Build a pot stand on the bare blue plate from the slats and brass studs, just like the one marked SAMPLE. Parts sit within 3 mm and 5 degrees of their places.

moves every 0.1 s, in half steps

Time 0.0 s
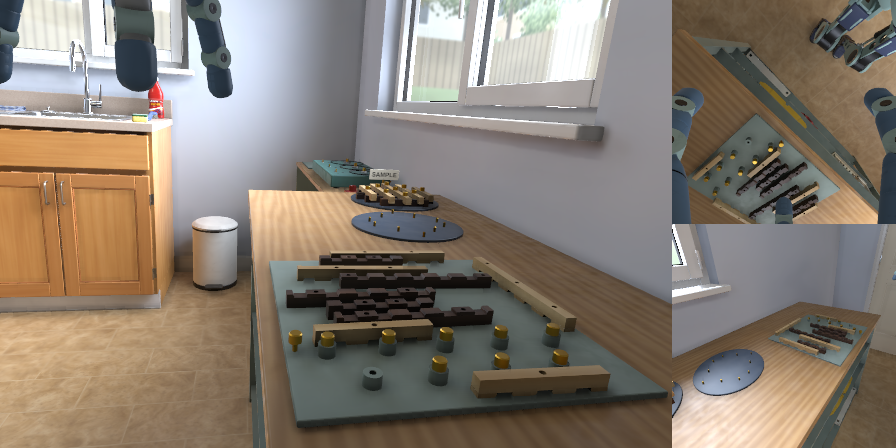C514 R468497327499600500453500588142t500418647i571541647m429541647e398384344

hold
R498506499
R498520499e499520502
R498536499e497540503
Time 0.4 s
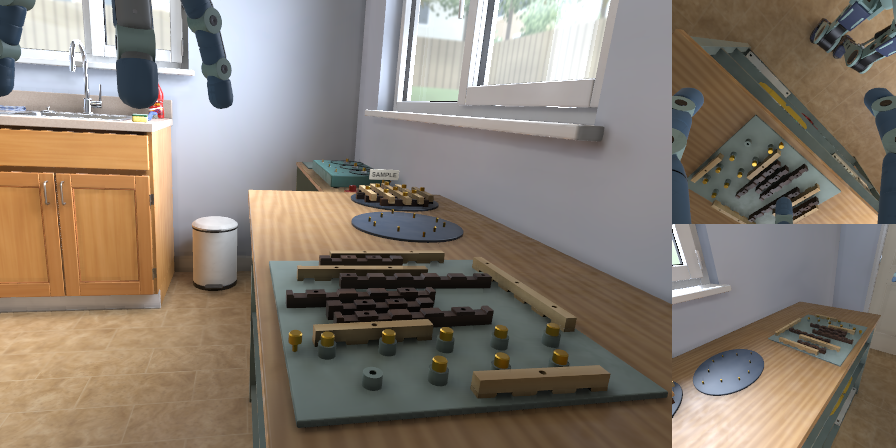C514 R468500327499600500453500588142t500418647i571541647m429541647e399385344

R496548498e499552502
R498546499500500500500e502548501
R504544502e502544501
R506540502e499542502
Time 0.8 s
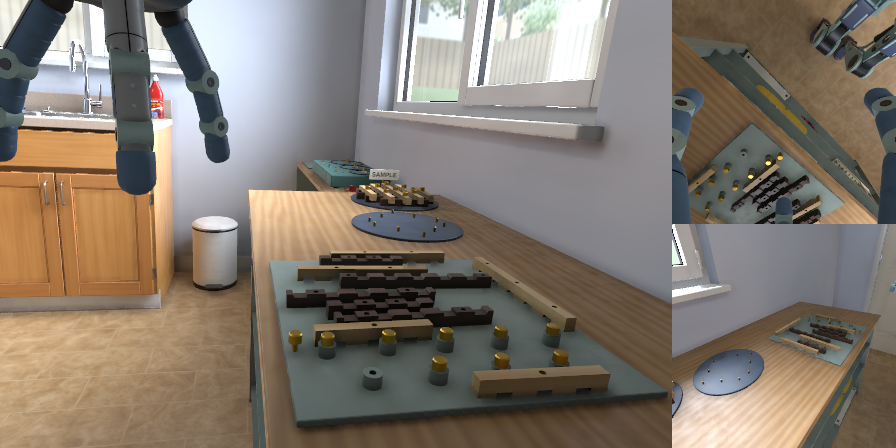C514 R467510327498600500453499588142t500418647i571541647m429541647e399396344

R502538501e497542501
R500538500e497540503
R500532500e495538502
R502518501e492528503
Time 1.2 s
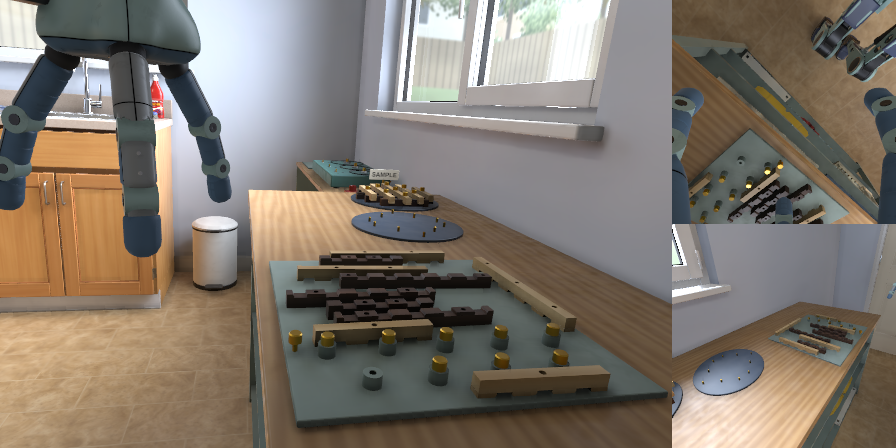C514 R468518327499600500453500588142t500418647i571541647m429541647e398405345

hold
hold
hold
hold
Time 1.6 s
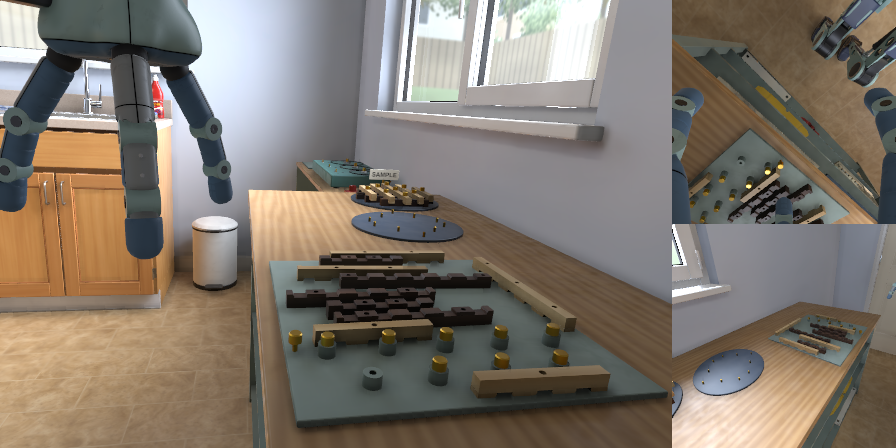C514 R468518327499600500453500588142t500418647i571541647m429541647e398407345

hold
B503501504
B511505516
B522509531
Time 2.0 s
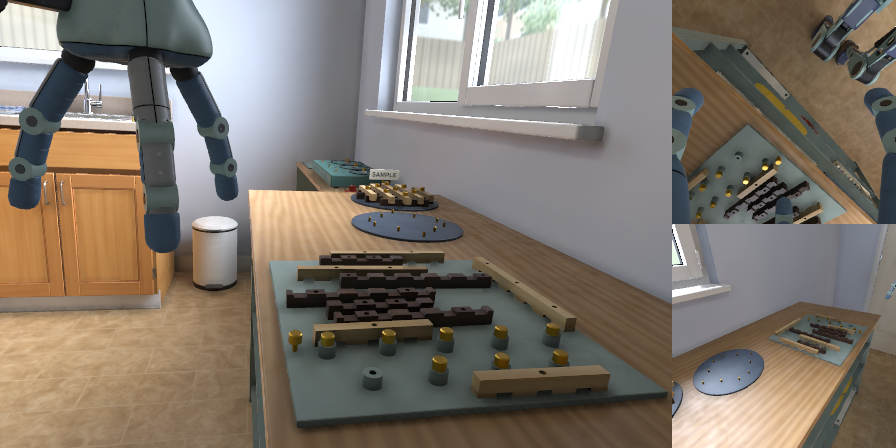C514 R470518332499600500450499587142t500418647i571541647m429541647e399407347

R502502505500500500500 B533514545
R505502504 B541518556
B546521564
B550523570
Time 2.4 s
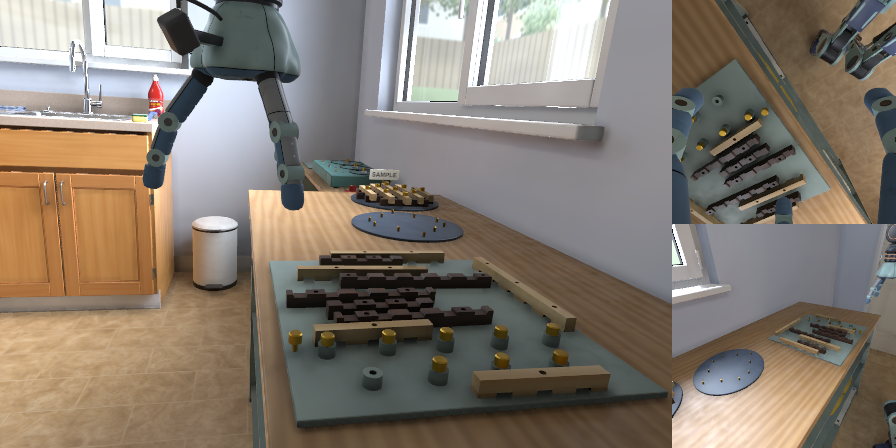C514 R482518364499600500436499577142t500418647i571541647m429541647e409407364

B550523571
B547522567
B543520561
B537517551
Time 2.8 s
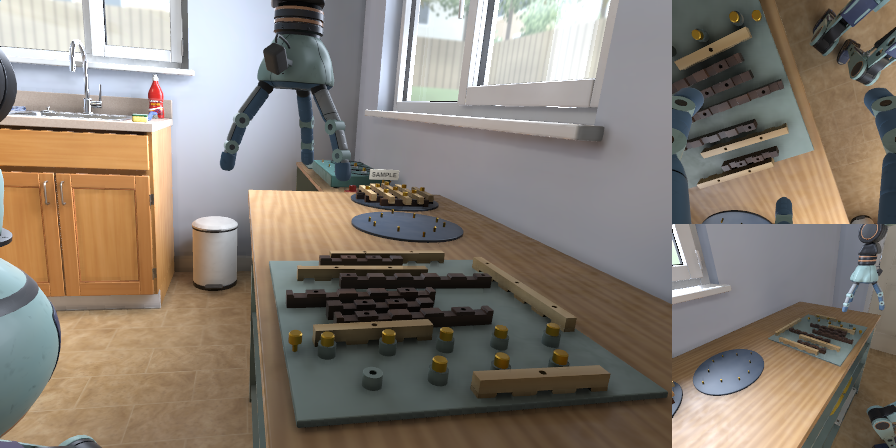C514 R489518402499600499422500562142t500418647i571541647m429541647e417407388

B528512539
B517507525
B507503511
hold
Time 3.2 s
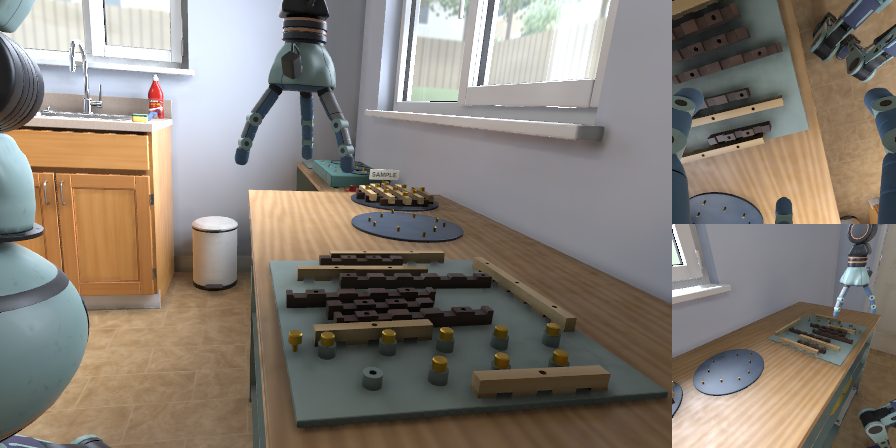C514 R489518415499600499418500557142t500418647i571541647m429541647e419407398

B500500500
B502500503
B504501505
B505502506
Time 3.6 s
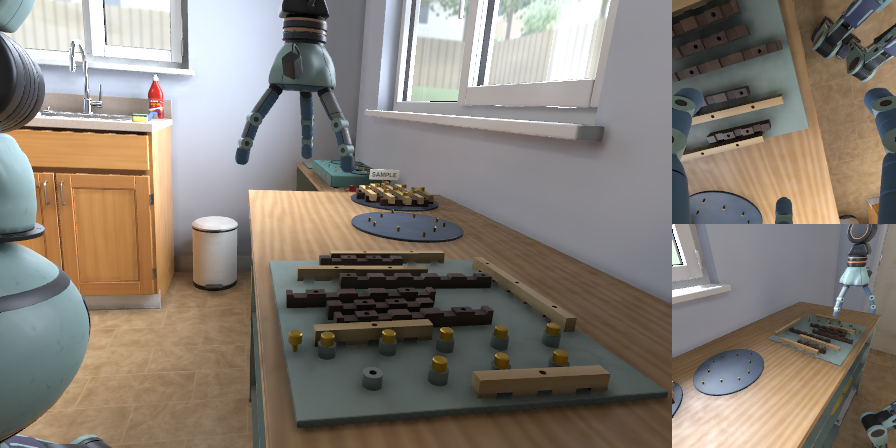C514 R489518415499600500418499557142t500418647i571541647m429541647e419407399

B505502507
B506503508
B507503509
B508503510
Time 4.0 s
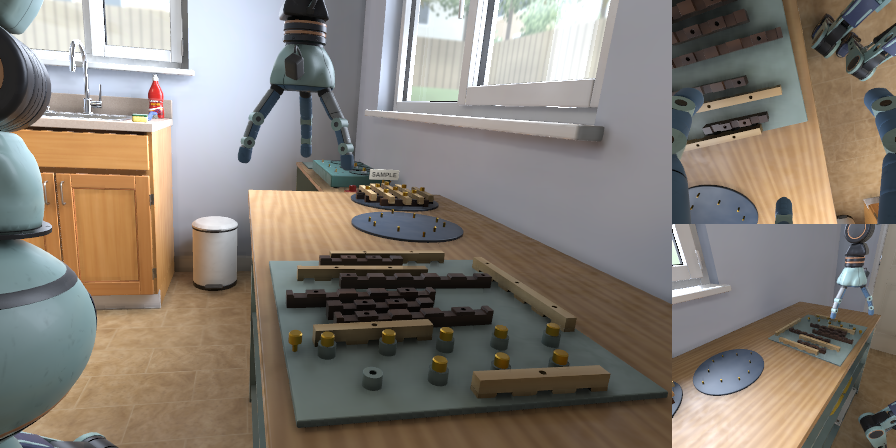C514 R489518421499600499416499554142t500418647i571541647m429541647e420407402

B508503511
B508503512
B509503512
B509504513
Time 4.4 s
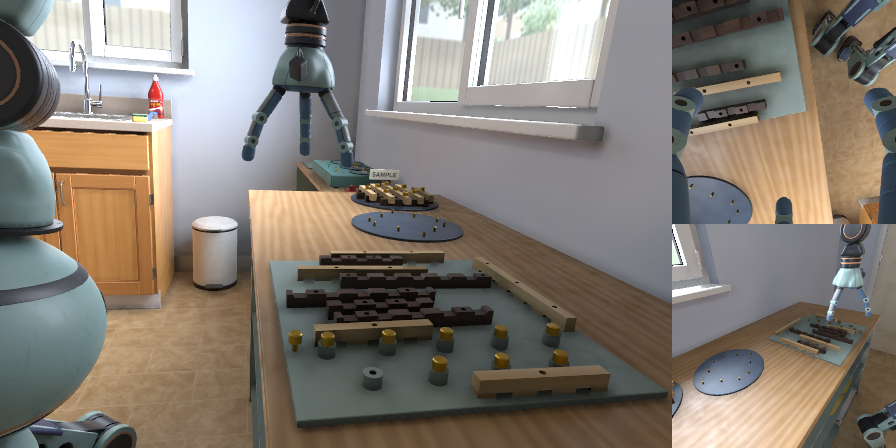C514 R489518427499600499414499552142t500418647i571541647m429541647e420407406

B510504513
B510504513
B510504514
B509504514
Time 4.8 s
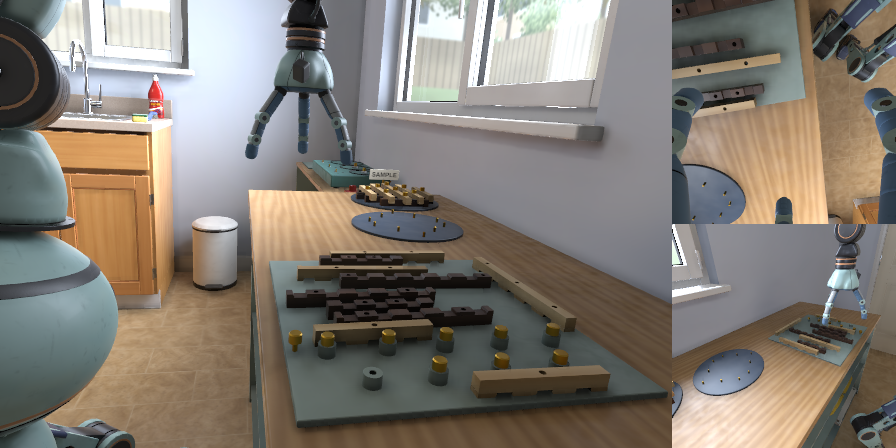C514 R488518435499600499412499548142t500418647i571541647m429541647e420407411

B510504514
B510504513
B509504512
B509503512
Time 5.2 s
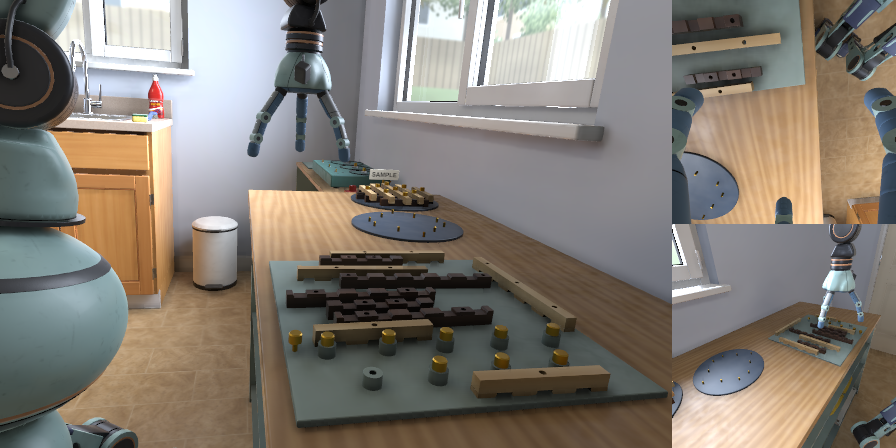C514 R487518443499600499410499544142t500418647i571541647m429541647e420407416

B508503512
B508503511
B507503510
B507503509
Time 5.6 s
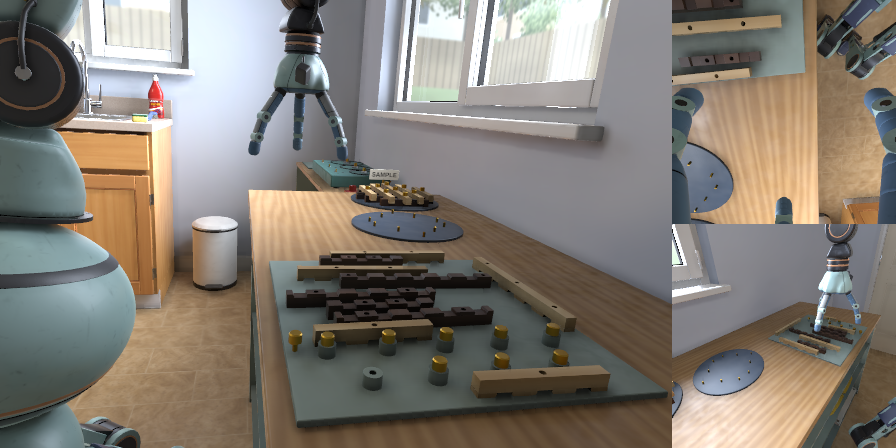C514 R486518450499600499409499541142t500418647i571541647m429541647e420407420

B506503508
B505502507
B504501506
B503501505
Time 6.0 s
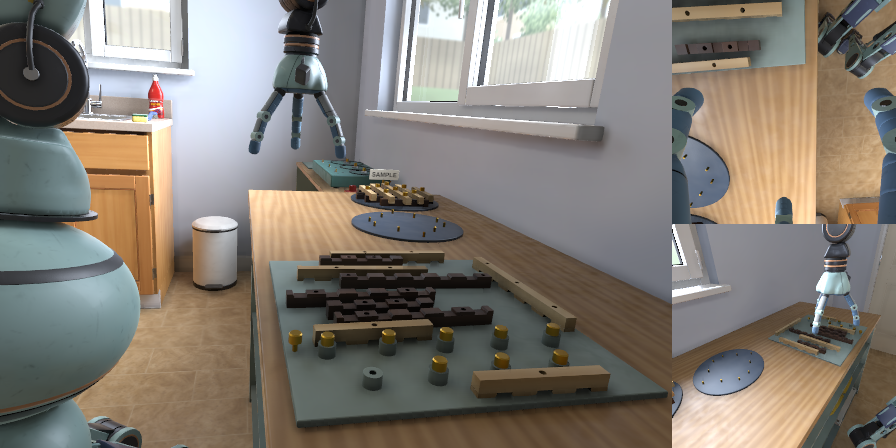C514 R486518453499600499408499539142t500418647i571541647m429541647e420407423

B502501503
hold
hold
B501500501
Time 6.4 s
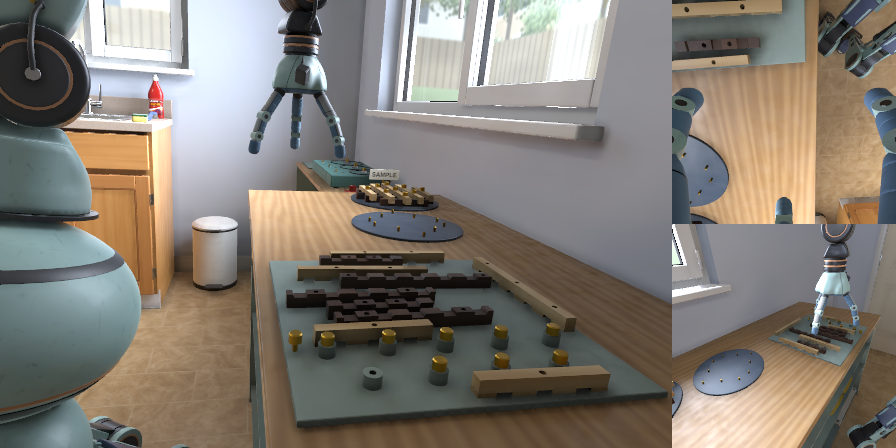C514 R485518454499600499408499539142t500418647i571541647m429541647e420407423

hold
B501501501
B501501502
R498500499 B502501503
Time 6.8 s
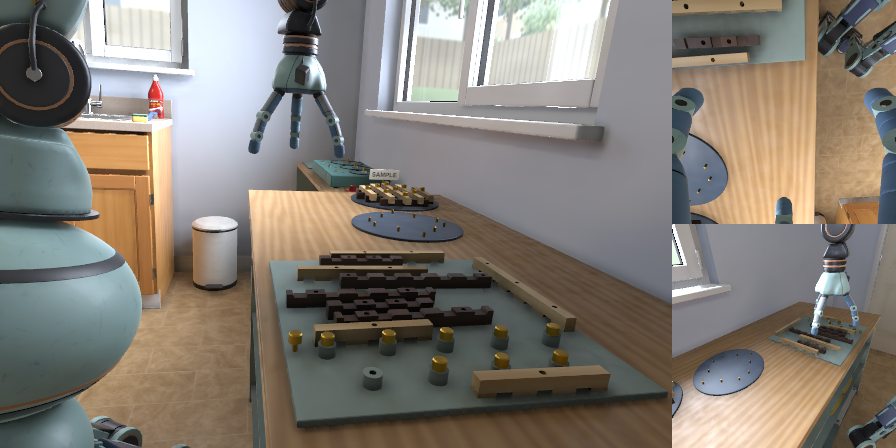C514 R485518455499600499408499539142t500418647i571541647m429541647e420407424

B502500503
B502500503
B502501503
B503502503
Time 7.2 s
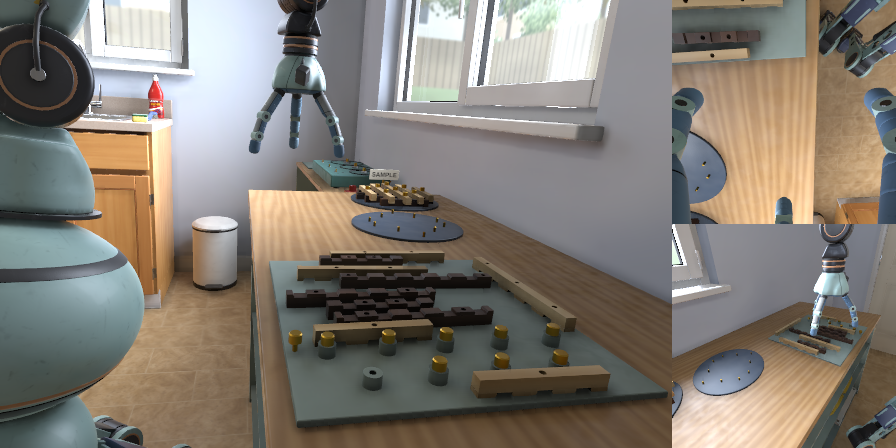C514 R485518457499600499407499538142t500418647i571541647m429541647e420407425

B503501504
B504501505
B504501505
B504502505
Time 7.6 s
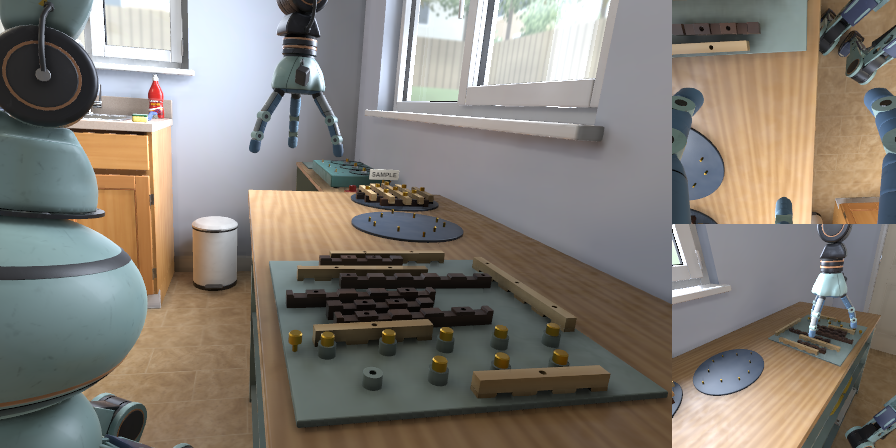C514 R484518459499600499407499536142t500418647i571541647m429541647e420407427

B504502506
B504502506
B504501506
B504501506
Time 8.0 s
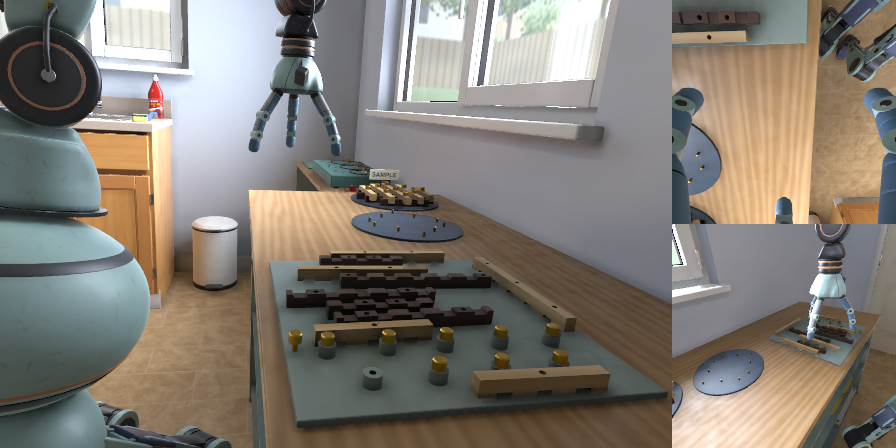C514 R483518463499600499406499535142t500418647i571541647m429541647e420407429

B505502507
B505502507
B505502507
B505502506
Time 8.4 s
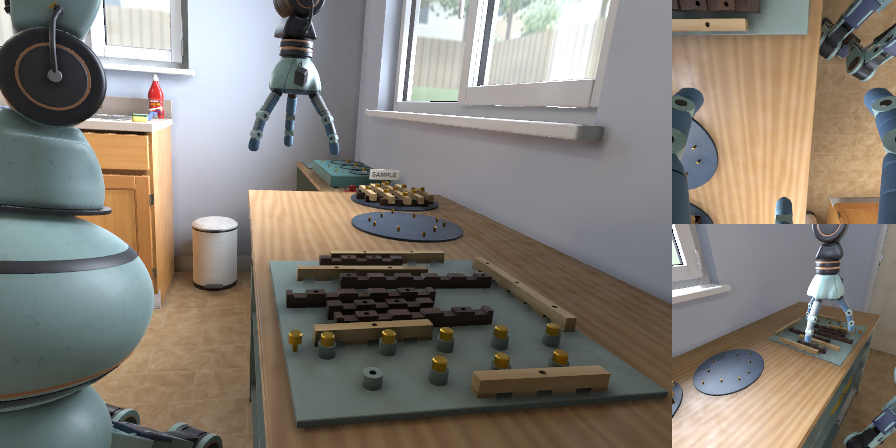C514 R482518466499600499406499533142t500418647i571541647m429541647e419407431

B505502507
B505502507
B505502507
B505502507
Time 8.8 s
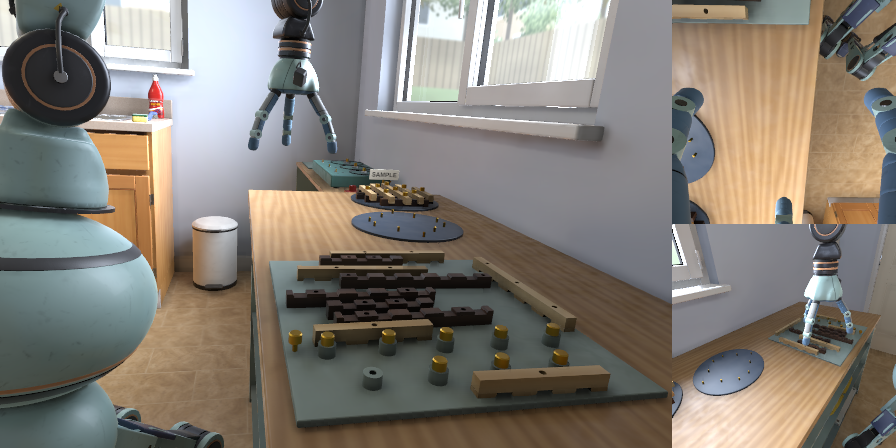C514 R481518470499600499405499531142t500418647i571541647m429541647e419407434

B505502507
B505502506
B505502506
B505502507
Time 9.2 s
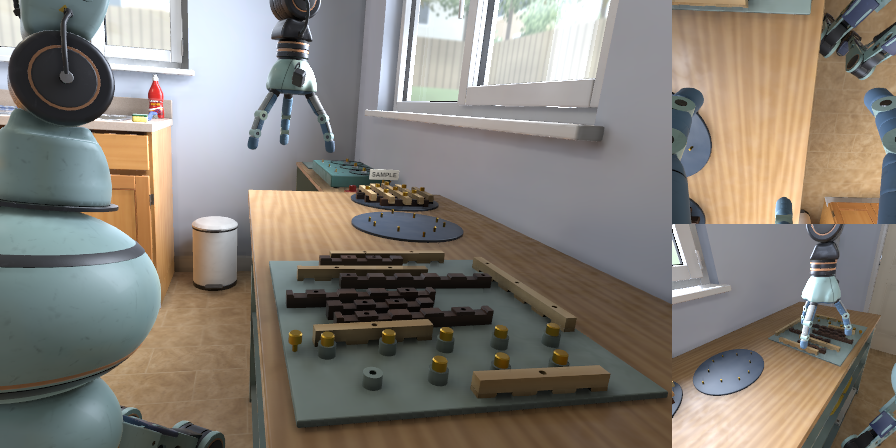C514 R480518474499600499404499529142t500418647i571541647m429541647e419407437

B504502507
B504502506
B504502505
B504501505
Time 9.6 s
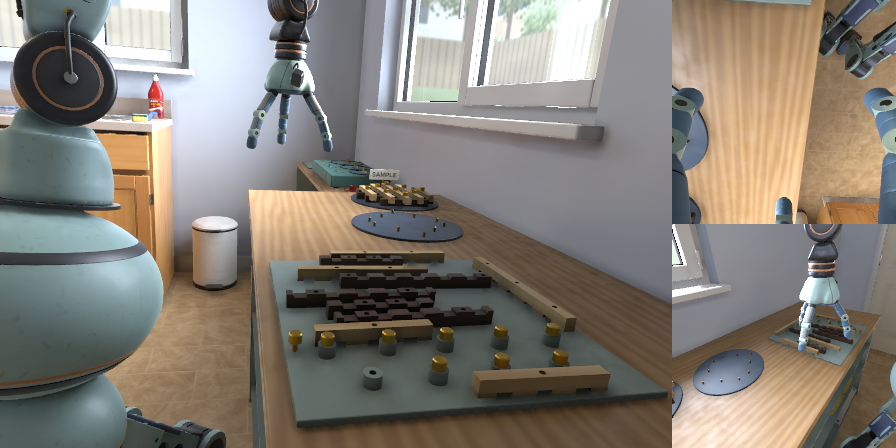C514 R479518477499600499404499527142t500418647i571541647m429541647e418407439

B504501505
B504501505
B503502505
B503501504
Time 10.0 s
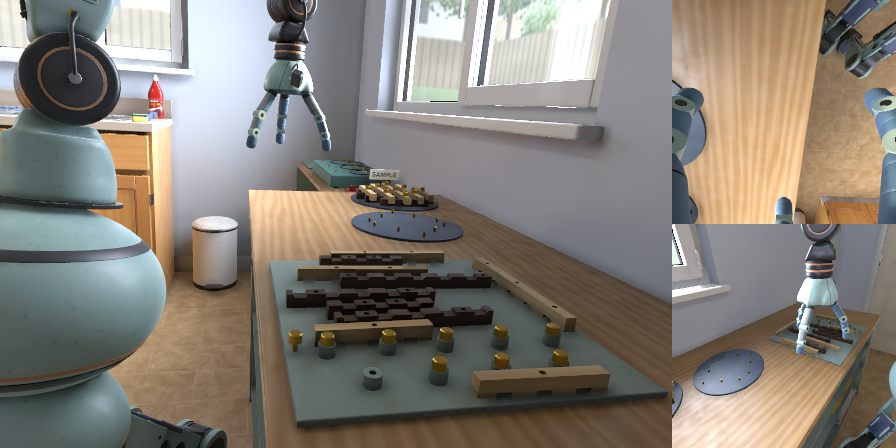C514 R478518480499600499403499526142t500418647i571541647m429541647e418407441

B503501504
B503501504
hold
B502501502
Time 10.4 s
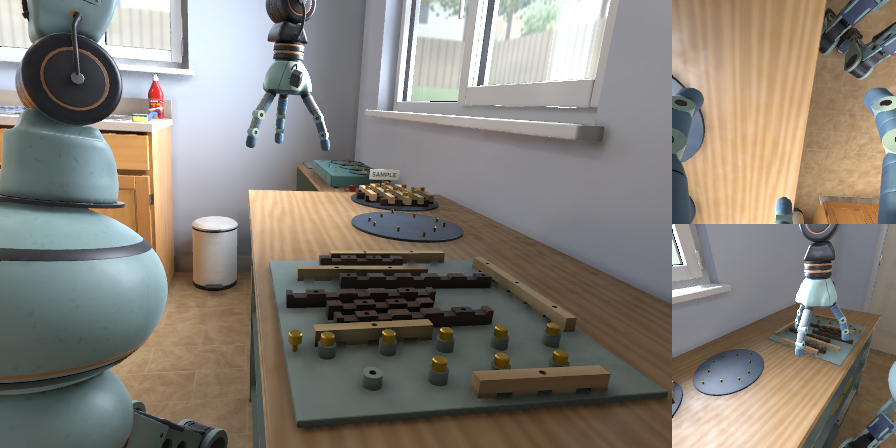C514 R477518482499600499403499525142t500418647i571541647m429541647e418407442

B502501502
B501500502
hold
hold
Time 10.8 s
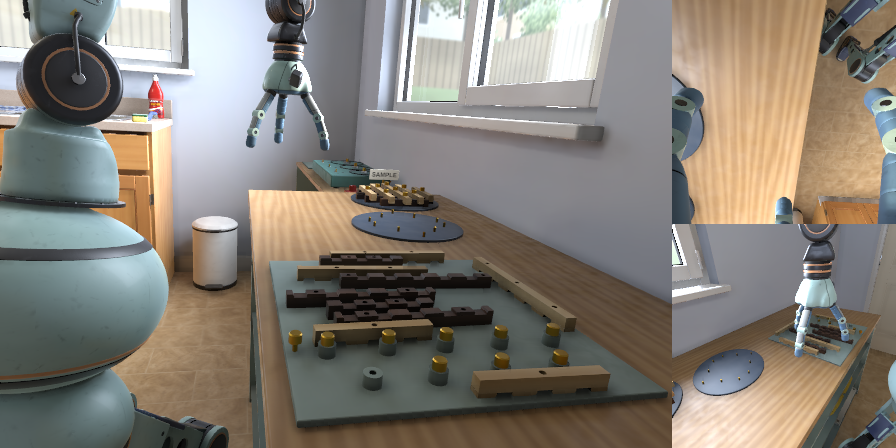C514 R477518483499600499403499524142t500418647i571541647m429541647e418407442

B502501502
B509504512
B519508526
B530513541
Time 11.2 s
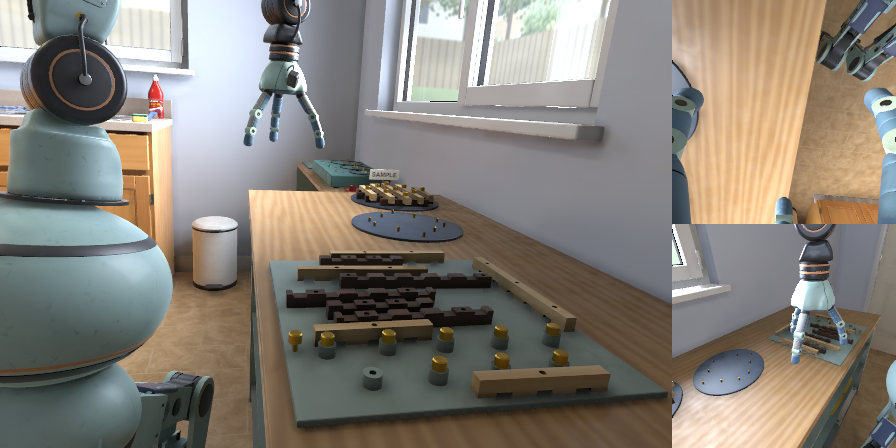C514 R473518491499600499402499519142t500418647i571541647m429541647e416407447

B540517555
B546521564
B548523568
B548523568
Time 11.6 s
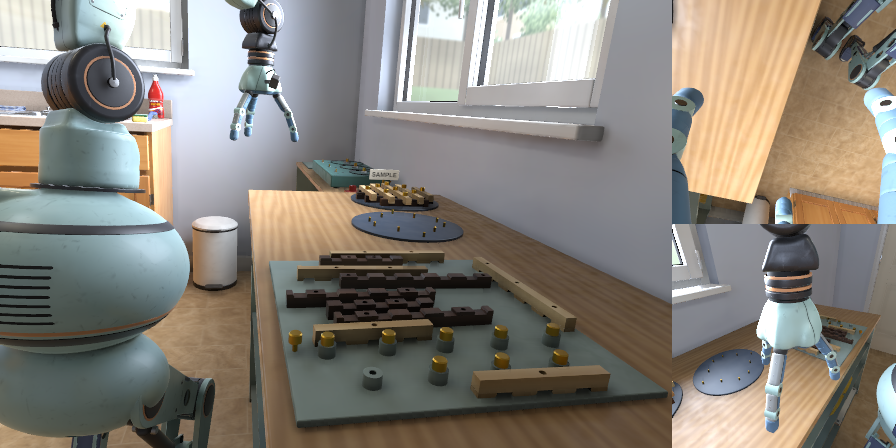C514 R455518525499600499400499500142t500418647i571541647m429541647e409407468

B546521565
B540518557
B532514545
B521509530
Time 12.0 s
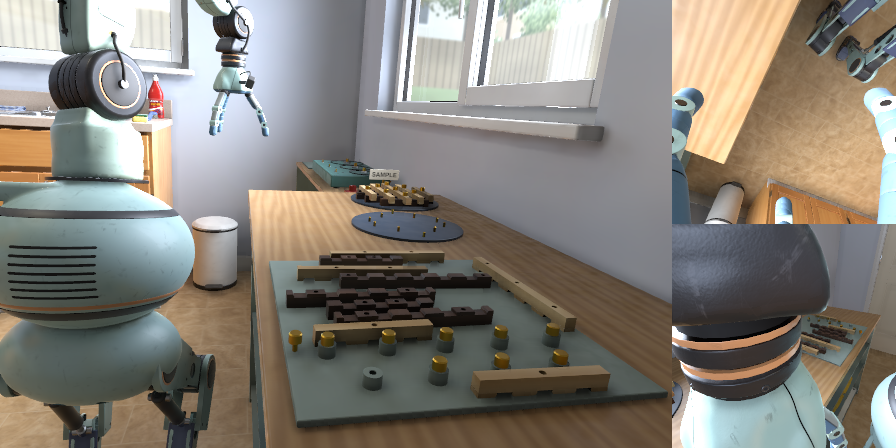C514 R436518549500600498401500484142t500418647i571541647m429541647e398407487

B509504514
hold
hold
hold
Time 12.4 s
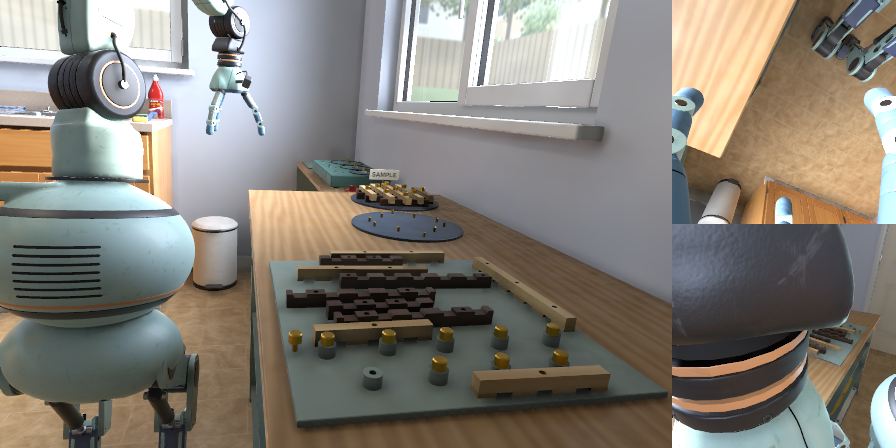C514 R434518549500600499402499483142t500418647i571541647m429541647e396407489

hold
hold
hold
R525504502t500503500i497498500m503498500
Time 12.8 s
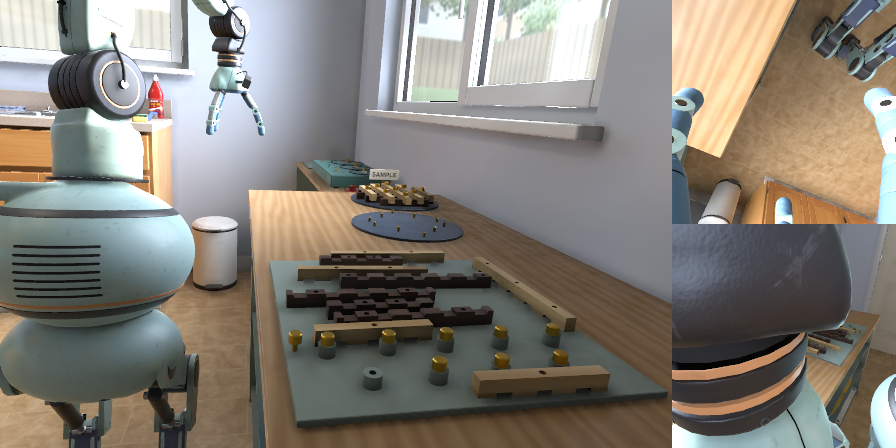C514 R435518550500600499402499482142t500418647i571541647m429541647e396407489

R553510508500504500500t500512500i490494500m510494500
R580518513499512502500i490494500m510494500
R597522514500518504500t500510499i491495499m509495499
R603520514499522506500t500507499i491495499m509495499
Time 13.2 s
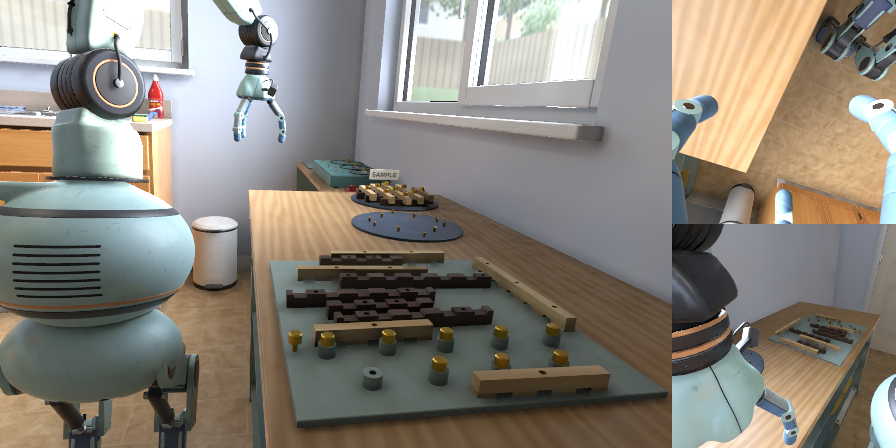C514 R453522552496600499400496492120t500431646i559534647m441534647e404410498

R601520513499528506500t500506500i490495500m510495500
R598522510501530507500t500506500i489494500m511494500
R595522507501530507500t500506500i489494500m511494500
R596522496501530507500t500507500i490494500m510494500
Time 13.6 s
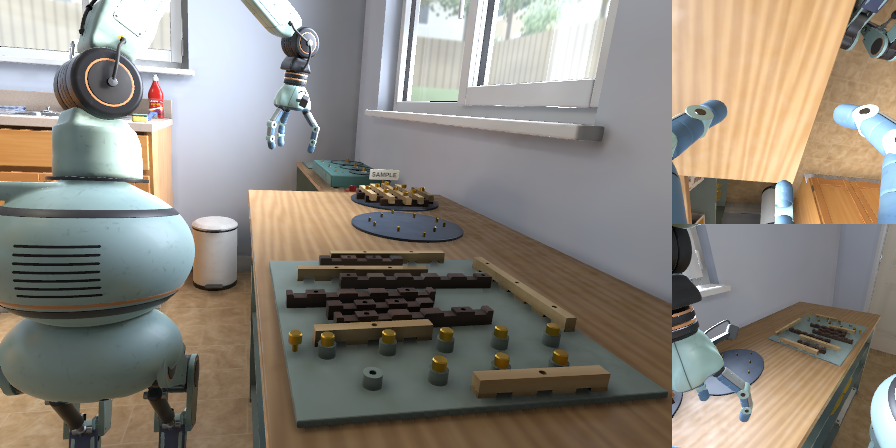C514 R474526554490599500402490515096t500439646i546527646m454527646e420417507

R596522485501530507500t500508500i490494500m510494500
R590522474504528506500t500509500i490494500m510494500
R588524464504528506500t500509500i491494500m509494500
R582524451504530506500t500509500i496497500m504497500
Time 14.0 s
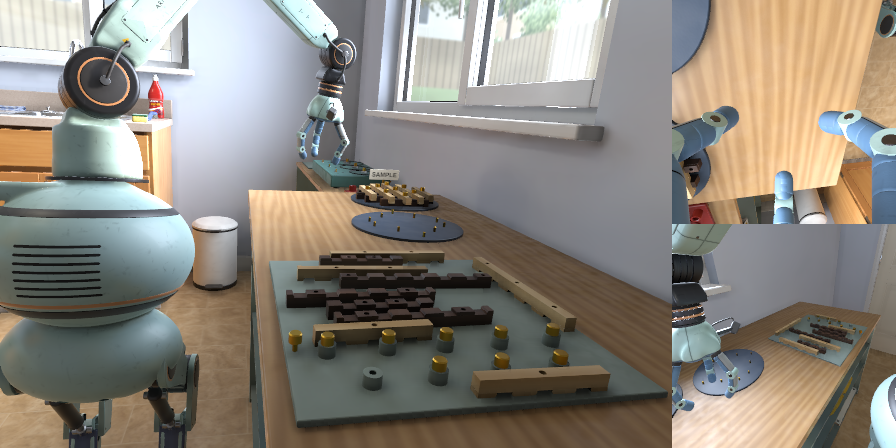C514 R494531548484599505408483536072t500450646i535520647m464520647e436425509

R576524439504530506500t500511500i496498500m504498500
R568522429504530506500t500504500i499500500m501500500
R559520425504528506500t500506499i489494497m512494497
R552520420504528506500t500504500i499499500m501499500
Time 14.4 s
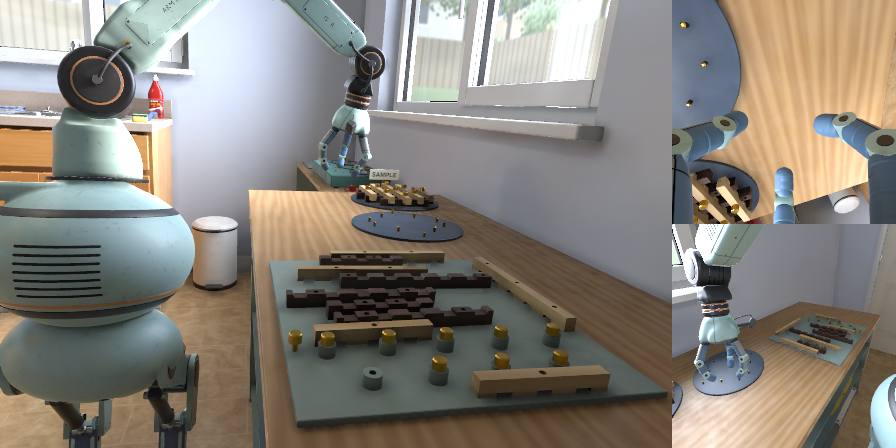C514 R508536532481597512419477555058t500458646i530517646m470517646e447429503

R549522417504530506500
R546520415505528504500t500504500i498499500m501499500
R545518413505528504500t500502500i502501500m498501500
R540518413505530504500i502501500
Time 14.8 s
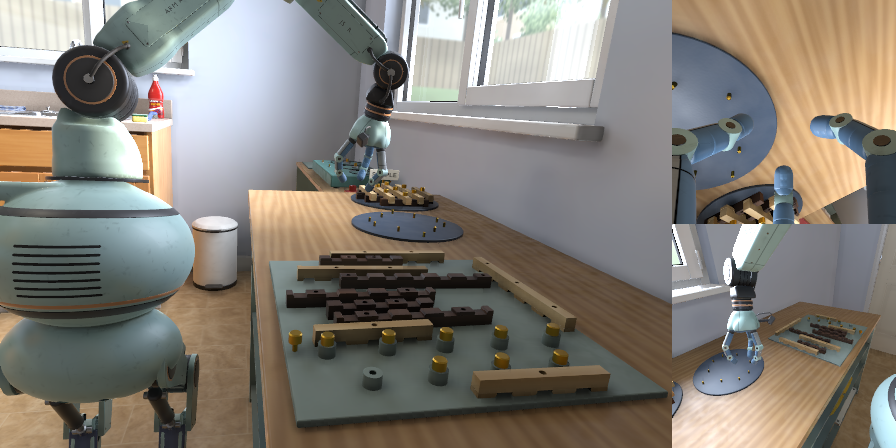C514 R518540513480596521434471570056t500462646i530517646m469517646e456432494

R538516412507530505500m497502501
R535516409507528505500
R532516407505528504500
R528514405507530503500
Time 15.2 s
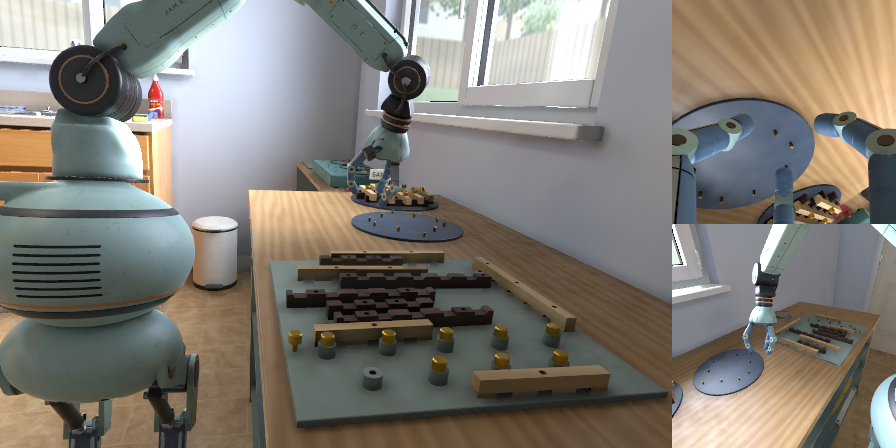C514 R525544493482594530453465581059t500462646i533519646m467519647e464435482

R526514405507530503500
R524512404507528503500
R523512403506528502500
R522512400506528502500
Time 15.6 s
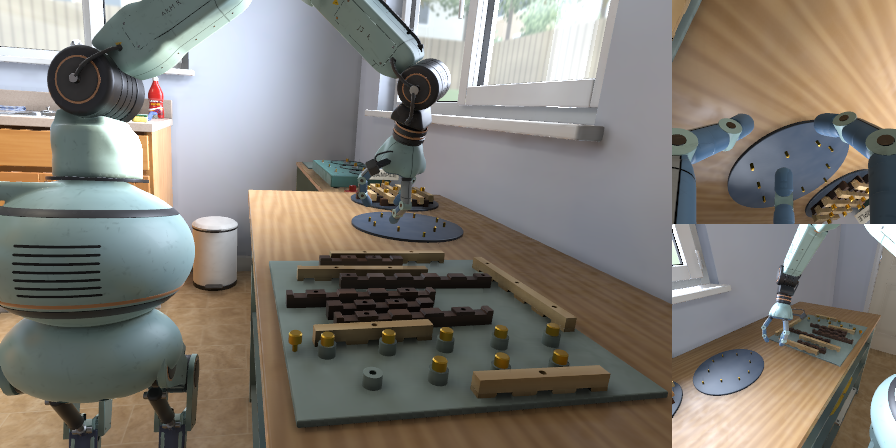C514 R530546475487592537470460587060t500462646i533519646m467519647e468438468

R520512400506526501500
R521514402506520501500
R519516412502512501500
R514520438500506500500
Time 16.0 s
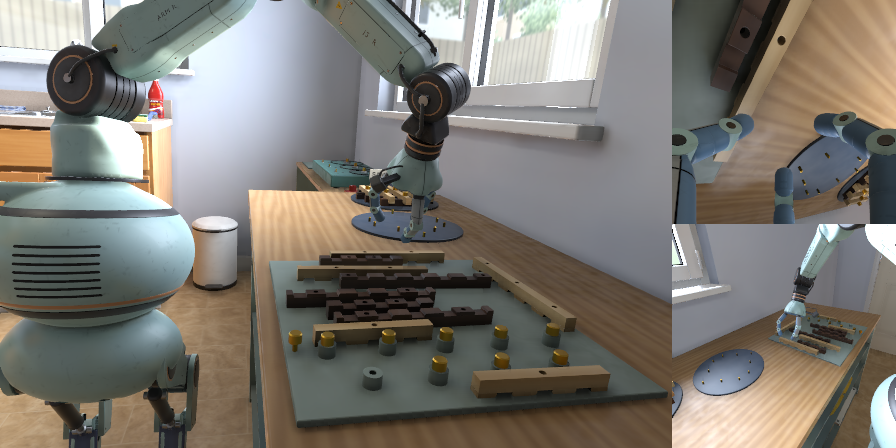C514 R534550452492590543484456589060t500462646i533519646m467519647e472444454

R510520463
R505512483
hold
R500500500
hold
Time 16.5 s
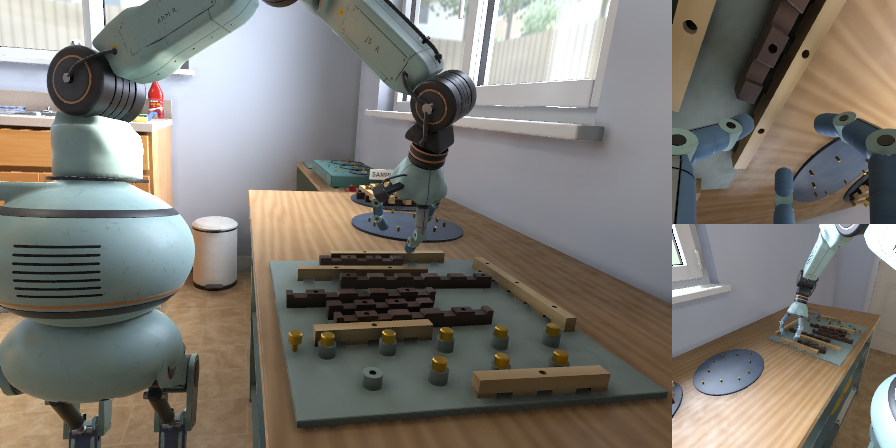C514 R535552449492590543484456589060t500462646i533519646m467519647e473447451

R500502500
R500514500
R501526498499500502500
R501528498
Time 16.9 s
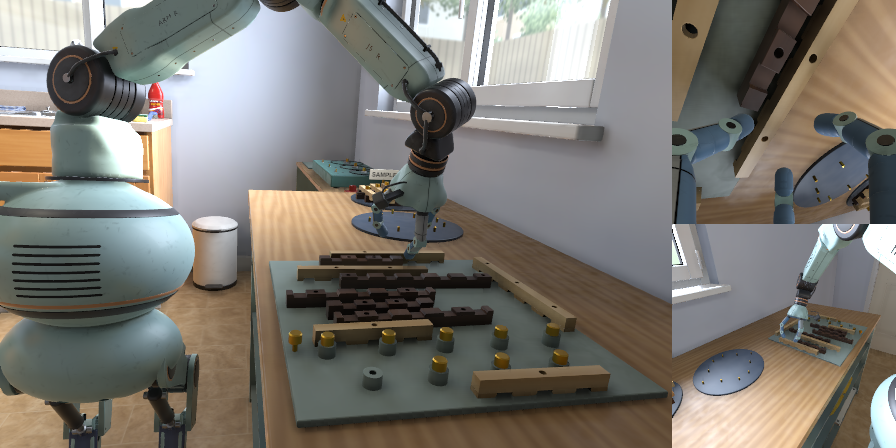C514 R535555449492590543485457589060t500462646i533519646m467519647e474449450

R496524498
R484514497
R472504494
R464500493
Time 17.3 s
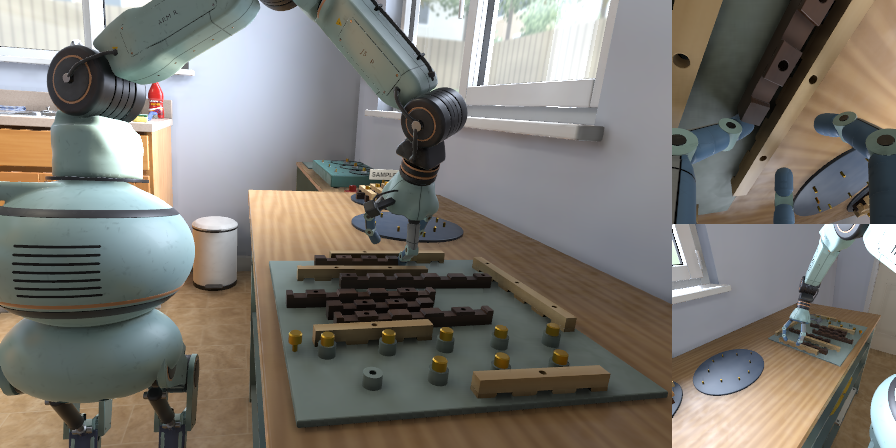C514 R531558448492590543485457589060t500462646i533519646m467519647e474448450

R461500494
R464500493
R464500493
R464500493
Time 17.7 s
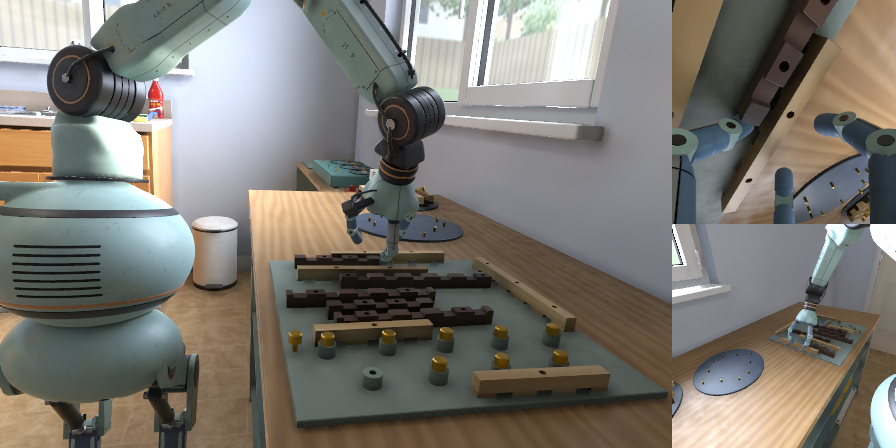C514 R524558447492590543485456589060t500462646i533519646m467519647e471443449

R469498495
R486496498
R502492501
R504482500
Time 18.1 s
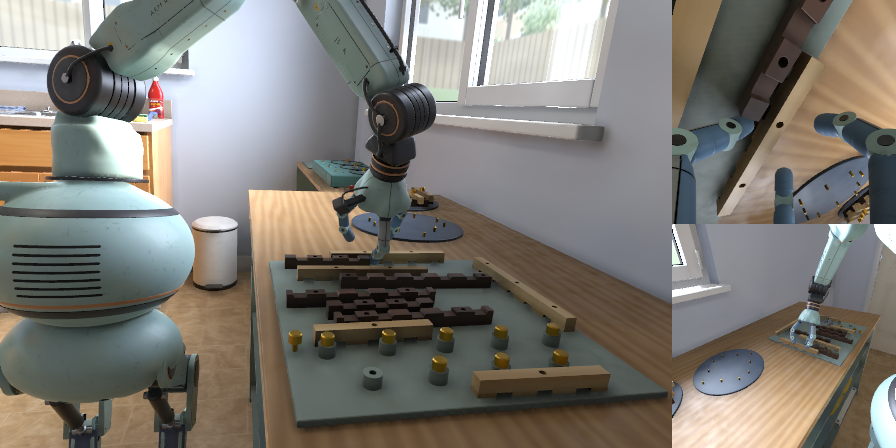C514 R520557446492590543485457589060t500462646i533519646m467519647e469441449

R503472499
R500472500
R499478502
R500486500
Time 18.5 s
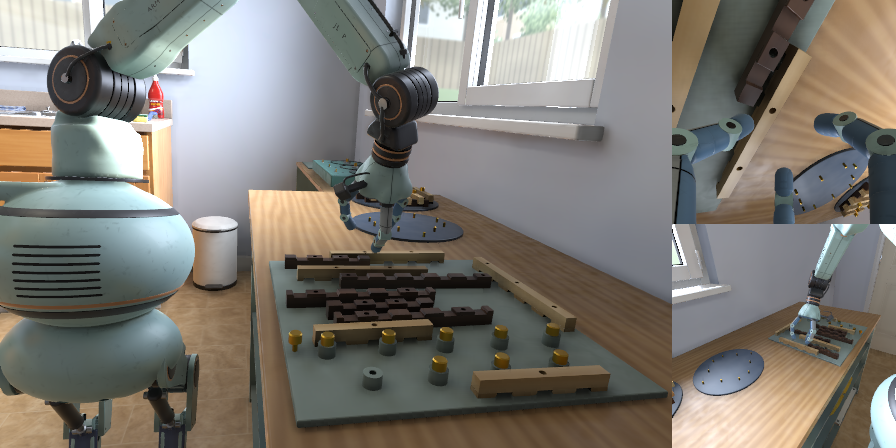C514 R520552446492590543485457589060t500462646i533519646m467519647e467438450

hold
hold
hold
R506490496500506500500t500511501i491495501m509495500
R511478490500512500500t500506499i492496499m509495498
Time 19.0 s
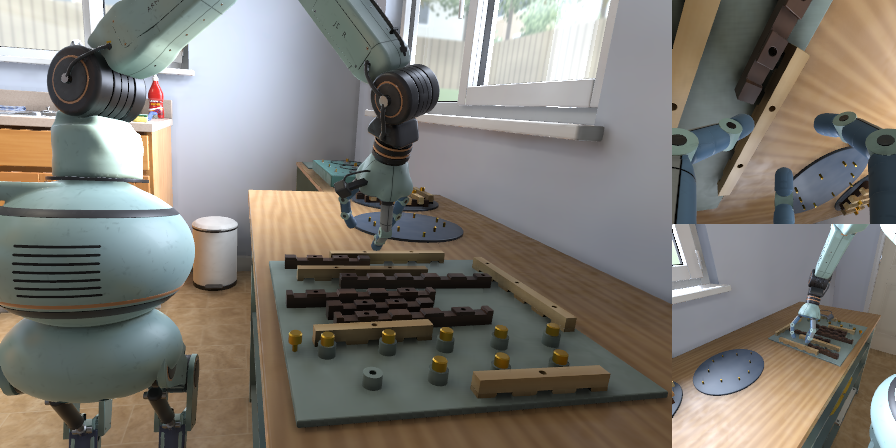C514 R521550446492590543486457589057t500464647i532518646m468518647e466438450

R512482488497520501500t500503500i497498500m504498500
R510494487496528500500t500502500i497499500m502499500
R509500489496532500500t500512497i487492495m513493495
R508500491496532500500t500504500i497498500m503498500
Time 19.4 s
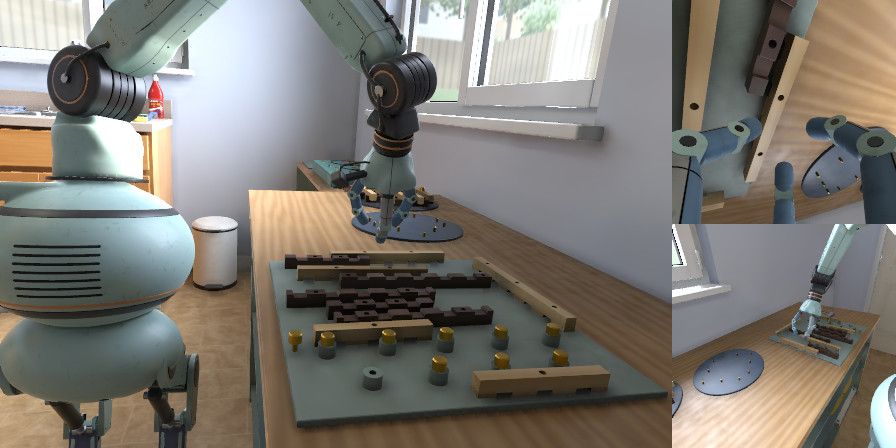C514 R524548443500591541504459591040t500472646i524514646m476514646e464435449

R508500492496532500500t500507498i491495497m510494497
R508500492496532500500t500497502i504503503m496502503
R506500492496534500500
R508500492496532500500
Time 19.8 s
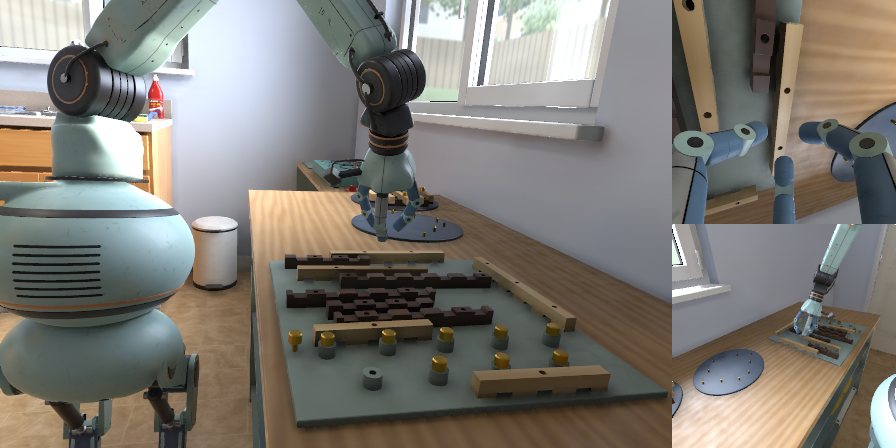C514 R525548441510593537527462589033t500474646i521513646m479512646e462433450

R508498492496532500500
R508498492496532500500i501500500
R507500494495532502500
R508500492495532502500
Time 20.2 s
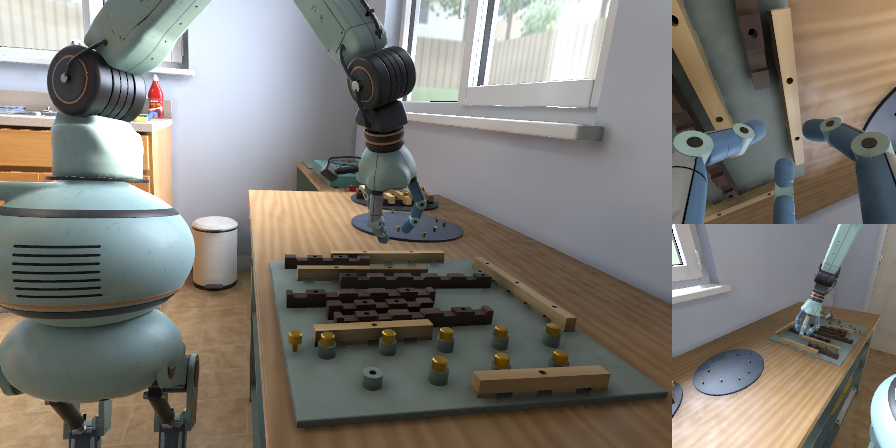C514 R527548439517594530548466581037t500473647i523514647m477513647e460431452

R508500492497532503500
R508500492497532503500
R508500492497532503500
R508500492497532503500
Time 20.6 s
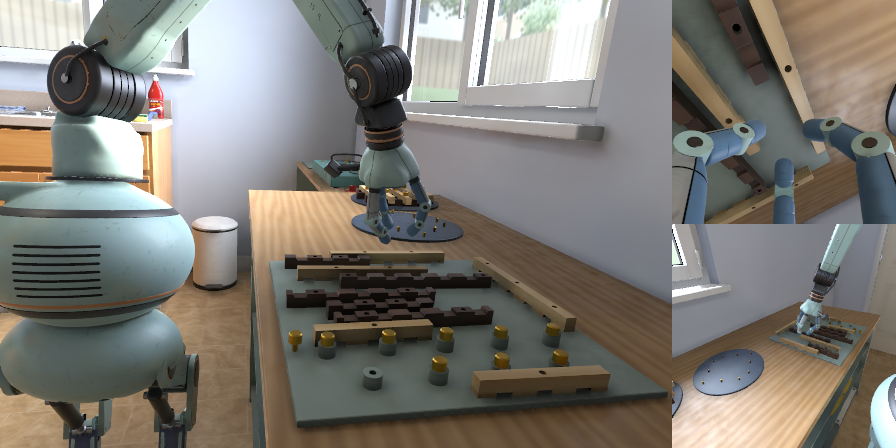C514 R529548437521595523567469567037t500473647i523513647m477513647e459429454

R509500493497532503500
R509500495497532503500
R507498494497532503500
R508498492498532504500
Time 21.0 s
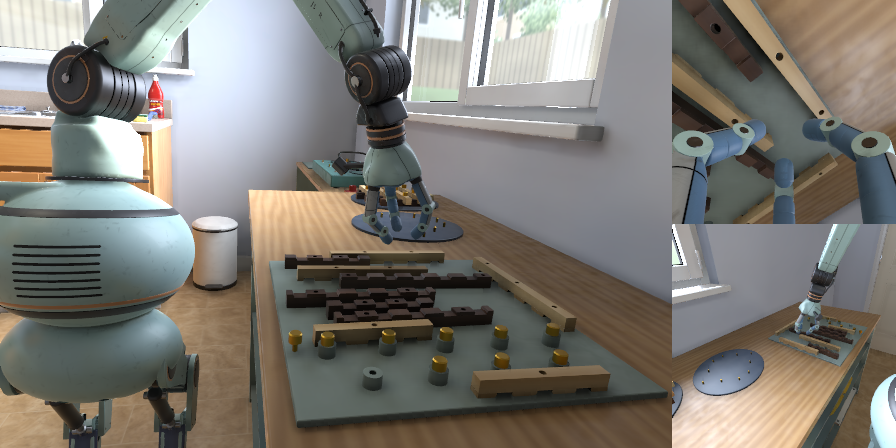C514 R531548436524596515582472550037t500473647i523513647m477513647e459429456

R508500492498532504500
R509500493498532504500
R509500493498532506500
R509500493498532506500
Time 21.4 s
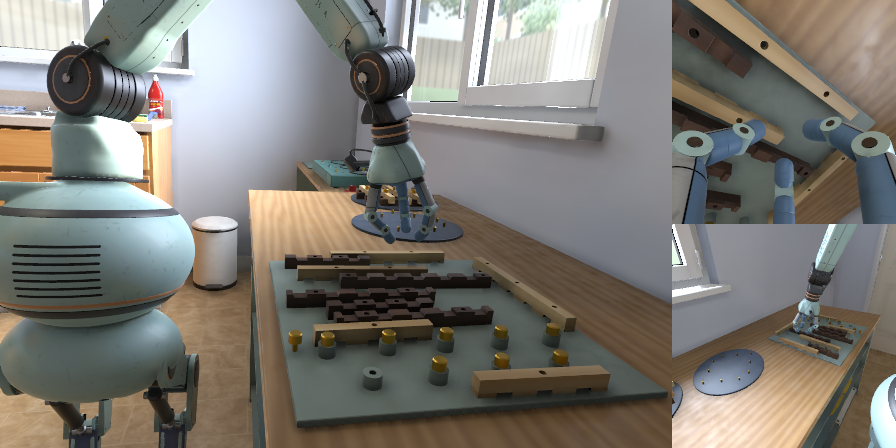C514 R533548434523597508593476528037t500473647i523513647m477513647e460429457

R509500493498532504500
R508500492498532504500
R508500492498532504500
R509500493500532504500
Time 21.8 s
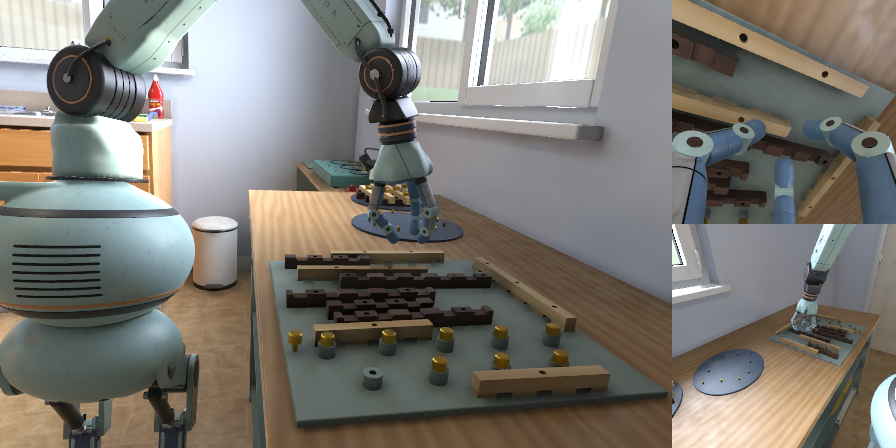C514 R535548432521598501598479505037t500473647i523513647m477513647e461430458

R509500493500532504500
R508500491500532504500
R508500491500532504500
R509500493500532504500
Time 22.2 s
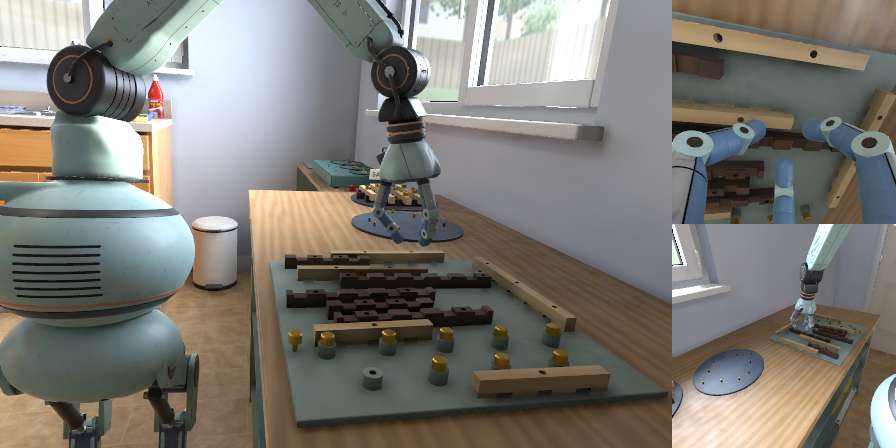C514 R537548430517598497597483481037t500473647i523513647m477513647e463432458

R509502493502534505500
R510502491502532505500
R508502491502532505500
R508502492501532503500
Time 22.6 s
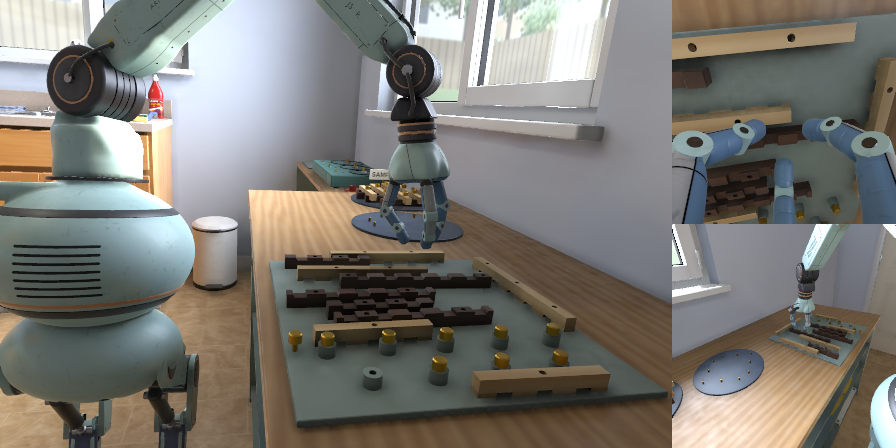C514 R538548428512599494589487457037t500473647i523513647m477513647e465435458

R509502493501532503500
R508502492503532503500
R509504493503532503500
R508504491503532503500
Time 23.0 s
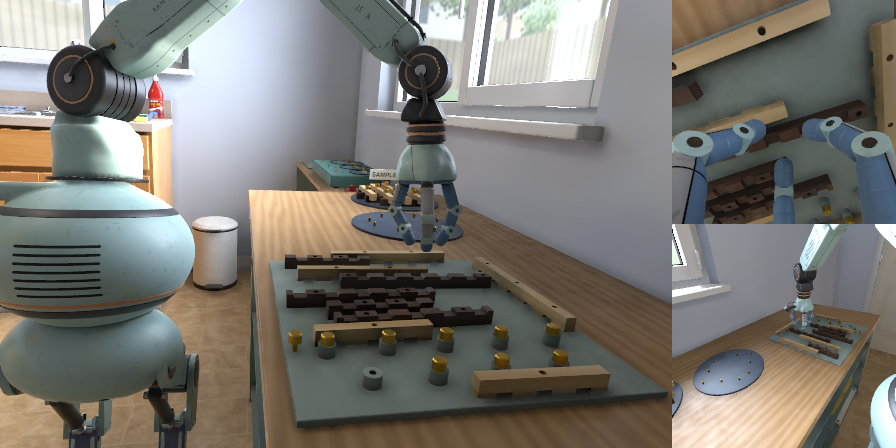C514 R540549427508599493576490436037t500473647i523513647m477513647e468438457

R508504491503532503500
R508504492503532503500
R508504492505532504500
R508504492506532502500
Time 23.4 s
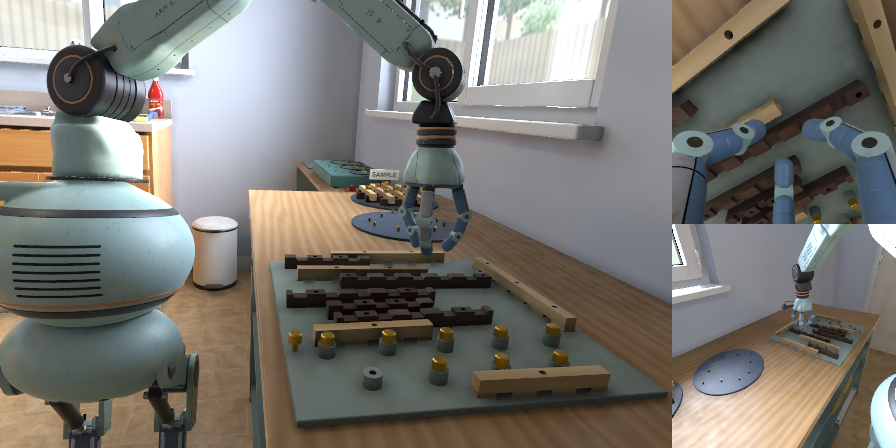C514 R542550425503600494559494419037t500473647i523513647m477513647e470442455

R508506492504532502500
R508506492504532502500
R510506491504532502500
R508508492506530502500
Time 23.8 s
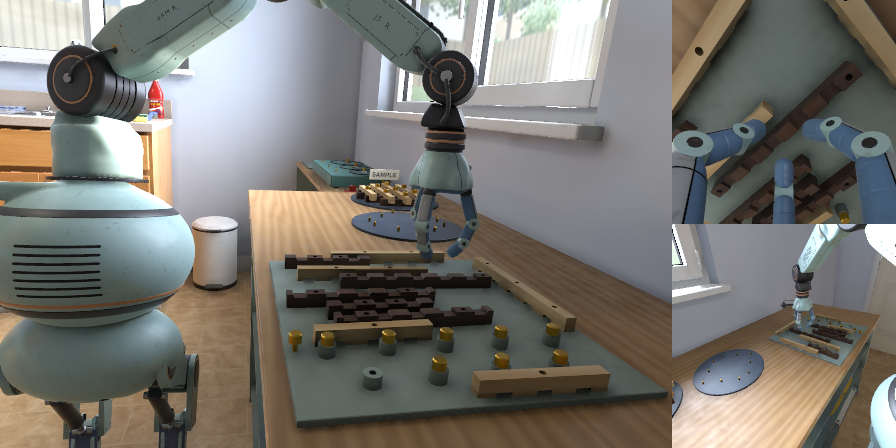C514 R543551423500600497537497407037t500473647i523513647m477513647e473445452

R508510491504530502500
R511512490504530502500
R515516487504520500500
R513520484503512499500
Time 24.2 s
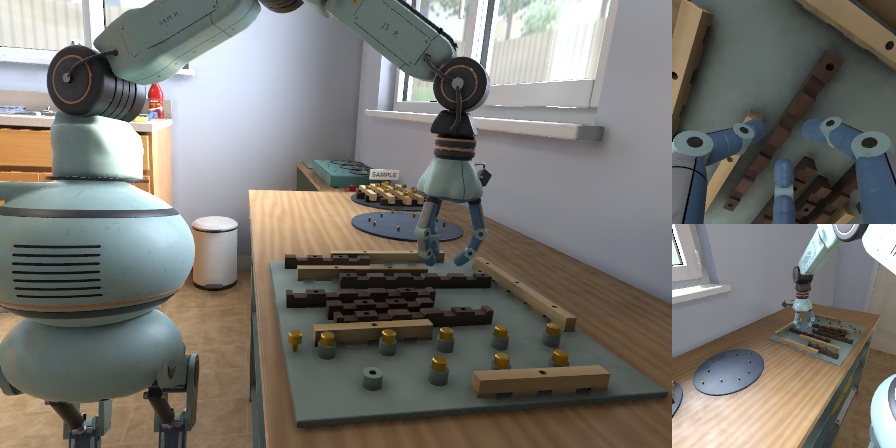C514 R546554421499600500518500402037t500473647i523513647m477513647e475450449

R509512489
hold
hold
hold
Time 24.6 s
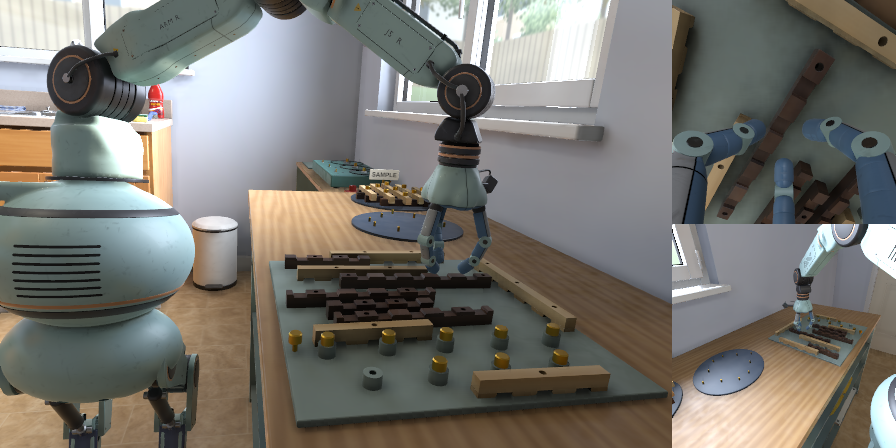C514 R547555419499600500515500401037t500473647i523513647m477513647e476452448

R502518501t500505500i495497500m505497500
R502536501
R500536500t500505500i495497500m505497500
R498526499t500505500i495497500m505497500
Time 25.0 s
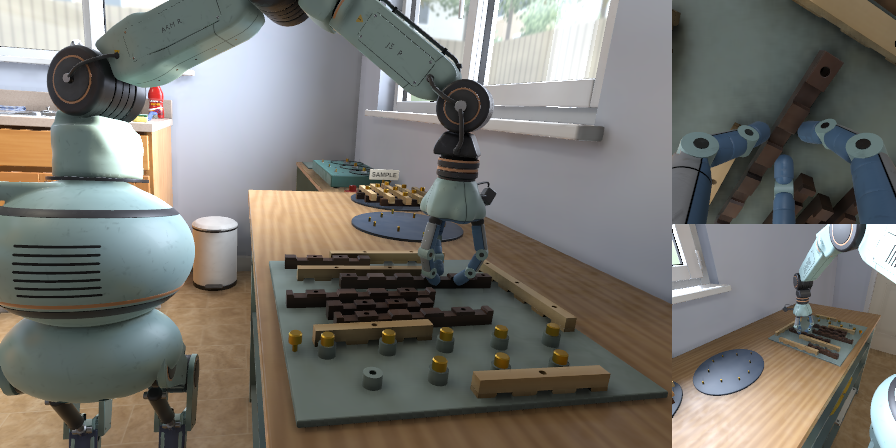C514 R547561420499600500516500401027t500478647i519511647m481511647e477455448

R500514500t500505500i495497500m505497500
R500504500t500505500i495497500m505497500
Rt500500499i499499499m506496499
Rm506496499
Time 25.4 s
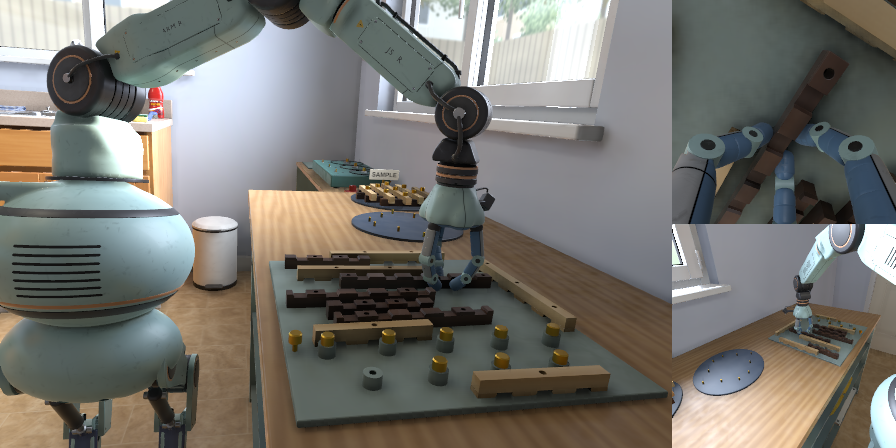C514 R547563420499600500516500401021t500480648i515510647m485509648e478456448

Rt500500499i501500499m506495499
Rm506496499
Rt500501500m506496499
Rm506495499
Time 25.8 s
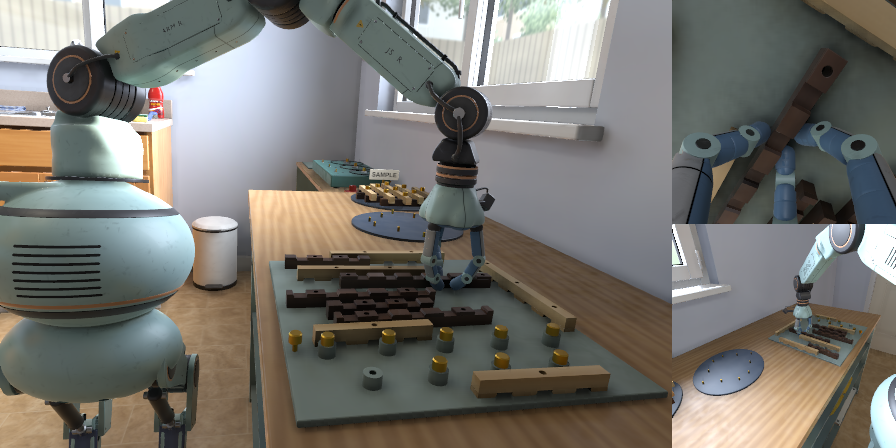C514 R547563419499600500516500401019t500478647i516509646m491507648e478456448

Rt500504498i498499499m503496497
Rt500509496i492495496m509493493
Rt500514494i486492492m514490489
Rt500515494i486492492m515488489
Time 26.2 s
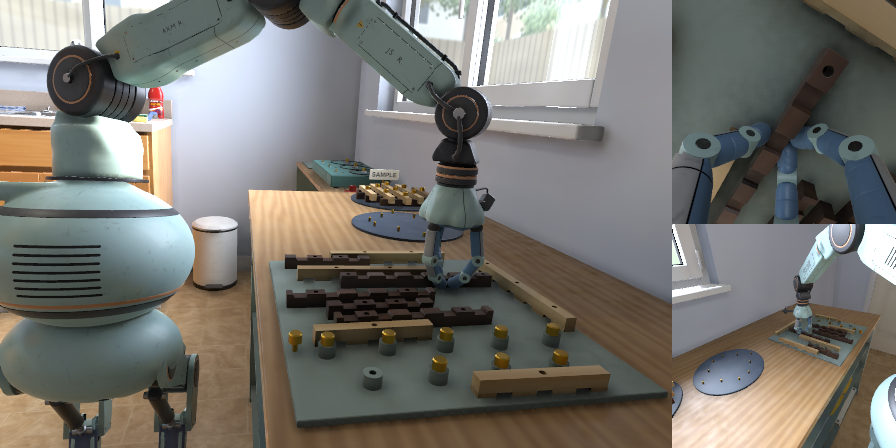C514 R547563420499600500516500401011t500479646i510507644m496506645e478456448

Rm512489491
R500496500i491494495m510489492
R500478500
R500456500
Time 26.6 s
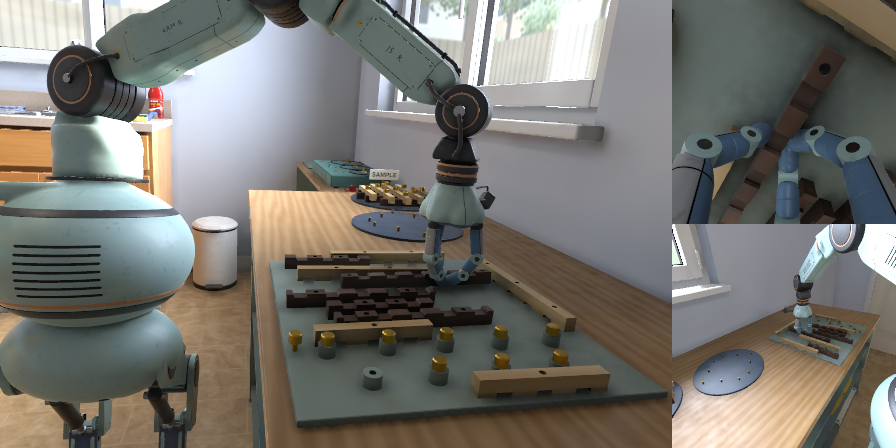C514 R547561420499600500516500401009t500480647i509506643m497506644e477454448

R500440500
R500436500
R500444500
R500460500
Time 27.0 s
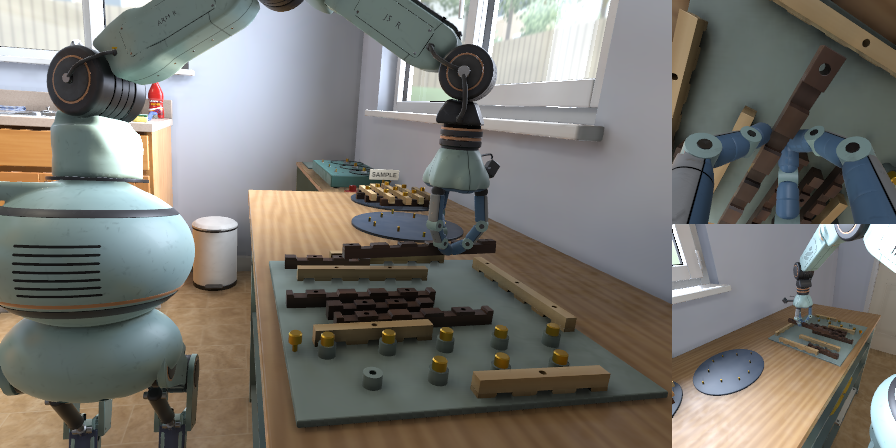C514 R547549419500600500516500401009t500480647i509506643m497506644e474448449

R500480500
hold
hold
R499500502499500502500
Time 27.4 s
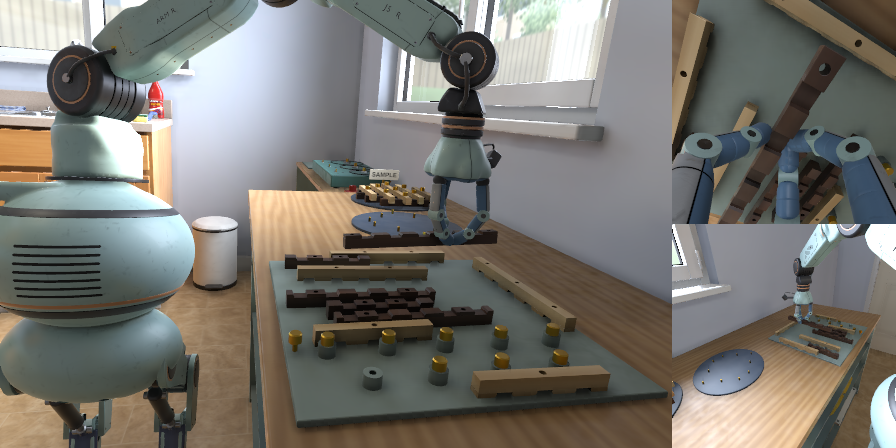C514 R547545419500600500516500401009t500480647i509506643m497506644e473447449

hold
hold
R500500524500498500500
R502500551500492500500
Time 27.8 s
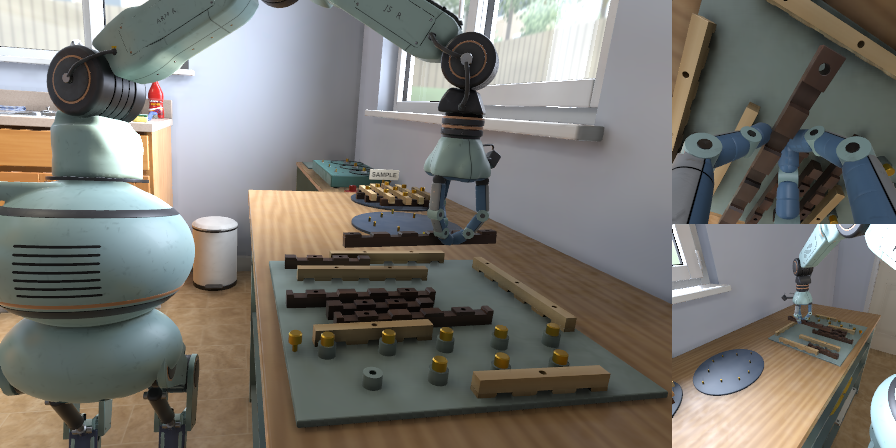C514 R547545420499600500516500401009t500480647i509506643m497506644e473447450

R500500574502482501500
R500500585502472501500
R500500585502466501500
R500500581502466501500
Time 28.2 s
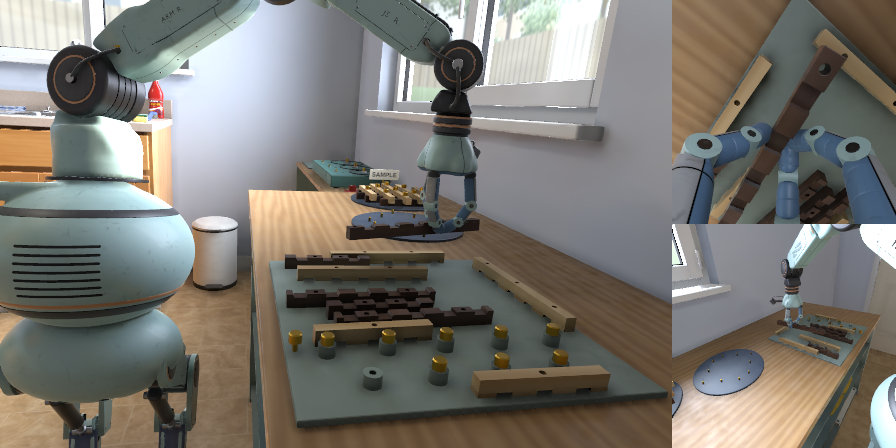C514 R547546439499600500535501406009t500480647i509506643m497506644e473444460

R501500579502466501500
R501500579503464503500
R501500579503464503500t500514493m509488492
R501500577501464503500
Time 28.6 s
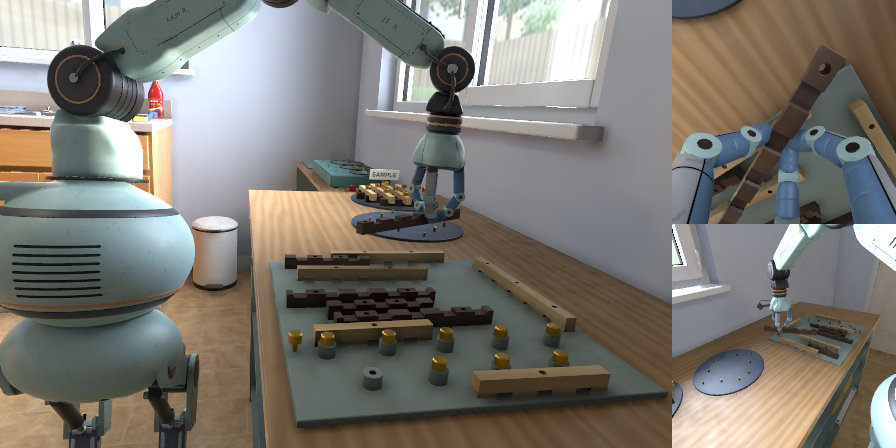C514 R547546456497600501558503419009t500480647i509506643m497506644e472444469

R501500579502464501500
R501500579502466501500
R501500579501466503500
R502500580501464503500
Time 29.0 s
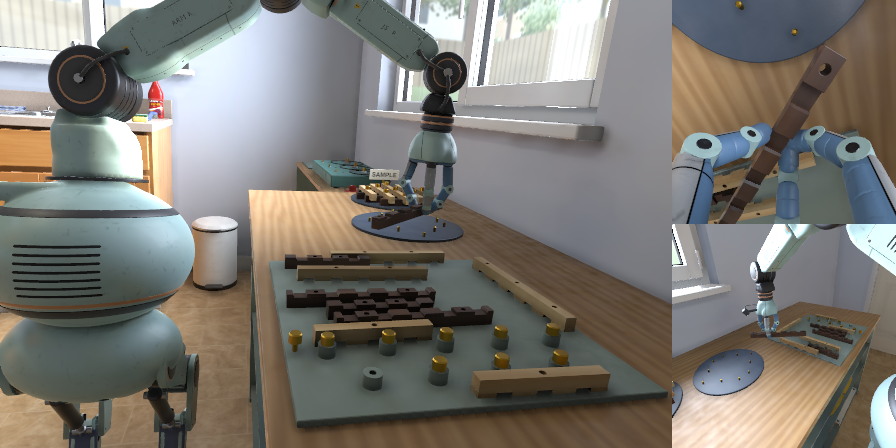C514 R548546474495600501578504438009t500480646i509506643m497506644e472445477

R501500579501466503500
R499500578501466503500
R501500579501464503500
R501500579501464503500
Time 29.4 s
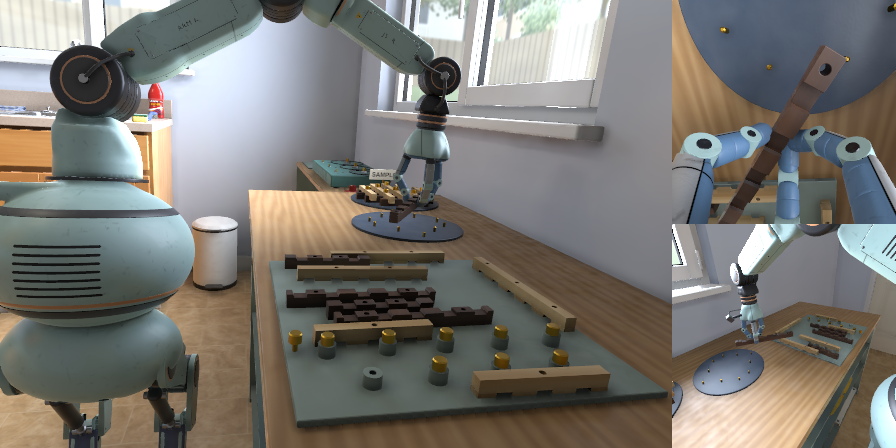C514 R548546489493600500590506458009t500480646i509506643m497506644e472448486

R501500577502466501500
R501500579502466501500
R501500579501466503500
R501502579499464502500
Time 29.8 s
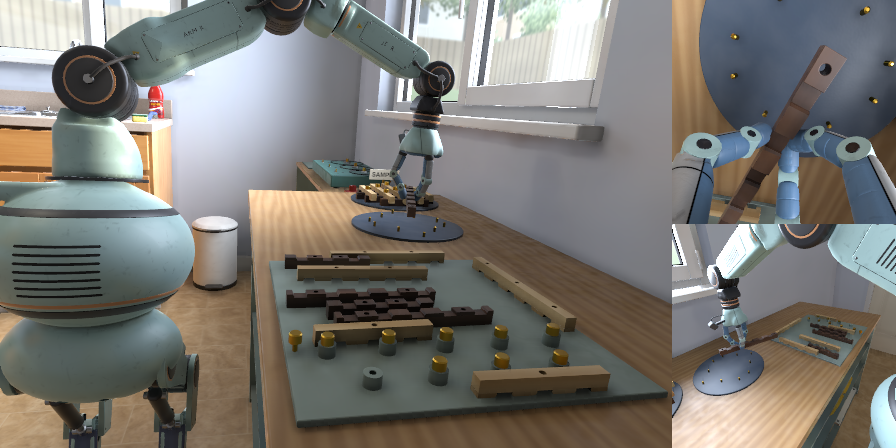C514 R548546506492600499598507483009t500480646i509506643m497506644e473453494

R501508577499464502500
R500516576501466503500
R500532570501474503500
R500546561500482500500
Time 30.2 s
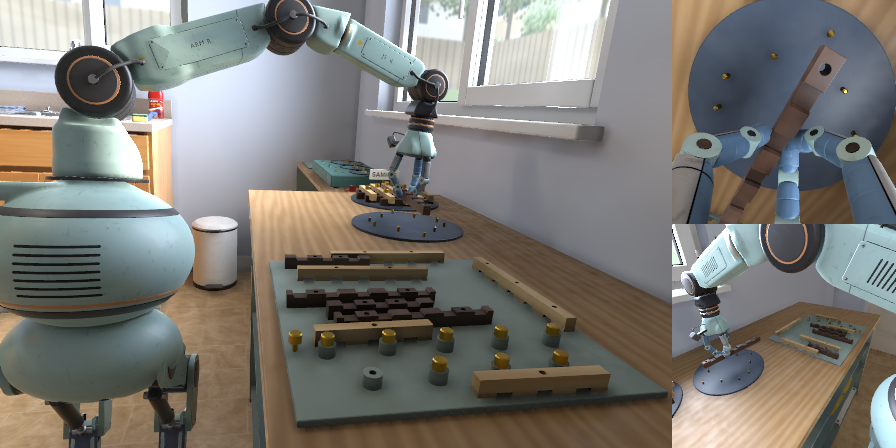C514 R548549524491599496599510511009t500480646i509506643m497506644e474462502

R501544544500490500500
R501532527500496500500
R501518513
hold
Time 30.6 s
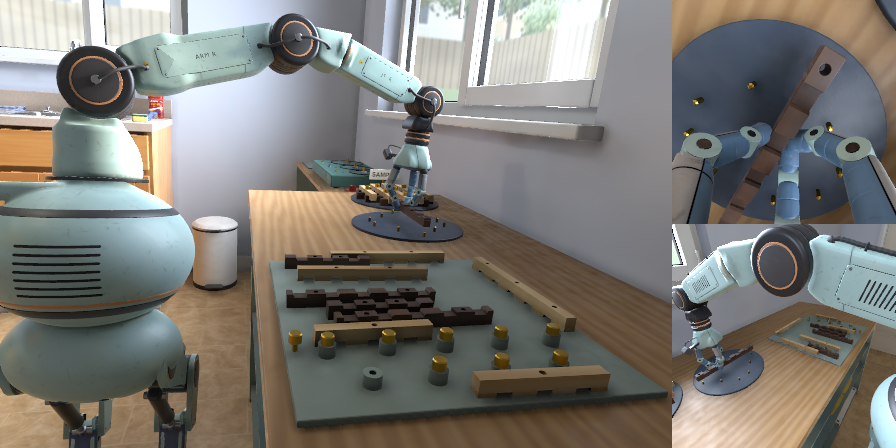C514 R549557531491599495598510516009t500480646i509506643m497506644e476470505

hold
Rm508487493
hold
hold
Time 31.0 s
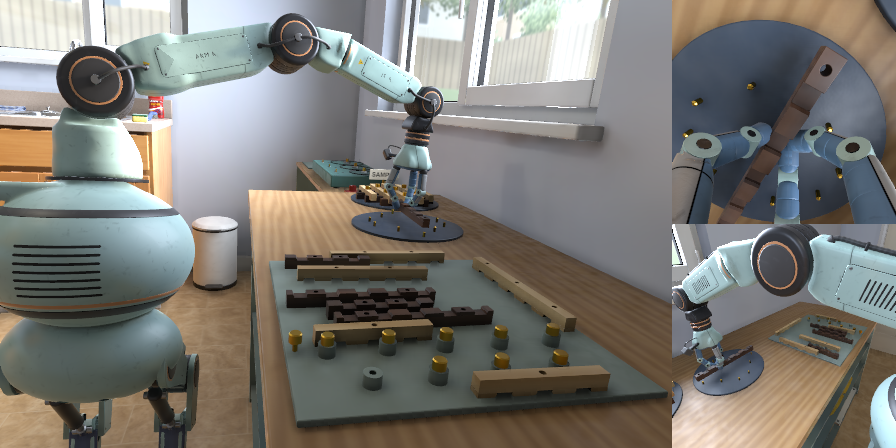C514 R549557531491599495598510516009t500480646i509506643m497506645e476470505

hold
R501500498
hold
hold
hold
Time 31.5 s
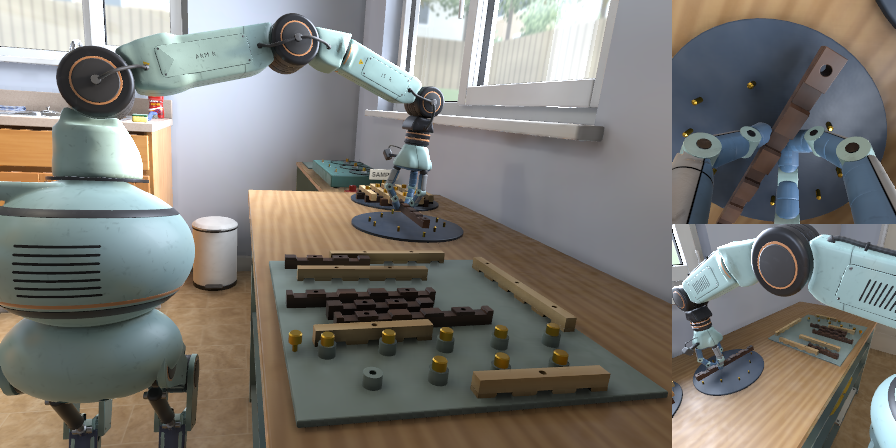C514 R549557531491599495598509516009t500480647i509506643m497506645e476470505

R501510498499498497500
R501518498498496495500
R500520500
R500518500498500499500
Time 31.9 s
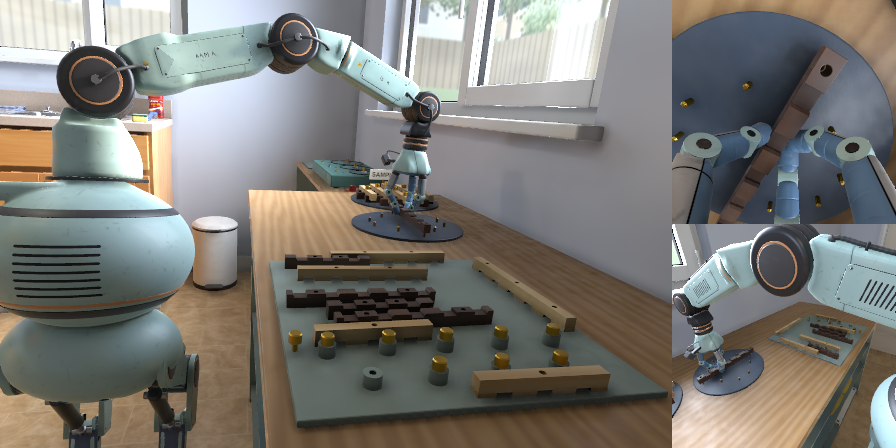C514 R549561531493600494598507517009t500480647i509506643m497506645e475470506

R500516500
R500514500
R500508500
hold
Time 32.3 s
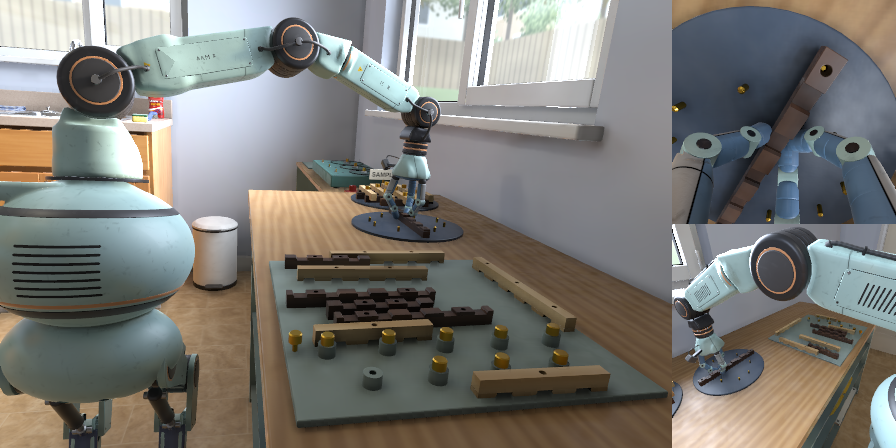C514 R549563531493600494598508517009t500480647i509506643m497506645e476472506

hold
R498502499t500511495i494495496m507492494
Rt500504499i498498499m502497499
Rt500499500i501501500m499500500
R502498501t500497500i503502500m497501500
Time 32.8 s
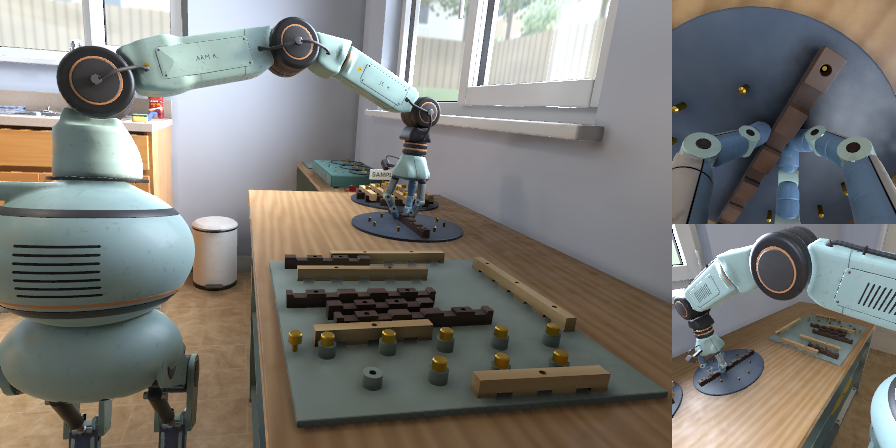C514 R549563531493600494598508517012t500478647i510507644m496507645e476471506

R500480500t500495500i504502500m495502500
R497458497t500491499i509505501m480508500
R489440480500504500500i510505502m480508501
R480438461500512500500t500499500i509504503m485505502
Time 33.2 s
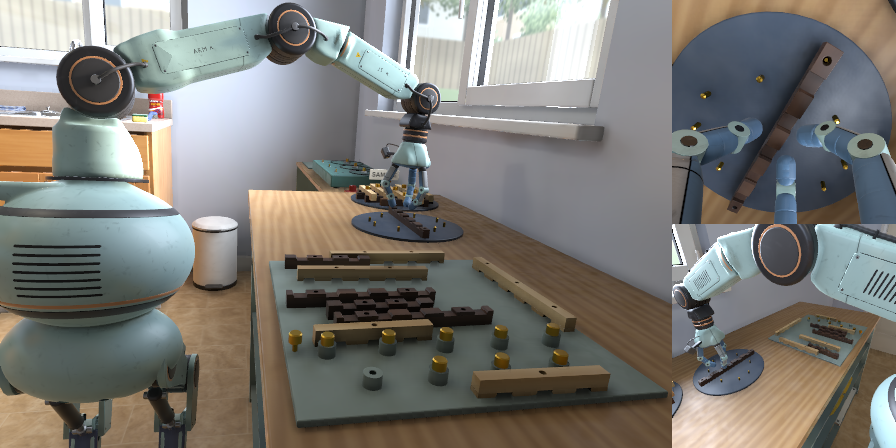C514 R547553528494600494599507514035t500469646i519512645m480513646e474465505

R473452442501522498500i506502502m494502501
R470472434501530498500
R469488432500534500500
R467496431500536500500
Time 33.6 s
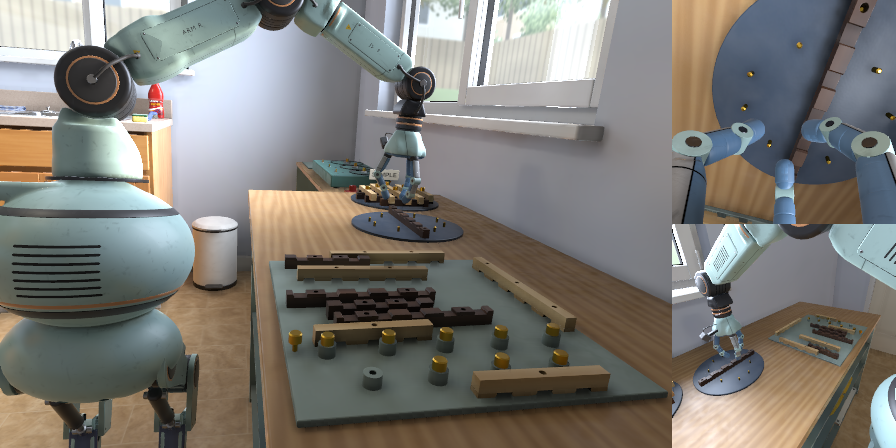C514 R541548516494600496600506495038t500472647i523513646m477514646e468449499

R467500431500536500500
R467500431501534498500
R469500432501534498500
R467500431500536500500
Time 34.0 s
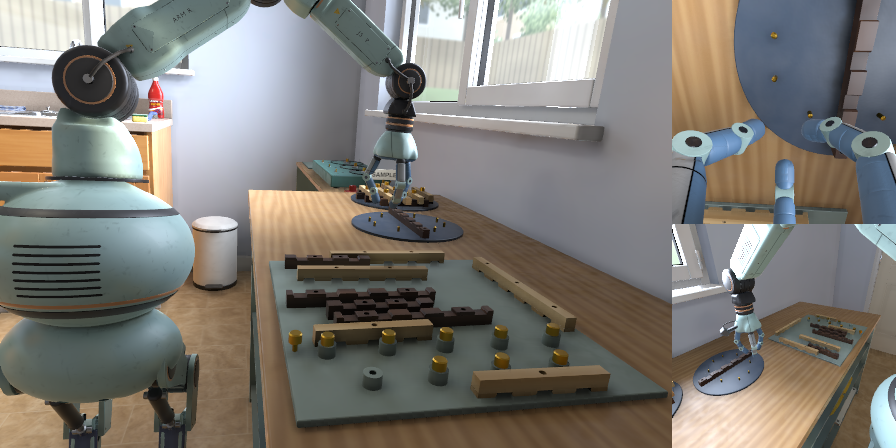C514 R534548501495600498595505469038t500472647i523513646m477514646e464439493

R467500431500536500500
R467500431500534500500
R466500433498534499500
R468498434499534497500
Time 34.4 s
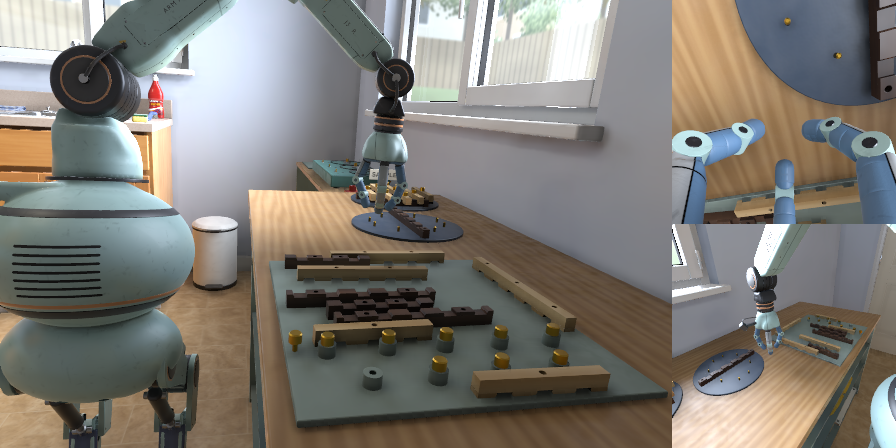C514 R525548484495600500581504442038t500472647i523513646m477514646e460433486

R467500431499536497500
R467500431500536500500
R468500434500534500500
R467500431498534499500
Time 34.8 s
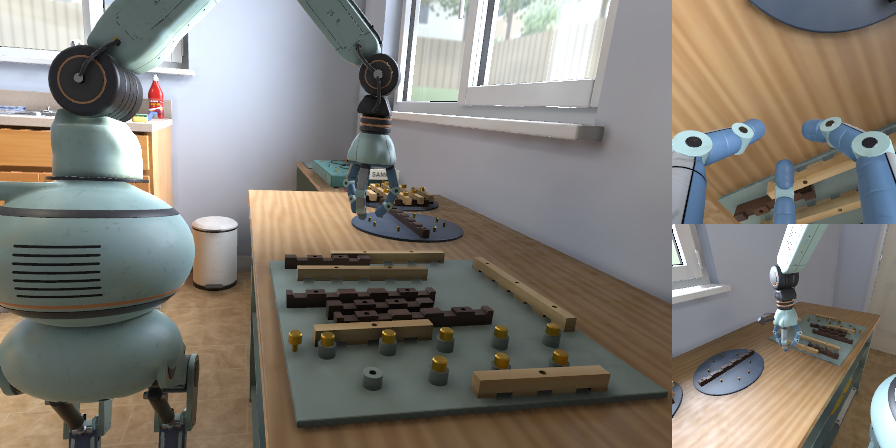C514 R518548469497600501563503422038t500472647i523513646m477514646e456427479

R466500433498534499500m500499500
R468500434498536499500
R469500432498536499500
R467500431498534499500
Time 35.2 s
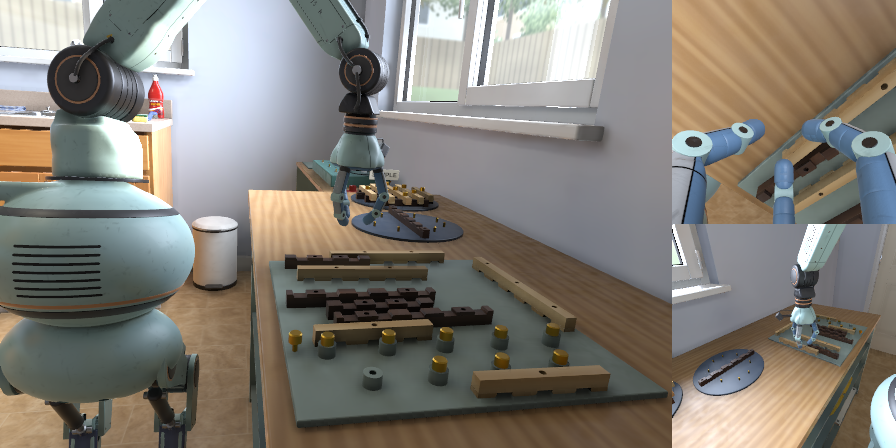C514 R512548456498600501543502410038t500472647i523513646m477513646e453424472

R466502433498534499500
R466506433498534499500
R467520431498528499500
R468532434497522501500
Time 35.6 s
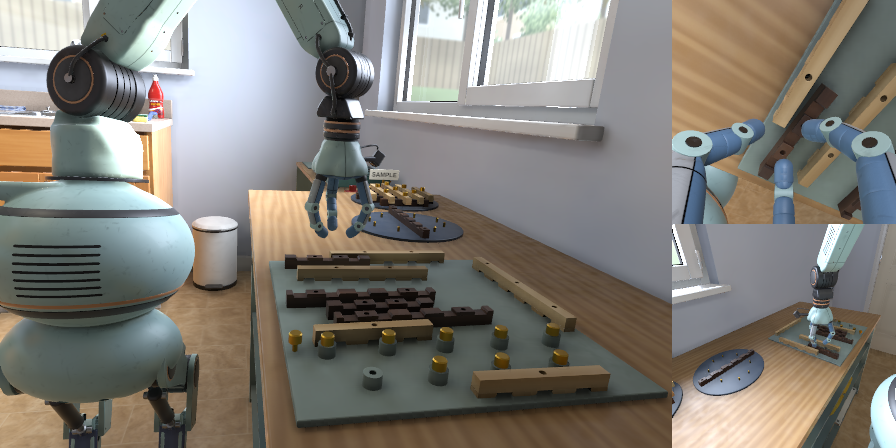C514 R503551439499600501517501402038t500472647i523513646m477513646e452422465

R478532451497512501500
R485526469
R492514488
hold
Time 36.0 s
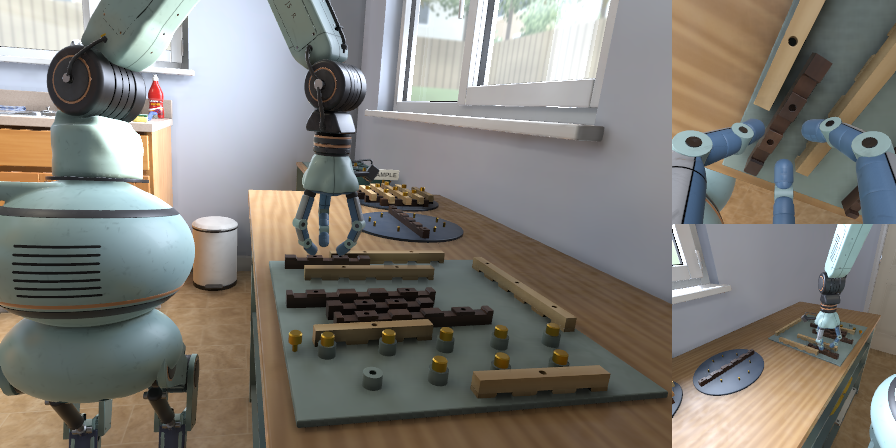C514 R500555434499600500514501401038t500472647i523513646m477513646e454424460

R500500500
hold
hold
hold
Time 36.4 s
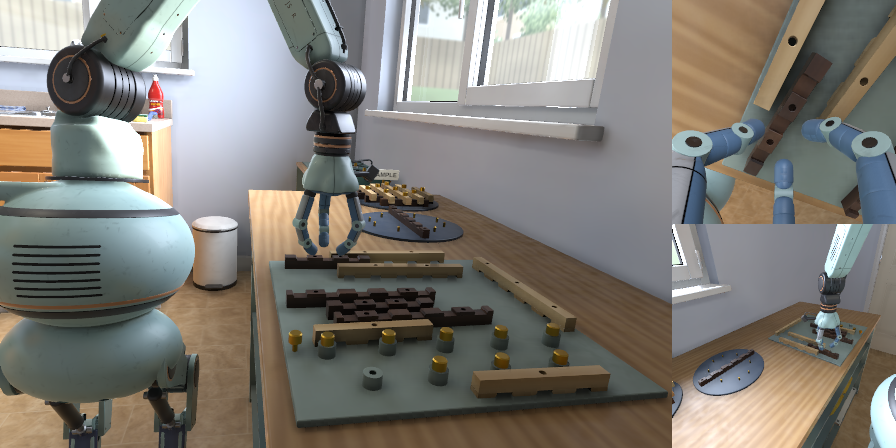C514 R500555434499600500514500401038t500472647i523513646m477513646e454424460

hold
hold
R484500497
R471500496
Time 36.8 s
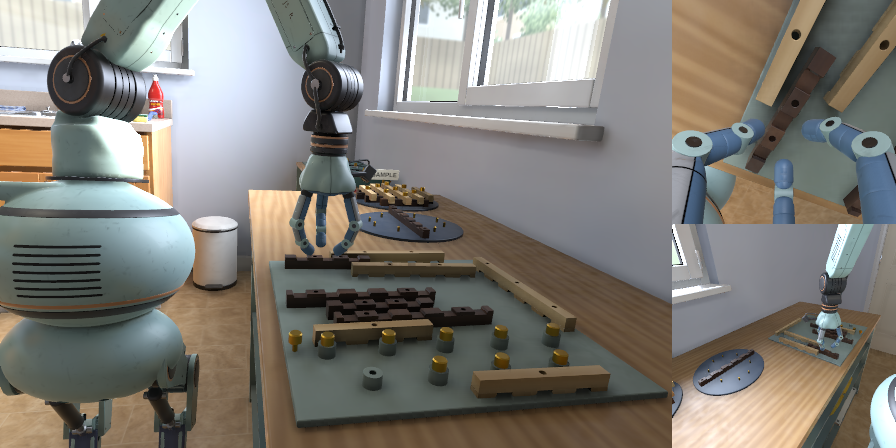C514 R498556433499600500514500401038t500472647i523513646m477513646e453424460

R477498499
hold
hold
hold
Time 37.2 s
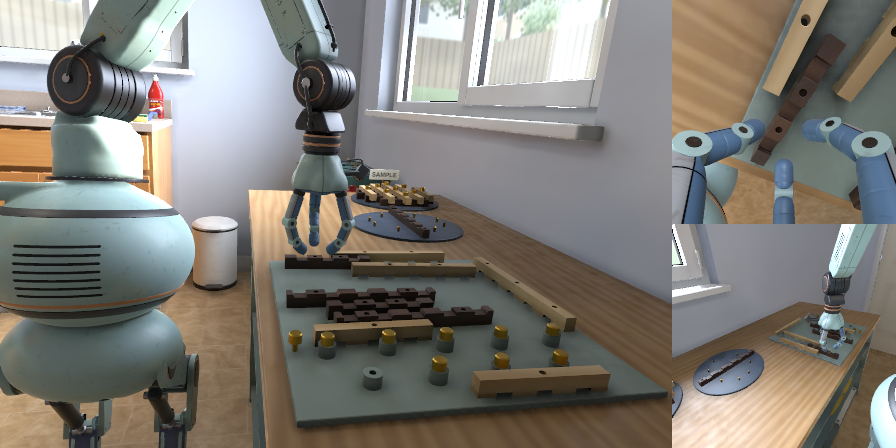C514 R496555433499600500514500401038t500472647i523513646m477513646e452422460

R500518500t500506499i496498500m504498500
R500534500t500506499
R501534498t500505500
R501526498t500504500i496498500m504498500
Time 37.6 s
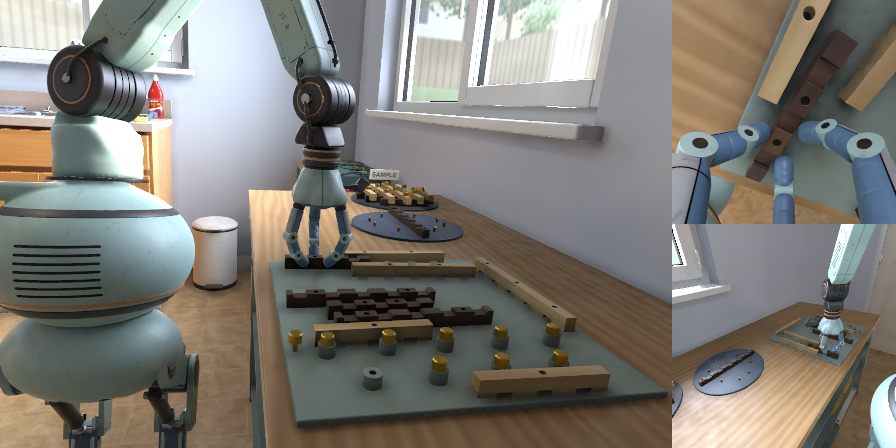C514 R496561433499600500514500401029t500478646i519511646m480511646e455425459

Rt500504500i496498500m504498500
Rt500505500i496498500m504498500
R500500500t500499500i496498500m504498500
Rt500499500i501500500m504497500
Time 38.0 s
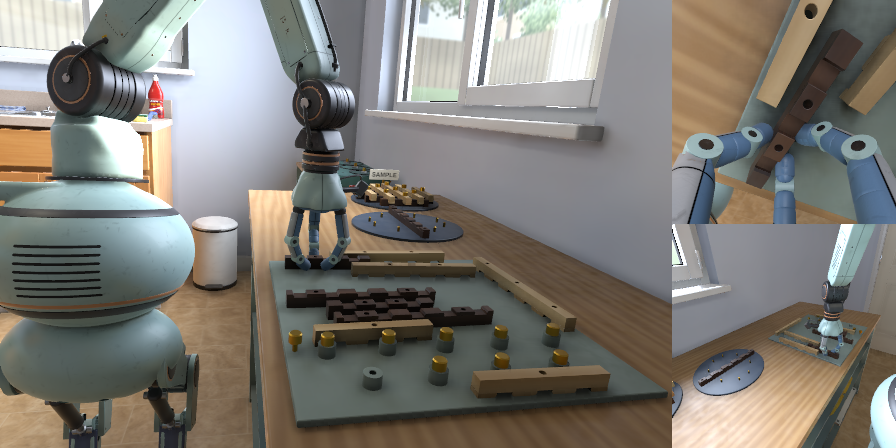C514 R496562433499600500514500401022t500480647i516510647m484510647e456426458

Ri501500500m504497500
Rm504497500
Rm505496500
Rt500504499i496497499m504497498
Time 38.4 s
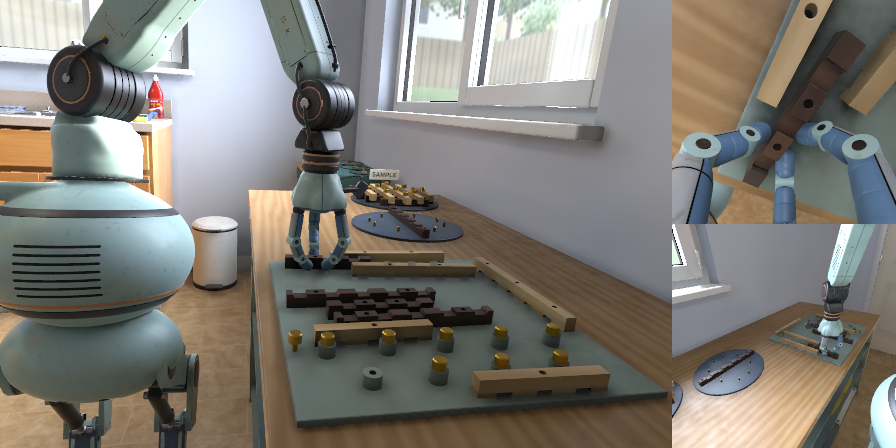C514 R496562433499600500514500401021t500479647i517510647m488508647e457426458

Rt500509496i490494495m509494494
Rt500514494i485491492m513491491
Rt500514493
R500496500t500515493i493492495m507490494
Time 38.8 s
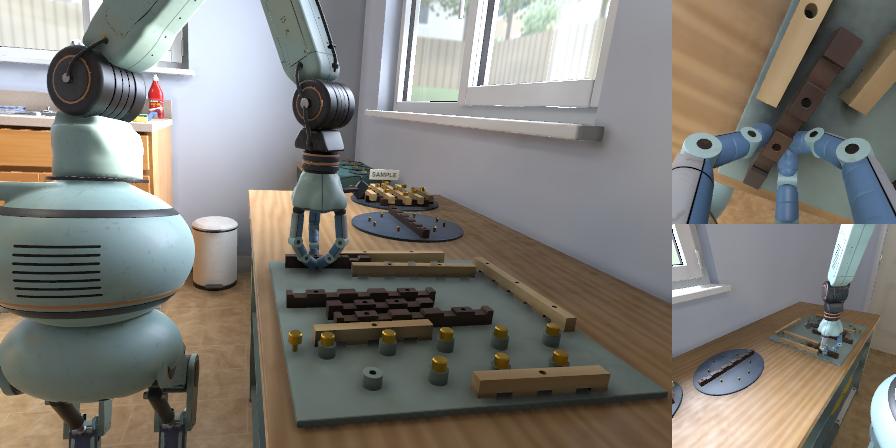C514 R496562433499600500514500401010t500480646i508507643m495507644e457426458

R500480500t500514494i492493495m508491494
R500460500
R499446502t500513494
R499440502
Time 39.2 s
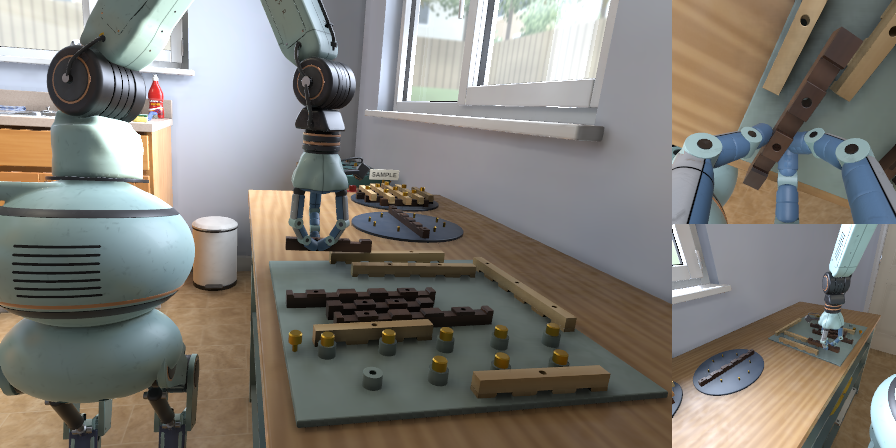C514 R496553433499600500514500401010t500480646i507507643m495507644e452422460

R500448500
R501464498
R501482498
hold
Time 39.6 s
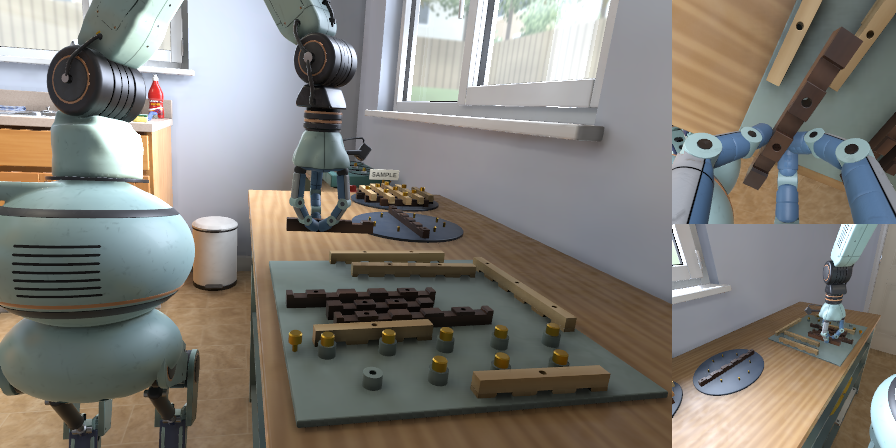C514 R496547433499600500514500401010t500480646i507507643m495507644e446419461

hold
hold
B504500500
B516499500
B532498500
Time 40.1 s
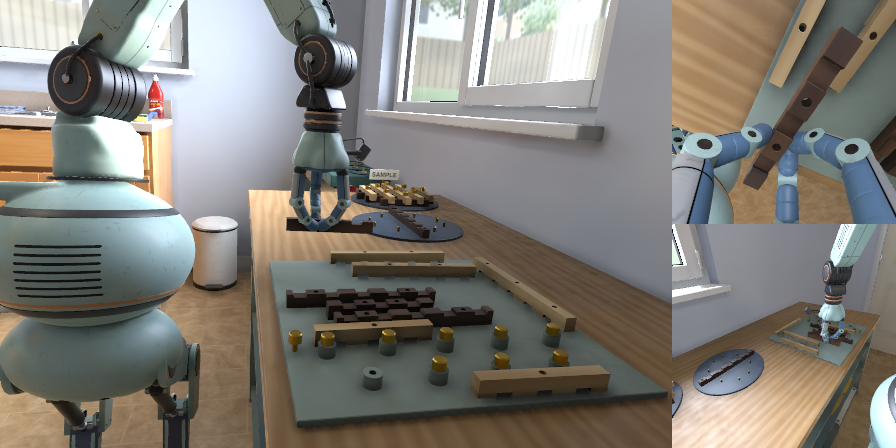C514 R496547435499600501514501401010t500480646i507507643m495507644e446419464

B544497500
B547496500
R500500500 B542497500
B529498501
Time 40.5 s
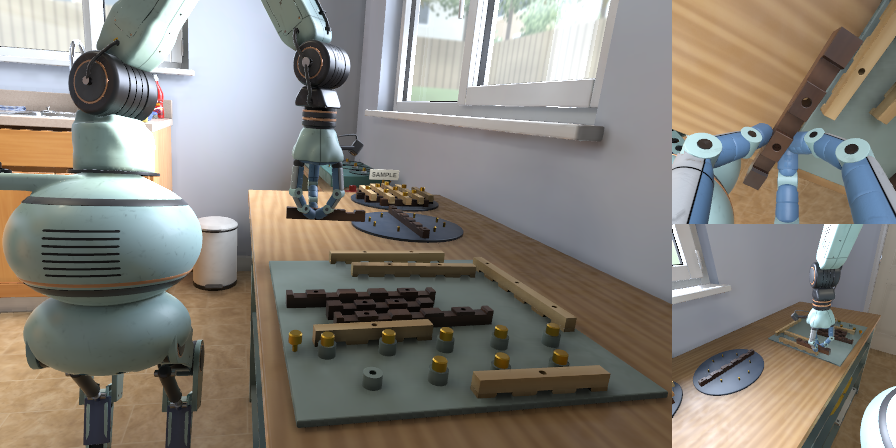C514 R494546455499600500514500401010t500480646i507507643m495507644e444419483

hold
hold
hold
hold
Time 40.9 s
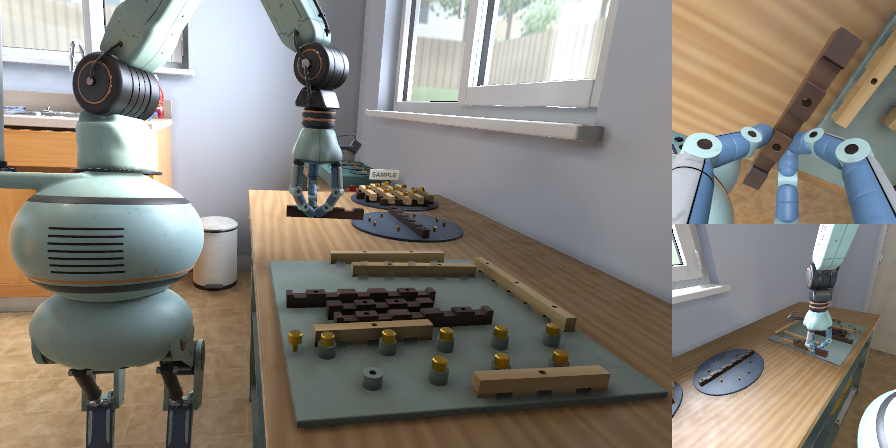C514 R494547457499600500514500401010t500480646i507507643m495507644e444419486

hold
hold
hold
B499500500
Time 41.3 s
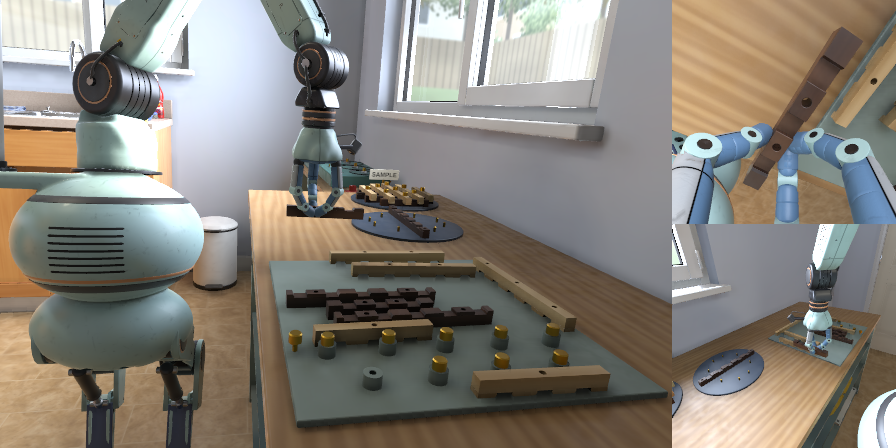C514 R494547458499600500514500401010t500480646i507507643m495507644e444419486

B496500500
B492500500
B492500500
hold
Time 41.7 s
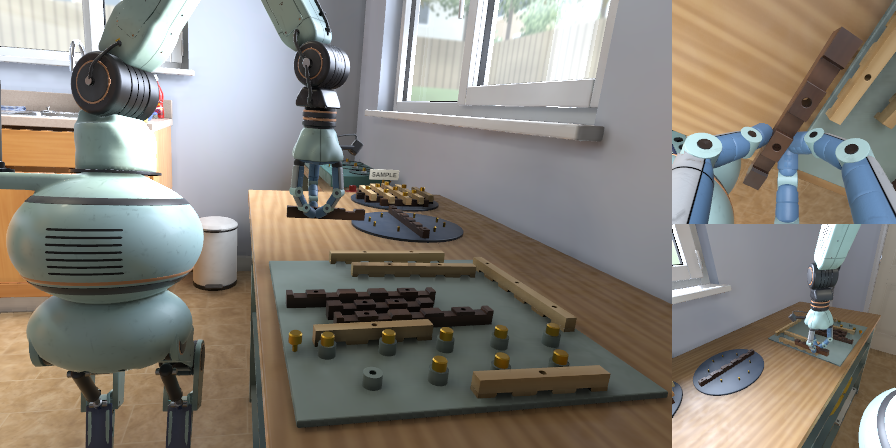C514 R494547455499600500514500401010t500480646i507507643m495507644e444419483

hold
Ri493492495
hold
hold
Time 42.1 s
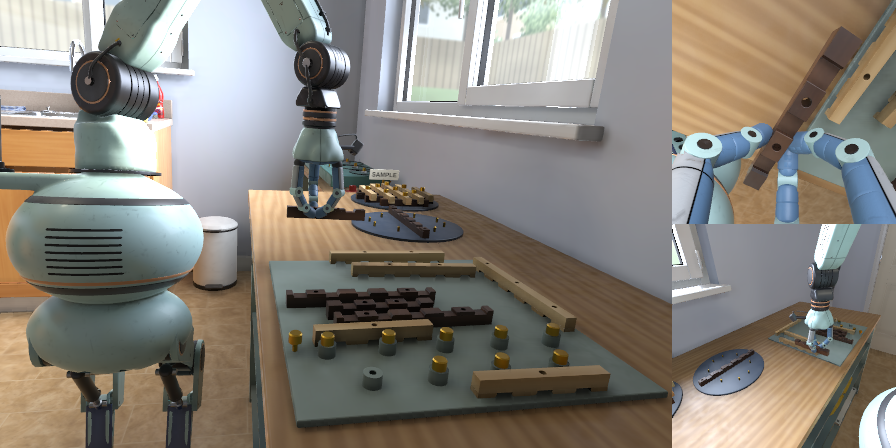C514 R494547455499600500514500401010t500480646i507507643m495507644e444419483

hold
hold
R519500517500496500500
R538500534500490500500
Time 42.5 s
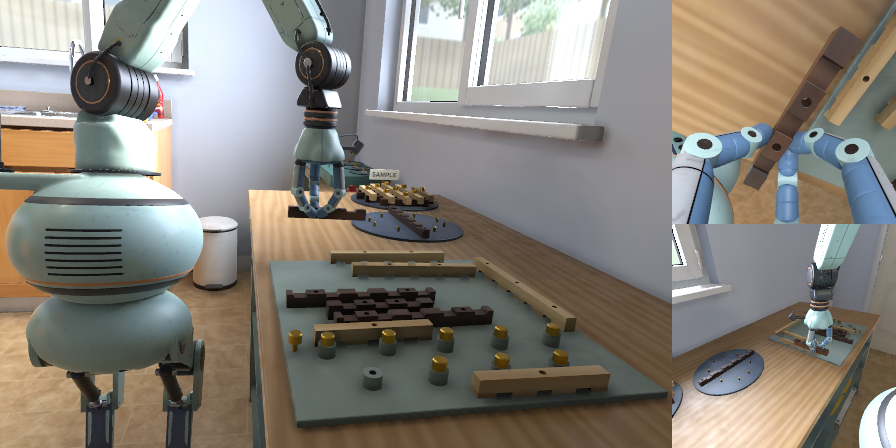C514 R496547456499600500515500401010t500480646i507507643m495507644e445419484

R548500545500480500500
R553500549503470499500
R554500547503466499500
R551500544503466499500
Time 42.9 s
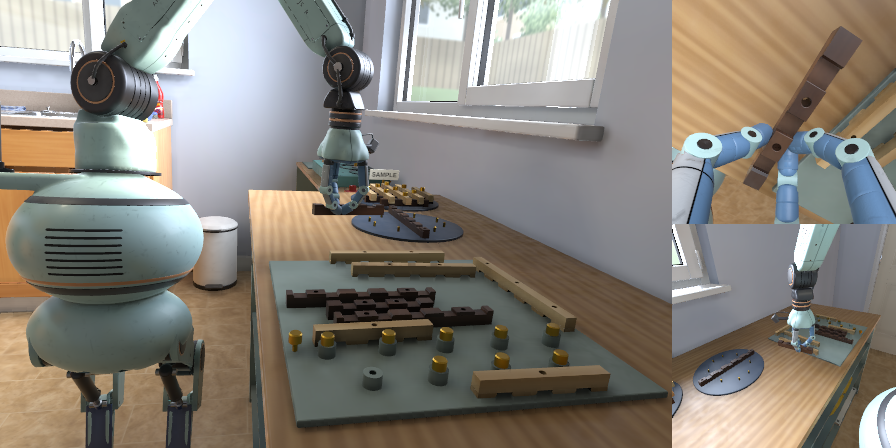C514 R507547466499600501535501406010t500480646i507507643m495507644e450422488

R549500543502464501500
R548498545502464501500
R548500545503464499500
R551500544503464499500
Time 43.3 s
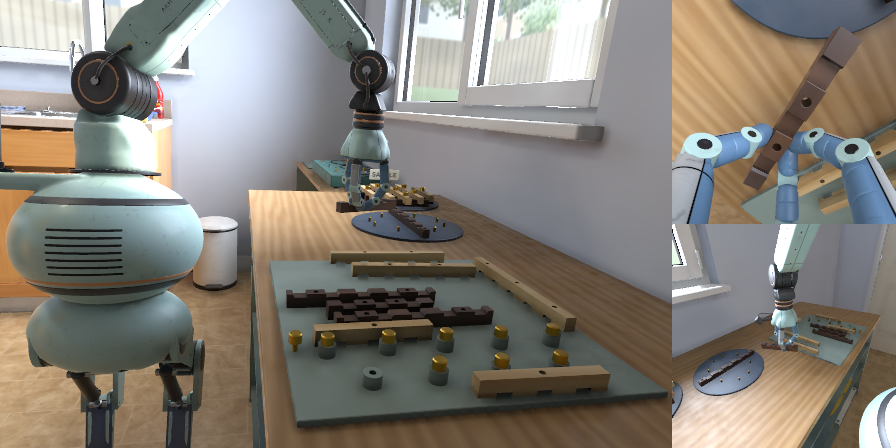C514 R518546476498600501559502419010t500480646i507507643m495507643e455427492

R549500543502466501500
R551500544502466501500
R550500546503464499500
R548500545503464499500
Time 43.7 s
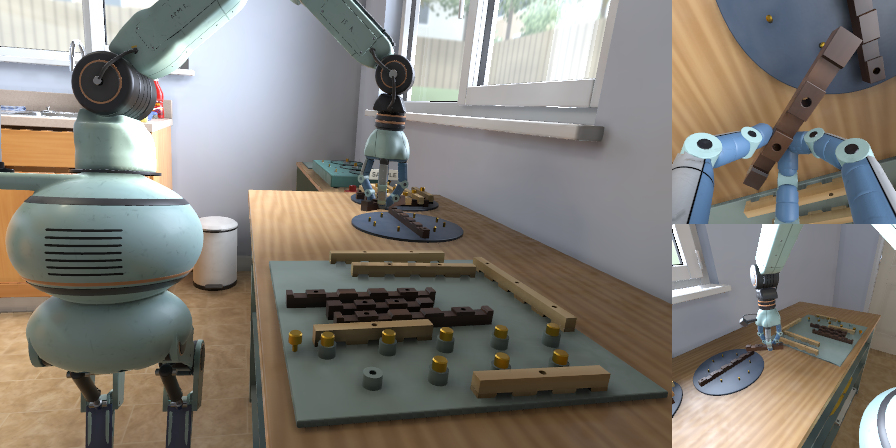C514 R529547486497600502578504438010t500480646i507507643m495507643e461433496

R547498542502466501500
R549500543502464501500
R551500544502464501500
R548500545502466501500
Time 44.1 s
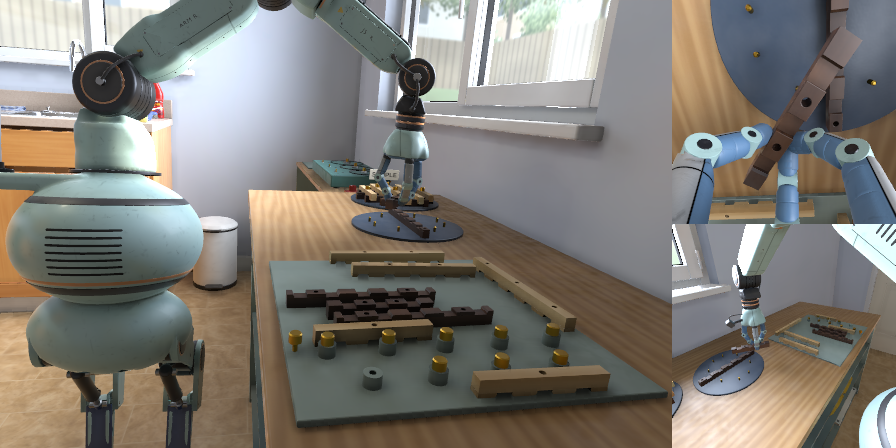C514 R540546495495600502592505461010t500480646i507507643m495507643e467441499

R548500545502466501500
R549500543502464501500
R549500543502464501500
R549502543502466501500
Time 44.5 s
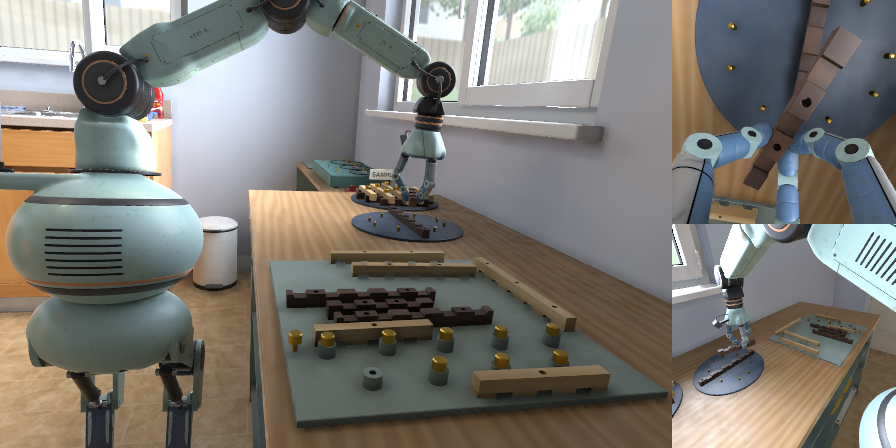C514 R549546503493600502599507484010t500480646i507507643m495507643e474451503

R548508545502464501500
R547518542502466501500
R547532542500470500500
R544544539500476500500
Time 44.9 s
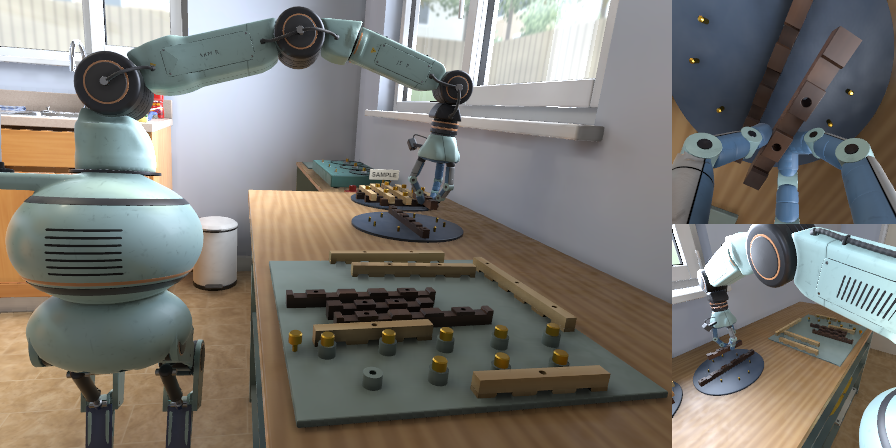C514 R560549513492600501599508510010t500480646i507507643m495507643e481470505

R533544530501486498500
R521534516
R509518508
hold
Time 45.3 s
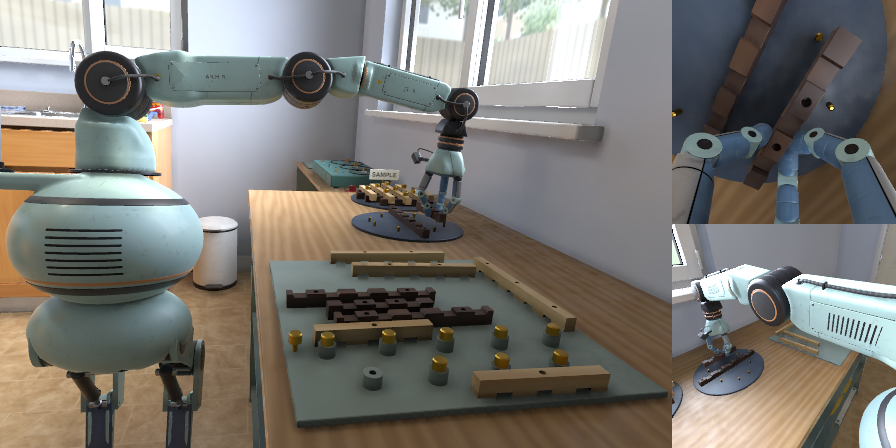C514 R566558518492600500598508519010t500480646i507507643m495507643e485488505

R502500501
hold
hold
hold
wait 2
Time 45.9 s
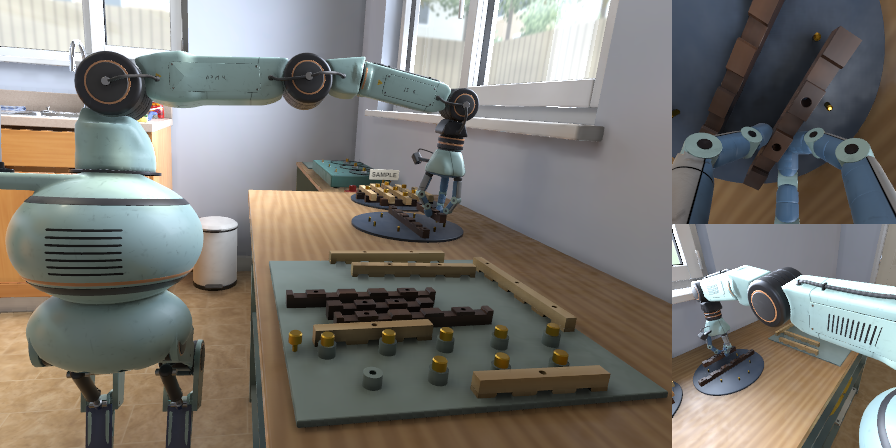C514 R566558518492600500598508519010t500480646i507507643m495507643e485488505

R499500502
hold
Ri493491495m507490494
hold
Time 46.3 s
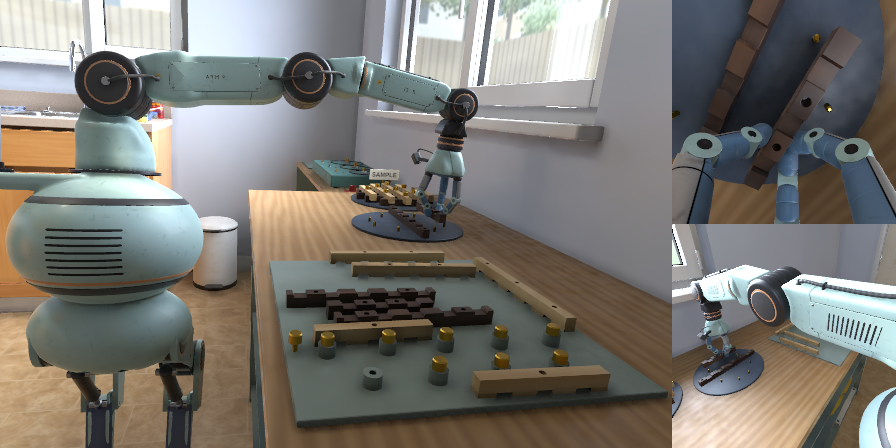C514 R566558519492600500598508519009t500480646i507507643m495507643e485488505

hold
R500474500
R498450499
R496446498
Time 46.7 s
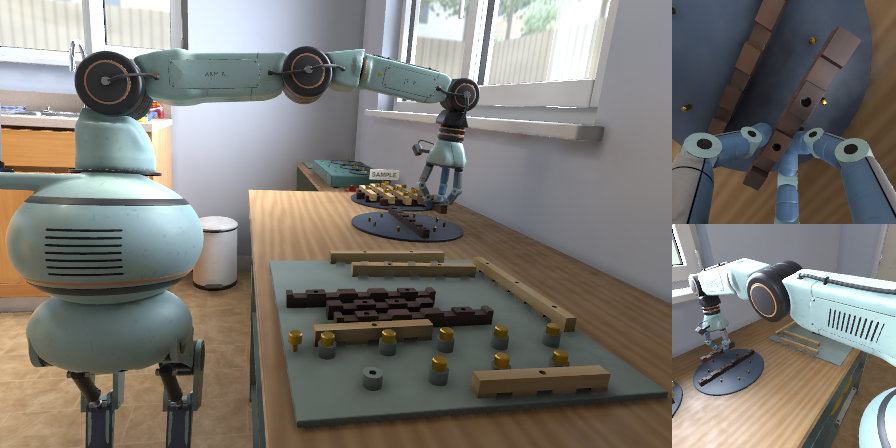C514 R566551519492600500598507519009t500480646i507507643m495507643e485485505

R496456498
R500476500
R500492500
R498502499501500503500
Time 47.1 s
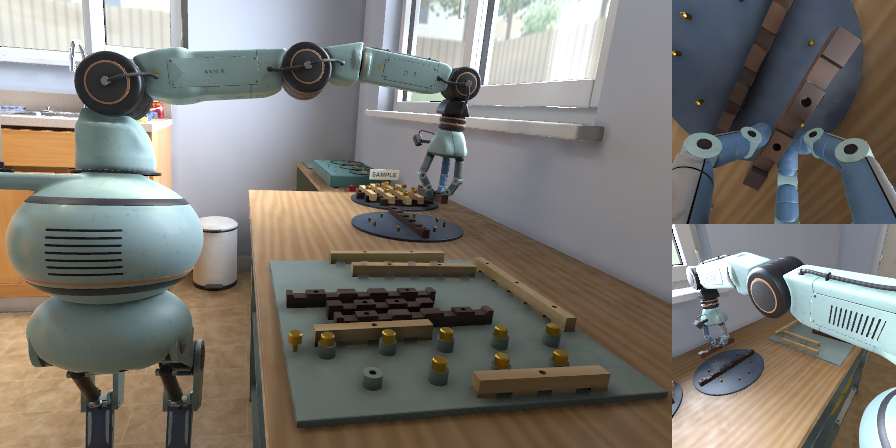C514 R565546519492600500598508519009t500480646i507507643m495507643e484483505

hold
R500500500
hold
hold
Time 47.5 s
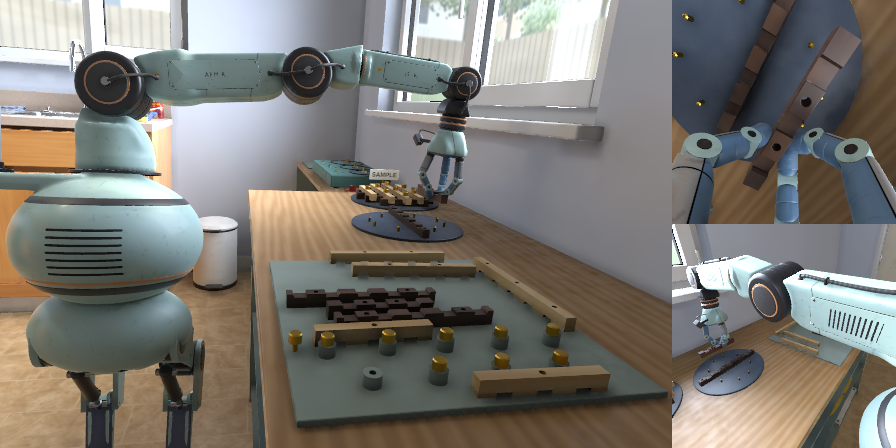C514 R565546519491600501598508519009t500480646i507507643m495507643e485485504

hold
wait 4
R502526501
R503550499
R503554499500502500500
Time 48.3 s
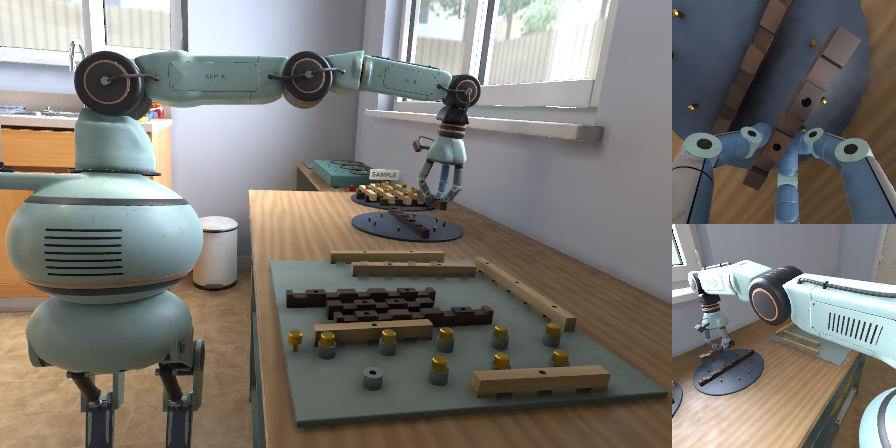C514 R566552518491600501598508519009t500480646i507507643m495507643e485488504

R502542501
R502524501
hold
hold
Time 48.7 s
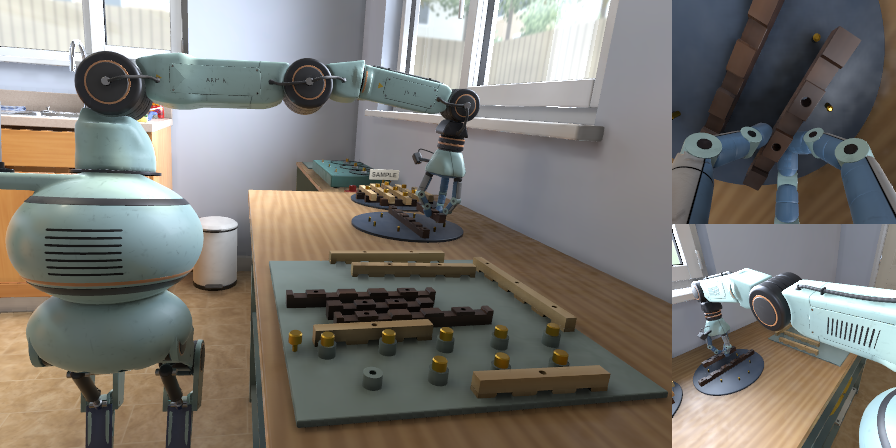C514 R566558518491600501598508518009t500480646i507507643m495507643e485491504

hold
R500474500
R500450500
R498444499
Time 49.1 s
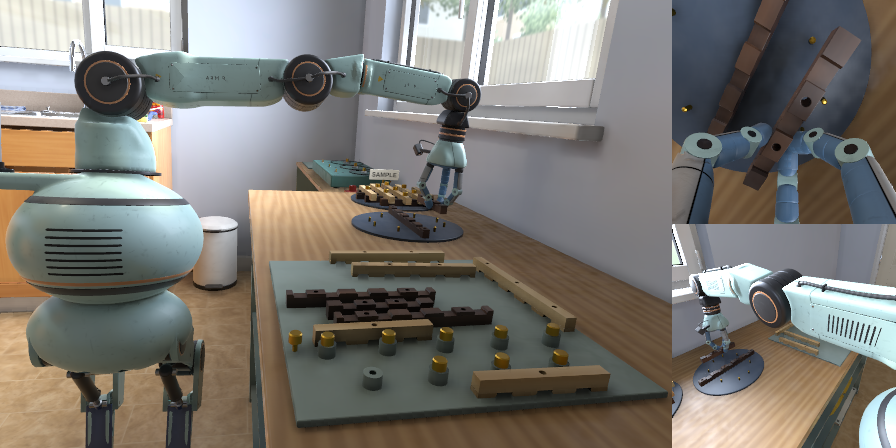C514 R566552519492600501598508518009t500480646i507507643m495507643e485489504

R496456498
R496474498
hold
hold
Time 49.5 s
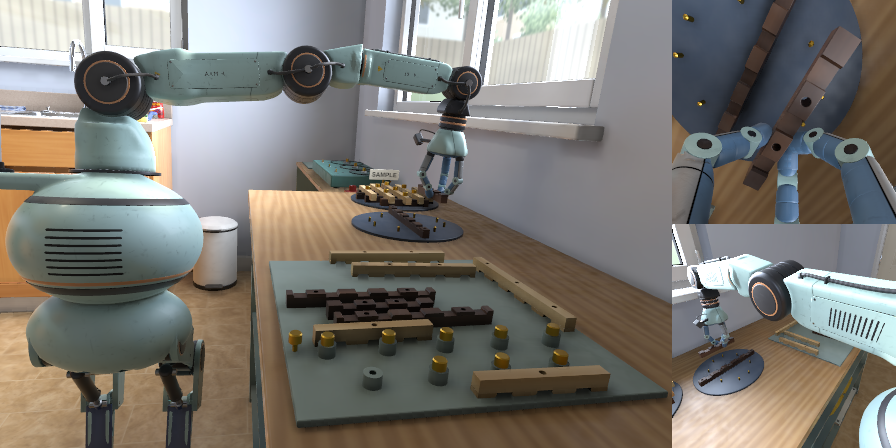C514 R565546518492600501598508518009t500480646i507507643m495507643e485485504

hold
hold
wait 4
R502526501
R504550502503500499500
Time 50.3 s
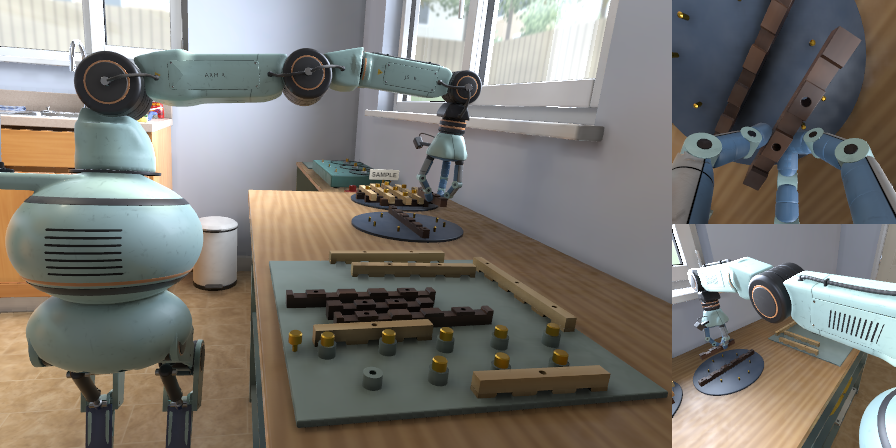C514 R565550518491600501598508518009t500480646i507507643m495507643e485486504

R504554502
R504542502
R502526501
hold
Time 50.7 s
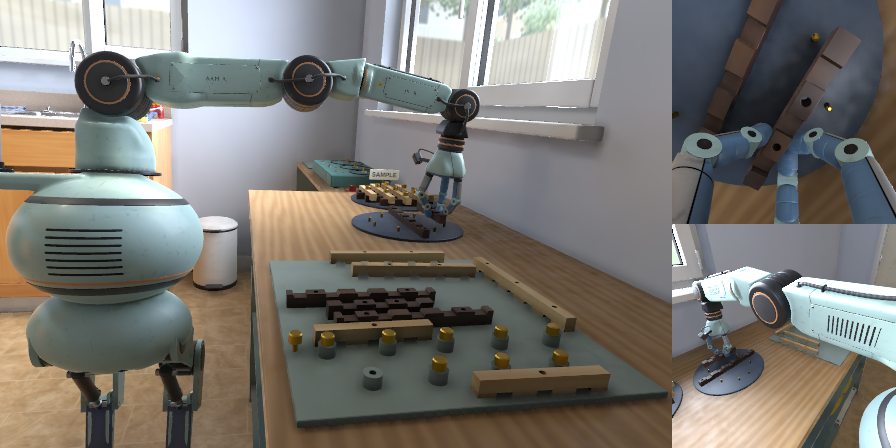C514 R566558518492600502598508518009t500480646i507507643m495507643e485489504

hold
hold
hold
R500478500
R498456499
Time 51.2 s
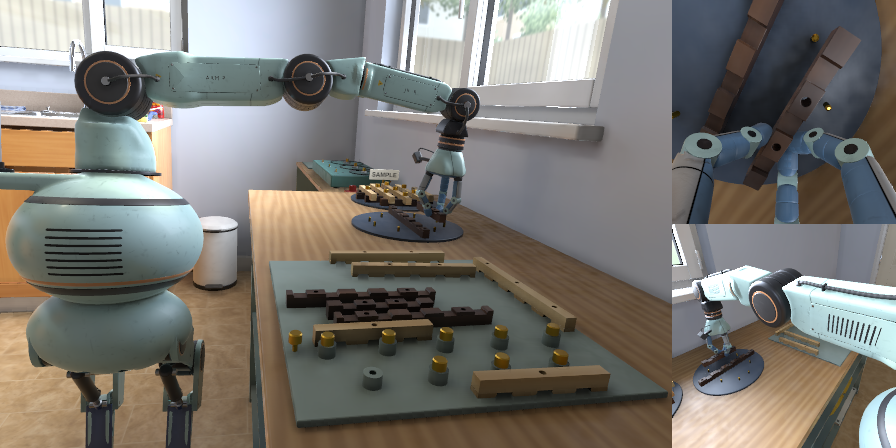C514 R566556519492600502598508518009t500480646i507507643m495507643e485488504

R486456496
R472466494
R459470493
R440478487
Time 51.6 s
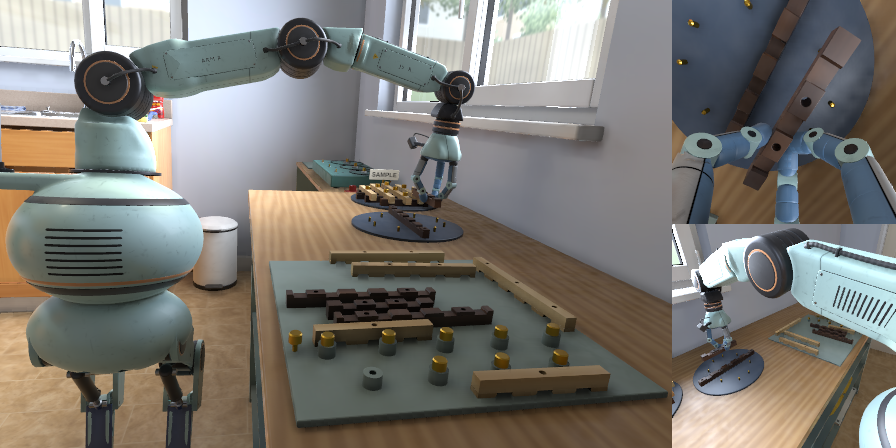C514 R561548518492600502598507518009t500480646i507507643m495507643e481469506

R418488482
R404500480
R402514479
R418532482
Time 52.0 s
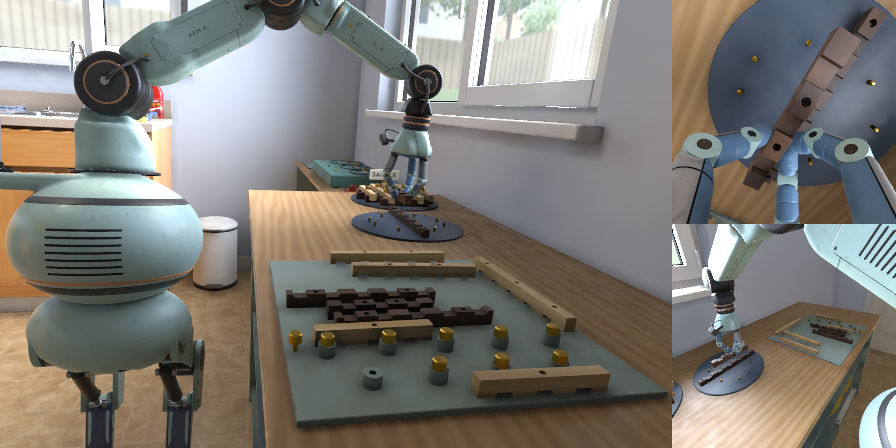C514 R542548514493600502598507518009t500480646i507507643m495507643e469445508

R434546487
R456544492
R470536494i493491494m506489494
R486522496
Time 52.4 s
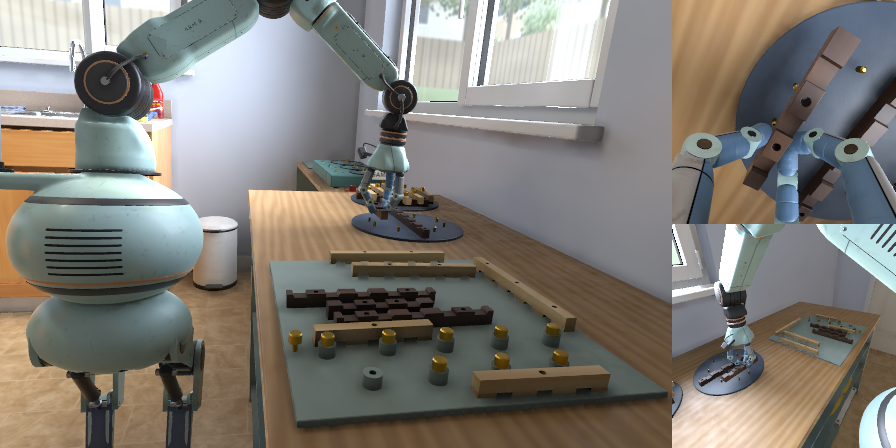C514 R531557511492600502598507518009t500480646i507507643m495507643e466442509

hold
Ri493493495m509492494
hold
hold
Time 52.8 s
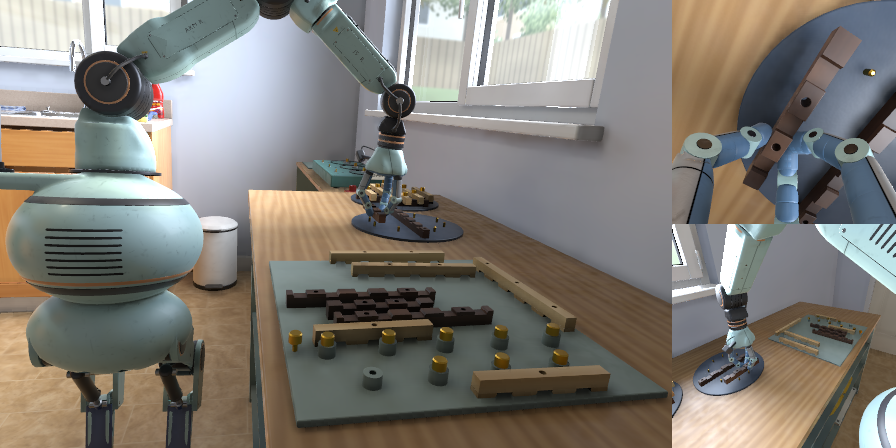C514 R530558511492600502598508518009t500480646i507507643m495507643e466442509

R498506499500498500500
R498514499497496501500
R498518499
R499516502
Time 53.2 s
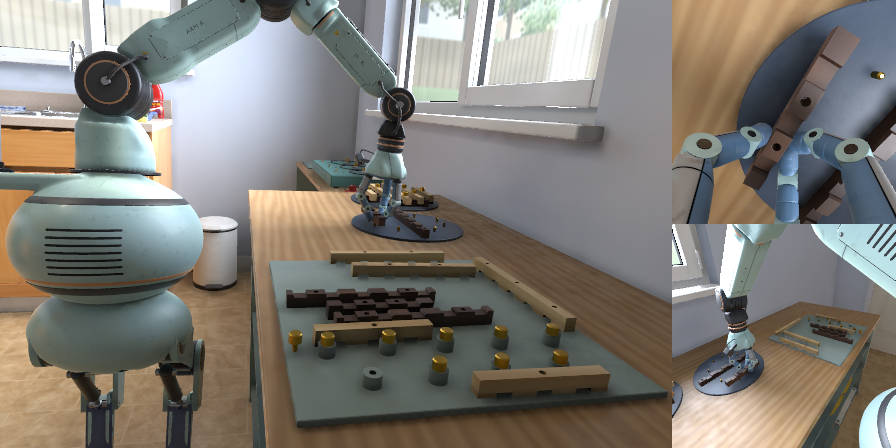C514 R530560511491600501598508520009t500480646i507507643m495507644e467443509

R499514502
R500512500
R500508500
R500504500
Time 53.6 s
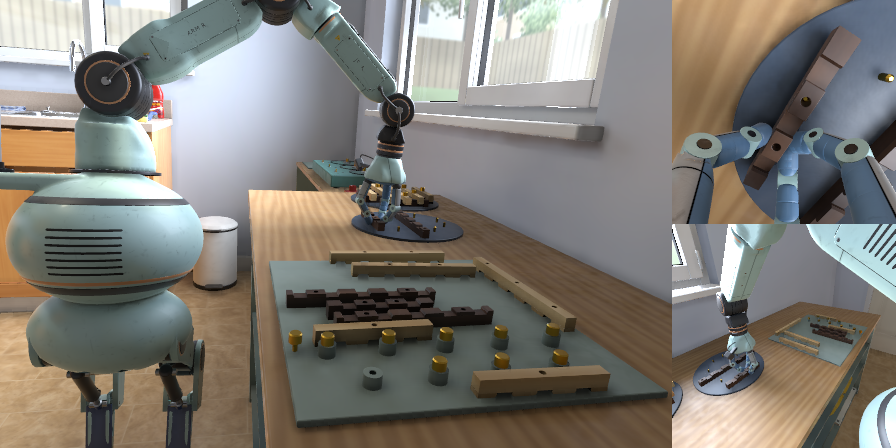C514 R530563511491600501598508520009t500480646i507507643m495507644e468445510

hold
hold
R487500494
R472500488
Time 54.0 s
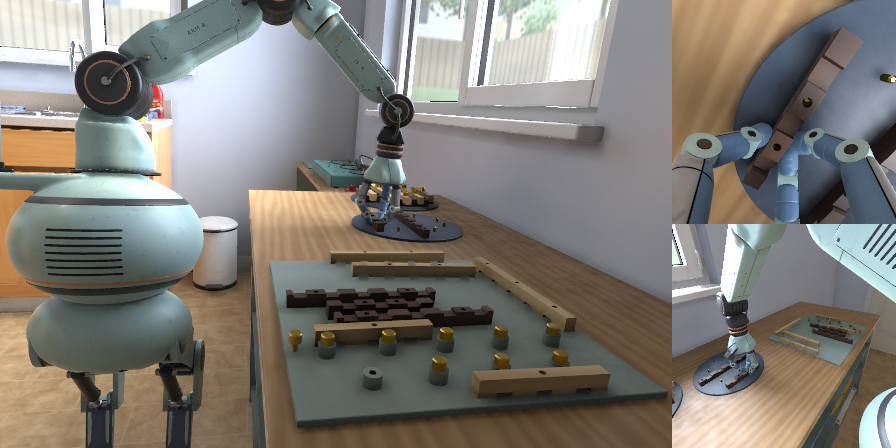C514 R529563511492600501598508520010t500481646i507508643m495508644e467444510

R461500483
R453500482i491488494m508486493
R450502480
R450502480t500507497
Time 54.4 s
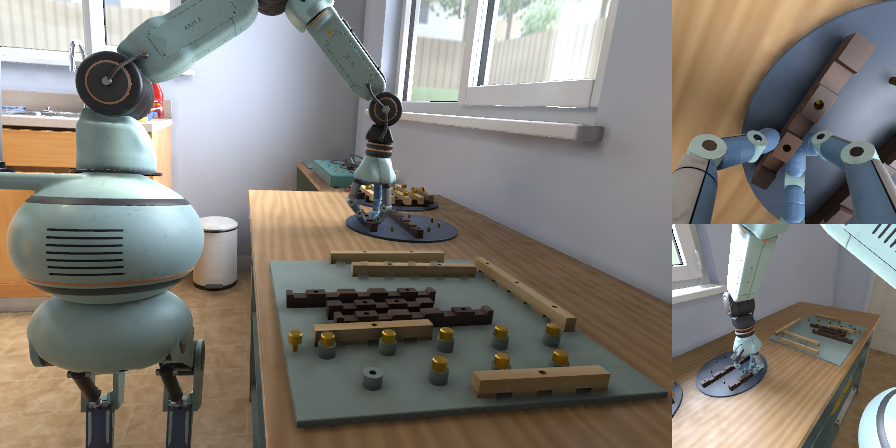C514 R523562509493600501598506520014t500488643i509516645m497515645e464439509

R450502480i490484492
R456502481t500505498m507482492
R469504486
R482504492
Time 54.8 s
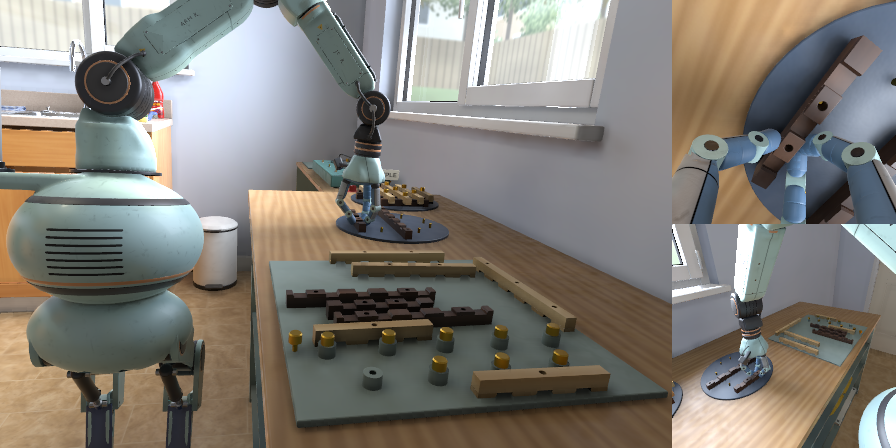C514 R518562506493600501598507520014t500488643i509516645m497516645e461436508

R498502499
R509502504
R509502504t500508496i491486493m507485493
Ri493490495m507489494
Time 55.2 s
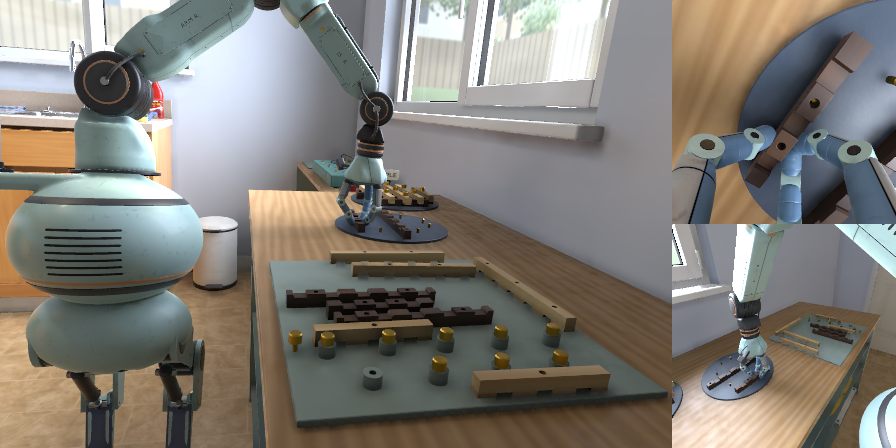C514 R518563507492600501598508520011t500483646i508510644m496510644e462438509

Ri493492495m507491494
hold
Rt500509496i495494497m505493496
R500502500t500503499i498498499m502498499
Rt500499500i501500500m499500500
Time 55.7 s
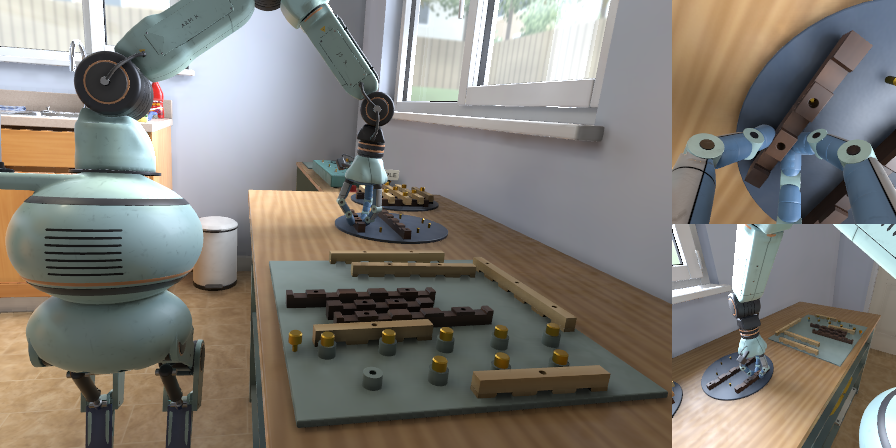C514 R519563507491600501598508520011t500483646i508511644m496510644e463438509

Rt500497500i503501500m497501500
R500500500t500495500i505502500m495502500
R500480500t500490500i512504501m485505501
R500458496t500492500i513503502m484504502
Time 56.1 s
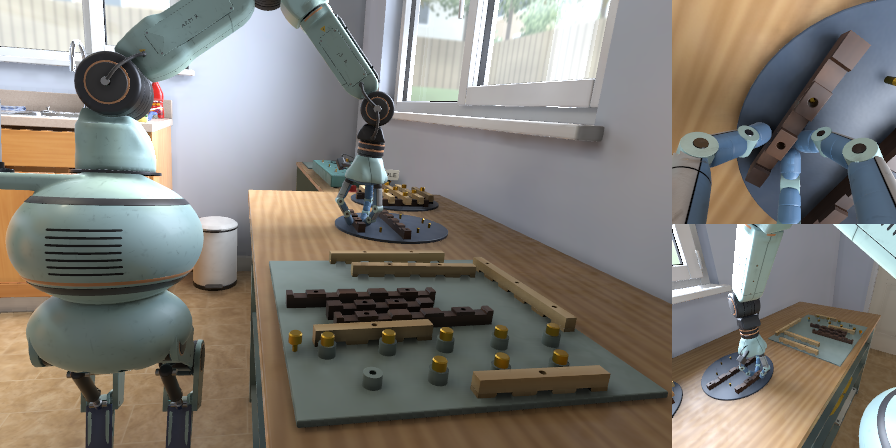C514 R519561507491600501598508520022t500477646i513513644m490512644e462437509

R499442478501504498500t500497501i510501502m488502502
R499440458501510498500m494500501
R498454438500520500500
R497474427500530500500
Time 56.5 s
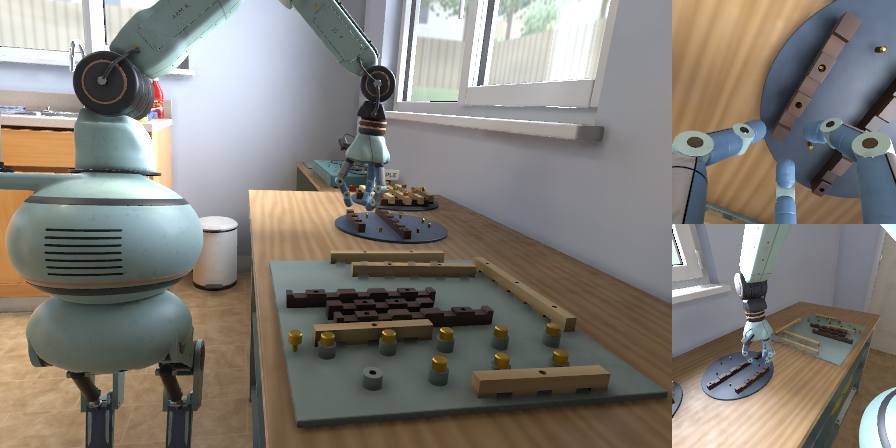C514 R518549498493600502599507512036t500474647i523514646m478514646e457430503

R497490422498534499500
R499496423498534499500m499499500
R498500425498534499500
R498502425498536499500
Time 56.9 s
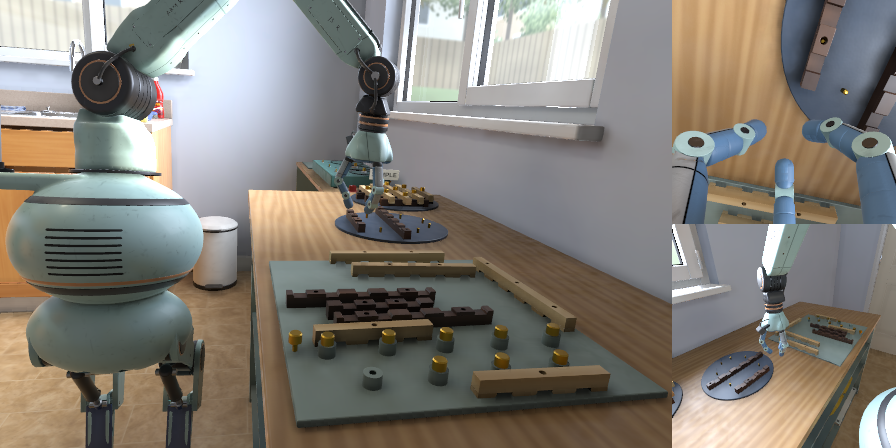C514 R518548482494600503599506486036t500474647i523514646m477513646e457429495

R496500424498536499500
R498500425498534499500
R498500425498534499500
R499500423498536499500
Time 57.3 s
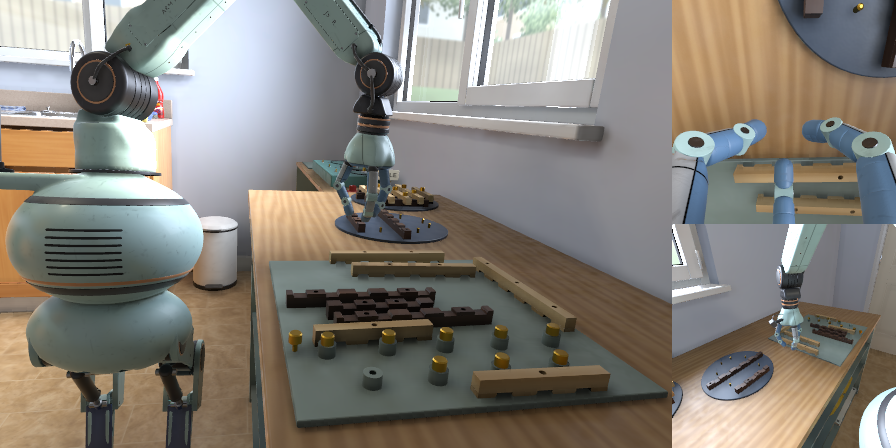C514 R517548465495600504592506460036t500474647i523514646m477513646e457429486

R498500425496534498500
R497500427496534498500
R498500425498536499500
R496500424498536499500
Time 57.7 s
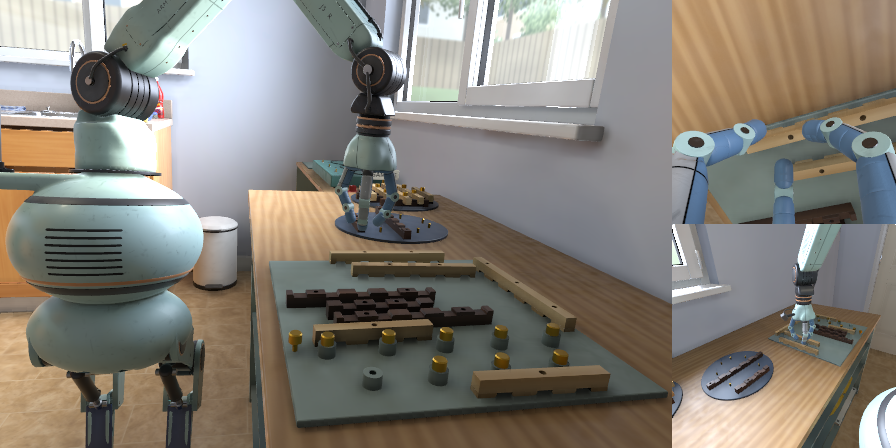C514 R516548449497600503578504437036t500474647i523514646m477513646e458430477

R496500424498534499500
R498500425496534498500
R498500425496534498500
R497500427498534499500
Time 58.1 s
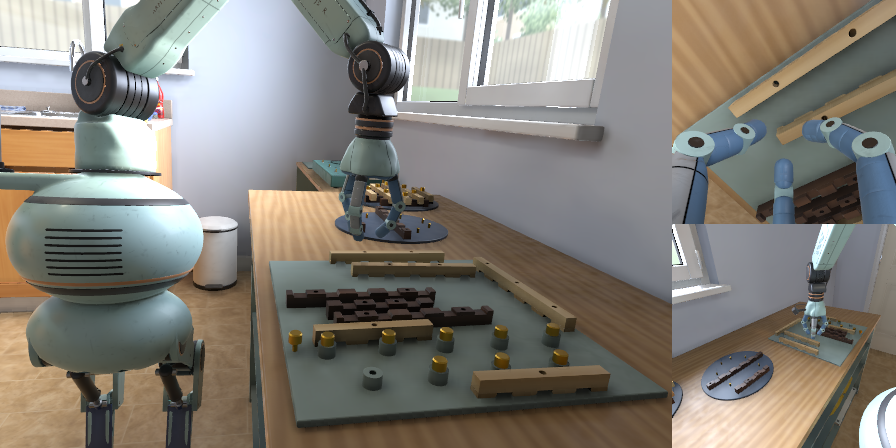C514 R516548432498600502559503419036t500474647i523514646m477513646e458432467

R498500425498534499500
R498500425497534501500
R498502425497536501500
R498506425496534498500
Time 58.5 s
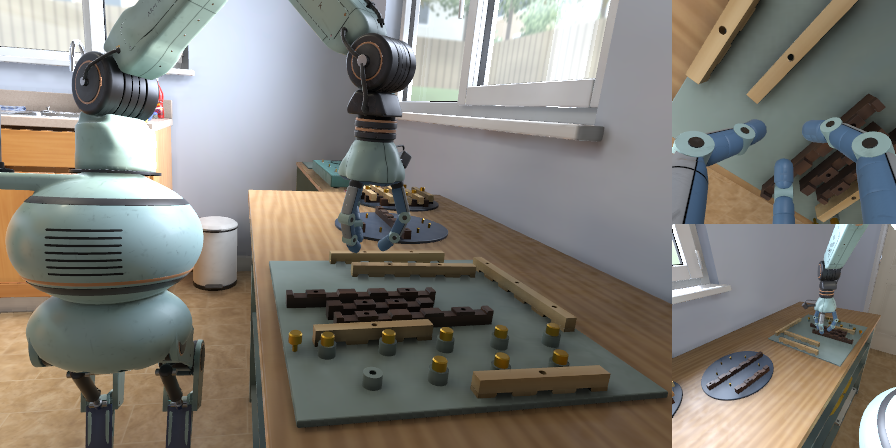C514 R515548416498600502535502406036t500474647i523514646m477513646e458436458

R498518425496528498500
R497528431498520499500
R497532446500512500500
R498526464
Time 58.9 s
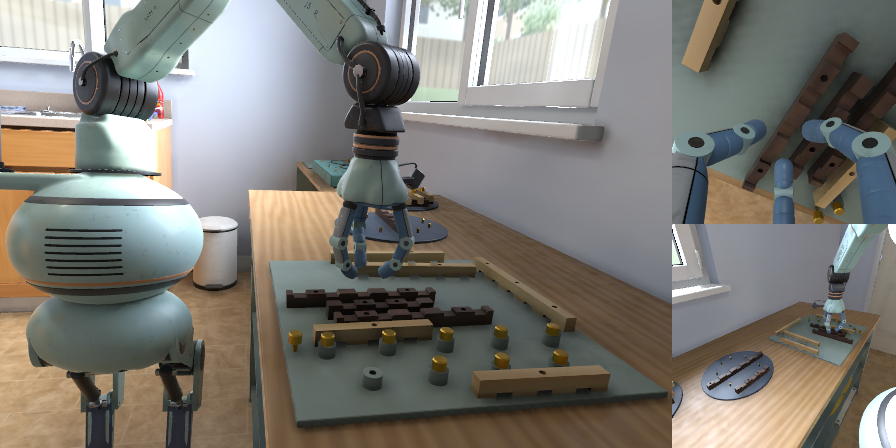C514 R515553402499600501520501402036t500474647i523514646m477513646e459443448

R500514485
hold
hold
hold
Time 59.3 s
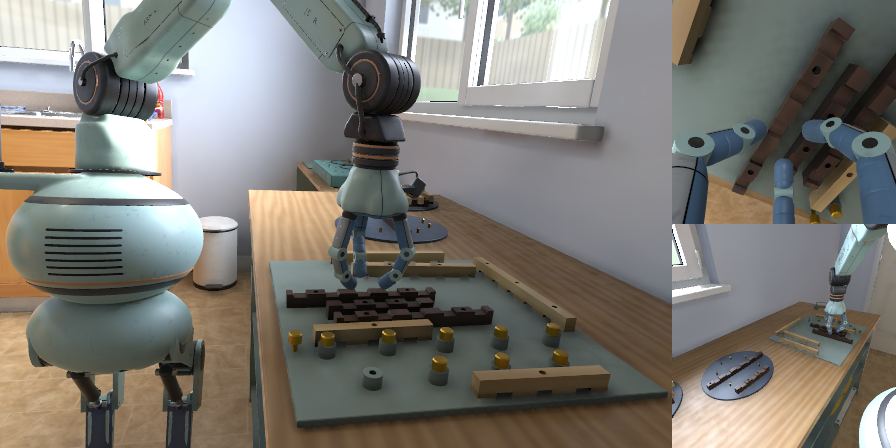C514 R514555399499600501519501402036t500474647i523514646m477513646e460445446

R499516502498500499500t500503499i499499500m501499500
R498530504t500507498i493496498m507496498
R499532502t500503499i498499499m502499499
R502528501t500506498i493495497m507496497
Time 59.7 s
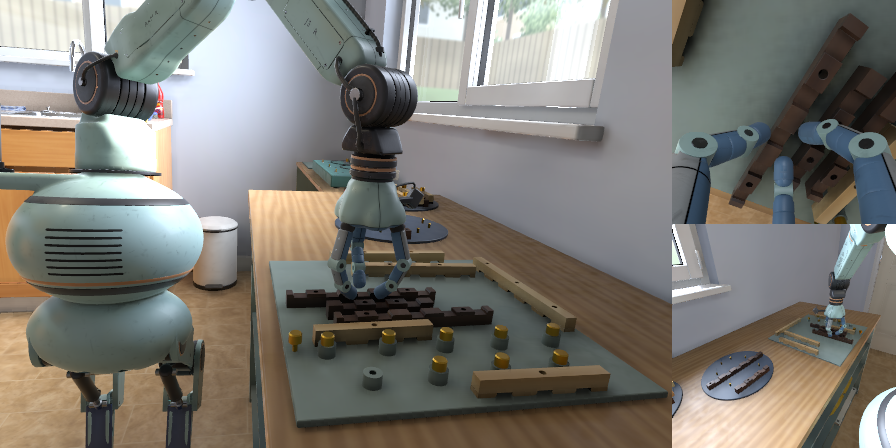C514 R514560399499600500519500402027t500479646i519511645m481511645e461447446

R500518500t500500501i500499500m500500501
Rt500504499i495496499m506497499
Rt500506497i493496497m508495497
Rt500505498i495497498m506497498
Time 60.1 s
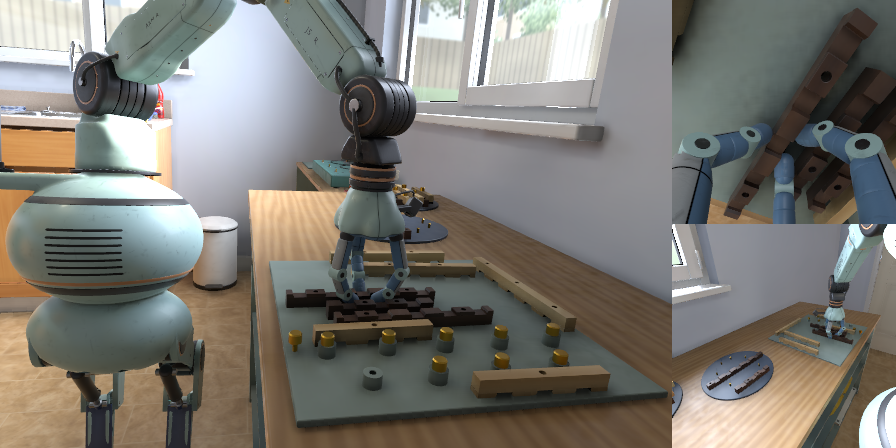C514 R514562399499600500519500402021t500480645i515509644m485509645e462448446

Rt500505498i496497498m503497498
Rt500510496i494494497m505494497
R500496500t500511495i492493496m507493496
R500480500t500511496i491493496m509493495
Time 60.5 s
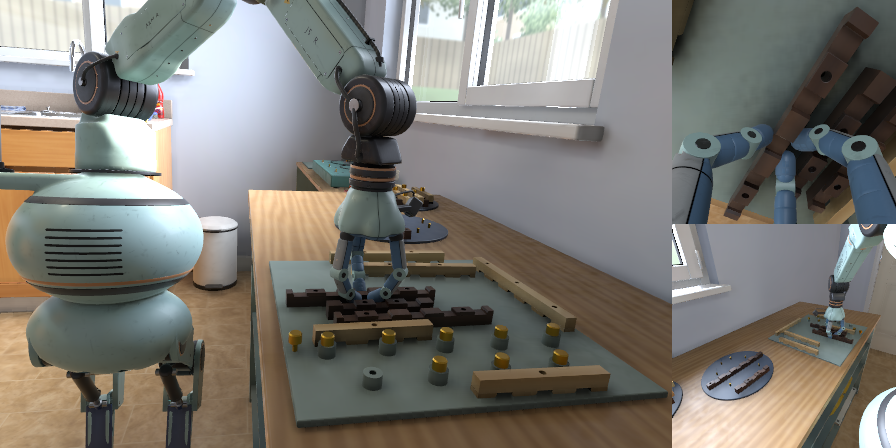C514 R514562399499600500519500402015t500481645i511509643m489508643e462448446

R499460502t500512496
R499446502t500512495i496493497m504493497
R500442500i498493498
R500452500
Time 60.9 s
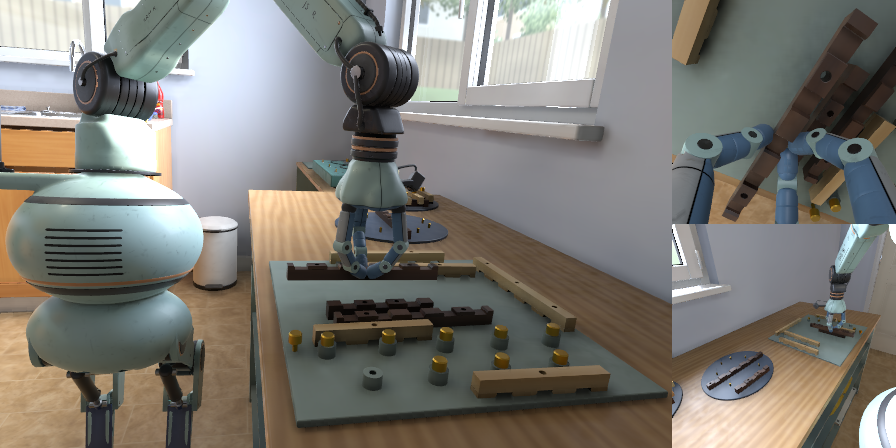C514 R514552400500600500519500402011t500481646i508508642m492508642e459442448

R500464500
R500482500t500513494i498492497m502492498
hold
Ri499491497m501491498
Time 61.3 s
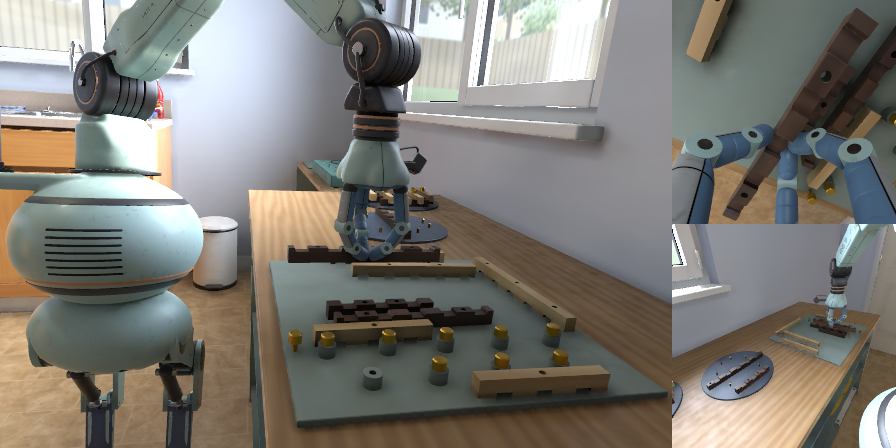C514 R514547400500600500519500402011t500481646i508508642m492508643e457440449

hold
R500500504
R503500523500498500500
R505500548500494500500
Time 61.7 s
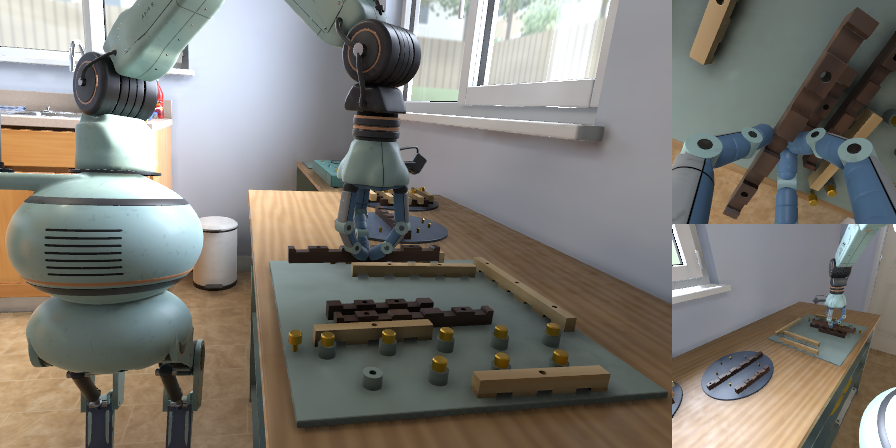C514 R515547402500600500520500402011t500481646i508508642m492508643e458439450

R510500572502484501500t500512494i500490498m500491498
R513500586502472501500
R510500587502466501500
R509500585502466501500t500512495i495495496m505494496
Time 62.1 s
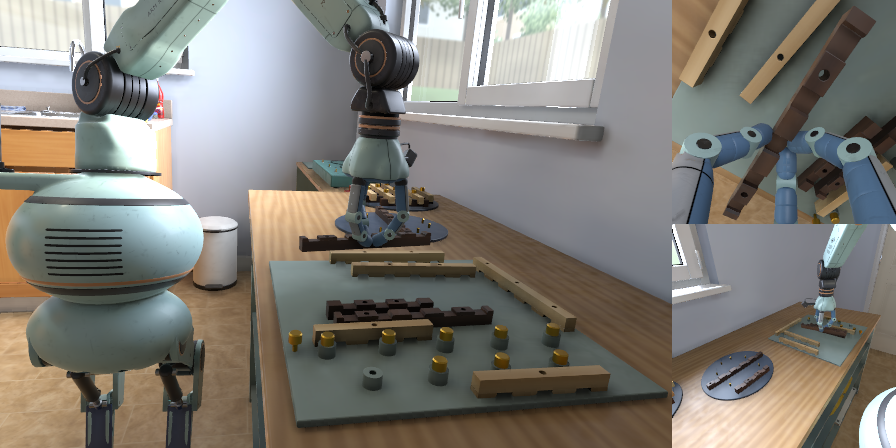C514 R517547419499600501537501407011t500480646i508507643m492507643e458435460

R511500581502466501500
R511500581504466502500
R511500581504466502500
R511500581502466501500
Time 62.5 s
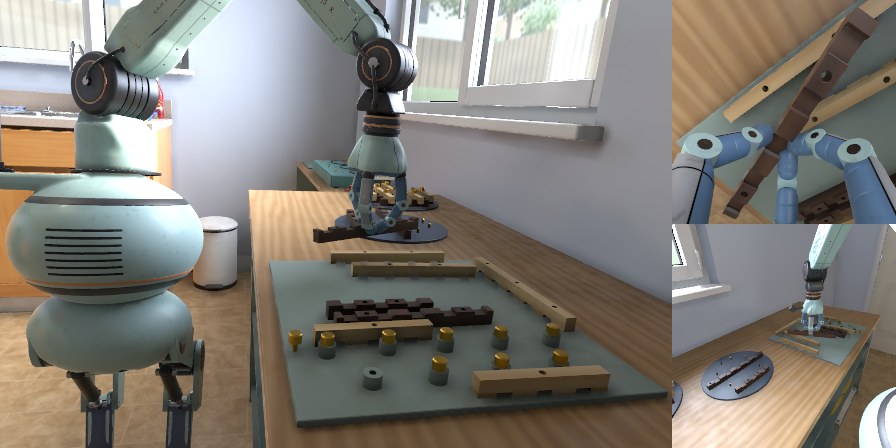C514 R519547435498600502557503418011t500481646i507508642m493508642e459432470

R511500581502466501500i497493497
R509500580503466503500
R511500581503464503500
R512500584502464501500
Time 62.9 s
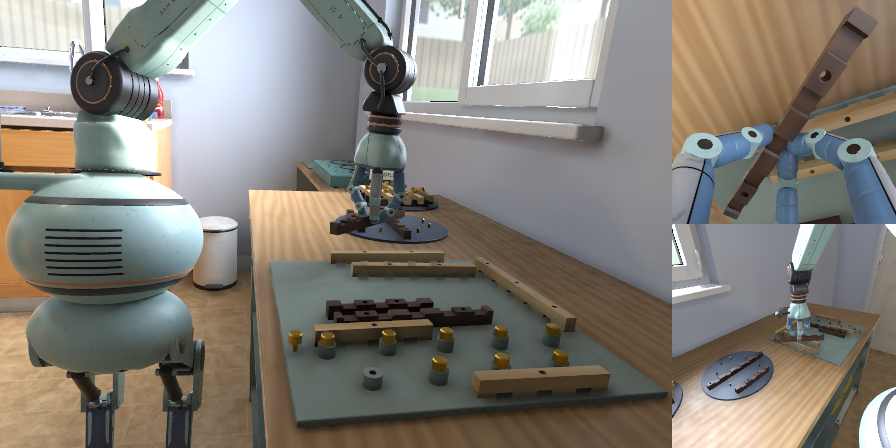C514 R521547452496600502577504436011t500481646i507508642m493508642e460431480

R510500583502466501500
R509500580502466501500
R511500581501466503500
R510500583501466503500
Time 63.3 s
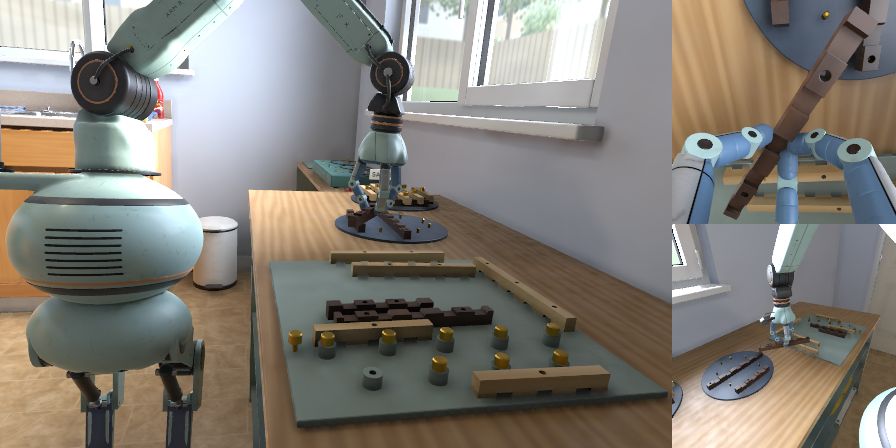C514 R523547470495600501591505459011t500481646i507508642m493508642e460432490

R511500581502466501500
R511498581502466501500
R509498580501466503500
R511502581501466503500
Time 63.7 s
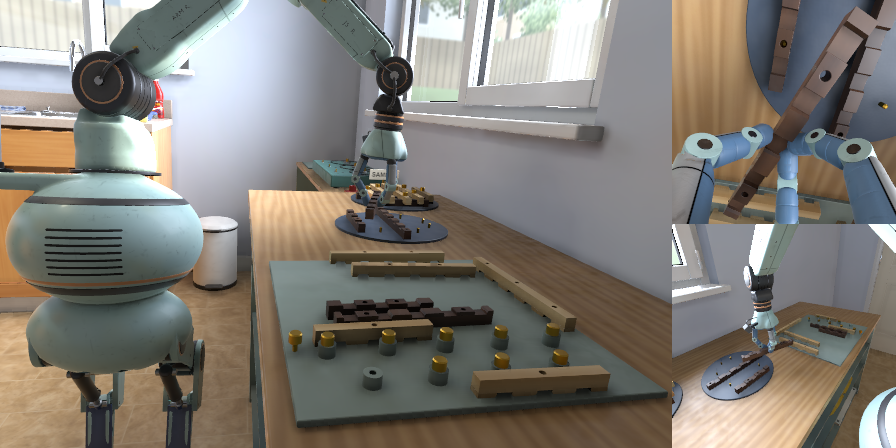C514 R526547491493600500599507487011t500481646i507508642m493508642e460433499

R511508581501466503500
R509516580501468503500
R508532571502474501500
R509542560502482501500
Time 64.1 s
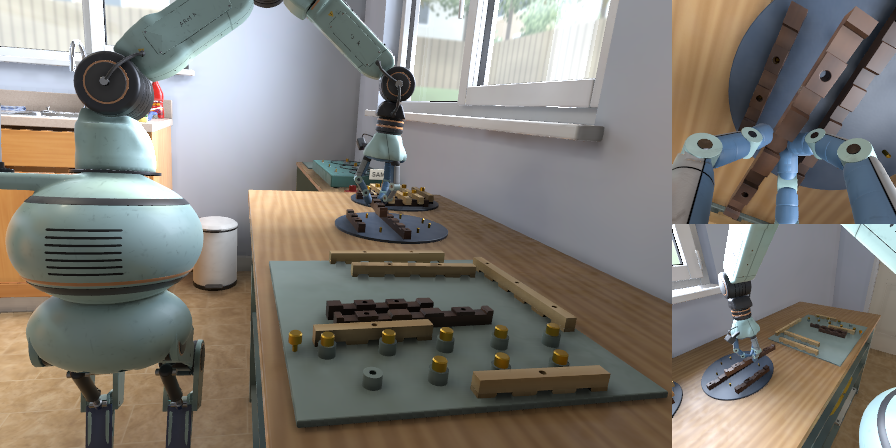C514 R528551507491600498599509511011t500481646i507508642m493508642e463438508

R505542544
R503532528
R502516512
R501504503501498498500
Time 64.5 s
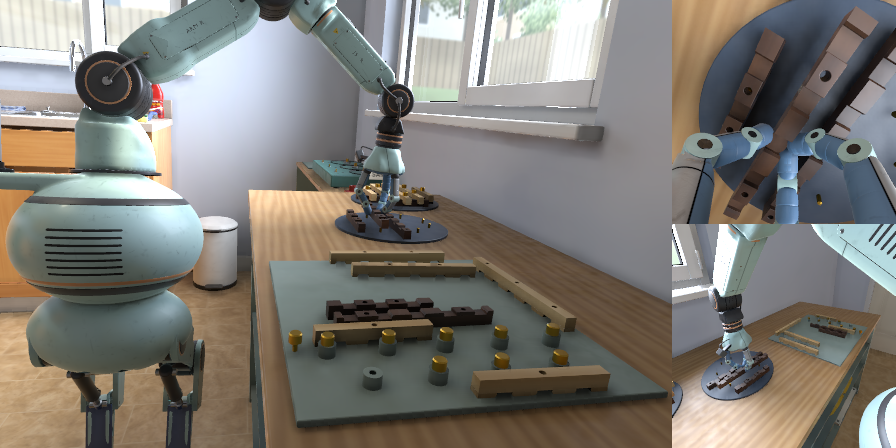C514 R529558514491600498599509514011t500481646i507508642m493508642e465442512

hold
R500500500500500500500
hold
hold
R499506502499498502500
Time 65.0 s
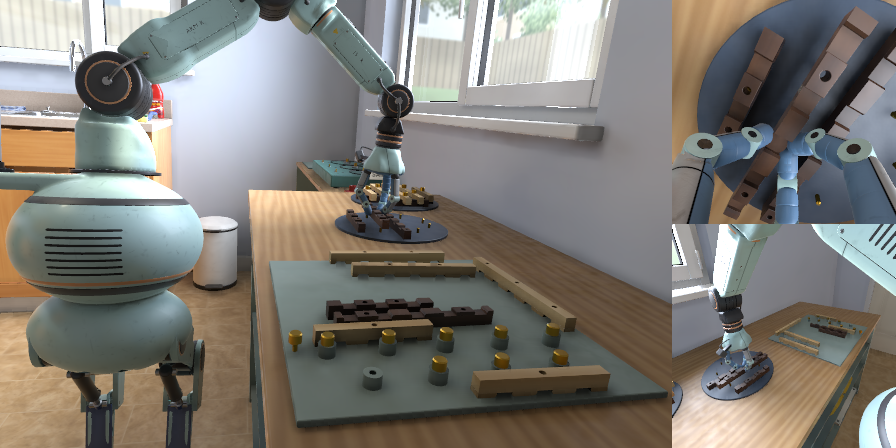C514 R529558514491600498598509515011t500481646i507508642m493508642e465442512

R499512502498498504500
R501516503
R501516503
R500514500
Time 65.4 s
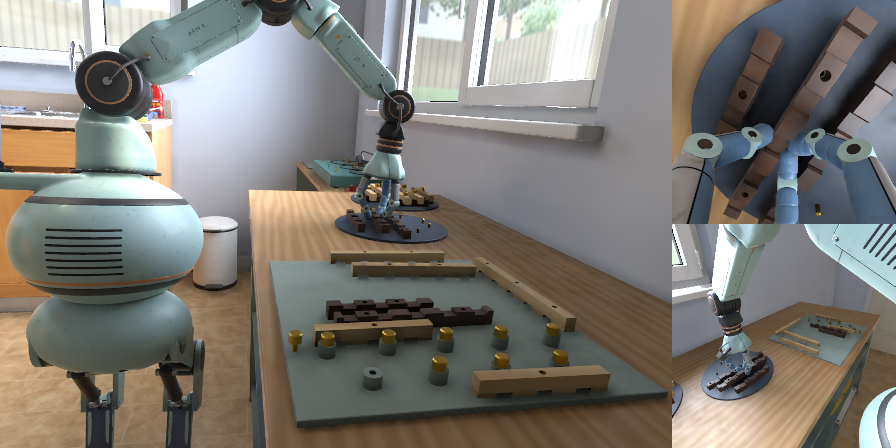C514 R529561515490599497598511516011t500481646i507508642m493508642e467445512

R498512499
hold
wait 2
R500502500t500506497i498497498m502497498
Rt500499500i499500500m501500500
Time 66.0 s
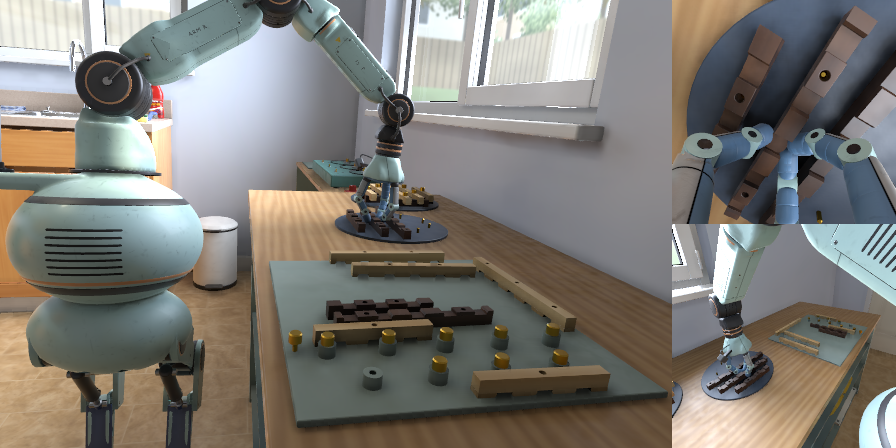C514 R529563515490599498598511516011t500481646i507508642m493508642e467446512

Rt500498500i502501500m498501500
R500498500t500496500i504502500m496502500
R500480500t500493500i510504502m490504502
R500458496t500493500i513504503m487504503
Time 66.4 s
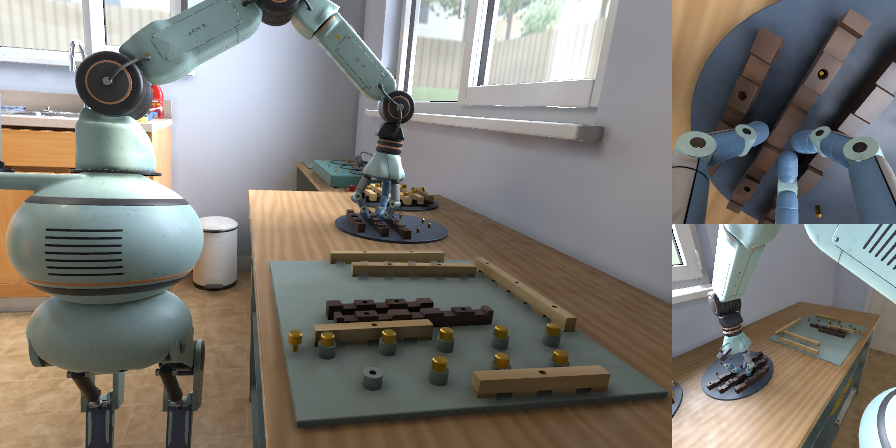C514 R529561515490599498598511516019t500476646i511510642m489510643e467445512

R501444477500502500500t500496500i511503503m489503503
R507440455500508500500i508502503m493502503
R511454430500518500500m496501502
R511474415501526498500
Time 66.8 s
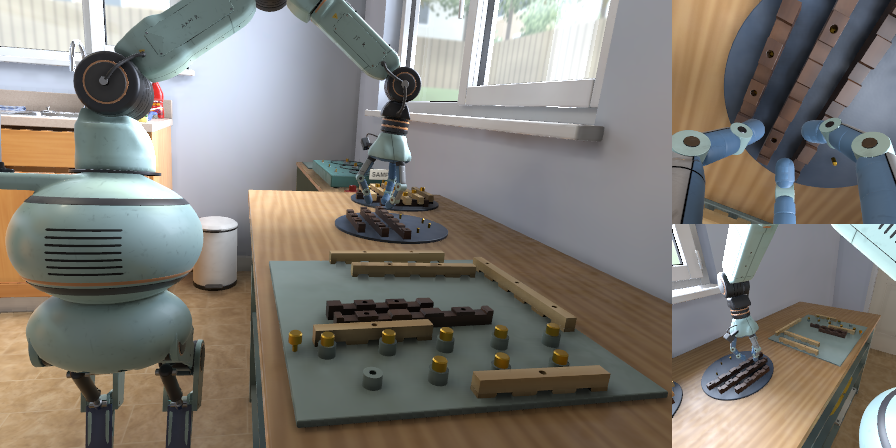C514 R530549503490599499599510506037t500472646i522513646m478514647e464439507

R511490409499532497500
R512496407499534497500i501500500m499500500
R510500406499534497500
R509500408499534497500
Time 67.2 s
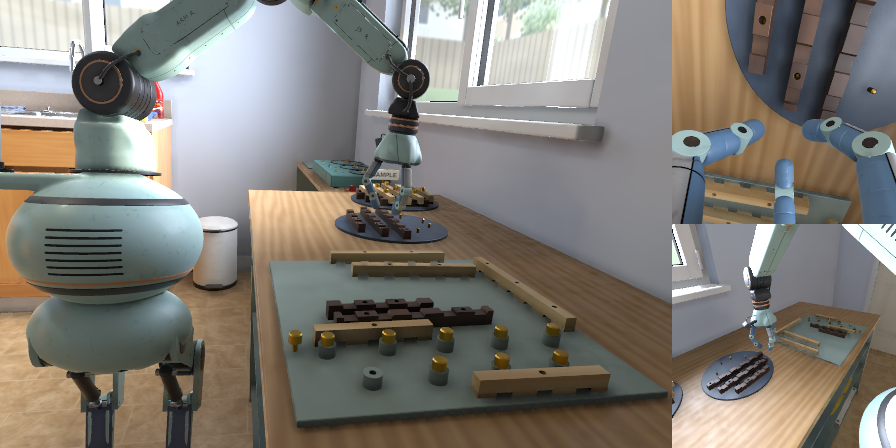C514 R533548483492600501598508481038t500472646i523514646m477514647e465438496

R511500409498534499500
R511500409498534499500
R511502409499534497500
R510500411499534497500
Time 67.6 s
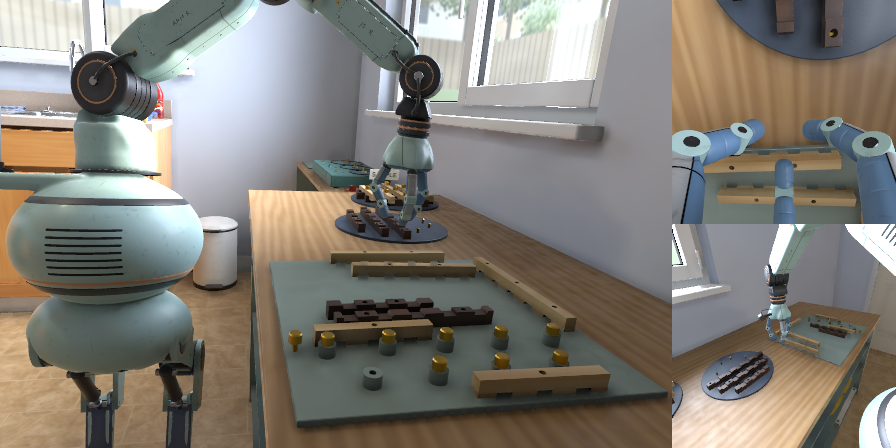C514 R535548463494600503590507456038t500472646i523514646m477514647e467440484

R509500408499534497500
R509500408497534497500
R510500411497534497500
R511500409498534499500
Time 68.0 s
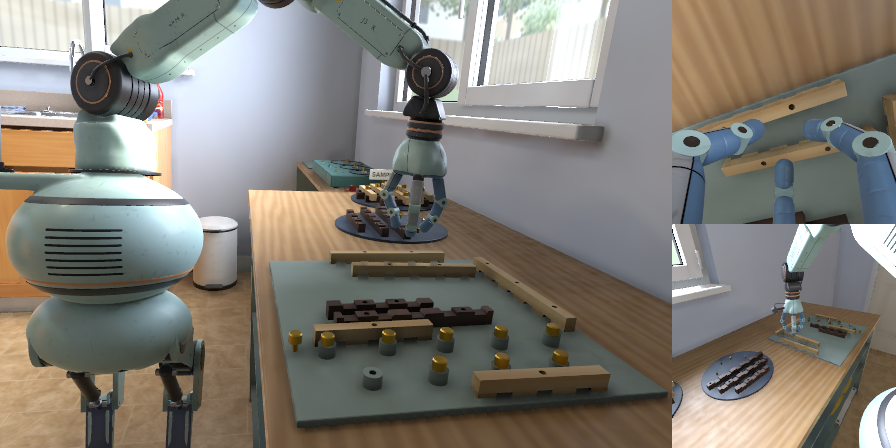C514 R537548443496600503575505434038t500472646i523514646m477514647e469443473

R511500409498534499500
R511500409496534498500
R510500411497534497500
R509500408497534497500
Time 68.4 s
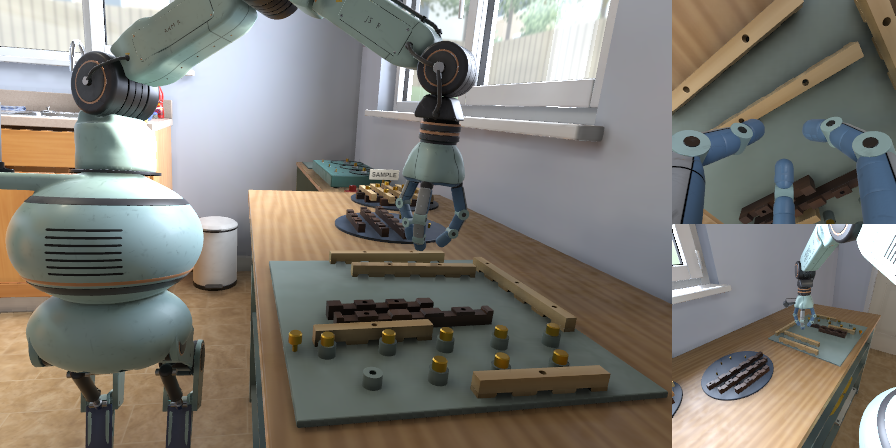C514 R539548423498600503556503417038t500472646i523514646m477514647e470450461

R509500408496534498500
R511500409496534498500
R510504411496534498500
R509508410498532499500
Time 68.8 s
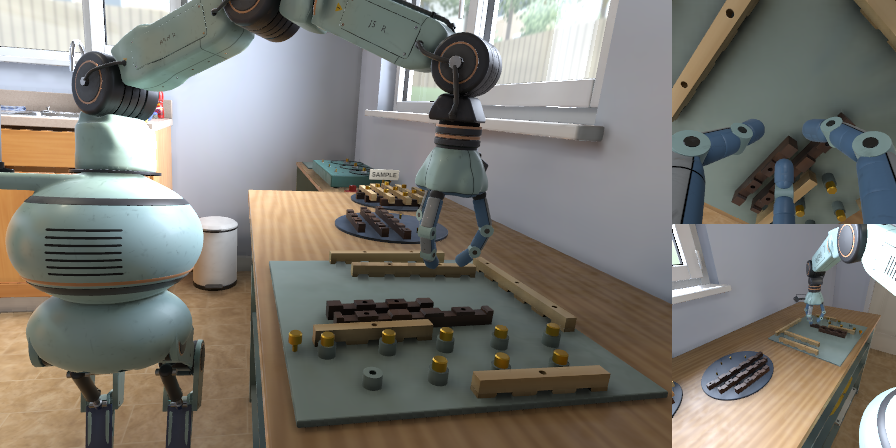C514 R542548403498600501532501405038t500472646i523514646m477514647e471461449

R510520417498524499500
R510532426498516499500
R508534447498508499500
R504530467
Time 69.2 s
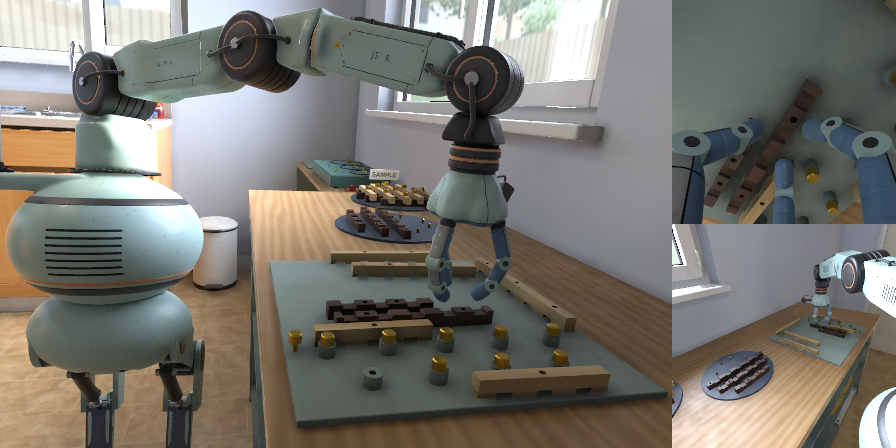C514 R543555389499600500522501402038t500472646i523514646m477514647e472482438

R503516484
hold
hold
hold
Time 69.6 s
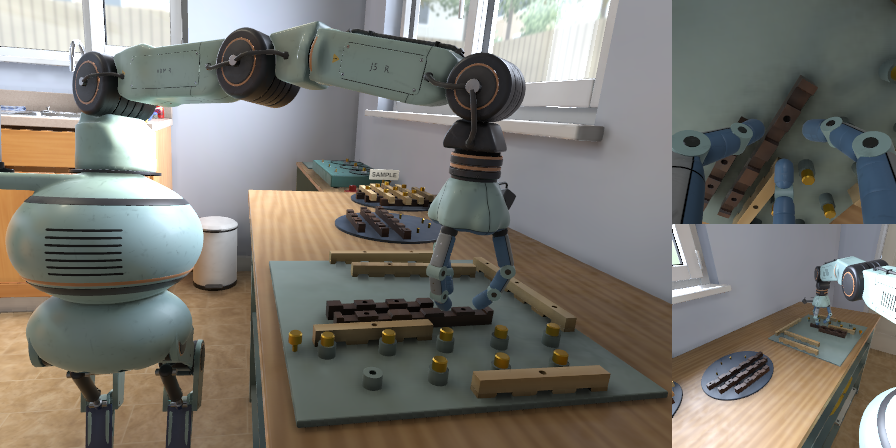C514 R543556388499600500522500403038t500472646i523514646m477514647e472488436

R502518501t500504500i496498500m504497500
R503534499
R501534498t500504500i496498500m504497500
R500524500t500504500i496498500m505498500
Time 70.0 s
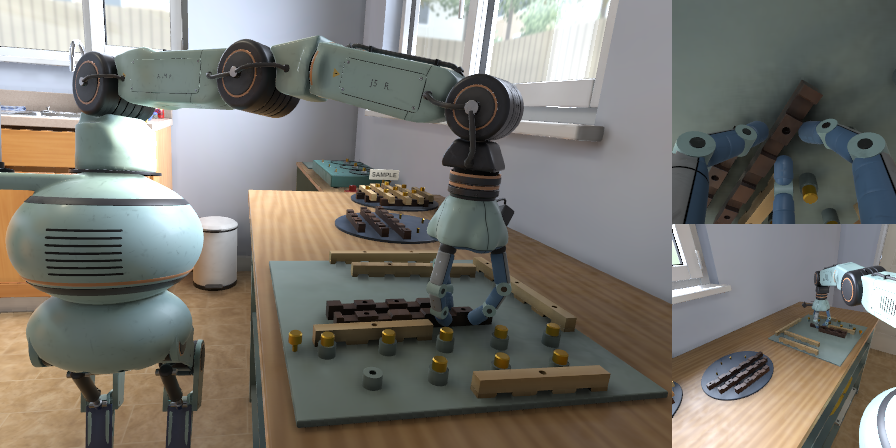C514 R544562387499600500522500403030t500476646i520512646m481511647e472492436

R500512500t500504500i496498500m505498500
Rt500504500i496498500m505498500
R500500500t500504500i496497500m505497500
Rt500499500i496497500m505497500
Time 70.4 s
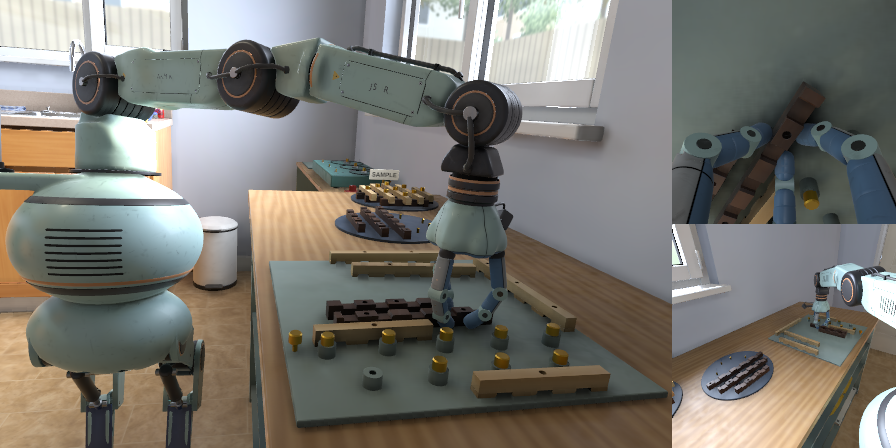C514 R544563388499600500522500403021t500480647i516510647m485509647e472492436

Ri496497500m500499500
Ri495497500
Rt500505498i497498498m504496497
Rt500511496i492495495m512493494
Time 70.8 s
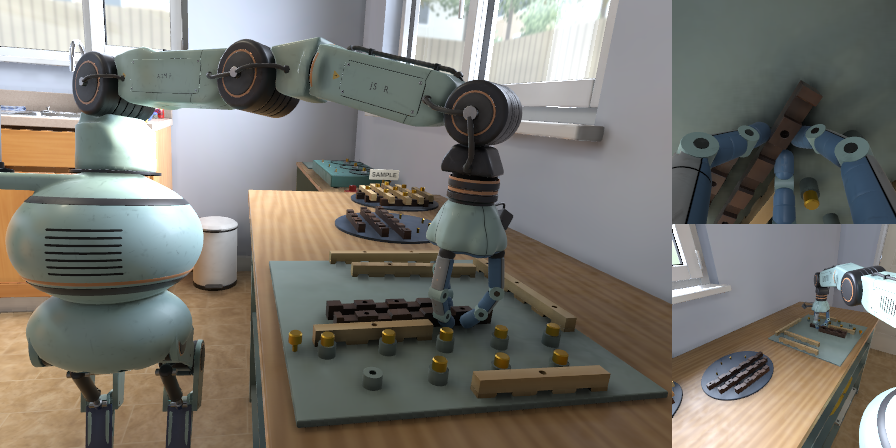C514 R544563388499600500522500403017t500479646i512508646m487508646e472492436

Rt500515494i488492491m517490490
Rt500515494i489491492m514490492
Rt500513494i491492493
Ri491492494
Rm509491493
R500496500
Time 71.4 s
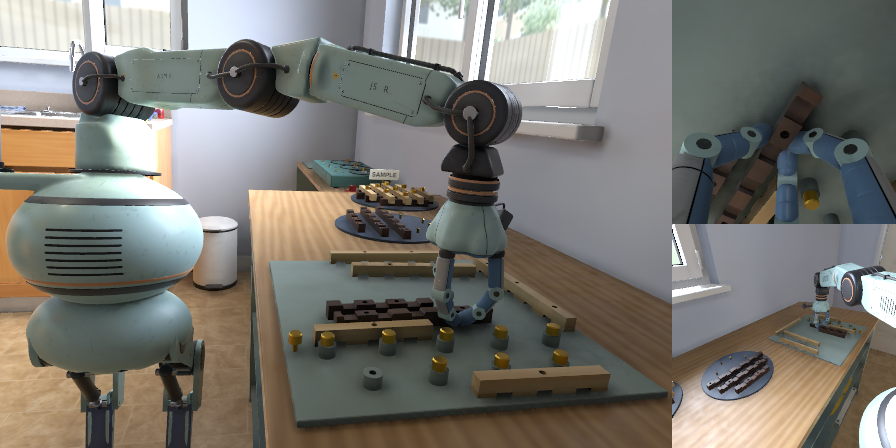C514 R544563388499600500522500403009t500480646i507507643m495507644e472492436

R500478500
R500456500
R500440500
R497432501
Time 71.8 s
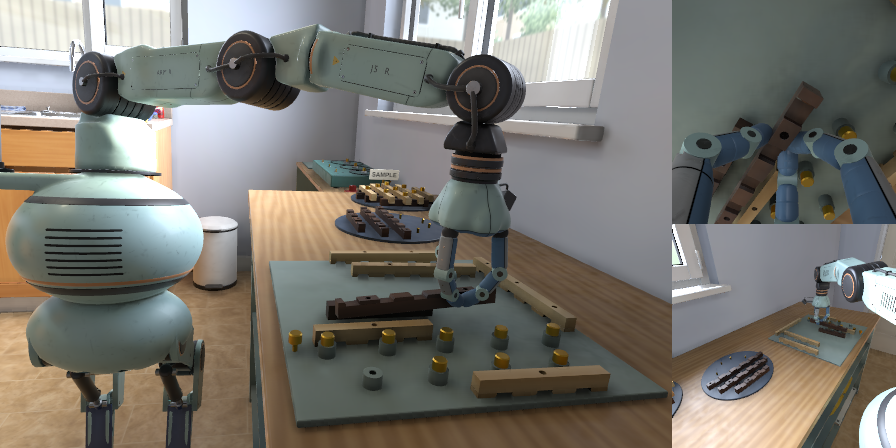C514 R544554387499600500522500403009t500480646i507507643m495507644e472488436

R497444503
R497460503
R497480501
R500494500
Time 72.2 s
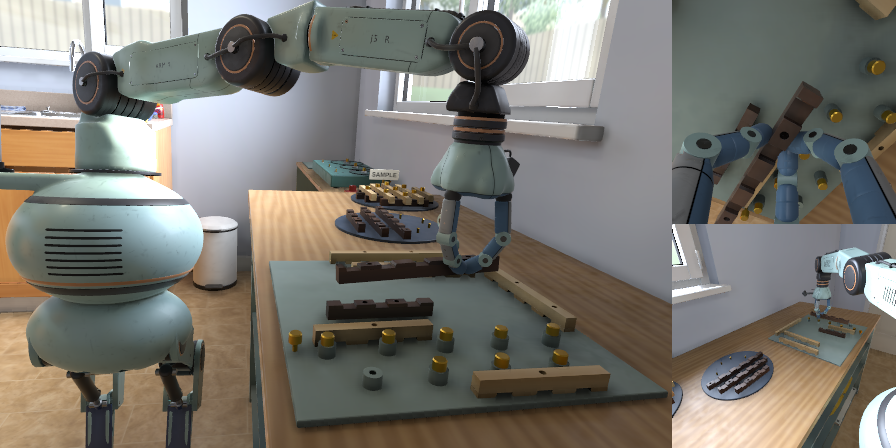C514 R543545388499600500522500403009t500480646i507507643m495507644e472483436

hold
R500500500
R500500504
R500500524
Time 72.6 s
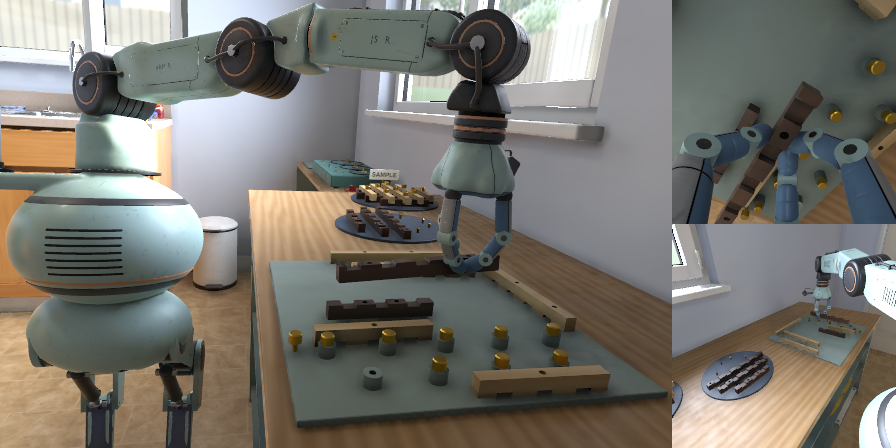C514 R543545388499600500522500403009t500480646i507507643m495507644e472484436

R502498551500496500500
R502496580500488500500
R503498599502478501500
R504498606501470503500
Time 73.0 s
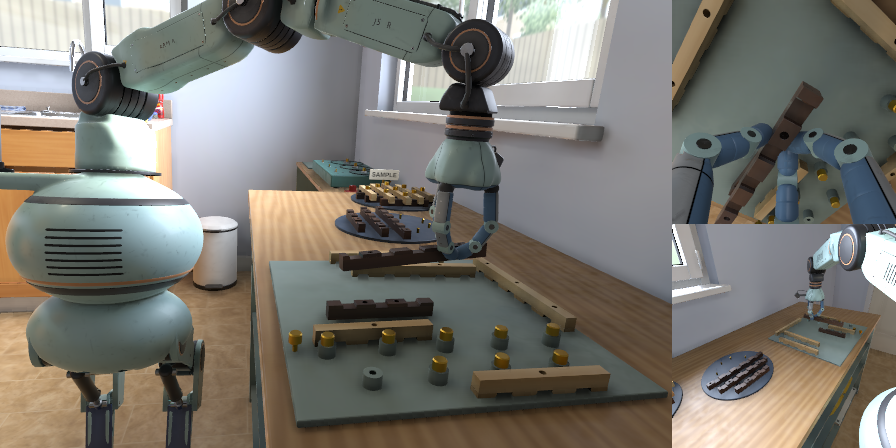C514 R544545401499600500528501404009t500480646i507507643m495507644e472464448

R505498609501466503500
R503500608501466503500
R505500609501464503500
R506500607501464503500
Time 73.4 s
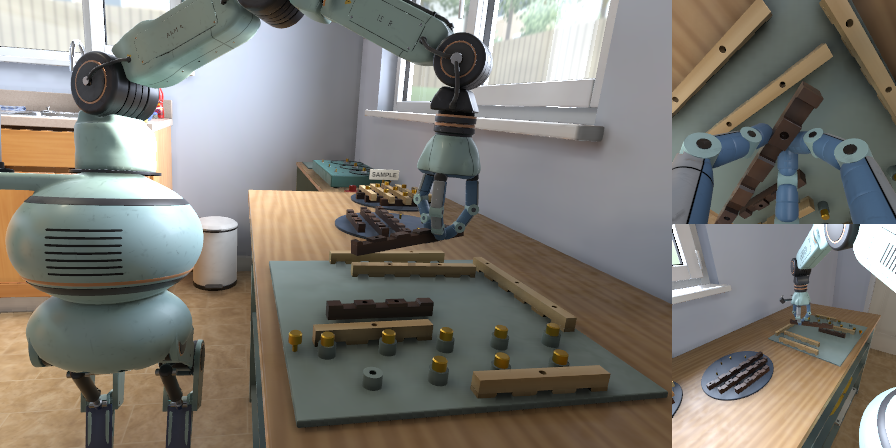C514 R545545428497600500555502416009t500480646i507507643m495507644e472453463

R504500606503464503500
R503500608503464503500
R504500606501464503500
R504498606501466503500
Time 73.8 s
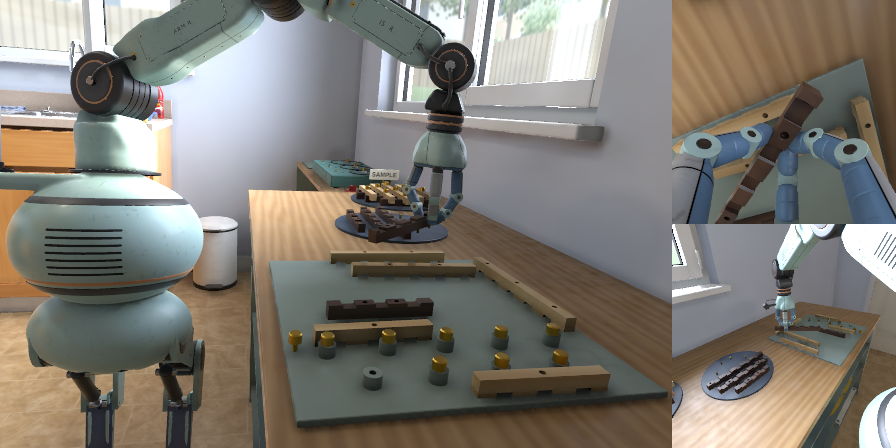C514 R546545451495600500576503435009t500480646i507507643m495507644e473448476

R503500608501466503500
R505500609501464503500
R504500606501464503500
R505498609501464503500
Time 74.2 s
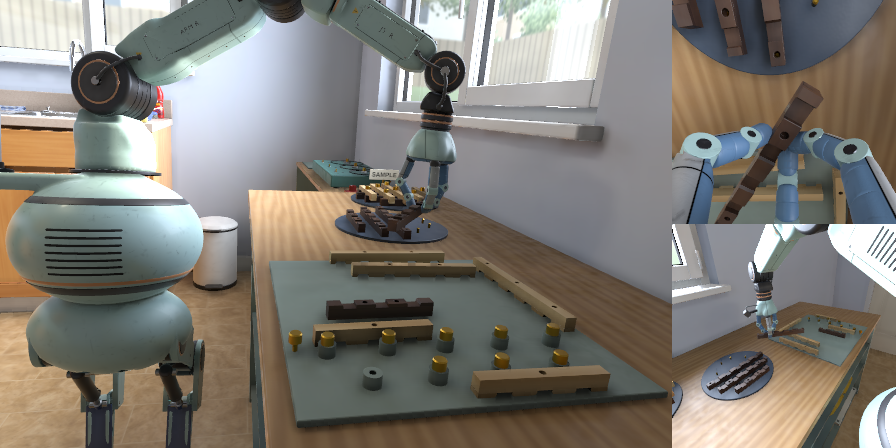C514 R547545475494600498590505457009t500480646i507507643m495507644e472447489

R504500606501466503500
R504500606499464502500
R503500608499464502500
R503500608499466502500
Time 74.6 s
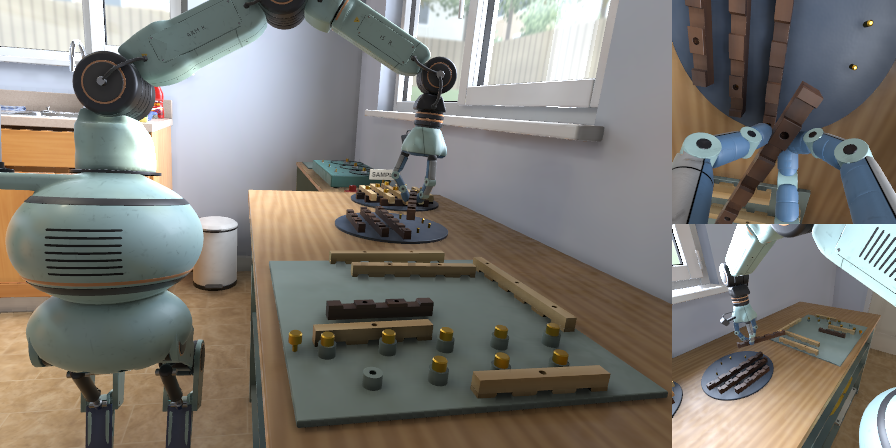C514 R548545498493600496598506483009t500480646i507507643m495507644e472448502

R504502606501466503500
R505510605501466503500
R504522596500470500500
R501540577500480500500
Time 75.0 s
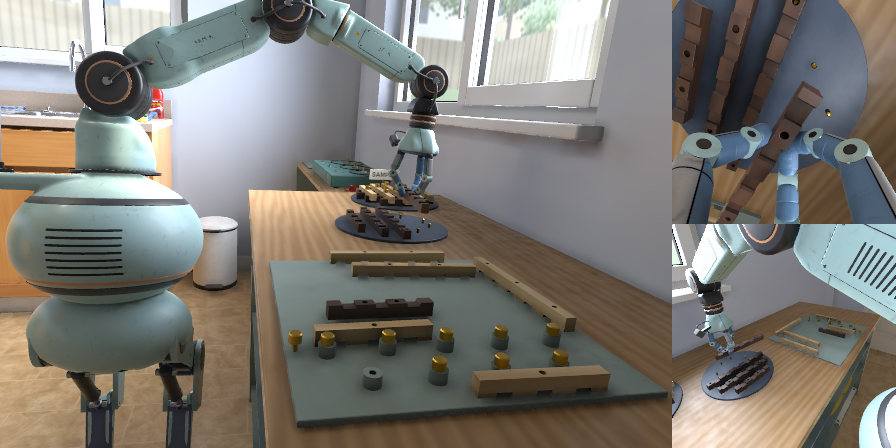C514 R549547521493600494599508508009t500480646i507507643m495507644e473454513

R501550557500488500500
R503548538500494500500
R502536525
R502518512
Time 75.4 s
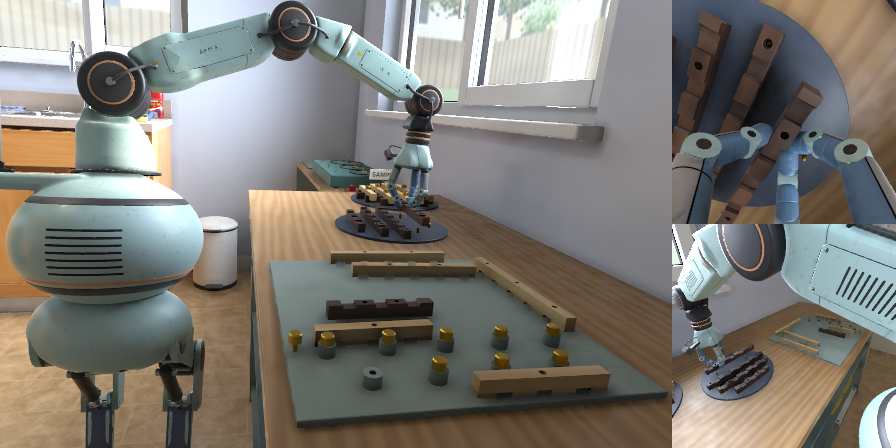C514 R549557530493599493599508514009t500480646i507507643m495507644e475462518

R499506502
hold
hold
R499506502500498500500
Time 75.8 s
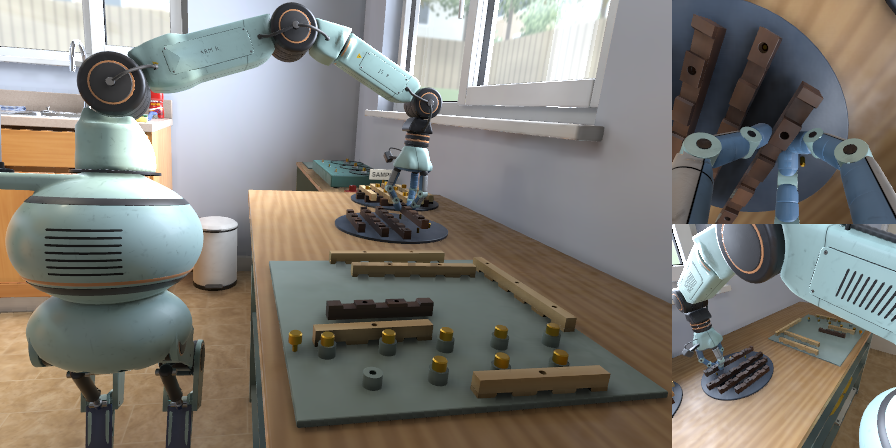C514 R549558531493600493599508514009t500480646i507507643m495507644e475462518

R497514503
R497516503500498500500
R499514502
R501514503
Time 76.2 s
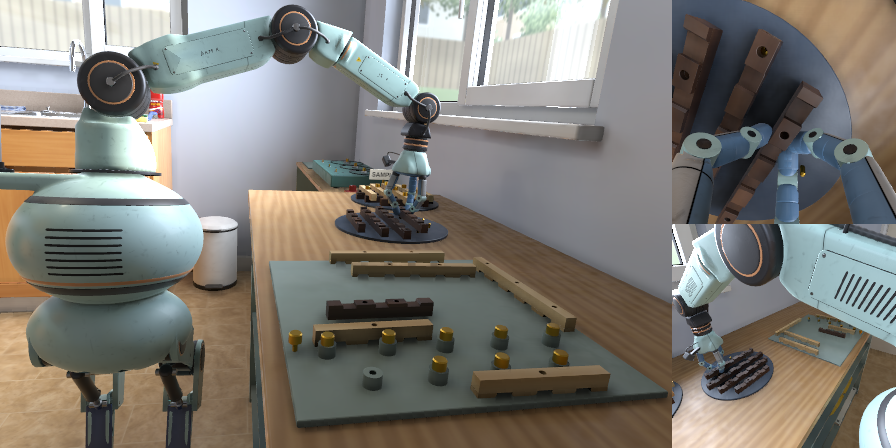C514 R549561531493600493599508515009t500480646i507507643m495507644e475464518

R502514501
R500508500
hold
hold
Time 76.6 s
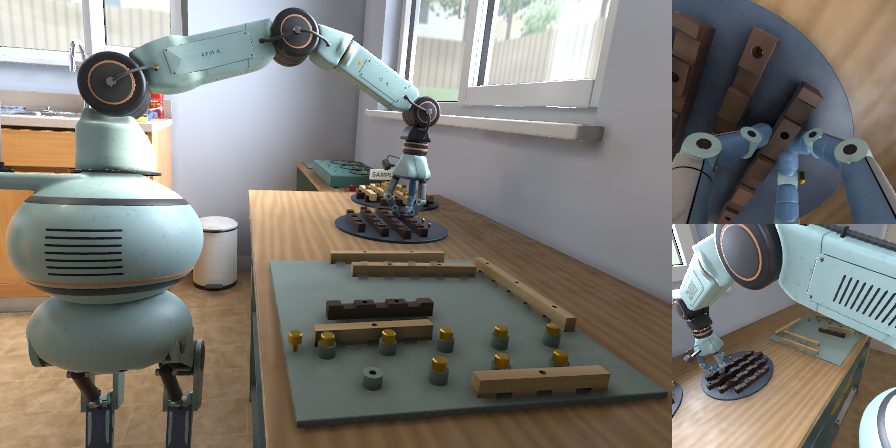C514 R549563531493600493599508515009t500480646i507507643m495507644e475465519

R500502500t500510496i494494496m507492495
Rt500503499i498498499m502497499
Rt500499500i501501500m499501500
R500498500t500497500i503502500m497502500
R498480499t500495500i504502500m496502500
R498456495t500491499i511505501m484506501
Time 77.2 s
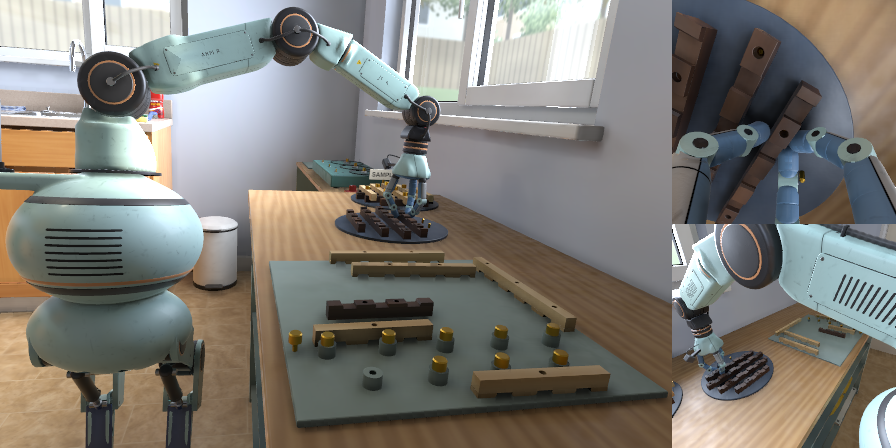C514 R549562531493600493599508515014t500477647i509509644m493509644e475464518

R495440476500502500500t500494500i512505502m485505502
R491438455500506500500t500499500i511504502
R486454426500516500500m494502502
R483476410500526500500i504501501
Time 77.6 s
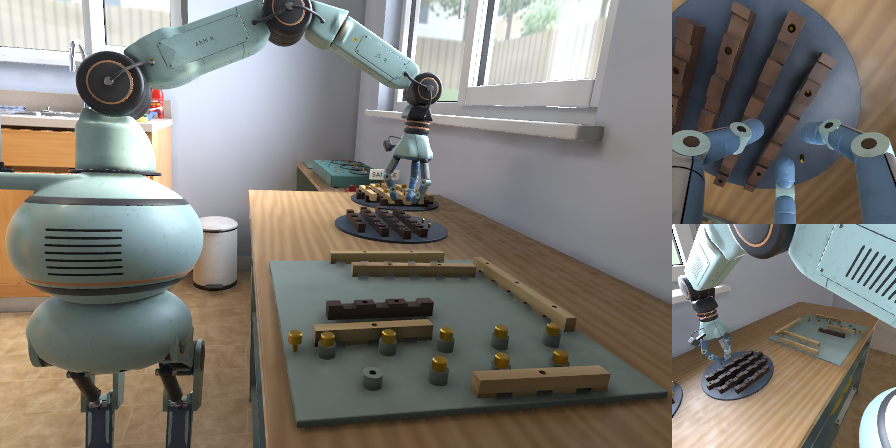C514 R547550522493600494599507509036t500472646i522513646m478513646e472453514

R481488398503532499500m498500501
R479496397501534498500
R480500395500536500500
R481500398500534500500
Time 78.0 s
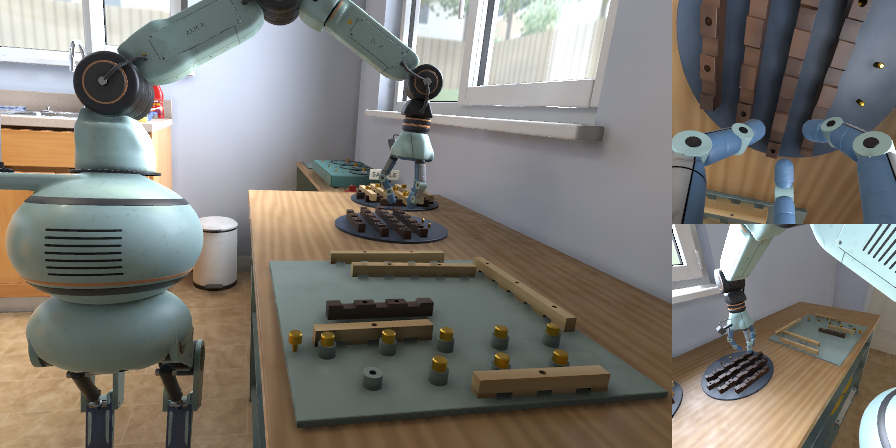C514 R542548499493600497598506484038t500473646i523514646m477513647e470445503

R481500398501534498500
R480500395499536497500
R479500397498536499500
R479500397500536500500
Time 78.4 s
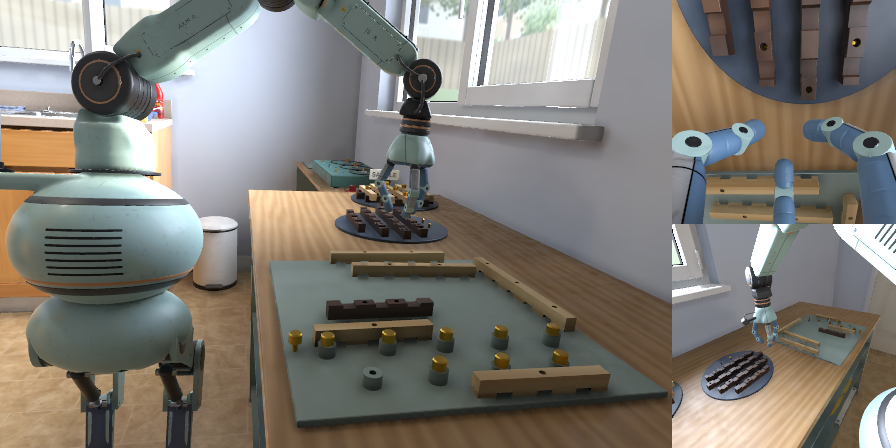C514 R538548477494600499591505458038t500473646i523514646m477513647e468441491

R479500397499534497500
R479500397499534497500
R479498397499536497500
R479500397498536499500
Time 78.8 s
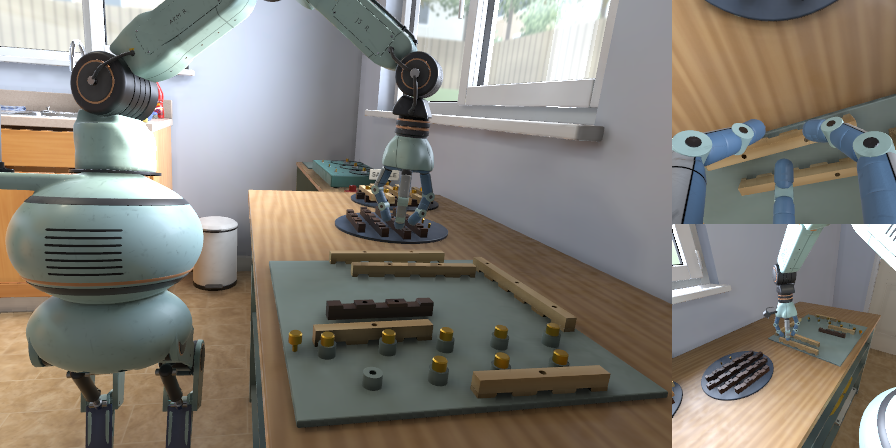C514 R534548457495600501578504438038t500473646i523514646m477513647e466439479

R480500400498534499500
R480500395499534497500
R479500397499534497500
R479500397498536499500
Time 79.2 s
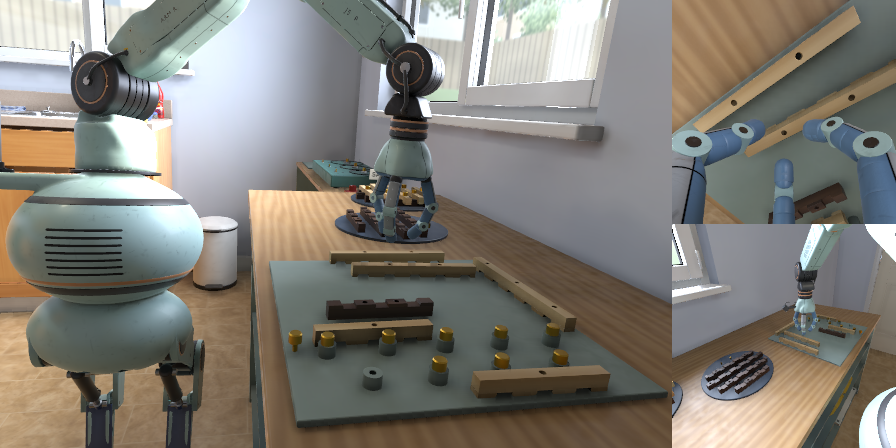C514 R528548432497600501556503418038t500473646i523514646m477513647e465440466

R481500398498536499500
R479500397497534497500
R477504396496534498500
R480506400498532499500
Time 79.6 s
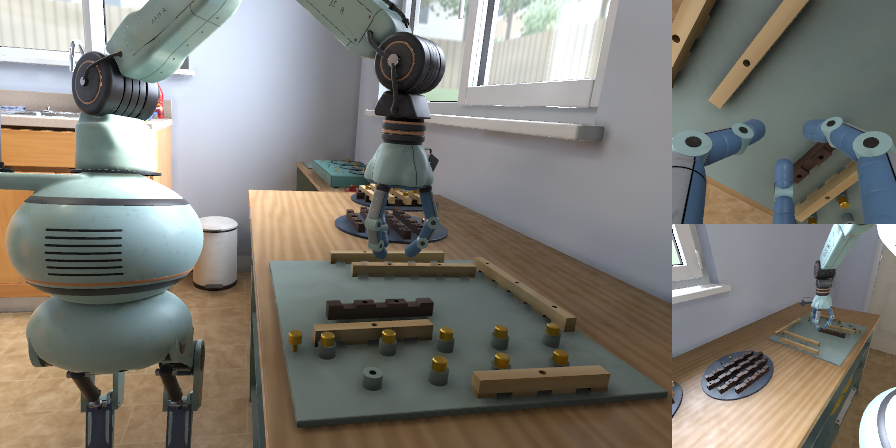C514 R524548409499600501533501405038t500473646i523514646m477513647e463443453

R482520411498524499500
R485532424498514499500
R491532446498506499500
R493528466
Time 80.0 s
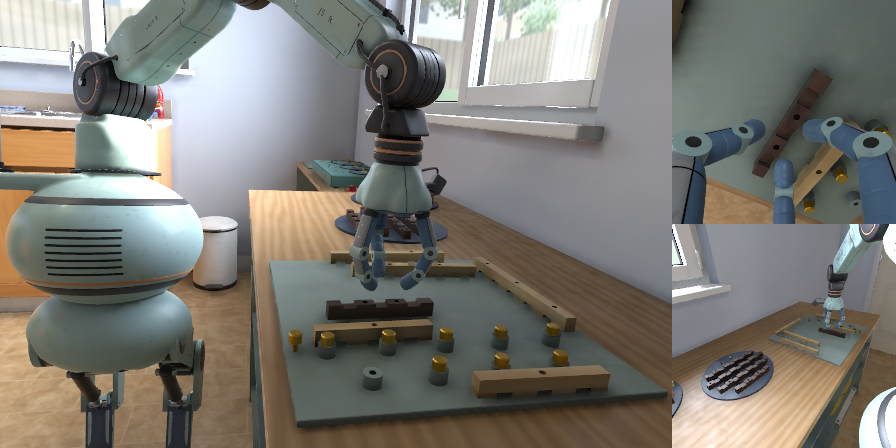C514 R521554393499600501520501402038t500473646i523514646m477513647e462451443

R496514485
hold
R502500501
hold
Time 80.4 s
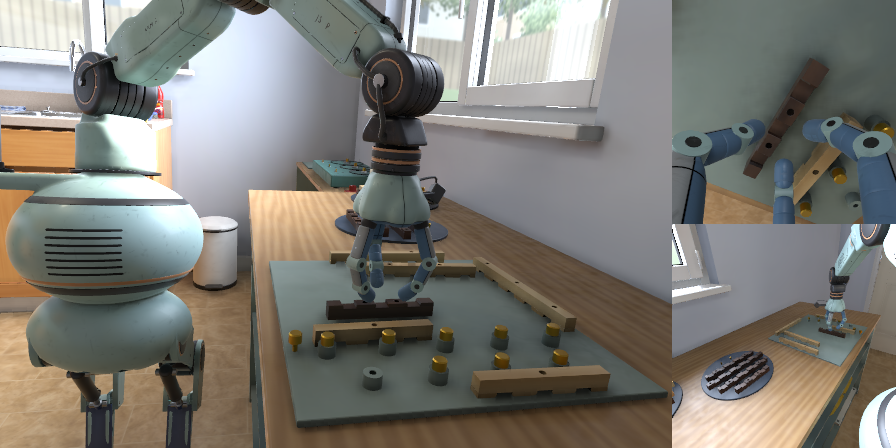C514 R520556391499600500520500402038t500473646i523514646m477513647e462452441

R500500500
hold
R500508500t500505500i497498500m505497500
R500526500
R500534500i497498500
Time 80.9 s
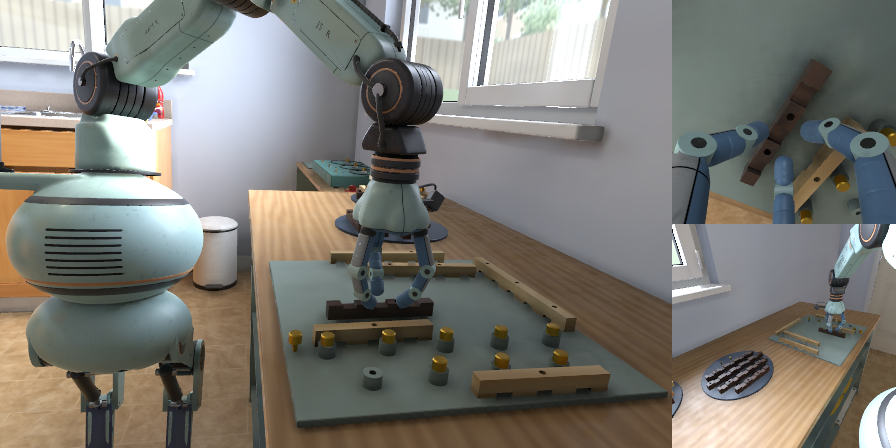C514 R520559391499600500521500402030t500477646i521512646m480511647e463454441

R500530500t500505500i497498500m505497499
R500518500i497498500m505497500
R500508500t500505500i497498500
Rt500499500i496498500m499500500
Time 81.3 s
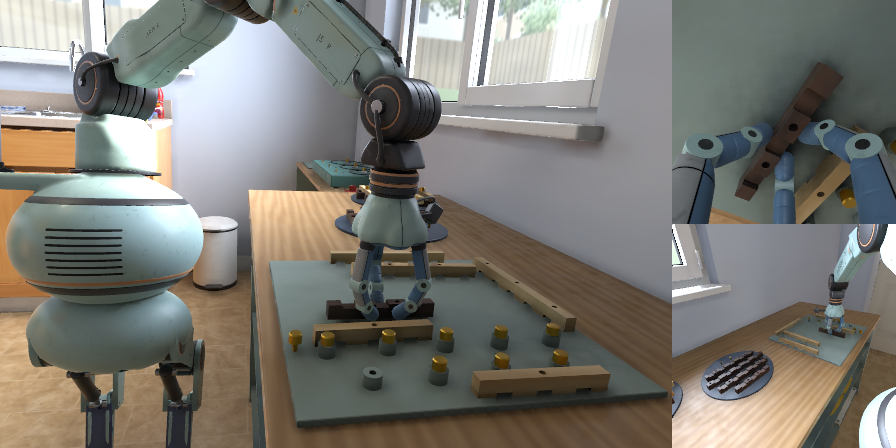C514 R520563391499600500521500402023t500480647i519511646m484510647e464456440

Rt500499500
Ri496497500
Ri496497500m499500500
Ri496497500
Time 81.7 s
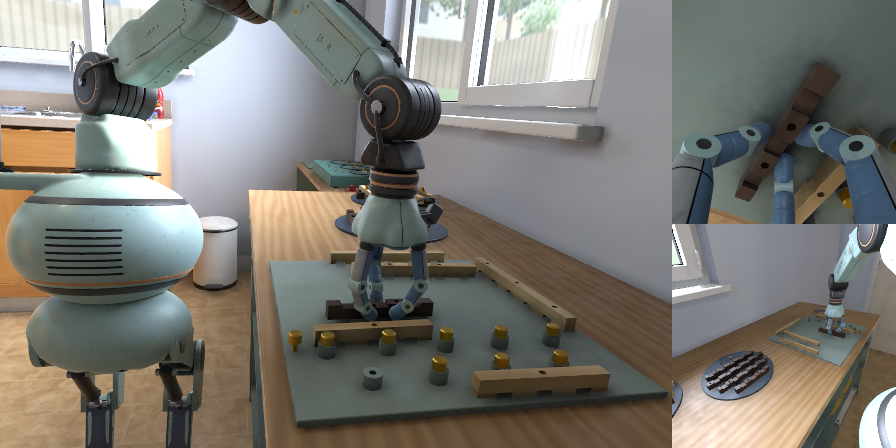C514 R520563391499600500521500402023t500479647i515509647m483510647e464456440

Ri496497500
Rt500503499i498498499m503499499
Rt500508497i492495495m509495496
R500490500t500513494i487492491m515492492
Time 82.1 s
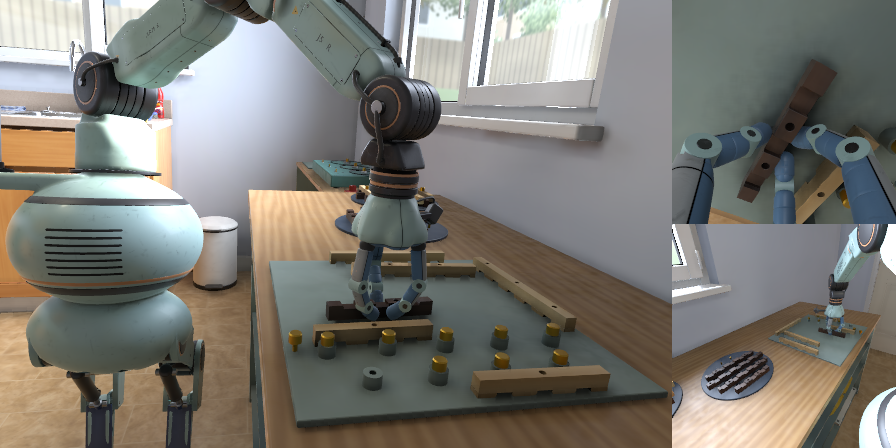C514 R520563391499600500521500402019t500480647i512508646m485509646e464456440

R500470500t500514493i486491491m514491492
R500452500t500515493i491490494m508492495
R500440500t500513494i492491494m507493495
R500444500
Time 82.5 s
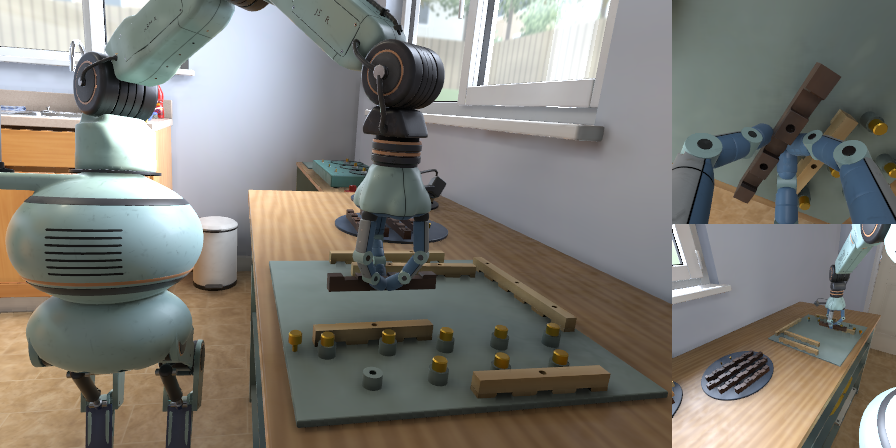C514 R520552391499600500521500402010t500481646i505508643m492508643e462451442

R500456500
R500472500
hold
hold
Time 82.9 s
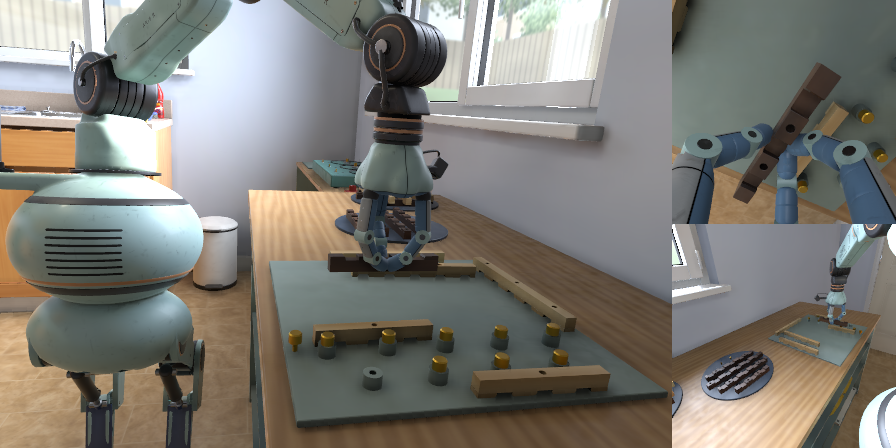C514 R520547391499600500521500402010t500481646i505508643m492508643e460448443

hold
R508500523500498500500
R517500551502496501500
R525498578502486501500
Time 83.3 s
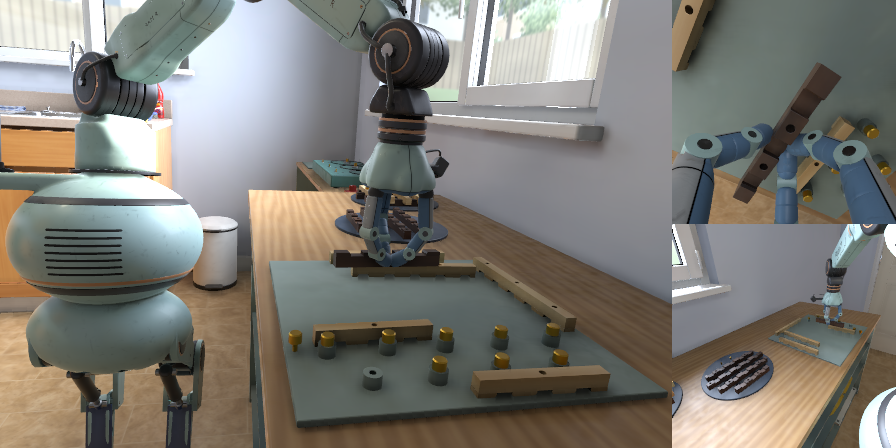C514 R522547398499600501523501403010t500481646i505508643m492508643e461447446

R531498594502476501500
R531500599502468501500
R530500596502466501500
R529500593502464501500i493490494m506492495
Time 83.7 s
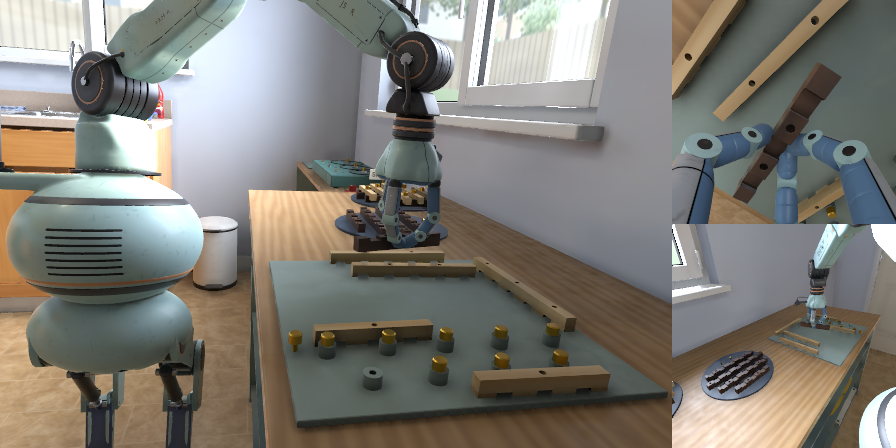C514 R529547419498600501546502411010t500481646i505508643m492508643e465443458

R529500593502464501500
R530500596504464502500
R531500594504464502500
R531500594502464501500
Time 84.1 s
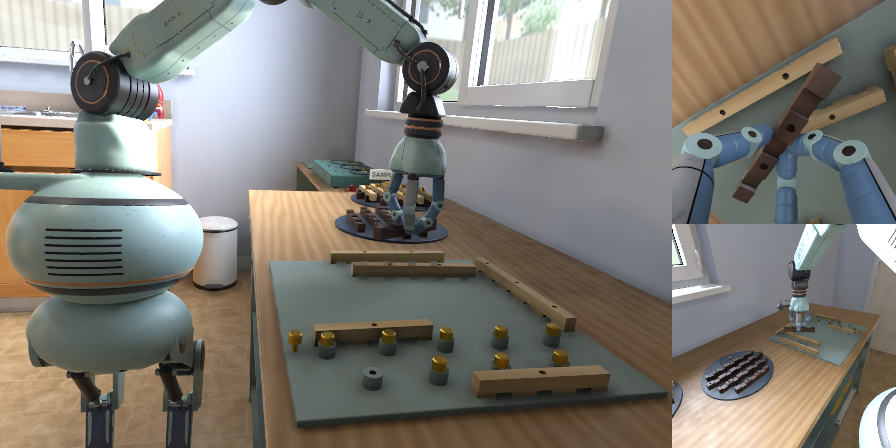C514 R536547440497600502569503427010t500481646i505508643m492508643e468443469

R529500593502466501500
R529500593502466501500
R530500596502464501500
R531500594504464502500
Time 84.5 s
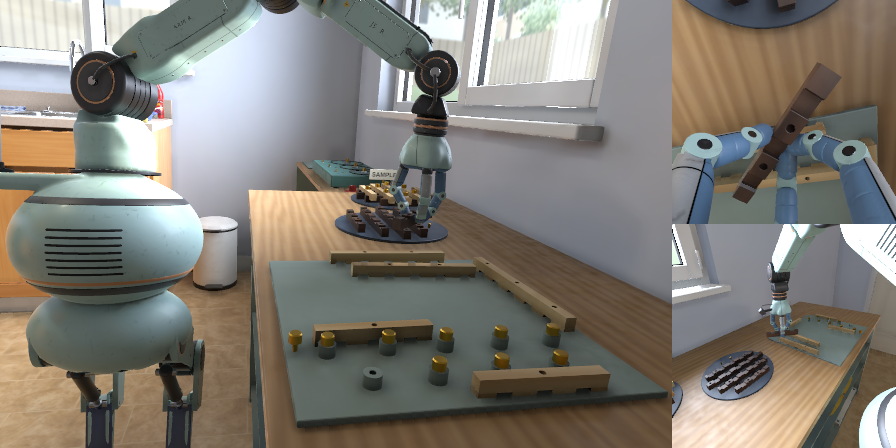C514 R543547461496600502586505448010t500481646i505508643m492508643e470444480

R529500593504464502500
R529500593502464501500
R528500595502464501500
R530500596502464501500
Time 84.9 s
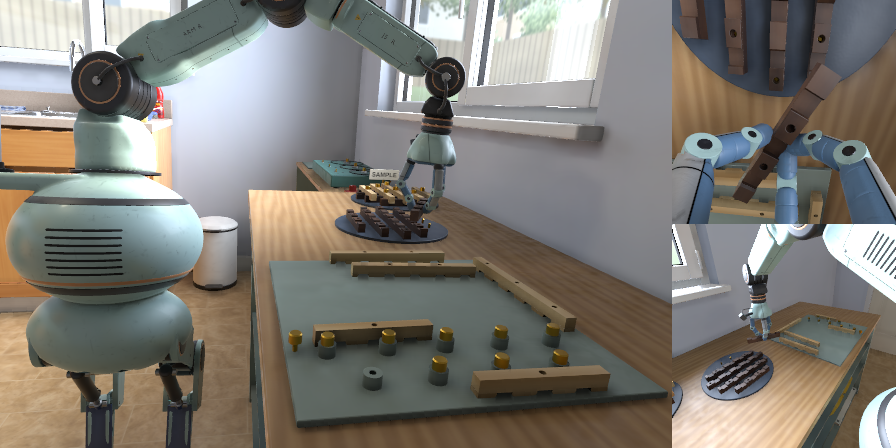C514 R549547481494600501596506474010t500481646i505508643m492508643e473449490

R531500594501466503500
R531500594501464503500
R529502593502464501500
R529508593502466501500
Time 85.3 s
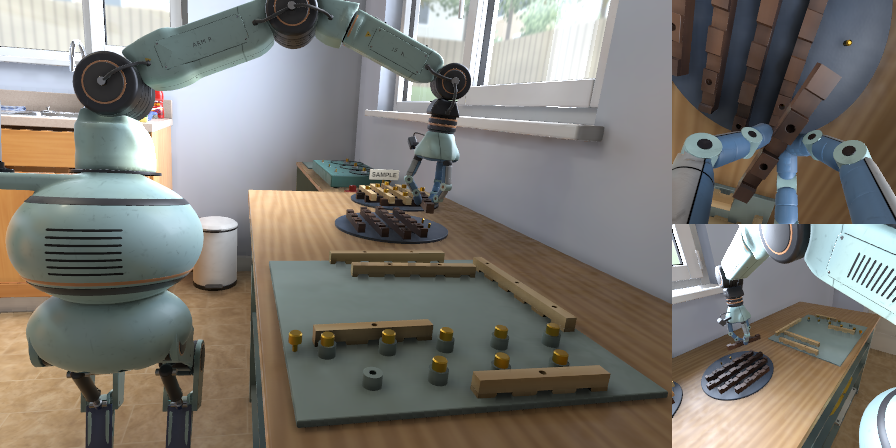C514 R556547502492600500600508500010t500481646i505508643m492508643e477457499

R528518591500468500500
R523534578500476500500i494489494m506492496
R519546563502486501500
R515544541502494501500
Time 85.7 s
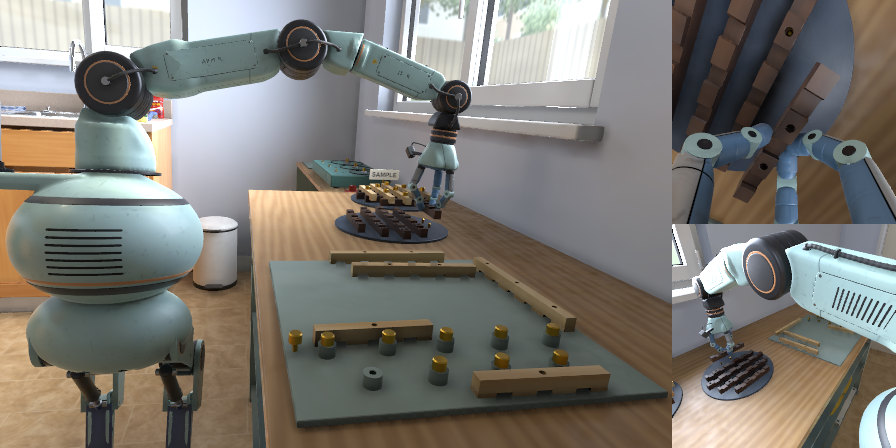C514 R561555517491600498598509516010t500481646i505507643m493507643e482472507

R509534524
R503518512
hold
hold
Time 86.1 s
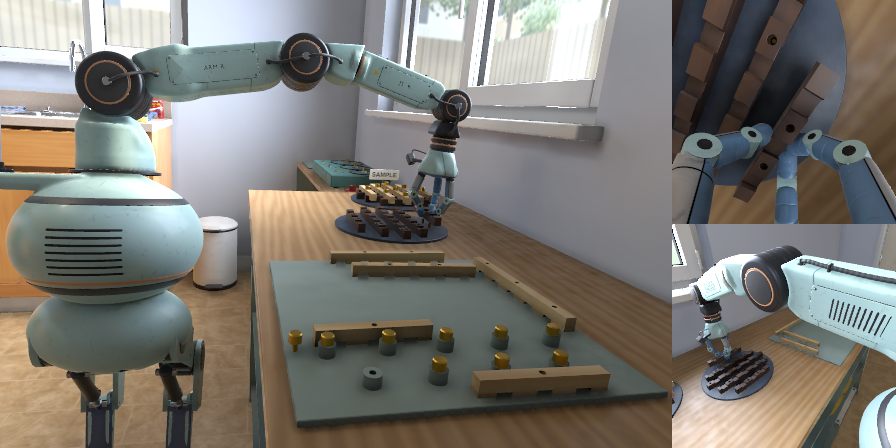C514 R562558520491600499598509516010t500481646i505507643m493507643e483478508

hold
hold
R501506503498498499500
R501514507496498498500
R500516504
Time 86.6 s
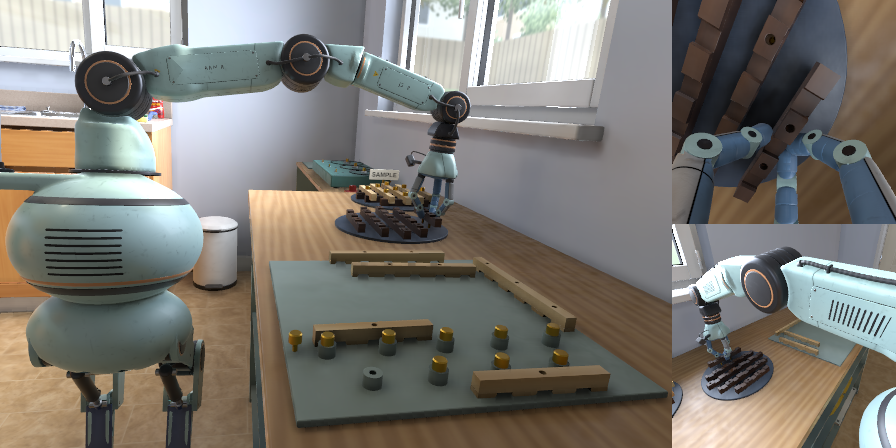C514 R562560520492600497598508517010t500481646i505507643m493507643e483479508

R499514502
R500514500
R500514500
hold
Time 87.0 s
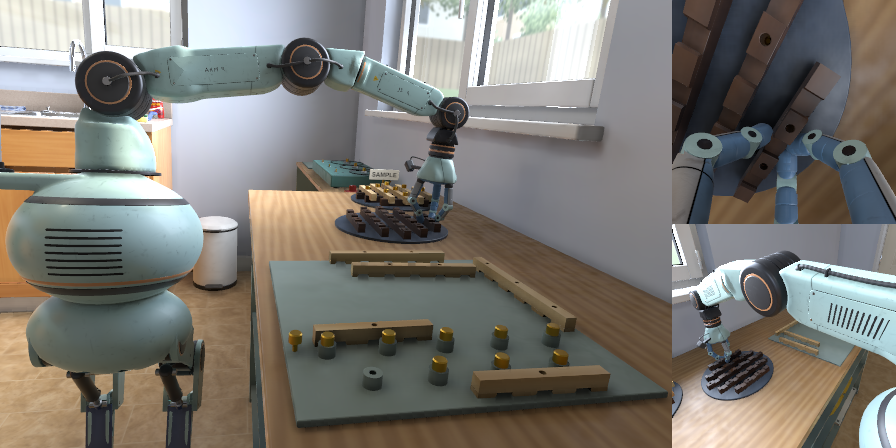C514 R562563520492600497598508517010t500481646i505507643m493507643e483481509

R500502500
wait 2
R500502500t500507497i497494497m503496498
Rt500501500i499500500m501500500
Rt500498500i502501500m498501500
R500498500t500496500i504502500m496502500
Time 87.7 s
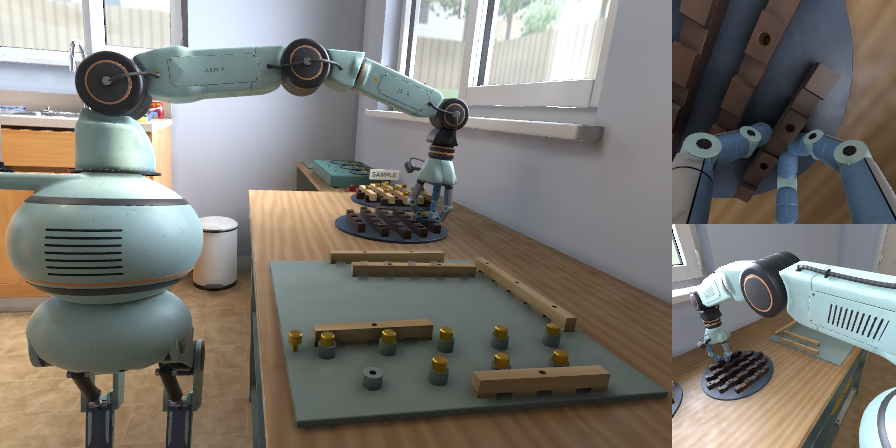C514 R562563520492600497598508517012t500479647i506508644m492508643e483481509

R500478500t500492499i513505501m489505501
R500456496t500491499i516506502m487505502
R492440477500506500500t500497500i513504503m489504503
R489436456500516500500
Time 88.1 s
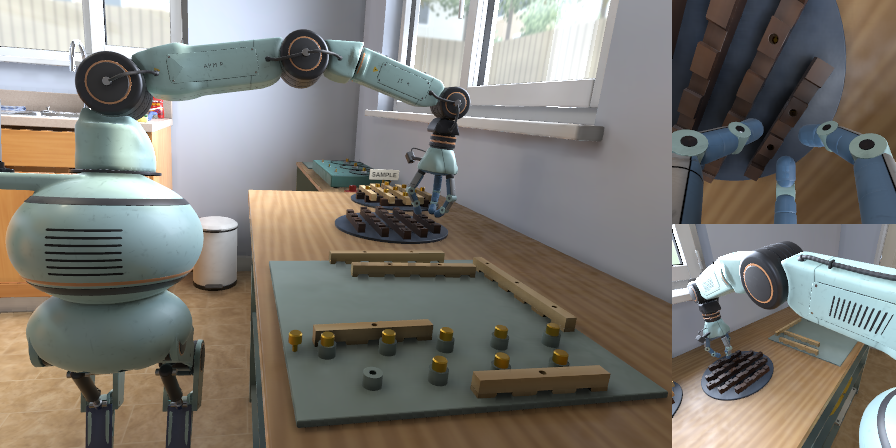C514 R561555518492600497599508515035t500471646i520513645m480513645e482474508

R484452441500526500500m497501502
R482474436500534500500i502500501m498500501
R483490434500536500500
R483496434500538500500i501500500
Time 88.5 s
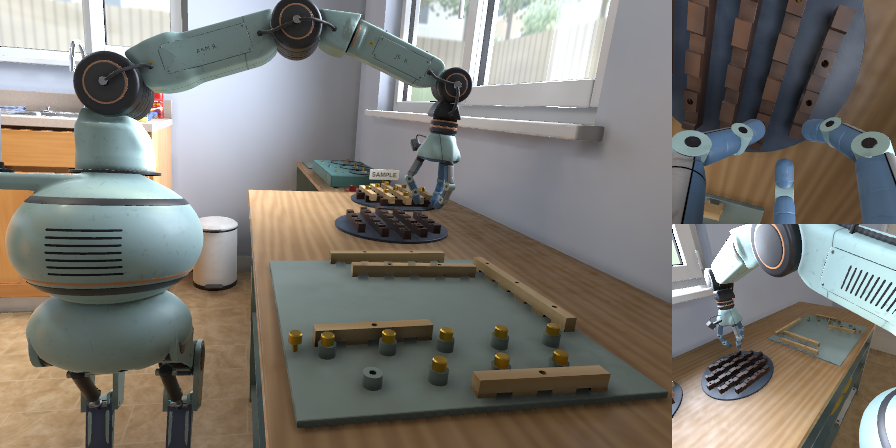C514 R558548505492600499599508492037t500473646i523513647m477513647e479462502

R484500432500538500500
R484500432500536500500
R482500431500538500500
R483498434498538499500
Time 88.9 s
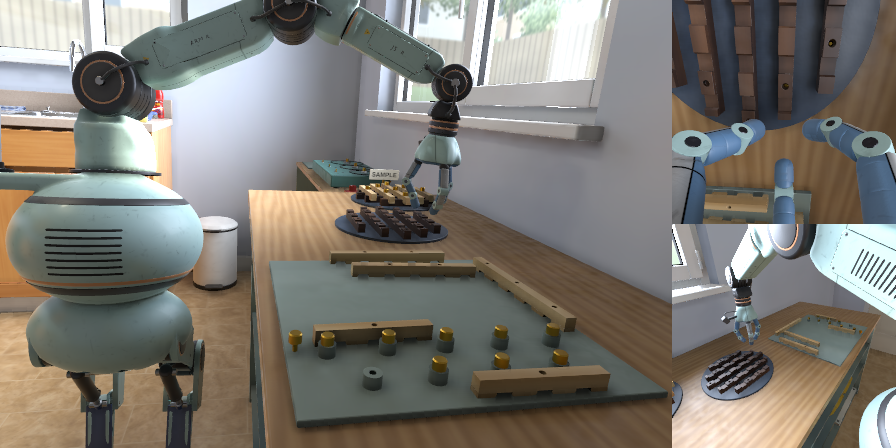C514 R554548490493600502593507464038t500473646i523513646m477513647e477455495

R483500434498538499500
R483500434500536500500
R483500434500536500500
R483500434500538500500
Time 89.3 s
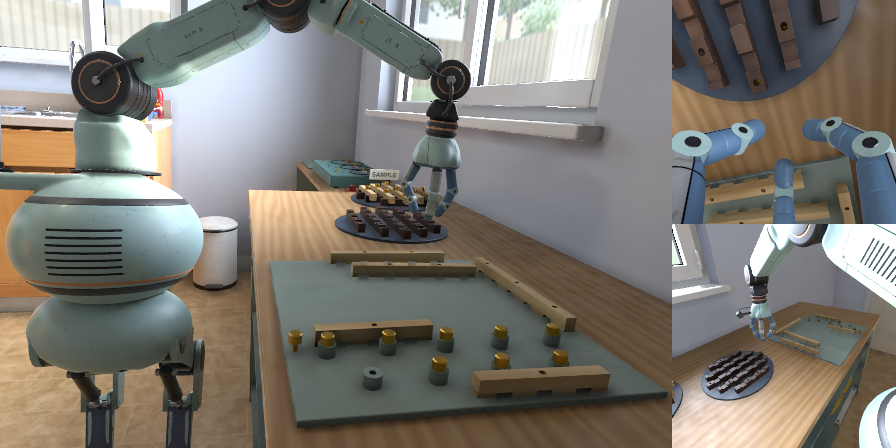C514 R550548476494600503579507439038t500473646i523513646m477513647e475451487

R481500433500538500500
R483500434498536499500
R484500432498538499500
R483500434500536500500
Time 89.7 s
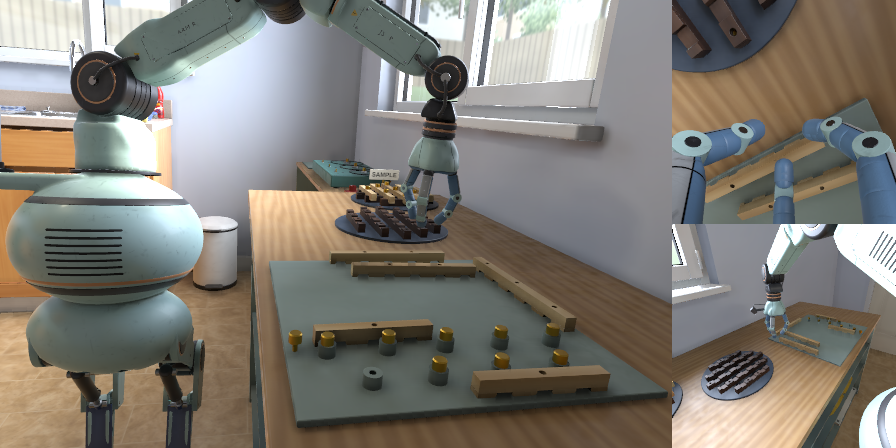C514 R546548461496600505558506419038t500473646i523513646m477513647e473448480

R483498434500536500500
R481500433498538499500
R481500433498538499500
R483502434500536500500
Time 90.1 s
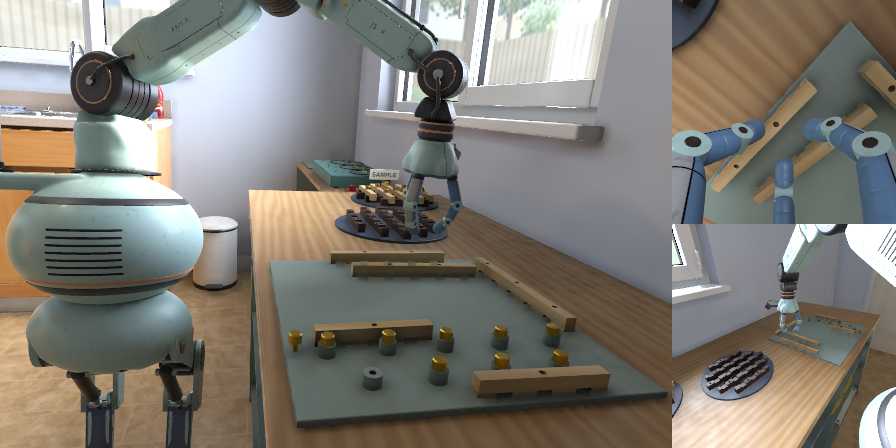C514 R542548447497600505533506406038t500473646i523513646m477513647e471447472

R483514429500532500500
R482526431498526499500
R486530448497516501500
R491526466
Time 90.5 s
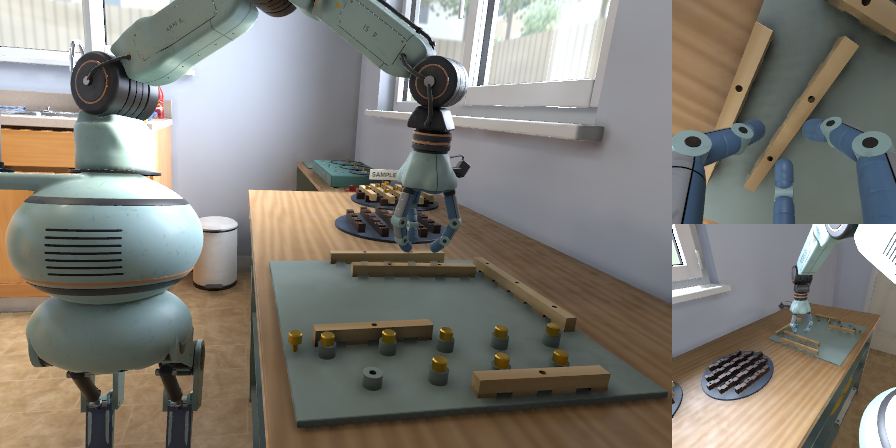C514 R538553433498600505514506401038t500473646i523513646m477513647e471449464

R496514483
R498504495500500500500
hold
hold
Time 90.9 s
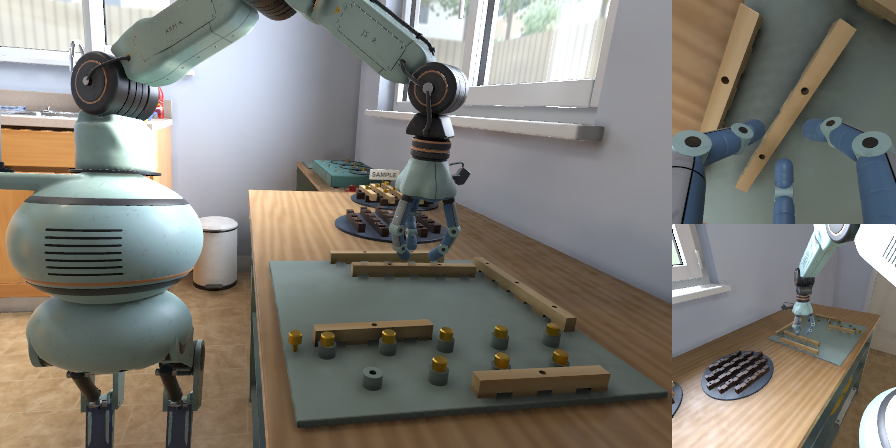C514 R538554431498600505514505401038t500473646i523513646m477513647e471450463

R502518501t500504500i496498500m504498500
R503534499
R501534498t500504500i496498500m504497500
R500524500t500504500i496498500m504497500
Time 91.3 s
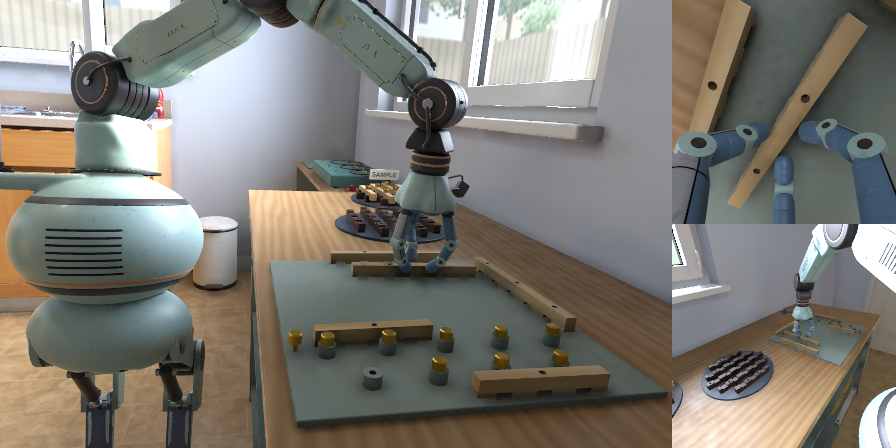C514 R538560430498600505514505401029t500477646i520512646m481511647e472453462

R499514502t500504500i496498500m504497500
Rt500504500i496497500m505498500
Rt500504500i496497500m505498500
Rt500499500i496497500m500500499
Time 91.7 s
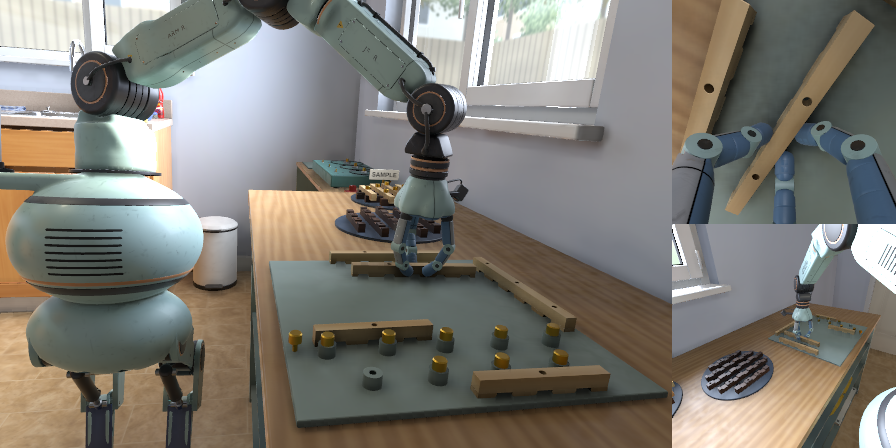C514 R538561431498600505514505401021t500480647i516510647m485510647e473454462

Ri495497500
Ri495497500
Rt500504499i497498498m504497499
Rt500510496i493495495m510494496
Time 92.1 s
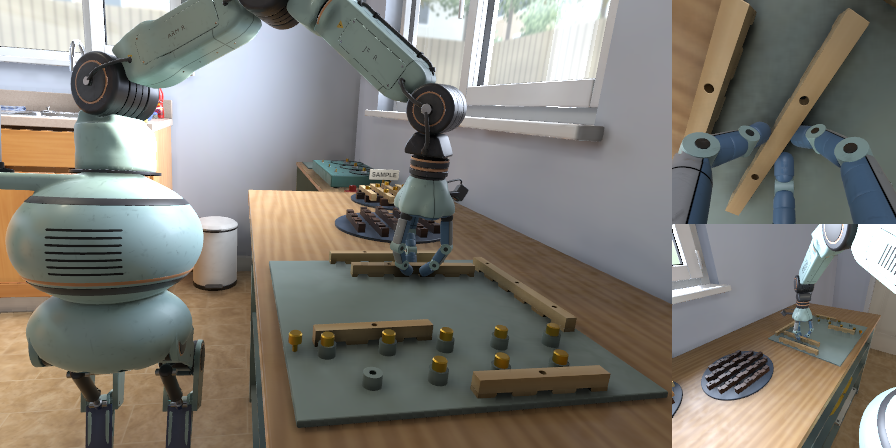C514 R538561431498600505514505401019t500479647i512508647m485509646e473454462

Rt500515494i488491491m516491492
R500496500t500515493i488490491m513491492
R500480500i491490494m508491495
R500462500i494490496m503491497
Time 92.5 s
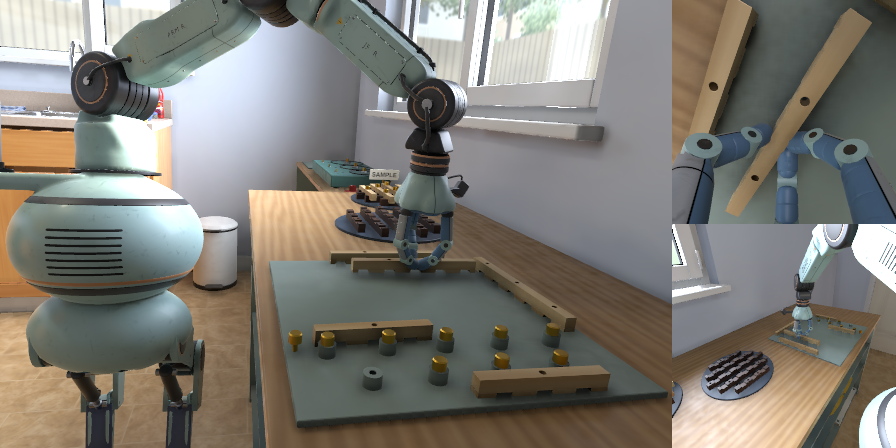C514 R538559431498600505514505401010t500481646i507507644m494508643e472453462

R500450500t500513494i495490496
R500446500i496489495m503490496
R500454500
R500468500500500500500i491492493m508492494
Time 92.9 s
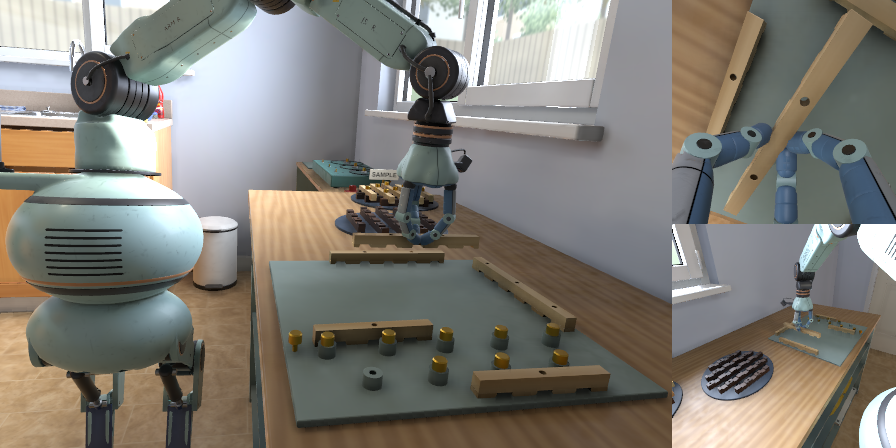C514 R538548431498600505514505401010t500480646i507507644m493507643e470448463

R500484500
hold
R500500500
hold
R499500502
R500498520
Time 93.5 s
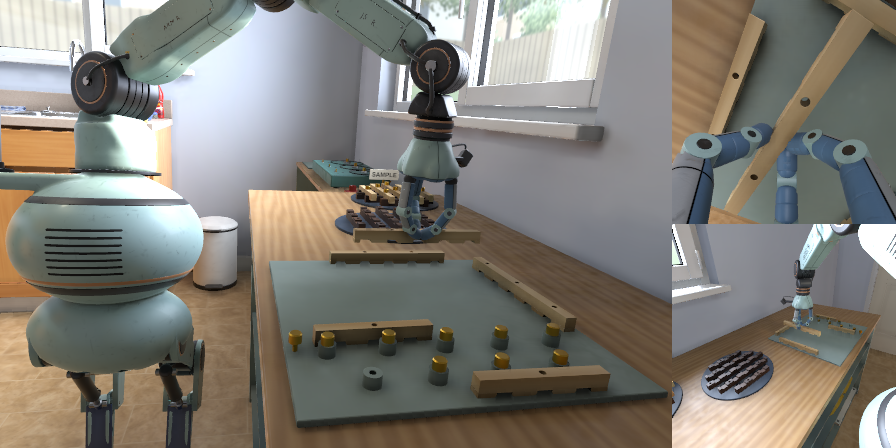C514 R538547431498600505514505401010t500480646i506507643m493507643e469447463

R501498542
R503498569
R503498593502500501500
R503500604
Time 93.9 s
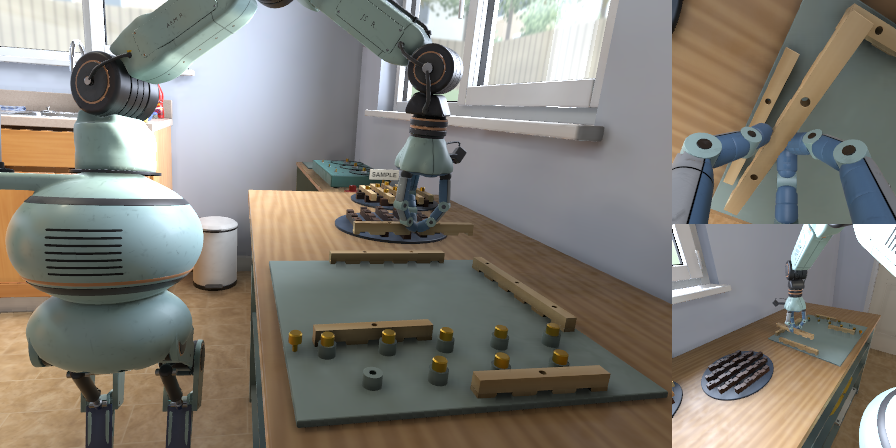C514 R538547442498600505514505401010t500480646i506507643m493507643e469443472

R503500608502498501500
R502498606
R502498606
R503500608502500501500
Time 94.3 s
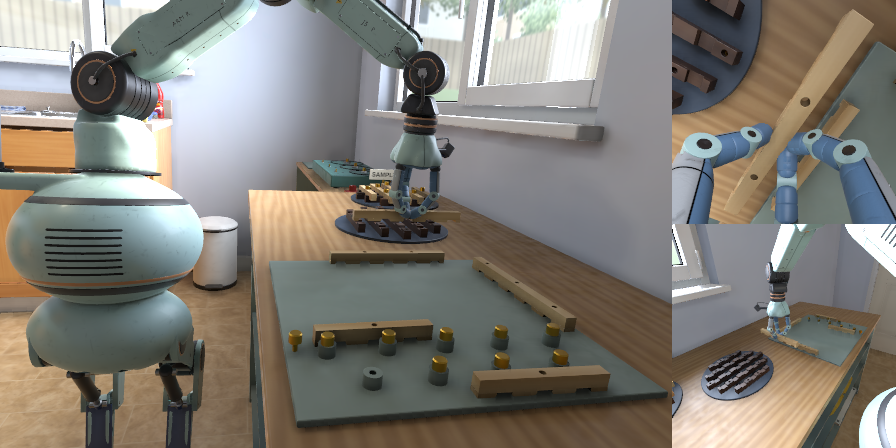C514 R539547465498600506515506401010t500480646i506507643m493507643e468440484

R503502608504498502500
R504502606
R502506601
R501520588502500501500
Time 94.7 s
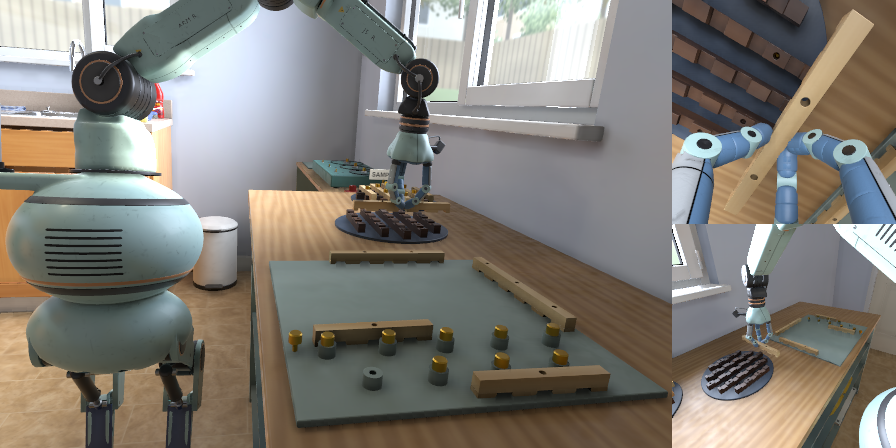C514 R540547491497600506516507401010t500480646i506507643m493507643e467440496

R502532575
R504534552
R502526531
R501514513
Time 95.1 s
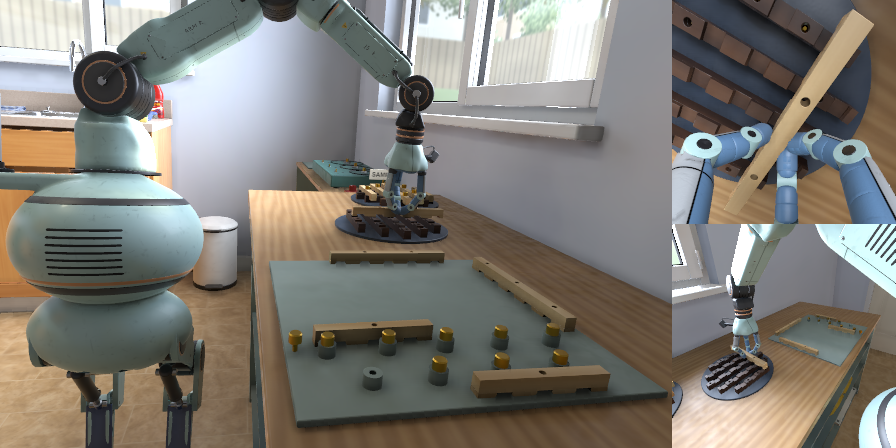C514 R540554503496600507515507401010t500480646i506507643m493507643e469444502

hold
hold
hold
R500508500502498501500
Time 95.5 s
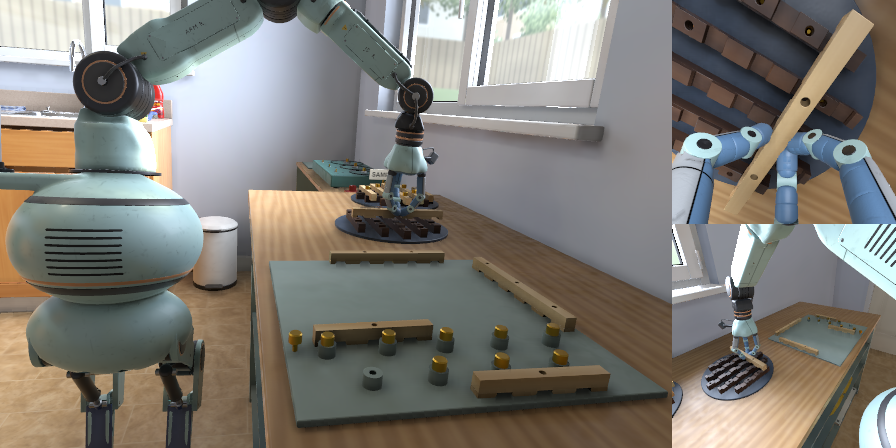C514 R540555504497600507516508402010t500480646i506507643m493507643e469445502

R500518500
R500520500
R500516500
R500510500
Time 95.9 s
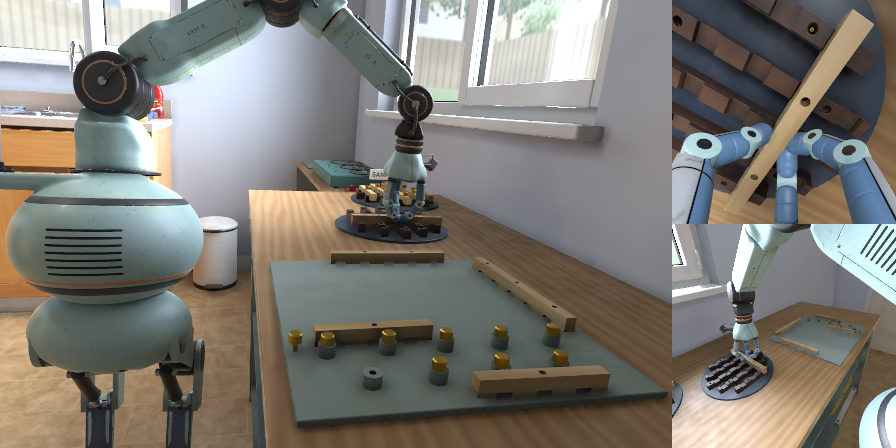C514 R540559504496600508516508402010t500480646i506507643m493507643e471447502

hold
hold
Rt500507497i496496497m504496497
R500502500t500501500i499500500m501500500
Rt500498500i502501500m498501500
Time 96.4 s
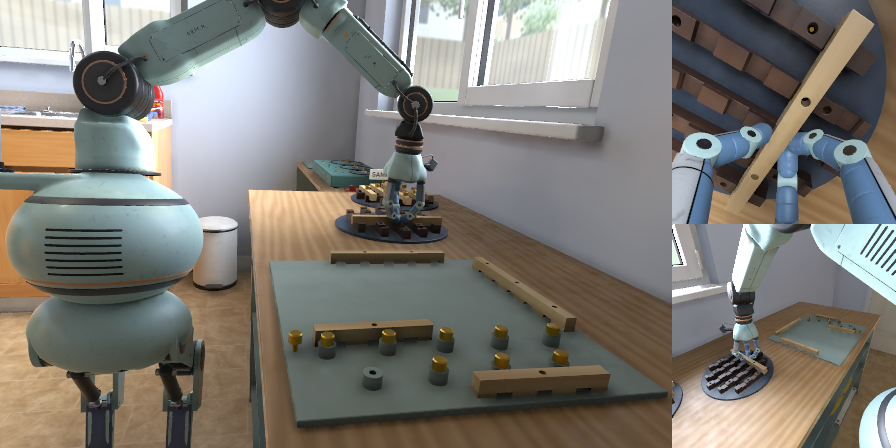C514 R540559504496600508516509402011t500480646i506508644m493508644e471447502

R500500500t500495500i504502500m496502500
R500482500t500491500i513505501m488505501
R499462497t500490500i516506502m485505502
R494456478t500497500i513504502
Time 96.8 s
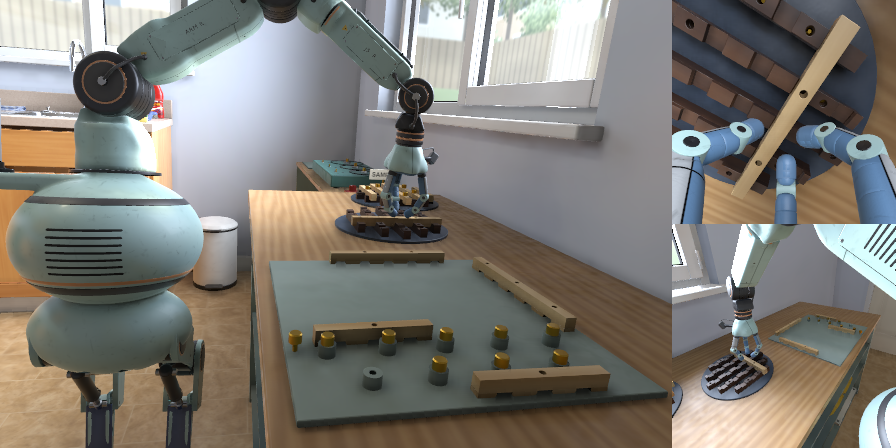C514 R540553503496600508516508402034t500470646i519513645m481512645e469445502

R491458455t500501500i507502502m493502502
R488472432498500499500
R483486414498498499500
R481496404498498499500
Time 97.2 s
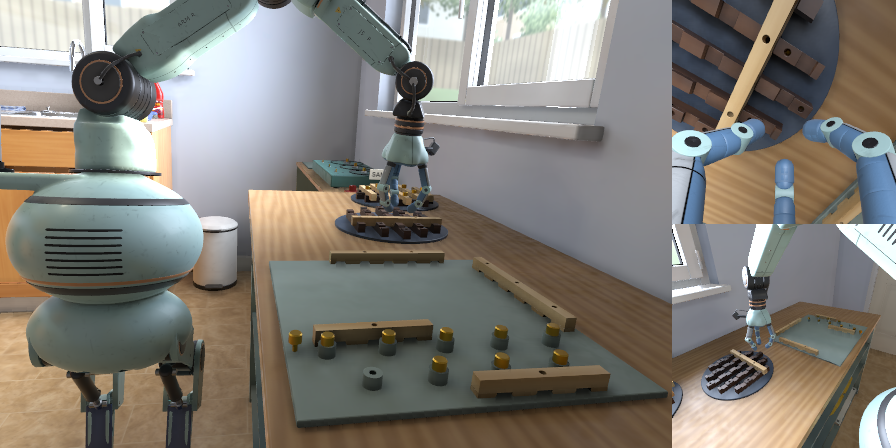C514 R537548487497600507517508402038t500472646i523514647m477514646e466439496

R482498401
R481498402498498499500
R480500400496498498500
R481502402
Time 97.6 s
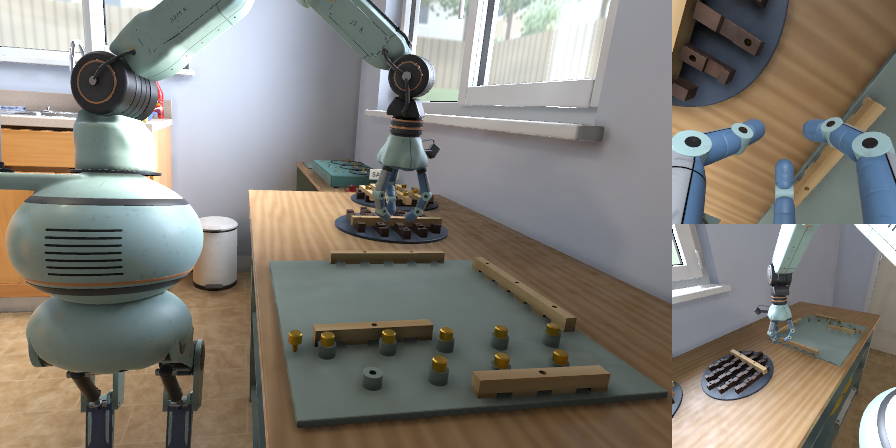C514 R533548465498600506518507402038t500473646i523514647m477514646e465437485

R481506404
R484516417498498499500
R486526431
R491528450
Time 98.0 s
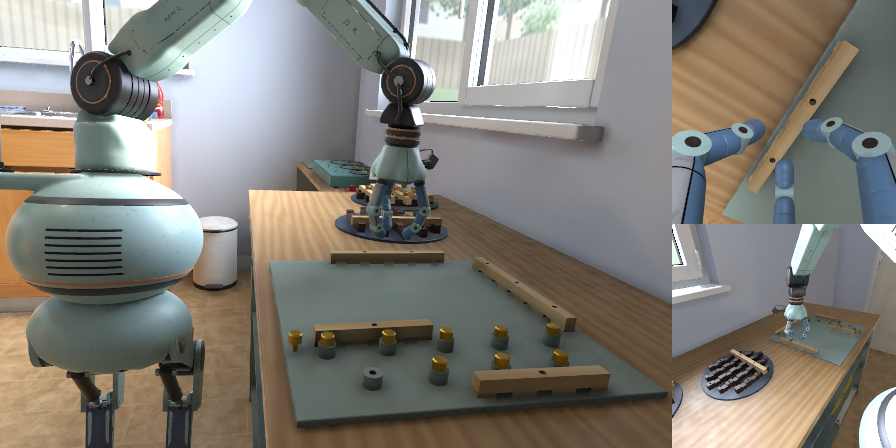C514 R529552448498600506519506402038t500473646i523514647m477514646e465438475

R496522470
R497512488
hold
R500500500
hold
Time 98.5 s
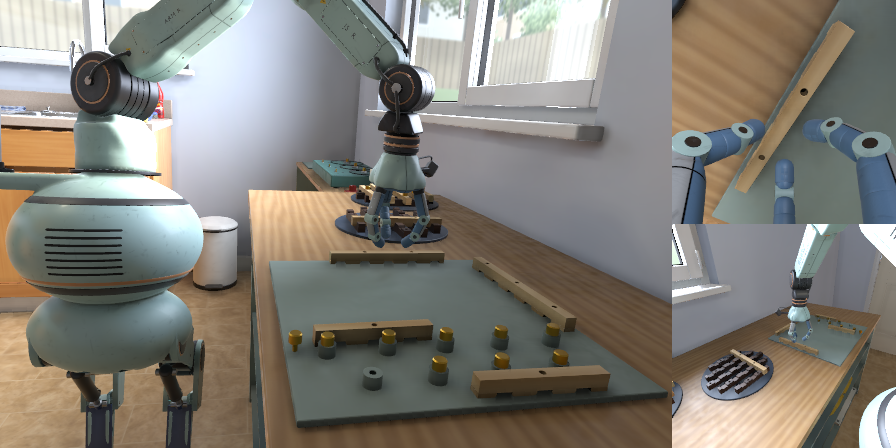C514 R529554446498600506519506402038t500473646i523514647m477514646e466440472

R500504500t500505500i496497500m504497500
R500518500
R500532500t500505500i496497500
R500532500t500505500i496497500m504498500
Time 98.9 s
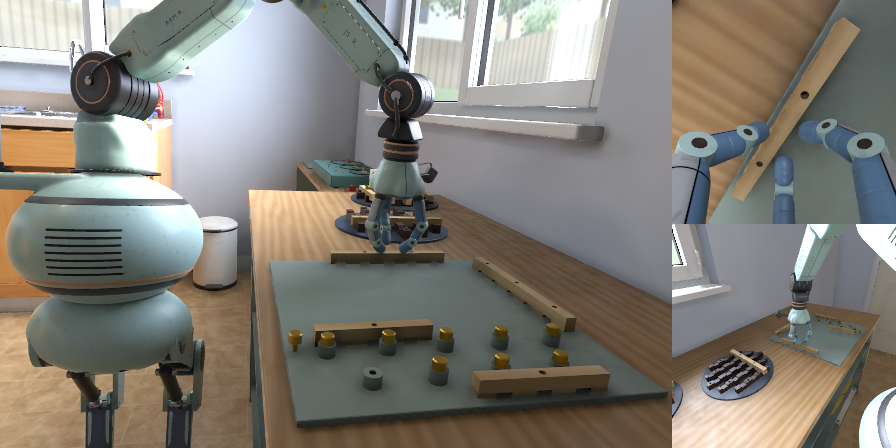C514 R529557446498600506519506402030t500477646i520512647m480512646e468442472

R500524500t500505500i496497500m504498500
R500512500t500505500i496497500m504498500
R500504500t500499500i499500500m504497500
Rm504497500
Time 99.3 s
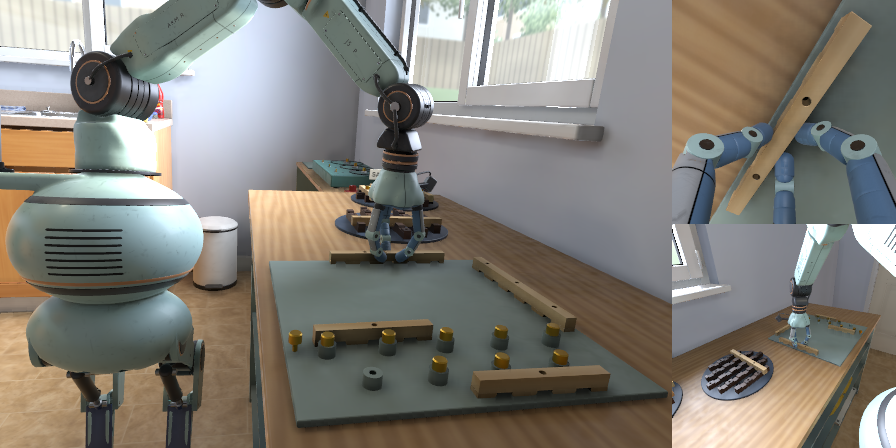C514 R529561446498600506519506402022t500480647i516510647m484510647e469443472

Rm504497500
Rm502498500
Rt500507498i493496497m505496497
Rt500512495i487492493m510493493
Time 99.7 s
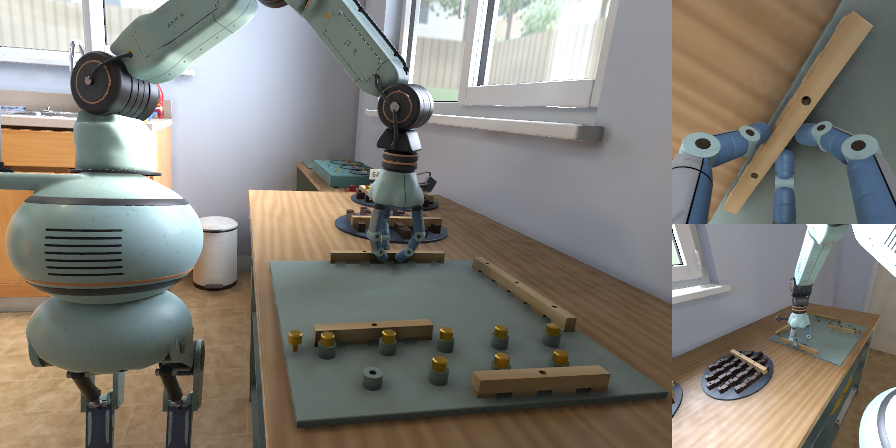C514 R529561446498600506519506402020t500479647i516510646m487508647e469443472

Rt500515493i484490490m515491490
Ri489491493m512491492
R500498500t500514493i495492496m507491495
R500482500t500513494i493492495m508491494
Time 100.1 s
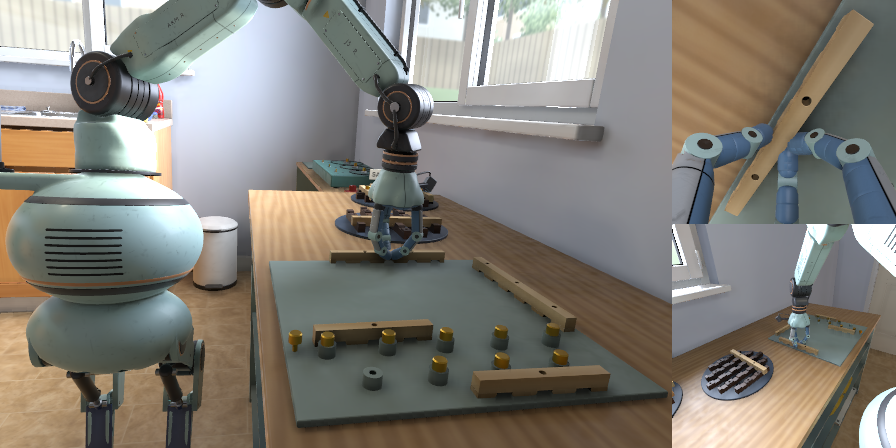C514 R529561446498600506519506402010t500481646i507508643m494508643e469443472

R500464500
R500450500
R500446500499500502500
R500454500
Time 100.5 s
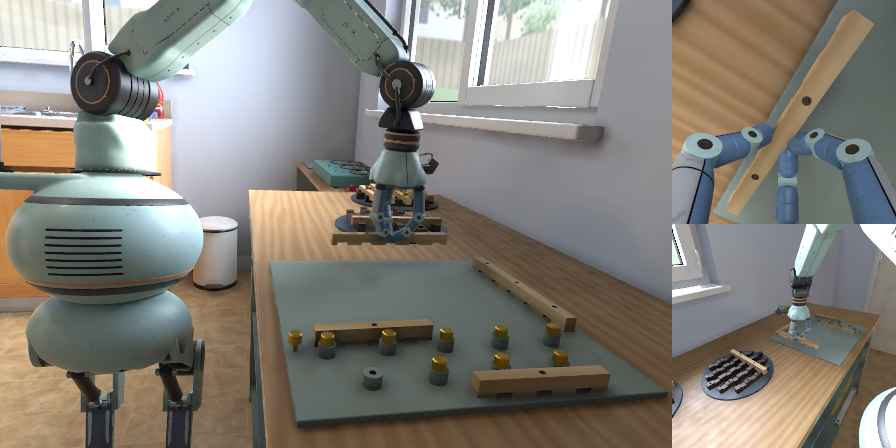C514 R529551446498600505519506402010t500481646i507508643m494508643e465439473

R500468500
R498484499500500500500
hold
hold
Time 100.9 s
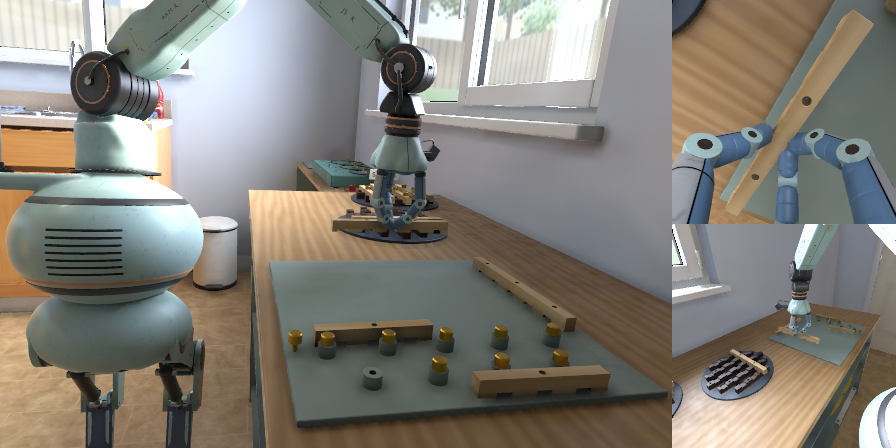C514 R528547446498600505519505402010t500481646i507508643m494508643e463436473

hold
R503500523
R506500546
R508500571
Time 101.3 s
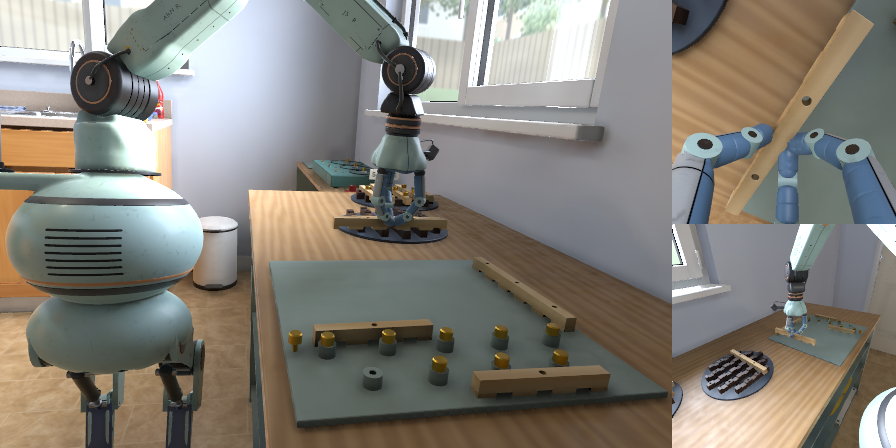C514 R529547450498600505519505402010t500481646i507508643m494508643e464436476

R508500591
R510500598502502501500
R509500600
R509500600503502499500
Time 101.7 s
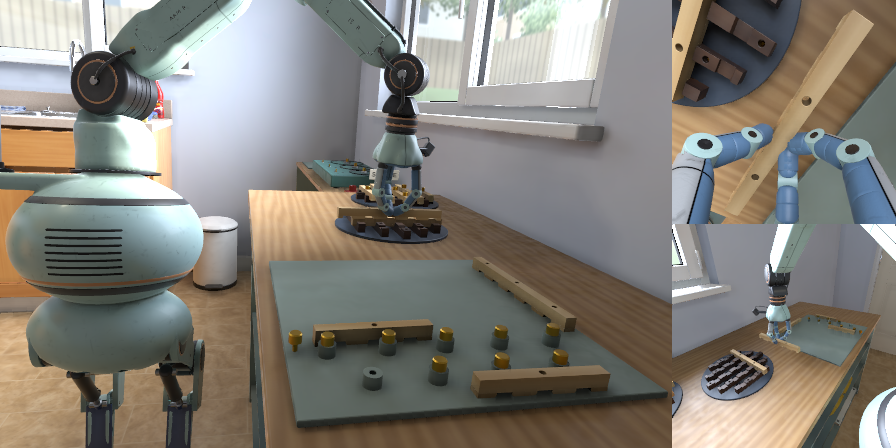C514 R531547471498600505518505402010t500481646i507508643m494508643e464435487

R509498600
R511498601503500499500
R510500602
R511500601504502502500
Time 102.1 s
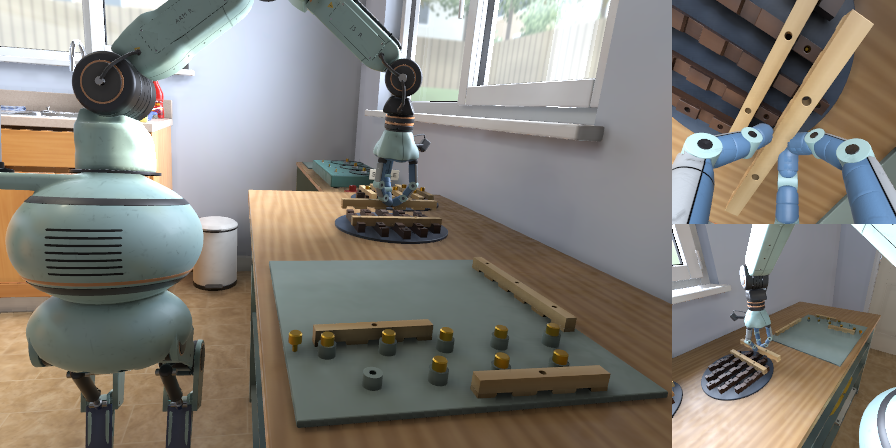C514 R534547493498600506518506402010t500481646i507508643m494508643e463435498

R510500598
R510504598
R508510593503500499500
R507520579
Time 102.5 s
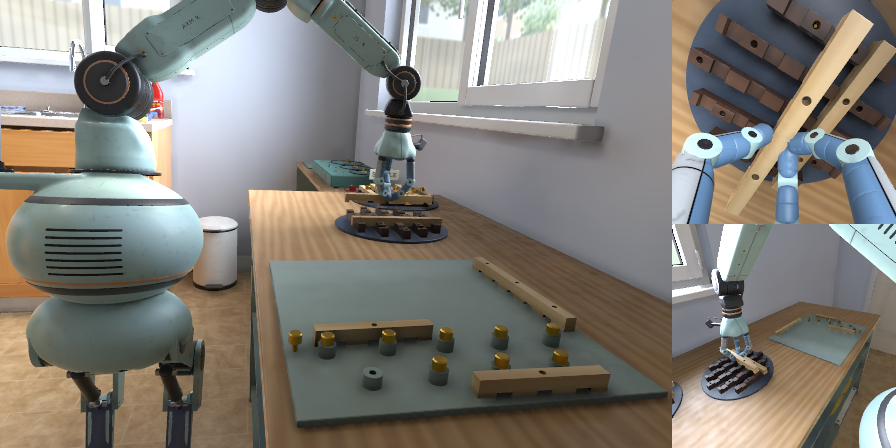C514 R536549517498600507517508402010t500481646i507508643m494508643e463439508

R507530564
R505532548
R504524530
R501512513
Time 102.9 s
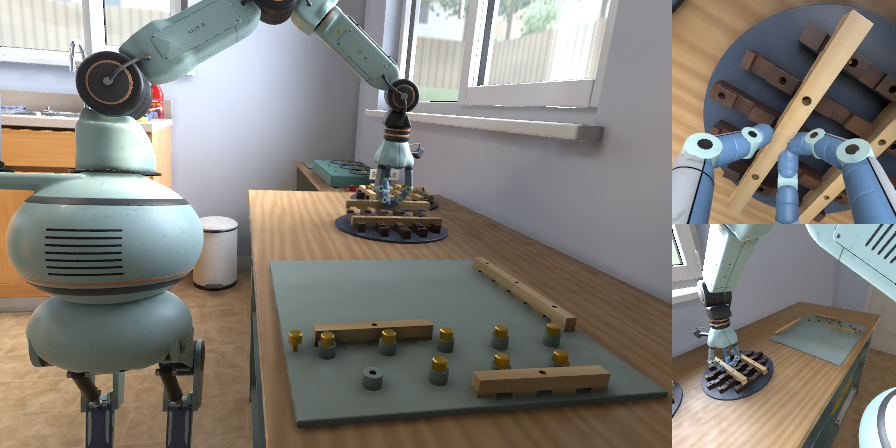C514 R537554526498600507517508402010t500481646i507508643m494508643e466444513

hold
hold
R499508497
R497516497
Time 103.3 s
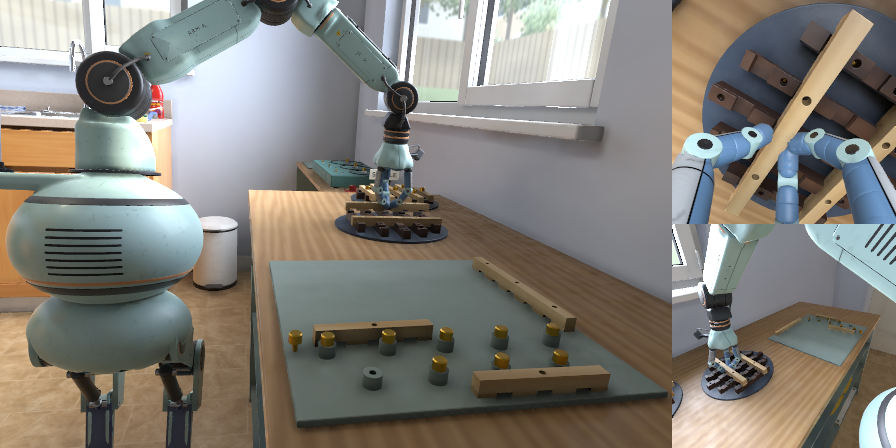C514 R537556526498600508517508402010t500481646i507508643m494508643e466444514

R498518499
R500516500
R500510500
R500504500
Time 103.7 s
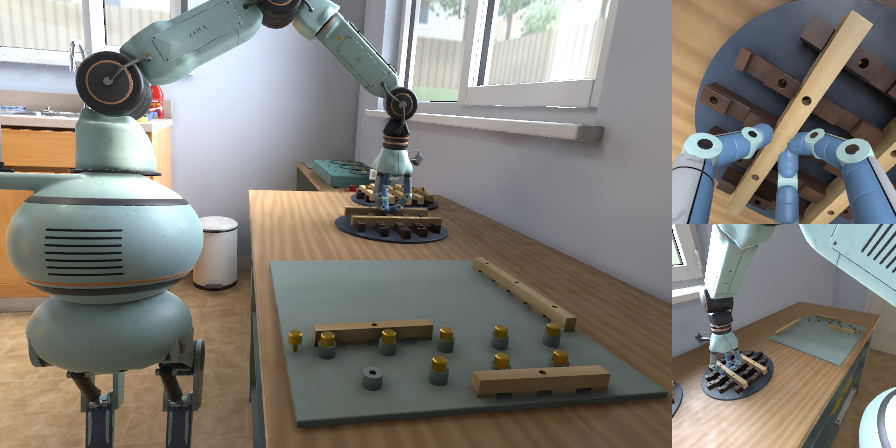C514 R537559526498600508517508402010t500481646i507508643m494508643e467446514

hold
hold
R500502500499502502500t500511495i495493496m506493495
Rt500504498i503498500m497498500
R500504500500500500500t500495500i513504503m487504503
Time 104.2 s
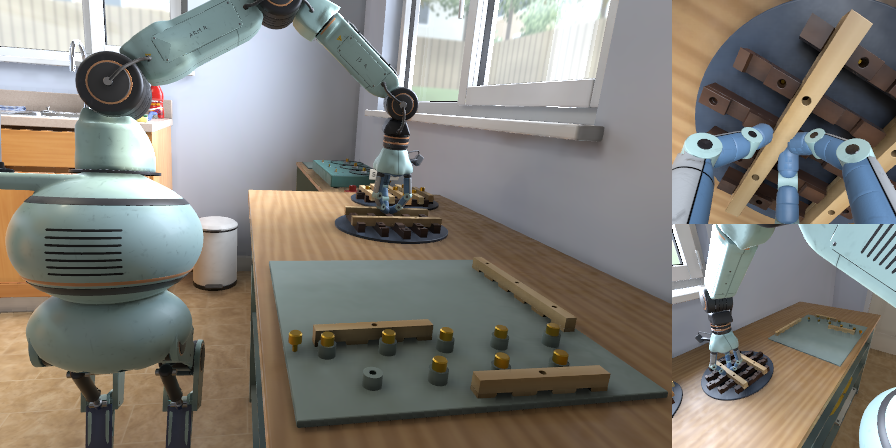C514 R537559526497600508516508402011t500481646i507508643m494508643e467446514

R500500500t500492501i516505504m484506504
R500478500t500492501i516505504m482506504
R500456500m486505503
R498448499t500499500i503502501m495501501
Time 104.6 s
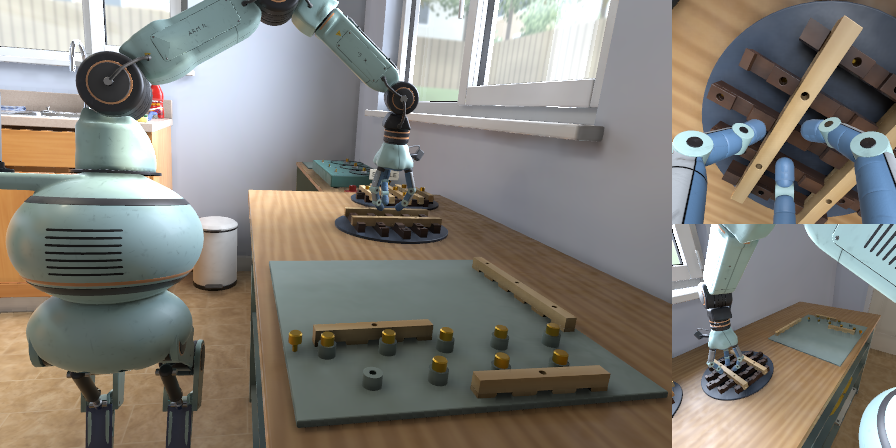C514 R537554526498600508516508402038t500473647i523513647m476514647e465444513

R498458499m500499500
R500476500i499500500
hold
hold
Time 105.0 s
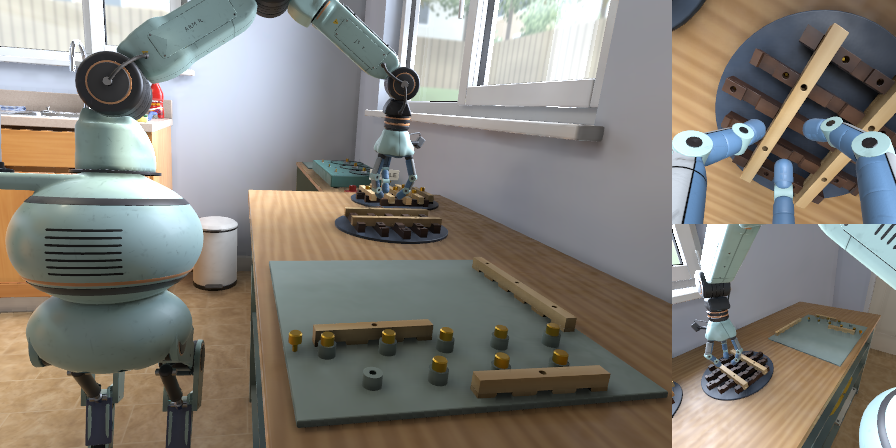C514 R537548526498600508516508402038t500473647i524514647m476513647e463441513

hold
B497500500
B488500500
B474500500
B461499500
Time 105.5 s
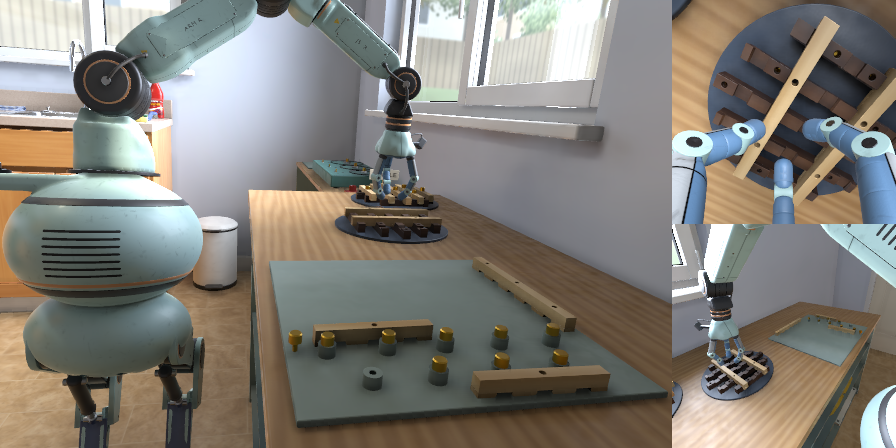C514 R537548521498600507516507402038t500473647i523514647m476513647e464441508

B451499500
B444499500
R501500498 B440499500
B438499500
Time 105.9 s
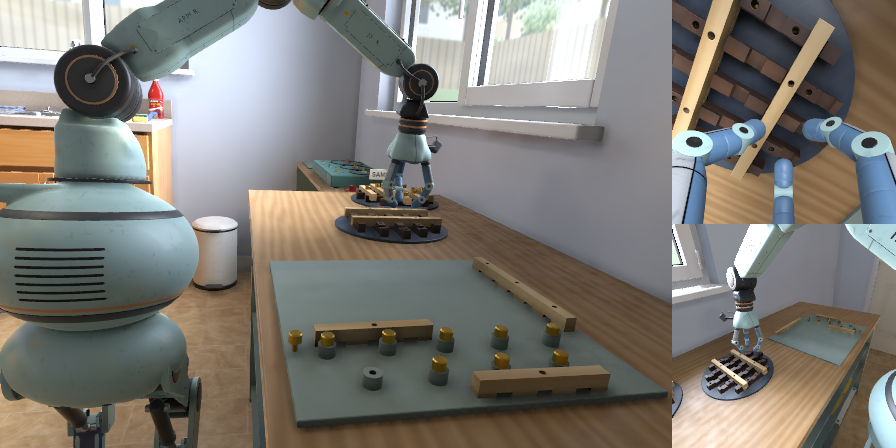C514 R542548497498600508516508402038t500473647i523514647m476513647e469441485

B440499501
B445499501
B455499500
B466499500
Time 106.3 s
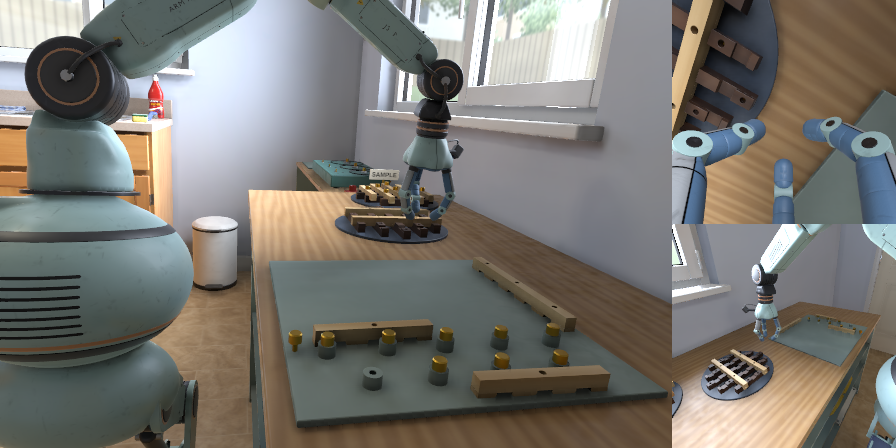C514 R547548473498600508516508402038t500473647i523514647m476513647e474441461

B478500500
B490500500
hold
hold
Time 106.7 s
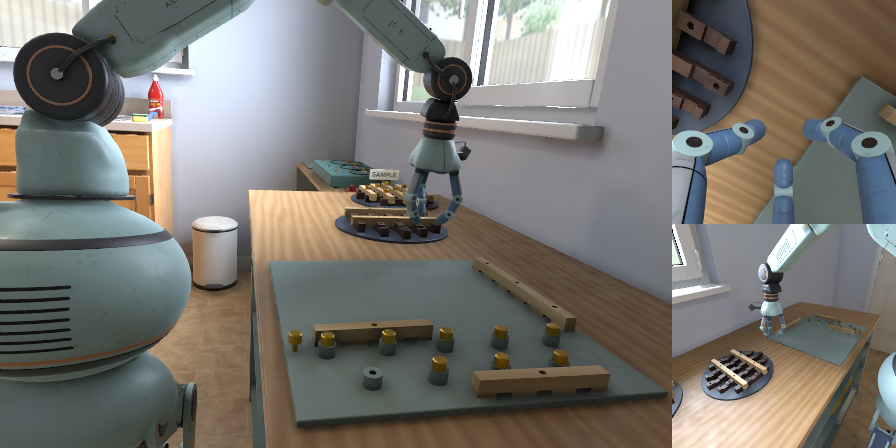C514 R548548468498600508516508402038t500473647i523514647m476513647e475441455

hold
hold
hold
hold
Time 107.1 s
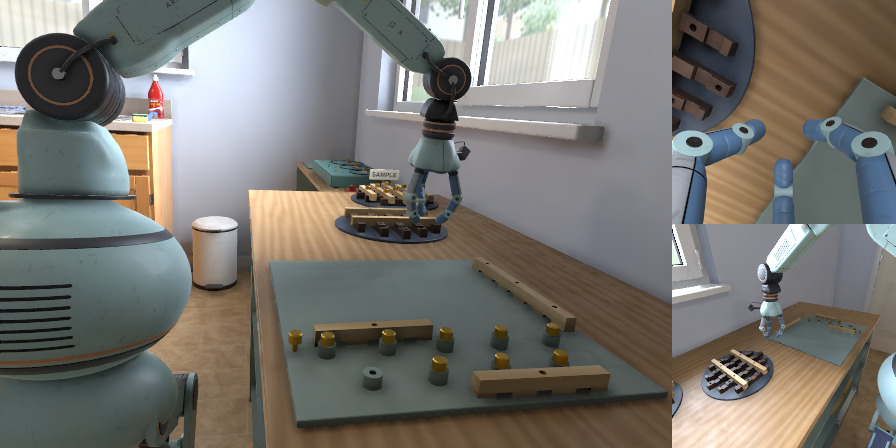C514 R548548468498600508516508402038t500473647i523514647m476513647e475441455

R502500475
R504500445
R507500418m500501500
R509500399
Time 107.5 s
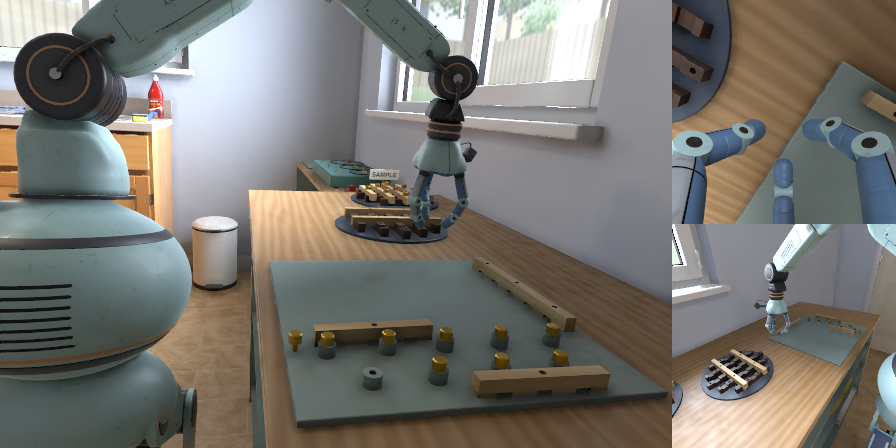C514 R549548457498600508516508402038t500473647i523514647m476513647e476440450

R508500390498500499500
R508500390
R508500390
R509500388497500501500
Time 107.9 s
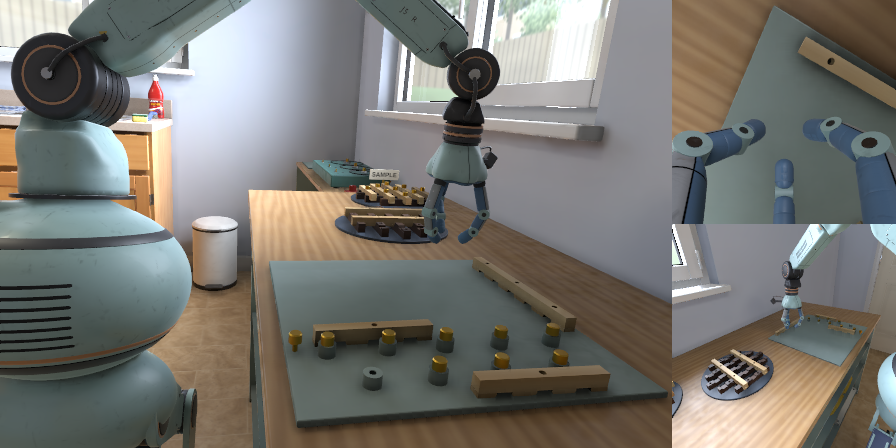C514 R551548433498600508516508402038t500473647i523514647m476514647e478440438

R509500388
R509500388498500499500
R508500390
R510500391498500499500
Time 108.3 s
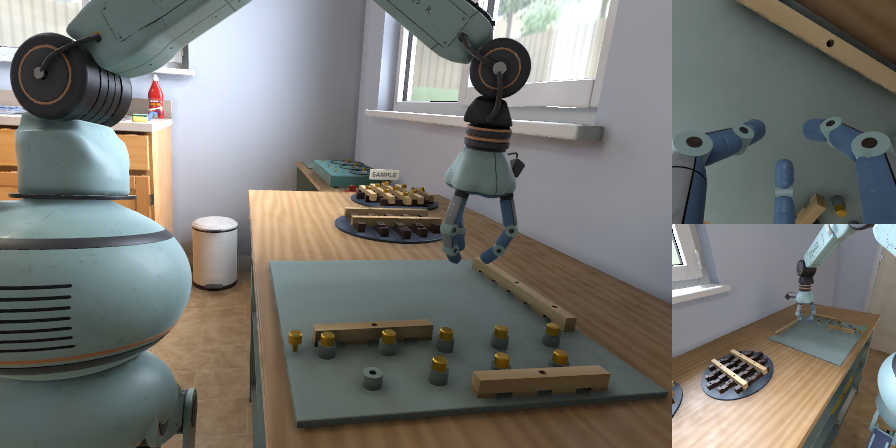C514 R553548409498600507516507402038t500473647i523514647m476514647e481442425

R511500389
R508500390498500499500
R508500390
R508500390496500498500
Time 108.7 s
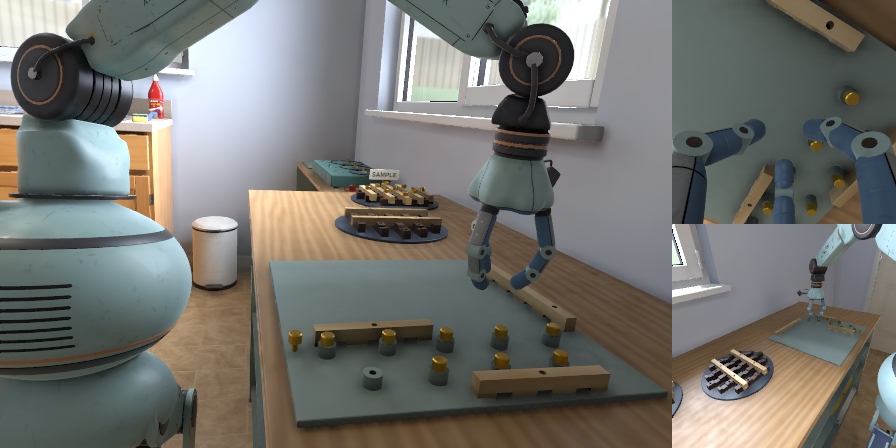C514 R554548388498600507516507402038t500473647i523514647m476514647e483448411

R509500388
R508504390
R508516401
R508526416
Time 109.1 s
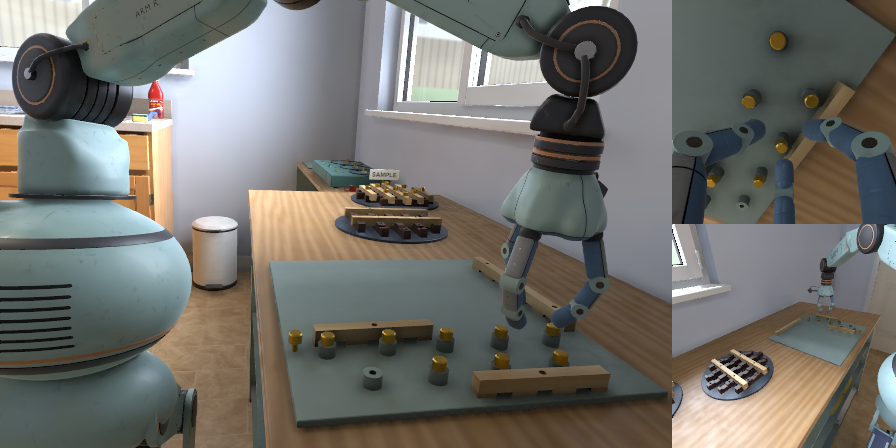C514 R556549361499600506516506402038t500473647i523514647m476514647e485459397

R505528443
R503526464
R501514483497500501500
hold
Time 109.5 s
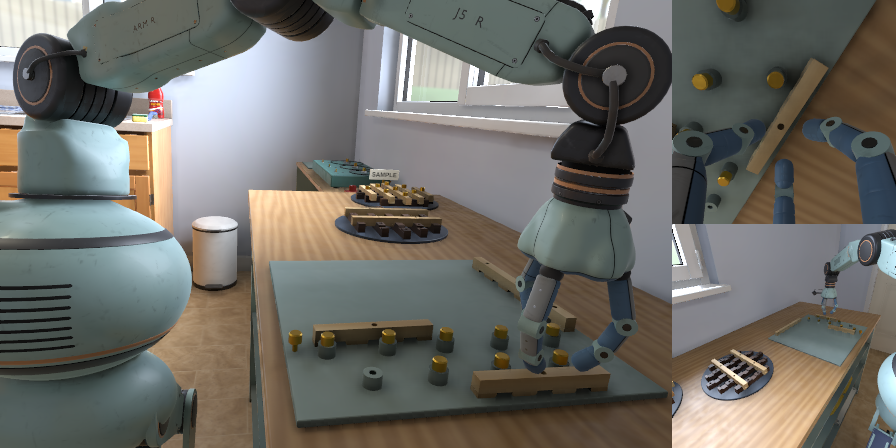C514 R557554352498600506516506402038t500473647i523514647m476514647e486468391

hold
hold
hold
R502520501t500505500i495497500m505497500
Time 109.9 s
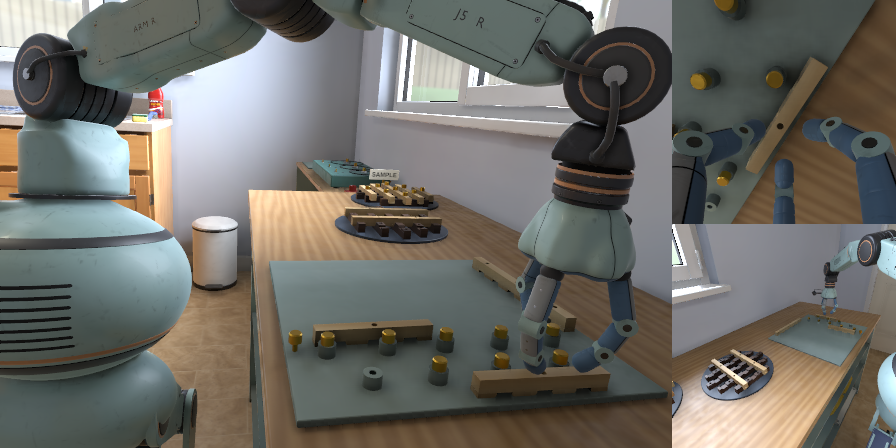C514 R557554352498600505516505401038t500473647i523514647m476514647e486467391

R502536501501498498500
R502536501t500505500i495497500m505497500
R500526500500500500500t500505500i495497499m506497499
R500514500t500505500i495497499m505497499
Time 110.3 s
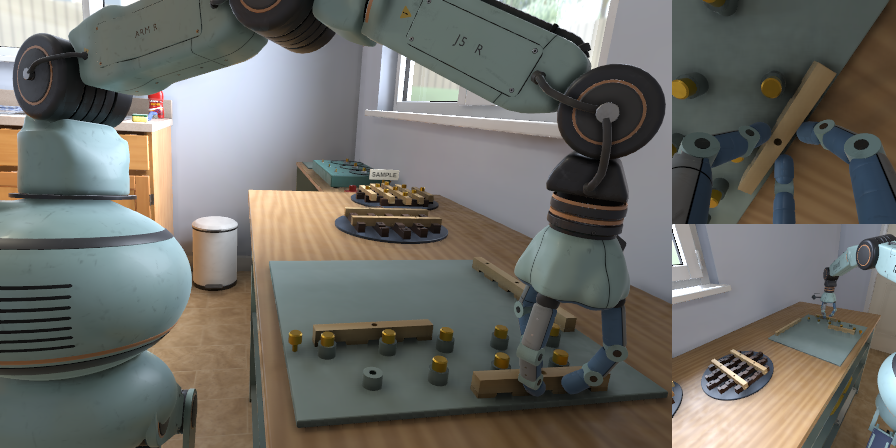C514 R557561352498600505517505402026t500479647i518511647m482511647e487471391

Rt500505500i495497500m505497500
Rt500500499i500499500m504497500
Ri501500500m504497500
Rt500500499m505496499
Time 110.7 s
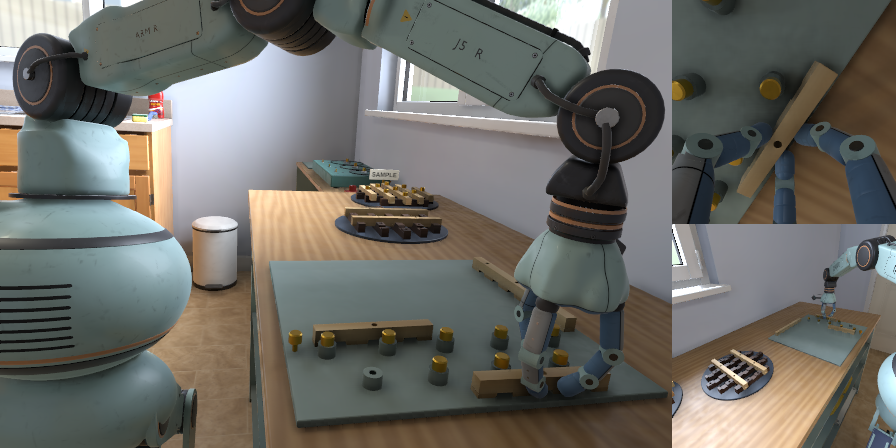C514 R557562352498600505517505402021t500479647i516510647m486509647e487471391

Rt500504499i496497498m503497498
Rt500510497i490493495m508494495
Rt500514494i484490492m512492492
Rt500515493i486491492m513490491
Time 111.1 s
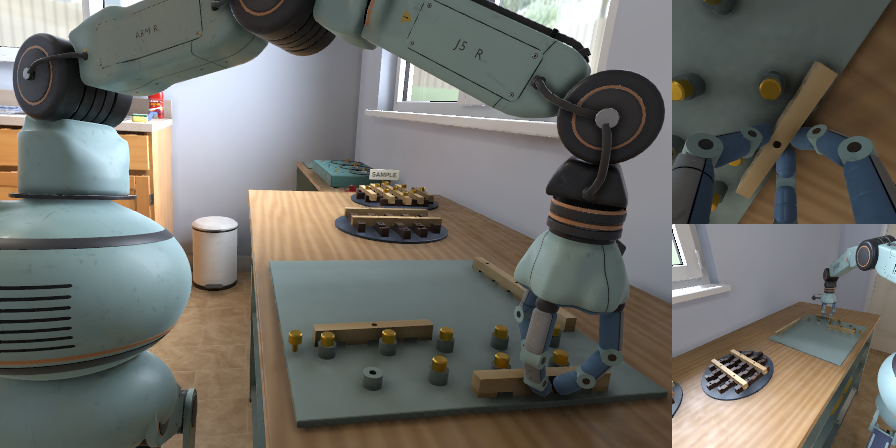C514 R557562352498600505517505402013t500480647i510508644m492508645e487471391

R500496500i489491493m512490492
R500480500m509491493
R500464500
R499448502
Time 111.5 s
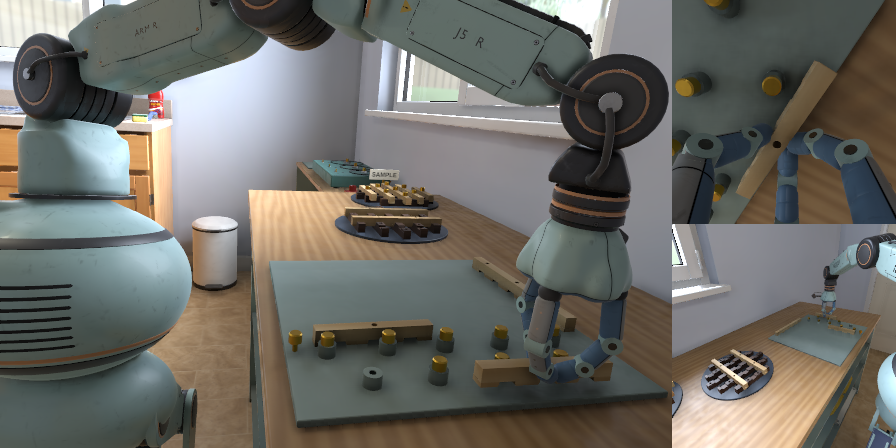C514 R557558352499600505517505402010t500481647i507507643m494507644e486469391

R499444502
R500454500
R500468500
R500484500
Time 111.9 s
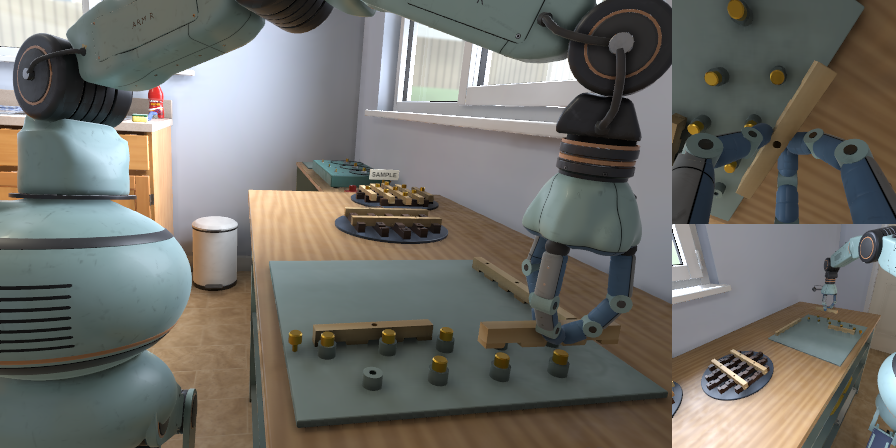C514 R557549352499600505517505402010t500481647i507507643m494507644e485465392

R500494500
hold
hold
R497500523
R494498550
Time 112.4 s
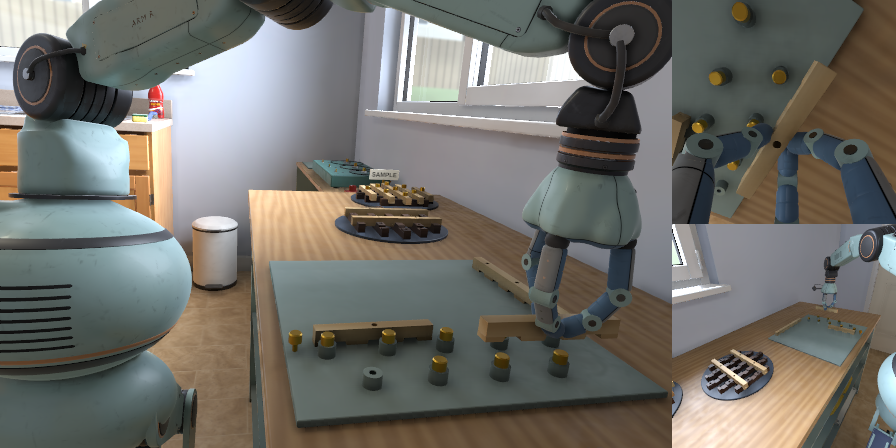C514 R557547353498600505517505402010t500481647i507507643m494507644e485463393

R491498581
R488500602
R487498610
R489498611
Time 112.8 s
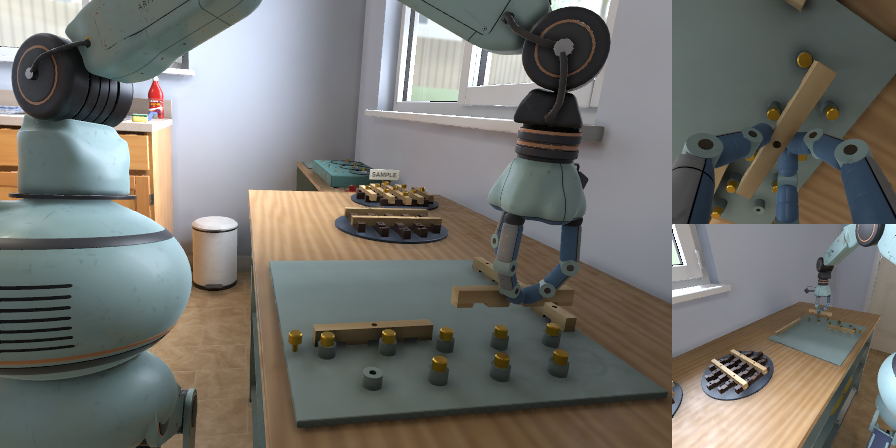C514 R555547372499600505517505402010t500481647i507507643m494507644e483450406

R488500613503502499500
R487500610
R487498610502500501500
R488500613
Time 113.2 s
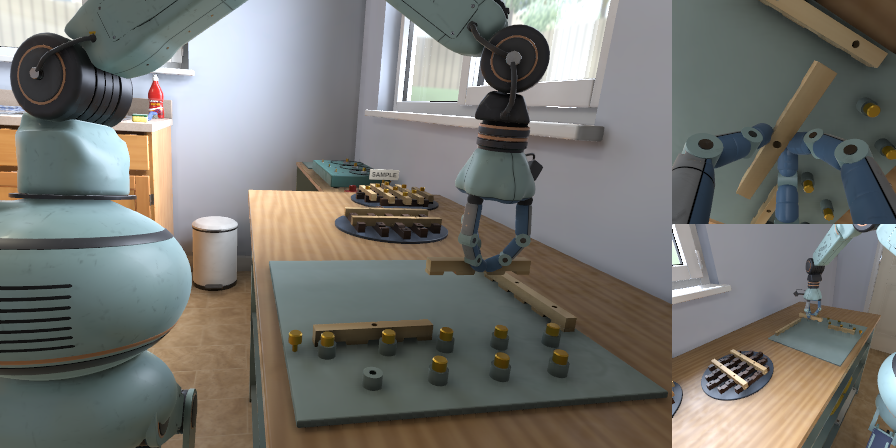C514 R552547399499600505516505402010t500481647i507507643m494507644e480442421

R487500610502500501500
R486500612
R488500613
R488498613
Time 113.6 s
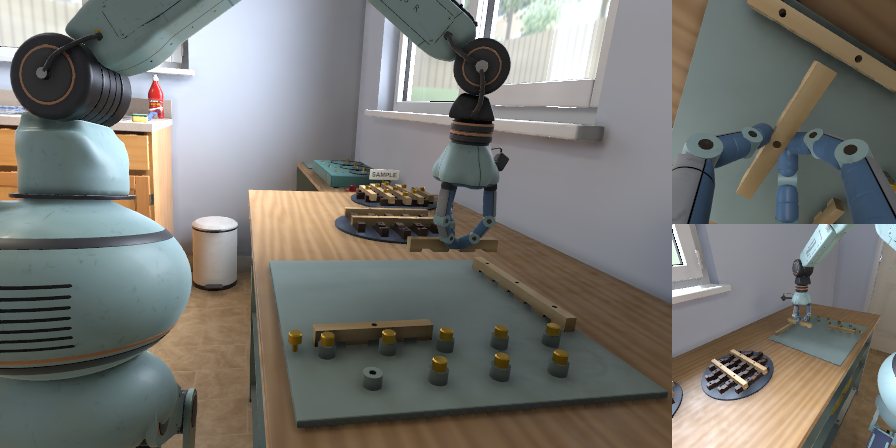C514 R550547424499600505516506402010t500481647i507507643m494507644e478438434

R486498612503500499500
R486500612
R487500610
R488500613502502501500
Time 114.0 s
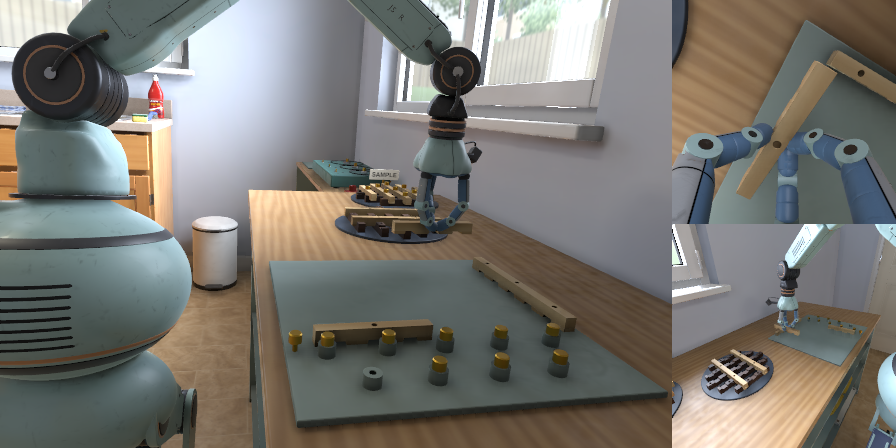C514 R547547448500600506516506402010t500481647i507507643m494507644e474437447

R487500610
R486500612
R486500612503500499500
R488504608
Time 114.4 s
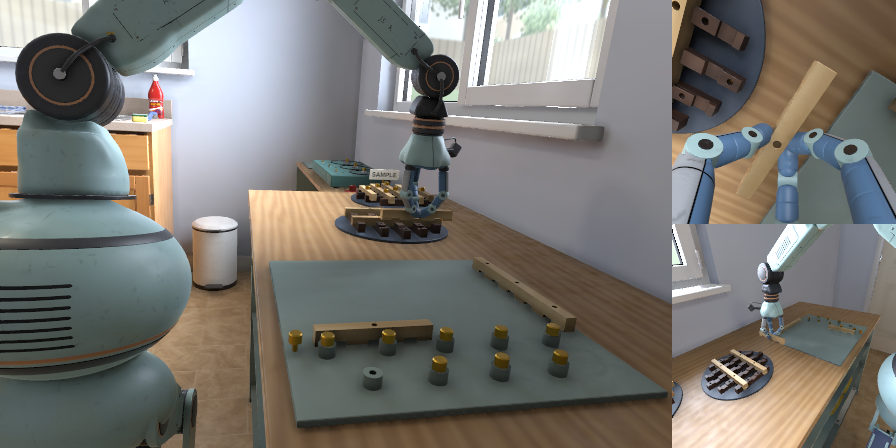C514 R544547473500600506516506401010t500481647i507507643m494507644e471438458

R490518594
R492530579502500501500
R494534559
R496526535
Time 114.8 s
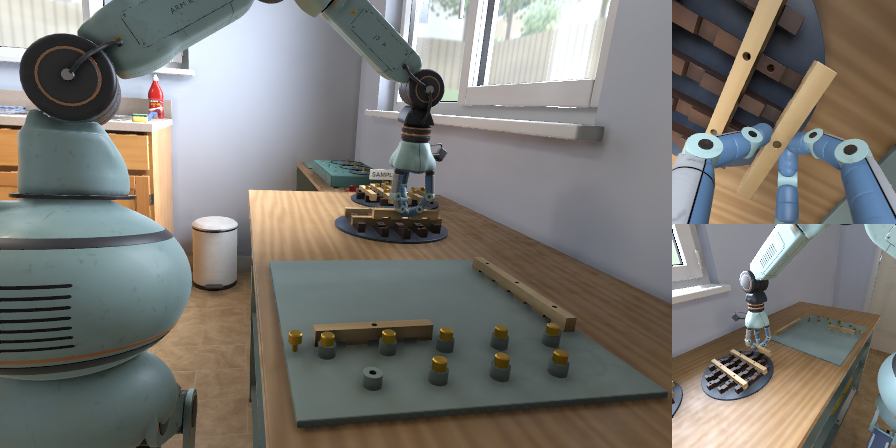C514 R543552490499600507515507401010t500481647i507507643m494507644e472443467

R497514516
R500504504
hold
hold
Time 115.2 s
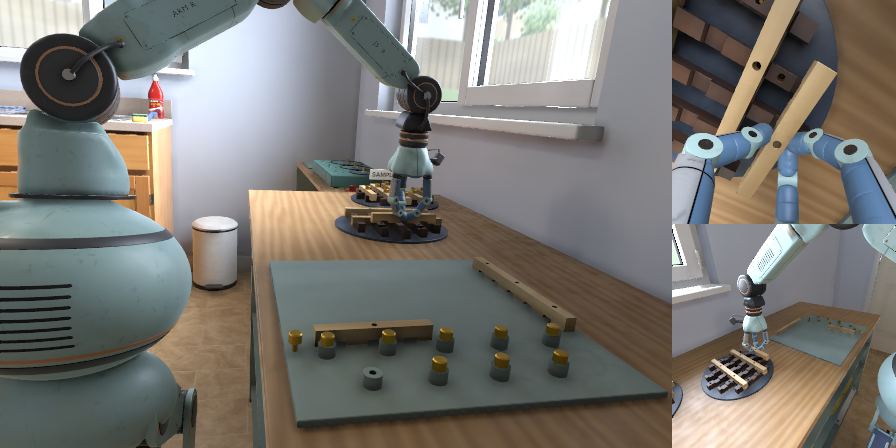C514 R542554492499600507515507401010t500481647i507507643m494507644e472444468

R501508503
R501518503502498501500
R501522503
R500518500
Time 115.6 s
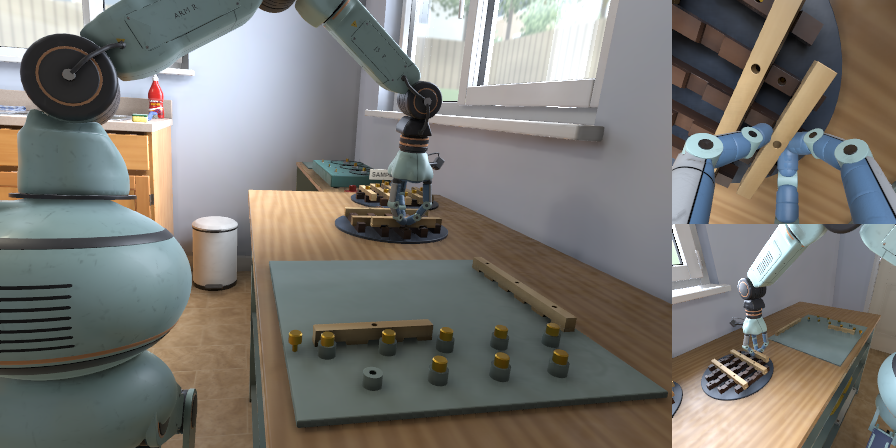C514 R542557493499600508516508402010t500481647i507507643m494507644e473446468

R500510500
hold
hold
R500502500t500507497i496496497m504495497
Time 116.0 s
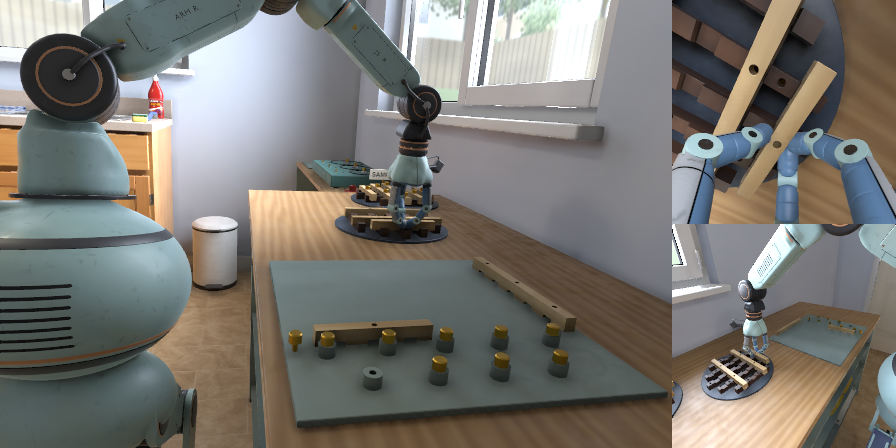C514 R542559493499600508516508402010t500481647i507507643m494508644e474447468

Rt500501500i499500500m501500500
Rt500498500i502501500m498501500
R500498500t500496500i504502500m496502500
R500480500t500490500i512505501m487505501
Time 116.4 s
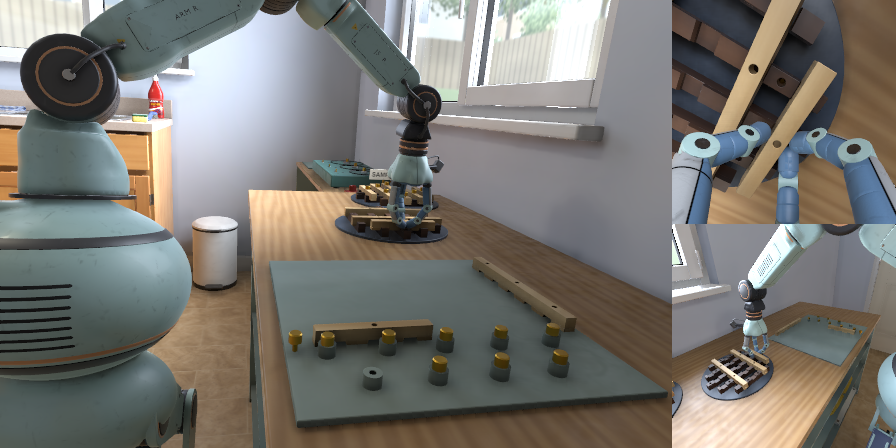C514 R542558493499600508516508402016t500477647i509509643m492509644e474447468

R502458494t500490500i515505502m484506502
R511452474500494500500t500496500i512504502m487504502
R523460453498484499500t500501500i507502502
R527474442498474499500m497500501
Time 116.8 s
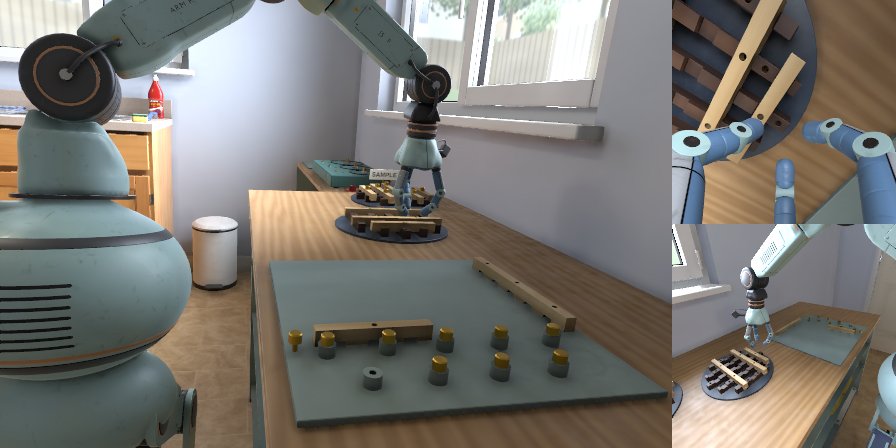C514 R546549486499600507524507403038t500472647i522514646m478514646e472443464

R527490444500466500500i501500501
R525498448500464500500
R526500446498462499500
R526500446498462499500
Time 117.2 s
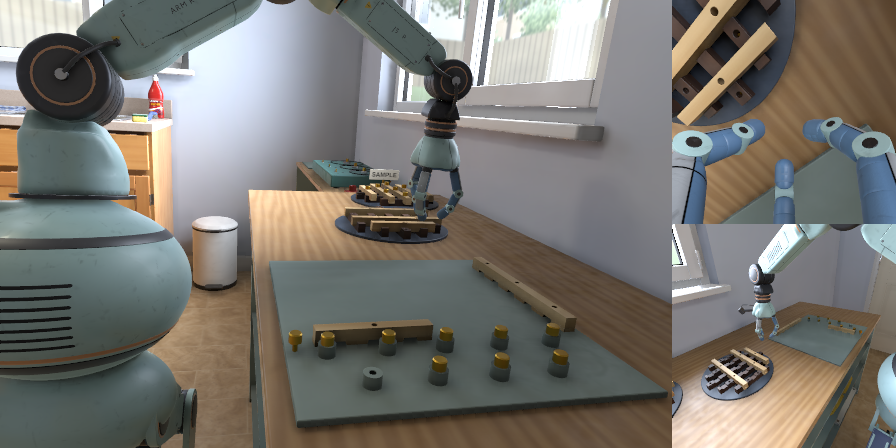C514 R551548474497600507550507414038t500473647i523514647m477514647e476444458

R525502448498464499500
R526500446498464499500
R525500448498462499500
R525500448500462500500
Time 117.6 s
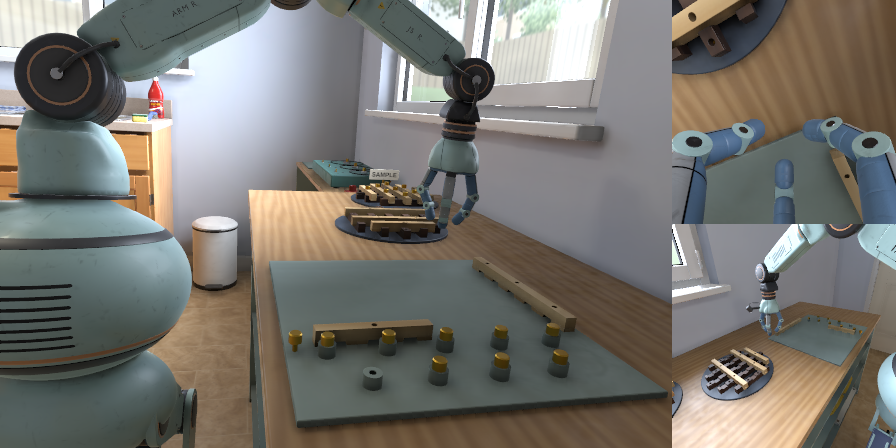C514 R557548462496600505572507431038t500473647i523514647m477514647e481447453

R525500448500464500500
R526502446498462499500
R526500446498462499500
R525500448498464499500
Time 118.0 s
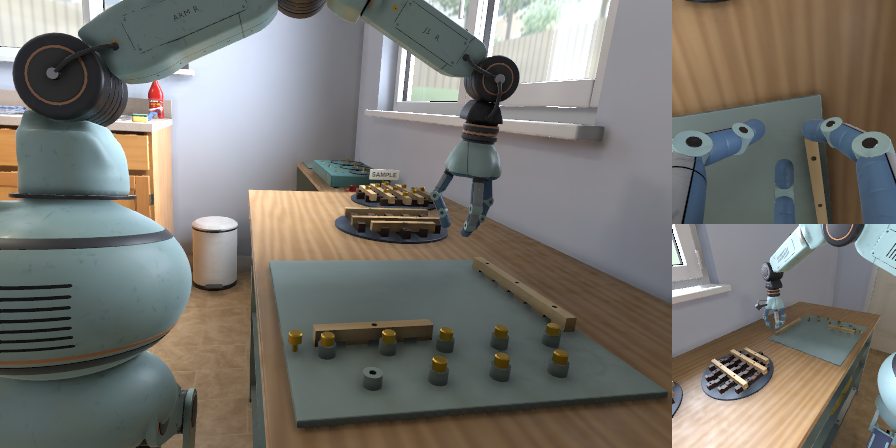C514 R562548450494600504589507455038t500473647i523514647m477514647e485451447

R525500448498464499500
R525500448498462499500
R525500448500464500500
R525500448500464500500
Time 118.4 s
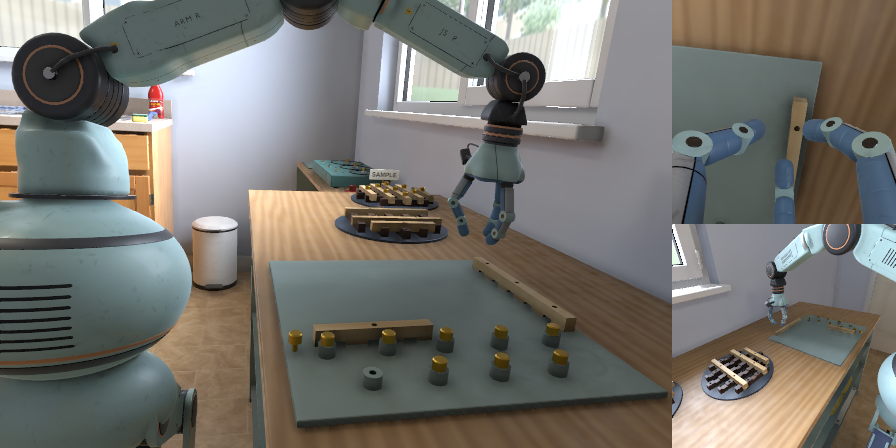C514 R567548439493600502598507481038t500473647i523514647m477514647e489456440

R525502448498462499500
R525502448499464497500
R525504448498464499500
R527516444498466499500
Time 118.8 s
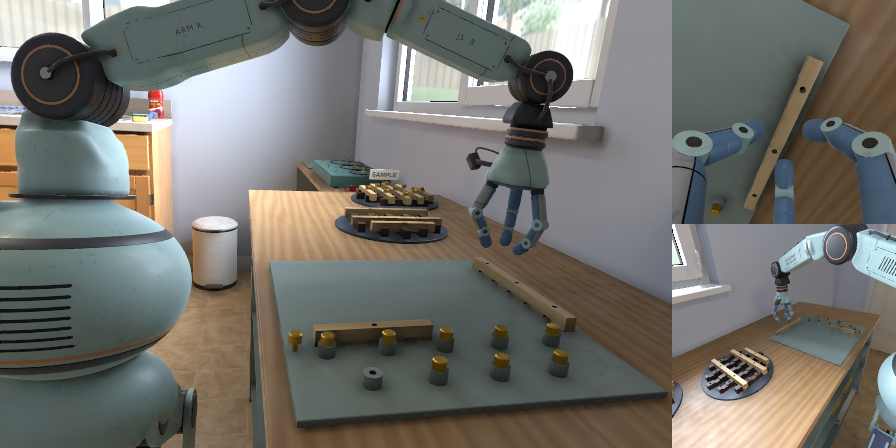C514 R573549427494600500599506509038t500473647i523514647m477514647e492463434

R527526442500470500500
R521528452500482500500
R514526469
R507514488
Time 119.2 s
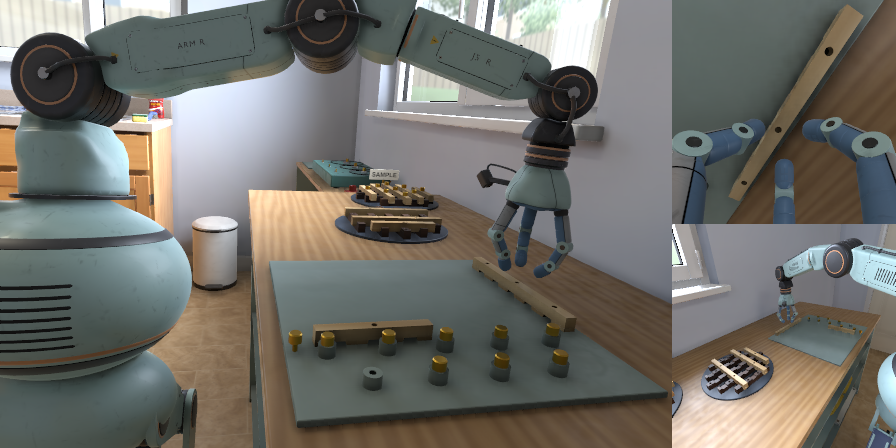C514 R577554418494600499598506520038t500473647i523514647m477514647e496473428

R502506496
R501500498
hold
R500500500
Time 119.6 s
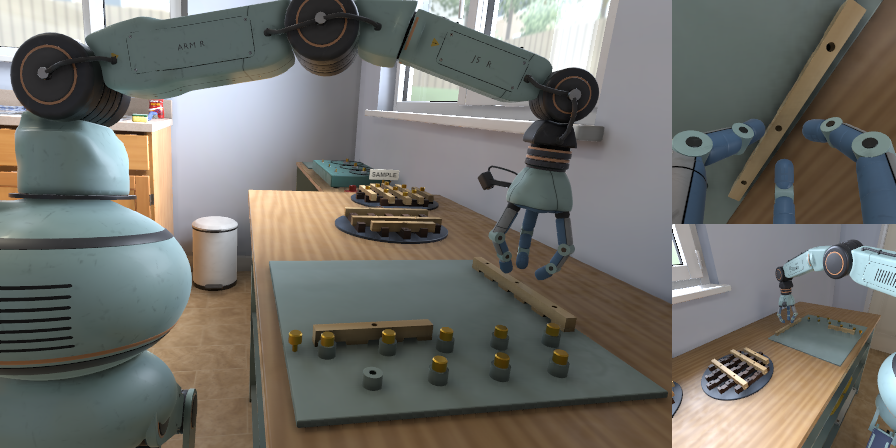C514 R577555418494600499598506520038t500473647i523514647m477514647e496474427

R499502502t500506500i496497500m504497500
R500518500
R499532497t500506500i496497500m504497500
R499532497t500506500i496497500m504497500
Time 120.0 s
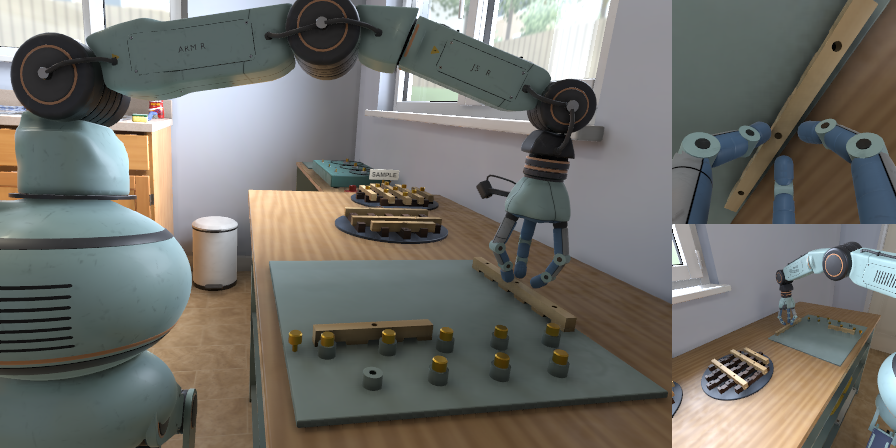C514 R577559418494600499598506520028t500479647i519511647m480511647e496476427

R500524500t500505500i496497500m504498500
R500514500t500501500i495498500m505498500
Ri500500499m505497500
Ri501500500m505497500
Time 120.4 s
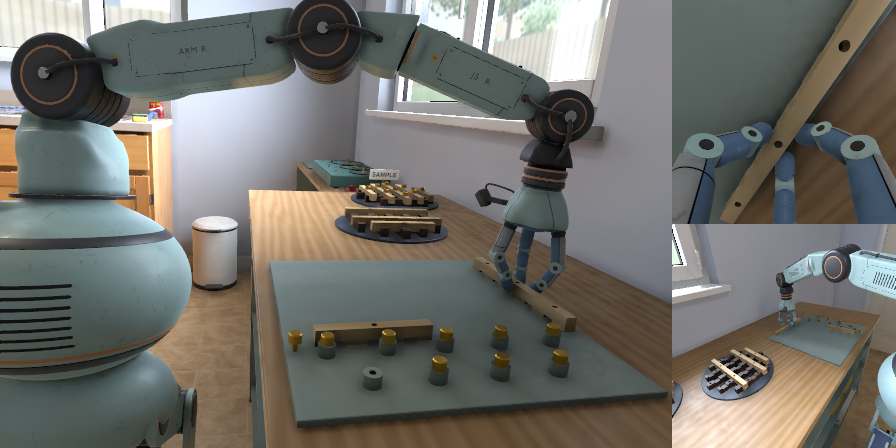C514 R577562418494600499598506520022t500480647i516510647m485510647e497477427

Rm505496500
Rm505496499
Rt500505498i497498498m504497497
Rt500510496i490494495m509494494
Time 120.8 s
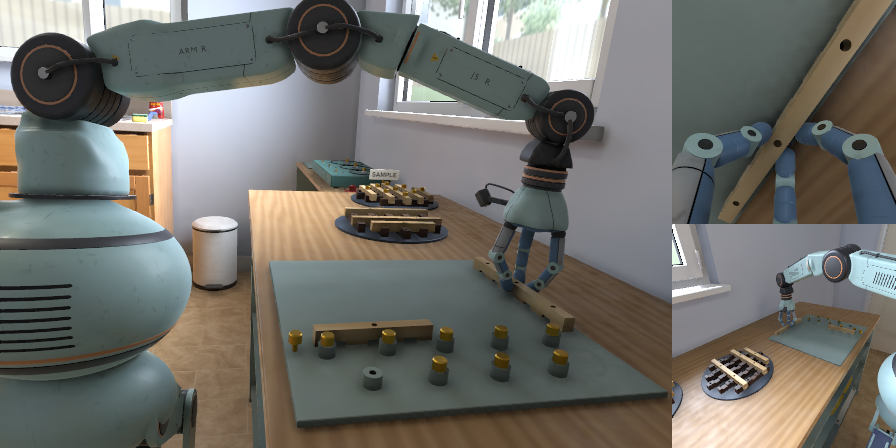C514 R577562417494600499598506520019t500480647i516510646m489508647e497477427

Rt500515493i485491492m513490491
Rt500515493i487491493m512489492
R500496500t500515493i493492496
R500480500i497492497m506489494
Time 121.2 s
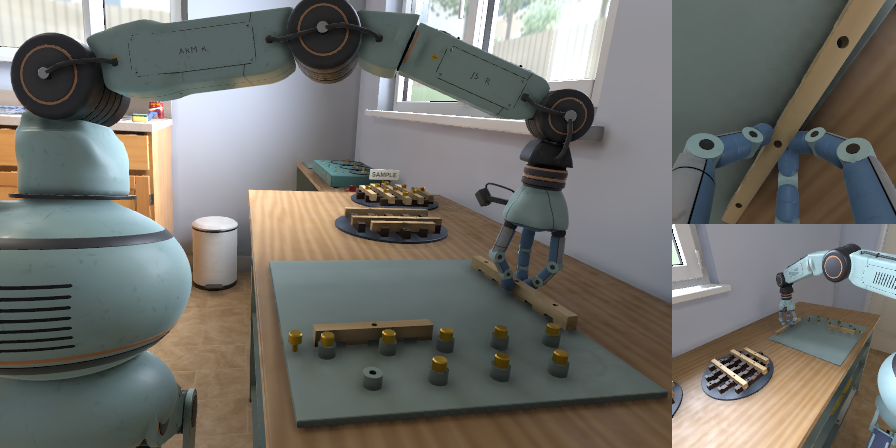C514 R577561418494600499598506520010t500481647i508508643m494508644e497477427

R500464500m505488495
R500450500m504487495
R498446499i498491497
R498452499
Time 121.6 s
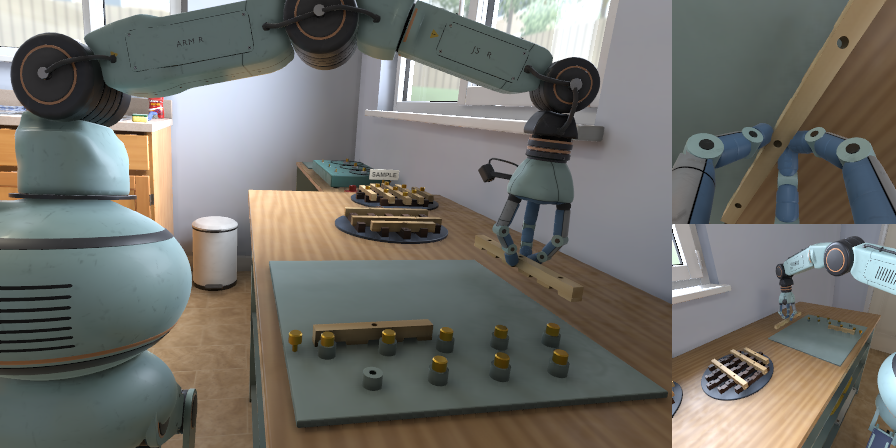C514 R577550417494600499598506520010t500481647i508507643m494508644e495472427

R500468500i499491498m503486495
R500484500
R500496500
hold
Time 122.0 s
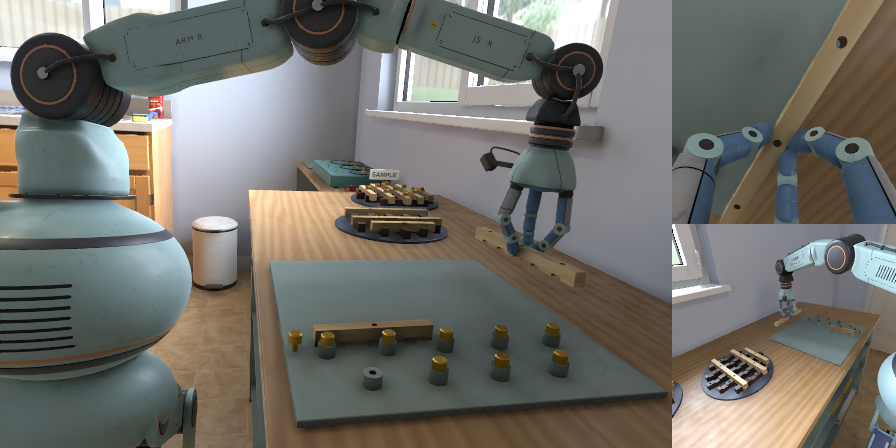C514 R577547417494600499598506520010t500481647i508507644m494507644e495470427

Rt500516492i500491497m502486495
R498500504500498500500
R493496517i501491498m501486496
R487494534500496500500
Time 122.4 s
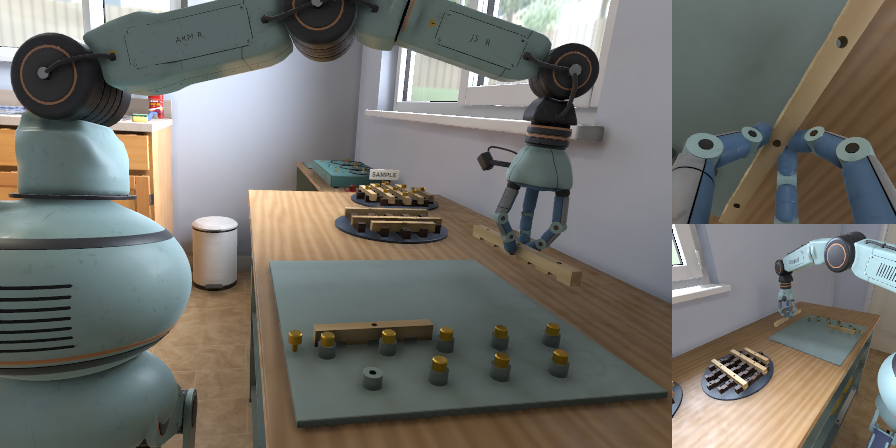C514 R576547420494600499598506521010t500480647i509507643m494507644e495469428

R478494560500484500500
R470496579500472500500t500517492i502490498m501487496
R468498584500466500500
R468500578500464500500
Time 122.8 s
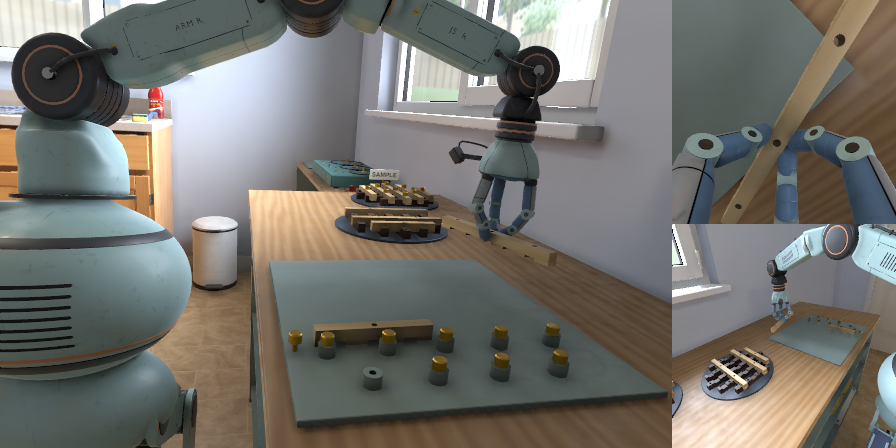C514 R570546436495600498591506541010t500480647i509506643m494507644e490459438

R468500578501462503500
R470500579501462503500
R471500577499464502500
R471498577499464502500
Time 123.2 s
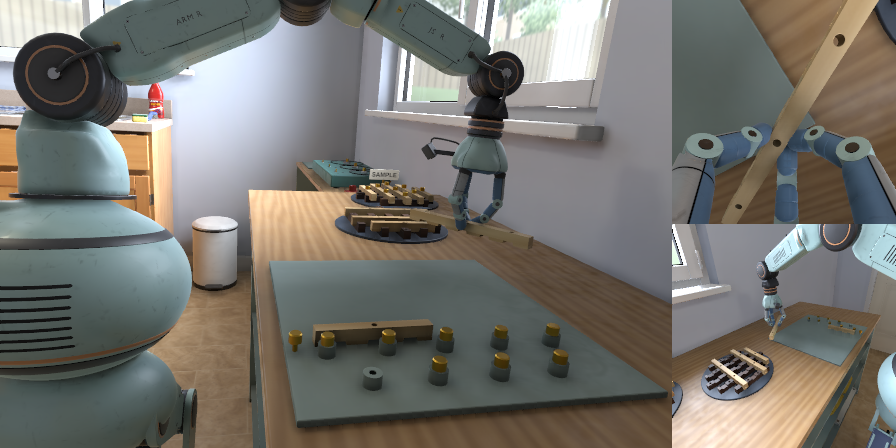C514 R563546453494600496576507565010t500480647i509506643m494507644e486454448

R471498577502462501500
R471500577502462501500
R469500576499464502500
R470500579499462502500
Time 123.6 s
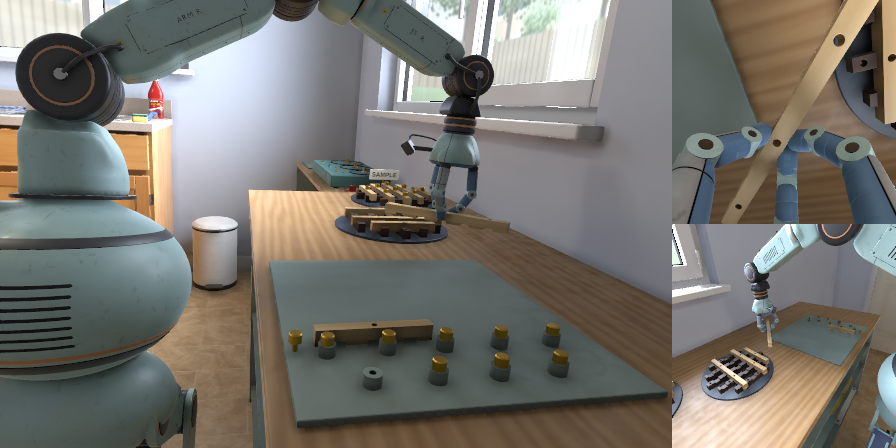C514 R557546470495600495554507584010t500480647i509506643m494507644e481451457

R470500579502462501500
R469500576502464501500
R469498576499464502500
R471500577499462502500
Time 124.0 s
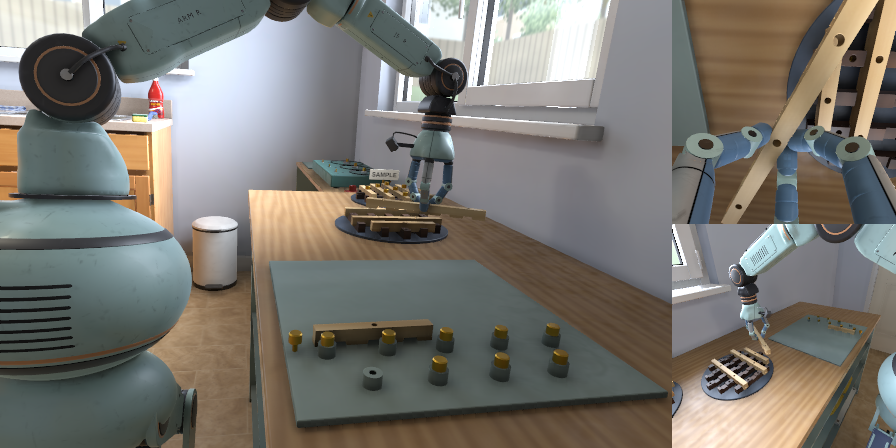C514 R550546487496600493528508596010t500480647i509506644m494507644e477450466

R471500577501462503500
R470500574500464500500
R470502574500464500500
R471508577500464500500
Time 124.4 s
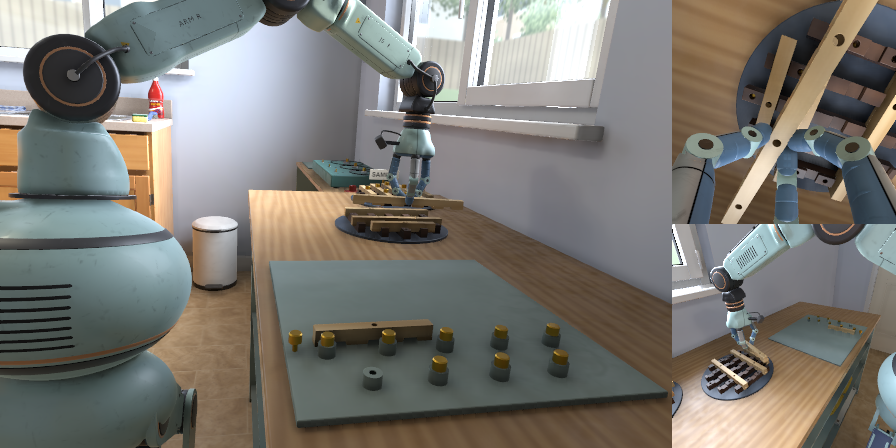C514 R544547503497600492500508600010t500480647i509506644m494507644e473451474

R472522575500470500500
R474534569500476500500
R480534550
R488528532502496501500
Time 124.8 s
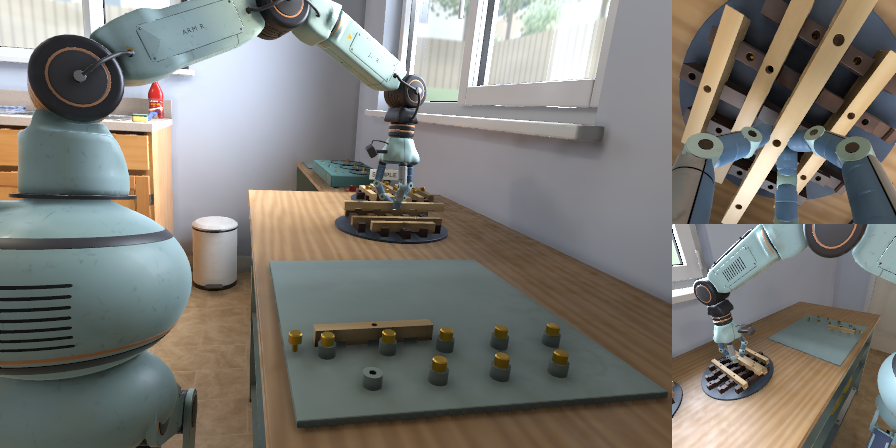C514 R539553517498600491486508599010t500480647i509506644m494507644e471456481

R494516515
hold
hold
R501500498500500500500
hold
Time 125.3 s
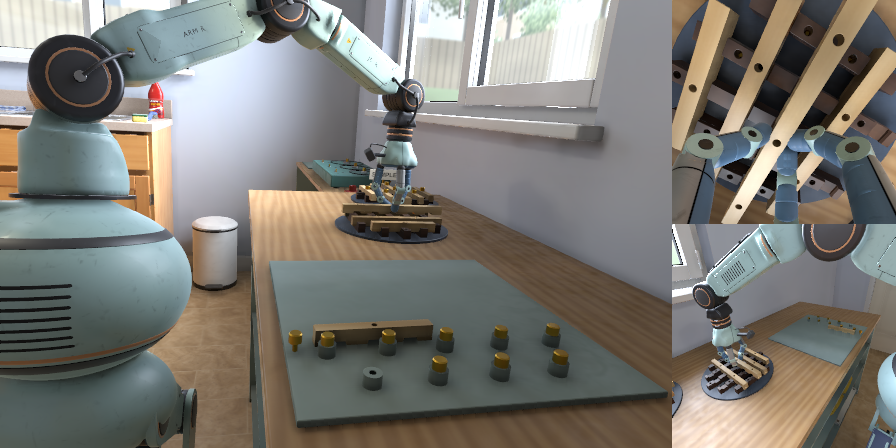C514 R539555518498600492486508599010t500480647i509506644m494507644e471457482

R500508500500502500500
R499516502501504498500
R499520502
R499518502
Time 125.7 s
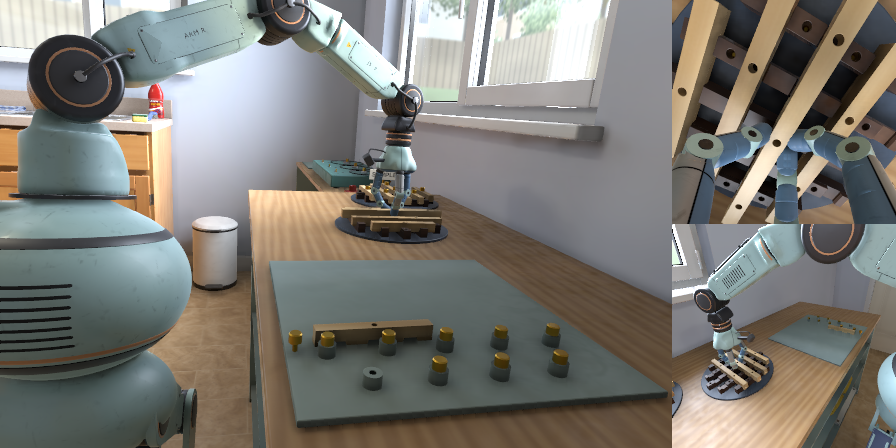C514 R539558518499600492487508599010t500480647i509506644m494507644e471458483

R500510500
hold
hold
R500504500t500509496i500496499m501496498
Rt500499500i499500500m501500500
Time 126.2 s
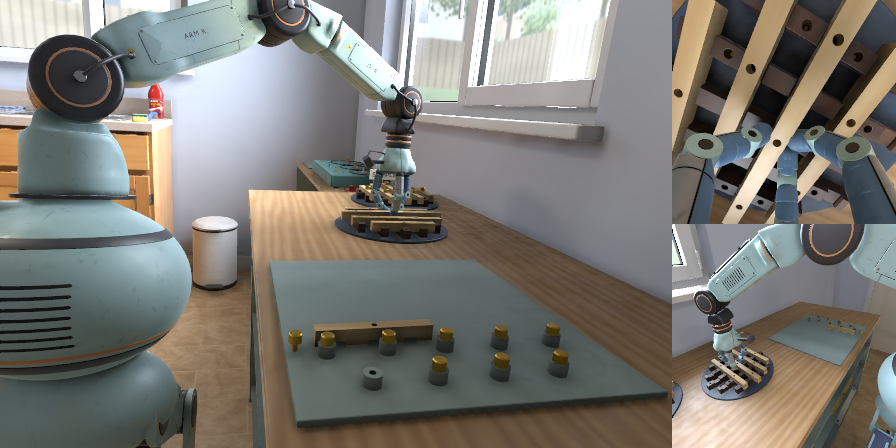C514 R539558518499600492487508599011t500480647i509507644m494507644e471459483

Rt500498500i502501500m498501500
R500500500t500495500i504502500m496501500
R501480498t500490500i511504501m485506501
R499458493t500490499i513505502m481507501
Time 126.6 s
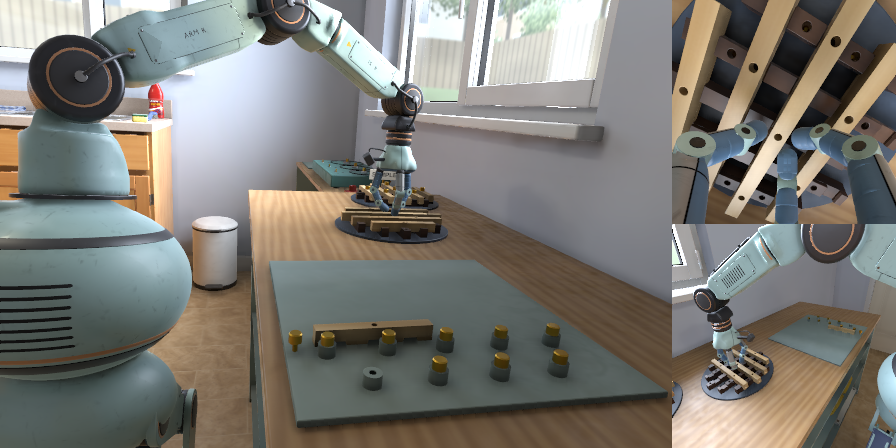C514 R539556518499600492487508599025t500473647i515510644m487511645e471458483

R494452469t500497500m486505502
R489458441i505503502m493502501
R485474415t500503500i502501501
R482488396500498500500i501501501
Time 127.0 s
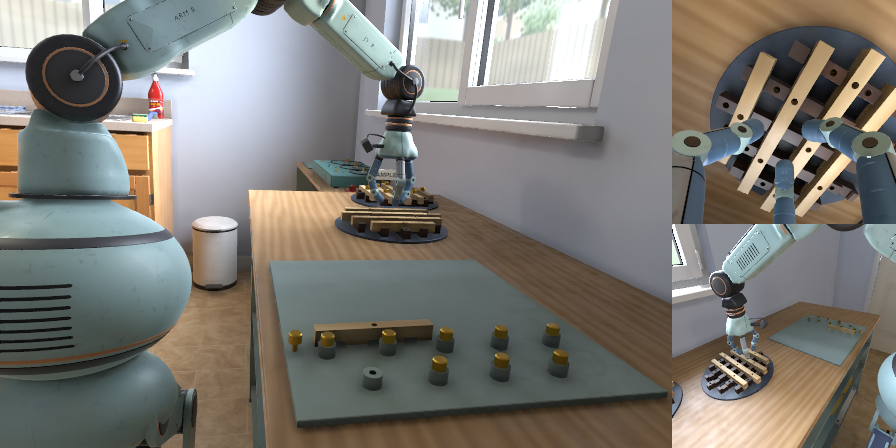C514 R536548503499600493487507599038t500472647i523513646m477514646e467446477

R480498391
R481500389500498500500
R481500389500496500500
R480500391
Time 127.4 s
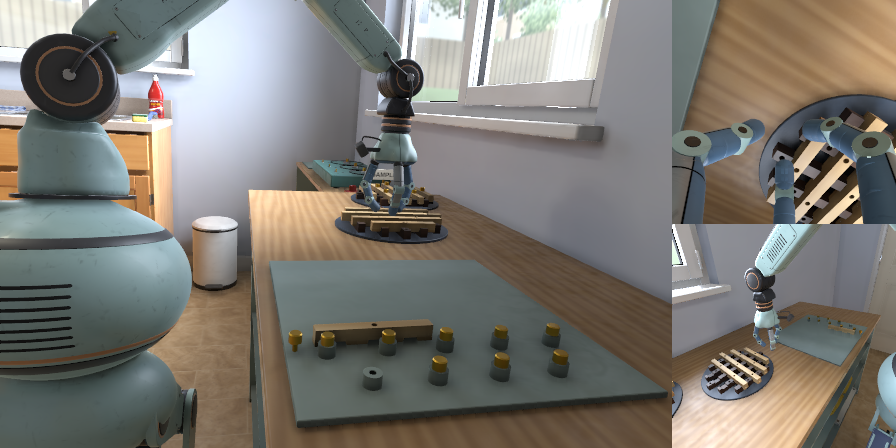C514 R531548479499600494485506599038t500472646i523514647m477514646e464435466

R480500391497498501500
R481500389
R481500389500498500500
R481500389
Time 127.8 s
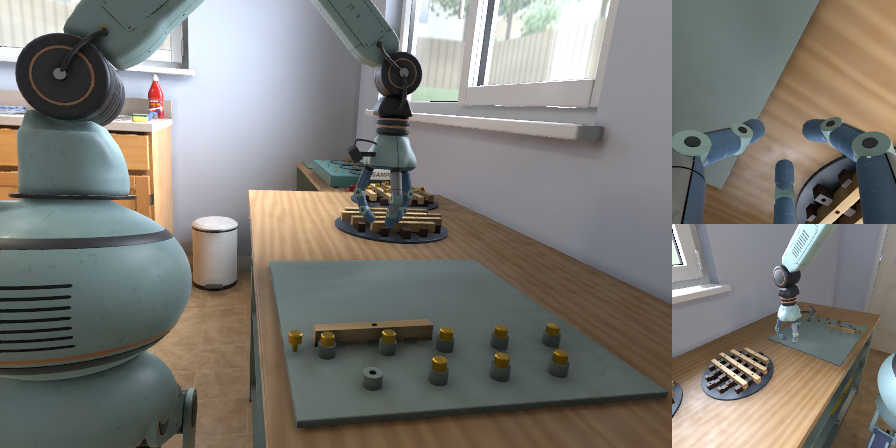C514 R527548454499600495483505598038t500472646i523514647m477514646e462428456

R480500386498498499500
R480500391498496499500
R481500389
R481500389499498502500
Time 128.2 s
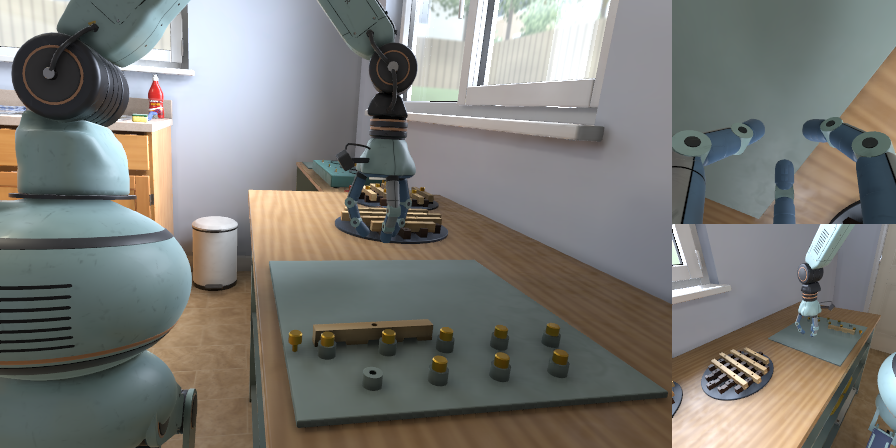C514 R523548433500600495481505598038t500472646i523514647m477514646e461424445

R480500386
R481500389498498499500
R481500389498498499500
R479500388500498500500
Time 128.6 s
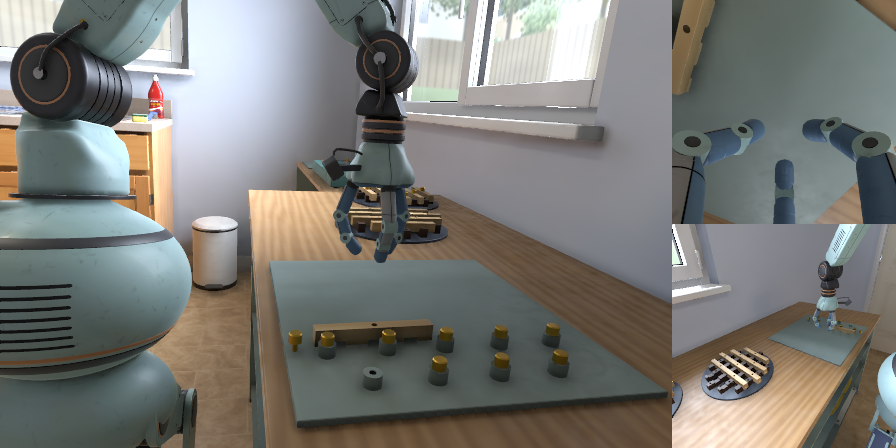C514 R518548409500600495480505598038t500472646i523514647m477514646e461422432

R479502388500498500500
R481504389498498499500
R482512401497498501500
R485524413
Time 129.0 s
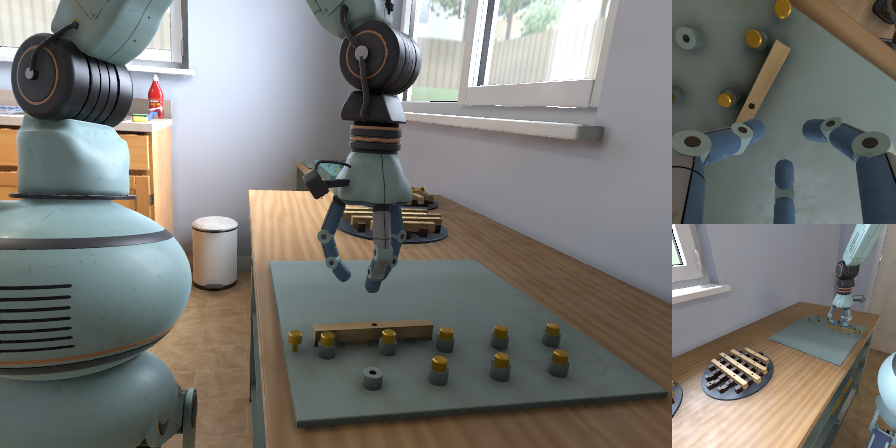C514 R513550383500600496478504598038t500472646i523514647m477514646e462423419

R490528439
R494526463
R496514483
hold
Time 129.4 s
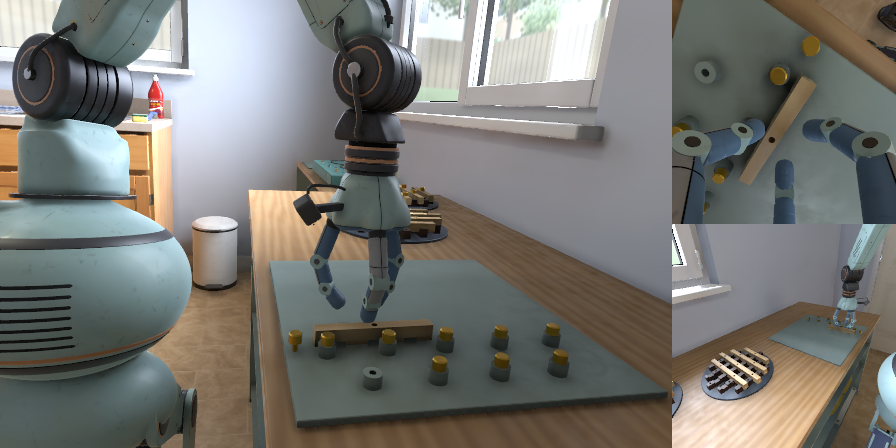C514 R512554376500600496478504597038t500472646i523514647m477514646e464427412

hold
hold
hold
R502518501t500504500i496497500m503498500
R503534499
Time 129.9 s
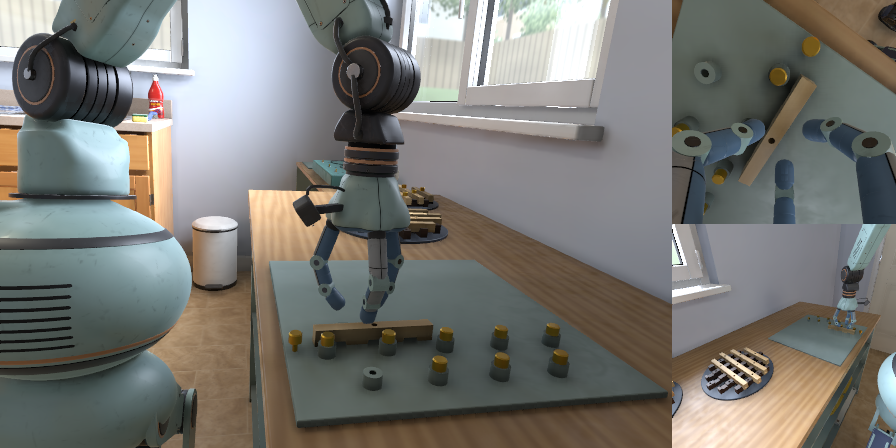C514 R512556376500600495478504598037t500473646i523513647m477514646e465427412

R501534498t500504500i496497500
R500524500t500504500i496498500m503498500
R500512500t500504500i496498500m503498500
Rt500504500i496498500
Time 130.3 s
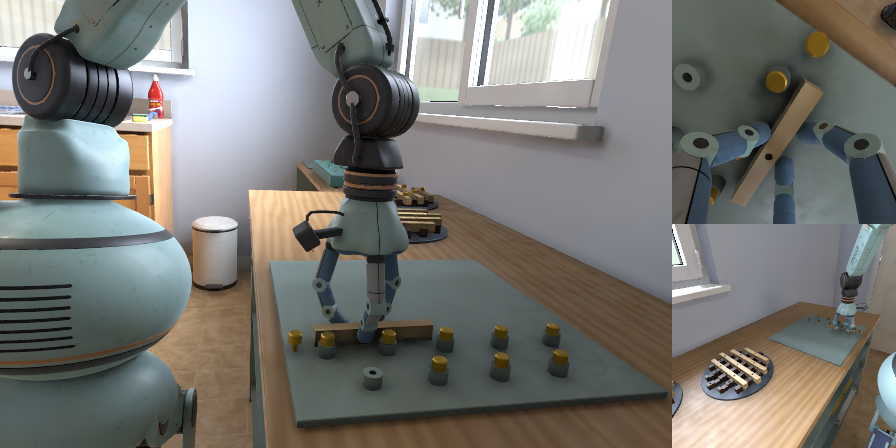C514 R512561376500600495478504598027t500479646i518510647m481512646e468430411

Rt500504500i495497500m503498500
Rt500499500i500499500m503498501
Rt500499500m503498501
Ri501500499m504497500
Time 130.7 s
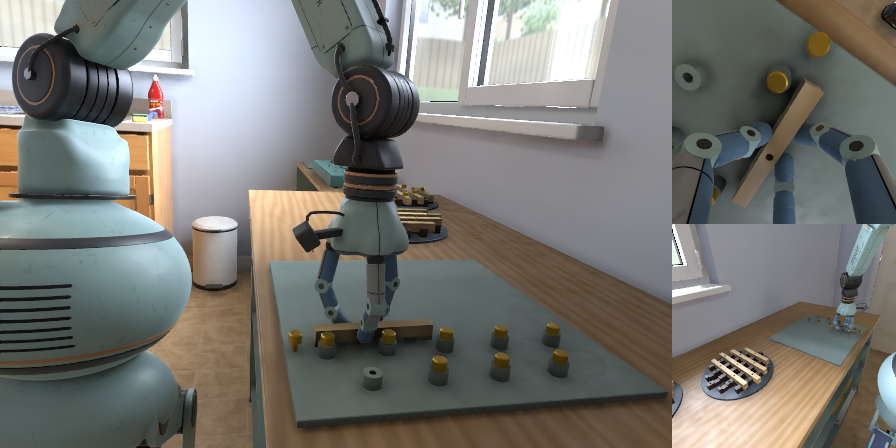C514 R512561376500600495478504598023t500479647i516509647m483510647e468430411

Rm505497500
Rm505497500
Rm505497499
Rt500503499i498499499m503497498
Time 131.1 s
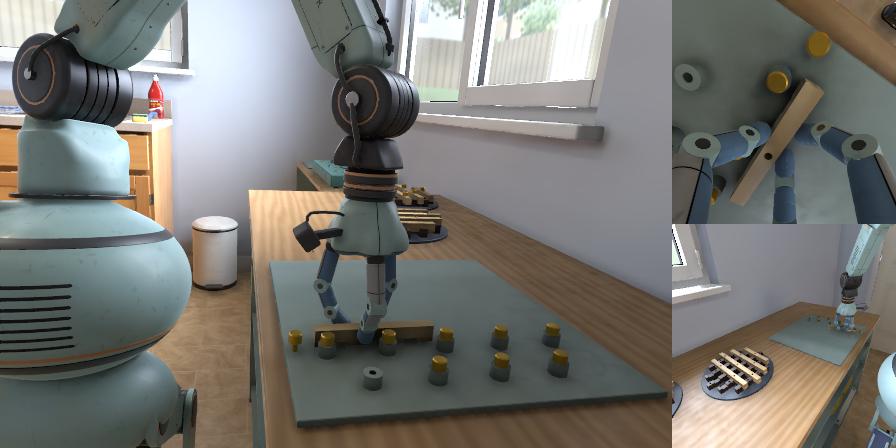C514 R512561376500600495478504598020t500478647i516509646m488508647e468430411

Rt500508497i492495496m508494495
R500498500t500513495i486492493m513491492
R500482500t500514493i486491492m513490491
R500464500t500515493i491493495m510490493
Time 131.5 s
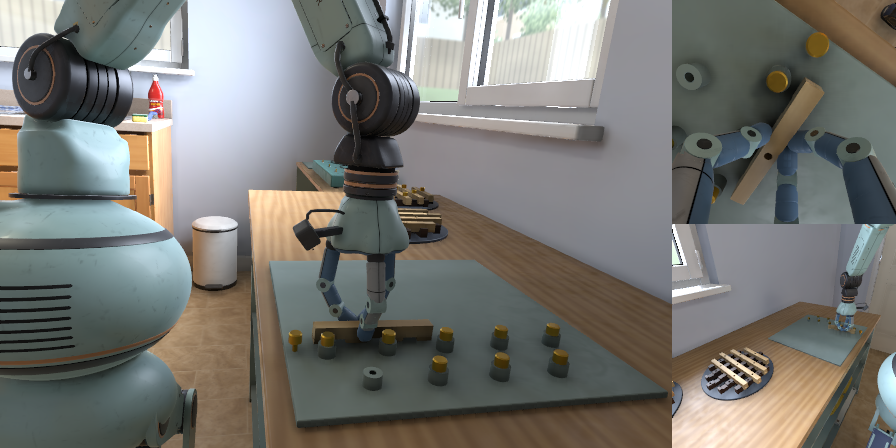C514 R512560376500600495478504598010t500480646i508507643m495507644e467430411

R500448500t500514494i492493495m510491493
R497444501
R500454500
R500468500
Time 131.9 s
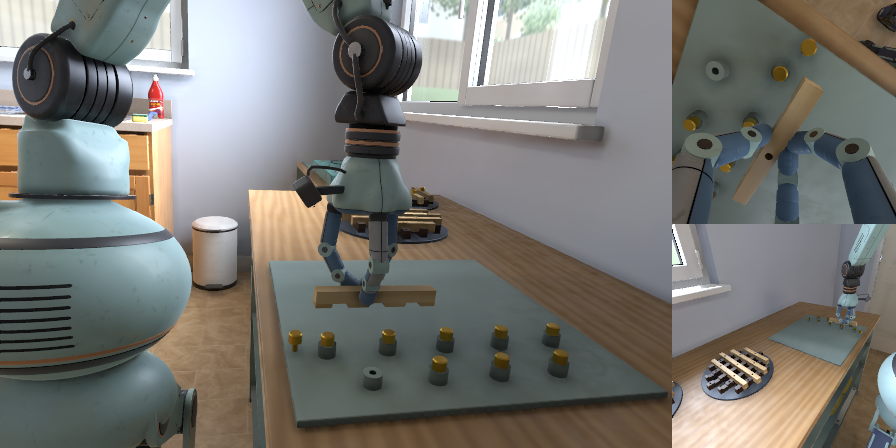C514 R512549376500600495478505598009t500480646i508507643m495507644e462424414

R500484500
hold
hold
hold
R503498523
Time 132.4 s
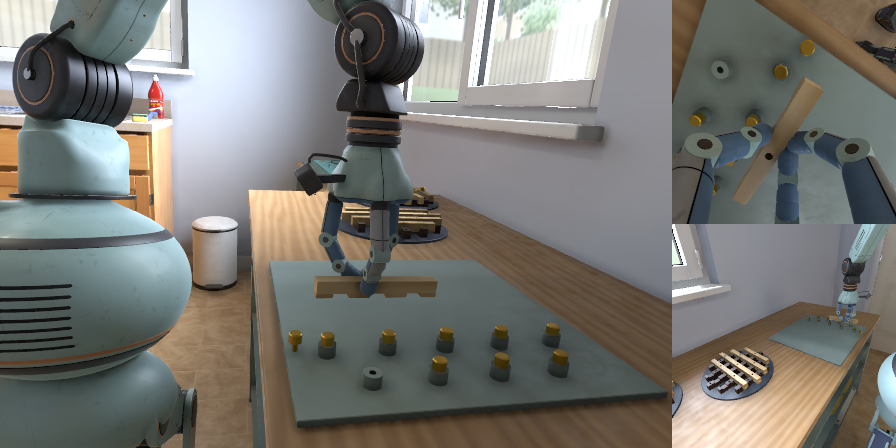C514 R512547376500600495478504598009t500480646i508507643m495507644e461423414

R507498549
R510498578
R511500601
R511500610501502498500
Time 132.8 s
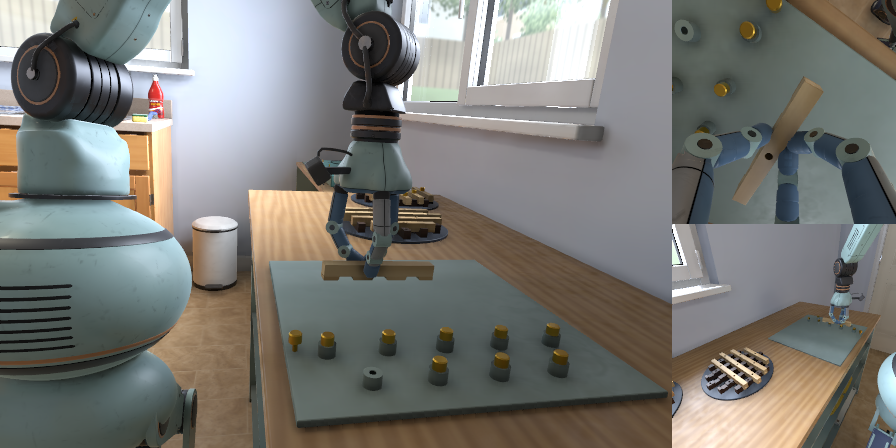C514 R514547391500600495478505597009t500480646i508507643m495507644e460422423

R512500612m509490493
R512500612
R513498610
R512500612501502498500
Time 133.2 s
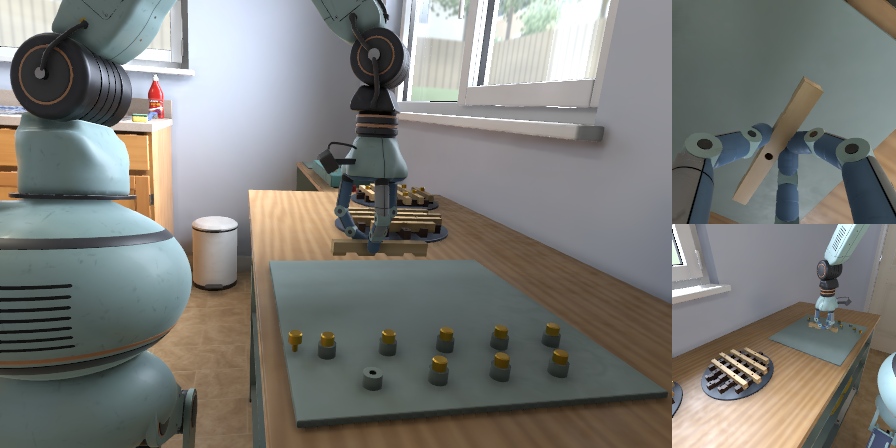C514 R517547416500600494479506598009t500480646i508507643m495507644e459421437

R514500613
R514498613
R513498610503502499500
R511500610
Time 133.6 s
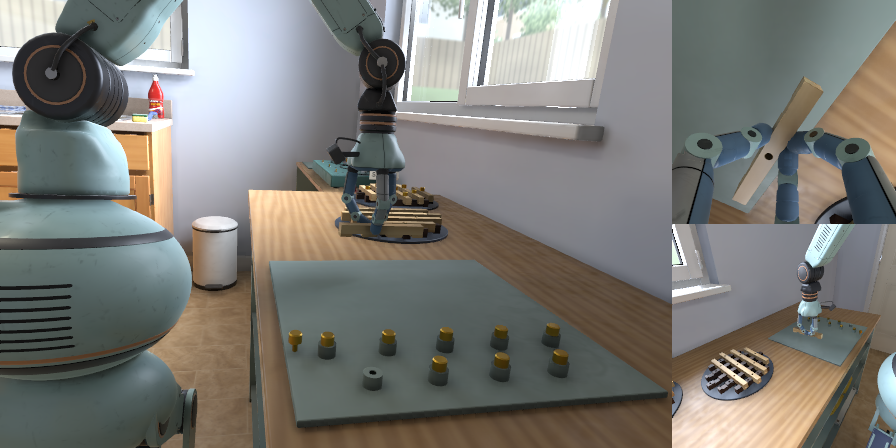C514 R520546440501600494481506598009t500480646i508507643m495507644e457422449

R512500612500502500500
R513500615
R512500612
R513500610503502499500
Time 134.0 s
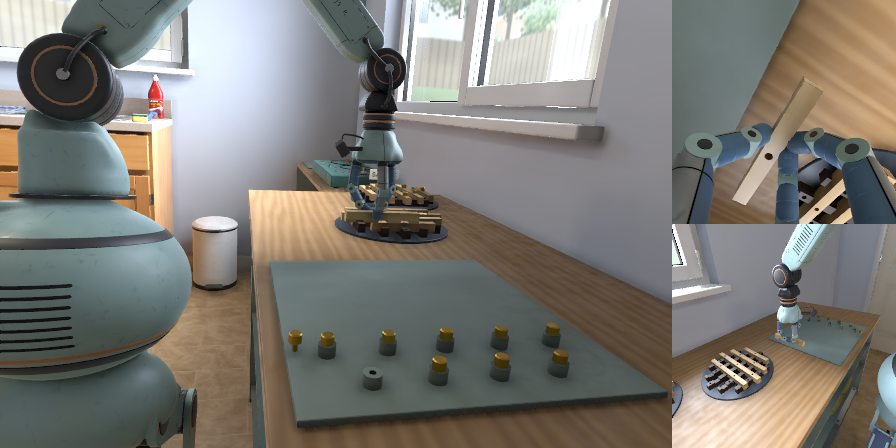C514 R522546465501600493482507598009t500480646i508507643m495507644e457426460

R513500610
R513500610501502498500
R511500610
R512500612
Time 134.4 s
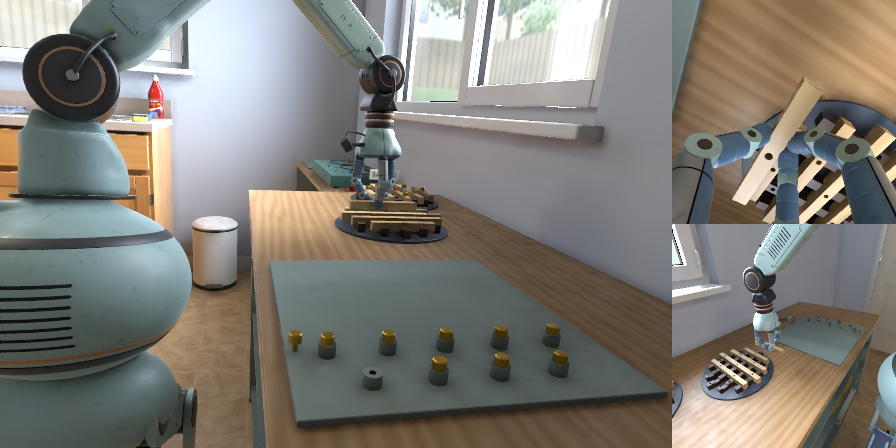C514 R525546489502600492483508598009t500480646i508507643m495507644e458432470

R511500610501502498500m508489493
R511500610
R513500610
R513502610
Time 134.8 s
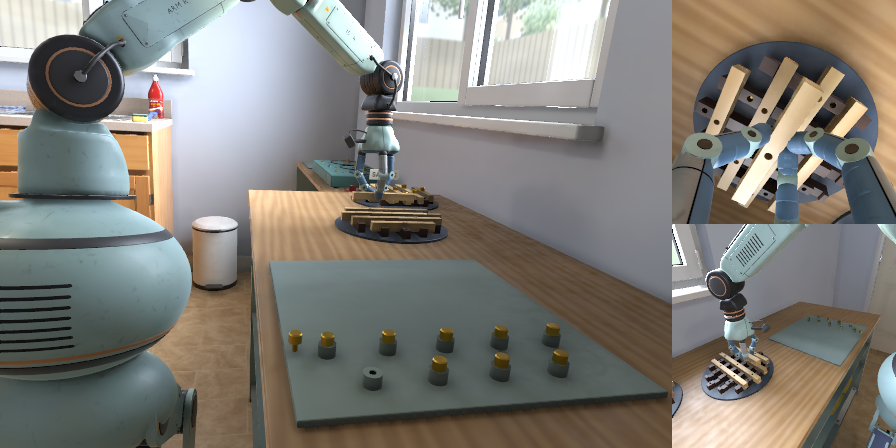C514 R528546514503600492484509598009t500480647i507507643m495507644e460442480

R513508606501502498500
R511522594
R508534578
R507534555502500501500
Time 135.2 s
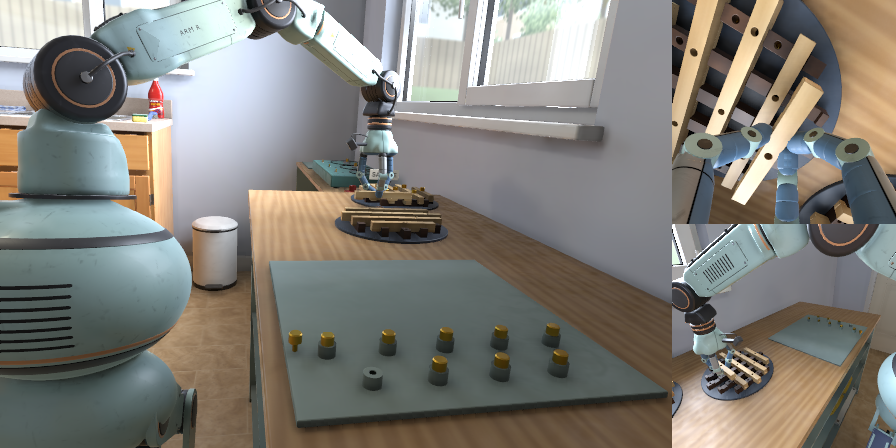C514 R531551534503600491485509599009t500480647i507507643m495507644e464457490

R505528535
R503516514
hold
hold
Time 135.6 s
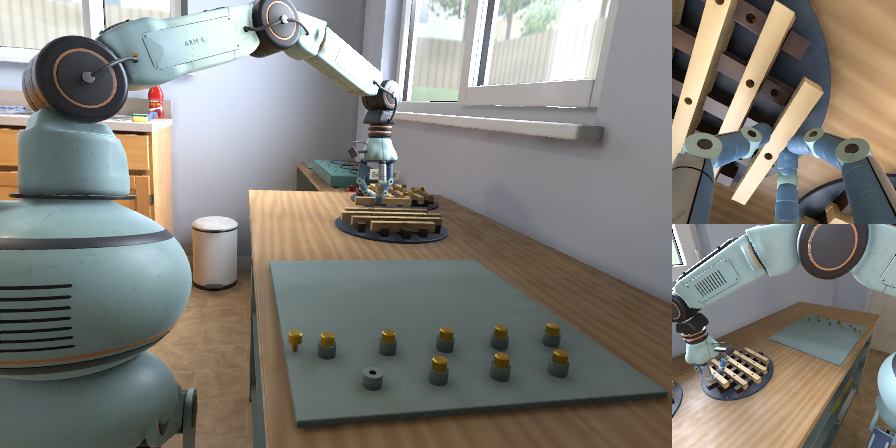C514 R531555539503600492485509599009t500480647i507507643m495507644e466464492

hold
R500510500
R497518501500498500500
R497520501
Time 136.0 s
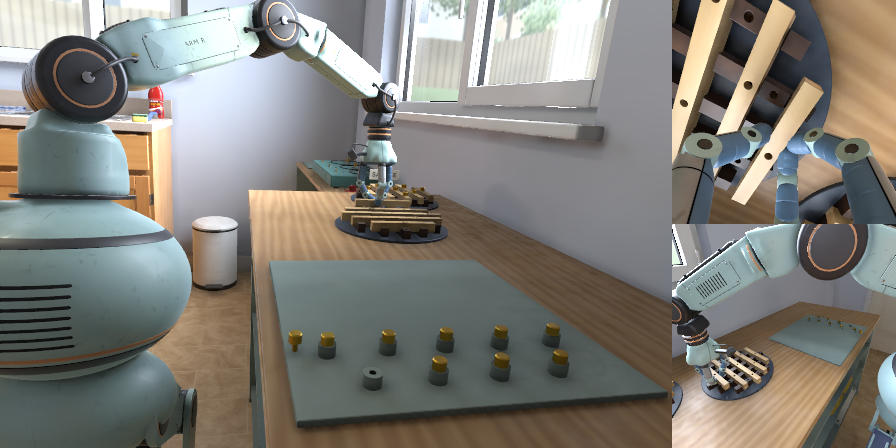C514 R531557539503600492485508598009t500480647i507507643m495507644e466464492

R500516500
R500510500
R500504500
hold
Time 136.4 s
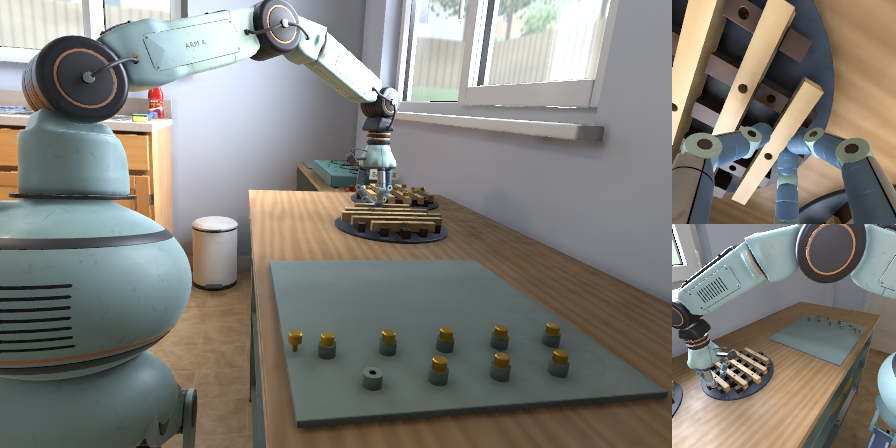C514 R531559539503600492485508598009t500480647i507507643m495507644e466465492

hold
Rt500511495i495495496m506493495
R500502500t500504499i498498499m502497499
Rt500499500i501501500m499500500
R500498500t500497500i503502500m497502500
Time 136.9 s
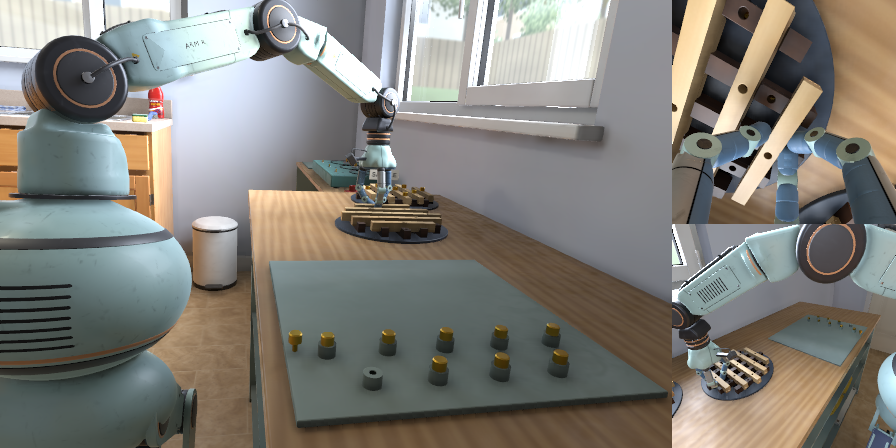C514 R531559539503600492485508598012t500478647i509508643m495507644e466465492

R500480500t500495499i504503500m495503500
R502458494t500492499i510504502m484507501
R506450470t500494500i511504503m484506502
R512456442t500499500i510503503m488504502
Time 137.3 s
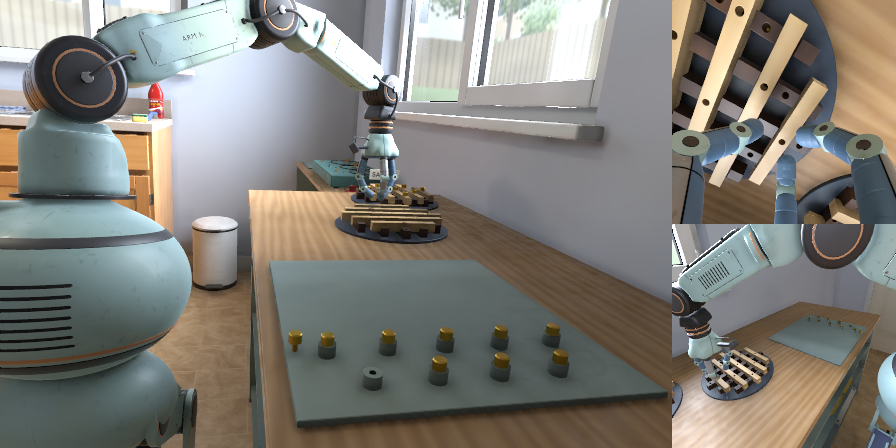C514 R532551534503600492484508598033t500471646i518512645m481513645e465460490

R517472416i506502502
R520490400m498500501
R522498394500500500500i502501501
R523498392
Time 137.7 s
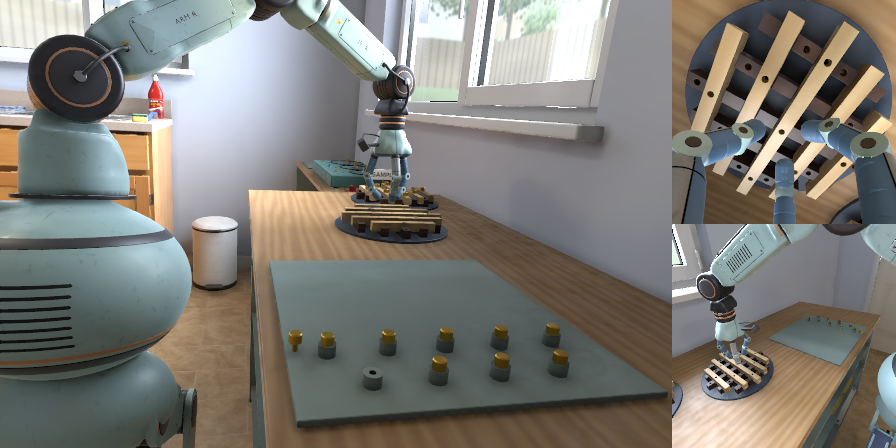C514 R536548513503600493485507599037t500473646i522513647m477514646e465448481

R524500390500500500500
R522500390501500503500i501500500
R521500391
R523500392500500500500
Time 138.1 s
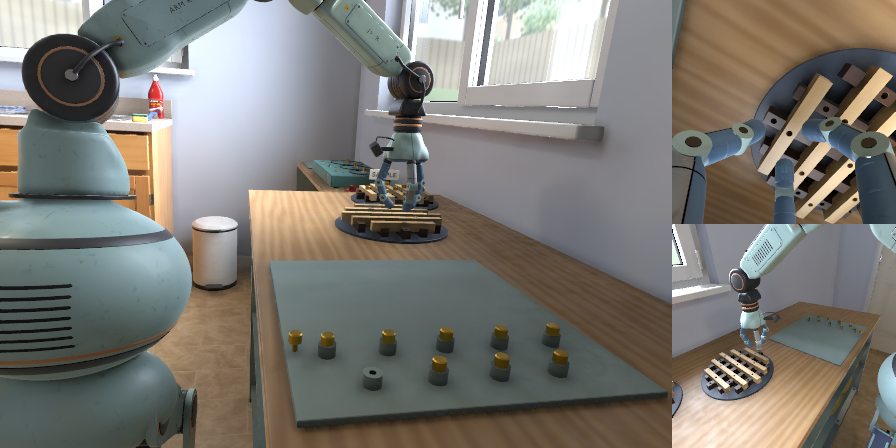C514 R541548489502600494484506599037t500473646i523513647m477514647e468441470

R522500390500500500500
R522500390
R524500389502500501500
R524500390
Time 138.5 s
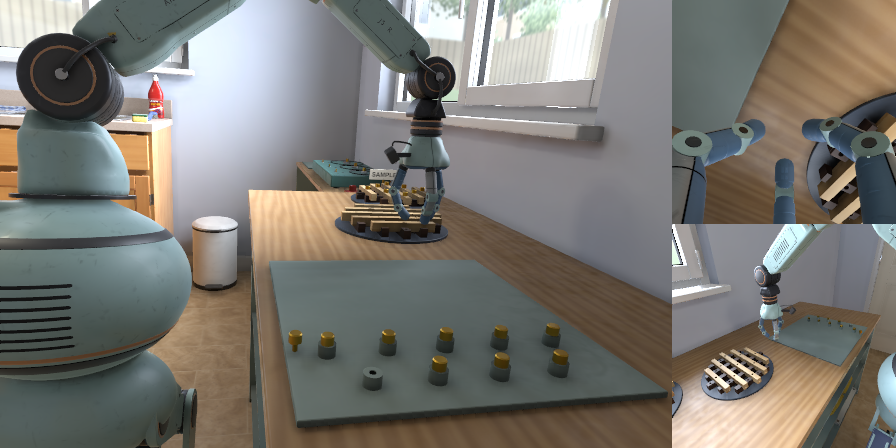C514 R546548464502600496484504599037t500473646i523513647m477514647e471438459

R522500390
R521500391499500502500
R522500390
R524500390500500500500
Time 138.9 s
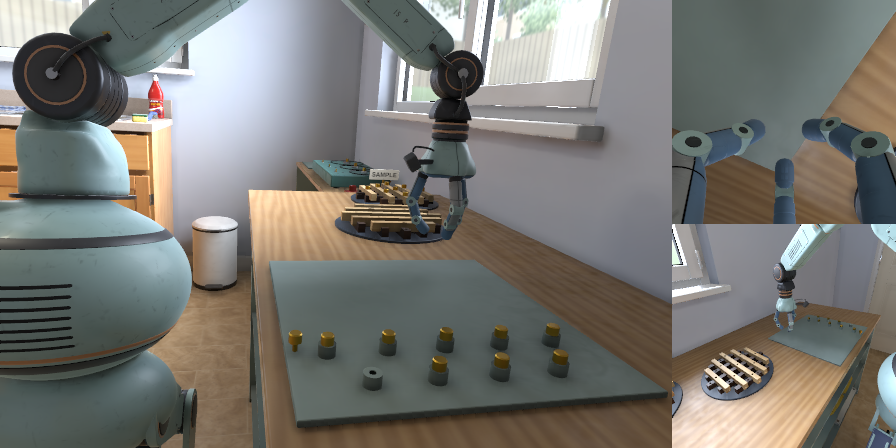C514 R550548440501600497484503599037t500473646i523513647m477514647e476438447

R523500392502500501500
R522500390
R522500390
R523500392500500500500
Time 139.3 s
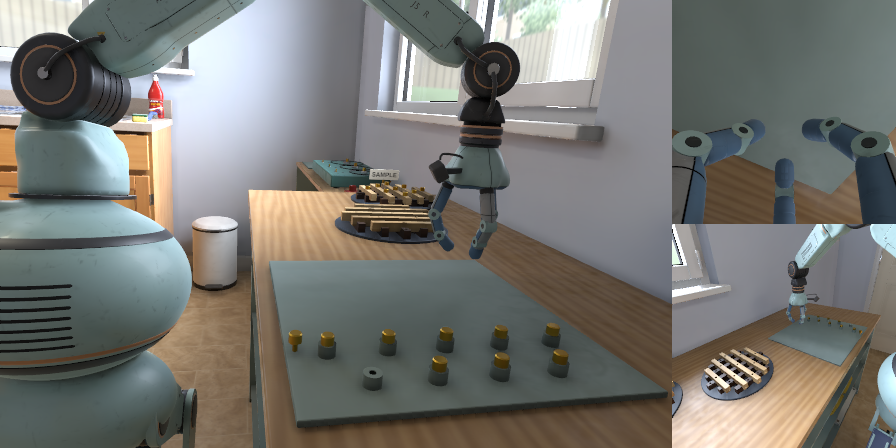C514 R555548416500600498484502599037t500473646i523513647m477514647e480441434

R523500392
R521500391500500500500
R521500391
R522500390502502501500
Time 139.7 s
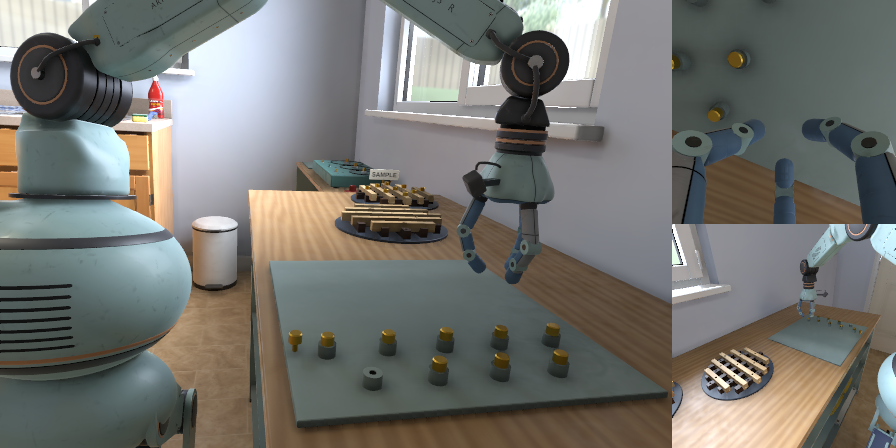C514 R560548392499600499484501599037t500473646i523513647m477514647e484448420

R524502390
R524502390500500500500
R520508400
R516518413
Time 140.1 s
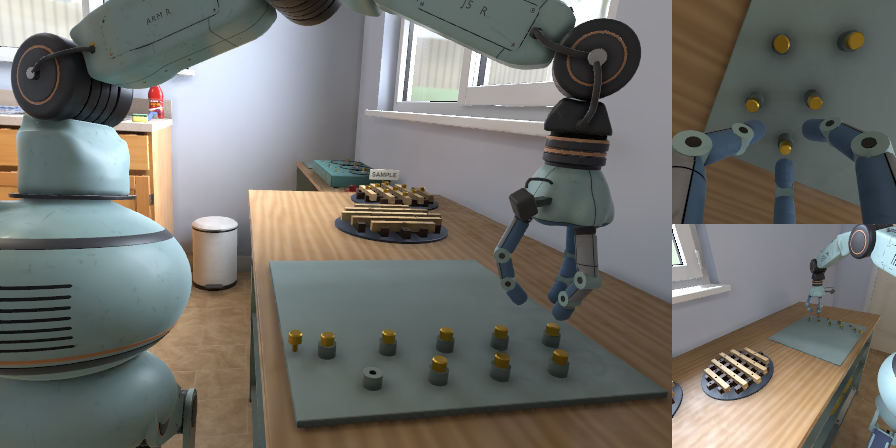C514 R564549370499600500484499599037t500473646i523513647m477514647e488461405

R513522436
R508522462
R505514485
R502506496500500500500
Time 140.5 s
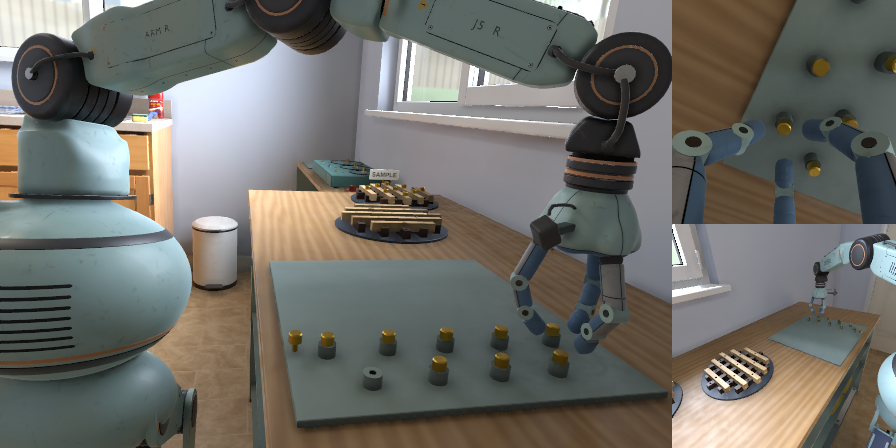C514 R566553362499600500484500599037t500473646i523513647m477514647e490470398

hold
hold
R500518500t500505500i495497500m504497500
R502534501
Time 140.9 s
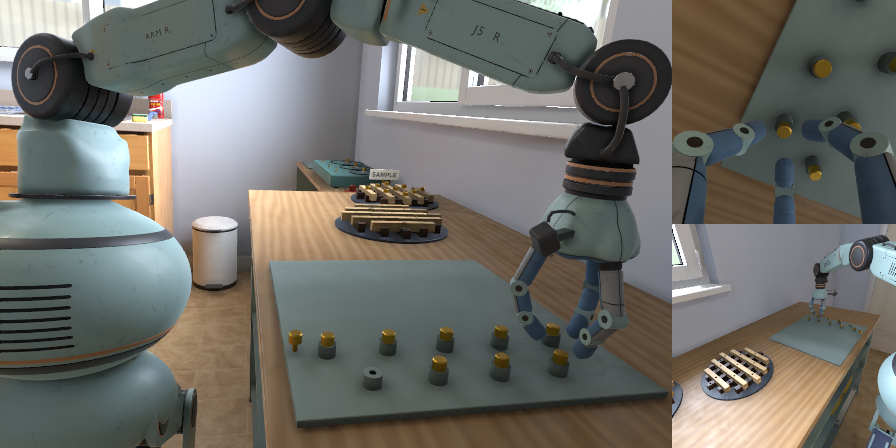C514 R566556362499600500484499599033t500475646i521512647m479513647e490471398

R502534501t500505500m504497500
R500522500t500505500i495497500m504497500
R497512501t500505500i495497500m504497500
R500504500t500505500i495497500m504498500
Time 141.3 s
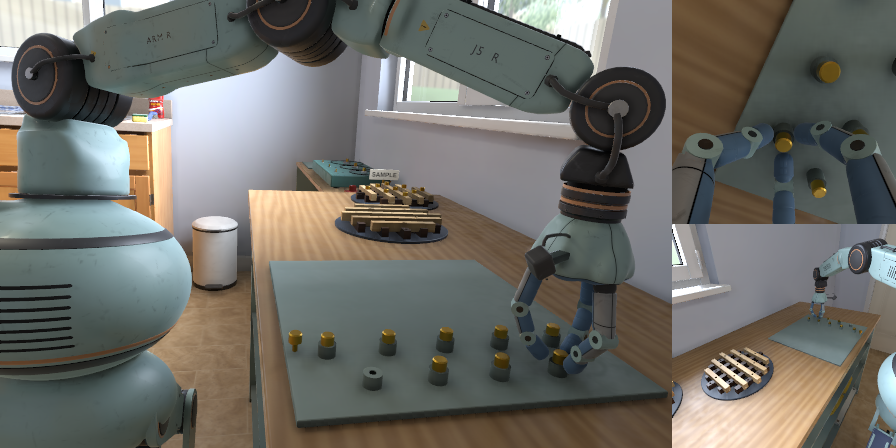C514 R566560362499600500484499599021t500481646i516509647m483509647e491474398

Rt500505500i495497500m505498500
Rt500505500i495497500m505498500
R500500500t500505500i495497500m505497500
Rt500505500i499499499m505497500
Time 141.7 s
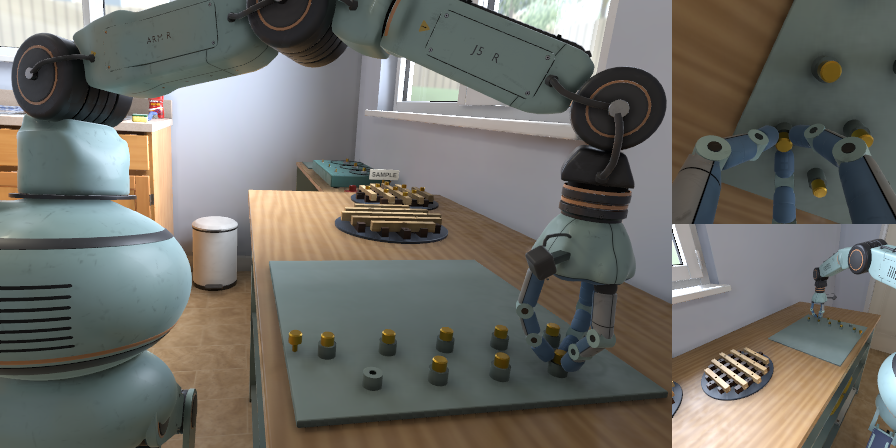C514 R566560362499600500484499599012t500486647i512507648m488507647e491474398

Rt500502499i495497497m503498498
R500498500t500507496i489494493m509494494
R500480500t500509495i486492492m512493492
R498458504t500509495i487493493
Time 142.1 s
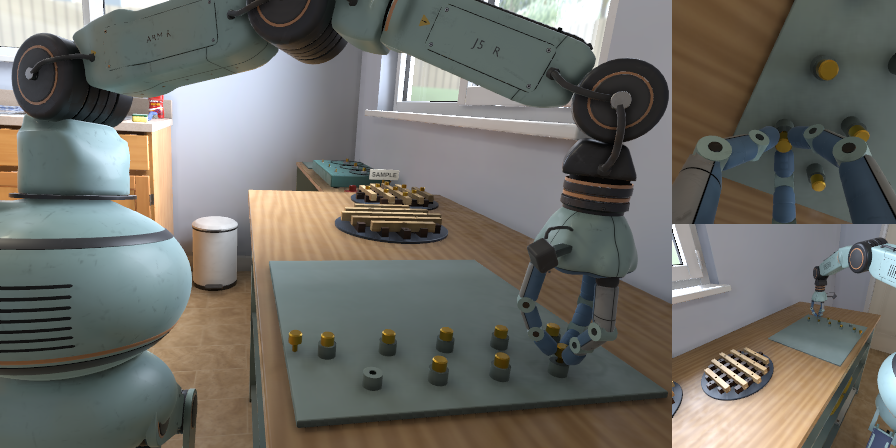C514 R566557362499600500484500599010t500487647i511506646m489507646e490473398

R492446523m511494494
R489444545i488493494
R482458571
R477476588t500509495i487493493m512493493
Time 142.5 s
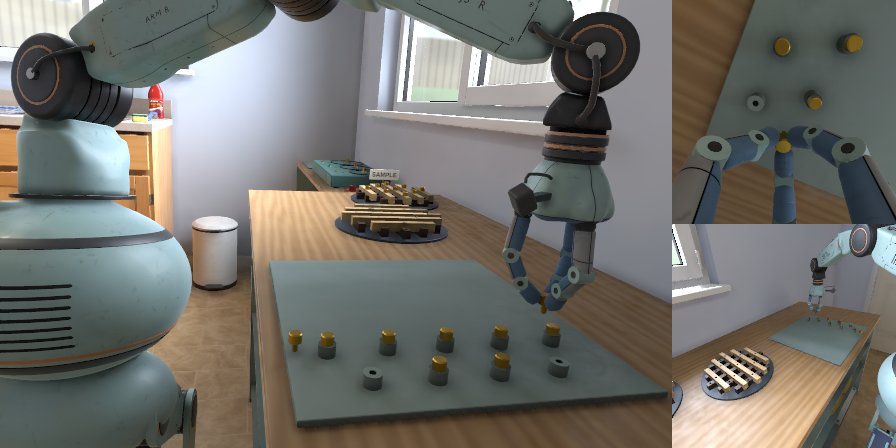C514 R563548372499600500484500599009t500487646i511506647m489507646e487459405

R474490600t500509496i488493494m511493494
R473496602t500510495i487492492m512493492
R473498602t500511494i485491491m514492491
R473500602t500513493i484491489m516491490
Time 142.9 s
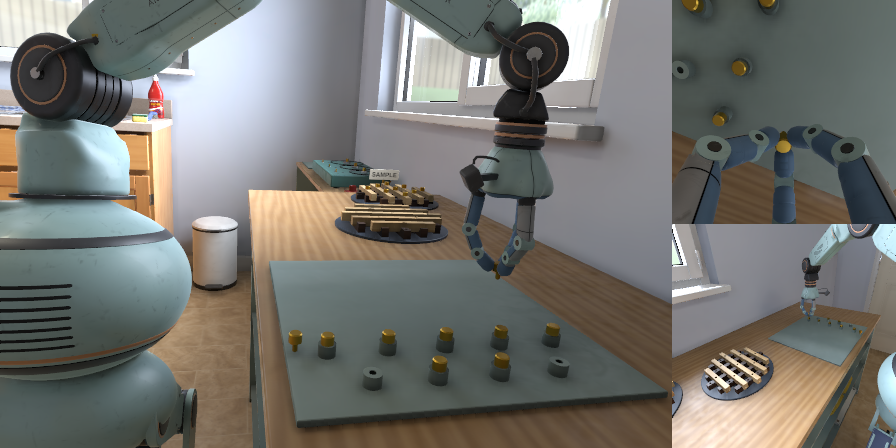C514 R557546397499600500484500599009t500487646i511506647m489507646e483446419

R473500602502498501500t500511495i486492492m513492493
R473500602t500509496i488493493m511493494
R475500603t500510495i486492492m513492492
R475498603500500500500t500509496i489494494m511494494
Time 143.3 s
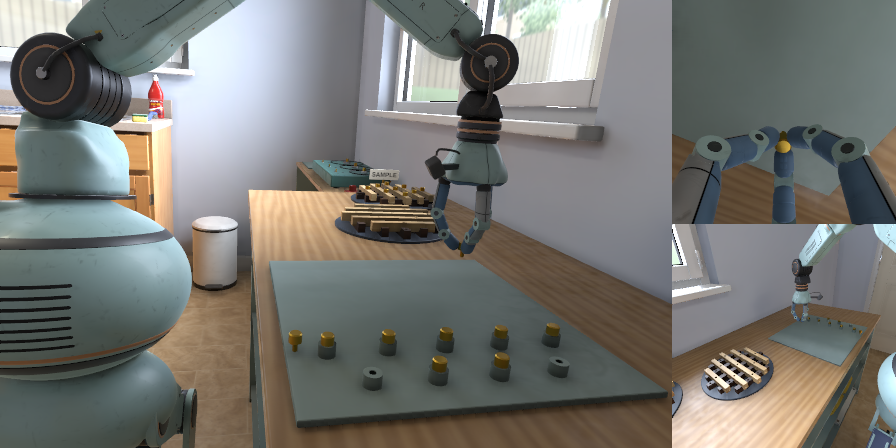C514 R551546419499600500483500599009t500487646i511506647m489506646e479439432

R472498604
R472500604
R473500602
R473500602
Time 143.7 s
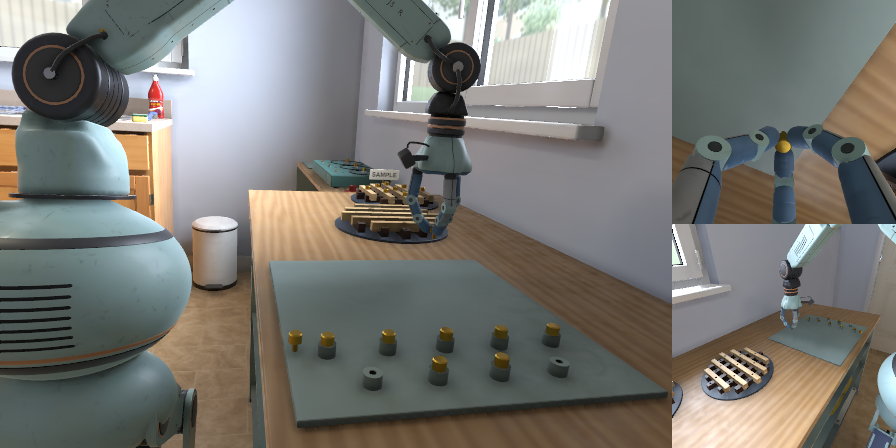C514 R545546442499600499484501599009t500487646i511506647m489507646e474435444

R473500602t500510495i488493493m512493493
R472500604502498501500t500509496i489493494m511494494
R473498602
R473500602
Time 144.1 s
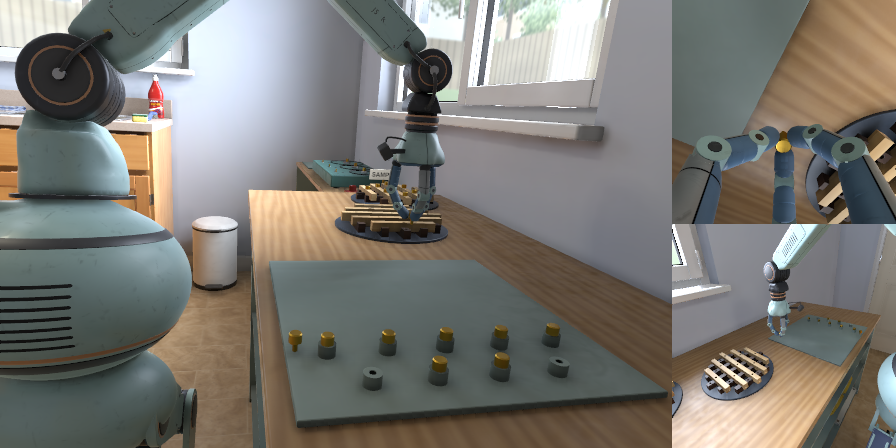C514 R540546464499600500483500599009t500487646i511506647m489507646e469434455

R473500602t500510495i488493493m511493493
R472500604t500509495m510493494
R472500604
R472500604
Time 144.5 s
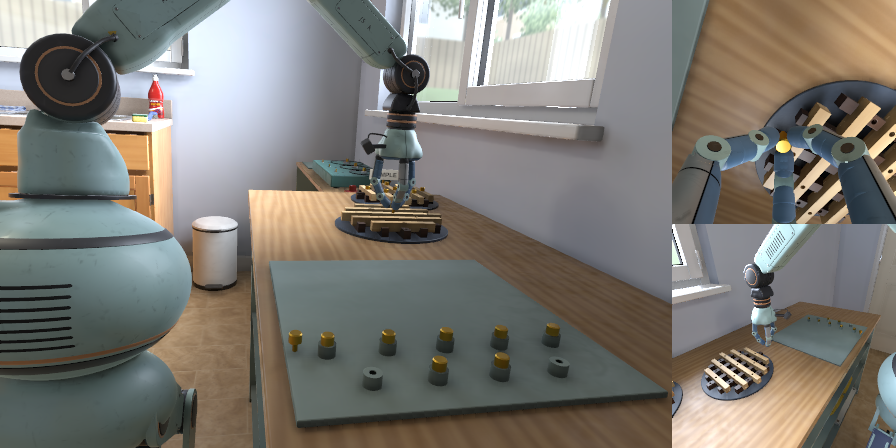C514 R534546487499600499483501599009t500487646i511506647m489506646e465435466

R477508593i489494494
R481518579
R484524556t500511495i487493493m512493493
R490522533t500509496i489493494m510494494
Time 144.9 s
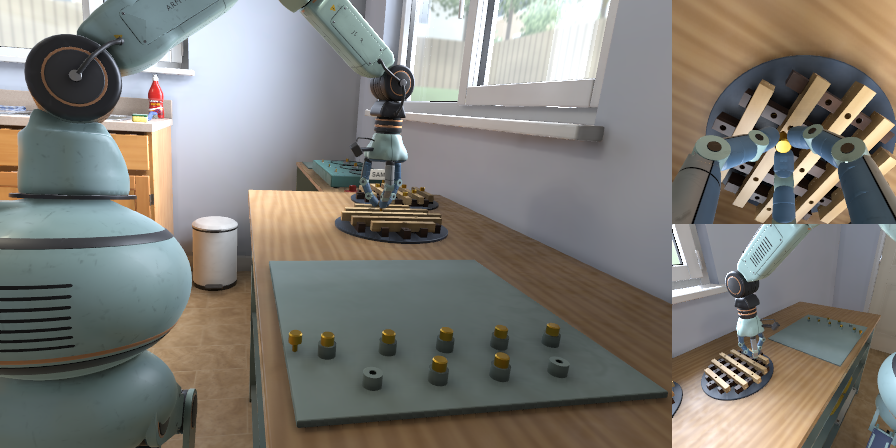C514 R530550502499600499483501599009t500487646i511506647m489506646e463439474

R496512514
R500504504
hold
R500500500
R500502500
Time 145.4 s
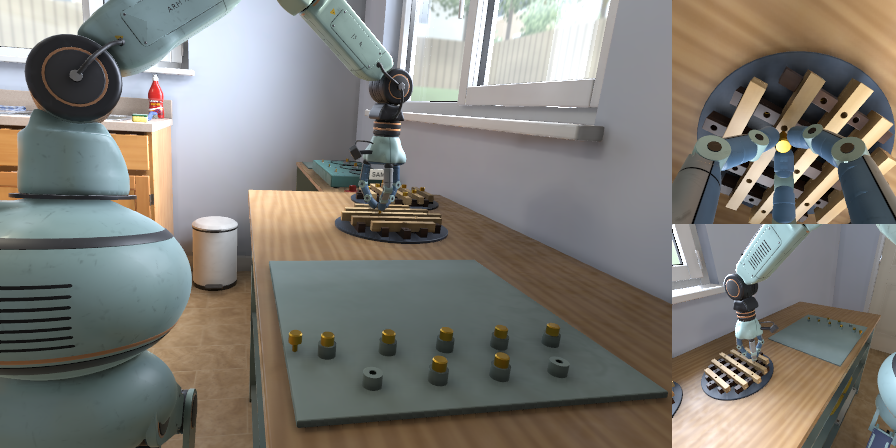C514 R530551503499600500483500599009t500487646i511506647m489507646e463440475

R500510500499500502500
R499518502498500504500
R499520502
R500518500
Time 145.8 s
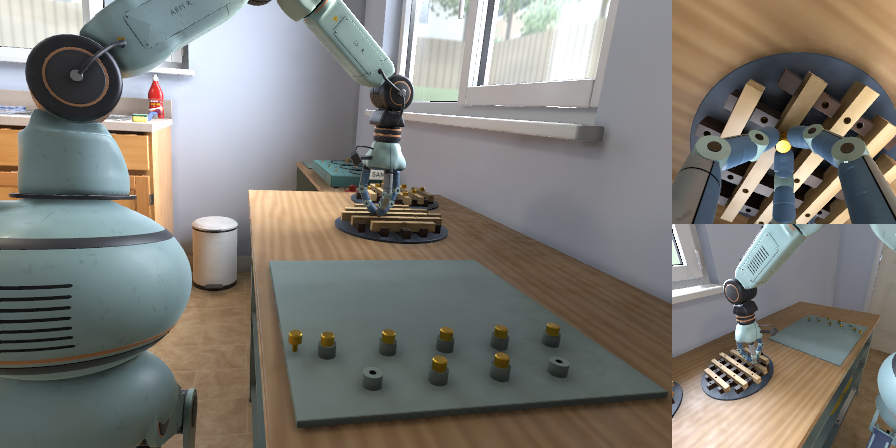C514 R530555504498600499483501599009t500487646i511506647m489507646e465442475

R498512499
hold
Rt500510495i488493493m511493494
Ri489494494m510494494
Rt500507497i492495496m508495496
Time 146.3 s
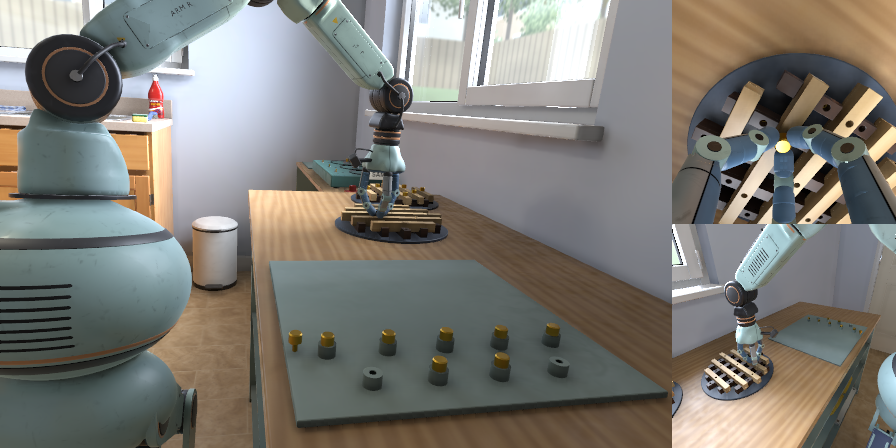C514 R529556504498600499483500599009t500487646i511506647m489506646e465443476

R500502500t500502499i497498499m503498499
Rt500499500i501500500m499501500
Rt500497500i503502500m497502500
R500500500t500495500i505503500m496503500
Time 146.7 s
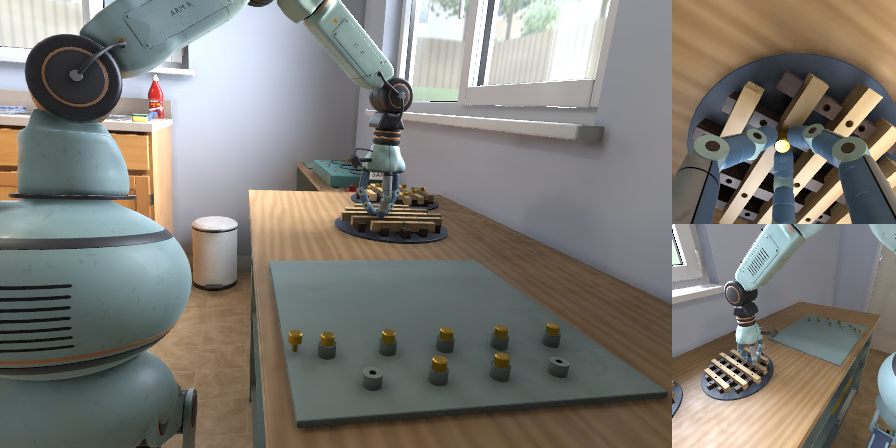C514 R529556504498600499483500599013t500484647i512506647m487507646e465443476

R502482496t500491500i510506500m492505500
R505462489t500493500i509506500m492505500
R514462463t500497500i505504500m495503500
R522474433i501501500m499501500
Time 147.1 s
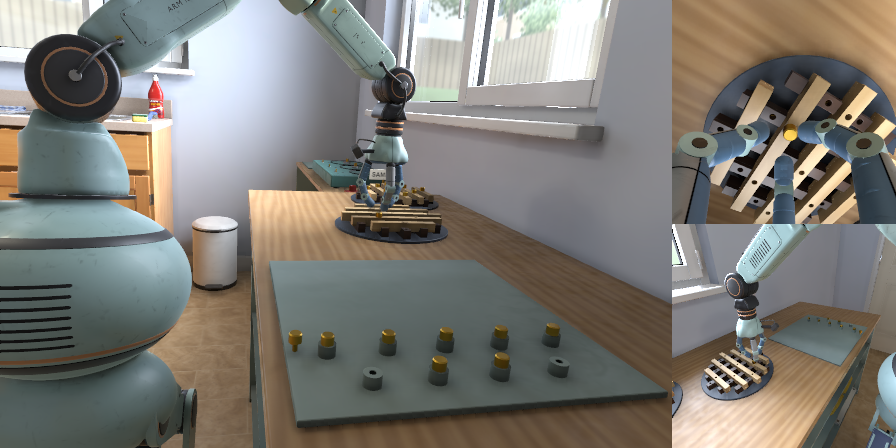C514 R531550500498600499483500599031t500477647i520512647m480512646e464439473

R530488411
R535496400
R536498396
R537500394
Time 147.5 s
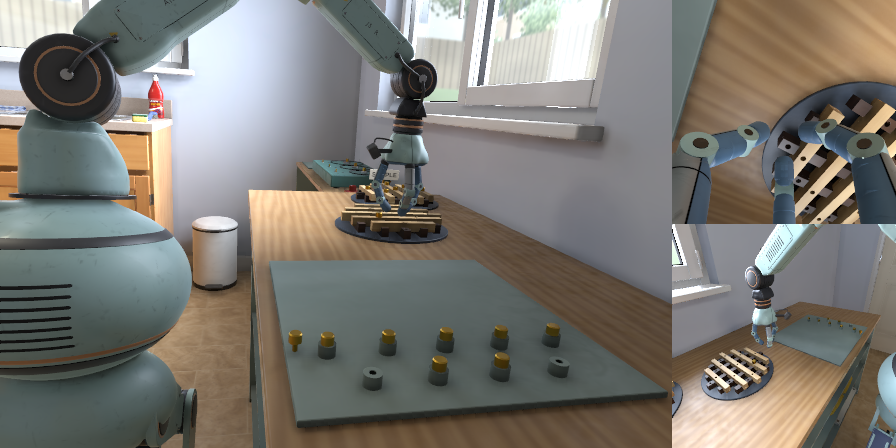C514 R538548479498600500483500599029t500477647i520511647m480512646e468437463

R536500396
R534500397
R534500397
R536500396
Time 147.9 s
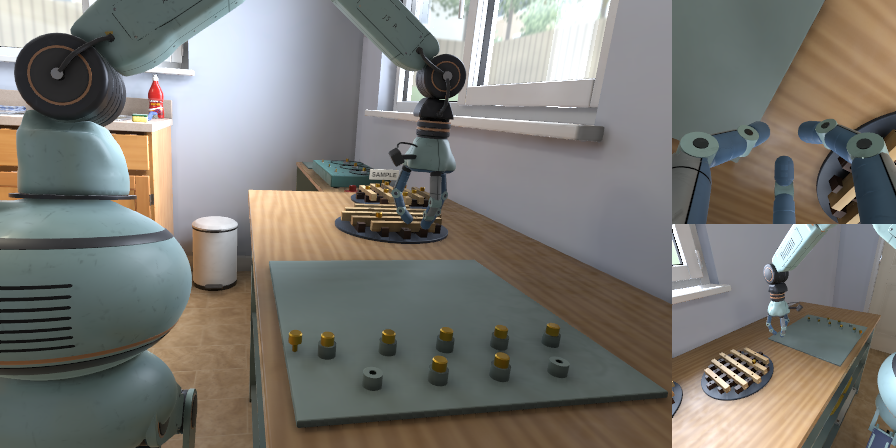C514 R545548456497600500483500599029t500477647i520511647m480512646e474438452

R536500396499498497500
R536500396
R535500395
R536500396
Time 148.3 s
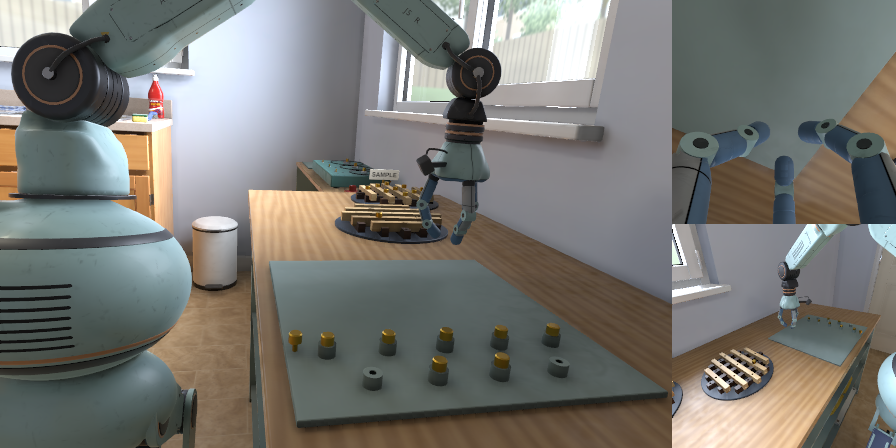C514 R553548433498600500482500598029t500477647i520511647m480512646e479441440

R536500396
R536500396
R536502398
R535502395
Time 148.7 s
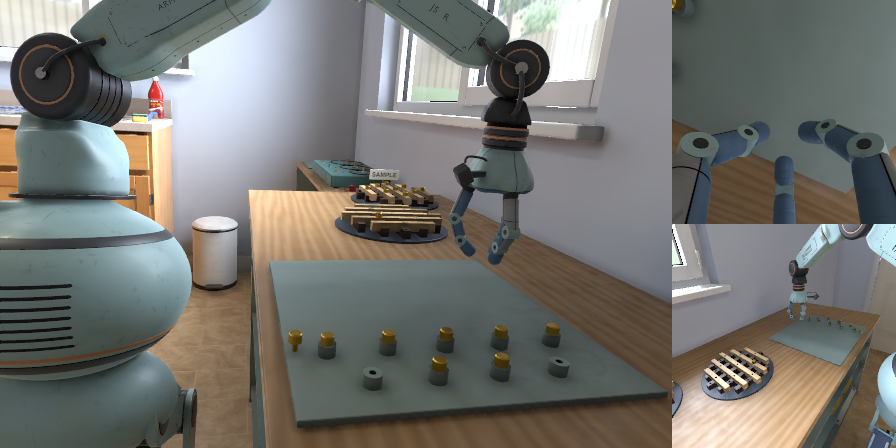C514 R561548410498600500482499598029t500477647i520511647m480512646e485448427

R534500397
R536500398
R533508405
R529518414
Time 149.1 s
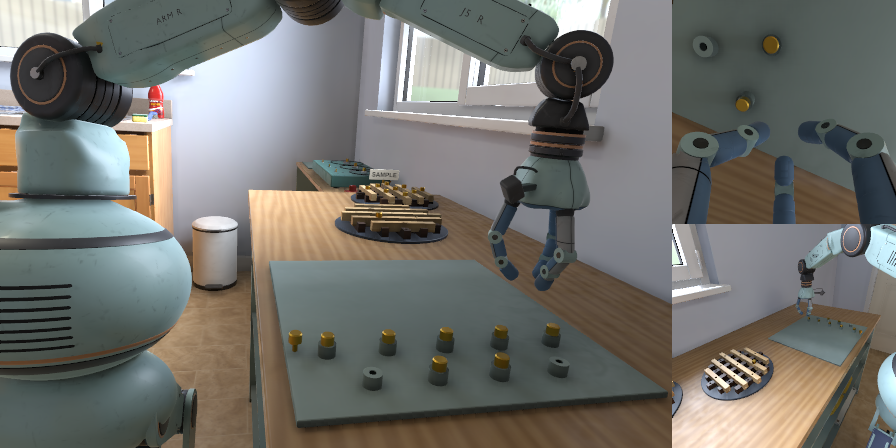C514 R568549388498600500482499598029t500477647i520511647m480512646e490461413

R522524440
R513522466
R505514485499500497500
hold
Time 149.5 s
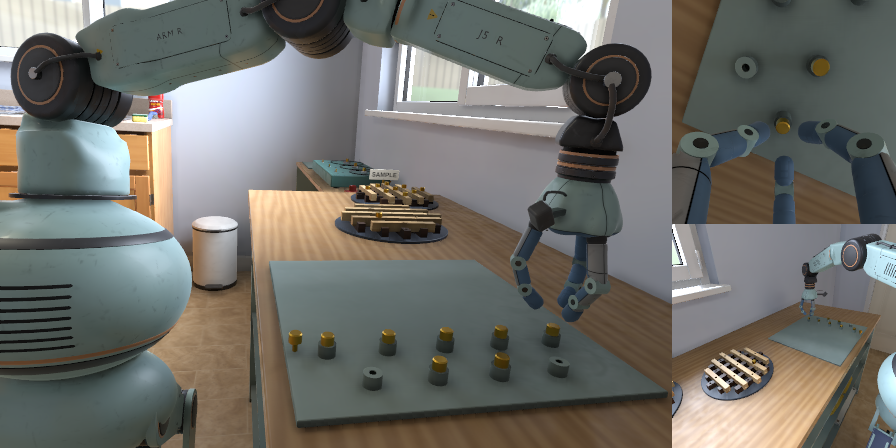C514 R571553379499600500482500598029t500477647i520511647m480512646e492470407

hold
hold
hold
hold
R500518500t500505500i496498500m503498500
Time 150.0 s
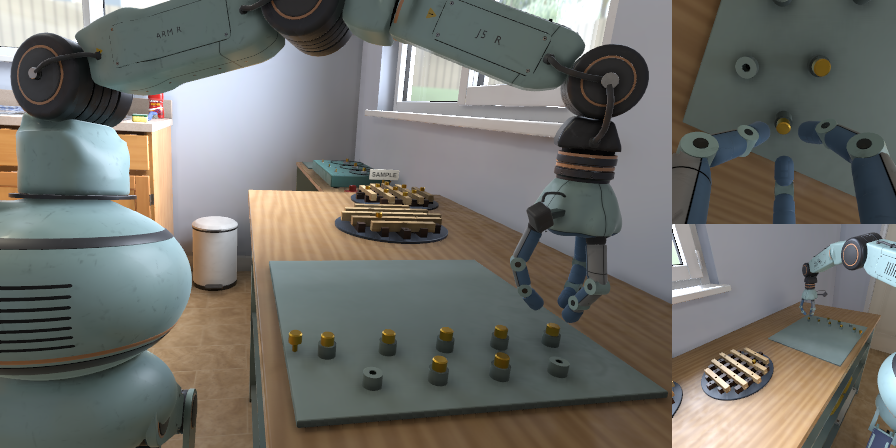C514 R571553379499600500482500598029t500477647i520511647m480512646e492469407

R501534498
R501534498t500505500i496498500m503498500
R500524500t500505500i496497500m504498500
R500514500t500505500i496497500
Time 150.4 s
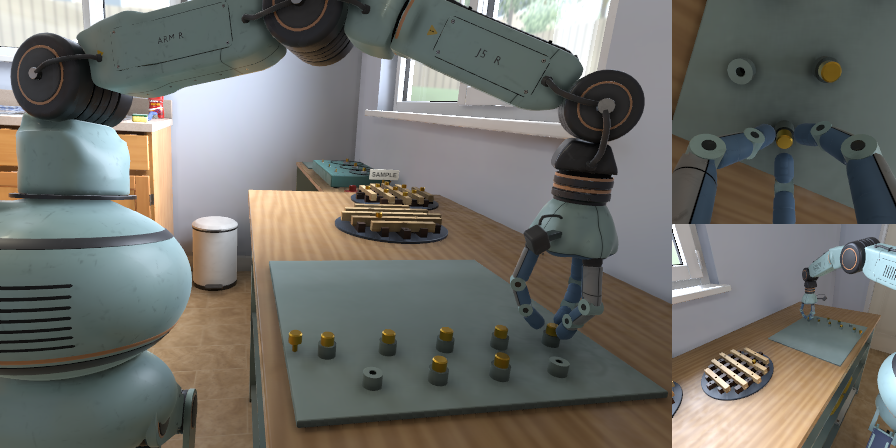C514 R571560379499600500482500598020t500483647i516509647m484510646e493473407

Rt500505500i496497500m504498500
Rt500505500i495498500m504498500
Rt500501500i499500500m504498500
Rt500500499m504498500
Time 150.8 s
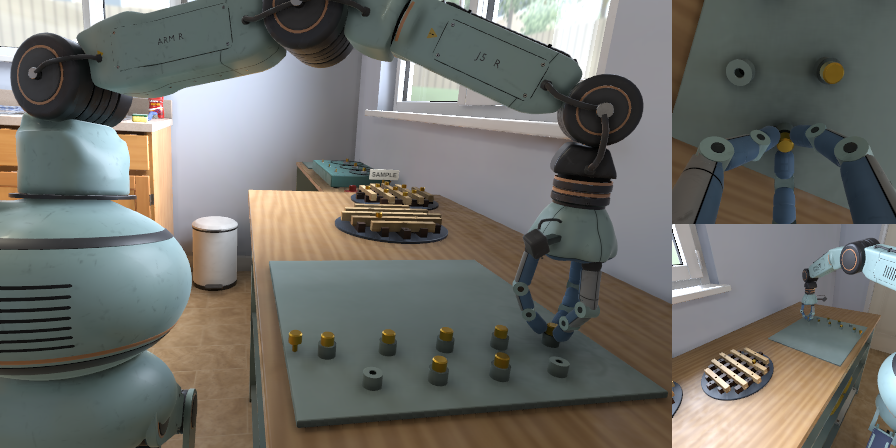C514 R571560379499600500482500598012t500487647i513508648m487508647e493473407

Rt500504498i495497497m503498498
Rt500510496i489493494m508495495
R500496500t500512495i486492492m510494493
R499478502i487492493
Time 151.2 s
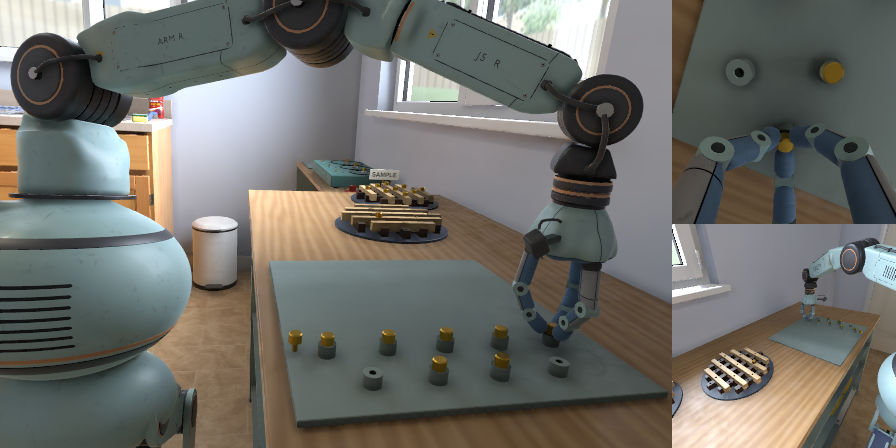C514 R571560379499600500482500598010t500488647i512507647m489507646e493473407

R498458506
R490446522
R484444541
R474458565
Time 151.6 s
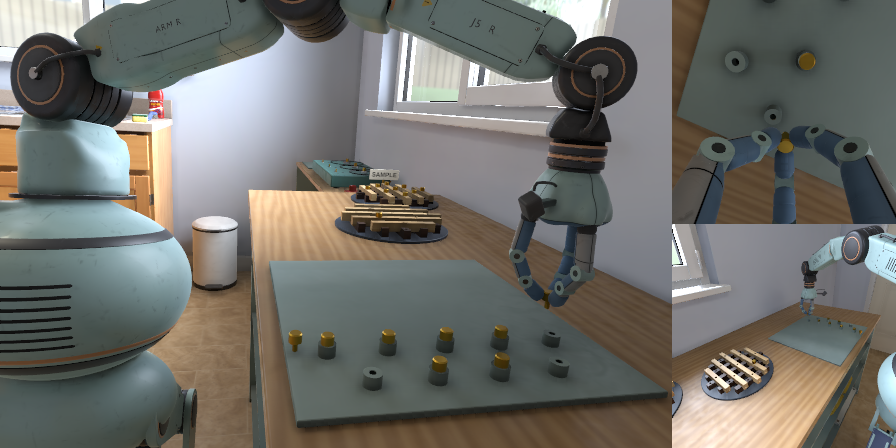C514 R570549383499600500482500598010t500489647i512507647m489507646e490463411

R466476583m510494495
R461490594
R460496598t500511495i486491492m511493494
R460500598t500512494i485490491m513492492
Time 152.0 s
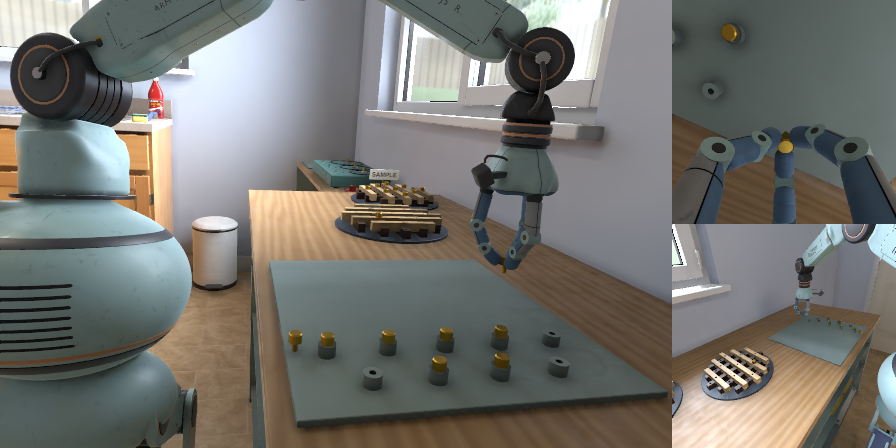C514 R562546403500600499482500598009t500489647i512507647m488507646e485448423

R460500598t500513493i483489490m515491491
R460500598t500511494i486490491m513493493
R460500598t500513493i484489490m514492492
R460500596m515491491
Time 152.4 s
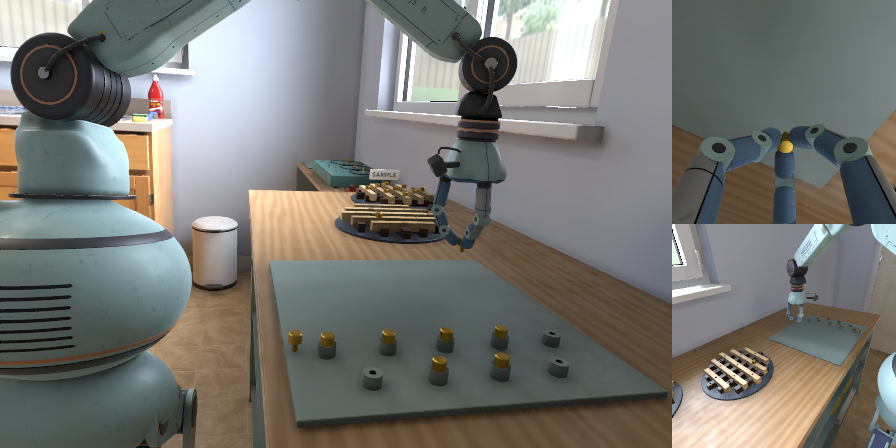C514 R553546425500600499482501598009t500489647i512507647m489507646e478439436

R460498596t500512494i485490491m513492493
R460498598t500510495i487490492m511493494
R460500598502498501500t500509495i488491493m510494494
R461500599
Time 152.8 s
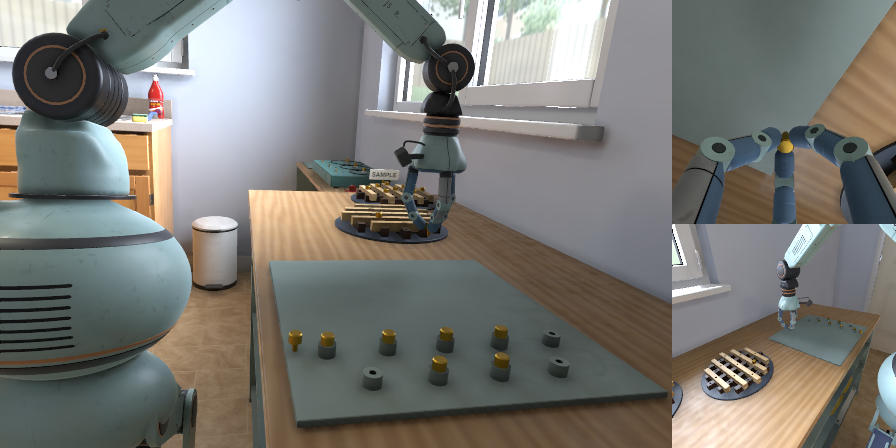C514 R545546443500600499482501598009t500489647i512507647m489507646e472434448

R460500598
R460500596t500511495
R460500598t500510495m510494495
R460500596
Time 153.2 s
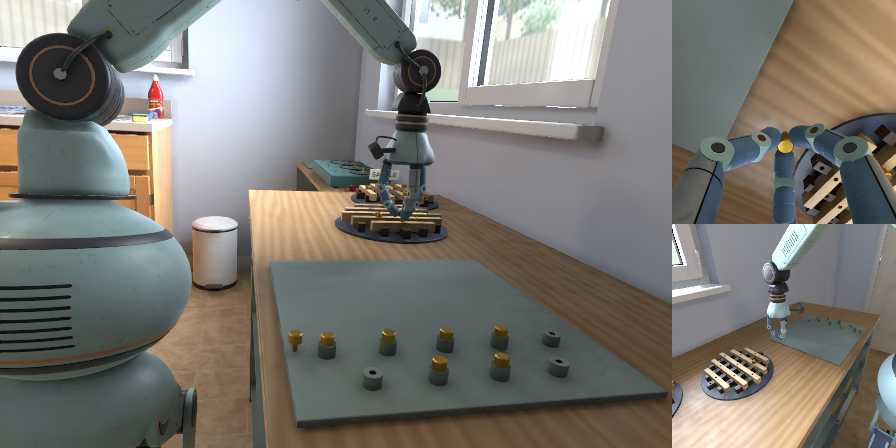C514 R536546465500600499481501598009t500488647i512507647m489507646e465432458

R460500596
R460500598
R459500595
R460500598
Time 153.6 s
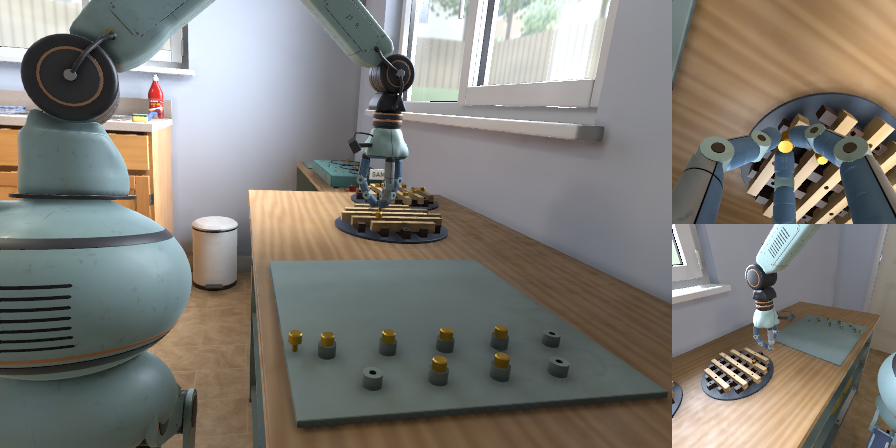C514 R527546489500600499481501598009t500488647i512507647m489507646e460432468

R460500598m511494494
R464508589m510494494
R469518576
R480522552m511494494
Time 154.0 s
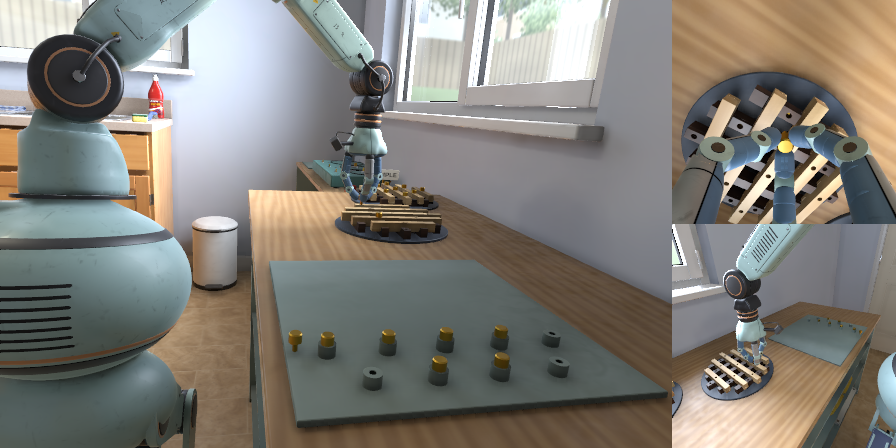C514 R519548508500600499481501598009t500488647i512507647m489507646e456435476

R486520531m510494494
R494512515
R498504506502498501500
hold
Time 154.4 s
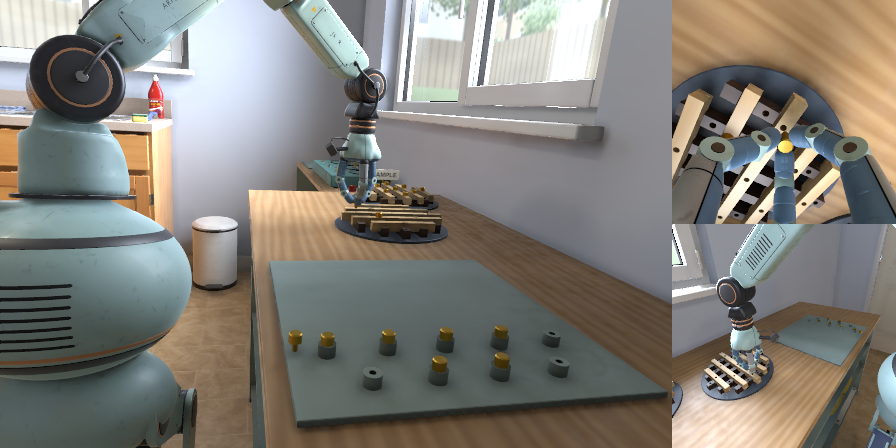C514 R517551513499600499481500598009t500488647i512507647m489507646e456436479

R501500498
R501502498
R501510498497500503500
R501518498491500505500
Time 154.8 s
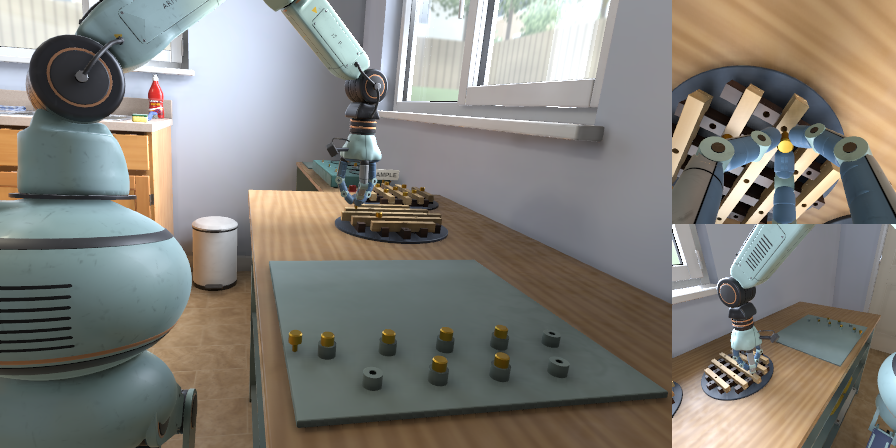C514 R517552512498600499480501598009t500488647i512507647m489507646e457437479

R500522500494500504500
R500518500
R500510500
hold
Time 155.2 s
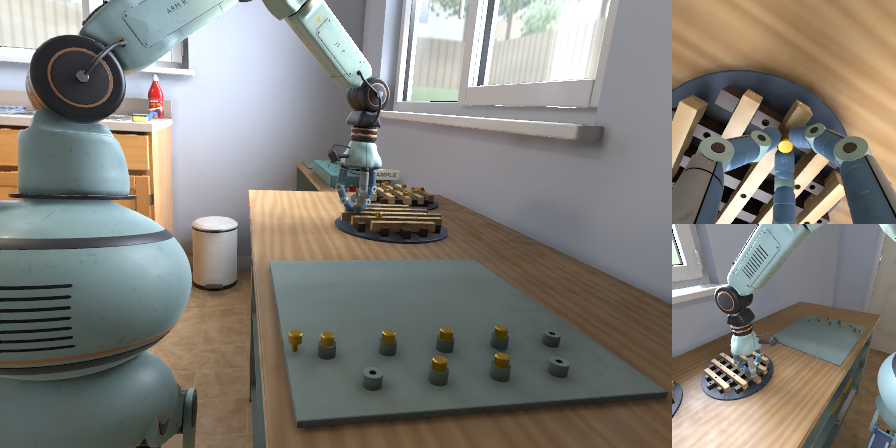C514 R517555512497600496480503598009t500488647i512507647m489507646e458440481

hold
R500502500t500507497i491494495m507495496
Rt500503499i497498499m502498499
Rt500499500i501501500m499501500
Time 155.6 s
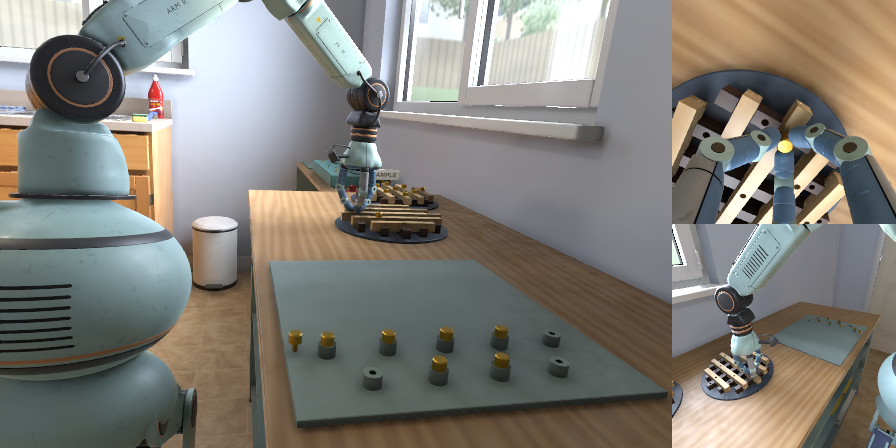C514 R517555512497600496480503598010t500488647i512507647m488507646e458440481

R501500498t500497500i503502500m498502500
R502482496t500495499i505503500m496503500
R503464488t500489499i509505500m491505500
R509462460t500492500i506503500m493503501
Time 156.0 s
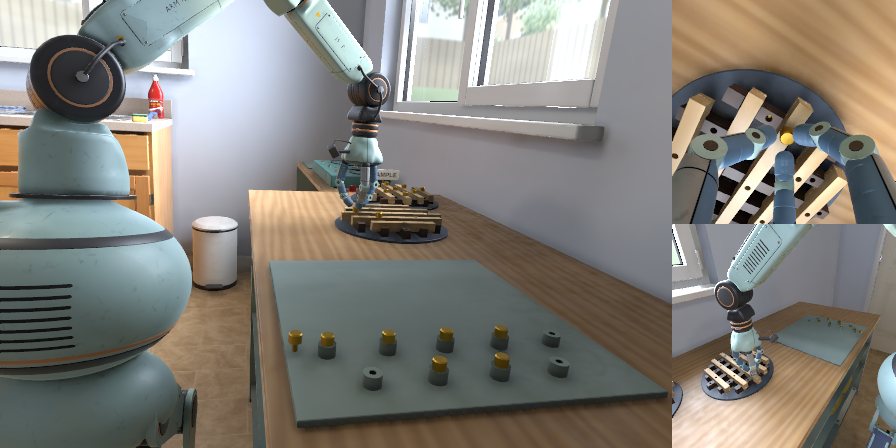C514 R517552511497600496480503598021t500482646i517510647m484510646e457438479

R515474430m496502500
R520488408m499500500
R523496397
R521500391
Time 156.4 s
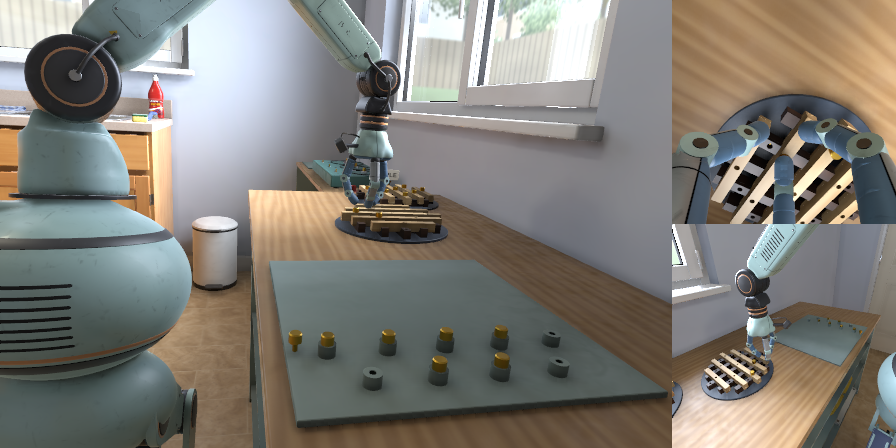C514 R521548492497600497480503598030t500477647i520511647m480511646e458432470

R523500392
R524500390501500498500
R524502390
R522500390
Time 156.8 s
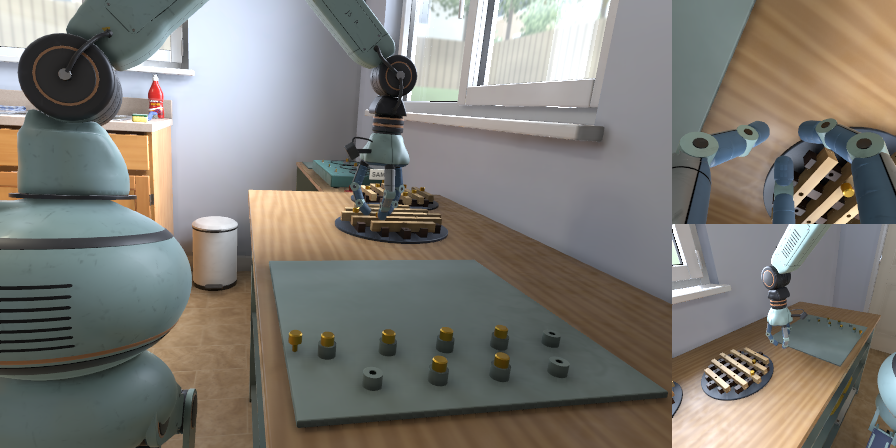C514 R526548469497600498480501598030t500477647i520511647m480511646e462429460

R523500392
R524500395
R524500390
R523500392
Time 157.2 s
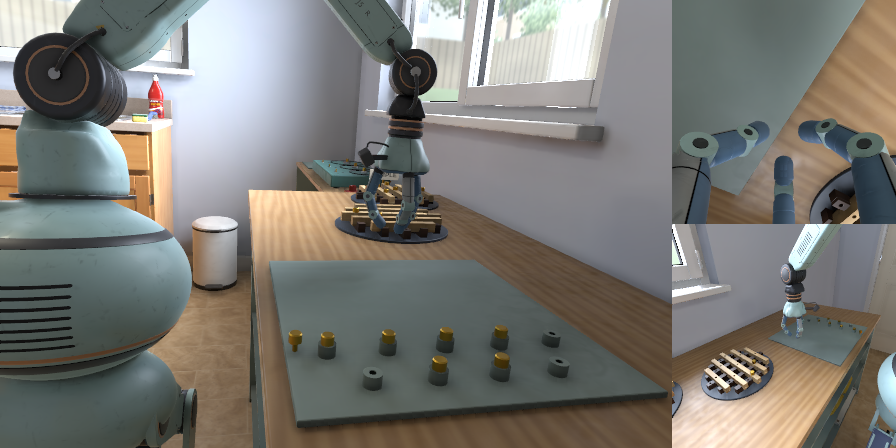C514 R531548445497600498480501598030t500477647i520511647m480511646e466429449

R524500390501500498500
R523500392
R521500391
R523500392
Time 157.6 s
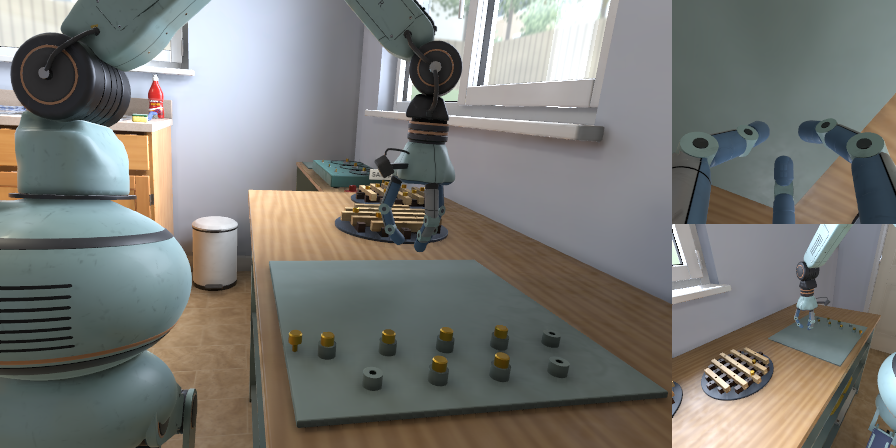C514 R536548421498600499480500598030t500477647i520511647m480511646e471431436

R523500392
R524500390
R524500390501500498500
R523500392
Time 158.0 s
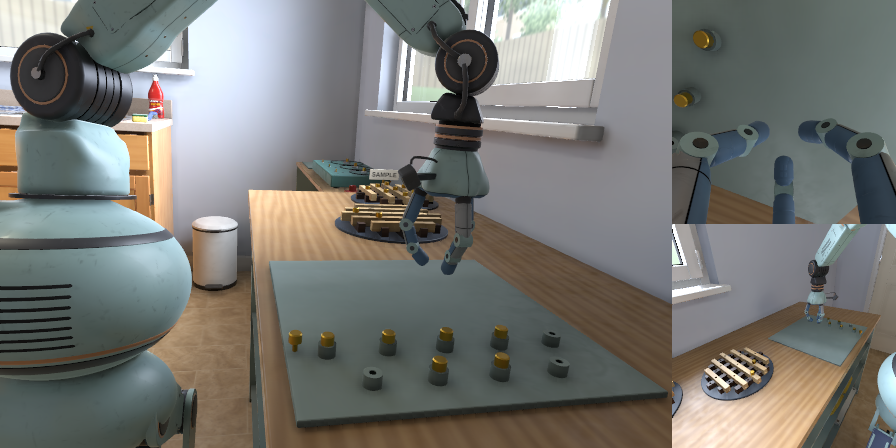C514 R540548400498600500480500598030t500477647i520511647m480511646e475435423

R521500391
R522502394
R522502394
R522508400
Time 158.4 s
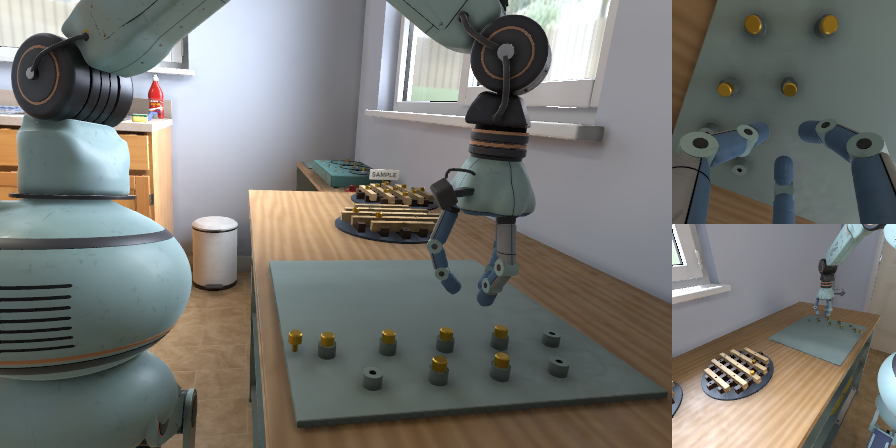C514 R546548374498600500480499598030t500477647i520511647m480511646e479443408

R519516412
R513522440
R507522464499500497500
R503514484
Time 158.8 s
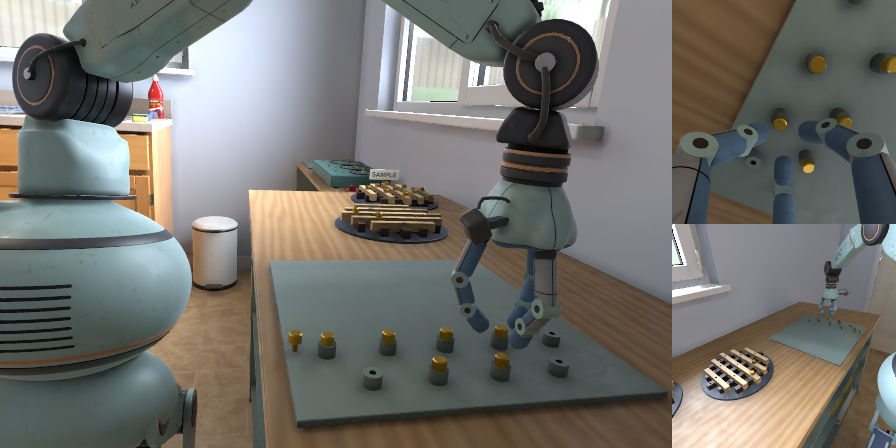C514 R548552360499600501480499598030t500477647i520511647m480511646e481452399

hold
hold
hold
hold
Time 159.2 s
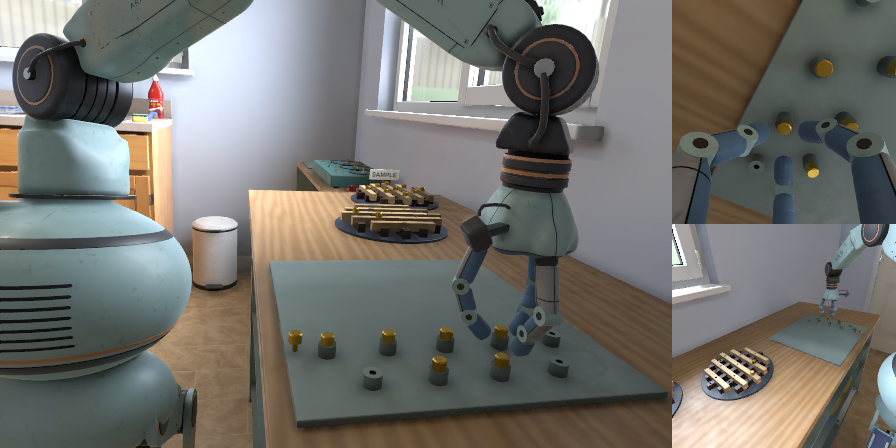C514 R548553359499600500480500598030t500477647i520511647m480511646e482452399

R500516500t500506500i495498500m504498501
R500532500
R500534500t500506500i495497500m504498500
R499526502t500506500i495497500m505497500
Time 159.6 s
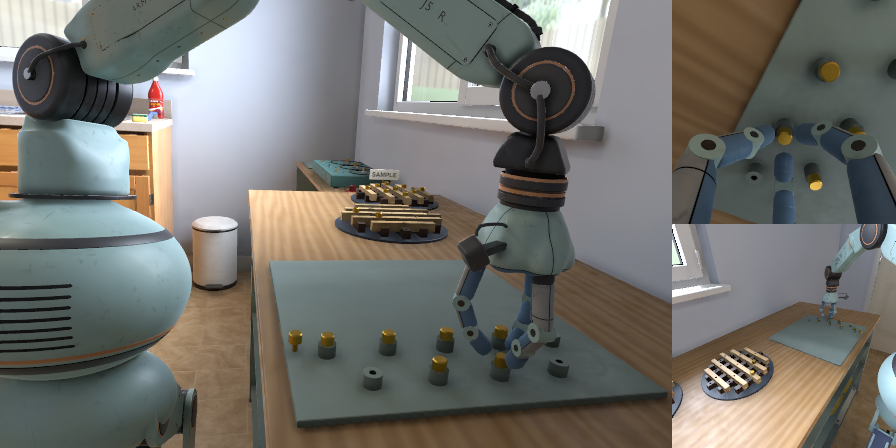C514 R548558359499600500480500598021t500482647i516510647m483510647e483455398

R500512500t500506500i495497500m505497500
Rt500506500i495497500m505497500
R500500500t500501500i495497500m505497500
Rt500502499i498498499m503499499
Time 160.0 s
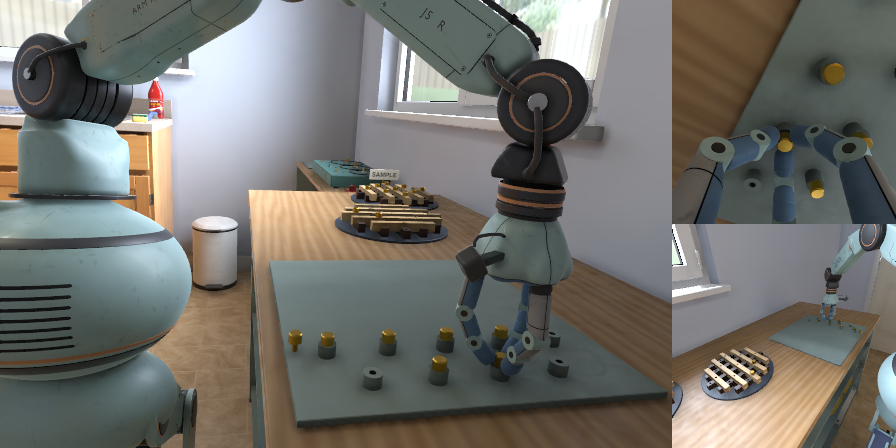C514 R548560359499600500480500598012t500486648i512507648m488507648e483455398

Rt500507496i492495495m508495495
Rt500513493i486492491m514492491
Rt500515492i482490489m517491489
R500496500i483490489m516491490
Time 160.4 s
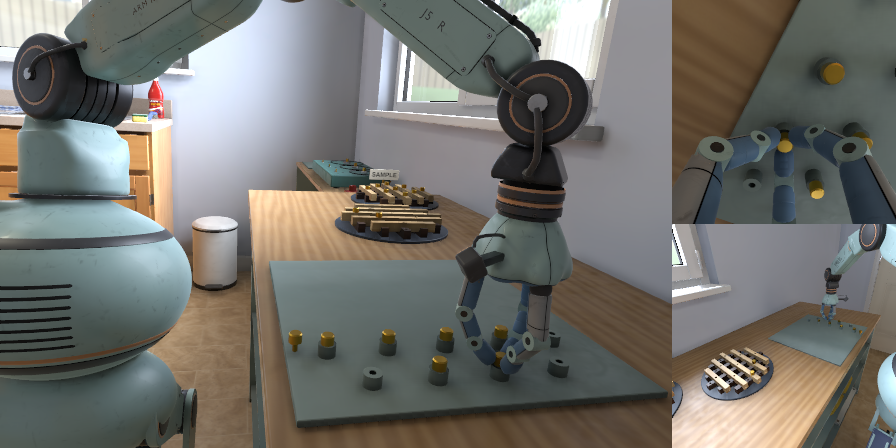C514 R548560359499600500480500598009t500488646i511507647m489506646e483455398

R500478500
R500456504
R498444525
R496446549
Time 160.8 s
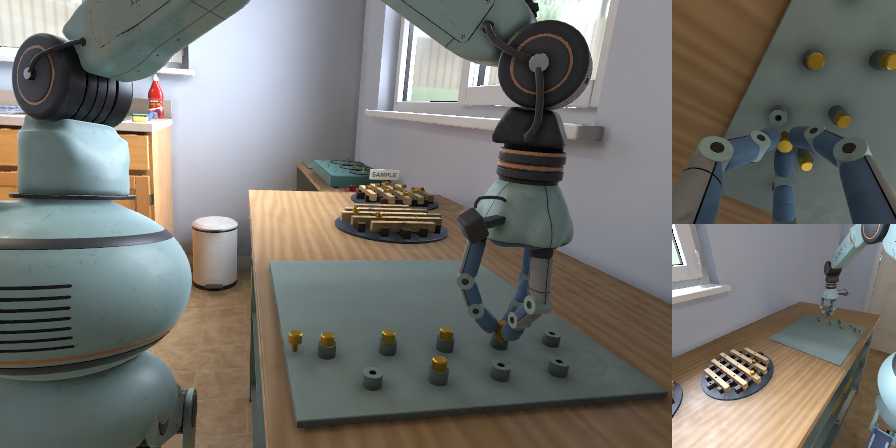C514 R548550363499600500480500598009t500488646i511507647m489506646e481450400

R496460575
R497478592
R495492602
R495498607
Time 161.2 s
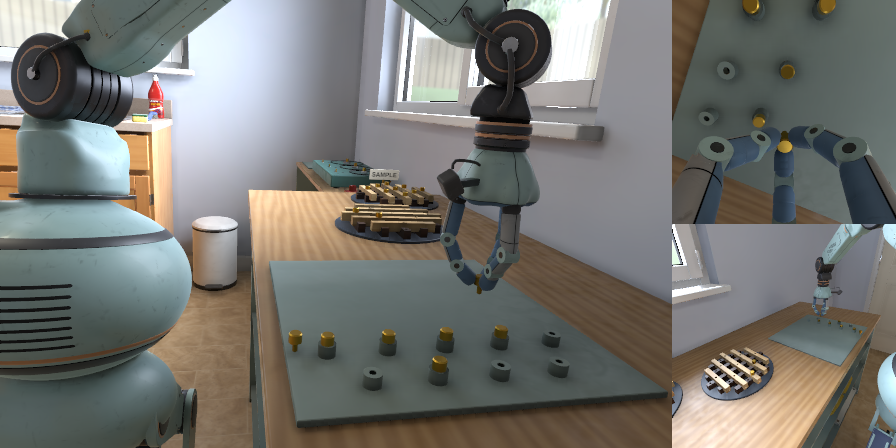C514 R547546383499600500480500598009t500488646i511507647m489506646e479441412

R495500607
R493500606
R494500609502498501500
R494500609
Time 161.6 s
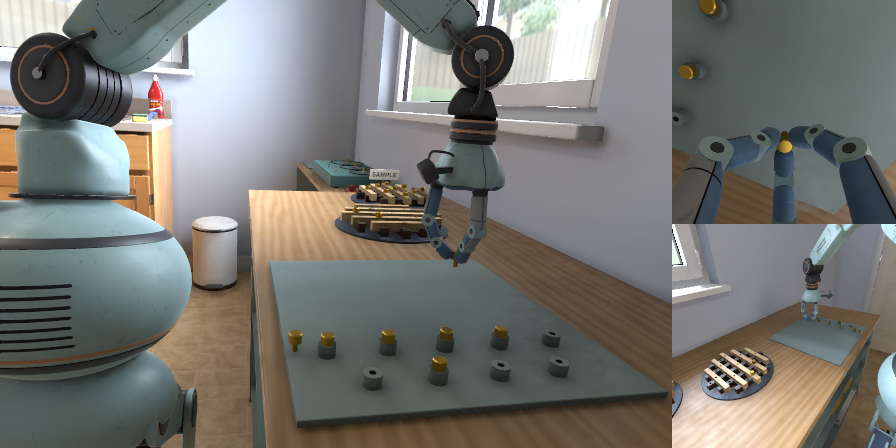C514 R546546407499600500479500598009t500488646i511507647m489506646e476437426

R495500607
R496500605
R495498607
R494500609
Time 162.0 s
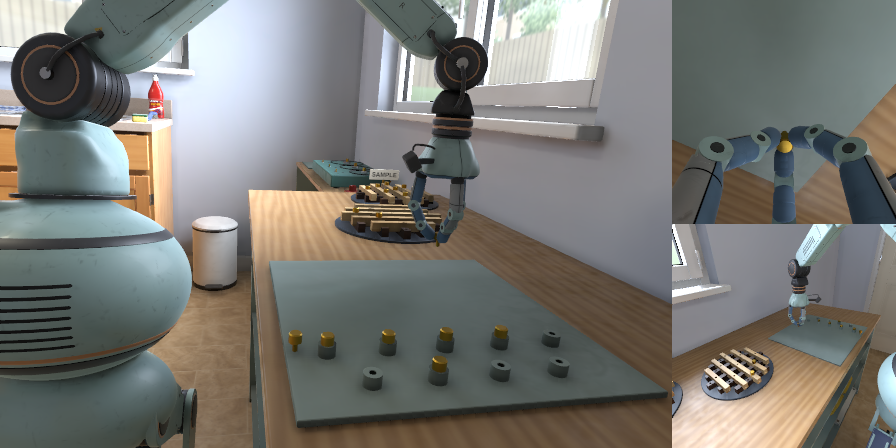C514 R545546430499600499480500598009t500488646i511507647m489506646e474435439

R494500604
R495500607
R494500609
R493500606
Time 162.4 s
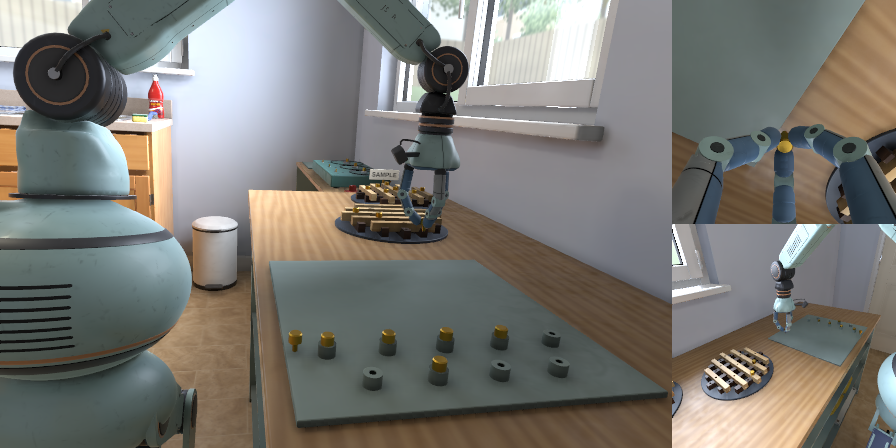C514 R544546451499600499480500598009t500488646i511507647m489506646e472435450

R493500606
R496500605
R495500607502498501500
R493502606
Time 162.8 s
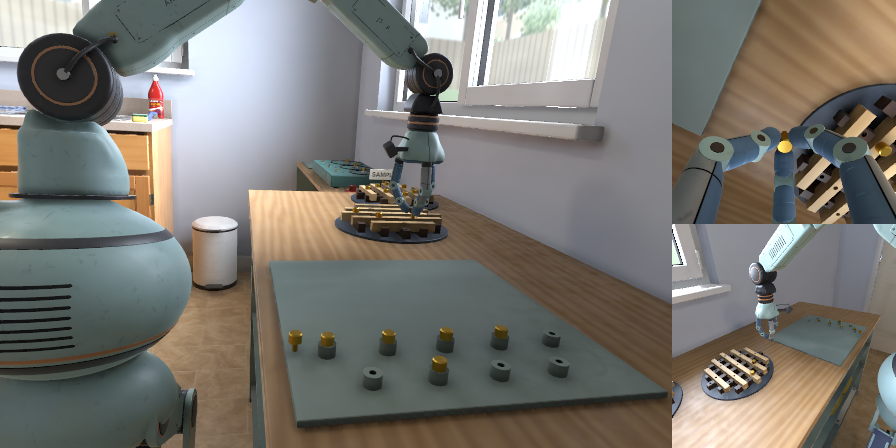C514 R543546477499600499479500598009t500488646i511507647m489506646e470438461

R495508596
R497516582i484489489m515490490
R498522560
R497522536
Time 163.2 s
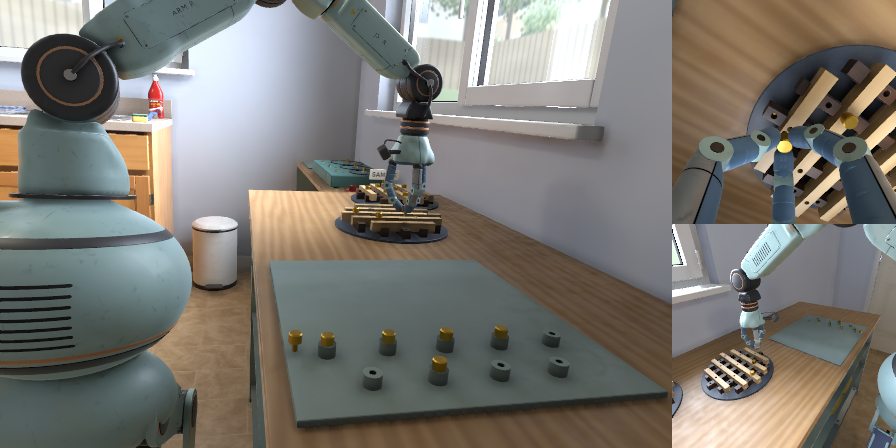C514 R542550493499600499479500598009t500488646i511506646m489506646e471444469

R498514514
R500504504
hold
hold
R500508500
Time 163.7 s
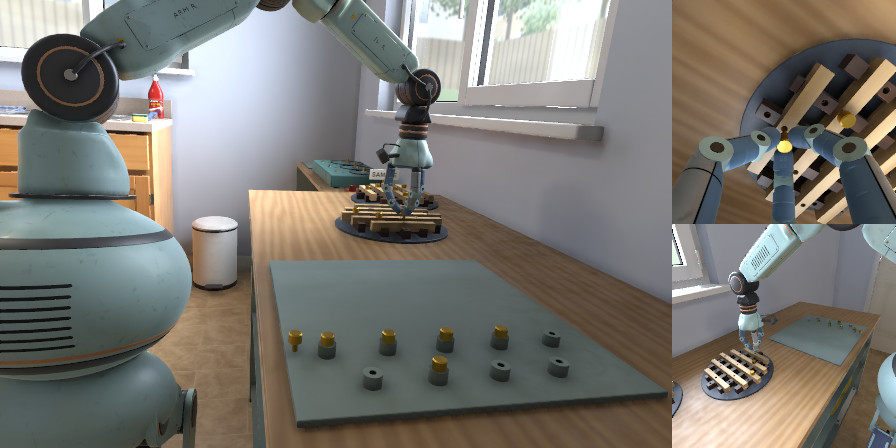C514 R542551494499600500479500598009t500488646i511506646m489506646e471445470

R500518500499500502500
R500522500
R500520500
hold
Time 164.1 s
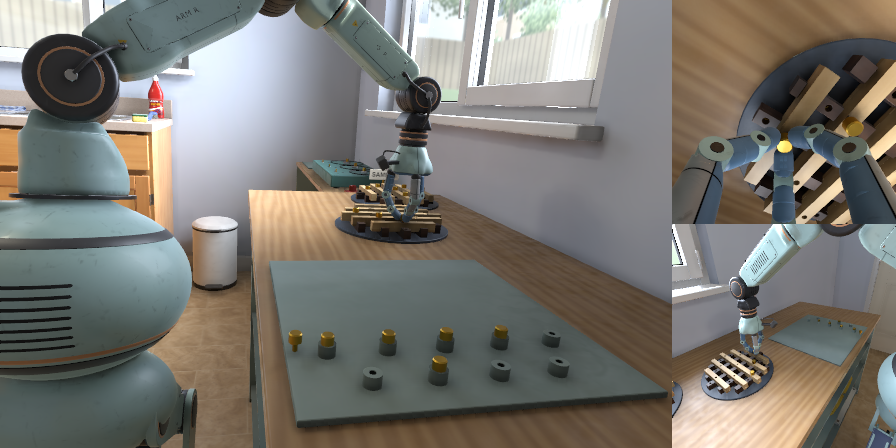C514 R542555494498600499479500598009t500488646i511506646m489506646e473448471

R500502500
R500500500
hold
Rt500510495i488492492m511493493
Rt500503499i496497498m504497498
R500502500t500499500i501500500m499500500
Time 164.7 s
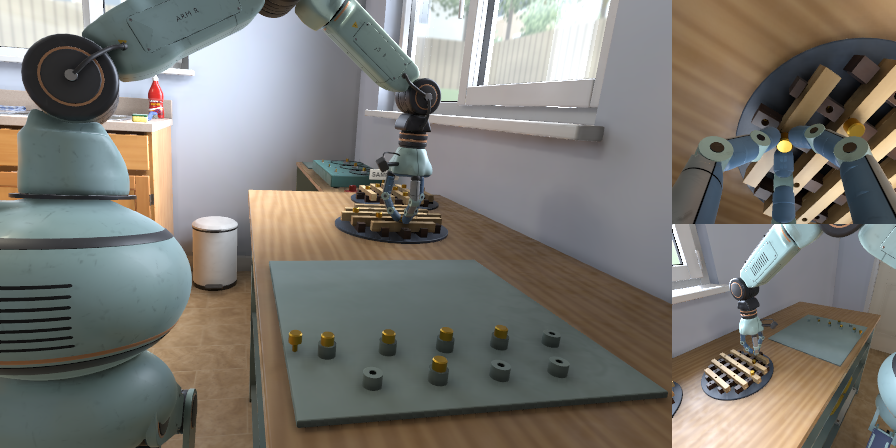C514 R542556494498600499479500598010t500487647i512507647m488506646e473448471

Rt500497500i503501500m497502500
R500498500t500495499i504503500m496503500
R500482496t500490499i509505500m491506500
R501462487t500492500i507505500m493505500
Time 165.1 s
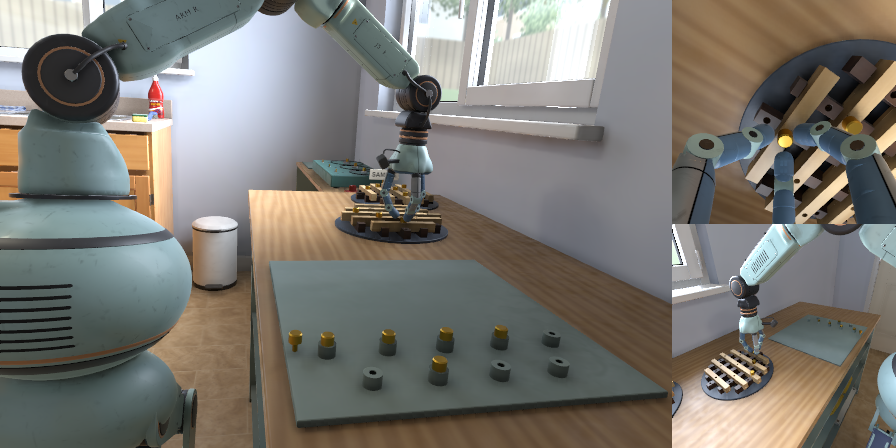C514 R542553494498600499479500598024t500479646i518510647m483510646e472447470

R504462460i504503500m495503500
R508474431t500499500i501501500m499501500
R510488406
R510498396
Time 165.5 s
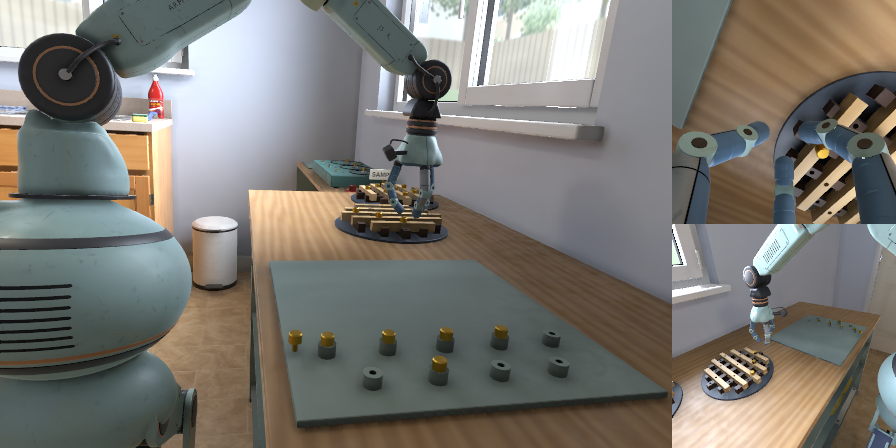C514 R544548480498600500479500598030t500477646i520512647m480512646e472441463

R512500392
R513500390
R514500388
R514500388498500499500
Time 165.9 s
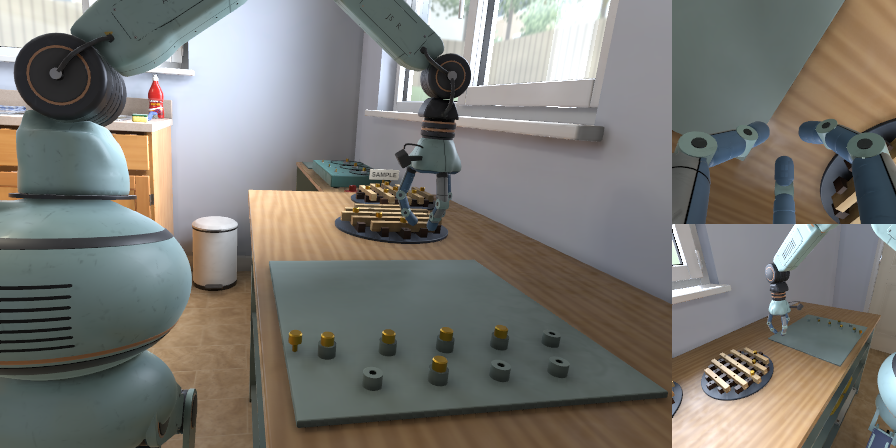C514 R546548456498600500479499598030t500477646i520512647m480512646e474438452

R510500391
R509500393
R510500391
R512500392
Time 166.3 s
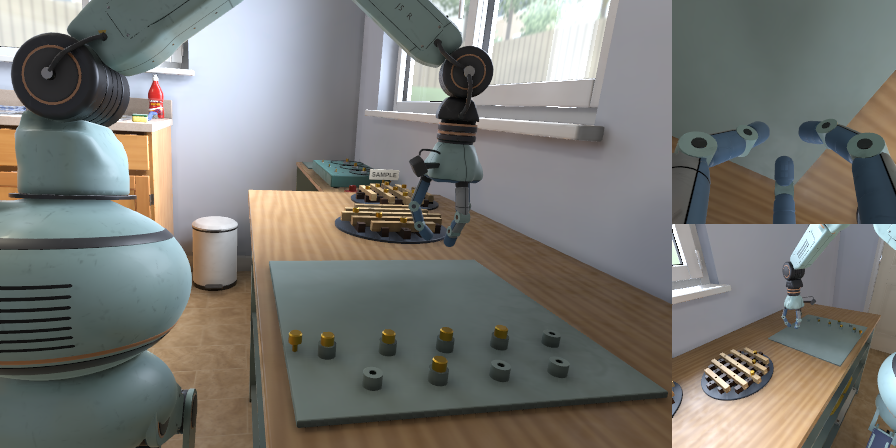C514 R549548430498600500479500598030t500477646i520512647m480512646e477438441

R513500390
R511500389
R511500389
R512500392
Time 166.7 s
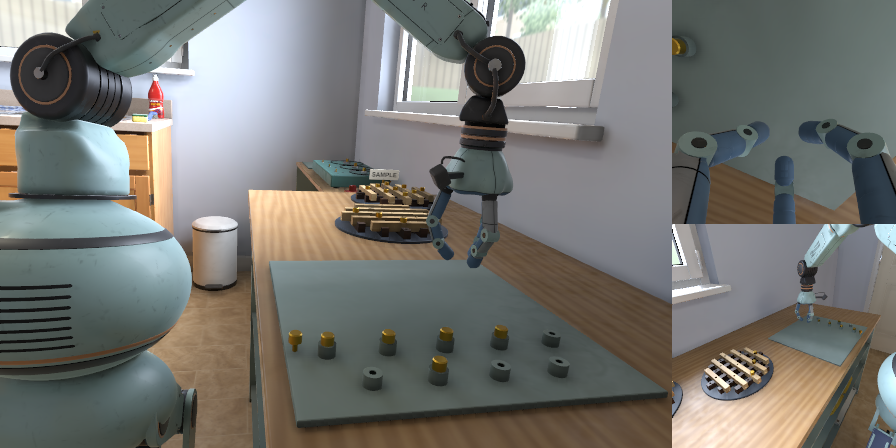C514 R551548405498600500478499598030t500477646i520512647m480512646e480440427

R511500394
R512502392
R512508398
R510516413
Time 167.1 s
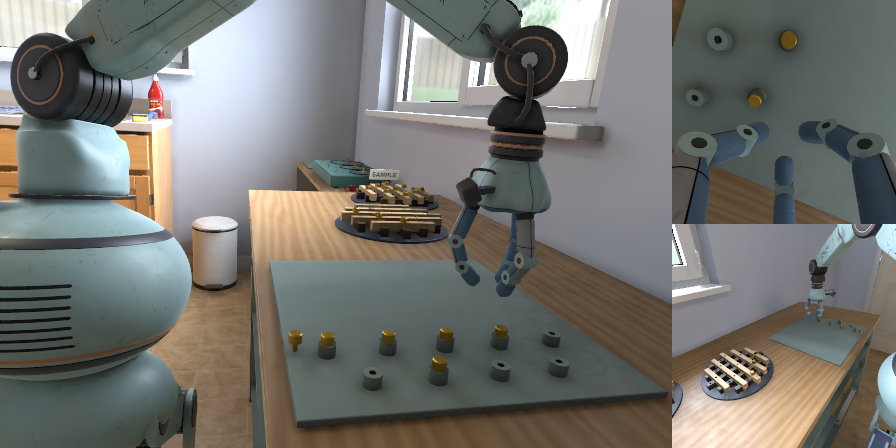C514 R553549383498600500479499598030t500477646i520512647m480512646e482446414

R506522437
R503522462
R503512484
hold
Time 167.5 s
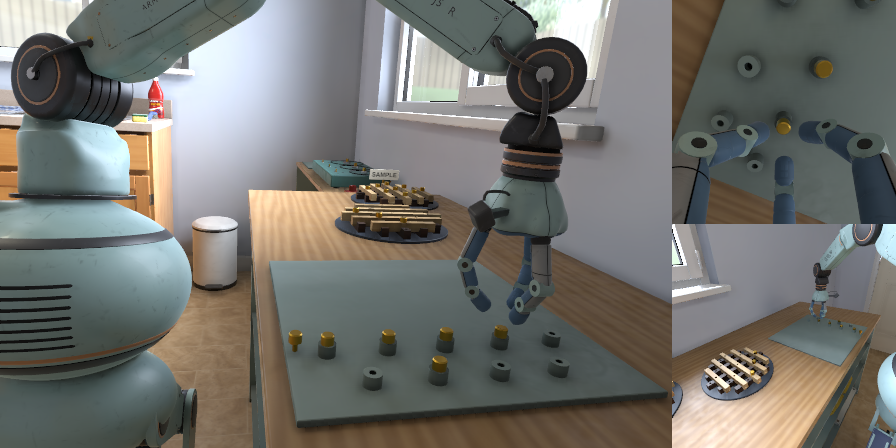C514 R554553375498600500479499598030t500477646i520512647m480512646e484451408

R500500500
hold
R500502500t500504500i496497500m504498500
R500518500
R500532500t500504500i496497500m504497500
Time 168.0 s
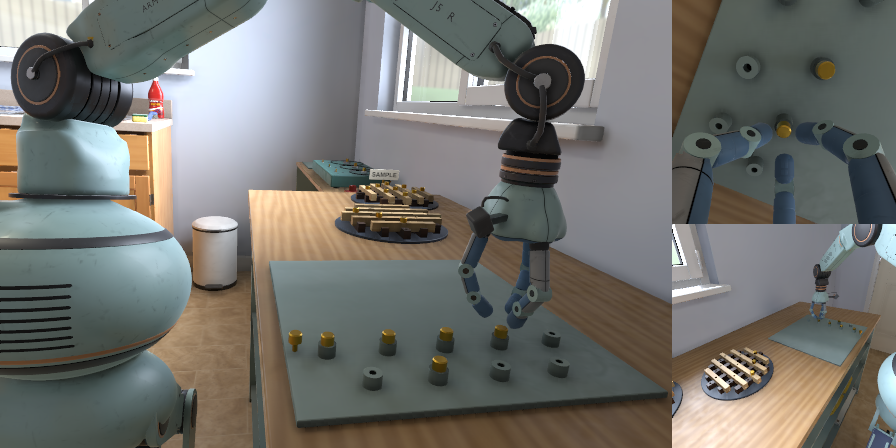C514 R554555375498600500479500598023t500480646i517510647m483510646e485452408

R500532500t500504500i495498500m504497500
R500526500501500498500t500504500i495498500m504497500
R500514500t500504500i495498500m504498500
Rt500504500i495497500m504498500
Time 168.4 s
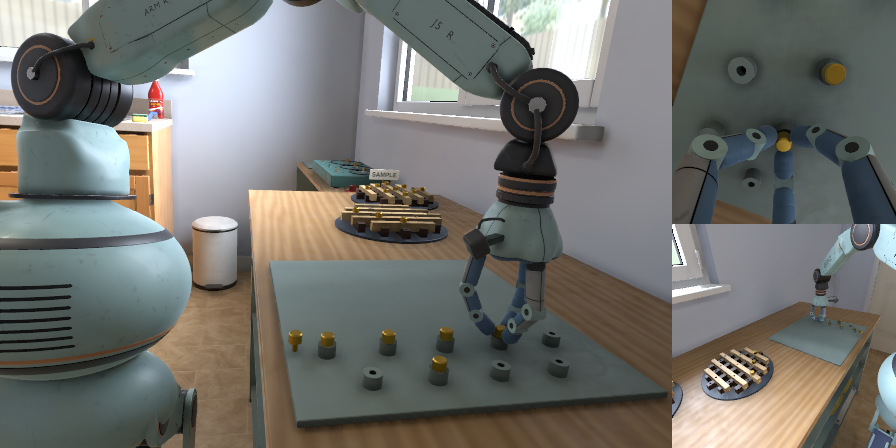C514 R554560375499600500479500598013t500485646i512508647m487507647e486454407

Rt500504500i495497500m504498500
Rt500501500i499499499m501499499
Rt500505497i493495495m507496496
Rt500509495i487492491m513493492
Rt500513493i483490489m516491490
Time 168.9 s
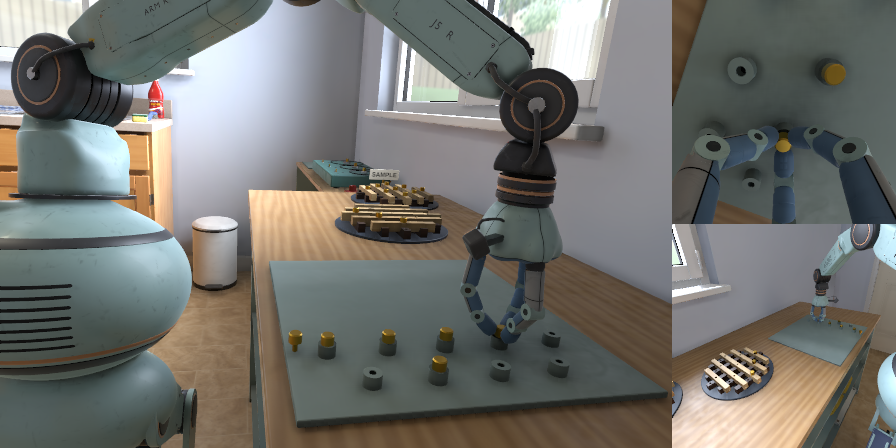C514 R554560375499600500479500598010t500486646i511506646m489507646e486454407

R500496500t500512494i484491490
R500476500
R499456506
R495444526
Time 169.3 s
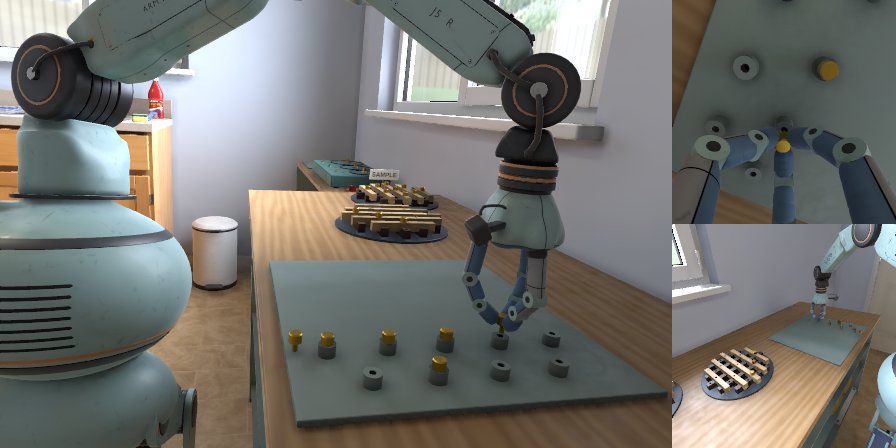C514 R554555376499600500479500598009t500487646i510506646m489506646e484452408

R489444550t500509495i487492492m512493493
R484460578t500508496i490494494m510494494
R482480597i489493494m511494494
R481492605
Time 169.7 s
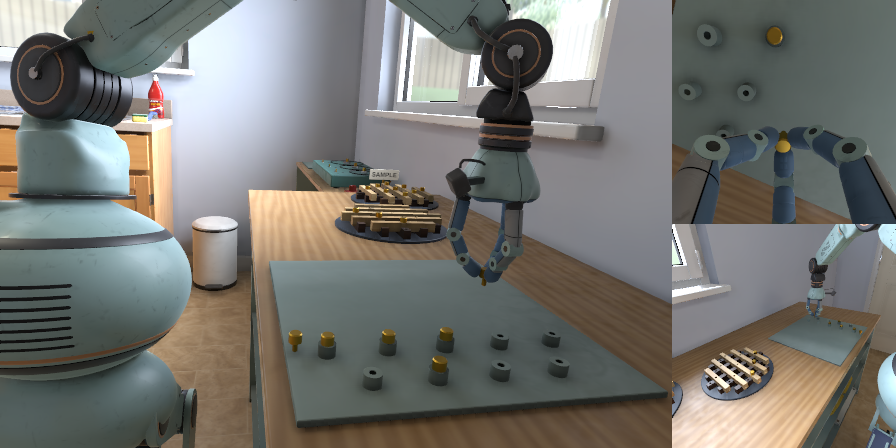C514 R551546391500600500479500598009t500486646i510506646m489506646e480442418

R479498609i489494494m510494494
R479500609i488493493
R480500607502498501500t500510495i487492492m512493493
R479500609t500508496i488493493m511494494
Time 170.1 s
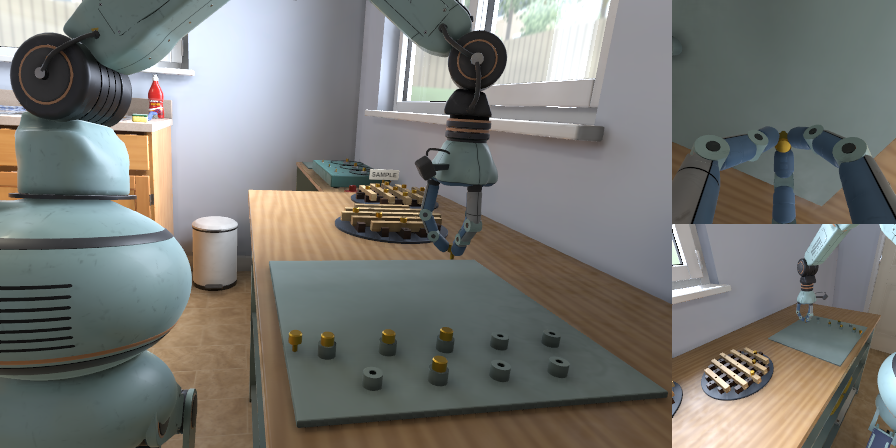C514 R547546415499600500478500598009t500486646i510506646m489506646e476436432

R479500609t500510495i487492492m512493493
R479500609t500508496i489493493m510493494
R479500609
R481500605
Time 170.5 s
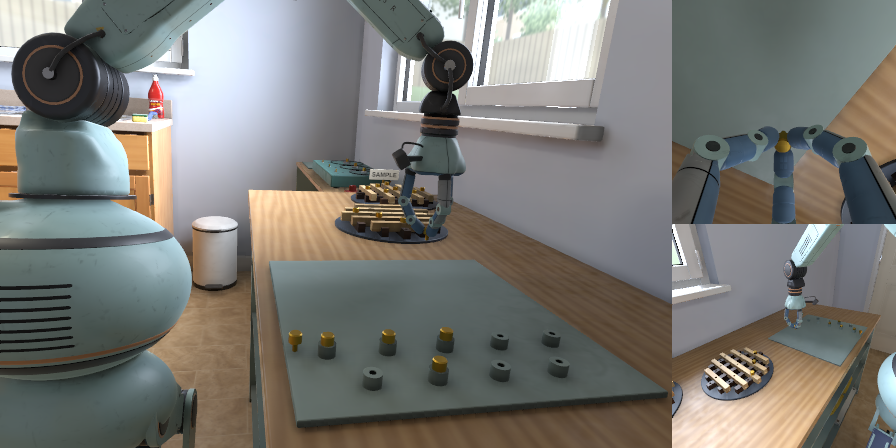C514 R542546439499600500478500598009t500486646i510506646m489506646e471433445

R479500609t500510495i488493493m512494493
R479500609m512493493
R479500609500498500500i487492492m513493492
R479500609t500511495i486492492m514492492
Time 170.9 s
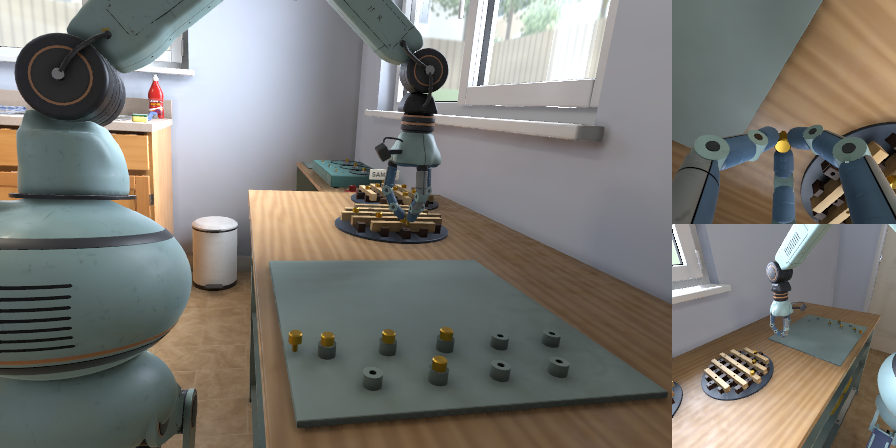C514 R538546463499600499477501597009t500486646i510506646m489506646e467433456

R479500609t500511494
R480500607t500512494i485492491
R479500609
R479500609t500510495i488492493m512493493
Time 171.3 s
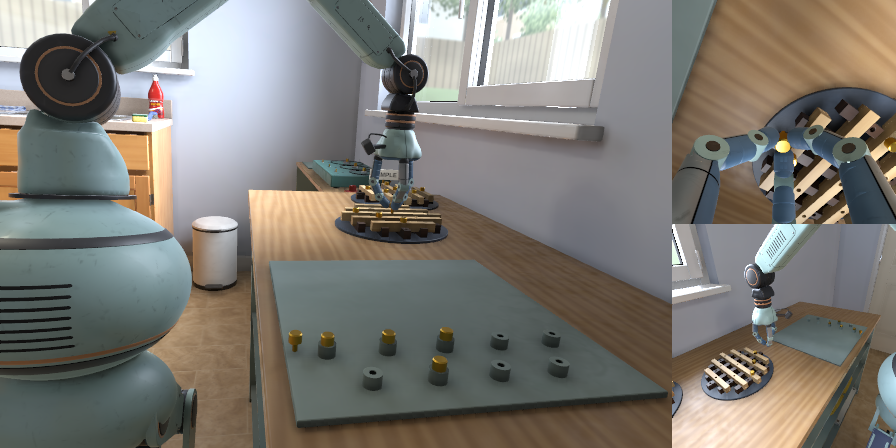C514 R533546487500600499477501597009t500487646i510506646m489506646e464435467

R479500609t500508496i489493494m510494494
R479500609i490494494
R479500604
R481508599502498501500
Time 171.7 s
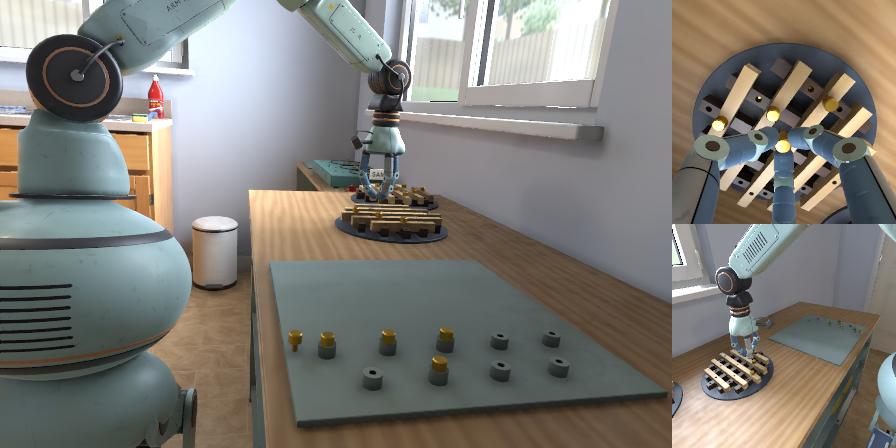C514 R529546510499600498477501597009t500486646i510506646m489506646e462440477

R483518589
R487524560i489493494
R493522536i490494494
R497512516
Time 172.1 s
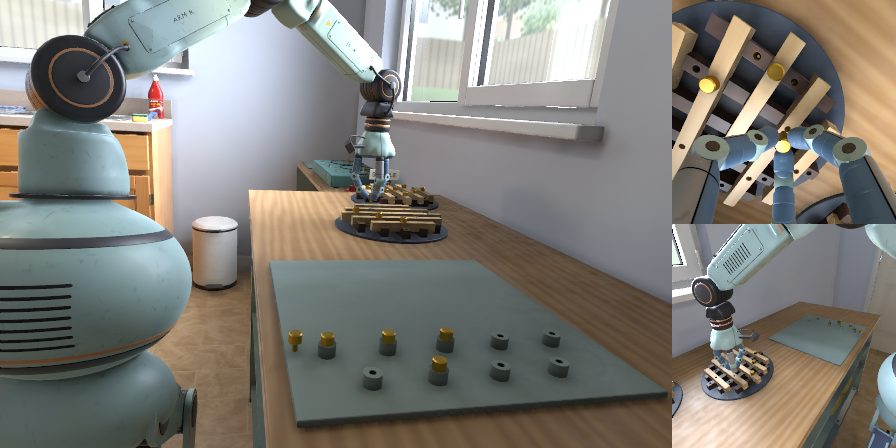C514 R526550525499600499476501597009t500486646i510506646m489506646e462447484

hold
hold
hold
R500510500
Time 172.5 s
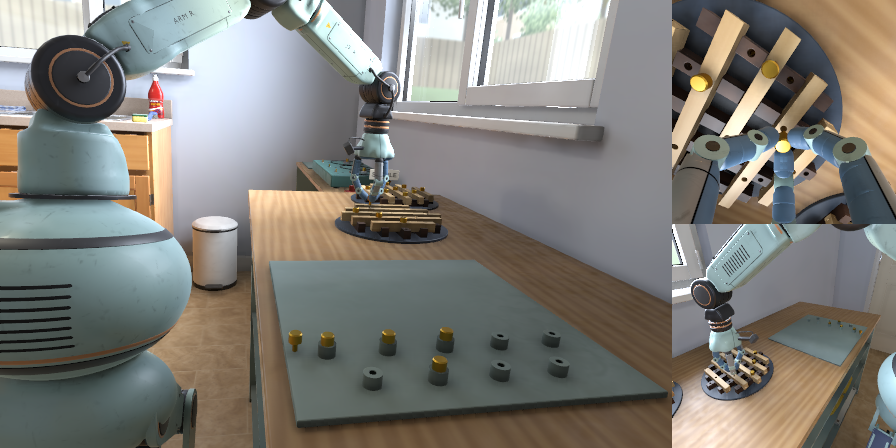C514 R526551525499600499476501597009t500486646i510506646m489506646e462447484

R499520502498500499500
R499522502
R499518502
R500512500
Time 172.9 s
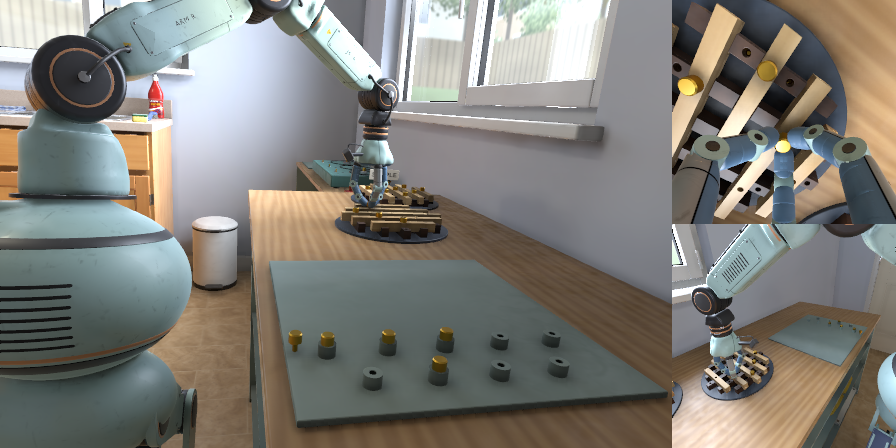C514 R526555525500600498476502597009t500486646i510506646m489506646e463449485

hold
hold
R500502500t500506497i492495496m507495496
Rt500502499i497498499m502498499
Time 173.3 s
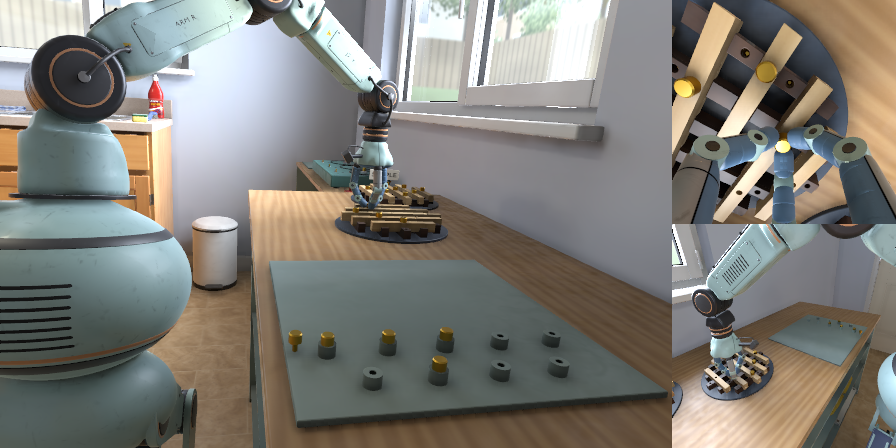C514 R526556525500600498476501597010t500486646i510506646m489506646e463449485

Rt500499500i501501500m499501500
R500500500t500497500i503502500m498502500
R500482496t500495500i505503500m496503500
R501462487t500492500i509505500m492505500
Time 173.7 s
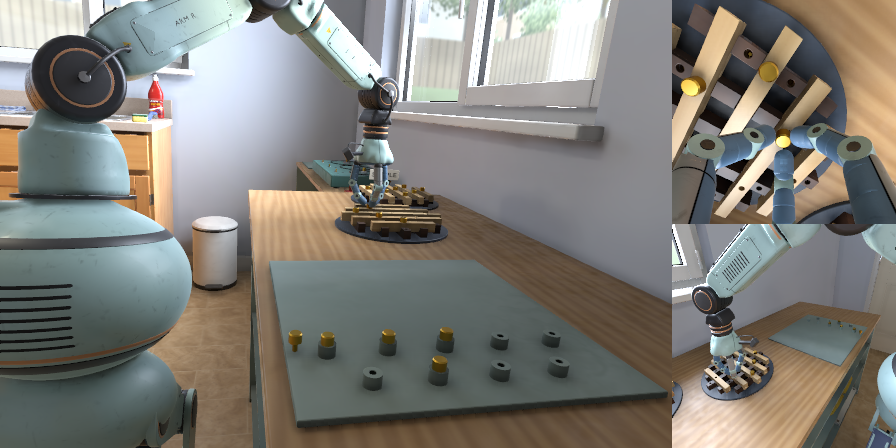C514 R526553525500600498476501597018t500482646i514508646m486508646e462448485

R502462460t500494500m494504500
R502474429i505503501
R504486406m498501501
R504496395t500500501
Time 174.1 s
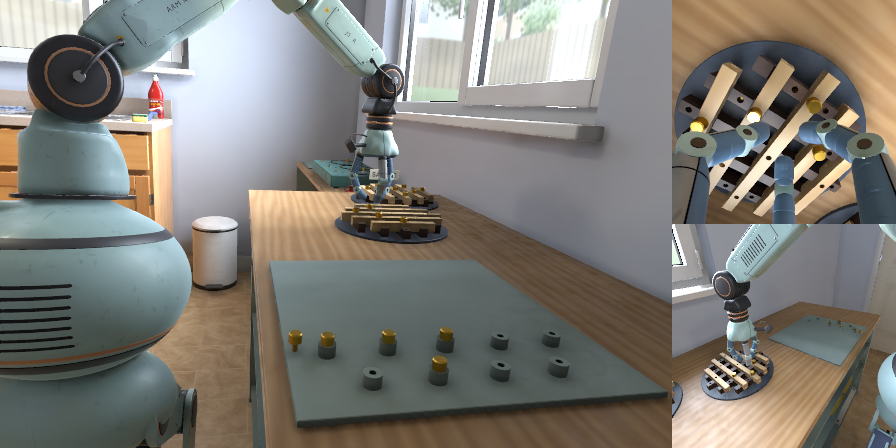C514 R527548508500600499476501597030t500477646i520512647m480512646e461440478

R504500391
R504500391
R505500389
R505500389
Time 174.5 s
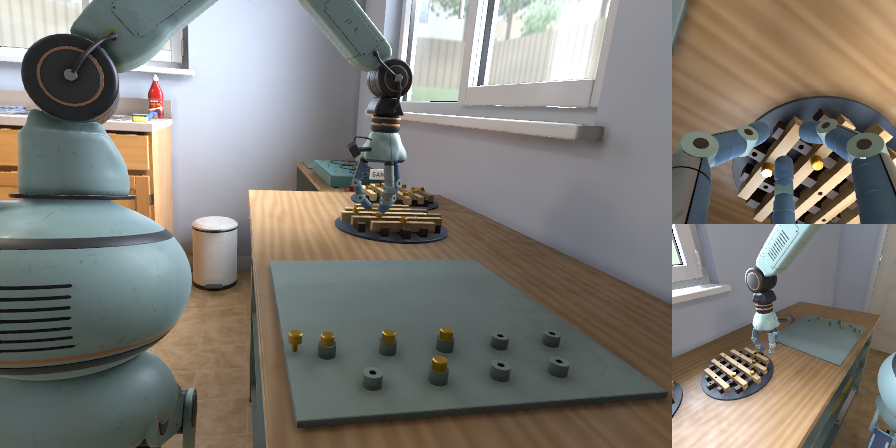C514 R527548484500600499476501597030t500477647i520512647m480512647e461433467

R506500387
R505500389
R504500391
R503500388
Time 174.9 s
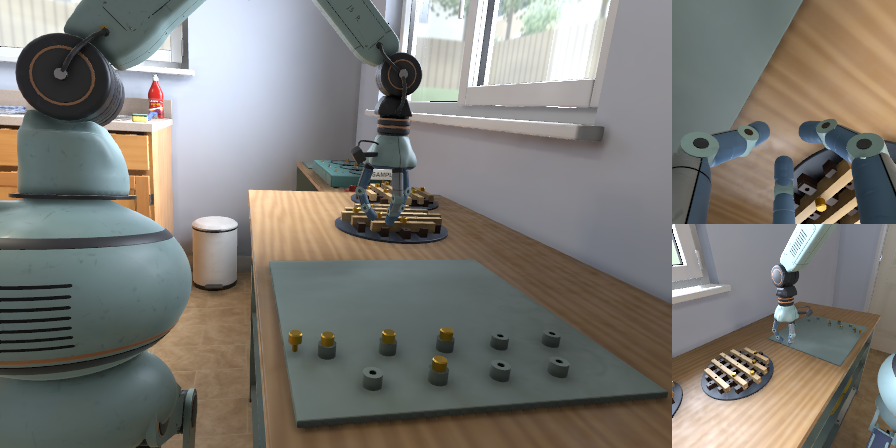C514 R528548462499600500476500597030t500477647i520512647m480512647e462428457

R505500389
R505500389
R505500389
R505500389
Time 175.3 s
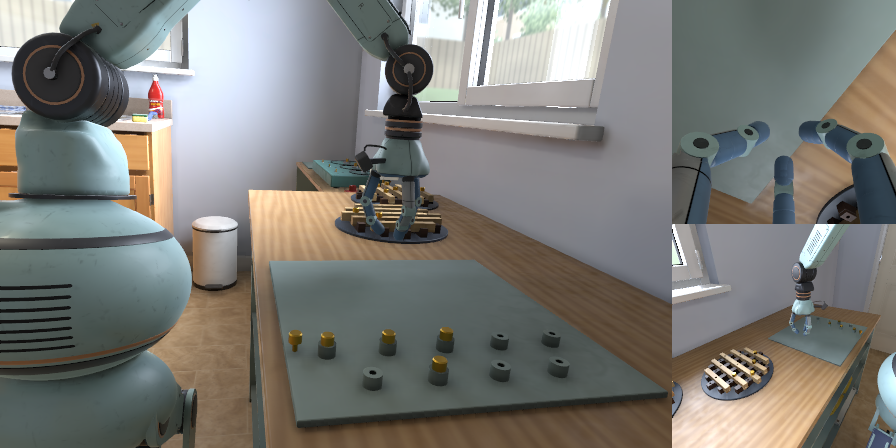C514 R529548435499600500476500597030t500477647i520512647m480512647e465427445

R505500389
R505500389
R505500389
R504500391
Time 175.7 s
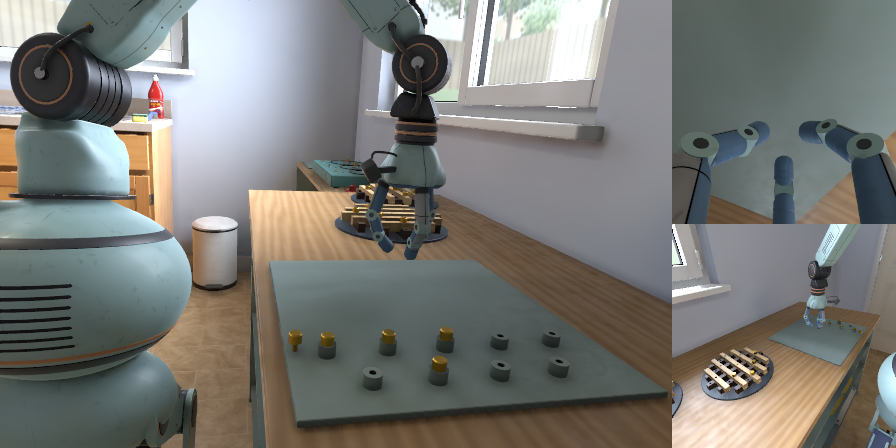C514 R530548411499600500476500597030t500477647i520512647m480512647e467427433

R505500389
R503500388
R505500389500502500500
R505500389
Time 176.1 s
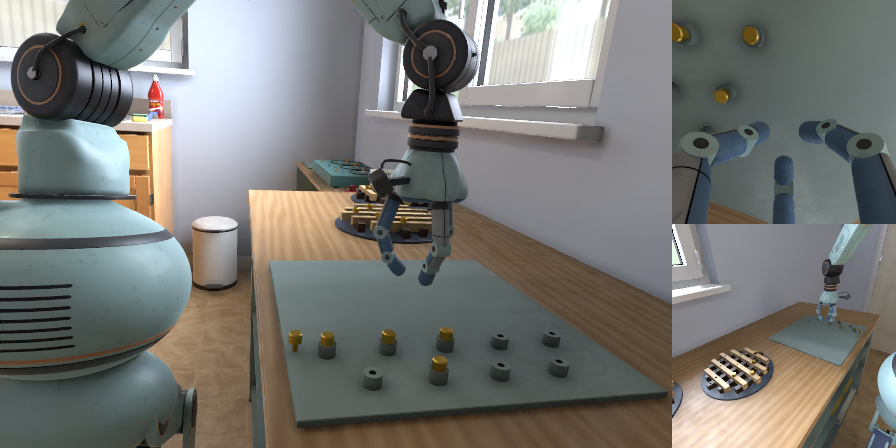C514 R530548386499600501477499597030t500477647i520512647m480512647e470430419

R505500389
R504500391
R503508399
R502516409
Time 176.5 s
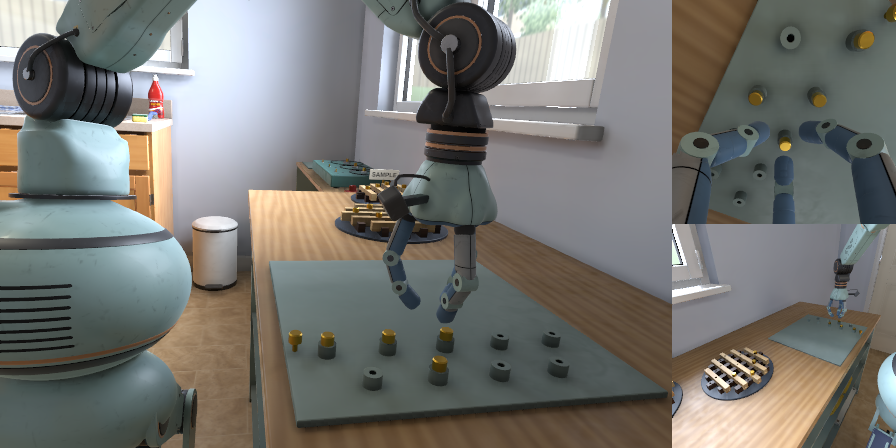C514 R531549366499600501477499597030t500477647i520512647m480512647e472436405

R503520434
R502522461
R500514485
hold
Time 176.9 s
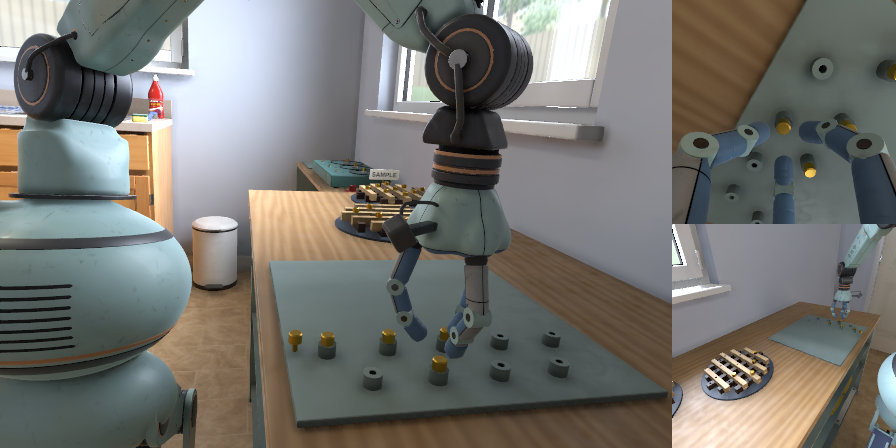C514 R531553356499600501477499597030t500477647i520512647m480512647e473441398

hold
hold
hold
R500518500t500506500i495497500m505497500
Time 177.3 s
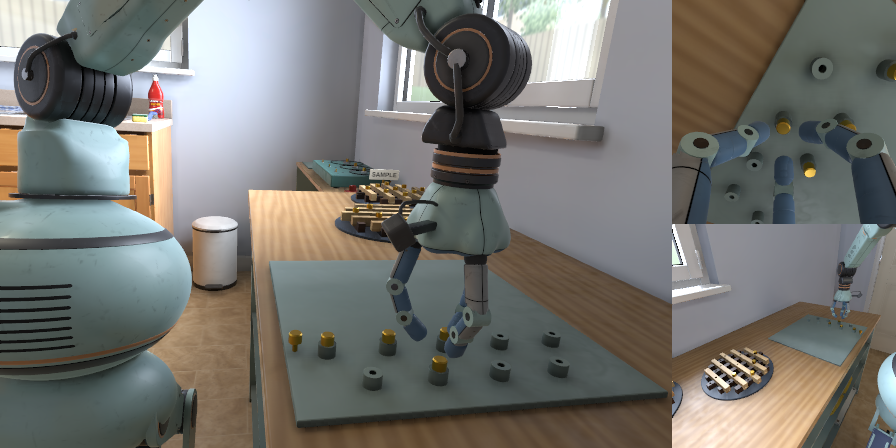C514 R531553356499600500477500597030t500477647i520512647m480512647e473441398

R501534498500498500500
R503534499t500506500i495497500m505497500
R502524501t500506500i495497500m505497500
R499512502t500506500i495497500m505497500
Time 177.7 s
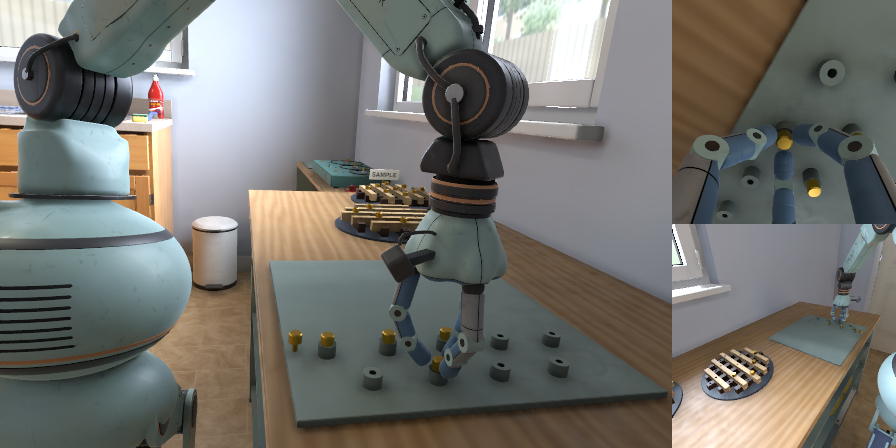C514 R531559356499600500476499597015t500485647i514508647m486508647e475444397

Rt500506500i495497500m505497500
Rt500501499i495497499m506497499
Rt500504498i496497498m504498498
Rt500509495i490494494m510494494
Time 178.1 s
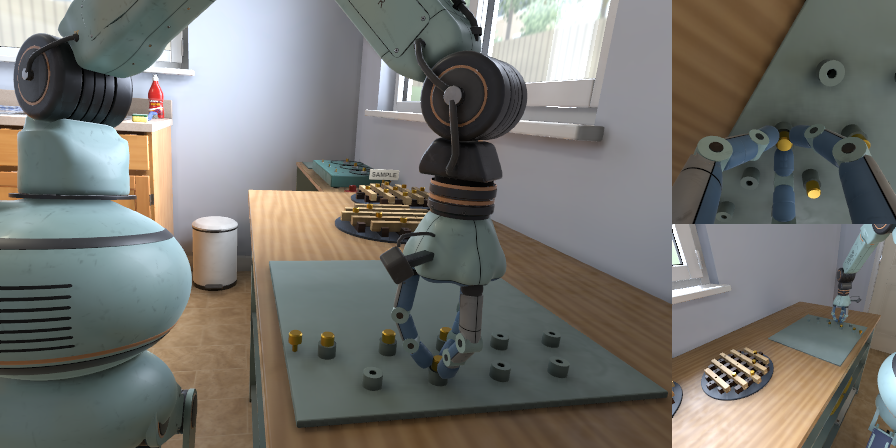C514 R531560356499600500476500597011t500486647i512507648m488507647e476444397

Rt500514493i484491490m515491490
Rt500515492i483490489m517490489
R500496500
R500478500t500514493m516491490
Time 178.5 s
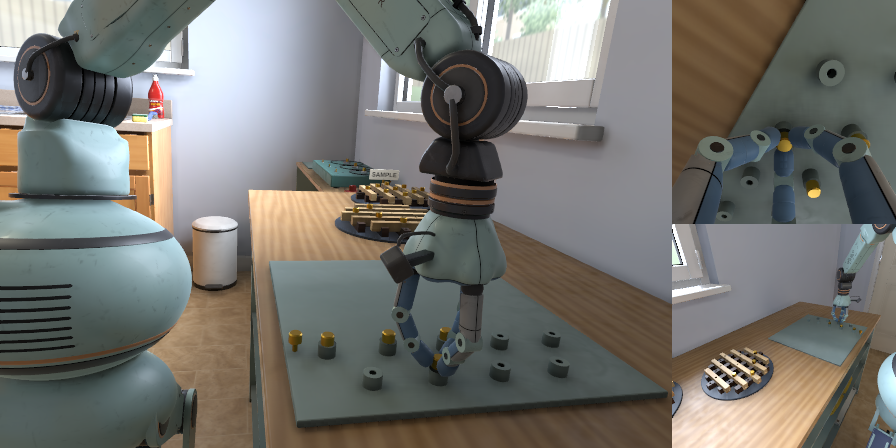C514 R531559356499600500476499597009t500488647i511507647m489506647e475444397

R500458504
R500446524
R503444549
R503460578
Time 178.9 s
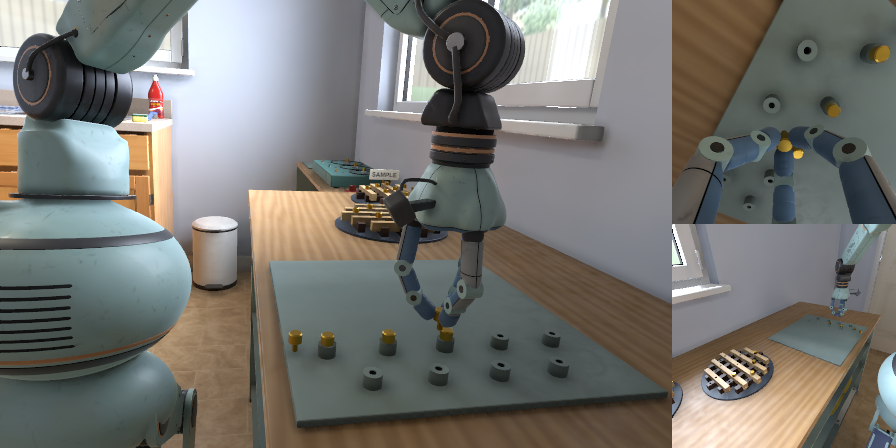C514 R532548363500600500476500597009t500488646i511507647m489506647e472437402

R504478596
R504492602
R504498606
R505500609
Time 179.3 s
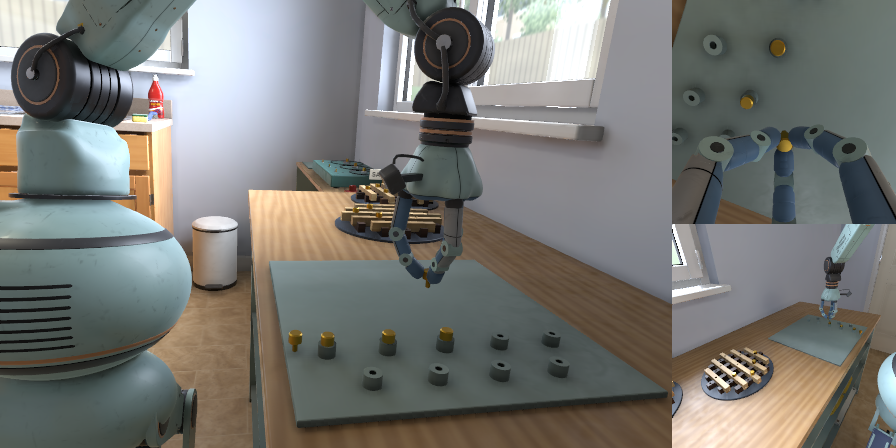C514 R533546386499600500476500597009t500488646i511507647m489506647e470431416

R505500609
R504500606
R504500606
R506500607i484489489
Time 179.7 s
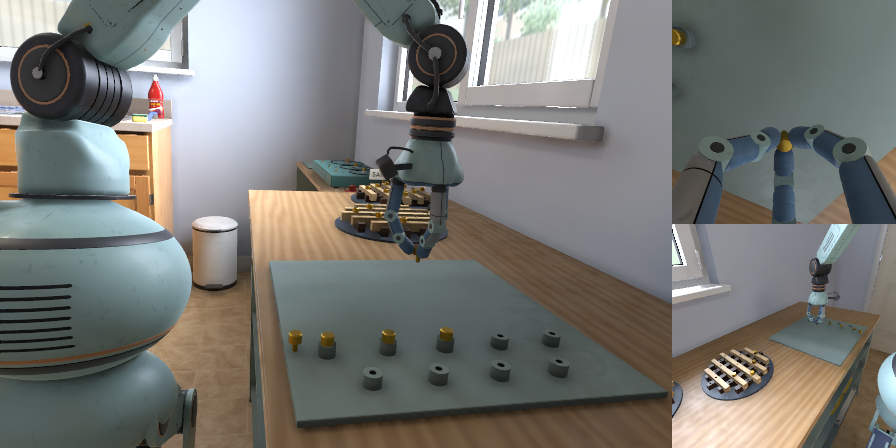C514 R534546410499600499476500597009t500488646i511507647m489506647e469429429

R506500607502498501500
R505500609
R503500608
R505500609
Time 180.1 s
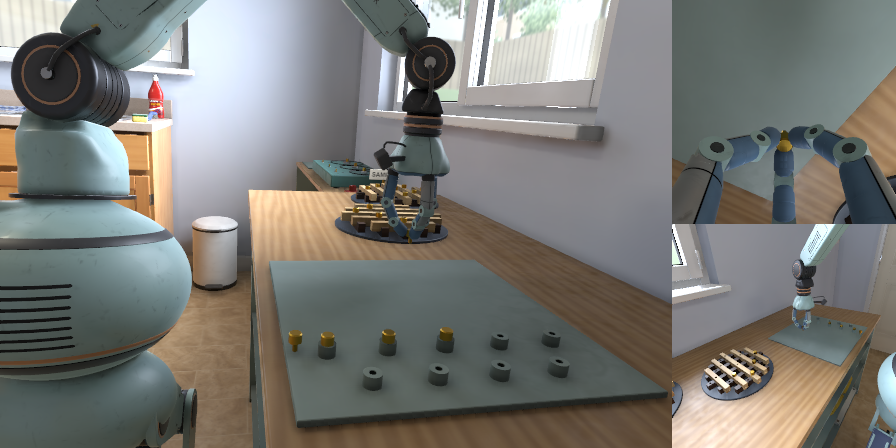C514 R535546434499600499475500597009t500488647i511507647m489506647e468429441

R504500606
R505500609
R503500608
R504500606
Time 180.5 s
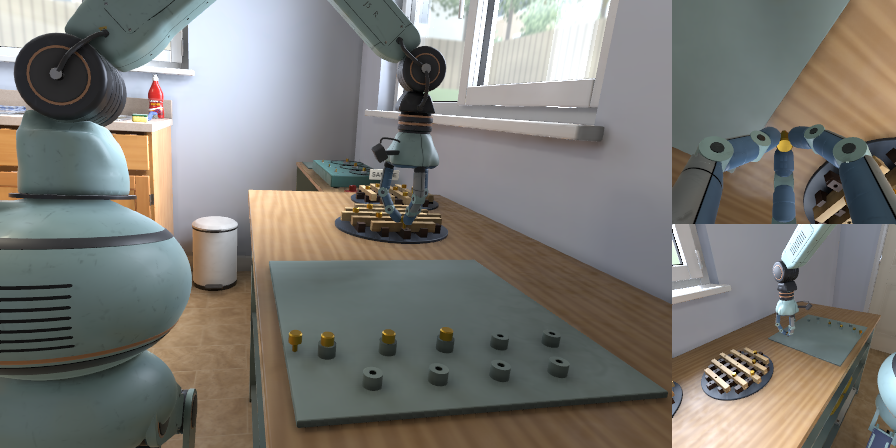C514 R536546457499600499475501597009t500488647i511507647m489506647e467431452

R505500609
R505500609
R504500606
R504500606
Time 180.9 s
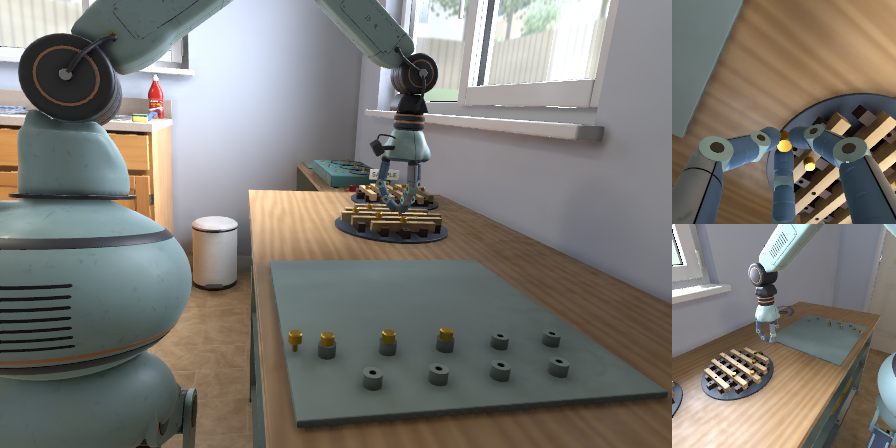C514 R537546481499600499475501597009t500488647i511507647m489506647e467435463

R506500607
R503500608
R502502606502498501500
R504508600i485488489m516490490
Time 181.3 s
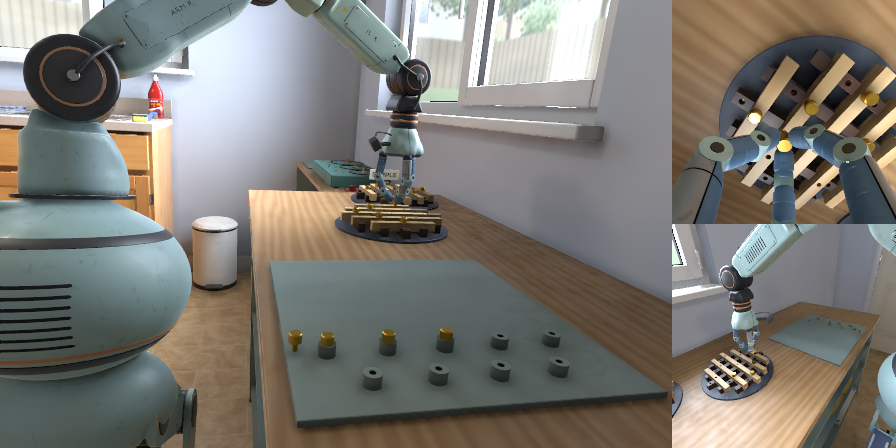C514 R538546504499600499475501597009t500488647i511507647m489506647e467443473

R505518585
R503522558
R502522536
R502514516
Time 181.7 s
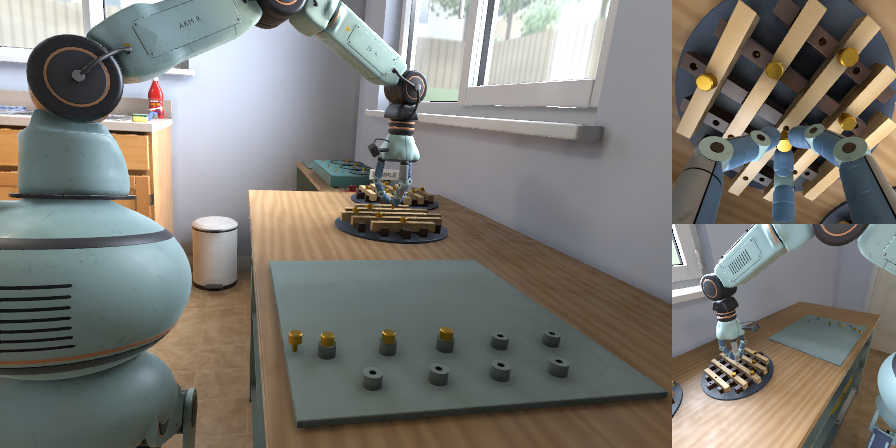C514 R539550515499600499475501597009t500488647i511506646m489506647e470451479

hold
hold
R500508500
R499518502
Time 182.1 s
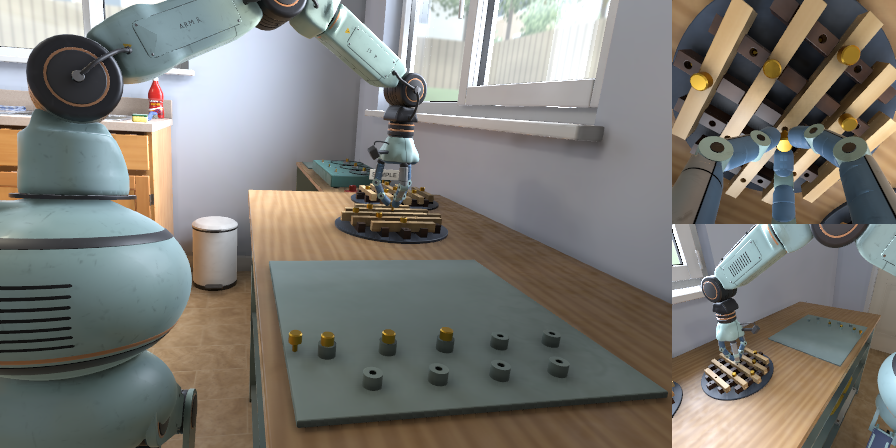C514 R539552516499600500475500597009t500488647i511506646m489506647e470452479

R499522502
R500518500
R500512500
hold
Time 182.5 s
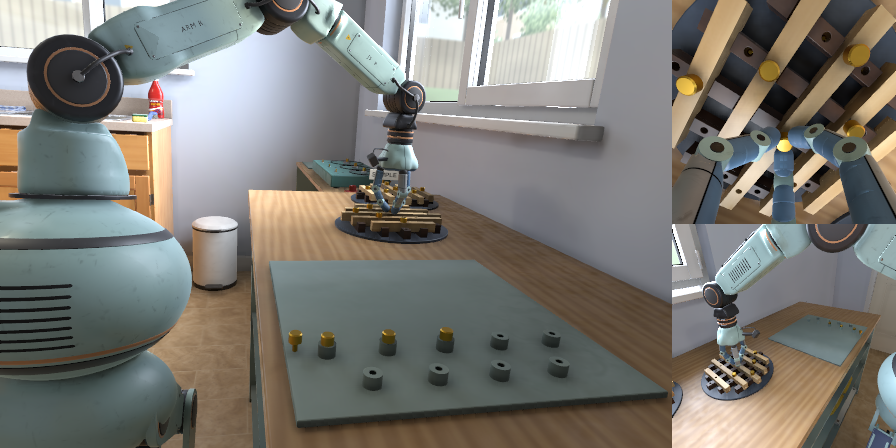C514 R539556516499600500475500597009t500488647i511506646m489506646e471454480

hold
Rt500510495i488491493m512493493
R500502500t500503499i496497498m504497498
Rt500499500i501501500m499501500
R500498500t500497500i503502500m497502500
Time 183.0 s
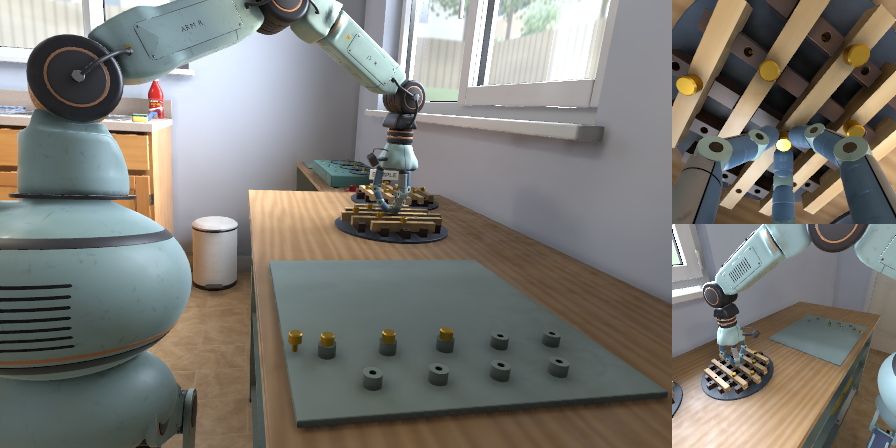C514 R539556516499600500475500597012t500486647i513507647m488506647e471454480

R502482496t500496499i504503500m496503500
R500462489t500490499i509505499m491505499
R498462460t500492500i507504500m493504500
R498476429t500495500i504502500
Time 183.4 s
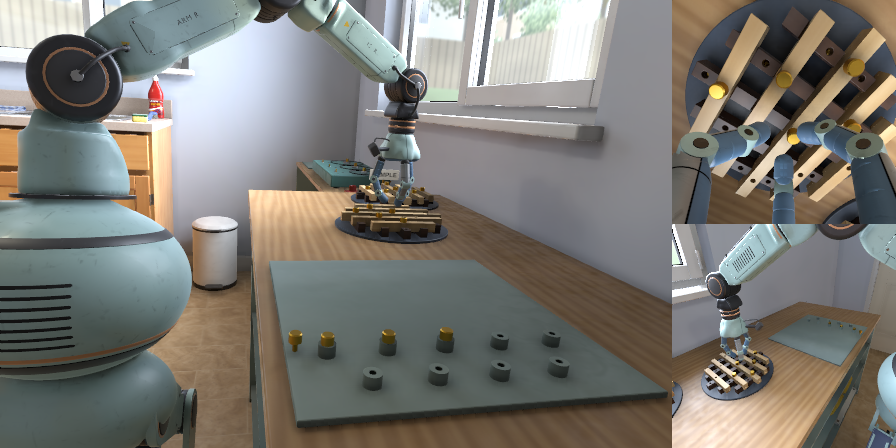C514 R539549510499600500475500597029t500477647i520511646m481511646e469449478

R499488406
R500496395
R500498389
R500500389
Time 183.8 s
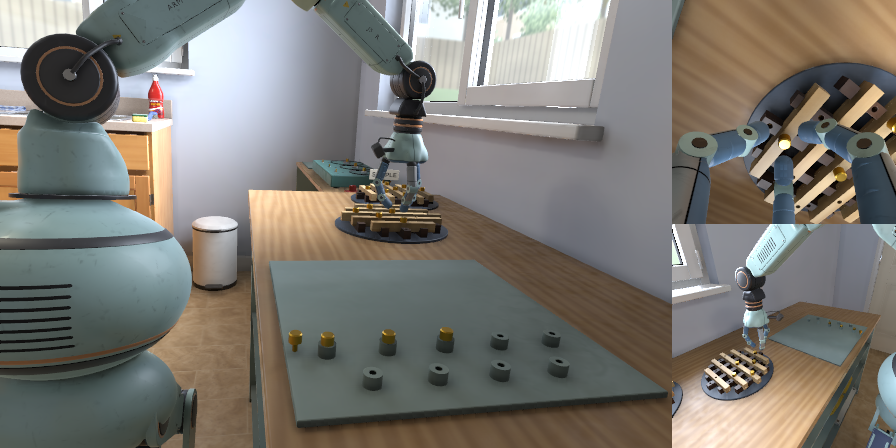C514 R538548487499600500475499597030t500477647i520511646m480511646e468440468

R500500389
R500500389
R499500391
R498500390
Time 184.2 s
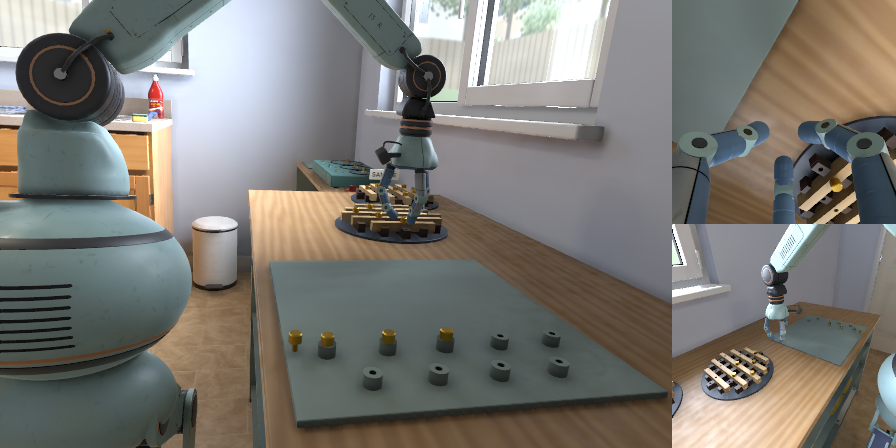C514 R538548463499600501475499597030t500477647i520511646m480511646e469434457

R499500391
R499500391
R499500391
R500500389
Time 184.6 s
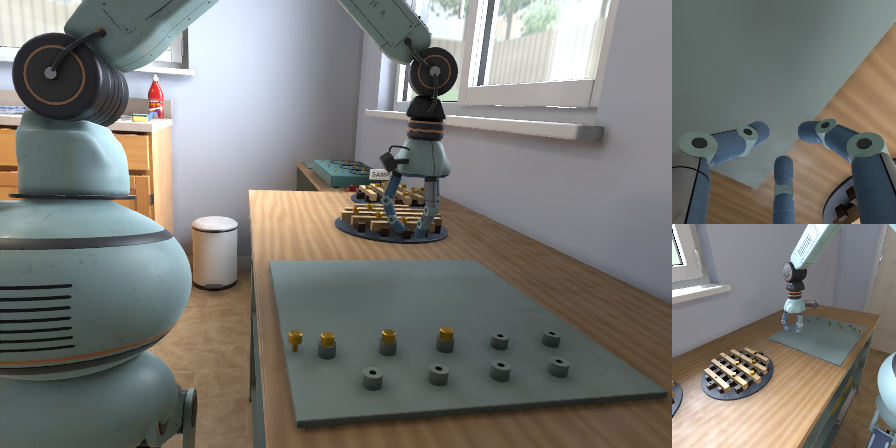C514 R538548442499600501475499597030t500477647i520511646m480511646e470432446

R499500391
R498500390
R498500390
R500500389
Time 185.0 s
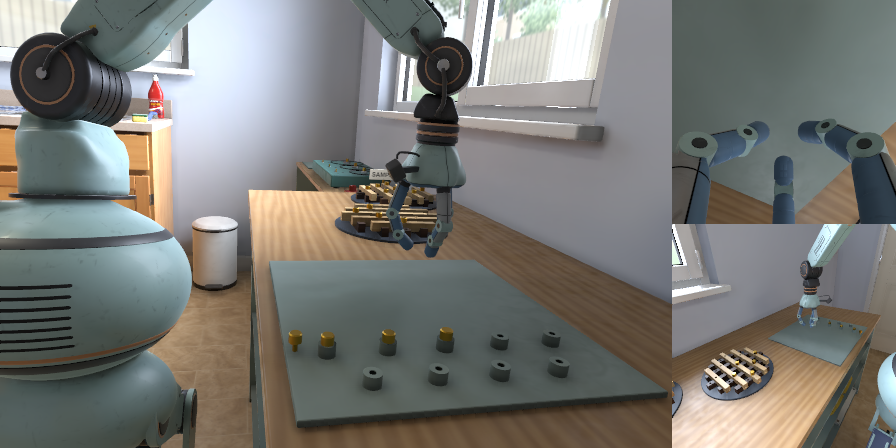C514 R537548417498600501475499597030t500477647i520511646m480511646e472431434

R499500391
R498502388498500499500
R500500389
R499500391
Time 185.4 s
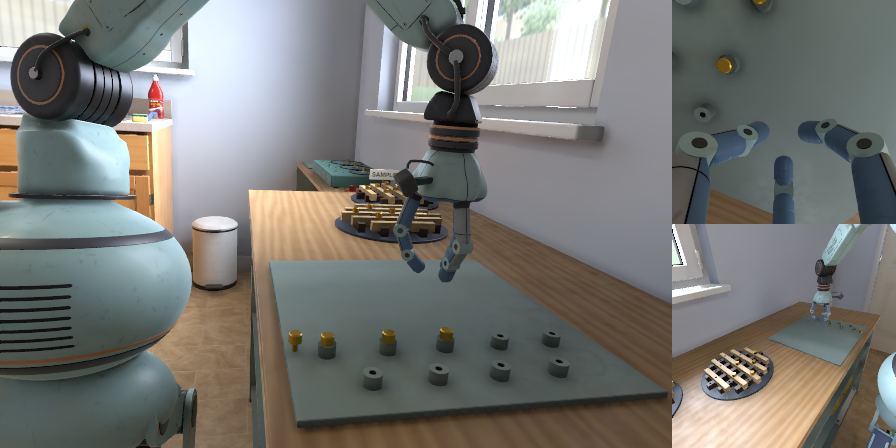C514 R537548390499600501474499597030t500477647i520511646m480511646e473434420

R499508397
R500516410
R499520436
R499520462
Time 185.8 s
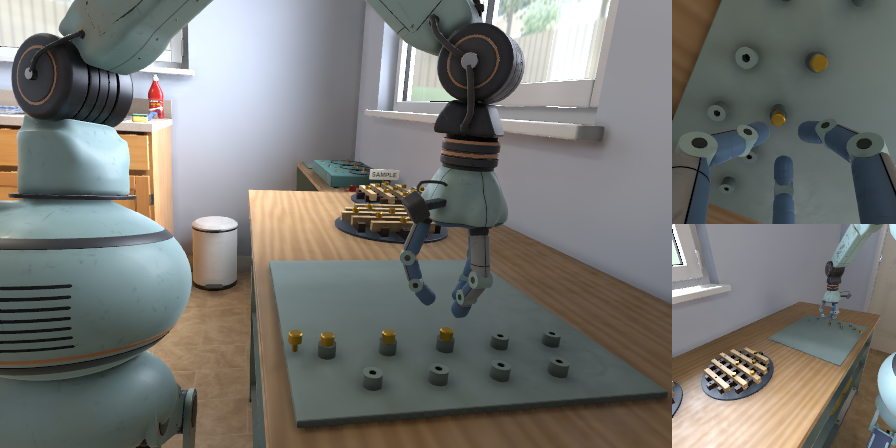C514 R537552373499600501474499597030t500477647i520511646m480511646e475438409

R500514485
hold
hold
R500500500
R500502500t500505500i496498500m504498500
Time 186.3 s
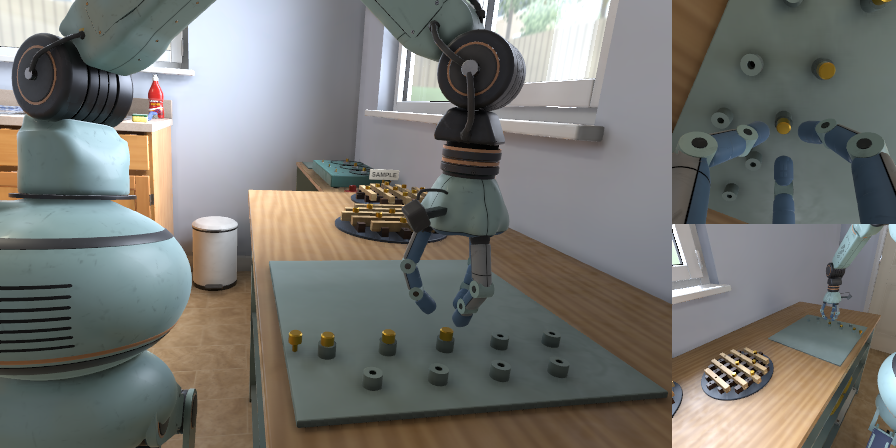C514 R537553372499600500474499597030t500477647i520511646m480511646e476440408

R500518500
R500532500t500505500i496498500m504498500
R501532498t500505500i496498500m504498500
R500524500t500505500i496498500m504498500
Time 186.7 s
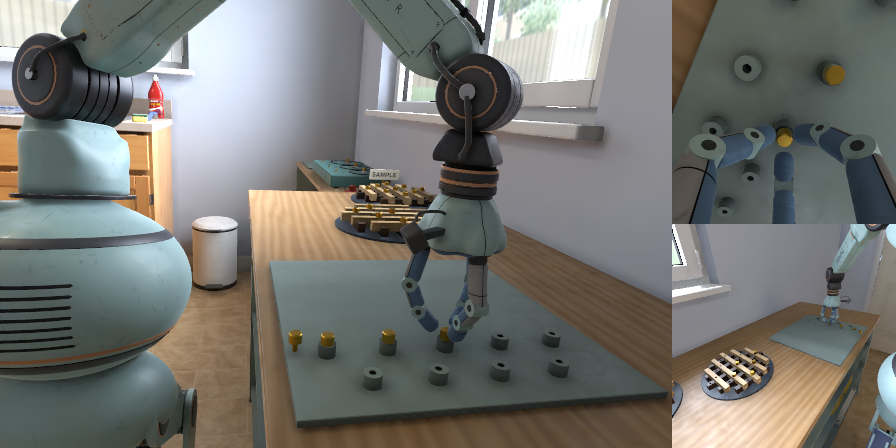C514 R537559372499600500474499597018t500484647i515509647m485509647e478442407

R500514500t500505500i496498500m504498500
Rt500505500i496498500m504497500
Rt500505500i496497500m504497500
Rt500501499i498499499m502499499
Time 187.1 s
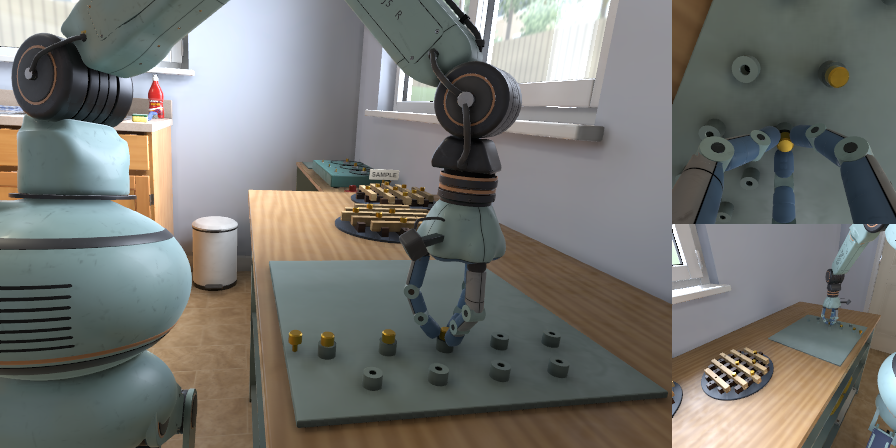C514 R537560372499600500474499597012t500487647i513507647m487507647e478443406

Rt500505496i492495495m507496495
Rt500510494i486492491m513492491
Rt500513493i484490490m516491490
R500496500
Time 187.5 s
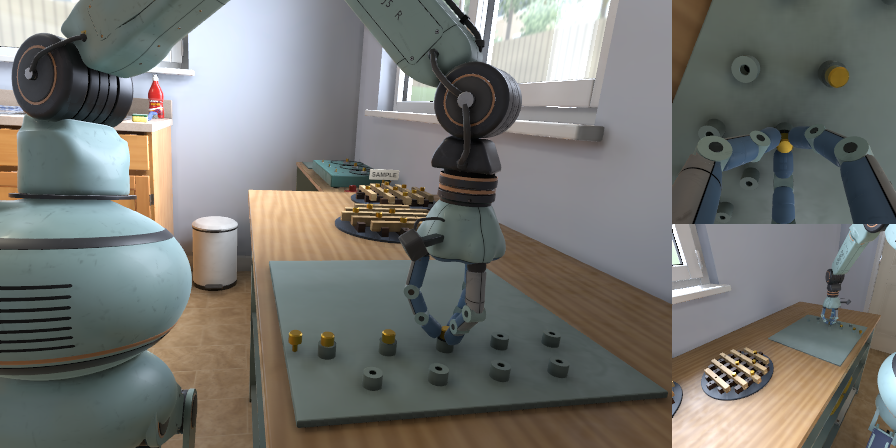C514 R537560372499600500474499597009t500488646i511507646m488506646e478443407

R500478500i485491491
R500458504
R502446525
R504444550
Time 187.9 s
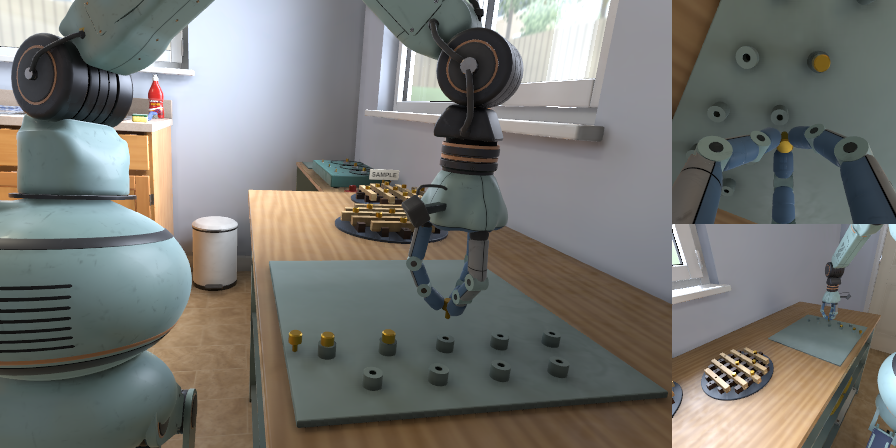C514 R537550376499600500475500597009t500488646i511507646m488506646e476439409

R507460575
R510478594
R511492605
R511498605
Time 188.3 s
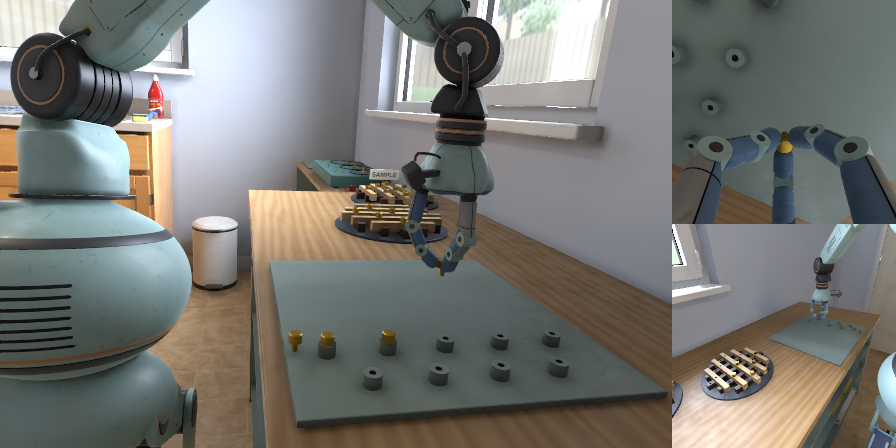C514 R539546396499600500474500597009t500488646i511507646m488506646e473434421

R511500605
R512500608
R512500608502498501500
R510500607
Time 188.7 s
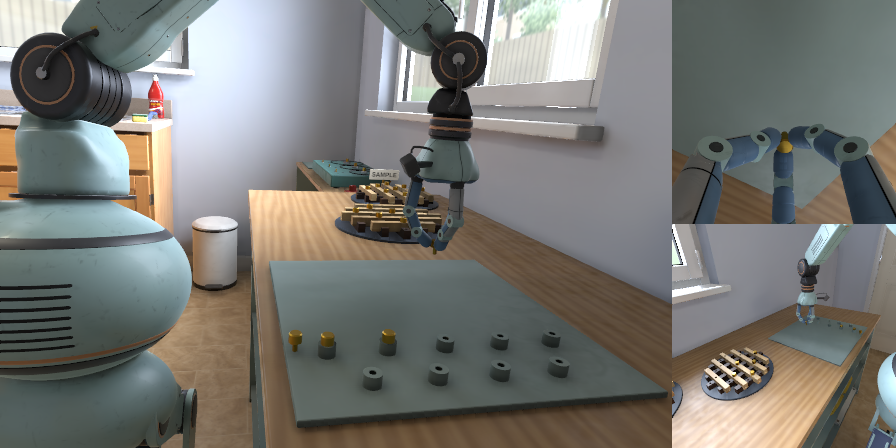C514 R542546419499600500474500596009t500488646i511507646m488506646e473433433

R509500609
R510500607501500498500
R511500605
R510500607
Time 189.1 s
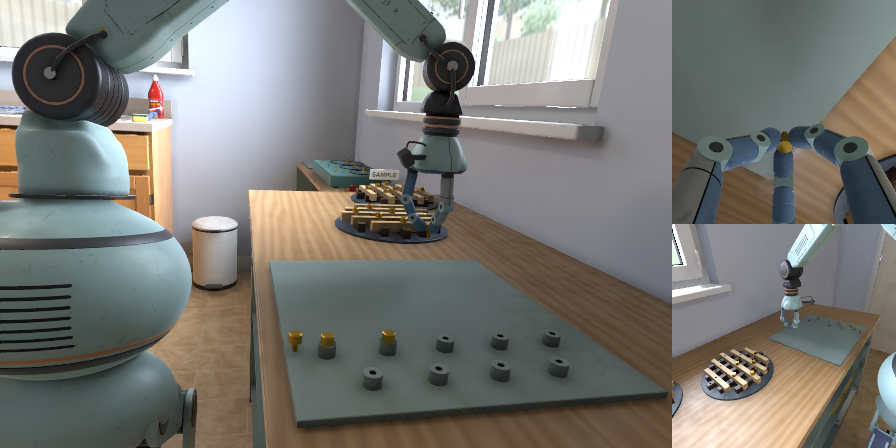C514 R545546443499600499474501596009t500488646i511507646m488506646e473434445

R510500607
R510500607m516493491
R511500605502498501500
R511500605
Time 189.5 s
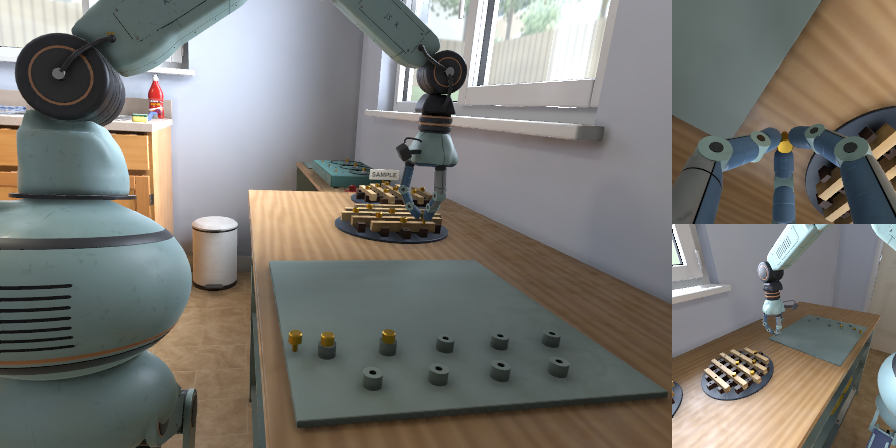C514 R547546466499600499473501596009t500488646i511507646m489506646e473438456

R512500608
R512500608
R510500607
R510502607
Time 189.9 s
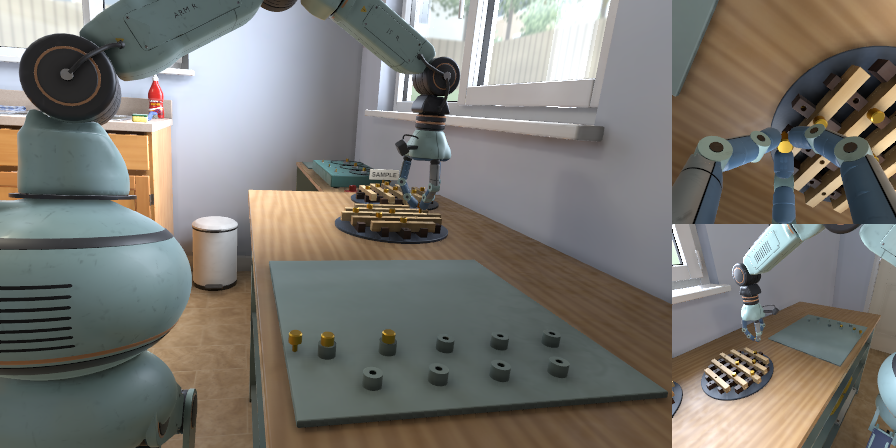C514 R550546490499600499473501596009t500488646i511507646m489506646e474446466

R510510598
R507518584
R505522559
R505522535
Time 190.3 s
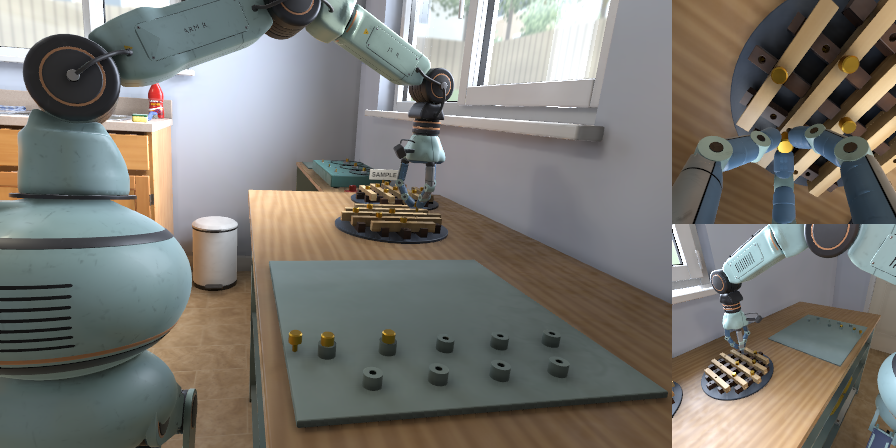C514 R551550506499600499473501596009t500488646i511507646m489506646e477456474

R502514516
hold
hold
hold
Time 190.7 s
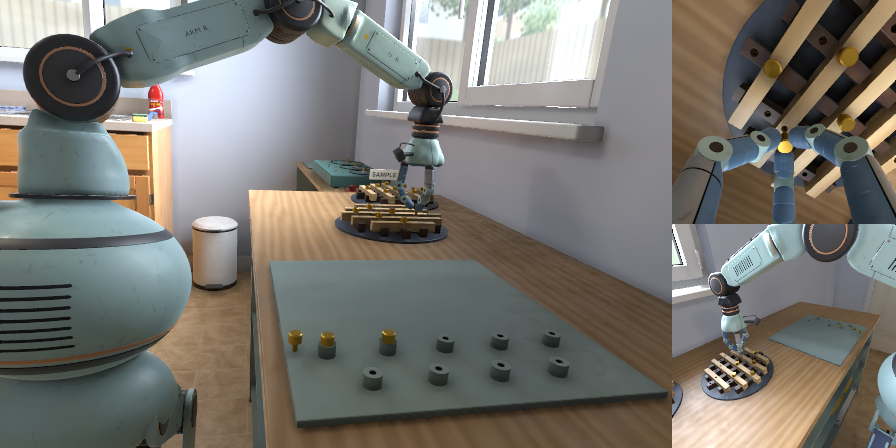C514 R551551507499600499473500596009t500488646i511507646m489506646e477458474

R501508498
R500518500499500502500
R500522500
R500520500499500502500
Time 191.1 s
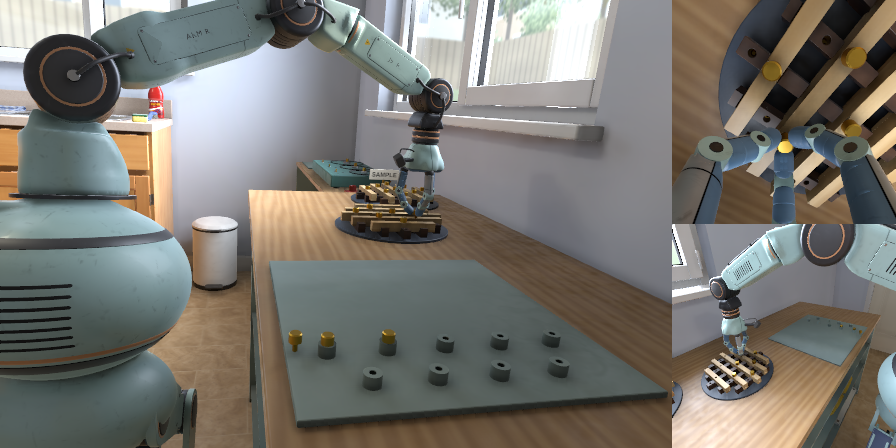C514 R551555507498600499473500596009t500488646i511507646m489506646e478460475

R500512500
hold
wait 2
R500502500t500506497i492495495m508496496
Rt500501500i499500500m501500500
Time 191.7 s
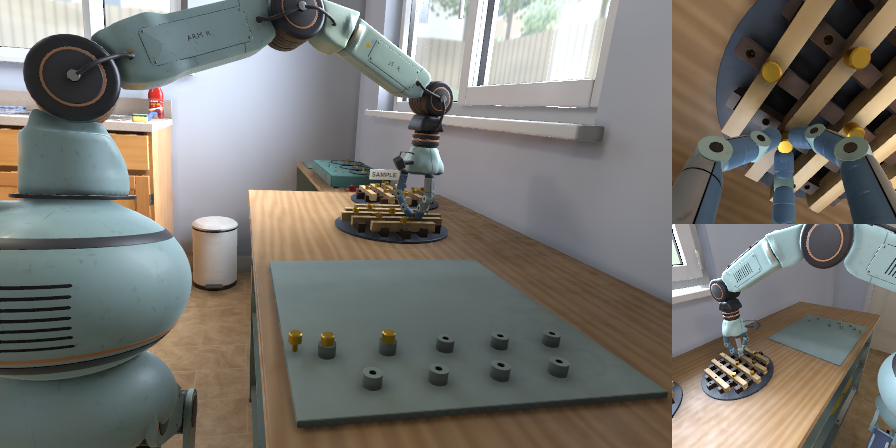C514 R551556507498600499473500596009t500488646i511507646m489506646e478461475

Rt500498500i502501500m498501500
R498498499t500496500i503502500m496502500
R499482497t500491500i507504500m492505500
R498462490t500491500i507504500m492505500
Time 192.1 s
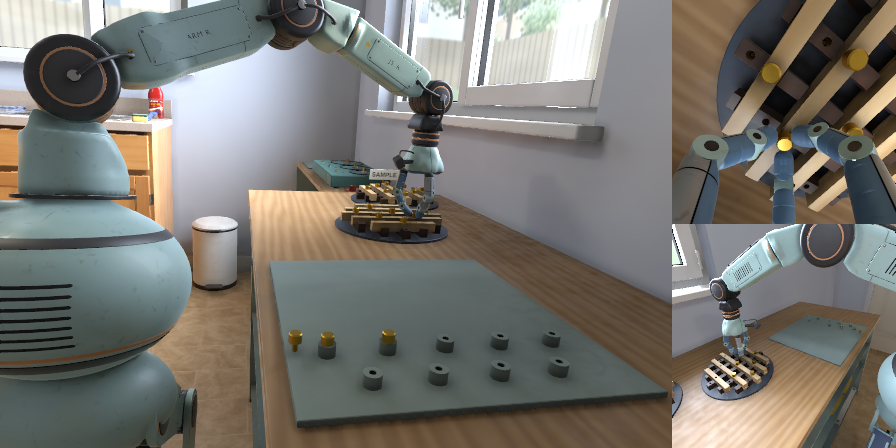C514 R551554507498600499473500596018t500484646i515509646m485509646e478460475

R492462464m495503500
R485474435
R482486411i501500500
R478494399
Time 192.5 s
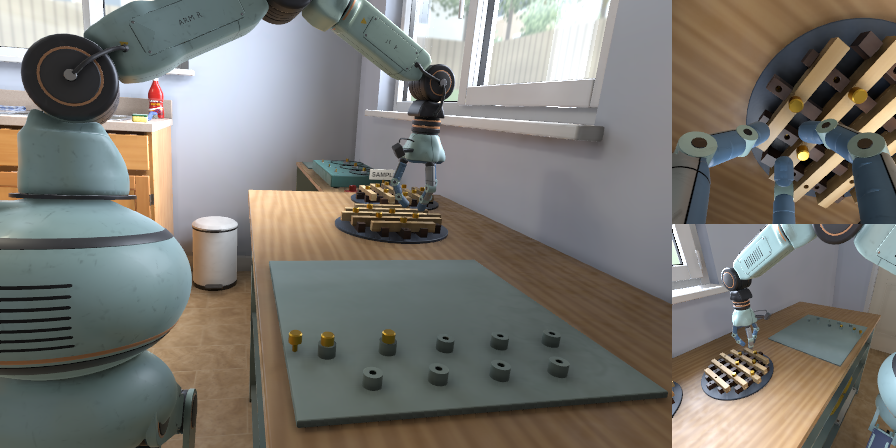C514 R548548494498600499473500596030t500477646i520512646m480512646e475449469

R476498394m500500501
R477500392
R476500394
R477500396
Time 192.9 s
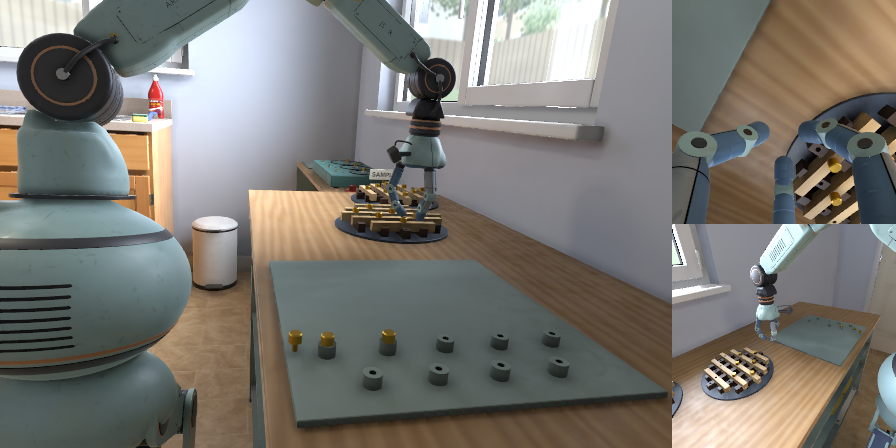C514 R543548471498600500473500596030t500477646i520511646m480512647e471438459

R478500395498500499500
R476500394
R475500391
R477500392
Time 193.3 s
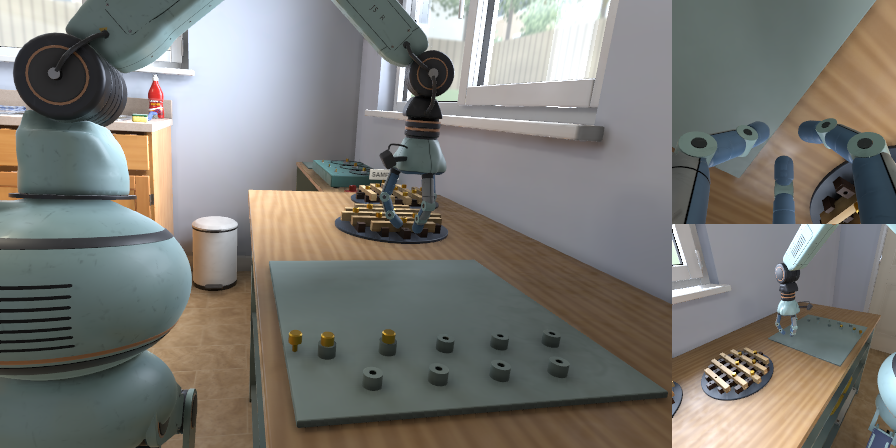C514 R538548447498600500473500596030t500477646i520511646m480512647e469432449

R478500395
R476500394
R475500391500500500500
R477500392
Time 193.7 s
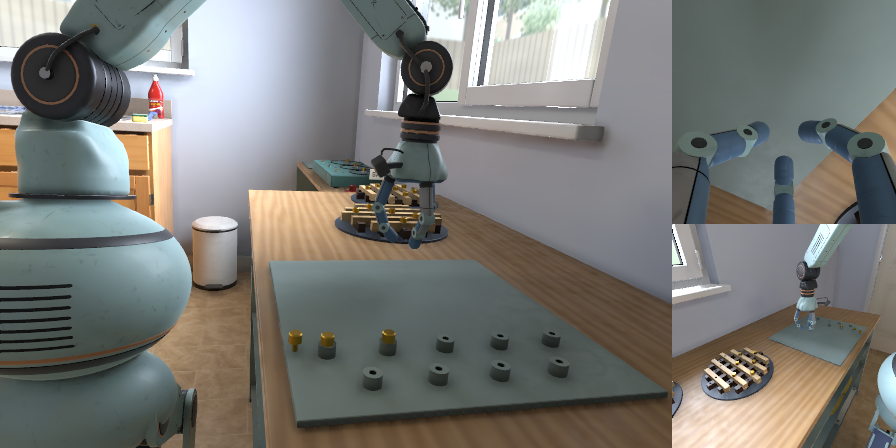C514 R533548427498600500473499596030t500477646i520511646m480512647e468429438

R476500394
R476500394
R476500394
R476502394498500499500
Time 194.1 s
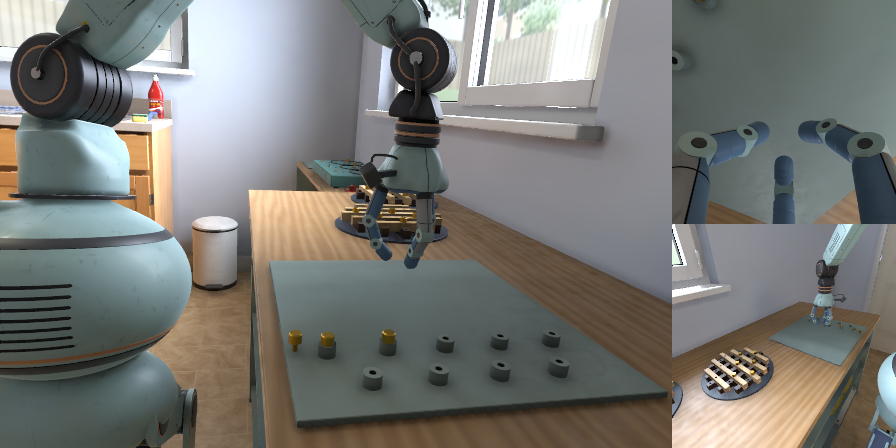C514 R527548401499600501473499596030t500477646i520511646m480512647e468427425

R476500394
R476500394
R479508404
R482516416
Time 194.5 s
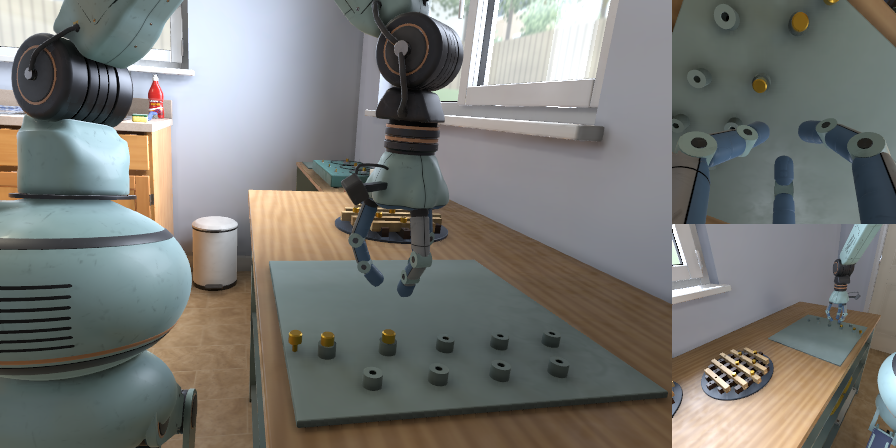C514 R522549378499600501473499596030t500477646i520511646m480512647e467429412

R487520440
R492520464
R496514483
hold
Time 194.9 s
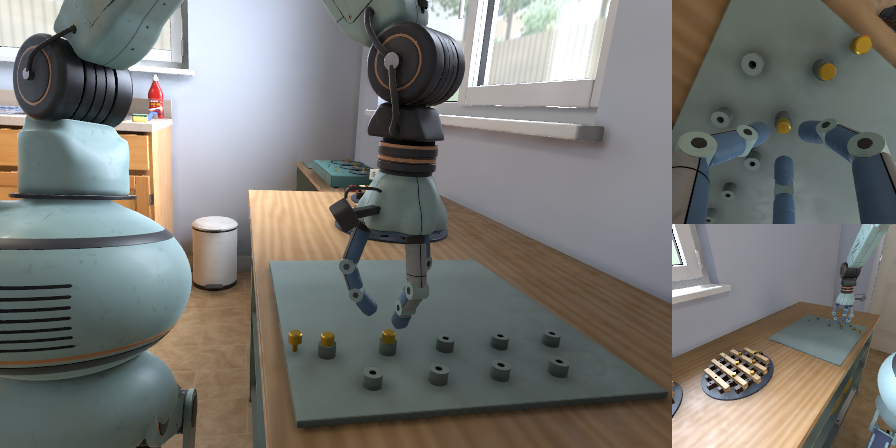C514 R520553369499600501473499596030t500477646i520511646m480512647e468431406

hold
hold
hold
R500516500t500504500i496498500m505497499
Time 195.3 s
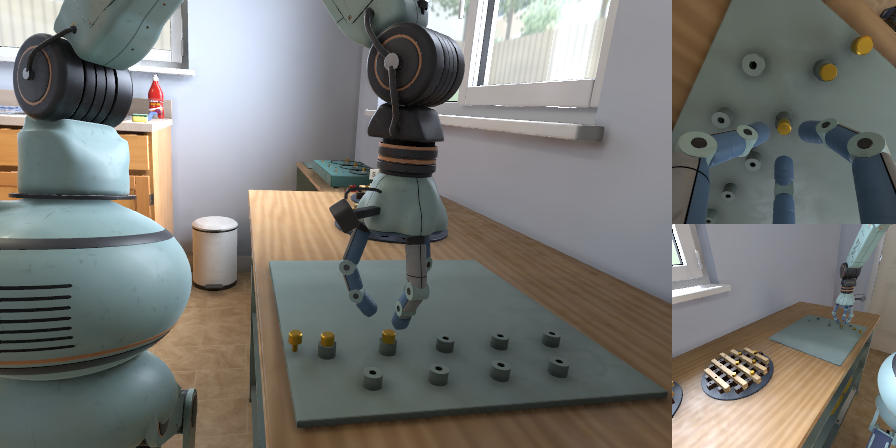C514 R520553369499600501473499596030t500477646i520511646m480512647e468431406

R500534500m505497499
R500536500t500504500i496498500m505497500
R500524500t500504500i496498500m504498500
R500512500t500504500i496498500m504498500
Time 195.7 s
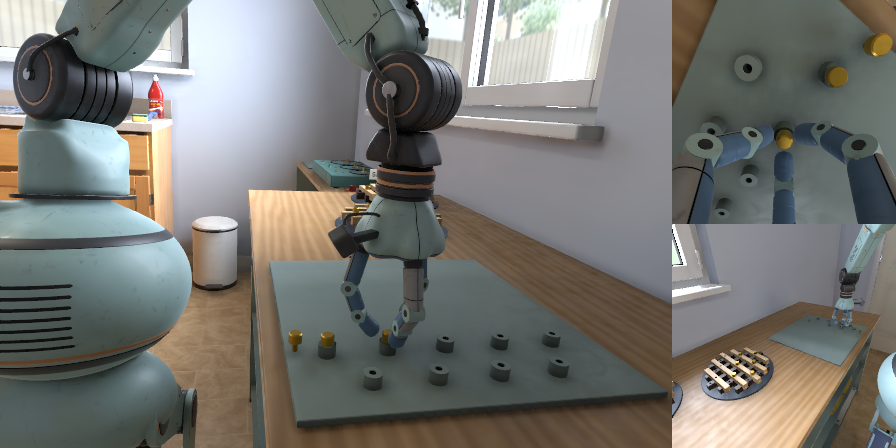C514 R520559369499600501473499596020t500482646i516509646m485509647e471435405

Rt500504500i496498500m504498500
Rt500504500i496498500m504498500
Rt500504500i496498500m504498500
Rt500502500i499500500m500499500
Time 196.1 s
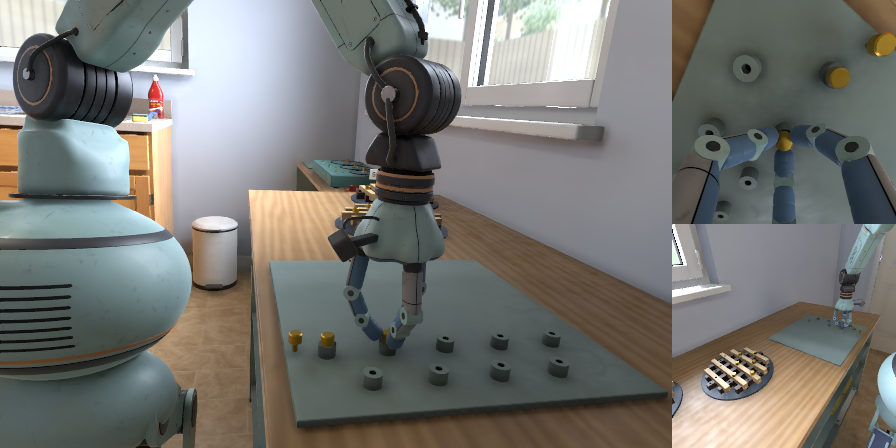C514 R520560369499600500473499596012t500486647i513507647m488507647e471435405

Rt500504498i494496496m506496496
Rt500508495i488493492m512493492
R500498500t500512493i484490489m517491489
R499478502i485491491m516492491
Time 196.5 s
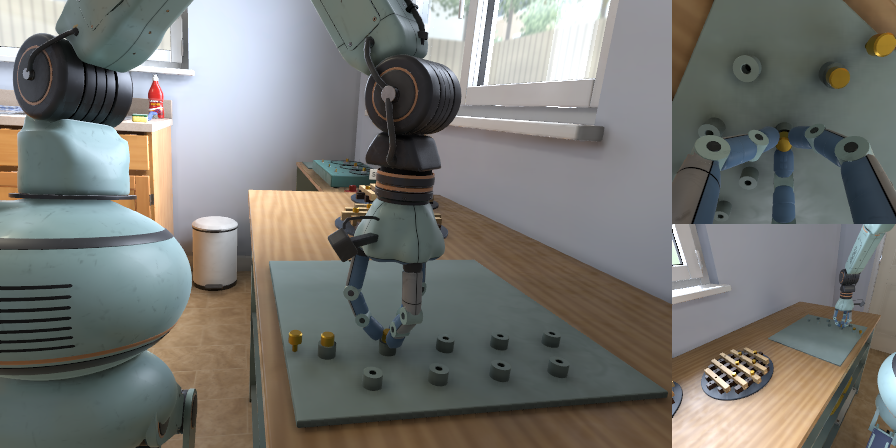C514 R520559369499600500473499596009t500487646i511506646m489506646e471435405

R500458504m515492491
R500446524
R503446547
R507458575
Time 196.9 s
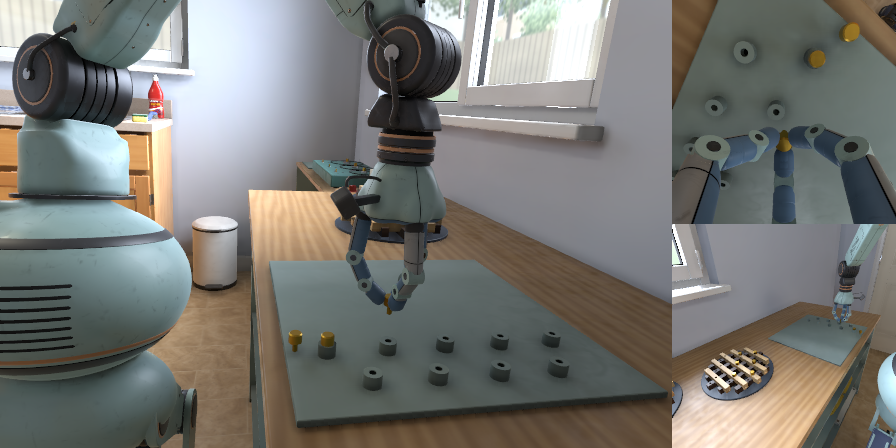C514 R520549374499600500473500596009t500487646i511506646m490506646e466429410

R510478594
R510492602
R511498605
R509500609
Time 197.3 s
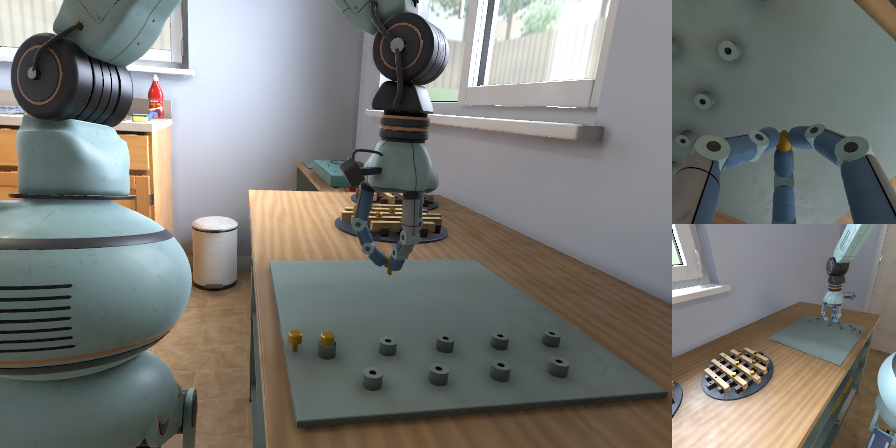C514 R522546395499600500473500596009t500487646i511506646m490506646e464425424

R508500606
R508500606
R510498607503498499500
R508500606
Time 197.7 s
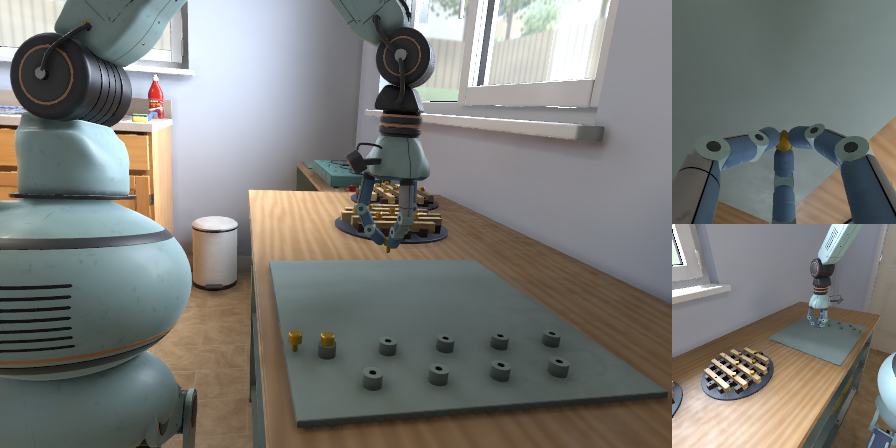C514 R524546416499600499472500596009t500487646i511506646m490506646e463424436

R508500606
R509500604
R509500604
R509500604
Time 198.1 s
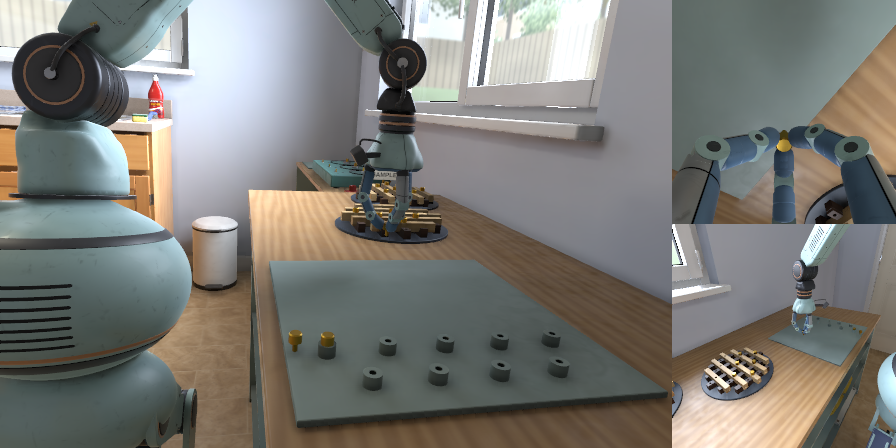C514 R526546442499600500472500596009t500487646i511506646m490506646e462425447

R508500606
R510500607
R510500607
R508500606
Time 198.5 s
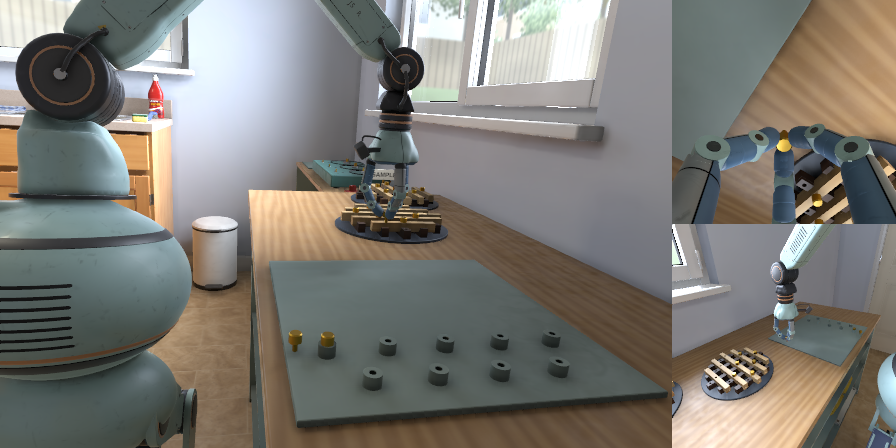C514 R529546465499600499472500596009t500487646i512506646m490506646e462428458

R508500606502498501500
R508500606
R509500609
R509500604
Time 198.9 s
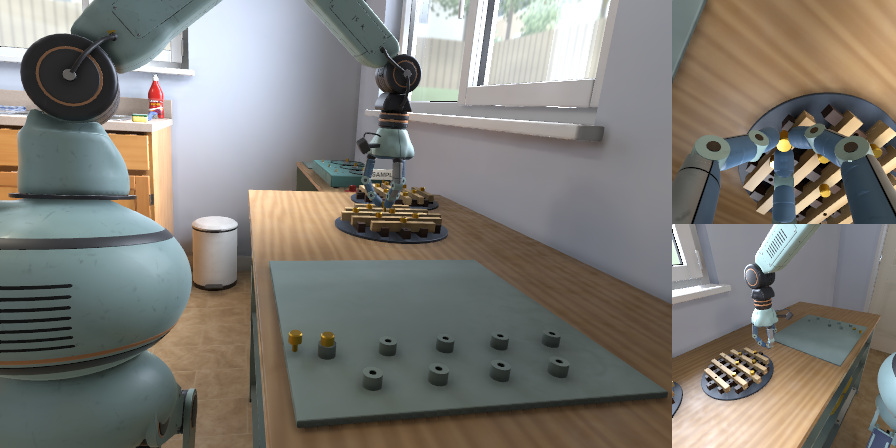C514 R531546489499600499471500596009t500487646i512506646m490506646e463434468

R509498604
R509500604
R509500604
R508500606
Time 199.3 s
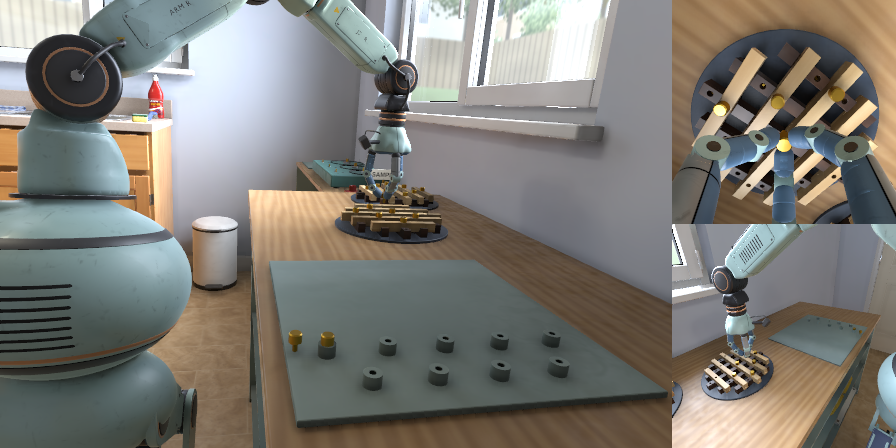C514 R533546512499600499471500596009t500487646i512506646m490506646e464443477

R507502604
R507510595
R507518584
R506524557
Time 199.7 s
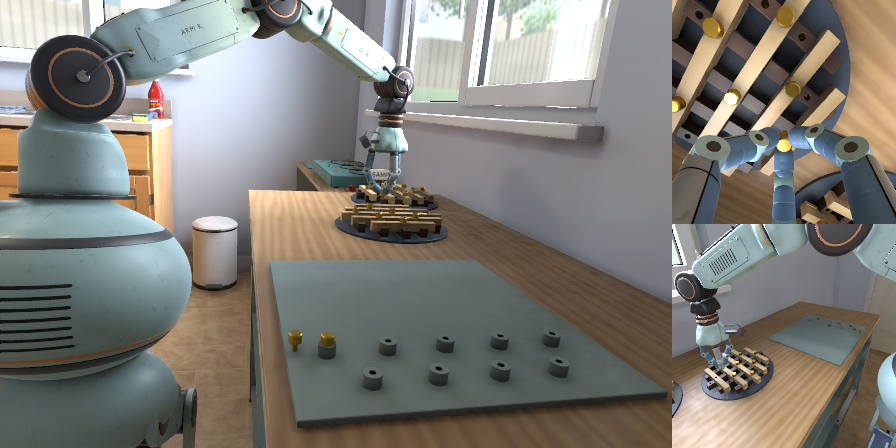C514 R535548533499600499471501596009t500487646i512506646m490506646e467457486

R505522535
R503512514
R500504504
hold
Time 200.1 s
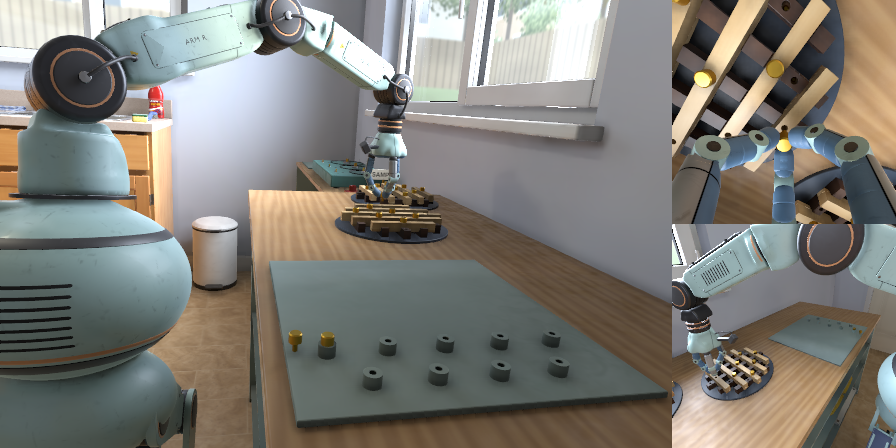C514 R535551537499600500471500596009t500487646i512506646m490506646e469463488

hold
R500508500
R501514503497500501500
R501516503
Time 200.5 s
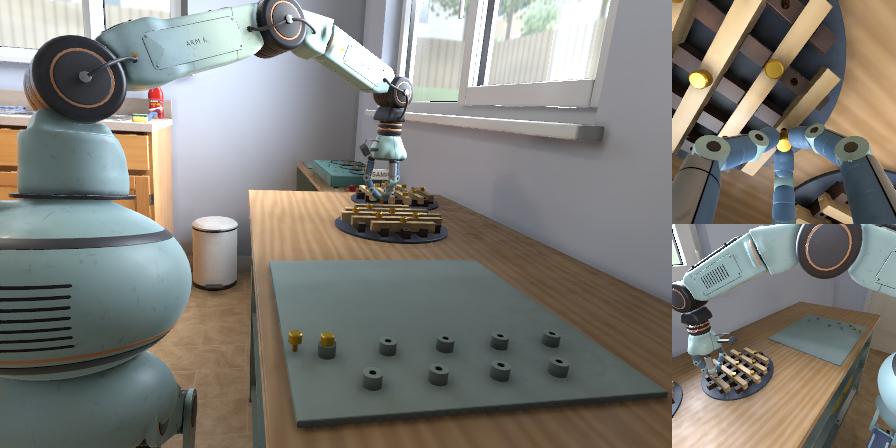C514 R535553538499600499471501596009t500487646i512506646m490506646e469464489

R500514500
R498514499
R500512500
hold
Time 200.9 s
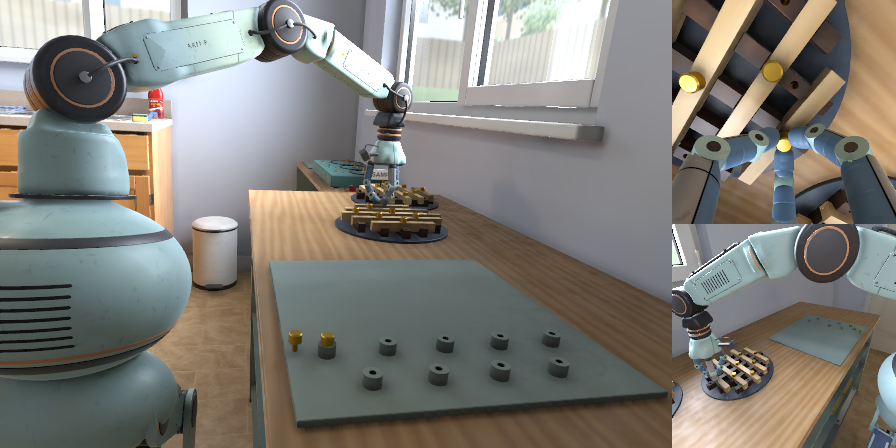C514 R535556538499600498471501596009t500487646i512506646m490506646e470466489

R500502500
R500500500
hold
Rt500509496i489493494m511494494
Rt500503498i496498498m504498498
R500502500t500499500i501501500m499500500
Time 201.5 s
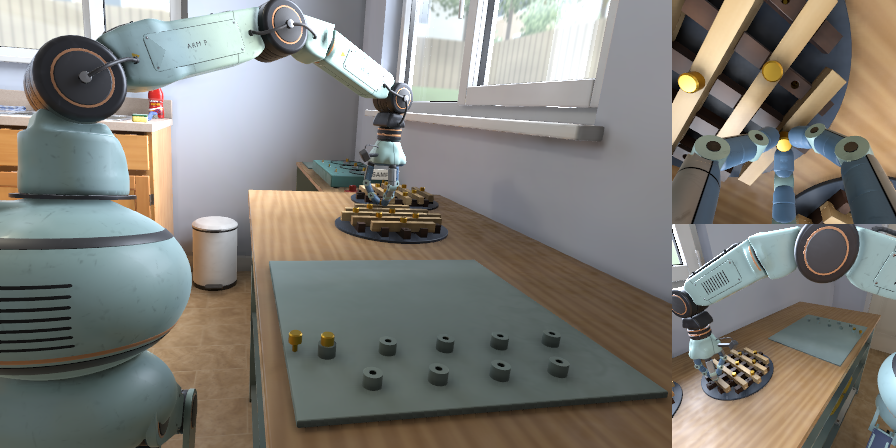C514 R535556538499600499471501596010t500487646i512506646m490506646e470466489

Rt500497500i503502500m497502500
R500498500t500495500i504503500m496503500
R499482497t500492500i507504500m491505500
R498462490i506504501m492505501
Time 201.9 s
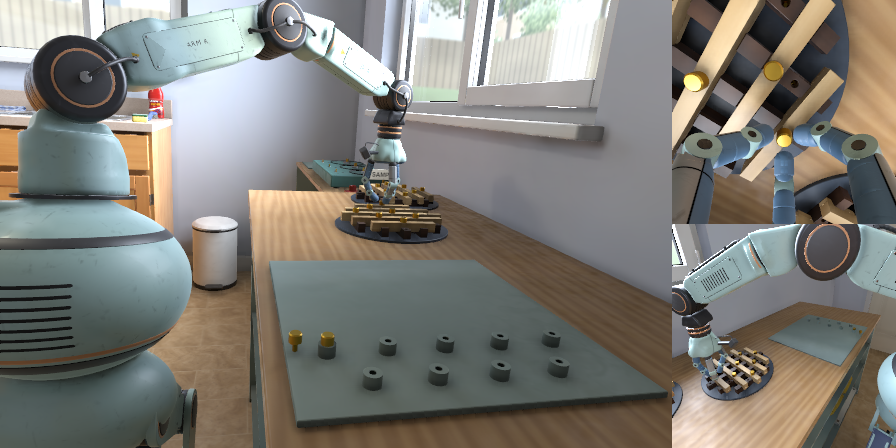C514 R535553537499600499471501596023t500480646i517510646m484510646e469465489

R494462465m495503501
R489474434500502500500t500499501
R484486410500506500500
R481494398500510500500
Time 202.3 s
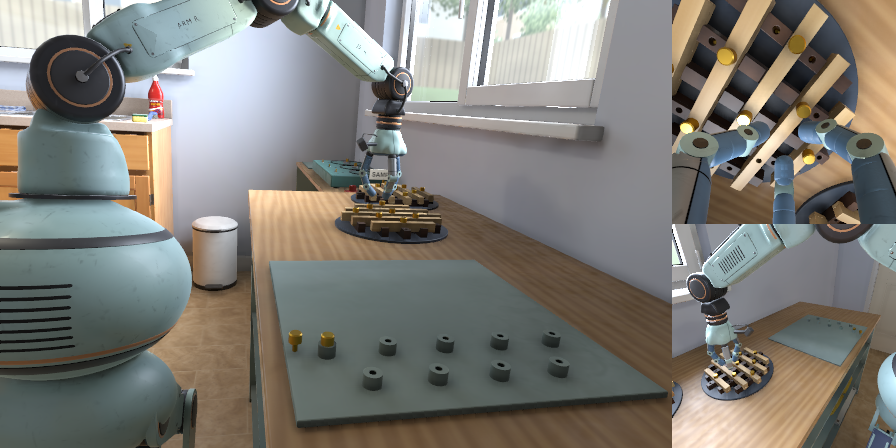C514 R533548525499600499473501596030t500477647i520512647m480512647e466451483

R481498394500514500500
R483500394497516501500
R481500394497516501500
R482500396499514502500
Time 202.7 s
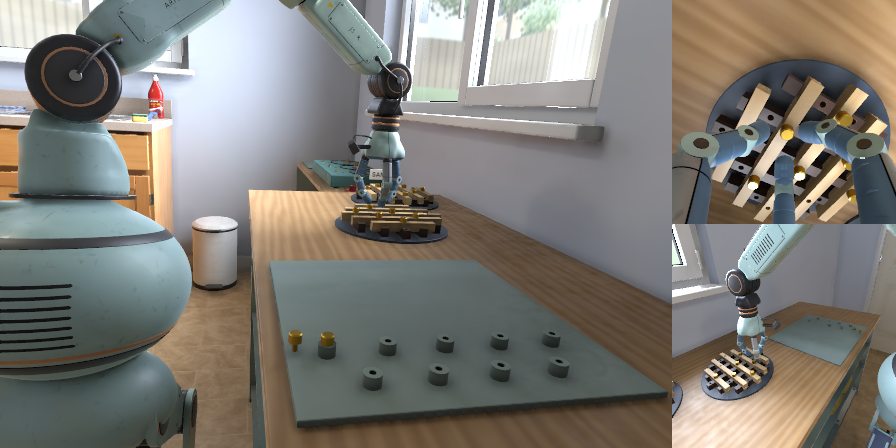C514 R528548499499600500485500599029t500477647i520512647m480512647e462438473

R482498396499516502500
R481500394497516501500
R480500395498516499500
R481500394498516499500
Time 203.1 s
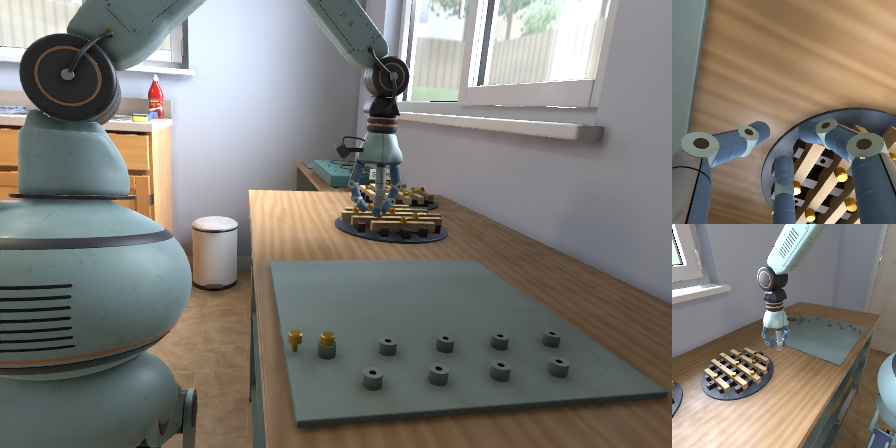C514 R523548475499600500498500600029t500477647i520512647m480512647e459429464

R481500394497516501500
R482500396499516502500
R481500394500516500500
R482500392498516499500
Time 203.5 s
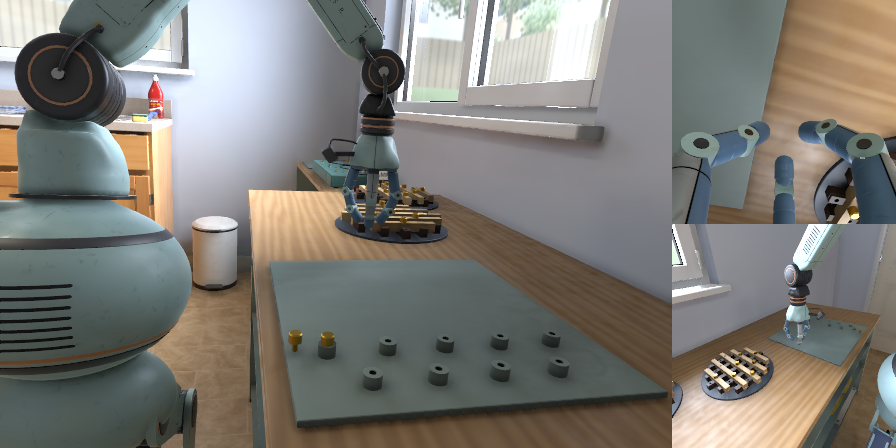C514 R519548452499600500510500600029t500477647i520512647m480512647e458424454

R483500394497516501500
R481500394497516501500
R482500392498516499500
R483500394498516499500
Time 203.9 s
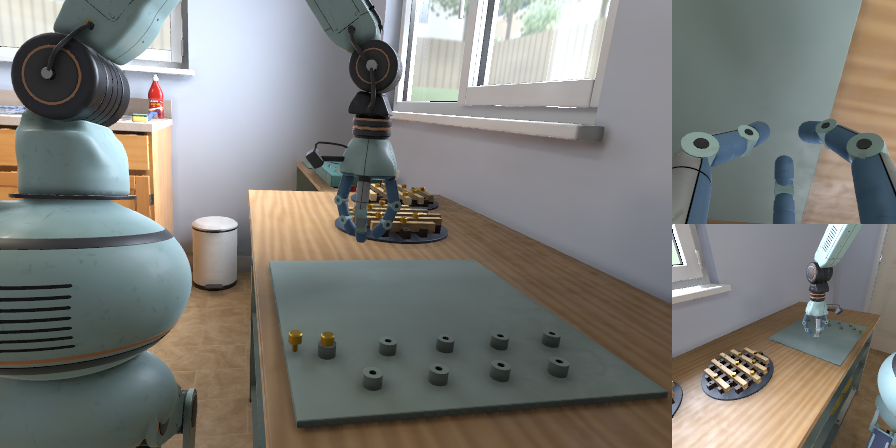C514 R515548429499600500522500598029t500477647i520512647m480512647e458421443

R481500394499516502500
R480500395499514502500
R480500391497516501500
R481500394498516499500
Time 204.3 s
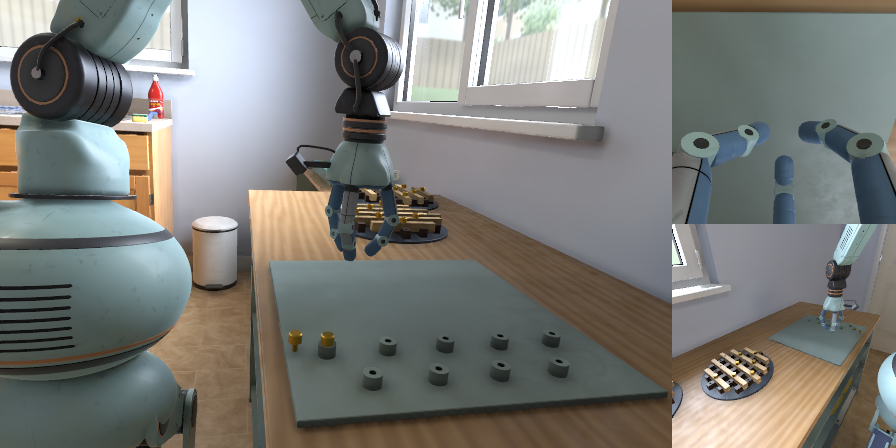C514 R510548406499600501533500594029t500477647i520512647m480512647e458420431

R483502394498516499500
R481502394497516501500
R481500394497514501500
R481500394498512499500
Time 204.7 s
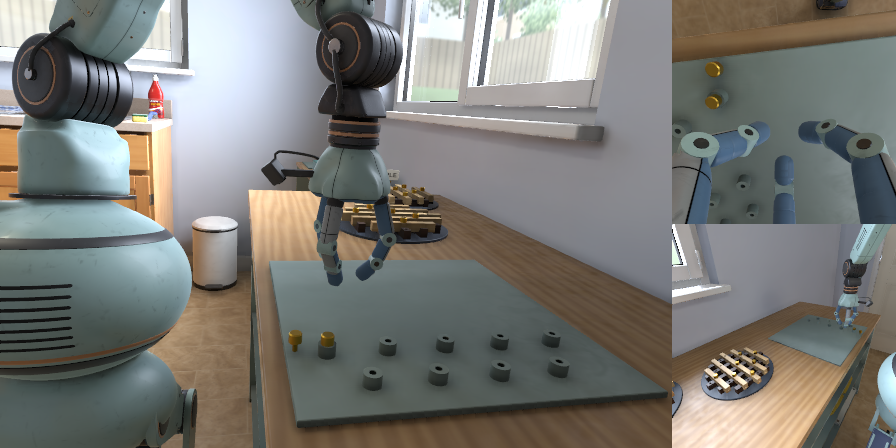C514 R506548382499600501544500590029t500477647i520512647m480512647e458421418

R483506403498510499500
R485514415497506501500
R490520439
R494522463
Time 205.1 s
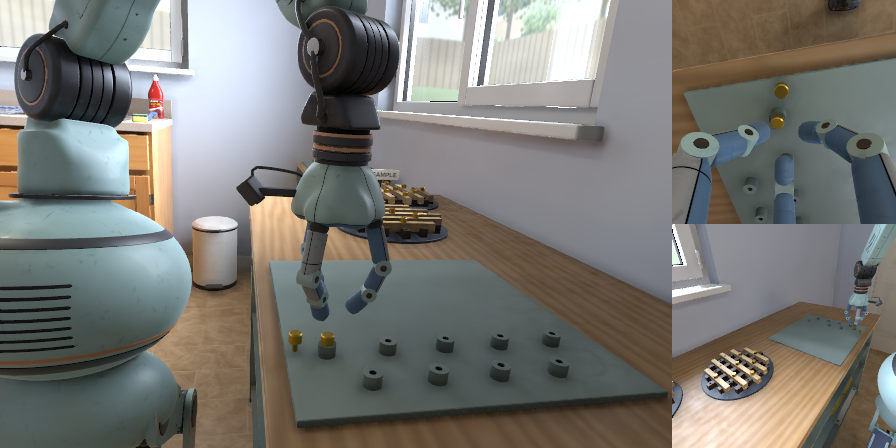C514 R503551366499600501547500588029t500477647i520512647m480512647e459424406

R498514484
R500504496
hold
hold
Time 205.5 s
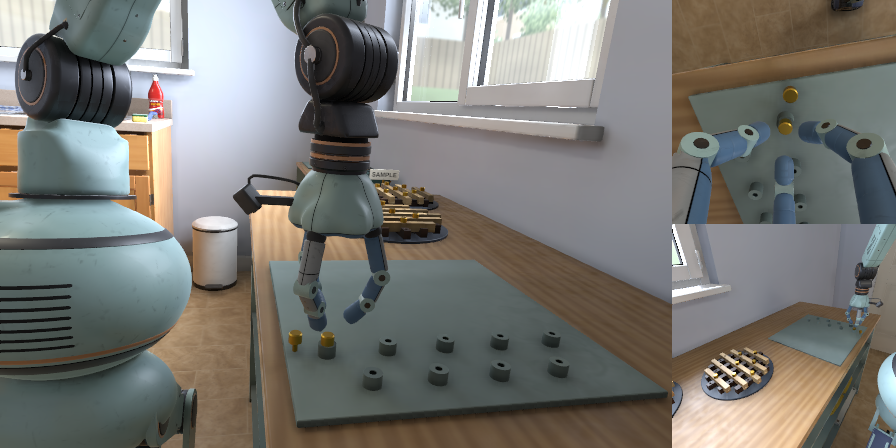C514 R503553365499600500547501588029t500477647i520512647m480512647e460425404

R501518503t500506500i496497500m504497500
R499534502
R499534502t500506500i495497500m504497500
R500524500t500506500i495497500m505497500
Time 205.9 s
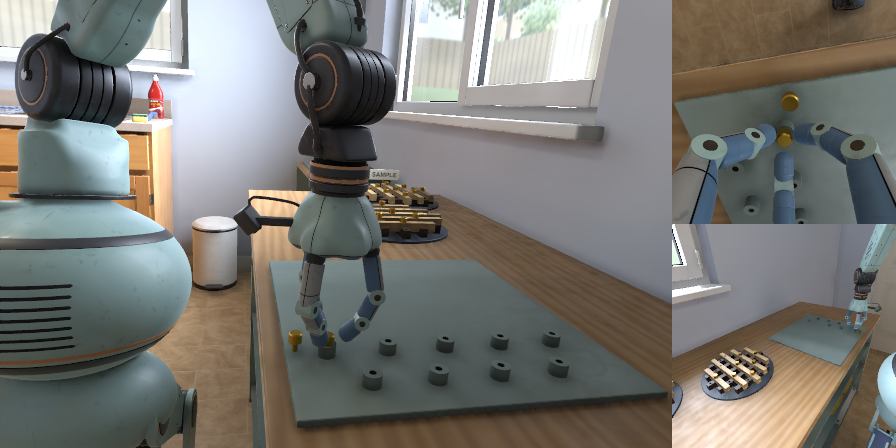C514 R503559365499600500547501588019t500484647i516509647m484509647e462428403

R500512500t500506500i495497500m505498500
R500504500t500506500i495497500m505498500
Rt500501500i495497500m505497500
Rt500503499i497499499m502499499
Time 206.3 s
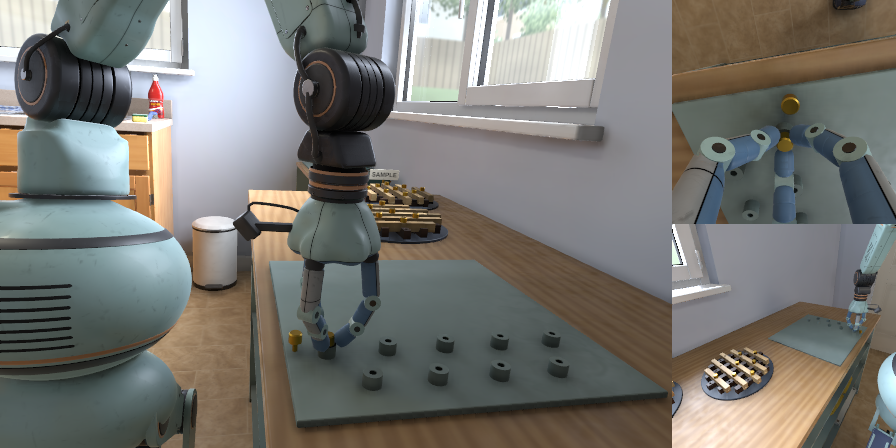C514 R503559365499600500547501588012t500487648i513507648m488507648e463429402

Rt500508496i492495495m508495495
Rt500513493i486492491m513492491
Rt500515492i483490489m517490490
R500496500m516491490
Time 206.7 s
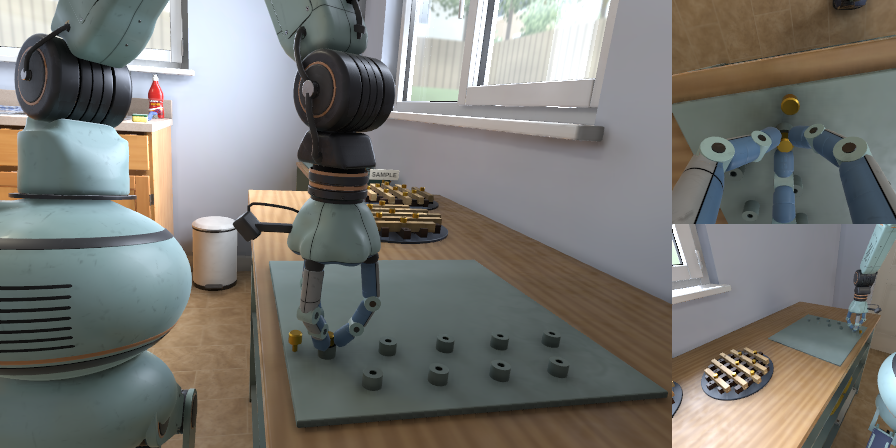C514 R502560365499600500547501588009t500488647i512506647m489506646e463429402

R500478500
R502458505
R507446525
R512446547
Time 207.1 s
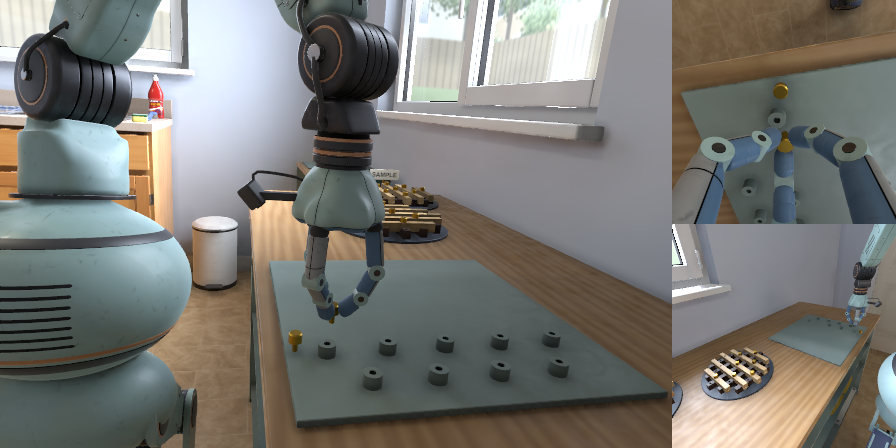C514 R504550369499600500547501588009t500489647i511507647m489506646e460424406

R519460572
R525478589
R529492600503500499500
R527500603
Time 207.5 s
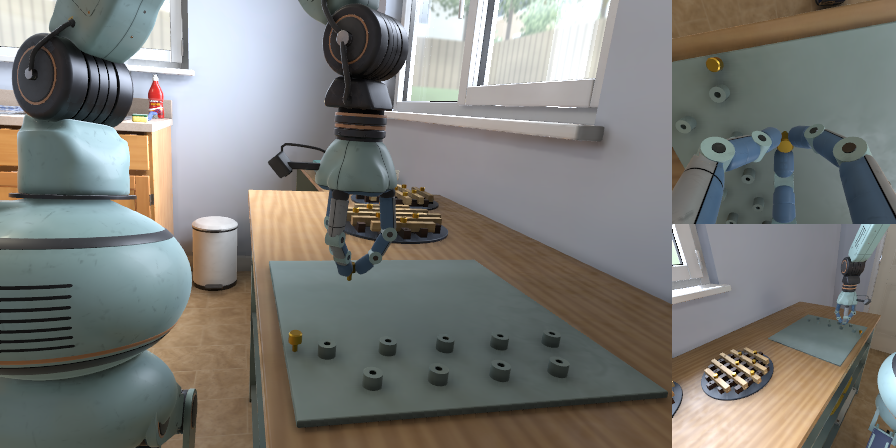C514 R509546388499600500547501588009t500489647i511507647m489506646e458420419

R527500603
R529500604
R529500604
R528500602
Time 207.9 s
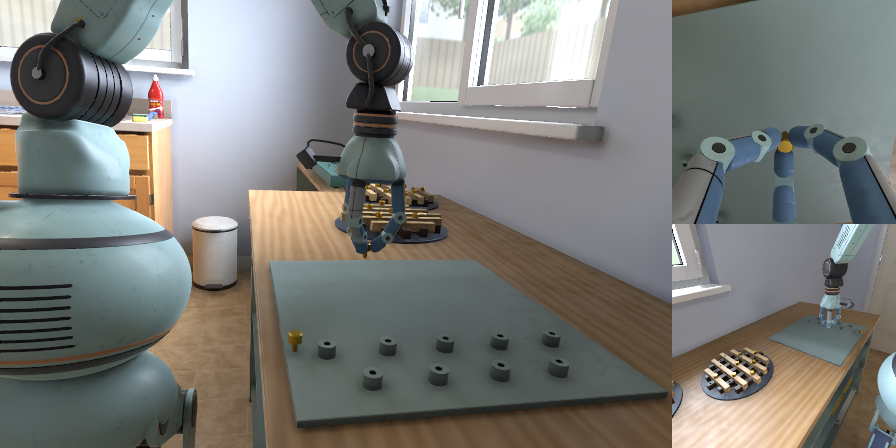C514 R515546411499600500547501588009t500489647i511507647m489506646e459421431

R528500602
R529500604
R527500603
R528500602
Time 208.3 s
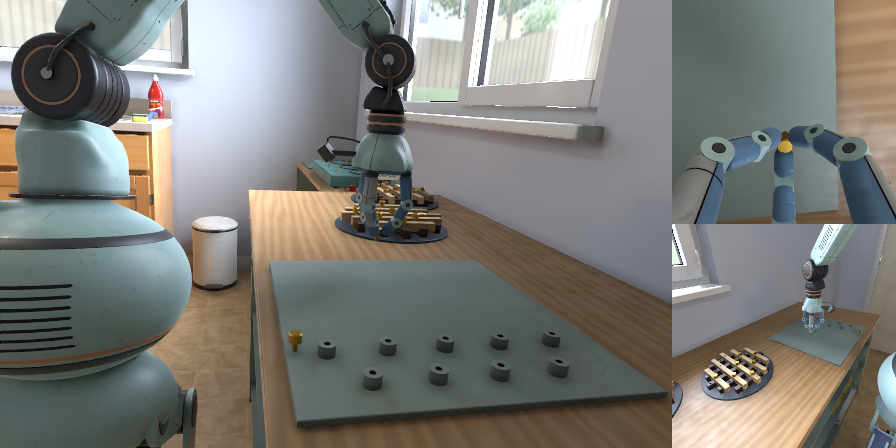C514 R521546434499600499547501588009t500489647i511507647m489506646e460422442

R528500602
R528500602502498501500
R527500603
R528500602
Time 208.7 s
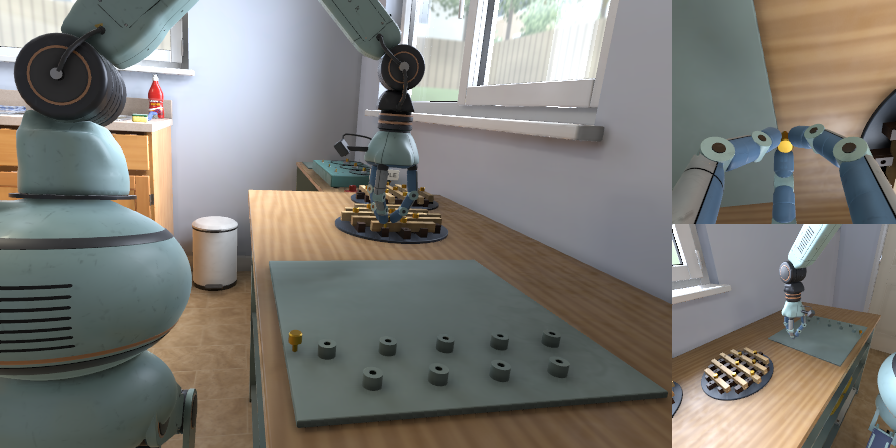C514 R528546456499600499546501589009t500489647i511507647m489506646e462426453

R528500602
R528500602
R528500602
R528500602
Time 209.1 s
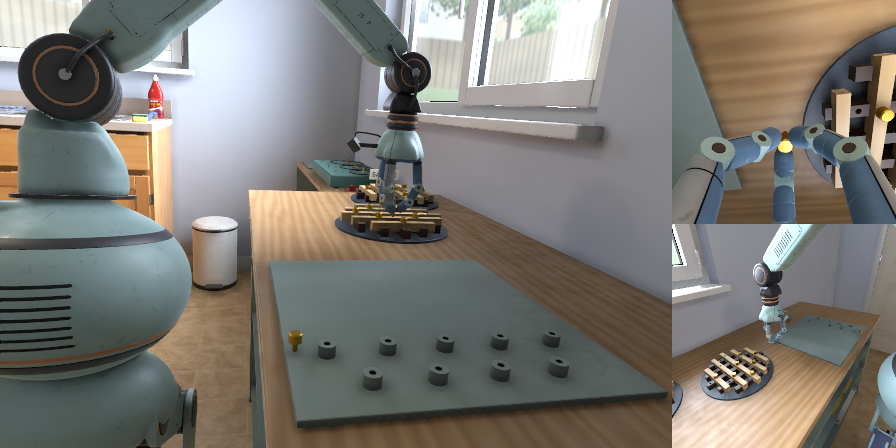C514 R534546479499600499546501589009t500489647i511507647m489506646e464433462

R528500602
R528500602
R527500603
R527500603
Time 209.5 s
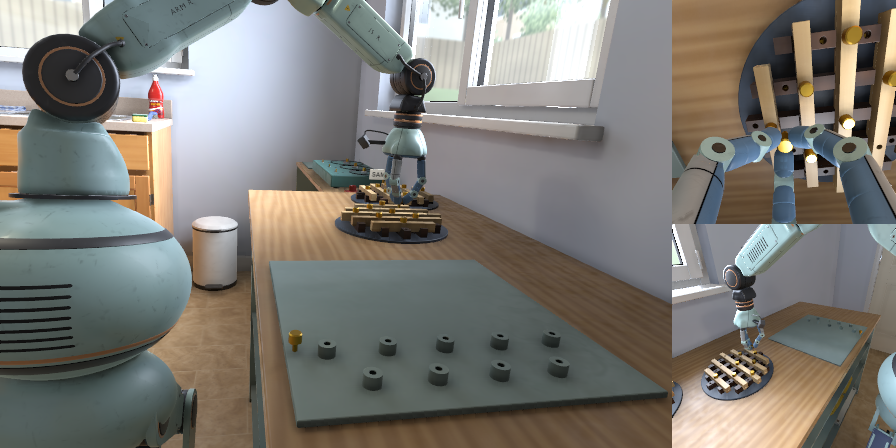C514 R540546501499600499546502589009t500489647i511507647m489506646e468443471

R528500602
R526502601
R525510594
R522518579
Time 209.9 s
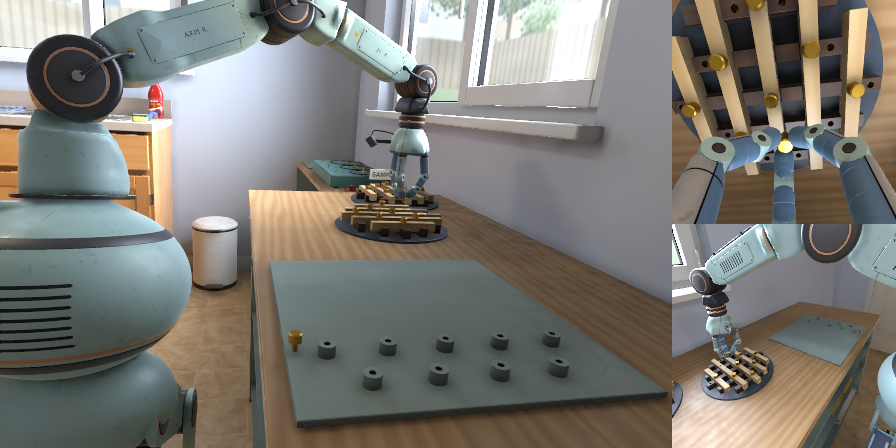C514 R546547522499600499546502589009t500489647i511507647m489506646e473458480

R517524557
R510522533
R504512515
hold
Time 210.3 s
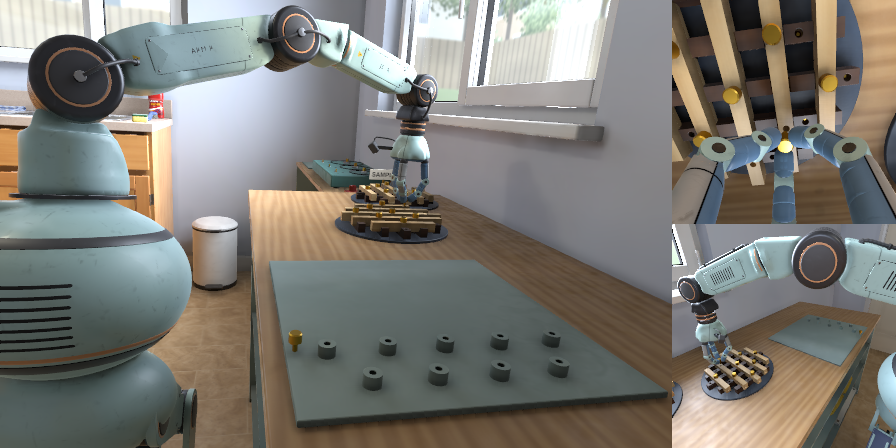C514 R548551528499600499546501589009t500489647i511507647m489506646e476470483

R502500501
hold
hold
R500508500499498502500
R497518501497498503500
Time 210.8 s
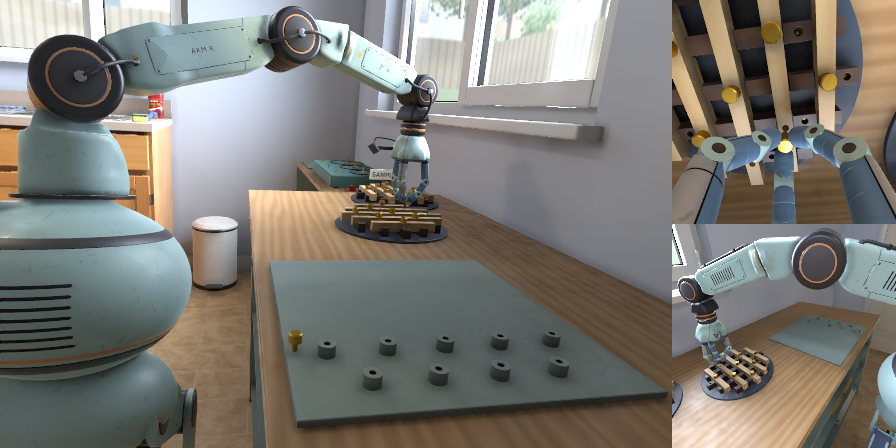C514 R548552528499600499546501589009t500489647i511507647m489506646e477471483

R497524501
R500520500
R501510498t500513493i484489489m517492490
hold
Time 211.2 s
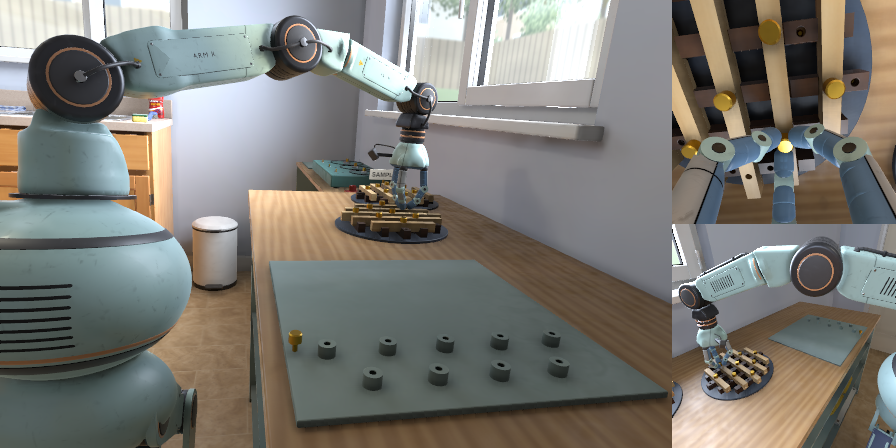C514 R548556529498600498546503589009t500489647i511507647m489506646e477474484

R500500500
hold
R500502500t500510495i488492492m512493493
Rt500503499i496497498m504498498
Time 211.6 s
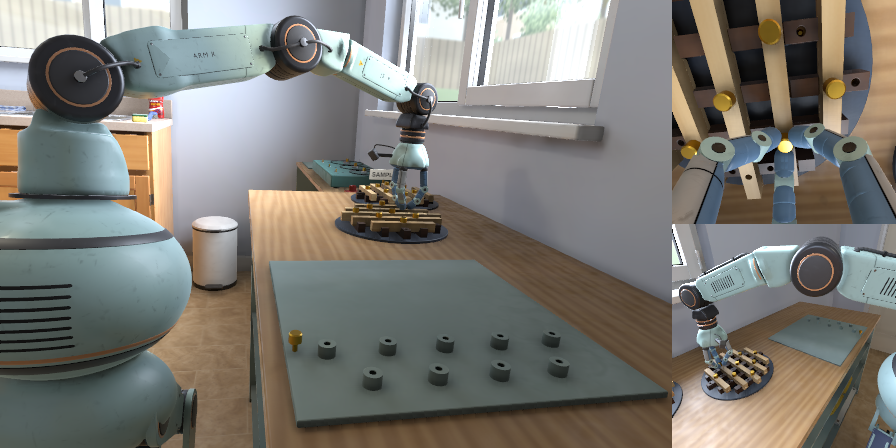C514 R548556529498600498546503589009t500488647i512506646m489507646e477474484

R500502500t500499500i501500500m499501500
Rt500497500i502501500m497502500
R500498500t500495499i504502499m495503500
R499480497t500489499i508506499m490506500
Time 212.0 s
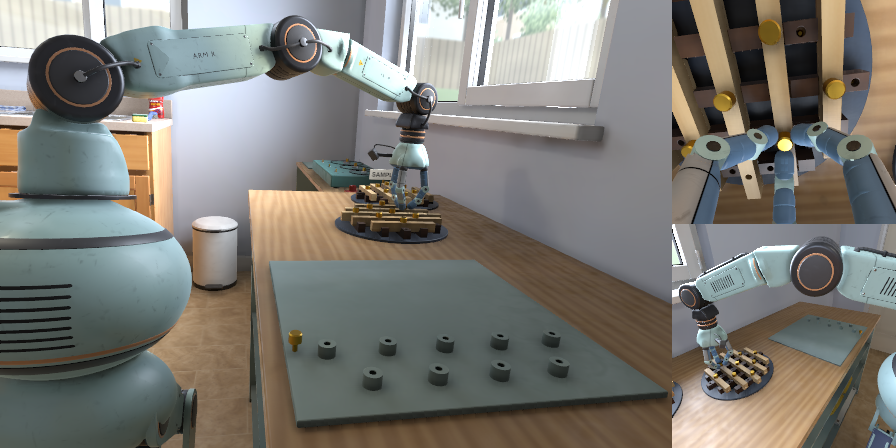C514 R548555528498600498546503589017t500484647i515508646m486509646e477474484

R497462488t500491500i507505500m492504501
R489462460500502500500i504503500m496502500
R477474431500504500500t500499500
R469486410500510500500
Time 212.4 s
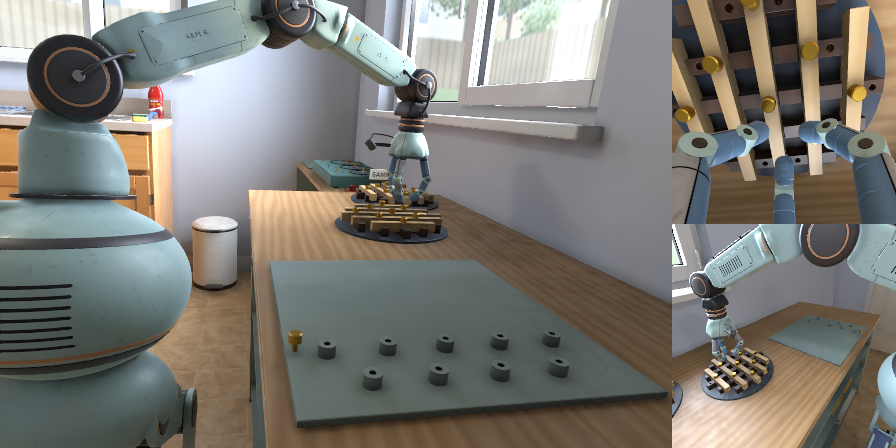C514 R544548518498600498548502588030t500477647i520512646m480512646e474460481

R468494399500516500500
R467498396499518502500
R466500393499520502500
R466500393500522500500
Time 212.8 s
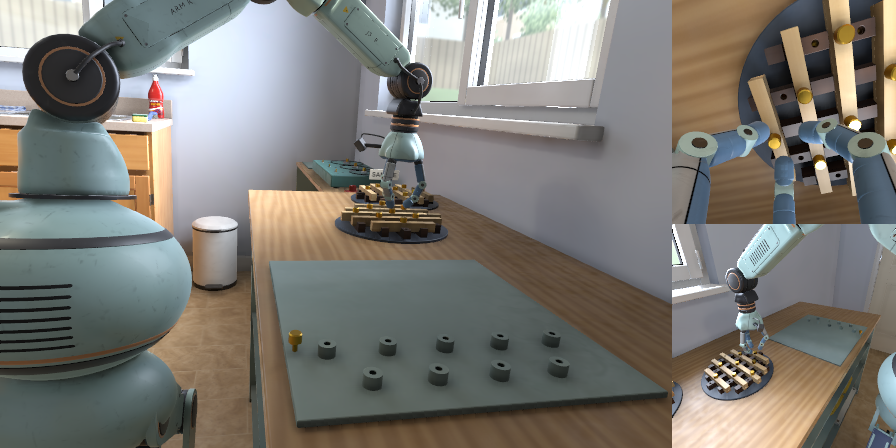C514 R537548494498600500560502580030t500477646i520512646m480512646e468442471

R466500393498524499500
R465500395497524501500
R466500393499522502500
R466500392499522502500
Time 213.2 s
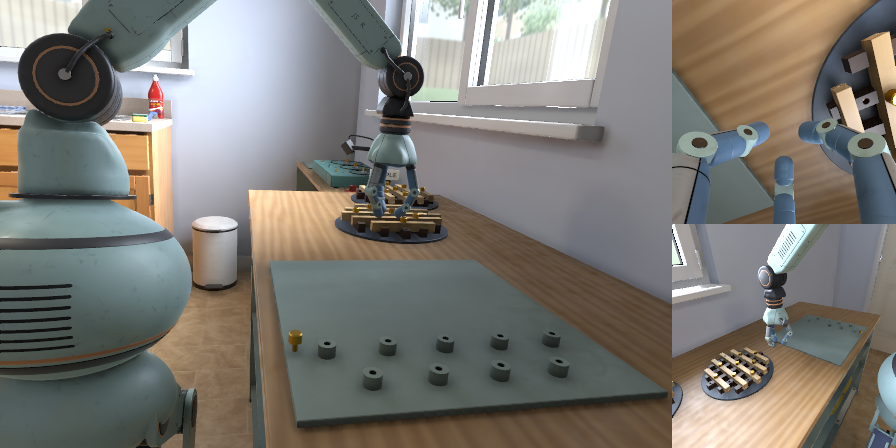C514 R529548471498600500573501568030t500477646i520512646m480512646e463431462

R466500393498522499500
R466500393498522499500
R466500393497522501500
R466500393499524502500
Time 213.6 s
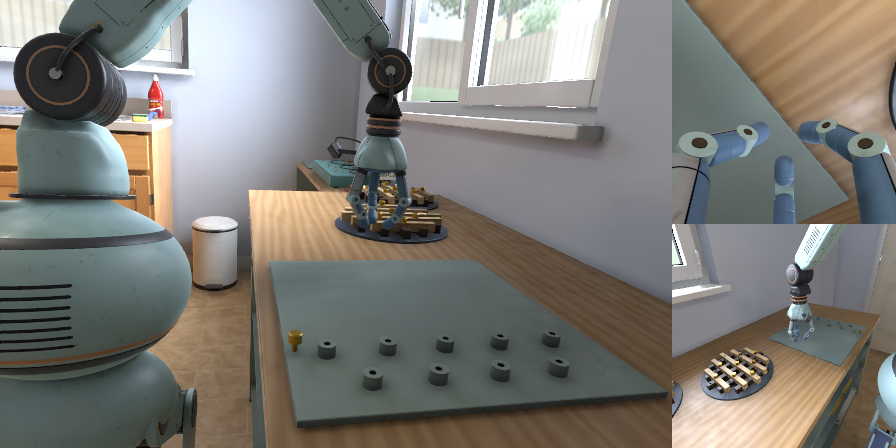C514 R521548448498600500584501555030t500477646i520512646m480512646e460425452

R467500394500524500500
R466502392498522499500
R466502393497522501500
R466500393497522501500
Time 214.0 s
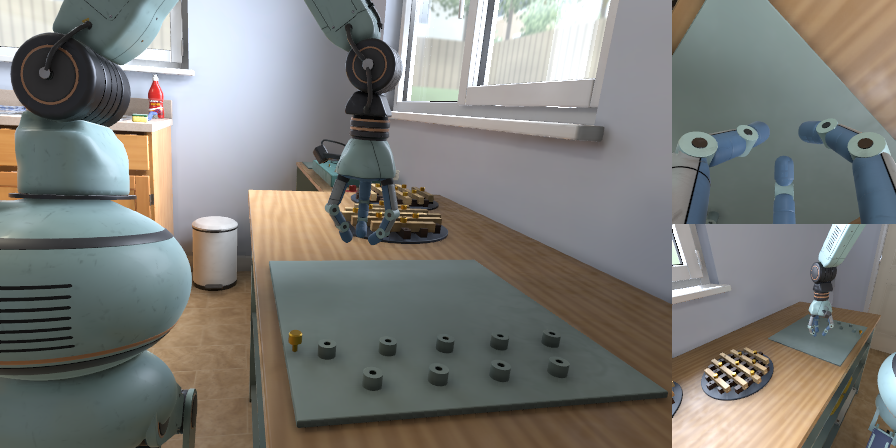C514 R513548425499600501592501539030t500477646i520511646m480512646e458421441

R466498392498522499500
R466500393498522499500
R464500393497524501500
R466500392497524501500
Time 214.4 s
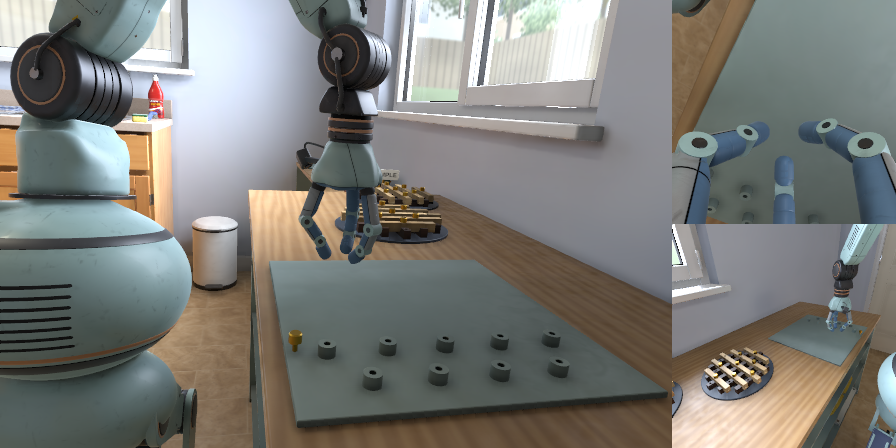C514 R505548401499600501597501523030t500477646i520511646m480512646e456419429

R466500392497522501500
R466502393497520501500
R467502394498520499500
R470508400498514499500
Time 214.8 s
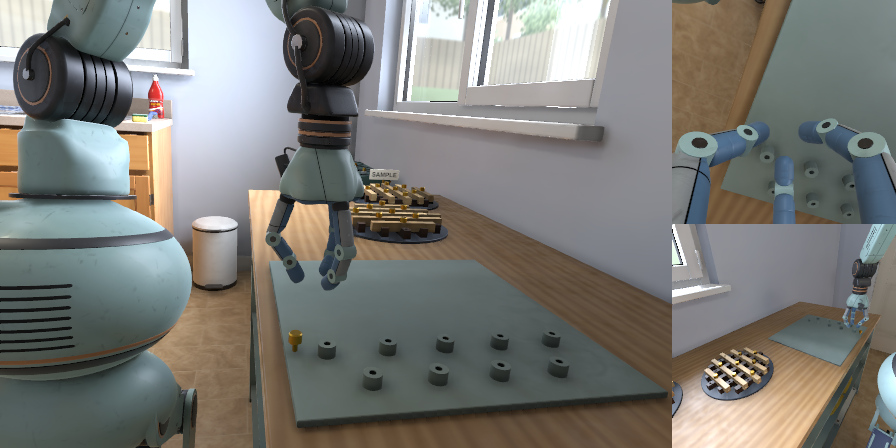C514 R498548381500600501600500509030t500477646i520511646m480512646e454419415

R473516412497508501500
R481522437
R488524462
R495514482
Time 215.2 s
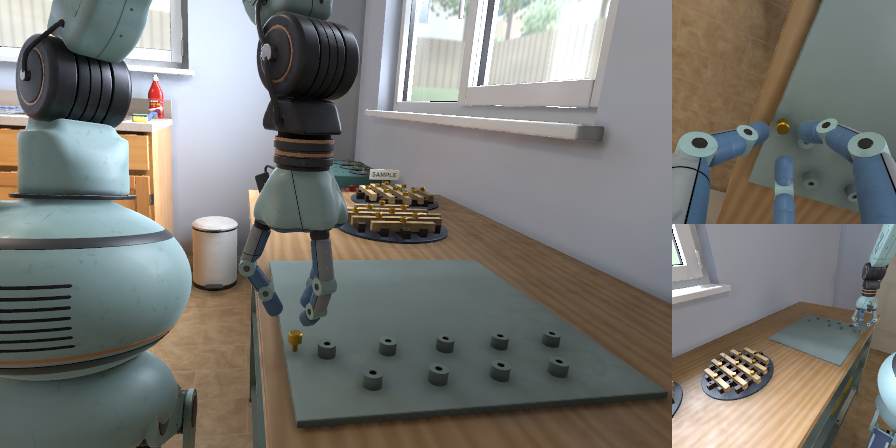C514 R494553366499600501600501505030t500477646i520511646m480512646e455422405

R500504496
hold
hold
R500518500t500505500i497498500m503498500
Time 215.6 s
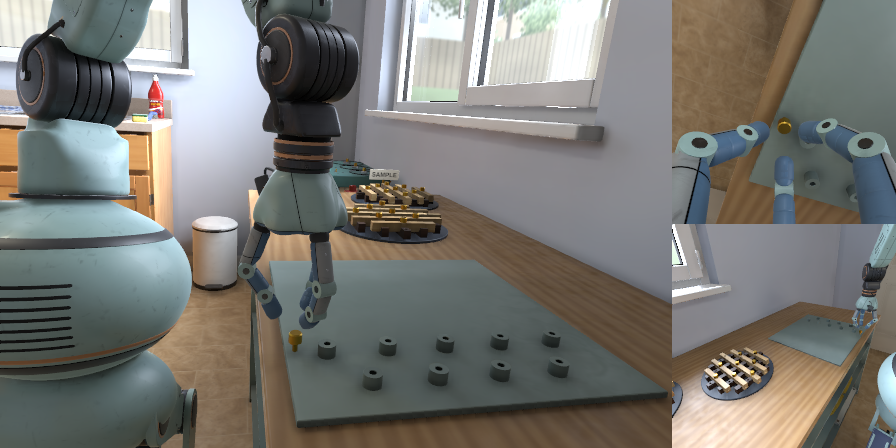C514 R494553366499600500600501505030t500477646i520511646m480512646e456422405

R499534502
R501534503i497498500m503498500
R502526501t500505500i496498500m504498500
R500514500t500505500m504498500
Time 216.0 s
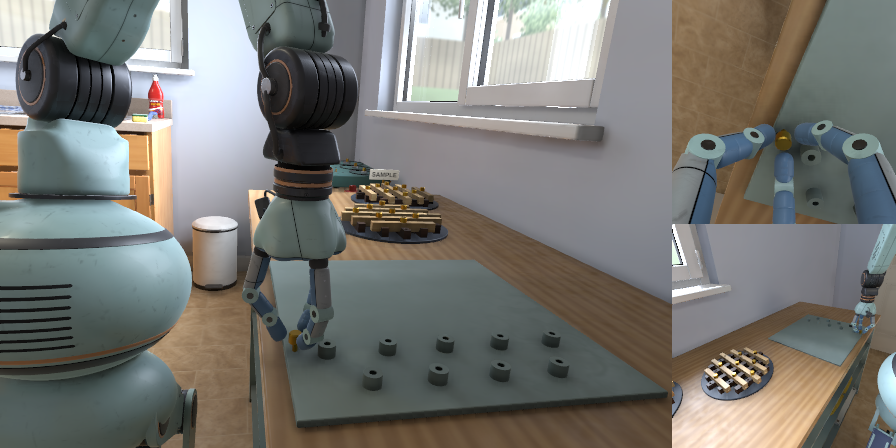C514 R494560366499600500600501506019t500483646i516509646m484509646e459425402

Ri496498500
Rt500505500i496498500m504498500
Rt500505500i496498500m504498500
Rt500505500i496498500m504498500
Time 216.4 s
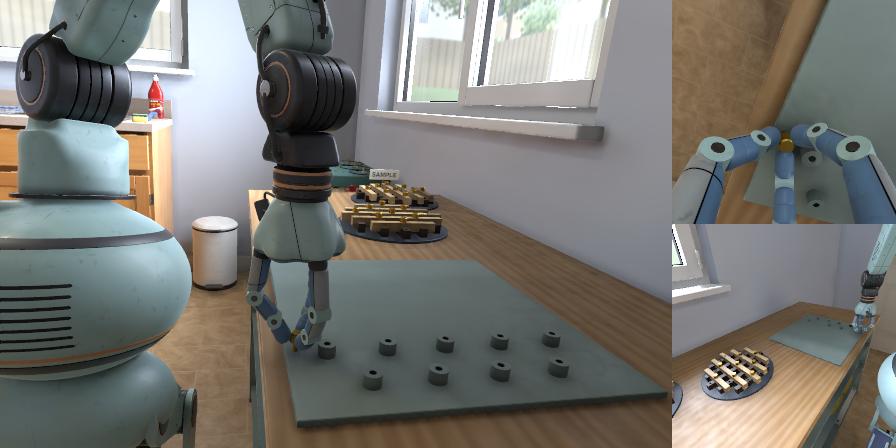C514 R494560366499600500600501505012t500488647i513508647m487508647e459426402

Rt500502498i496498498m503498498
Rt500507496i490494494m509494494
R500498500t500511493i484491490m515490490
R500482500t500512493m516491490
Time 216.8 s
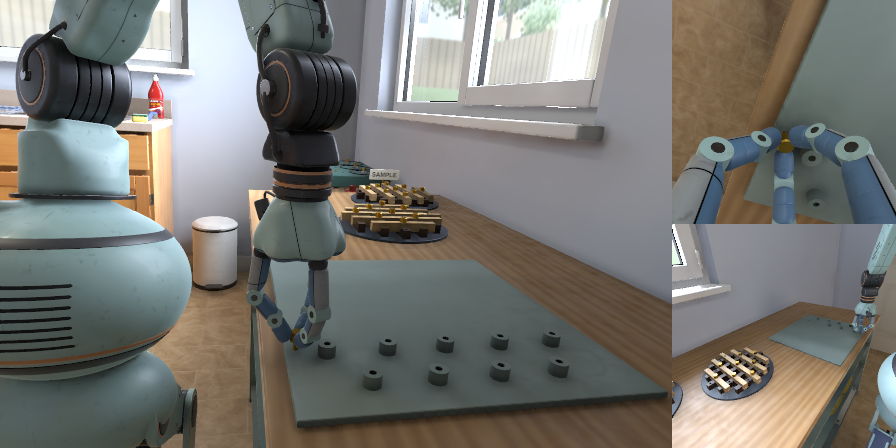C514 R494559366499600500600501505009t500489646i512507646m488507646e459426402

R500464500m515492491
R500452500t500511494
R500446500i485492491
R500456500
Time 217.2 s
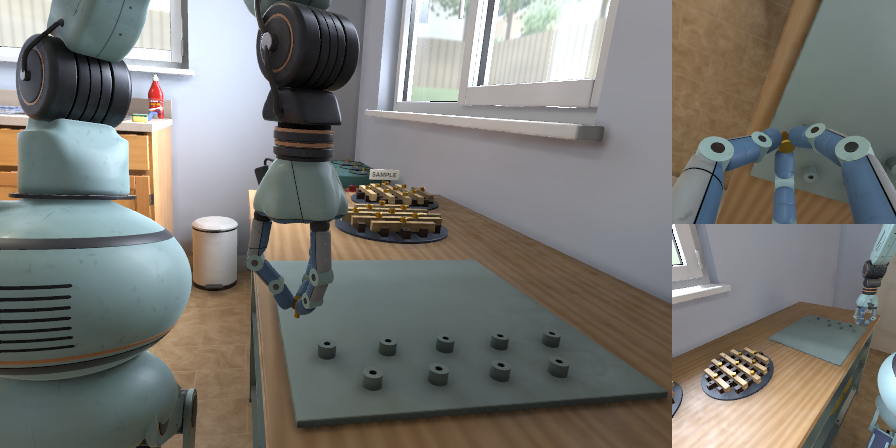C514 R494549366499600500600501506009t500489646i512507646m488507646e454421406

R500470500
R500484500
hold
hold
hold
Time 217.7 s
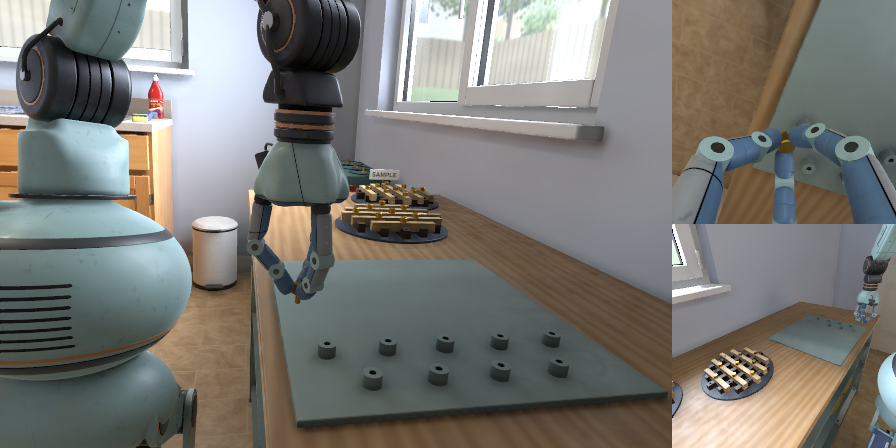C514 R494546366499600500600501505009t500489646i512507646m488507646e452419407

R509500524
R522500551
R534500578
R542500594503500499500
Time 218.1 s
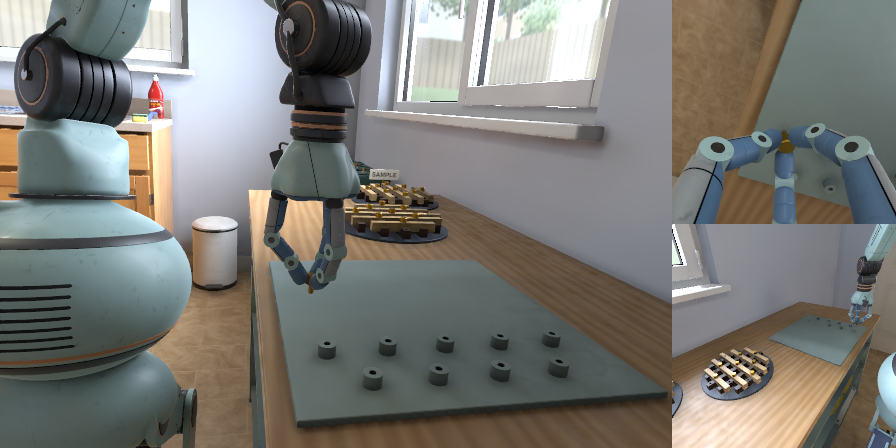C514 R498546376499600500600501505009t500489646i512507646m488507646e453418414

R543500602
R544500604
R544500604
R542500603
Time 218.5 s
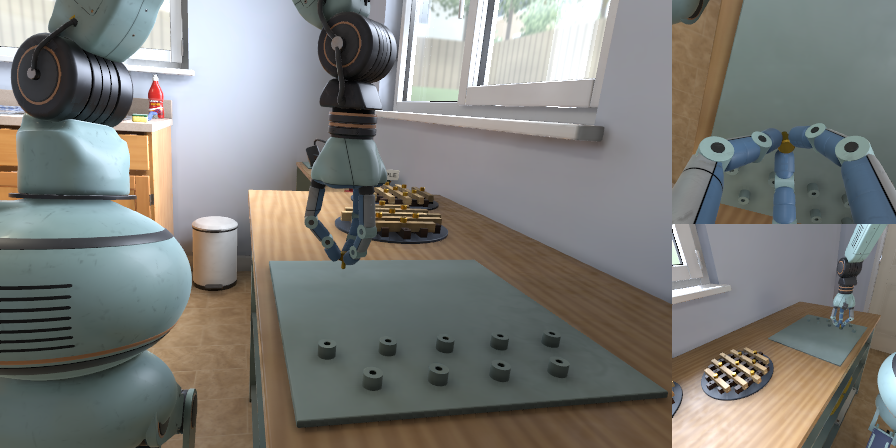C514 R508546399499600500600501505009t500489646i512507646m488507646e456419426

R544498604
R544498604503500497500
R544500604
R545500602i484493491m514491491
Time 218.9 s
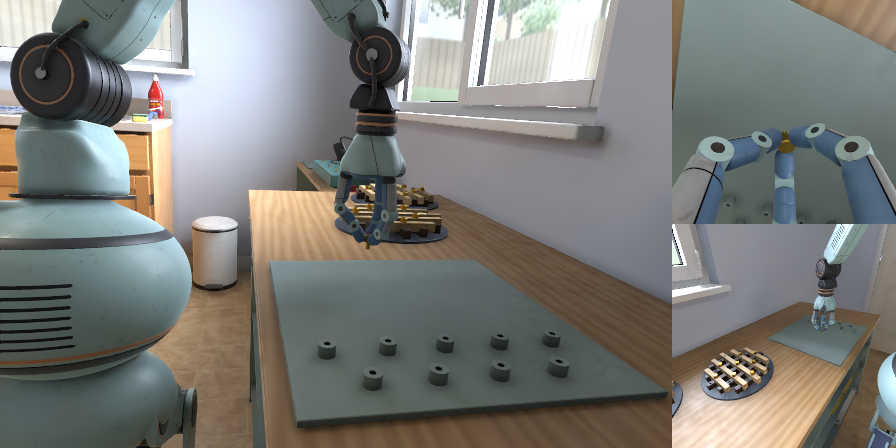C514 R517546421500600500600500505009t500489646i512507646m489507646e459421438

R544500604
R544500604
R544500604
R545500602502498496500
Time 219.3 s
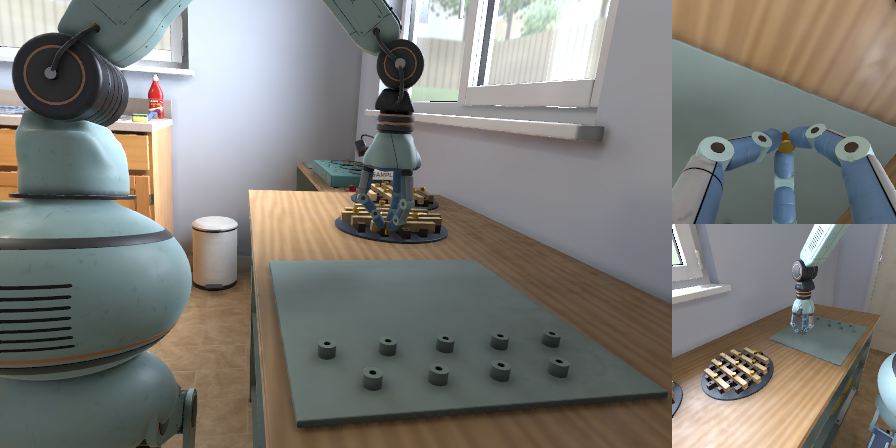C514 R527546444500600500600500505009t500489646i512507646m488507646e462425448

R545500602
R545498602503500499500
R543500602
R543500602
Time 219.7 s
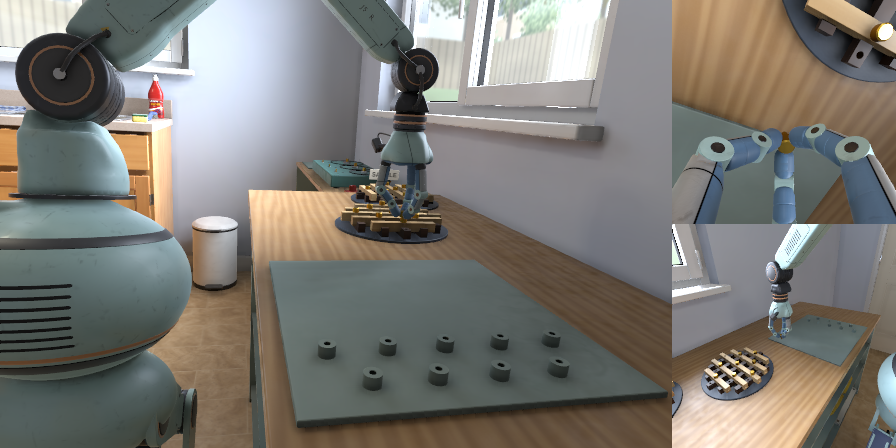C514 R536546463501600500600499506009t500489646i512507646m488507646e466432457

R545500602
R544500604
R544500604
R543500602503498497500
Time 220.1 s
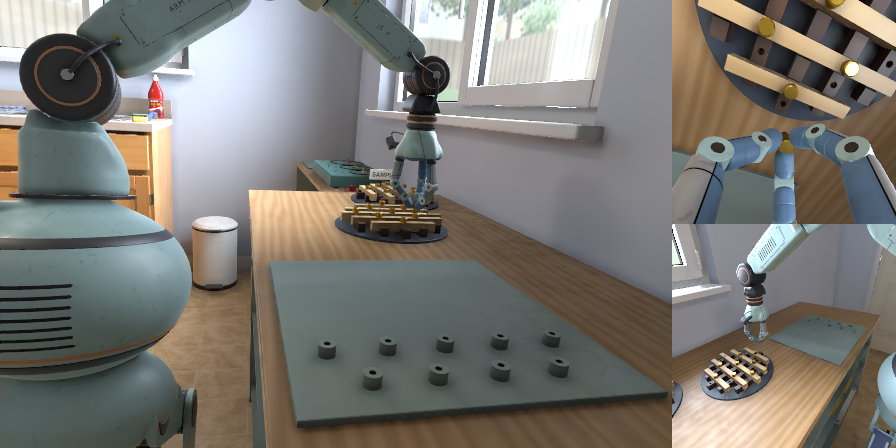C514 R545546486501600500600499506009t500489646i512507646m488507646e472443466

R543500602
R543500602
R542508594501500498500
R538518584
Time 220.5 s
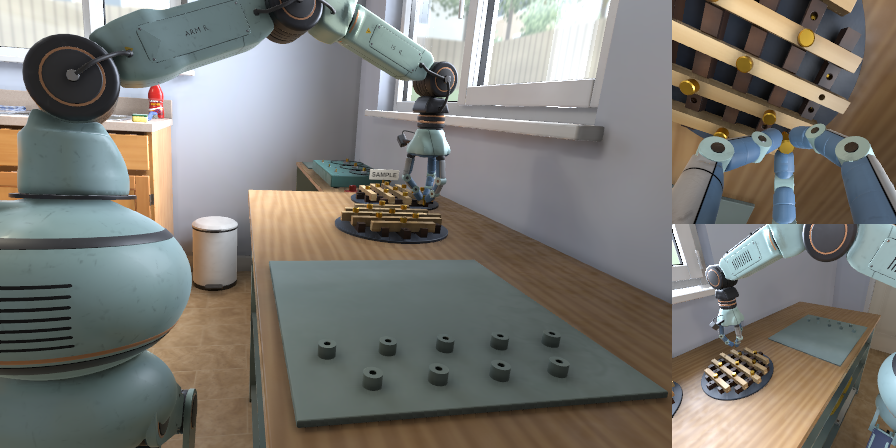C514 R556546511502600501600498506009t500490646i512507646m488507646e479461475

R525524557
R514524532
R507514514
hold
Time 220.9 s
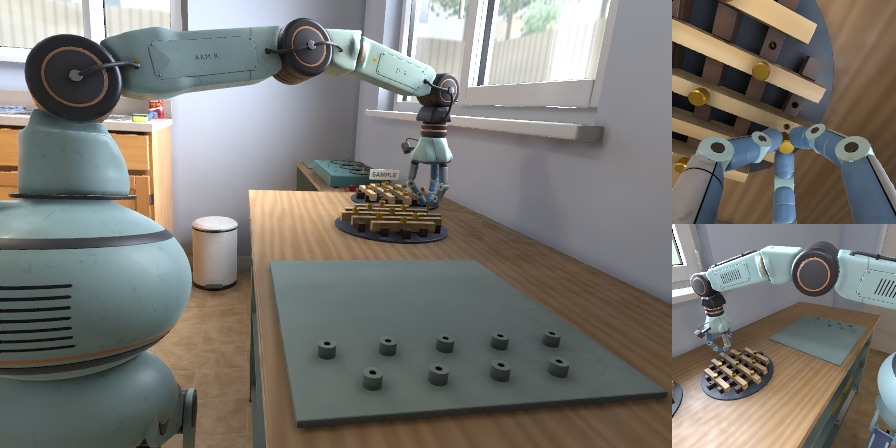C514 R560551519502600501600498506009t500490646i512507646m488507646e482477478

R502502501
Rt500510495i484492490m515492491
hold
hold
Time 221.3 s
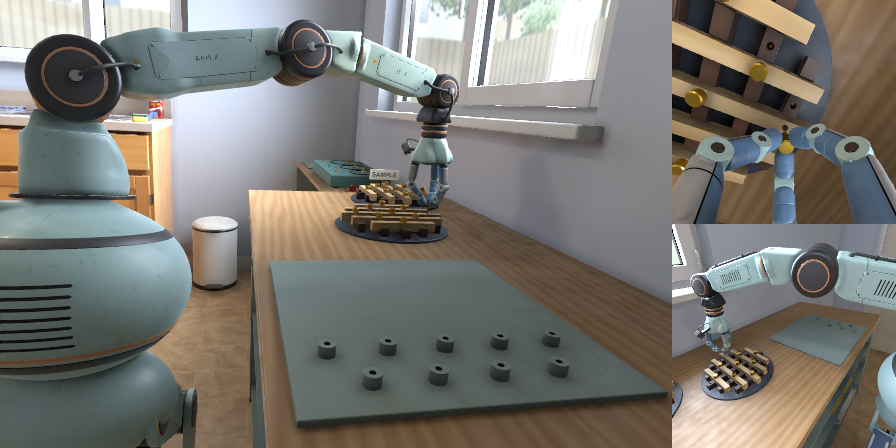C514 R560551519502600501600497506009t500489646i512507646m488507646e483477478

hold
R499506502
R498512504500498500500
R499516502
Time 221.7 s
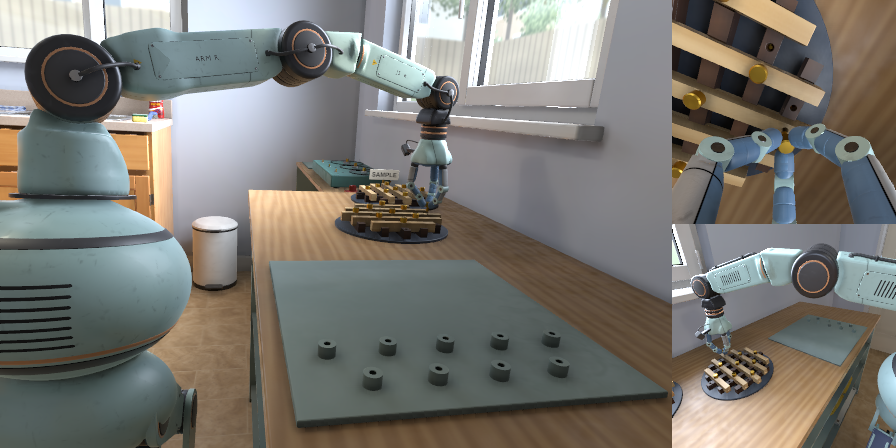C514 R560552520502600501600497506009t500489646i512507646m488507646e483478478

R500514500
R500514500
R500512500
R500508500
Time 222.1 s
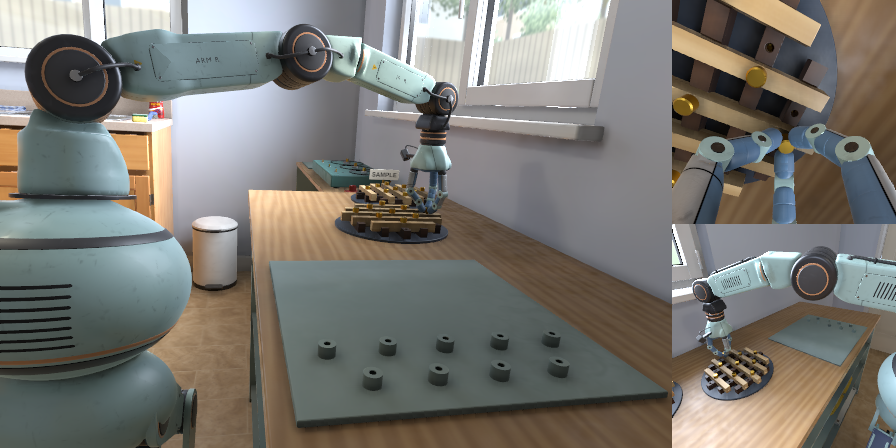C514 R560555520503600501600497507009t500489646i512507646m488507646e483479478

hold
hold
R500502500t500508496i488494493m512494493
Rt500503499i496498498m504498498
Rt500499500i501500500m499500500
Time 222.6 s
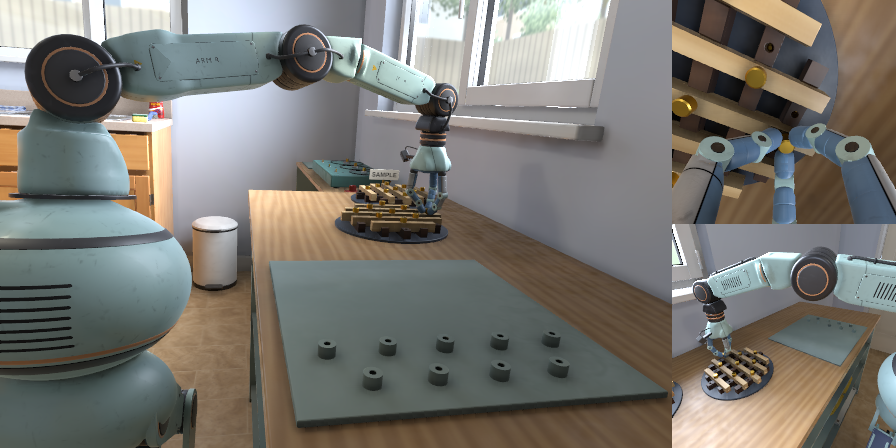C514 R560556520503600501600497507009t500489646i512507646m488507646e483479478

R500500500t500496500i502501500m497501500
R500480500t500494500i504502500m496502500
R497456501t500480500i515509500m485509500
R485436504t500471500i524514500m476514500
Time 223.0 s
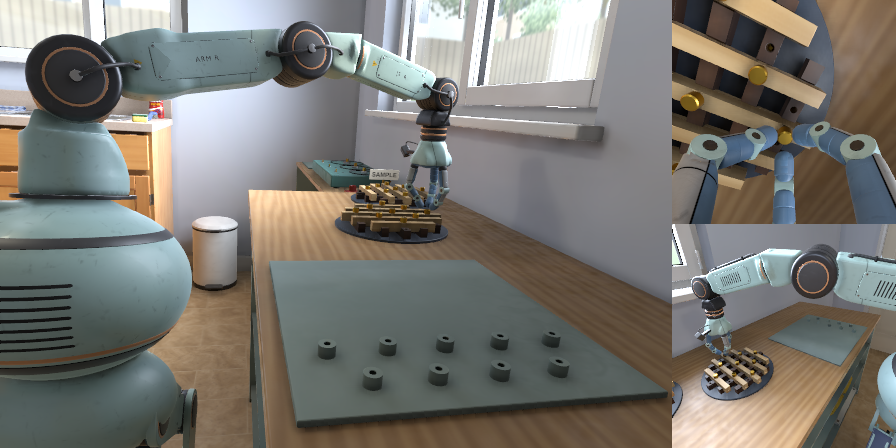C514 R560551520503600501600497507023t500481646i517510646m483510646e482477478

R469424506t500472500i524514500m476514500
R450416509499500502500t500481500
R436418512i508505500
R431418514
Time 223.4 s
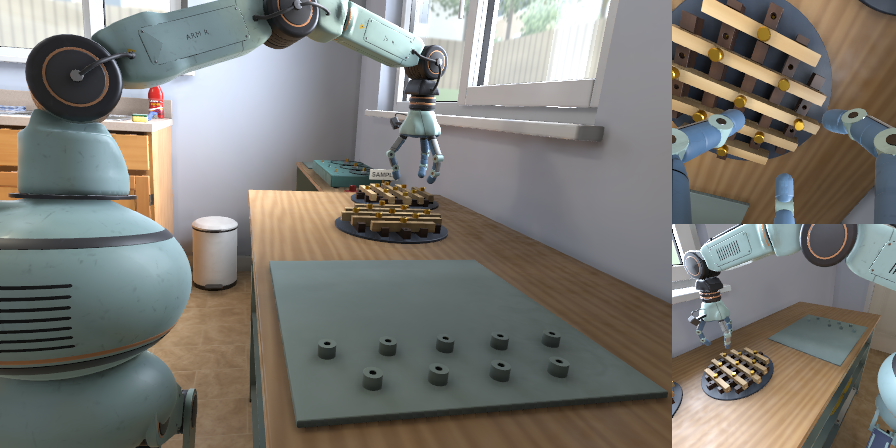C514 R550534522502600501600498507077t500453646i540523646m460523646e474457479

R431418514498500504500
R435422513
R442430512498500504500
R457448508
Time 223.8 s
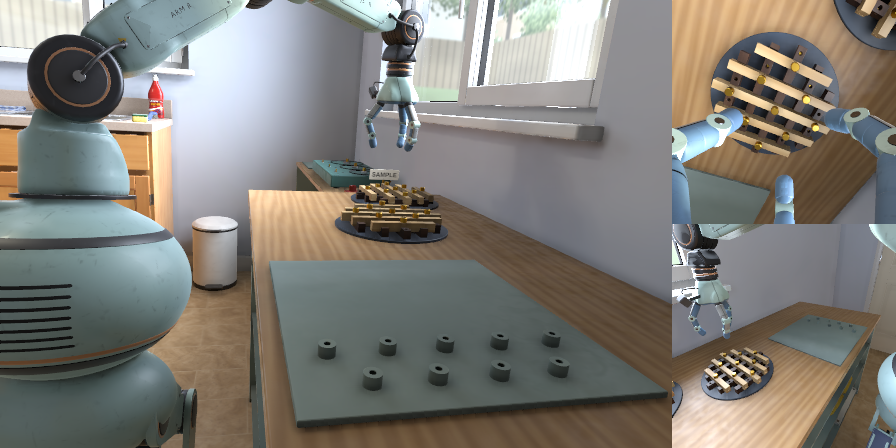C514 R536517525501600501600499507079t500452646i541524646m459524646e462442478

R472468505
R486484503
hold
hold
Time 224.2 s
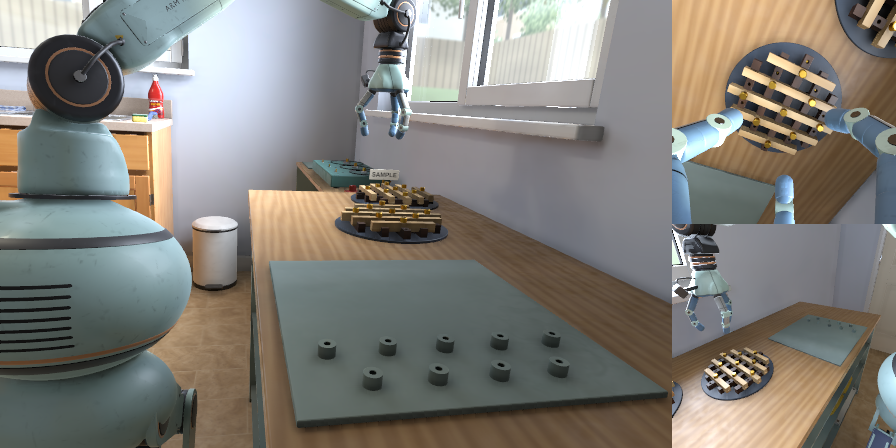C514 R532512525500600500600500507079t500452646i541524646m459524646e459439478

hold
hold
hold
hold
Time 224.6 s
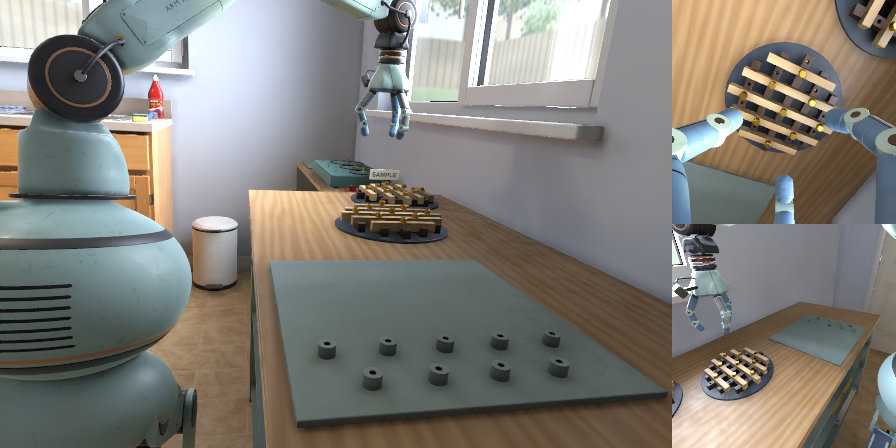C514 R532513525500600500600500507079t500452646i541524646m459524646e459439478

hold
hold
hold
hold
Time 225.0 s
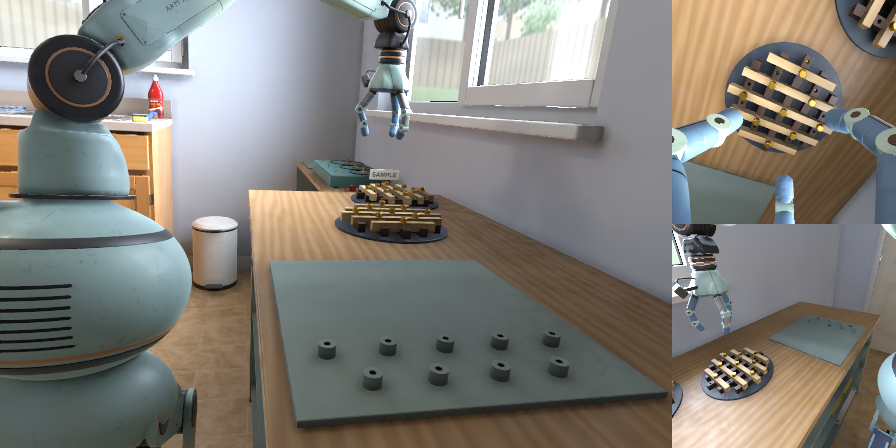C514 R532513525500600500600500507079t500452646i541524646m459524646e459439478

done
